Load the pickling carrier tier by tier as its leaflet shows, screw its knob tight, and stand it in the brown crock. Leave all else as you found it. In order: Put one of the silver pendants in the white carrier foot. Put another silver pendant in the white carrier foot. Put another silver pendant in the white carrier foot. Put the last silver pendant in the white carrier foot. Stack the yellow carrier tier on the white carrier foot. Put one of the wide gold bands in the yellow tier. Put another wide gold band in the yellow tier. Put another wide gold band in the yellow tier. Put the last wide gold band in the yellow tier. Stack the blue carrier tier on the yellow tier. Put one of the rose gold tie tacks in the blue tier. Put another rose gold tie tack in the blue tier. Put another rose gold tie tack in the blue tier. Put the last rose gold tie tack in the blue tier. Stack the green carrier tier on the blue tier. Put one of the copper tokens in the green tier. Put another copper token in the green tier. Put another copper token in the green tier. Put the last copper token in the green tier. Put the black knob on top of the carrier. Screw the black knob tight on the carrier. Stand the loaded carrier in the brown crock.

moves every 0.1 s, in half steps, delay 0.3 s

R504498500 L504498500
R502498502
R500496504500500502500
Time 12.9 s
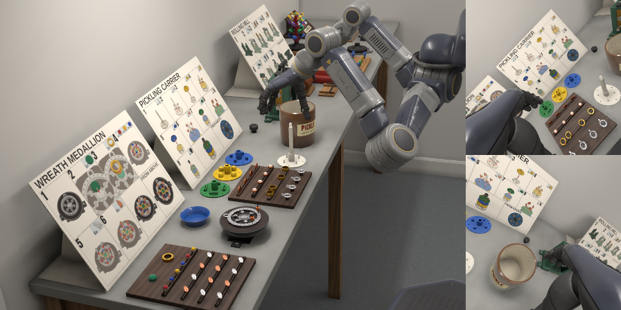C527 R557672714500600500418500557096t515488623i521606624m504606625r487607622l472604602e627674671 L525665630500600500582500443096t515512623i521394624m504394625r487393622l472396602e580665569

R497494506498500504500 L502498502
R493488511499498506500e489502515
R489484515497496508500e482504526
R486482519497496510500e483506528
R482476524497496512500e479502532
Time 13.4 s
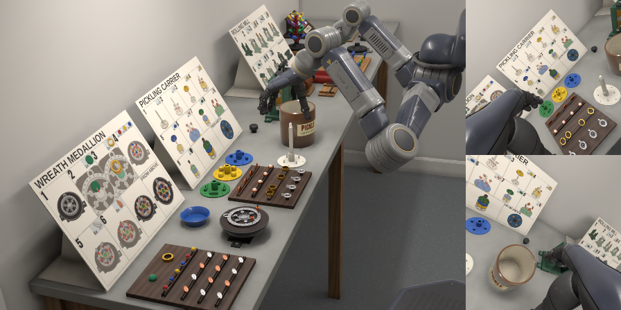C527 R556672715499600500418499557096t515488623i521606624m504606625r487607622l472604602e626673671 L525665630500600500582500443096t515512623i521394624m504394625r487393622l472396602e580665569

R479470528497496512500e476500538
R479468532497494514500e474502547
R477466536498492516500e475504553
R478462540498492518500e475504559
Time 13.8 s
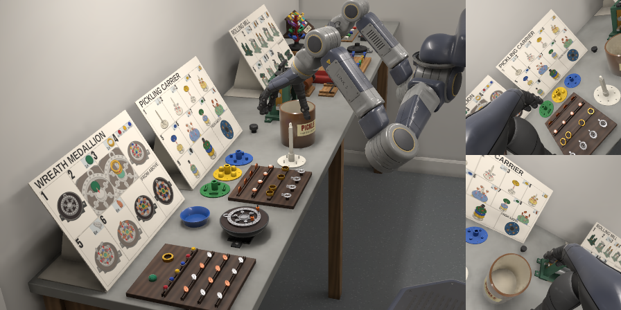C527 R552668718492600498416494554096t515488623i521606624m504606625r487607622l472604602e622674677 L525665630500600500582500443096t515512623i521394624m504394625r487393622l472396602e580665569

R480458542498490518500e476504565
R482458544500488518500e477504573
R484460546502486518500e481506578
R488460547502486518500e486508584
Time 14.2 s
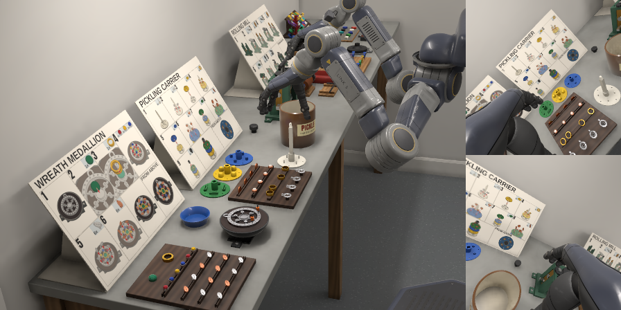C527 R545659727479598495415484550096t515488623i521606624m504606625r487607622l472604602e615675692 L525664630500600500582500443096t515512623i521394624m504394625r487393622l472396602e580665569

R495462549504486518500e490506589
R499466550504484516500e497506595
R505470550503482512500e503504600
R511478547505480510500e512504603
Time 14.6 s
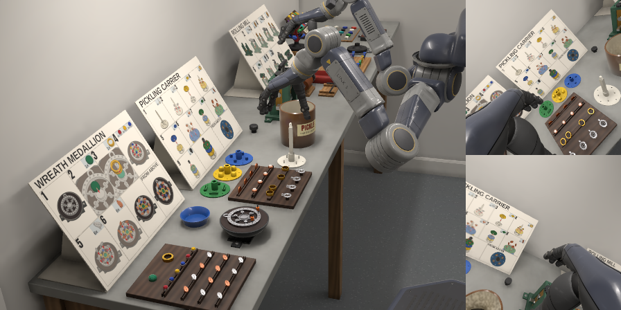C527 R541650737468594494413472540096t515488623i521606624m504606625r487607622l472604602e612676710 L525665630500600500582500443096t515512623i521394624m504394625r487393622l472396602e580665569

R516486547505480508500e522506602
R523494548502480504500e530504602
R529500548502480502500e540504605
R537502549502480502500e548502602
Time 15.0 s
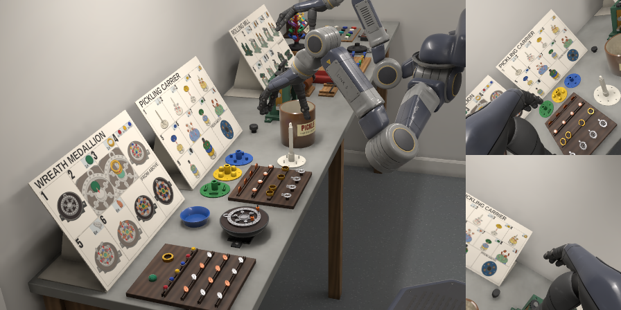C527 R541645748461592493411464526096t515488623i521606624m504606625r487607622l472604602e614677733 L525665630500600500582500443096t515512623i521394624m504394625r487393622l472396602e580665569

R543498552502484502500e555498597
R551488555506488503500e561490595
R558482557510490503500e569482592
R562484556512492503500e576482585 L504498500
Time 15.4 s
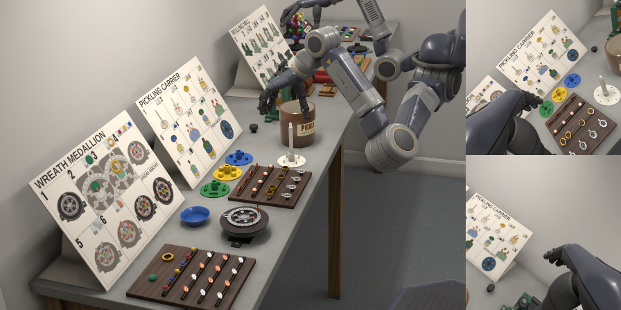C527 R548645758461592490408463512096t515488623i521606624m504606625r487607622l472604602e624677755 L525665630500600500582500443096t515512623i521394624m504394625r487393622l472396602e581665569

R565490554512496501500e584482576
R567500550512496497500e591480570
R569506546510496495500e596478561
R570514544507498491500e599478553
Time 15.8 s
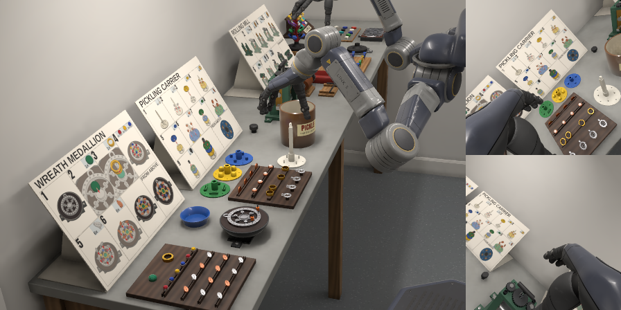C527 R558642769460592494408461504096t515488623i521606624m504606625r487607622l472604602e636674769 L525664630500600500582500443096t515512623i521394624m504394625r487393622l472396602e581665569

R572522539505500489500e600478543
R572528535501500488500e602478533
R573532531499500486500e599480523
R573534527497502486500e598478515
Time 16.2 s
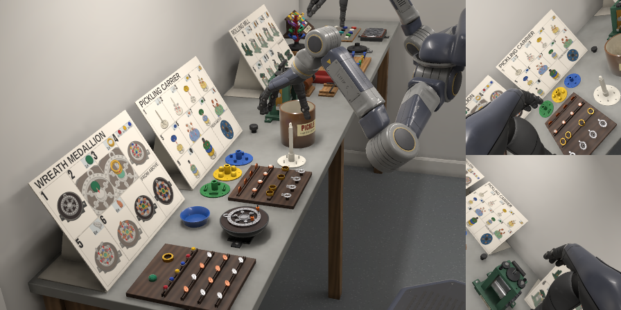C527 R572644780464593501407464499096t515488623i521606624m504606625r487607622l472604602e657670783 L525665630500600500582500443096t515512623i521394624m504394625r487393622l472396602e581665569

R573536525493504487500e595480507
R572538521491504487500e590478499
R572538515489504487500e586480494
R569538512487504487500e579476490
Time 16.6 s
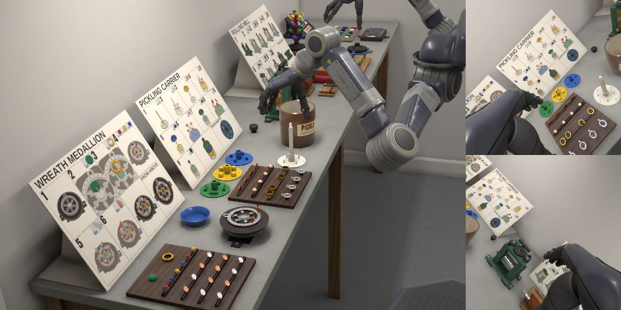C527 R588651787473596501404473500096t515488623i521606624m504606625r487607622l472604602e679665789 L525664630500600500582500443096t515512623i521394624m504394625r487393622l472396602e581665569

R565536510487506487500e573480487
R561532508487506489500e569484481
R557528505485506491500e560484480
R552526501485508493500e556486479
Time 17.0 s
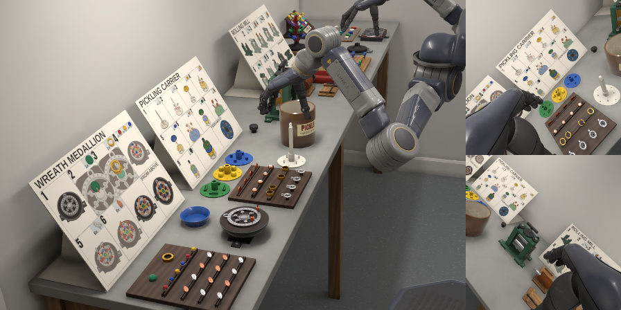C527 R606661790484598493401484506096t515488623i521606624m504606625r487607622l472604602e703660787 L525665630500600500582500443096t515512623i521394624m504394625r487393622l472396602e580665569

R546522500487506493500e544486482
R540518498489506495500e537488482
R534516499489506495500e535490483
R528512497492504497500e527492485
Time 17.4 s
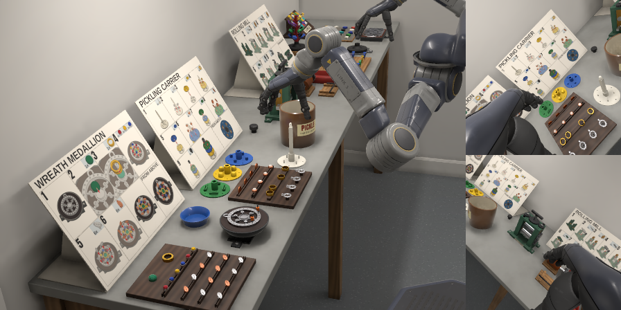C527 R616667791489598484401491512096t515488623i521606624m504606625r487607622l472604602e713658783 L525665630500600500582500443096t515512623i521394624m504394625r487393622l472396602e580665569

R522508498494502499500e517494490
R516506496496502498500e513494493
R510502499
hold
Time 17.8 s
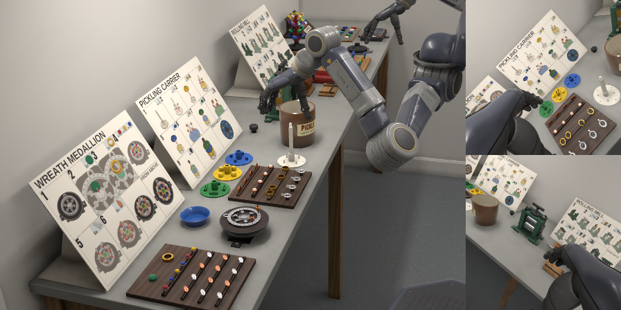C527 R624670791491597477401495516096t515488623i521606624m504606625r487607622l472604602e721656779 L525664630500600500582500443096t515512623i521394624m504394625r487393622l472396602e580665569

hold
R502500498
hold
hold
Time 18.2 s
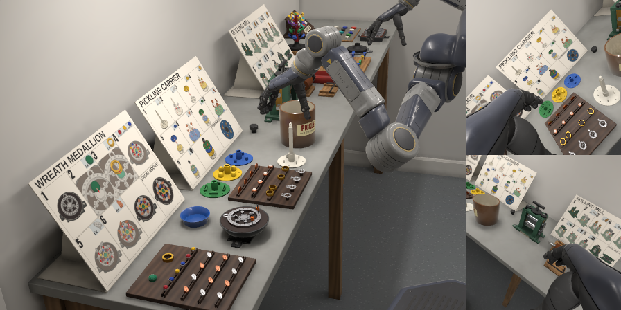C527 R626671790492597475402496517096t515488623i521606624m504606625r487607622l472604602e723655778 L525664630500600500582500443096t515512623i521394624m504394625r487393622l472396602e580665569

Li499500500m500507500r500502500
Li497500500m500533494r500520501l501508504
Li495500500m501556473r501552487l503537506
Li495500500m502552456r502563458l507561486
Lm502530460r502544447l506556457
Lm501509477r502516459l505528452
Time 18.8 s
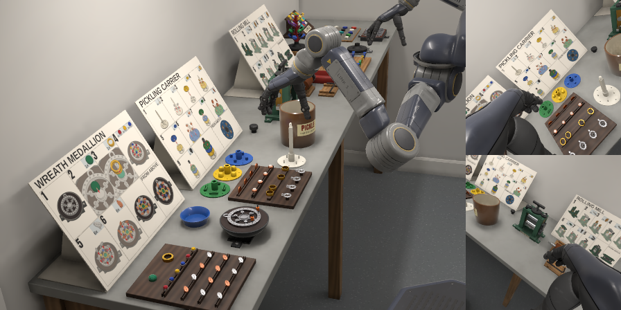C527 R626671790492597476402496517096t515488623i521606624m504606625r487607622l472604602e723655778 L525664630500600500582500443093t515512623i519394624m504414623r488405623l472400605e580665569

Lm501503491r501502485l501504470
Lm500501494r500500498l500499493
Lm500500496r500500498l500500498
Lr500499497 B502502503
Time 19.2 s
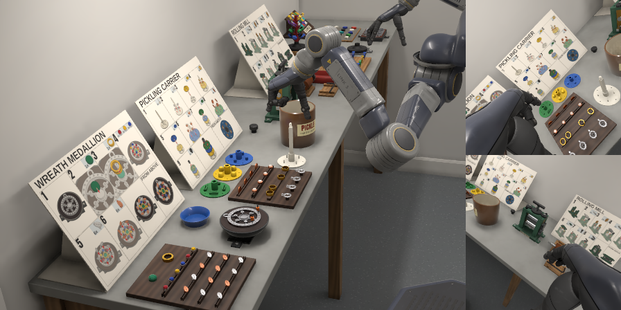C527 R626671790492597476402496517096t515488623i521606624m504606625r487607622l472604602e723655778 L525664630500600500582500443072t515512623i515395624m506456579r490460570l479462565e580665569

Ll500500498 B509509515
Lr500500498 B519520532
B527531548
R486500493500500498500 B532538558
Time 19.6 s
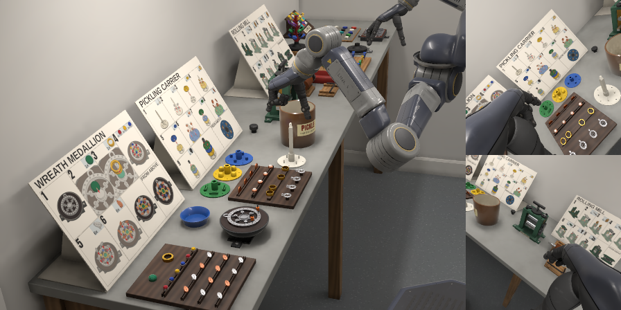C527 R625671790492597475401496516096t515488623i521606624m504606625r487607622l472604602e722655778 L525664629500600500583500444072t515512623i515395624m506457574r490460567l478461560e580665568

B533539559
B530534553
B522525539
B511513521
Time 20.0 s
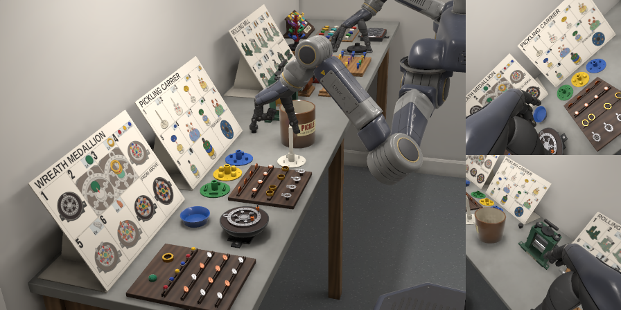C527 R587671777496597474400496502096t515488623i521606624m504606625r487607622l472604602e691655780 L513665603500600500590500457072t515512623i515395624m506457574r490460566l479461560e578665553

R515498508
hold
hold
hold
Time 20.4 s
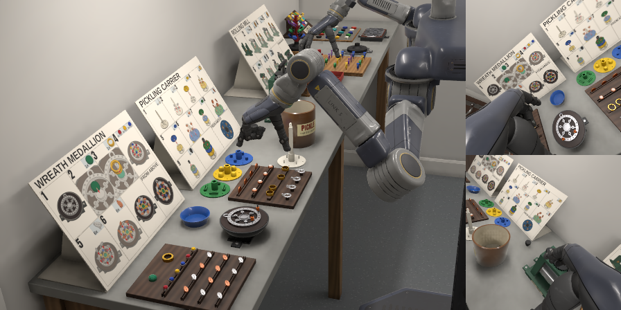C527 R565671764499597474400497492096t515488623i521606624m504606625r487607622l472604602e662655778 L508665584500600501594500466072t515512623i515395624m506457574r490460566l479461560e577665539

hold
hold
hold
hold
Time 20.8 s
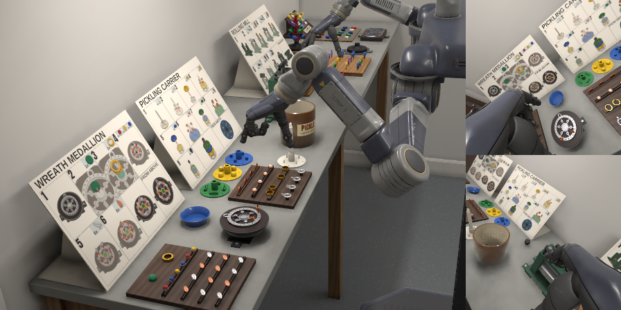C527 R566671766498596474400496492096t515488623i521606624m504606625r487607622l472604602e662655778 L508664585500600500594500466072t515512623i515395624m506457574r490460566l479461560e577665539

hold
hold
hold
hold
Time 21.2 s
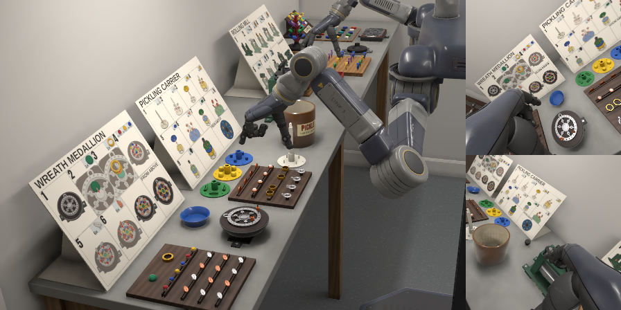C527 R566671765498597474400496492096t515488623i521606624m504606625r487607622l472604602e662655778 L508664585500600500594500466072t515512623i515395624m506457574r490460566l479461560e577665539

hold
hold
hold
hold
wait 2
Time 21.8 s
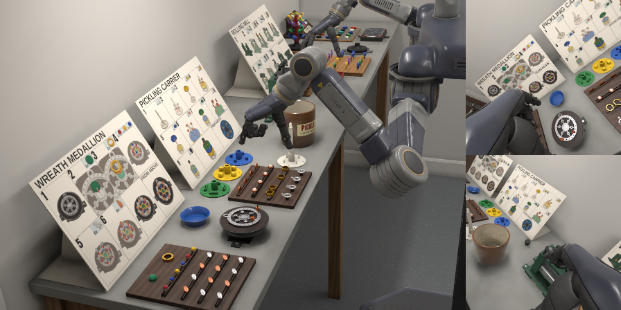C527 R565671765498597474400496492096t515488623i521606624m504606625r487607622l472604602e662655778 L508664585500600500594500466072t515512623i515395624m506457574r490460566l479461560e577665539

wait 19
L497500508t500492502i500514502
L491502519t500488501i500517498
L489510531i500516496
L490522535t500490499i500512487
L498532536t500491494i501512485
L505536531t500488487i501511488
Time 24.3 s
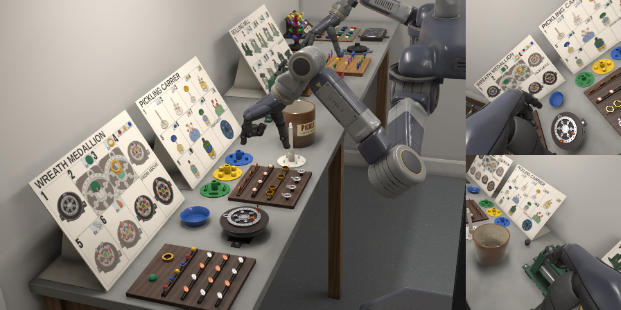C527 R565671765498597474400496492096t515488623i521606624m504606625r487607622l472604602e662655778 L507665587500600500594500466059t515506625i515407625m506457574r490460566l479461560e575665540

L510538528t500488484i501510494
L514542527t501489487i501508499
L514542525500502500500t501488493e512526504
L512540524502506500500t501490498e514526504
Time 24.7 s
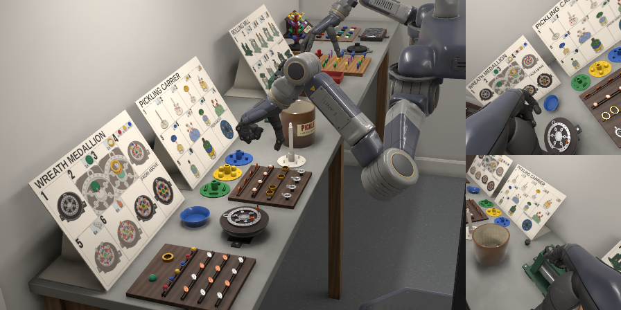C527 R565671766498597474400496492096t515488623i521606624m504606625r487607622l472604602e662655778 L506671595500600500594500466037t516492619i516423609m506457574r490460566l479461560e573668542

L513542522502516500500t500497499i501505498m500500499r500500499l500500499
L515542523504526499500t500502500i500501500m500499500r500500499l501500500
L515542523505532497500t500501500m500499500r499500500l501500500
L512542524505536497500t500498499i500501499m500500501r500500501
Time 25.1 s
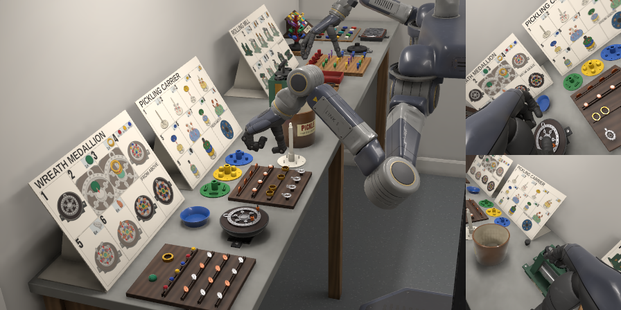C527 R565671765498597474400496492096t515488623i521606624m504606625r487607622l472604602e662655778 L508680600500600501593500464019t517478607i517431608m506457574r490460566l479461560e575674543

L512540524507540497500t500491498i501508497m500500497r500500498l500500498
L512540524507542497500t500499500i500501500m500501500r501500500l499500500
L513542522507542497500t500499500i499497501l500500501e502522512
L515542523505544497500m500500502r500500501l500500501
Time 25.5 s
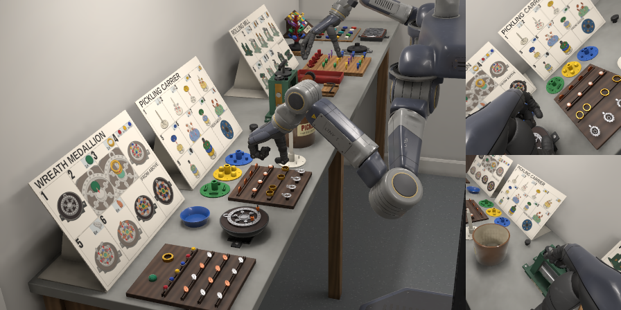C527 R565671765498597474400496492096t515488623i521606624m504606625r487607622l472604602e662655778 L511691607503600503580500441017t517476606i517433607m506456574r490460566l479461560e578685547

L515540521505544497500
L517540521505544495500i500499500
L519542517503540494500
L524542514503538496500
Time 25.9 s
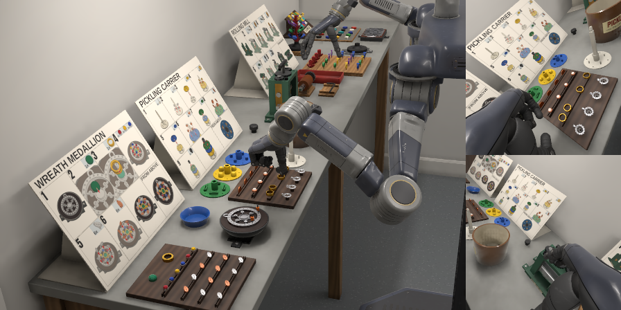C527 R565671765498597474400496492096t515488623i521606624m504606625r487607622l472604602e662655778 L513699611506600506560501420015t517474606i517432607m506457574r491460566l479461560e578688549

L527540508503534496500
L528538504503530496500e503508505
L522534500501520496500
L514530498500512498500
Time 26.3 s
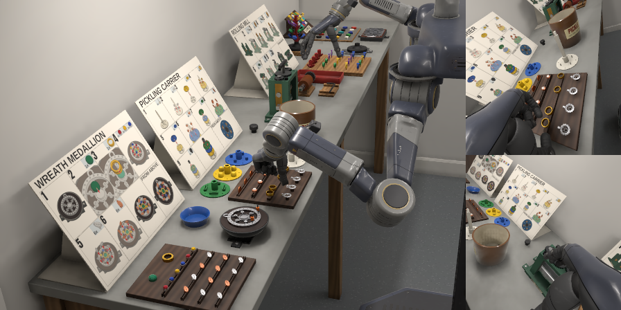C527 R565671766498597474400496492096t515488623i521606624m504606625r487607622l472604602e662655778 L518710616512599506530502404015t517474606i517432607m506456574r490460566l479461560e577693553

L506522499
L502516500
hold
L502502498
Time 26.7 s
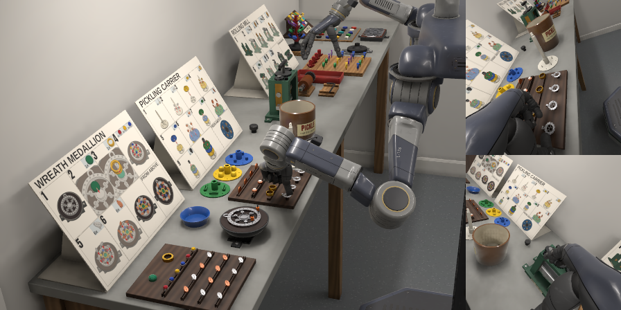C527 R565671765498597474400496492096t515488623i521606624m504606625r487607622l472604602e662655778 L522716616515599504517502401015t517474606i517432607m506456574r490460566l479461560e578694554

hold
hold
hold
hold
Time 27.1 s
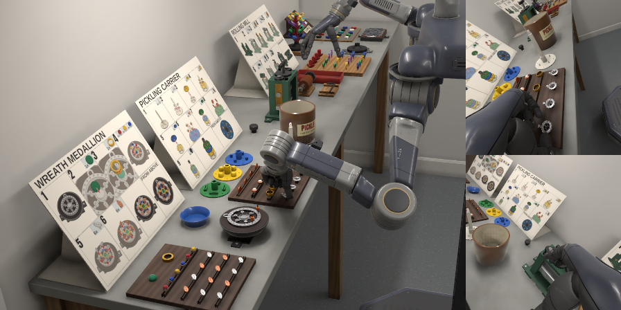C527 R565671766498597474400496492096t515488623i521606624m504606625r487607622l472604602e662655778 L522719616515599504516502401015t517474606i517432607m506456574r490460566l479461560e579695554

L502498498
hold
hold
L502498498
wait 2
L500506502
L499514506
L499516504
L500512502
L500508500
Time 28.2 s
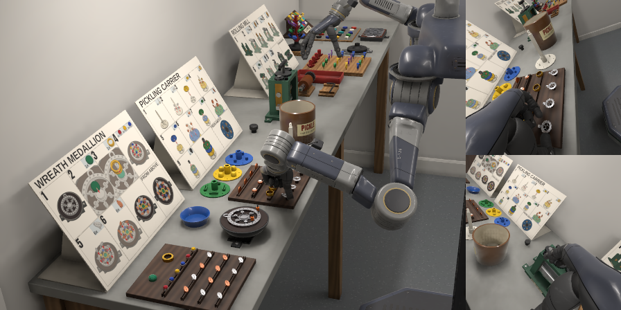C527 R565671765498597474400496492096t515488623i521606624m504606625r487607622l472604602e662655778 L522719616515599504516502401015t517474606i517432607m506456574r490460566l479461560e579696554

L502506498
hold
hold
Lt501497500i500504500
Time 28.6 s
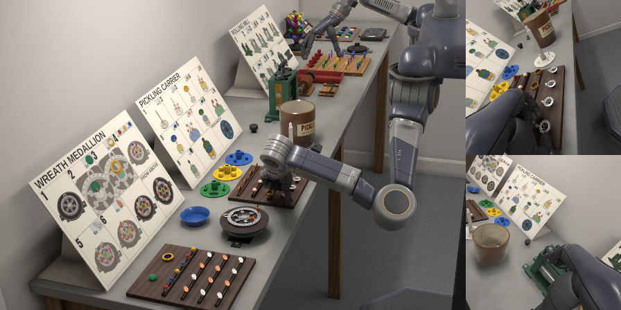C527 R565671766498597474400496492096t515488623i521606624m504606625r487607622l472604602e662655778 L522722617515599504516502401015t517474606i517432607m506456574r490460566l479461560e579697555

Lt501496500i500505500
hold
Lt500497500i500505500
Li500505500
hold
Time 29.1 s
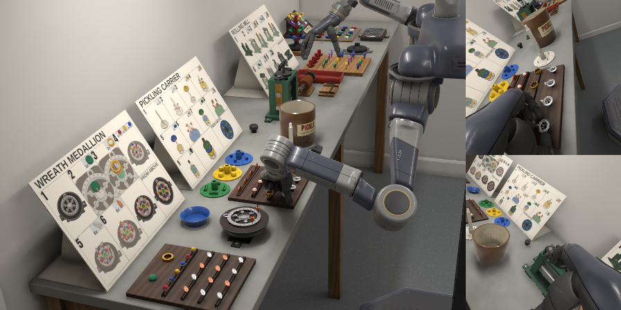C527 R565671766498597474400496492096t515488623i521606624m504606625r487607622l472604602e662655778 L522722617515599504516502401012t517472606i517434608m506456574r490460566l479461560e580697555

Lt500502500i500501499
Lt500500499i500501498m500500498r500500498l500499498
Li500501499m500500497r500500497
Lt500498500i500503500m500500497l501500497
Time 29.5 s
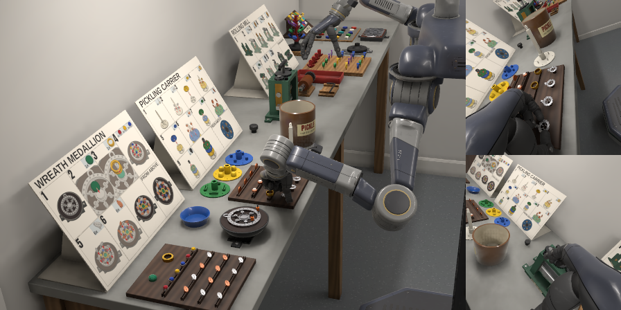C527 R565671766498597474400496492096t515488623i521606624m504606625r487607622l472604602e662655778 L522722617515599504516502401008t517470606i518438608m506457574r490460566l479461560e580697555

Lm500500497r500500497l501500498
Lm500500497r500499498l500500498
hold
Li501503498r500499499
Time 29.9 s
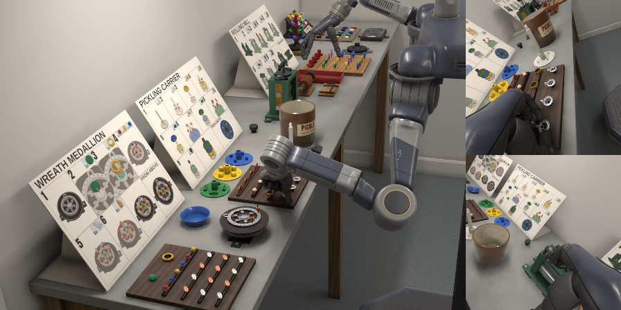C527 R565671766498597474400496492096t515488623i521606624m504606625r487607622l472604602e662655778 L522722617515599504516502401008t517470606i518438608m506456572r490460563l478460557e580697555

L502498498m500500499
L502492498
L502486500
L500480500
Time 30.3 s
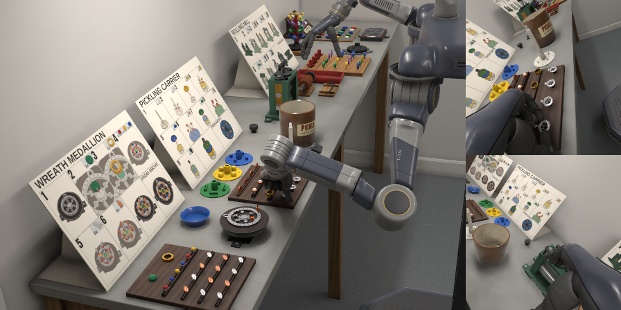C527 R565671766498597474400496492096t515488623i521606624m504606625r487607622l472604602e662655778 L522722617515599504516502401007t517470607i518438608m506456569r490459561l478460556e580697555

L495466507
L486456522
L478462551e442472507
L475474577e434474520
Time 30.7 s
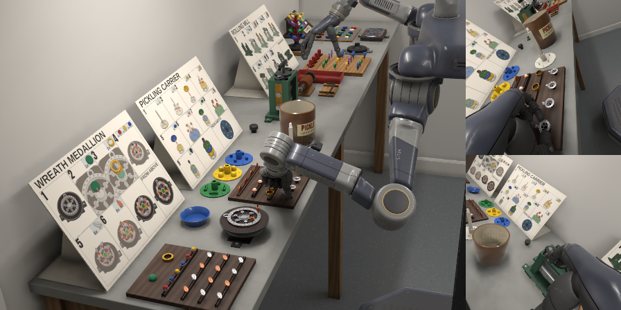C527 R565671765498597474400496492096t515488623i521606624m504606625r487607622l472604602e662655778 L522719617515599504516502401008t517470607i518438608m506456568r490459561l478460556e579696555

L487484593e436484532
L498492599500502500500e443492537
L506498602500516500500e438490547
L508500601502532502500e430484558
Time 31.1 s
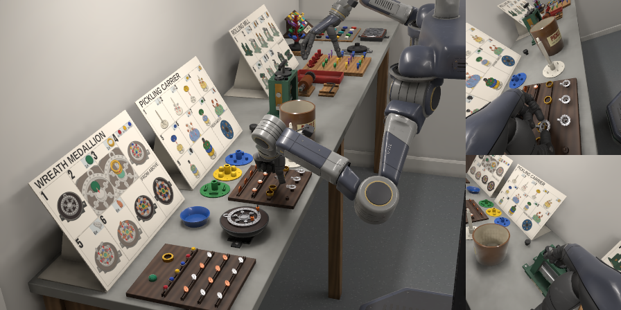C527 R565671765498597474400496492096t515488623i521606624m504606625r487607622l472604602e662655778 L517712627515599504516502401008t517470607i518439608m506456568r490459561l478460556e568691556

L508500601502546502500e423478573
L508498601502554500500e421470589
L508498601502560500500e425464601
L510502601502562500500e433462613
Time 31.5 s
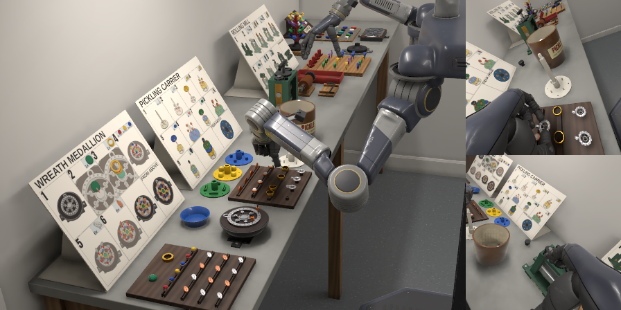C527 R565671765498597474400496492096t515488623i521606624m504606625r487607622l472604602e662655778 L518711649516599502504501400008t517470607i518439608m506456568r490459561l478460556e553688567

L521510597502560500500
L530520588502554500500
L535530558500540502500
L534536528500526502500
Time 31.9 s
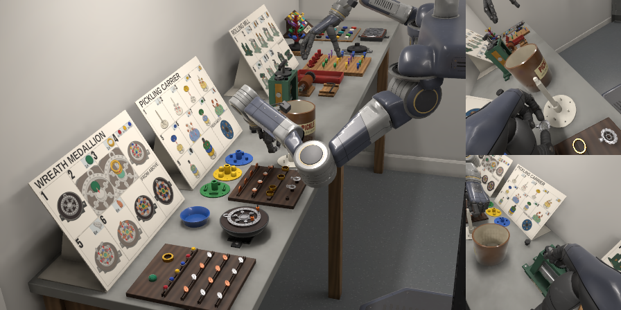C527 R565671766498597474400496492096t515488623i521606624m504606625r487607622l472604602e662655778 L519711672515599495460502408008t517470607i518439608m506456568r490459561l478460556e537680588

L526536504502514500500
L516528490
L506514489
hold
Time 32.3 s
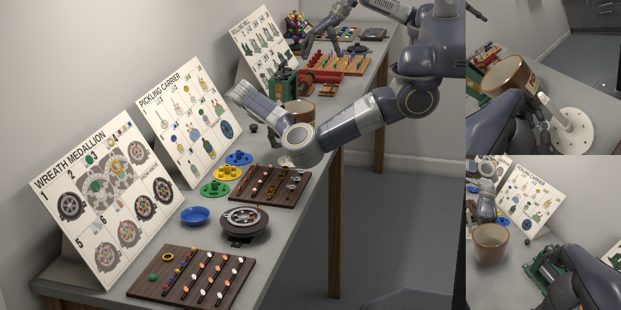C527 R565671766498596474400496492096t515488623i521606624m504606625r487607622l472604602e663655778 L526718686513599490434501425008t517470607i518439608m506456568r490459561l478460556e534679606

hold
hold
L500502500
L500506500
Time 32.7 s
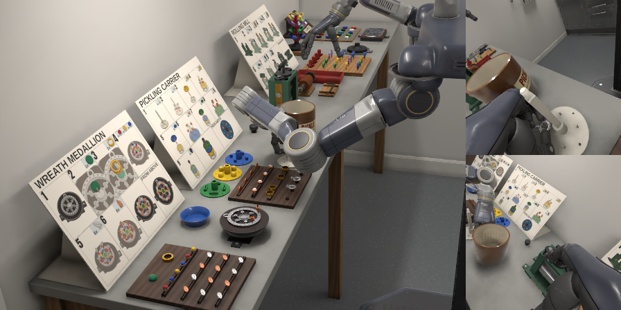C527 R565671766498597474400496492096t515488623i521606624m504606625r487607622l472604602e662655778 L528722684513599491432502427008t517470607i518439608m506456568r490459561l478460556e535682605

L500508498
L500508498
L500508498
L502510498e498496500
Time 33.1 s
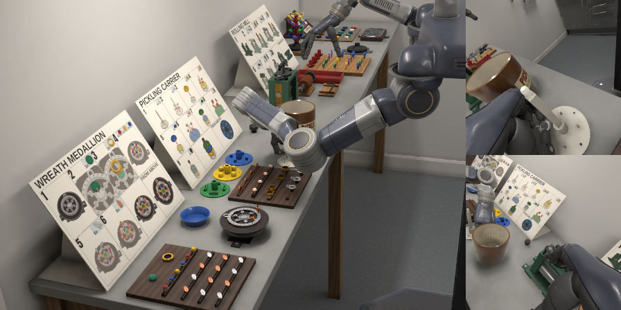C527 R565671766498596474400496492096t515488623i521606624m504606625r487607622l472604602e663655778 L527722685513599491432502427008t517470607i518439608m506456568r490459561l478460556e535682605

L503510496e498496500
L501506496
L500504498
Lt500499499i500502500
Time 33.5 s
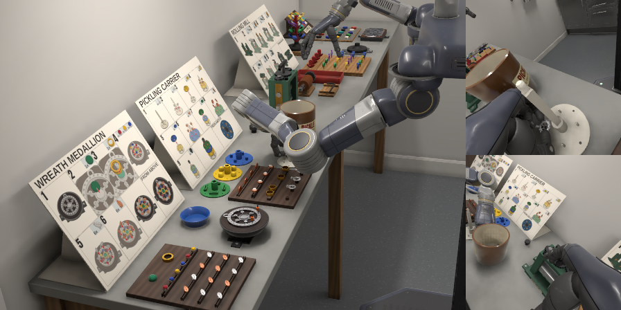C527 R565671766498596474400496492096t515488623i521606624m504606625r487607622l472604602e662655778 L527724685513599491432502427008t517470607i518439608m506456568r490459561l478460556e535682605

L502500498i500501500
Lt500501500i500499500
Lt500503500i500498499
Lt500505502i500496500
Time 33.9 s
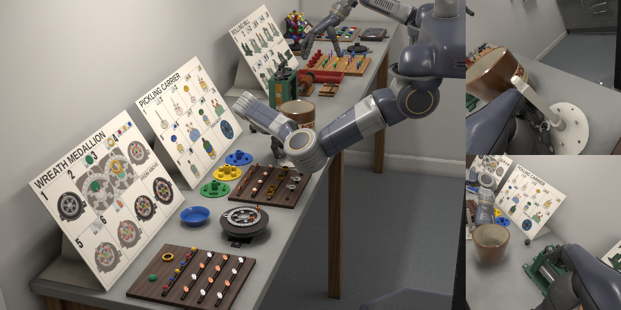C527 R565671766498596474400496492096t515488623i521606624m504606625r487607622l472604602e663655778 L527726685513599491432502427008t517470607i518439608m506456568r490459561l478460556e535682605

Lt499504500i499494500m500500502r500500502l500500501
Lm500500504l500500502
Lt500501499m500500505r500501503
Lr500501503
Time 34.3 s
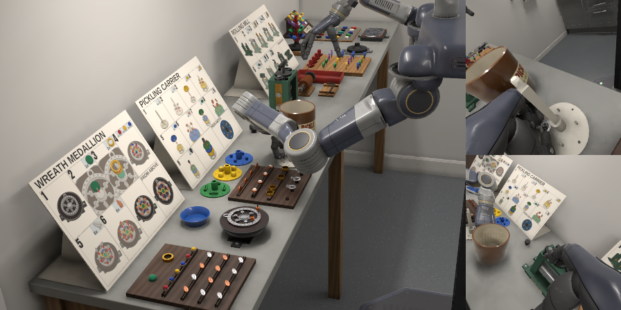C527 R565671766498596474400496492096t515488623i521606624m504606625r487607622l472604602e663655778 L527726685513599491432502427011t517472607i518437608m506456568r490459561l478460556e535682605

Lm500500502r500500502l501500502
Lm500500501r500500502
hold
hold
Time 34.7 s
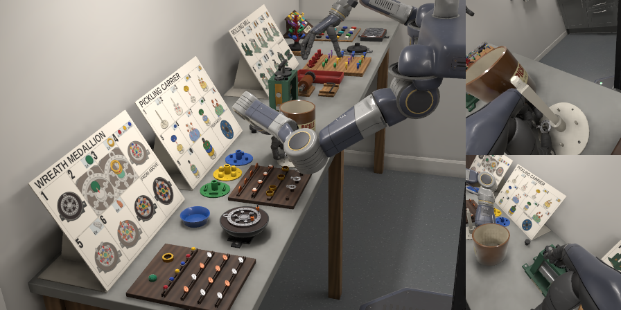C527 R565671766498596474400496492096t515488623i521606624m504606625r487607622l472604602e663655778 L527726685513599491432502427016t517475607i517432608m506456573r490460565l478460557e535682605

L501486496
L500472498
L492458501500494500500
L482452499500486500500
L474450475500466500500
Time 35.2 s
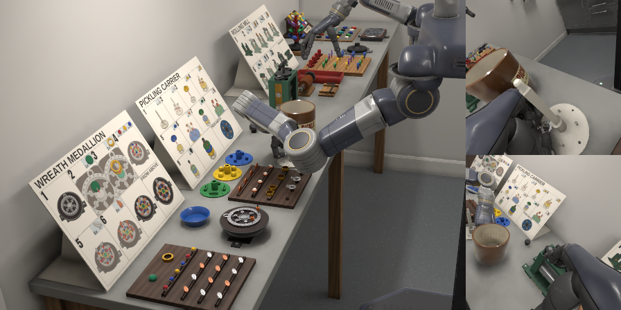C527 R565671766498596474400496492096t515488623i521606624m504606625r487607622l472604602e663655778 L527724685513599491432502427016t517475607i517432608m506457574r490460566l479460559e535682605

L472456447500448500500
L483470428500440500500e526516401
L498486423500438500500e541524395
L507496420500438500500
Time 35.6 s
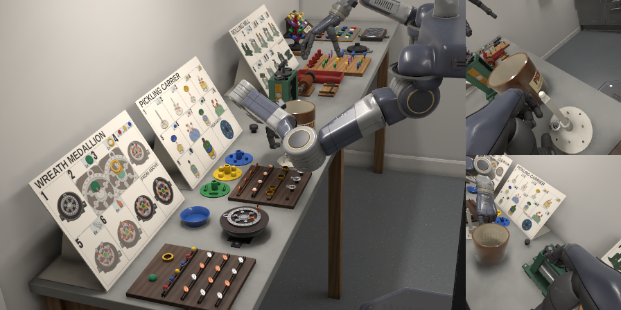C527 R565671766498596474400496492096t515488623i521606624m504606625r487607622l472604602e663655778 L523714682514599493447502415016t517475607i517432608m506457574r490460566l479460559e534679602

L509498418500440500500
L510500412500448500500
L513502407500458498500e577526427
L519504406500478498500e575518437
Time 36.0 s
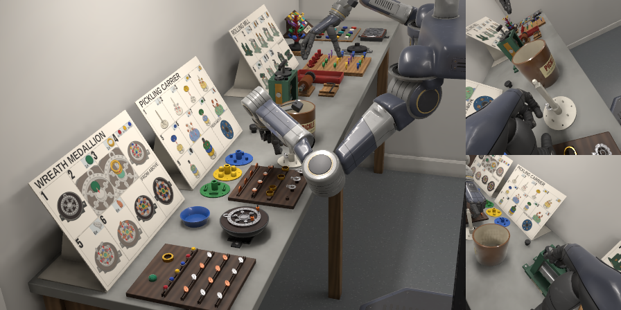C527 R565671765498596474400496492096t515488623i521606624m504606625r487607622l472604602e663655778 L522711666515599501491502400016t517475607i517432608m506457574r490460566l479460559e543685579

L525506409498494500500
L533516432498500500500
L535526461
L525530482
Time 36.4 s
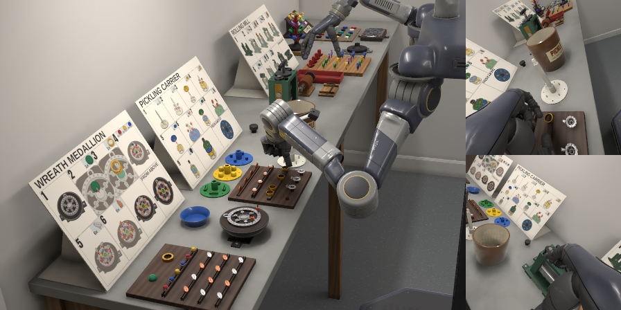C527 R565671766498596474400496492096t515488623i521606624m504606625r487607622l472604602e662655778 L525712646515599505516503401016t517475607i517432608m506457574r490460566l479460559e560691563

L511526494
L504516499
hold
hold
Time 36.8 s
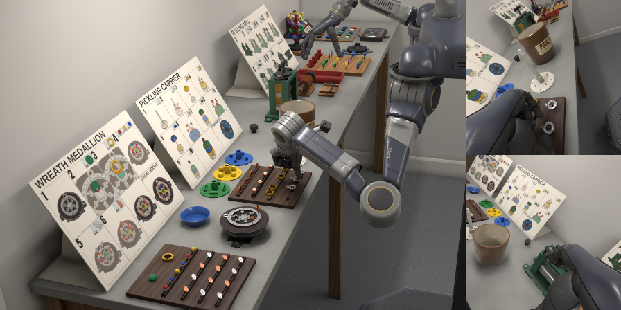C527 R565671766498596474400496492096t515488623i521606624m504606625r487607622l472604602e662655778 L531717638515599505516502401016t517475607i517432608m506457574r490460566l479460559e573696558

hold
L500506502
L499512504
L499514504
L500512502
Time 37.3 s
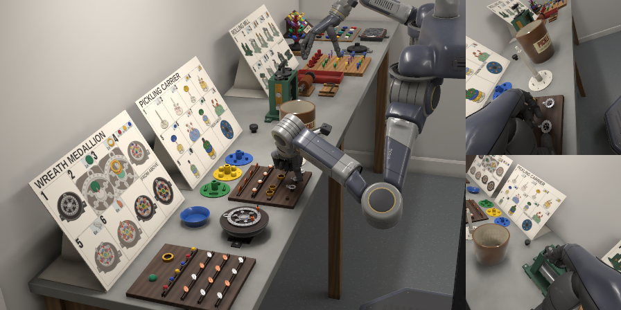C527 R565671766498597474400496492096t515488623i521606624m504606625r487607622l472604602e662655778 L531718638515599504516502401016t517475607i517432608m506457574r490460566l479460559e574697559

L500508500
L502506498
hold
hold
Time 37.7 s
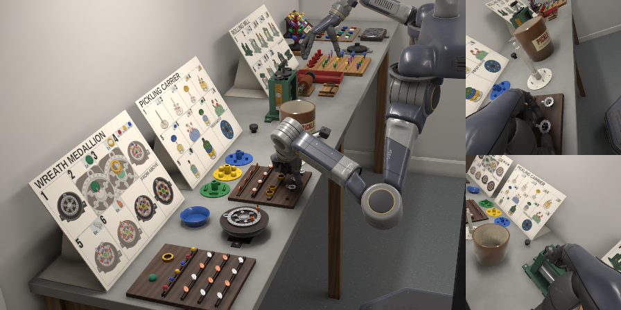C527 R565671766498597474400496492096t515488623i521606624m504606625r487607622l472604602e662655778 L530721639515599504516502401016t517475607i517432608m506457574r490460566l479460559e574699560

hold
Lt500495500i500505500
hold
Li500505500
Li501505500
Lt500498500
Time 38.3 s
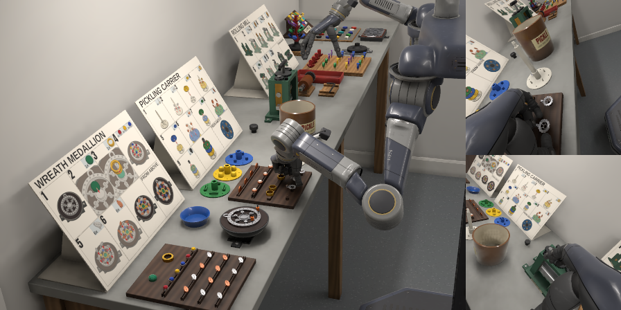C527 R565671766498597474400496492096t515488623i521606624m504606625r487607622l472604602e662655778 L530722639515599504516502401015t517474607i517432608m506457574r490460566l479460559e575699560

Li500501500
Lt500500499i500502499r500500499
Lm500500497r500500497l500500498
Lt501499499i501504499
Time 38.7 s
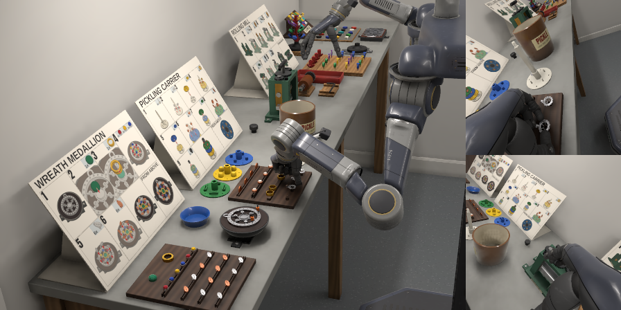C527 R565671766498597474400496492096t515488623i521606624m504606625r487607622l472604602e662655778 L530722639515599504516502401008t517470607i518438608m506457574r490460566l479460559e575699560

Lm500500497r500500497l500500497
Lm500500497
Lr499499498
Ll500500499
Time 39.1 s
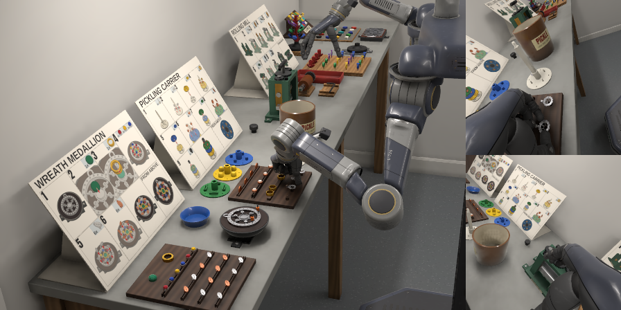C527 R565671766498596474400496492096t515488623i521606624m504606625r487607622l472604602e662655778 L530722639515599504516502401008t517470606i518439608m506456572r491460564l479460558e575699560

L502498498
L502494498
L502490498
L502484498
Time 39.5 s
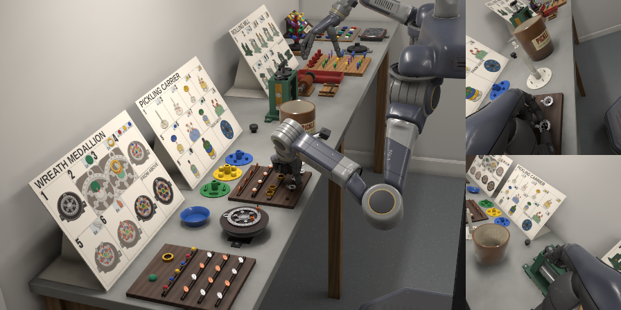C527 R565671766498597474400496492096t515488623i521606624m504606625r487607622l472604602e662655778 L530722639515599504516502401007t518470607i518439608m506456569r490459561l479460556e574699560

L499478508500496500500
L494470525500490500500
L485476552500476500500e461488514
L479490580500454500500
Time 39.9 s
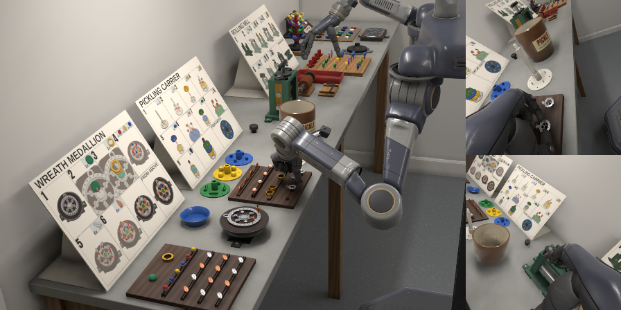C527 R565671766498596474400496492096t515488623i521606624m504606625r487607622l472604602e662655778 L531720639515599504516502401007t518470607i518439609m506456569r490459561l478460555e574698559

L474502597500440500500
L475508603500434502500
L481512594500442502500
L492516576502456502500
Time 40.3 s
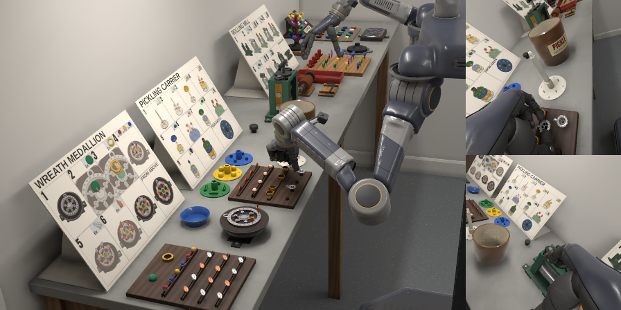C527 R565671765498597474400496492096t515488623i521606624m504606625r487607622l472604602e662655778 L527716650515599506535501406007t518470607i518439609m506456569r490459561l478460555e566696563

L500520553502472502500
L509522530
L510518512
L508508503
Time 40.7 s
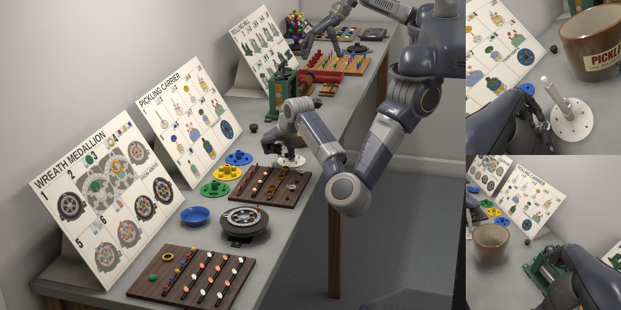C527 R565671766498597474400496492096t515488623i521606624m504606625r487607622l472604602e662655778 L523718671511599511570501428007t518470607i518439609m506456569r490459561l478460555e557699576

hold
hold
hold
L498500498
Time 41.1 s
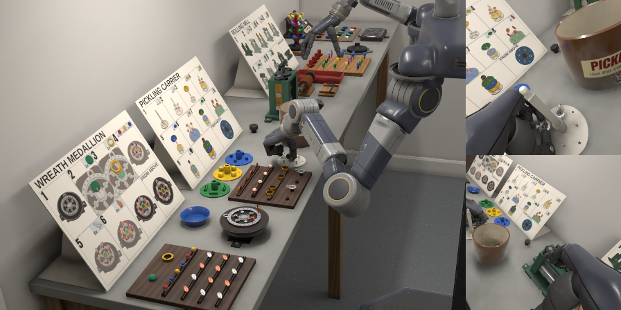C527 R565671766498597474400496492096t515488623i521606624m504606625r487607622l472604602e662655778 L524722675510599512573501432007t518470607i518439609m506456569r490459561l478460555e557702580

L496502497
L497504495
L501506496
L502510498
L502512498
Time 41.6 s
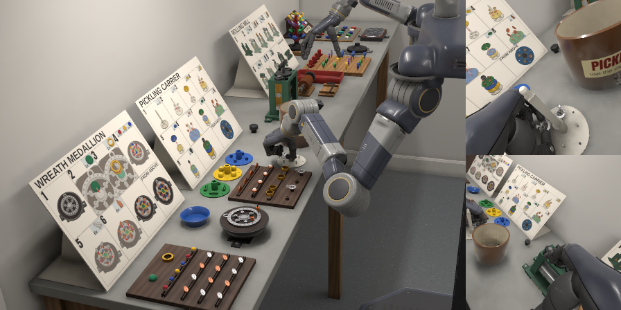C527 R565671766498596474400496492096t515488623i521606624m504606625r487607622l472604602e662655778 L524722675510599512573501432007t518470607i518439609m506456569r490459561l478460555e557702580

L500510498e501500496
L500506498
L500504498
Lt499499499i500503498
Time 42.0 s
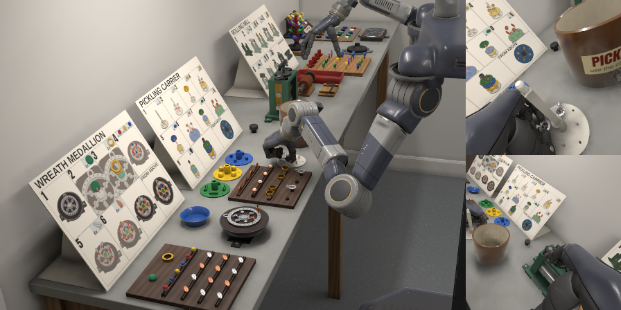C527 R565671766498596474400496492096t515488623i521606624m504606625r487607622l472604602e662655778 L524725675510599512573501432007t518470607i518439609m506456569r490459561l478460555e558703580

Lt499500500i500501500
L502500498t500501500i500499500
Lt500503500i500498500
Lt500504501i500496500
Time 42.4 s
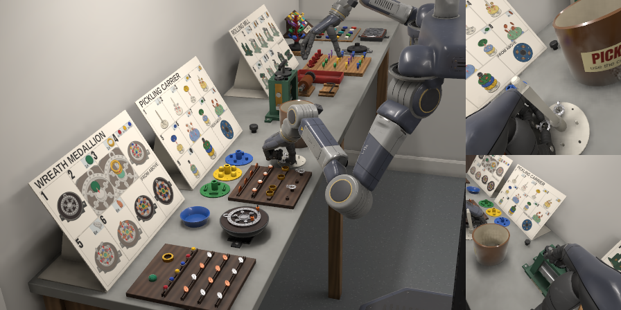C527 R565671766498596474400496492096t515488623i521606624m504606625r487607622l472604602e662655778 L523726675510599512573501432007t518470607i518439608m506456569r490459561l478460555e558703579

Lt499505500i499493499m500500502r500500502l500500502
Lt499502499m500500504
Lt499501499m500500504r500501503
Lm500500503r500500502l500500502
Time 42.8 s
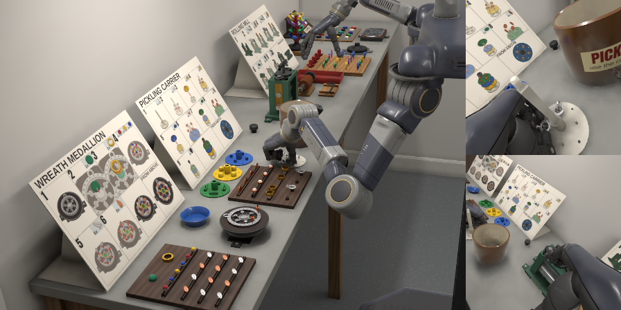C527 R565671766498596474400496492096t515488623i521606624m504606625r487607622l472604602e662655778 L524726675510599512573501432012t518473607i518436609m506456569r490459561l478460555e558703579

Lm500500502r500500502
Lr500500502
Ll501500501
hold
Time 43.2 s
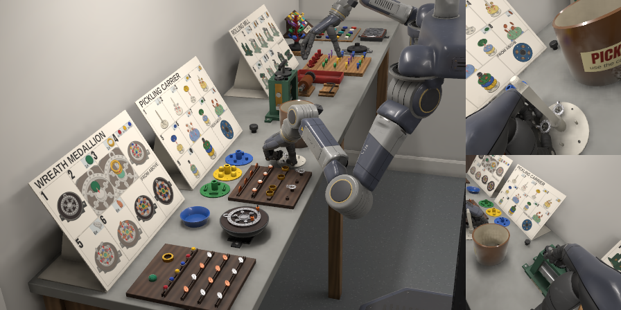C527 R565671766498596474400496492096t515488623i521606624m504606625r487607622l472604602e662655778 L524726675510599512573501432016t517475606i517431608m506457574r490460565l478460559e558703579

L500496498
L502486498
L501474494
L497466483500504500500
L493464466500512500500
L511472445500532500500
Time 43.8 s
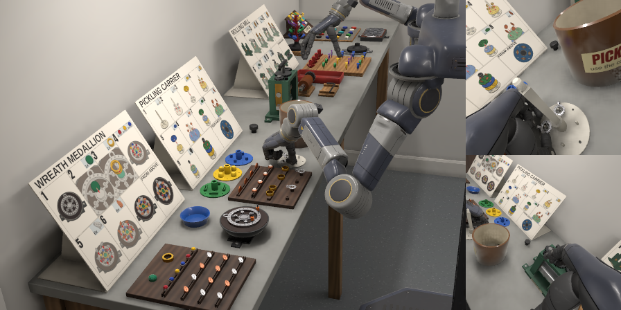C527 R565671766498596474400496492096t515488623i521606624m504606625r487607622l472604602e662655778 L523724675510599512573501432016t517475606i517431608m506457574r490460566l479460559e558702580

L533482430502552500500
L541488432502560500500e532482440
L538492437500562500500
L528494438500564498500
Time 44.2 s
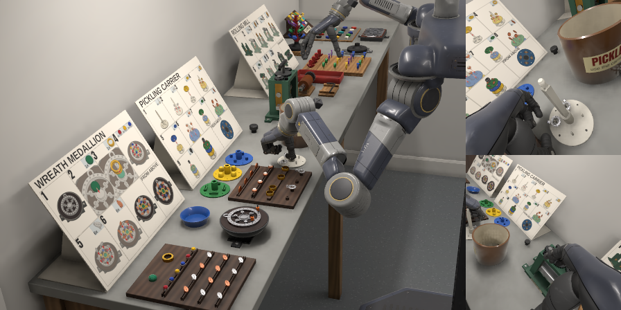C527 R565671766498596474400496492096t515488623i521606624m504606625r487607622l472604602e662655778 L524718668511599511565501424016t517475606i517431608m506457574r490460566l479460559e558699574

L518494438500564498500
L504494436500564498500
L495494432498564498500
L485494429498564498500
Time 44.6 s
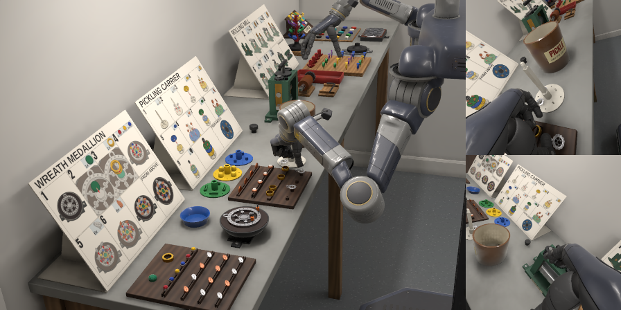C527 R565671766498596474400496492096t515488623i521606624m504606625r487607622l472604602e662655778 L532716652514599505518502402016t517475606i517431608m506457574r490460566l479460559e564694562

L477496429500562500500e466460499
L476502435500552500500e472466498
L481508444500538500500e482478499
L490516464498520498500e492492501
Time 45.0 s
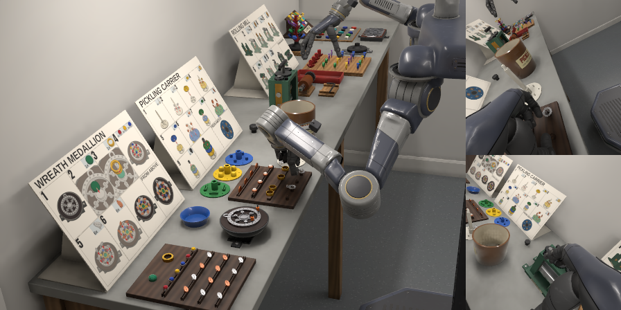C527 R565671766498596474400496492096t515488623i521606624m504606625r487607622l472604602e662655778 L531715639515599498477502403016t517475606i517431608m506457574r490460566l479460559e560690561

L497520481498508500500
L499514492
L500504498
hold
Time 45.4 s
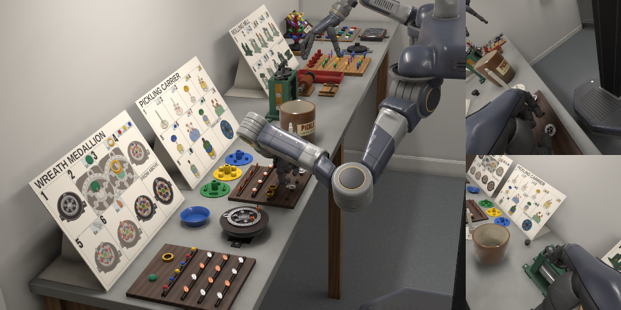C527 R565671765498597474400496492096t515488623i521606624m504606625r487607622l472604602e662655778 L526716628515599494450502413016t517475606i517431608m506457574r490460566l479460559e557685560

hold
L504506503
L505514505
L503514505
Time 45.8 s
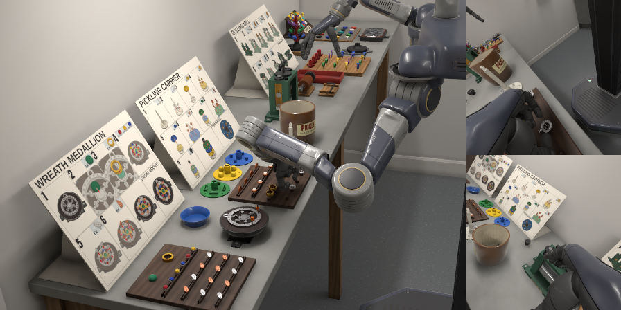C527 R565671766498597474400496492096t515488623i521606624m504606625r487607622l472604602e662655778 L526718627514599493449502414016t517475606i517431608m506457574r490460566l479460559e557685560

L502512502
L502508500
L502506498
hold
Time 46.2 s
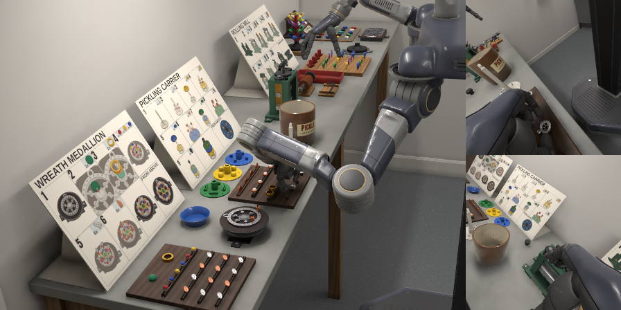C527 R565671766498597474400496492096t515488623i521606624m504606625r487607622l472604602e662655778 L526721628514599493449501414016t517475606i517431608m506457574r490460566l479460559e558686561

hold
Lt500496500i500504500
Lt500495500i500505500
hold
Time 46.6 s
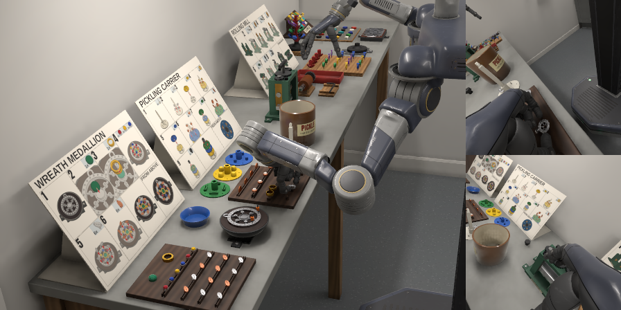C527 R565671766498597474400496492096t515488623i521606624m504606625r487607622l472604602e662655778 L526722628514599493449502414016t517475606i517431608m506457574r490460566l479460559e558687561

Lt501497500i501505500
Li501505500
hold
Li500501500
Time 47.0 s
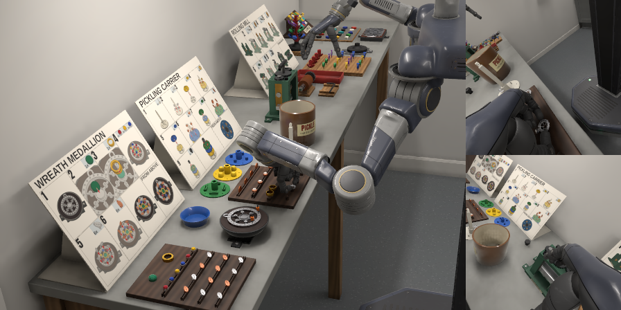C527 R565671766498597474400496492096t515488623i521606624m504606625r487607622l472604602e662655778 L526722628514599493449502414009t517470606i518436608m506457574r490460566l479460559e558687561

Lt500500499i500502499m500500499r500500499l500500499
Lm500500497r500500497l500500498
Lt500498499i500504499
Lm500500497r500500497l500500498
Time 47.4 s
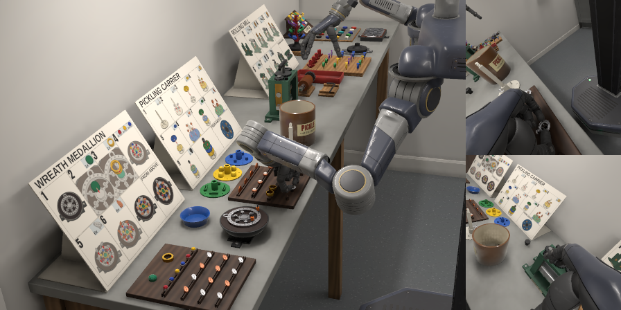C527 R565671766498597474400496492096t515488623i521606624m504606625r487607622l472604602e662655778 L526722628514599493449502414007t518470607i518438608m506457574r490460566l479460559e558687561

Lm500500497r500499498l501500498
Lr500499498
Li501504498r500499498
L502496498
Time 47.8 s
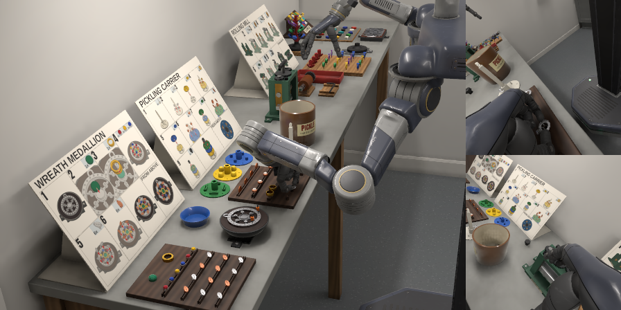C527 R565671766498596474400496492096t515488623i521606624m504606625r487607622l472604602e662655778 L526722628514599493449502414007t518469606i518438609m506457571r490460563l478460557e558687561

L502492498
L502486498
L500480500500498500500
L495468505500490500500
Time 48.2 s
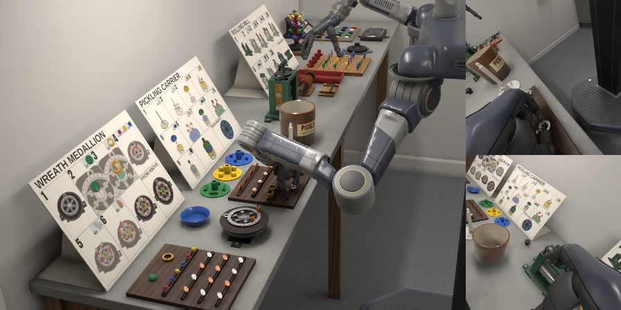C527 R565671766498596474400496492096t515488623i521606624m504606625r487607622l472604602e662655778 L526722628514599493449502414007t518469607i518438609m507457569r490459561l479460556e558687561

L490458513500476500500
L483462528500456500500e503494492
L481474542500438500500e513504492
L491486545500430500500e524516492
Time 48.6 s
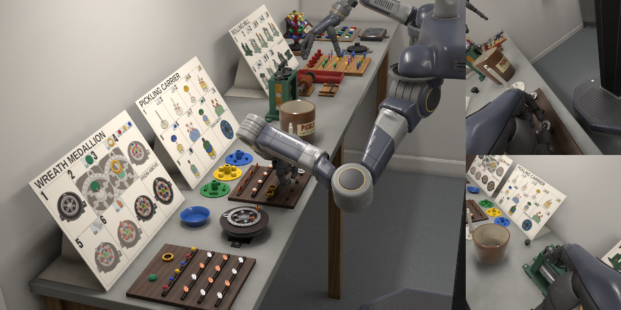C527 R565671765498597474400496492096t515488623i521606624m504606625r487607622l472604602e662655778 L525716629514599494454501411007t518469607i518438609m506457569r490459561l479460556e557686561

L503494545502430500500e532524491
L509498544502430500500
L509498542500428502500
L510500540500428502500
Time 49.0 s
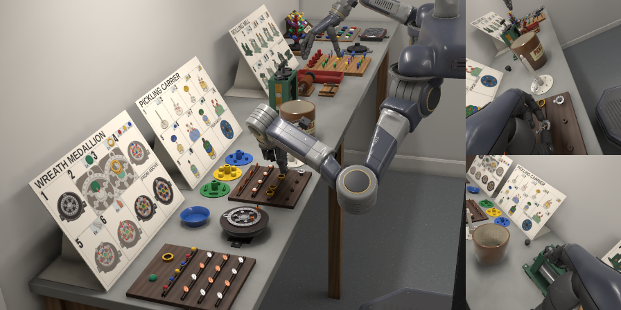C527 R565671766498597474400496492096t515488623i521606624m504606625r487607622l472604602e662655778 L522711638516599501498501400007t518469607i518438609m506457569r490459561l479460556e559686559

L512500540500430500500
L512500540500430500500
L512500538500430500500
L512500538500428500500
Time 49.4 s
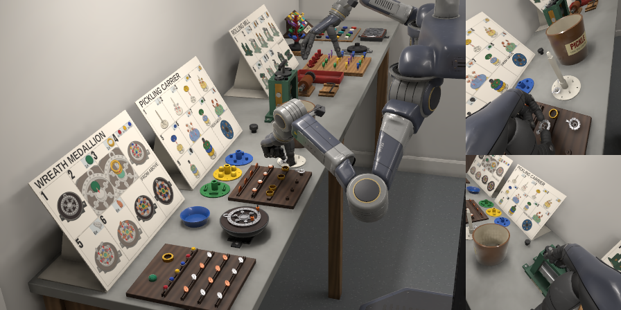C527 R565671766498597474400496492096t515488623i521606624m504606625r487607622l472604602e662655778 L524711648513599509550501413007t518469607i518438609m506457569r490459561l479460556e565692559

L512500540500428502500
L514502541500428502500
L518506541500428502500e444512598
L526512539500428502500e452510608
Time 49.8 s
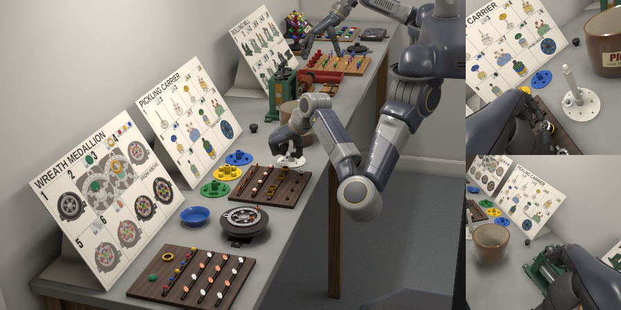C527 R565671766498597474400496492096t515488623i521606624m504606625r487607622l472604602e662655778 L526711657507599514587501450007t518469607i518438609m506457569r490459561l479460556e562696566

L531520535500432502500e468516610
L528526527500446500500e474502585
L521528520498462500500e438442547
L510526512498472500500e421404528
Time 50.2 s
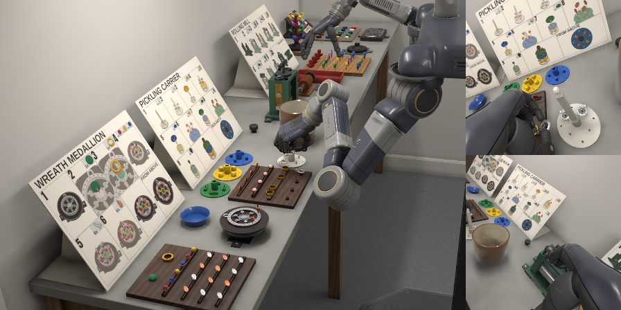C527 R565671766498597474400496492096t515488623i521606624m504606625r487607622l472604602e662655778 L530713666498599516600502501007t518469607i518438609m506457569r490459561l479460556e552700586

L499526508500482500500e448430518
L496522510500492498500e482474513
L499512506
L502502500500500500500
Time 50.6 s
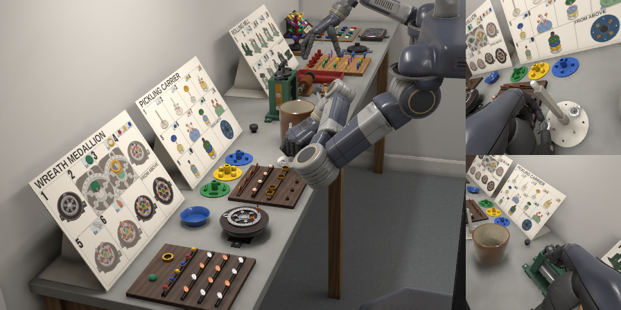C527 R565671766498597474400496492096t515488623i521606624m504606625r487607622l472604602e662655778 L534719671493599514596503528007t518469607i518438609m506457569r490459561l479460555e540690599

hold
hold
L501502496
L501504496
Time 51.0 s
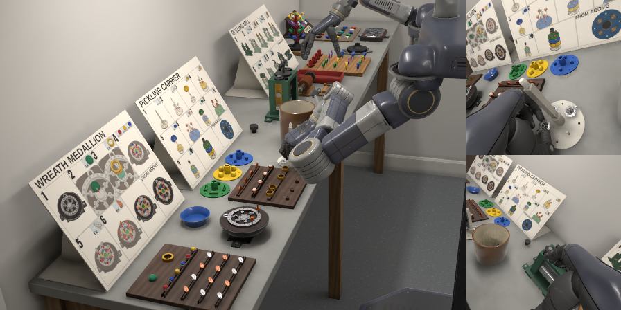C527 R566671766498596474400496492096t515488623i521606624m504606625r487607622l472604602e662655778 L533722672493599514595502530007t518469607i518438609m506457569r490459561l479460555e538687601

L501506496
L501506496
L500508498
L500510498
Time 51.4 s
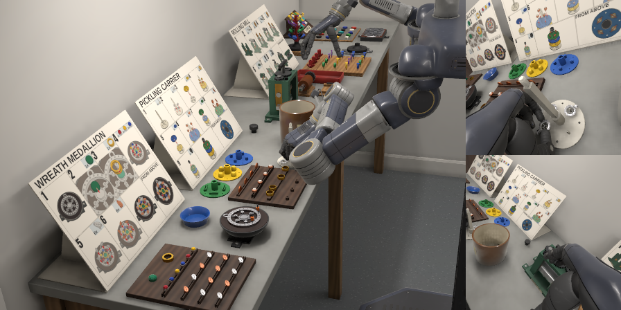C527 R565671766498596474400496492096t515488623i521606624m504606625r487607622l472604602e662655778 L533722672494599514596502529007t518469607i518438609m506457569r490459561l479460555e538688600

L500510498
L500508498
hold
L503502496t499499499i501503498
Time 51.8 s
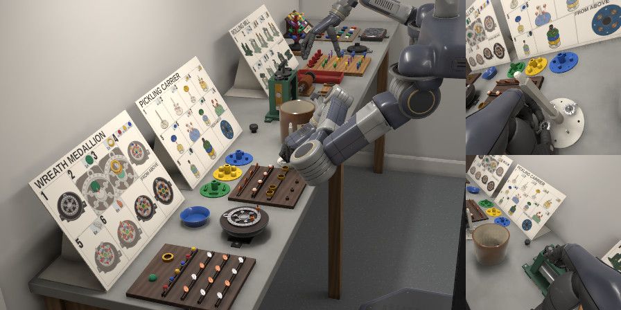C527 R565671766498596474400496492096t515488623i521606624m504606625r487607622l472604602e662655778 L533724672494599514596502530007t518469607i518438609m506457569r490459561l479460555e539688600

Lt499500500i500501500
Lt500501500i500499500
Lt500503500i499498500
Lt500504500i499496500
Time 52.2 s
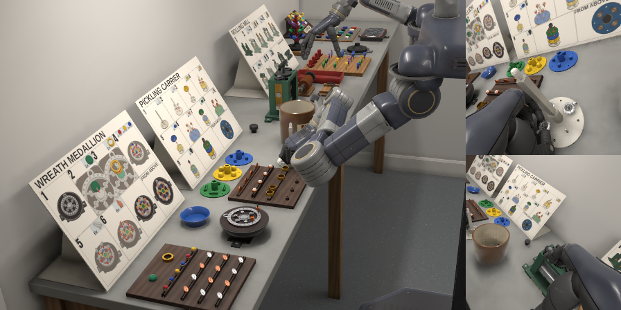C527 R565671766498596474400496492096t515488623i521606624m504606625r487607622l472604602e662655778 L533726672494599514596502530007t518469607i518438609m506457569r490459561l479460555e539689599

Lt500506501i499493500m500500501r500500501l500500501
Lt500503500i500494499m500500503r500500502l500500502
Lt499501500i500497499m500500504l500501502
Lm500500504r500500502l500501502
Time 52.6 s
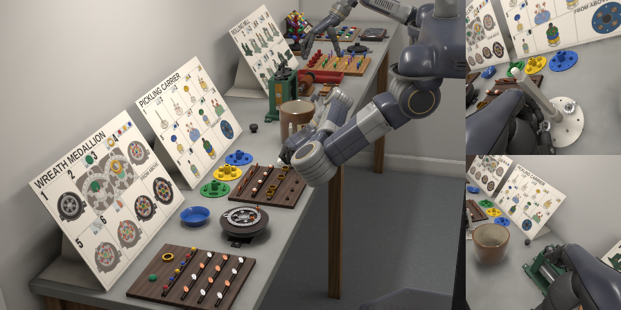C527 R565671766498596474400496492096t515488623i521606624m504606625r487607622l472604602e662655778 L533726672494599514596502529012t518473607i517436609m506457569r490459561l479460556e539689599

Lr500500502l500500502
Lr500500502
Lm500500501r500500502
hold
Lr500501501
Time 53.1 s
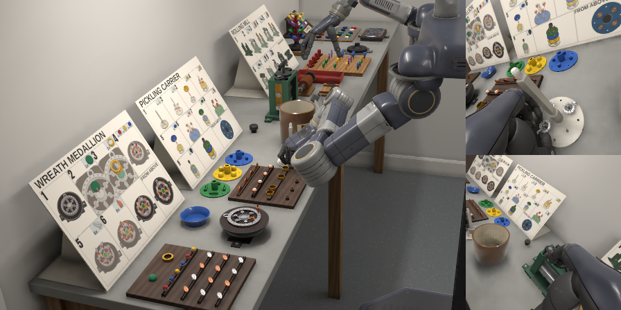C527 R565671766498596474400496492096t515488623i521606624m504606625r487607622l472604602e662655778 L533726672494599514596502529016t517475607i517431608m506457573r490459564l478461558e539689600

Ri499500500m500493500r500499500
Ri497500500m500467494r500480501l501492504
Ri495500500m501444473r501448487l503463506
Ri495500500m502448456r502436457l507439486
Rm502470460r502456447l507444457
Rm501491477r502484459l505472452
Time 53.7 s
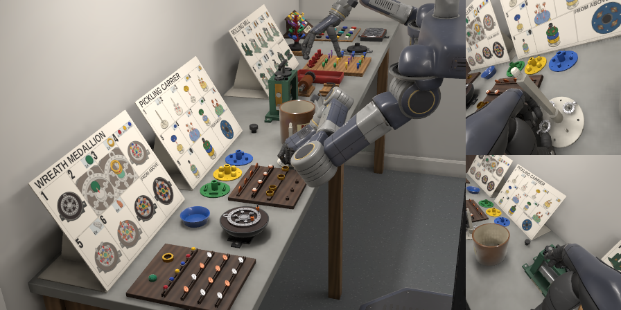C527 R565671766498596474400496492093t515488623i519606624m504586623r487596623l472600605e662655778 L533726672494599514596502529016t517475607i517431608m506457574r490460566l478461559e539689600

Rm501498492r501498485l501496470
Rm500499494r500500498l500501493
Rr500500498l500500498
Rm500500497r500501497l500500498
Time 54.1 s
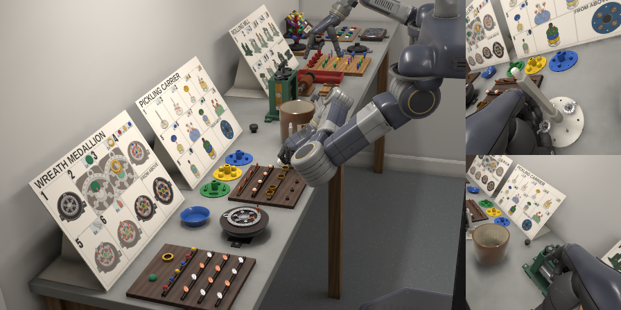C527 R565671766498596474400496492072t515488623i515605624m506544579r490540570l479538565e662655778 L533726672494599514596502529016t517475607i517431608m506457574r490460566l478461559e539689600

R500498488t500507502i500487502 L500494498
R495498471t500512501i500483498r500500498 L500480498
R488500449t500511501i500484497 L504468490
R483506428t500510499i500488487e485492506 L510462473500502500500e493484483
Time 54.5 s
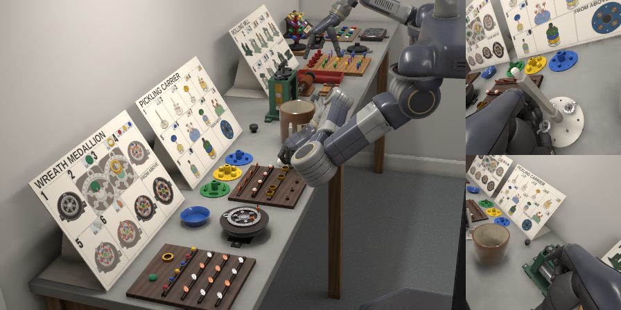C527 R565671766498596474400496492072t515488623i515605624m506543574r490540567l479539560e662655778 L533725672494599514596502530016t517475607i517431608m506457574r490460566l478461559e539689600

R479510414t500509495i501488485e481488507 L512456451502508500500e495476457
R480516410t500511489i501489488e474488508 L511444433504520501500e492448422
R480520410t500512484i501490494e468490509 L508438422504528501500t500501500i500499500e492410387
R479522414t501510486i501492498e462490510 L507438418504534501500e516398363
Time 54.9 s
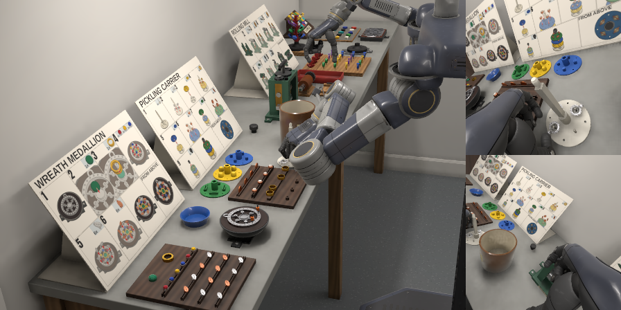C527 R562672754499597474400496492047t515502624i515583617m506543574r490540566l479539559e661654779 L534718668494599514596502528016t517475607i517431608m506457574r490460566l478461559e538687598

R479522414t501511491e454488509 L501440419504538501500e559424345
R479522414t501510497e448484510 L488438423506540499500e606464343
R479524414500496500500t500501499i501497499e438484508 L473436431506540499500e627488365
R479524416502486500500t500504499i501492497m500500498r500501498l500500498e426492506 L455436440506540499500
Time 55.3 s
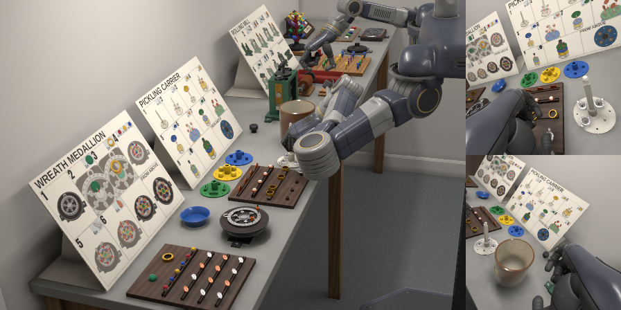C527 R557678732499597474400496492024t516517607i517570608m506543574r490540566l479539559e652651781 L536704650497598519600503503017t517475607i517430608m506457574r490460566l478461559e543667567

R479524418502476500500t500501500i500500501m499500500r500501500l500500501e418500503 L439436450506538499500
R477526417502470500500i499502501m500500501l500500501 L432436455506534501500
R477526417502464500500t500502501i499504502m500500501r500500501e410508492 L440442460506528501500
R477522415502460502500e409510483 L452454468504520501500
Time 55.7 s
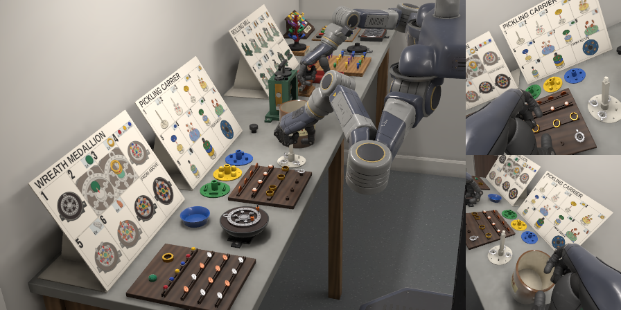C527 R552682716501597475401497485017t517522606i518565606m506543573r490540565l479539558e641649782 L529692638503597522597502477017t517475607i517430608m506457574r490460566l478461559e562665547

R479522414504456503500e406516477 L471470481504512501500
R481524414504454503500e404518466 L489488492
R481524416504452503500e405520458
R479524416504452503500e408518453 L504500501
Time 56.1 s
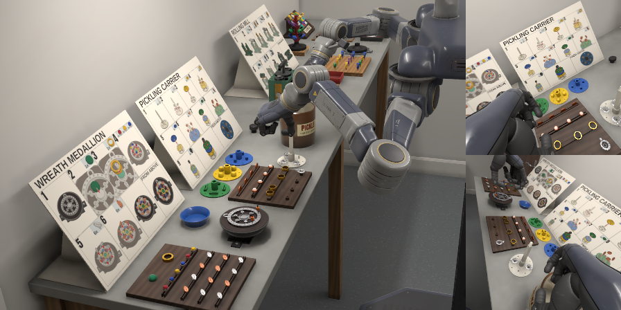C527 R547688698507597478409497458016t517525607i517568608m506543574r490541566l478539560e621650780 L516680630507597525591504459017t517475607i517430608m506457574r490460566l478461559e570663542

R479524416502452502500e412522445
R481524416501452504500e419528438
R483530418501454504500e424530431
R482540422501456504500e433530428
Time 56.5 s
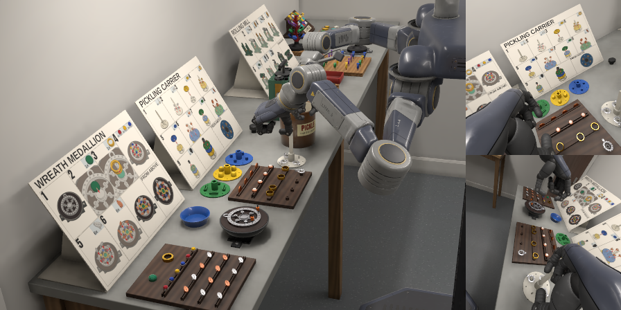C527 R542694679513598485431498428016t517525607i517568608m506543574r490541566l478539560e600654771 L516680630507596526591504459017t517475607i517430608m506457574r490460566l478461559e570663542

R485550429501458504500e442530430
R486560439501464504500e454534432
R488562451501470504500e469538442
R494554465500478502500e479530454
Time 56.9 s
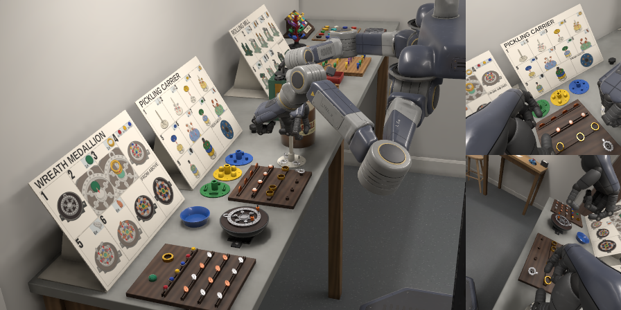C527 R538702662516598491460498408016t517525607i517568608m506543574r490541566l478539560e583660757 L516680630507596526591504459017t517475607i517430608m506457574r490460566l478461559e570663542

R497544479500486502500
R502534490
R503522496
hold
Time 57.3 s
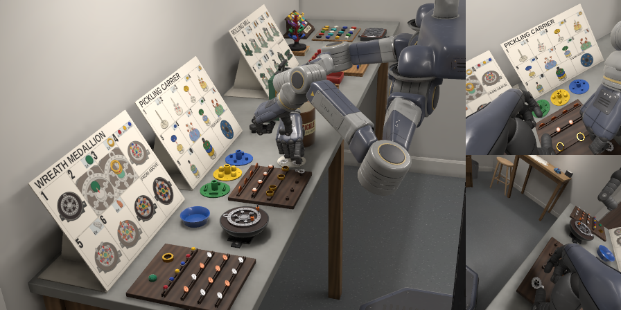C527 R535714652516599495480499402016t517525607i517568608m506543574r490541566l478539560e575666744 L515680630507596526591504459017t517475607i517430608m506457574r490460566l478461559e570663542

R502500502
L502498500
hold
hold
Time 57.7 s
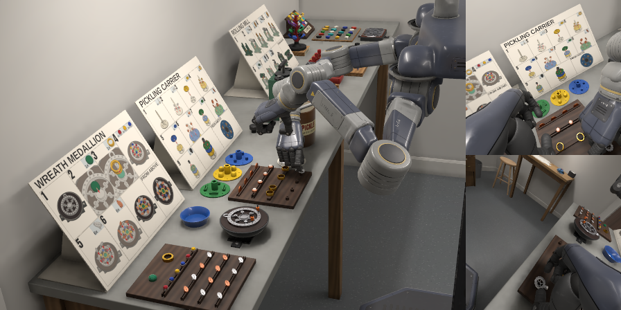C527 R535719651515599496481498402016t517525607i517568608m506543574r490541566l478539560e575669742 L515680630507596526591504459017t517475607i517430608m506457574r490460566l478461559e570663542

hold
L504498503
R504496503 L504498503498500500500
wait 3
R503506496
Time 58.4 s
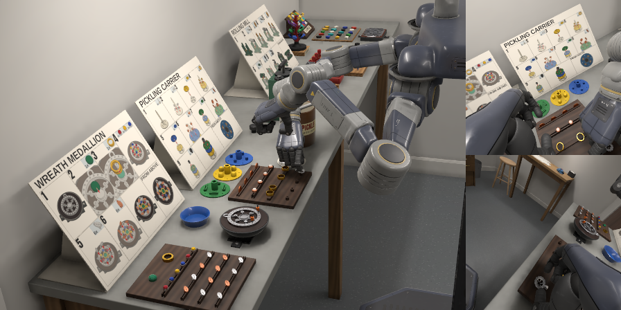C527 R535718651515599495481498402016t517525607i517568608m506543574r490541566l478539560e575669742 L516680630507597525591504459017t517475607i517430608m506457574r490460566l478461559e570662542

R501514494
R503516496
R502512498
R504508501
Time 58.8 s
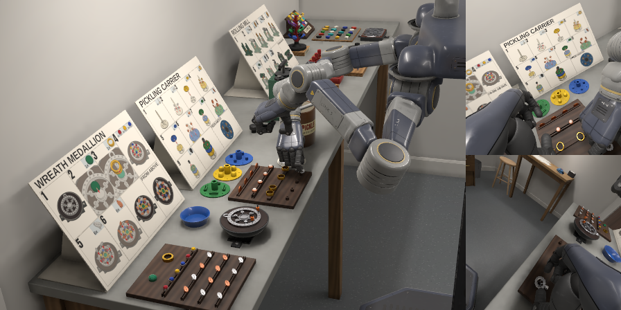C527 R535719651515599495481498402016t517525607i517568608m506543574r490541566l478539560e575670742 L516680630507597525591504459017t517475607i517430608m506457574r490460566l478461559e570662542

R504506501
hold
hold
Rt501505500i501496500
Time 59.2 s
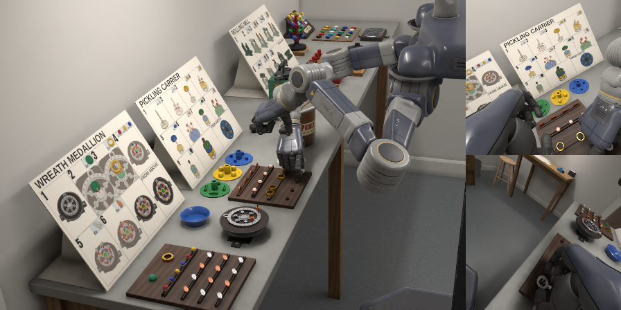C527 R535722650515599495481498402016t517525607i517568608m506543574r490541566l478539560e575671741 L516680630507597525591504459017t517475607i517430608m506457574r490460566l478461559e570662542

Ri501495500
Ri501495500
Ri500495500
Rt500498500i500499500
Rt500499499i500499499m500500499r500500499l501500498
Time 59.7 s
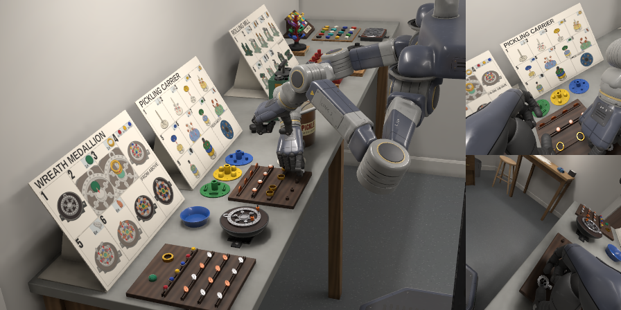C527 R535722650515599495481498402011t517529607i518566608m506543574r490541566l478539560e575672741 L516680630507597525591504459017t517475607i517430608m506457574r490460566l478461559e570662542

Rm500500497r500500497
Rt500502499i500497499l501500497
Rm500500497r500500497
Rt500505501i500498501m500500503r500500502l500500502
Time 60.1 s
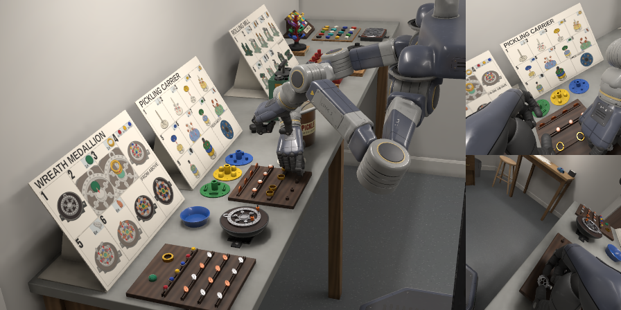C527 R535722650515599495481498402009t517529607i518563608m506543574r490541566l479539560e575672741 L516680630507597525591504459017t517475607i517430608m506457574r490460566l478461559e570662542

Rt500501500i500499500m500500503l500500502
Rt500502499i500498499m500500501r500500501l500500501
R502498502m500500497r500500497l500500498
R502492502t500503499i500497499
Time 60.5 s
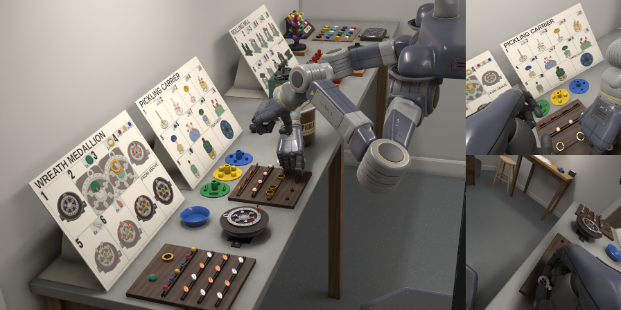C527 R535722650515599495481498402007t517530606i518561608m506543571r490540563l479539557e575672741 L516680630507597525591504459017t517475607i517430608m506457574r490460566l478461559e570662542

R502486500t500502499m500500497r500500497l500500498
R504480501500502500500
R514468502500510500500m500501498r500501499l500501498e501478516
R525458506500524500500e509468534
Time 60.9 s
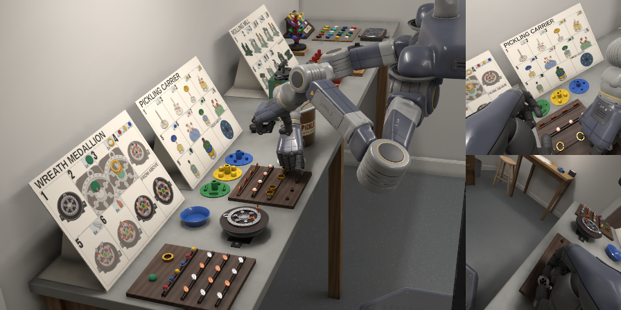C527 R535721650515599496481498402007t518531607i518562608m506543571r490540562l479539557e575671741 L516680630507597525591504459017t517475607i517430608m506457574r490460566l478461559e570662542

R541464513500544500500e520462550
R552476516500558500500e529460557
R551484524498564500500
R539488535498568500500
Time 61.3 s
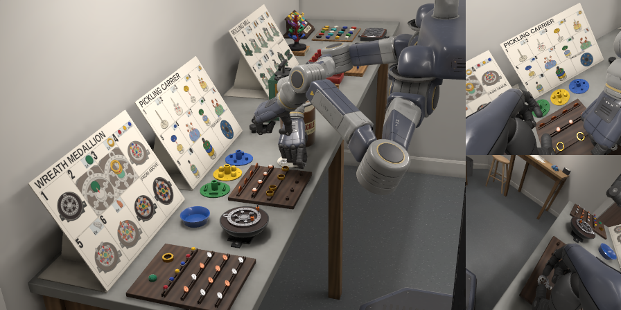C527 R539714651514599494468499405007t518531607i518562608m506544568r490541561l478540555e577665748 L515680630507597525591504459017t517475607i517430608m506457574r490460566l478461559e570662542

R528494541500568498500 L502500500
R520496542500568498500
R511498542500568500500
R509498542500568500500
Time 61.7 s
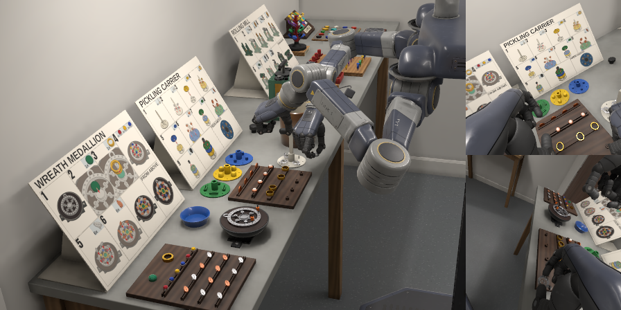C527 R547711656510599488432498427007t518531607i518562608m506544568r490541561l478540555e583659756 L516680630507597525591504459017t517475607i517430608m506457574r490460566l478461559e570662542

R507500544500568500500e496516489
R505500543502568500500e487516482
R503502543502568498500e480516472
R499504542500568498500e480518472
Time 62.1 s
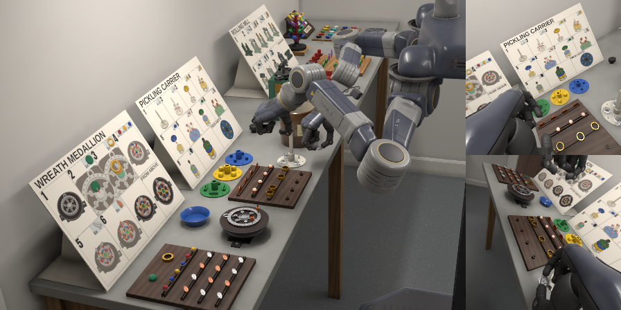C527 R550711665503599484405498469007t518531607i518562608m506544568r490541561l478540555e586662759 L516680630507597525591504459017t517475607i517430608m506457574r490460566l478461559e570662542

R493508543502568498500e477522464
R485514540502568498500i501496498r500500499e476524460
R473520532502568498500e473526453
R462524524502568498500e468512448
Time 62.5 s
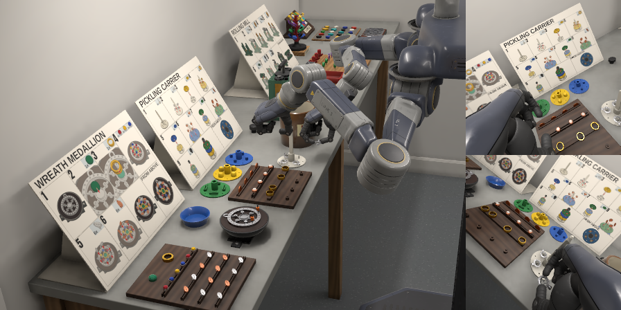C527 R550711674495599484402498519007t518531607i518562608m506544568r490541561l478540555e584666755 L516680630507597525591504459017t517475607i517430608m506457574r490460566l478461559e570662542

R463528514502558498500e465488452
R468528509502544500500e470474463
R475526502500526500500e482486475
R484522499500510500500e492500485
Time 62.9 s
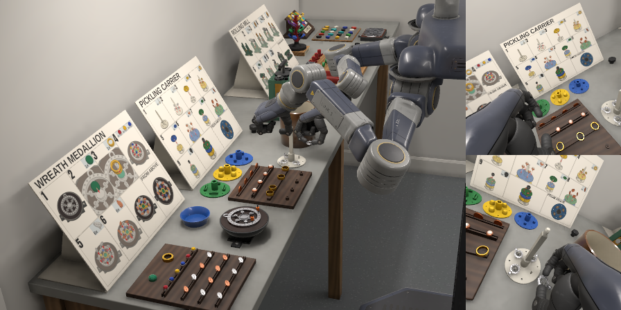C527 R543715681489599489424499564007t518531607i518562608m506544568r490541560l478540555e578670746 L516680630507597525591504459017t517475607i517430608m506457574r490460566l478461559e570662542

R494514499
hold
hold
hold
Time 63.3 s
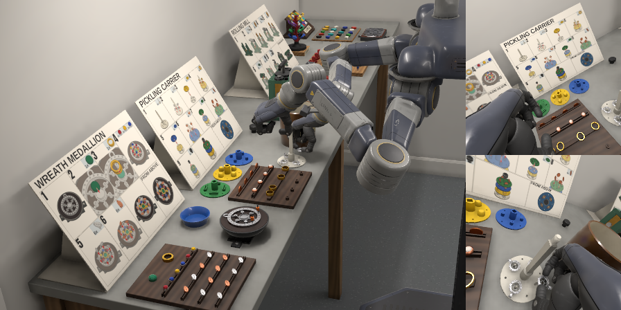C527 R537721682487599492439499580007t518531607i518562608m506544568r490541560l478540555e574667740 L515680630507597525591504459017t517475607i517430608m506457574r490460566l478461559e570662542

R500502500
hold
R500504500
R500504500
R500506500
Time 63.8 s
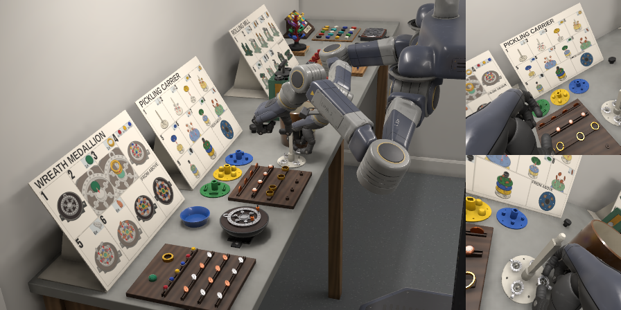C527 R537722682487599492439498579007t518531607i518562608m506544568r490541560l478540555e574668740 L516680630507597525591504459017t517475607i517430608m506457574r490460566l478461559e570662542

R500506500
R502508500
R504510501
R504510501
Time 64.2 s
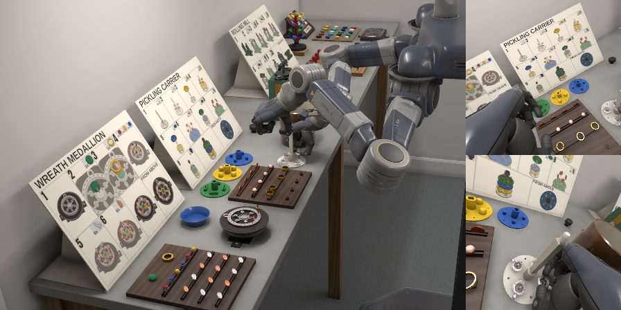C527 R536723681487599492439498579007t518531607i518562608m506544568r490541560l478540555e574668740 L516680630507597525591504459017t517475607i517430608m506457574r490460566l478461559e570662542

R502508502
hold
R502502500t499501499i500497498
Rt500501500i500499500
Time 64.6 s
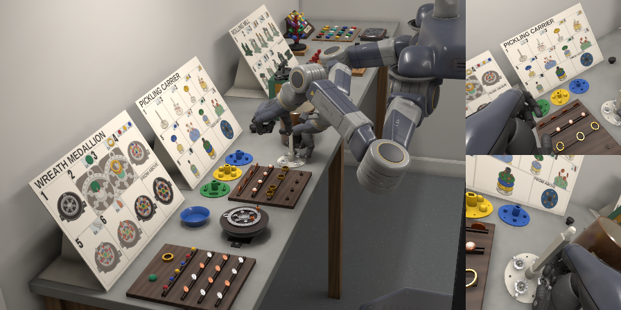C527 R536725681487599492439498579007t518531607i518562608m506544568r490541560l478540555e574670739 L516680630507597525591504459017t517475607i517430608m506457574r490460566l478461559e570662542

Rt500499500i500501500
Rt500497500i500502500
Rt500496501i500504500
Rt499495501i499507500m500500502r500500502l500500502
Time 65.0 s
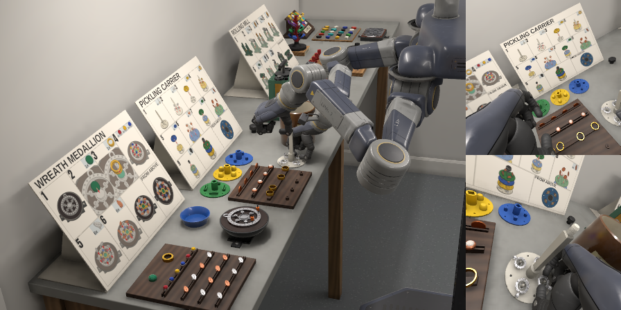C527 R536726681487599492439498579007t518531607i518562608m506544568r490541560l478540555e574670739 L516680630507597525591504459017t517475607i517430608m506457574r490460566l478461559e570662542

Rt499497500i499505500m500500504r500499503
Rm500499505r500499504l500500503
hold
Rm500500502r500500502
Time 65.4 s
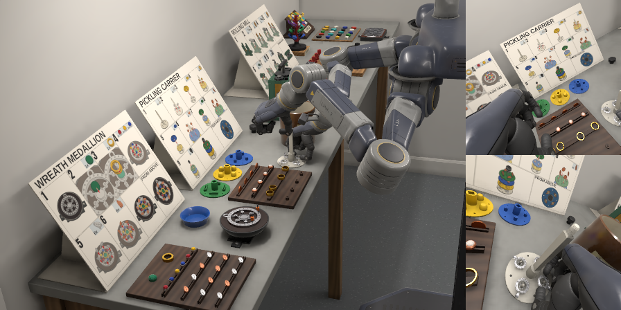C527 R536726681487599492439498579014t517526608i517567608m506544569r490541561l478540556e574670739 L516680630507597525591504459017t517475607i517430608m506457574r490460566l478461559e570662542

Rr500500502l500500501
hold
Rl501499502
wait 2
R504486503
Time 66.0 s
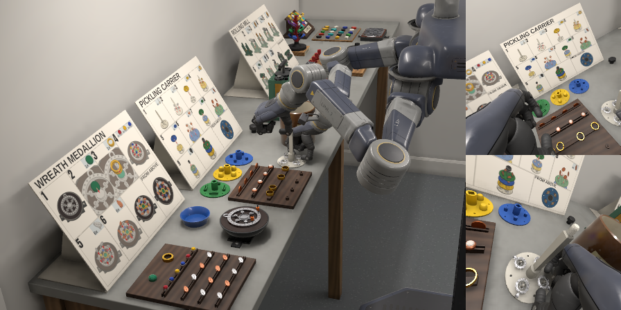C527 R536726681487599492439498579016t517525607i517569608m506544574r490540566l479539559e574670739 L516680630507597525591504459017t517475607i517430608m506457574r490460566l478461559e570662542

R504470503
R511462506e497478506
R517462509e496466512
R515466508e495462507
R510474504e494468501
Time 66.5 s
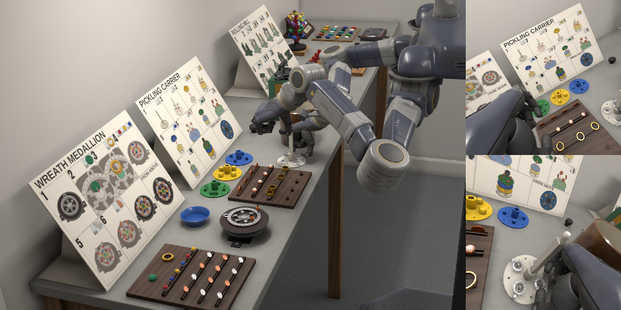C527 R536722681487599492439498579016t517525607i517569608m506544574r491540566l479539560e574669740 L516680630507597525591504459017t517475607i517430608m506457574r490460566l478461559e570662542

R504486501
hold
hold
hold
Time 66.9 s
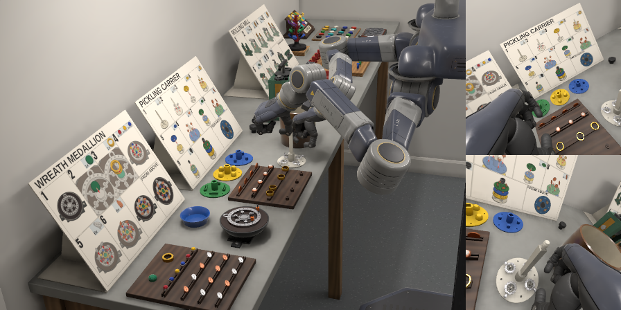C527 R539716683487599492439498579016t517525607i517569608m506544574r491540566l479539560e573662741 L516680630507597525591504459017t517475607i517430608m506457574r490460566l478461559e570662542

Rt501499501i500501502
Rt501494508i498508510
Rt501481516i498522516
Rt500471516i499530514
Rt498470509i500525506
Rt499480501i501512500
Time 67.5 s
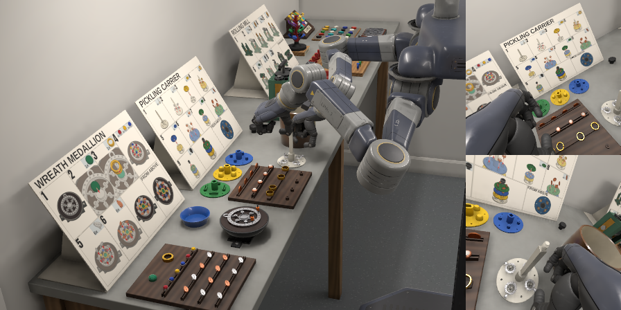C527 R538715683487599492439498579022t518522611i516573615m506544574r491540566l479539560e573661741 L516680630507597525591504459017t517475607i517430608m506457574r490460566l478461559e570662542

Rt498491498i500506498
Rt499496499
hold
hold
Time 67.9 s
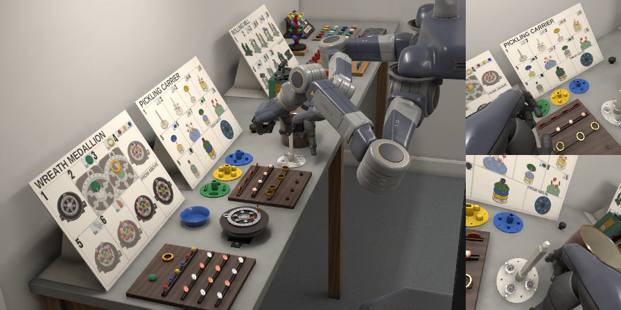C527 R538716683487599492439498579068t516490624i515602625m506544574r491540566l479539560e573661741 L516680630507597525591504459017t517475607i517430608m506457574r490460566l478461559e570662542

R502484500t500513502i500487502e496478499
R502470500t500517502i500482502e492452497
R500456500i500484501e494440501
R496446499t500510500i500489500e494432497 Le500500498
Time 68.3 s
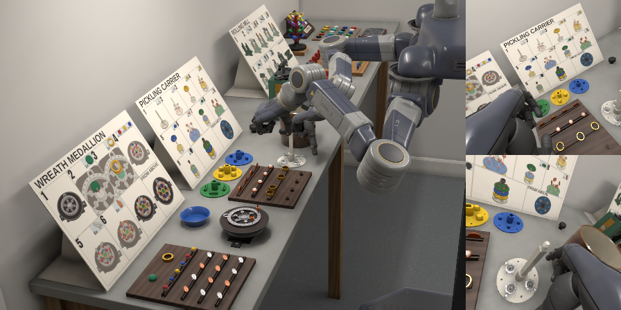C527 R538715683487599492439499579072t515488623i515605624m506544574r491540566l479539560e573661741 L516680630507597525591504459017t517475607i517430608m506457574r490460566l478461559e570662542

R490428498t500509500i500489500e499410494
R486414496t500510499i500488500e506394491
R485408494t500510500i500488500e509412491
R481412493500498502500t500510500i500489500e511442496
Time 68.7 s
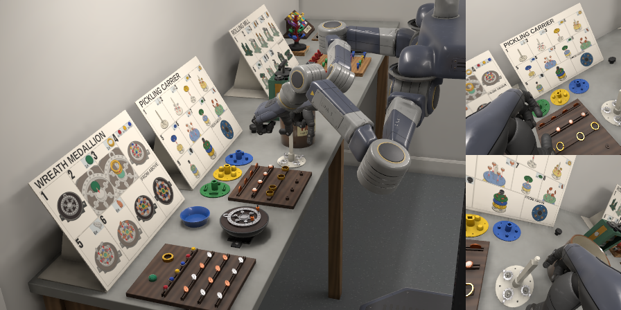C527 R537705682487599492439498579044t515506625i515586625m506544574r491540566l479539560e571649741 L516680630507597525591504459017t517475607i517430608m506457574r490460566l478461559e570662542

R461426488497486506500t500510500i500495500e511466506
R442442485493470507500t500509500i500495500e514480514
R428466480490458511500t500502499i501494499l500500499e510514526
R419486477488452512500t501512497i502483496m500500498r500500498l500500498
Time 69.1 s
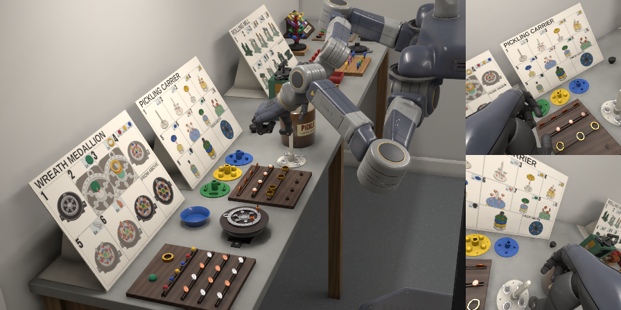C527 R533686680486599491438498578025t515518625i515571626m506544574r491540566l479539560e573631739 L516680630507597525591504459017t517475607i517430608m506457574r490460566l478461559e570662542

R415498476484448512500t500503499i500497499m500500501r499500500l500500499
R413500476482444511500t501512498i501491498m500500498r499500498l500500499
R412502478484446512500t499496501i498509502m500500501r500500501l500500501e503546519
R413506476484452510500i499507502r500500501
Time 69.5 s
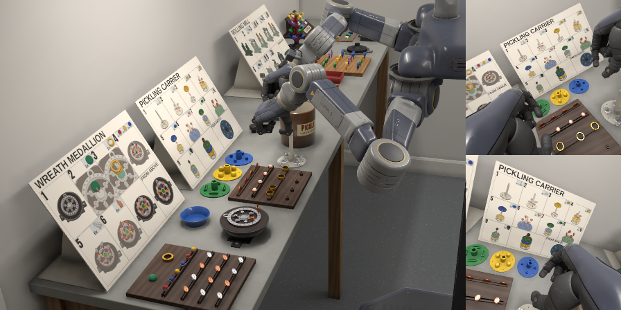C527 R513680674485596477414499551007t516529623i517559623m506544573r490540565l479539558e575634745 L516680630507597525591504459017t517475607i517430608m506457574r490460566l478461559e570662542

R419520477485462506500
R427540478489472504500
R446564483493484505500e486550475
R467582489e491546480
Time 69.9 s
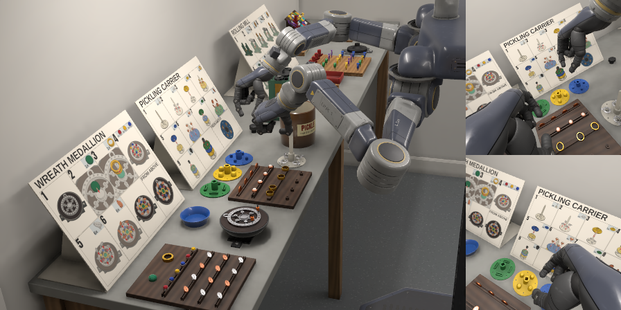C527 R497680669490592463402498520013t515527624i515566625m506544574r490540566l479539559e575641746 L516680630507597525591504459017t517475607i517430608m506457574r490460566l478461559e570662542

R481592495e495548483
R486592496
R490578496
R496562497
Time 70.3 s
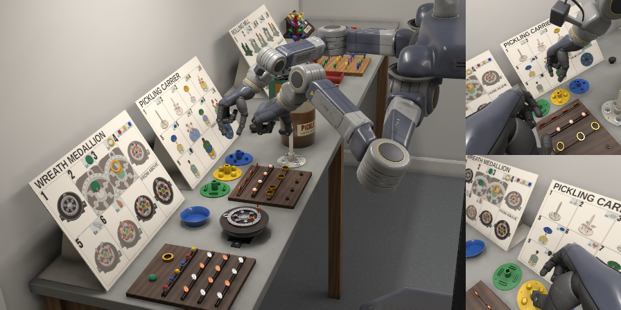C527 R485694665493591458401497510016t515525624i515568626m506544574r490540566l479539559e572652741 L515680630507597525591504459017t517475607i517430608m506457574r490460566l478461559e570662542

R500544500
R502530500
R502514500
hold
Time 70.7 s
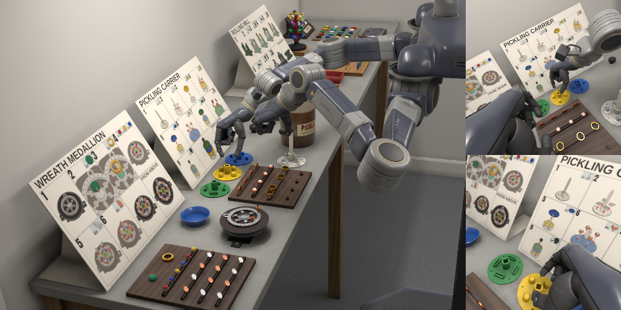C527 R483710664492591458401497510016t515525624i515568626m506544574r490540566l479539559e571661738 L515680630507597525591504459017t517475607i517430608m506457574r490460566l478461559e570662542

hold
R498506502
R494512501
R494516501e494502489
R496518501
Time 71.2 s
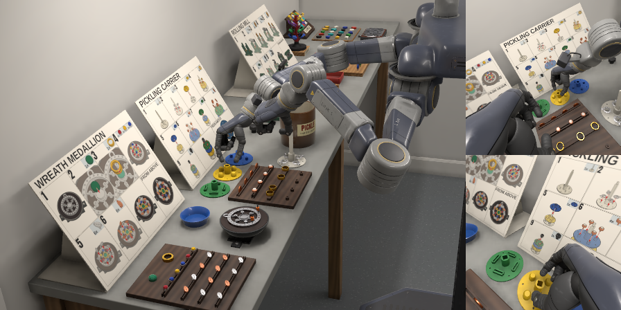C527 R483713664492591458401496511016t515525624i515568626m506544574r490540566l479539559e571664737 L516680630507597525591504459017t517475607i517430608m506457574r490460566l478461559e570662542

R500516502
R504512501
R504508503
R502506502
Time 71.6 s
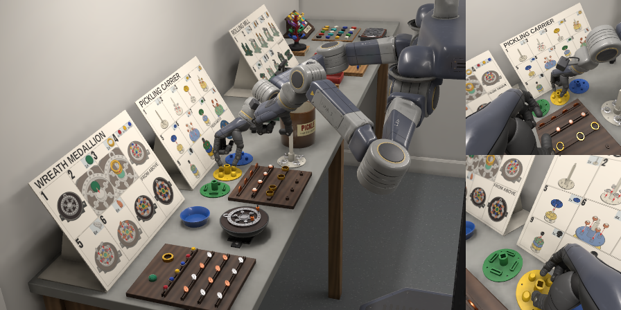C527 R481717664492591458401496511016t515525624i515568626m506544574r490540566l479539559e571664736 L516680630507597525591504459017t517475607i517430608m506457574r490460566l478461559e570662542

hold
hold
R504498501t500503501i500495500
Rt500504501i500494500
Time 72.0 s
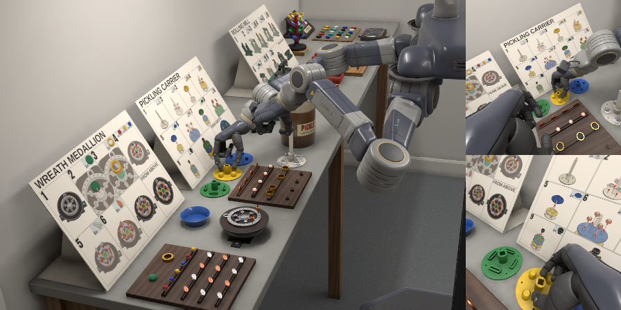C527 R481719664492591458401496511016t515525624i515568626m506544574r490540566l479539559e571666735 L516680630507597525591504459017t517475607i517430608m506457574r490460566l478461559e570662542

Ri500494500
Rt500506500i501493500
Rt500506500i501494500
Rt500506500i500497500
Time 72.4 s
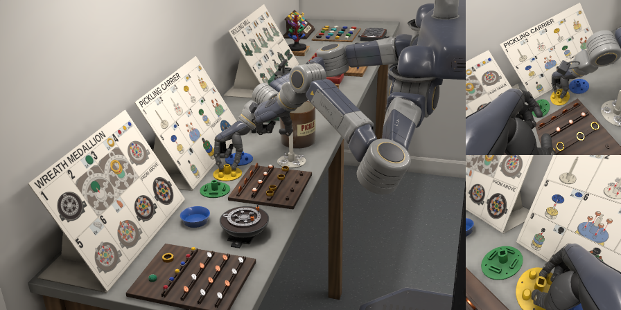C527 R481720664492591458401496511011t515527625i515563626m506544574r490540566l479539559e571666735 L516680630507597525591504459017t517475607i517430608m506457574r490460566l478461559e570662542

Rt501507498i501493497r500500499
Rt501513496i502486495m500500497r500500497l500500498
Rt501518493i503481492l501500497
Ri503482493m500500497r500500497
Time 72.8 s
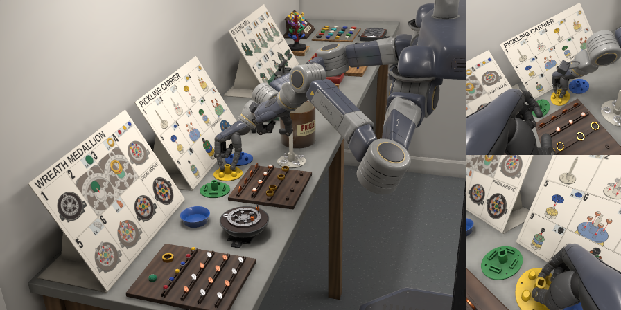C527 R481719664492591458401496511007t515530626i516561627m506544574r490540566l479539559e571666735 L516680630507597525591504459017t517475607i517430608m506457574r490460566l478461559e570662542

Rt501519494i503481493m500500497r500500497l501501497
Rm500500497r500500497
Rt502518494m500500497r500500497l500500498
R502496500m500500497r500500497l500500498
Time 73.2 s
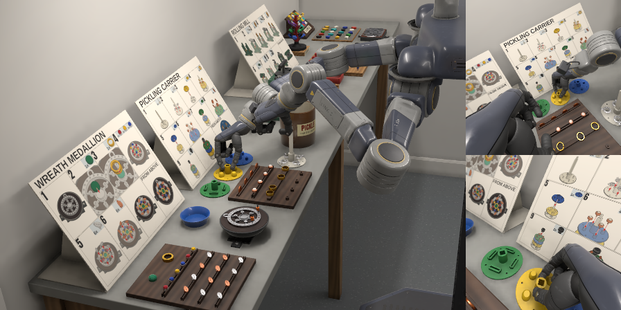C527 R481720664492591458401496511005t515531624i516559625m507544571r490540563l479539557e571666735 L516680630507597525591504459017t517475607i517430608m506457574r490460566l478461559e570662542

R502486500
R504472501m500500497r500501497l500501498
R506454503500496500500
R506438503500490500500m500500497l500501498
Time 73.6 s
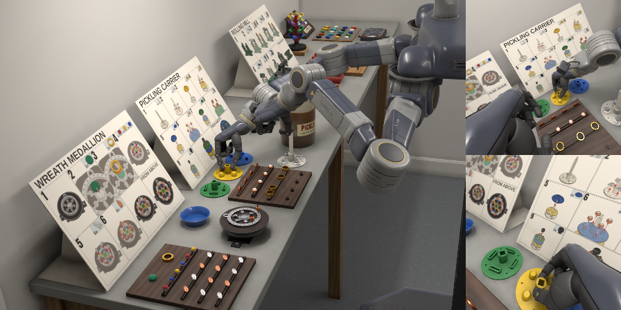C527 R481719664492591458401496511005t515531624i516559626m507544567r490540559l479540554e571666735 L516680630507597525591504459017t517475607i517430608m506457574r490460566l478461559e570662542

R510418504500476500500e498464512
R513402506500464500500m500501498r500501499l500501499
R513398506500456500500
R517404507500450500500
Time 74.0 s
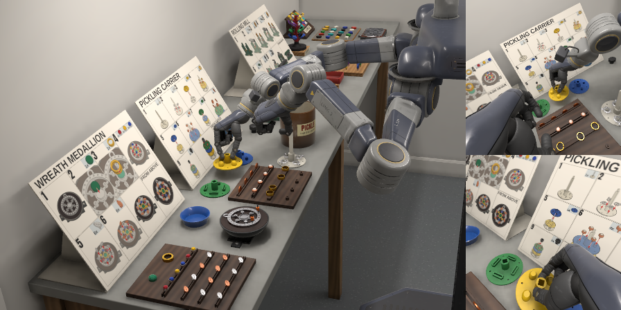C527 R482709664495591458400496505006t515531624i516559626m507544564r490541557l478541552e571662737 L516680630507597525591504459017t517475607i517430608m506457574r490460566l478461559e570662542

R531416509500448500500r499502499
R548432514498448500500
R564458520498448500500
R573480526500448500500e513502522
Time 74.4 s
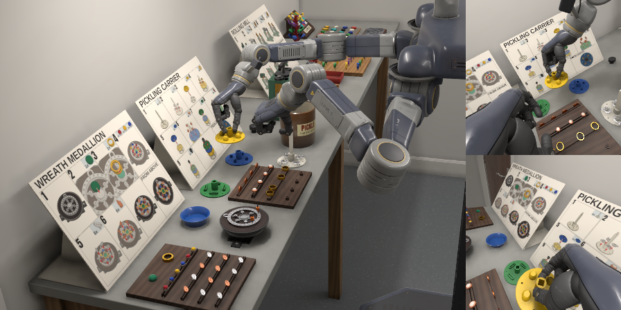C527 R485688666509591459404497472006t515531624i516559626m507545563r490541556l478542551e570656738 L516680630507597525591504459017t517475607i517430608m506457574r490460566l478461559e570662542

R581494525500448500500
R585498526500448500500
R591502527500450500500
R593506527500452498500
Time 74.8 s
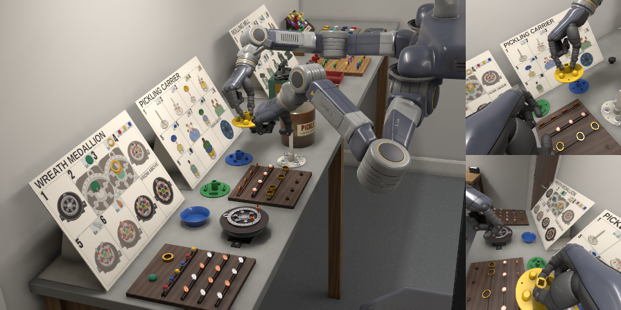C527 R499680670524591465422496437006t515531624i516559626m507545563r490543556l478542551e572655741 L516680630507597525591504459017t517475607i517430608m506457574r490460566l478461559e570662542

R583512526500460498500
R568518521502472498500e517516521
R548520514502482498500e516514517
R531518509500488500500e509510509
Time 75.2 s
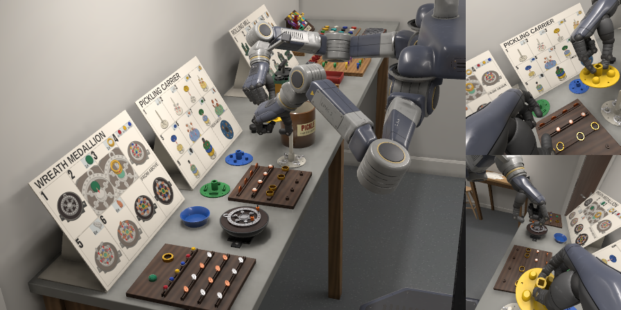C527 R519680676535590475449495414006t515531624i516559626m507545563r490543556l478542551e576659747 L516680630507597525591504459017t517475607i517430608m506457574r490460566l478461559e570662542

R517512505
hold
hold
hold
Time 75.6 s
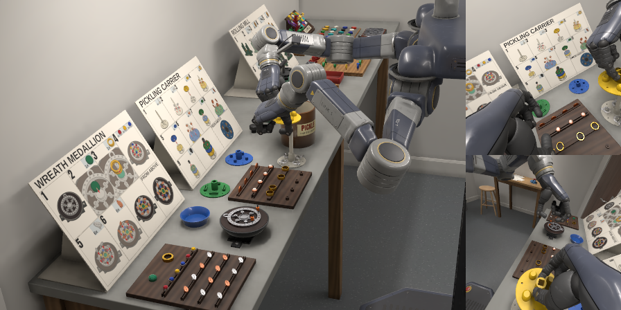C527 R527684679537591480461496408006t515531624i516559626m507545563r490543556l478542551e579663751 L516680630507597525591504459017t517475607i517430608m506457574r490460566l478461559e570662542

R508504499502500498500
R514506498
R514506498502500500500
R511506498
R506506499
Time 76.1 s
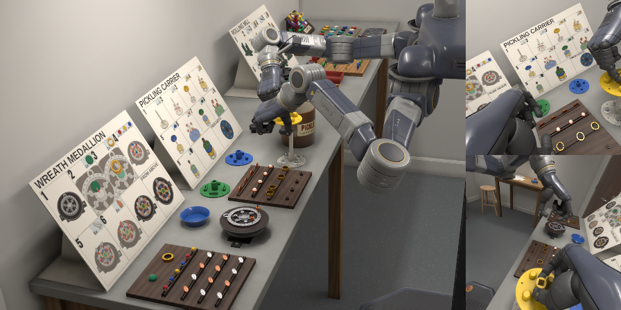C527 R528685678538591481461497408006t515531624i516559626m507545563r490543556l478542551e579663751 L516680630507597525591504459017t517475607i517430608m506457574r490460566l478461559e570662542

R504506501
R504510501
R504512501
R504514503
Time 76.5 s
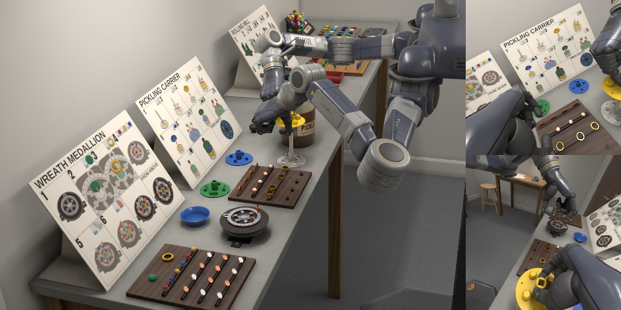C527 R530686678538591481461497408006t515531624i516559626m507545563r490543556l478542551e580664752 L516680630507597525591504459017t517475607i517430608m506457574r490460566l478461559e570662542

R502514502
R502512500t503519494
R502514500
R504518501
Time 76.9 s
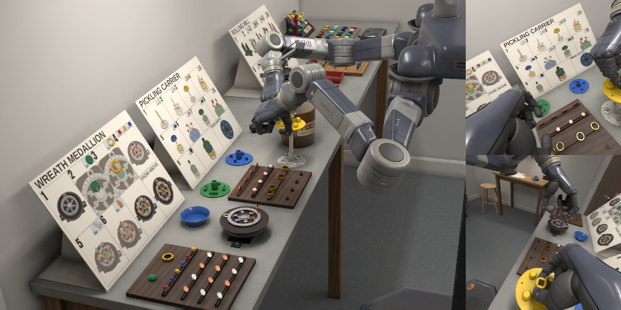C527 R530689678538591481461497408006t515531624i516559626m507545563r490543556l478542551e581666752 L516680630507597525591504459017t517475607i517430608m506457574r490460566l478461559e570662542

R504522501
R504530501
R502540502
R502546502e506518499
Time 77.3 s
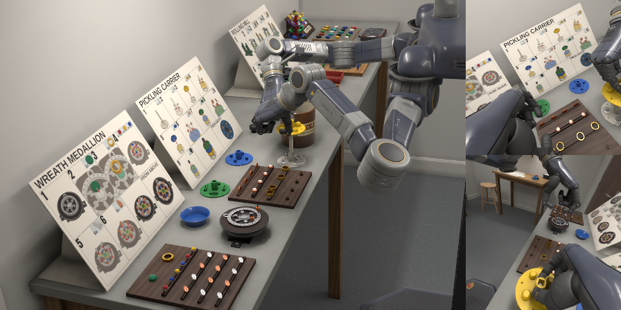C527 R530693678538591481461497408006t515531625i516559626m507545563r490543556l478542551e581668752 L516680630507597525591504459017t517475607i517430608m506457574r490460566l478461559e570662542

R504546501e506516499
R504542501
R502536500
R502528502
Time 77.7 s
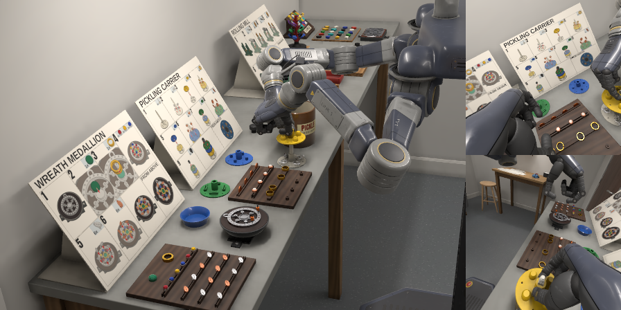C527 R530701678538591481461497408006t516531625i516559626m507545563r490543556l478542551e583672752 L516680630507597525591504459017t517475607i517430608m506457574r490460566l478461559e570662542

R502520500
R504514501
R504510501
R502506502
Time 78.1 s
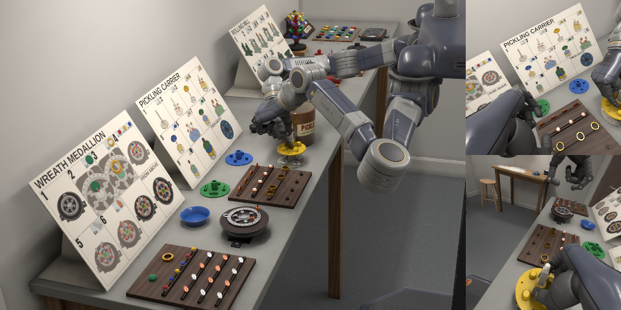C527 R530709678538591481461497408006t516531625i516559626m507545563r490543556l478542551e584676751 L516680630507597525591504459017t517475607i517430608m506457574r490460566l478461559e570662542

R502504502t501514496i502486495
Rt501505499i501495499
Rt500499500i500501500
Rt500498500i500502500
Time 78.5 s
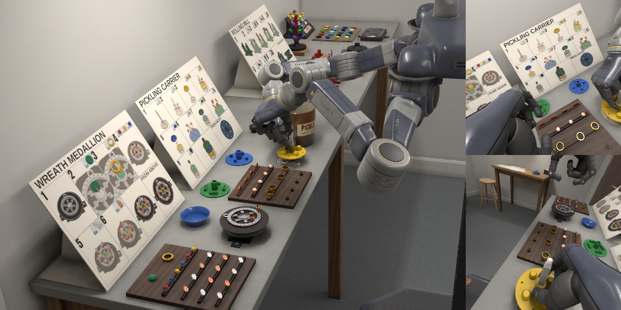C527 R530712678538591481461497408006t516531625i516559626m507545563r490543556l478542551e584678751 L516680630507597525591504459017t517475607i517430608m506457574r490460566l478461559e570662542

Rt500497500i499503500
Rt500496500i499504500
Rt500495500i499508500m500498503r500498504l501498502
Rt500498500i500506500m500499503r500499504l500499503
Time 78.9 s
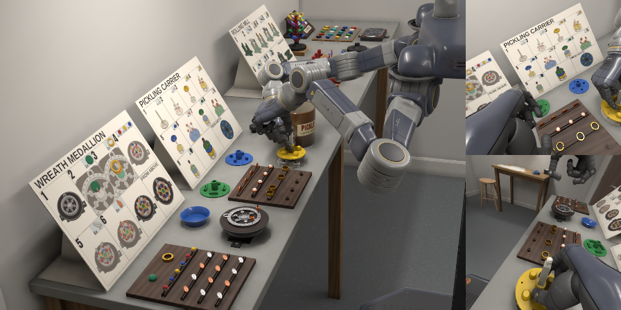C527 R530712678538591481461497408009t515529625i516561626m507545563r490543556l478542551e585678751 L516680630507597525591504459017t517475607i517430608m506457574r490460566l478461559e570662542

Rm500499507r500498507l501498506
Rm500500504l500499504
Rr500500504
Rm499499504r500500502l500500502
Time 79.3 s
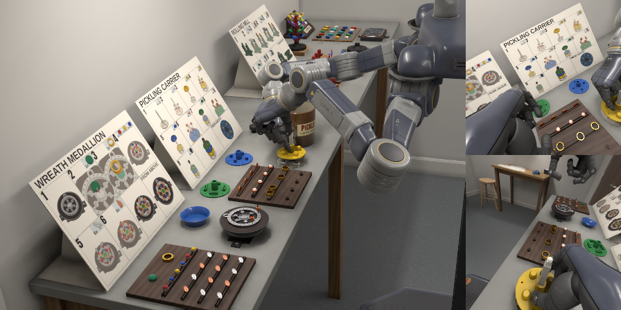C527 R530712678538591481461497408016t515525625i515568626m507544566r490541559l478540553e585678751 L516680630507597525591504459017t517475607i517430608m506457574r490460566l478461559e570662542

Rr500500502
Rr500500502
Ri500499499m500500502r500500502l501500501
R502498500m500501502l501500501 L500498502500502500500
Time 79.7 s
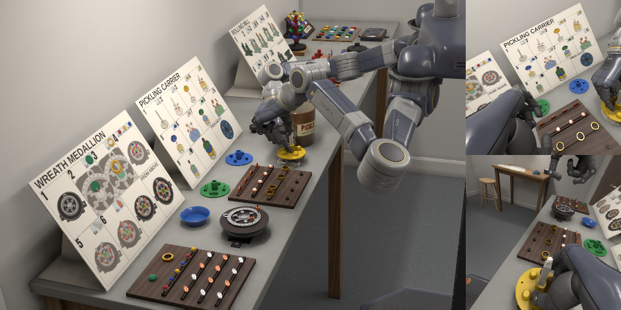C527 R530712678538591481461497408016t515525625i515569626m507543570r490541564l478539557e585678751 L516680630507597525591504459017t517475607i517430608m506457574r490460566l478461559e570662542

R500488502 L485494504500508500500
R493478505 L464490508500518500500
R476472510500504502500 L439486512500534500500
R457470513500512502500i500501500e483472495 L423484514502544500500
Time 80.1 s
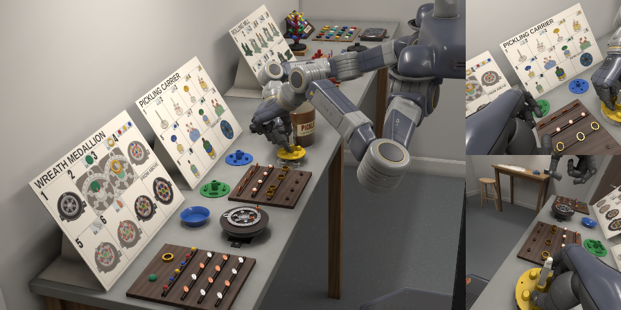C527 R530711678538591481461497408015t515525625i515568625m506543574r490541566l479539559e584677750 L514679630508597525590504456017t517475607i517430608m506457574r490460566l478461559e569662542

R444466509502534502500 L431486513502538500500
R439462498503556505500 L452490508500524502500
R450462482505566507500 L479492505500512502500
R467470468505568507500e505474519
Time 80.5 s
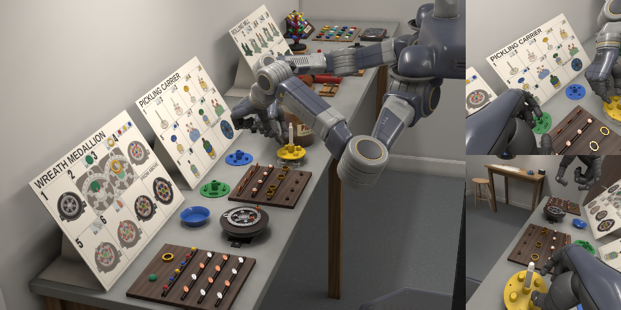C527 R523706680536591479454497411016t515525625i515569625m506543574r490541566l479539559e582674750 L501677632515596523577503436017t517475607i517430608m506457574r490460566l478461559e560662548

R485480455505568505500
R498490447505566505500e494478501
R509496443505566505500e485504479
R517500444506568503500e474510461
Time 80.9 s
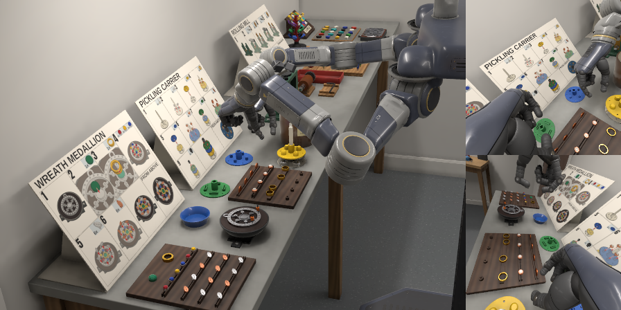C527 R512700675519593469418498443016t515525625i516569625m506543574r490541566l479539559e583669753 L497676633516596521571504430017t517475607i517430608m506457574r490460566l478461559e554662552

R525508447506568503500e465500452
R534518453506568501500e461496441
R544530467506568501500e464504435
R552540482506566499500e469514428
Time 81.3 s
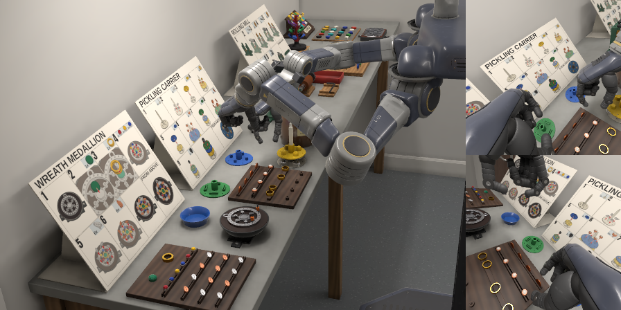C527 R513699662501595468401498489016t515525625i516569625m506543574r490541566l479539559e580667750 L496676633516596521571504430017t517475607i517430608m506457574r490460566l478461559e554662552

R548546492506556499500e478520438
R541546496506544499500
R528540501504526499500
R514532502502512498500
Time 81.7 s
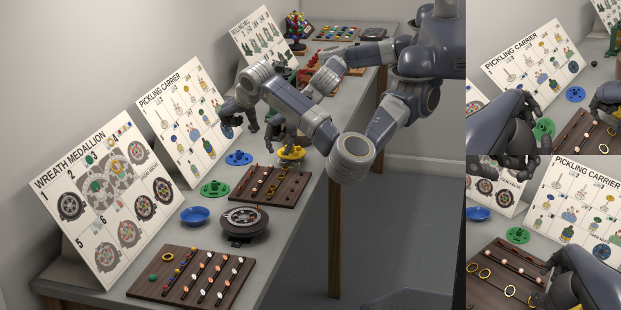C527 R521706656487596475407497536016t515525625i516569625m506543574r490541566l479539559e572668737 L496676633516596521571504430017t517475607i517430608m506457574r490460566l478461559e554662552

R506518503
hold
R504500501
hold
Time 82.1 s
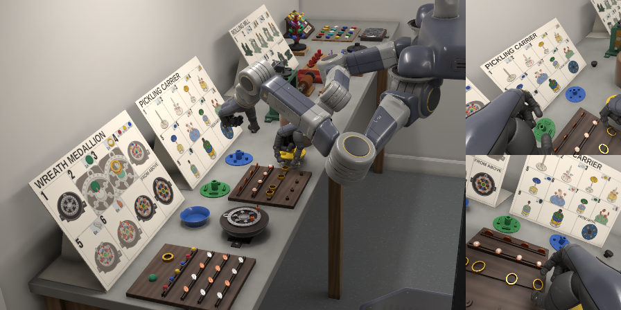C527 R525714656483596480414496552016t515525625i516569625m506543574r490541566l479539559e571673729 L496676633516596521571504430017t517475607i517430608m506457574r490460566l478461559e554662552

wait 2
R497502504
R495508505
R495512503
R497514504
R500512502
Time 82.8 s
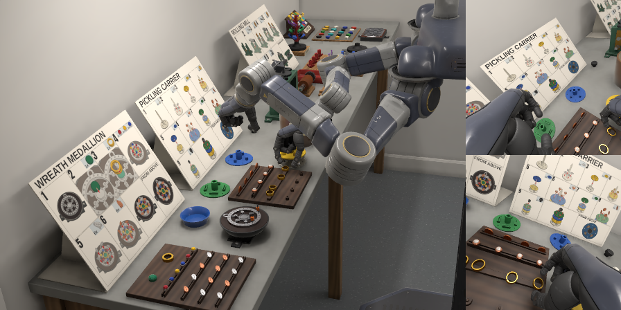C527 R525715656483597480414496552016t515525625i516569625m506543574r490541566l479539559e571673729 L496676633516596521571504430017t517475607i517430608m506457574r490460566l478461559e554662552

R502508502
R504506501
R504504501
hold
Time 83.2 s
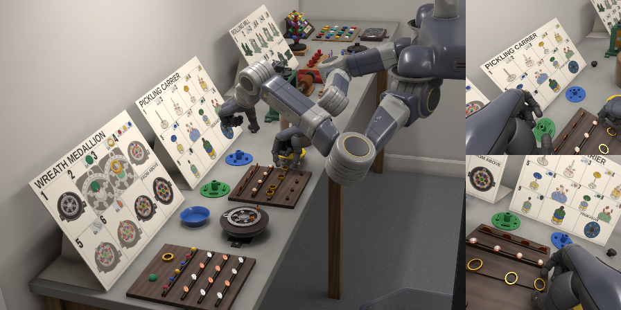C527 R524718657483597480414496552016t515525625i516569625m506543574r490541566l479539559e571675729 L496676633516596521571504430017t517475607i517430608m506457574r490460566l478461559e554662552

hold
Rt500506499i500497500
hold
Ri499496500
Rt499503500i499496500
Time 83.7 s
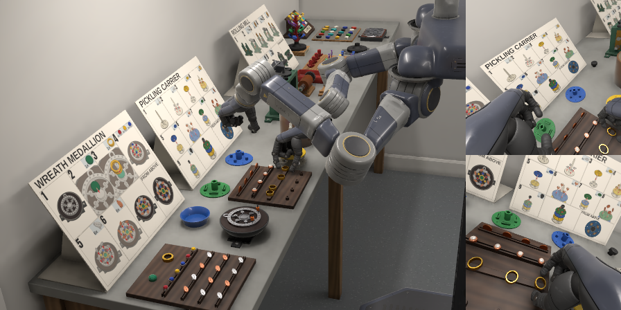C527 R524719656484597480414496552016t515525625i516569625m506543574r490541566l479539559e572675729 L496676633516596521571504430017t517475607i517430608m506457574r490460566l478461559e554662552

Rt500502500i500496500
Rt500503500i501495500
Rt500502499i500497499m500500499r500500499
Rt500503499i500497499m500500497r500500497l500500498
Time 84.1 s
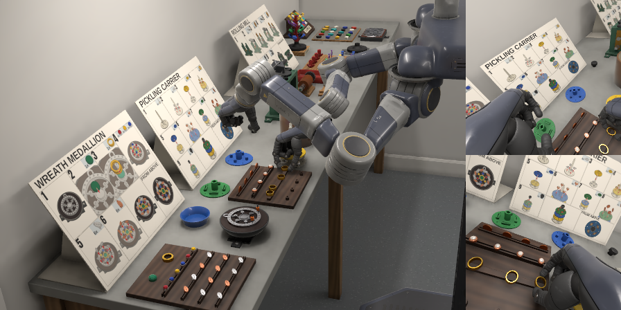C527 R524719656483597480414496552009t515531624i515566625m506543574r490541566l479539559e572675729 L496676633516596521571504430017t517475607i517430608m506457574r490460566l478461559e554662552

Rt500505499i500495499
Rm500500497r500500497l500500497
Rm500500497r500500497
hold
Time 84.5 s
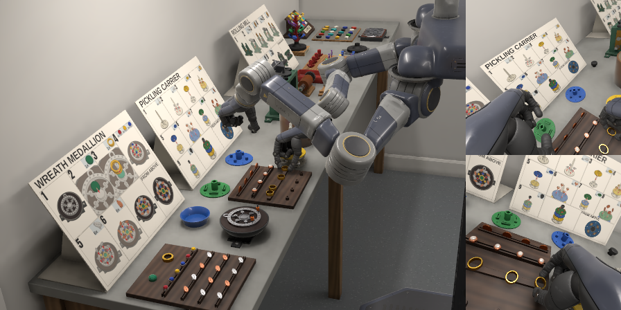C527 R524719656483597480414496552008t515531624i515564625m506543573r490541565l479539559e572675729 L496676633516596521571504430017t517475607i517430608m506457574r490460566l478461559e554662552

hold
R502488502e496488501
R504474501
R511460498500502500500
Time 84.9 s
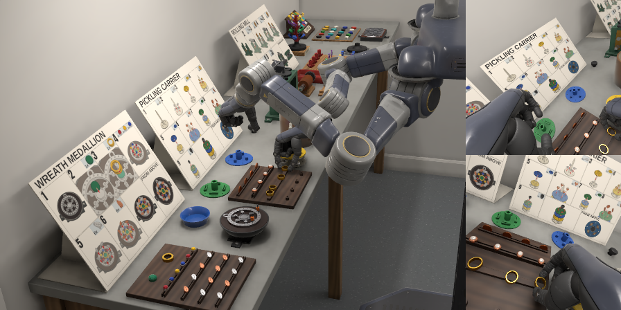C527 R524719656483597480414496552008t515531624i515564626m506544570r490541562l478539556e572675729 L496676633516596521571504430017t517475607i517430608m506457574r490460566l478461559e554662552

R523454496500504500500
R548458493500510500500
R570464495500518500500e490492474
R576476518500522500500e496496489
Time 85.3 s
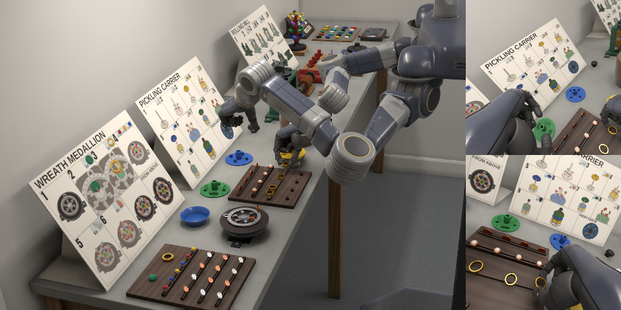C527 R525713656483597480415496552008t515531624i515564626m506544569r490541561l478539556e570672729 L496676633516596521571504430017t517475607i517430608m506457574r490460566l478461559e554662552

R569488548500524500500e499482516
R558496570500526500500e500458536
R542498582500528498500e504446549
R515502583500526498500e509440554
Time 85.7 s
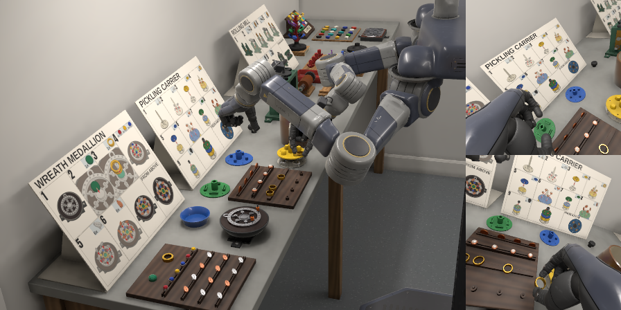C527 R537706657481596482421496561008t515531624i515564626m506544569r490541561l478539556e569671726 L496676633516596521571504430017t517475607i517430608m506457574r490460566l478461559e554662552

R490506577502524498500e513444557
R472512558502518498500e512452540
R466516535500510500500e509476520
R471518514500506500500e503498507
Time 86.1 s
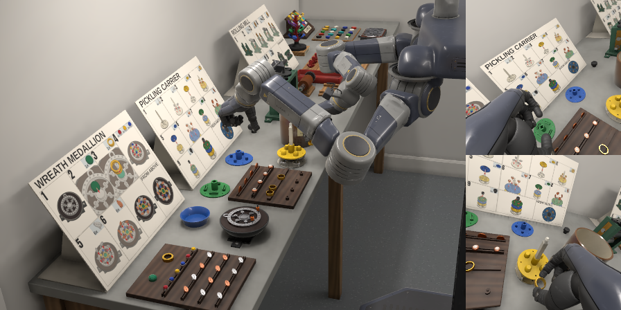C527 R545706673478596485434496575008t515531624i515564626m506544569r490541561l478539556e570661736 L496676633516596521571504430017t517475607i517430608m506457574r490460566l478461559e554662552

R482518501
R492512497
Rt502505499m500500499r500501499l500501499
hold
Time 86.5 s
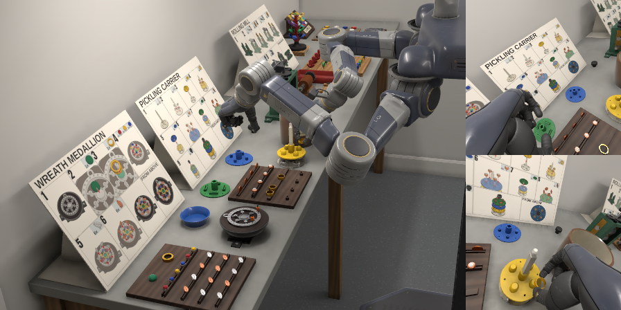C527 R539709681477597488442496581008t515531624i515564626m506544569r490541561l478539556e572655741 L496676633516596521571504430017t517475607i517430608m506457574r490460566l478461559e554662552

R504498503
hold
R500500502
Rt499504499
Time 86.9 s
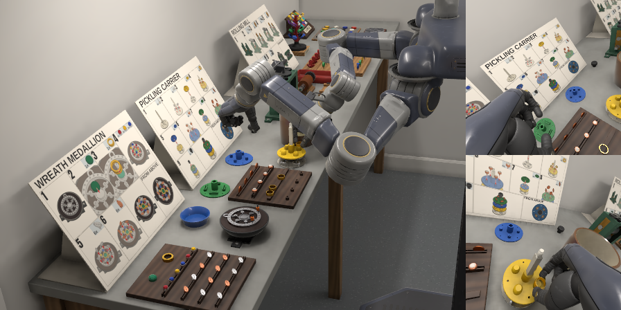C527 R537711681477597488442496581008t516531624i515564626m506544569r490541561l478540555e572656741 L496676633516596521571504430017t517475607i517430608m506457574r490460566l478461559e554662552

R500504502
R502506502
R504508503
R504508501
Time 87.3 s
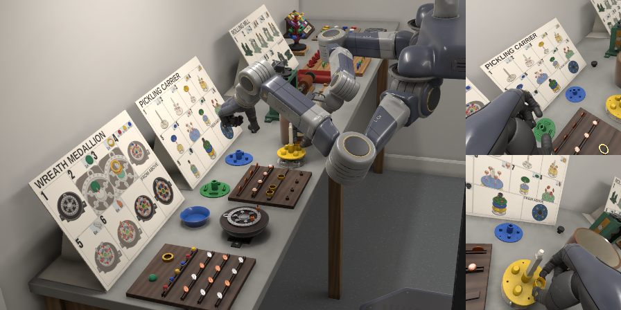C527 R537711681477597488442496581008t516531624i515564626m506544568r490541560l478540555e572656741 L496676633516596521571504430017t517475607i517430608m506457574r490460566l478461559e554662552

R502508500
R502506500
R502504500
Rt500503499i500497499
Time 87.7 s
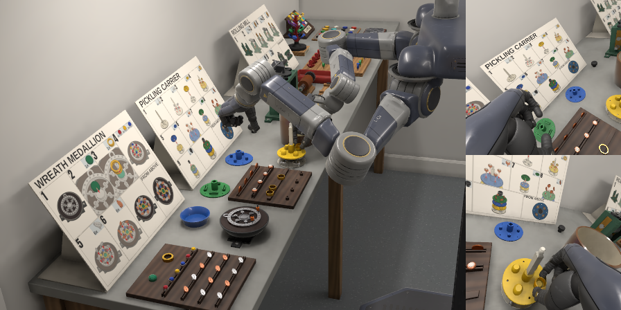C527 R537713681477597488442496581008t515531624i515564626m506544568r490541560l478540555e572657741 L496676633516596521571504430017t517475607i517430608m506457574r490460566l478461559e554662552

R504500503t500501500i500499500
R504500503t500499500i500501500
Rt500498500i500502500
Rt500497500i500504500
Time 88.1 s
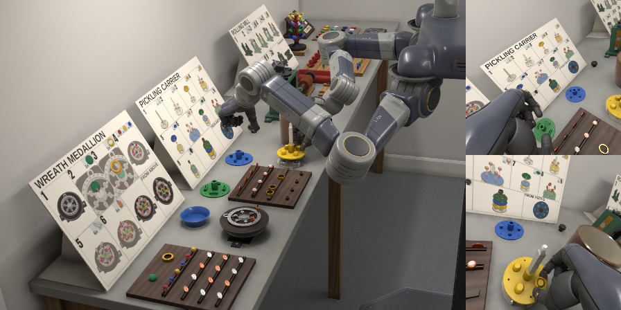C527 R537714681477597488442496581008t515531624i515564626m506544568r490541560l478540555e572658741 L496676633516596521571504430017t517475607i517430608m506457574r490460566l478461559e554662552

Rt500496500i500505500
Ri500503500m500500502r500500501l500500501
Rr500500502l500500502
Rt500499500m500500502
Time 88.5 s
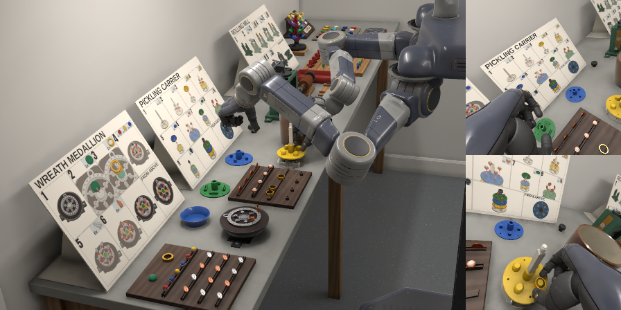C527 R537714681477597488442496581011t515529625i515566626m506544568r490541560l478540555e572658741 L496676633516596521571504430017t517475607i517430608m506457574r490460566l478461559e554662552

Rm500500502r500500502
Rm500500502r500500502l500500502
Rm500500502r500500502
Rm500500502r500500502
Rm500500502
Rm500500502r500499501l501499501
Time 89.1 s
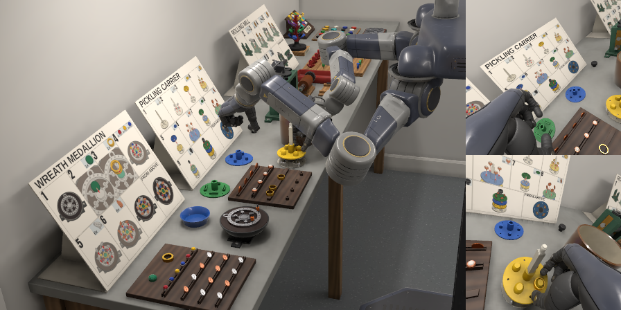C527 R537714681477597488442496581016t515526625i515569626m506543572r490541564l478540558e572658741 L496676633516596521571504430017t517475607i517430608m506457574r490460566l478461559e554662552

R502496500r500499501
R502486500
R506474501
R523464498500498500500e497468504
R540462490500494500500t500499500e493452491
R547474459502488498500e480448460 Le498500502
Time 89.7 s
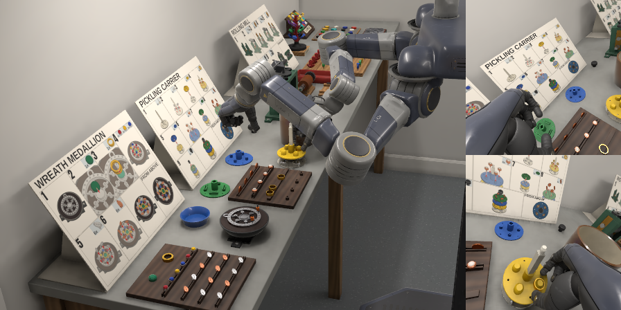C527 R537713681477597488442496581016t515526625i515569626m506543574r490540566l479539559e572657741 L496676633516596521571504430017t517475607i517430608m506457574r490460566l478461559e554662552

R542488426503484496500e471460430
R511496405503480494500e471476418
R478498399505476495500e477490417
R461498401505474495500e483492426
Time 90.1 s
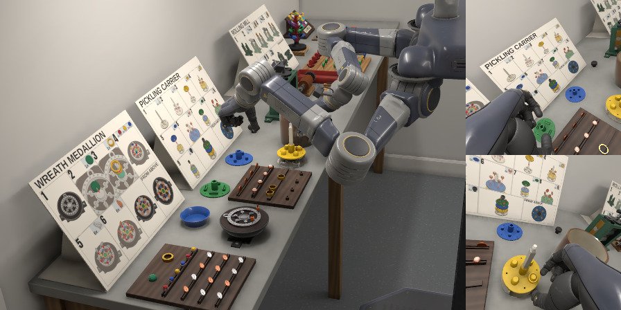C527 R544706677478597488438496579016t515525625i515569626m506543574r490540566l479539559e570649737 L496676633516596521571504430017t517475607i517430608m506457574r490460566l478461559e554662552

R454500408503474496500e489500431
R438506421503474496500e493506444
R427512440503476496500
R430522470502482498500
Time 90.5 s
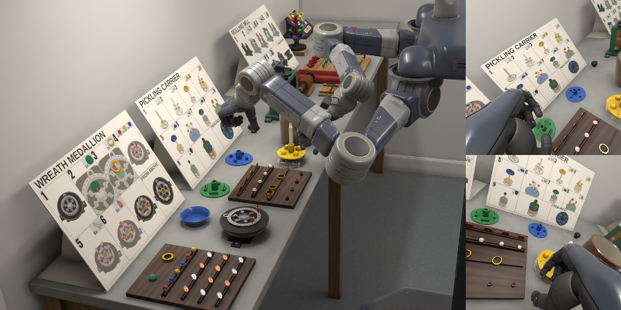C527 R541706656484598488426496567016t515525625i515569626m506543574r490540566l479539559e564645719 L496676633516596521571504430017t517475607i517430608m506457574r490460566l478461559e554662552

R440526496502490500500
R463530506500494502500
R485528506
R497516504
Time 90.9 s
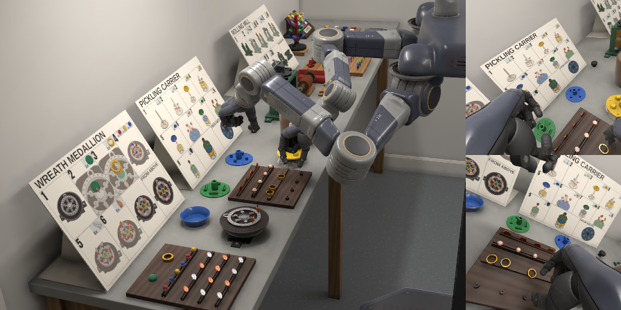C527 R527709642489599489416497554016t515525625i515569626m506543574r490540566l479539559e563647710 L496676633516596521571504430017t517475607i517430608m506457574r490460566l478461559e554661552

R502506502
R502500502
hold
hold
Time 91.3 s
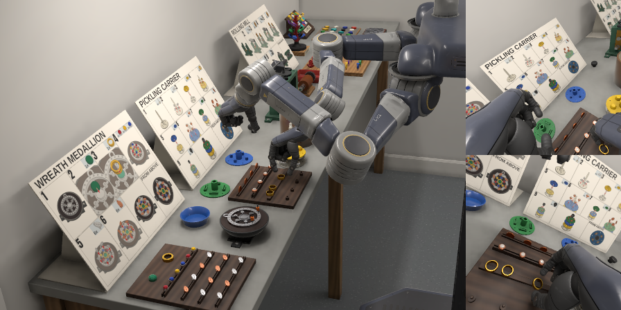C527 R521714643489599488414496551016t515525625i515569626m506543574r490540566l479539559e563650710 L496676633516596521571504430017t517475607i517430608m506457574r490460566l478461559e554661552

R499502504
R497508506
R497512508
R499514506
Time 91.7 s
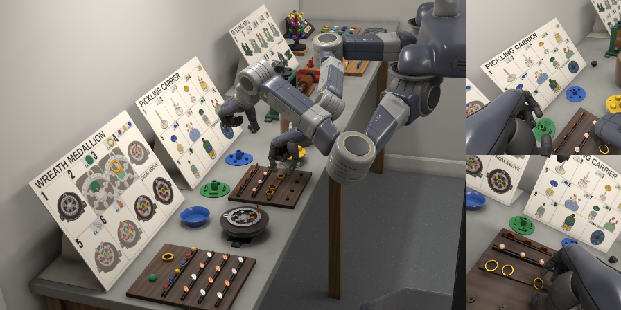C527 R521715643489599488414496551016t515525625i515569626m506543574r490540566l479539559e563650711 L496676633516596521571504430017t517475607i517430608m506457574r490460566l478461559e554661552

R501512504
R502510502
hold
R502502500
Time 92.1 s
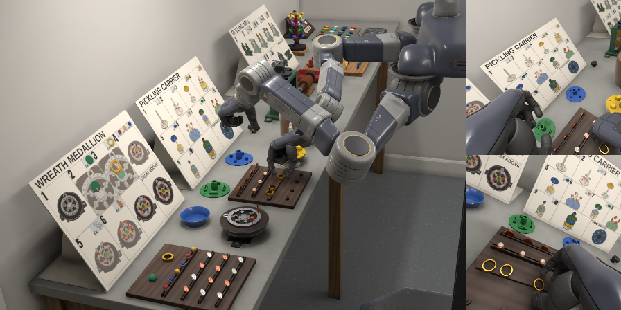C527 R520718644489599488414496551016t515525625i515569626m506543574r490540566l479539559e564652711 L496676633516596521571504430017t517475607i517430608m506457574r490460566l478461559e554661552

Rt500505500i500494500
Rt500506500
Ri500493500
Rt500505500i500493500
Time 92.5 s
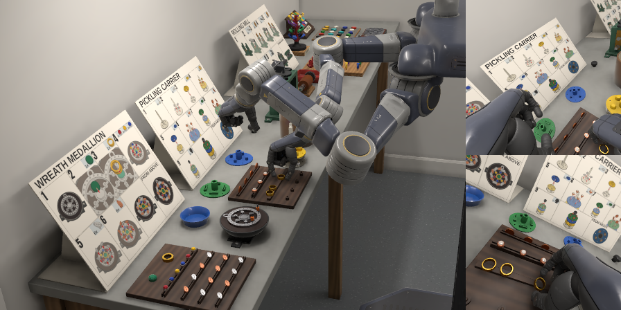C527 R520719644489599488414496551016t515525625i515569626m506543574r490540566l479539559e564653711 L496676633516596521571504430017t517475607i517430608m506457574r490460566l478461559e554661552

Rt500501499i500496499
Rt500505498i501494498m500500498r500500499l500500499
Rm500500497r500500497l500500498
Rt501508499i501494499
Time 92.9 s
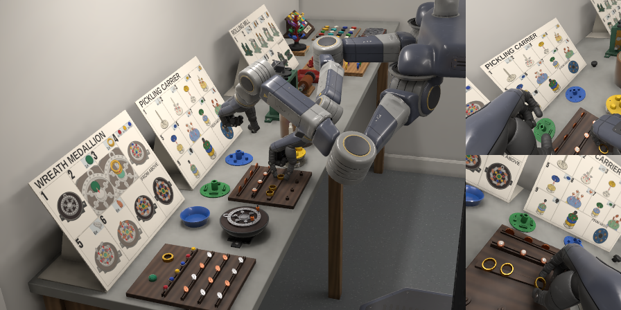C527 R520719644489599488414496551009t515529625i515563627m506543574r490540566l479539559e564653711 L496676633516596521571504430017t517475607i517430608m506457574r490460566l478461559e554661552

Rt501507499m500500497r500500497l501500497
hold
hold
R504486503t500506499i501493498m500500498r500501498l500501499
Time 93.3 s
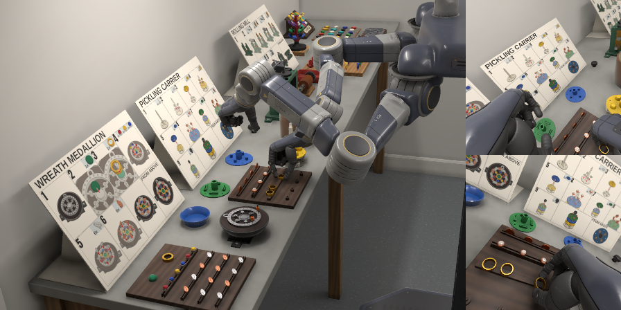C527 R520719644489599488414496551008t515530624i515562626m507543571r490540563l478539557e564653711 L496676633516596521571504430017t517475607i517430608m506457574r490460566l478461559e554661552

R502472502
R491458507500494500500
R479452517500488500500e500470526
R459454540500474500500e507470558
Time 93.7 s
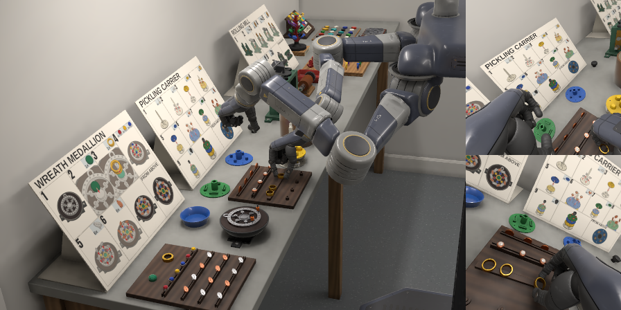C527 R520717644489599488414496551008t515530625i515562626m507544569r490541561l479540555e564652711 L496676633516596521571504430017t517475607i517430608m506457574r490460566l478461559e554661552

R447466564500458500500e517476594
R463480591500448500500e533486623
R493490606500440500500e552492640
R510496611500436500500e569498639
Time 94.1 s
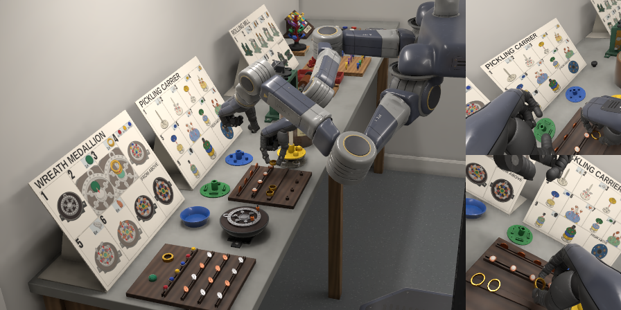C527 R513708649491599487408496538008t515529625i516561626m507544568r490541560l479540555e564647718 L496676633516596521571504430017t517475607i517430608m506457574r490460566l478461559e554661552

R521498607498436500500e583500629
R539500595498440500500e586502607
R556502580500448502500e583506586
R563508549500460502500e567512561
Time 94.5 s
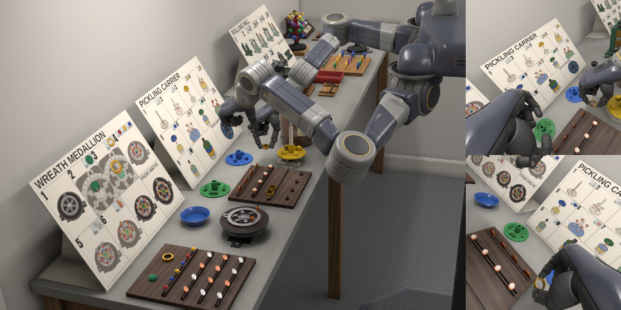C527 R511706672498599485400497494008t515529625i516561626m507544568r490541560l479540555e575644747 L496676633516596521571504430017t517475607i517430608m506457574r490460566l478461559e554661552

R560514516500472500500
R545522495500486498500
R524522488
R509516491500498498500
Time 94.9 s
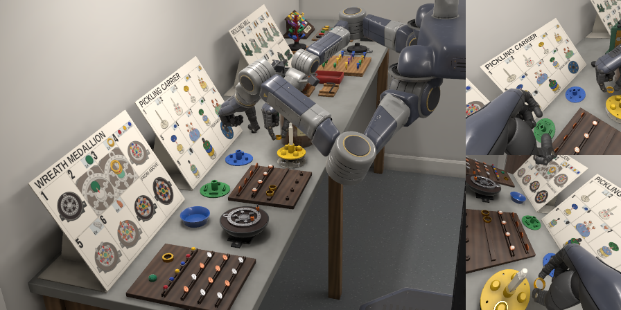C527 R523707686502599484408495461008t515529625i516561626m507544568r490541560l479540555e592645766 L496676633516596521571504430017t517475607i517430608m506457574r490460566l478461559e554662552

hold
hold
hold
R504500501
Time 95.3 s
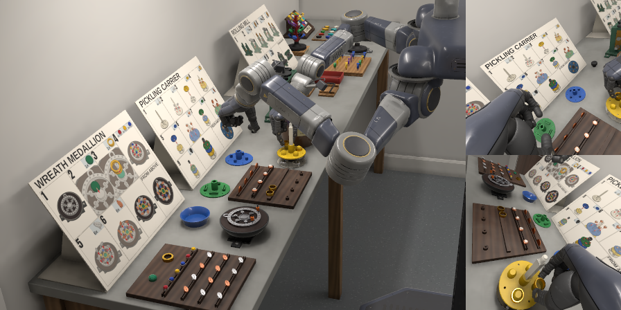C527 R527711684504599485410496456008t515529625i516561626m507544568r490541560l479540555e594648767 L496676633516596521571504430017t517475607i517430608m506457574r490460566l478461559e554662552

hold
R504504501
R504506501
R504508501
R504510503
R502508502
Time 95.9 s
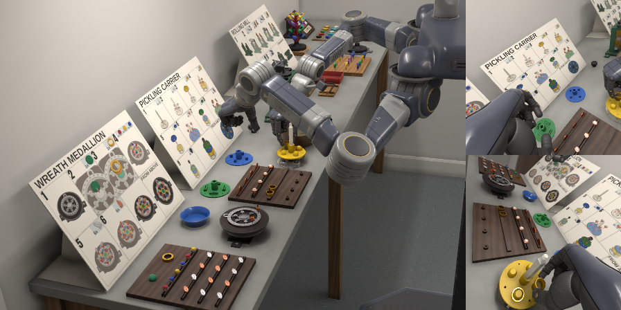C527 R527712684504599485410497456008t515529625i516561626m507544568r490541560l479540555e594648767 L496676633516596521571504430017t517475607i517430608m506457574r490460566l478461559e554662552

R502506500
hold
R502502500t501505499i500496499
Rt500502500i500499500
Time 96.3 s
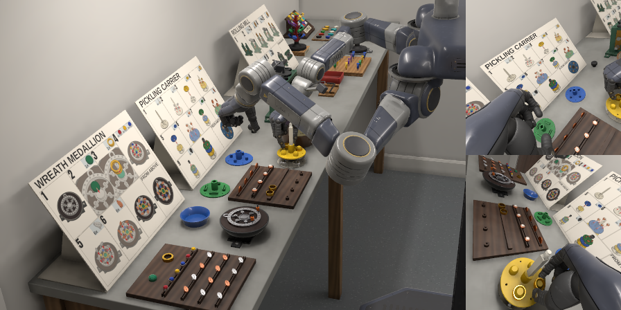C527 R527714684504599485410497457008t515529625i516561626m507544568r490541560l479540555e594650767 L496676633516596521571504430017t517475607i517430608m506457574r490460566l478461559e554662552

Rt500499500i500501500
Rt500498500i500502500
Rt500496500i500503500
Rt500495500i500504500
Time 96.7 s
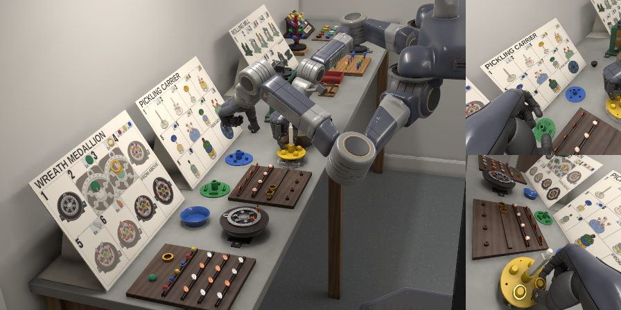C527 R527715684504599485410497457009t515529625i515562626m507544568r490541560l479540555e594650767 L496676633516596521571504430017t517475607i517430608m506457574r490460566l478461559e554662552

Rt500495499i500506499m500500502r500500502l500500502
Rt500498499i500504499
Rm500501503r500500503
Rt500502500m500500502l500500502
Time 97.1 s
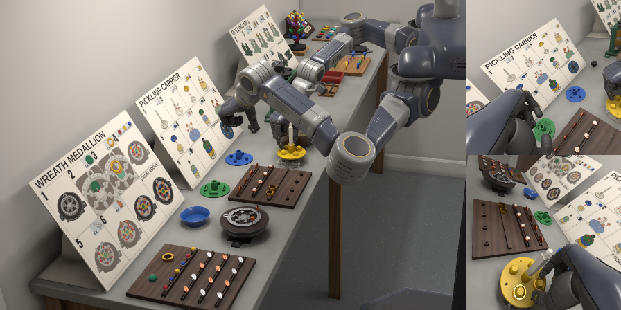C527 R527714684504599485410497457015t515525625i515566626m507544568r490541560l479540555e594650767 L496676633516596521571504430017t517475607i517430608m506457574r490460566l478461559e554662552

Rm500500502r500500502
Rm500500502r500500502
Ri500499500m500500502
Rr500499501l500499501
Rm499500502r500499501
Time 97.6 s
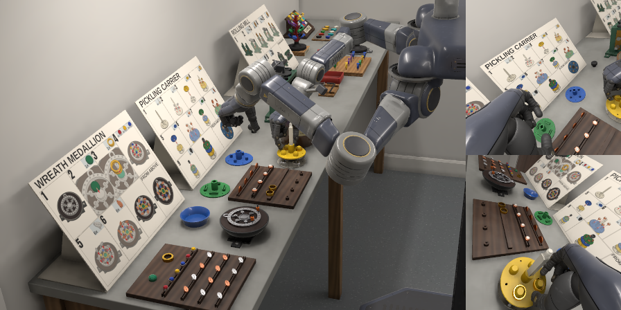C527 R527714684504599485410497457016t515525624i515569625m507544572r490541565l478540558e594650767 L496676633516596521571504430017t517475607i517430608m506457574r490460566l478461559e554662552

hold
Rl501500501 Lt501503504i499496506
Rl501500501 Lt501512513i498485515
Lt500524517i498472516
Lt498531512i499470509
Lt500526504
Lt498514499i500492499
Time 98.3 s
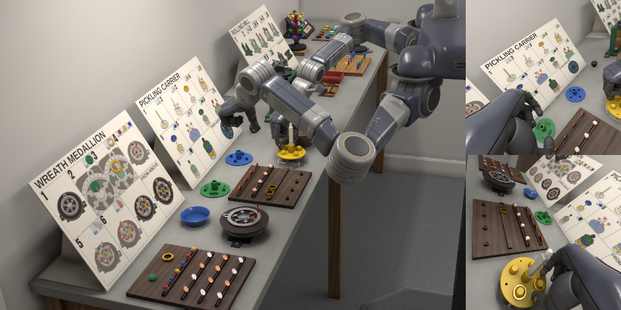C527 R527714684504599485410497457016t515525624i516568625m506544575r490540566l479539560e594650767 L496676633516596521571504430029t518482615i515420619m506457574r490460566l478461559e554662552

Lt499505499
hold
R504496501 Lt499492501i500504501
R504486501 L506504499t499484501i500512501
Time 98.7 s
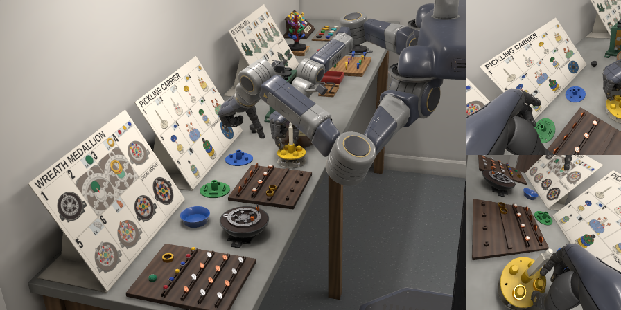C527 R527714684504599485410497457016t515525624i516568625m506544575r490540566l479539560e594650767 L496676633516596521571504430071t516512623i515395624m506457574r490460566l478461559e554662552

R504472501 L511512498t500488501i500511501
R505460507500504500500 L514520498t500489500i500513500
R512450512500508500500e518468513 L517526497t500488500i500513500
R531442519498514500500e531460519 L519528497t500488500i500513500
R550436526496524499500t500499500i499501500e546458526 L519528495t500488500i500513500
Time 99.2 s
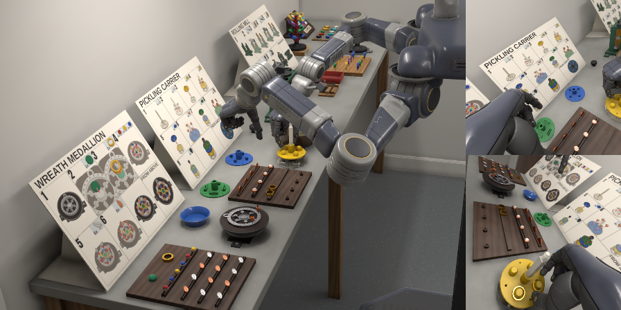C527 R528712684504599484410497457016t515525624i516568625m506544575r490540566l479539560e594649768 L497678633516596521571504430053t515499625i515405625m506457574r490460566l478461559e555663551

R556442541496532499500e560460530 L519528497500494502500t500490500i500512500
R554452557494534499500e572464528 L521530497500488500500t500491500i500511500
R548456566494536497500e578488531 L519530495500482500500t500492500i500505500
R545456570494540497500e578510529 L517530495500478500500t500498500i500504500
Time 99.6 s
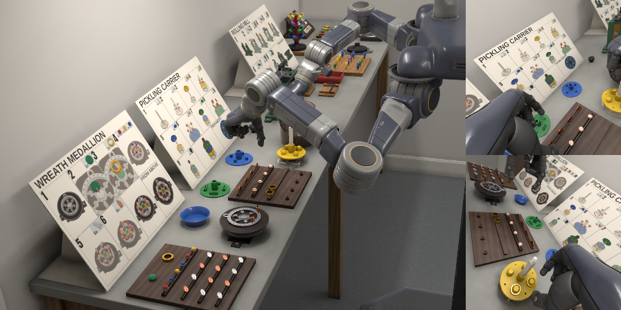C527 R535698689501598482405496470017t515525624i515569625m506544575r490540566l479539560e605639773 L501685631516596521572504430030t515485625i515422625m506457574r490460566l478461559e560669549

R545458570494540499500e581508523 L517528495498474500500i500501500
R543460572494538499500e582522521 L519528495498472500500t501494499i501508499m500500499r500500499
R536462577494534499500 L519528495500474500500t500498500i500501500m499500500r500500501
R526466577496528499500 L519530495500474500500t501492499i501507499m500500499r500500499
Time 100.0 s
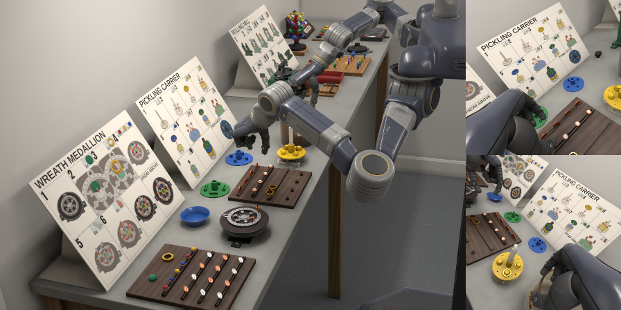C527 R545688703496598478400496499017t515524624i515569625m506544575r490540566l479539560e623637780 L504691631512596523581504441019t515477625i515430625m507457574r490460566l478461559e566672547

R510478566498520500500 L519530495500476500500t499501500i499497500m500500501r500500501
R496490548498514500500 L519528495500482500500
R494498525 L517528497500488500500i499496501
R499500508 L517530497e521514497
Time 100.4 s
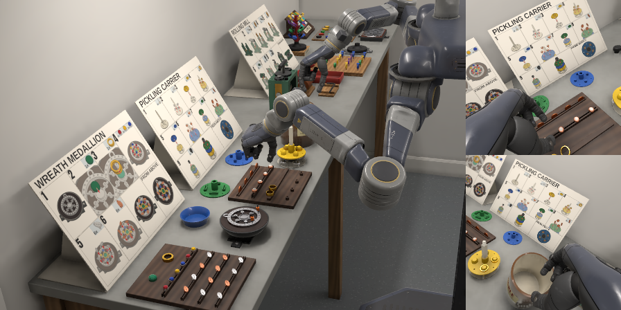C527 R551680720490597476403496523018t515524624i515569625m506544575r490540566l479539560e639641782 L508698629508596525591503459012t516473624i516435625m506457574r490460566l478461559e572677545

L517530495
L517530495
L515530494
L513530496
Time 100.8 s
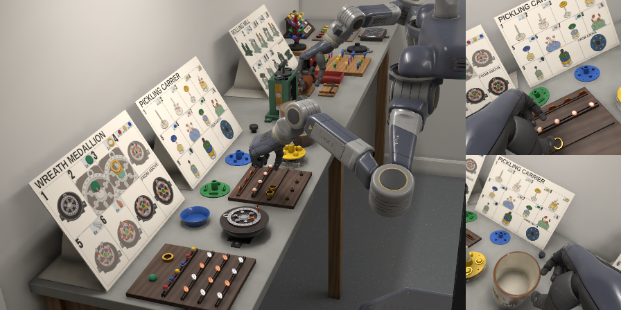C527 R550680724490596476404497527018t515524624i515569625m506544575r490540566l479539560e640641782 L511704629506596526594504466016t515475624i515431626m506457575r490460566l478461559e576680545

L509526497
L506522499
L504516499
L502510498
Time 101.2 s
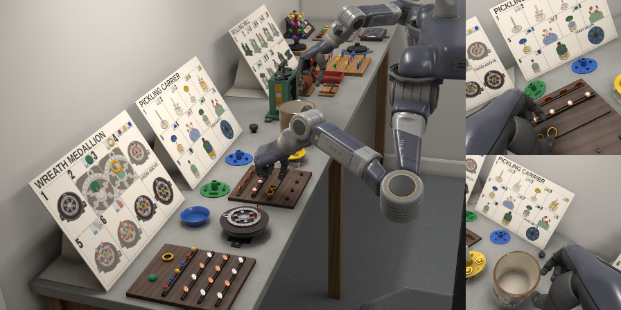C527 R550680724490597476404497527018t515524624i515569625m506544575r490540566l479539560e640641782 L514710628506596526594504466016t515475624i515431626m506457575r490460566l478461559e581684545

hold
hold
L502500500
hold
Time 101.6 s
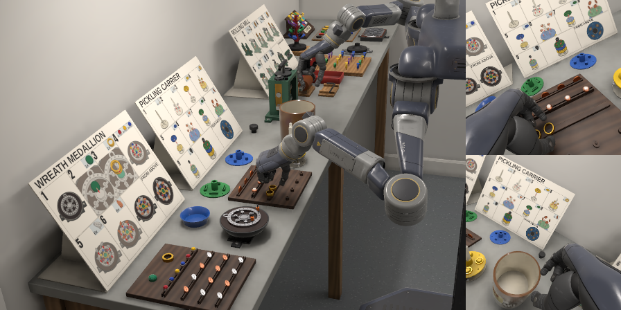C527 R550680724490597476404497527018t515524624i515569625m506544575r490540566l479539560e640641782 L514714628506596526594504466016t515475624i515431626m506457575r490460566l478461559e584686546

hold
hold
R502498498 L502498498
hold
L500498498
R502500498
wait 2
L500504502
L497508504
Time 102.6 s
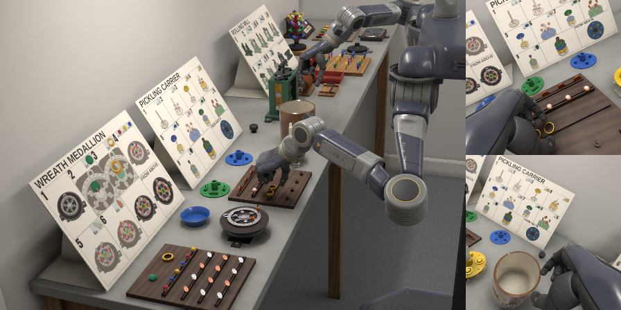C527 R550680724490597476404497527018t515524624i515569625m506544575r490540566l479539560e640641782 L514715628506596526594504466016t515475624i515431626m506457575r490460566l478461559e584686546

L497512504
L500514502
L500512500
L502508500
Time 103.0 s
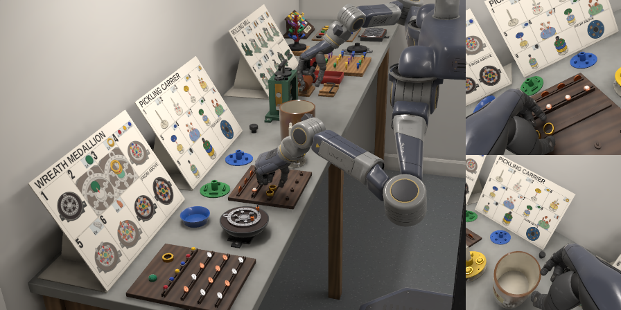C527 R550680724490597476404497527018t515524624i515569625m506544575r490540566l479539560e640641782 L513716628506596526594503466016t515475624i515431626m506457575r490460566l478461559e583687546

L502504500
L502504500
hold
hold
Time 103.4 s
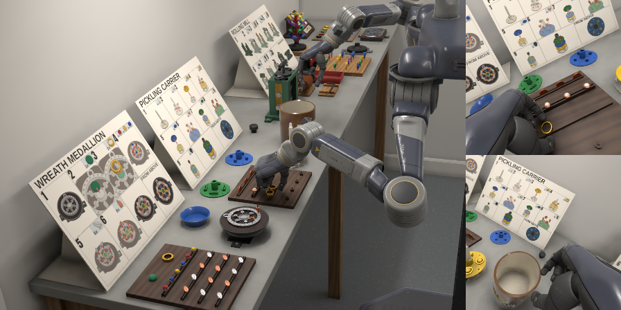C527 R550680724490597476404497527018t515524624i515569625m506544575r490540566l479539560e640641782 L513718628506596526594503466016t515475624i515431626m506457575r490460566l478461559e584688547

Lt500496500i500506500
Lt500495500
Li500507500
Lt500496500i501507499
Lt501500500i500503499
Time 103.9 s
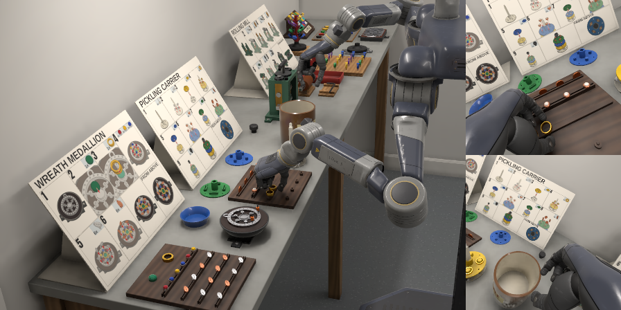C527 R550680724490597476404497527018t515524624i515569625m506544575r490540566l479539560e640641782 L513719628506596526594504466015t515475624i515432626m506457575r490460566l478461559e584689547

Lt501496499i501505498m500500498r500500498l501500499
Lm500500497r500500497l501500498
Lt500494498
Lt500495499m500500497r500500497l500500498
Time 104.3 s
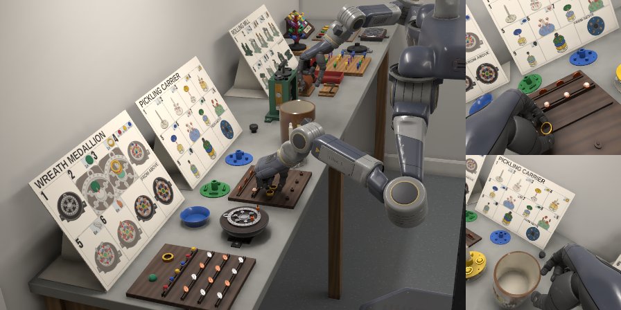C527 R550680724490597476404497527018t515524624i515569625m506544575r490540566l479539560e640641782 L513719628506596526594504466010t515472625i515438626m506457575r490460566l478461559e584689547

hold
Li500505499m500500497r500499498l500499498
L502496498
L502486498e493488495
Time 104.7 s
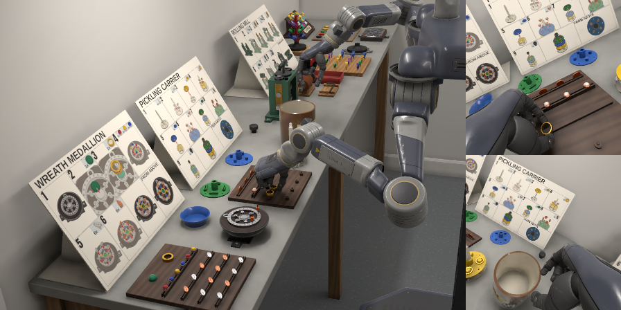C527 R550680724490597476404497527018t515524624i515569625m506544575r490540566l479539560e640641782 L513719628506596526594504466009t515471624i516438625m507457572r490460563l479461557e584689547

L502474502e487482494
L510464514500498500500e478484498
L519458531500492500500
L533468558498484500500
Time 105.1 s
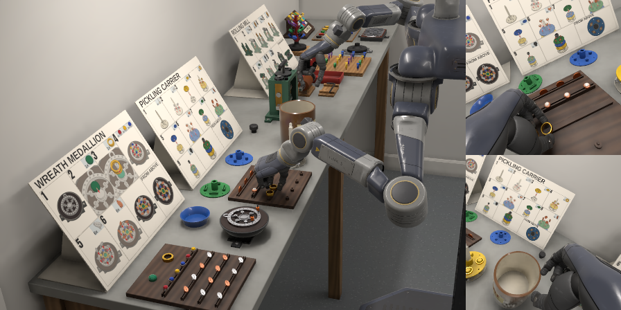C527 R550680724490597476404497527018t515524624i515569625m506544575r490540566l479539560e640641782 L513718628506596526594504466009t515471624i515438625m507456569r490459562l479460555e584688546

L545480582498476500500
L554488592500468500500
L554488594500464500500e391522598
L554490594500464500500e383510621
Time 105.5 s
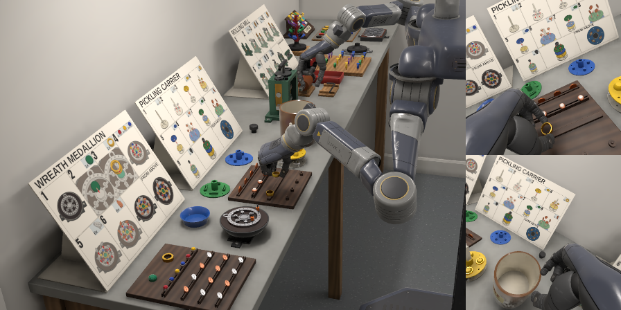C527 R550680724490597476404497527018t515524624i515569625m506544575r490540566l479539560e640641782 L517710635504597526596503472009t515471624i515438625m507456569r490459562l479460555e576686548

L550494591500468500500e385486633
L540500579500476502500e414484622
L528508563500484502500e452496600
L513516543500492500500e480506560
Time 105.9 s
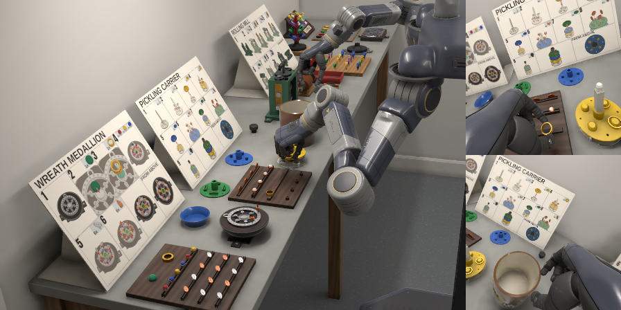C527 R550680724490597476404497527018t515524624i515569625m506544575r490540566l479539560e640641782 L528708655498597526600503496009t515471624i515438625m507456569r490459562l479460555e554690569

L504518525e496506528
L500512510
L500504502
hold
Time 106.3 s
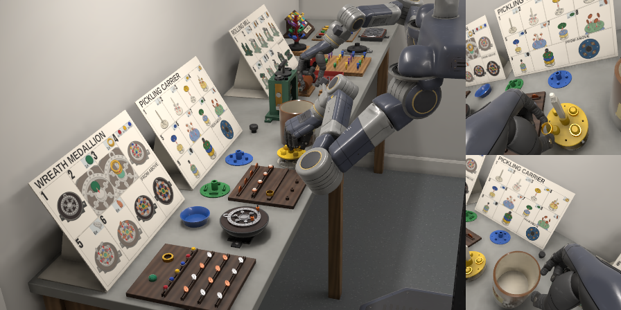C527 R550680724490597476404497527018t515524624i515569625m506544575r490540566l479539560e640641782 L534710670494597525599504510009t515471624i515438625m507456569r490459562l479460555e541689590

hold
L502500500
L500502502
L500504502
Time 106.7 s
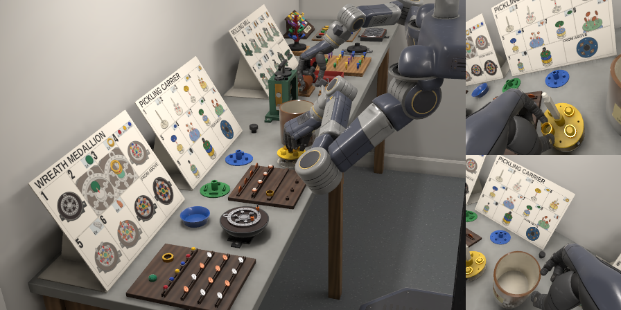C527 R550680724490597476404497527018t515524624i515569625m506544575r490540566l479539560e640641782 L533711671494597525599503510009t515471624i515438625m507456569r490459562l479460555e541689591

L500506500
L502508498
L503508496
L501508496
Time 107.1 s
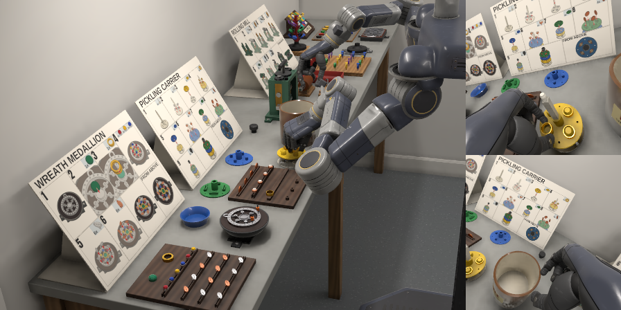C527 R550680724490597476404497527018t515524624i515569625m506544575r490540566l479539560e640641782 L533712672494597525599503509009t515471624i515438625m507456569r490459562l479460555e541689591

L500506498
hold
L502502498t500496499i500503499r500500499
Lt500499500i500501500
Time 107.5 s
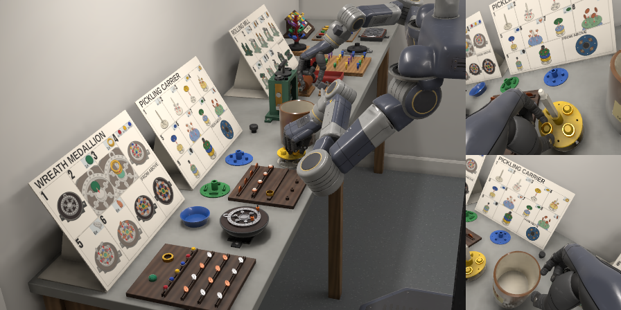C527 R550680724490597476404497527018t515524624i515569625m506544575r490540566l479539560e640641782 L533714672494597525599503510009t515471624i515438625m507456569r490459562l479460555e542690590

Lt500501500i500499500r500500501
Lt500503500i500498500r500500501
Lt500504500i500497500
Lt500504500i500497500
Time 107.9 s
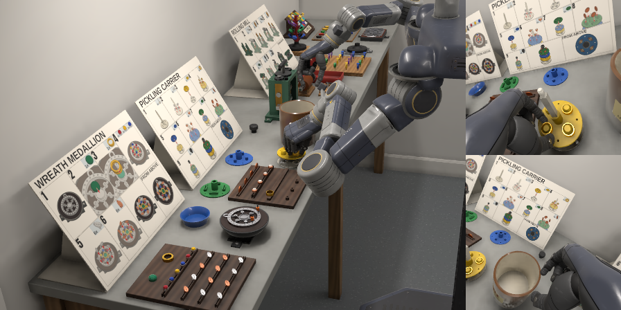C527 R550680724490597476404497527018t515524624i515569625m506544575r490540566l479539560e640641782 L533714672494597525599503510010t515472624i515437626m507456569r490459561l479460555e542691590

hold
Lt500502500
Lt500502500
hold
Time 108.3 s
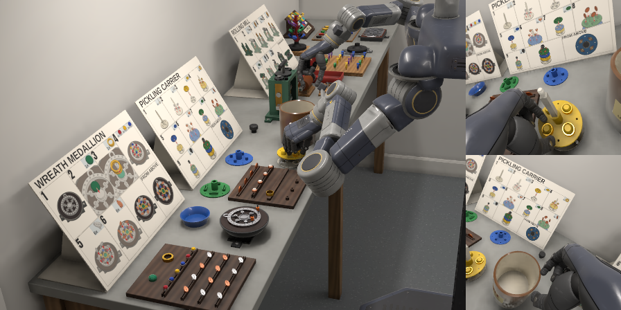C527 R550680724490597476404497527018t515524624i515569625m506544575r490540566l479539560e640641782 L533715672494597525599503510015t515476624i515434626m507457569r490459562l479460555e542691590

hold
Lt500499500
Lt500499500
L502498500
L502486500
L501472496
L498468477500502500500t500499500i500498500m500500502r500500501l500500501e495484481
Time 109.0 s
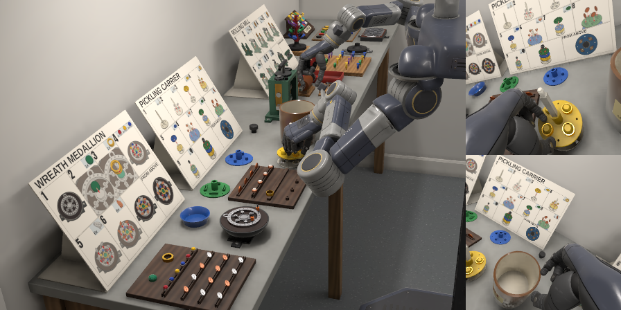C527 R550680724490597476404497527018t515524624i515569625m506544575r490540566l479539560e640641782 L533715672494597525599503509017t515477624i515434626m507457569r490459562l479460555e542691590

L489470456500508500500r500500502l500500502e507482446
L463480439502520500500i500498500m500501503e532484400
L436492431500532498500m500500502r500500502l500500502e558484369
L425502425500542498500m500500502r500500502e578478369
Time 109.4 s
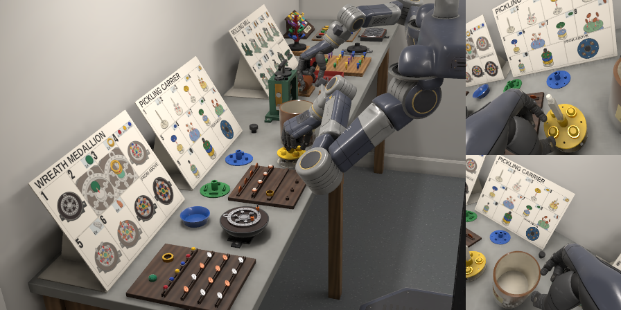C527 R550680725490596476404497527018t515524624i515569625m506544575r490540566l479539560e640641782 L532709669495597525600503508016t515476624i515433626m507457570r490459562l479460556e541689589

L428504421500548500500m500500502e586474382
L443506414502552500500m500500502r500500502l500501501e591472399
L461504405502552500500
L478504397502548500500
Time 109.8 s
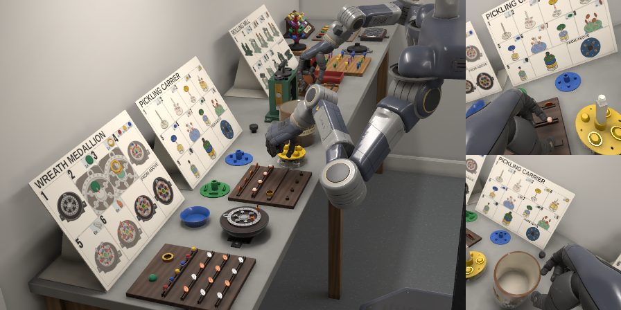C527 R550680724490597476404497527018t515524624i515569625m506544575r490540566l479539560e640641782 L517708652503597525597502478016t515475624i515431626m507457573r491459565l478460558e557683559

L490506397502542500500l501500501
L498510413502532502500l501500501
L500514435502524502500
L500520462500514500500e523506496
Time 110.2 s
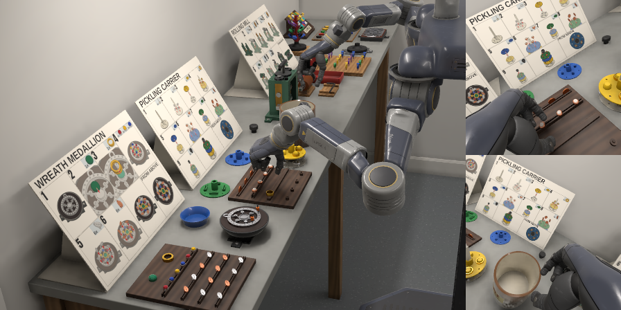C527 R550680724490597476404497527018t515524624i515569625m506544575r490540566l479539560e640641782 L512709633511597523585503448016t515475624i515431626m507457574r491460566l478461559e571679546

L501522480e512504498
L503514492
hold
L502500500
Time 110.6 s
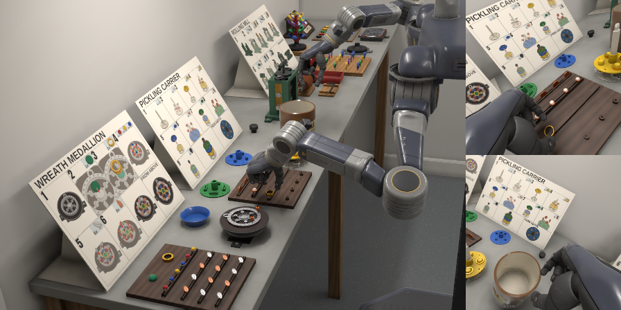C527 R550680724490597476404497527018t515524624i515569625m506544575r490540566l479539560e640641782 L511713621514596522577504436016t515475624i515431626m507457574r491459566l479461559e582680543

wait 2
L500504502
L497508504
L497512504
L499514504
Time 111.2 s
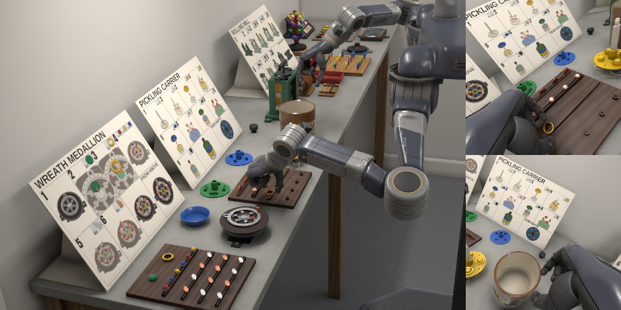C527 R550680724490597476404497527018t515524624i515569625m506544575r490540566l479539560e640641782 L511715620514597522577503436016t515475624i515431626m507457574r491459566l479461559e583680543

L500512502
L502508500
L502504500
L502504500
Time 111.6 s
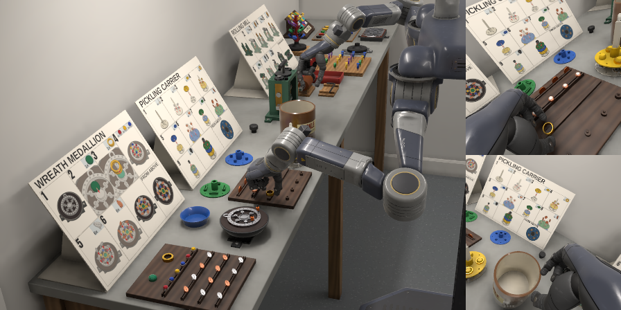C527 R550680724490597476404497527018t515524624i515569625m506544575r490540566l479539560e640641782 L511717621514597522577503436016t515475624i515431626m507457574r491459566l479461559e582682544

hold
hold
Lt500496500i500505500
Lt500495500i500506500
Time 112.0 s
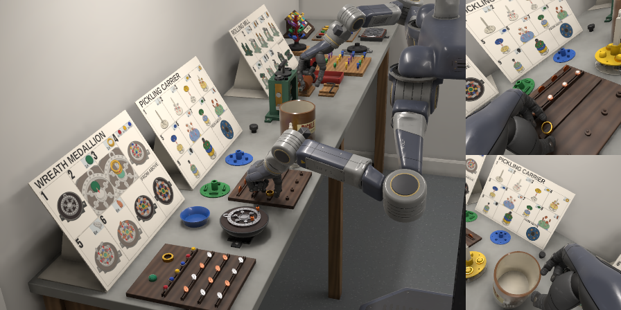C527 R550680724490597476404497527018t515524624i515569625m506544575r490540566l479539560e640641782 L510719621514597522577503436016t515475624i515431626m507457574r491459566l479461559e582683544

hold
Lt500496500i500506500
Lt500496500i500506500
Lt500498500i500504499r500500499
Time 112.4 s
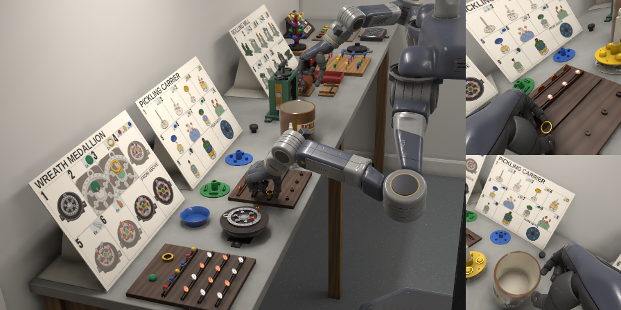C527 R550680724490597476404497527018t515524624i515569625m506544575r490540566l479539560e640641782 L510719621514597522577503436011t515472624i515436626m507457574r491459566l479461559e582683544

Lt500496499i501504498m500499498r499500497l500500498
Lm500500497
Lr500500497l500500497
Lm500500497r500500497
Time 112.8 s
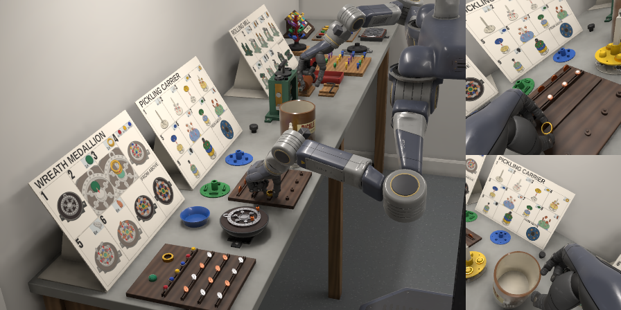C527 R550680724490597476404497527018t515524624i515569625m506544575r490540566l479539560e640641782 L510719621514597522577503436009t515471625i515438626m507457574r490459566l479461559e582683544

hold
L502496500m500500498r500499498l500499498
L502486500
L502474502
L506464513500502500500
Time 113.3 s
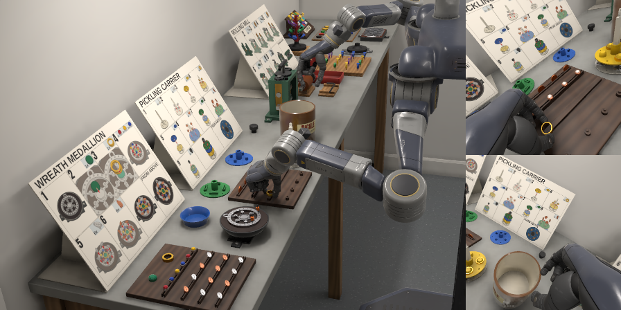C527 R550680724490597476404497527018t515524624i515569625m506544575r490540566l479539560e640641782 L510719621514597522577503436009t515471625i516438625m507456570r490460562l479460556e582683544

L509458532500504500500e472476498
L512468561500508500500e454478507
L517480586500510500500e438486520
L521486597500512500500e430492531
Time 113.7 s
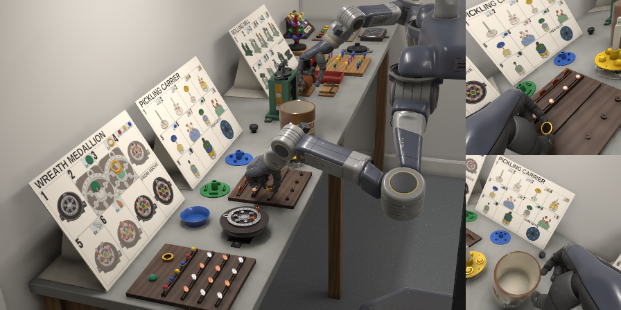C527 R550680724490597476404497527018t515524624i515569625m506544575r490540566l479539560e640641782 L511713623514597522576503435009t515471625i516438625m507457569r490459561l478459555e579679543

L523488599500516500500e427492537
L523490599502516500500e428492543
L521492599502516500500e427492553
L523494599500514500500e427492561
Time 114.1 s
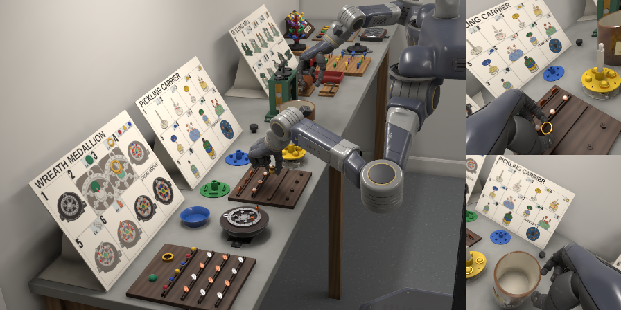C527 R550680724490597476404497527018t515524624i515569625m506544575r490540566l479539560e640641782 L514709639516597521572503430009t515471625i516438625m507457569r490459561l478459555e568677547

L523494595500512502500e433492564
L522502578500510502500e451498555
L523508558502508500500e469504544
L523514536
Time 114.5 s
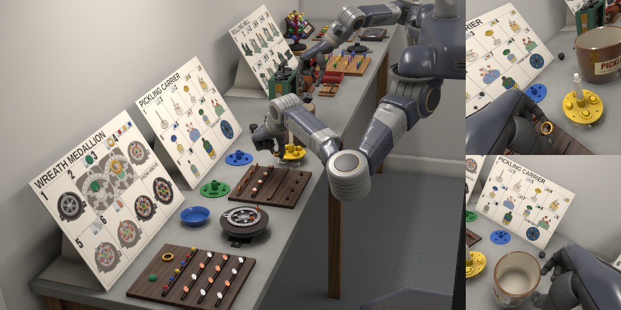C527 R550680724490597476404497527018t515524624i515569625m506544575r490540566l479539560e640641782 L518707661519596519563503422009t515471625i516438625m507457569r490459561l478459555e552675559

L519518517
L511512506t502496499i500503499m500500499
hold
hold
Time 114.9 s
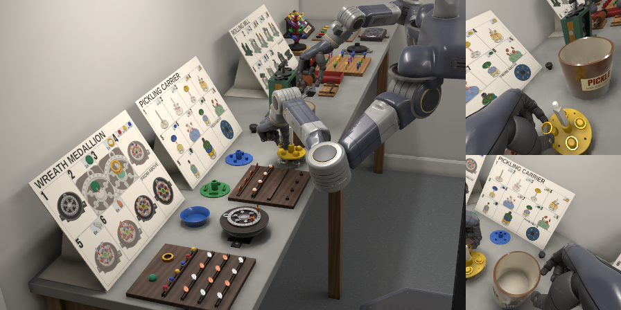C527 R550680724490597476404497527018t515524624i515569625m506544575r490540566l479539560e640641782 L523709675519596518558503419009t515471625i516438625m507457569r490459561l478459555e544675568

hold
L501500496
L501502496
L500504498t499497499
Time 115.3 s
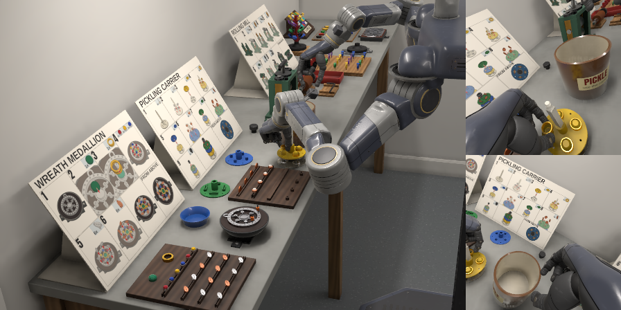C527 R550680724490597476404497527018t515524624i515569625m506544575r490540566l479539560e640641782 L524711676519596518558503419009t516471624i515438625m507457568r490459561l478459555e545676569

L498504498
L500504498
L502506498
L502508498
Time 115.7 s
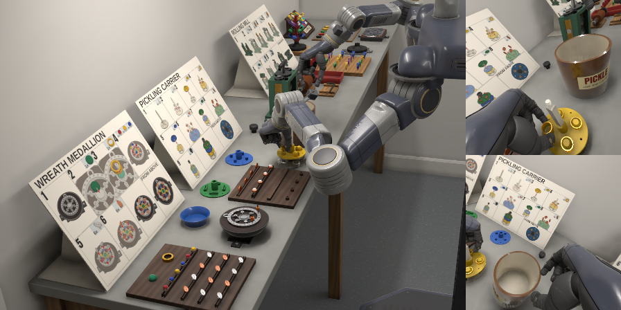C527 R550680724490597476404497527018t515524624i515569625m506544575r490540566l479539560e640641782 L524711675519596518558504419009t516471624i515438625m507457568r490459561l478459555e545677568

L500508498
L500508498
L502506498
L502504498
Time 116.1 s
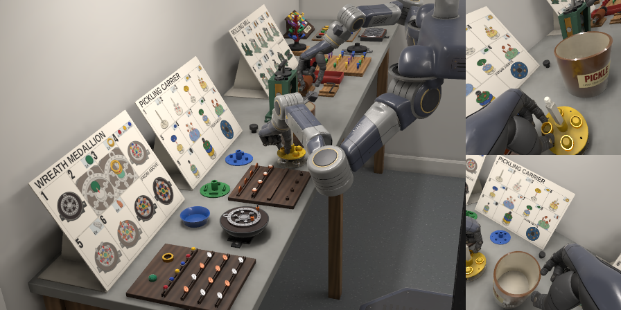C527 R550680724490597476404497527018t515524624i515569625m506544575r490540566l479539560e640641782 L524713675519596518558504419009t515471624i515438625m507457568r490459561l478459555e546678568

hold
Lt500499500i500501500
Lt500501500i500499500
Lt500503500i500498500
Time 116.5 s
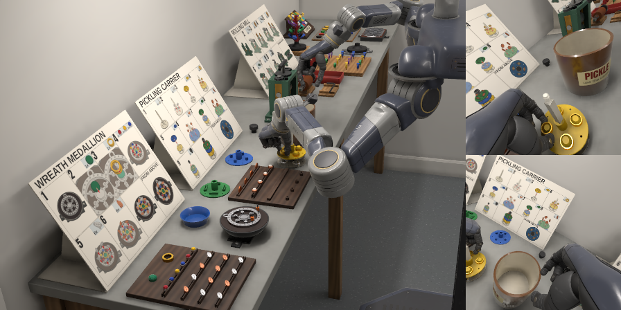C527 R550680724490597476404497527018t515524624i515569625m506544575r490540566l479539560e640641782 L524715675519596518558504419009t515471624i515438625m507457568r490459561l478459555e546678568

Lt500504500i500497500
Li500497500
Lt500503500
L502500500t500503500
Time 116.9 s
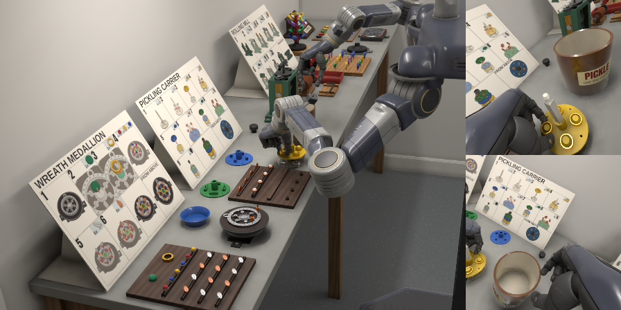C527 R550680724490597476404497527018t515524624i515569625m506544575r490540566l479539560e640641782 L524715675519596518558504419010t515471624i515436625m507457568r490459561l478459555e546678568

hold
hold
L502500498
hold
Lt500502501
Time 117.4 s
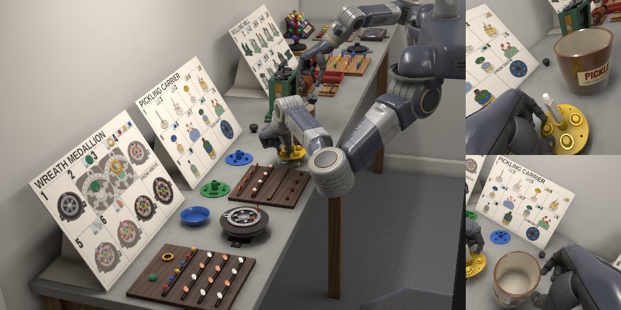C527 R550680724490597476404497527018t515524624i515569625m506544575r490540566l479539560e640641782 L524715675519596518558503419015t515475624i515433625m507457568r490459561l478459555e546678568

L502498498
L502486498
L498474500
L478468498500494500500t500499500i500499500m500500502r500500501l500500501
L456470499500486498500t500498500r500500502l500500502e485478506
L435480512503466496500m500501503r500501503e478482521
L419492525505444497500m499501503r500501503l500500502e474492536
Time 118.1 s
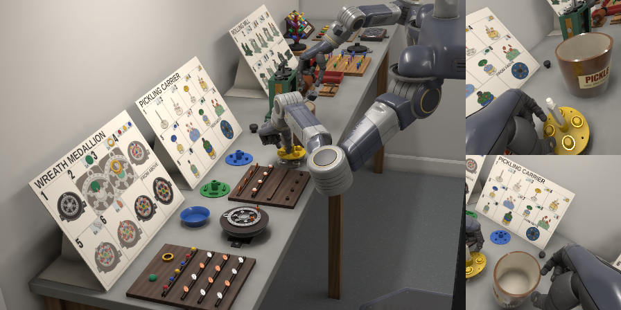C527 R550680724490597476404497527018t515524624i515569625m506544575r490540566l479539560e640641782 L522710675519596518560503420017t515477625i515433625m507457568r490459561l478459555e544676569

L416500533507434497500m499500502r500501503
L421504536507434497500m500500502l500500501
L434510532506444499500m500499502
L445514526506460501500l501501502
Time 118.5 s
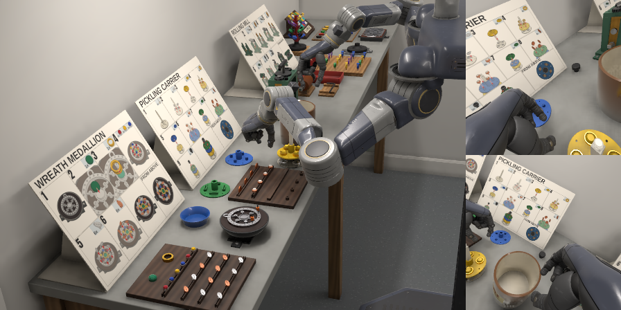C527 R550680724490597476404497527018t515524624i515569625m506544575r490540566l479539560e640641782 L505708680514595527584503446015t515475625i515432625m506458572r490460564l478459557e539674576

L465520515504478503500e493508531
L483524507502490502500l500501501
L496516501l500501501
hold
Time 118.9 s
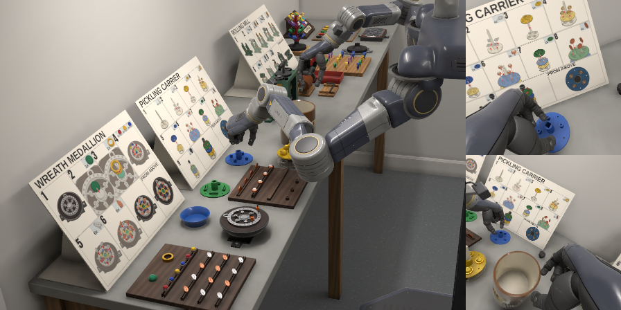C527 R550680724490597476404497527018t515524624i515569625m506544575r490540566l479539560e640641782 L493710686507594534596503473015t515475625i515432625m506457573r490460566l479460559e536676584

L502498498500500500500m500500501
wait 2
L496506501
L492512501
L492518501
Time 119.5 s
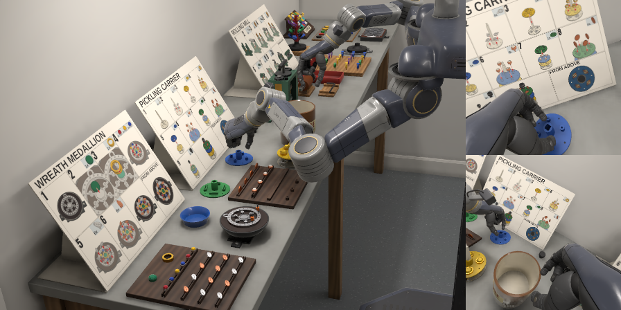C527 R550680724490597476404497527018t515524624i515569625m506544575r490540566l479539560e640641782 L492713686505594534597504475015t515475625i515432625m506457574r490460566l479461560e536677586

L496518501
L498516500
L500512498
L502510498
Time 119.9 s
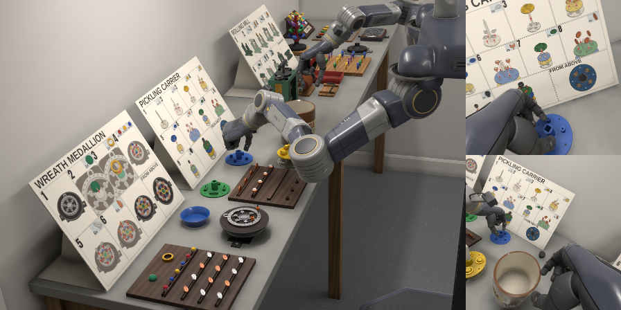C527 R550680724490597476404497527018t515524624i515569625m506544575r490540566l479539560e640641782 L490716687505594534597503475015t515475625i515432625m506457574r490460566l479461560e537678587

L502506498
hold
hold
Lt500494500i500505500
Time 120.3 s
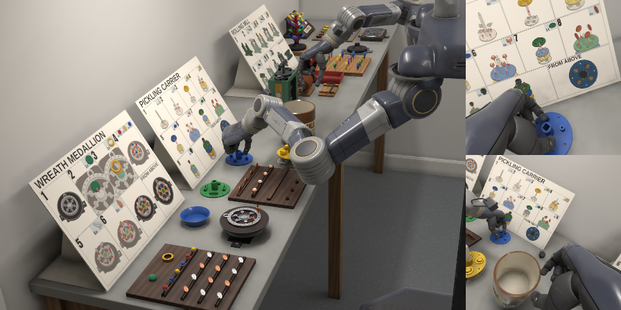C527 R550680724490597476404497527018t515524624i515569625m506544575r490540566l479539560e640641782 L490719687505594534597503475015t515475625i515432625m506457574r490460566l479461560e537680587

hold
Lt500494500i500505500
Lt499494500i500505500
Li500505500
Lt500498499i500502499
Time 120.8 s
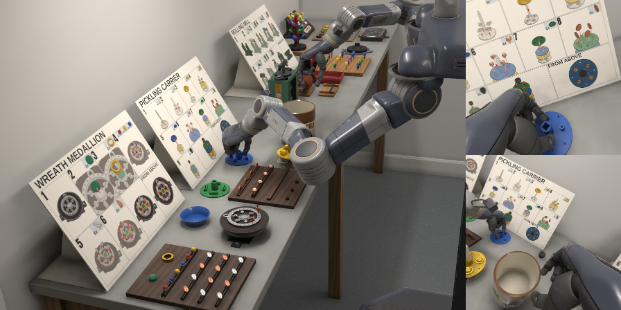C527 R550680724490597476404497527018t515524624i515569625m506544575r490540566l479539560e640641782 L490719687505594534597504475010t515471625i516435626m506457574r490460566l479461560e537680587

Lt501492497i501508497m500500499r500500499l500500499
Lt501486495i502514495m500500497r500500497l501500497
Lt502482494i503517494
Lm500500497r500500497
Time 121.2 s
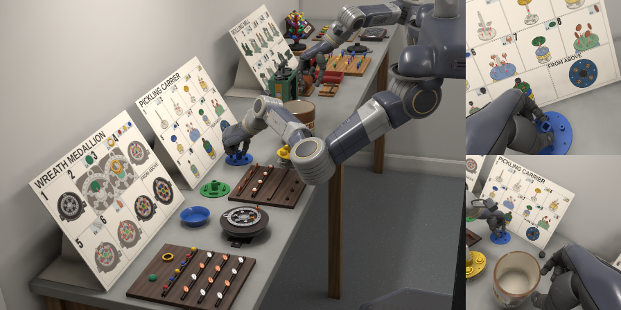C527 R550680724490597476404497527018t515524624i515569625m506544575r490540566l479539560e640641782 L490719687505594534597504475006t515468625i515438626m506457574r490460566l479461560e537680587

Lm500500497r500500497l501500497
Lm500500497
Lm500500497r500500497
Lm500500497r500500497l500500498
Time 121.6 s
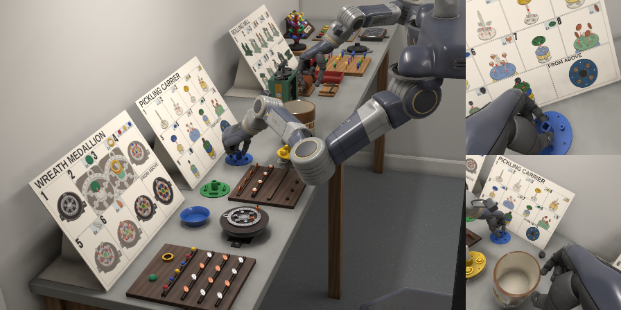C527 R550680724490597476404497527018t515524624i515569625m506544575r490540566l479539560e640641782 L490719687505594534597504475005t515467624i516439625m506457572r490460563l479461557e537680587

hold
L502492498m500500497l500499498
L502482498m500500497r499499498
L502466498e490478500
L502452498500502500500m500499498l500499499e486470500
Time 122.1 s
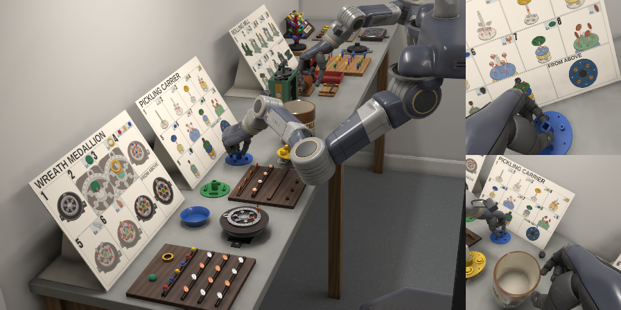C527 R550680724490597476404497527018t515524624i515569625m506544575r490540566l479539560e640641782 L490719687505594534597504475005t515467624i516439625m507456567r491461559l479461554e537680587

L505434497500508500500e486464496
L507416497500516500500m500499498r500498499l500499499e487458494
L509406495500524500500e487452492
L513404496500528500500e489454490
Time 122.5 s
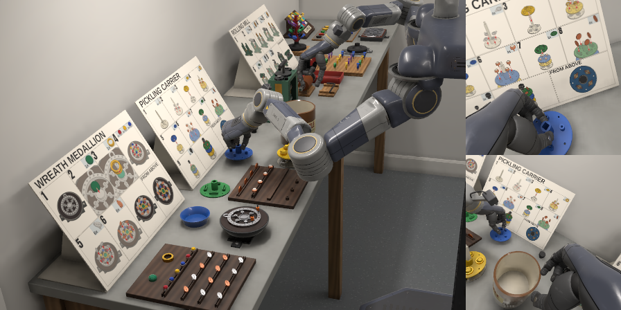C527 R550680724490597476404497527018t515524624i515569625m506544575r490540566l479539560e640641782 L490713687505594534597504474005t515467624i516439625m507456564r490460557l479460552e536676587

L522408491500532500500e491454491
L537416486500534500500
L556436479500534498500
L575464472500534498500
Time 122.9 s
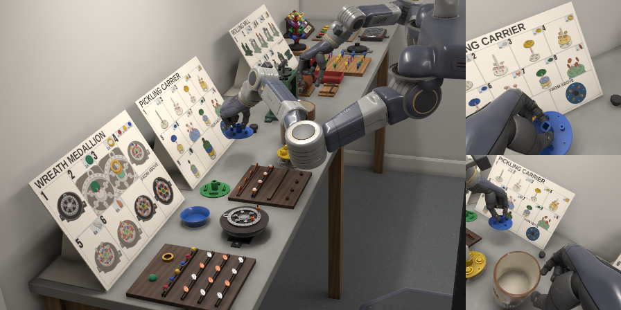C527 R550680724490597476404497527018t515524624i515569625m506544575r490540566l479539560e640641782 L492694686510594533591504459005t515467624i516439625m507455562r490458556l478459551e533667585

L586486467500532500500e521516459
L591498466500530500500e523518459
L582506469500526498500e522520465
L567512474500518498500e521524471
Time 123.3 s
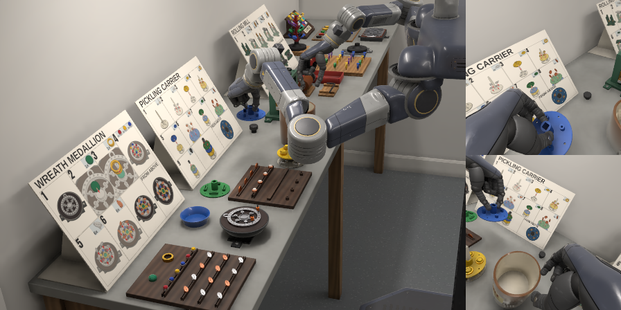C527 R550680724490597476404497527018t515524624i515569625m506544575r490540566l479539560e640641782 L503680682518594529578504438005t515467624i516439625m507455562r490458556l478459551e534663580

L548516481500512498500e517520481
L532520487500508498500
L519516493
L509506497498502500500
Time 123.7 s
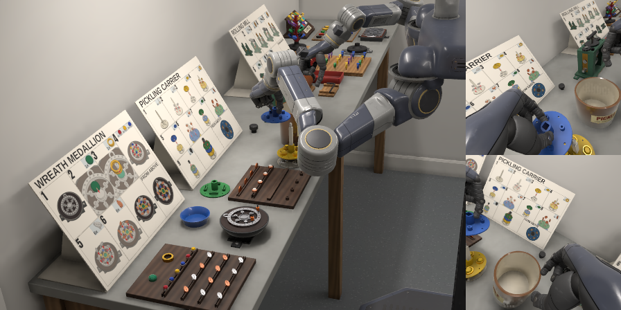C527 R550680724490597476404497527018t515524624i515569625m506544575r490540566l479539560e640641782 L521681675523594525565504424005t515467624i516439625m507455562r490458556l478459551e539667572

hold
hold
L511502506t503483494r500499499l500499499
L520504513
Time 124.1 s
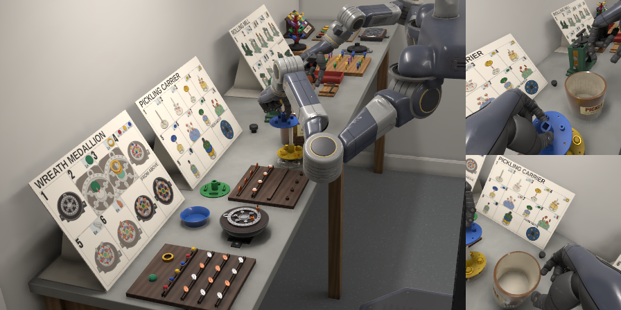C527 R550680724490597476404497527018t515524624i515569625m506544575r490540566l479539560e640641782 L525684673525594524562504422005t515467624i516439625m507455562r490458556l478459551e541669570

L522506516500498500500
L520504513
L515502508
L509502506500500502500
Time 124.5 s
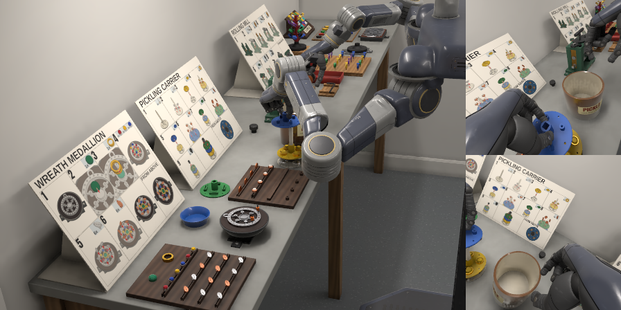C527 R550680724490597476404497527018t515524624i515569625m506544575r490540566l479539560e640641782 L527685675525594524562503422005t516467624i516439625m507455562r490457556l478458551e540669571

L506504503
L504506501
L502510498
L502512498
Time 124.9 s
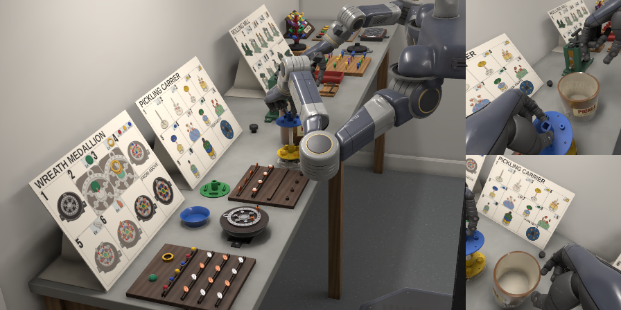C527 R550680724490597476404497527018t515524624i515569625m506544575r490540566l479539560e640641782 L530686678524594523563503422005t516467624i516439625m507455562r490457555l478458550e540669572

L502512498
L500514498
L500514498
L502514498
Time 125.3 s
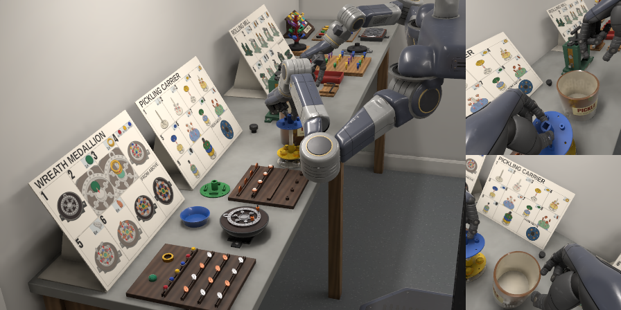C527 R550680724490597476404497527018t515524624i515569625m506544575r490540566l479539560e640641782 L530688678524594523563503422005t516467624i516439625m507455562r490457555l478458550e540671572

L502516498
L502518498e505508497
L502526500e507512495
L502534500e509516495
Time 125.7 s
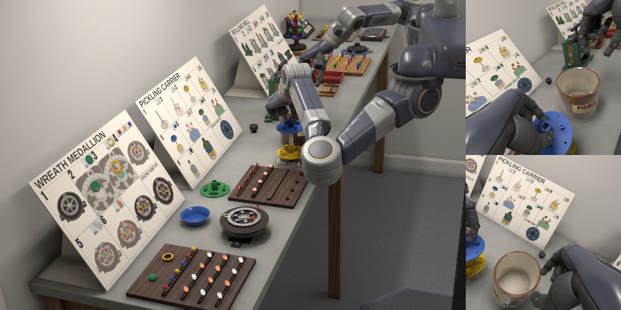C527 R550680724490597476404497527018t515524624i515569625m506544575r490540566l479539560e640641782 L530692678524594523563503422005t516467624i516439625m507455562r490457555l478458550e541674572

L502536498
L502532498
L500524498
L502518498
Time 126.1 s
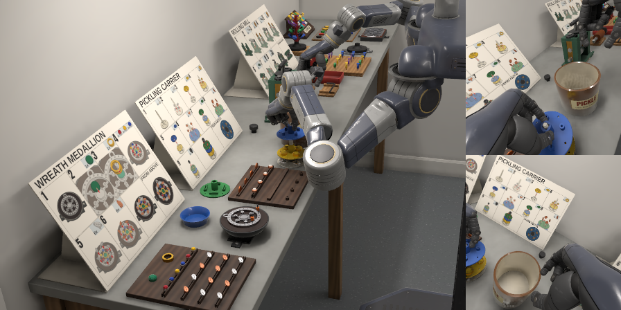C527 R550680724490597476404497527018t515524624i515569625m506544575r490540566l479539560e640641782 L530697678524594523563503422005t516467624i516439625m507455562r490457555l478458550e543676571

L502512498
L502508498
hold
L502502498t501488496i501513496
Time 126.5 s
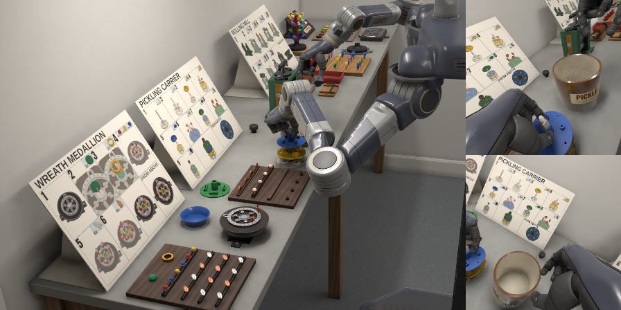C527 R550680724490597476404497527018t515524624i515569625m506544575r490540566l479539560e640641782 L530703678524594523563504422005t516467624i516439625m507455562r490457555l478458550e545679570

L502502498t500496499i500504499
Lt500501500i500499500
Lt500502500i500498500
Lt500503500i500497500
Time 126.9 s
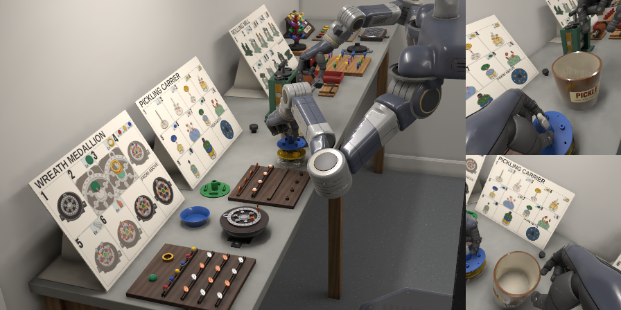C527 R550680724490597476404497527018t515524624i515569625m506544575r490540566l479539560e640641782 L530704678524594523563504422005t516467624i516439625m507455562r490457555l478458550e545680570

Lt500504500i500496500
Lt500505500i500496500m500501505r500503503l500502504
Lm500501506r500502506l500501503
Lt499502500m500500506r500501505l501502506
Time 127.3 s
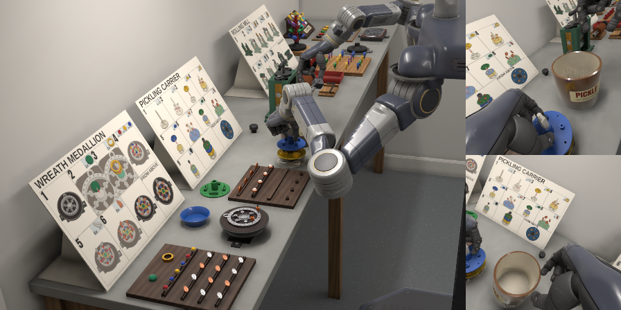C527 R550680724490597476404497527018t515524624i515569625m506544575r490540566l479539560e640641782 L530705678524594523563504422010t516470624i515436625m507455562r490457555l478458550e546680570

Lm500500504r500500507l501501502
Lt499501500l501502504
Lm500500502r500500504
Lt499501500m500500502l500500503
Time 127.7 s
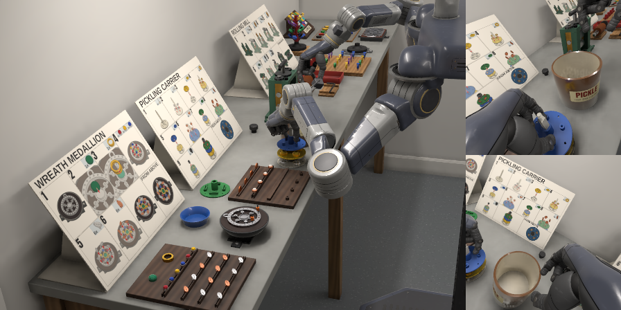C527 R550680724490597476404497527018t515524624i515569625m506544575r490540566l479539560e640641782 L530705678524594523563504422015t516473624i515432625m507456568r490459561l478460555e546680570

Lr500500501l500500502
Lt499502501m499500502
L500498498m499500502
L498488498m500500502
L493478493m500500502
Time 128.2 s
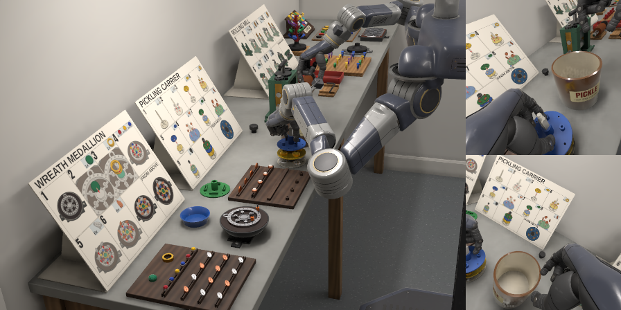C527 R550680724490597476404497527018t515524624i515569625m506544575r490540566l479539560e640641782 L530705678524594523563504422015t515474624i515432625m507456571r490459565l479461559e546680570

L479476478500498500500t500500499
L464480460500496500500t500496499i499504500
L456490434500488502500t500491498i500506499e529494456
L453500413500478502500t500497500i500503500e545498445
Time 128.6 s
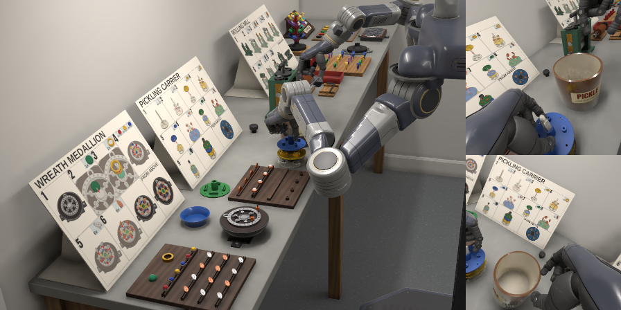C527 R550680724490597476404497527018t515524624i515569625m506544575r490540566l479539560e640641782 L529702677524594523563504422016t515475625i516432625m506457573r490460566l479461559e545679570

L456510406498472502500t501491498i501509497m500500499r500500499l500500499e556508444
L461518405495468503500t500503500i500499500m500500501r499500500l501500500e561512451
L463522405495466503500t500502501e562512455
L463520405495464503500m500500501r500500501l500500501
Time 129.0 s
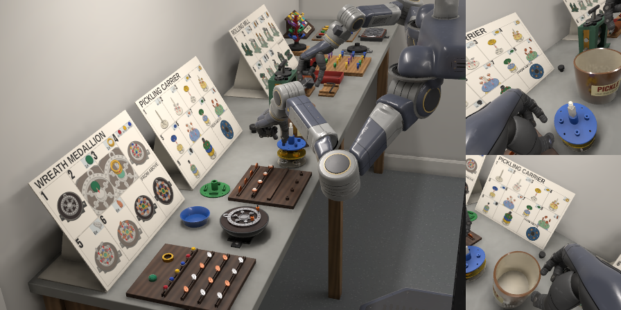C527 R550680724490596476404497527018t515524624i515569625m506544575r490540566l479539560e640641782 L520700664521595525570504428008t515469624i515436625m506457574r490460566l479461559e551678561

L461520405495466503500
L462520409495470503500
L470524422496478501500e541506482
L477526442496484501500e530502489
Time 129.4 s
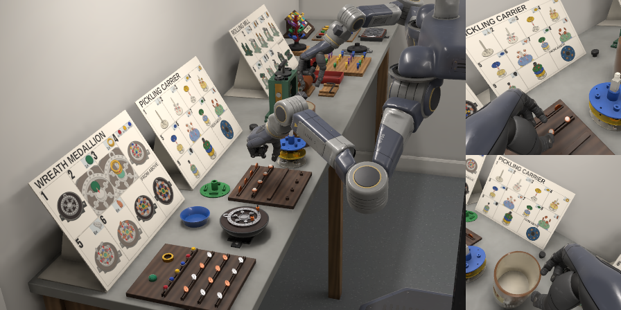C527 R550680724490597476404497527018t515524624i515569625m506544575r490540566l479539560e640641782 L510705643512596527586504448010t515471624i516436625m506456575r490460566l479461559e565681551

L485526465
L495524483
L499516494500498500500
hold
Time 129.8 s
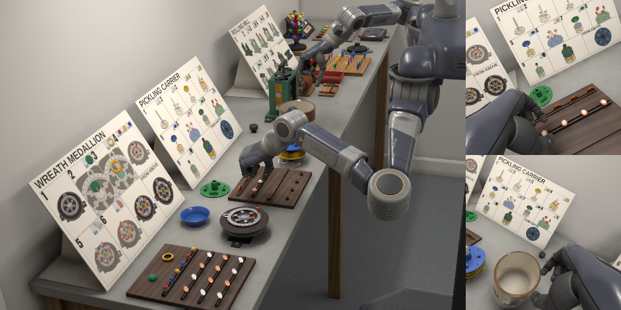C527 R550680724490597476404497527018t515524624i515569625m506544575r490540566l479539560e640641782 L502711625505596526594504465010t515471625i516436625m506456575r490460566l478461560e576684547

hold
hold
L500502502
L495508503
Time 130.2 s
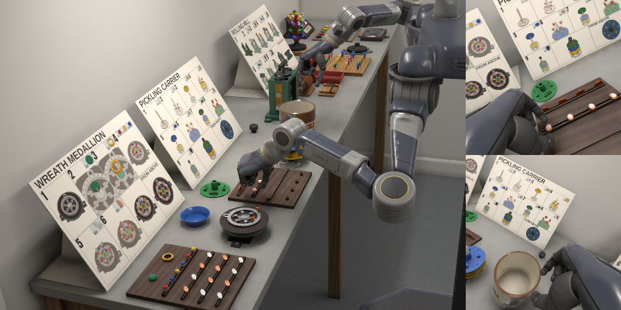C527 R550680724490597476404497527018t515524624i515569625m506544575r490540566l479539560e640641782 L502714624505596526594504466010t515471625i516436625m506456575r490460566l478461560e577685547

L493514503
L496516501
L500512502
L502508500
L502506498
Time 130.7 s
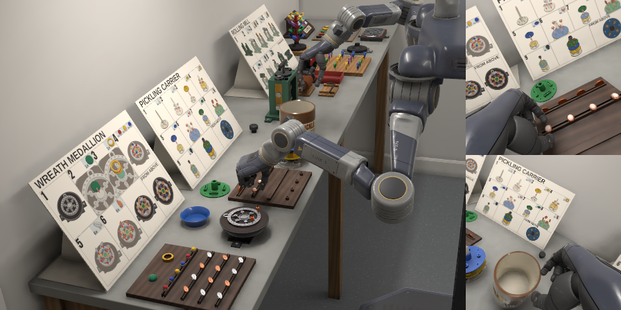C527 R550680724490597476404497527018t515524624i515569625m506544575r490540566l479539560e640641782 L501715625505596526594504466010t515471625i516436625m506456575r490460566l478461560e577686548

L502504498
L502502500
hold
hold
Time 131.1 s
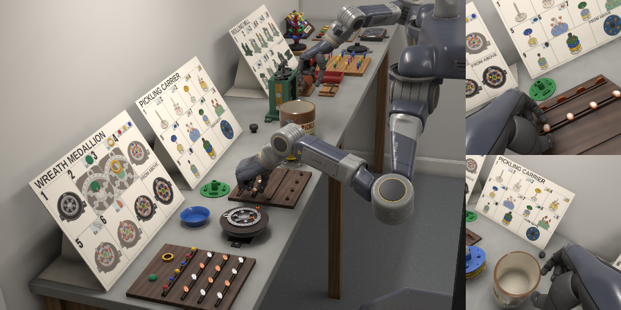C527 R550680724490597476404497527018t515524624i515569625m506544575r490540566l479539560e640641782 L500718625505596526594504466010t515471625i516436625m506456575r490460566l478461560e577687549

Lt500494500i500502501
Lt500493500i500503501
Li500504500
Lt500494500i500507500
Lt500499500i500507500
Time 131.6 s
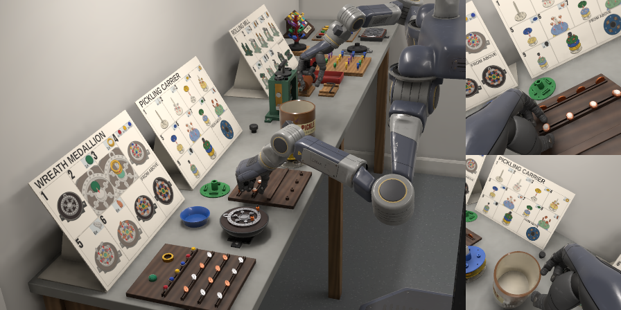C527 R550680724490597476404497527018t515524624i515569625m506544575r490540566l479539560e640641782 L500718625505596526594504466010t515470625i516436625m506456575r490460566l478461560e577688549

Lt500497499i500503499
Lt501494498i501504498m500500497r500500498l501499498
Lr500500497
Lt501491498i501506498m500500497l501500497
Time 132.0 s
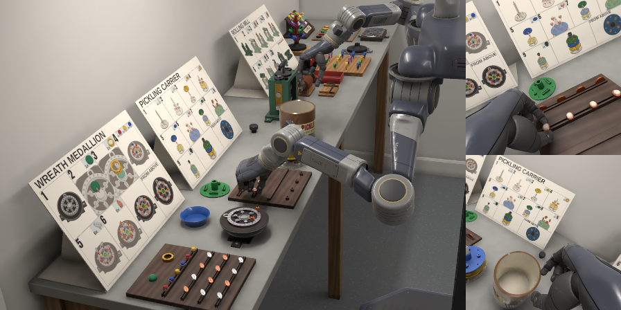C527 R550680724490597476404497527018t515524624i515569625m506544575r490540566l479539560e640641782 L500718625505596526594504466003t515466625i515440627m506457575r490460566l478461560e577688549

Lt500492498m500500497r500500497l500500498
hold
hold
L502494500i501507498m500500498r500499498l500499499
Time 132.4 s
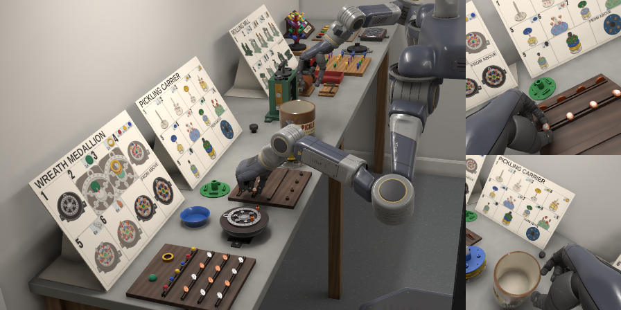C527 R550680724490597476404497527018t515524624i515569625m506544575r490540566l479539560e640641782 L500718625505596526594504466002t515465625i516440626m506456572r490460564l479461558e577688549

L502486500
L502482500
L502480500
L508470513500502500500
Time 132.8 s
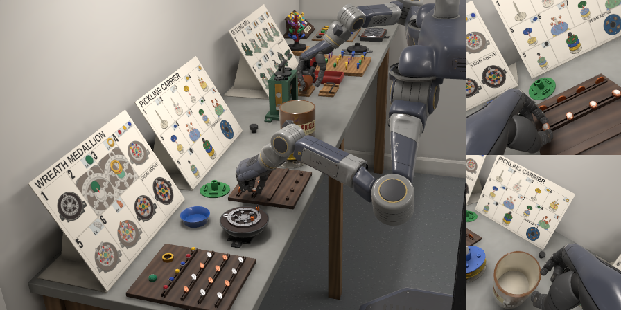C527 R550680724490597476404497527018t515524624i515569625m506544575r490540566l479539560e640641782 L500718625505596526594504466001t515464625i516440626m506456570r490460562l479460556e577688549

L515460531500506500500e470476499
L526462555500512500500e459476505
L534468576500518500500e448482518
L540472590500522500500e443486527
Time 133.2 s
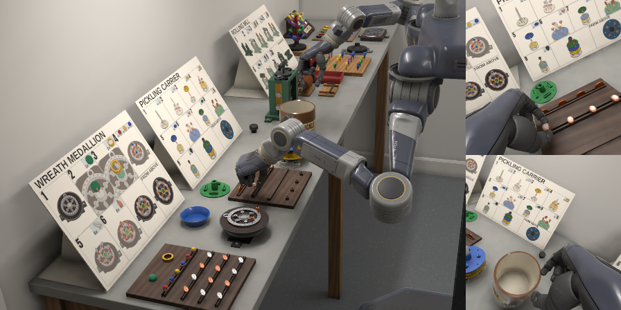C527 R550680724490597476404497527018t515524624i515569625m506544575r490540566l479539560e640641782 L501713626505596526594504466001t515464625i516440626m506456568r490459561l478460555e575686548

L540474592500524500500e440486531
L540476590500526500500e437484538
L540476590500526500500e436482544
L542476590502524500500e437482551
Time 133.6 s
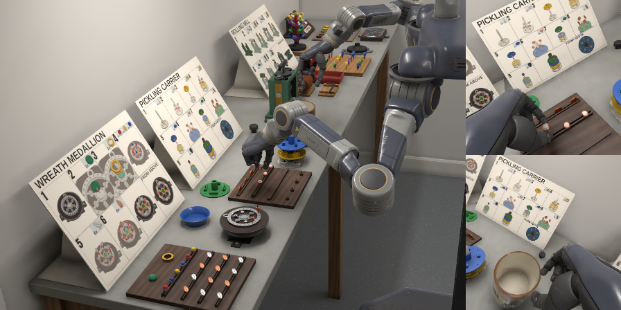C527 R550680724490597476404497527018t515524624i515569625m506544575r490540566l479539560e640641782 L507706641509597525589504454001t515464625i516440626m506456568r490459561l478460555e565681552

L541480586502522500500e443484554
L539490571500516500500
L534500554500510500500
L527510535
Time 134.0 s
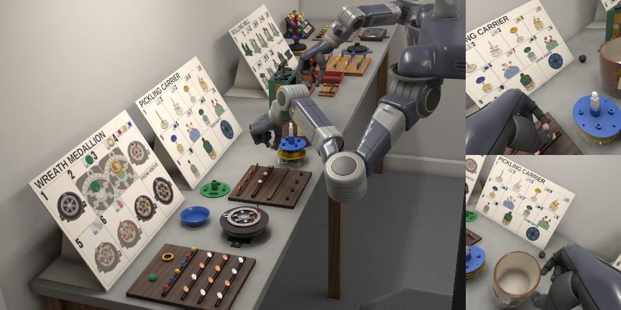C527 R550680724490597476404497527018t515524624i515569625m506544575r490540566l479539560e640641782 L516701661513597522578504438001t515464625i516440626m506456568r490459561l478460555e551677561

L521516518502502500500
hold
L504504499
hold
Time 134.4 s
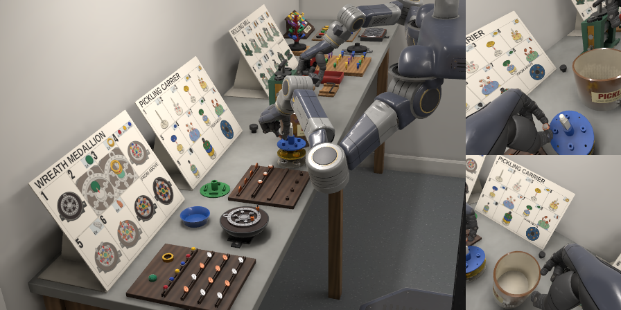C527 R550680724490597476404497527018t515524624i515569625m506544575r490540566l479539560e640641782 L523701674515597521573503432001t515464625i516440626m506456568r490459561l478460555e544676570

hold
L502498500
hold
L500500498507500495500
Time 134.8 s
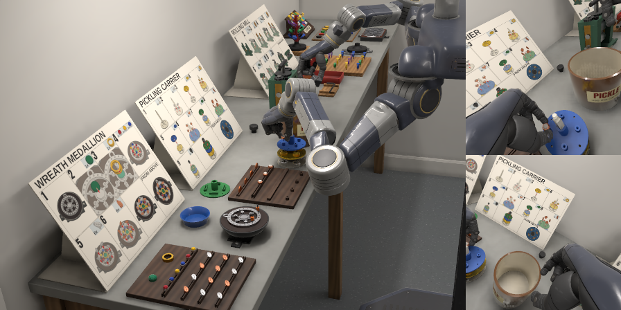C527 R550680724490597476404497527018t515524624i515569625m506544575r490540566l479539560e640641782 L525702674515596521573504431001t515464625i516440626m506456568r490459561l478460555e544678570

L499502496519500483500
L497502495521500481500
L498504498
L502504498e503500496
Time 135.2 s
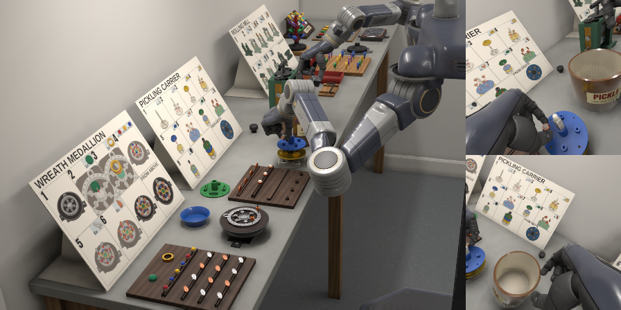C527 R550680724490597476404497527018t515524624i515569625m506544575r490540566l479539560e640641782 L525703675518595525573504431001t515464625i516440626m506456568r490459561l478460555e545679570

L504504501
L502504500
hold
L502502498t502493498
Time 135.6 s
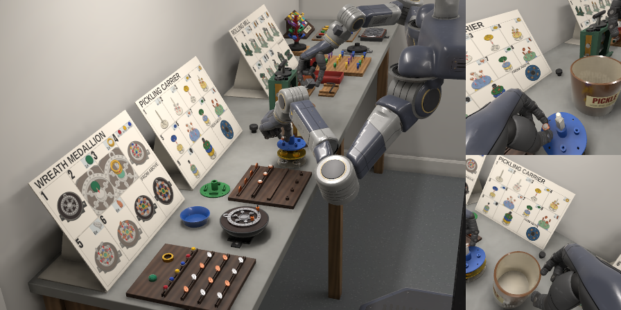C527 R550680724490597476404497527018t515524624i515569625m506544575r490540566l479539560e640641782 L524703675524592532573504432001t515464625i516440626m506456568r490459561l478460555e549683568

L502502498
hold
hold
L502488498
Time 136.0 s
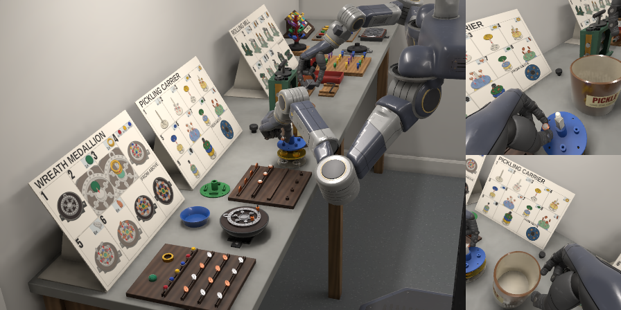C527 R550680724490597476404497527018t515524624i515569625m506544575r490540566l479539560e640641782 L524704675524592532573504432001t515464625i516440626m506456568r490459561l478460555e549683567

L502476498
L498478498
L497490495
L503502496t499493498
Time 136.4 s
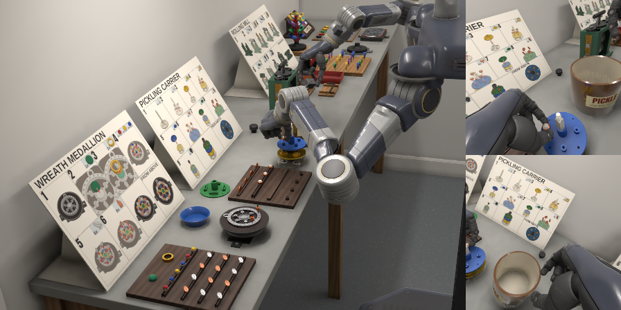C527 R550680724490597476404497527018t515524624i515569625m506544575r490540566l479539560e640641782 L524702674524592532573504432001t516464625i516440626m506456568r490459561l478460555e549682568

L510508500
L508508501
L504502501
hold
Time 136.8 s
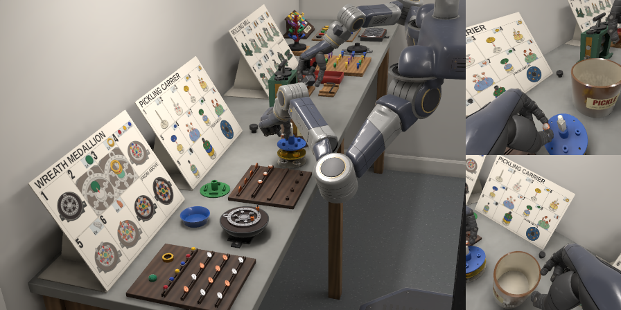C527 R550680724490597476404497527018t515524624i515569625m506544575r490540566l479539560e640641782 L524701674524592532573504432001t516464625i516440626m506456568r490459561l478460555e548682567

hold
L498502500
L496506499
L498506500
L502504500
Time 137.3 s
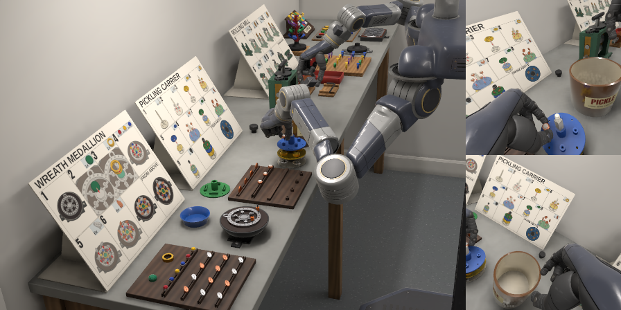C527 R550680724490597476404497527018t515524624i515569625m506544575r490540566l479539560e640641782 L525702674524592532573504432001t515464625i516440626m506456568r490459561l478460555e549683568

L502504498
L502504498
L502504498
hold
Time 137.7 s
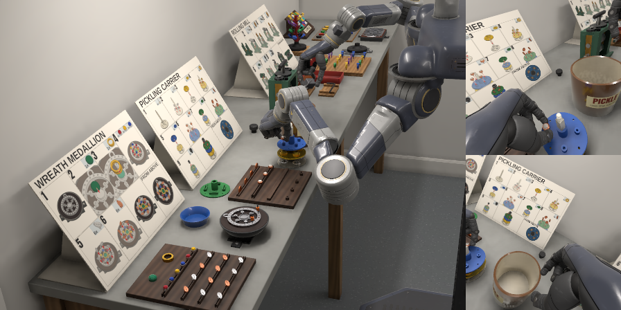C527 R550680724490597476404497527018t515524624i515569625m506544575r490540566l479539560e640641782 L524703675524592532573504432001t515464625i516440626m506456568r490459561l478460555e549683568

L502502500
hold
hold
L502498498
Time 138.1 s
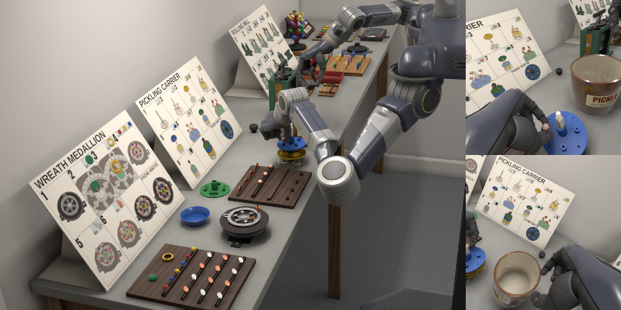C527 R550680724490597476404497527018t515524624i515569625m506544575r490540566l479539560e640641782 L524704674524592532573504432001t515464625i516440626m506456568r490459561l478460555e550684568

hold
hold
L502500500
L502504500
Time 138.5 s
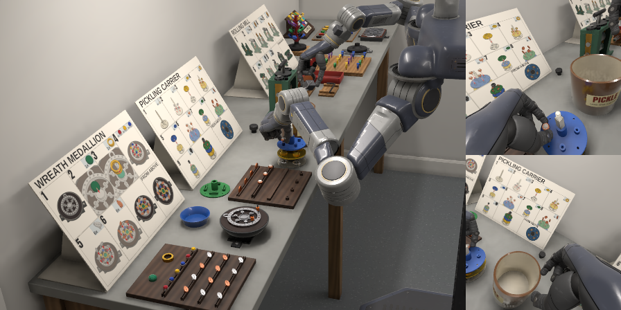C527 R550680724490597476404497527018t515524624i515569625m506544575r490540566l479539560e640641782 L524704675524592532573504432001t515464625i516440626m506456568r490459561l478460555e550684568

L502506498
hold
L502502498
Lt501495499i501505499
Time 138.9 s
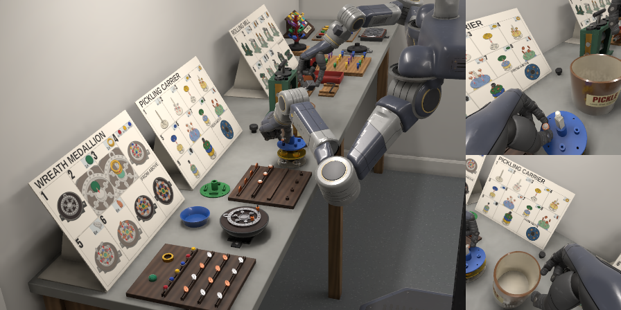C527 R550680724490597476404497527018t515524624i515569625m506544575r490540566l479539560e640641782 L524705675524592532573504432001t515464625i516440626m506456568r490459561l478460555e550684568

Lt500498500i500502500
Lt500501500i500499500
Lt500502500i500498500
Lt500503499i500497499
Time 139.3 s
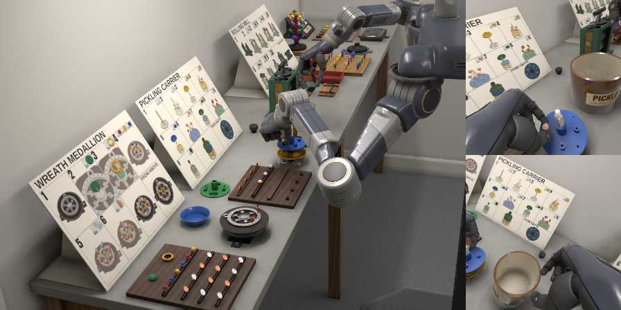C527 R550680724490597476404497527018t515524624i515569625m506544575r490540566l479539560e640641782 L524706675524592532573504432001t515464625i516440626m506456568r490459561l478460555e550685568

Lt500504500i499496500
Lt500505500i499497500m500500502r500500502l500500502
Li499499500r500501503
Lm500499503r500501504
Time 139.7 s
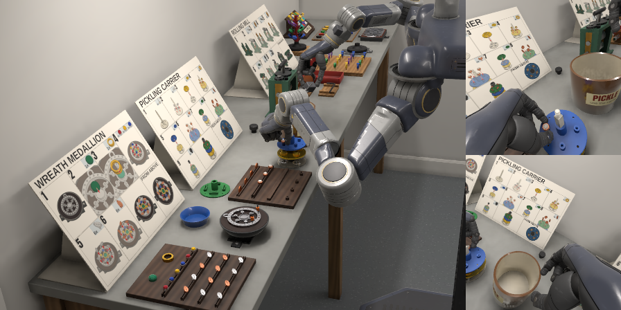C527 R550680724490597476404497527018t515524624i515569625m506544575r490540566l479539560e640641782 L524706675524592532573504432005t515466625i516438626m506456568r490459561l478460555e550685568

Lm500500502l500500502
Lm500500502r500500502
Lm500500502
Lm500500502r500500501l501501501
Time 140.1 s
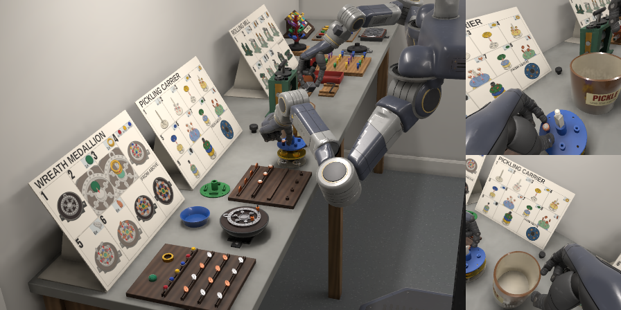C527 R550680724490597476404497527018t515524624i515569625m506544575r490540566l479539560e640641782 L524706675524592532573504432010t514471625i515435626m506456570r490460563l478460557e550685568

hold
Lm500500502
hold
L500486500
L498474498e488480498
L486470484500498500500
L473474467500494500500
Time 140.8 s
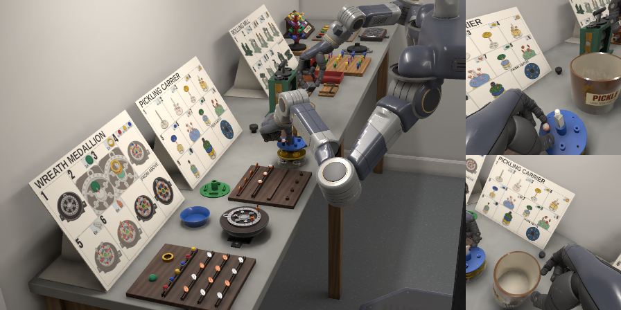C527 R550680724490597476404497527018t515524624i515569625m506544575r490540566l479539560e640641782 L524706675524592532573504432010t514471625i515435626m507456574r490460566l479461559e550685568

L465490442495486503500
L464508421493478505500e538498455
L468518412491472507500
L470522410491468507500
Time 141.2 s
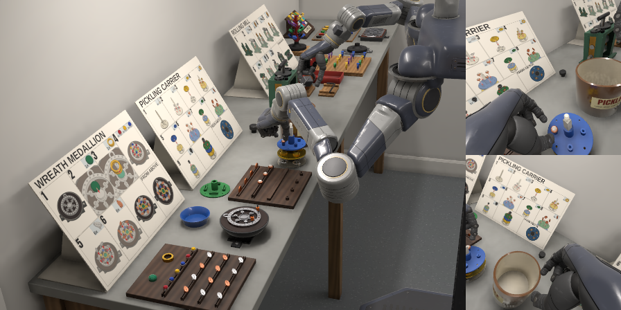C527 R550680724490597476404497527018t515524624i515569625m506544575r490540566l479539560e640641782 L521700671524592532574504433011t514471625i515435626m507456575r490460566l479461559e549681566

L470526410489468506500
L471528414489472504500e550506468
L477528429491478503500e540502476
L484528449494486501500
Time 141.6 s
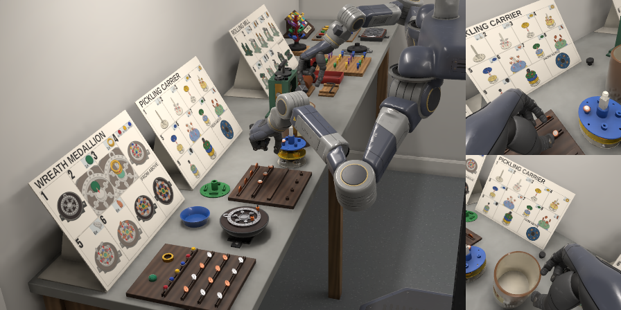C527 R550680724490597476404497527018t515524624i515569625m506544575r490540566l479539560e640641782 L512704651512595530588504452011t514471625i515435626m507456575r490460566l479461559e563683554

L491528468496492501500
L494524485
L499514494
hold
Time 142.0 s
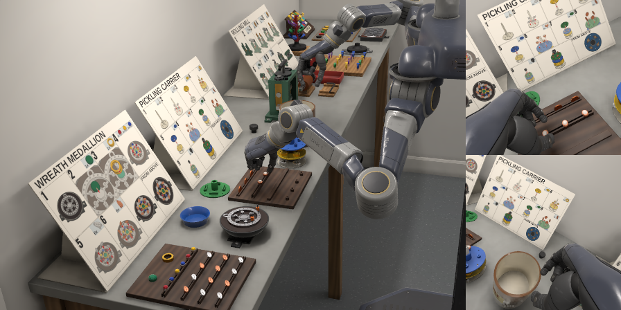C527 R550680724490597476404497527018t515524624i515569625m506544575r490540566l479539560e640641782 L507710637506596526593503464011t514471625i515435626m507456575r490460566l479461559e569684551

hold
hold
L498504502
L495508505
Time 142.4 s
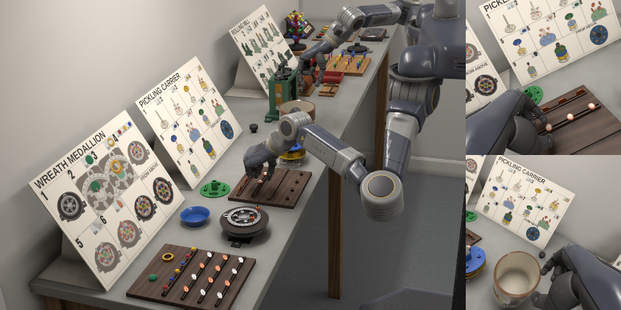C527 R550680724490597476404497527018t515524624i515569625m506544575r490540566l479539560e640641782 L506713635506597525594504466011t514471625i515435626m507456575r490460566l479461559e572686550

L495514505
L496516501
L498514500
L502510500
L502506500
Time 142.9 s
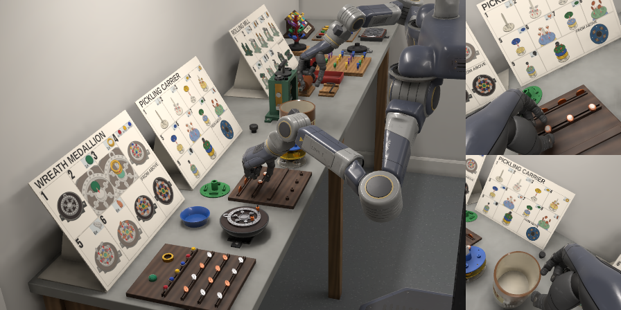C527 R550680724490597476404497527018t515524624i515569625m506544575r490540566l479539560e640641782 L505716636506597525594504465011t514471625i515435626m507456575r490460566l479461559e571687551

L502502498
L502500498
hold
L502500500t501494500i501505500
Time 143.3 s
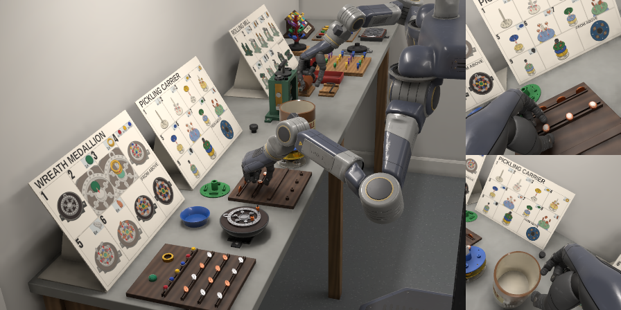C527 R550680724490597476404497527018t515524624i515569625m506544575r490540566l479539560e640641782 L505718636506597525594504466011t514471625i515435626m507456575r490460566l479461559e572688552

Lt501493500i501506500
Li501506500
Lt500494500i501506500
Lt500496499i500504499m500500499
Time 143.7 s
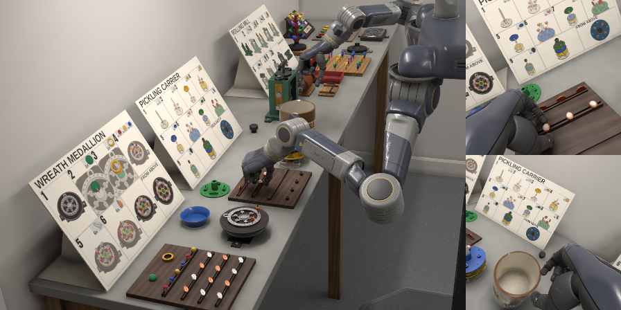C527 R550680724490597476404497527018t515524624i515569625m506544575r490540566l479539560e640641782 L505718636506597525594504466007t515469625i515437626m507456575r490460566l479461559e572688552

Lt500494498i500505498m500500497r500500498l500500498
Lr500500497
Li501505498m500500497l500500497
Lm500500497r500500497
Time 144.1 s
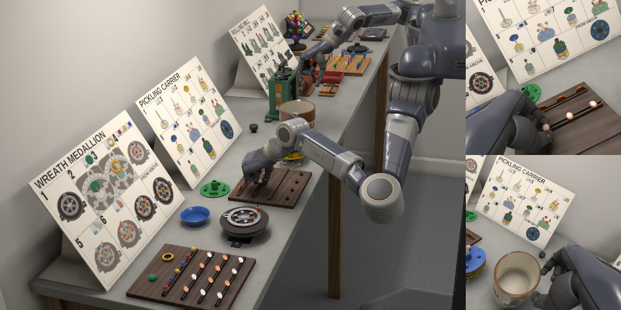C527 R550680724490597476404497527018t515524624i515569625m506544575r490540566l479539560e640641782 L505718636506597525594504466003t515466625i516440626m507456574r490460566l479461559e572688552

hold
hold
L502492500m500500498r499499499l500499499
L502486500
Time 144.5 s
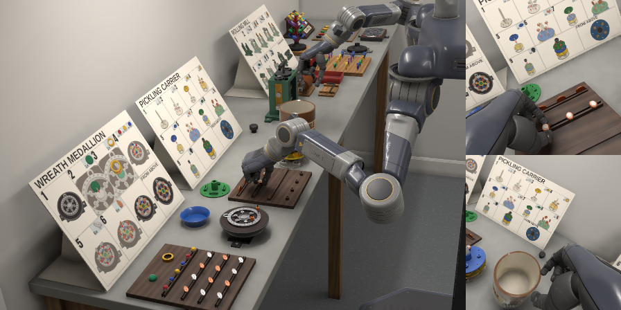C527 R550680724490597476404497527018t515524624i515569625m506544575r490540566l479539560e640641782 L505718636506597525594504466002t515465625i516440626m507456570r491460562l479461556e572688552

L502482498
L504480501
L513470510500498500500e484484499
L524458524500492500500e473482504
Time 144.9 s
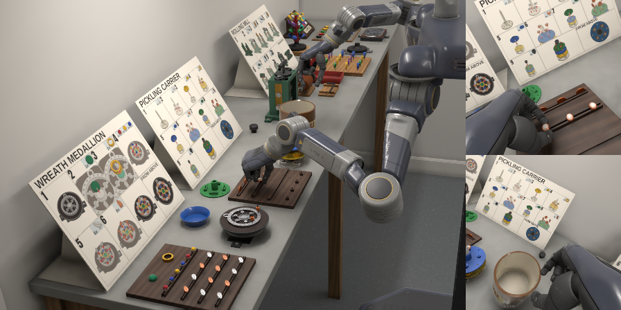C527 R550680724490597476404497527018t515524624i515569625m506544575r490540566l479539560e640641782 L505717636506597525594504465002t515465625i516440625m507456568r490459561l479460555e571688552

L545458546500484500500e463492518
L562464565500476500500e445500538
L571468572500472500500e426498559
L573470575498468500500
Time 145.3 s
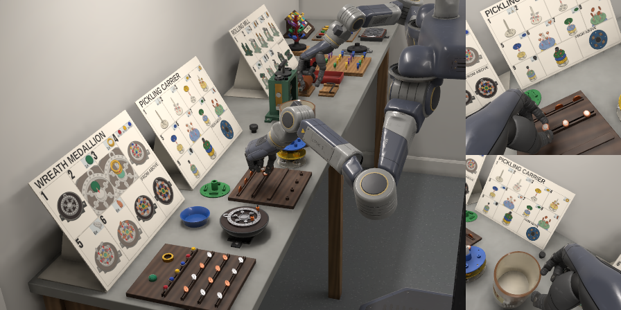C527 R550680724490597476404497527018t515524624i515569625m506544575r490540566l479539560e640641782 L508709640504597525595504470002t515465625i516440626m507456568r490459561l478460555e568685552

L573472575498468500500
L569474572500470500500
L556484566500476500500e430488622
L542496555500484500500e448476597
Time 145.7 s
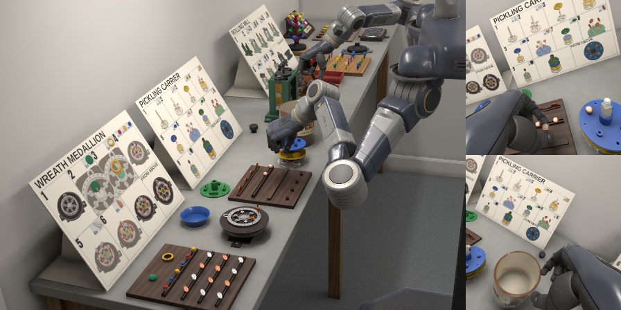C527 R550680724490597476404497527018t515524624i515569625m506544575r490540566l479539560e640641782 L523703656499597526600504491002t515465625i516440625m507456568r490459561l478460555e553685564

L522508538e469470556
L506516523e486484522
L500512510
L500504502500500500500
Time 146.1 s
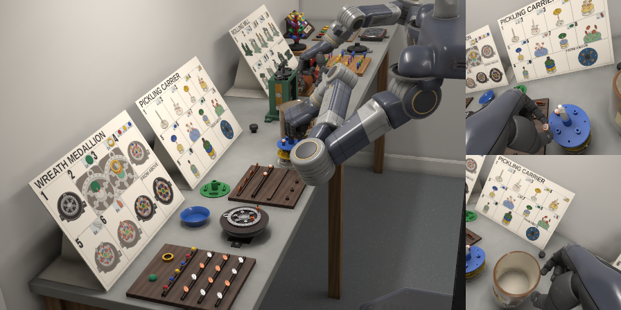C527 R550680724490597476404497527018t515524624i515569625m506544575r490540566l479539560e640641782 L534700669495597526600504506002t515465625i516440625m507456568r490459561l478460555e537682589

hold
hold
L502500500
L502502500
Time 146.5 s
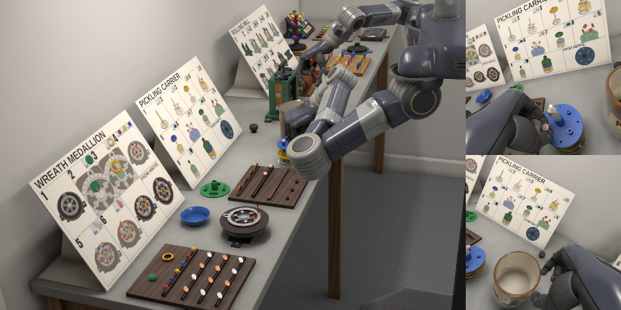C527 R550680724490597476404497527018t515524624i515569625m506544575r490540566l479539560e640641782 L534702671495597525600504507002t515465625i516440625m507456568r490459561l478460555e536680592

L502504500
L500504498
L500504498
L502504498
L502504498
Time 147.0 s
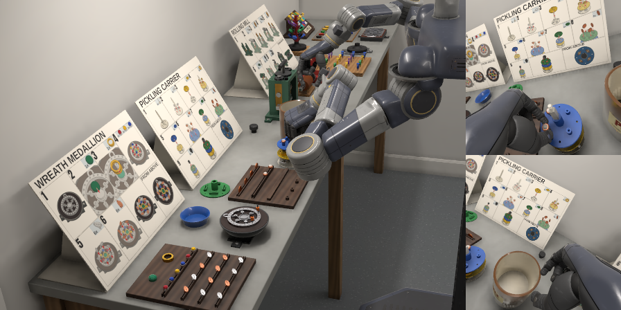C527 R550680724490597476404497527018t515524624i515569625m506544575r490540566l479539560e640641782 L534703672495597525600504506002t515465625i516440625m507456568r490459561l478460555e536680592

hold
L500502498
hold
hold
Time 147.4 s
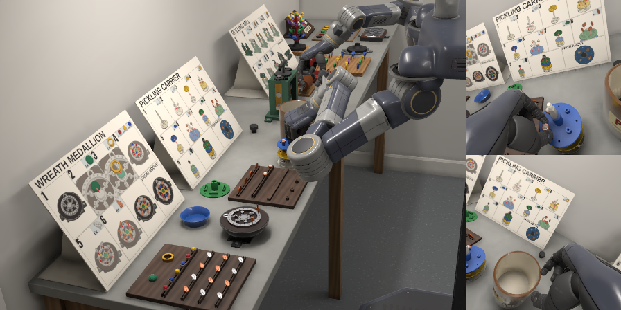C527 R550680724490597476404497527018t515524624i515569625m506544575r490540566l479539560e640641782 L534704672495597525600504506002t515465625i516440625m507456568r490459561l478460555e536681592

L502498498
hold
L502490498t501495499
L502484498
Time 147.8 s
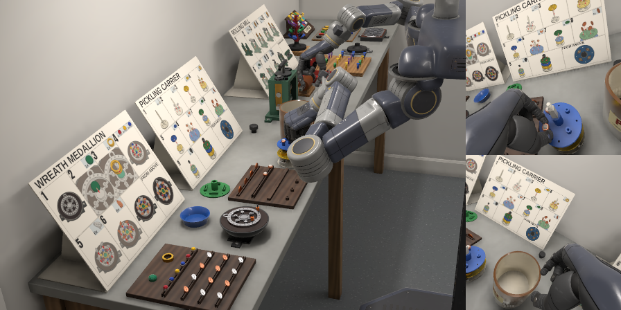C527 R550680724490597476404497527018t515524624i515569625m506544575r490540566l479539560e640641782 L534704672495597525600504506002t515465625i516440625m507456568r490459561l478460555e536681592

hold
hold
hold
L501504496516500501500
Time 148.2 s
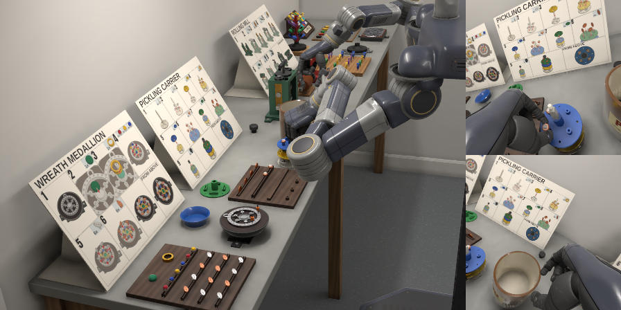C527 R550680724490597476404497527018t515524624i515569625m506544575r490540566l479539560e640641782 L534703672495597525600504507002t515465625i516440625m507456568r490459561l478460555e536680592

L501506494528500501500
L501504492522500500500
hold
L502502500
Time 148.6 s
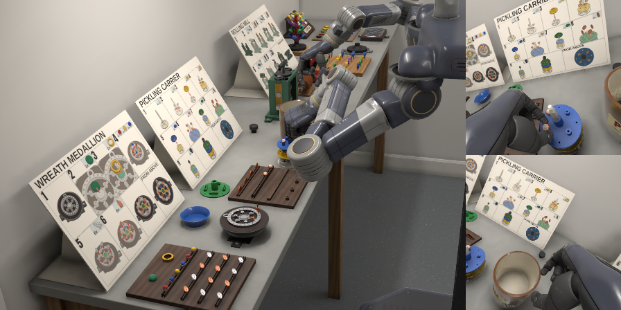C527 R550680724490596476404497527018t515524624i515569625m506544575r490540566l479539560e640641782 L534703672495595530600504507002t515465625i516440625m507456568r490459561l478460555e537682590

L502504500
L500504498
L500504498
hold
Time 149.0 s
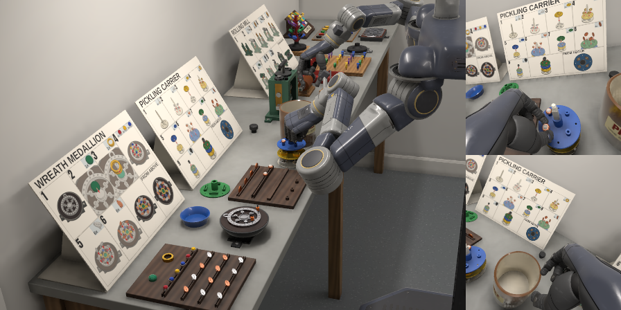C527 R550680724490597476404497527018t515524624i515569625m506544575r490540566l479539560e640641782 L534704672495592539600503507002t515465625i516440625m507456568r490459561l478460555e541685584

L502502498
hold
hold
L502492500e493490503
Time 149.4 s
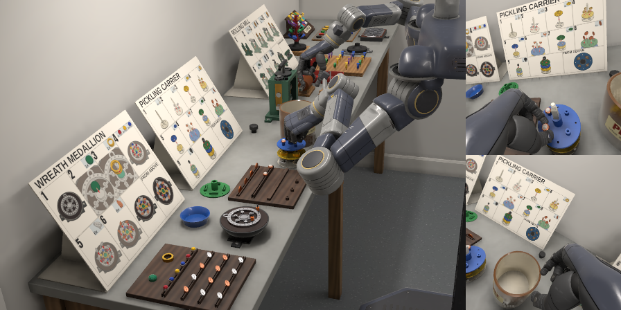C527 R550680724490597476404497527018t515524624i515569625m506544575r490540566l479539560e640641782 L533704672495592539600503507002t516465625i516441625m507456568r490459561l478460555e541686584

L502486498
hold
hold
hold
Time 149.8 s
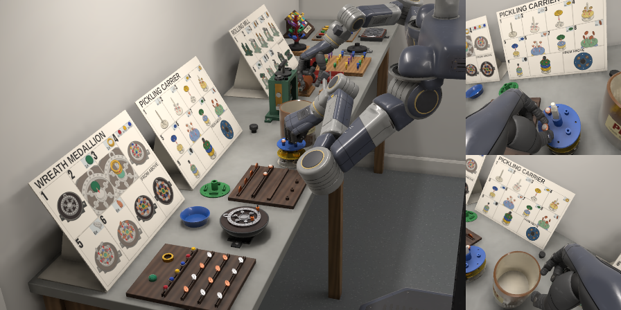C527 R550680724490597476404497527018t515524624i515569625m506544575r490540566l479539560e640641782 L534704672495592539600502507002t516465625i516441625m507456568r490459561l478460555e541685584

L501500506471500501500e462464557
L500500510447500502500e435418601
L502498512461500502500e453424576
L501500504486500502500e482460525
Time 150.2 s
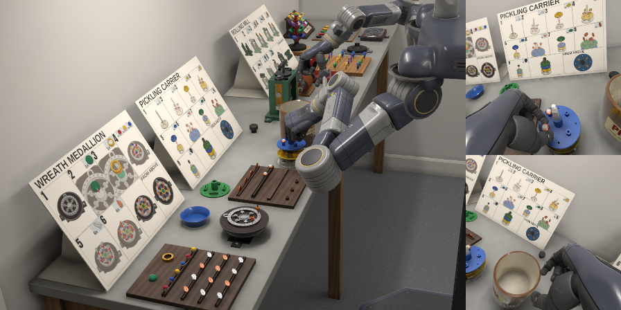C527 R550680724490597476404497527018t515524624i515569625m506544575r490540566l479539560e640641782 L534703672495592539600503507002t516465625i516441625m507456568r490459561l478460555e540684584

L503502496e494480501
L501502494e495480495
R501498496 L501504496e496482497
L500504498e497486495
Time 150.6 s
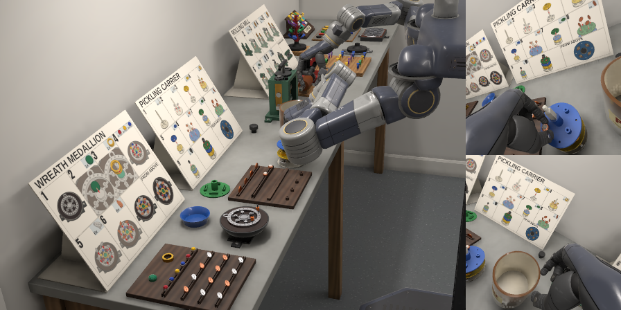C527 R550680725490596476404497527018t515524624i515569625m506544575r490540566l479539560e640641782 L533704673494599514600505506002t516465625i516441625m507456568r490459561l478460555e531671598

Le498490498
hold
hold
hold
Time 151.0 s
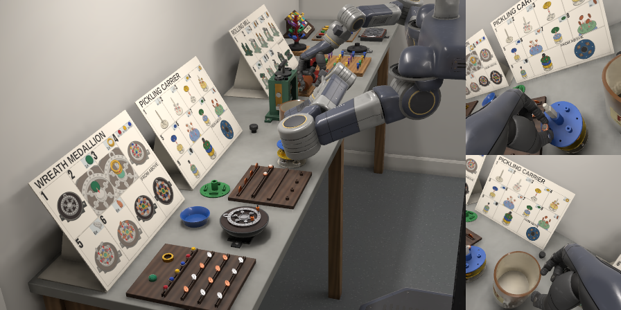C527 R550680724490597476404497527018t515524624i515569625m506544575r490540566l479539560e640641782 L533704672494599514600505506002t516465625i516441625m507456568r490459561l478460555e530667597

L502500498
hold
L502500498t500494498i500503499
hold
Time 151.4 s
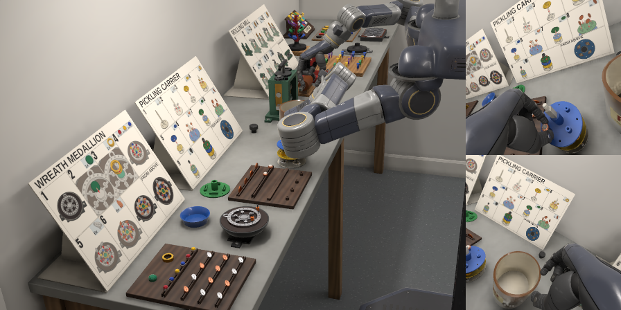C527 R550680724490597476404497527018t515524624i515569625m506544575r490540566l479539560e640641782 L533705672494599514600505506002t516465625i516441625m507456568r490459561l478460555e530667597

hold
L502492498e498488502
L502486498e495476503
L500488498e496474501
Le498482500
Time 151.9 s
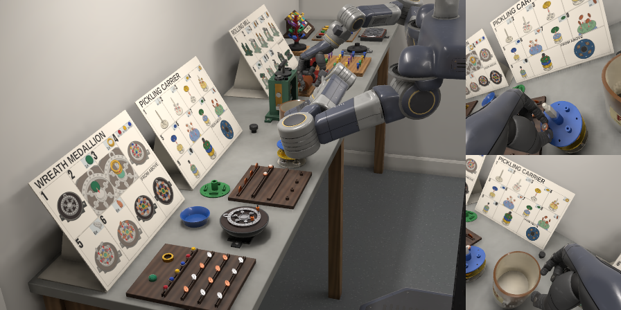C527 R550680724490597476404497527018t515524624i515569625m506544575r490540566l479539560e640641782 L534705672494599514600505506002t515464624i515440626m507456568r490459561l478460555e530667597

hold
L502500498
hold
hold
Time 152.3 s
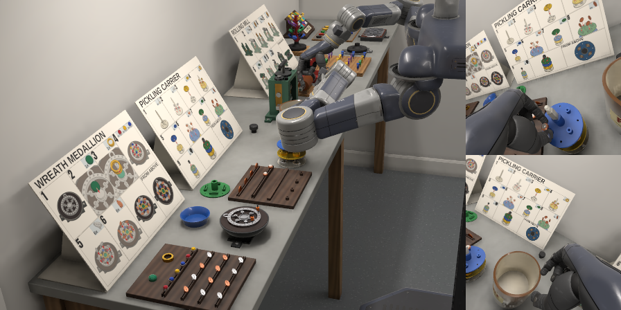C527 R550680724490597476404497527018t515524624i515569625m506544575r490540566l479539560e640641782 L534703672494599514600505505002t515464624i515440626m507456568r490459561l478460555e529662597

L503502494516498501500
L503504492530498501500
L503504494522500502500
L501504496e503502482
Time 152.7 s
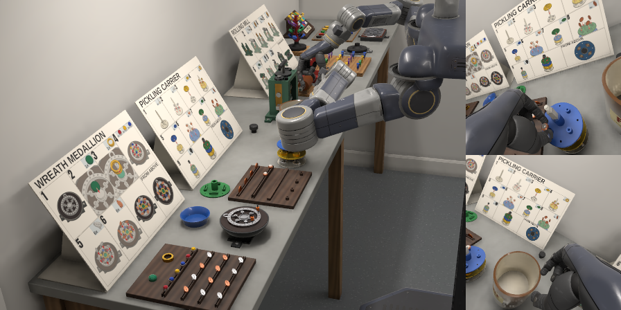C527 R550680724490596476404497527018t515524624i515569625m506544575r490540566l479539560e640641782 L534703672494599515600505506002t515464624i515440626m507456568r490459561l478460555e529662597

L500504498
L502504500
L502504500
hold
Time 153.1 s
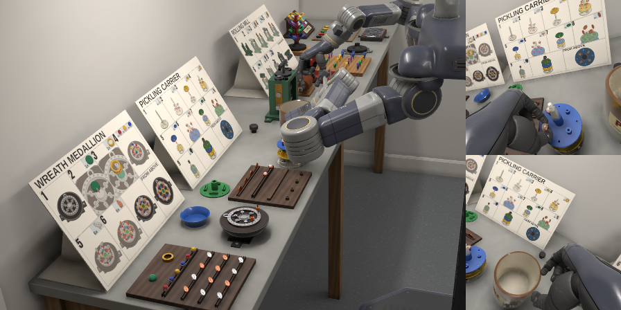C527 R550680724490597476404497527018t515524624i515569625m506544575r490540566l479539560e640641782 L534704672493596528600505507002t515464624i515440626m507456568r490459561l478460555e531666590

hold
L502500498
Lt500496499i501505499
hold
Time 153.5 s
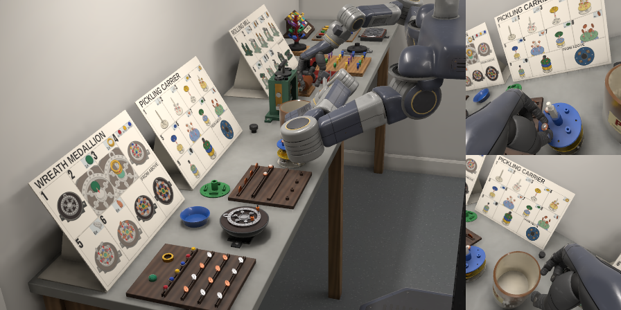C527 R550680724490597476404497527018t515524624i515569625m506544575r490540566l479539560e640641782 L534705672493596527600505507002t515464624i515440626m507456568r490459561l478460555e532666590

hold
L502502498
L502504498
L500506498
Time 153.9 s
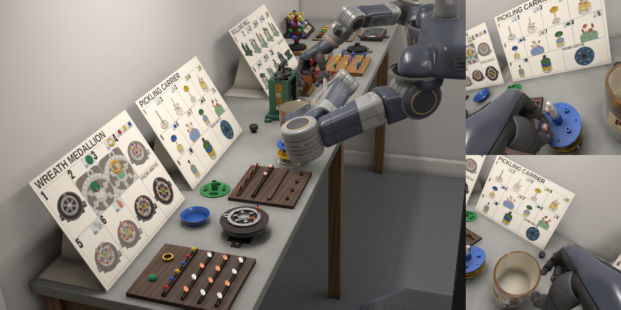C527 R550680724490597476404497527018t515524624i515569625m506544575r490540566l479539560e640641782 L534705672493596527600505507002t515464625i516440626m507456568r490459561l478460555e532666590

L500506498
hold
L502502498t500497499i500504499
Lt500499500i500501500
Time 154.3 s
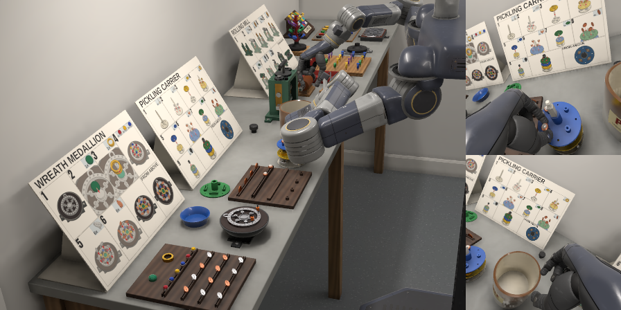C527 R550680724490597476404497527018t515524624i515569625m506544575r490540566l479539560e640641782 L534706672493596527600505507002t515465625i516440626m507456568r490459561l478460555e532667590

Lt500501500i500499500
Lt500502500i500498500
Lt500503500i500496500
Lt500504500i499495500
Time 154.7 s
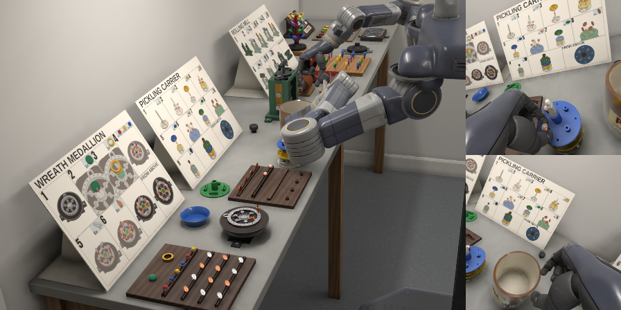C527 R550680724490597476404497527018t515524624i515569625m506544575r490540566l479539560e640641782 L534706672493596528600505507003t515465625i516440626m507456568r490459561l478460555e532667590

Lt500504500i499497500m500500501r500500501l500500501
Lm500501503r500500502l500500502
Li500501500m500501504
Lr500500502l500500502
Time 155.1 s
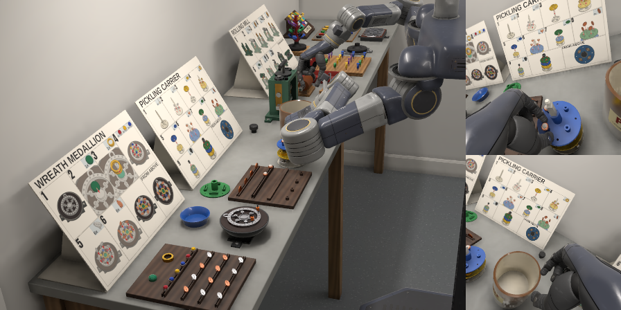C527 R550680724490597476404497527018t515524624i515569625m506544575r490540566l479539560e640641782 L534707672493596527600505507008t515469625i515435626m507456568r490459561l478460555e532667590

Lm499500502r500500502
Lm499500502r500500502
Lr500500502
Lm500500502l501501501
hold
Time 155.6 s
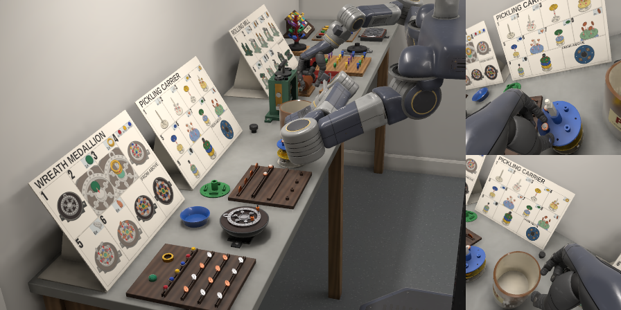C527 R550680724490597476404497527018t515524624i515569625m506544575r490540566l479539560e640641782 L534707672493596527600505507009t515470625i515436626m506457572r490459564l478460558e532667590

R501498496 L502496498
R493498479 L502486498l500501501
R482500459e446480495 L501474496
R468504436500502500500e409478487 L503466480500502500500
R458506418t500505500i500496500e380504481 L502464462500506500500
R456508408502502500500t501505499i501495499m500500499l500500499e369512471 L491464440500516498500
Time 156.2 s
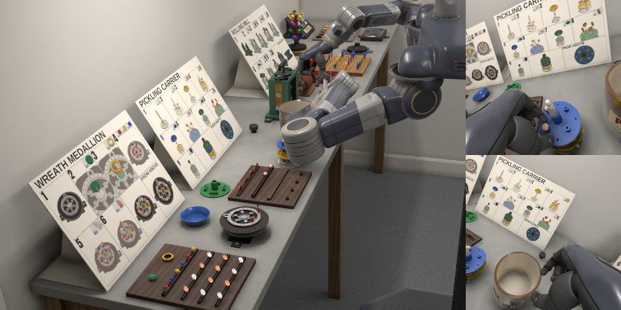C527 R549680721490596476404497527018t515524624i515569625m506544575r490540566l479539560e635639781 L534705672493596527600505507009t515470625i515436626m506457574r490459566l478461559e532666590

R456510408502504500500t501516496i502485496m500500497r500500498l500500498e377498460 L478462425500528498500t501503500i500497500
R458510406500504502500t500503499i500497499m501500500r499500500l500499500e387490447 L471464418500538498500t501505500i500495500
R458510408500504502500t501512497i501489497m500500499r500500498l500500499e394492438 L466468420500542498500t500505500
R457510412t499494502i498506502m500500502r500500501l500500501e402490428 L464468421500546500500
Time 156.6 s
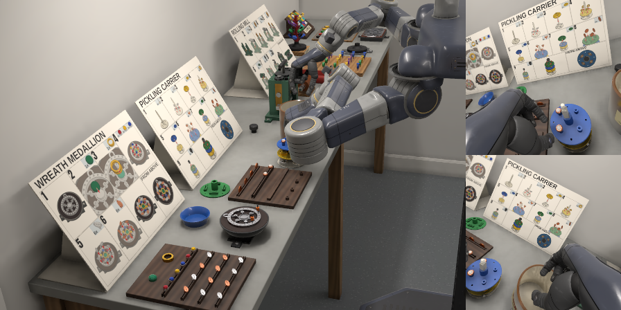C527 R541681707490597476404497528013t515527624i515567625m506544574r490540566l479539560e615640778 L533698665495596528600505501009t515471625i515436626m506457574r490459566l478461560e535663579

R457512414500504500500t500503500i500497500m500500499r500501500l500500499e411496425 L462468423500548500500
R457512414t499492502i499507502m500500501r500500501l500500501e420502420 L460468423500548500500
R457512412500504502500r500500501e428504418 L462466423500546502500
R459512412500504502500e437504413 L464466423500542502500
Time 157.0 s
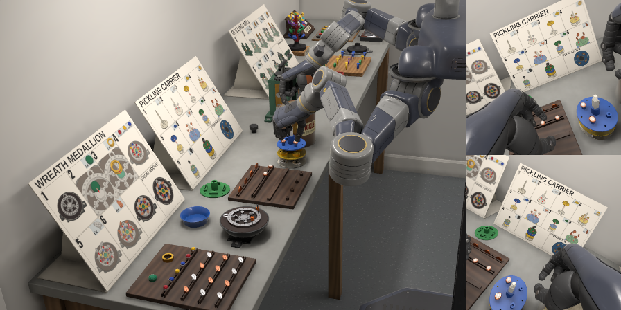C527 R531684687489597477405497531000t516537622i516557623m506543573r490540565l479539559e591637764 L526691647505596527596504471017t515475625i515431626m506457574r490459566l478461560e557662549

R461516415e447508414 L467470428498538500500
R462532421500502500500 L475476441498528500500
R465548429500504502500 L482480459500518502500
R474568445 L493490481
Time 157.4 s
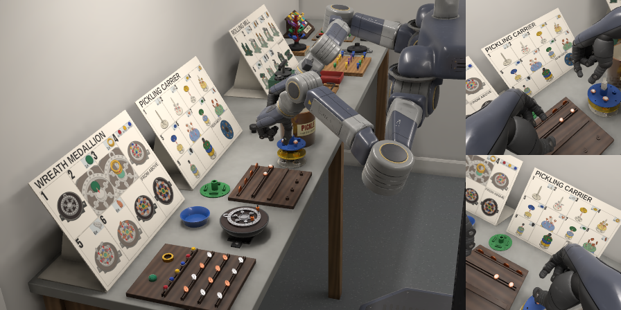C527 R520687665488597477406497534009t515530624i515564625m506544574r490540566l478539560e573638741 L516683628513596523579504439017t515476625i515431626m506457574r490459566l478461560e573663541

R482580461500502502500e482540450 L501496496
R488574474
R492560485498502502500
R499544494
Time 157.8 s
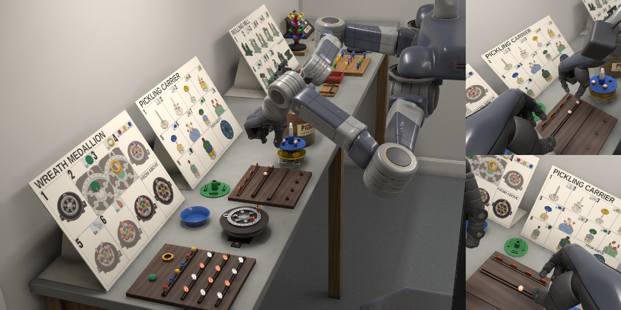C527 R513700650488597478407496535010t515529624i515564625m506544574r490540566l478539560e566646727 L513680620515596522571505430017t515476625i515431626m506457574r490459566l478461560e573664541

R502532498500500500500
R502516500
hold
hold
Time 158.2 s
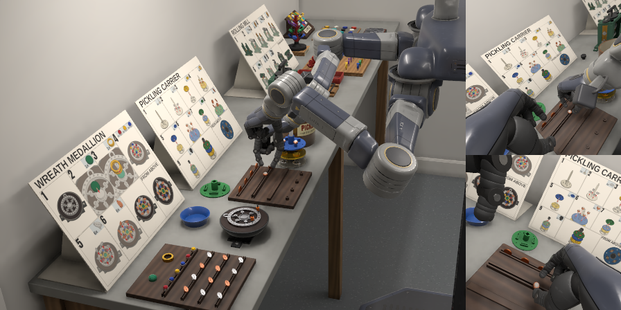C527 R511711647487597477407496536010t515529624i515564625m506544574r490540566l478539560e565652724 L513680620515596521571504430017t515476625i515431626m506457574r490459566l478461560e573664541

hold
hold
L502498502
R504496503 L501498504
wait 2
L504498501
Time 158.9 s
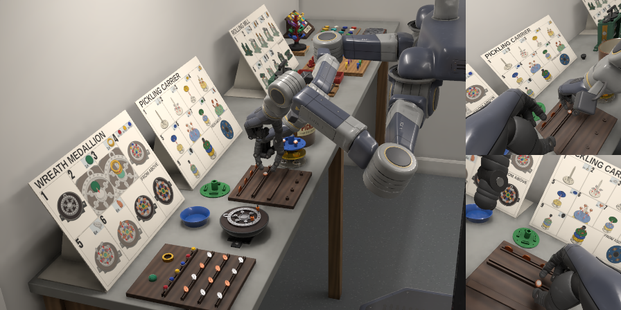C527 R511714647487597477407496536010t515529624i515564625m506544574r490540566l478539560e565653724 L513680620515596521571504430017t515476625i515431626m506457574r490459566l478461560e573664541

hold
R500502502
R495508503
R495514503e499504494
R495516503e499504494
R498516502e499506494
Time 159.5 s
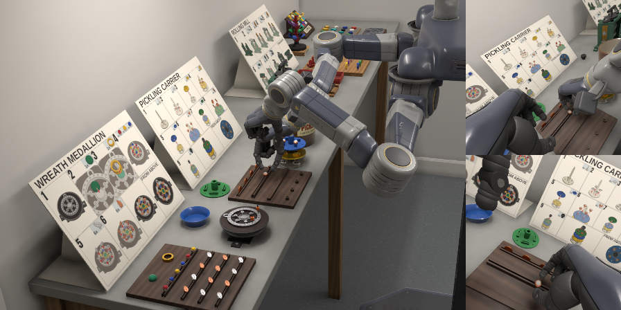C527 R511713647487597477407496536010t515529624i515564625m506544574r490540566l478539560e565653724 L513680620515596521571504430017t515476625i515431626m506457574r490459566l478461560e573664541

R502514502
R502508502
R502504502
R502502500
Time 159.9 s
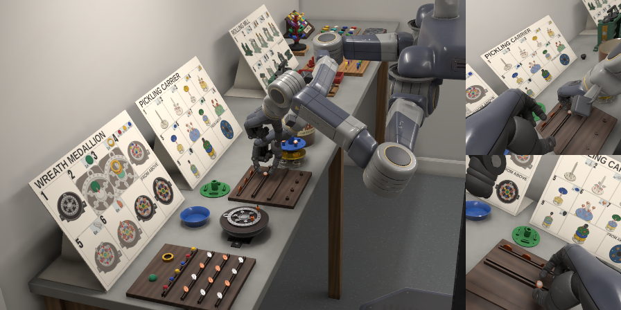C527 R509717648488597477407496536010t515529624i515564625m506544574r490540566l478539560e565654723 L513680620515596521571504430017t515476625i515431626m506457574r490459566l478461560e573664541

hold
hold
Rt500504500i500498500
Rt500505500i500497500
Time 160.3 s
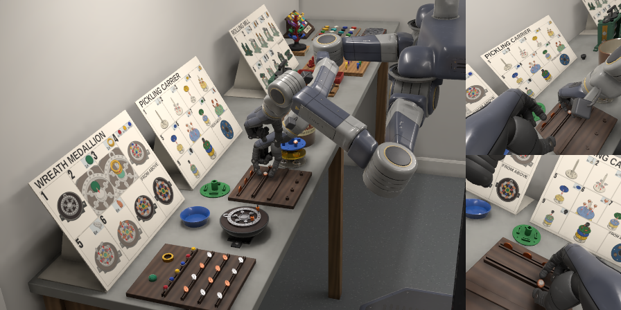C527 R509719648487597477407496536010t515529624i515564625m506544574r490540566l478539560e565655723 L513680620515596521571504430017t515476625i515431626m506457574r490459566l478461560e573664541

hold
Rt500504500i500497500
Rt500499500i500497500
hold
hold
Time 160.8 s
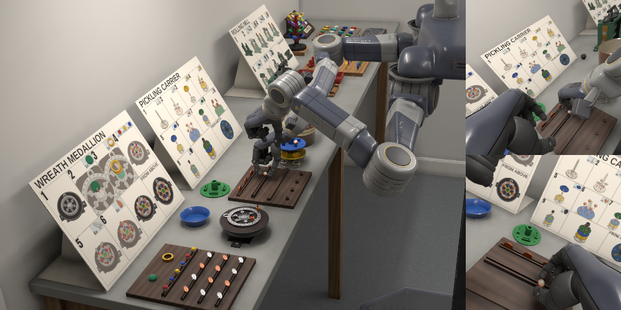C527 R509719648487597477407496536005t515533624i516562625m506544574r490540566l478539560e565655723 L513680620515596521571504430017t515476625i515431626m506457574r490459566l478461560e573664541

Rt500505499i500498499m500500499r500500499l501500499
Rm500500497r500500497l501500498
Ri500498499l501500497
Rm500500497r500500497
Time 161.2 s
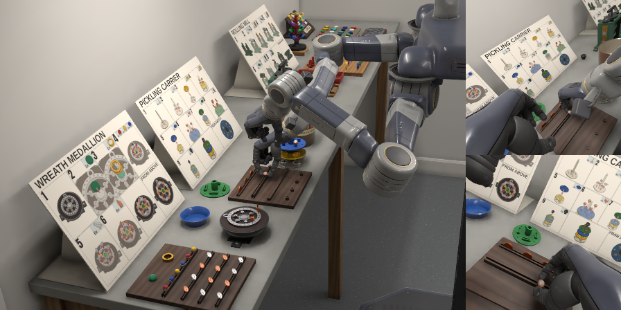C527 R509719648487597477407496536005t515532624i516559625m506544574r490540566l478539560e565655723 L513680620515596521571504430017t515476625i515431626m506457574r490459566l478461560e573664541

Rm500500497r500501498l500500498
Rr500501498l500501498
Rt501503499m500500498
R504494503r500501499
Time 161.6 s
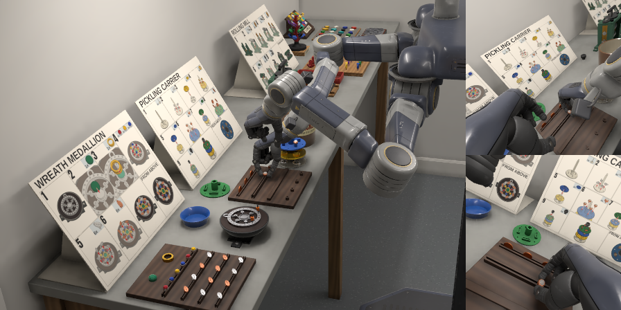C527 R509719648487597477407496536003t515534624i516559625m506544570r490540563l479539556e565655723 L513680620515596521571504430017t515476625i515431626m506457574r490459566l478461560e573664541

R504488503
R502482500
R504478501
R515466496500502500500
R528456492500504500500
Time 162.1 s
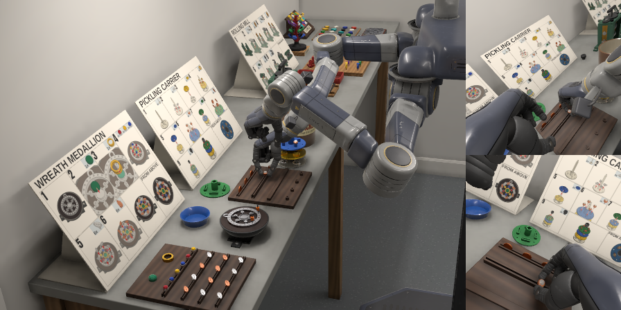C527 R509718648487597477407496536003t515534624i516559625m506544569r490541561l479540555e565654723 L513680620515596521571504430017t515476625i515431626m506457574r490459566l478461560e573664541

R554458491500510500500e497474493
R576462494500514500500e498476489
R582468517500518500500e501482504
R578472545500522500500e506484525
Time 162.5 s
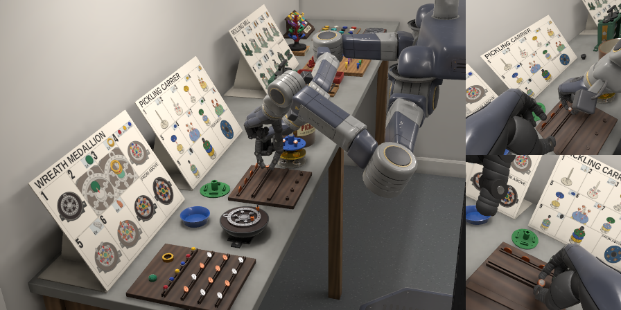C527 R512711647487597478407496538003t515534624i516560625m506544569r490541561l479540555e565652723 L512680620515596521571504430017t515476625i515431626m506457574r490459566l478461560e573664541

R573478564500524500500e510486538
R568480570500524498500e512488540
R565478573500522498500
R559478576502522500500
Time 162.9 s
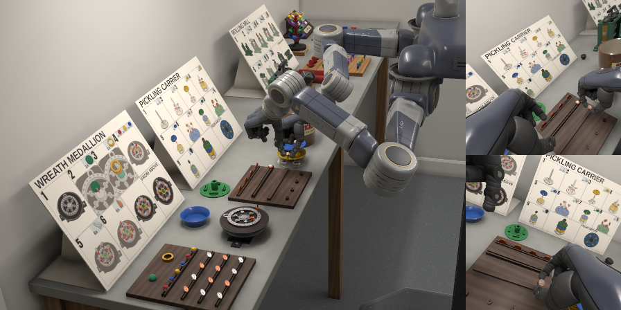C527 R528704650484596479413496550003t515534624i516560625m506544569r490541561l479540555e566647725 L513680620515596521571504430017t515476625i515431626m506457574r490459566l478461560e573663541

R539484583502522500500e523486556
R515490585500520498500e531464558
R491502571500514498500e530468551
R476514549500510498500e519490531
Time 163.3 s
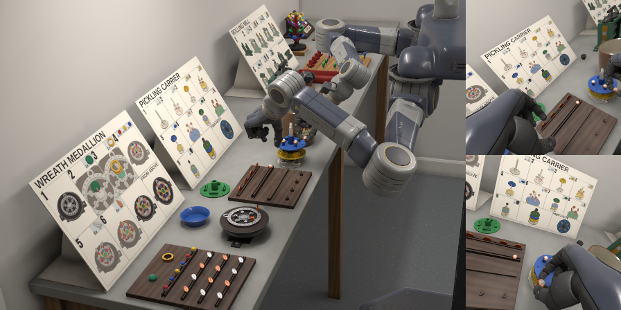C527 R541699666480596482423496563003t515534624i516560625m506544569r490541561l479540555e569645735 L513680620515596521571504430017t515476625i515431626m506457574r490459566l478461560e573664541

R476520524
R483520505
R492512499
hold
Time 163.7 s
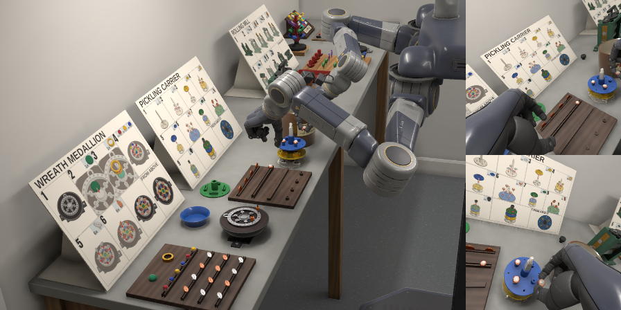C527 R540699681479597484430497572003t515534624i516560625m506544569r490541561l479540555e574640745 L513680621515596521571504430017t515476625i515431626m506457574r490459566l478461560e573664541

hold
R500502500
R498504498
R498504498t499503499
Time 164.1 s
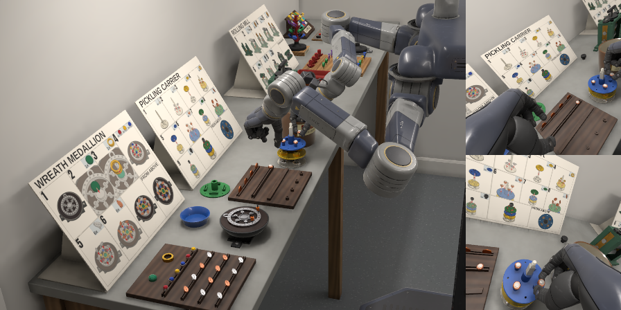C527 R537702681480597485431497572003t515534624i516560625m506544569r490541561l479540555e574642745 L513680620515596521571504430017t515476625i515431626m506457574r490459566l478461560e573664541

R500504500
R504504501
R504504501
hold
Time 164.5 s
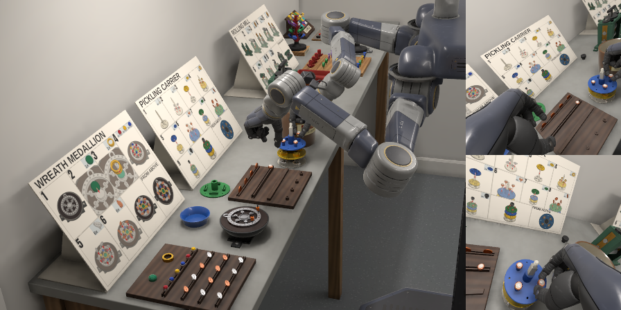C527 R537703681479597485431497572003t515534624i516560625m506544569r490541561l479540555e574642745 L512680620515596521571504430017t515476625i515431626m506457574r490459566l478461560e573664541

R502504502
hold
hold
R504498501
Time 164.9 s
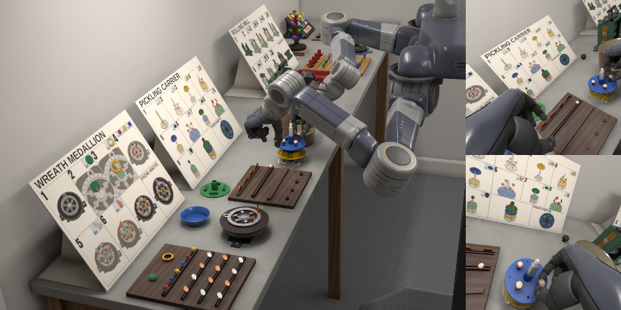C527 R537704681479597485431497572003t514534624i516560625m506544569r490541561l479540555e574643745 L513680620515596521571504430017t515476625i515431626m506457574r490459566l478461560e573664541

hold
hold
Rt501502500
R502500500
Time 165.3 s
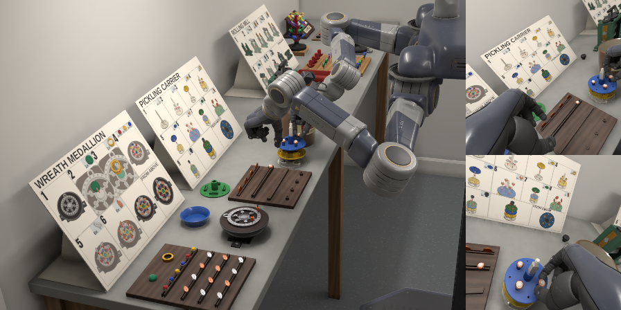C527 R537705681479597485431497572003t514534624i516560625m506544569r490541561l479540555e574643745 L513680620515596521571504430017t515476625i515431626m506457574r490459566l478461560e573664541

R502504500
R504506503
R504506503
R502504500
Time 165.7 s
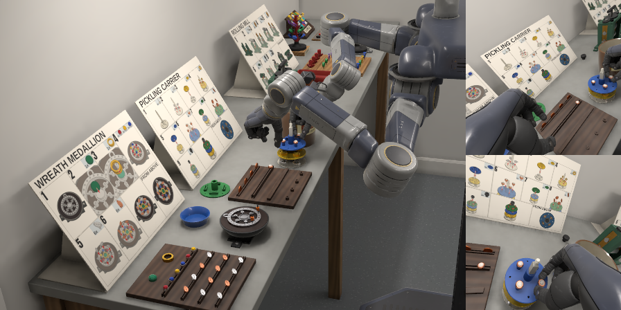C527 R537705681479597485431497572003t515534624i516559625m506544569r490541561l479540555e574643745 L513680620515596521571504430017t515476625i515431626m506457574r490459566l478461560e573664541

R502502500
Rt500502500i500499500
Rt500499500i500501500
Rt500498500i500502500
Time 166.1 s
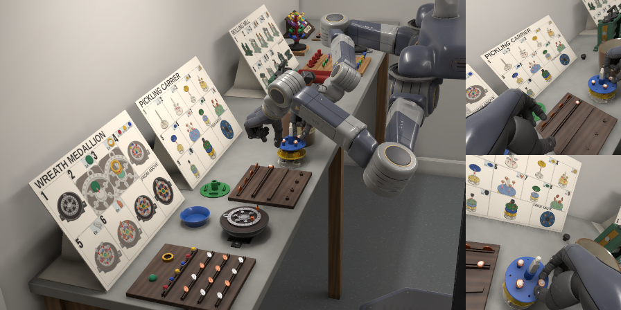C527 R537706681479597485431497572003t515534624i516559625m506544569r490541561l479540555e574644745 L513680620515596521571504430017t515476625i515431626m506457574r490459566l478461560e573664541

Rt500497500i500503500
hold
R502500500t500497500m500500501r500500501l500500501
Rm500500502r500500502l500500502
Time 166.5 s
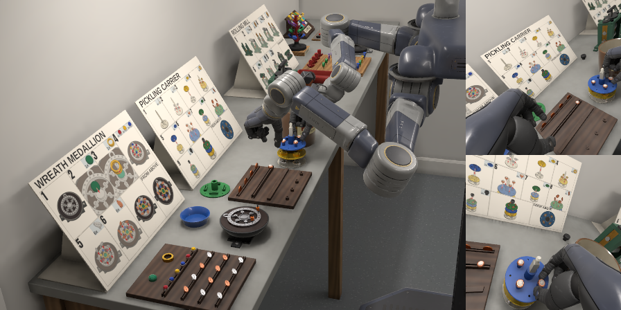C527 R537706681479597485431497572005t515533624i516561625m506544569r490541561l479540555e574644745 L513680620515596521571504430017t515476625i515431626m506457574r490459566l478461560e573664541

Ri499501500m500499504r500499503
Rr500499503l500500502
Rm500500502r500499503l500500502
Ri500501500m500500502
R504492503m500501502
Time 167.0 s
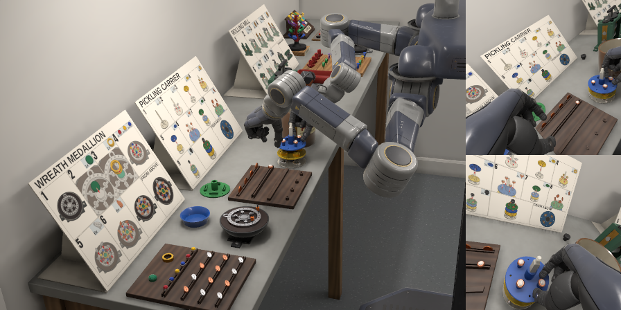C527 R537706681479597485431497572009t514529624i516563625m506544571r490541563l479540557e574644745 L513680620515596521571504430017t515476625i515431626m506457574r490459566l478461560e573664541

R504478503l500499501e502484498
R511468498
R524464492500496500500
R529468470500492500500
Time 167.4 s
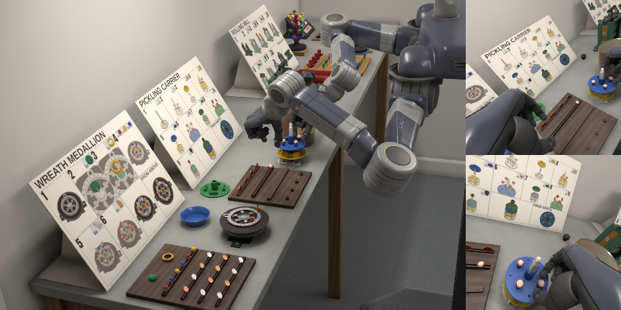C527 R537705681479597485431497572010t514529624i515564625m507543574r490540566l478540559e574644745 L513680620515596521571504430017t515476625i515431626m506457574r490459566l478461560e573664541

R526482439500486500500l501500500e477492454
R503494419500480500500e471496439
R468500420500474500500e478502448
R445502428500472500500e485502465
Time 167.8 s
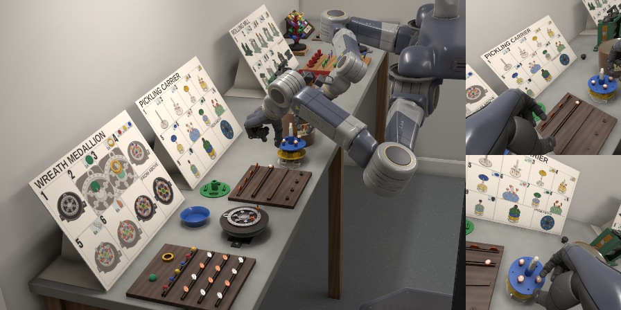C527 R541699676480597484428497569010t514529624i515565625m507544574r490540566l478539559e573641743 L513680621515597521571504430017t515476625i515431626m506457574r490459566l478461560e573664541

R431506440500472502500e489508470
R425516460498472502500e495514491
R425534488498474502500e501526508
R433546512500480502500e505528521
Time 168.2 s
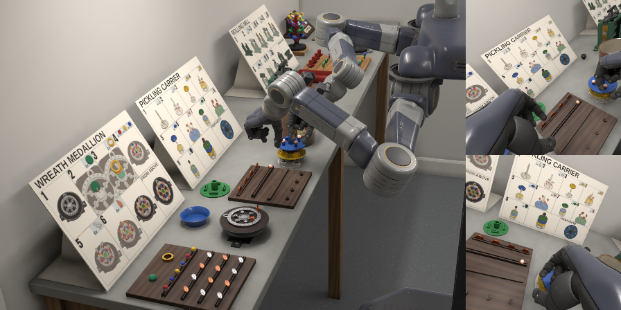C527 R533699659484597481416497554010t514529624i515565625m507544574r490540566l479539559e568640732 L512680620515596521571504430017t515476625i515431626m506457574r490459566l478461560e573664541

R452548523500486502500e506526523
R472542520498490502500e507524521
R488534512
R497524506
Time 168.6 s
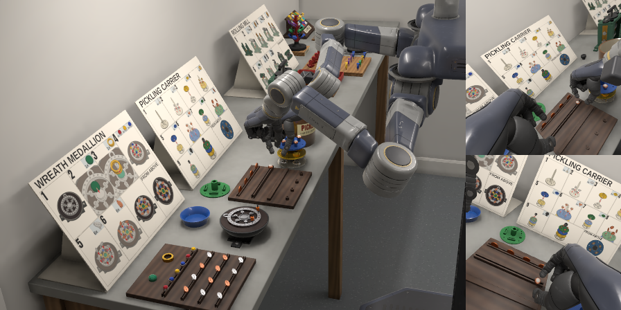C527 R518707656487597478408496539010t514529624i515565625m507544574r490540566l479539559e568644732 L512680620515597521571504430017t515476625i515431626m506457574r490459566l478461560e573664541

hold
hold
hold
R499504504
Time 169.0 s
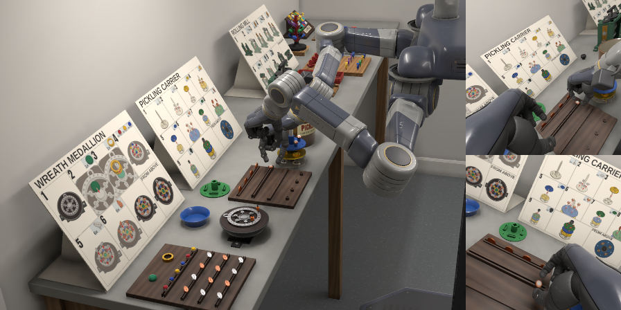C527 R515713658487596477407496536010t514529624i515565625m507544574r490540566l479539559e568649734 L513680620515596521571504430017t515476625i515431626m506457574r490459566l478461560e573664541

R495510505
R495516507
R497516506
R499514504
R502510500
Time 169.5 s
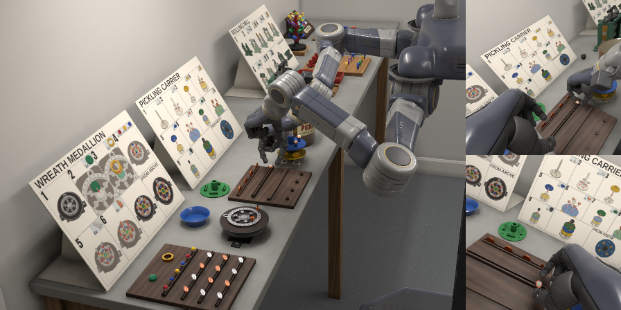C527 R514715659487596477407496536010t514529624i515565625m507544574r490540566l479539559e568650734 L513680620515596521571504430017t515476625i515431626m506457574r490459566l478461560e573664541

R504506501
R504504501
hold
hold
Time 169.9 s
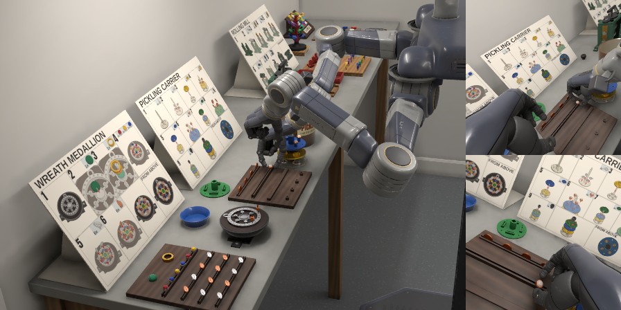C527 R513718659487596477407496536010t514529624i515565625m507544574r490540566l479539559e569652734 L513680620515596521571504430017t515476625i515431626m506457574r490459566l478461560e573664541

Rt501504500i500497500
Rt500505500
Ri500497500
Rt500504500i500496500
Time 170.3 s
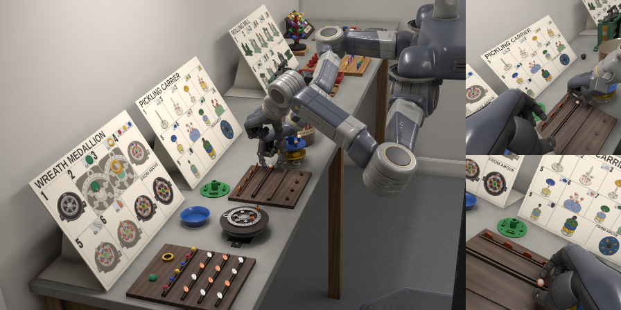C527 R513719659487596477407496536010t514529624i515565625m507544574r490540566l479539559e569652734 L513680620515596521571504430017t515476625i515431626m506457574r490459566l478461560e573664541

Rt500504500
Rt500499500i500496500
Rt500503499i500498499m500500499
Rt501505498i501497498m500500497r500500498l500500498
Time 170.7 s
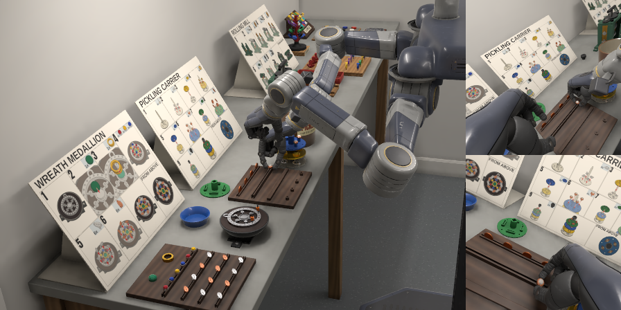C527 R514719659487596477407496536004t515534625i515561625m507544574r490540566l479539559e569652734 L513680620515596521571504430017t515476625i515431626m506457574r490459566l478461560e573664541

Rt501507498i501497499r500500497
Rm500500497l500500497
Ri500496500m500500497r500500497
Rt500505499i500495499m500500497l500501498
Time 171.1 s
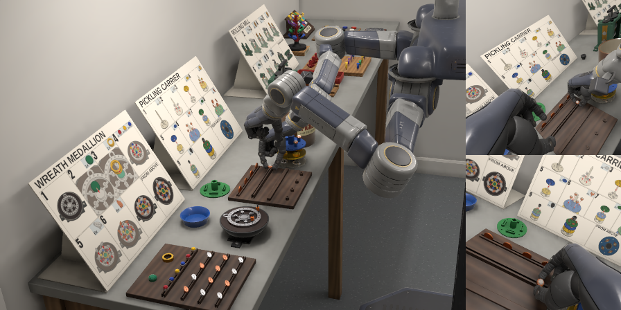C527 R513719659487596477407496536003t515534624i516560625m507544573r490540565l479539558e569652734 L513680620515596521571504430017t515476625i515431626m506457574r490459566l478461560e573664541

Rr499501498
hold
R502494502
R502488502
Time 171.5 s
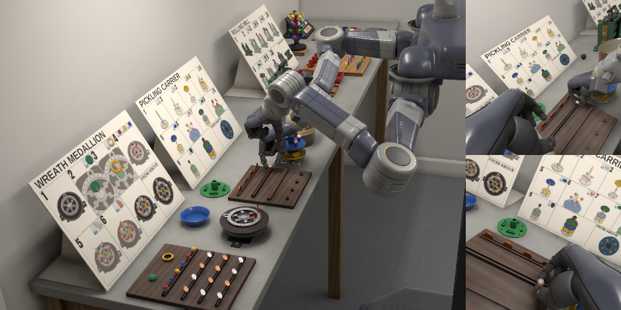C527 R514719659487596477407496536002t515535624i515560626m507544569r491540562l479540556e569652734 L513680620515596521571504430017t515476625i515431626m506457574r490459566l478461560e573664541

R502482500e498484498
R502478502
R497466508500496500500
R493452517500490500500
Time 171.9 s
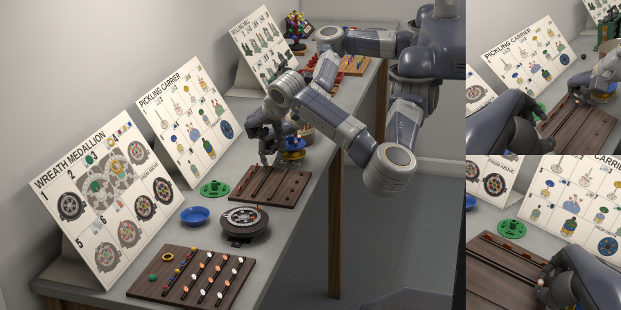C527 R513717659487596477407496537002t515535624i516560626m507544569r490541561l478540555e568651734 L513680620515596521571504430017t515476625i515431626m506457574r490459566l478461560e573664541

R493448543500476500500
R499452571500464500500e549470587
R515460585500456500500e567470600
R531466586500452500500e579474598
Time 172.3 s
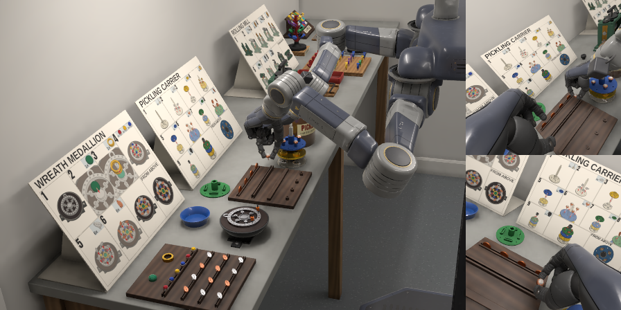C527 R512708664489597476404496528002t515535624i516560626m507544569r490541561l478540555e572646741 L512680620515596522571504430017t515476625i515431626m506457574r490459566l478461560e573664541

R544470582498452500500e587482589
R551474571498456500500
R552490539500468500500
R548510506500478500500
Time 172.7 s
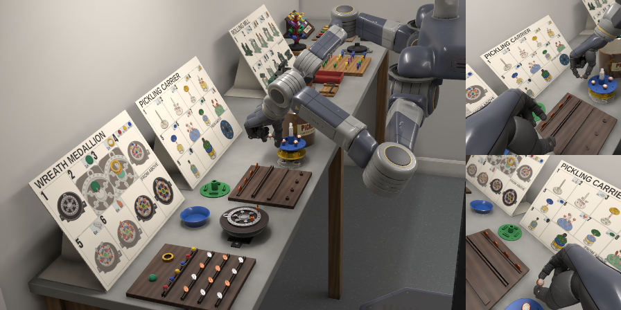C527 R517700682498597474400497494002t515535624i516560626m507544569r490541561l478540555e588640762 L513680621515596521571504430017t515476625i515431626m506457574r490459566l478461560e573664541

R534520489500488500500
R518520487e496508499
R508512491e493498495
R505504497e496500497
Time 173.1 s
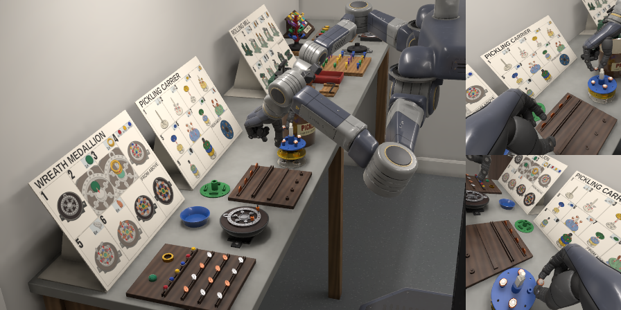C527 R526700686502596474403496477002t515535624i516560626m507544569r490541561l478540555e597641769 L513680621515596521571504430017t515476625i515431626m506457574r490459566l478461560e573664541

Re500500500
hold
hold
R502502502
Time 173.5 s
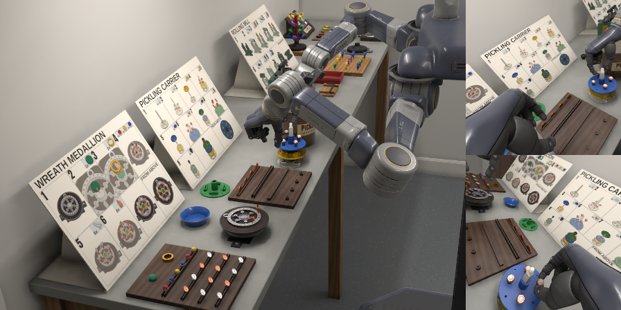C527 R528703684503596474403496476002t515535624i516560626m507544569r490541561l478540555e596642769 L513680620515596521571504430017t515476625i515431626m506457574r490459566l478461560e573664541

hold
R502504502
R502504500
R502504500
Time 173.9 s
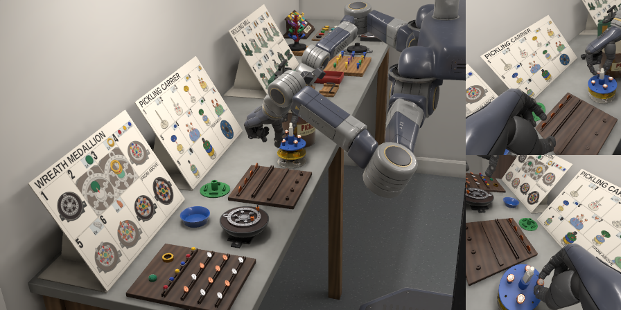C527 R528703685503596474403496476002t515535624i516560626m507544569r490541561l478540555e596642769 L513680620515596521571504430017t515476625i515431626m506457574r490459566l478461560e573664541

hold
R504502501
R504504501
hold
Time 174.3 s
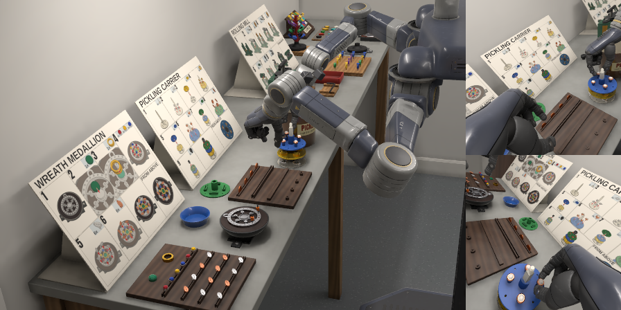C527 R528704684503596474403496476002t515535624i516560626m507544569r490541561l478540555e596642769 L513680620515596521571504430017t515476625i515431626m506457574r490459566l478461560e573664541

hold
hold
R502502500
R502504500
R502504500
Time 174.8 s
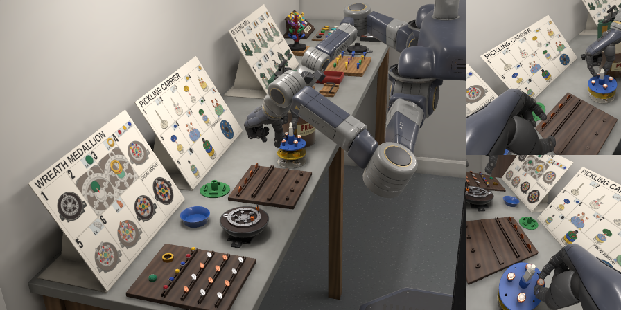C527 R528705684503596474403496476002t515535624i516560626m507544569r490541561l478540555e596643769 L513680620515596521571504430017t515476625i515431626m506457574r490459566l478461560e573664541

R502504500
hold
R504502501t501503499i501496499
Rt500501500i500499500
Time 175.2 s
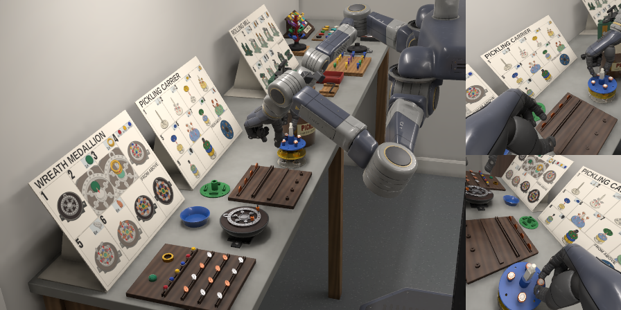C527 R528705684503596474403496476002t515535624i516560626m507544569r490541561l478540555e596643769 L513680620515596521571504430017t515476625i515431626m506457574r490459566l478461560e573664541

Rt500499500i500501500
Rt500498500i500502500
Rt500497500i500504500
Rt500496500i499504500
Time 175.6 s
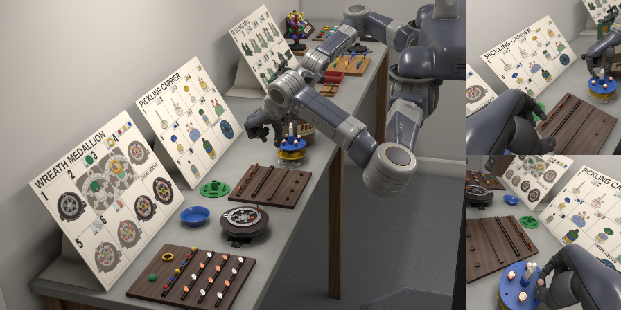C527 R528706684503596474403496476003t515534625i516560626m507544569r490541561l478540555e596644769 L513680620515596521571504430017t515476625i515431626m506457574r490459566l478461560e573664541

Ri499502500m500500501r500500501l500500501
Rm500500502r500500502l500499502
Rr500499503l501499503
Rm500500502r500499503l501499503
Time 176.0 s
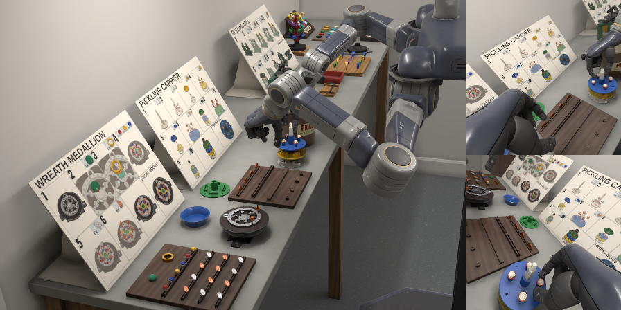C527 R528706684503596474403496476009t515531625i515564626m507544569r490541561l478540555e596644769 L513680620515596521571504430017t515476625i515431626m506457574r490459566l478461560e573664541

Rm499500502r500500502l500500502
Rm499500502r500500502
Rm500500502l500500501
R502496502m500500502r500500501 L506498501
R502486502m500500502 L521498505500492500500
R500474500 L541498509500482500500
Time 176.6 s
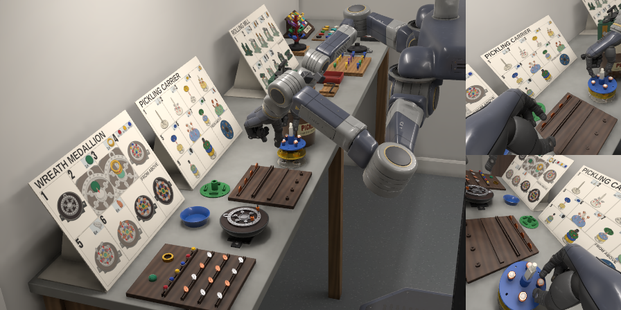C527 R528706684503596474403496476010t515530625i515564626m506544572r490540565l478539559e596644769 L513680620515596521571504430017t515476625i515431626m506457574r490459566l478461560e573664541

R486468496 L565498512500466500500
R467470489 L579498515500456500500
R447486467e451494462 L571500513500462500500
R428504444t500497500i500503500e431504440 L551500510500476498500
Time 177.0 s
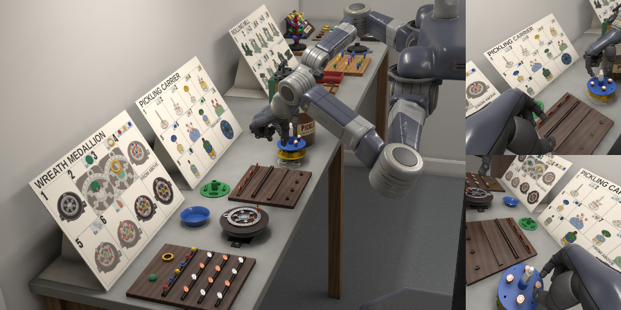C527 R527703684503596474403496476009t515530625i515564626m506544574r490540566l478539560e596643769 L518680622513596523578504437017t515476625i515431626m506457574r490459566l478461560e576664539

R420514430500502500500t500496500i500504500e425514427 L526500504500488498500
R422516429498506500500e431522424 L508500501
R424516431494518501500e440518421
R426516433490528500500e445520416
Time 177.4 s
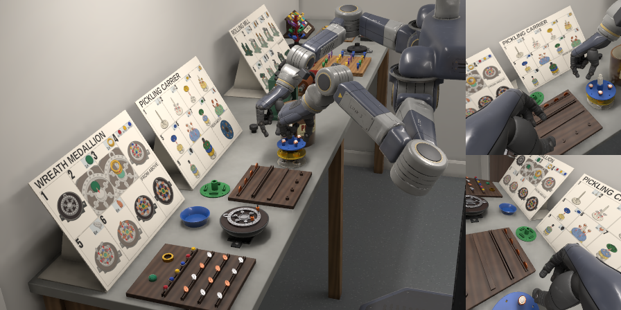C527 R514701676503596474403497476011t515528625i515565626m506544574r490540566l478539560e586642761 L531680624507596525591504458017t515476625i515431626m506457574r490459566l478461560e586661536

R428514434488536500500e452520411
R428514434488542502500e457518404
R426518433488542502500e462522397
R427516436487540504500e471524390
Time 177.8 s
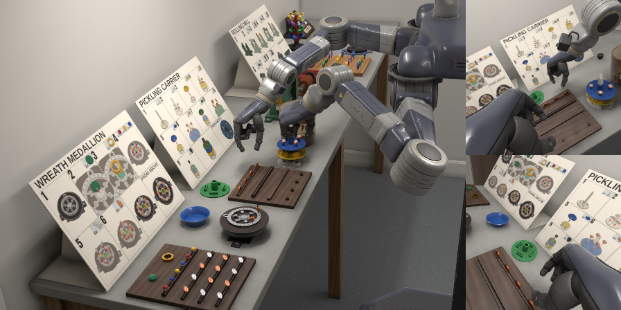C527 R496704660500595469400497491015t514526625i515568626m506544574r490540566l478539560e573646743 L531680624508596525591504459017t515476625i515431626m506457574r490459566l478461560e587660536

R440520446489532504500e481528402
R456520458493522503500e493522418
R475524478496512501500
R487524490
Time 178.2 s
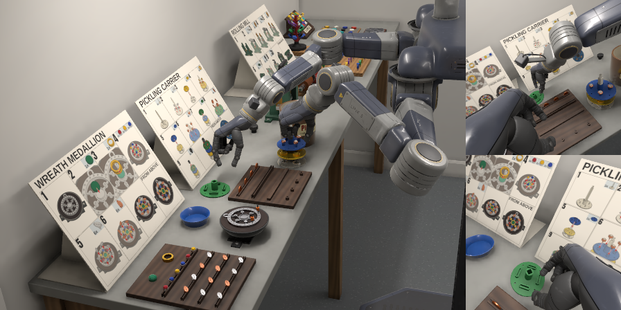C527 R480708645489592462402497520015t514526625i515568626m506544574r490540566l478539560e565650721 L531680624508596525591504459017t515476625i515431626m506457574r490459566l478461560e587661536

R496518499500502502500
hold
hold
R504498501
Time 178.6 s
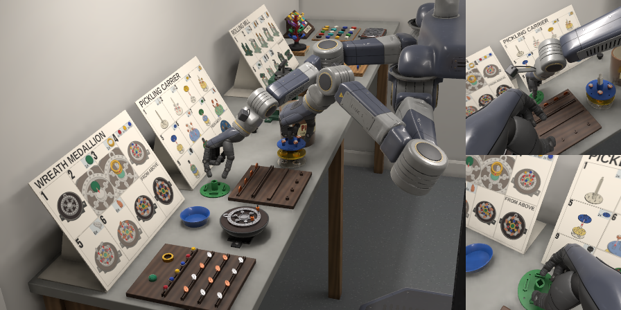C527 R474713640486591460404497527015t514526625i515568626m506544574r490540566l478539560e564655708 L531680624508596525591504458017t515476625i515431626m506457574r490459566l478461560e587660536

hold
R500504502
R493512503
R493518503
R497518504
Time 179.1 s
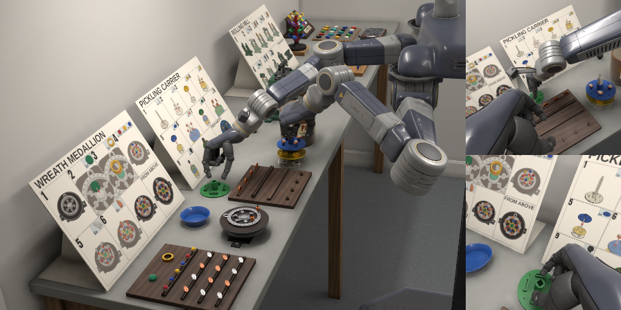C527 R474714641486591460404497528015t514526625i515568626m506544574r490540566l478539560e564655708 L531680624508596525591504458017t515476625i515431626m506457574r490459566l478461560e587660536

R502516502
R502510500
R502506500
R504504503
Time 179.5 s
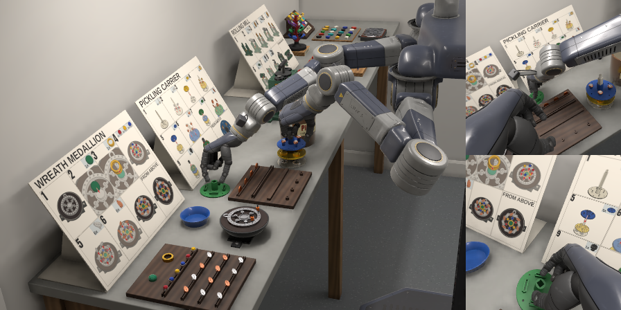C527 R472717641486591460404497528015t514526625i515568626m506544574r490540566l478539560e564658706 L531680624508596525591504458017t515476625i515431626m506457574r490459566l478461560e587660536

R504502503
hold
Rt500506500i500495500
Rt500507500i500494500
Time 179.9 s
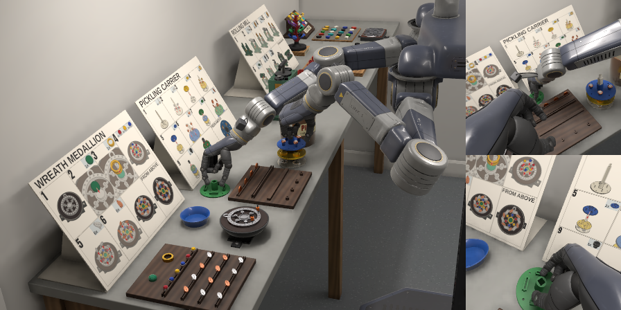C527 R472720641486591460404497528015t514526625i515568626m506544574r490540566l478539560e564659705 L531680624508596525591504458017t515476625i515431626m506457574r490459566l478461560e587660536

Ri500494500
Rt501506500i501493500
Rt500501499i500497499
Rt501507497i501491497m500500499r500500499l501500499
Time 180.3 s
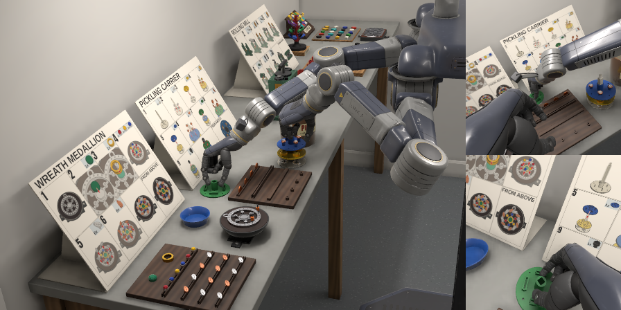C527 R472720641486591460404497528010t515530625i515565626m506544574r490540566l478539560e564659705 L531680624508596525591504458017t515476625i515431626m506457574r490459566l478461560e587660536

Rt501514495i502486495m500500497r500500497l501500497
Rt502519494i503483494
Rm500500497r500500497
Rm500500497r500500497l501500498
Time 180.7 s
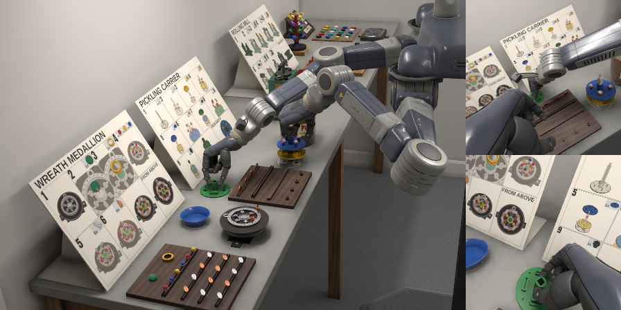C527 R472720641486591460404497528007t515531624i515561626m506544574r490540566l479539559e564659705 L531680624508596525591504458017t515476625i515431626m506457574r490459566l478461560e587660536

Rm500500497l501500498
Rm500500497r500500497l500500498
Rm500500497r500500497l500500498
R504496501
R504486501m500500497r500501497l500501498
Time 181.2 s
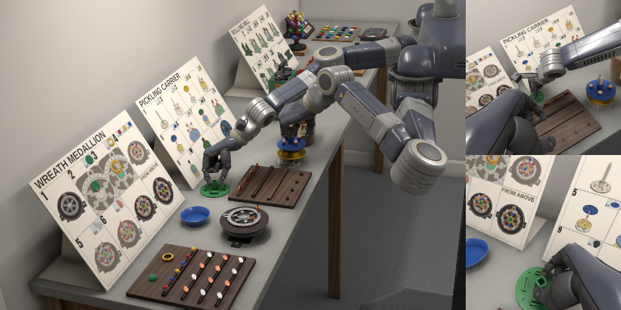C527 R472720641486591460404497528005t515532624i516561625m506544569r490540561l479539555e564659705 L531680624508596525591504458017t515476625i515431626m506457574r490459566l478461560e587660536

R504472503
R504456511
R507446521500496502500m500501497r500501499l500501499
R518444550500490500500e499468567
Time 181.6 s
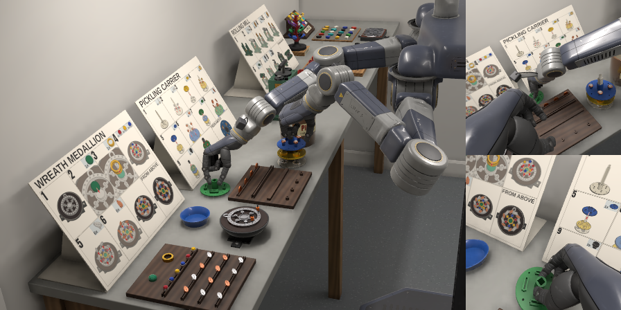C527 R472718641486591460404497528005t515533624i516561625m506544566r490540558l479540553e564659706 L531680624508596525591504458017t515476625i515431626m506457574r490459566l478461560e587660536

R533448572500484500500e512466601
R552454579500480500500r499501499l500501499e522472615
R565456573498478500500e531478612
R574464569500476498500e542486604
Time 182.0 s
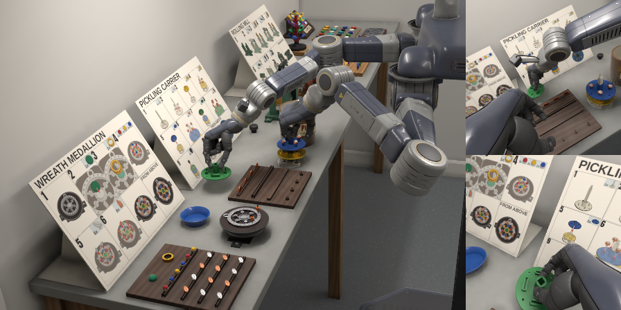C527 R475707648487591460403496523006t515533624i516561625m506545563r490541557l478541552e564653715 L531680624508596526591504458017t515476625i515431626m506457574r490459566l478461560e587660536

R577462565500474498500e547488597
R577464565500472498500e552492589
R574460567500472500500e561496587
R577462565498472498500e563502577
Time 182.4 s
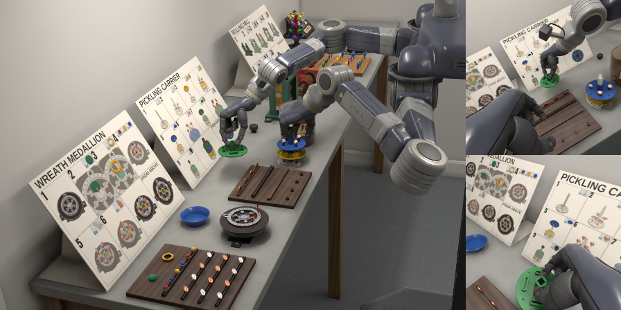C527 R491698665495591458400496505006t515533624i516561625m506545562r490542556l478542551e573647744 L531680624508596526591504458017t515476625i515431626m506457574r490459566l478461560e587661536

R577462565498474498500e562506567
R579464561500476498500e565506561
R580466555500478500500e568506556
R575476540498482500500e560510544
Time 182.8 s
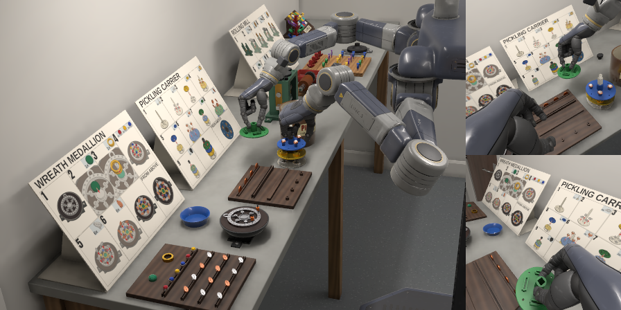C527 R507690680503591458401497485006t515533624i516561625m506545562r490542556l478542551e587646762 L531680624508596526591504458017t515476625i515431626m506457574r490459566l478461560e587661536

R565486525500486498500e548508532
R551492510500490498500e531506519
R536498502e520502511
R520500499
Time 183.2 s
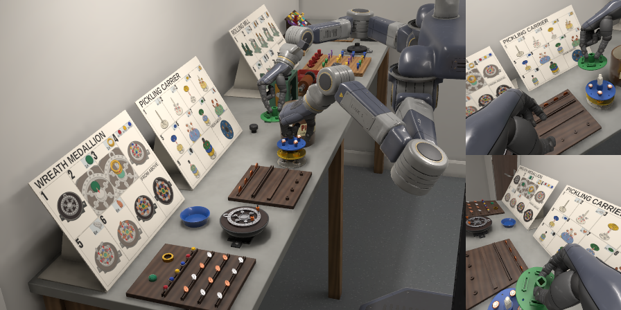C527 R521685688508591459404496474006t515533624i516561625m506545562r490542556l478542551e598647770 L531680624508596525591504458017t515476625i515431626m506457574r490459566l478461560e587661536

hold
hold
R502498500
R502498498
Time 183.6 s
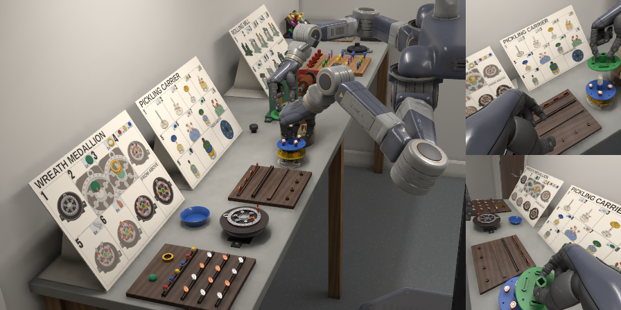C527 R527684689510591459404497471006t515533624i516561625m506545562r490542556l478542551e603647773 L531680624508596525591504458017t515476625i515431626m506457574r490459566l478461560e587661536

R506500489
R510502477
R513502468502502500500
R514502464
R511502467502502500500
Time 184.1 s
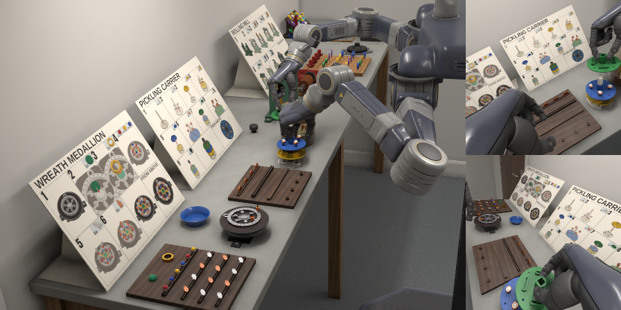C527 R528685687510591459405497470006t515533624i516561625m506545562r490542556l478542551e602647773 L531680624508596525591504458017t515476625i515431626m506457574r490459566l478461560e587661536

R510502477
R508500485
R506500491
R503502494t503517494r500501500
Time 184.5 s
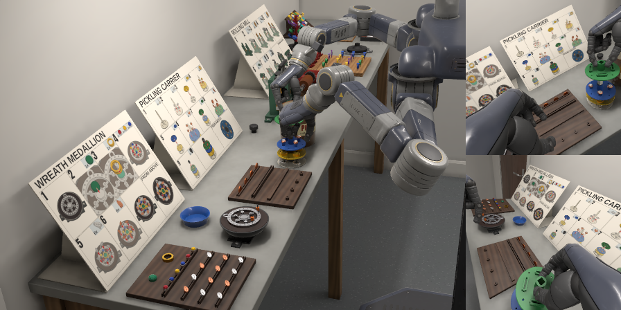C527 R530685680509591460404498472006t515533624i516561625m506545562r490542556l478542551e599645771 L531680624508596525591504458017t515476625i515431626m506457574r490459566l478461560e587661536

R502506498
R504510501e498498498
R504512501
R502514502500502500500
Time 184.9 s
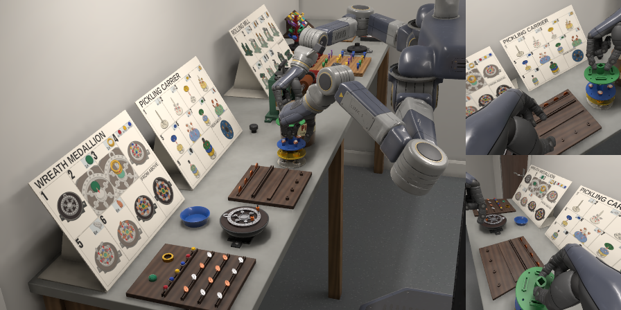C527 R530686678509591460404498472006t515533624i516561625m506545562r490542556l478542551e598644770 L531680624508596525591504458017t515476625i515431626m506457574r490459566l478461560e587661536

R502514502
R504512501
R504514501
R502516500
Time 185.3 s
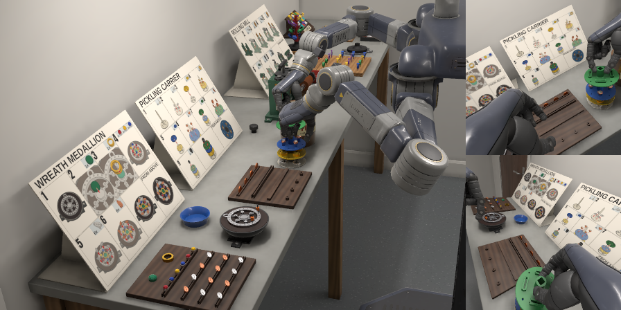C527 R530689678509591460404498473005t515533624i516561625m506545562r490543556l478542551e598645770 L531680624508596525591504458017t515476625i515431626m506457574r490459566l478461560e587660536

R502518500
R502518500
R502518500
R504512501
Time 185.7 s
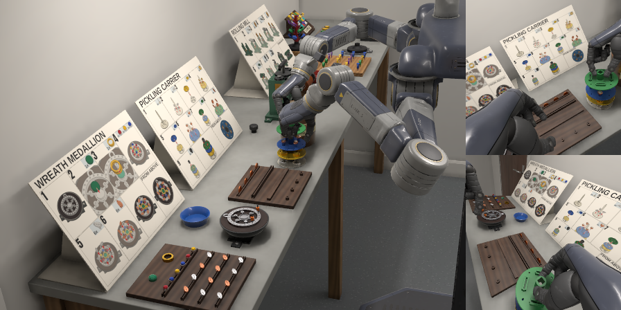C527 R530693678509591460404498473005t515533624i516561625m506545562r490543556l478542551e598646770 L531680624508596525591504458017t515476625i515431626m506457574r490459566l478461560e587660536

R504508501
R502506500
R502504500t502513496i502488496
Rt501504499i501496499
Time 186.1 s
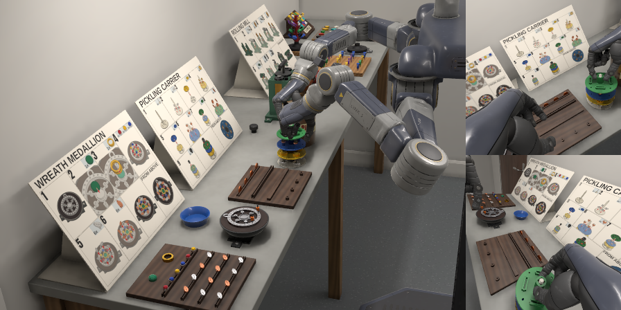C527 R530696678509591460404498473005t515533624i516561625m506545562r490543556l478542551e598649770 L531680624508596525591504458017t515476625i515431626m506457574r490459566l478461560e587660536

Rt500499500i500501500
Rt500498500i500502500
Rt500497500i499503500
Rt500496500i499504500
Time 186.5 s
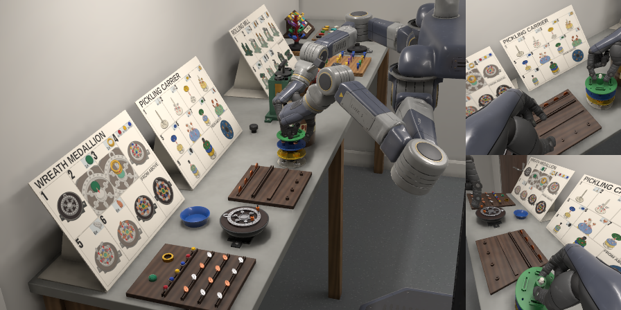C527 R530697678509591460404498473007t515532624i516562626m506545562r490543556l478542551e598649770 L531680624508596525591504458017t515476625i515431626m506457574r490459566l478461560e587660536

Rt500496500i499504500m500499505r500500503l501498502
Rm500499504r500499504l500499503
Rm500499508r500498507l501498506
Rm500500504r500499504l500499503
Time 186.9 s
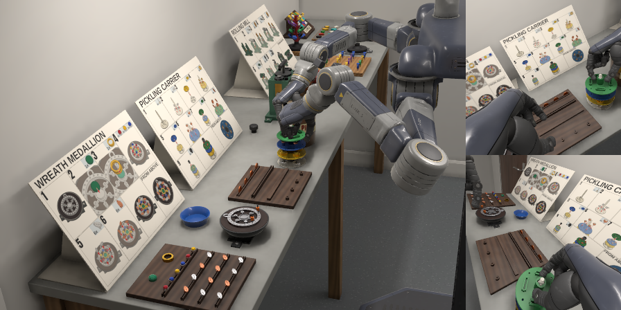C527 R530697678509591460404498473012t515528624i515565626m506545563r490543556l478542551e598649770 L531680624508596525591504458017t515476625i515431626m506457574r490459566l478461560e587660536

Rm500500502r500501504l500500502
Rm500500502r500500502l501499503
Rr500500502
hold
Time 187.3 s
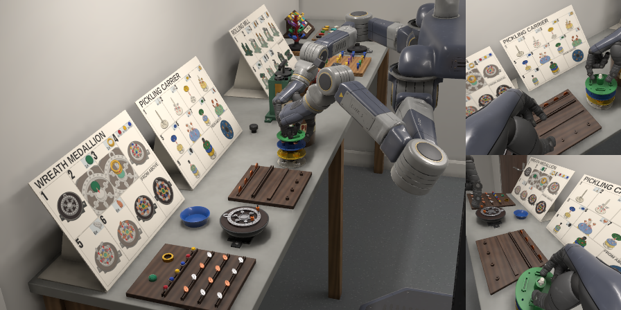C527 R530697678509591460404498473015t515526624i515568626m507544570r490541562l478540556e598649770 L531680624508596525591504458017t515476625i515431626m506457574r490459566l478461560e587660536

Rm500500502r500499501l500500501
Rm500500502r500499501l500500501 L500498498
R501490504 L488498486500504500500
R498478510m499500502r500500501e504486503 L475498470500508500500e504508501
R488476524e507486505 L456500448500514500500e508516501
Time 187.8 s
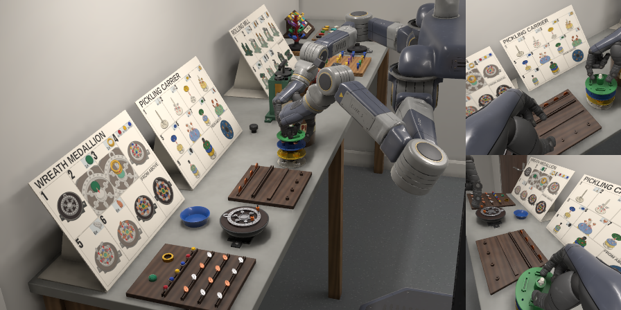C527 R530697678509591460404498473015t515526624i515568626m507543572r490541565l479539559e598649770 L531680624508596525591504458017t515476625i515431626m506457574r490459566l478461560e587660536

R473480532504504501500t500504500i500495500 L442498434500520502500
R445498515515514505500i500494500 L435498429500526502500
R423516488527526506500t500504500 L435500429500528500500
R417526462536534506500t500499500 L433500426500526500500e464498508
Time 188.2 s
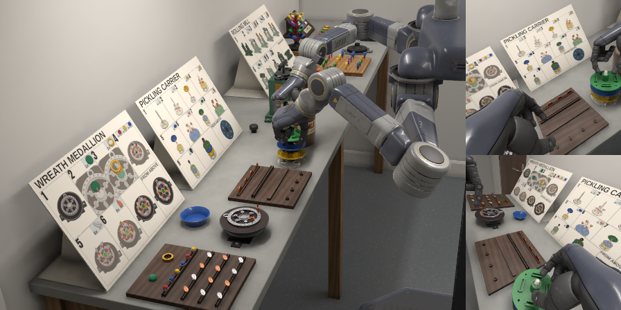C527 R529694681509591460404498473014t515526624i515568626m506543574r490540566l479539560e599647771 L525680618509596525588504453017t515476625i515431626m506457574r490459566l478461560e588663536

R422530445542540505500t500506499i501492498m500500499r500500499l500500499 L437500427500524502500e458488509
R437530427546542503500t500502500i500499500m501500500r500499500l500501500 L451498441498518502500e466488507
R451530415546544501500t501504499i501495498r500500499 L468496460500510502500
R468530408543542499500t500500501i500503501m500500501r500500501e430504304 L485496481
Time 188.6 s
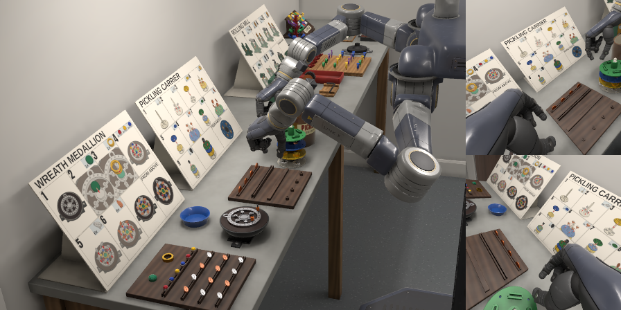C527 R514697680501597476401499489008t515530624i515562626m506543574r490540566l479539560e586640760 L511680602514596523577504437017t515476625i515431626m506457574r490459566l478461560e583666538

R483530406539536498500l501500500e457522303
R493530418531528497500i499504501e483538331 L504498503498500500500
R496532439521520497500e499542366
R498530465512512498500e507534416
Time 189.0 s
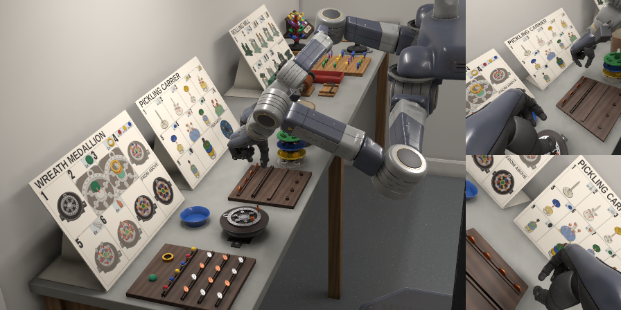C527 R502704664500600509402498519002t515533624i516558624m507543574r490540566l478540560e566636723 L502680592516596522571504430017t515476625i515431626m506457574r490459566l478461560e578664539

R501526484e505524456
R503516496
R504506499
hold
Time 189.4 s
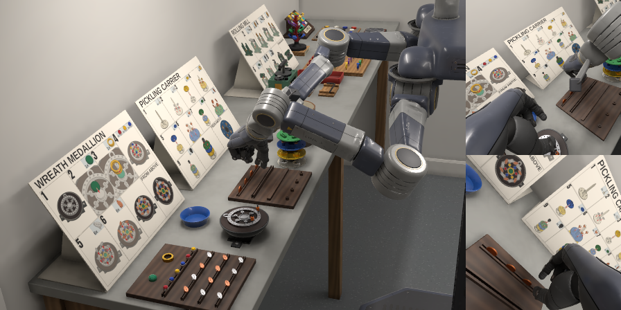C527 R500710651506597525406497534005t515532625i515561625m506543575r490540566l479539560e564644695 L502680592516596521571504430017t515476625i515431626m506457574r490459566l478461560e577664539

hold
hold
hold
R499504506
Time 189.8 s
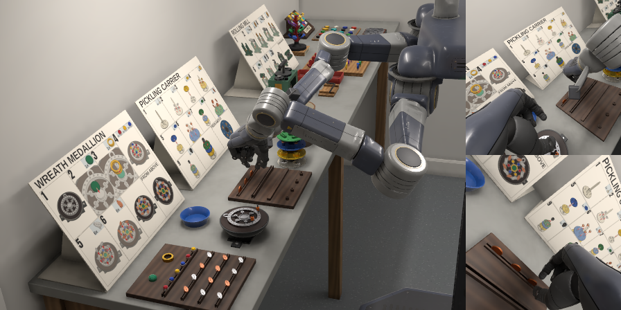C527 R500713650506597526406496534005t515533625i515561625m506543575r490540566l479539560e565645693 L502680593516596521571504430017t515476625i515431626m506457574r490459566l478461560e577664539

R497508508
R497514508
R497516506
R499514504
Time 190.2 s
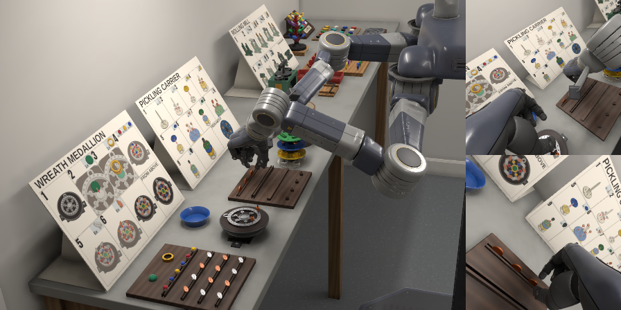C527 R500713650506597526406496534005t515533625i515561625m506543575r490540566l479539560e565645693 L502680592516596521571504430017t515476625i515431626m506457574r490459566l478461560e577664539

R502510502
R504506501
R504504501
hold
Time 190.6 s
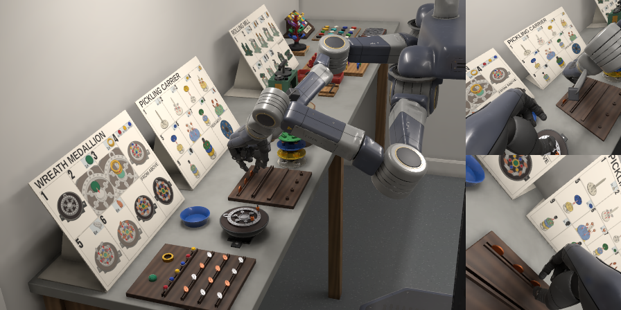C527 R499717651506597526406496534005t515533625i515561625m506543575r490540566l479539560e565648693 L502680592516596521571504430017t515476625i515431626m506457574r490459566l478461560e577664539

hold
Rt500506500i501496500
Ri501495500
Rt500507500
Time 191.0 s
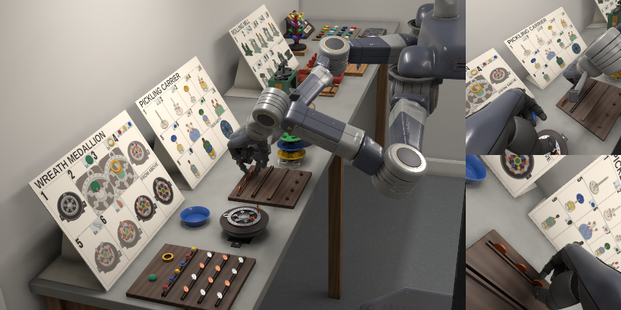C527 R499718651506597526406496534005t515533625i515561625m506543575r490540566l479539560e565648693 L502680592516596521571504430017t515476625i515431626m506457574r490459566l478461560e577664539

Rt500506500i500495500
Rt500505499i500495500
hold
Rt500504498i501497498r500500499
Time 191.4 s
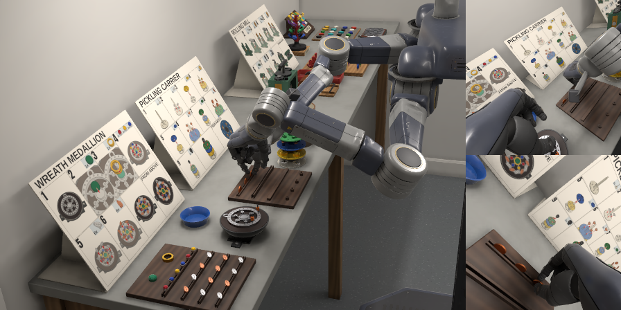C527 R499718651506597526406496534000t515539625i516557625m506543574r490540566l479539560e565648693 L502680592516596521571504430017t515476625i515431626m506457574r490459566l478461560e577664539

Rt500507497i501494497m500500497r500500497l500500498
hold
Rt501507498m500500497r500500497l500500497
Rm500500497r500500497
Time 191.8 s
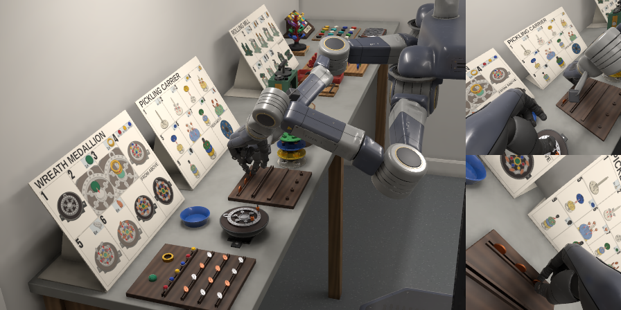C527 R499718651506597526406496534000t515541624i516555626m506543574r490540566l479539559e565648693 L502680592516596521571504430017t515476625i515431626m506457574r490459566l478461560e577664539

Rm500500497r500500497l500500498
Rm500500497l500500498
R504496503
R504486503m500500497r500501498l500501498
R504472501
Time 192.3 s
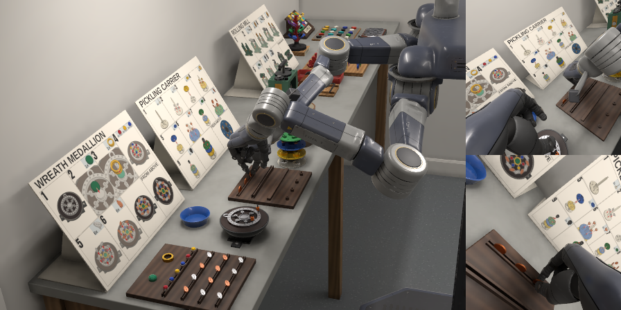C527 R499718651506597526406496534000t515542624i516555625m506544569r490540561l479540556e565648693 L502680592516596521571504430017t515476625i515431626m506457574r490459566l478461560e577664539

R508458499500498500500
R514446498500494500500e500466512
R533434497500484500500e501446533
R550428502500476502500
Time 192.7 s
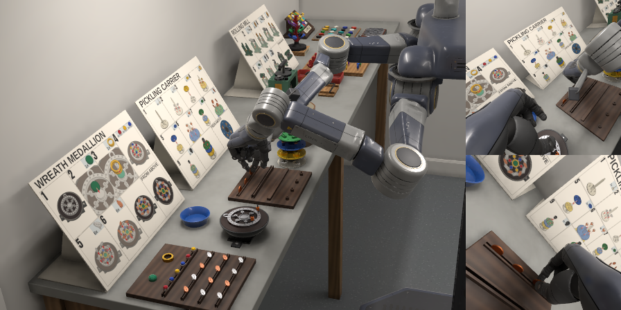C527 R499715651506597526406496534000t515542624i516555625m506544567r490541559l478540554e565647693 L502680592516596521571504430017t515476625i515431626m506457574r490459566l478461560e577664539

R566438517500468502500
R577452537500464500500
R579466549500462500500
R578474555500460502500e530456604
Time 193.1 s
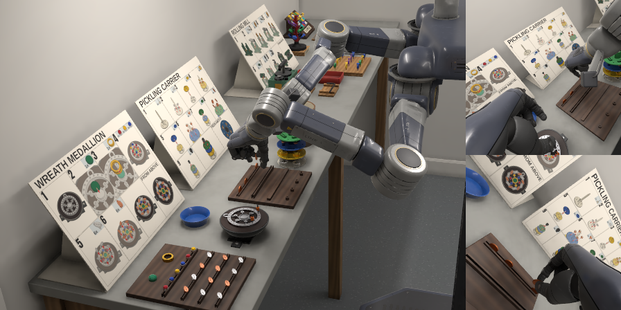C527 R505702651502597526403495524000t515542624i516555625m506544566r490541559l478541554e565636701 L502680592516596521571504430017t515476625i515431626m506457574r490459566l478461560e577664539

R580476557500460500500e535474607
R580476559500460500500e541496610
R573478564500464500500e551502612
R562482569500468500500e555520608
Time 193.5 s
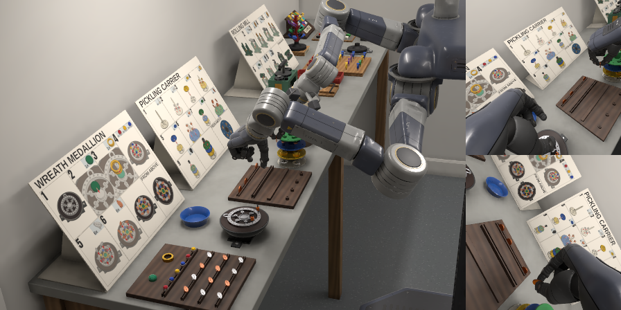C527 R521694660493596525400494495000t515542624i516555625m506544566r490541559l478541554e569626723 L502680593516596521571504430017t515476625i515431626m506457574r490459566l478461560e577664539

R539498561500476500500e548532589
R515516547498484500500e538528563
R502526527
R500526510
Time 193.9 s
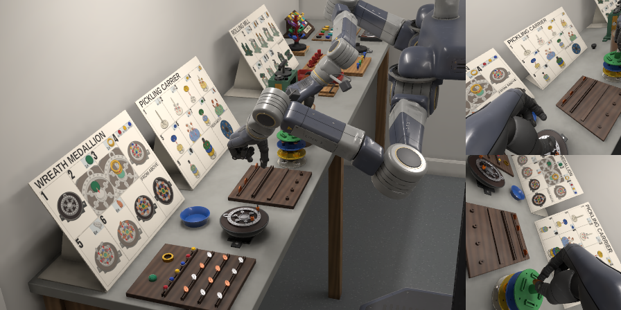C527 R536689674485596523405493469000t515542624i516555625m506544566r490541559l478541554e580626747 L502680592516596521571504430017t515476625i515431626m506457574r490459566l478461560e577664539

R504516503
R504504501
hold
hold
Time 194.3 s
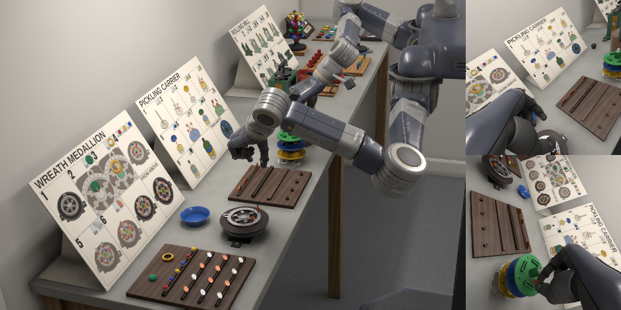C527 R537694680484596521408493462000t515542624i516555625m506544566r490541559l478541554e584631756 L502680592516596521571504430017t515476625i515431626m506457574r490459566l478461560e577664539

R504504503499494504500
R505508505497490506500
R505506505497492504500
R504504503
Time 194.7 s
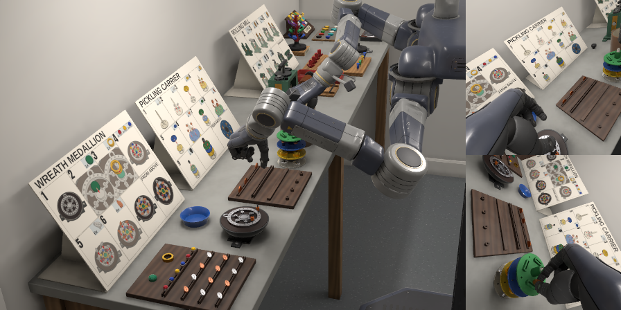C527 R537695680484596521408493462000t515542624i516555625m506544566r490541559l478541554e584631756 L502680592516596521571504430017t515476625i515431626m506457574r490459566l478461560e577664539

hold
R500500498
hold
R502500500
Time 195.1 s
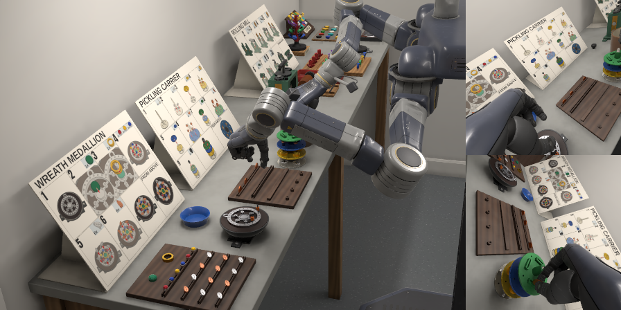C527 R538696681481596519410490457000t515542624i516555625m506544566r490541559l478541554e586633759 L502680593516596521571504430017t515476625i515431626m506457574r490459566l478461560e577664539

R502502502
R504502503
hold
R504502501
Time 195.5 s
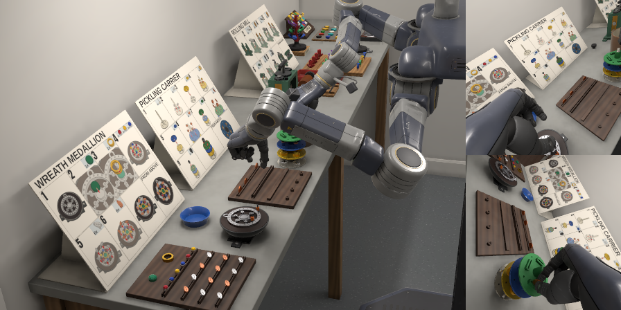C527 R537696680481596519410490458000t515542624i516555625m506544566r490541559l478541554e586633758 L502680592516596521571504430017t515476625i515431626m506457574r490459566l478461560e577664539

hold
hold
hold
Rt500503499i500497499
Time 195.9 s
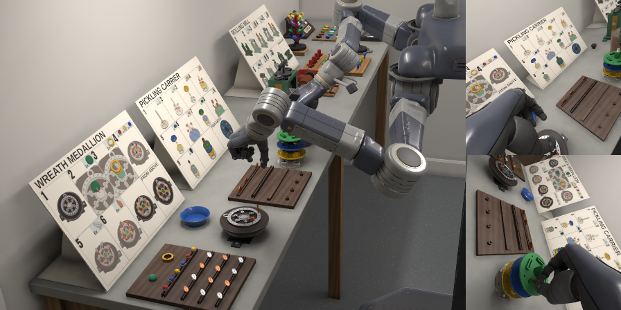C527 R537697681481596519410490458000t515542624i516555625m506544566r490541559l478541554e586634758 L502680592516596521571504430017t515476625i515431626m506457574r490459566l478461560e577664539

R504502503t500501500i500499500
Rt500498500i500502500
Rt500497500i500503500
R504498503
R506496503
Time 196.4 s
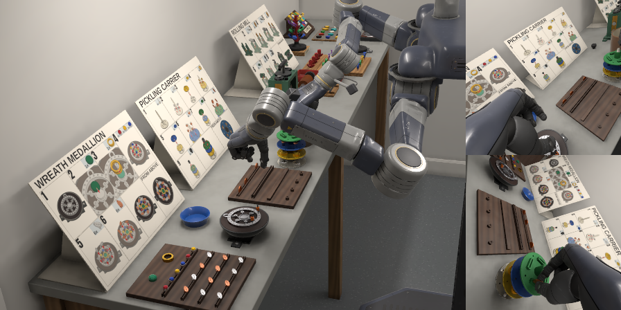C527 R537698681481596519410490458000t515541624i516556626m506544566r490541559l478541554e586634759 L502680592516596521571504430017t515476625i515431626m506457574r490459566l478461560e577664539

hold
R504494501t500498500i500499500m500500502r500500502l500500502
R502486500i500499500
R502478498m500499503e503480496
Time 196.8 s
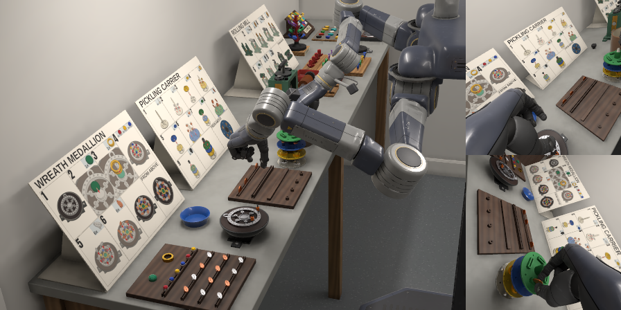C527 R538697681481596519410490458000t515538624i516558625m506544566r490541559l478541554e586634759 L502680592516596521571504430017t515476625i515431626m506457574r490459566l478461560e577664539

R502468490502504500500t500499500m500499503r500500502l500500502
R498464477504510501500t500496500i499504500m500500505r500500502
R479482454508520501500r500500503
R456506436512532502500m500500502l500500502e421496384
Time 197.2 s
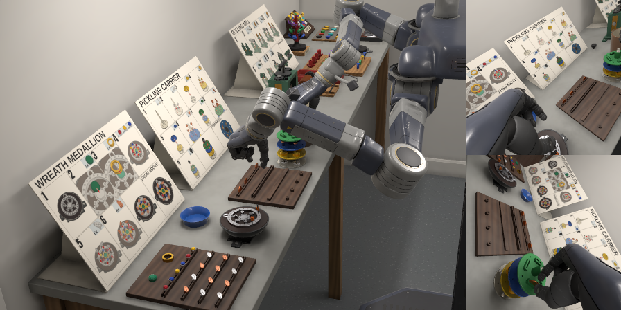C527 R538694680481596519410490458000t515537624i516557625m506543569r490541561l478541555e587632759 L502680592516596521571504430017t515476625i515431626m506457574r490459566l478461560e577664539

R436520435514542500500m500500502r500500502e423506362
R426524445516548501500m500500501r500500502e438518358
R426526456516550499500l501499502e454528361
R427528462516548499500t500499500
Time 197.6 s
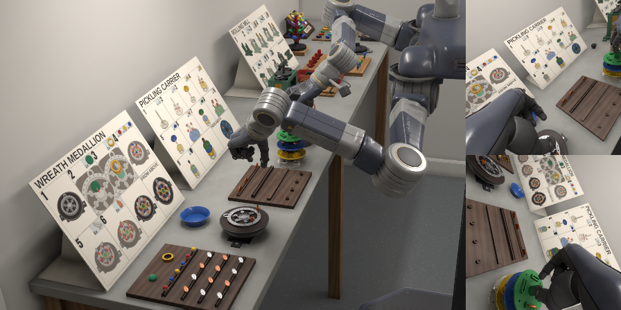C527 R531692670485595529404492475004t515533624i516561625m506543573r490541564l478540558e576629743 L502680592516596521571504430017t515476625i515431626m506457574r490459566l478461560e577664539

R431536473515544496500l501499500
R437546488513540496500l500499500
R449552502511532498500
R464552510506524499500
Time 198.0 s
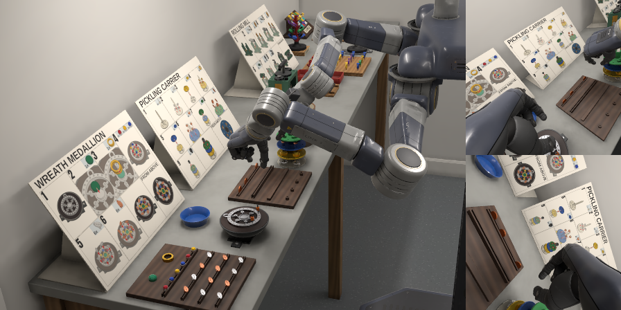C527 R515698661500590543401495510005t515533624i515561625m506543574r490541566l479539560e565634713 L502680592516596521571504430017t515476625i515431626m506457574r490459566l478461560e577664539

R480546513504514499500
R492536511502506500500
R499524506 L504498501
hold
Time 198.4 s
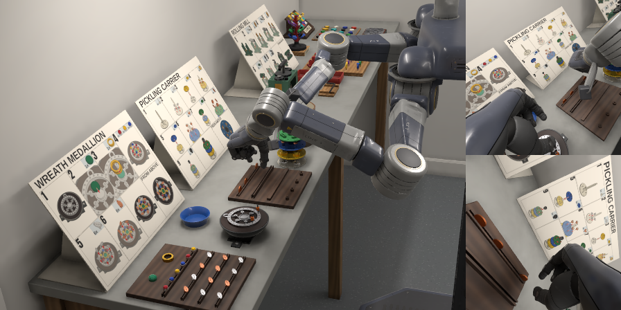C527 R505709661514587548405497532005t515532624i515561625m506543574r490541566l478539560e564645694 L502680592516596521571504430017t515476625i515431626m506457574r490459566l478461560e577664539

hold
R502498500
hold
hold
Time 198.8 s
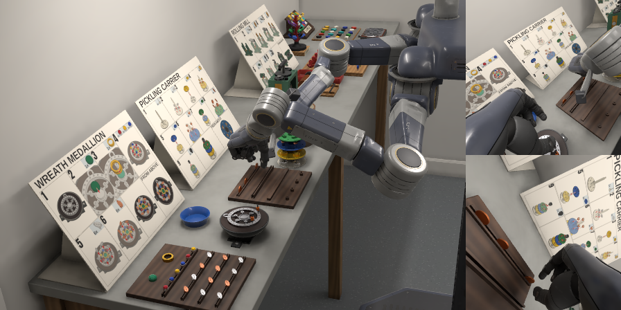C527 R504713661514587548406497534005t515532624i515561625m506543574r490541566l478539560e565649692 L502680592516596521571504430017t515476625i515431626m506457574r490459566l478461560e578664539

R501504504
R499512506
R497516508e500508490
R497516506e502504490
R500512502
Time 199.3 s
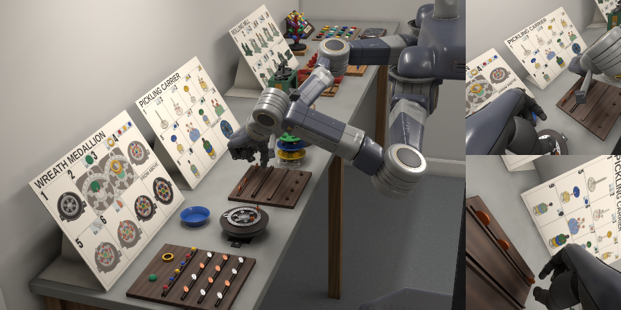C527 R504714662514587548406497533005t515532624i515561625m506543574r490541566l478539560e565650692 L502680592516596521571504430017t515476625i515431626m506457574r490459566l478461560e578664539

R504510501
R504508501
R502504502
hold
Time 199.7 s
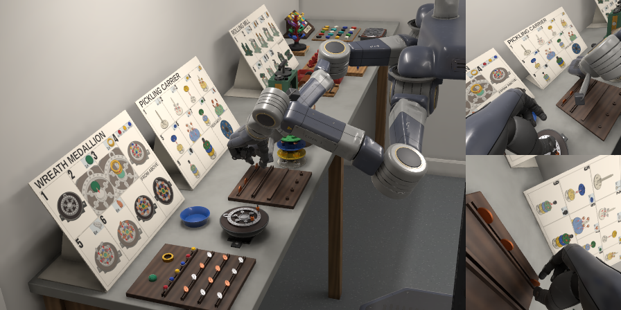C527 R503717662514587548406497534005t515532624i515561625m506543574r490541566l478539560e565651691 L502680592516596521571504430017t515476625i515431626m506457574r490459566l478461560e577664539

hold
Rt500504500i500496500
Rt500505500i500495500
hold
Rt501505500i501494500
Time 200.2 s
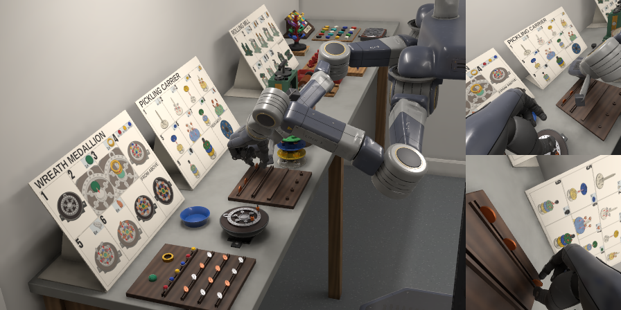C527 R503718662514587548406497533005t515532624i515561625m506543574r490541566l478539560e565652691 L502680592516596521571504430017t515476625i515431626m506457574r490459566l478461560e578664539

Rt500504500i500495500
Rt500504500i501495500
Ri500498499
Rt501504499i501494498m500500499
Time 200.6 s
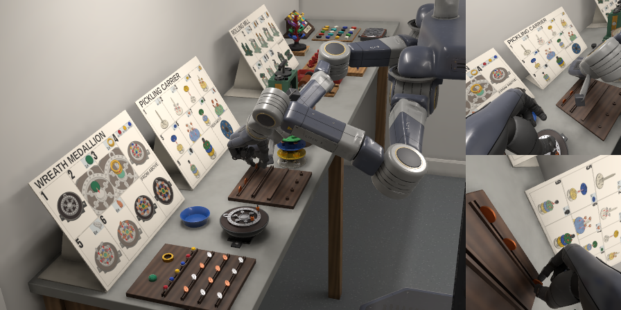C527 R503718662514587548406497533000t515537624i516556626m506543574r490541566l478539560e565652691 L502680592516596521571504430017t515476625i515431626m506457574r490459566l478461560e578664539

Rt501506498i501493498m500500497r500500497l501501498
Ri501495498
R504500501m500500497l501500497
Rm500500497r500500497l500500498
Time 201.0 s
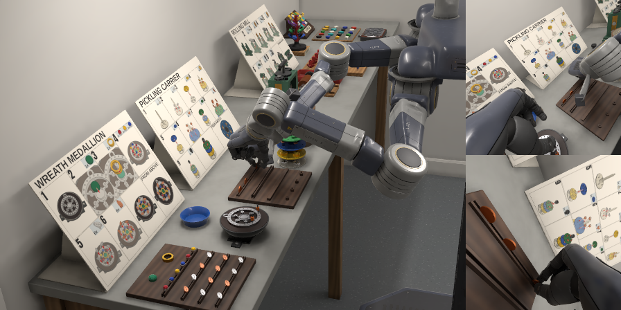C527 R503718662514587548406497533000t515538625i517552626m506543574r490541566l478539560e565652691 L502680592516596521571504430017t515476625i515431626m506457574r490459566l478461560e578664539

hold
R504492501i500497499m500500497r500500497l500500498
R504480501
R504462503500496500500
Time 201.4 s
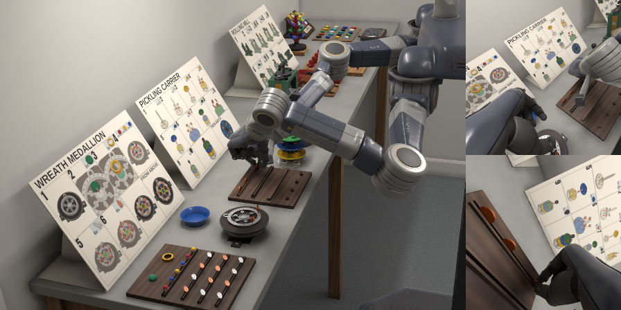C527 R503718662514587548406497534000t515538625i517551625m506543570r490541562l479539556e565652691 L502680592516596521571504430017t515476625i515431626m506457574r490459566l478461560e578664539

R506446503500490500500m500501499r499501499l500501499
R507426505500474500500
R509406506500452502500e498428577
R513398508500436502500e505418592
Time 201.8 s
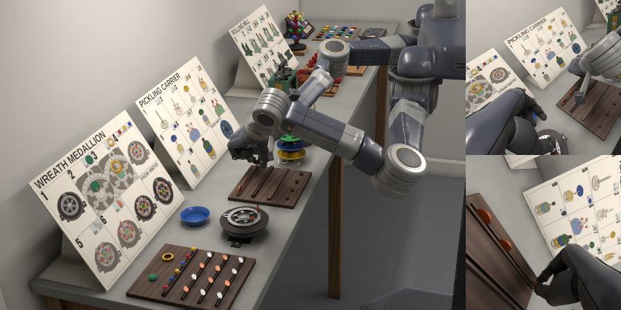C527 R503714662513587548405497532000t515538625i517551625m506543567r490540560l479539555e565649692 L502680592516596521571504430017t515476625i515431626m506457574r490459566l478461560e578664539

R517404509500430502500e516426600
R515412506500430502500e525440599
R513418506500430500500e531454596
R516424511500428500500
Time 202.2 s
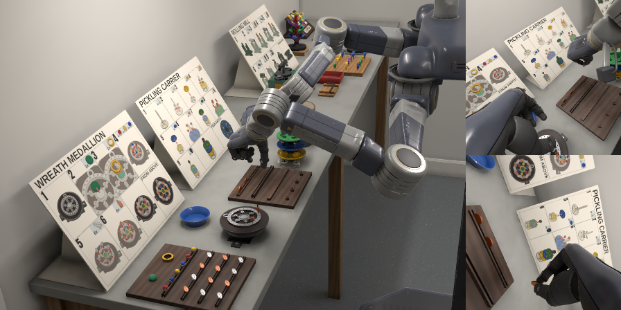C527 R504696663496587550400496500000t515538625i517551625m506544567r490541559l478540554e565635708 L502680592516596521571504430017t515476625i515431626m506457574r490459566l478461560e578664539

R525432520498428500500e541504612
R535444532496430499500e546526617
R546460544496430499500e558528615
R555478551498428500500
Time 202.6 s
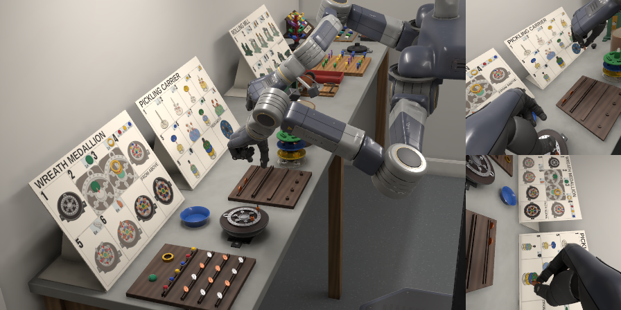C527 R506678664470586541414495449000t515538625i517551625m506544567r490541559l478540554e571624730 L502680592516596521571504430017t515476625i515431626m506457574r490459566l478461560e578664539

R560492554498428500500
R560508554496428499500
R554528553496428499500
R543554545496430499500
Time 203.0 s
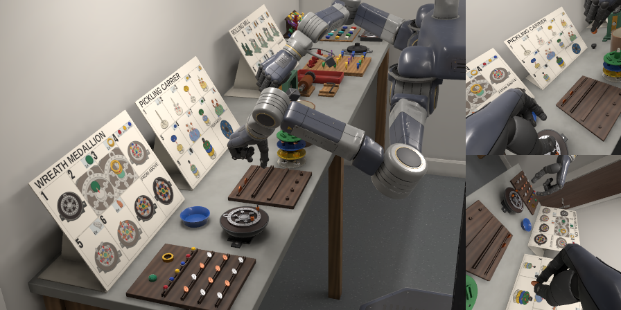C527 R514669672454586520452495412000t515538625i517551625m506544567r490541559l478540554e584630755 L502680592516596521571504430017t515476625i515431626m506457574r490459566l478461560e577664539

R529578533496430497500e517614507
R519588519496436497500e500588488
R511580510498452498500
R507562505498472498500
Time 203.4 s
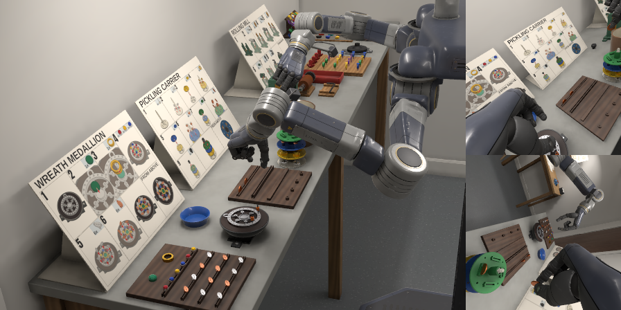C527 R526675682449586492503493400000t515538625i517551625m506544567r490541559l478540554e595652768 L502680592516596521571504430017t515476625i515431626m506457574r490459566l478461560e577664539

R506546503500486498500
R504528503
R504512501
hold
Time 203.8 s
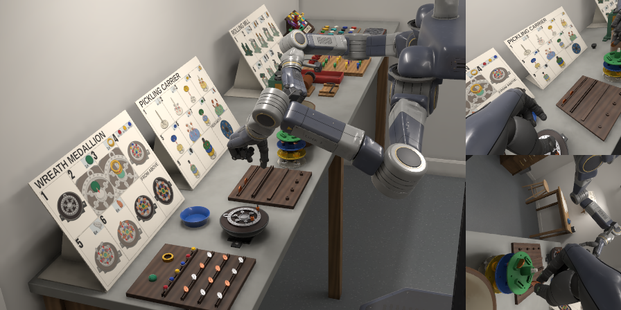C527 R528691684456586473538491408000t515538625i517551625m506544567r490541559l478540554e596667766 L502680592516596521571504430017t515476625i515431626m506457574r490459566l478461560e578664539

hold
R502498502
R502498502500502500500
R501500504502504502500
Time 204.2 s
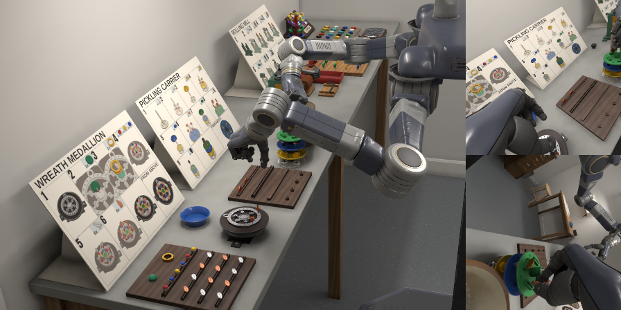C527 R529695684457586473540491409000t515538625i517551625m506544567r490541559l478540554e596669765 L502680592516596521571504430017t515476625i515431626m506457574r490459566l478461560e578664539

R501502504504506503500
R504504503
hold
hold
R504500499
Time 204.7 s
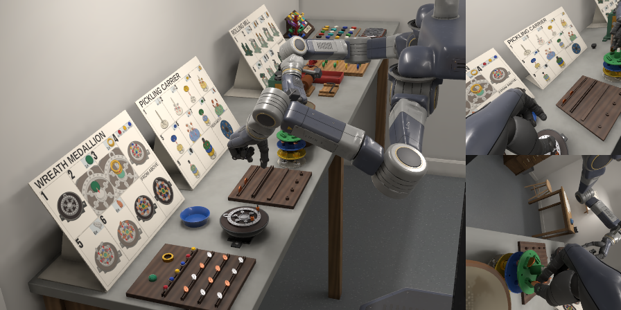C527 R528696684456586476538493408000t515538625i517551625m506544567r490541559l478540554e596669766 L502680592516596521571504430017t515476625i515431626m506457574r490459566l478461560e578664539

hold
R504502499
R502502500
hold
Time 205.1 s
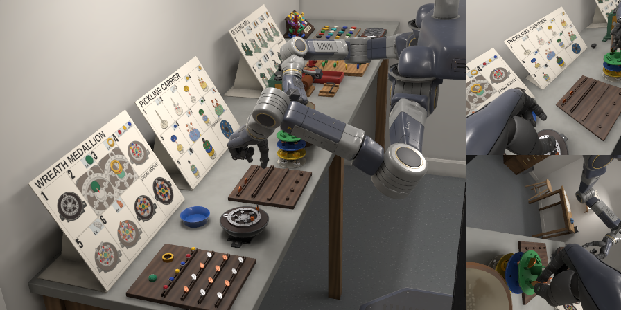C527 R529696684456586476538493408000t515538625i517551625m506544567r490541559l478540554e596669766 L502680592516596521571504430017t515476625i515431626m506457574r490459566l478461560e578664539

R502500502
hold
R502500502
hold
hold
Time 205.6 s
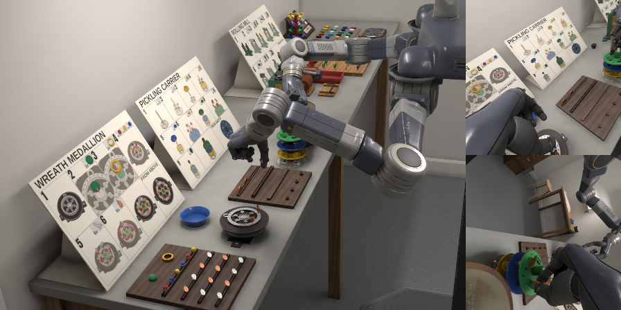C527 R528697684456586476538493408000t515538625i517551626m506544567r490541559l478540554e596670766 L502680592516596521571504430017t515476625i515431626m506457574r490459566l478461560e578664539

R504502503t501505498i500498499 L496498524495498505500
Rt500502500i500499500 L490498551491494509500t500494500i500506500
R502502502t500499500i500501500 L485498581483488516500t500493500i500507500
R501500504t500498500i500503501 L480498598474482522500e460456510
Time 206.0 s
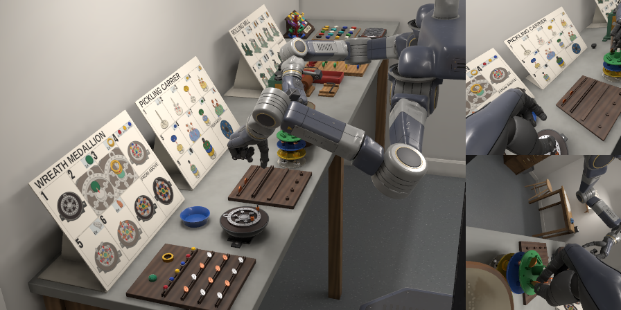C527 R528697684456586476538493408000t515538625i517551626m506544567r490541559l478540554e596670766 L502680593515597521572504430017t515476625i515431626m506457574r490459566l478461560e578664539

Rt500497500i499504501e498492502 L479504608465476527500t500495499i500506499
R501496504t500496500i499506501 L479514606461474528500t501488497i502512496m500500498r500500498l501499498
R502494502t500498500i499506500m500499503r500500502l500500502 L483542591461474528500t500499500i500501500m500499500r500500501l501500500
R502492500t500501500i499505500m500499505r500498503l501498503 L487572569459474528500r500500501
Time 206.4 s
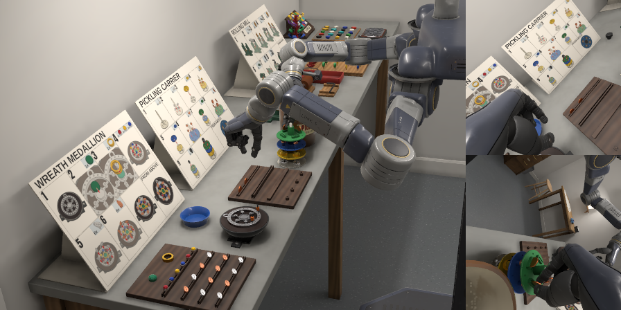C527 R528697684456586476538493408000t515536625i517553626m506544567r490541559l478540554e597670766 L496681613499600502580502440007t515469625i516438626m506457574r490459566l478461560e568655542

R502486498t500502499i499507500m500500506r501498504 L493594543462476524500m500500501l500500501
R504478501i499506500l501499503 L498600526464478521500
R511468510501510496500i499506500m500500503r500500502 L501588516471484516500
R515462521503522492500t500501500i499505500r500500502 L500570510480488511500e459526550
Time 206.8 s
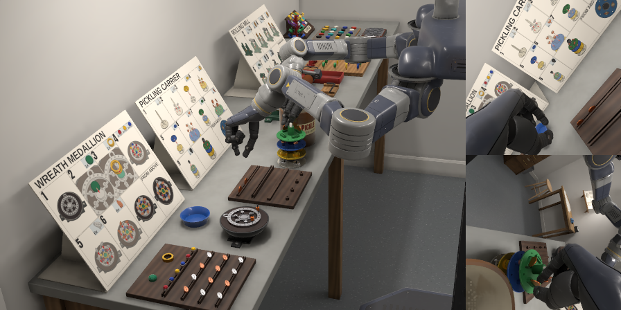C527 R528696685456586476537493408000t515534625i516554626m506543570r490540562l479539556e596669766 L493692627484595475588502453003t515466624i516440626m506456574r490460566l479461559e554646551

R522466530504540486500i499504500l500500501 L501552504489494506500e476518533
R526474537503556480500i499504500r500501502l500500501e539450533 L504536501495498503500
R526482539502564478500i499504500 L504518499
R523486536500566478500t500499500i499506500
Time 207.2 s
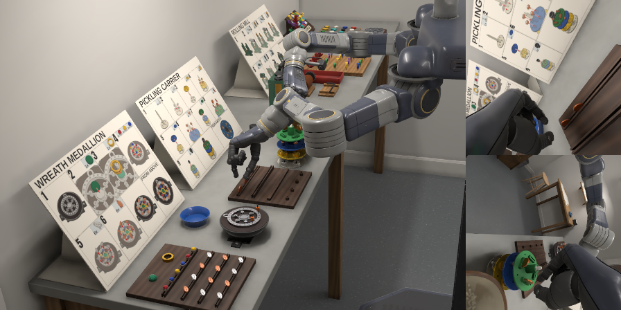C527 R531689689458589485521493402000t515536624i516556627m506543574r490539565l479539559e600663770 L492711629479587455593503462005t515468624i516439626m506457574r490459566l479461560e541652565

R519490533496566475500t500491500i499512499
R517490533494566477500t500488500i499516500e534444516
R517490533491566478500i499513499e533446511
R519490531489564480500i500506499e537454512
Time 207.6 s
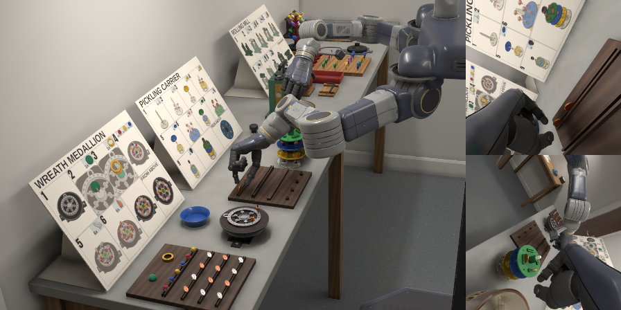C527 R535686697469595501478494403000t515536624i516556627m506543574r490540566l479539559e607654775 L492713629478587455593504463005t515468624i516439626m506457574r490459566l479461560e541653566

R519490531485564481500e535460508 L502498500
R517490533482566483500i500499499e536462506
R519492535482566485500e538472506
R520492538480566487500e537498508
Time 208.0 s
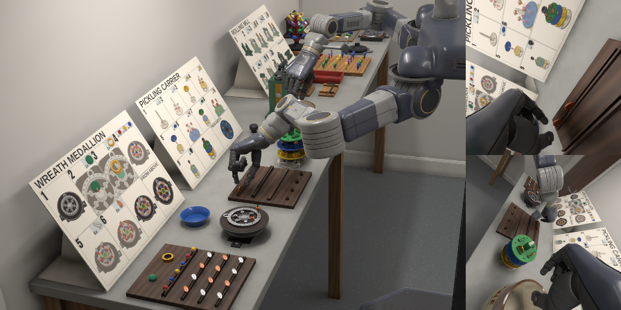C527 R539684704486599505434494425017t515525624i515570626m506543574r490540566l479539559e615643778 L492713629478587455593504463005t515468624i516439626m506457574r490459566l479461560e541653566

R522490538477566490500e539510508
R522490540477564494500e547500508
R526490543478564496500
R529488545478562498500
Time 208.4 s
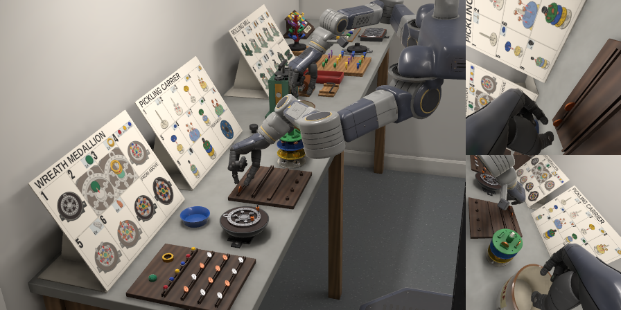C527 R544683712497600494406495467017t515524624i515569625m506543574r490540566l479539559e624638780 L492713629478587455593504463005t515468624i516439626m506457574r490459566l479461560e541653566

R528490541482552499500
R523492534486538500500
R513496518494520501500
R503498505
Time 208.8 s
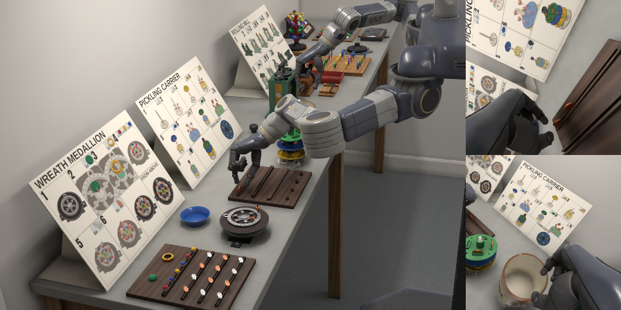C527 R549680721492598479401495514017t515524624i515569625m506543574r490540566l479539559e636638781 L492713629478587455593504463005t515468624i516439626m506457574r490459566l479461560e541653566

Re498492500
hold
hold
hold
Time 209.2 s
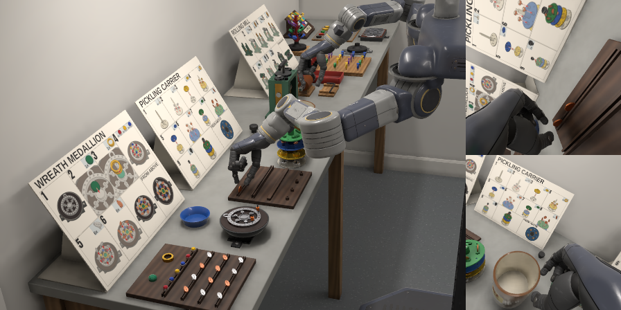C527 R551680724489597476404496527017t515524624i515569625m506543574r490540566l479539559e642638781 L492713629478587455593504463005t515468624i516439626m506457574r490459566l479461560e540653566

hold
L502498498
R503500496 L501498496
hold
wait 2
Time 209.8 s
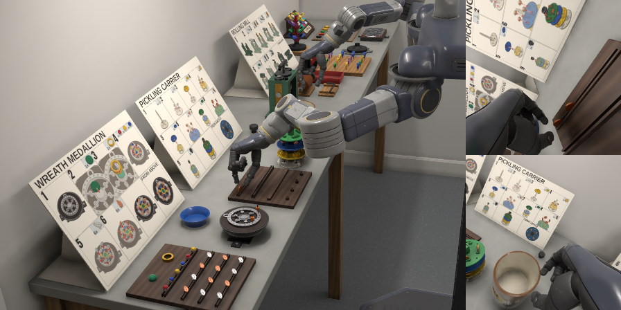C527 R551680724489597476404496527017t515524624i515569625m506543574r490540566l479539559e642637781 L492713629478587455593504463005t515468624i516439626m506457574r490459566l479461560e541653566

L499504504
L497510508
L497516508
L497518504
L500514502
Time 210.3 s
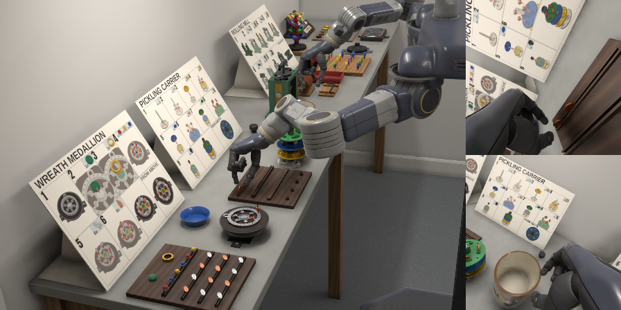C527 R551680724489597476404496527017t515524624i515569625m506543574r490540566l479539559e642637781 L492714630478587455593504463005t515468624i516439626m506457574r490459566l479461560e540653566

L502510500
L502508498
hold
L500502498
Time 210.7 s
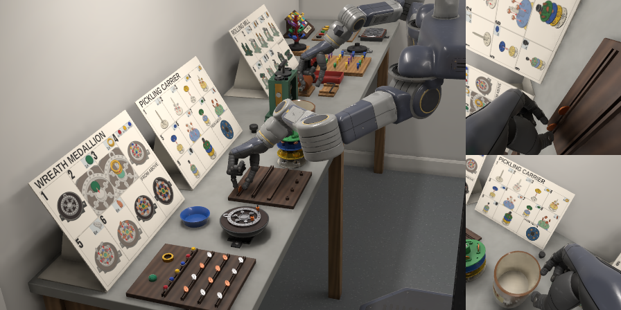C527 R551680724489597476404496527017t515524624i515569625m506543574r490540566l479539559e642637781 L491717631479587455593503463005t515468624i516439626m506457574r490459566l479461560e540655567

Lt500495500i500505500
Lt500494500i500506500
L502498500t500494500i501507500
Lt500495500i501507500
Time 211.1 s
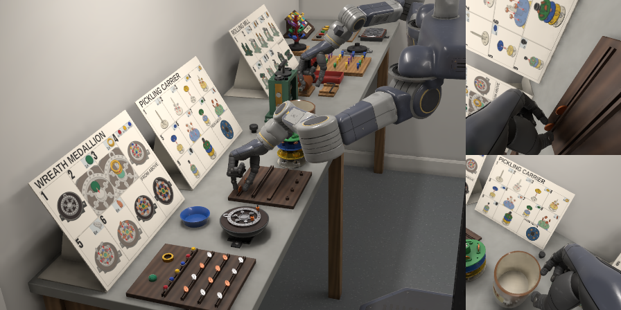C527 R551680724489597476404496527017t515524624i515569625m506543574r490540566l479539559e642637781 L491718630478587455593504463004t515467625i516440626m506457574r490459566l479461560e540656567

Lt500495500
Li500503499
Lt501495498i501506498m500500499r500500499l500500499
Lt501494497i501507498m500500497r500500497l501500497
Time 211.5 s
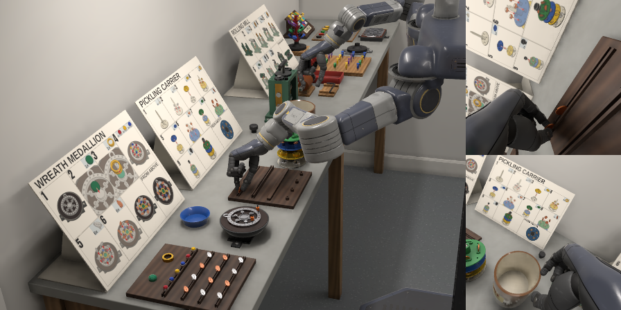C527 R551680724489597476404496527017t515524624i515569625m506543574r490540566l479539559e642637781 L491718630478587455593504463000t515462625i516446626m506457574r490459566l479461560e540656567

Lt501493497i501505498
L502498498t500493497m500500497r500500497
L504486499m500500497r500500497l500500498
L504472501
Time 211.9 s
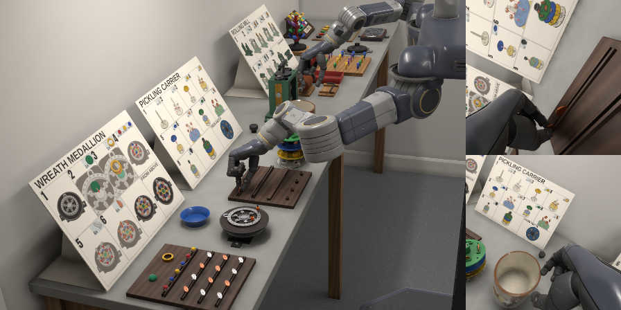C527 R551680724489597476404496527017t515524624i515569625m506543574r490540566l479539559e642637781 L491718631478587455593504463000t515462625i517449626m506457572r490460564l479461557e540656567

L501456504500508500500t500493498m500500497r500500497l500499498
L502444512500518500500
Re496500499 L502436527500538500500e513456480
L505436541500558500500t501492498i500502499m500499498r500499499l500499499e521450473
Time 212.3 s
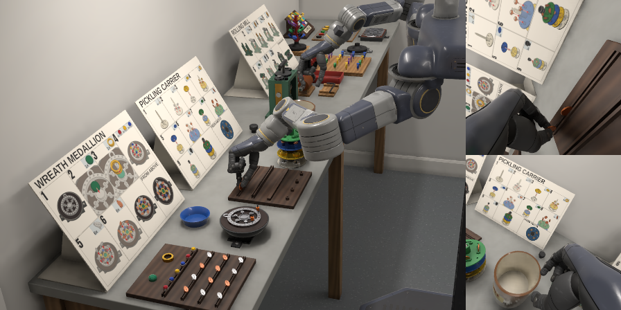C527 R551680724489597476404496527017t515524624i515569625m506543574r490540566l479539559e642637781 L491714631478587455592504462000t515463624i517450625m506457569r490460561l479461555e540655567

L515446547502566502500e527460468
L527462547504568503500
L535474544502568500500
L538482543502568500500
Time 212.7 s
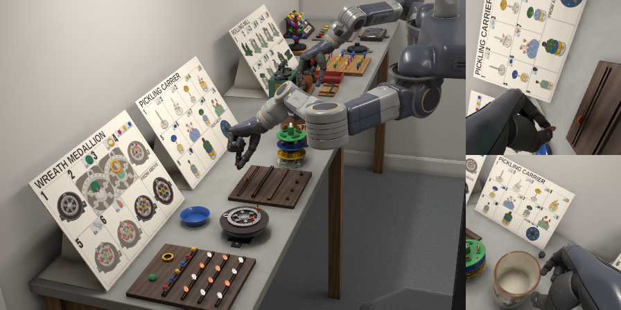C527 R551680724489597476404496527017t515524624i515569625m506543574r490540566l479539559e642637781 L491701638465586464575504434000t515463625i517450625m506456567r490459560l478459554e543646563

L538486541502570498500e526468478
L536488538504568499500e518468491
L532488538504564501500
L531488535504560501500
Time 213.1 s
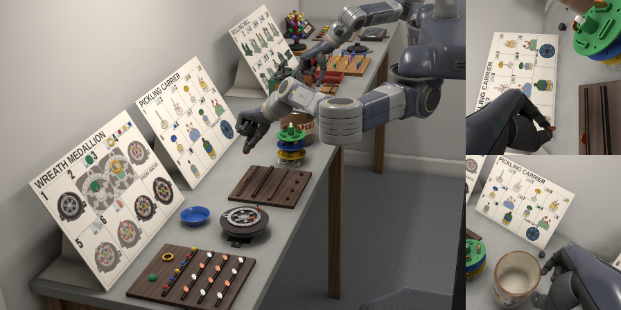C527 R551680724489597476404496527017t515524624i515569625m506543574r490540566l479539559e642637781 L498696649451586487533505406000t515463625i517450625m506456566r490459559l478459554e549641556

L531488535502562498500
L534488538502566498500
L538488543504568499500t502492497i500501499
L539486545502568498500e460558546
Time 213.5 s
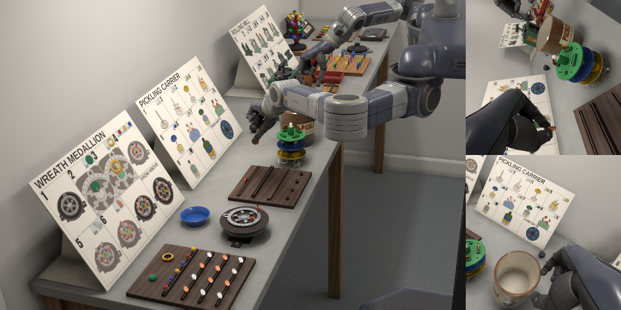C527 R551680724489597476404496527017t515524624i515569625m506543574r490540566l479539559e642637781 L504693658451586512487506401000t515463625i517450625m506456566r490459559l478459554e551638554

R502498500 L545486546502568498500e457536556
L551486547502568498500e456524562
L553498533502560500500e465516553
L552512516500546500500e480520535
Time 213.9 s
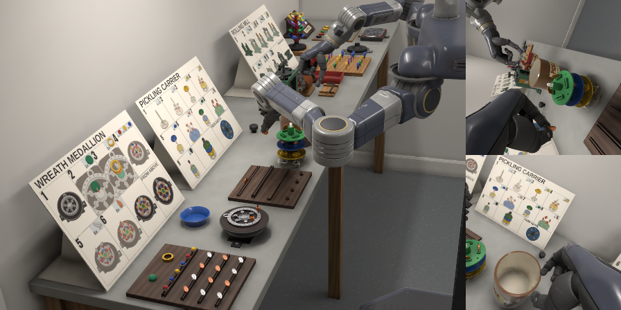C527 R551680724489597476404496527017t515524624i515569625m506543574r490540566l479539559e641637781 L513690668464586535441508420000t515463624i517450625m506456566r490459559l478459554e545654559

L536524504500526500500e491518521
L516528499500510500500
L506522499
hold
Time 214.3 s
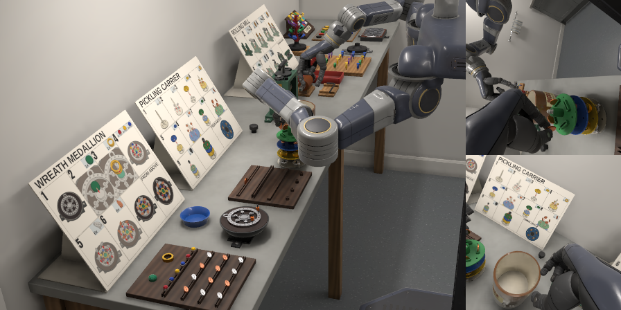C527 R551680724489597476404496527017t515524624i515569625m506543574r490540566l479539559e642637781 L524691674481586547414509450000t515463624i517450625m506456566r490459559l478459554e539659570

hold
hold
L500498498503496494500
L499498496504492490500
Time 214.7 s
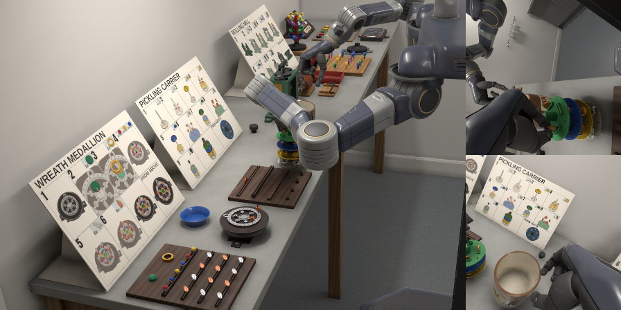C527 R551680724489597476404496527017t515524624i515569625m506543574r490540566l479539559e642637781 L525695674482586548413509452000t515463624i517450625m506456566r490459559l478459554e539661570

L499502496503494492500
hold
L502502500
hold
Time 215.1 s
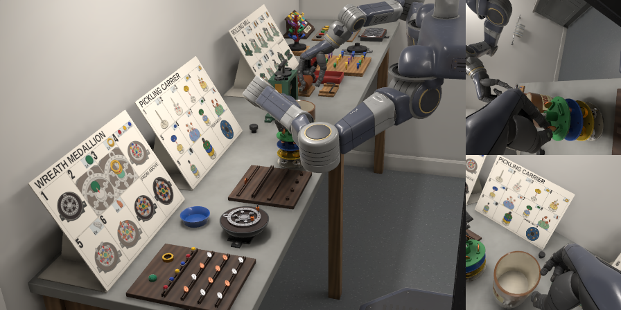C527 R551680724489597476404496527017t515524624i515569625m506543574r490540566l479539559e642637781 L525695674484586548415513449000t515463624i517450625m506456566r490459559l478459554e539662570

L504500501
L504500501
L504502499
L502502498
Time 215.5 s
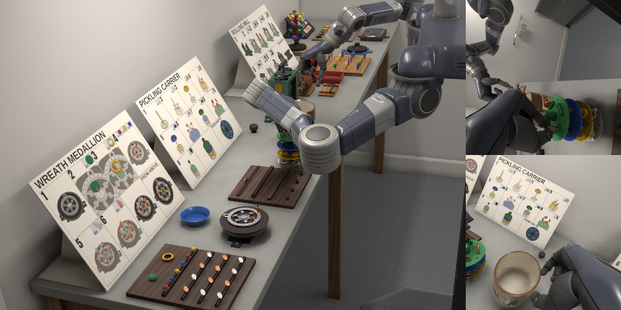C527 R551680724489597476404496527017t515524624i515569625m506543574r490540566l479539559e642637781 L525696674485586549415514449000t515463624i517450625m506456566r490459559l478459554e540663570

L500502498
hold
hold
hold
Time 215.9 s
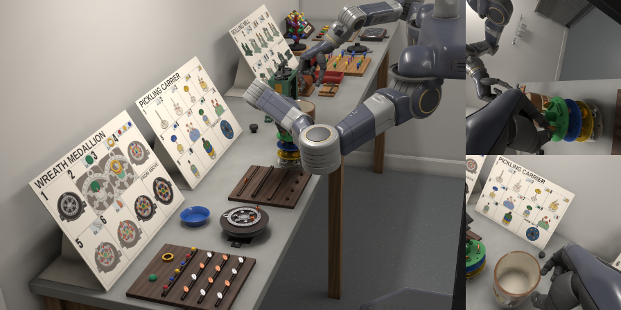C527 R551680724489597476404496527017t515524624i515569625m506543574r490540566l479539559e642637781 L525696674485586549415514449000t515463624i517450625m506456566r490459559l478459554e540664569

L500502498t501496499i500501500
Lt500501500i500499500
L500502498t500502500i500499500
L500500498t500503500i500498501
L500498498t500503500i499495502
L500496498t500504500i498487502m500500502r500500502l500500501
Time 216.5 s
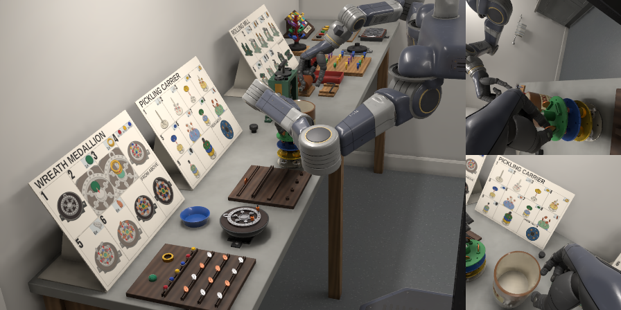C527 R551680724489597476404496527017t515524624i515569625m506543574r490540566l479539559e642637781 L525697674485586549415514449000t515463624i517449625m506456566r490459559l478459554e540664570

L500494498t500503500i498491500m500501505r500500503l501502503
L500492498t500499500i499496500m500500506r500500503l500501504
L502488500t500496500i500499499m500500502r500500503l500501504
L502480498500498500500i500501500m500500502l500500502
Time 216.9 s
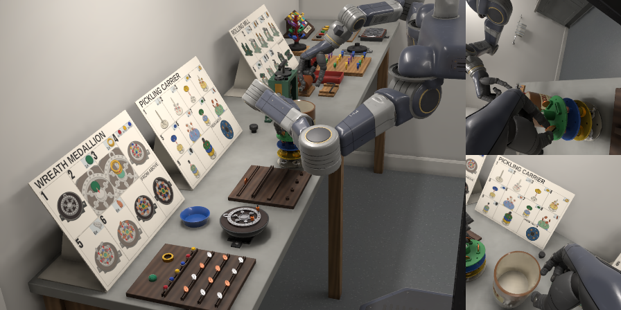C527 R551680724489597476404496527017t515524624i515569625m506543574r490540566l479539559e642637781 L525697674485586549415514449002t515467624i516445626m506456566r490459560l478459554e540664570

L497466491500490500500t500497500m500500502r500500502l500500502e502476490
L489460482500480502500r500500502
L477472466500460502500m500500502
L469490454498448502500r500501501
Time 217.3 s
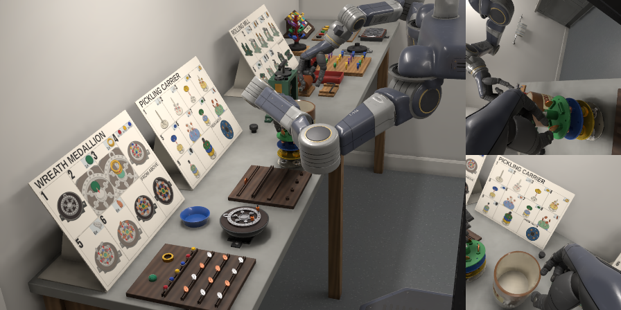C527 R551680724489597476404496527017t515524624i515569625m506543574r490540566l479539559e642637781 L524693674484586549416514447002t515465625i516442626m506456571r490459564l478461558e540661568

L479498466500464502500r500501501l501501500e530508466
Le511538498
L500500500500498500500e499554516
Le499556520
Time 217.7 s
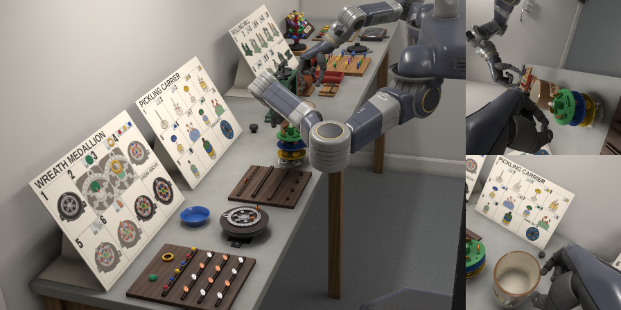C527 R551680724489597476404496527017t515524624i515569625m506543574r490540566l479539559e642637781 L518689666470586541435512425000t515464625i516442626m506456574r490459565l478460559e547659559

L494500489498484500500t500503500i500497500e511550508
L482498473498458502500e528524478
L474498461497440504500e535492459
L472498461498434502500
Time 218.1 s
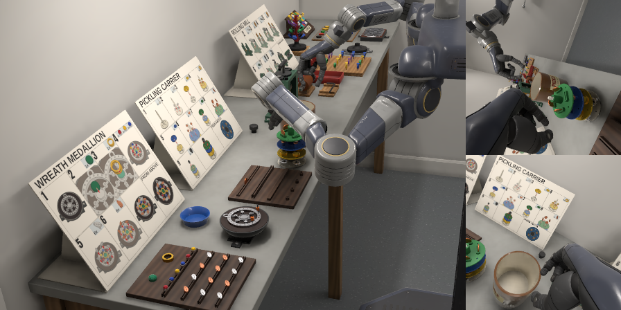C527 R550680724489597476404496527017t515524624i515569625m506543574r490540566l479539559e641637781 L518689666469586540437513424000t515464625i516442626m506456574r490460566l479461559e547668561

L471500465496434501500
L473500467496436501500
L473500467496436501500
L471502467496434499500
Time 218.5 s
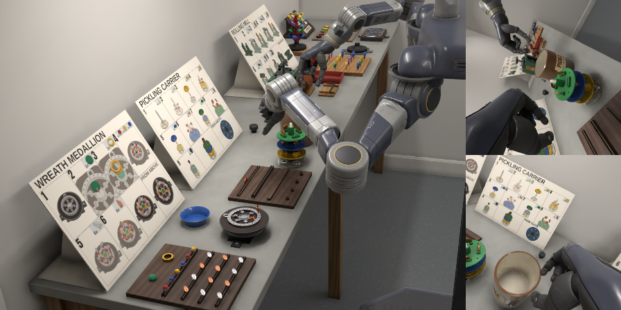C527 R551680724489597476404496527017t515524624i515569625m506543574r490540566l479539559e642637781 L512689658455586523471511405005t515467625i516440626m506456574r490460566l479461559e553669555

L471508469498434500500
L472516471498434500500
L474526474496434499500
L477538478496434499500
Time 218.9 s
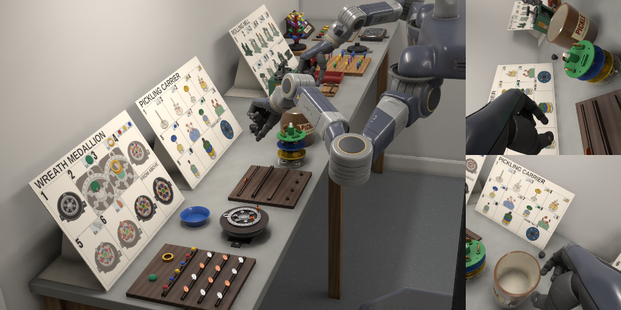C527 R551680724489597476404496527017t515524624i515569625m506543574r490540566l479539559e641637781 L505689650450587497519508402005t515467625i516439626m506456574r490460566l479461559e554662553

L481548483496434499500e454514559
L486558488496434499500e455520568
L491560492496440499500e461524567
L495558495496452497500e471516556
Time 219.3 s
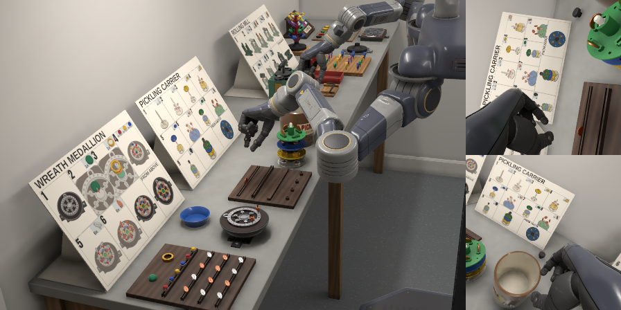C527 R551680724489597476404496527017t515524624i515569625m506543574r490540566l479539559e641637781 L499695643458587473563506423005t515467625i516439626m506456574r490460566l479461559e547664560

L497550495498468498500e482510536
L499538496498484500500
L501524496
hold
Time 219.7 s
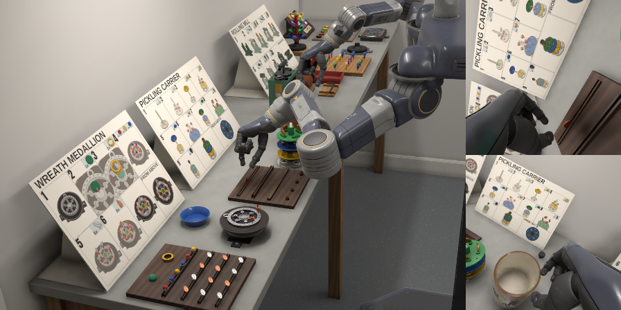C527 R551680724489597476404496527017t515524624i515569625m506543574r490540566l479539559e641637781 L497707641475587457590504456005t515467625i516439626m506456574r490460566l479461559e539668573

hold
hold
L500506502
L497510504
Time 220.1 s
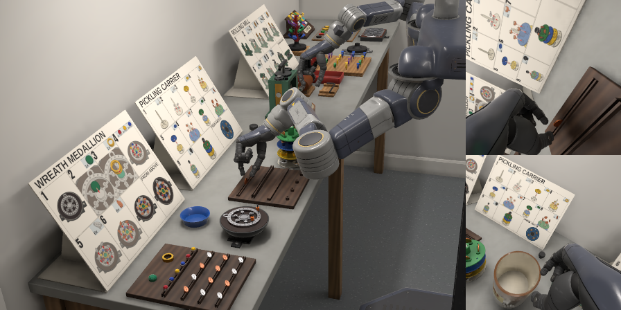C527 R551680724489597476404496527017t515524624i515569625m506543574r490540566l479539559e642637781 L496713640478586454593503463005t515467625i516439626m506456574r490460566l479461559e538670575

L497514504
L497516504
L500514502
L500510500
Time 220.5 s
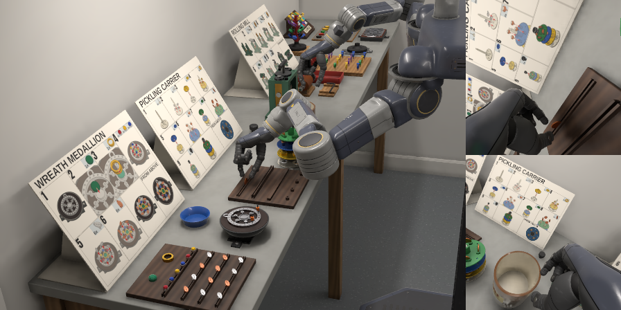C527 R551680724489597476404496527017t515524624i515569625m506543574r490540566l479539559e642637781 L496714641479586454593503463005t515467625i516439626m506456574r490460566l479461559e538670576

L502508498
L502506498
hold
hold
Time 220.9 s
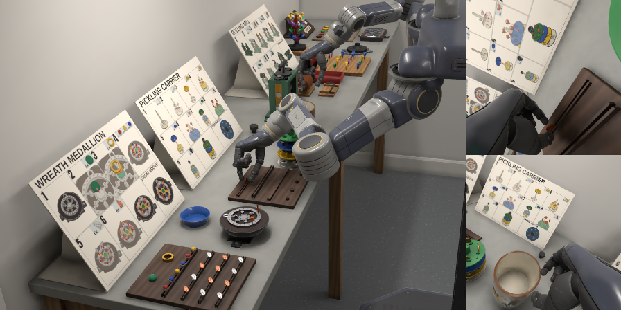C527 R551680724489597476404496527017t515524624i515569625m506543574r490540566l479539559e642637781 L495718642479586454593503462005t515467625i516439626m506456574r490460566l479461559e538672576

Lt500494500i500506500
hold
Lt500494500i500507500
Lt500494500i501506499
Lt500495500i501505499
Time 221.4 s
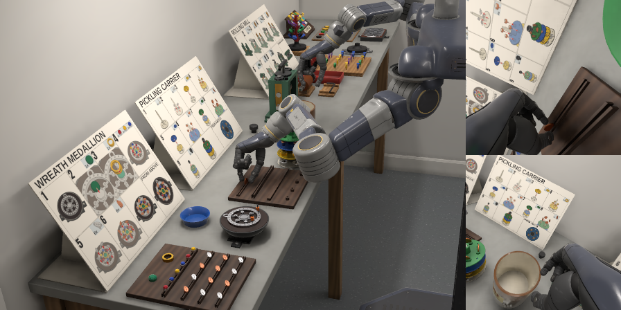C527 R551680724489597476404496527017t515524624i515569625m506543574r490540566l479539559e642637781 L495718642479586454593503462004t515467625i516440626m506456574r490460566l479461559e538672576

Lt500495498i501507498r500500499
Lt501494497i501508497m500500497r500500497l500499498
Lt501493497i501509497l501500497
Lm500500497r500500497
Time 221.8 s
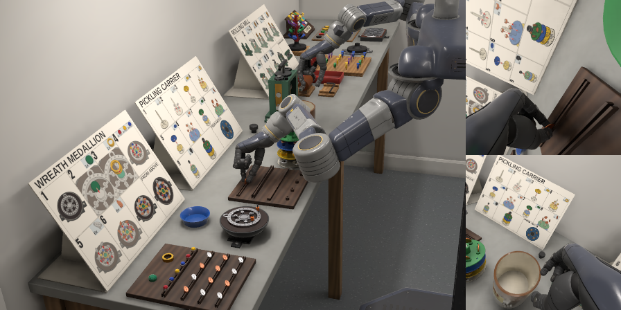C527 R551680724489597476404496527017t515524624i515569625m506543574r490540566l479539559e642637781 L495718642479586454593503462000t515461625i516446626m506456574r490460566l479461559e538672576

L502496498m500500497r500500497l500500498
L502486498m500500497l500500498
L504472501
L511460506502502500500m500500497r500499498l500499498
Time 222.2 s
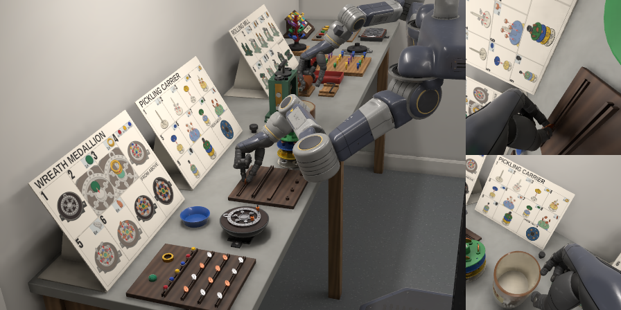C527 R551680724489597476404496527017t515524624i515569625m506543574r490540566l479539559e642637781 L495718642478586454593503462000t515460624i516447626m506456571r490460563l479461557e538672576

L522454514502508500500e491476503
L544452531500518502500
L563452547500528502500
L575456553502536502500
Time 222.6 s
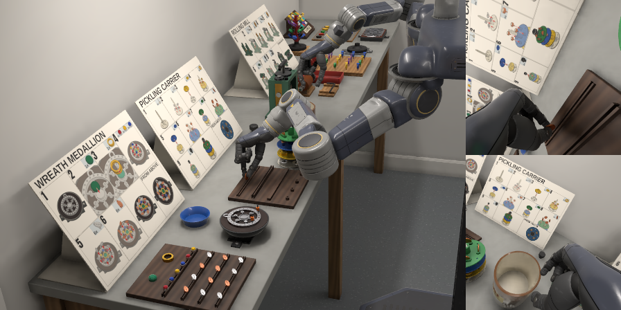C527 R551680724489597476404496527017t515524624i515569625m506543574r490540566l479539559e642637781 L496713642478587455592504462000t515460624i516447626m506456568r490460561l479461555e538671576

L575460553502540502500e489484516
L577462553502544502500e489482518
L575462553504544503500e489482518
L575464553504540501500
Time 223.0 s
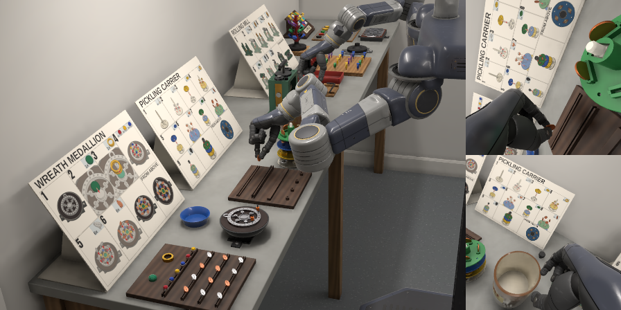C527 R551680724489597476404496527017t515524624i515569625m506543574r490540566l479539559e642637781 L510702653467586462581506441000t515460624i516447626m506456566r490459560l479460554e535666580

L573466552502536500500
L564478545502528500500
L549492534502518500500
L529510521
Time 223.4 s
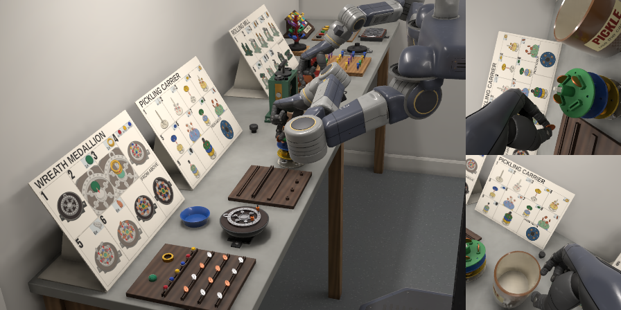C527 R551680724489597476404496527017t515524624i515569625m506543574r490540566l479539559e641637781 L523695664456586475561508421000t515460624i516447626m506456566r490459560l479460554e533663584

L513520508500502500500e497504508
L504516499
hold
L502500498
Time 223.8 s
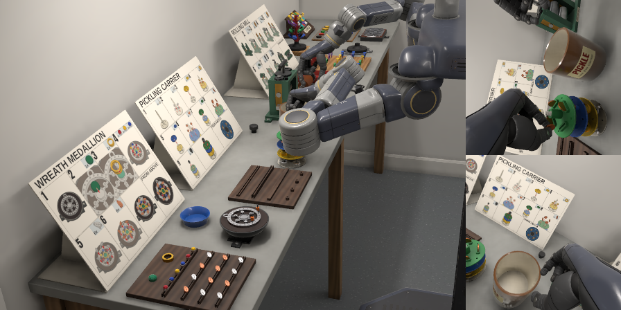C527 R551680724489597476404496527017t515524624i515569625m506543574r490540566l479539559e641637781 L534694672453586482549509413000t515460624i516447626m506456566r490459560l479460554e530663593

hold
hold
L504502499504502501500
L505504497508504503500
L505502497
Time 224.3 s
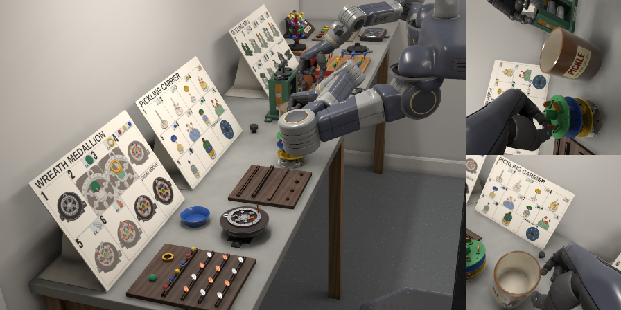C527 R551680724489597476404496527017t515524624i515569625m506543574r490540566l479539559e642637781 L534695672452586482549509413000t515460624i516447626m506456566r490459560l479460554e530663593

L503502496
L502502500
hold
L500500500
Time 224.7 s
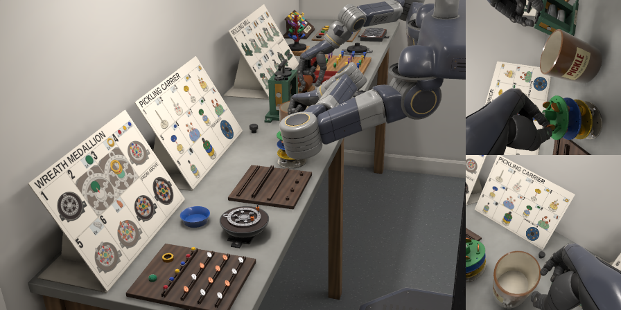C527 R551680724489597476404496527017t515524624i515569625m506543574r490540566l479539559e642637781 L535696672451586486547512413000t515460624i516447626m506456566r490459560l479460554e531664590

L500500500
hold
L502502498
hold
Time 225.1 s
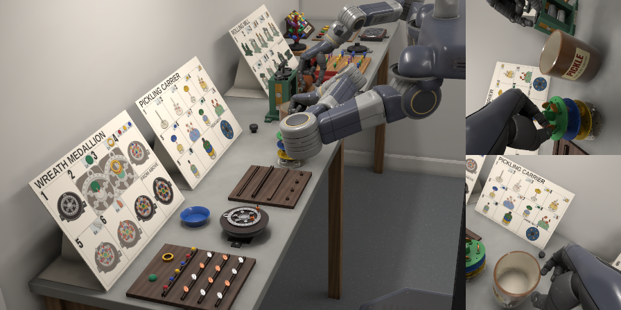C527 R551680724489597476404496527017t515524624i515569625m506543574r490540566l479539559e641637781 L535696673451586486547512413000t515460624i516447626m506456566r490459560l479460554e531664591

L503502496
hold
hold
hold
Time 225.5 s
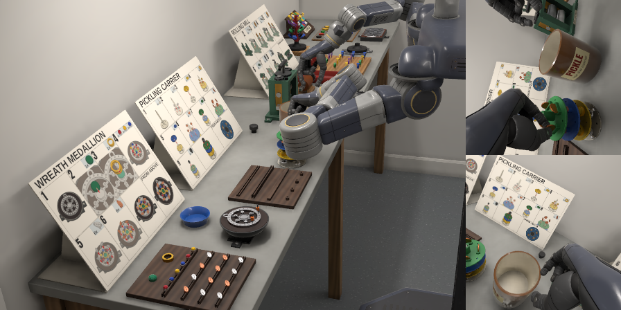C527 R551680724489597476404496527017t515524624i515569625m506543574r490540566l479539559e641637781 L535696673451586486547512413000t515460624i516447626m506456566r490459560l479460554e531665591

hold
hold
hold
hold
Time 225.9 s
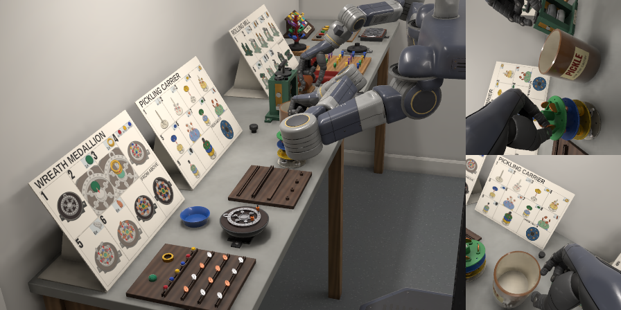C527 R551680724489597476404496527017t515524624i515569625m506543574r490540566l479539559e642637781 L535697673451586486547512413000t515460624i516447626m506456566r490459560l479460554e531665590

Rt500497501i500506501m500500504
Rt500486502i501516502m499505523
Rt500474501i504528501m498528544
Rt501471499i506527499m498554545
Rt500476497i506521497m499556528
Ri505510498m503535508
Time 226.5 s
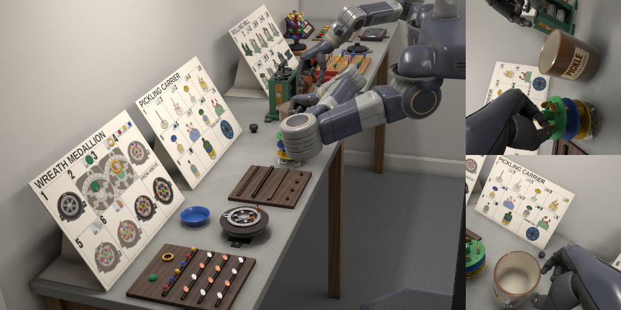C527 R551680724489597476404496527024t515520625i515575626m507543581r490540566l479539559e642637781 L535697673451586486547512413000t515460624i516447626m506456566r490459560l479460554e531665591

Rt500494498m502517500
hold
Ri501501500
Lt502493498r499499499
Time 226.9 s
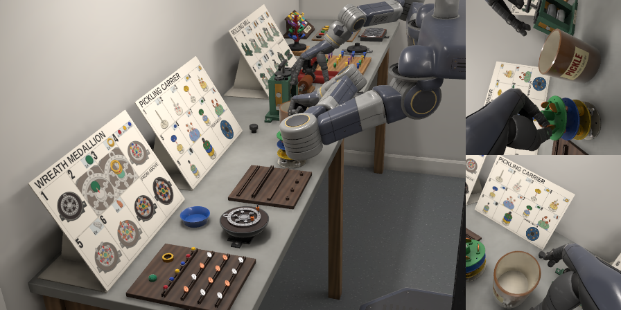C527 R551680724489597476404496527096t515490624i522604625m505600626r490540566l479539559e641637781 L535697673451586486547512413000t515460624i516447626m506456566r490459560l479460554e531665591

R498502502t500512502i500490501m500493500 L500500498t502496499i501504499r500499500
R493506507t500517502i500488501m500488500 L500502498t500499500i500501500r501500500
R483512516t500516501i500488500m500488500 L502502498t500501500i500499500r500501500
R475520526t500511500i500489500m500488500 Lt500503500i500498500
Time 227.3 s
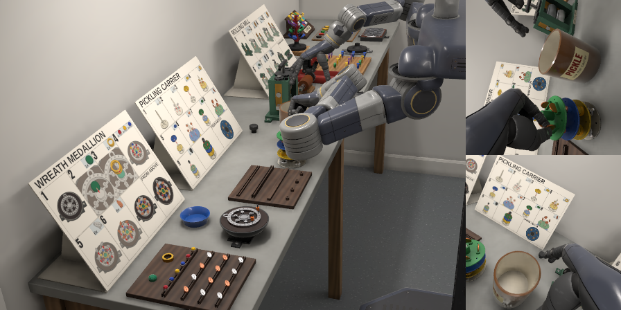C527 R550680724489597476404496527096t515490623i524604625m506605625r490540566l479539559e641637781 L535697673451586486547512413000t515460624i516447626m506456566r490459559l479460554e531665590

R471526532t500510500i500488500m500488500 L503500496t500504499i499494500
R468528533t500514500i500487500m500488500 L503498496i499492501
R466526533t500513500i500489500m500488500e486518502 L503496496i499491501
R467526531500500500500m500488500e486514502 Lt500499500i499495499r500500501
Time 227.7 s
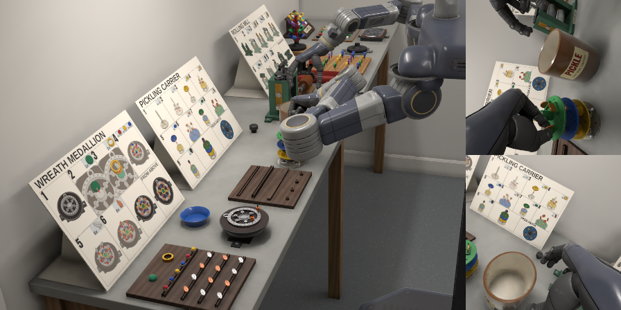C527 R545684730490597476404496527065t515508625i524587626m506589625r490540566l479539559e640641782 L535697672451586486547512413000t515464625i517448626m506456566r490460559l479460554e531665590

R467526531500498500500t500502500i500495500m500495500e484518501 L502492498t500499501m500500504r500500503l500501502
R463526528504490501500t500502500i500496500m500495500e478520500 L502484498i500499499m500500506r500500504l501502503
R460528522508482499500t500505499i500496499m500497499r500500499e466520499 L499474496502500500500
R459528516510476500500t500501500i500498500m500498500r499500500 L486466488503496496500m500501504r500499503l501501502
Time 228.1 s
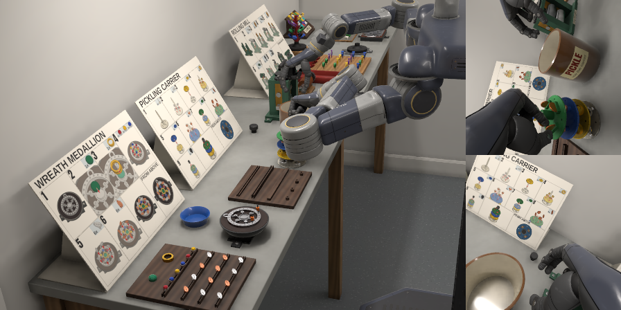C527 R538690736490597476404497526041t515520625i523576625m506576625r490540566l479539559e638644782 L535697672451586486547512413000t515465624i516443627m506456566r490460560l479460554e531665590

R456526507512472500500 L468460473506490487500m500500502r500500502l500500502
R453526501512468500500 L445466455512480476500m500500502r500500502
R452526494512466500500t500499500e445514491 L429472440520472467500t500506499i499495499r500500502e540520415
R453526490514466502500r501500500 L428476432524468461500t500512499i499489499l500499501
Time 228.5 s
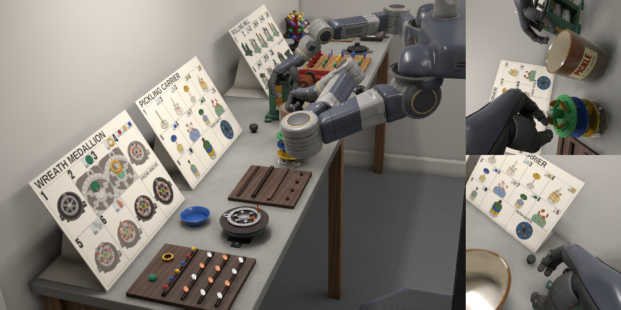C527 R529696741494598480401496511036t515522624i523572625m506573625r490540566l479539559e631648782 L533691671453587486549512414000t515464625i516442626m506457573r490459564l479462557e531663589

R453526488514466502500 L439478423528464462500t500511500r500500501
R456526487514466504500 L459480414532462463500
R457526489512470504500 L478480407534464465500l500500501e569546436
R457528489510472504500 L496480400535466471500e581546438
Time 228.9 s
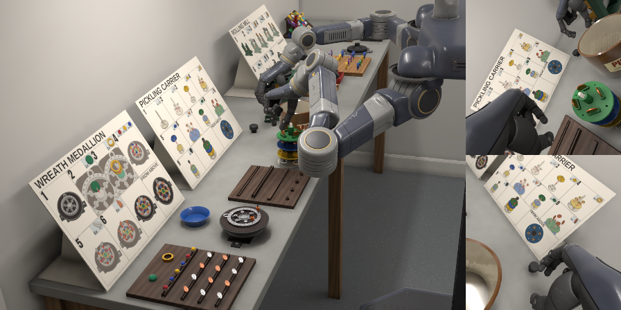C527 R519702741498599489401497486037t515521624i524573625m506573625r490540566l479539559e620652780 L519685658480598493569509428010t515471624i515435625m506456574r490459566l479461559e539667572

R463530490510476504500 L505482406530470476500
R473530494506484503500 L506488426521480483500
R482524497504492503500 L506492452511490492500
R492520501 L504496478505496497500
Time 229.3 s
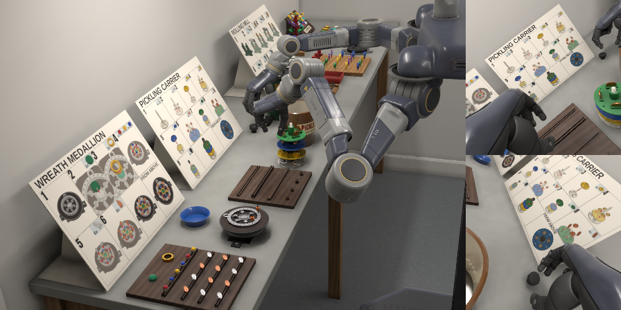C527 R509709739498600496407497463037t515521624i524573625m506573625r491540566l479539559e609657776 L515681638503599517587506452017t515476625i515431625m507456574r490460566l479461560e554677558

R500514502 L503498496
hold
hold
R502498498
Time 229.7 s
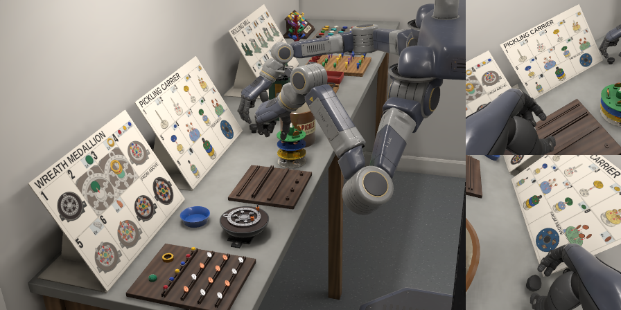C527 R505714738497600499409497458037t515521624i524573625m506573625r491540566l479539559e604661773 L516680629507596526591504458017t515476625i515431625m507456574r490460566l478461560e564683553

hold
R502502498
R498506498
R496512497e491502494
R497516495e493504495
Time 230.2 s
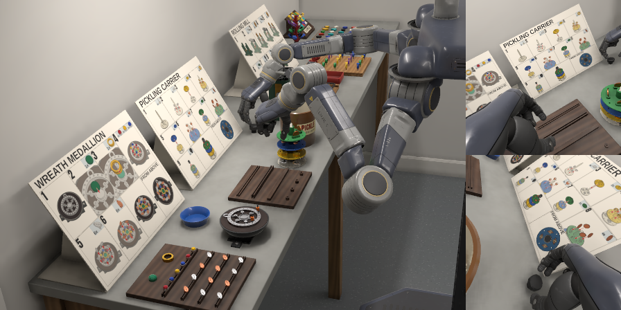C527 R505715738497600499409497458037t515521624i524573625m506573625r491540566l479539559e604662773 L516680630507596525591504458017t515476625i515431625m507456574r490460566l478461560e564683553

R499516496e495508495
R500514498e497512495
R502510500e498506498
R502506500
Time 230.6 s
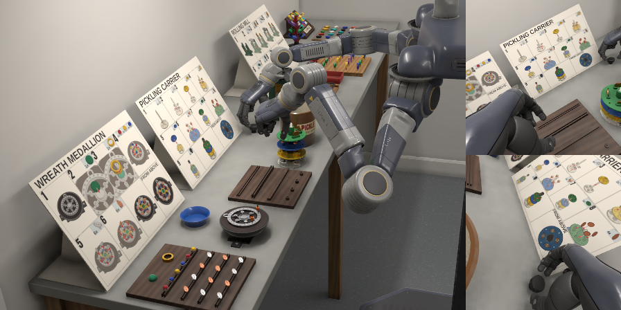C527 R504718737497600499409497458037t515521624i524573625m506573625r491540566l479539559e603662772 L516680630507597525591504458017t515476625i515431625m507456574r490460566l478461560e564683553

R502504502
R502502500
hold
Rt500503500i500497500m500497500
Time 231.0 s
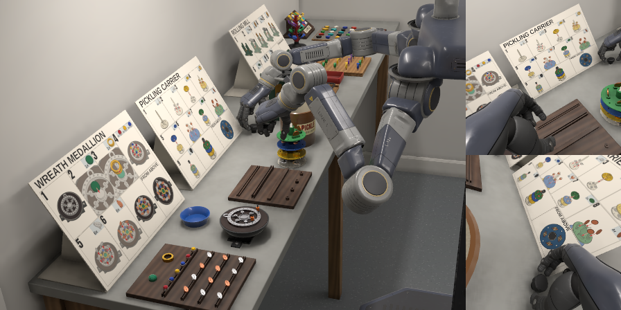C527 R504720737497600499409497458037t515521624i524573625m506573625r491540566l479539559e603664772 L516680630507597525591504458017t515476625i515431625m507456574r490460566l478461560e564683553

Rt500505500i500495500m500495500
Rt500505500i500495500m500495500
Rt500505500i500495500m500495500
Rt500504500i500495500m500495500
Rt500504500i500495500m501495500
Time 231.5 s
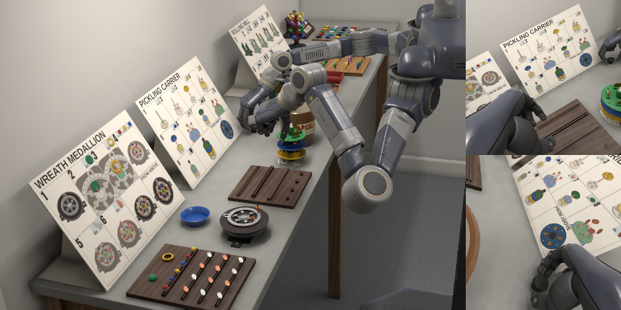C527 R504720737497600499409497458031t515524624i524569625m506570625r491540566l479539559e603664771 L516680630507597525591504458017t515476625i515431625m507456574r490460566l478461560e564683553

Rt500499500i500494500m501500500
Rt500507498i500497499m500497498
Rt501516496i499495498m499493497r500500497l500501498
Rt502520495i499494498m499492497l501500497
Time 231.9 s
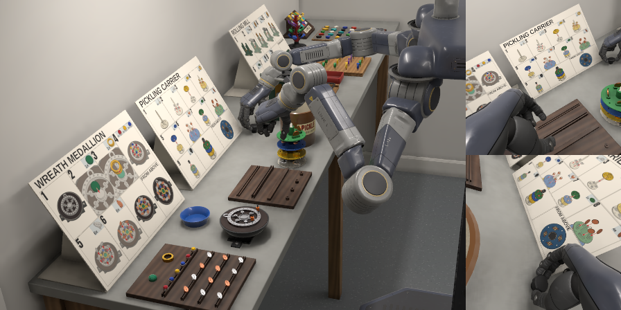C527 R504720737497600499409497458025t515526625i524564626m507566626r491540566l479539559e603664771 L516680630507597525591504458017t515476625i515431625m507456574r490460566l478461560e564683553

Rt502516496i499494498
Rt502516495i499492497m500492497r500500497l501501497
Rm500491497l501500498
Rt501516495r499500497l500500498
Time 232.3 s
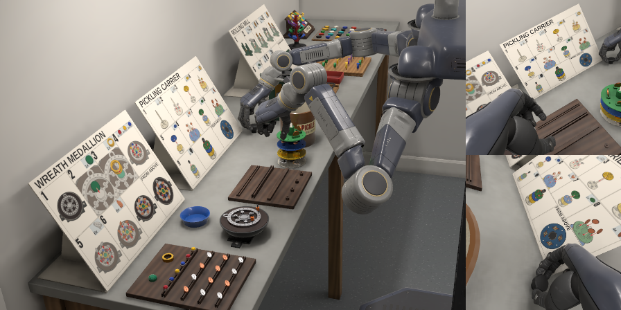C527 R504720737497600499409497458022t515528624i524564626m506566625r491540563l479539557e603664771 L516680630507597525591504458017t515476625i515431625m507456574r490460566l478461560e564683553

Rt501517495r499500497l500500498
Rl500500498
R502488500t502518495i498492498m500491497r500501497l500501498
R502476498i498491498l500501498
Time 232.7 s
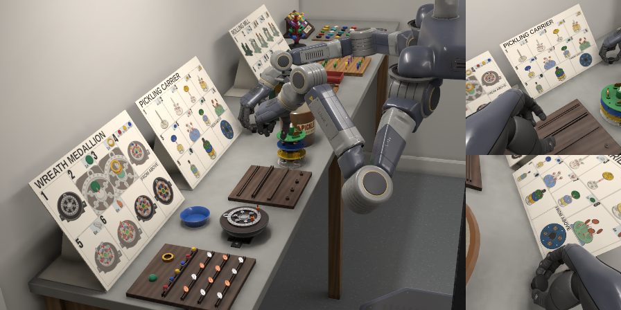C527 R504720737497600499409497458022t515528624i524564625m506566625r490540561l479539555e603664771 L516680630507597525591504458017t515476625i515431625m507456574r490460566l478461560e564683553

R506462491500494502500t502519495
R511450482500486500500t502519494m500490496r500501499l500501499
R521446459500468500500t502520494l500501499e492482499
R531448436500446500500e481490491
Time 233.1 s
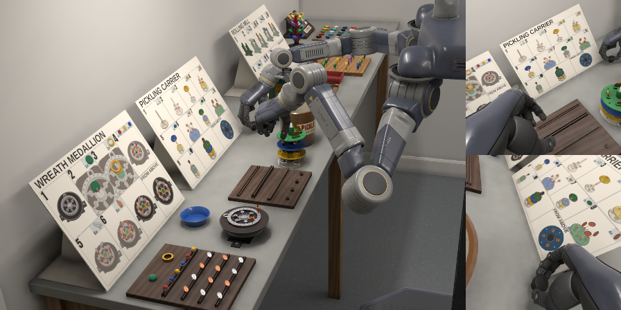C527 R504717737497600499410497458022t515528624i524564625m506566625r490541557l479540552e603663772 L516680630507597525591504458017t515476625i515431625m507456574r490460566l478461560e564683553

R536456429500434500500t502521493i499489497m500489496r500501499e476498486
R533464432498430500500e463500478
R530468438498430500500r499501499e458498473
R528468440500430500500m499489496r499501499
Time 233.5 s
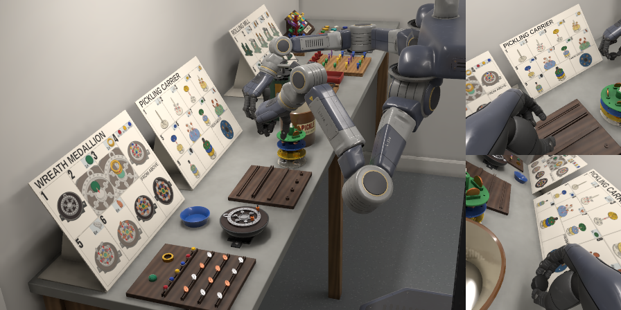C527 R509706727497600498426496433022t515528624i524564625m506566625r490541557l478542551e602660772 L516680630507597525591504458017t515476625i515431625m507456574r490460566l478461560e564683553

R528470442500432498500
R527472444500432498500
R527472446500430500500e443478450
R527470444500430500500
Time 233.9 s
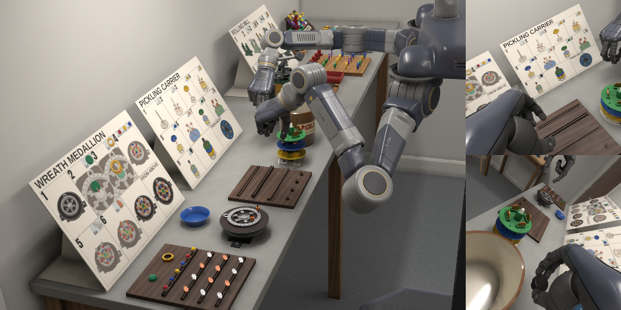C527 R515698712499600497476496403021t515528624i525564626m506566625r490543556l478542551e591659764 L516680630507597525591504458017t515476625i515431625m507456574r490460566l478461560e564683553

R528470442500432500500
R530470440500432500500
R533468436500432498500e449470427
R533464430500432498500
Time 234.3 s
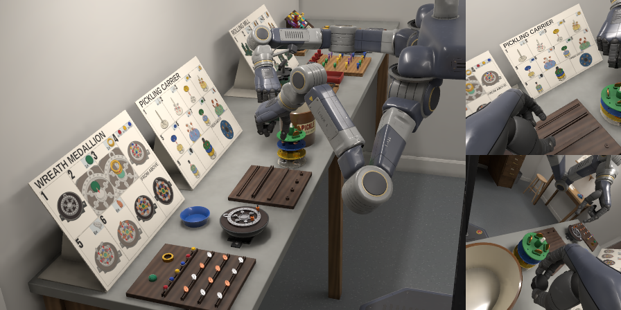C527 R521692699501600496528496404021t515528624i525564626m506566625r489543556l478542551e579654753 L516680630507597525591504458017t515476625i515431625m507456574r490460566l478461560e564683553

R533468434500442500500
R530478442500458500500
R522494461500474500500
R516508478500488500500
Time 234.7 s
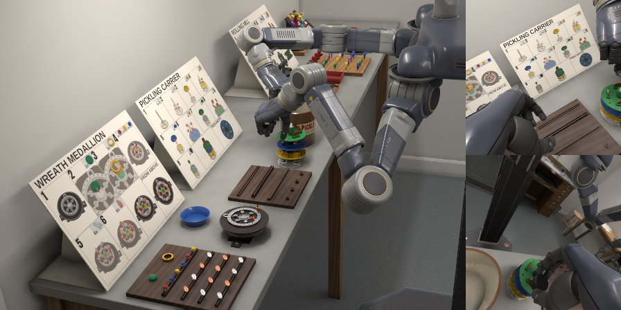C527 R527686686503600497567496426021t515528624i525564626m506566625r489543556l478542551e571650741 L516680630507597525591504458017t515476625i515431625m507456574r490460566l478461560e564683553

R509510491
R505504497
R504500501500500500500
hold
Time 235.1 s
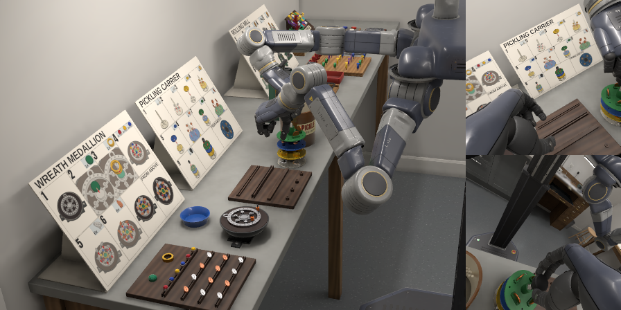C527 R531685678503600498578496438021t515528624i525564626m506566625r489543556l478542551e568649733 L516680630507596525591504458017t515476625i515431625m507456574r490460566l478461560e564683553

hold
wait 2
R503500505t503521493i497489496
hold
hold
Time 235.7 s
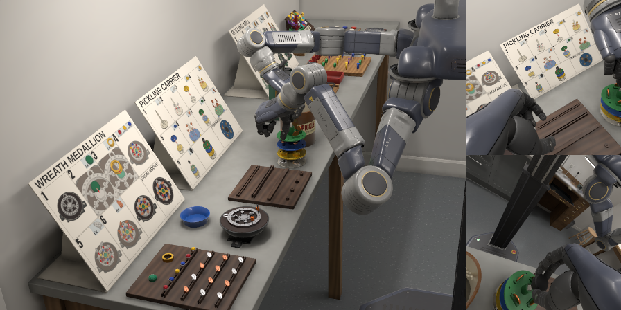C527 R531686678503600498578496438021t515528624i525564626m506566625r489543556l478542551e568650733 L516680630507596525591504458017t515476625i515431625m507456574r490460566l478461560e564683553

hold
R504502499
R504506499
R504508501
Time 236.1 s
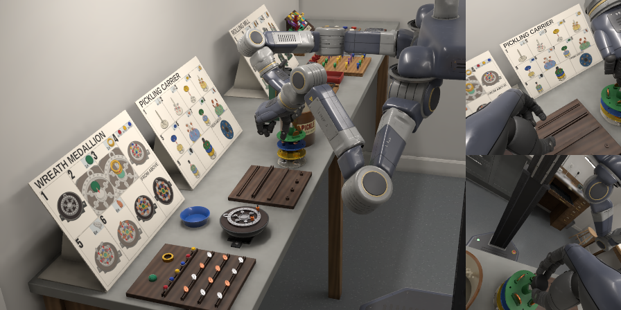C527 R531686679503600498578496438022t516528624i523564625m506565625r489543556l478542551e568650733 L516680630507596525591504458017t515476625i515431625m507456574r490460566l478461560e564683553

R504506501
R502504500
R502504502
R504504503
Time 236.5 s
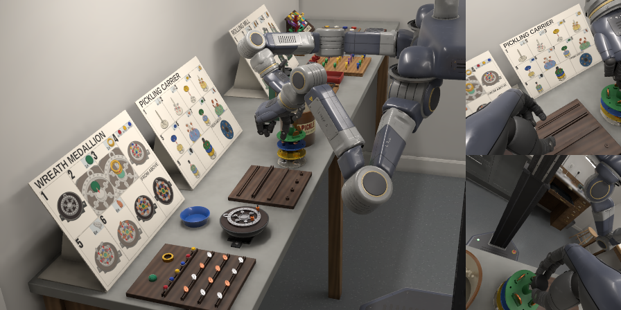C527 R531687678503600498578496438022t516528624i523564625m506565625r489543556l478542551e568650733 L516680630507596525591504458017t515476625i515431625m507456574r490460566l478461560e564683553

R504504501
R504502501
hold
Rt501521493m500490496
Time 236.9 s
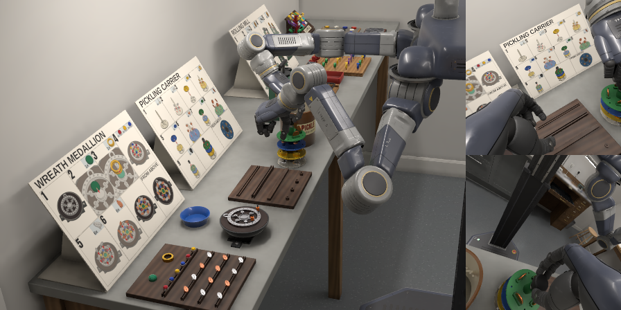C527 R531688678503600498578496438022t516528624i523564625m506565625r489543556l478542551e568651733 L516680630507596525591504458017t515476625i515431625m507456574r490460566l478461560e564683553

hold
R502500500500504500500
R502502502500528500500e512500528
R504502503500558500500
R505504505500582500500
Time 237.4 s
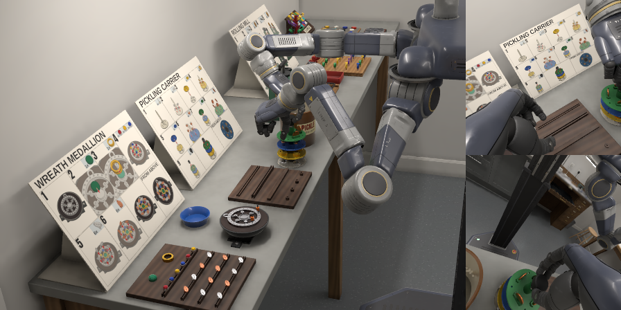C527 R531689678503600498578496438022t516528624i523564625m506565625r489543556l478542551e568651734 L516680630507596525591504458017t515476625i515431625m507456574r490460566l478461560e564683553

R505506505500598502500e560522595
R503504505500606502500
R503504505498608500500e568496582
R504504503498600500500
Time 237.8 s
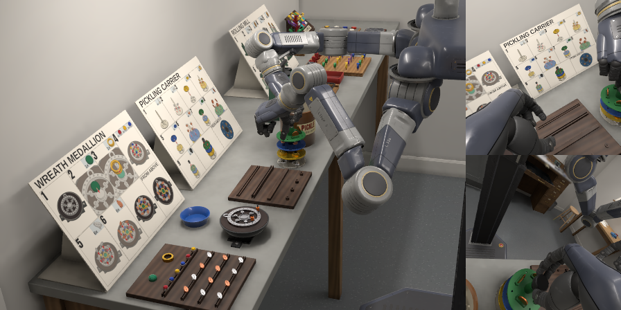C527 R531689678502600497550496413021t514528624i523564625m506566625r489543556l478542551e573654745 L516680629507596525591504458017t515476625i515431625m507456574r490460566l478461560e564683553

R504504503500594500500e547448546
R504504503500586500500e534428528
R506504503500578500500
R506504501500576500500
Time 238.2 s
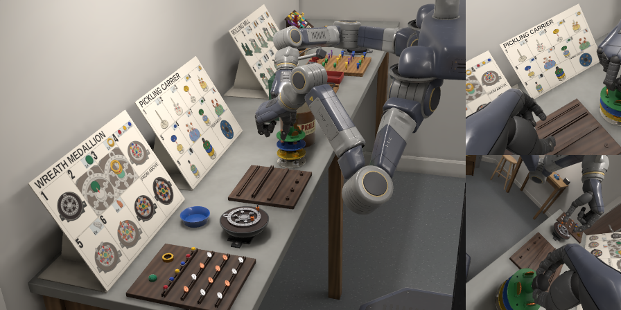C527 R531689678499600497475497403021t514529624i523564625m506566625r489543556l478542551e587652761 L516680630507596525591504458017t515476625i515431625m507456574r490460566l478461560e564683553

R506504501500576500500e493452483
R504506501500578500500e474498475
R504504501500582500500
R504504499500592500500
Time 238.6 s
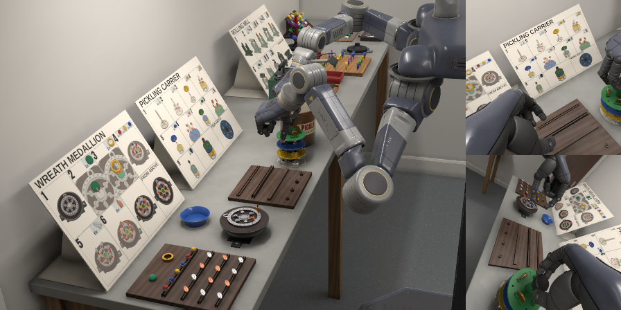C527 R531689678497600498420497440021t514529624i523564625m506566625r489543556l478542551e591635764 L516680630507596525591504458017t515476625i515431625m507456574r490460566l478461560e564683553

R504506499502602500500t505521493
R502504498502606500500
R502504498502604500500e438492397
R504504499502592500500e452494407
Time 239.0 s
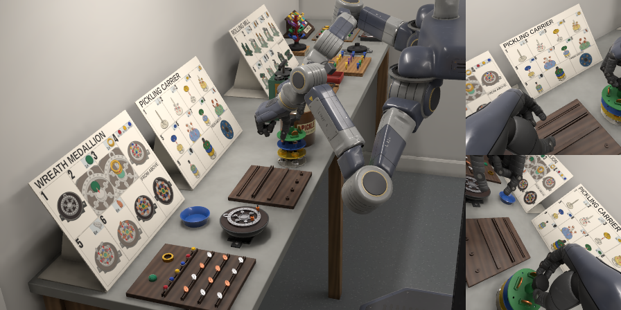C527 R531689678497600499401497491021t514529624i523564625m506566625r489543556l478542551e584633756 L516680630508597525591504458017t515476625i515431625m507456574r490460566l478461560e564683553

R504504499502574498500e470482422
R504504499500542498500
R506504499500516500500
hold
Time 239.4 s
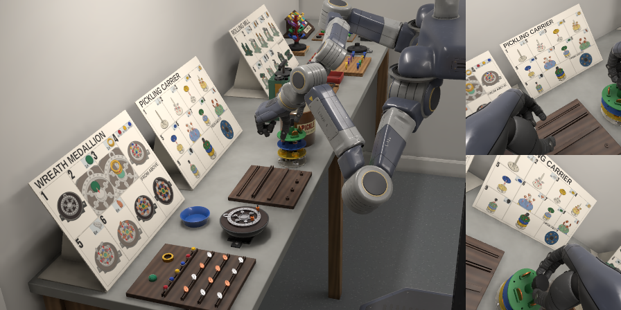C527 R531689678496600502420496561021t515529624i523564625m506566625r489543556l478542551e572631737 L516680630507597525591504458017t515476625i515431625m507456574r490460566l478461560e564683553

hold
R504504501
Rt501511497i499493498m500494498
R504502501t500501500i500499500m500499500
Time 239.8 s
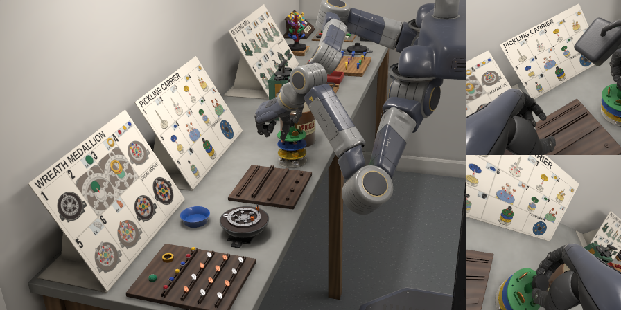C527 R531689678497600503434496575021t516529624i523564625m506566625r489543556l478542551e570629731 L516680630507596525591504458017t515476625i515431625m507456574r490460566l478461560e564683553

R504500501t500499500i500501500m500501500
R504498501t500498500i500503500m500503500
R504498501500486500500t500497500i500504500m500504500e507490509
R504498501500460500500t500494500i500506500m500505500r500499502l500499501
R504498503500432500500t500495500m500505500r500499504l500499504
R503498505500410500500m500502500l500499503e545498586
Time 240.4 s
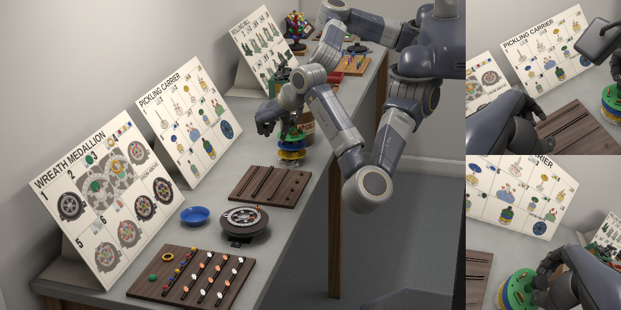C527 R531689678497600503433496574026t516527624i524567625m506569625r489543556l478542551e570629731 L516680630508596525591504458017t515476625i515431625m507456574r490460566l478461560e564683553

R503500505500400500500r500499506l501499505
R503498505498396500500e563524597
R504498503498402500500m501499500r500500504l500500503e564518583
R502498502498412502500r500500502l500500502e553518561
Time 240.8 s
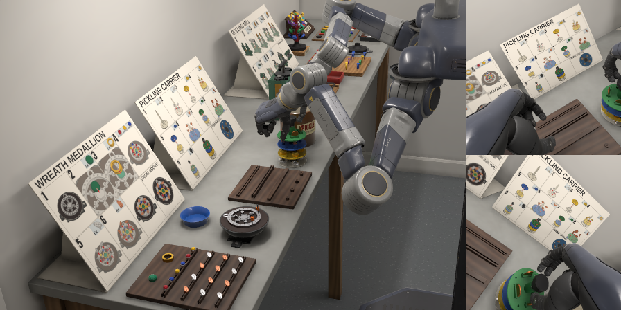C527 R531689678497600502404497528036t515522624i524572625m506573625r490542559l478541554e576627743 L516680630508596525591504458017t515476625i515431625m507456574r490460566l478461560e564683553

R500498500498420502500r500500502
R500498502498424502500
R499498504498424502500l501500501
R499498504498424500500r500499501e499558508
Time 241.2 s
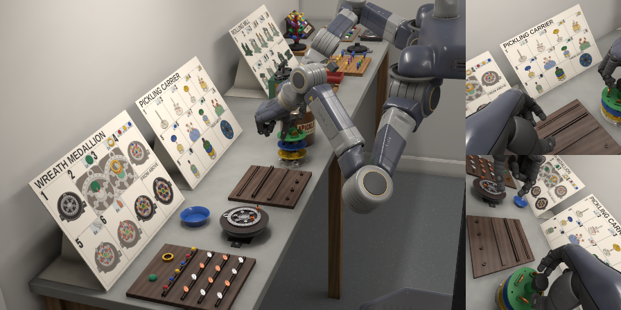C527 R531689678497600499409497459036t515521624i524572625m507572625r490541564l478540558e589631760 L516680630507596525591504458017t515476625i515431625m507456574r490460566l478461560e564683553

R502500502500420500500
R502498500500414500500l500499501e467556476
R500500500500410500500
R500500500500402502500e441528440
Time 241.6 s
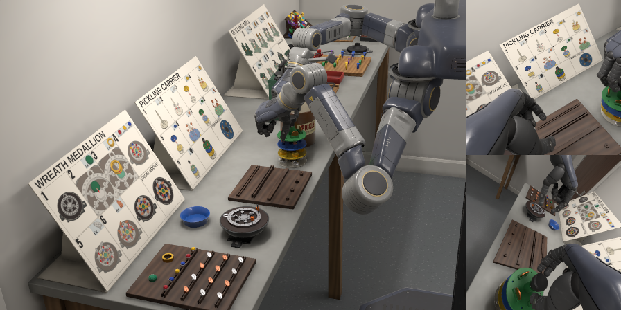C527 R531689679499600497452497412036t515521624i524572625m507572625r490540566l479540559e590646765 L516680630507597525591504458017t515476625i515431625m507456574r490460566l478461560e564683553

R502500498500396502500
R502498498500394500500e433496410
R502500500502398500500t500504500i500495500m500495500
R500498500502412500500
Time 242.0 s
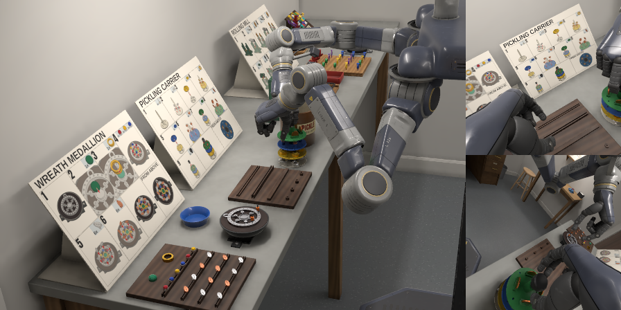C527 R531689679500600496512496401036t515521624i524572625m507572625r490540566l478539560e583652757 L516680630507597525591504458017t515476625i515431625m507456574r490460566l478461560e564683553

R502498500502436500500t499504500i500495500m500495500e467484428
R504500503502468502500t499504500i500494500m500495500
Ri500495500m500495500
R504500503502500500500t500499500i500499500m500495500
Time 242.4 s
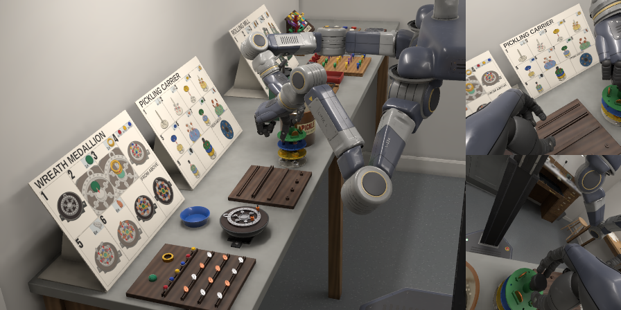C527 R531689678504600496573495432029t516524624i524568626m507568625r490540566l478539560e570651738 L516680629508596525591504458017t515476625i515431625m507456574r490460566l478461560e563683553

R502500502502512500500t501505499i499497499m500497499l501500499
R502502502502538500500t502514496i499493497m499495497r500500497l501501498
R502504502500566500500t502521494i499490497m499492496l501500497e530510566
R503504505500588500500t503522494i499490497m499492496r500500497l501500497
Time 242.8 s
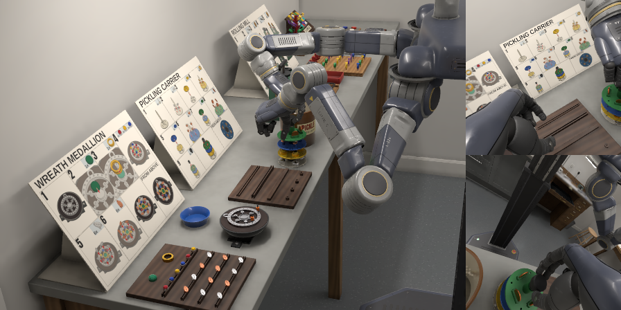C527 R531689678503600497577496436025t515525624i524565626m507564626r490540566l478539560e569650735 L516680630507596525591504458017t515476625i515431625m507456574r490460566l478461560e564683553

R506502503500600502500t503520494r500500497l501500497e560510593
R506502501500606502500r500500497
R506502501498604500500r500500497l500500498e563486573
R506502501498596500500r500501497l500500498e558458558
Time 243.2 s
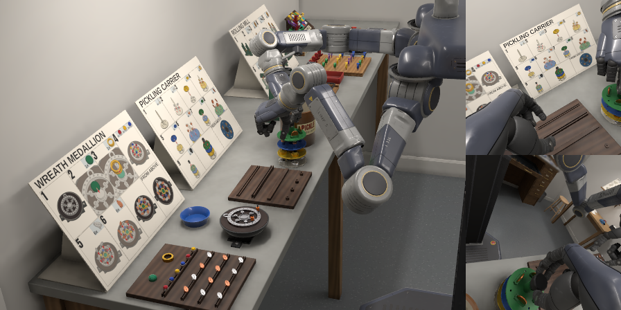C527 R531690679501600497526497403021t514528624i524565625m506563624r490540562l479539556e578652752 L516680630508596525591504458017t515476625i515431625m507456574r490460566l478461560e564683553

R506502499500590502500e545432538
R504502499500582502500i498489497r500501497l500501498e532418517
R505502497498574502500
R504502499500572500500
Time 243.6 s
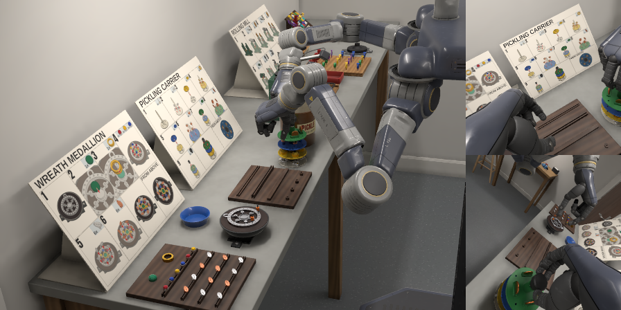C527 R531690679499600497462497408021t514528624i524565625m506563624r490540559l479539554e588648763 L516680630507597525591504458017t515476625i515431625m507456574r490460566l478461560e564683553

R504504499500572500500t504519494r500501499l500501499e490452476
R502504498502572500500e472498475
R502502498502576500500
R502502498500586500500t505519495r500501499l500501499
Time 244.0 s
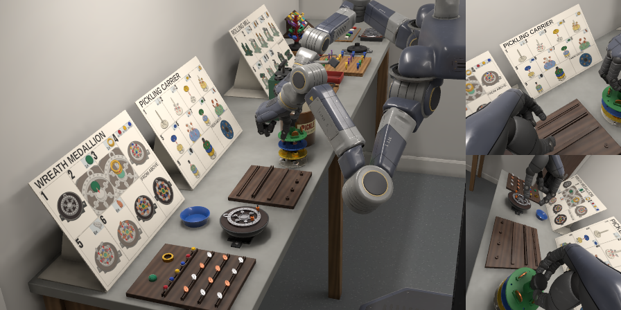C527 R531690679497600498418497442021t514528624i524565625m506563624r490541557l478540552e593630763 L516680630507597525591504458017t515476625i515431625m507456574r490460566l478461560e564683553

R501502496502596500500
R501502496502602500500e435478400
R501502496502604500500
R500502498502594500500
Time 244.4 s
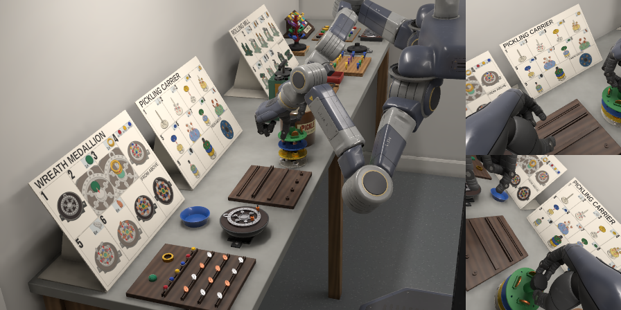C527 R532690679497600499400497499021t514528624i524565625m506563624r490542556l478542551e586627756 L516680630507597525591504458017t515476625i515431625m507456574r490460566l478461560e564683553

R502502500504576501500e464508423
R504502503504546499500
hold
hold
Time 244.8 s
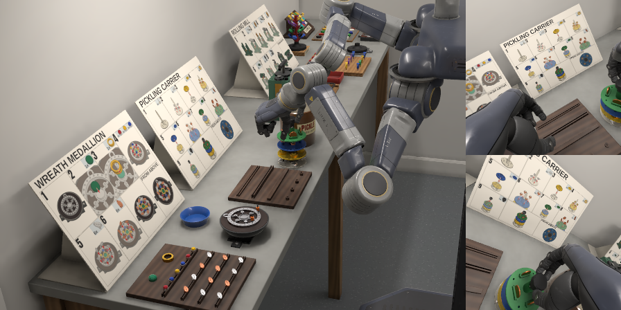C527 R531690678497600501424497565021t515528624i524565625m506563624r490542556l478542551e573625736 L516680629507597525591504458017t515476625i515431625m507456574r490460566l478461560e564683553

R502500502t503516495i498491497m500495498r500501500
Rt501506498i499496499m500498499
R502498502t500499500i500501500m500501500r500499500
R504496501500496500500t500498500i500502500m500502500r500499500
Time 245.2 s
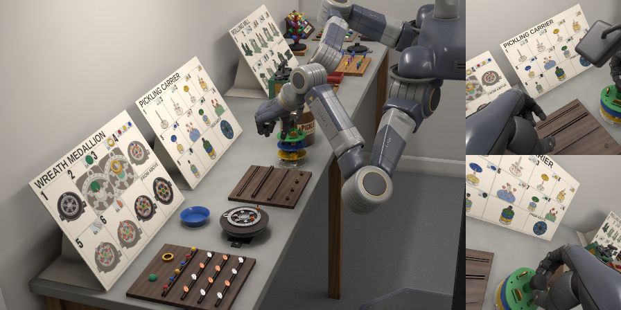C527 R531690678497600503433496575021t515527624i524565625m506563624r490542556l478542551e571625730 L516680630507596525591504458017t515476625i515431625m507456574r490460566l478461560e563683553

R504496501500472500500t500497500i500503500m500504500
R502498500500442500500t500496500i500504500m500504500e522492550
R502498500500418500500i500505500m500507500r500499504l500499501
R504498501500402500500m500505501l501498505e550502593
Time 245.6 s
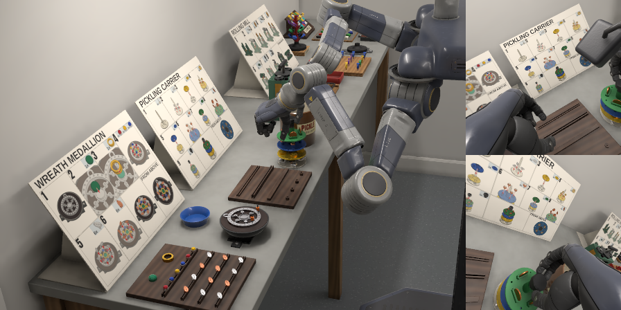C527 R531690678498600503431496572026t515525624i524567625m506565624r490542556l478542551e571625730 L516680630508596525591504458017t515476625i515431625m507456574r490460566l478461560e564683553

R504500501498396500500r500499507l500498504
R504498503498398502500l501498506e562528593
R502498502498408502500m501501500r500500504e556520570
R502498502498418500500l501500504
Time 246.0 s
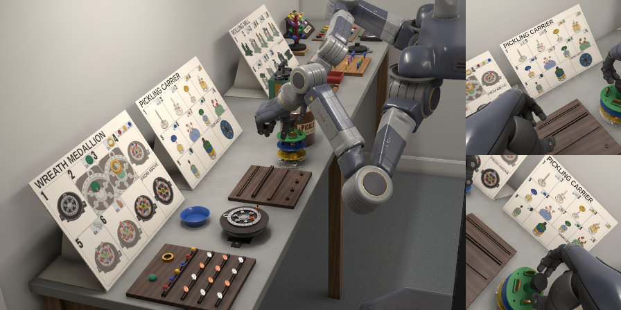C527 R531690678497600501401497516035t515522624i524572625m506571625r491541560l478540553e578625745 L516680630507596525591504458017t515476625i515431625m507456574r490460566l478461560e564683553

R500498502498424500500r500500502l500500502e530538541
R500498502498426502500
R500498502498426502500e501564516
R502498502500424500500e491562505
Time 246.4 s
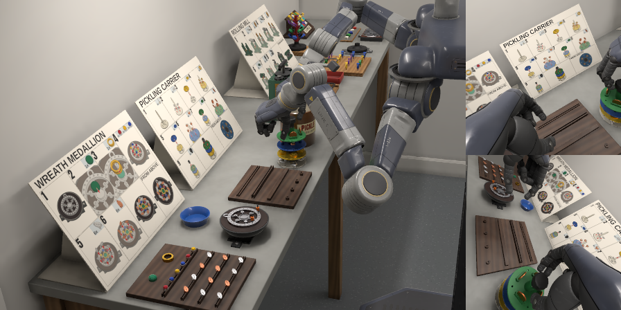C527 R531690678498600499416497446036t515521624i524572625m507572625r491540565l479539559e591632763 L516680630507596525591504458017t515476625i515431625m507456574r490460566l478461560e564683553

R502498502500418500500
R502500500500412500500e462562472
R500500500500406500500
R500500500500398502500e440526434
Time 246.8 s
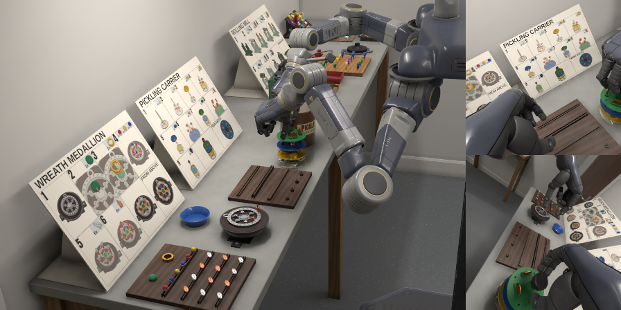C527 R531689678499600497459497409036t515521624i524572625m507572625r491540565l478539559e589645764 L516680630507597525591504458017t515476625i515431625m507456574r490460566l478461560e564683553

R502500498500394502500
R502500498500394500500t500502500i500497500m500498500e433490402
R502500498502406500500t500504500i500495500m500495500
R500498500502422500500i500495500
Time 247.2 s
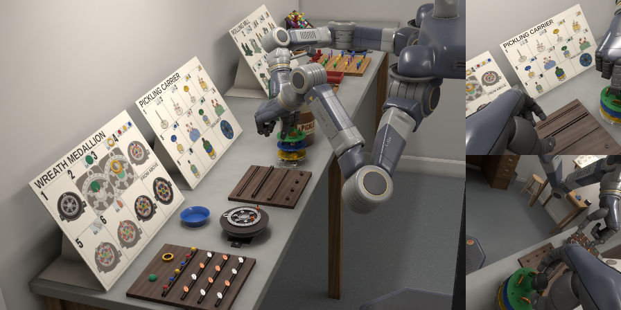C527 R531689678501600496522496403036t515521624i524572625m507572625r491540565l478539559e581652755 L516680630507597525591504458017t515476625i515431625m507456574r490460566l478461560e564683553

R502498502502452500500t500503500i500495500m500495500
R504498503502482502500t500503500i500495500m500495500
R503500505i500495500m500495500
R503500505502502500500t500499500i499499500m499500500
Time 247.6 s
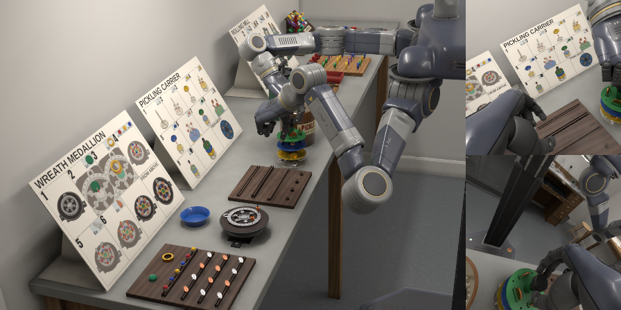C527 R530689677504600496576495435028t515525624i524568625m507568625r491540565l478539559e569650736 L516680629508596525591504458017t515476625i515431625m507456574r490460566l478461560e564683553

R502502502502524500500t501506499i499497499m499497499
R502502500502552500500t502515496i499494498m499494497r499500497l501501498e520506550
R504502503500578500500t502522494i499490497m500490496
R505502505500596500500t502520494l501501497e556512594
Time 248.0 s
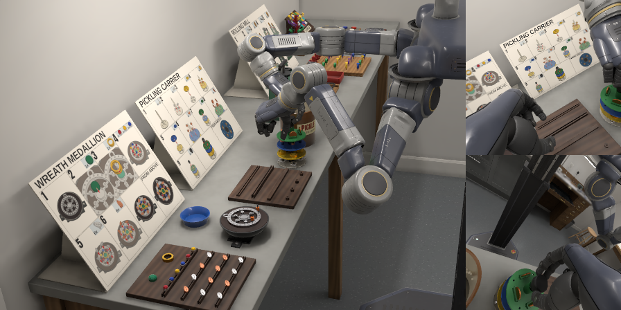C527 R531689678503600497577496436026t515525624i524565626m506566626r491540565l478539559e568650734 L516680630507597525591504458017t515476625i515431625m507456574r490460566l478461560e564683553

R506502503500604502500i498489497m500490497r500500497l501500498
R506502503500606502500t503519494l500500498e566492582
R504502501498602500500r500500497l500500498e559470564
R504502501498594500500m500490496r500501497l500500498e551436547
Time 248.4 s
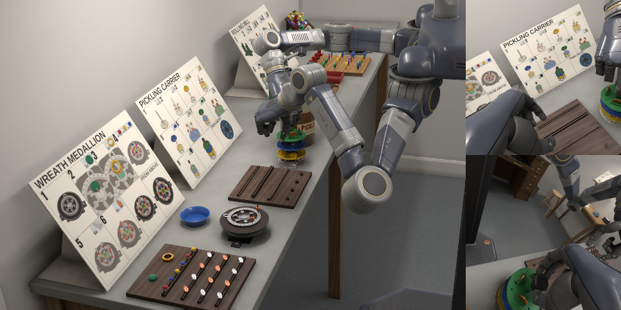C527 R531690678501600497526497404022t514528624i524564625m506565625r490540563l479540557e576652749 L516680630508596525591504458017t515476625i515431625m507456574r490460566l478461560e564683553

R506502501500586502500
R506502499500576502500r500501497l500501498e527410506
R506502499500570500500
R504502499500570500500e497444479
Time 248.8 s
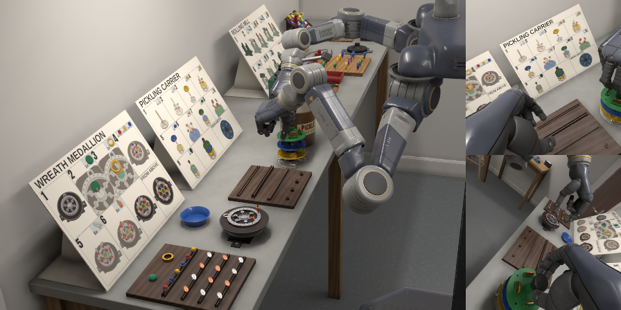C527 R531690678499600497455497411022t515527624i524564625m506564625r490541559l479540554e589644763 L516680630507596525591504458017t515476625i515431625m507456574r490460566l478461560e564683553

R504504499500572500500r500501499l500501498e481490481
R504502499500572500500e465524478
R502502498502580500500e449526461
R502502498502594500500
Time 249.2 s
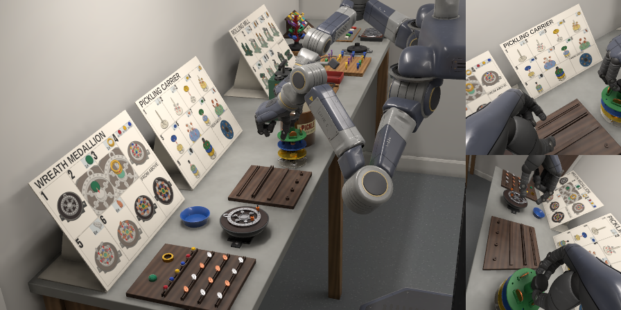C527 R531690678497600498415496447022t515527624i524564625m506564625r490541557l478541552e592627762 L516680630507596525591504458017t515476625i515431625m507456574r490460566l478461560e564683553

R502502498502604500500
R501502496502606500500e434484394
R503502496502600500500e446482394
R502502498502586500500e462488411
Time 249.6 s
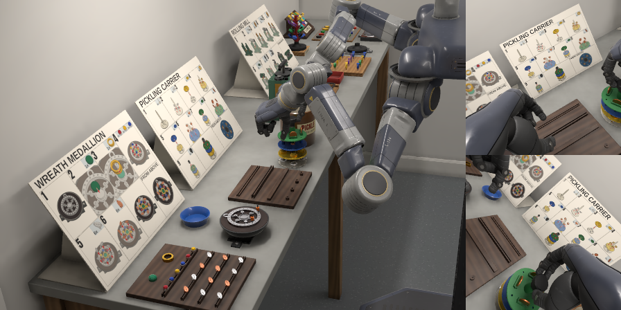C527 R531690678497600499400497508022t515527624i524564625m506564625r490542556l478542551e583630754 L516680630507597525591504458017t515476625i515431625m507456574r490460566l478461560e564683553

R502502500502562500500
R502502500502530500500
hold
hold
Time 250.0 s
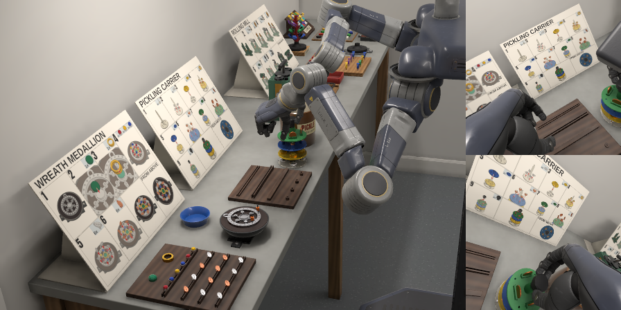C527 R531690677497600502428497569022t515527624i524564625m506564625r490542556l478542551e572627734 L516680629507596525591504458017t515476625i515431625m507456574r490460566l478461560e564683553

hold
hold
hold
R504500501t502512497i499494498m500495498
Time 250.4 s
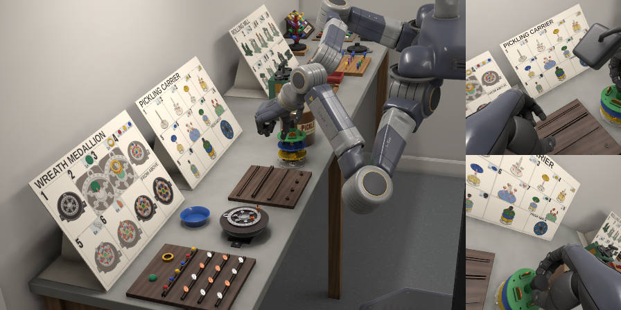C527 R531690677497600503433496574022t515527624i524564625m506564625r490542556l478542551e570627730 L516680630507596525591504458017t515476625i515431625m507456574r490460566l478461560e564683553

R502498500t500502500i500499500m500499500
R502496500t500499500i500501500m500501500
R502496500500496500500t500498500i500502500m500502500
R504496501500472500500t500497500i500504500m500504500
R504498503500442500500t500495500i500507500m500506500r500499501l500499501e524490552
R505498505500418500500t500496500m500506500r500499504
R506498503500402500500t500498500i499504500l501498505e551502595
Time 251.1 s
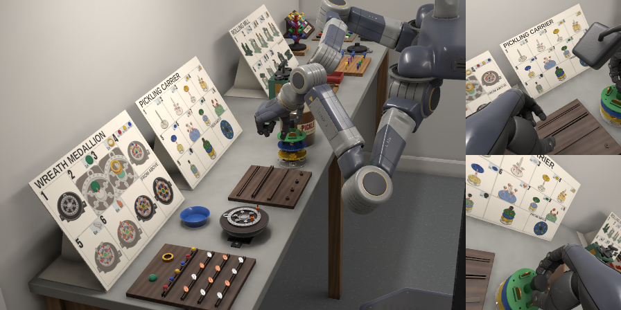C527 R531690677497600503432496574026t515525624i524566626m506566625r490542556l478542551e570627730 L516680630508596525591504458017t515476625i515431625m507456574r490460566l478461560e564683553

R506500503500394500500r500499507l501499504
R504498503498396500500l501498504e564530595
R502498502498406500500r500499504l501499503e559520574
R502498502498414502500r500500502
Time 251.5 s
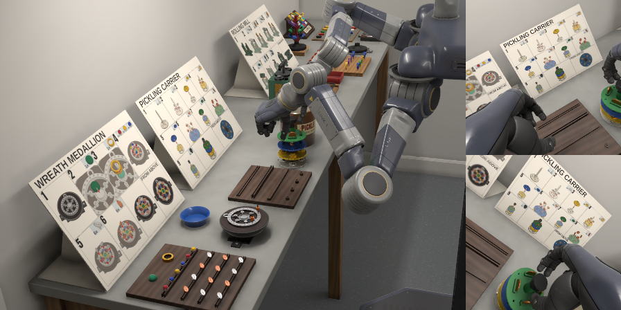C527 R531690677497600501403497526036t515521624i524572626m506572625r490541559l478540552e578626745 L516680630507596525591504458017t515476625i515431625m507456574r490460566l478461560e564683553

R500498502498420502500r500500502l500500502e530544541
R500498502498426502500
R500498502498428500500l500500501
R500500502500424500500l500500501e488558498
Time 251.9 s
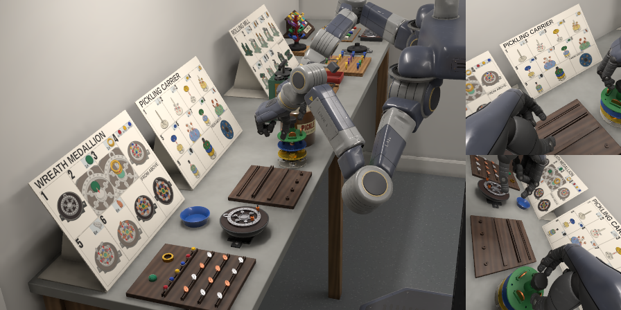C527 R532690677497600499414497449037t515521624i523573626m506573625r490540565l479539557e591634763 L516680630507596525591504458017t515476625i515431625m507456574r490460566l478461560e564683553

R500500502500416500500
R502498502500410500500e459552465
R502498500500404500500
R500500500500398502500e440520432
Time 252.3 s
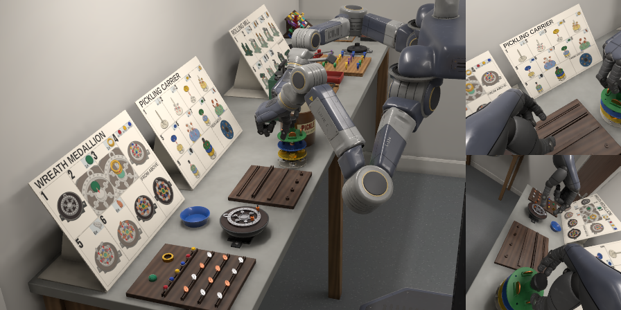C527 R531690678498600497448497415037t515521624i523573626m506573625r490540566l479539559e590644764 L516680630507597525591504458017t515476625i515431625m507456574r490460566l478461560e564683553

R500500498500394502500
R502500498500394500500t500503500i500495500m500496500e437490403
R502500498502408500500t500504500i500494500m500495500
R502498500502428500500i500494500m500495500
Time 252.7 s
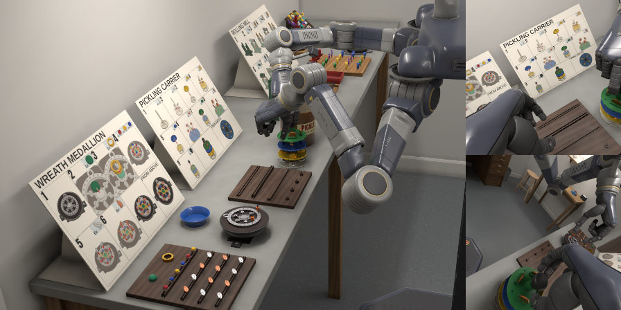C527 R531690678501600496526496403037t515521624i523573626m506573625r490540566l478539559e576652749 L516680630507597525591504458017t515476625i515431625m507456574r490460566l478461560e564683553

R504498503502458500500t500503500i500494499m500495500
R504500503t500503500i500499499m500495500
Rt500503500m500498500
R502500502502506500500t500502500i500498500
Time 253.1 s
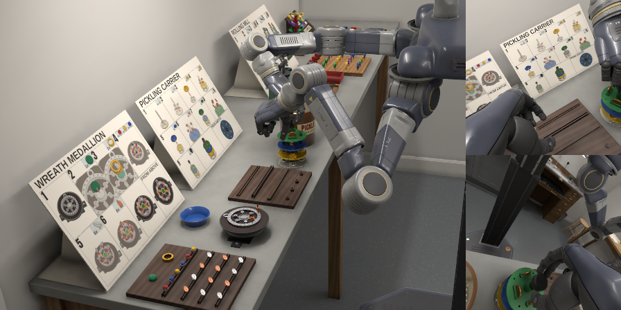C527 R531689677504600497577495436028t515524624i524567626m506568625r490540566l478539559e568650734 L516680629508596525591504458017t515476625i515431625m507456574r490460566l478461560e564683553

R502502502502528500500t501510498i499494499m500495498r500500498l500501499e514504529
R504502503500556500500t501513497i499491499m500492497r500500497l501501497
R503502505500582502500t502514496i499492498e545512586
R503504505500600502500t502516496i499492498m499492497r500500497
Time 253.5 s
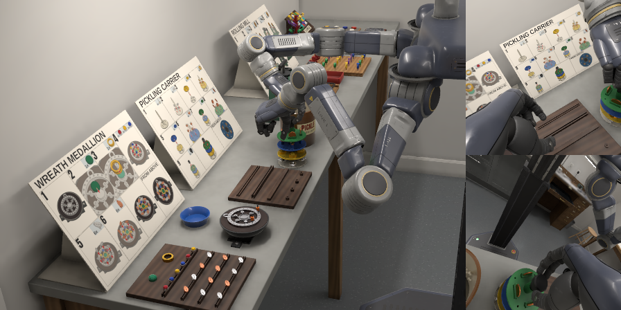C527 R531690678503600498578496437026t515526624i524567625m506566626r490540566l478539559e568650734 L516680630507597525591504458017t515476625i515431625m507456574r490460566l478461560e564683553

R504504503500606500500t503517495i499491497m499491496r500500497l500500498e566504592
R506502503498606500500t503518494i498491497l500500498
R506502501500600502500r500500497l500500498e561466564
R504502501500592502500r500500497l500501498e550432544
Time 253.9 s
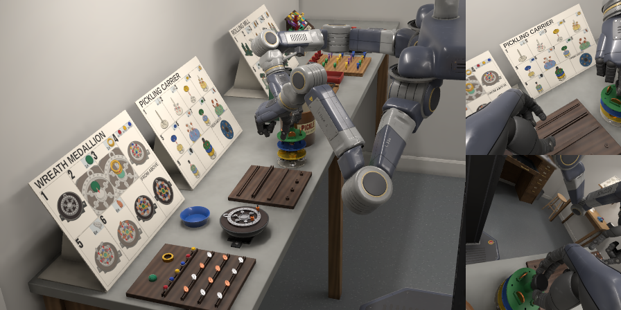C527 R531690678501600497532497405022t514527624i524564625m507565625r490540563l479540556e577652750 L516680630507596525591504458017t515476625i515431625m507456574r490460566l478461560e564683553

R504502501498584500500
R506502501498578500500t503518495r500501497l500501498e524414504
R506502499500574500500
R506502499502572500500e493452481
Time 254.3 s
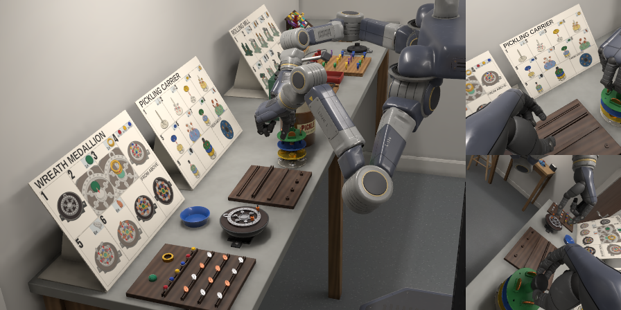C527 R531690678498600497459497409022t514528623i523564625m506564625r490540560l479540554e589644763 L516680630507596525591504458017t515476625i515431625m507456574r490460566l478461560e564683553

R504502499502572500500i499490497r499501499l500501499e475498478
R502502498500574500500
R502502498500582502500
R502502498502592500500m500492497r500502499e444470422
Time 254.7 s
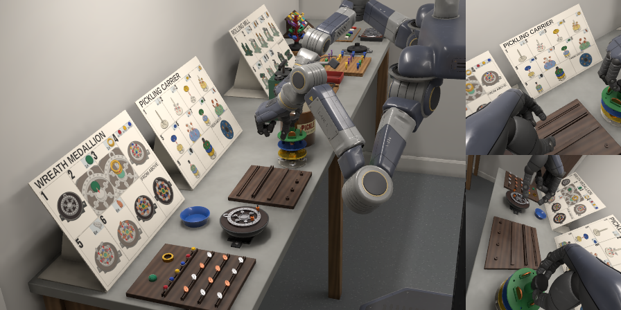C527 R531690678497600498413497450022t514528623i523564625m506564624r491541557l478541552e590629761 L516680630507596525591504458017t515476625i515431625m507456574r490460566l478461560e564683553

R500502498502602500500
R501502496502606500500e436490393
R503502496502596500500
R502502498502582500500e461506417
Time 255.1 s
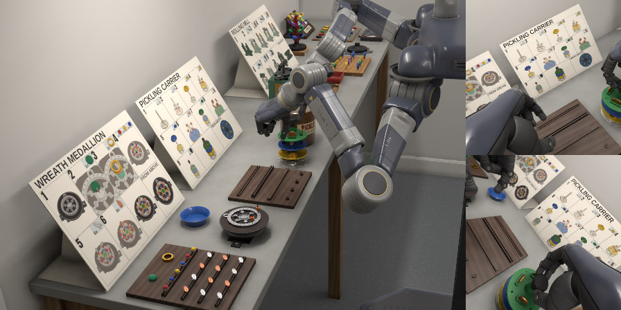C527 R531690678497600499400497503022t514527624i524564625m506564624r490542556l478542551e583625752 L516680630507597525591504458017t515476625i515431625m507456574r490460566l478461560e564683553

R502502500502556500500
R504502501502524500500
hold
hold
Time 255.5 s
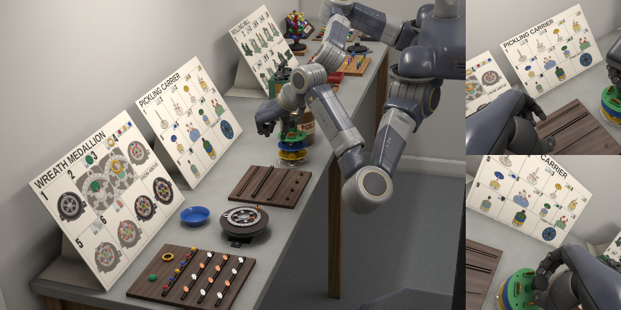C527 R531690677497600502426497567022t514527624i524564625m506564624r490543556l478542551e572624732 L516680629507596525591504458017t515476625i515431625m507456574r490460566l478461560e564683553

hold
R504500503t503513496i499493498m500495498
R504498503t501504499i500498499m500498499
Rt500499500i500501500m500501500
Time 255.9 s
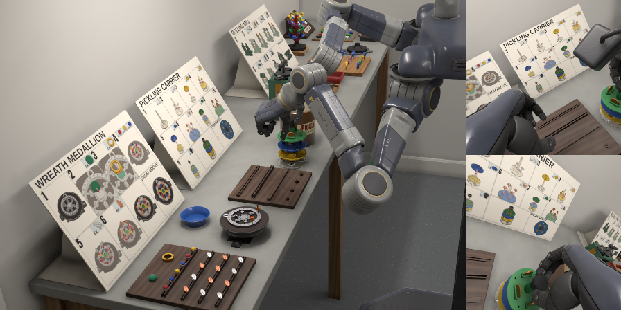C527 R531690677497600502433496574022t515527624i524564625m506564624r490543556l478542551e571625729 L516680630507596525591504458017t515476625i515431625m507456574r490460566l478461560e564683553

R502496500500496500500t499498500i500502500m500502500
R504496501500472500500t499497500i500503500m500504500
R504498503500442500500t500496500i500504500m500504500e524490551
R504500503500418500500t500497500e534508580
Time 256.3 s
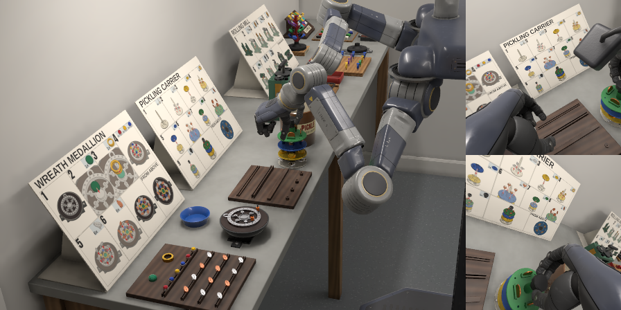C527 R531690677497600503433496574024t515526624i524565625m506565625r490543556l478542551e571625729 L516680630508596525591504458017t515476625i515431625m507456574r490460566l478461560e564683553

R504498503500402500500i500503500m500503500r500498502l500499502e544532602
R503498505500396500500i500503500m500503500r500499504l501498503
R503498505498396500500r500498507l501498506e562540595
R502498502498404500500t500499501l500500504
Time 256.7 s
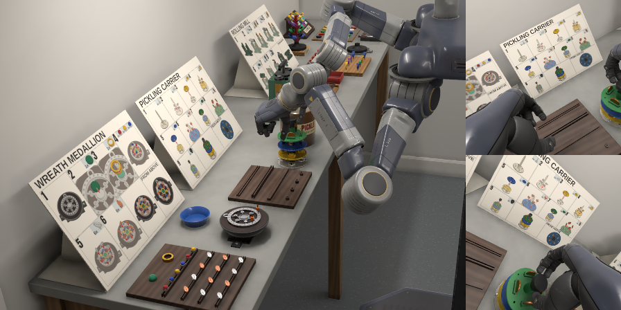C527 R531690677497600502410496544032t515522624i524569625m506569625r490543556l478542551e575625740 L516680629508596525591504458017t515476625i515431625m507456574r490460566l478461560e564683553

R502498500498414502500r500500504l500500503e544540556
R502498500498422502500r500500502l500500502
R500498502498424502500r500500502
R500500502498424500500e502556511
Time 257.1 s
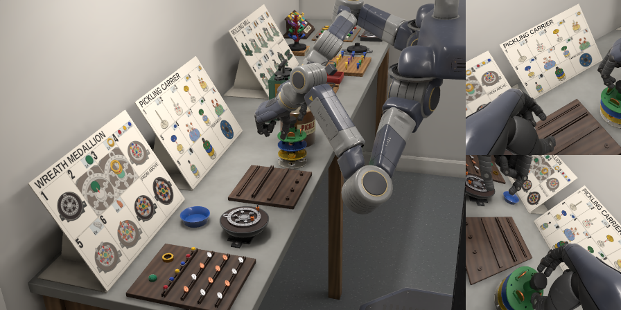C527 R531690678497600499407497463036t515521624i524572625m506572625r490541563l478540557e589635762 L516680630507597525591504458017t515476625i515431625m507456574r490460566l478461560e564683553

R500500502500420500500m500500501r500500502l500500501e487556494
R500498500500416500500r500499501e473554479 Le498498502
R502500500500410500500r500499501
R502500500500402500500l501499501e450534447
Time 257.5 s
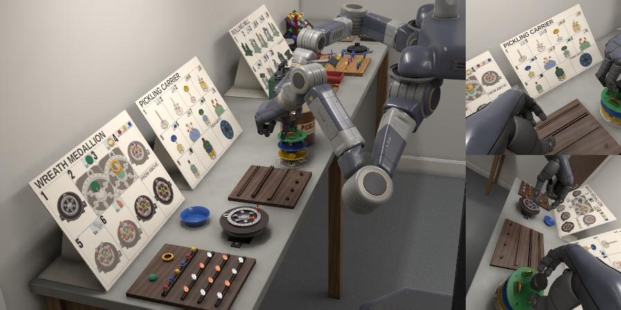C527 R531690678498600497437497423036t515521625i524572625m506572625r490541565l478540558e591643765 L516680630507596525591504458017t515476625i515431625m507456574r490460566l478461560e564683553

R500500500500396500500
R500500500500394502500e433498412
R502500500500396502500t500506500i499496501m500494500
R502498500502410500500
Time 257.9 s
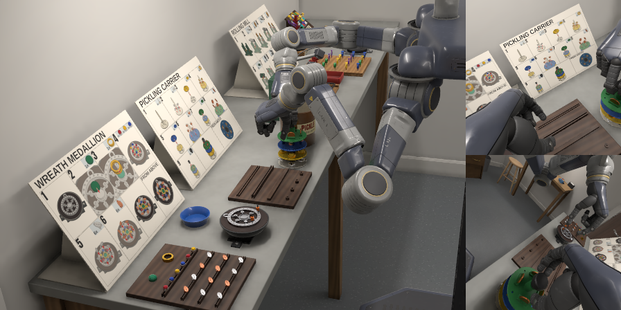C527 R531690678500600496499496400036t515521625i524572625m506572626r490540566l478540559e583653757 L516680630507597525591504458017t515476625i515431625m507456574r490460566l478461560e564683553

R502498498502430500500t500506500i500496501m500494500e462478421
R504498501502462500500t500505500i500493500m500499500
Rt500505500i500493500
R503500505t500500499i500495499
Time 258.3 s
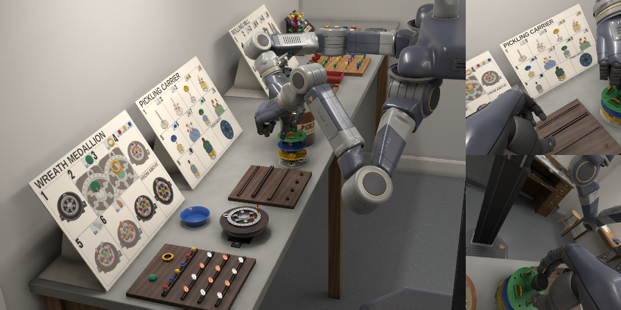C527 R531690677503600496567495426029t515525625i524569626m506568626r490540566l479539560e570652739 L516680630508596525591504458017t515476625i515431625m507456574r490460566l478461560e564683553

R501500504502506500500t501509498i499494498m500494498r500500499l500500499
R502502502502532500500t502515495i499492497m500491497r500500497l500500497
R502502500500560502500t502512497i499495498m500494498l501500497
R504502503500584502500t502513496i499494498m500495498r500500497e547520587
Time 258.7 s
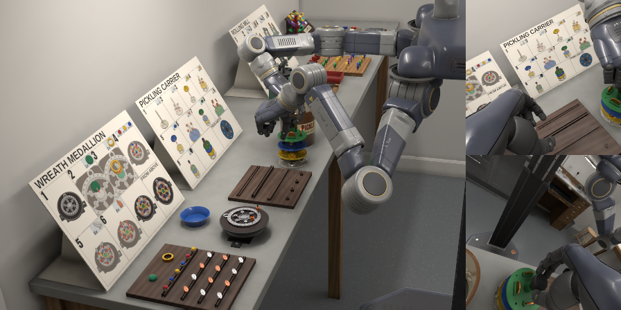C527 R531690677504600497578495438025t515527625i524566627m506567626r490540566l479539560e568650734 L516680630507596525591504458017t515476625i515431625m507456574r490460566l478461560e564683553

R506504503500600500500t502515496i498493498m500494498r500500497l501501497
R506504503500606500500t503517495i498491497m500493497e563504587
R504502503500604500500t504519495i498490497m500491497r500500497
R504502501498598502500t504521494i498489497m499490497r500500497l500500498e557466562
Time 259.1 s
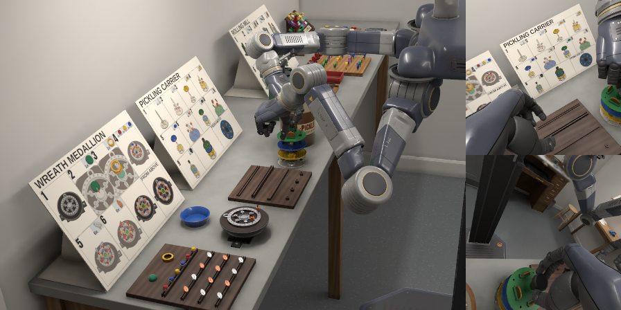C527 R531690678502600497548497412022t514528624i524565625m506565625r490540563l479539557e574653745 L516680630508596525591504458017t515476625i515431625m507456574r490460566l478461560e564683553

R506502501498592502500t504522493l500500498e546432542
R506502501500584500500r500501497l500500498
R504502501500576500500m500490496l500501498
R504502499500572500500e508418487
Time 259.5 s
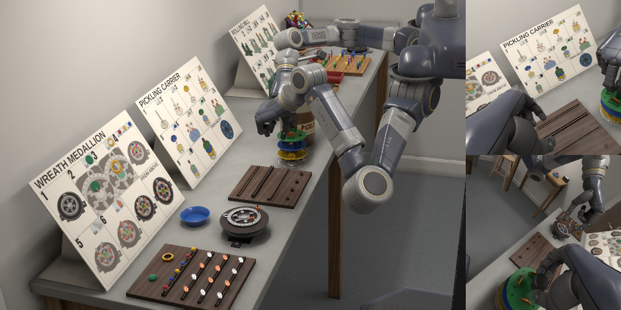C527 R531690678499600497473497404022t514528624i524565625m506565625r490540560l479540554e587650762 L516680630507596525591504458017t515476625i515431625m507456574r490460566l478461560e564683553

R504504499500572500500e493444479
R506504499502574500500r499501499l500501499e473500477
R504502499502578500500e453534466
R502502500500588500500
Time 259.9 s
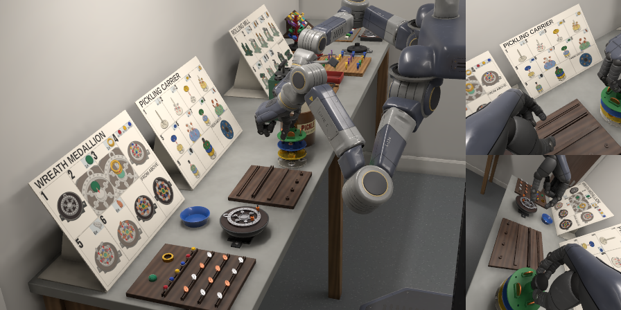C527 R531690678498600497424496435021t514529624i524565625m506565625r491540557l479541552e592632764 L516680630507597525591504458017t515476625i515431625m507456574r490460566l478461560e564683553

R500504500500600500500r500502500
R500502498502606500500
R500502498504606499500e436490392
R502502498504594499500
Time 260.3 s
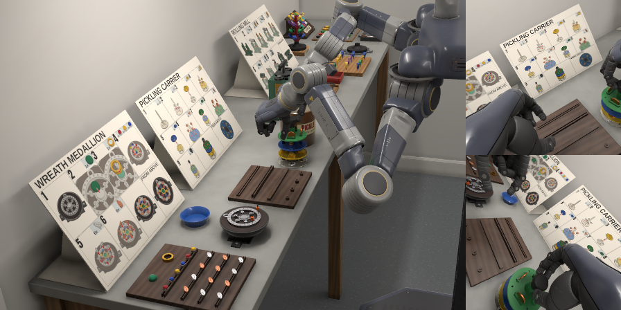C527 R532690677497600498401497489021t514529624i524565625m506565625r490541556l478542551e584634756 L516680630507597525591504458017t515476625i515431625m507456574r490460566l478461560e564683553

R502502500502576500500e470482420
R502502500502546500500
hold
hold
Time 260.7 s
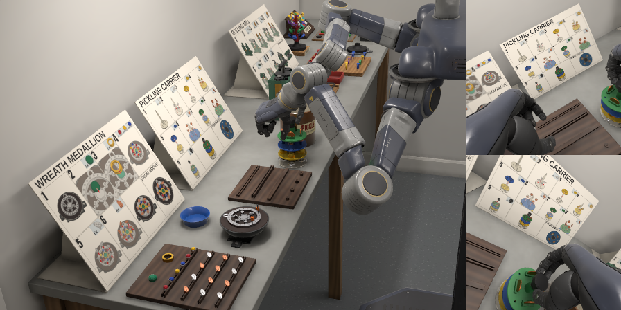C527 R531690677497600502420496560021t514528624i524565625m506565625r490543556l478542551e571632736 L516680629507597525591504458017t515476625i515431625m507456574r490460566l478461560e564683553

hold
R504500503t504519494m500491497r500500499
R504498503500500498500t502509498i499495499m500496499
Rt499500500i500501500m500501500r500500501
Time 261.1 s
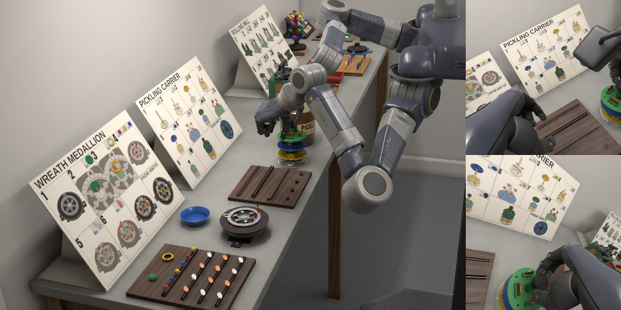C527 R531690677497600503434496575021t514529624i524565625m506565625r490543556l478542551e570629730 L516680630507596525591504458017t515476625i515431625m507456574r490460566l478461560e564683553

R504496501500496500500t499498500i500502500m500502500r500500501e502494500
R504496501500470500500t500497500i500503500m500503500e513486522
R504498503500442500500t500496500i500503500m500504500
R503498505500418500500t500495500i500505500m500506500r500499502l500500502e538496579
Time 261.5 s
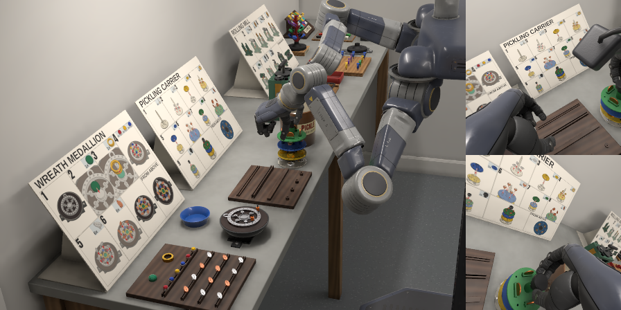C527 R531690677497600503434496575023t515527624i524566626m506565625r490543556l478542551e570629730 L516680630508596525591504458017t515476625i515431625m507456574r490460566l478461560e564683553

R503498505500402500500m500504500r500500504l500499503
R503498505500396500500r500500504l501498506e561516601
R502498502498396500500t501499500r500499504l500499503e566520594
R502498502498404500500r500500503e559518572
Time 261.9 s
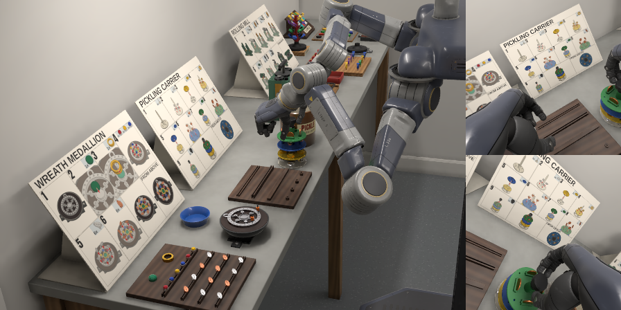C527 R531690677497600502410497544032t514523624i524570626m506570625r490543557l478542551e575627740 L516680629508596525591504458017t515476625i515431625m507456574r490460566l478461560e564683553

R502498502498414502500l500500502
R500498500498422502500r500500502
R500498502498424502500
R500500502498424500500l500500502e502558512
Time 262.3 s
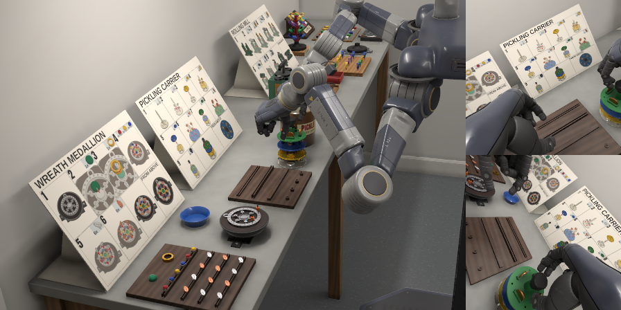C527 R531690678497600500407497463036t515521624i524573626m506572625r490542562l478540555e589632761 L516680630507596525591504458017t515476625i515431625m507456574r490460566l478461560e564683553

R502500502500420500500r500499501e490552498
R502498502500416500500
R500498500500410500500r500499501e457552463
R500500500500402500500r500499501l501499501
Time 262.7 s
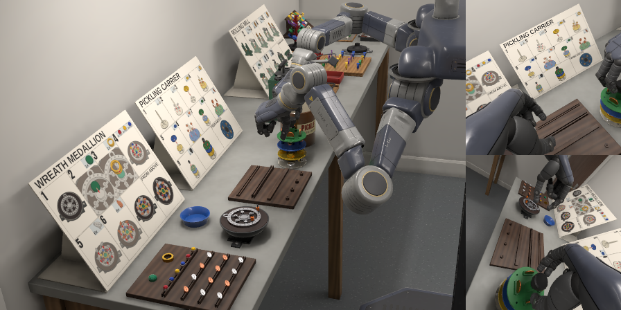C527 R531690678498600497437497423036t515521624i524573626m506572625r490542564l478540558e591642765 L516680630507596525591504458017t515476625i515431625m507456574r490460566l478461560e564683553

R502500500500396502500e438518429
R502500500500394500500
R500500498500396500500t500505500i500493500m500495500e437490401
R502500498502410500500
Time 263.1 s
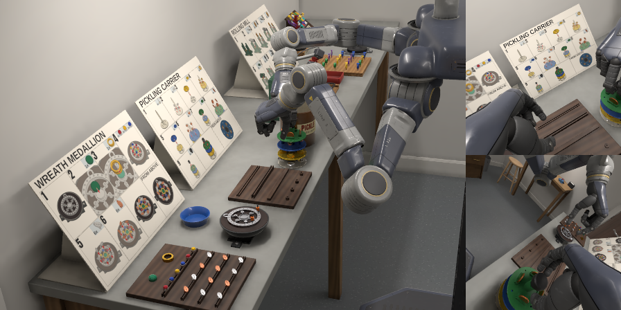C527 R531690678500600496499496400036t515521624i524573626m506572625r490541565l478540559e583652757 L516680630507597525591504458017t515476625i515431625m507456574r490460566l478461560e564683553

R502498500502430500500i500493500m500495500
R504498503502462500500t500504500i500493500m500495500
R504500503502488502500t500504500i500498499m500495500
Rt499500500i500497499m500499500
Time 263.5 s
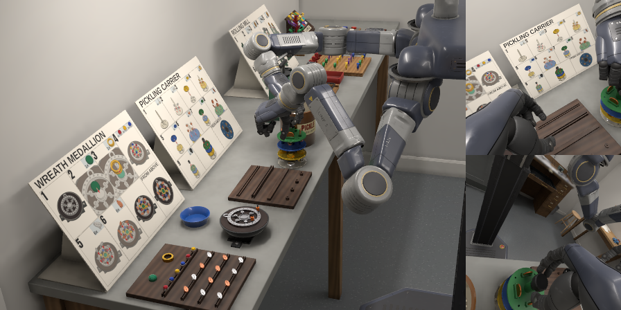C527 R531690677503600496571495430027t515525624i524567626m506568626r490540566l479539560e569651735 L516680629508596525591504458017t515476625i515431625m507456574r490460566l478461560e564683553

R501500504502506500500t500509498i499494498m500497498r500500499l500500499
R502502502502532500500t501517495i498490497m500493496r500500497l500500497e511500530
R502504500500560500500t502522493i498488496m500490495l501500497
R504504503500584500500i498489497r500500497e547514587
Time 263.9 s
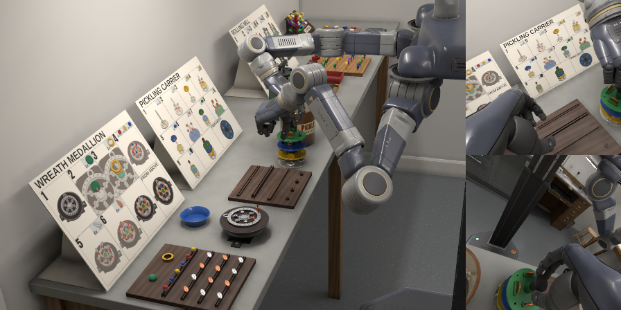C527 R531690677503600497579496438025t515526625i524565626m506566626r490540566l479539560e568650733 L516680630507596525591504458017t515476625i515431625m507456574r490460566l478461560e564683553

R505504505500600500500t504521494i498488497m500490497r500500497l501501497
R506502503500606500500e565506589
R504502503500606502500r500500497
R504502501500600502500r499500497l500500498e559464562
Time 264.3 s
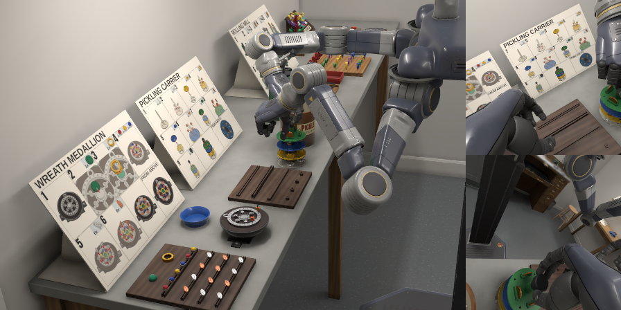C527 R531690677502600497548497412022t514528624i524564625m506565624r491540563l479539557e574652745 L516680630508596525591504458017t515476625i515431625m507456574r490460566l478461560e564683553

R504502503498592502500e550432544
R506504503498584502500t505521493r500501498l500500498
R506504501500578500500e520414501
R506504501500572500500
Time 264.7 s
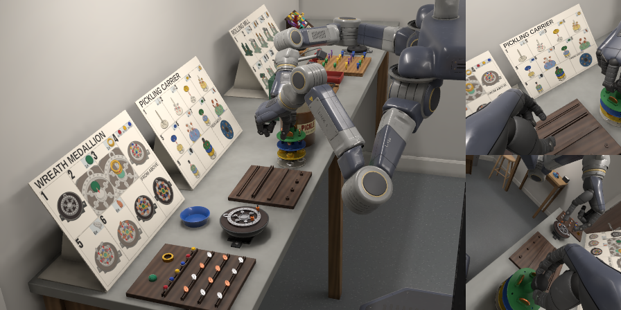C527 R531690677499600497473497404022t514528624i524563626m506565625r491540559l479540554e587649762 L516680630507596525591504458017t515476625i515431625m507456574r490460566l478461560e564683553

R506504499500572500500t506521493r499501499l500501499e491460480
R506504499500572498500e474500475
R504504499500574500500
R502504498502584500500r500501499l500501499
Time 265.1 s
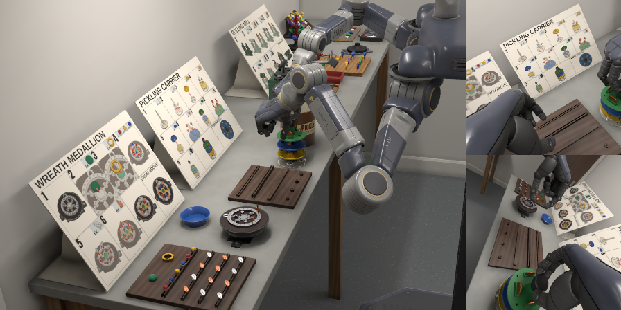C527 R531690678497600497424496435022t514528624i524563626m506565625r491541558l479540552e592631763 L516680630507596525591504458017t515476625i515431625m507456574r490460566l478461560e564683553

R502504498502596500500
R503504496502602500500e436478405
R503504496502604500500
R502504498502596500500e449500403
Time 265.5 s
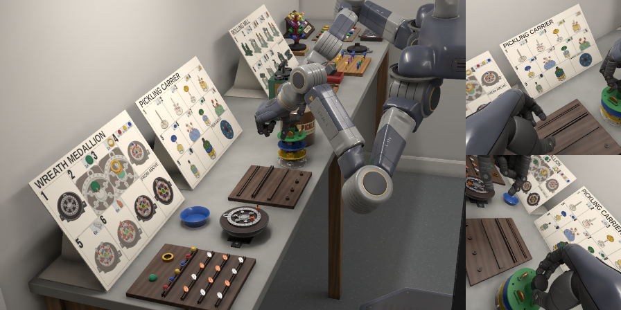C527 R531690678497600499401496486022t515528624i524564626m506565625r490541557l478541551e585628756 L516680630507597525591504458017t515476625i515431625m507456574r490460566l478461560e564683553

R502502498502582498500
R502502500502552498500
R504504501500522500500
hold
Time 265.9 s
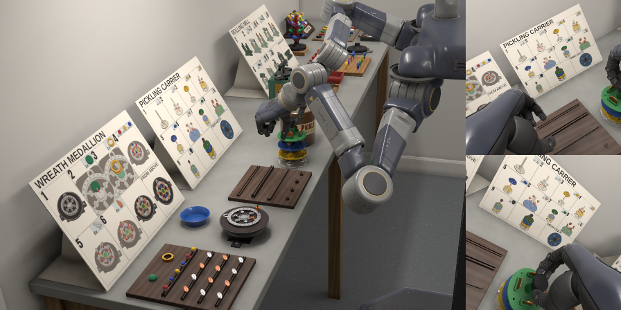C527 R531690677496600502418496557022t515527624i524564626m506565625r490542556l478542551e573625736 L516680630507597525591504458017t515476625i515431625m507456574r490460566l478461560e564683553

hold
hold
Rt503520494i498489496m499492497r500501500
R502502500t501510498i499494499m500496499
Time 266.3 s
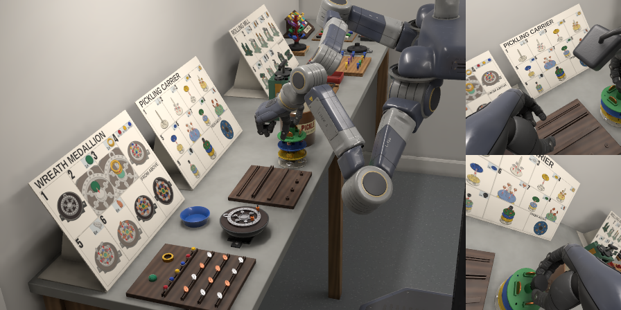C527 R531690677497600503434496575022t516527624i524564626m506564625r490542556l478542551e571626730 L516680630507596525591504458017t515476625i515431625m507456574r490460566l478461560e564683553

R502500500t500499500i500501500m501500500r500499500
R504498501t500498500i500502500m501502500r500499500
R504498501500494500500t500497500i500503500m500503500
R504498501500470500500t500497500i500504500m500504500e512490524
R504498503500442500500t500495500i500508500m500506500r500499502l500499502
R503498505500418500500t500497500i500506500r500499503l500499503e538492577
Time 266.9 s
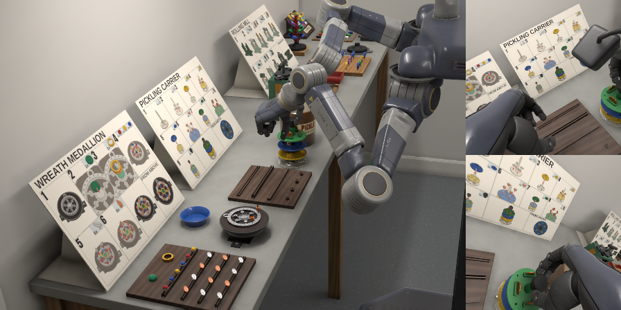C527 R531690677497600503434496575025t516525624i524565626m507566625r490542556l478542551e570626729 L516680630507596525591504458017t515476625i515431625m507456574r490460566l478461560e564683553

R503498505500402500500m500503500r500499507l501498506
R504498503500398500500t499500500i500500499e559514601
R504498503498400500500l500499503
R504498503498408500500r500500502l500500502e557522574
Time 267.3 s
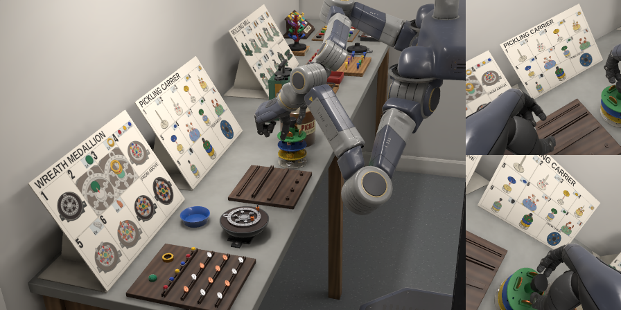C527 R531690677497600502406497535037t516521624i524573626m507572625r490541559l478540553e578625745 L516680630507596525591504458017t515476625i515431625m507456574r490460566l478461560e564683553

R502498502498418502500r500500502l500500502e546520554
R500498502498424502500r500500502
R500498500498426502500r500500502l500500502
R500500502498426500500e503558517
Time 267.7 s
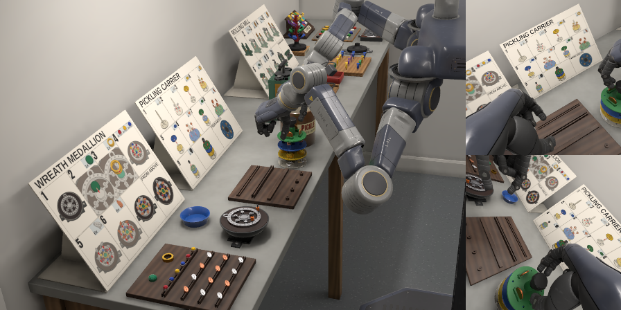C527 R532690678497600500404498472036t515521624i524572625m507572625r490540563l478539557e588628758 L516680630507596525591504458017t515476625i515431625m507456574r490460566l478461560e564683553

R499500504500424500500
R500498502500418502500e474566486
R502498500500412500500
R502500500500406500500e451546454
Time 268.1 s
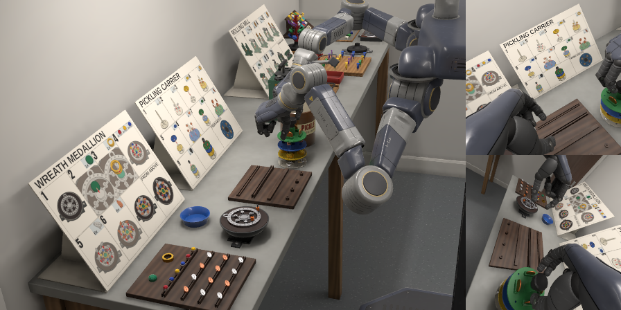C527 R531690678498600497434497425036t515521624i524572625m507572625r490540566l478539560e592638765 L516680630507596525591504458017t515476625i515431625m507456574r490460566l478461560e564683553

R502502500500398500500
R500500498500394500500e434508417
R500498498500394500500t500502500i500499500m500497500
R502498500502406502500t500505500i500496500m500495500
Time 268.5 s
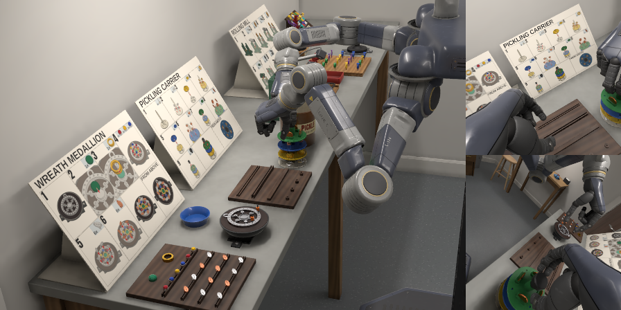C527 R531690678500600496493496400036t515521624i524572625m507572625r490540566l478539560e584650759 L516680630507597525591504458017t515476625i515431625m507456574r490460566l478461560e564683553

R502498500502422502500e457482416
R502498500502452500500t500504500i500496500m500495500
R504498503502480500500t500504500i500496500m500498500
R503500505m500501500
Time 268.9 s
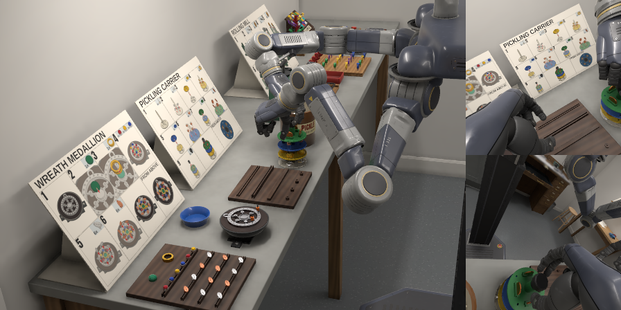C527 R531690678503600496563495423033t515523624i524571625m507570625r490540566l478539560e571651740 L516680630508596525591504458017t515476625i515431625m507456574r490460566l478461560e564683553

R502500502502502502500t500499500i500496500m500501500
R502502500502524500500t500505499i499498500m500495499r500500499l501500499
R504502503500552500500t501513496i498494498m499491497r500500497l501500497
R503504505500578500500e542514582
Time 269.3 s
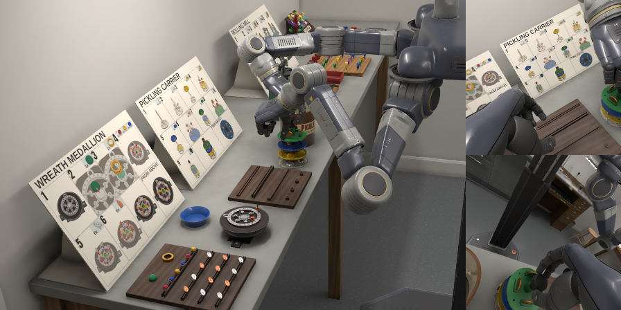C527 R531690678503600497579496439026t515527624i524567625m507567626r490540566l478539560e568649733 L516680630507596525591504458017t515476625i515431625m507456574r490460566l478461560e564683553

R503504505500598500500t502513497r500500497
R506502503500606502500t502514496i499493498r500500497l501500497e568502596
R504502503500606502500t502516495i499492498m500492497
R504502501498600500500t502518495i499491498m500491497r500500497e562470567
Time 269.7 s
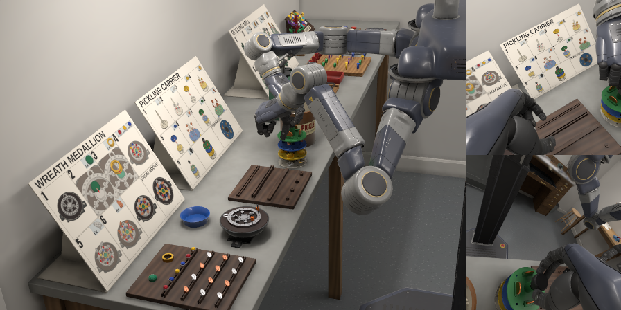C527 R531690678502600497553496415023t514528624i523566625m506566625r490540564l479539557e573651744 L516680629508596525591504458017t515476625i515431625m507456574r490460566l478461560e564683553

R504500501498594500500t503519495r500500497l500500498e551436547
R504502499500586502500l500500498
R504502499500578502500r500501497l500500498e524414504
R504502499498572500500
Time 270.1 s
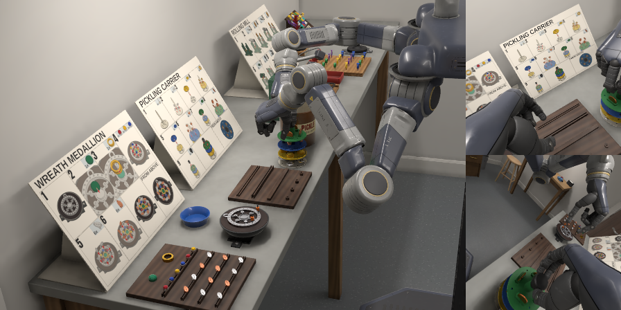C527 R531691678499600497470497405022t515529624i523566625m506565625r491540560l479539555e589644763 L516680630507596525591504458017t515476625i515431625m507456574r490460566l478461560e564683553

R504502499500568500500e499440480
R504504499500570500500t502519494i499490497r499501499l500501499e481486479
R504502499500572500500e465526478
R502502498500580500500e449530461
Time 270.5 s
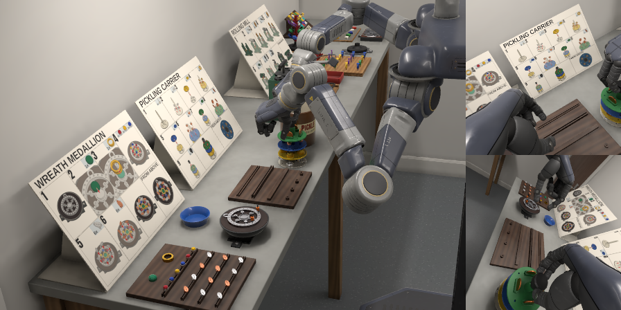C527 R531690678497600497427496432022t515529624i523566625m506565625r491541557l479539552e592630763 L516680630507597525591504458017t515476625i515431625m507456574r490460566l478461560e564683553

R502502498502594500500r500501499l500501499
R502502498502604500500
R500502498502608500500e434488396
R500502498502600500500e446484394
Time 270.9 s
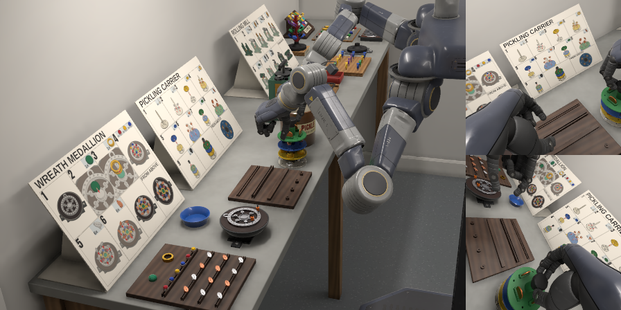C527 R531691678497600498402496480022t514529624i524566625m506565625r490541557l479540552e586631758 L516680630507597525591504458017t515476625i515431625m507456574r490460566l478461560e564683553

R500502500502586498500e462488411
R502502500502562498500
R504502501502530498500
hold
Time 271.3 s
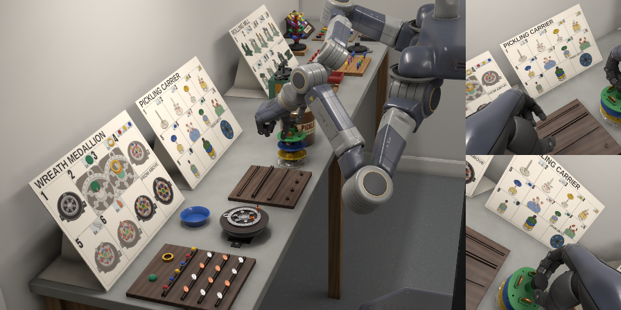C527 R531691677496600501415496553022t514529624i524566625m506566625r490542556l478541551e573628738 L516680629507597525591504458017t515476625i515431625m507456574r490460566l478461560e564683553

hold
hold
R504500503t502510497i499495498m500495498
R504498503t500501500i500499500m500499500
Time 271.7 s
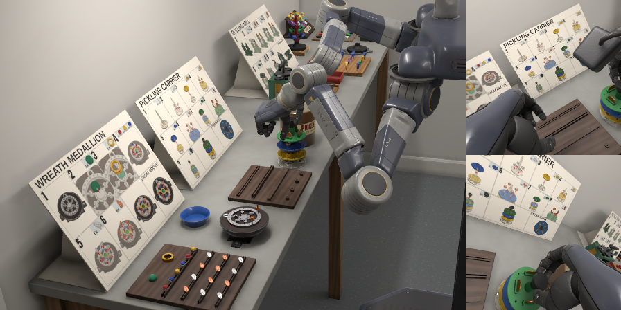C527 R531691677497600503433496574022t514529624i524566625m506565625r490542556l478541551e570628730 L516680630508596525591504458017t515476625i515431625m507456574r490460566l478461560e564683553

R504498503500500500500t500499500i500501500m500501500
R504496501500496500500t500498500i500503500m500503500
R504496501500472500500t500497500i500504500m500504500
R502498502500442500500t500495500i500505500m500505500r500499502l500499501e522492550
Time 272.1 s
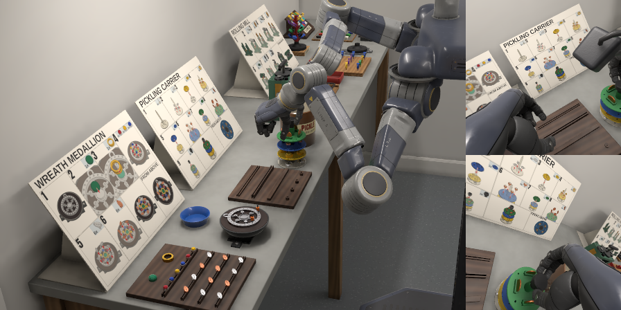C527 R531690677498600503433496574025t514527624i524567625m506566625r490542556l478541551e570628730 L516680630508596525591504458017t515476625i515431625m507456574r490460566l478461560e564683553

R501500504500418500500i500503500r500499504l500499503
R503498505500402500500r500497505l501498507e551502595
R504498503498396500500r500499506
R504498503498396502500t501499500l500500503e564528593
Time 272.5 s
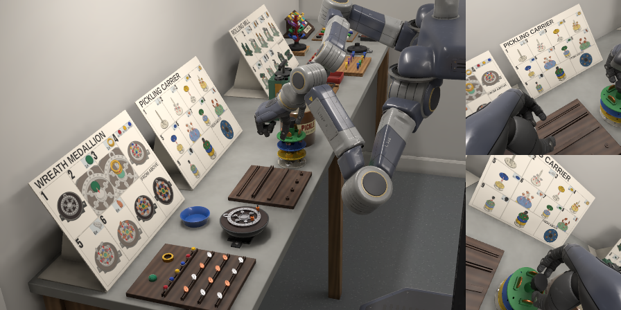C527 R531690677497600502410497544034t514523624i524572625m506571625r490541558l478540552e575627740 L516680629507596525591504458017t515476625i515431625m507456574r490460566l478461560e564683553

R502500502498406502500r500501503l500500502e559518572
R502498502498416500500r500500502l500500502
R500496502498424502500r500500502
R500498502498426502500r500500502e516552527
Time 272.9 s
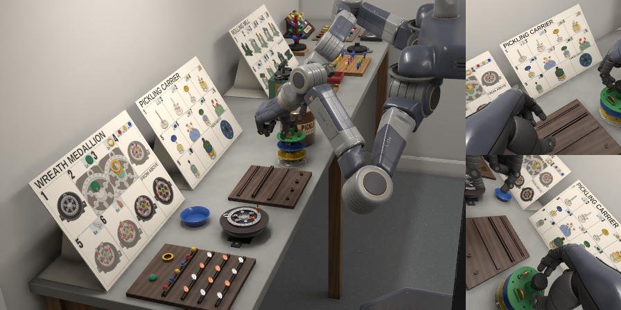C527 R531690678497600500402497478036t515522624i524572625m506572625r490540563l479539557e584630756 L516680630507596525591504458017t515476625i515431625m507456574r490460566l478461560e564683553

R502500502500426500500e502550512
R500498502500424500500
R500500500500418500500e476564486 Le500500500
R502500500500412500500
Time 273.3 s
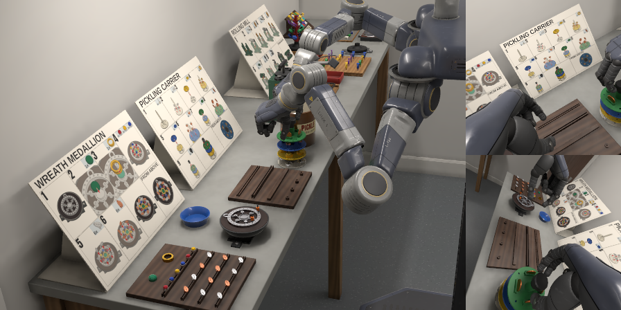C527 R531690678498600498430497429036t515521624i524572625m506572625r490540566l479539559e591637764 L516680630507596525591504458017t515476625i515431625m507456574r490460566l478461560e564683553

R502500500500404500500e451540452
R502500500500398500500
R500498500500394502500e433504414
R500498498500394500500t500503500i500498500m500497500
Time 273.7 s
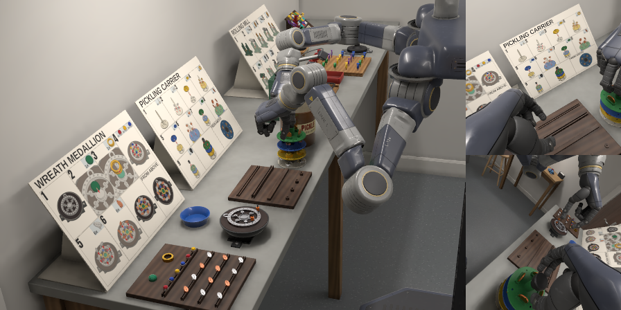C527 R531690678500600497485497401036t515521624i524572625m506572625r490540566l479539559e586649761 L516680630507597525591504458017t515476625i515431625m507456574r490460566l478461560e564683553

R502500498500408500500t500504500i500496500m500495500
R502500500502426500500t500504500e460482419
R502498502502454502500t500504500i500496500m500495500
Rt500503500i500496500m500495500
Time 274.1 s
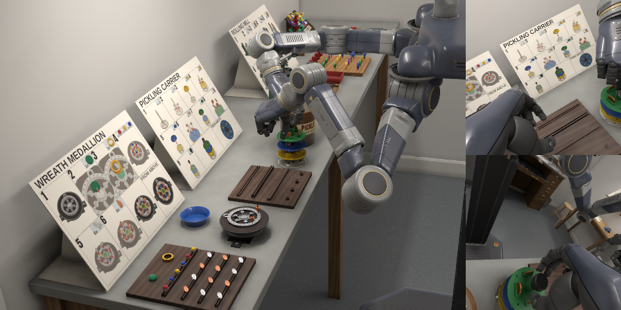C527 R530690677503600496559495419034t515522624i524571625m506571625r490540566l479539559e573652744 L516680630507597525591504458017t515476625i515431625m507456574r490460566l478461560e564683553

R504500503502498500500t500503500m500495500
R504500503502504500500t500499500i500496500m500500499
R504502503502526500500t500503499i499500500m500498499
R504504503502554500500t501512497i499497499m500494497r500500498l500500498
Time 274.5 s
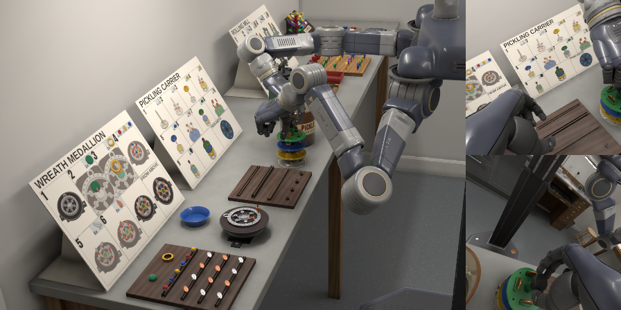C527 R530690677503600497579495438025t515526624i524567625m506566626r490540566l479539559e568650733 L516680629507596525591504458017t515476625i515431625m507456574r490460566l478461560e564683553

R503504505500580500500t502520495i498493498m500490497r500500497l501500497e542516582
R503502505500598502500t503521494i499491497m500490496
R504502503500606502500m500489496r500500497l501501497e566502594
R506502503498606500500t502519494i499490497r500500497
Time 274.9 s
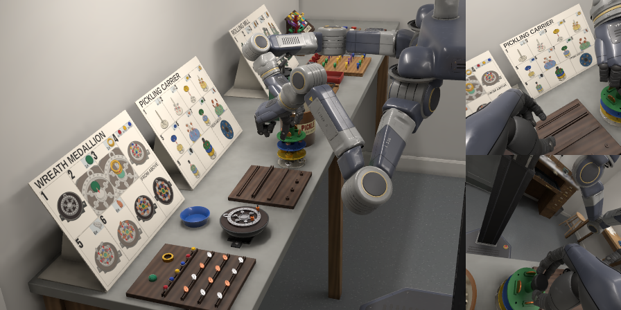C527 R530691677503600498559497419023t515527624i524566625m506565625r490540565l479539559e571651739 L516680629508596525591504458017t515476625i515431625m507456574r490460566l478461560e564683553

R506502503498600500500l500500498e562470567
R504502501500594502500i498491498r500500497l500500498e548438544
R504502501500586502500e537416524
R504502501498576500500r500501497l500501498
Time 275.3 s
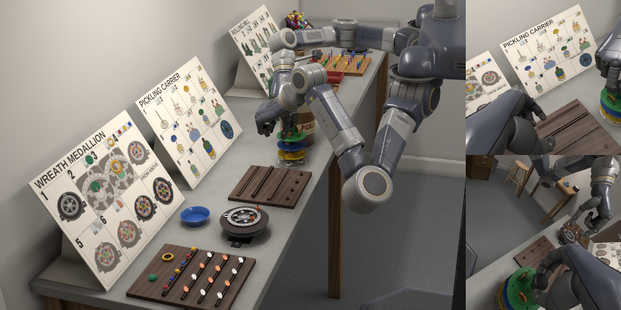C527 R531691678499600497477497403022t515529624i524566625m506565625r490540561l479540555e587649761 L516680630507596525591504458017t515476625i515431625m507456574r490460566l478461560e564683553

R504502501498570500500
R504502499500570500500e497446481
R504502499502572500500r499501498l500501498e479486478
R504502499502572500500
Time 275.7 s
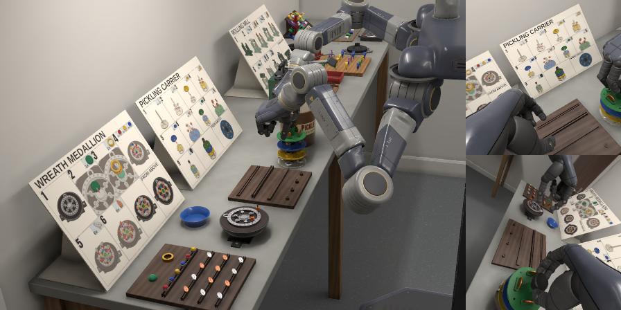C527 R531691678498600497431496428022t515529624i524566625m506565625r491541558l479540553e592636764 L516680630507596525591504458017t515476625i515431625m507456574r490460566l478461560e564683553

R504502499500580500500
R504502499500592500500r500502499
R502502498502600500500e436480407
R502502498502604500500
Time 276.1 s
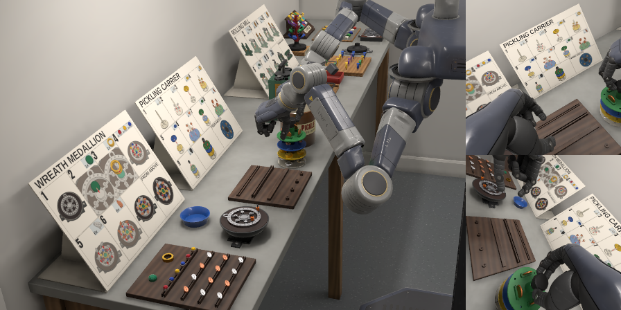C527 R531691678497600499404496473022t515529624i524566625m506565625r490542556l478541551e589628759 L516680630508597525591504458017t515476625i515431625m507456574r490460566l478461560e564683553

R502502498502600500500e445498400
R502502498502586498500
R502500498502562498500
R504502501502530498500
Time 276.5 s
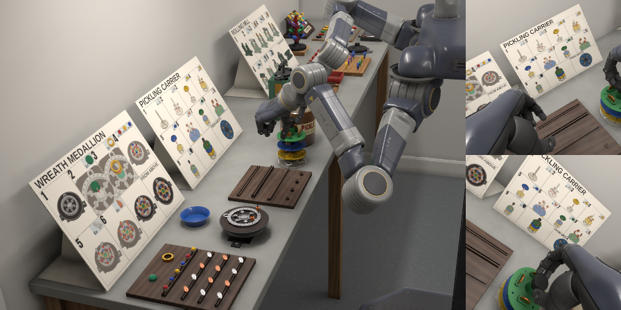C527 R531691677496600501411496545022t515529624i524566625m506565625r490543556l478541551e577624742 L516680630507597525591504458017t515476625i515431625m507456574r490460566l478461560e564683553

R504502503t503516495i499492498m499491497
Rt503518495m499490497
Rt503519494i499491497
Rt502519494
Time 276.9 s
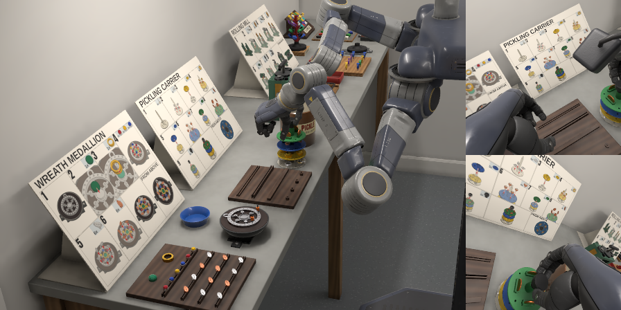C527 R531691677497600503433496574022t515529624i524566625m506565625r490543556l478541551e571626729 L516680629508596525591504458017t515476625i515431625m507456574r490460566l478461560e564683553

Li500499501
Lt500506501i500491502m499500507r500501502
Lt500519502i501483502m498491529r500502518l501502510
Lt500530500i503473500m497464547r497481546l500495533
Lt501530497i502474497m497440542r496446553l496466547
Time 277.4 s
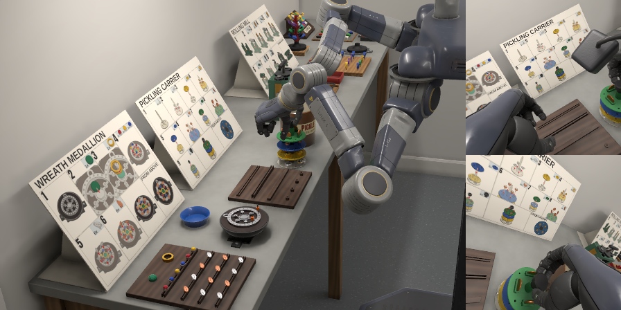C527 R531691677497600503433496574022t516528624i524565625m505564625r490543556l478541551e570626729 L516680630507596525591504458018t515476625i515430626m506456574r490460566l478461560e564683553

Li505482497m499446522r496440538l491438534
Li504490497m501474504r500455511
Lt500504499i503496499m501489499r501478499l498469496
Lr501488498l501488495
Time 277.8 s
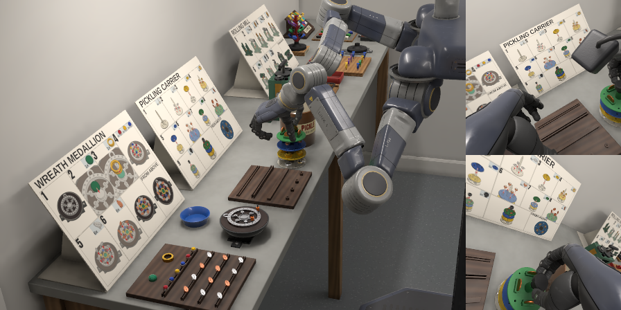C527 R531691677497600503433496574022t516528624i524565625m505564625r490543556l478541551e570626729 L516680630507596525591504458084t515506625i517401626m503414625r487430620l477446602e564683553

Lr500493499l501493496
Rt500517495i498492498m500491497
R504500503t500508498i499496499m500496499 L510506514505502497500
R504498503t500499500i500501500m500501500 L520516529511508494500t500497501i500502501m500503500r500503500l499499499
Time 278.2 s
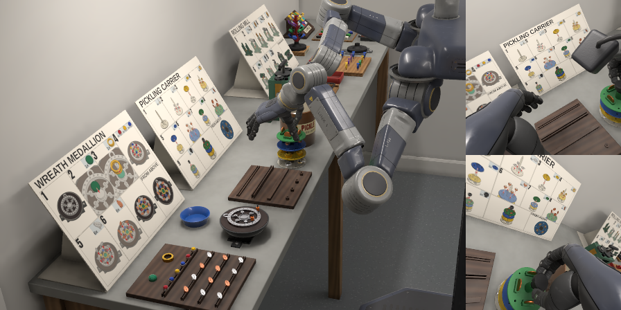C527 R531691677497600503433496574022t516528624i524565625m505564625r490543556l478541551e570626729 L516680630507596525591504458096t515513623i521394624m504394625r487394622l473400605e564683553

R504498503t500498500i500502500m500502500 L528530551521518485500e511542522
R504496503t500497500i500503500m500503500 L536542569532528475500e517560535
R504496503500480500500t500497500i500504500m500504500e509490518 L528548577540534468500e514568549
R504498503500450500500t500494500i500506500m500507500r500499502l500499502 L509548581541538462500i500501500
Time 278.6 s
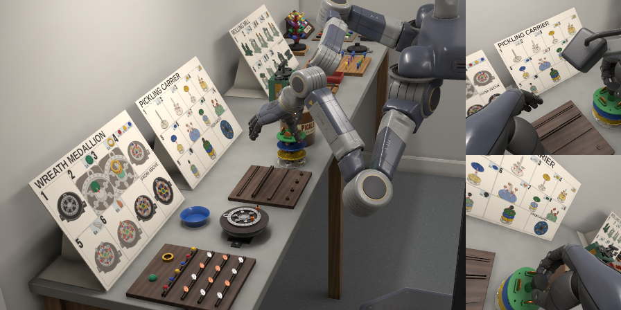C527 R531691677497600503433496574024t516527624i524567625m505566625r490543556l478541551e571626729 L519682634512594530589503455096t515511623i521395624m504395625r487395622l473399604e564686555

R504500503500420500500r500498506l500498505e535490572 L485548581539538458500
R502498502498400500500m501504500r500498504l500499504 L463550579535536457500
R504498503498394500500t499498500m501502500r500497504l501498504e560512605 L467550578529534458500
R504500503498394500500r500498504l501499504e565518598 L487546581524530461500
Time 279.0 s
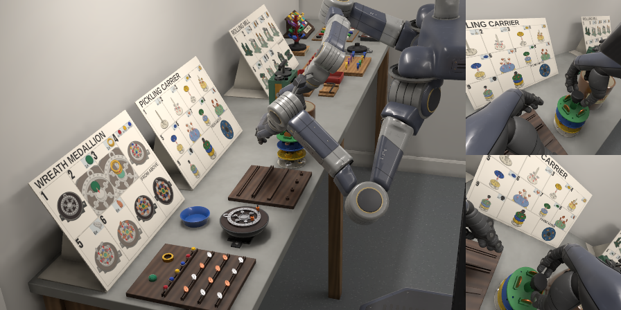C527 R531690677497600503417496555034t516522624i524572625m505571625r490543557l478541552e573624734 L523692651546575547574497432096t515510624i521397625m504397625r487397622l473401605e566698564

R504498503498402502500l501499504e561518577 L509534568517520472500
R504496501498414502500 L526518543506508487500
R502496500498422502500r500500502 L535506524
R500496498498426502500 L532502515500500500500
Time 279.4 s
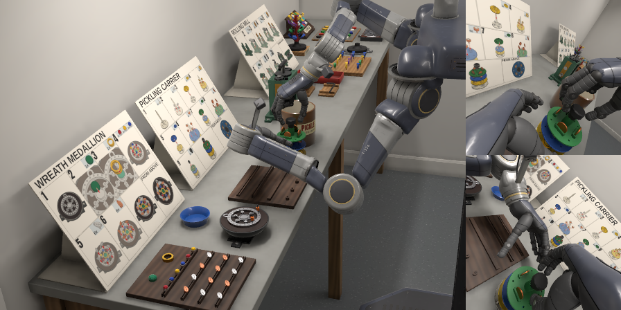C527 R531691678498600500402498481040t515520624i524574625m506574625r490539563l479539557e584626754 L519702669577546545553494415096t515509624i521397625m504397625r487397622l473401605e555700579

R500498500498428502500r500501501 L522502512
R500500502500428500500r500501501e487596504 L517504509
R498500502500422500500e471618481 L517502509
R500500500500410500500 L515500506
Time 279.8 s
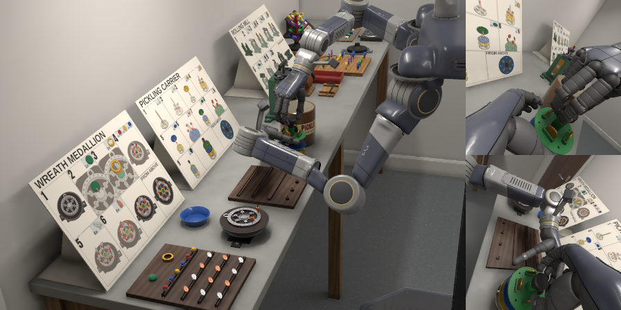C527 R531690677497600497429496430040t515519624i524574625m506574625r490539565l479539559e591635764 L526703674579542544551493414096t515509624i521397625m504397625r487397622l473401605e556703583

R502500500500400500500 L514500504t500492500i500509500m500508500r500506500l500506503
R502498498502394502500 Lt500491501i500507501m500501500r500507500l500502501
R502500498502396502500 Lt500487503i500507502m500504501r500507500l500502501
R500500498500408500500e444486418 Lt500477502i500512502m500506501r500505500l499500500
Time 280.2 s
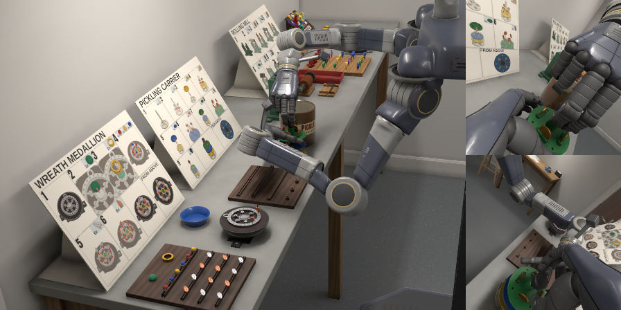C527 R531690678500600496483496402040t515519624i524574625m506574625r490540566l479539559e586655761 L529704676579543544551493414096t515509624i521397625m504397625r487397622l473401605e558705583

R500498498500432500500 Lt501464499i500520501m500511500
R502498500502466500500 Lt501467499r500505500
Lt501469498i499520501m500506500r501507501l501500500
Lt501470497i499523501m500504500l500501500
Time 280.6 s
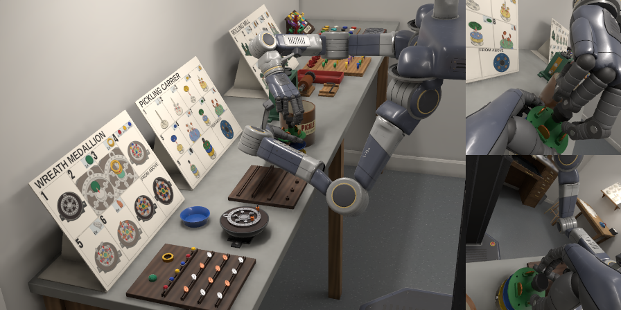C527 R530690677503600496555495417040t515519624i524574625m506574625r490540566l479539559e572656742 L529704676579543544551493414078t515498626i521404626m504406626r487402622l472406607e559705583

Lr501509501
Lm500501500r501508501
hold
R502498498
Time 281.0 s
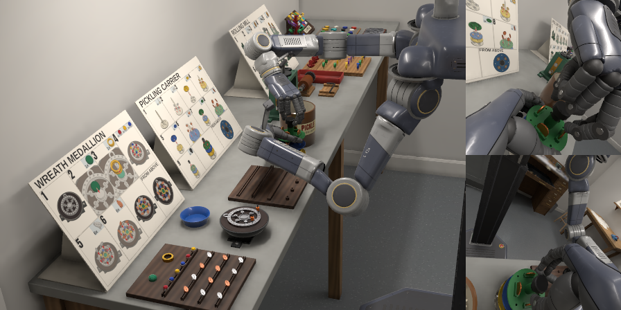C527 R531690678503600497559496419040t515519624i524574625m506574625r490540566l479539559e571656741 L529704676579543544551493414075t515497626i521402625m504412625r487402621l473407608e559705583

L502500502
R502500500
R502500500
hold
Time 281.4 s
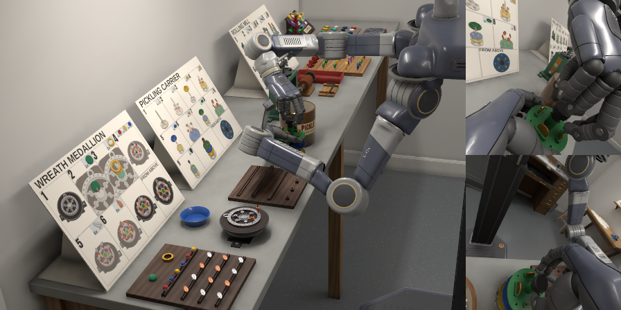C527 R530690678503600497559496419040t515519624i524574625m506574625r490540566l479539559e571655740 L529704676579543544551493414076t515498625i522402625m504413625r488403622l472408608e558705584

Rt500502500i500498500m500497500
R502498502t500504500i500496500m500495500
R501498504t500504500i500496500m500495500
Rt500504500i500496500m500495500
R504498503t500503500i500496500m500495500 L504498501
Rt500503500i500496500m500495500
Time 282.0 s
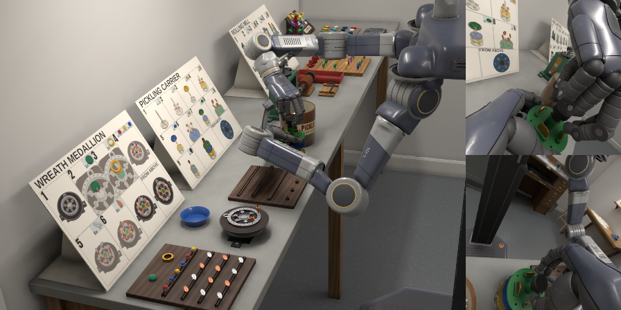C527 R530690678503600497559496419036t515521624i524572625m506572625r490540566l479539559e571655740 L529704676579543544551493414076t515498625i522402625m504413625r488403622l472408608e558705584

R502500500500502500500t500503500i500496500m500499499
R502502502500524500500t500503500i500496500m500500499 Lt503468498i498524501
R504504503500554502500t500501500i499499500m500497499e532514554
R506506503500582502500t501514496i498494498m499490497r500500498l500501499
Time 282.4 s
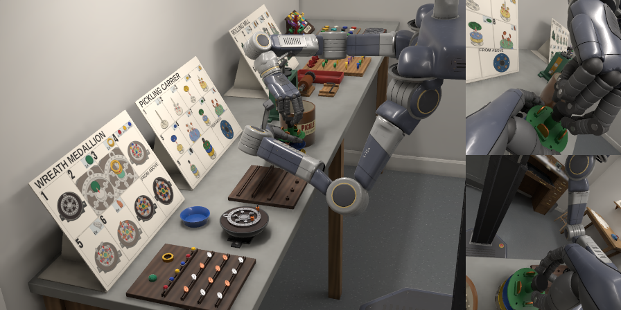C527 R530690678503600497559496419027t515525624i524567625m506567626r490540566l479539559e571655741 L529704676579543544551493414076t515498625i522402625m504413625r488403622l472408608e558705584

R506506503500600500500t503525491i498488496m499484494r500500497l500500498e560508581
R504504503500604500500t504531488i498485495m499482493l501500497
R504502503500602500500r500500497l501501497
R504502501500594500500i498485495r500500497l501501497e543466545
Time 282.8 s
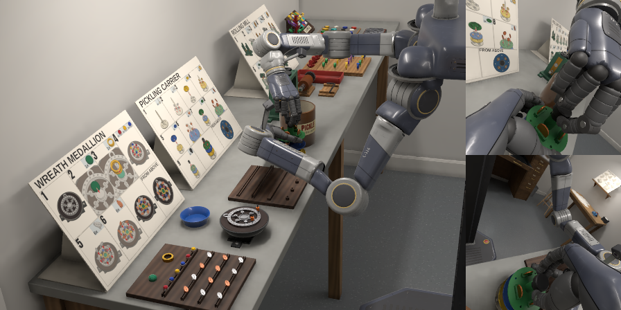C527 R530691678501600496517496401023t515528624i523565625m506566625r490540565l479539559e581658755 L529704676579543544551493414076t516498625i521402625m504413625r488403622l472408608e558705584

R502502500500586502500
R502502500500582502500r500500497l500500498
R504502501500580500500l500500498e496464497
R502502502500580500500
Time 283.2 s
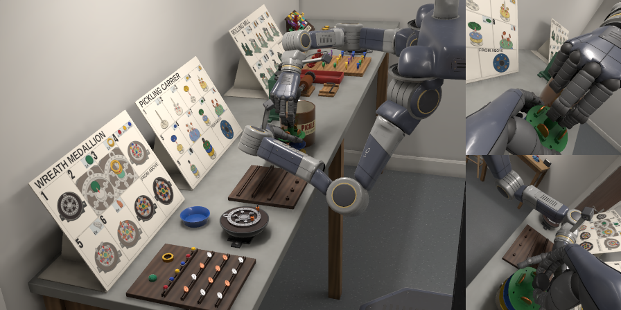C527 R531691678499600497454497411021t514529623i524564625m506565625r490540562l479540555e589654763 L529704676579543544551494414076t515498625i521402625m504413625r488403622l472408608e558705584

R502502502500582500500t508530488m499482492r500501498l500501498
R502502502502590500500e453460450
R502502502502598498500t513530488m499481492
R500502502502606498500t514530488r499501499l500501499e432472406 L500500498500498500500
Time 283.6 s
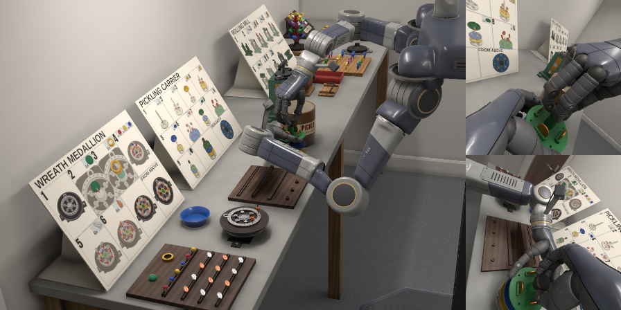C527 R531691677497600497412496452020t509529623i525562624m506566625r491540559l479540553e589645763 L529704676579543544551494414076t515498625i521402625m504413625r488403622l472408608e558705584

R500502502502612498500
R504502503504602499500t515530488r499501499e448476396
R504502503504586499500t517531488r500501499e468454410
R506500503502558500500t521531487i497490496m497479491e485460441 Lt503468496i499526499m500503499r499508501l500502501
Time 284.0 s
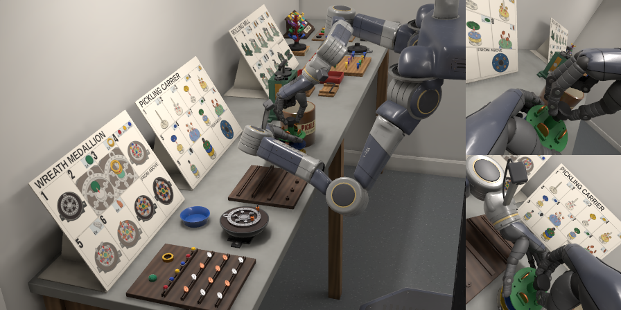C527 R531691677497600499402497520020t508529623i525562624m507566625r490541557l479541552e577638749 L529704676579543543550494414076t516498625i521402625m504413625r488403622l472408608e558705584

R505500505
R503500505t521532486i497493497r500501499
Lt503469498i498523501m500503500r500505500
Lt503475499i498520501m500501500r500504500
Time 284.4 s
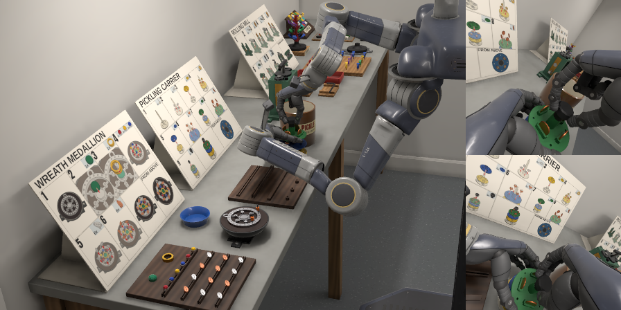C527 R531691677497600503432496573019t506529623i524558623m507567626r490542556l478542551e570631731 L529704676580542543550494414075t515497625i522402625m504412625r488405622l472408608e558705584

Rt513522493i498493498m501485494 Lt502484500i498513501r500503500
R501498504500504500500t505507499i500497499m501495499 Lt501495500i500504501m500501500r500501500
Rt500499500i501500500m500501500 Lt500501500i500499500m500499500r500499500l500499500
R502496502t500498500i500502500m499502500 Lt500502500i500498500m500498500r500498500l500498499
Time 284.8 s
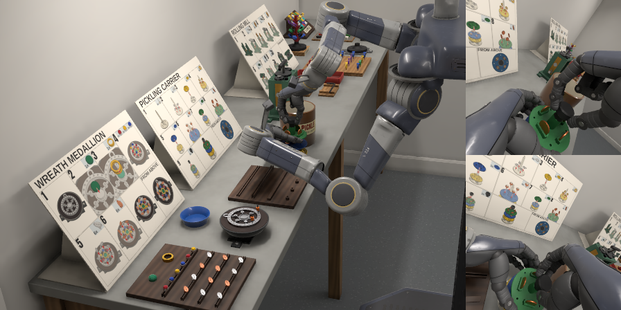C527 R531692677497600503432496573019t507530623i524560624m504567626r490543556l478542551e569631731 L529704676580543543550494414075t515498625i521402625m504412625r487405622l472410609e558705584

Rt501498500i500503500m499504500 Lt500503500i500497500m500497500r500497500l500496499
R502496500t501496500i500505500m500505500r500499501 Lt500504500i500497500m500495500r500495500l500495498
R504496501500494500500t505493501i499510501m501505500r500499502l500499501 L500498500t500510499i500497500m500486500r500491500l500490496
R506496501500472500500t507494501m502503499r500498506l500498505 L496498497m500487500
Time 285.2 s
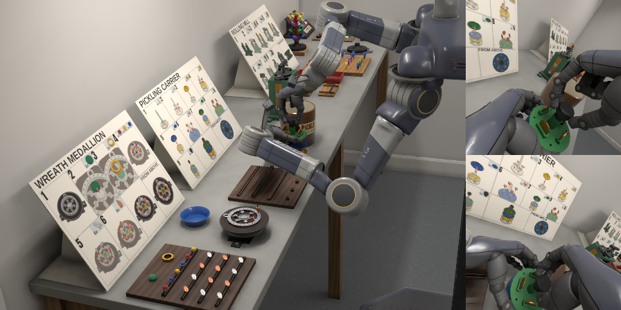C527 R531691678497600503433496574023t506527623i525561624m504568626r490543556l478542551e569631731 L529704676579543544551493414079t515500624i522400624m504411625r487403622l472408608e558705584

R508498503500446500500t506497501l500498504e524488552 L493496495r500497500l500492496
R507500507500422500500i500503500r500499503e539490575 L487496492
R507500505500412500500t502500500r500498503l501498503e548500589 L481496491
R506498503500420502500i500501500r500499503l501499503e548510581 L472494485
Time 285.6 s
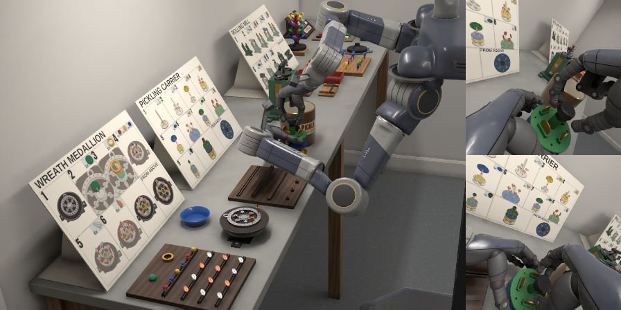C527 R531691677497600502423496564037t512520624i524571625m505574625r490541559l478540554e572630736 L528704675579542544551493414096t515509624i522396624m504397625r487394622l472401605e558705584

R504498503498436502500t501500500r500499503 L463492478i499500500
R502498500498464500500 L454490472
Rr500500502l500500501 L452484472
Rr500501501 L459472475e468464497
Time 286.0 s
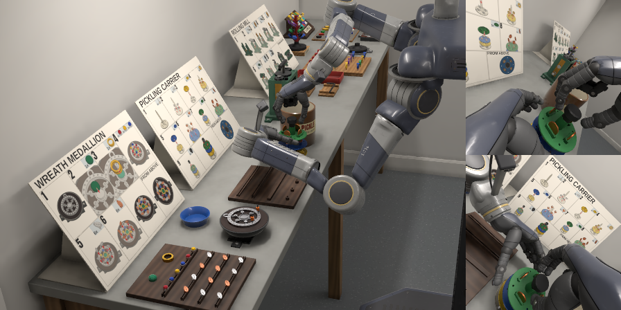C527 R532691678496600501401496516038t514520624i524573625m506574625r490539563l479538557e579630749 L523703673579543544551493414096t515510623i522396624m504396625r487395622l472397603e556703583

Rr500501501l500500501 L469458481
Rl500501501 L478452486
L485454492
L489464494
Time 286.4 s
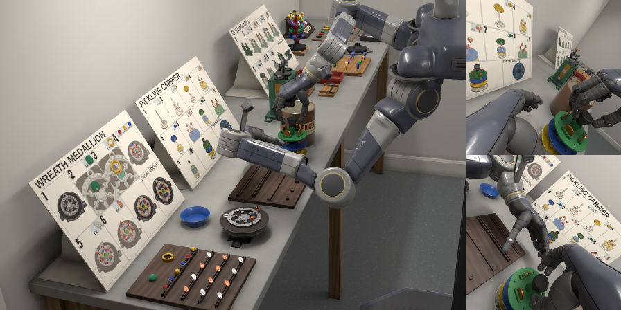C527 R531691678496600500400496500039t515520624i524573625m506574625r490539565l479538559e582631754 L513700667579542544551493414096t515510623i521396624m504396625r487395622l472396603e550697583

L492474497
L498486498
hold
hold
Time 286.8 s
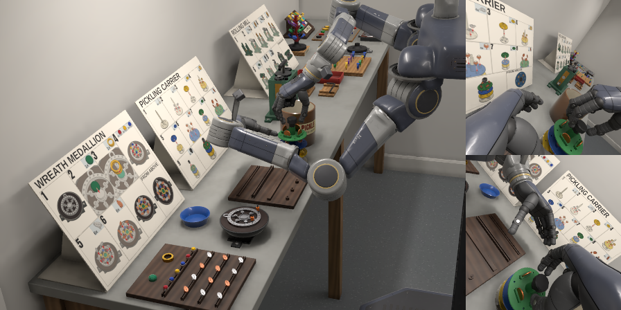C527 R532691678496600500400496500039t515520624i524573625m506574625r490540566l479539559e582631754 L509691665579543544551493414096t515510623i521396624m504396625r487395622l472396603e545691583

R504498501
hold
R504500501t500504500i500497500m500496500
Rt500505500i500496500
Rm500496500
Rt500504500i500496500m500496500
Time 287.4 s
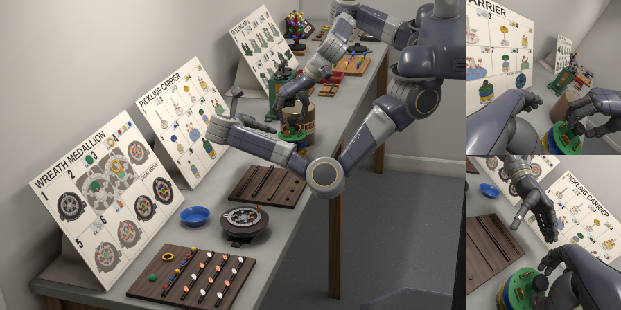C527 R532691678496600500400496500039t515520624i524573625m506574625r490540566l479539560e582631754 L508689665579543544551493414096t515510623i521396624m504396625r487395622l472396603e545690583

Rt500504500i500496500m500496500
Rt500504500m500496500
Rt500504500i500496500m501500500
Rt500499500i500496500
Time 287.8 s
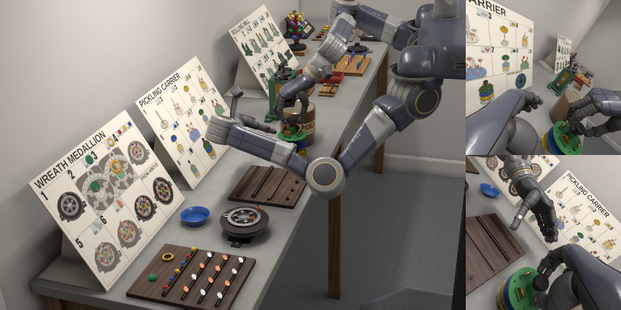C527 R532691678496600500400496500029t515525624i524569625m506569625r490540566l479539560e582631754 L508689665579542544551493414096t515510623i521396624m504396625r487395622l472396603e545690583

Rt500501499i500501500m500499499
Rt501514496i499495498m499492497r500500499l500500499
Rt502524492i498491497m499488496r500500497l501500497
Rt502524492i498489497m500488496
Rr500500497
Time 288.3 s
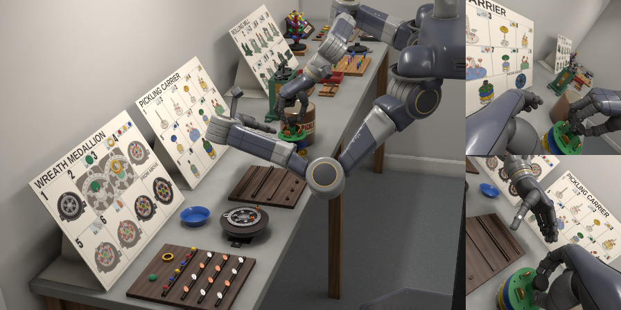C527 R532691678496600500400496500026t515526624i524566625m506568625r490540566l479539560e582631754 L508689665579542544551493414096t515510623i521396624m504396625r487395622l472396603e545690583

Rt502523492m500488496r500500497l501500498
Rt502524492l500500498
Ri498489497r500500497l500500498
Rt503525491m499487495r500500497l500500498
R502496500t503526491l500501498
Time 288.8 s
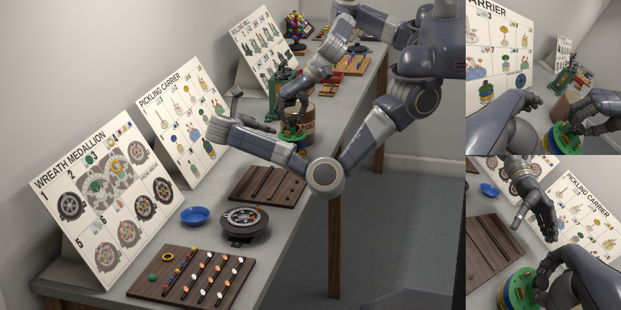C527 R532691678496600500400496500022t515529624i524565625m506567625r490540562l479539556e582631754 L508689665579543544551493414096t515510623i521396624m504396625r487395622l472396603e545690583

R504486501t503527490i499488496r500501498l500501498
R504474501m500486495l500501498
R502458500t503530488i498485495m500485494r499501498e508476499
R502442500t503531487m500484493r499501499l500501499
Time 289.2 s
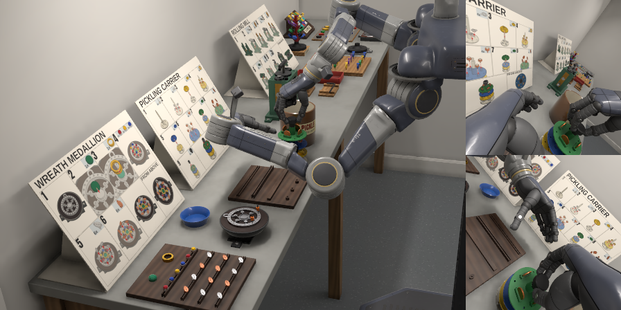C527 R532691678497600500400497500022t515529624i523565625m506566625r491540559l479540553e582631754 L508689665579542544551493414096t515510623i521396624m504396625r487395622l472396603e545690583

R504424501r499501499l500501499
R504412501r500502499e504492501
R503408505e496508499
R504410511e496510501
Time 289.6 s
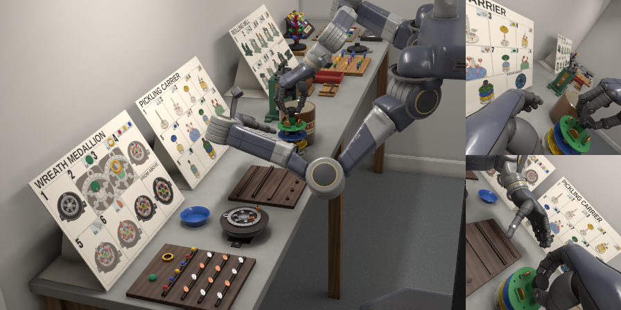C527 R532681678496600500400496501021t515530624i524565625m506566625r490541557l478541552e584627754 L508689665579542544551493414096t515510623i521396624m504396625r487395622l472396603e545690583

R509424534
R513442557
R518464576
R521486586e558520558
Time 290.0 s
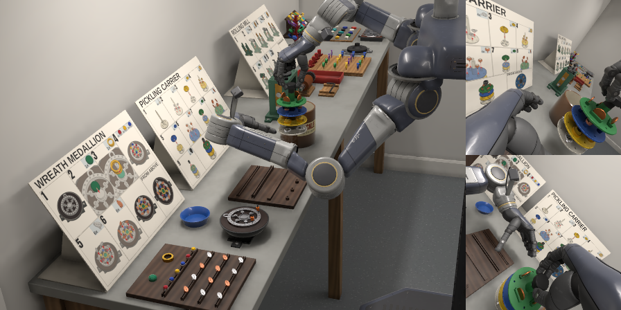C527 R533660682497600500400497500021t515530624i524565625m506566625r490543556l478541551e586626755 L508689664579542544551493414096t515510623i521396624m504396625r487395622l472396603e545690583

R522496591e558538558
R521498586
R517498572
R513498555
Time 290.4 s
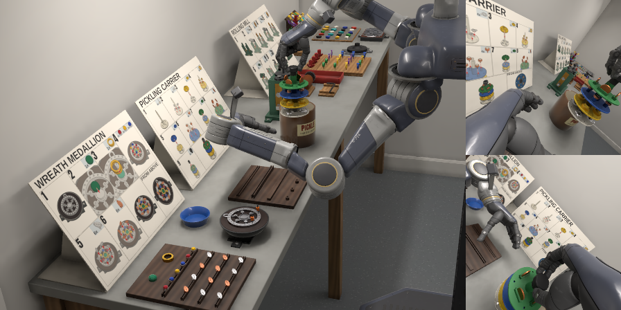C527 R536656697496600500400496500021t515530624i524565625m506566625r490543556l478541551e594628764 L508689665579542544551493414096t515510623i521396624m504396625r487395622l472396603e545690583

R512498540
R508496528
R506496515
hold
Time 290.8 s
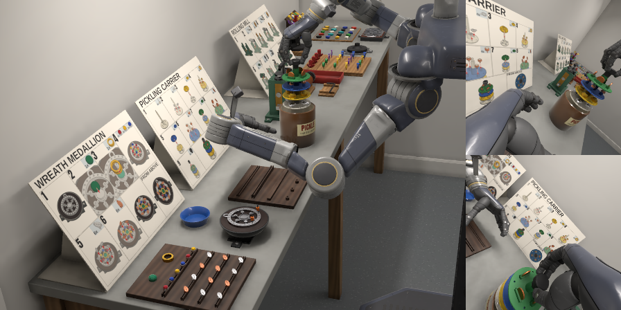C527 R539656712496600500400496500021t515530624i524565625m506566625r490543556l478541551e605636773 L508689665579543544551493414096t515510623i521396624m504396625r487395622l472396603e545690583

hold
hold
hold
R500502498
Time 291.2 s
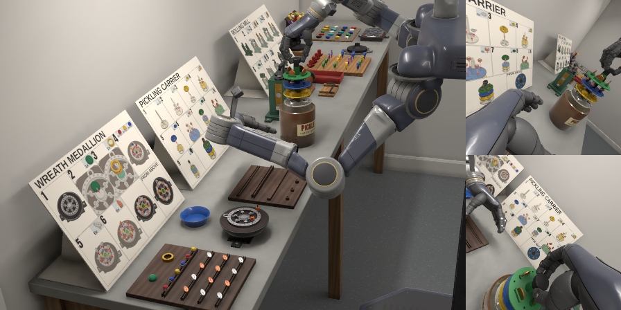C527 R539656715496600500400496500021t515530624i524565625m506566625r490543556l478541551e608638775 L508689665579543544551493414096t515510623i521396624m504396625r487395622l472396603e545690583

R500510498
R502516498
R502522498e505510505
R502534498e507514505
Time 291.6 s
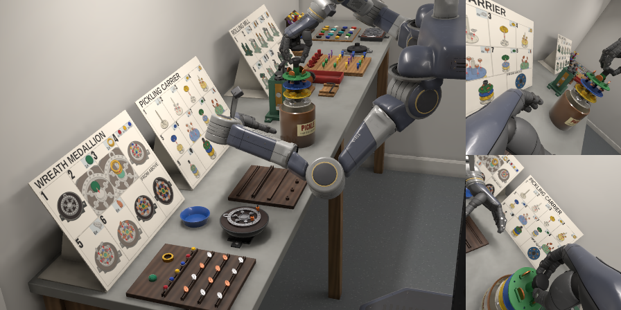C527 R539657714496600500400496500021t515530624i524565625m506566625r490543556l478541551e608638775 L508689665579543544551493414096t515510623i521396624m504396625r487395622l472396603e545690583

R502546498
R502556498
R502560498
R504564501
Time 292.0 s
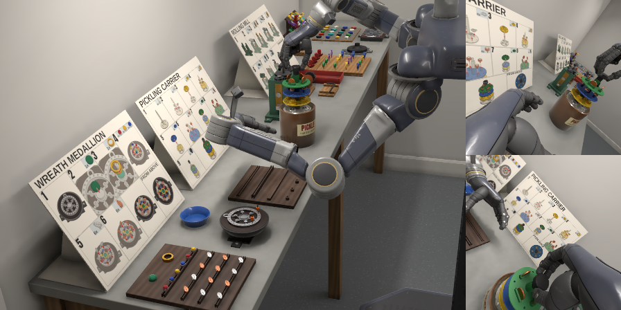C527 R539664714497600500400497500021t515530624i524565625m506566625r490543556l478541551e609640775 L508689665579543544551493414096t515510623i521396624m504396625r487395622l472396603e545690583

R504562501e511534506 Le500498502
R504550499e510526504
R502536498e504522501
R502526498e502518500
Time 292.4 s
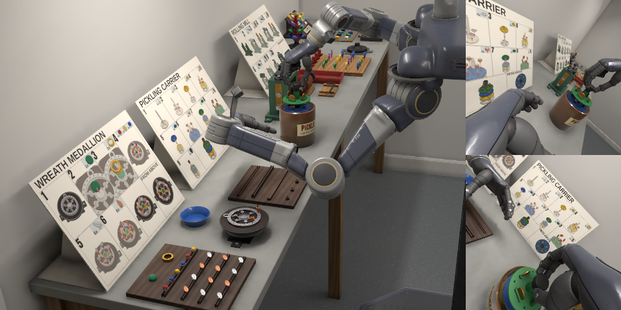C527 R539678714497600500400497500021t515530624i524565625m506566625r490543556l478541551e610649777 L508689665579543544551493414096t515510623i521396624m504396625r487395622l472396603e545690583

R502518500e506512503
R502512500
R502506500
R504504499
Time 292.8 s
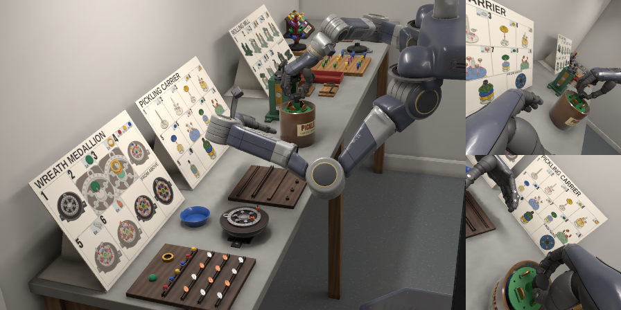C527 R539687714497600500400497500021t515530624i524565625m506566625r490543556l478541551e612654777 L508689665579543544551493414096t515510623i521396624m504396625r487395622l472396603e545690583

R502504498t502523492i498488496m500488495
Rt501508498i499496499m500496499
Rt500499500i500501500m500501500
Rt500498500i500502500m500502500
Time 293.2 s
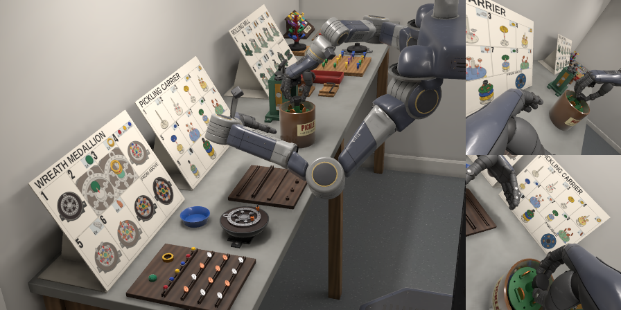C527 R539689714497600500400497500021t515530624i524565625m506566625r490543556l478541551e613655777 L508689665579543544551493414096t515510623i521396624m504396625r487395622l472396603e545690583

R502498500t500498500i500504500m500503500
Rt500497500i500504500m500504500
Rt500491500i500508500m500507500r500499502l500500503
Rt500490500r500498506l500499503
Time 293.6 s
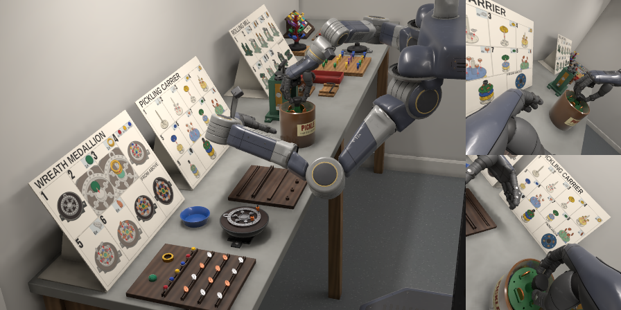C527 R539689714496600500400496500026t515527624i524567625m506568625r490543556l478541551e612655777 L508689665579543544551493414096t515510623i521396624m504396625r487395622l472396603e545690583

Rt500494500r500499505l501498506
Rr500499503l500499504
Rt500501500r500500502l500500503
Rr500500502l500500502
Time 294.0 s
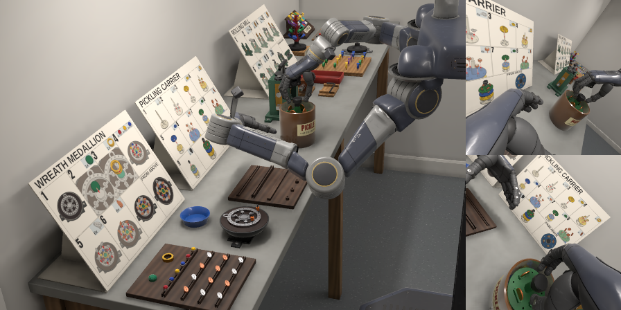C527 R539689714496600500400496500042t515518624i524574625m506575625r490541560l478541554e612655777 L508689665579543544551493414096t515510623i521396624m504396625r487395622l472396603e545690583

Rr500500502
Rr500500502
Rr500500502l501500501
R502496500r500500502
R502482500
R504464499r500499501l500499501
R508452499
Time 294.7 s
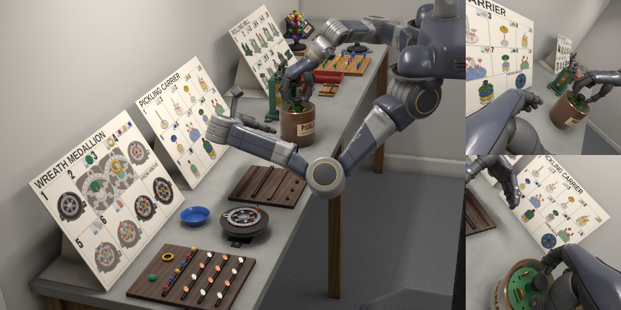C527 R539689714496600500400496500042t515518624i524575625m506576625r490541564l479540559e612655777 L508689665579543544551493414096t515510623i521396624m504396625r487395622l472396603e545690583

R518448503t500496500i500504500m500504500
R543448509t500491500i500509500m500509500e525472510
R570452515e550476516 Le500498502
R586460518e564488518 Le496498501
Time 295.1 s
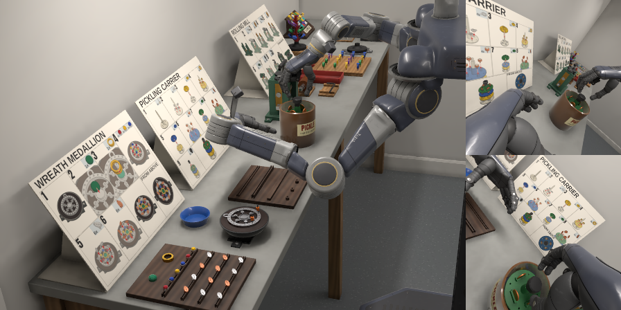C527 R539682714496600500400496500042t515518624i524575625m506576625r490540566l479539560e612652777 L508689665579543544551493414096t515510623i521396624m504396625r487395622l472396603e545690583

R590468519e568500515 Le496498499
R584472518e567504511 Le496496499
R574476516
R559482512
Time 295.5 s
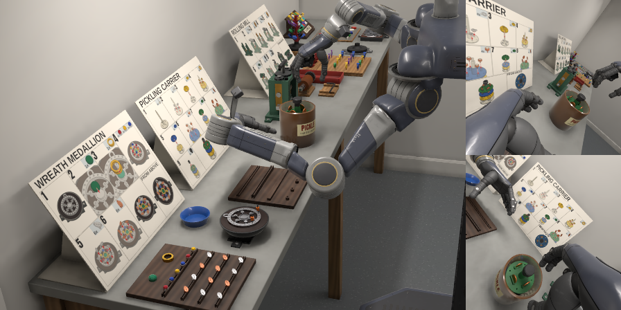C527 R552672717496600500400496501059t515510624i524584625m506584625r490540566l479539560e621648780 L508689665579542544551493414096t515510623i521396624m504396625r487395622l472396603e545690583

R543488507
R524494504
hold
hold
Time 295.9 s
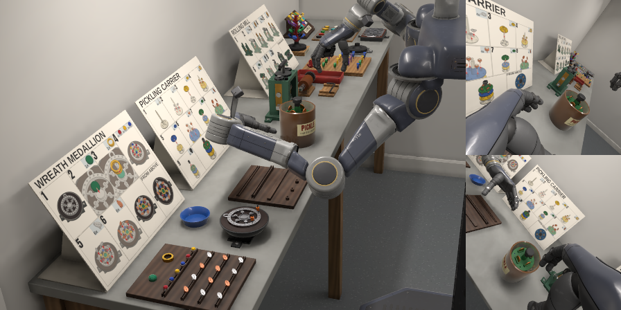C527 R568667721496600500400496501060t515509624i524584625m506584625r490540566l479539560e634649782 L508689665579543544551493414096t515510623i521396624m504396625r487395622l472396603e545690582

hold
hold
hold
hold
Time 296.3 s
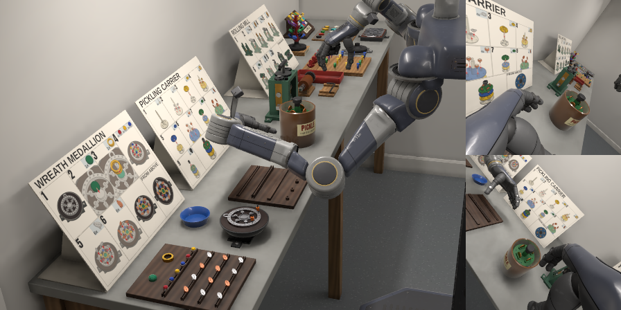C527 R571667721496600500400496500060t515509624i524584625m506584625r490540566l479539560e637650782 L508689665579543544551493414096t515510623i521396624m504396625r487395622l472396603e545690582

R502498498
hold
hold
hold
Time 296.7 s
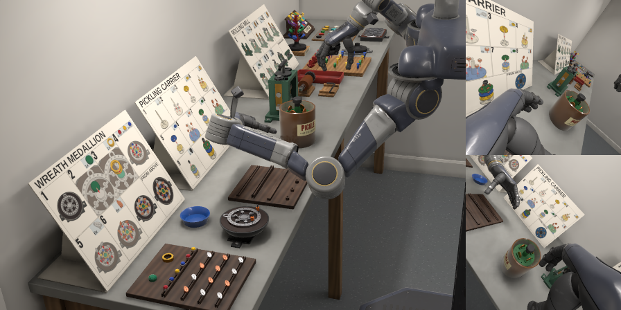C527 R571667721496600500400496500060t515509624i524584625m506584625r490540566l479539560e637650782 L508689665579543544551493414096t515510623i521396624m504396625r487395622l472396603e545690582

hold
hold
hold
hold
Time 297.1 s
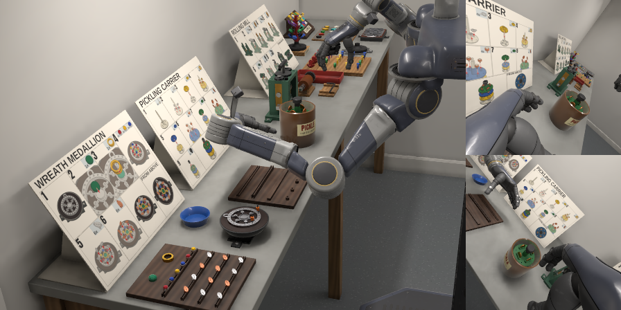C527 R571666721496600500400496500060t515509624i524584625m506584625r490540566l479539560e636649782 L508689665579543544551493414096t515510623i521396624m504396625r487395622l472396603e545690582

done
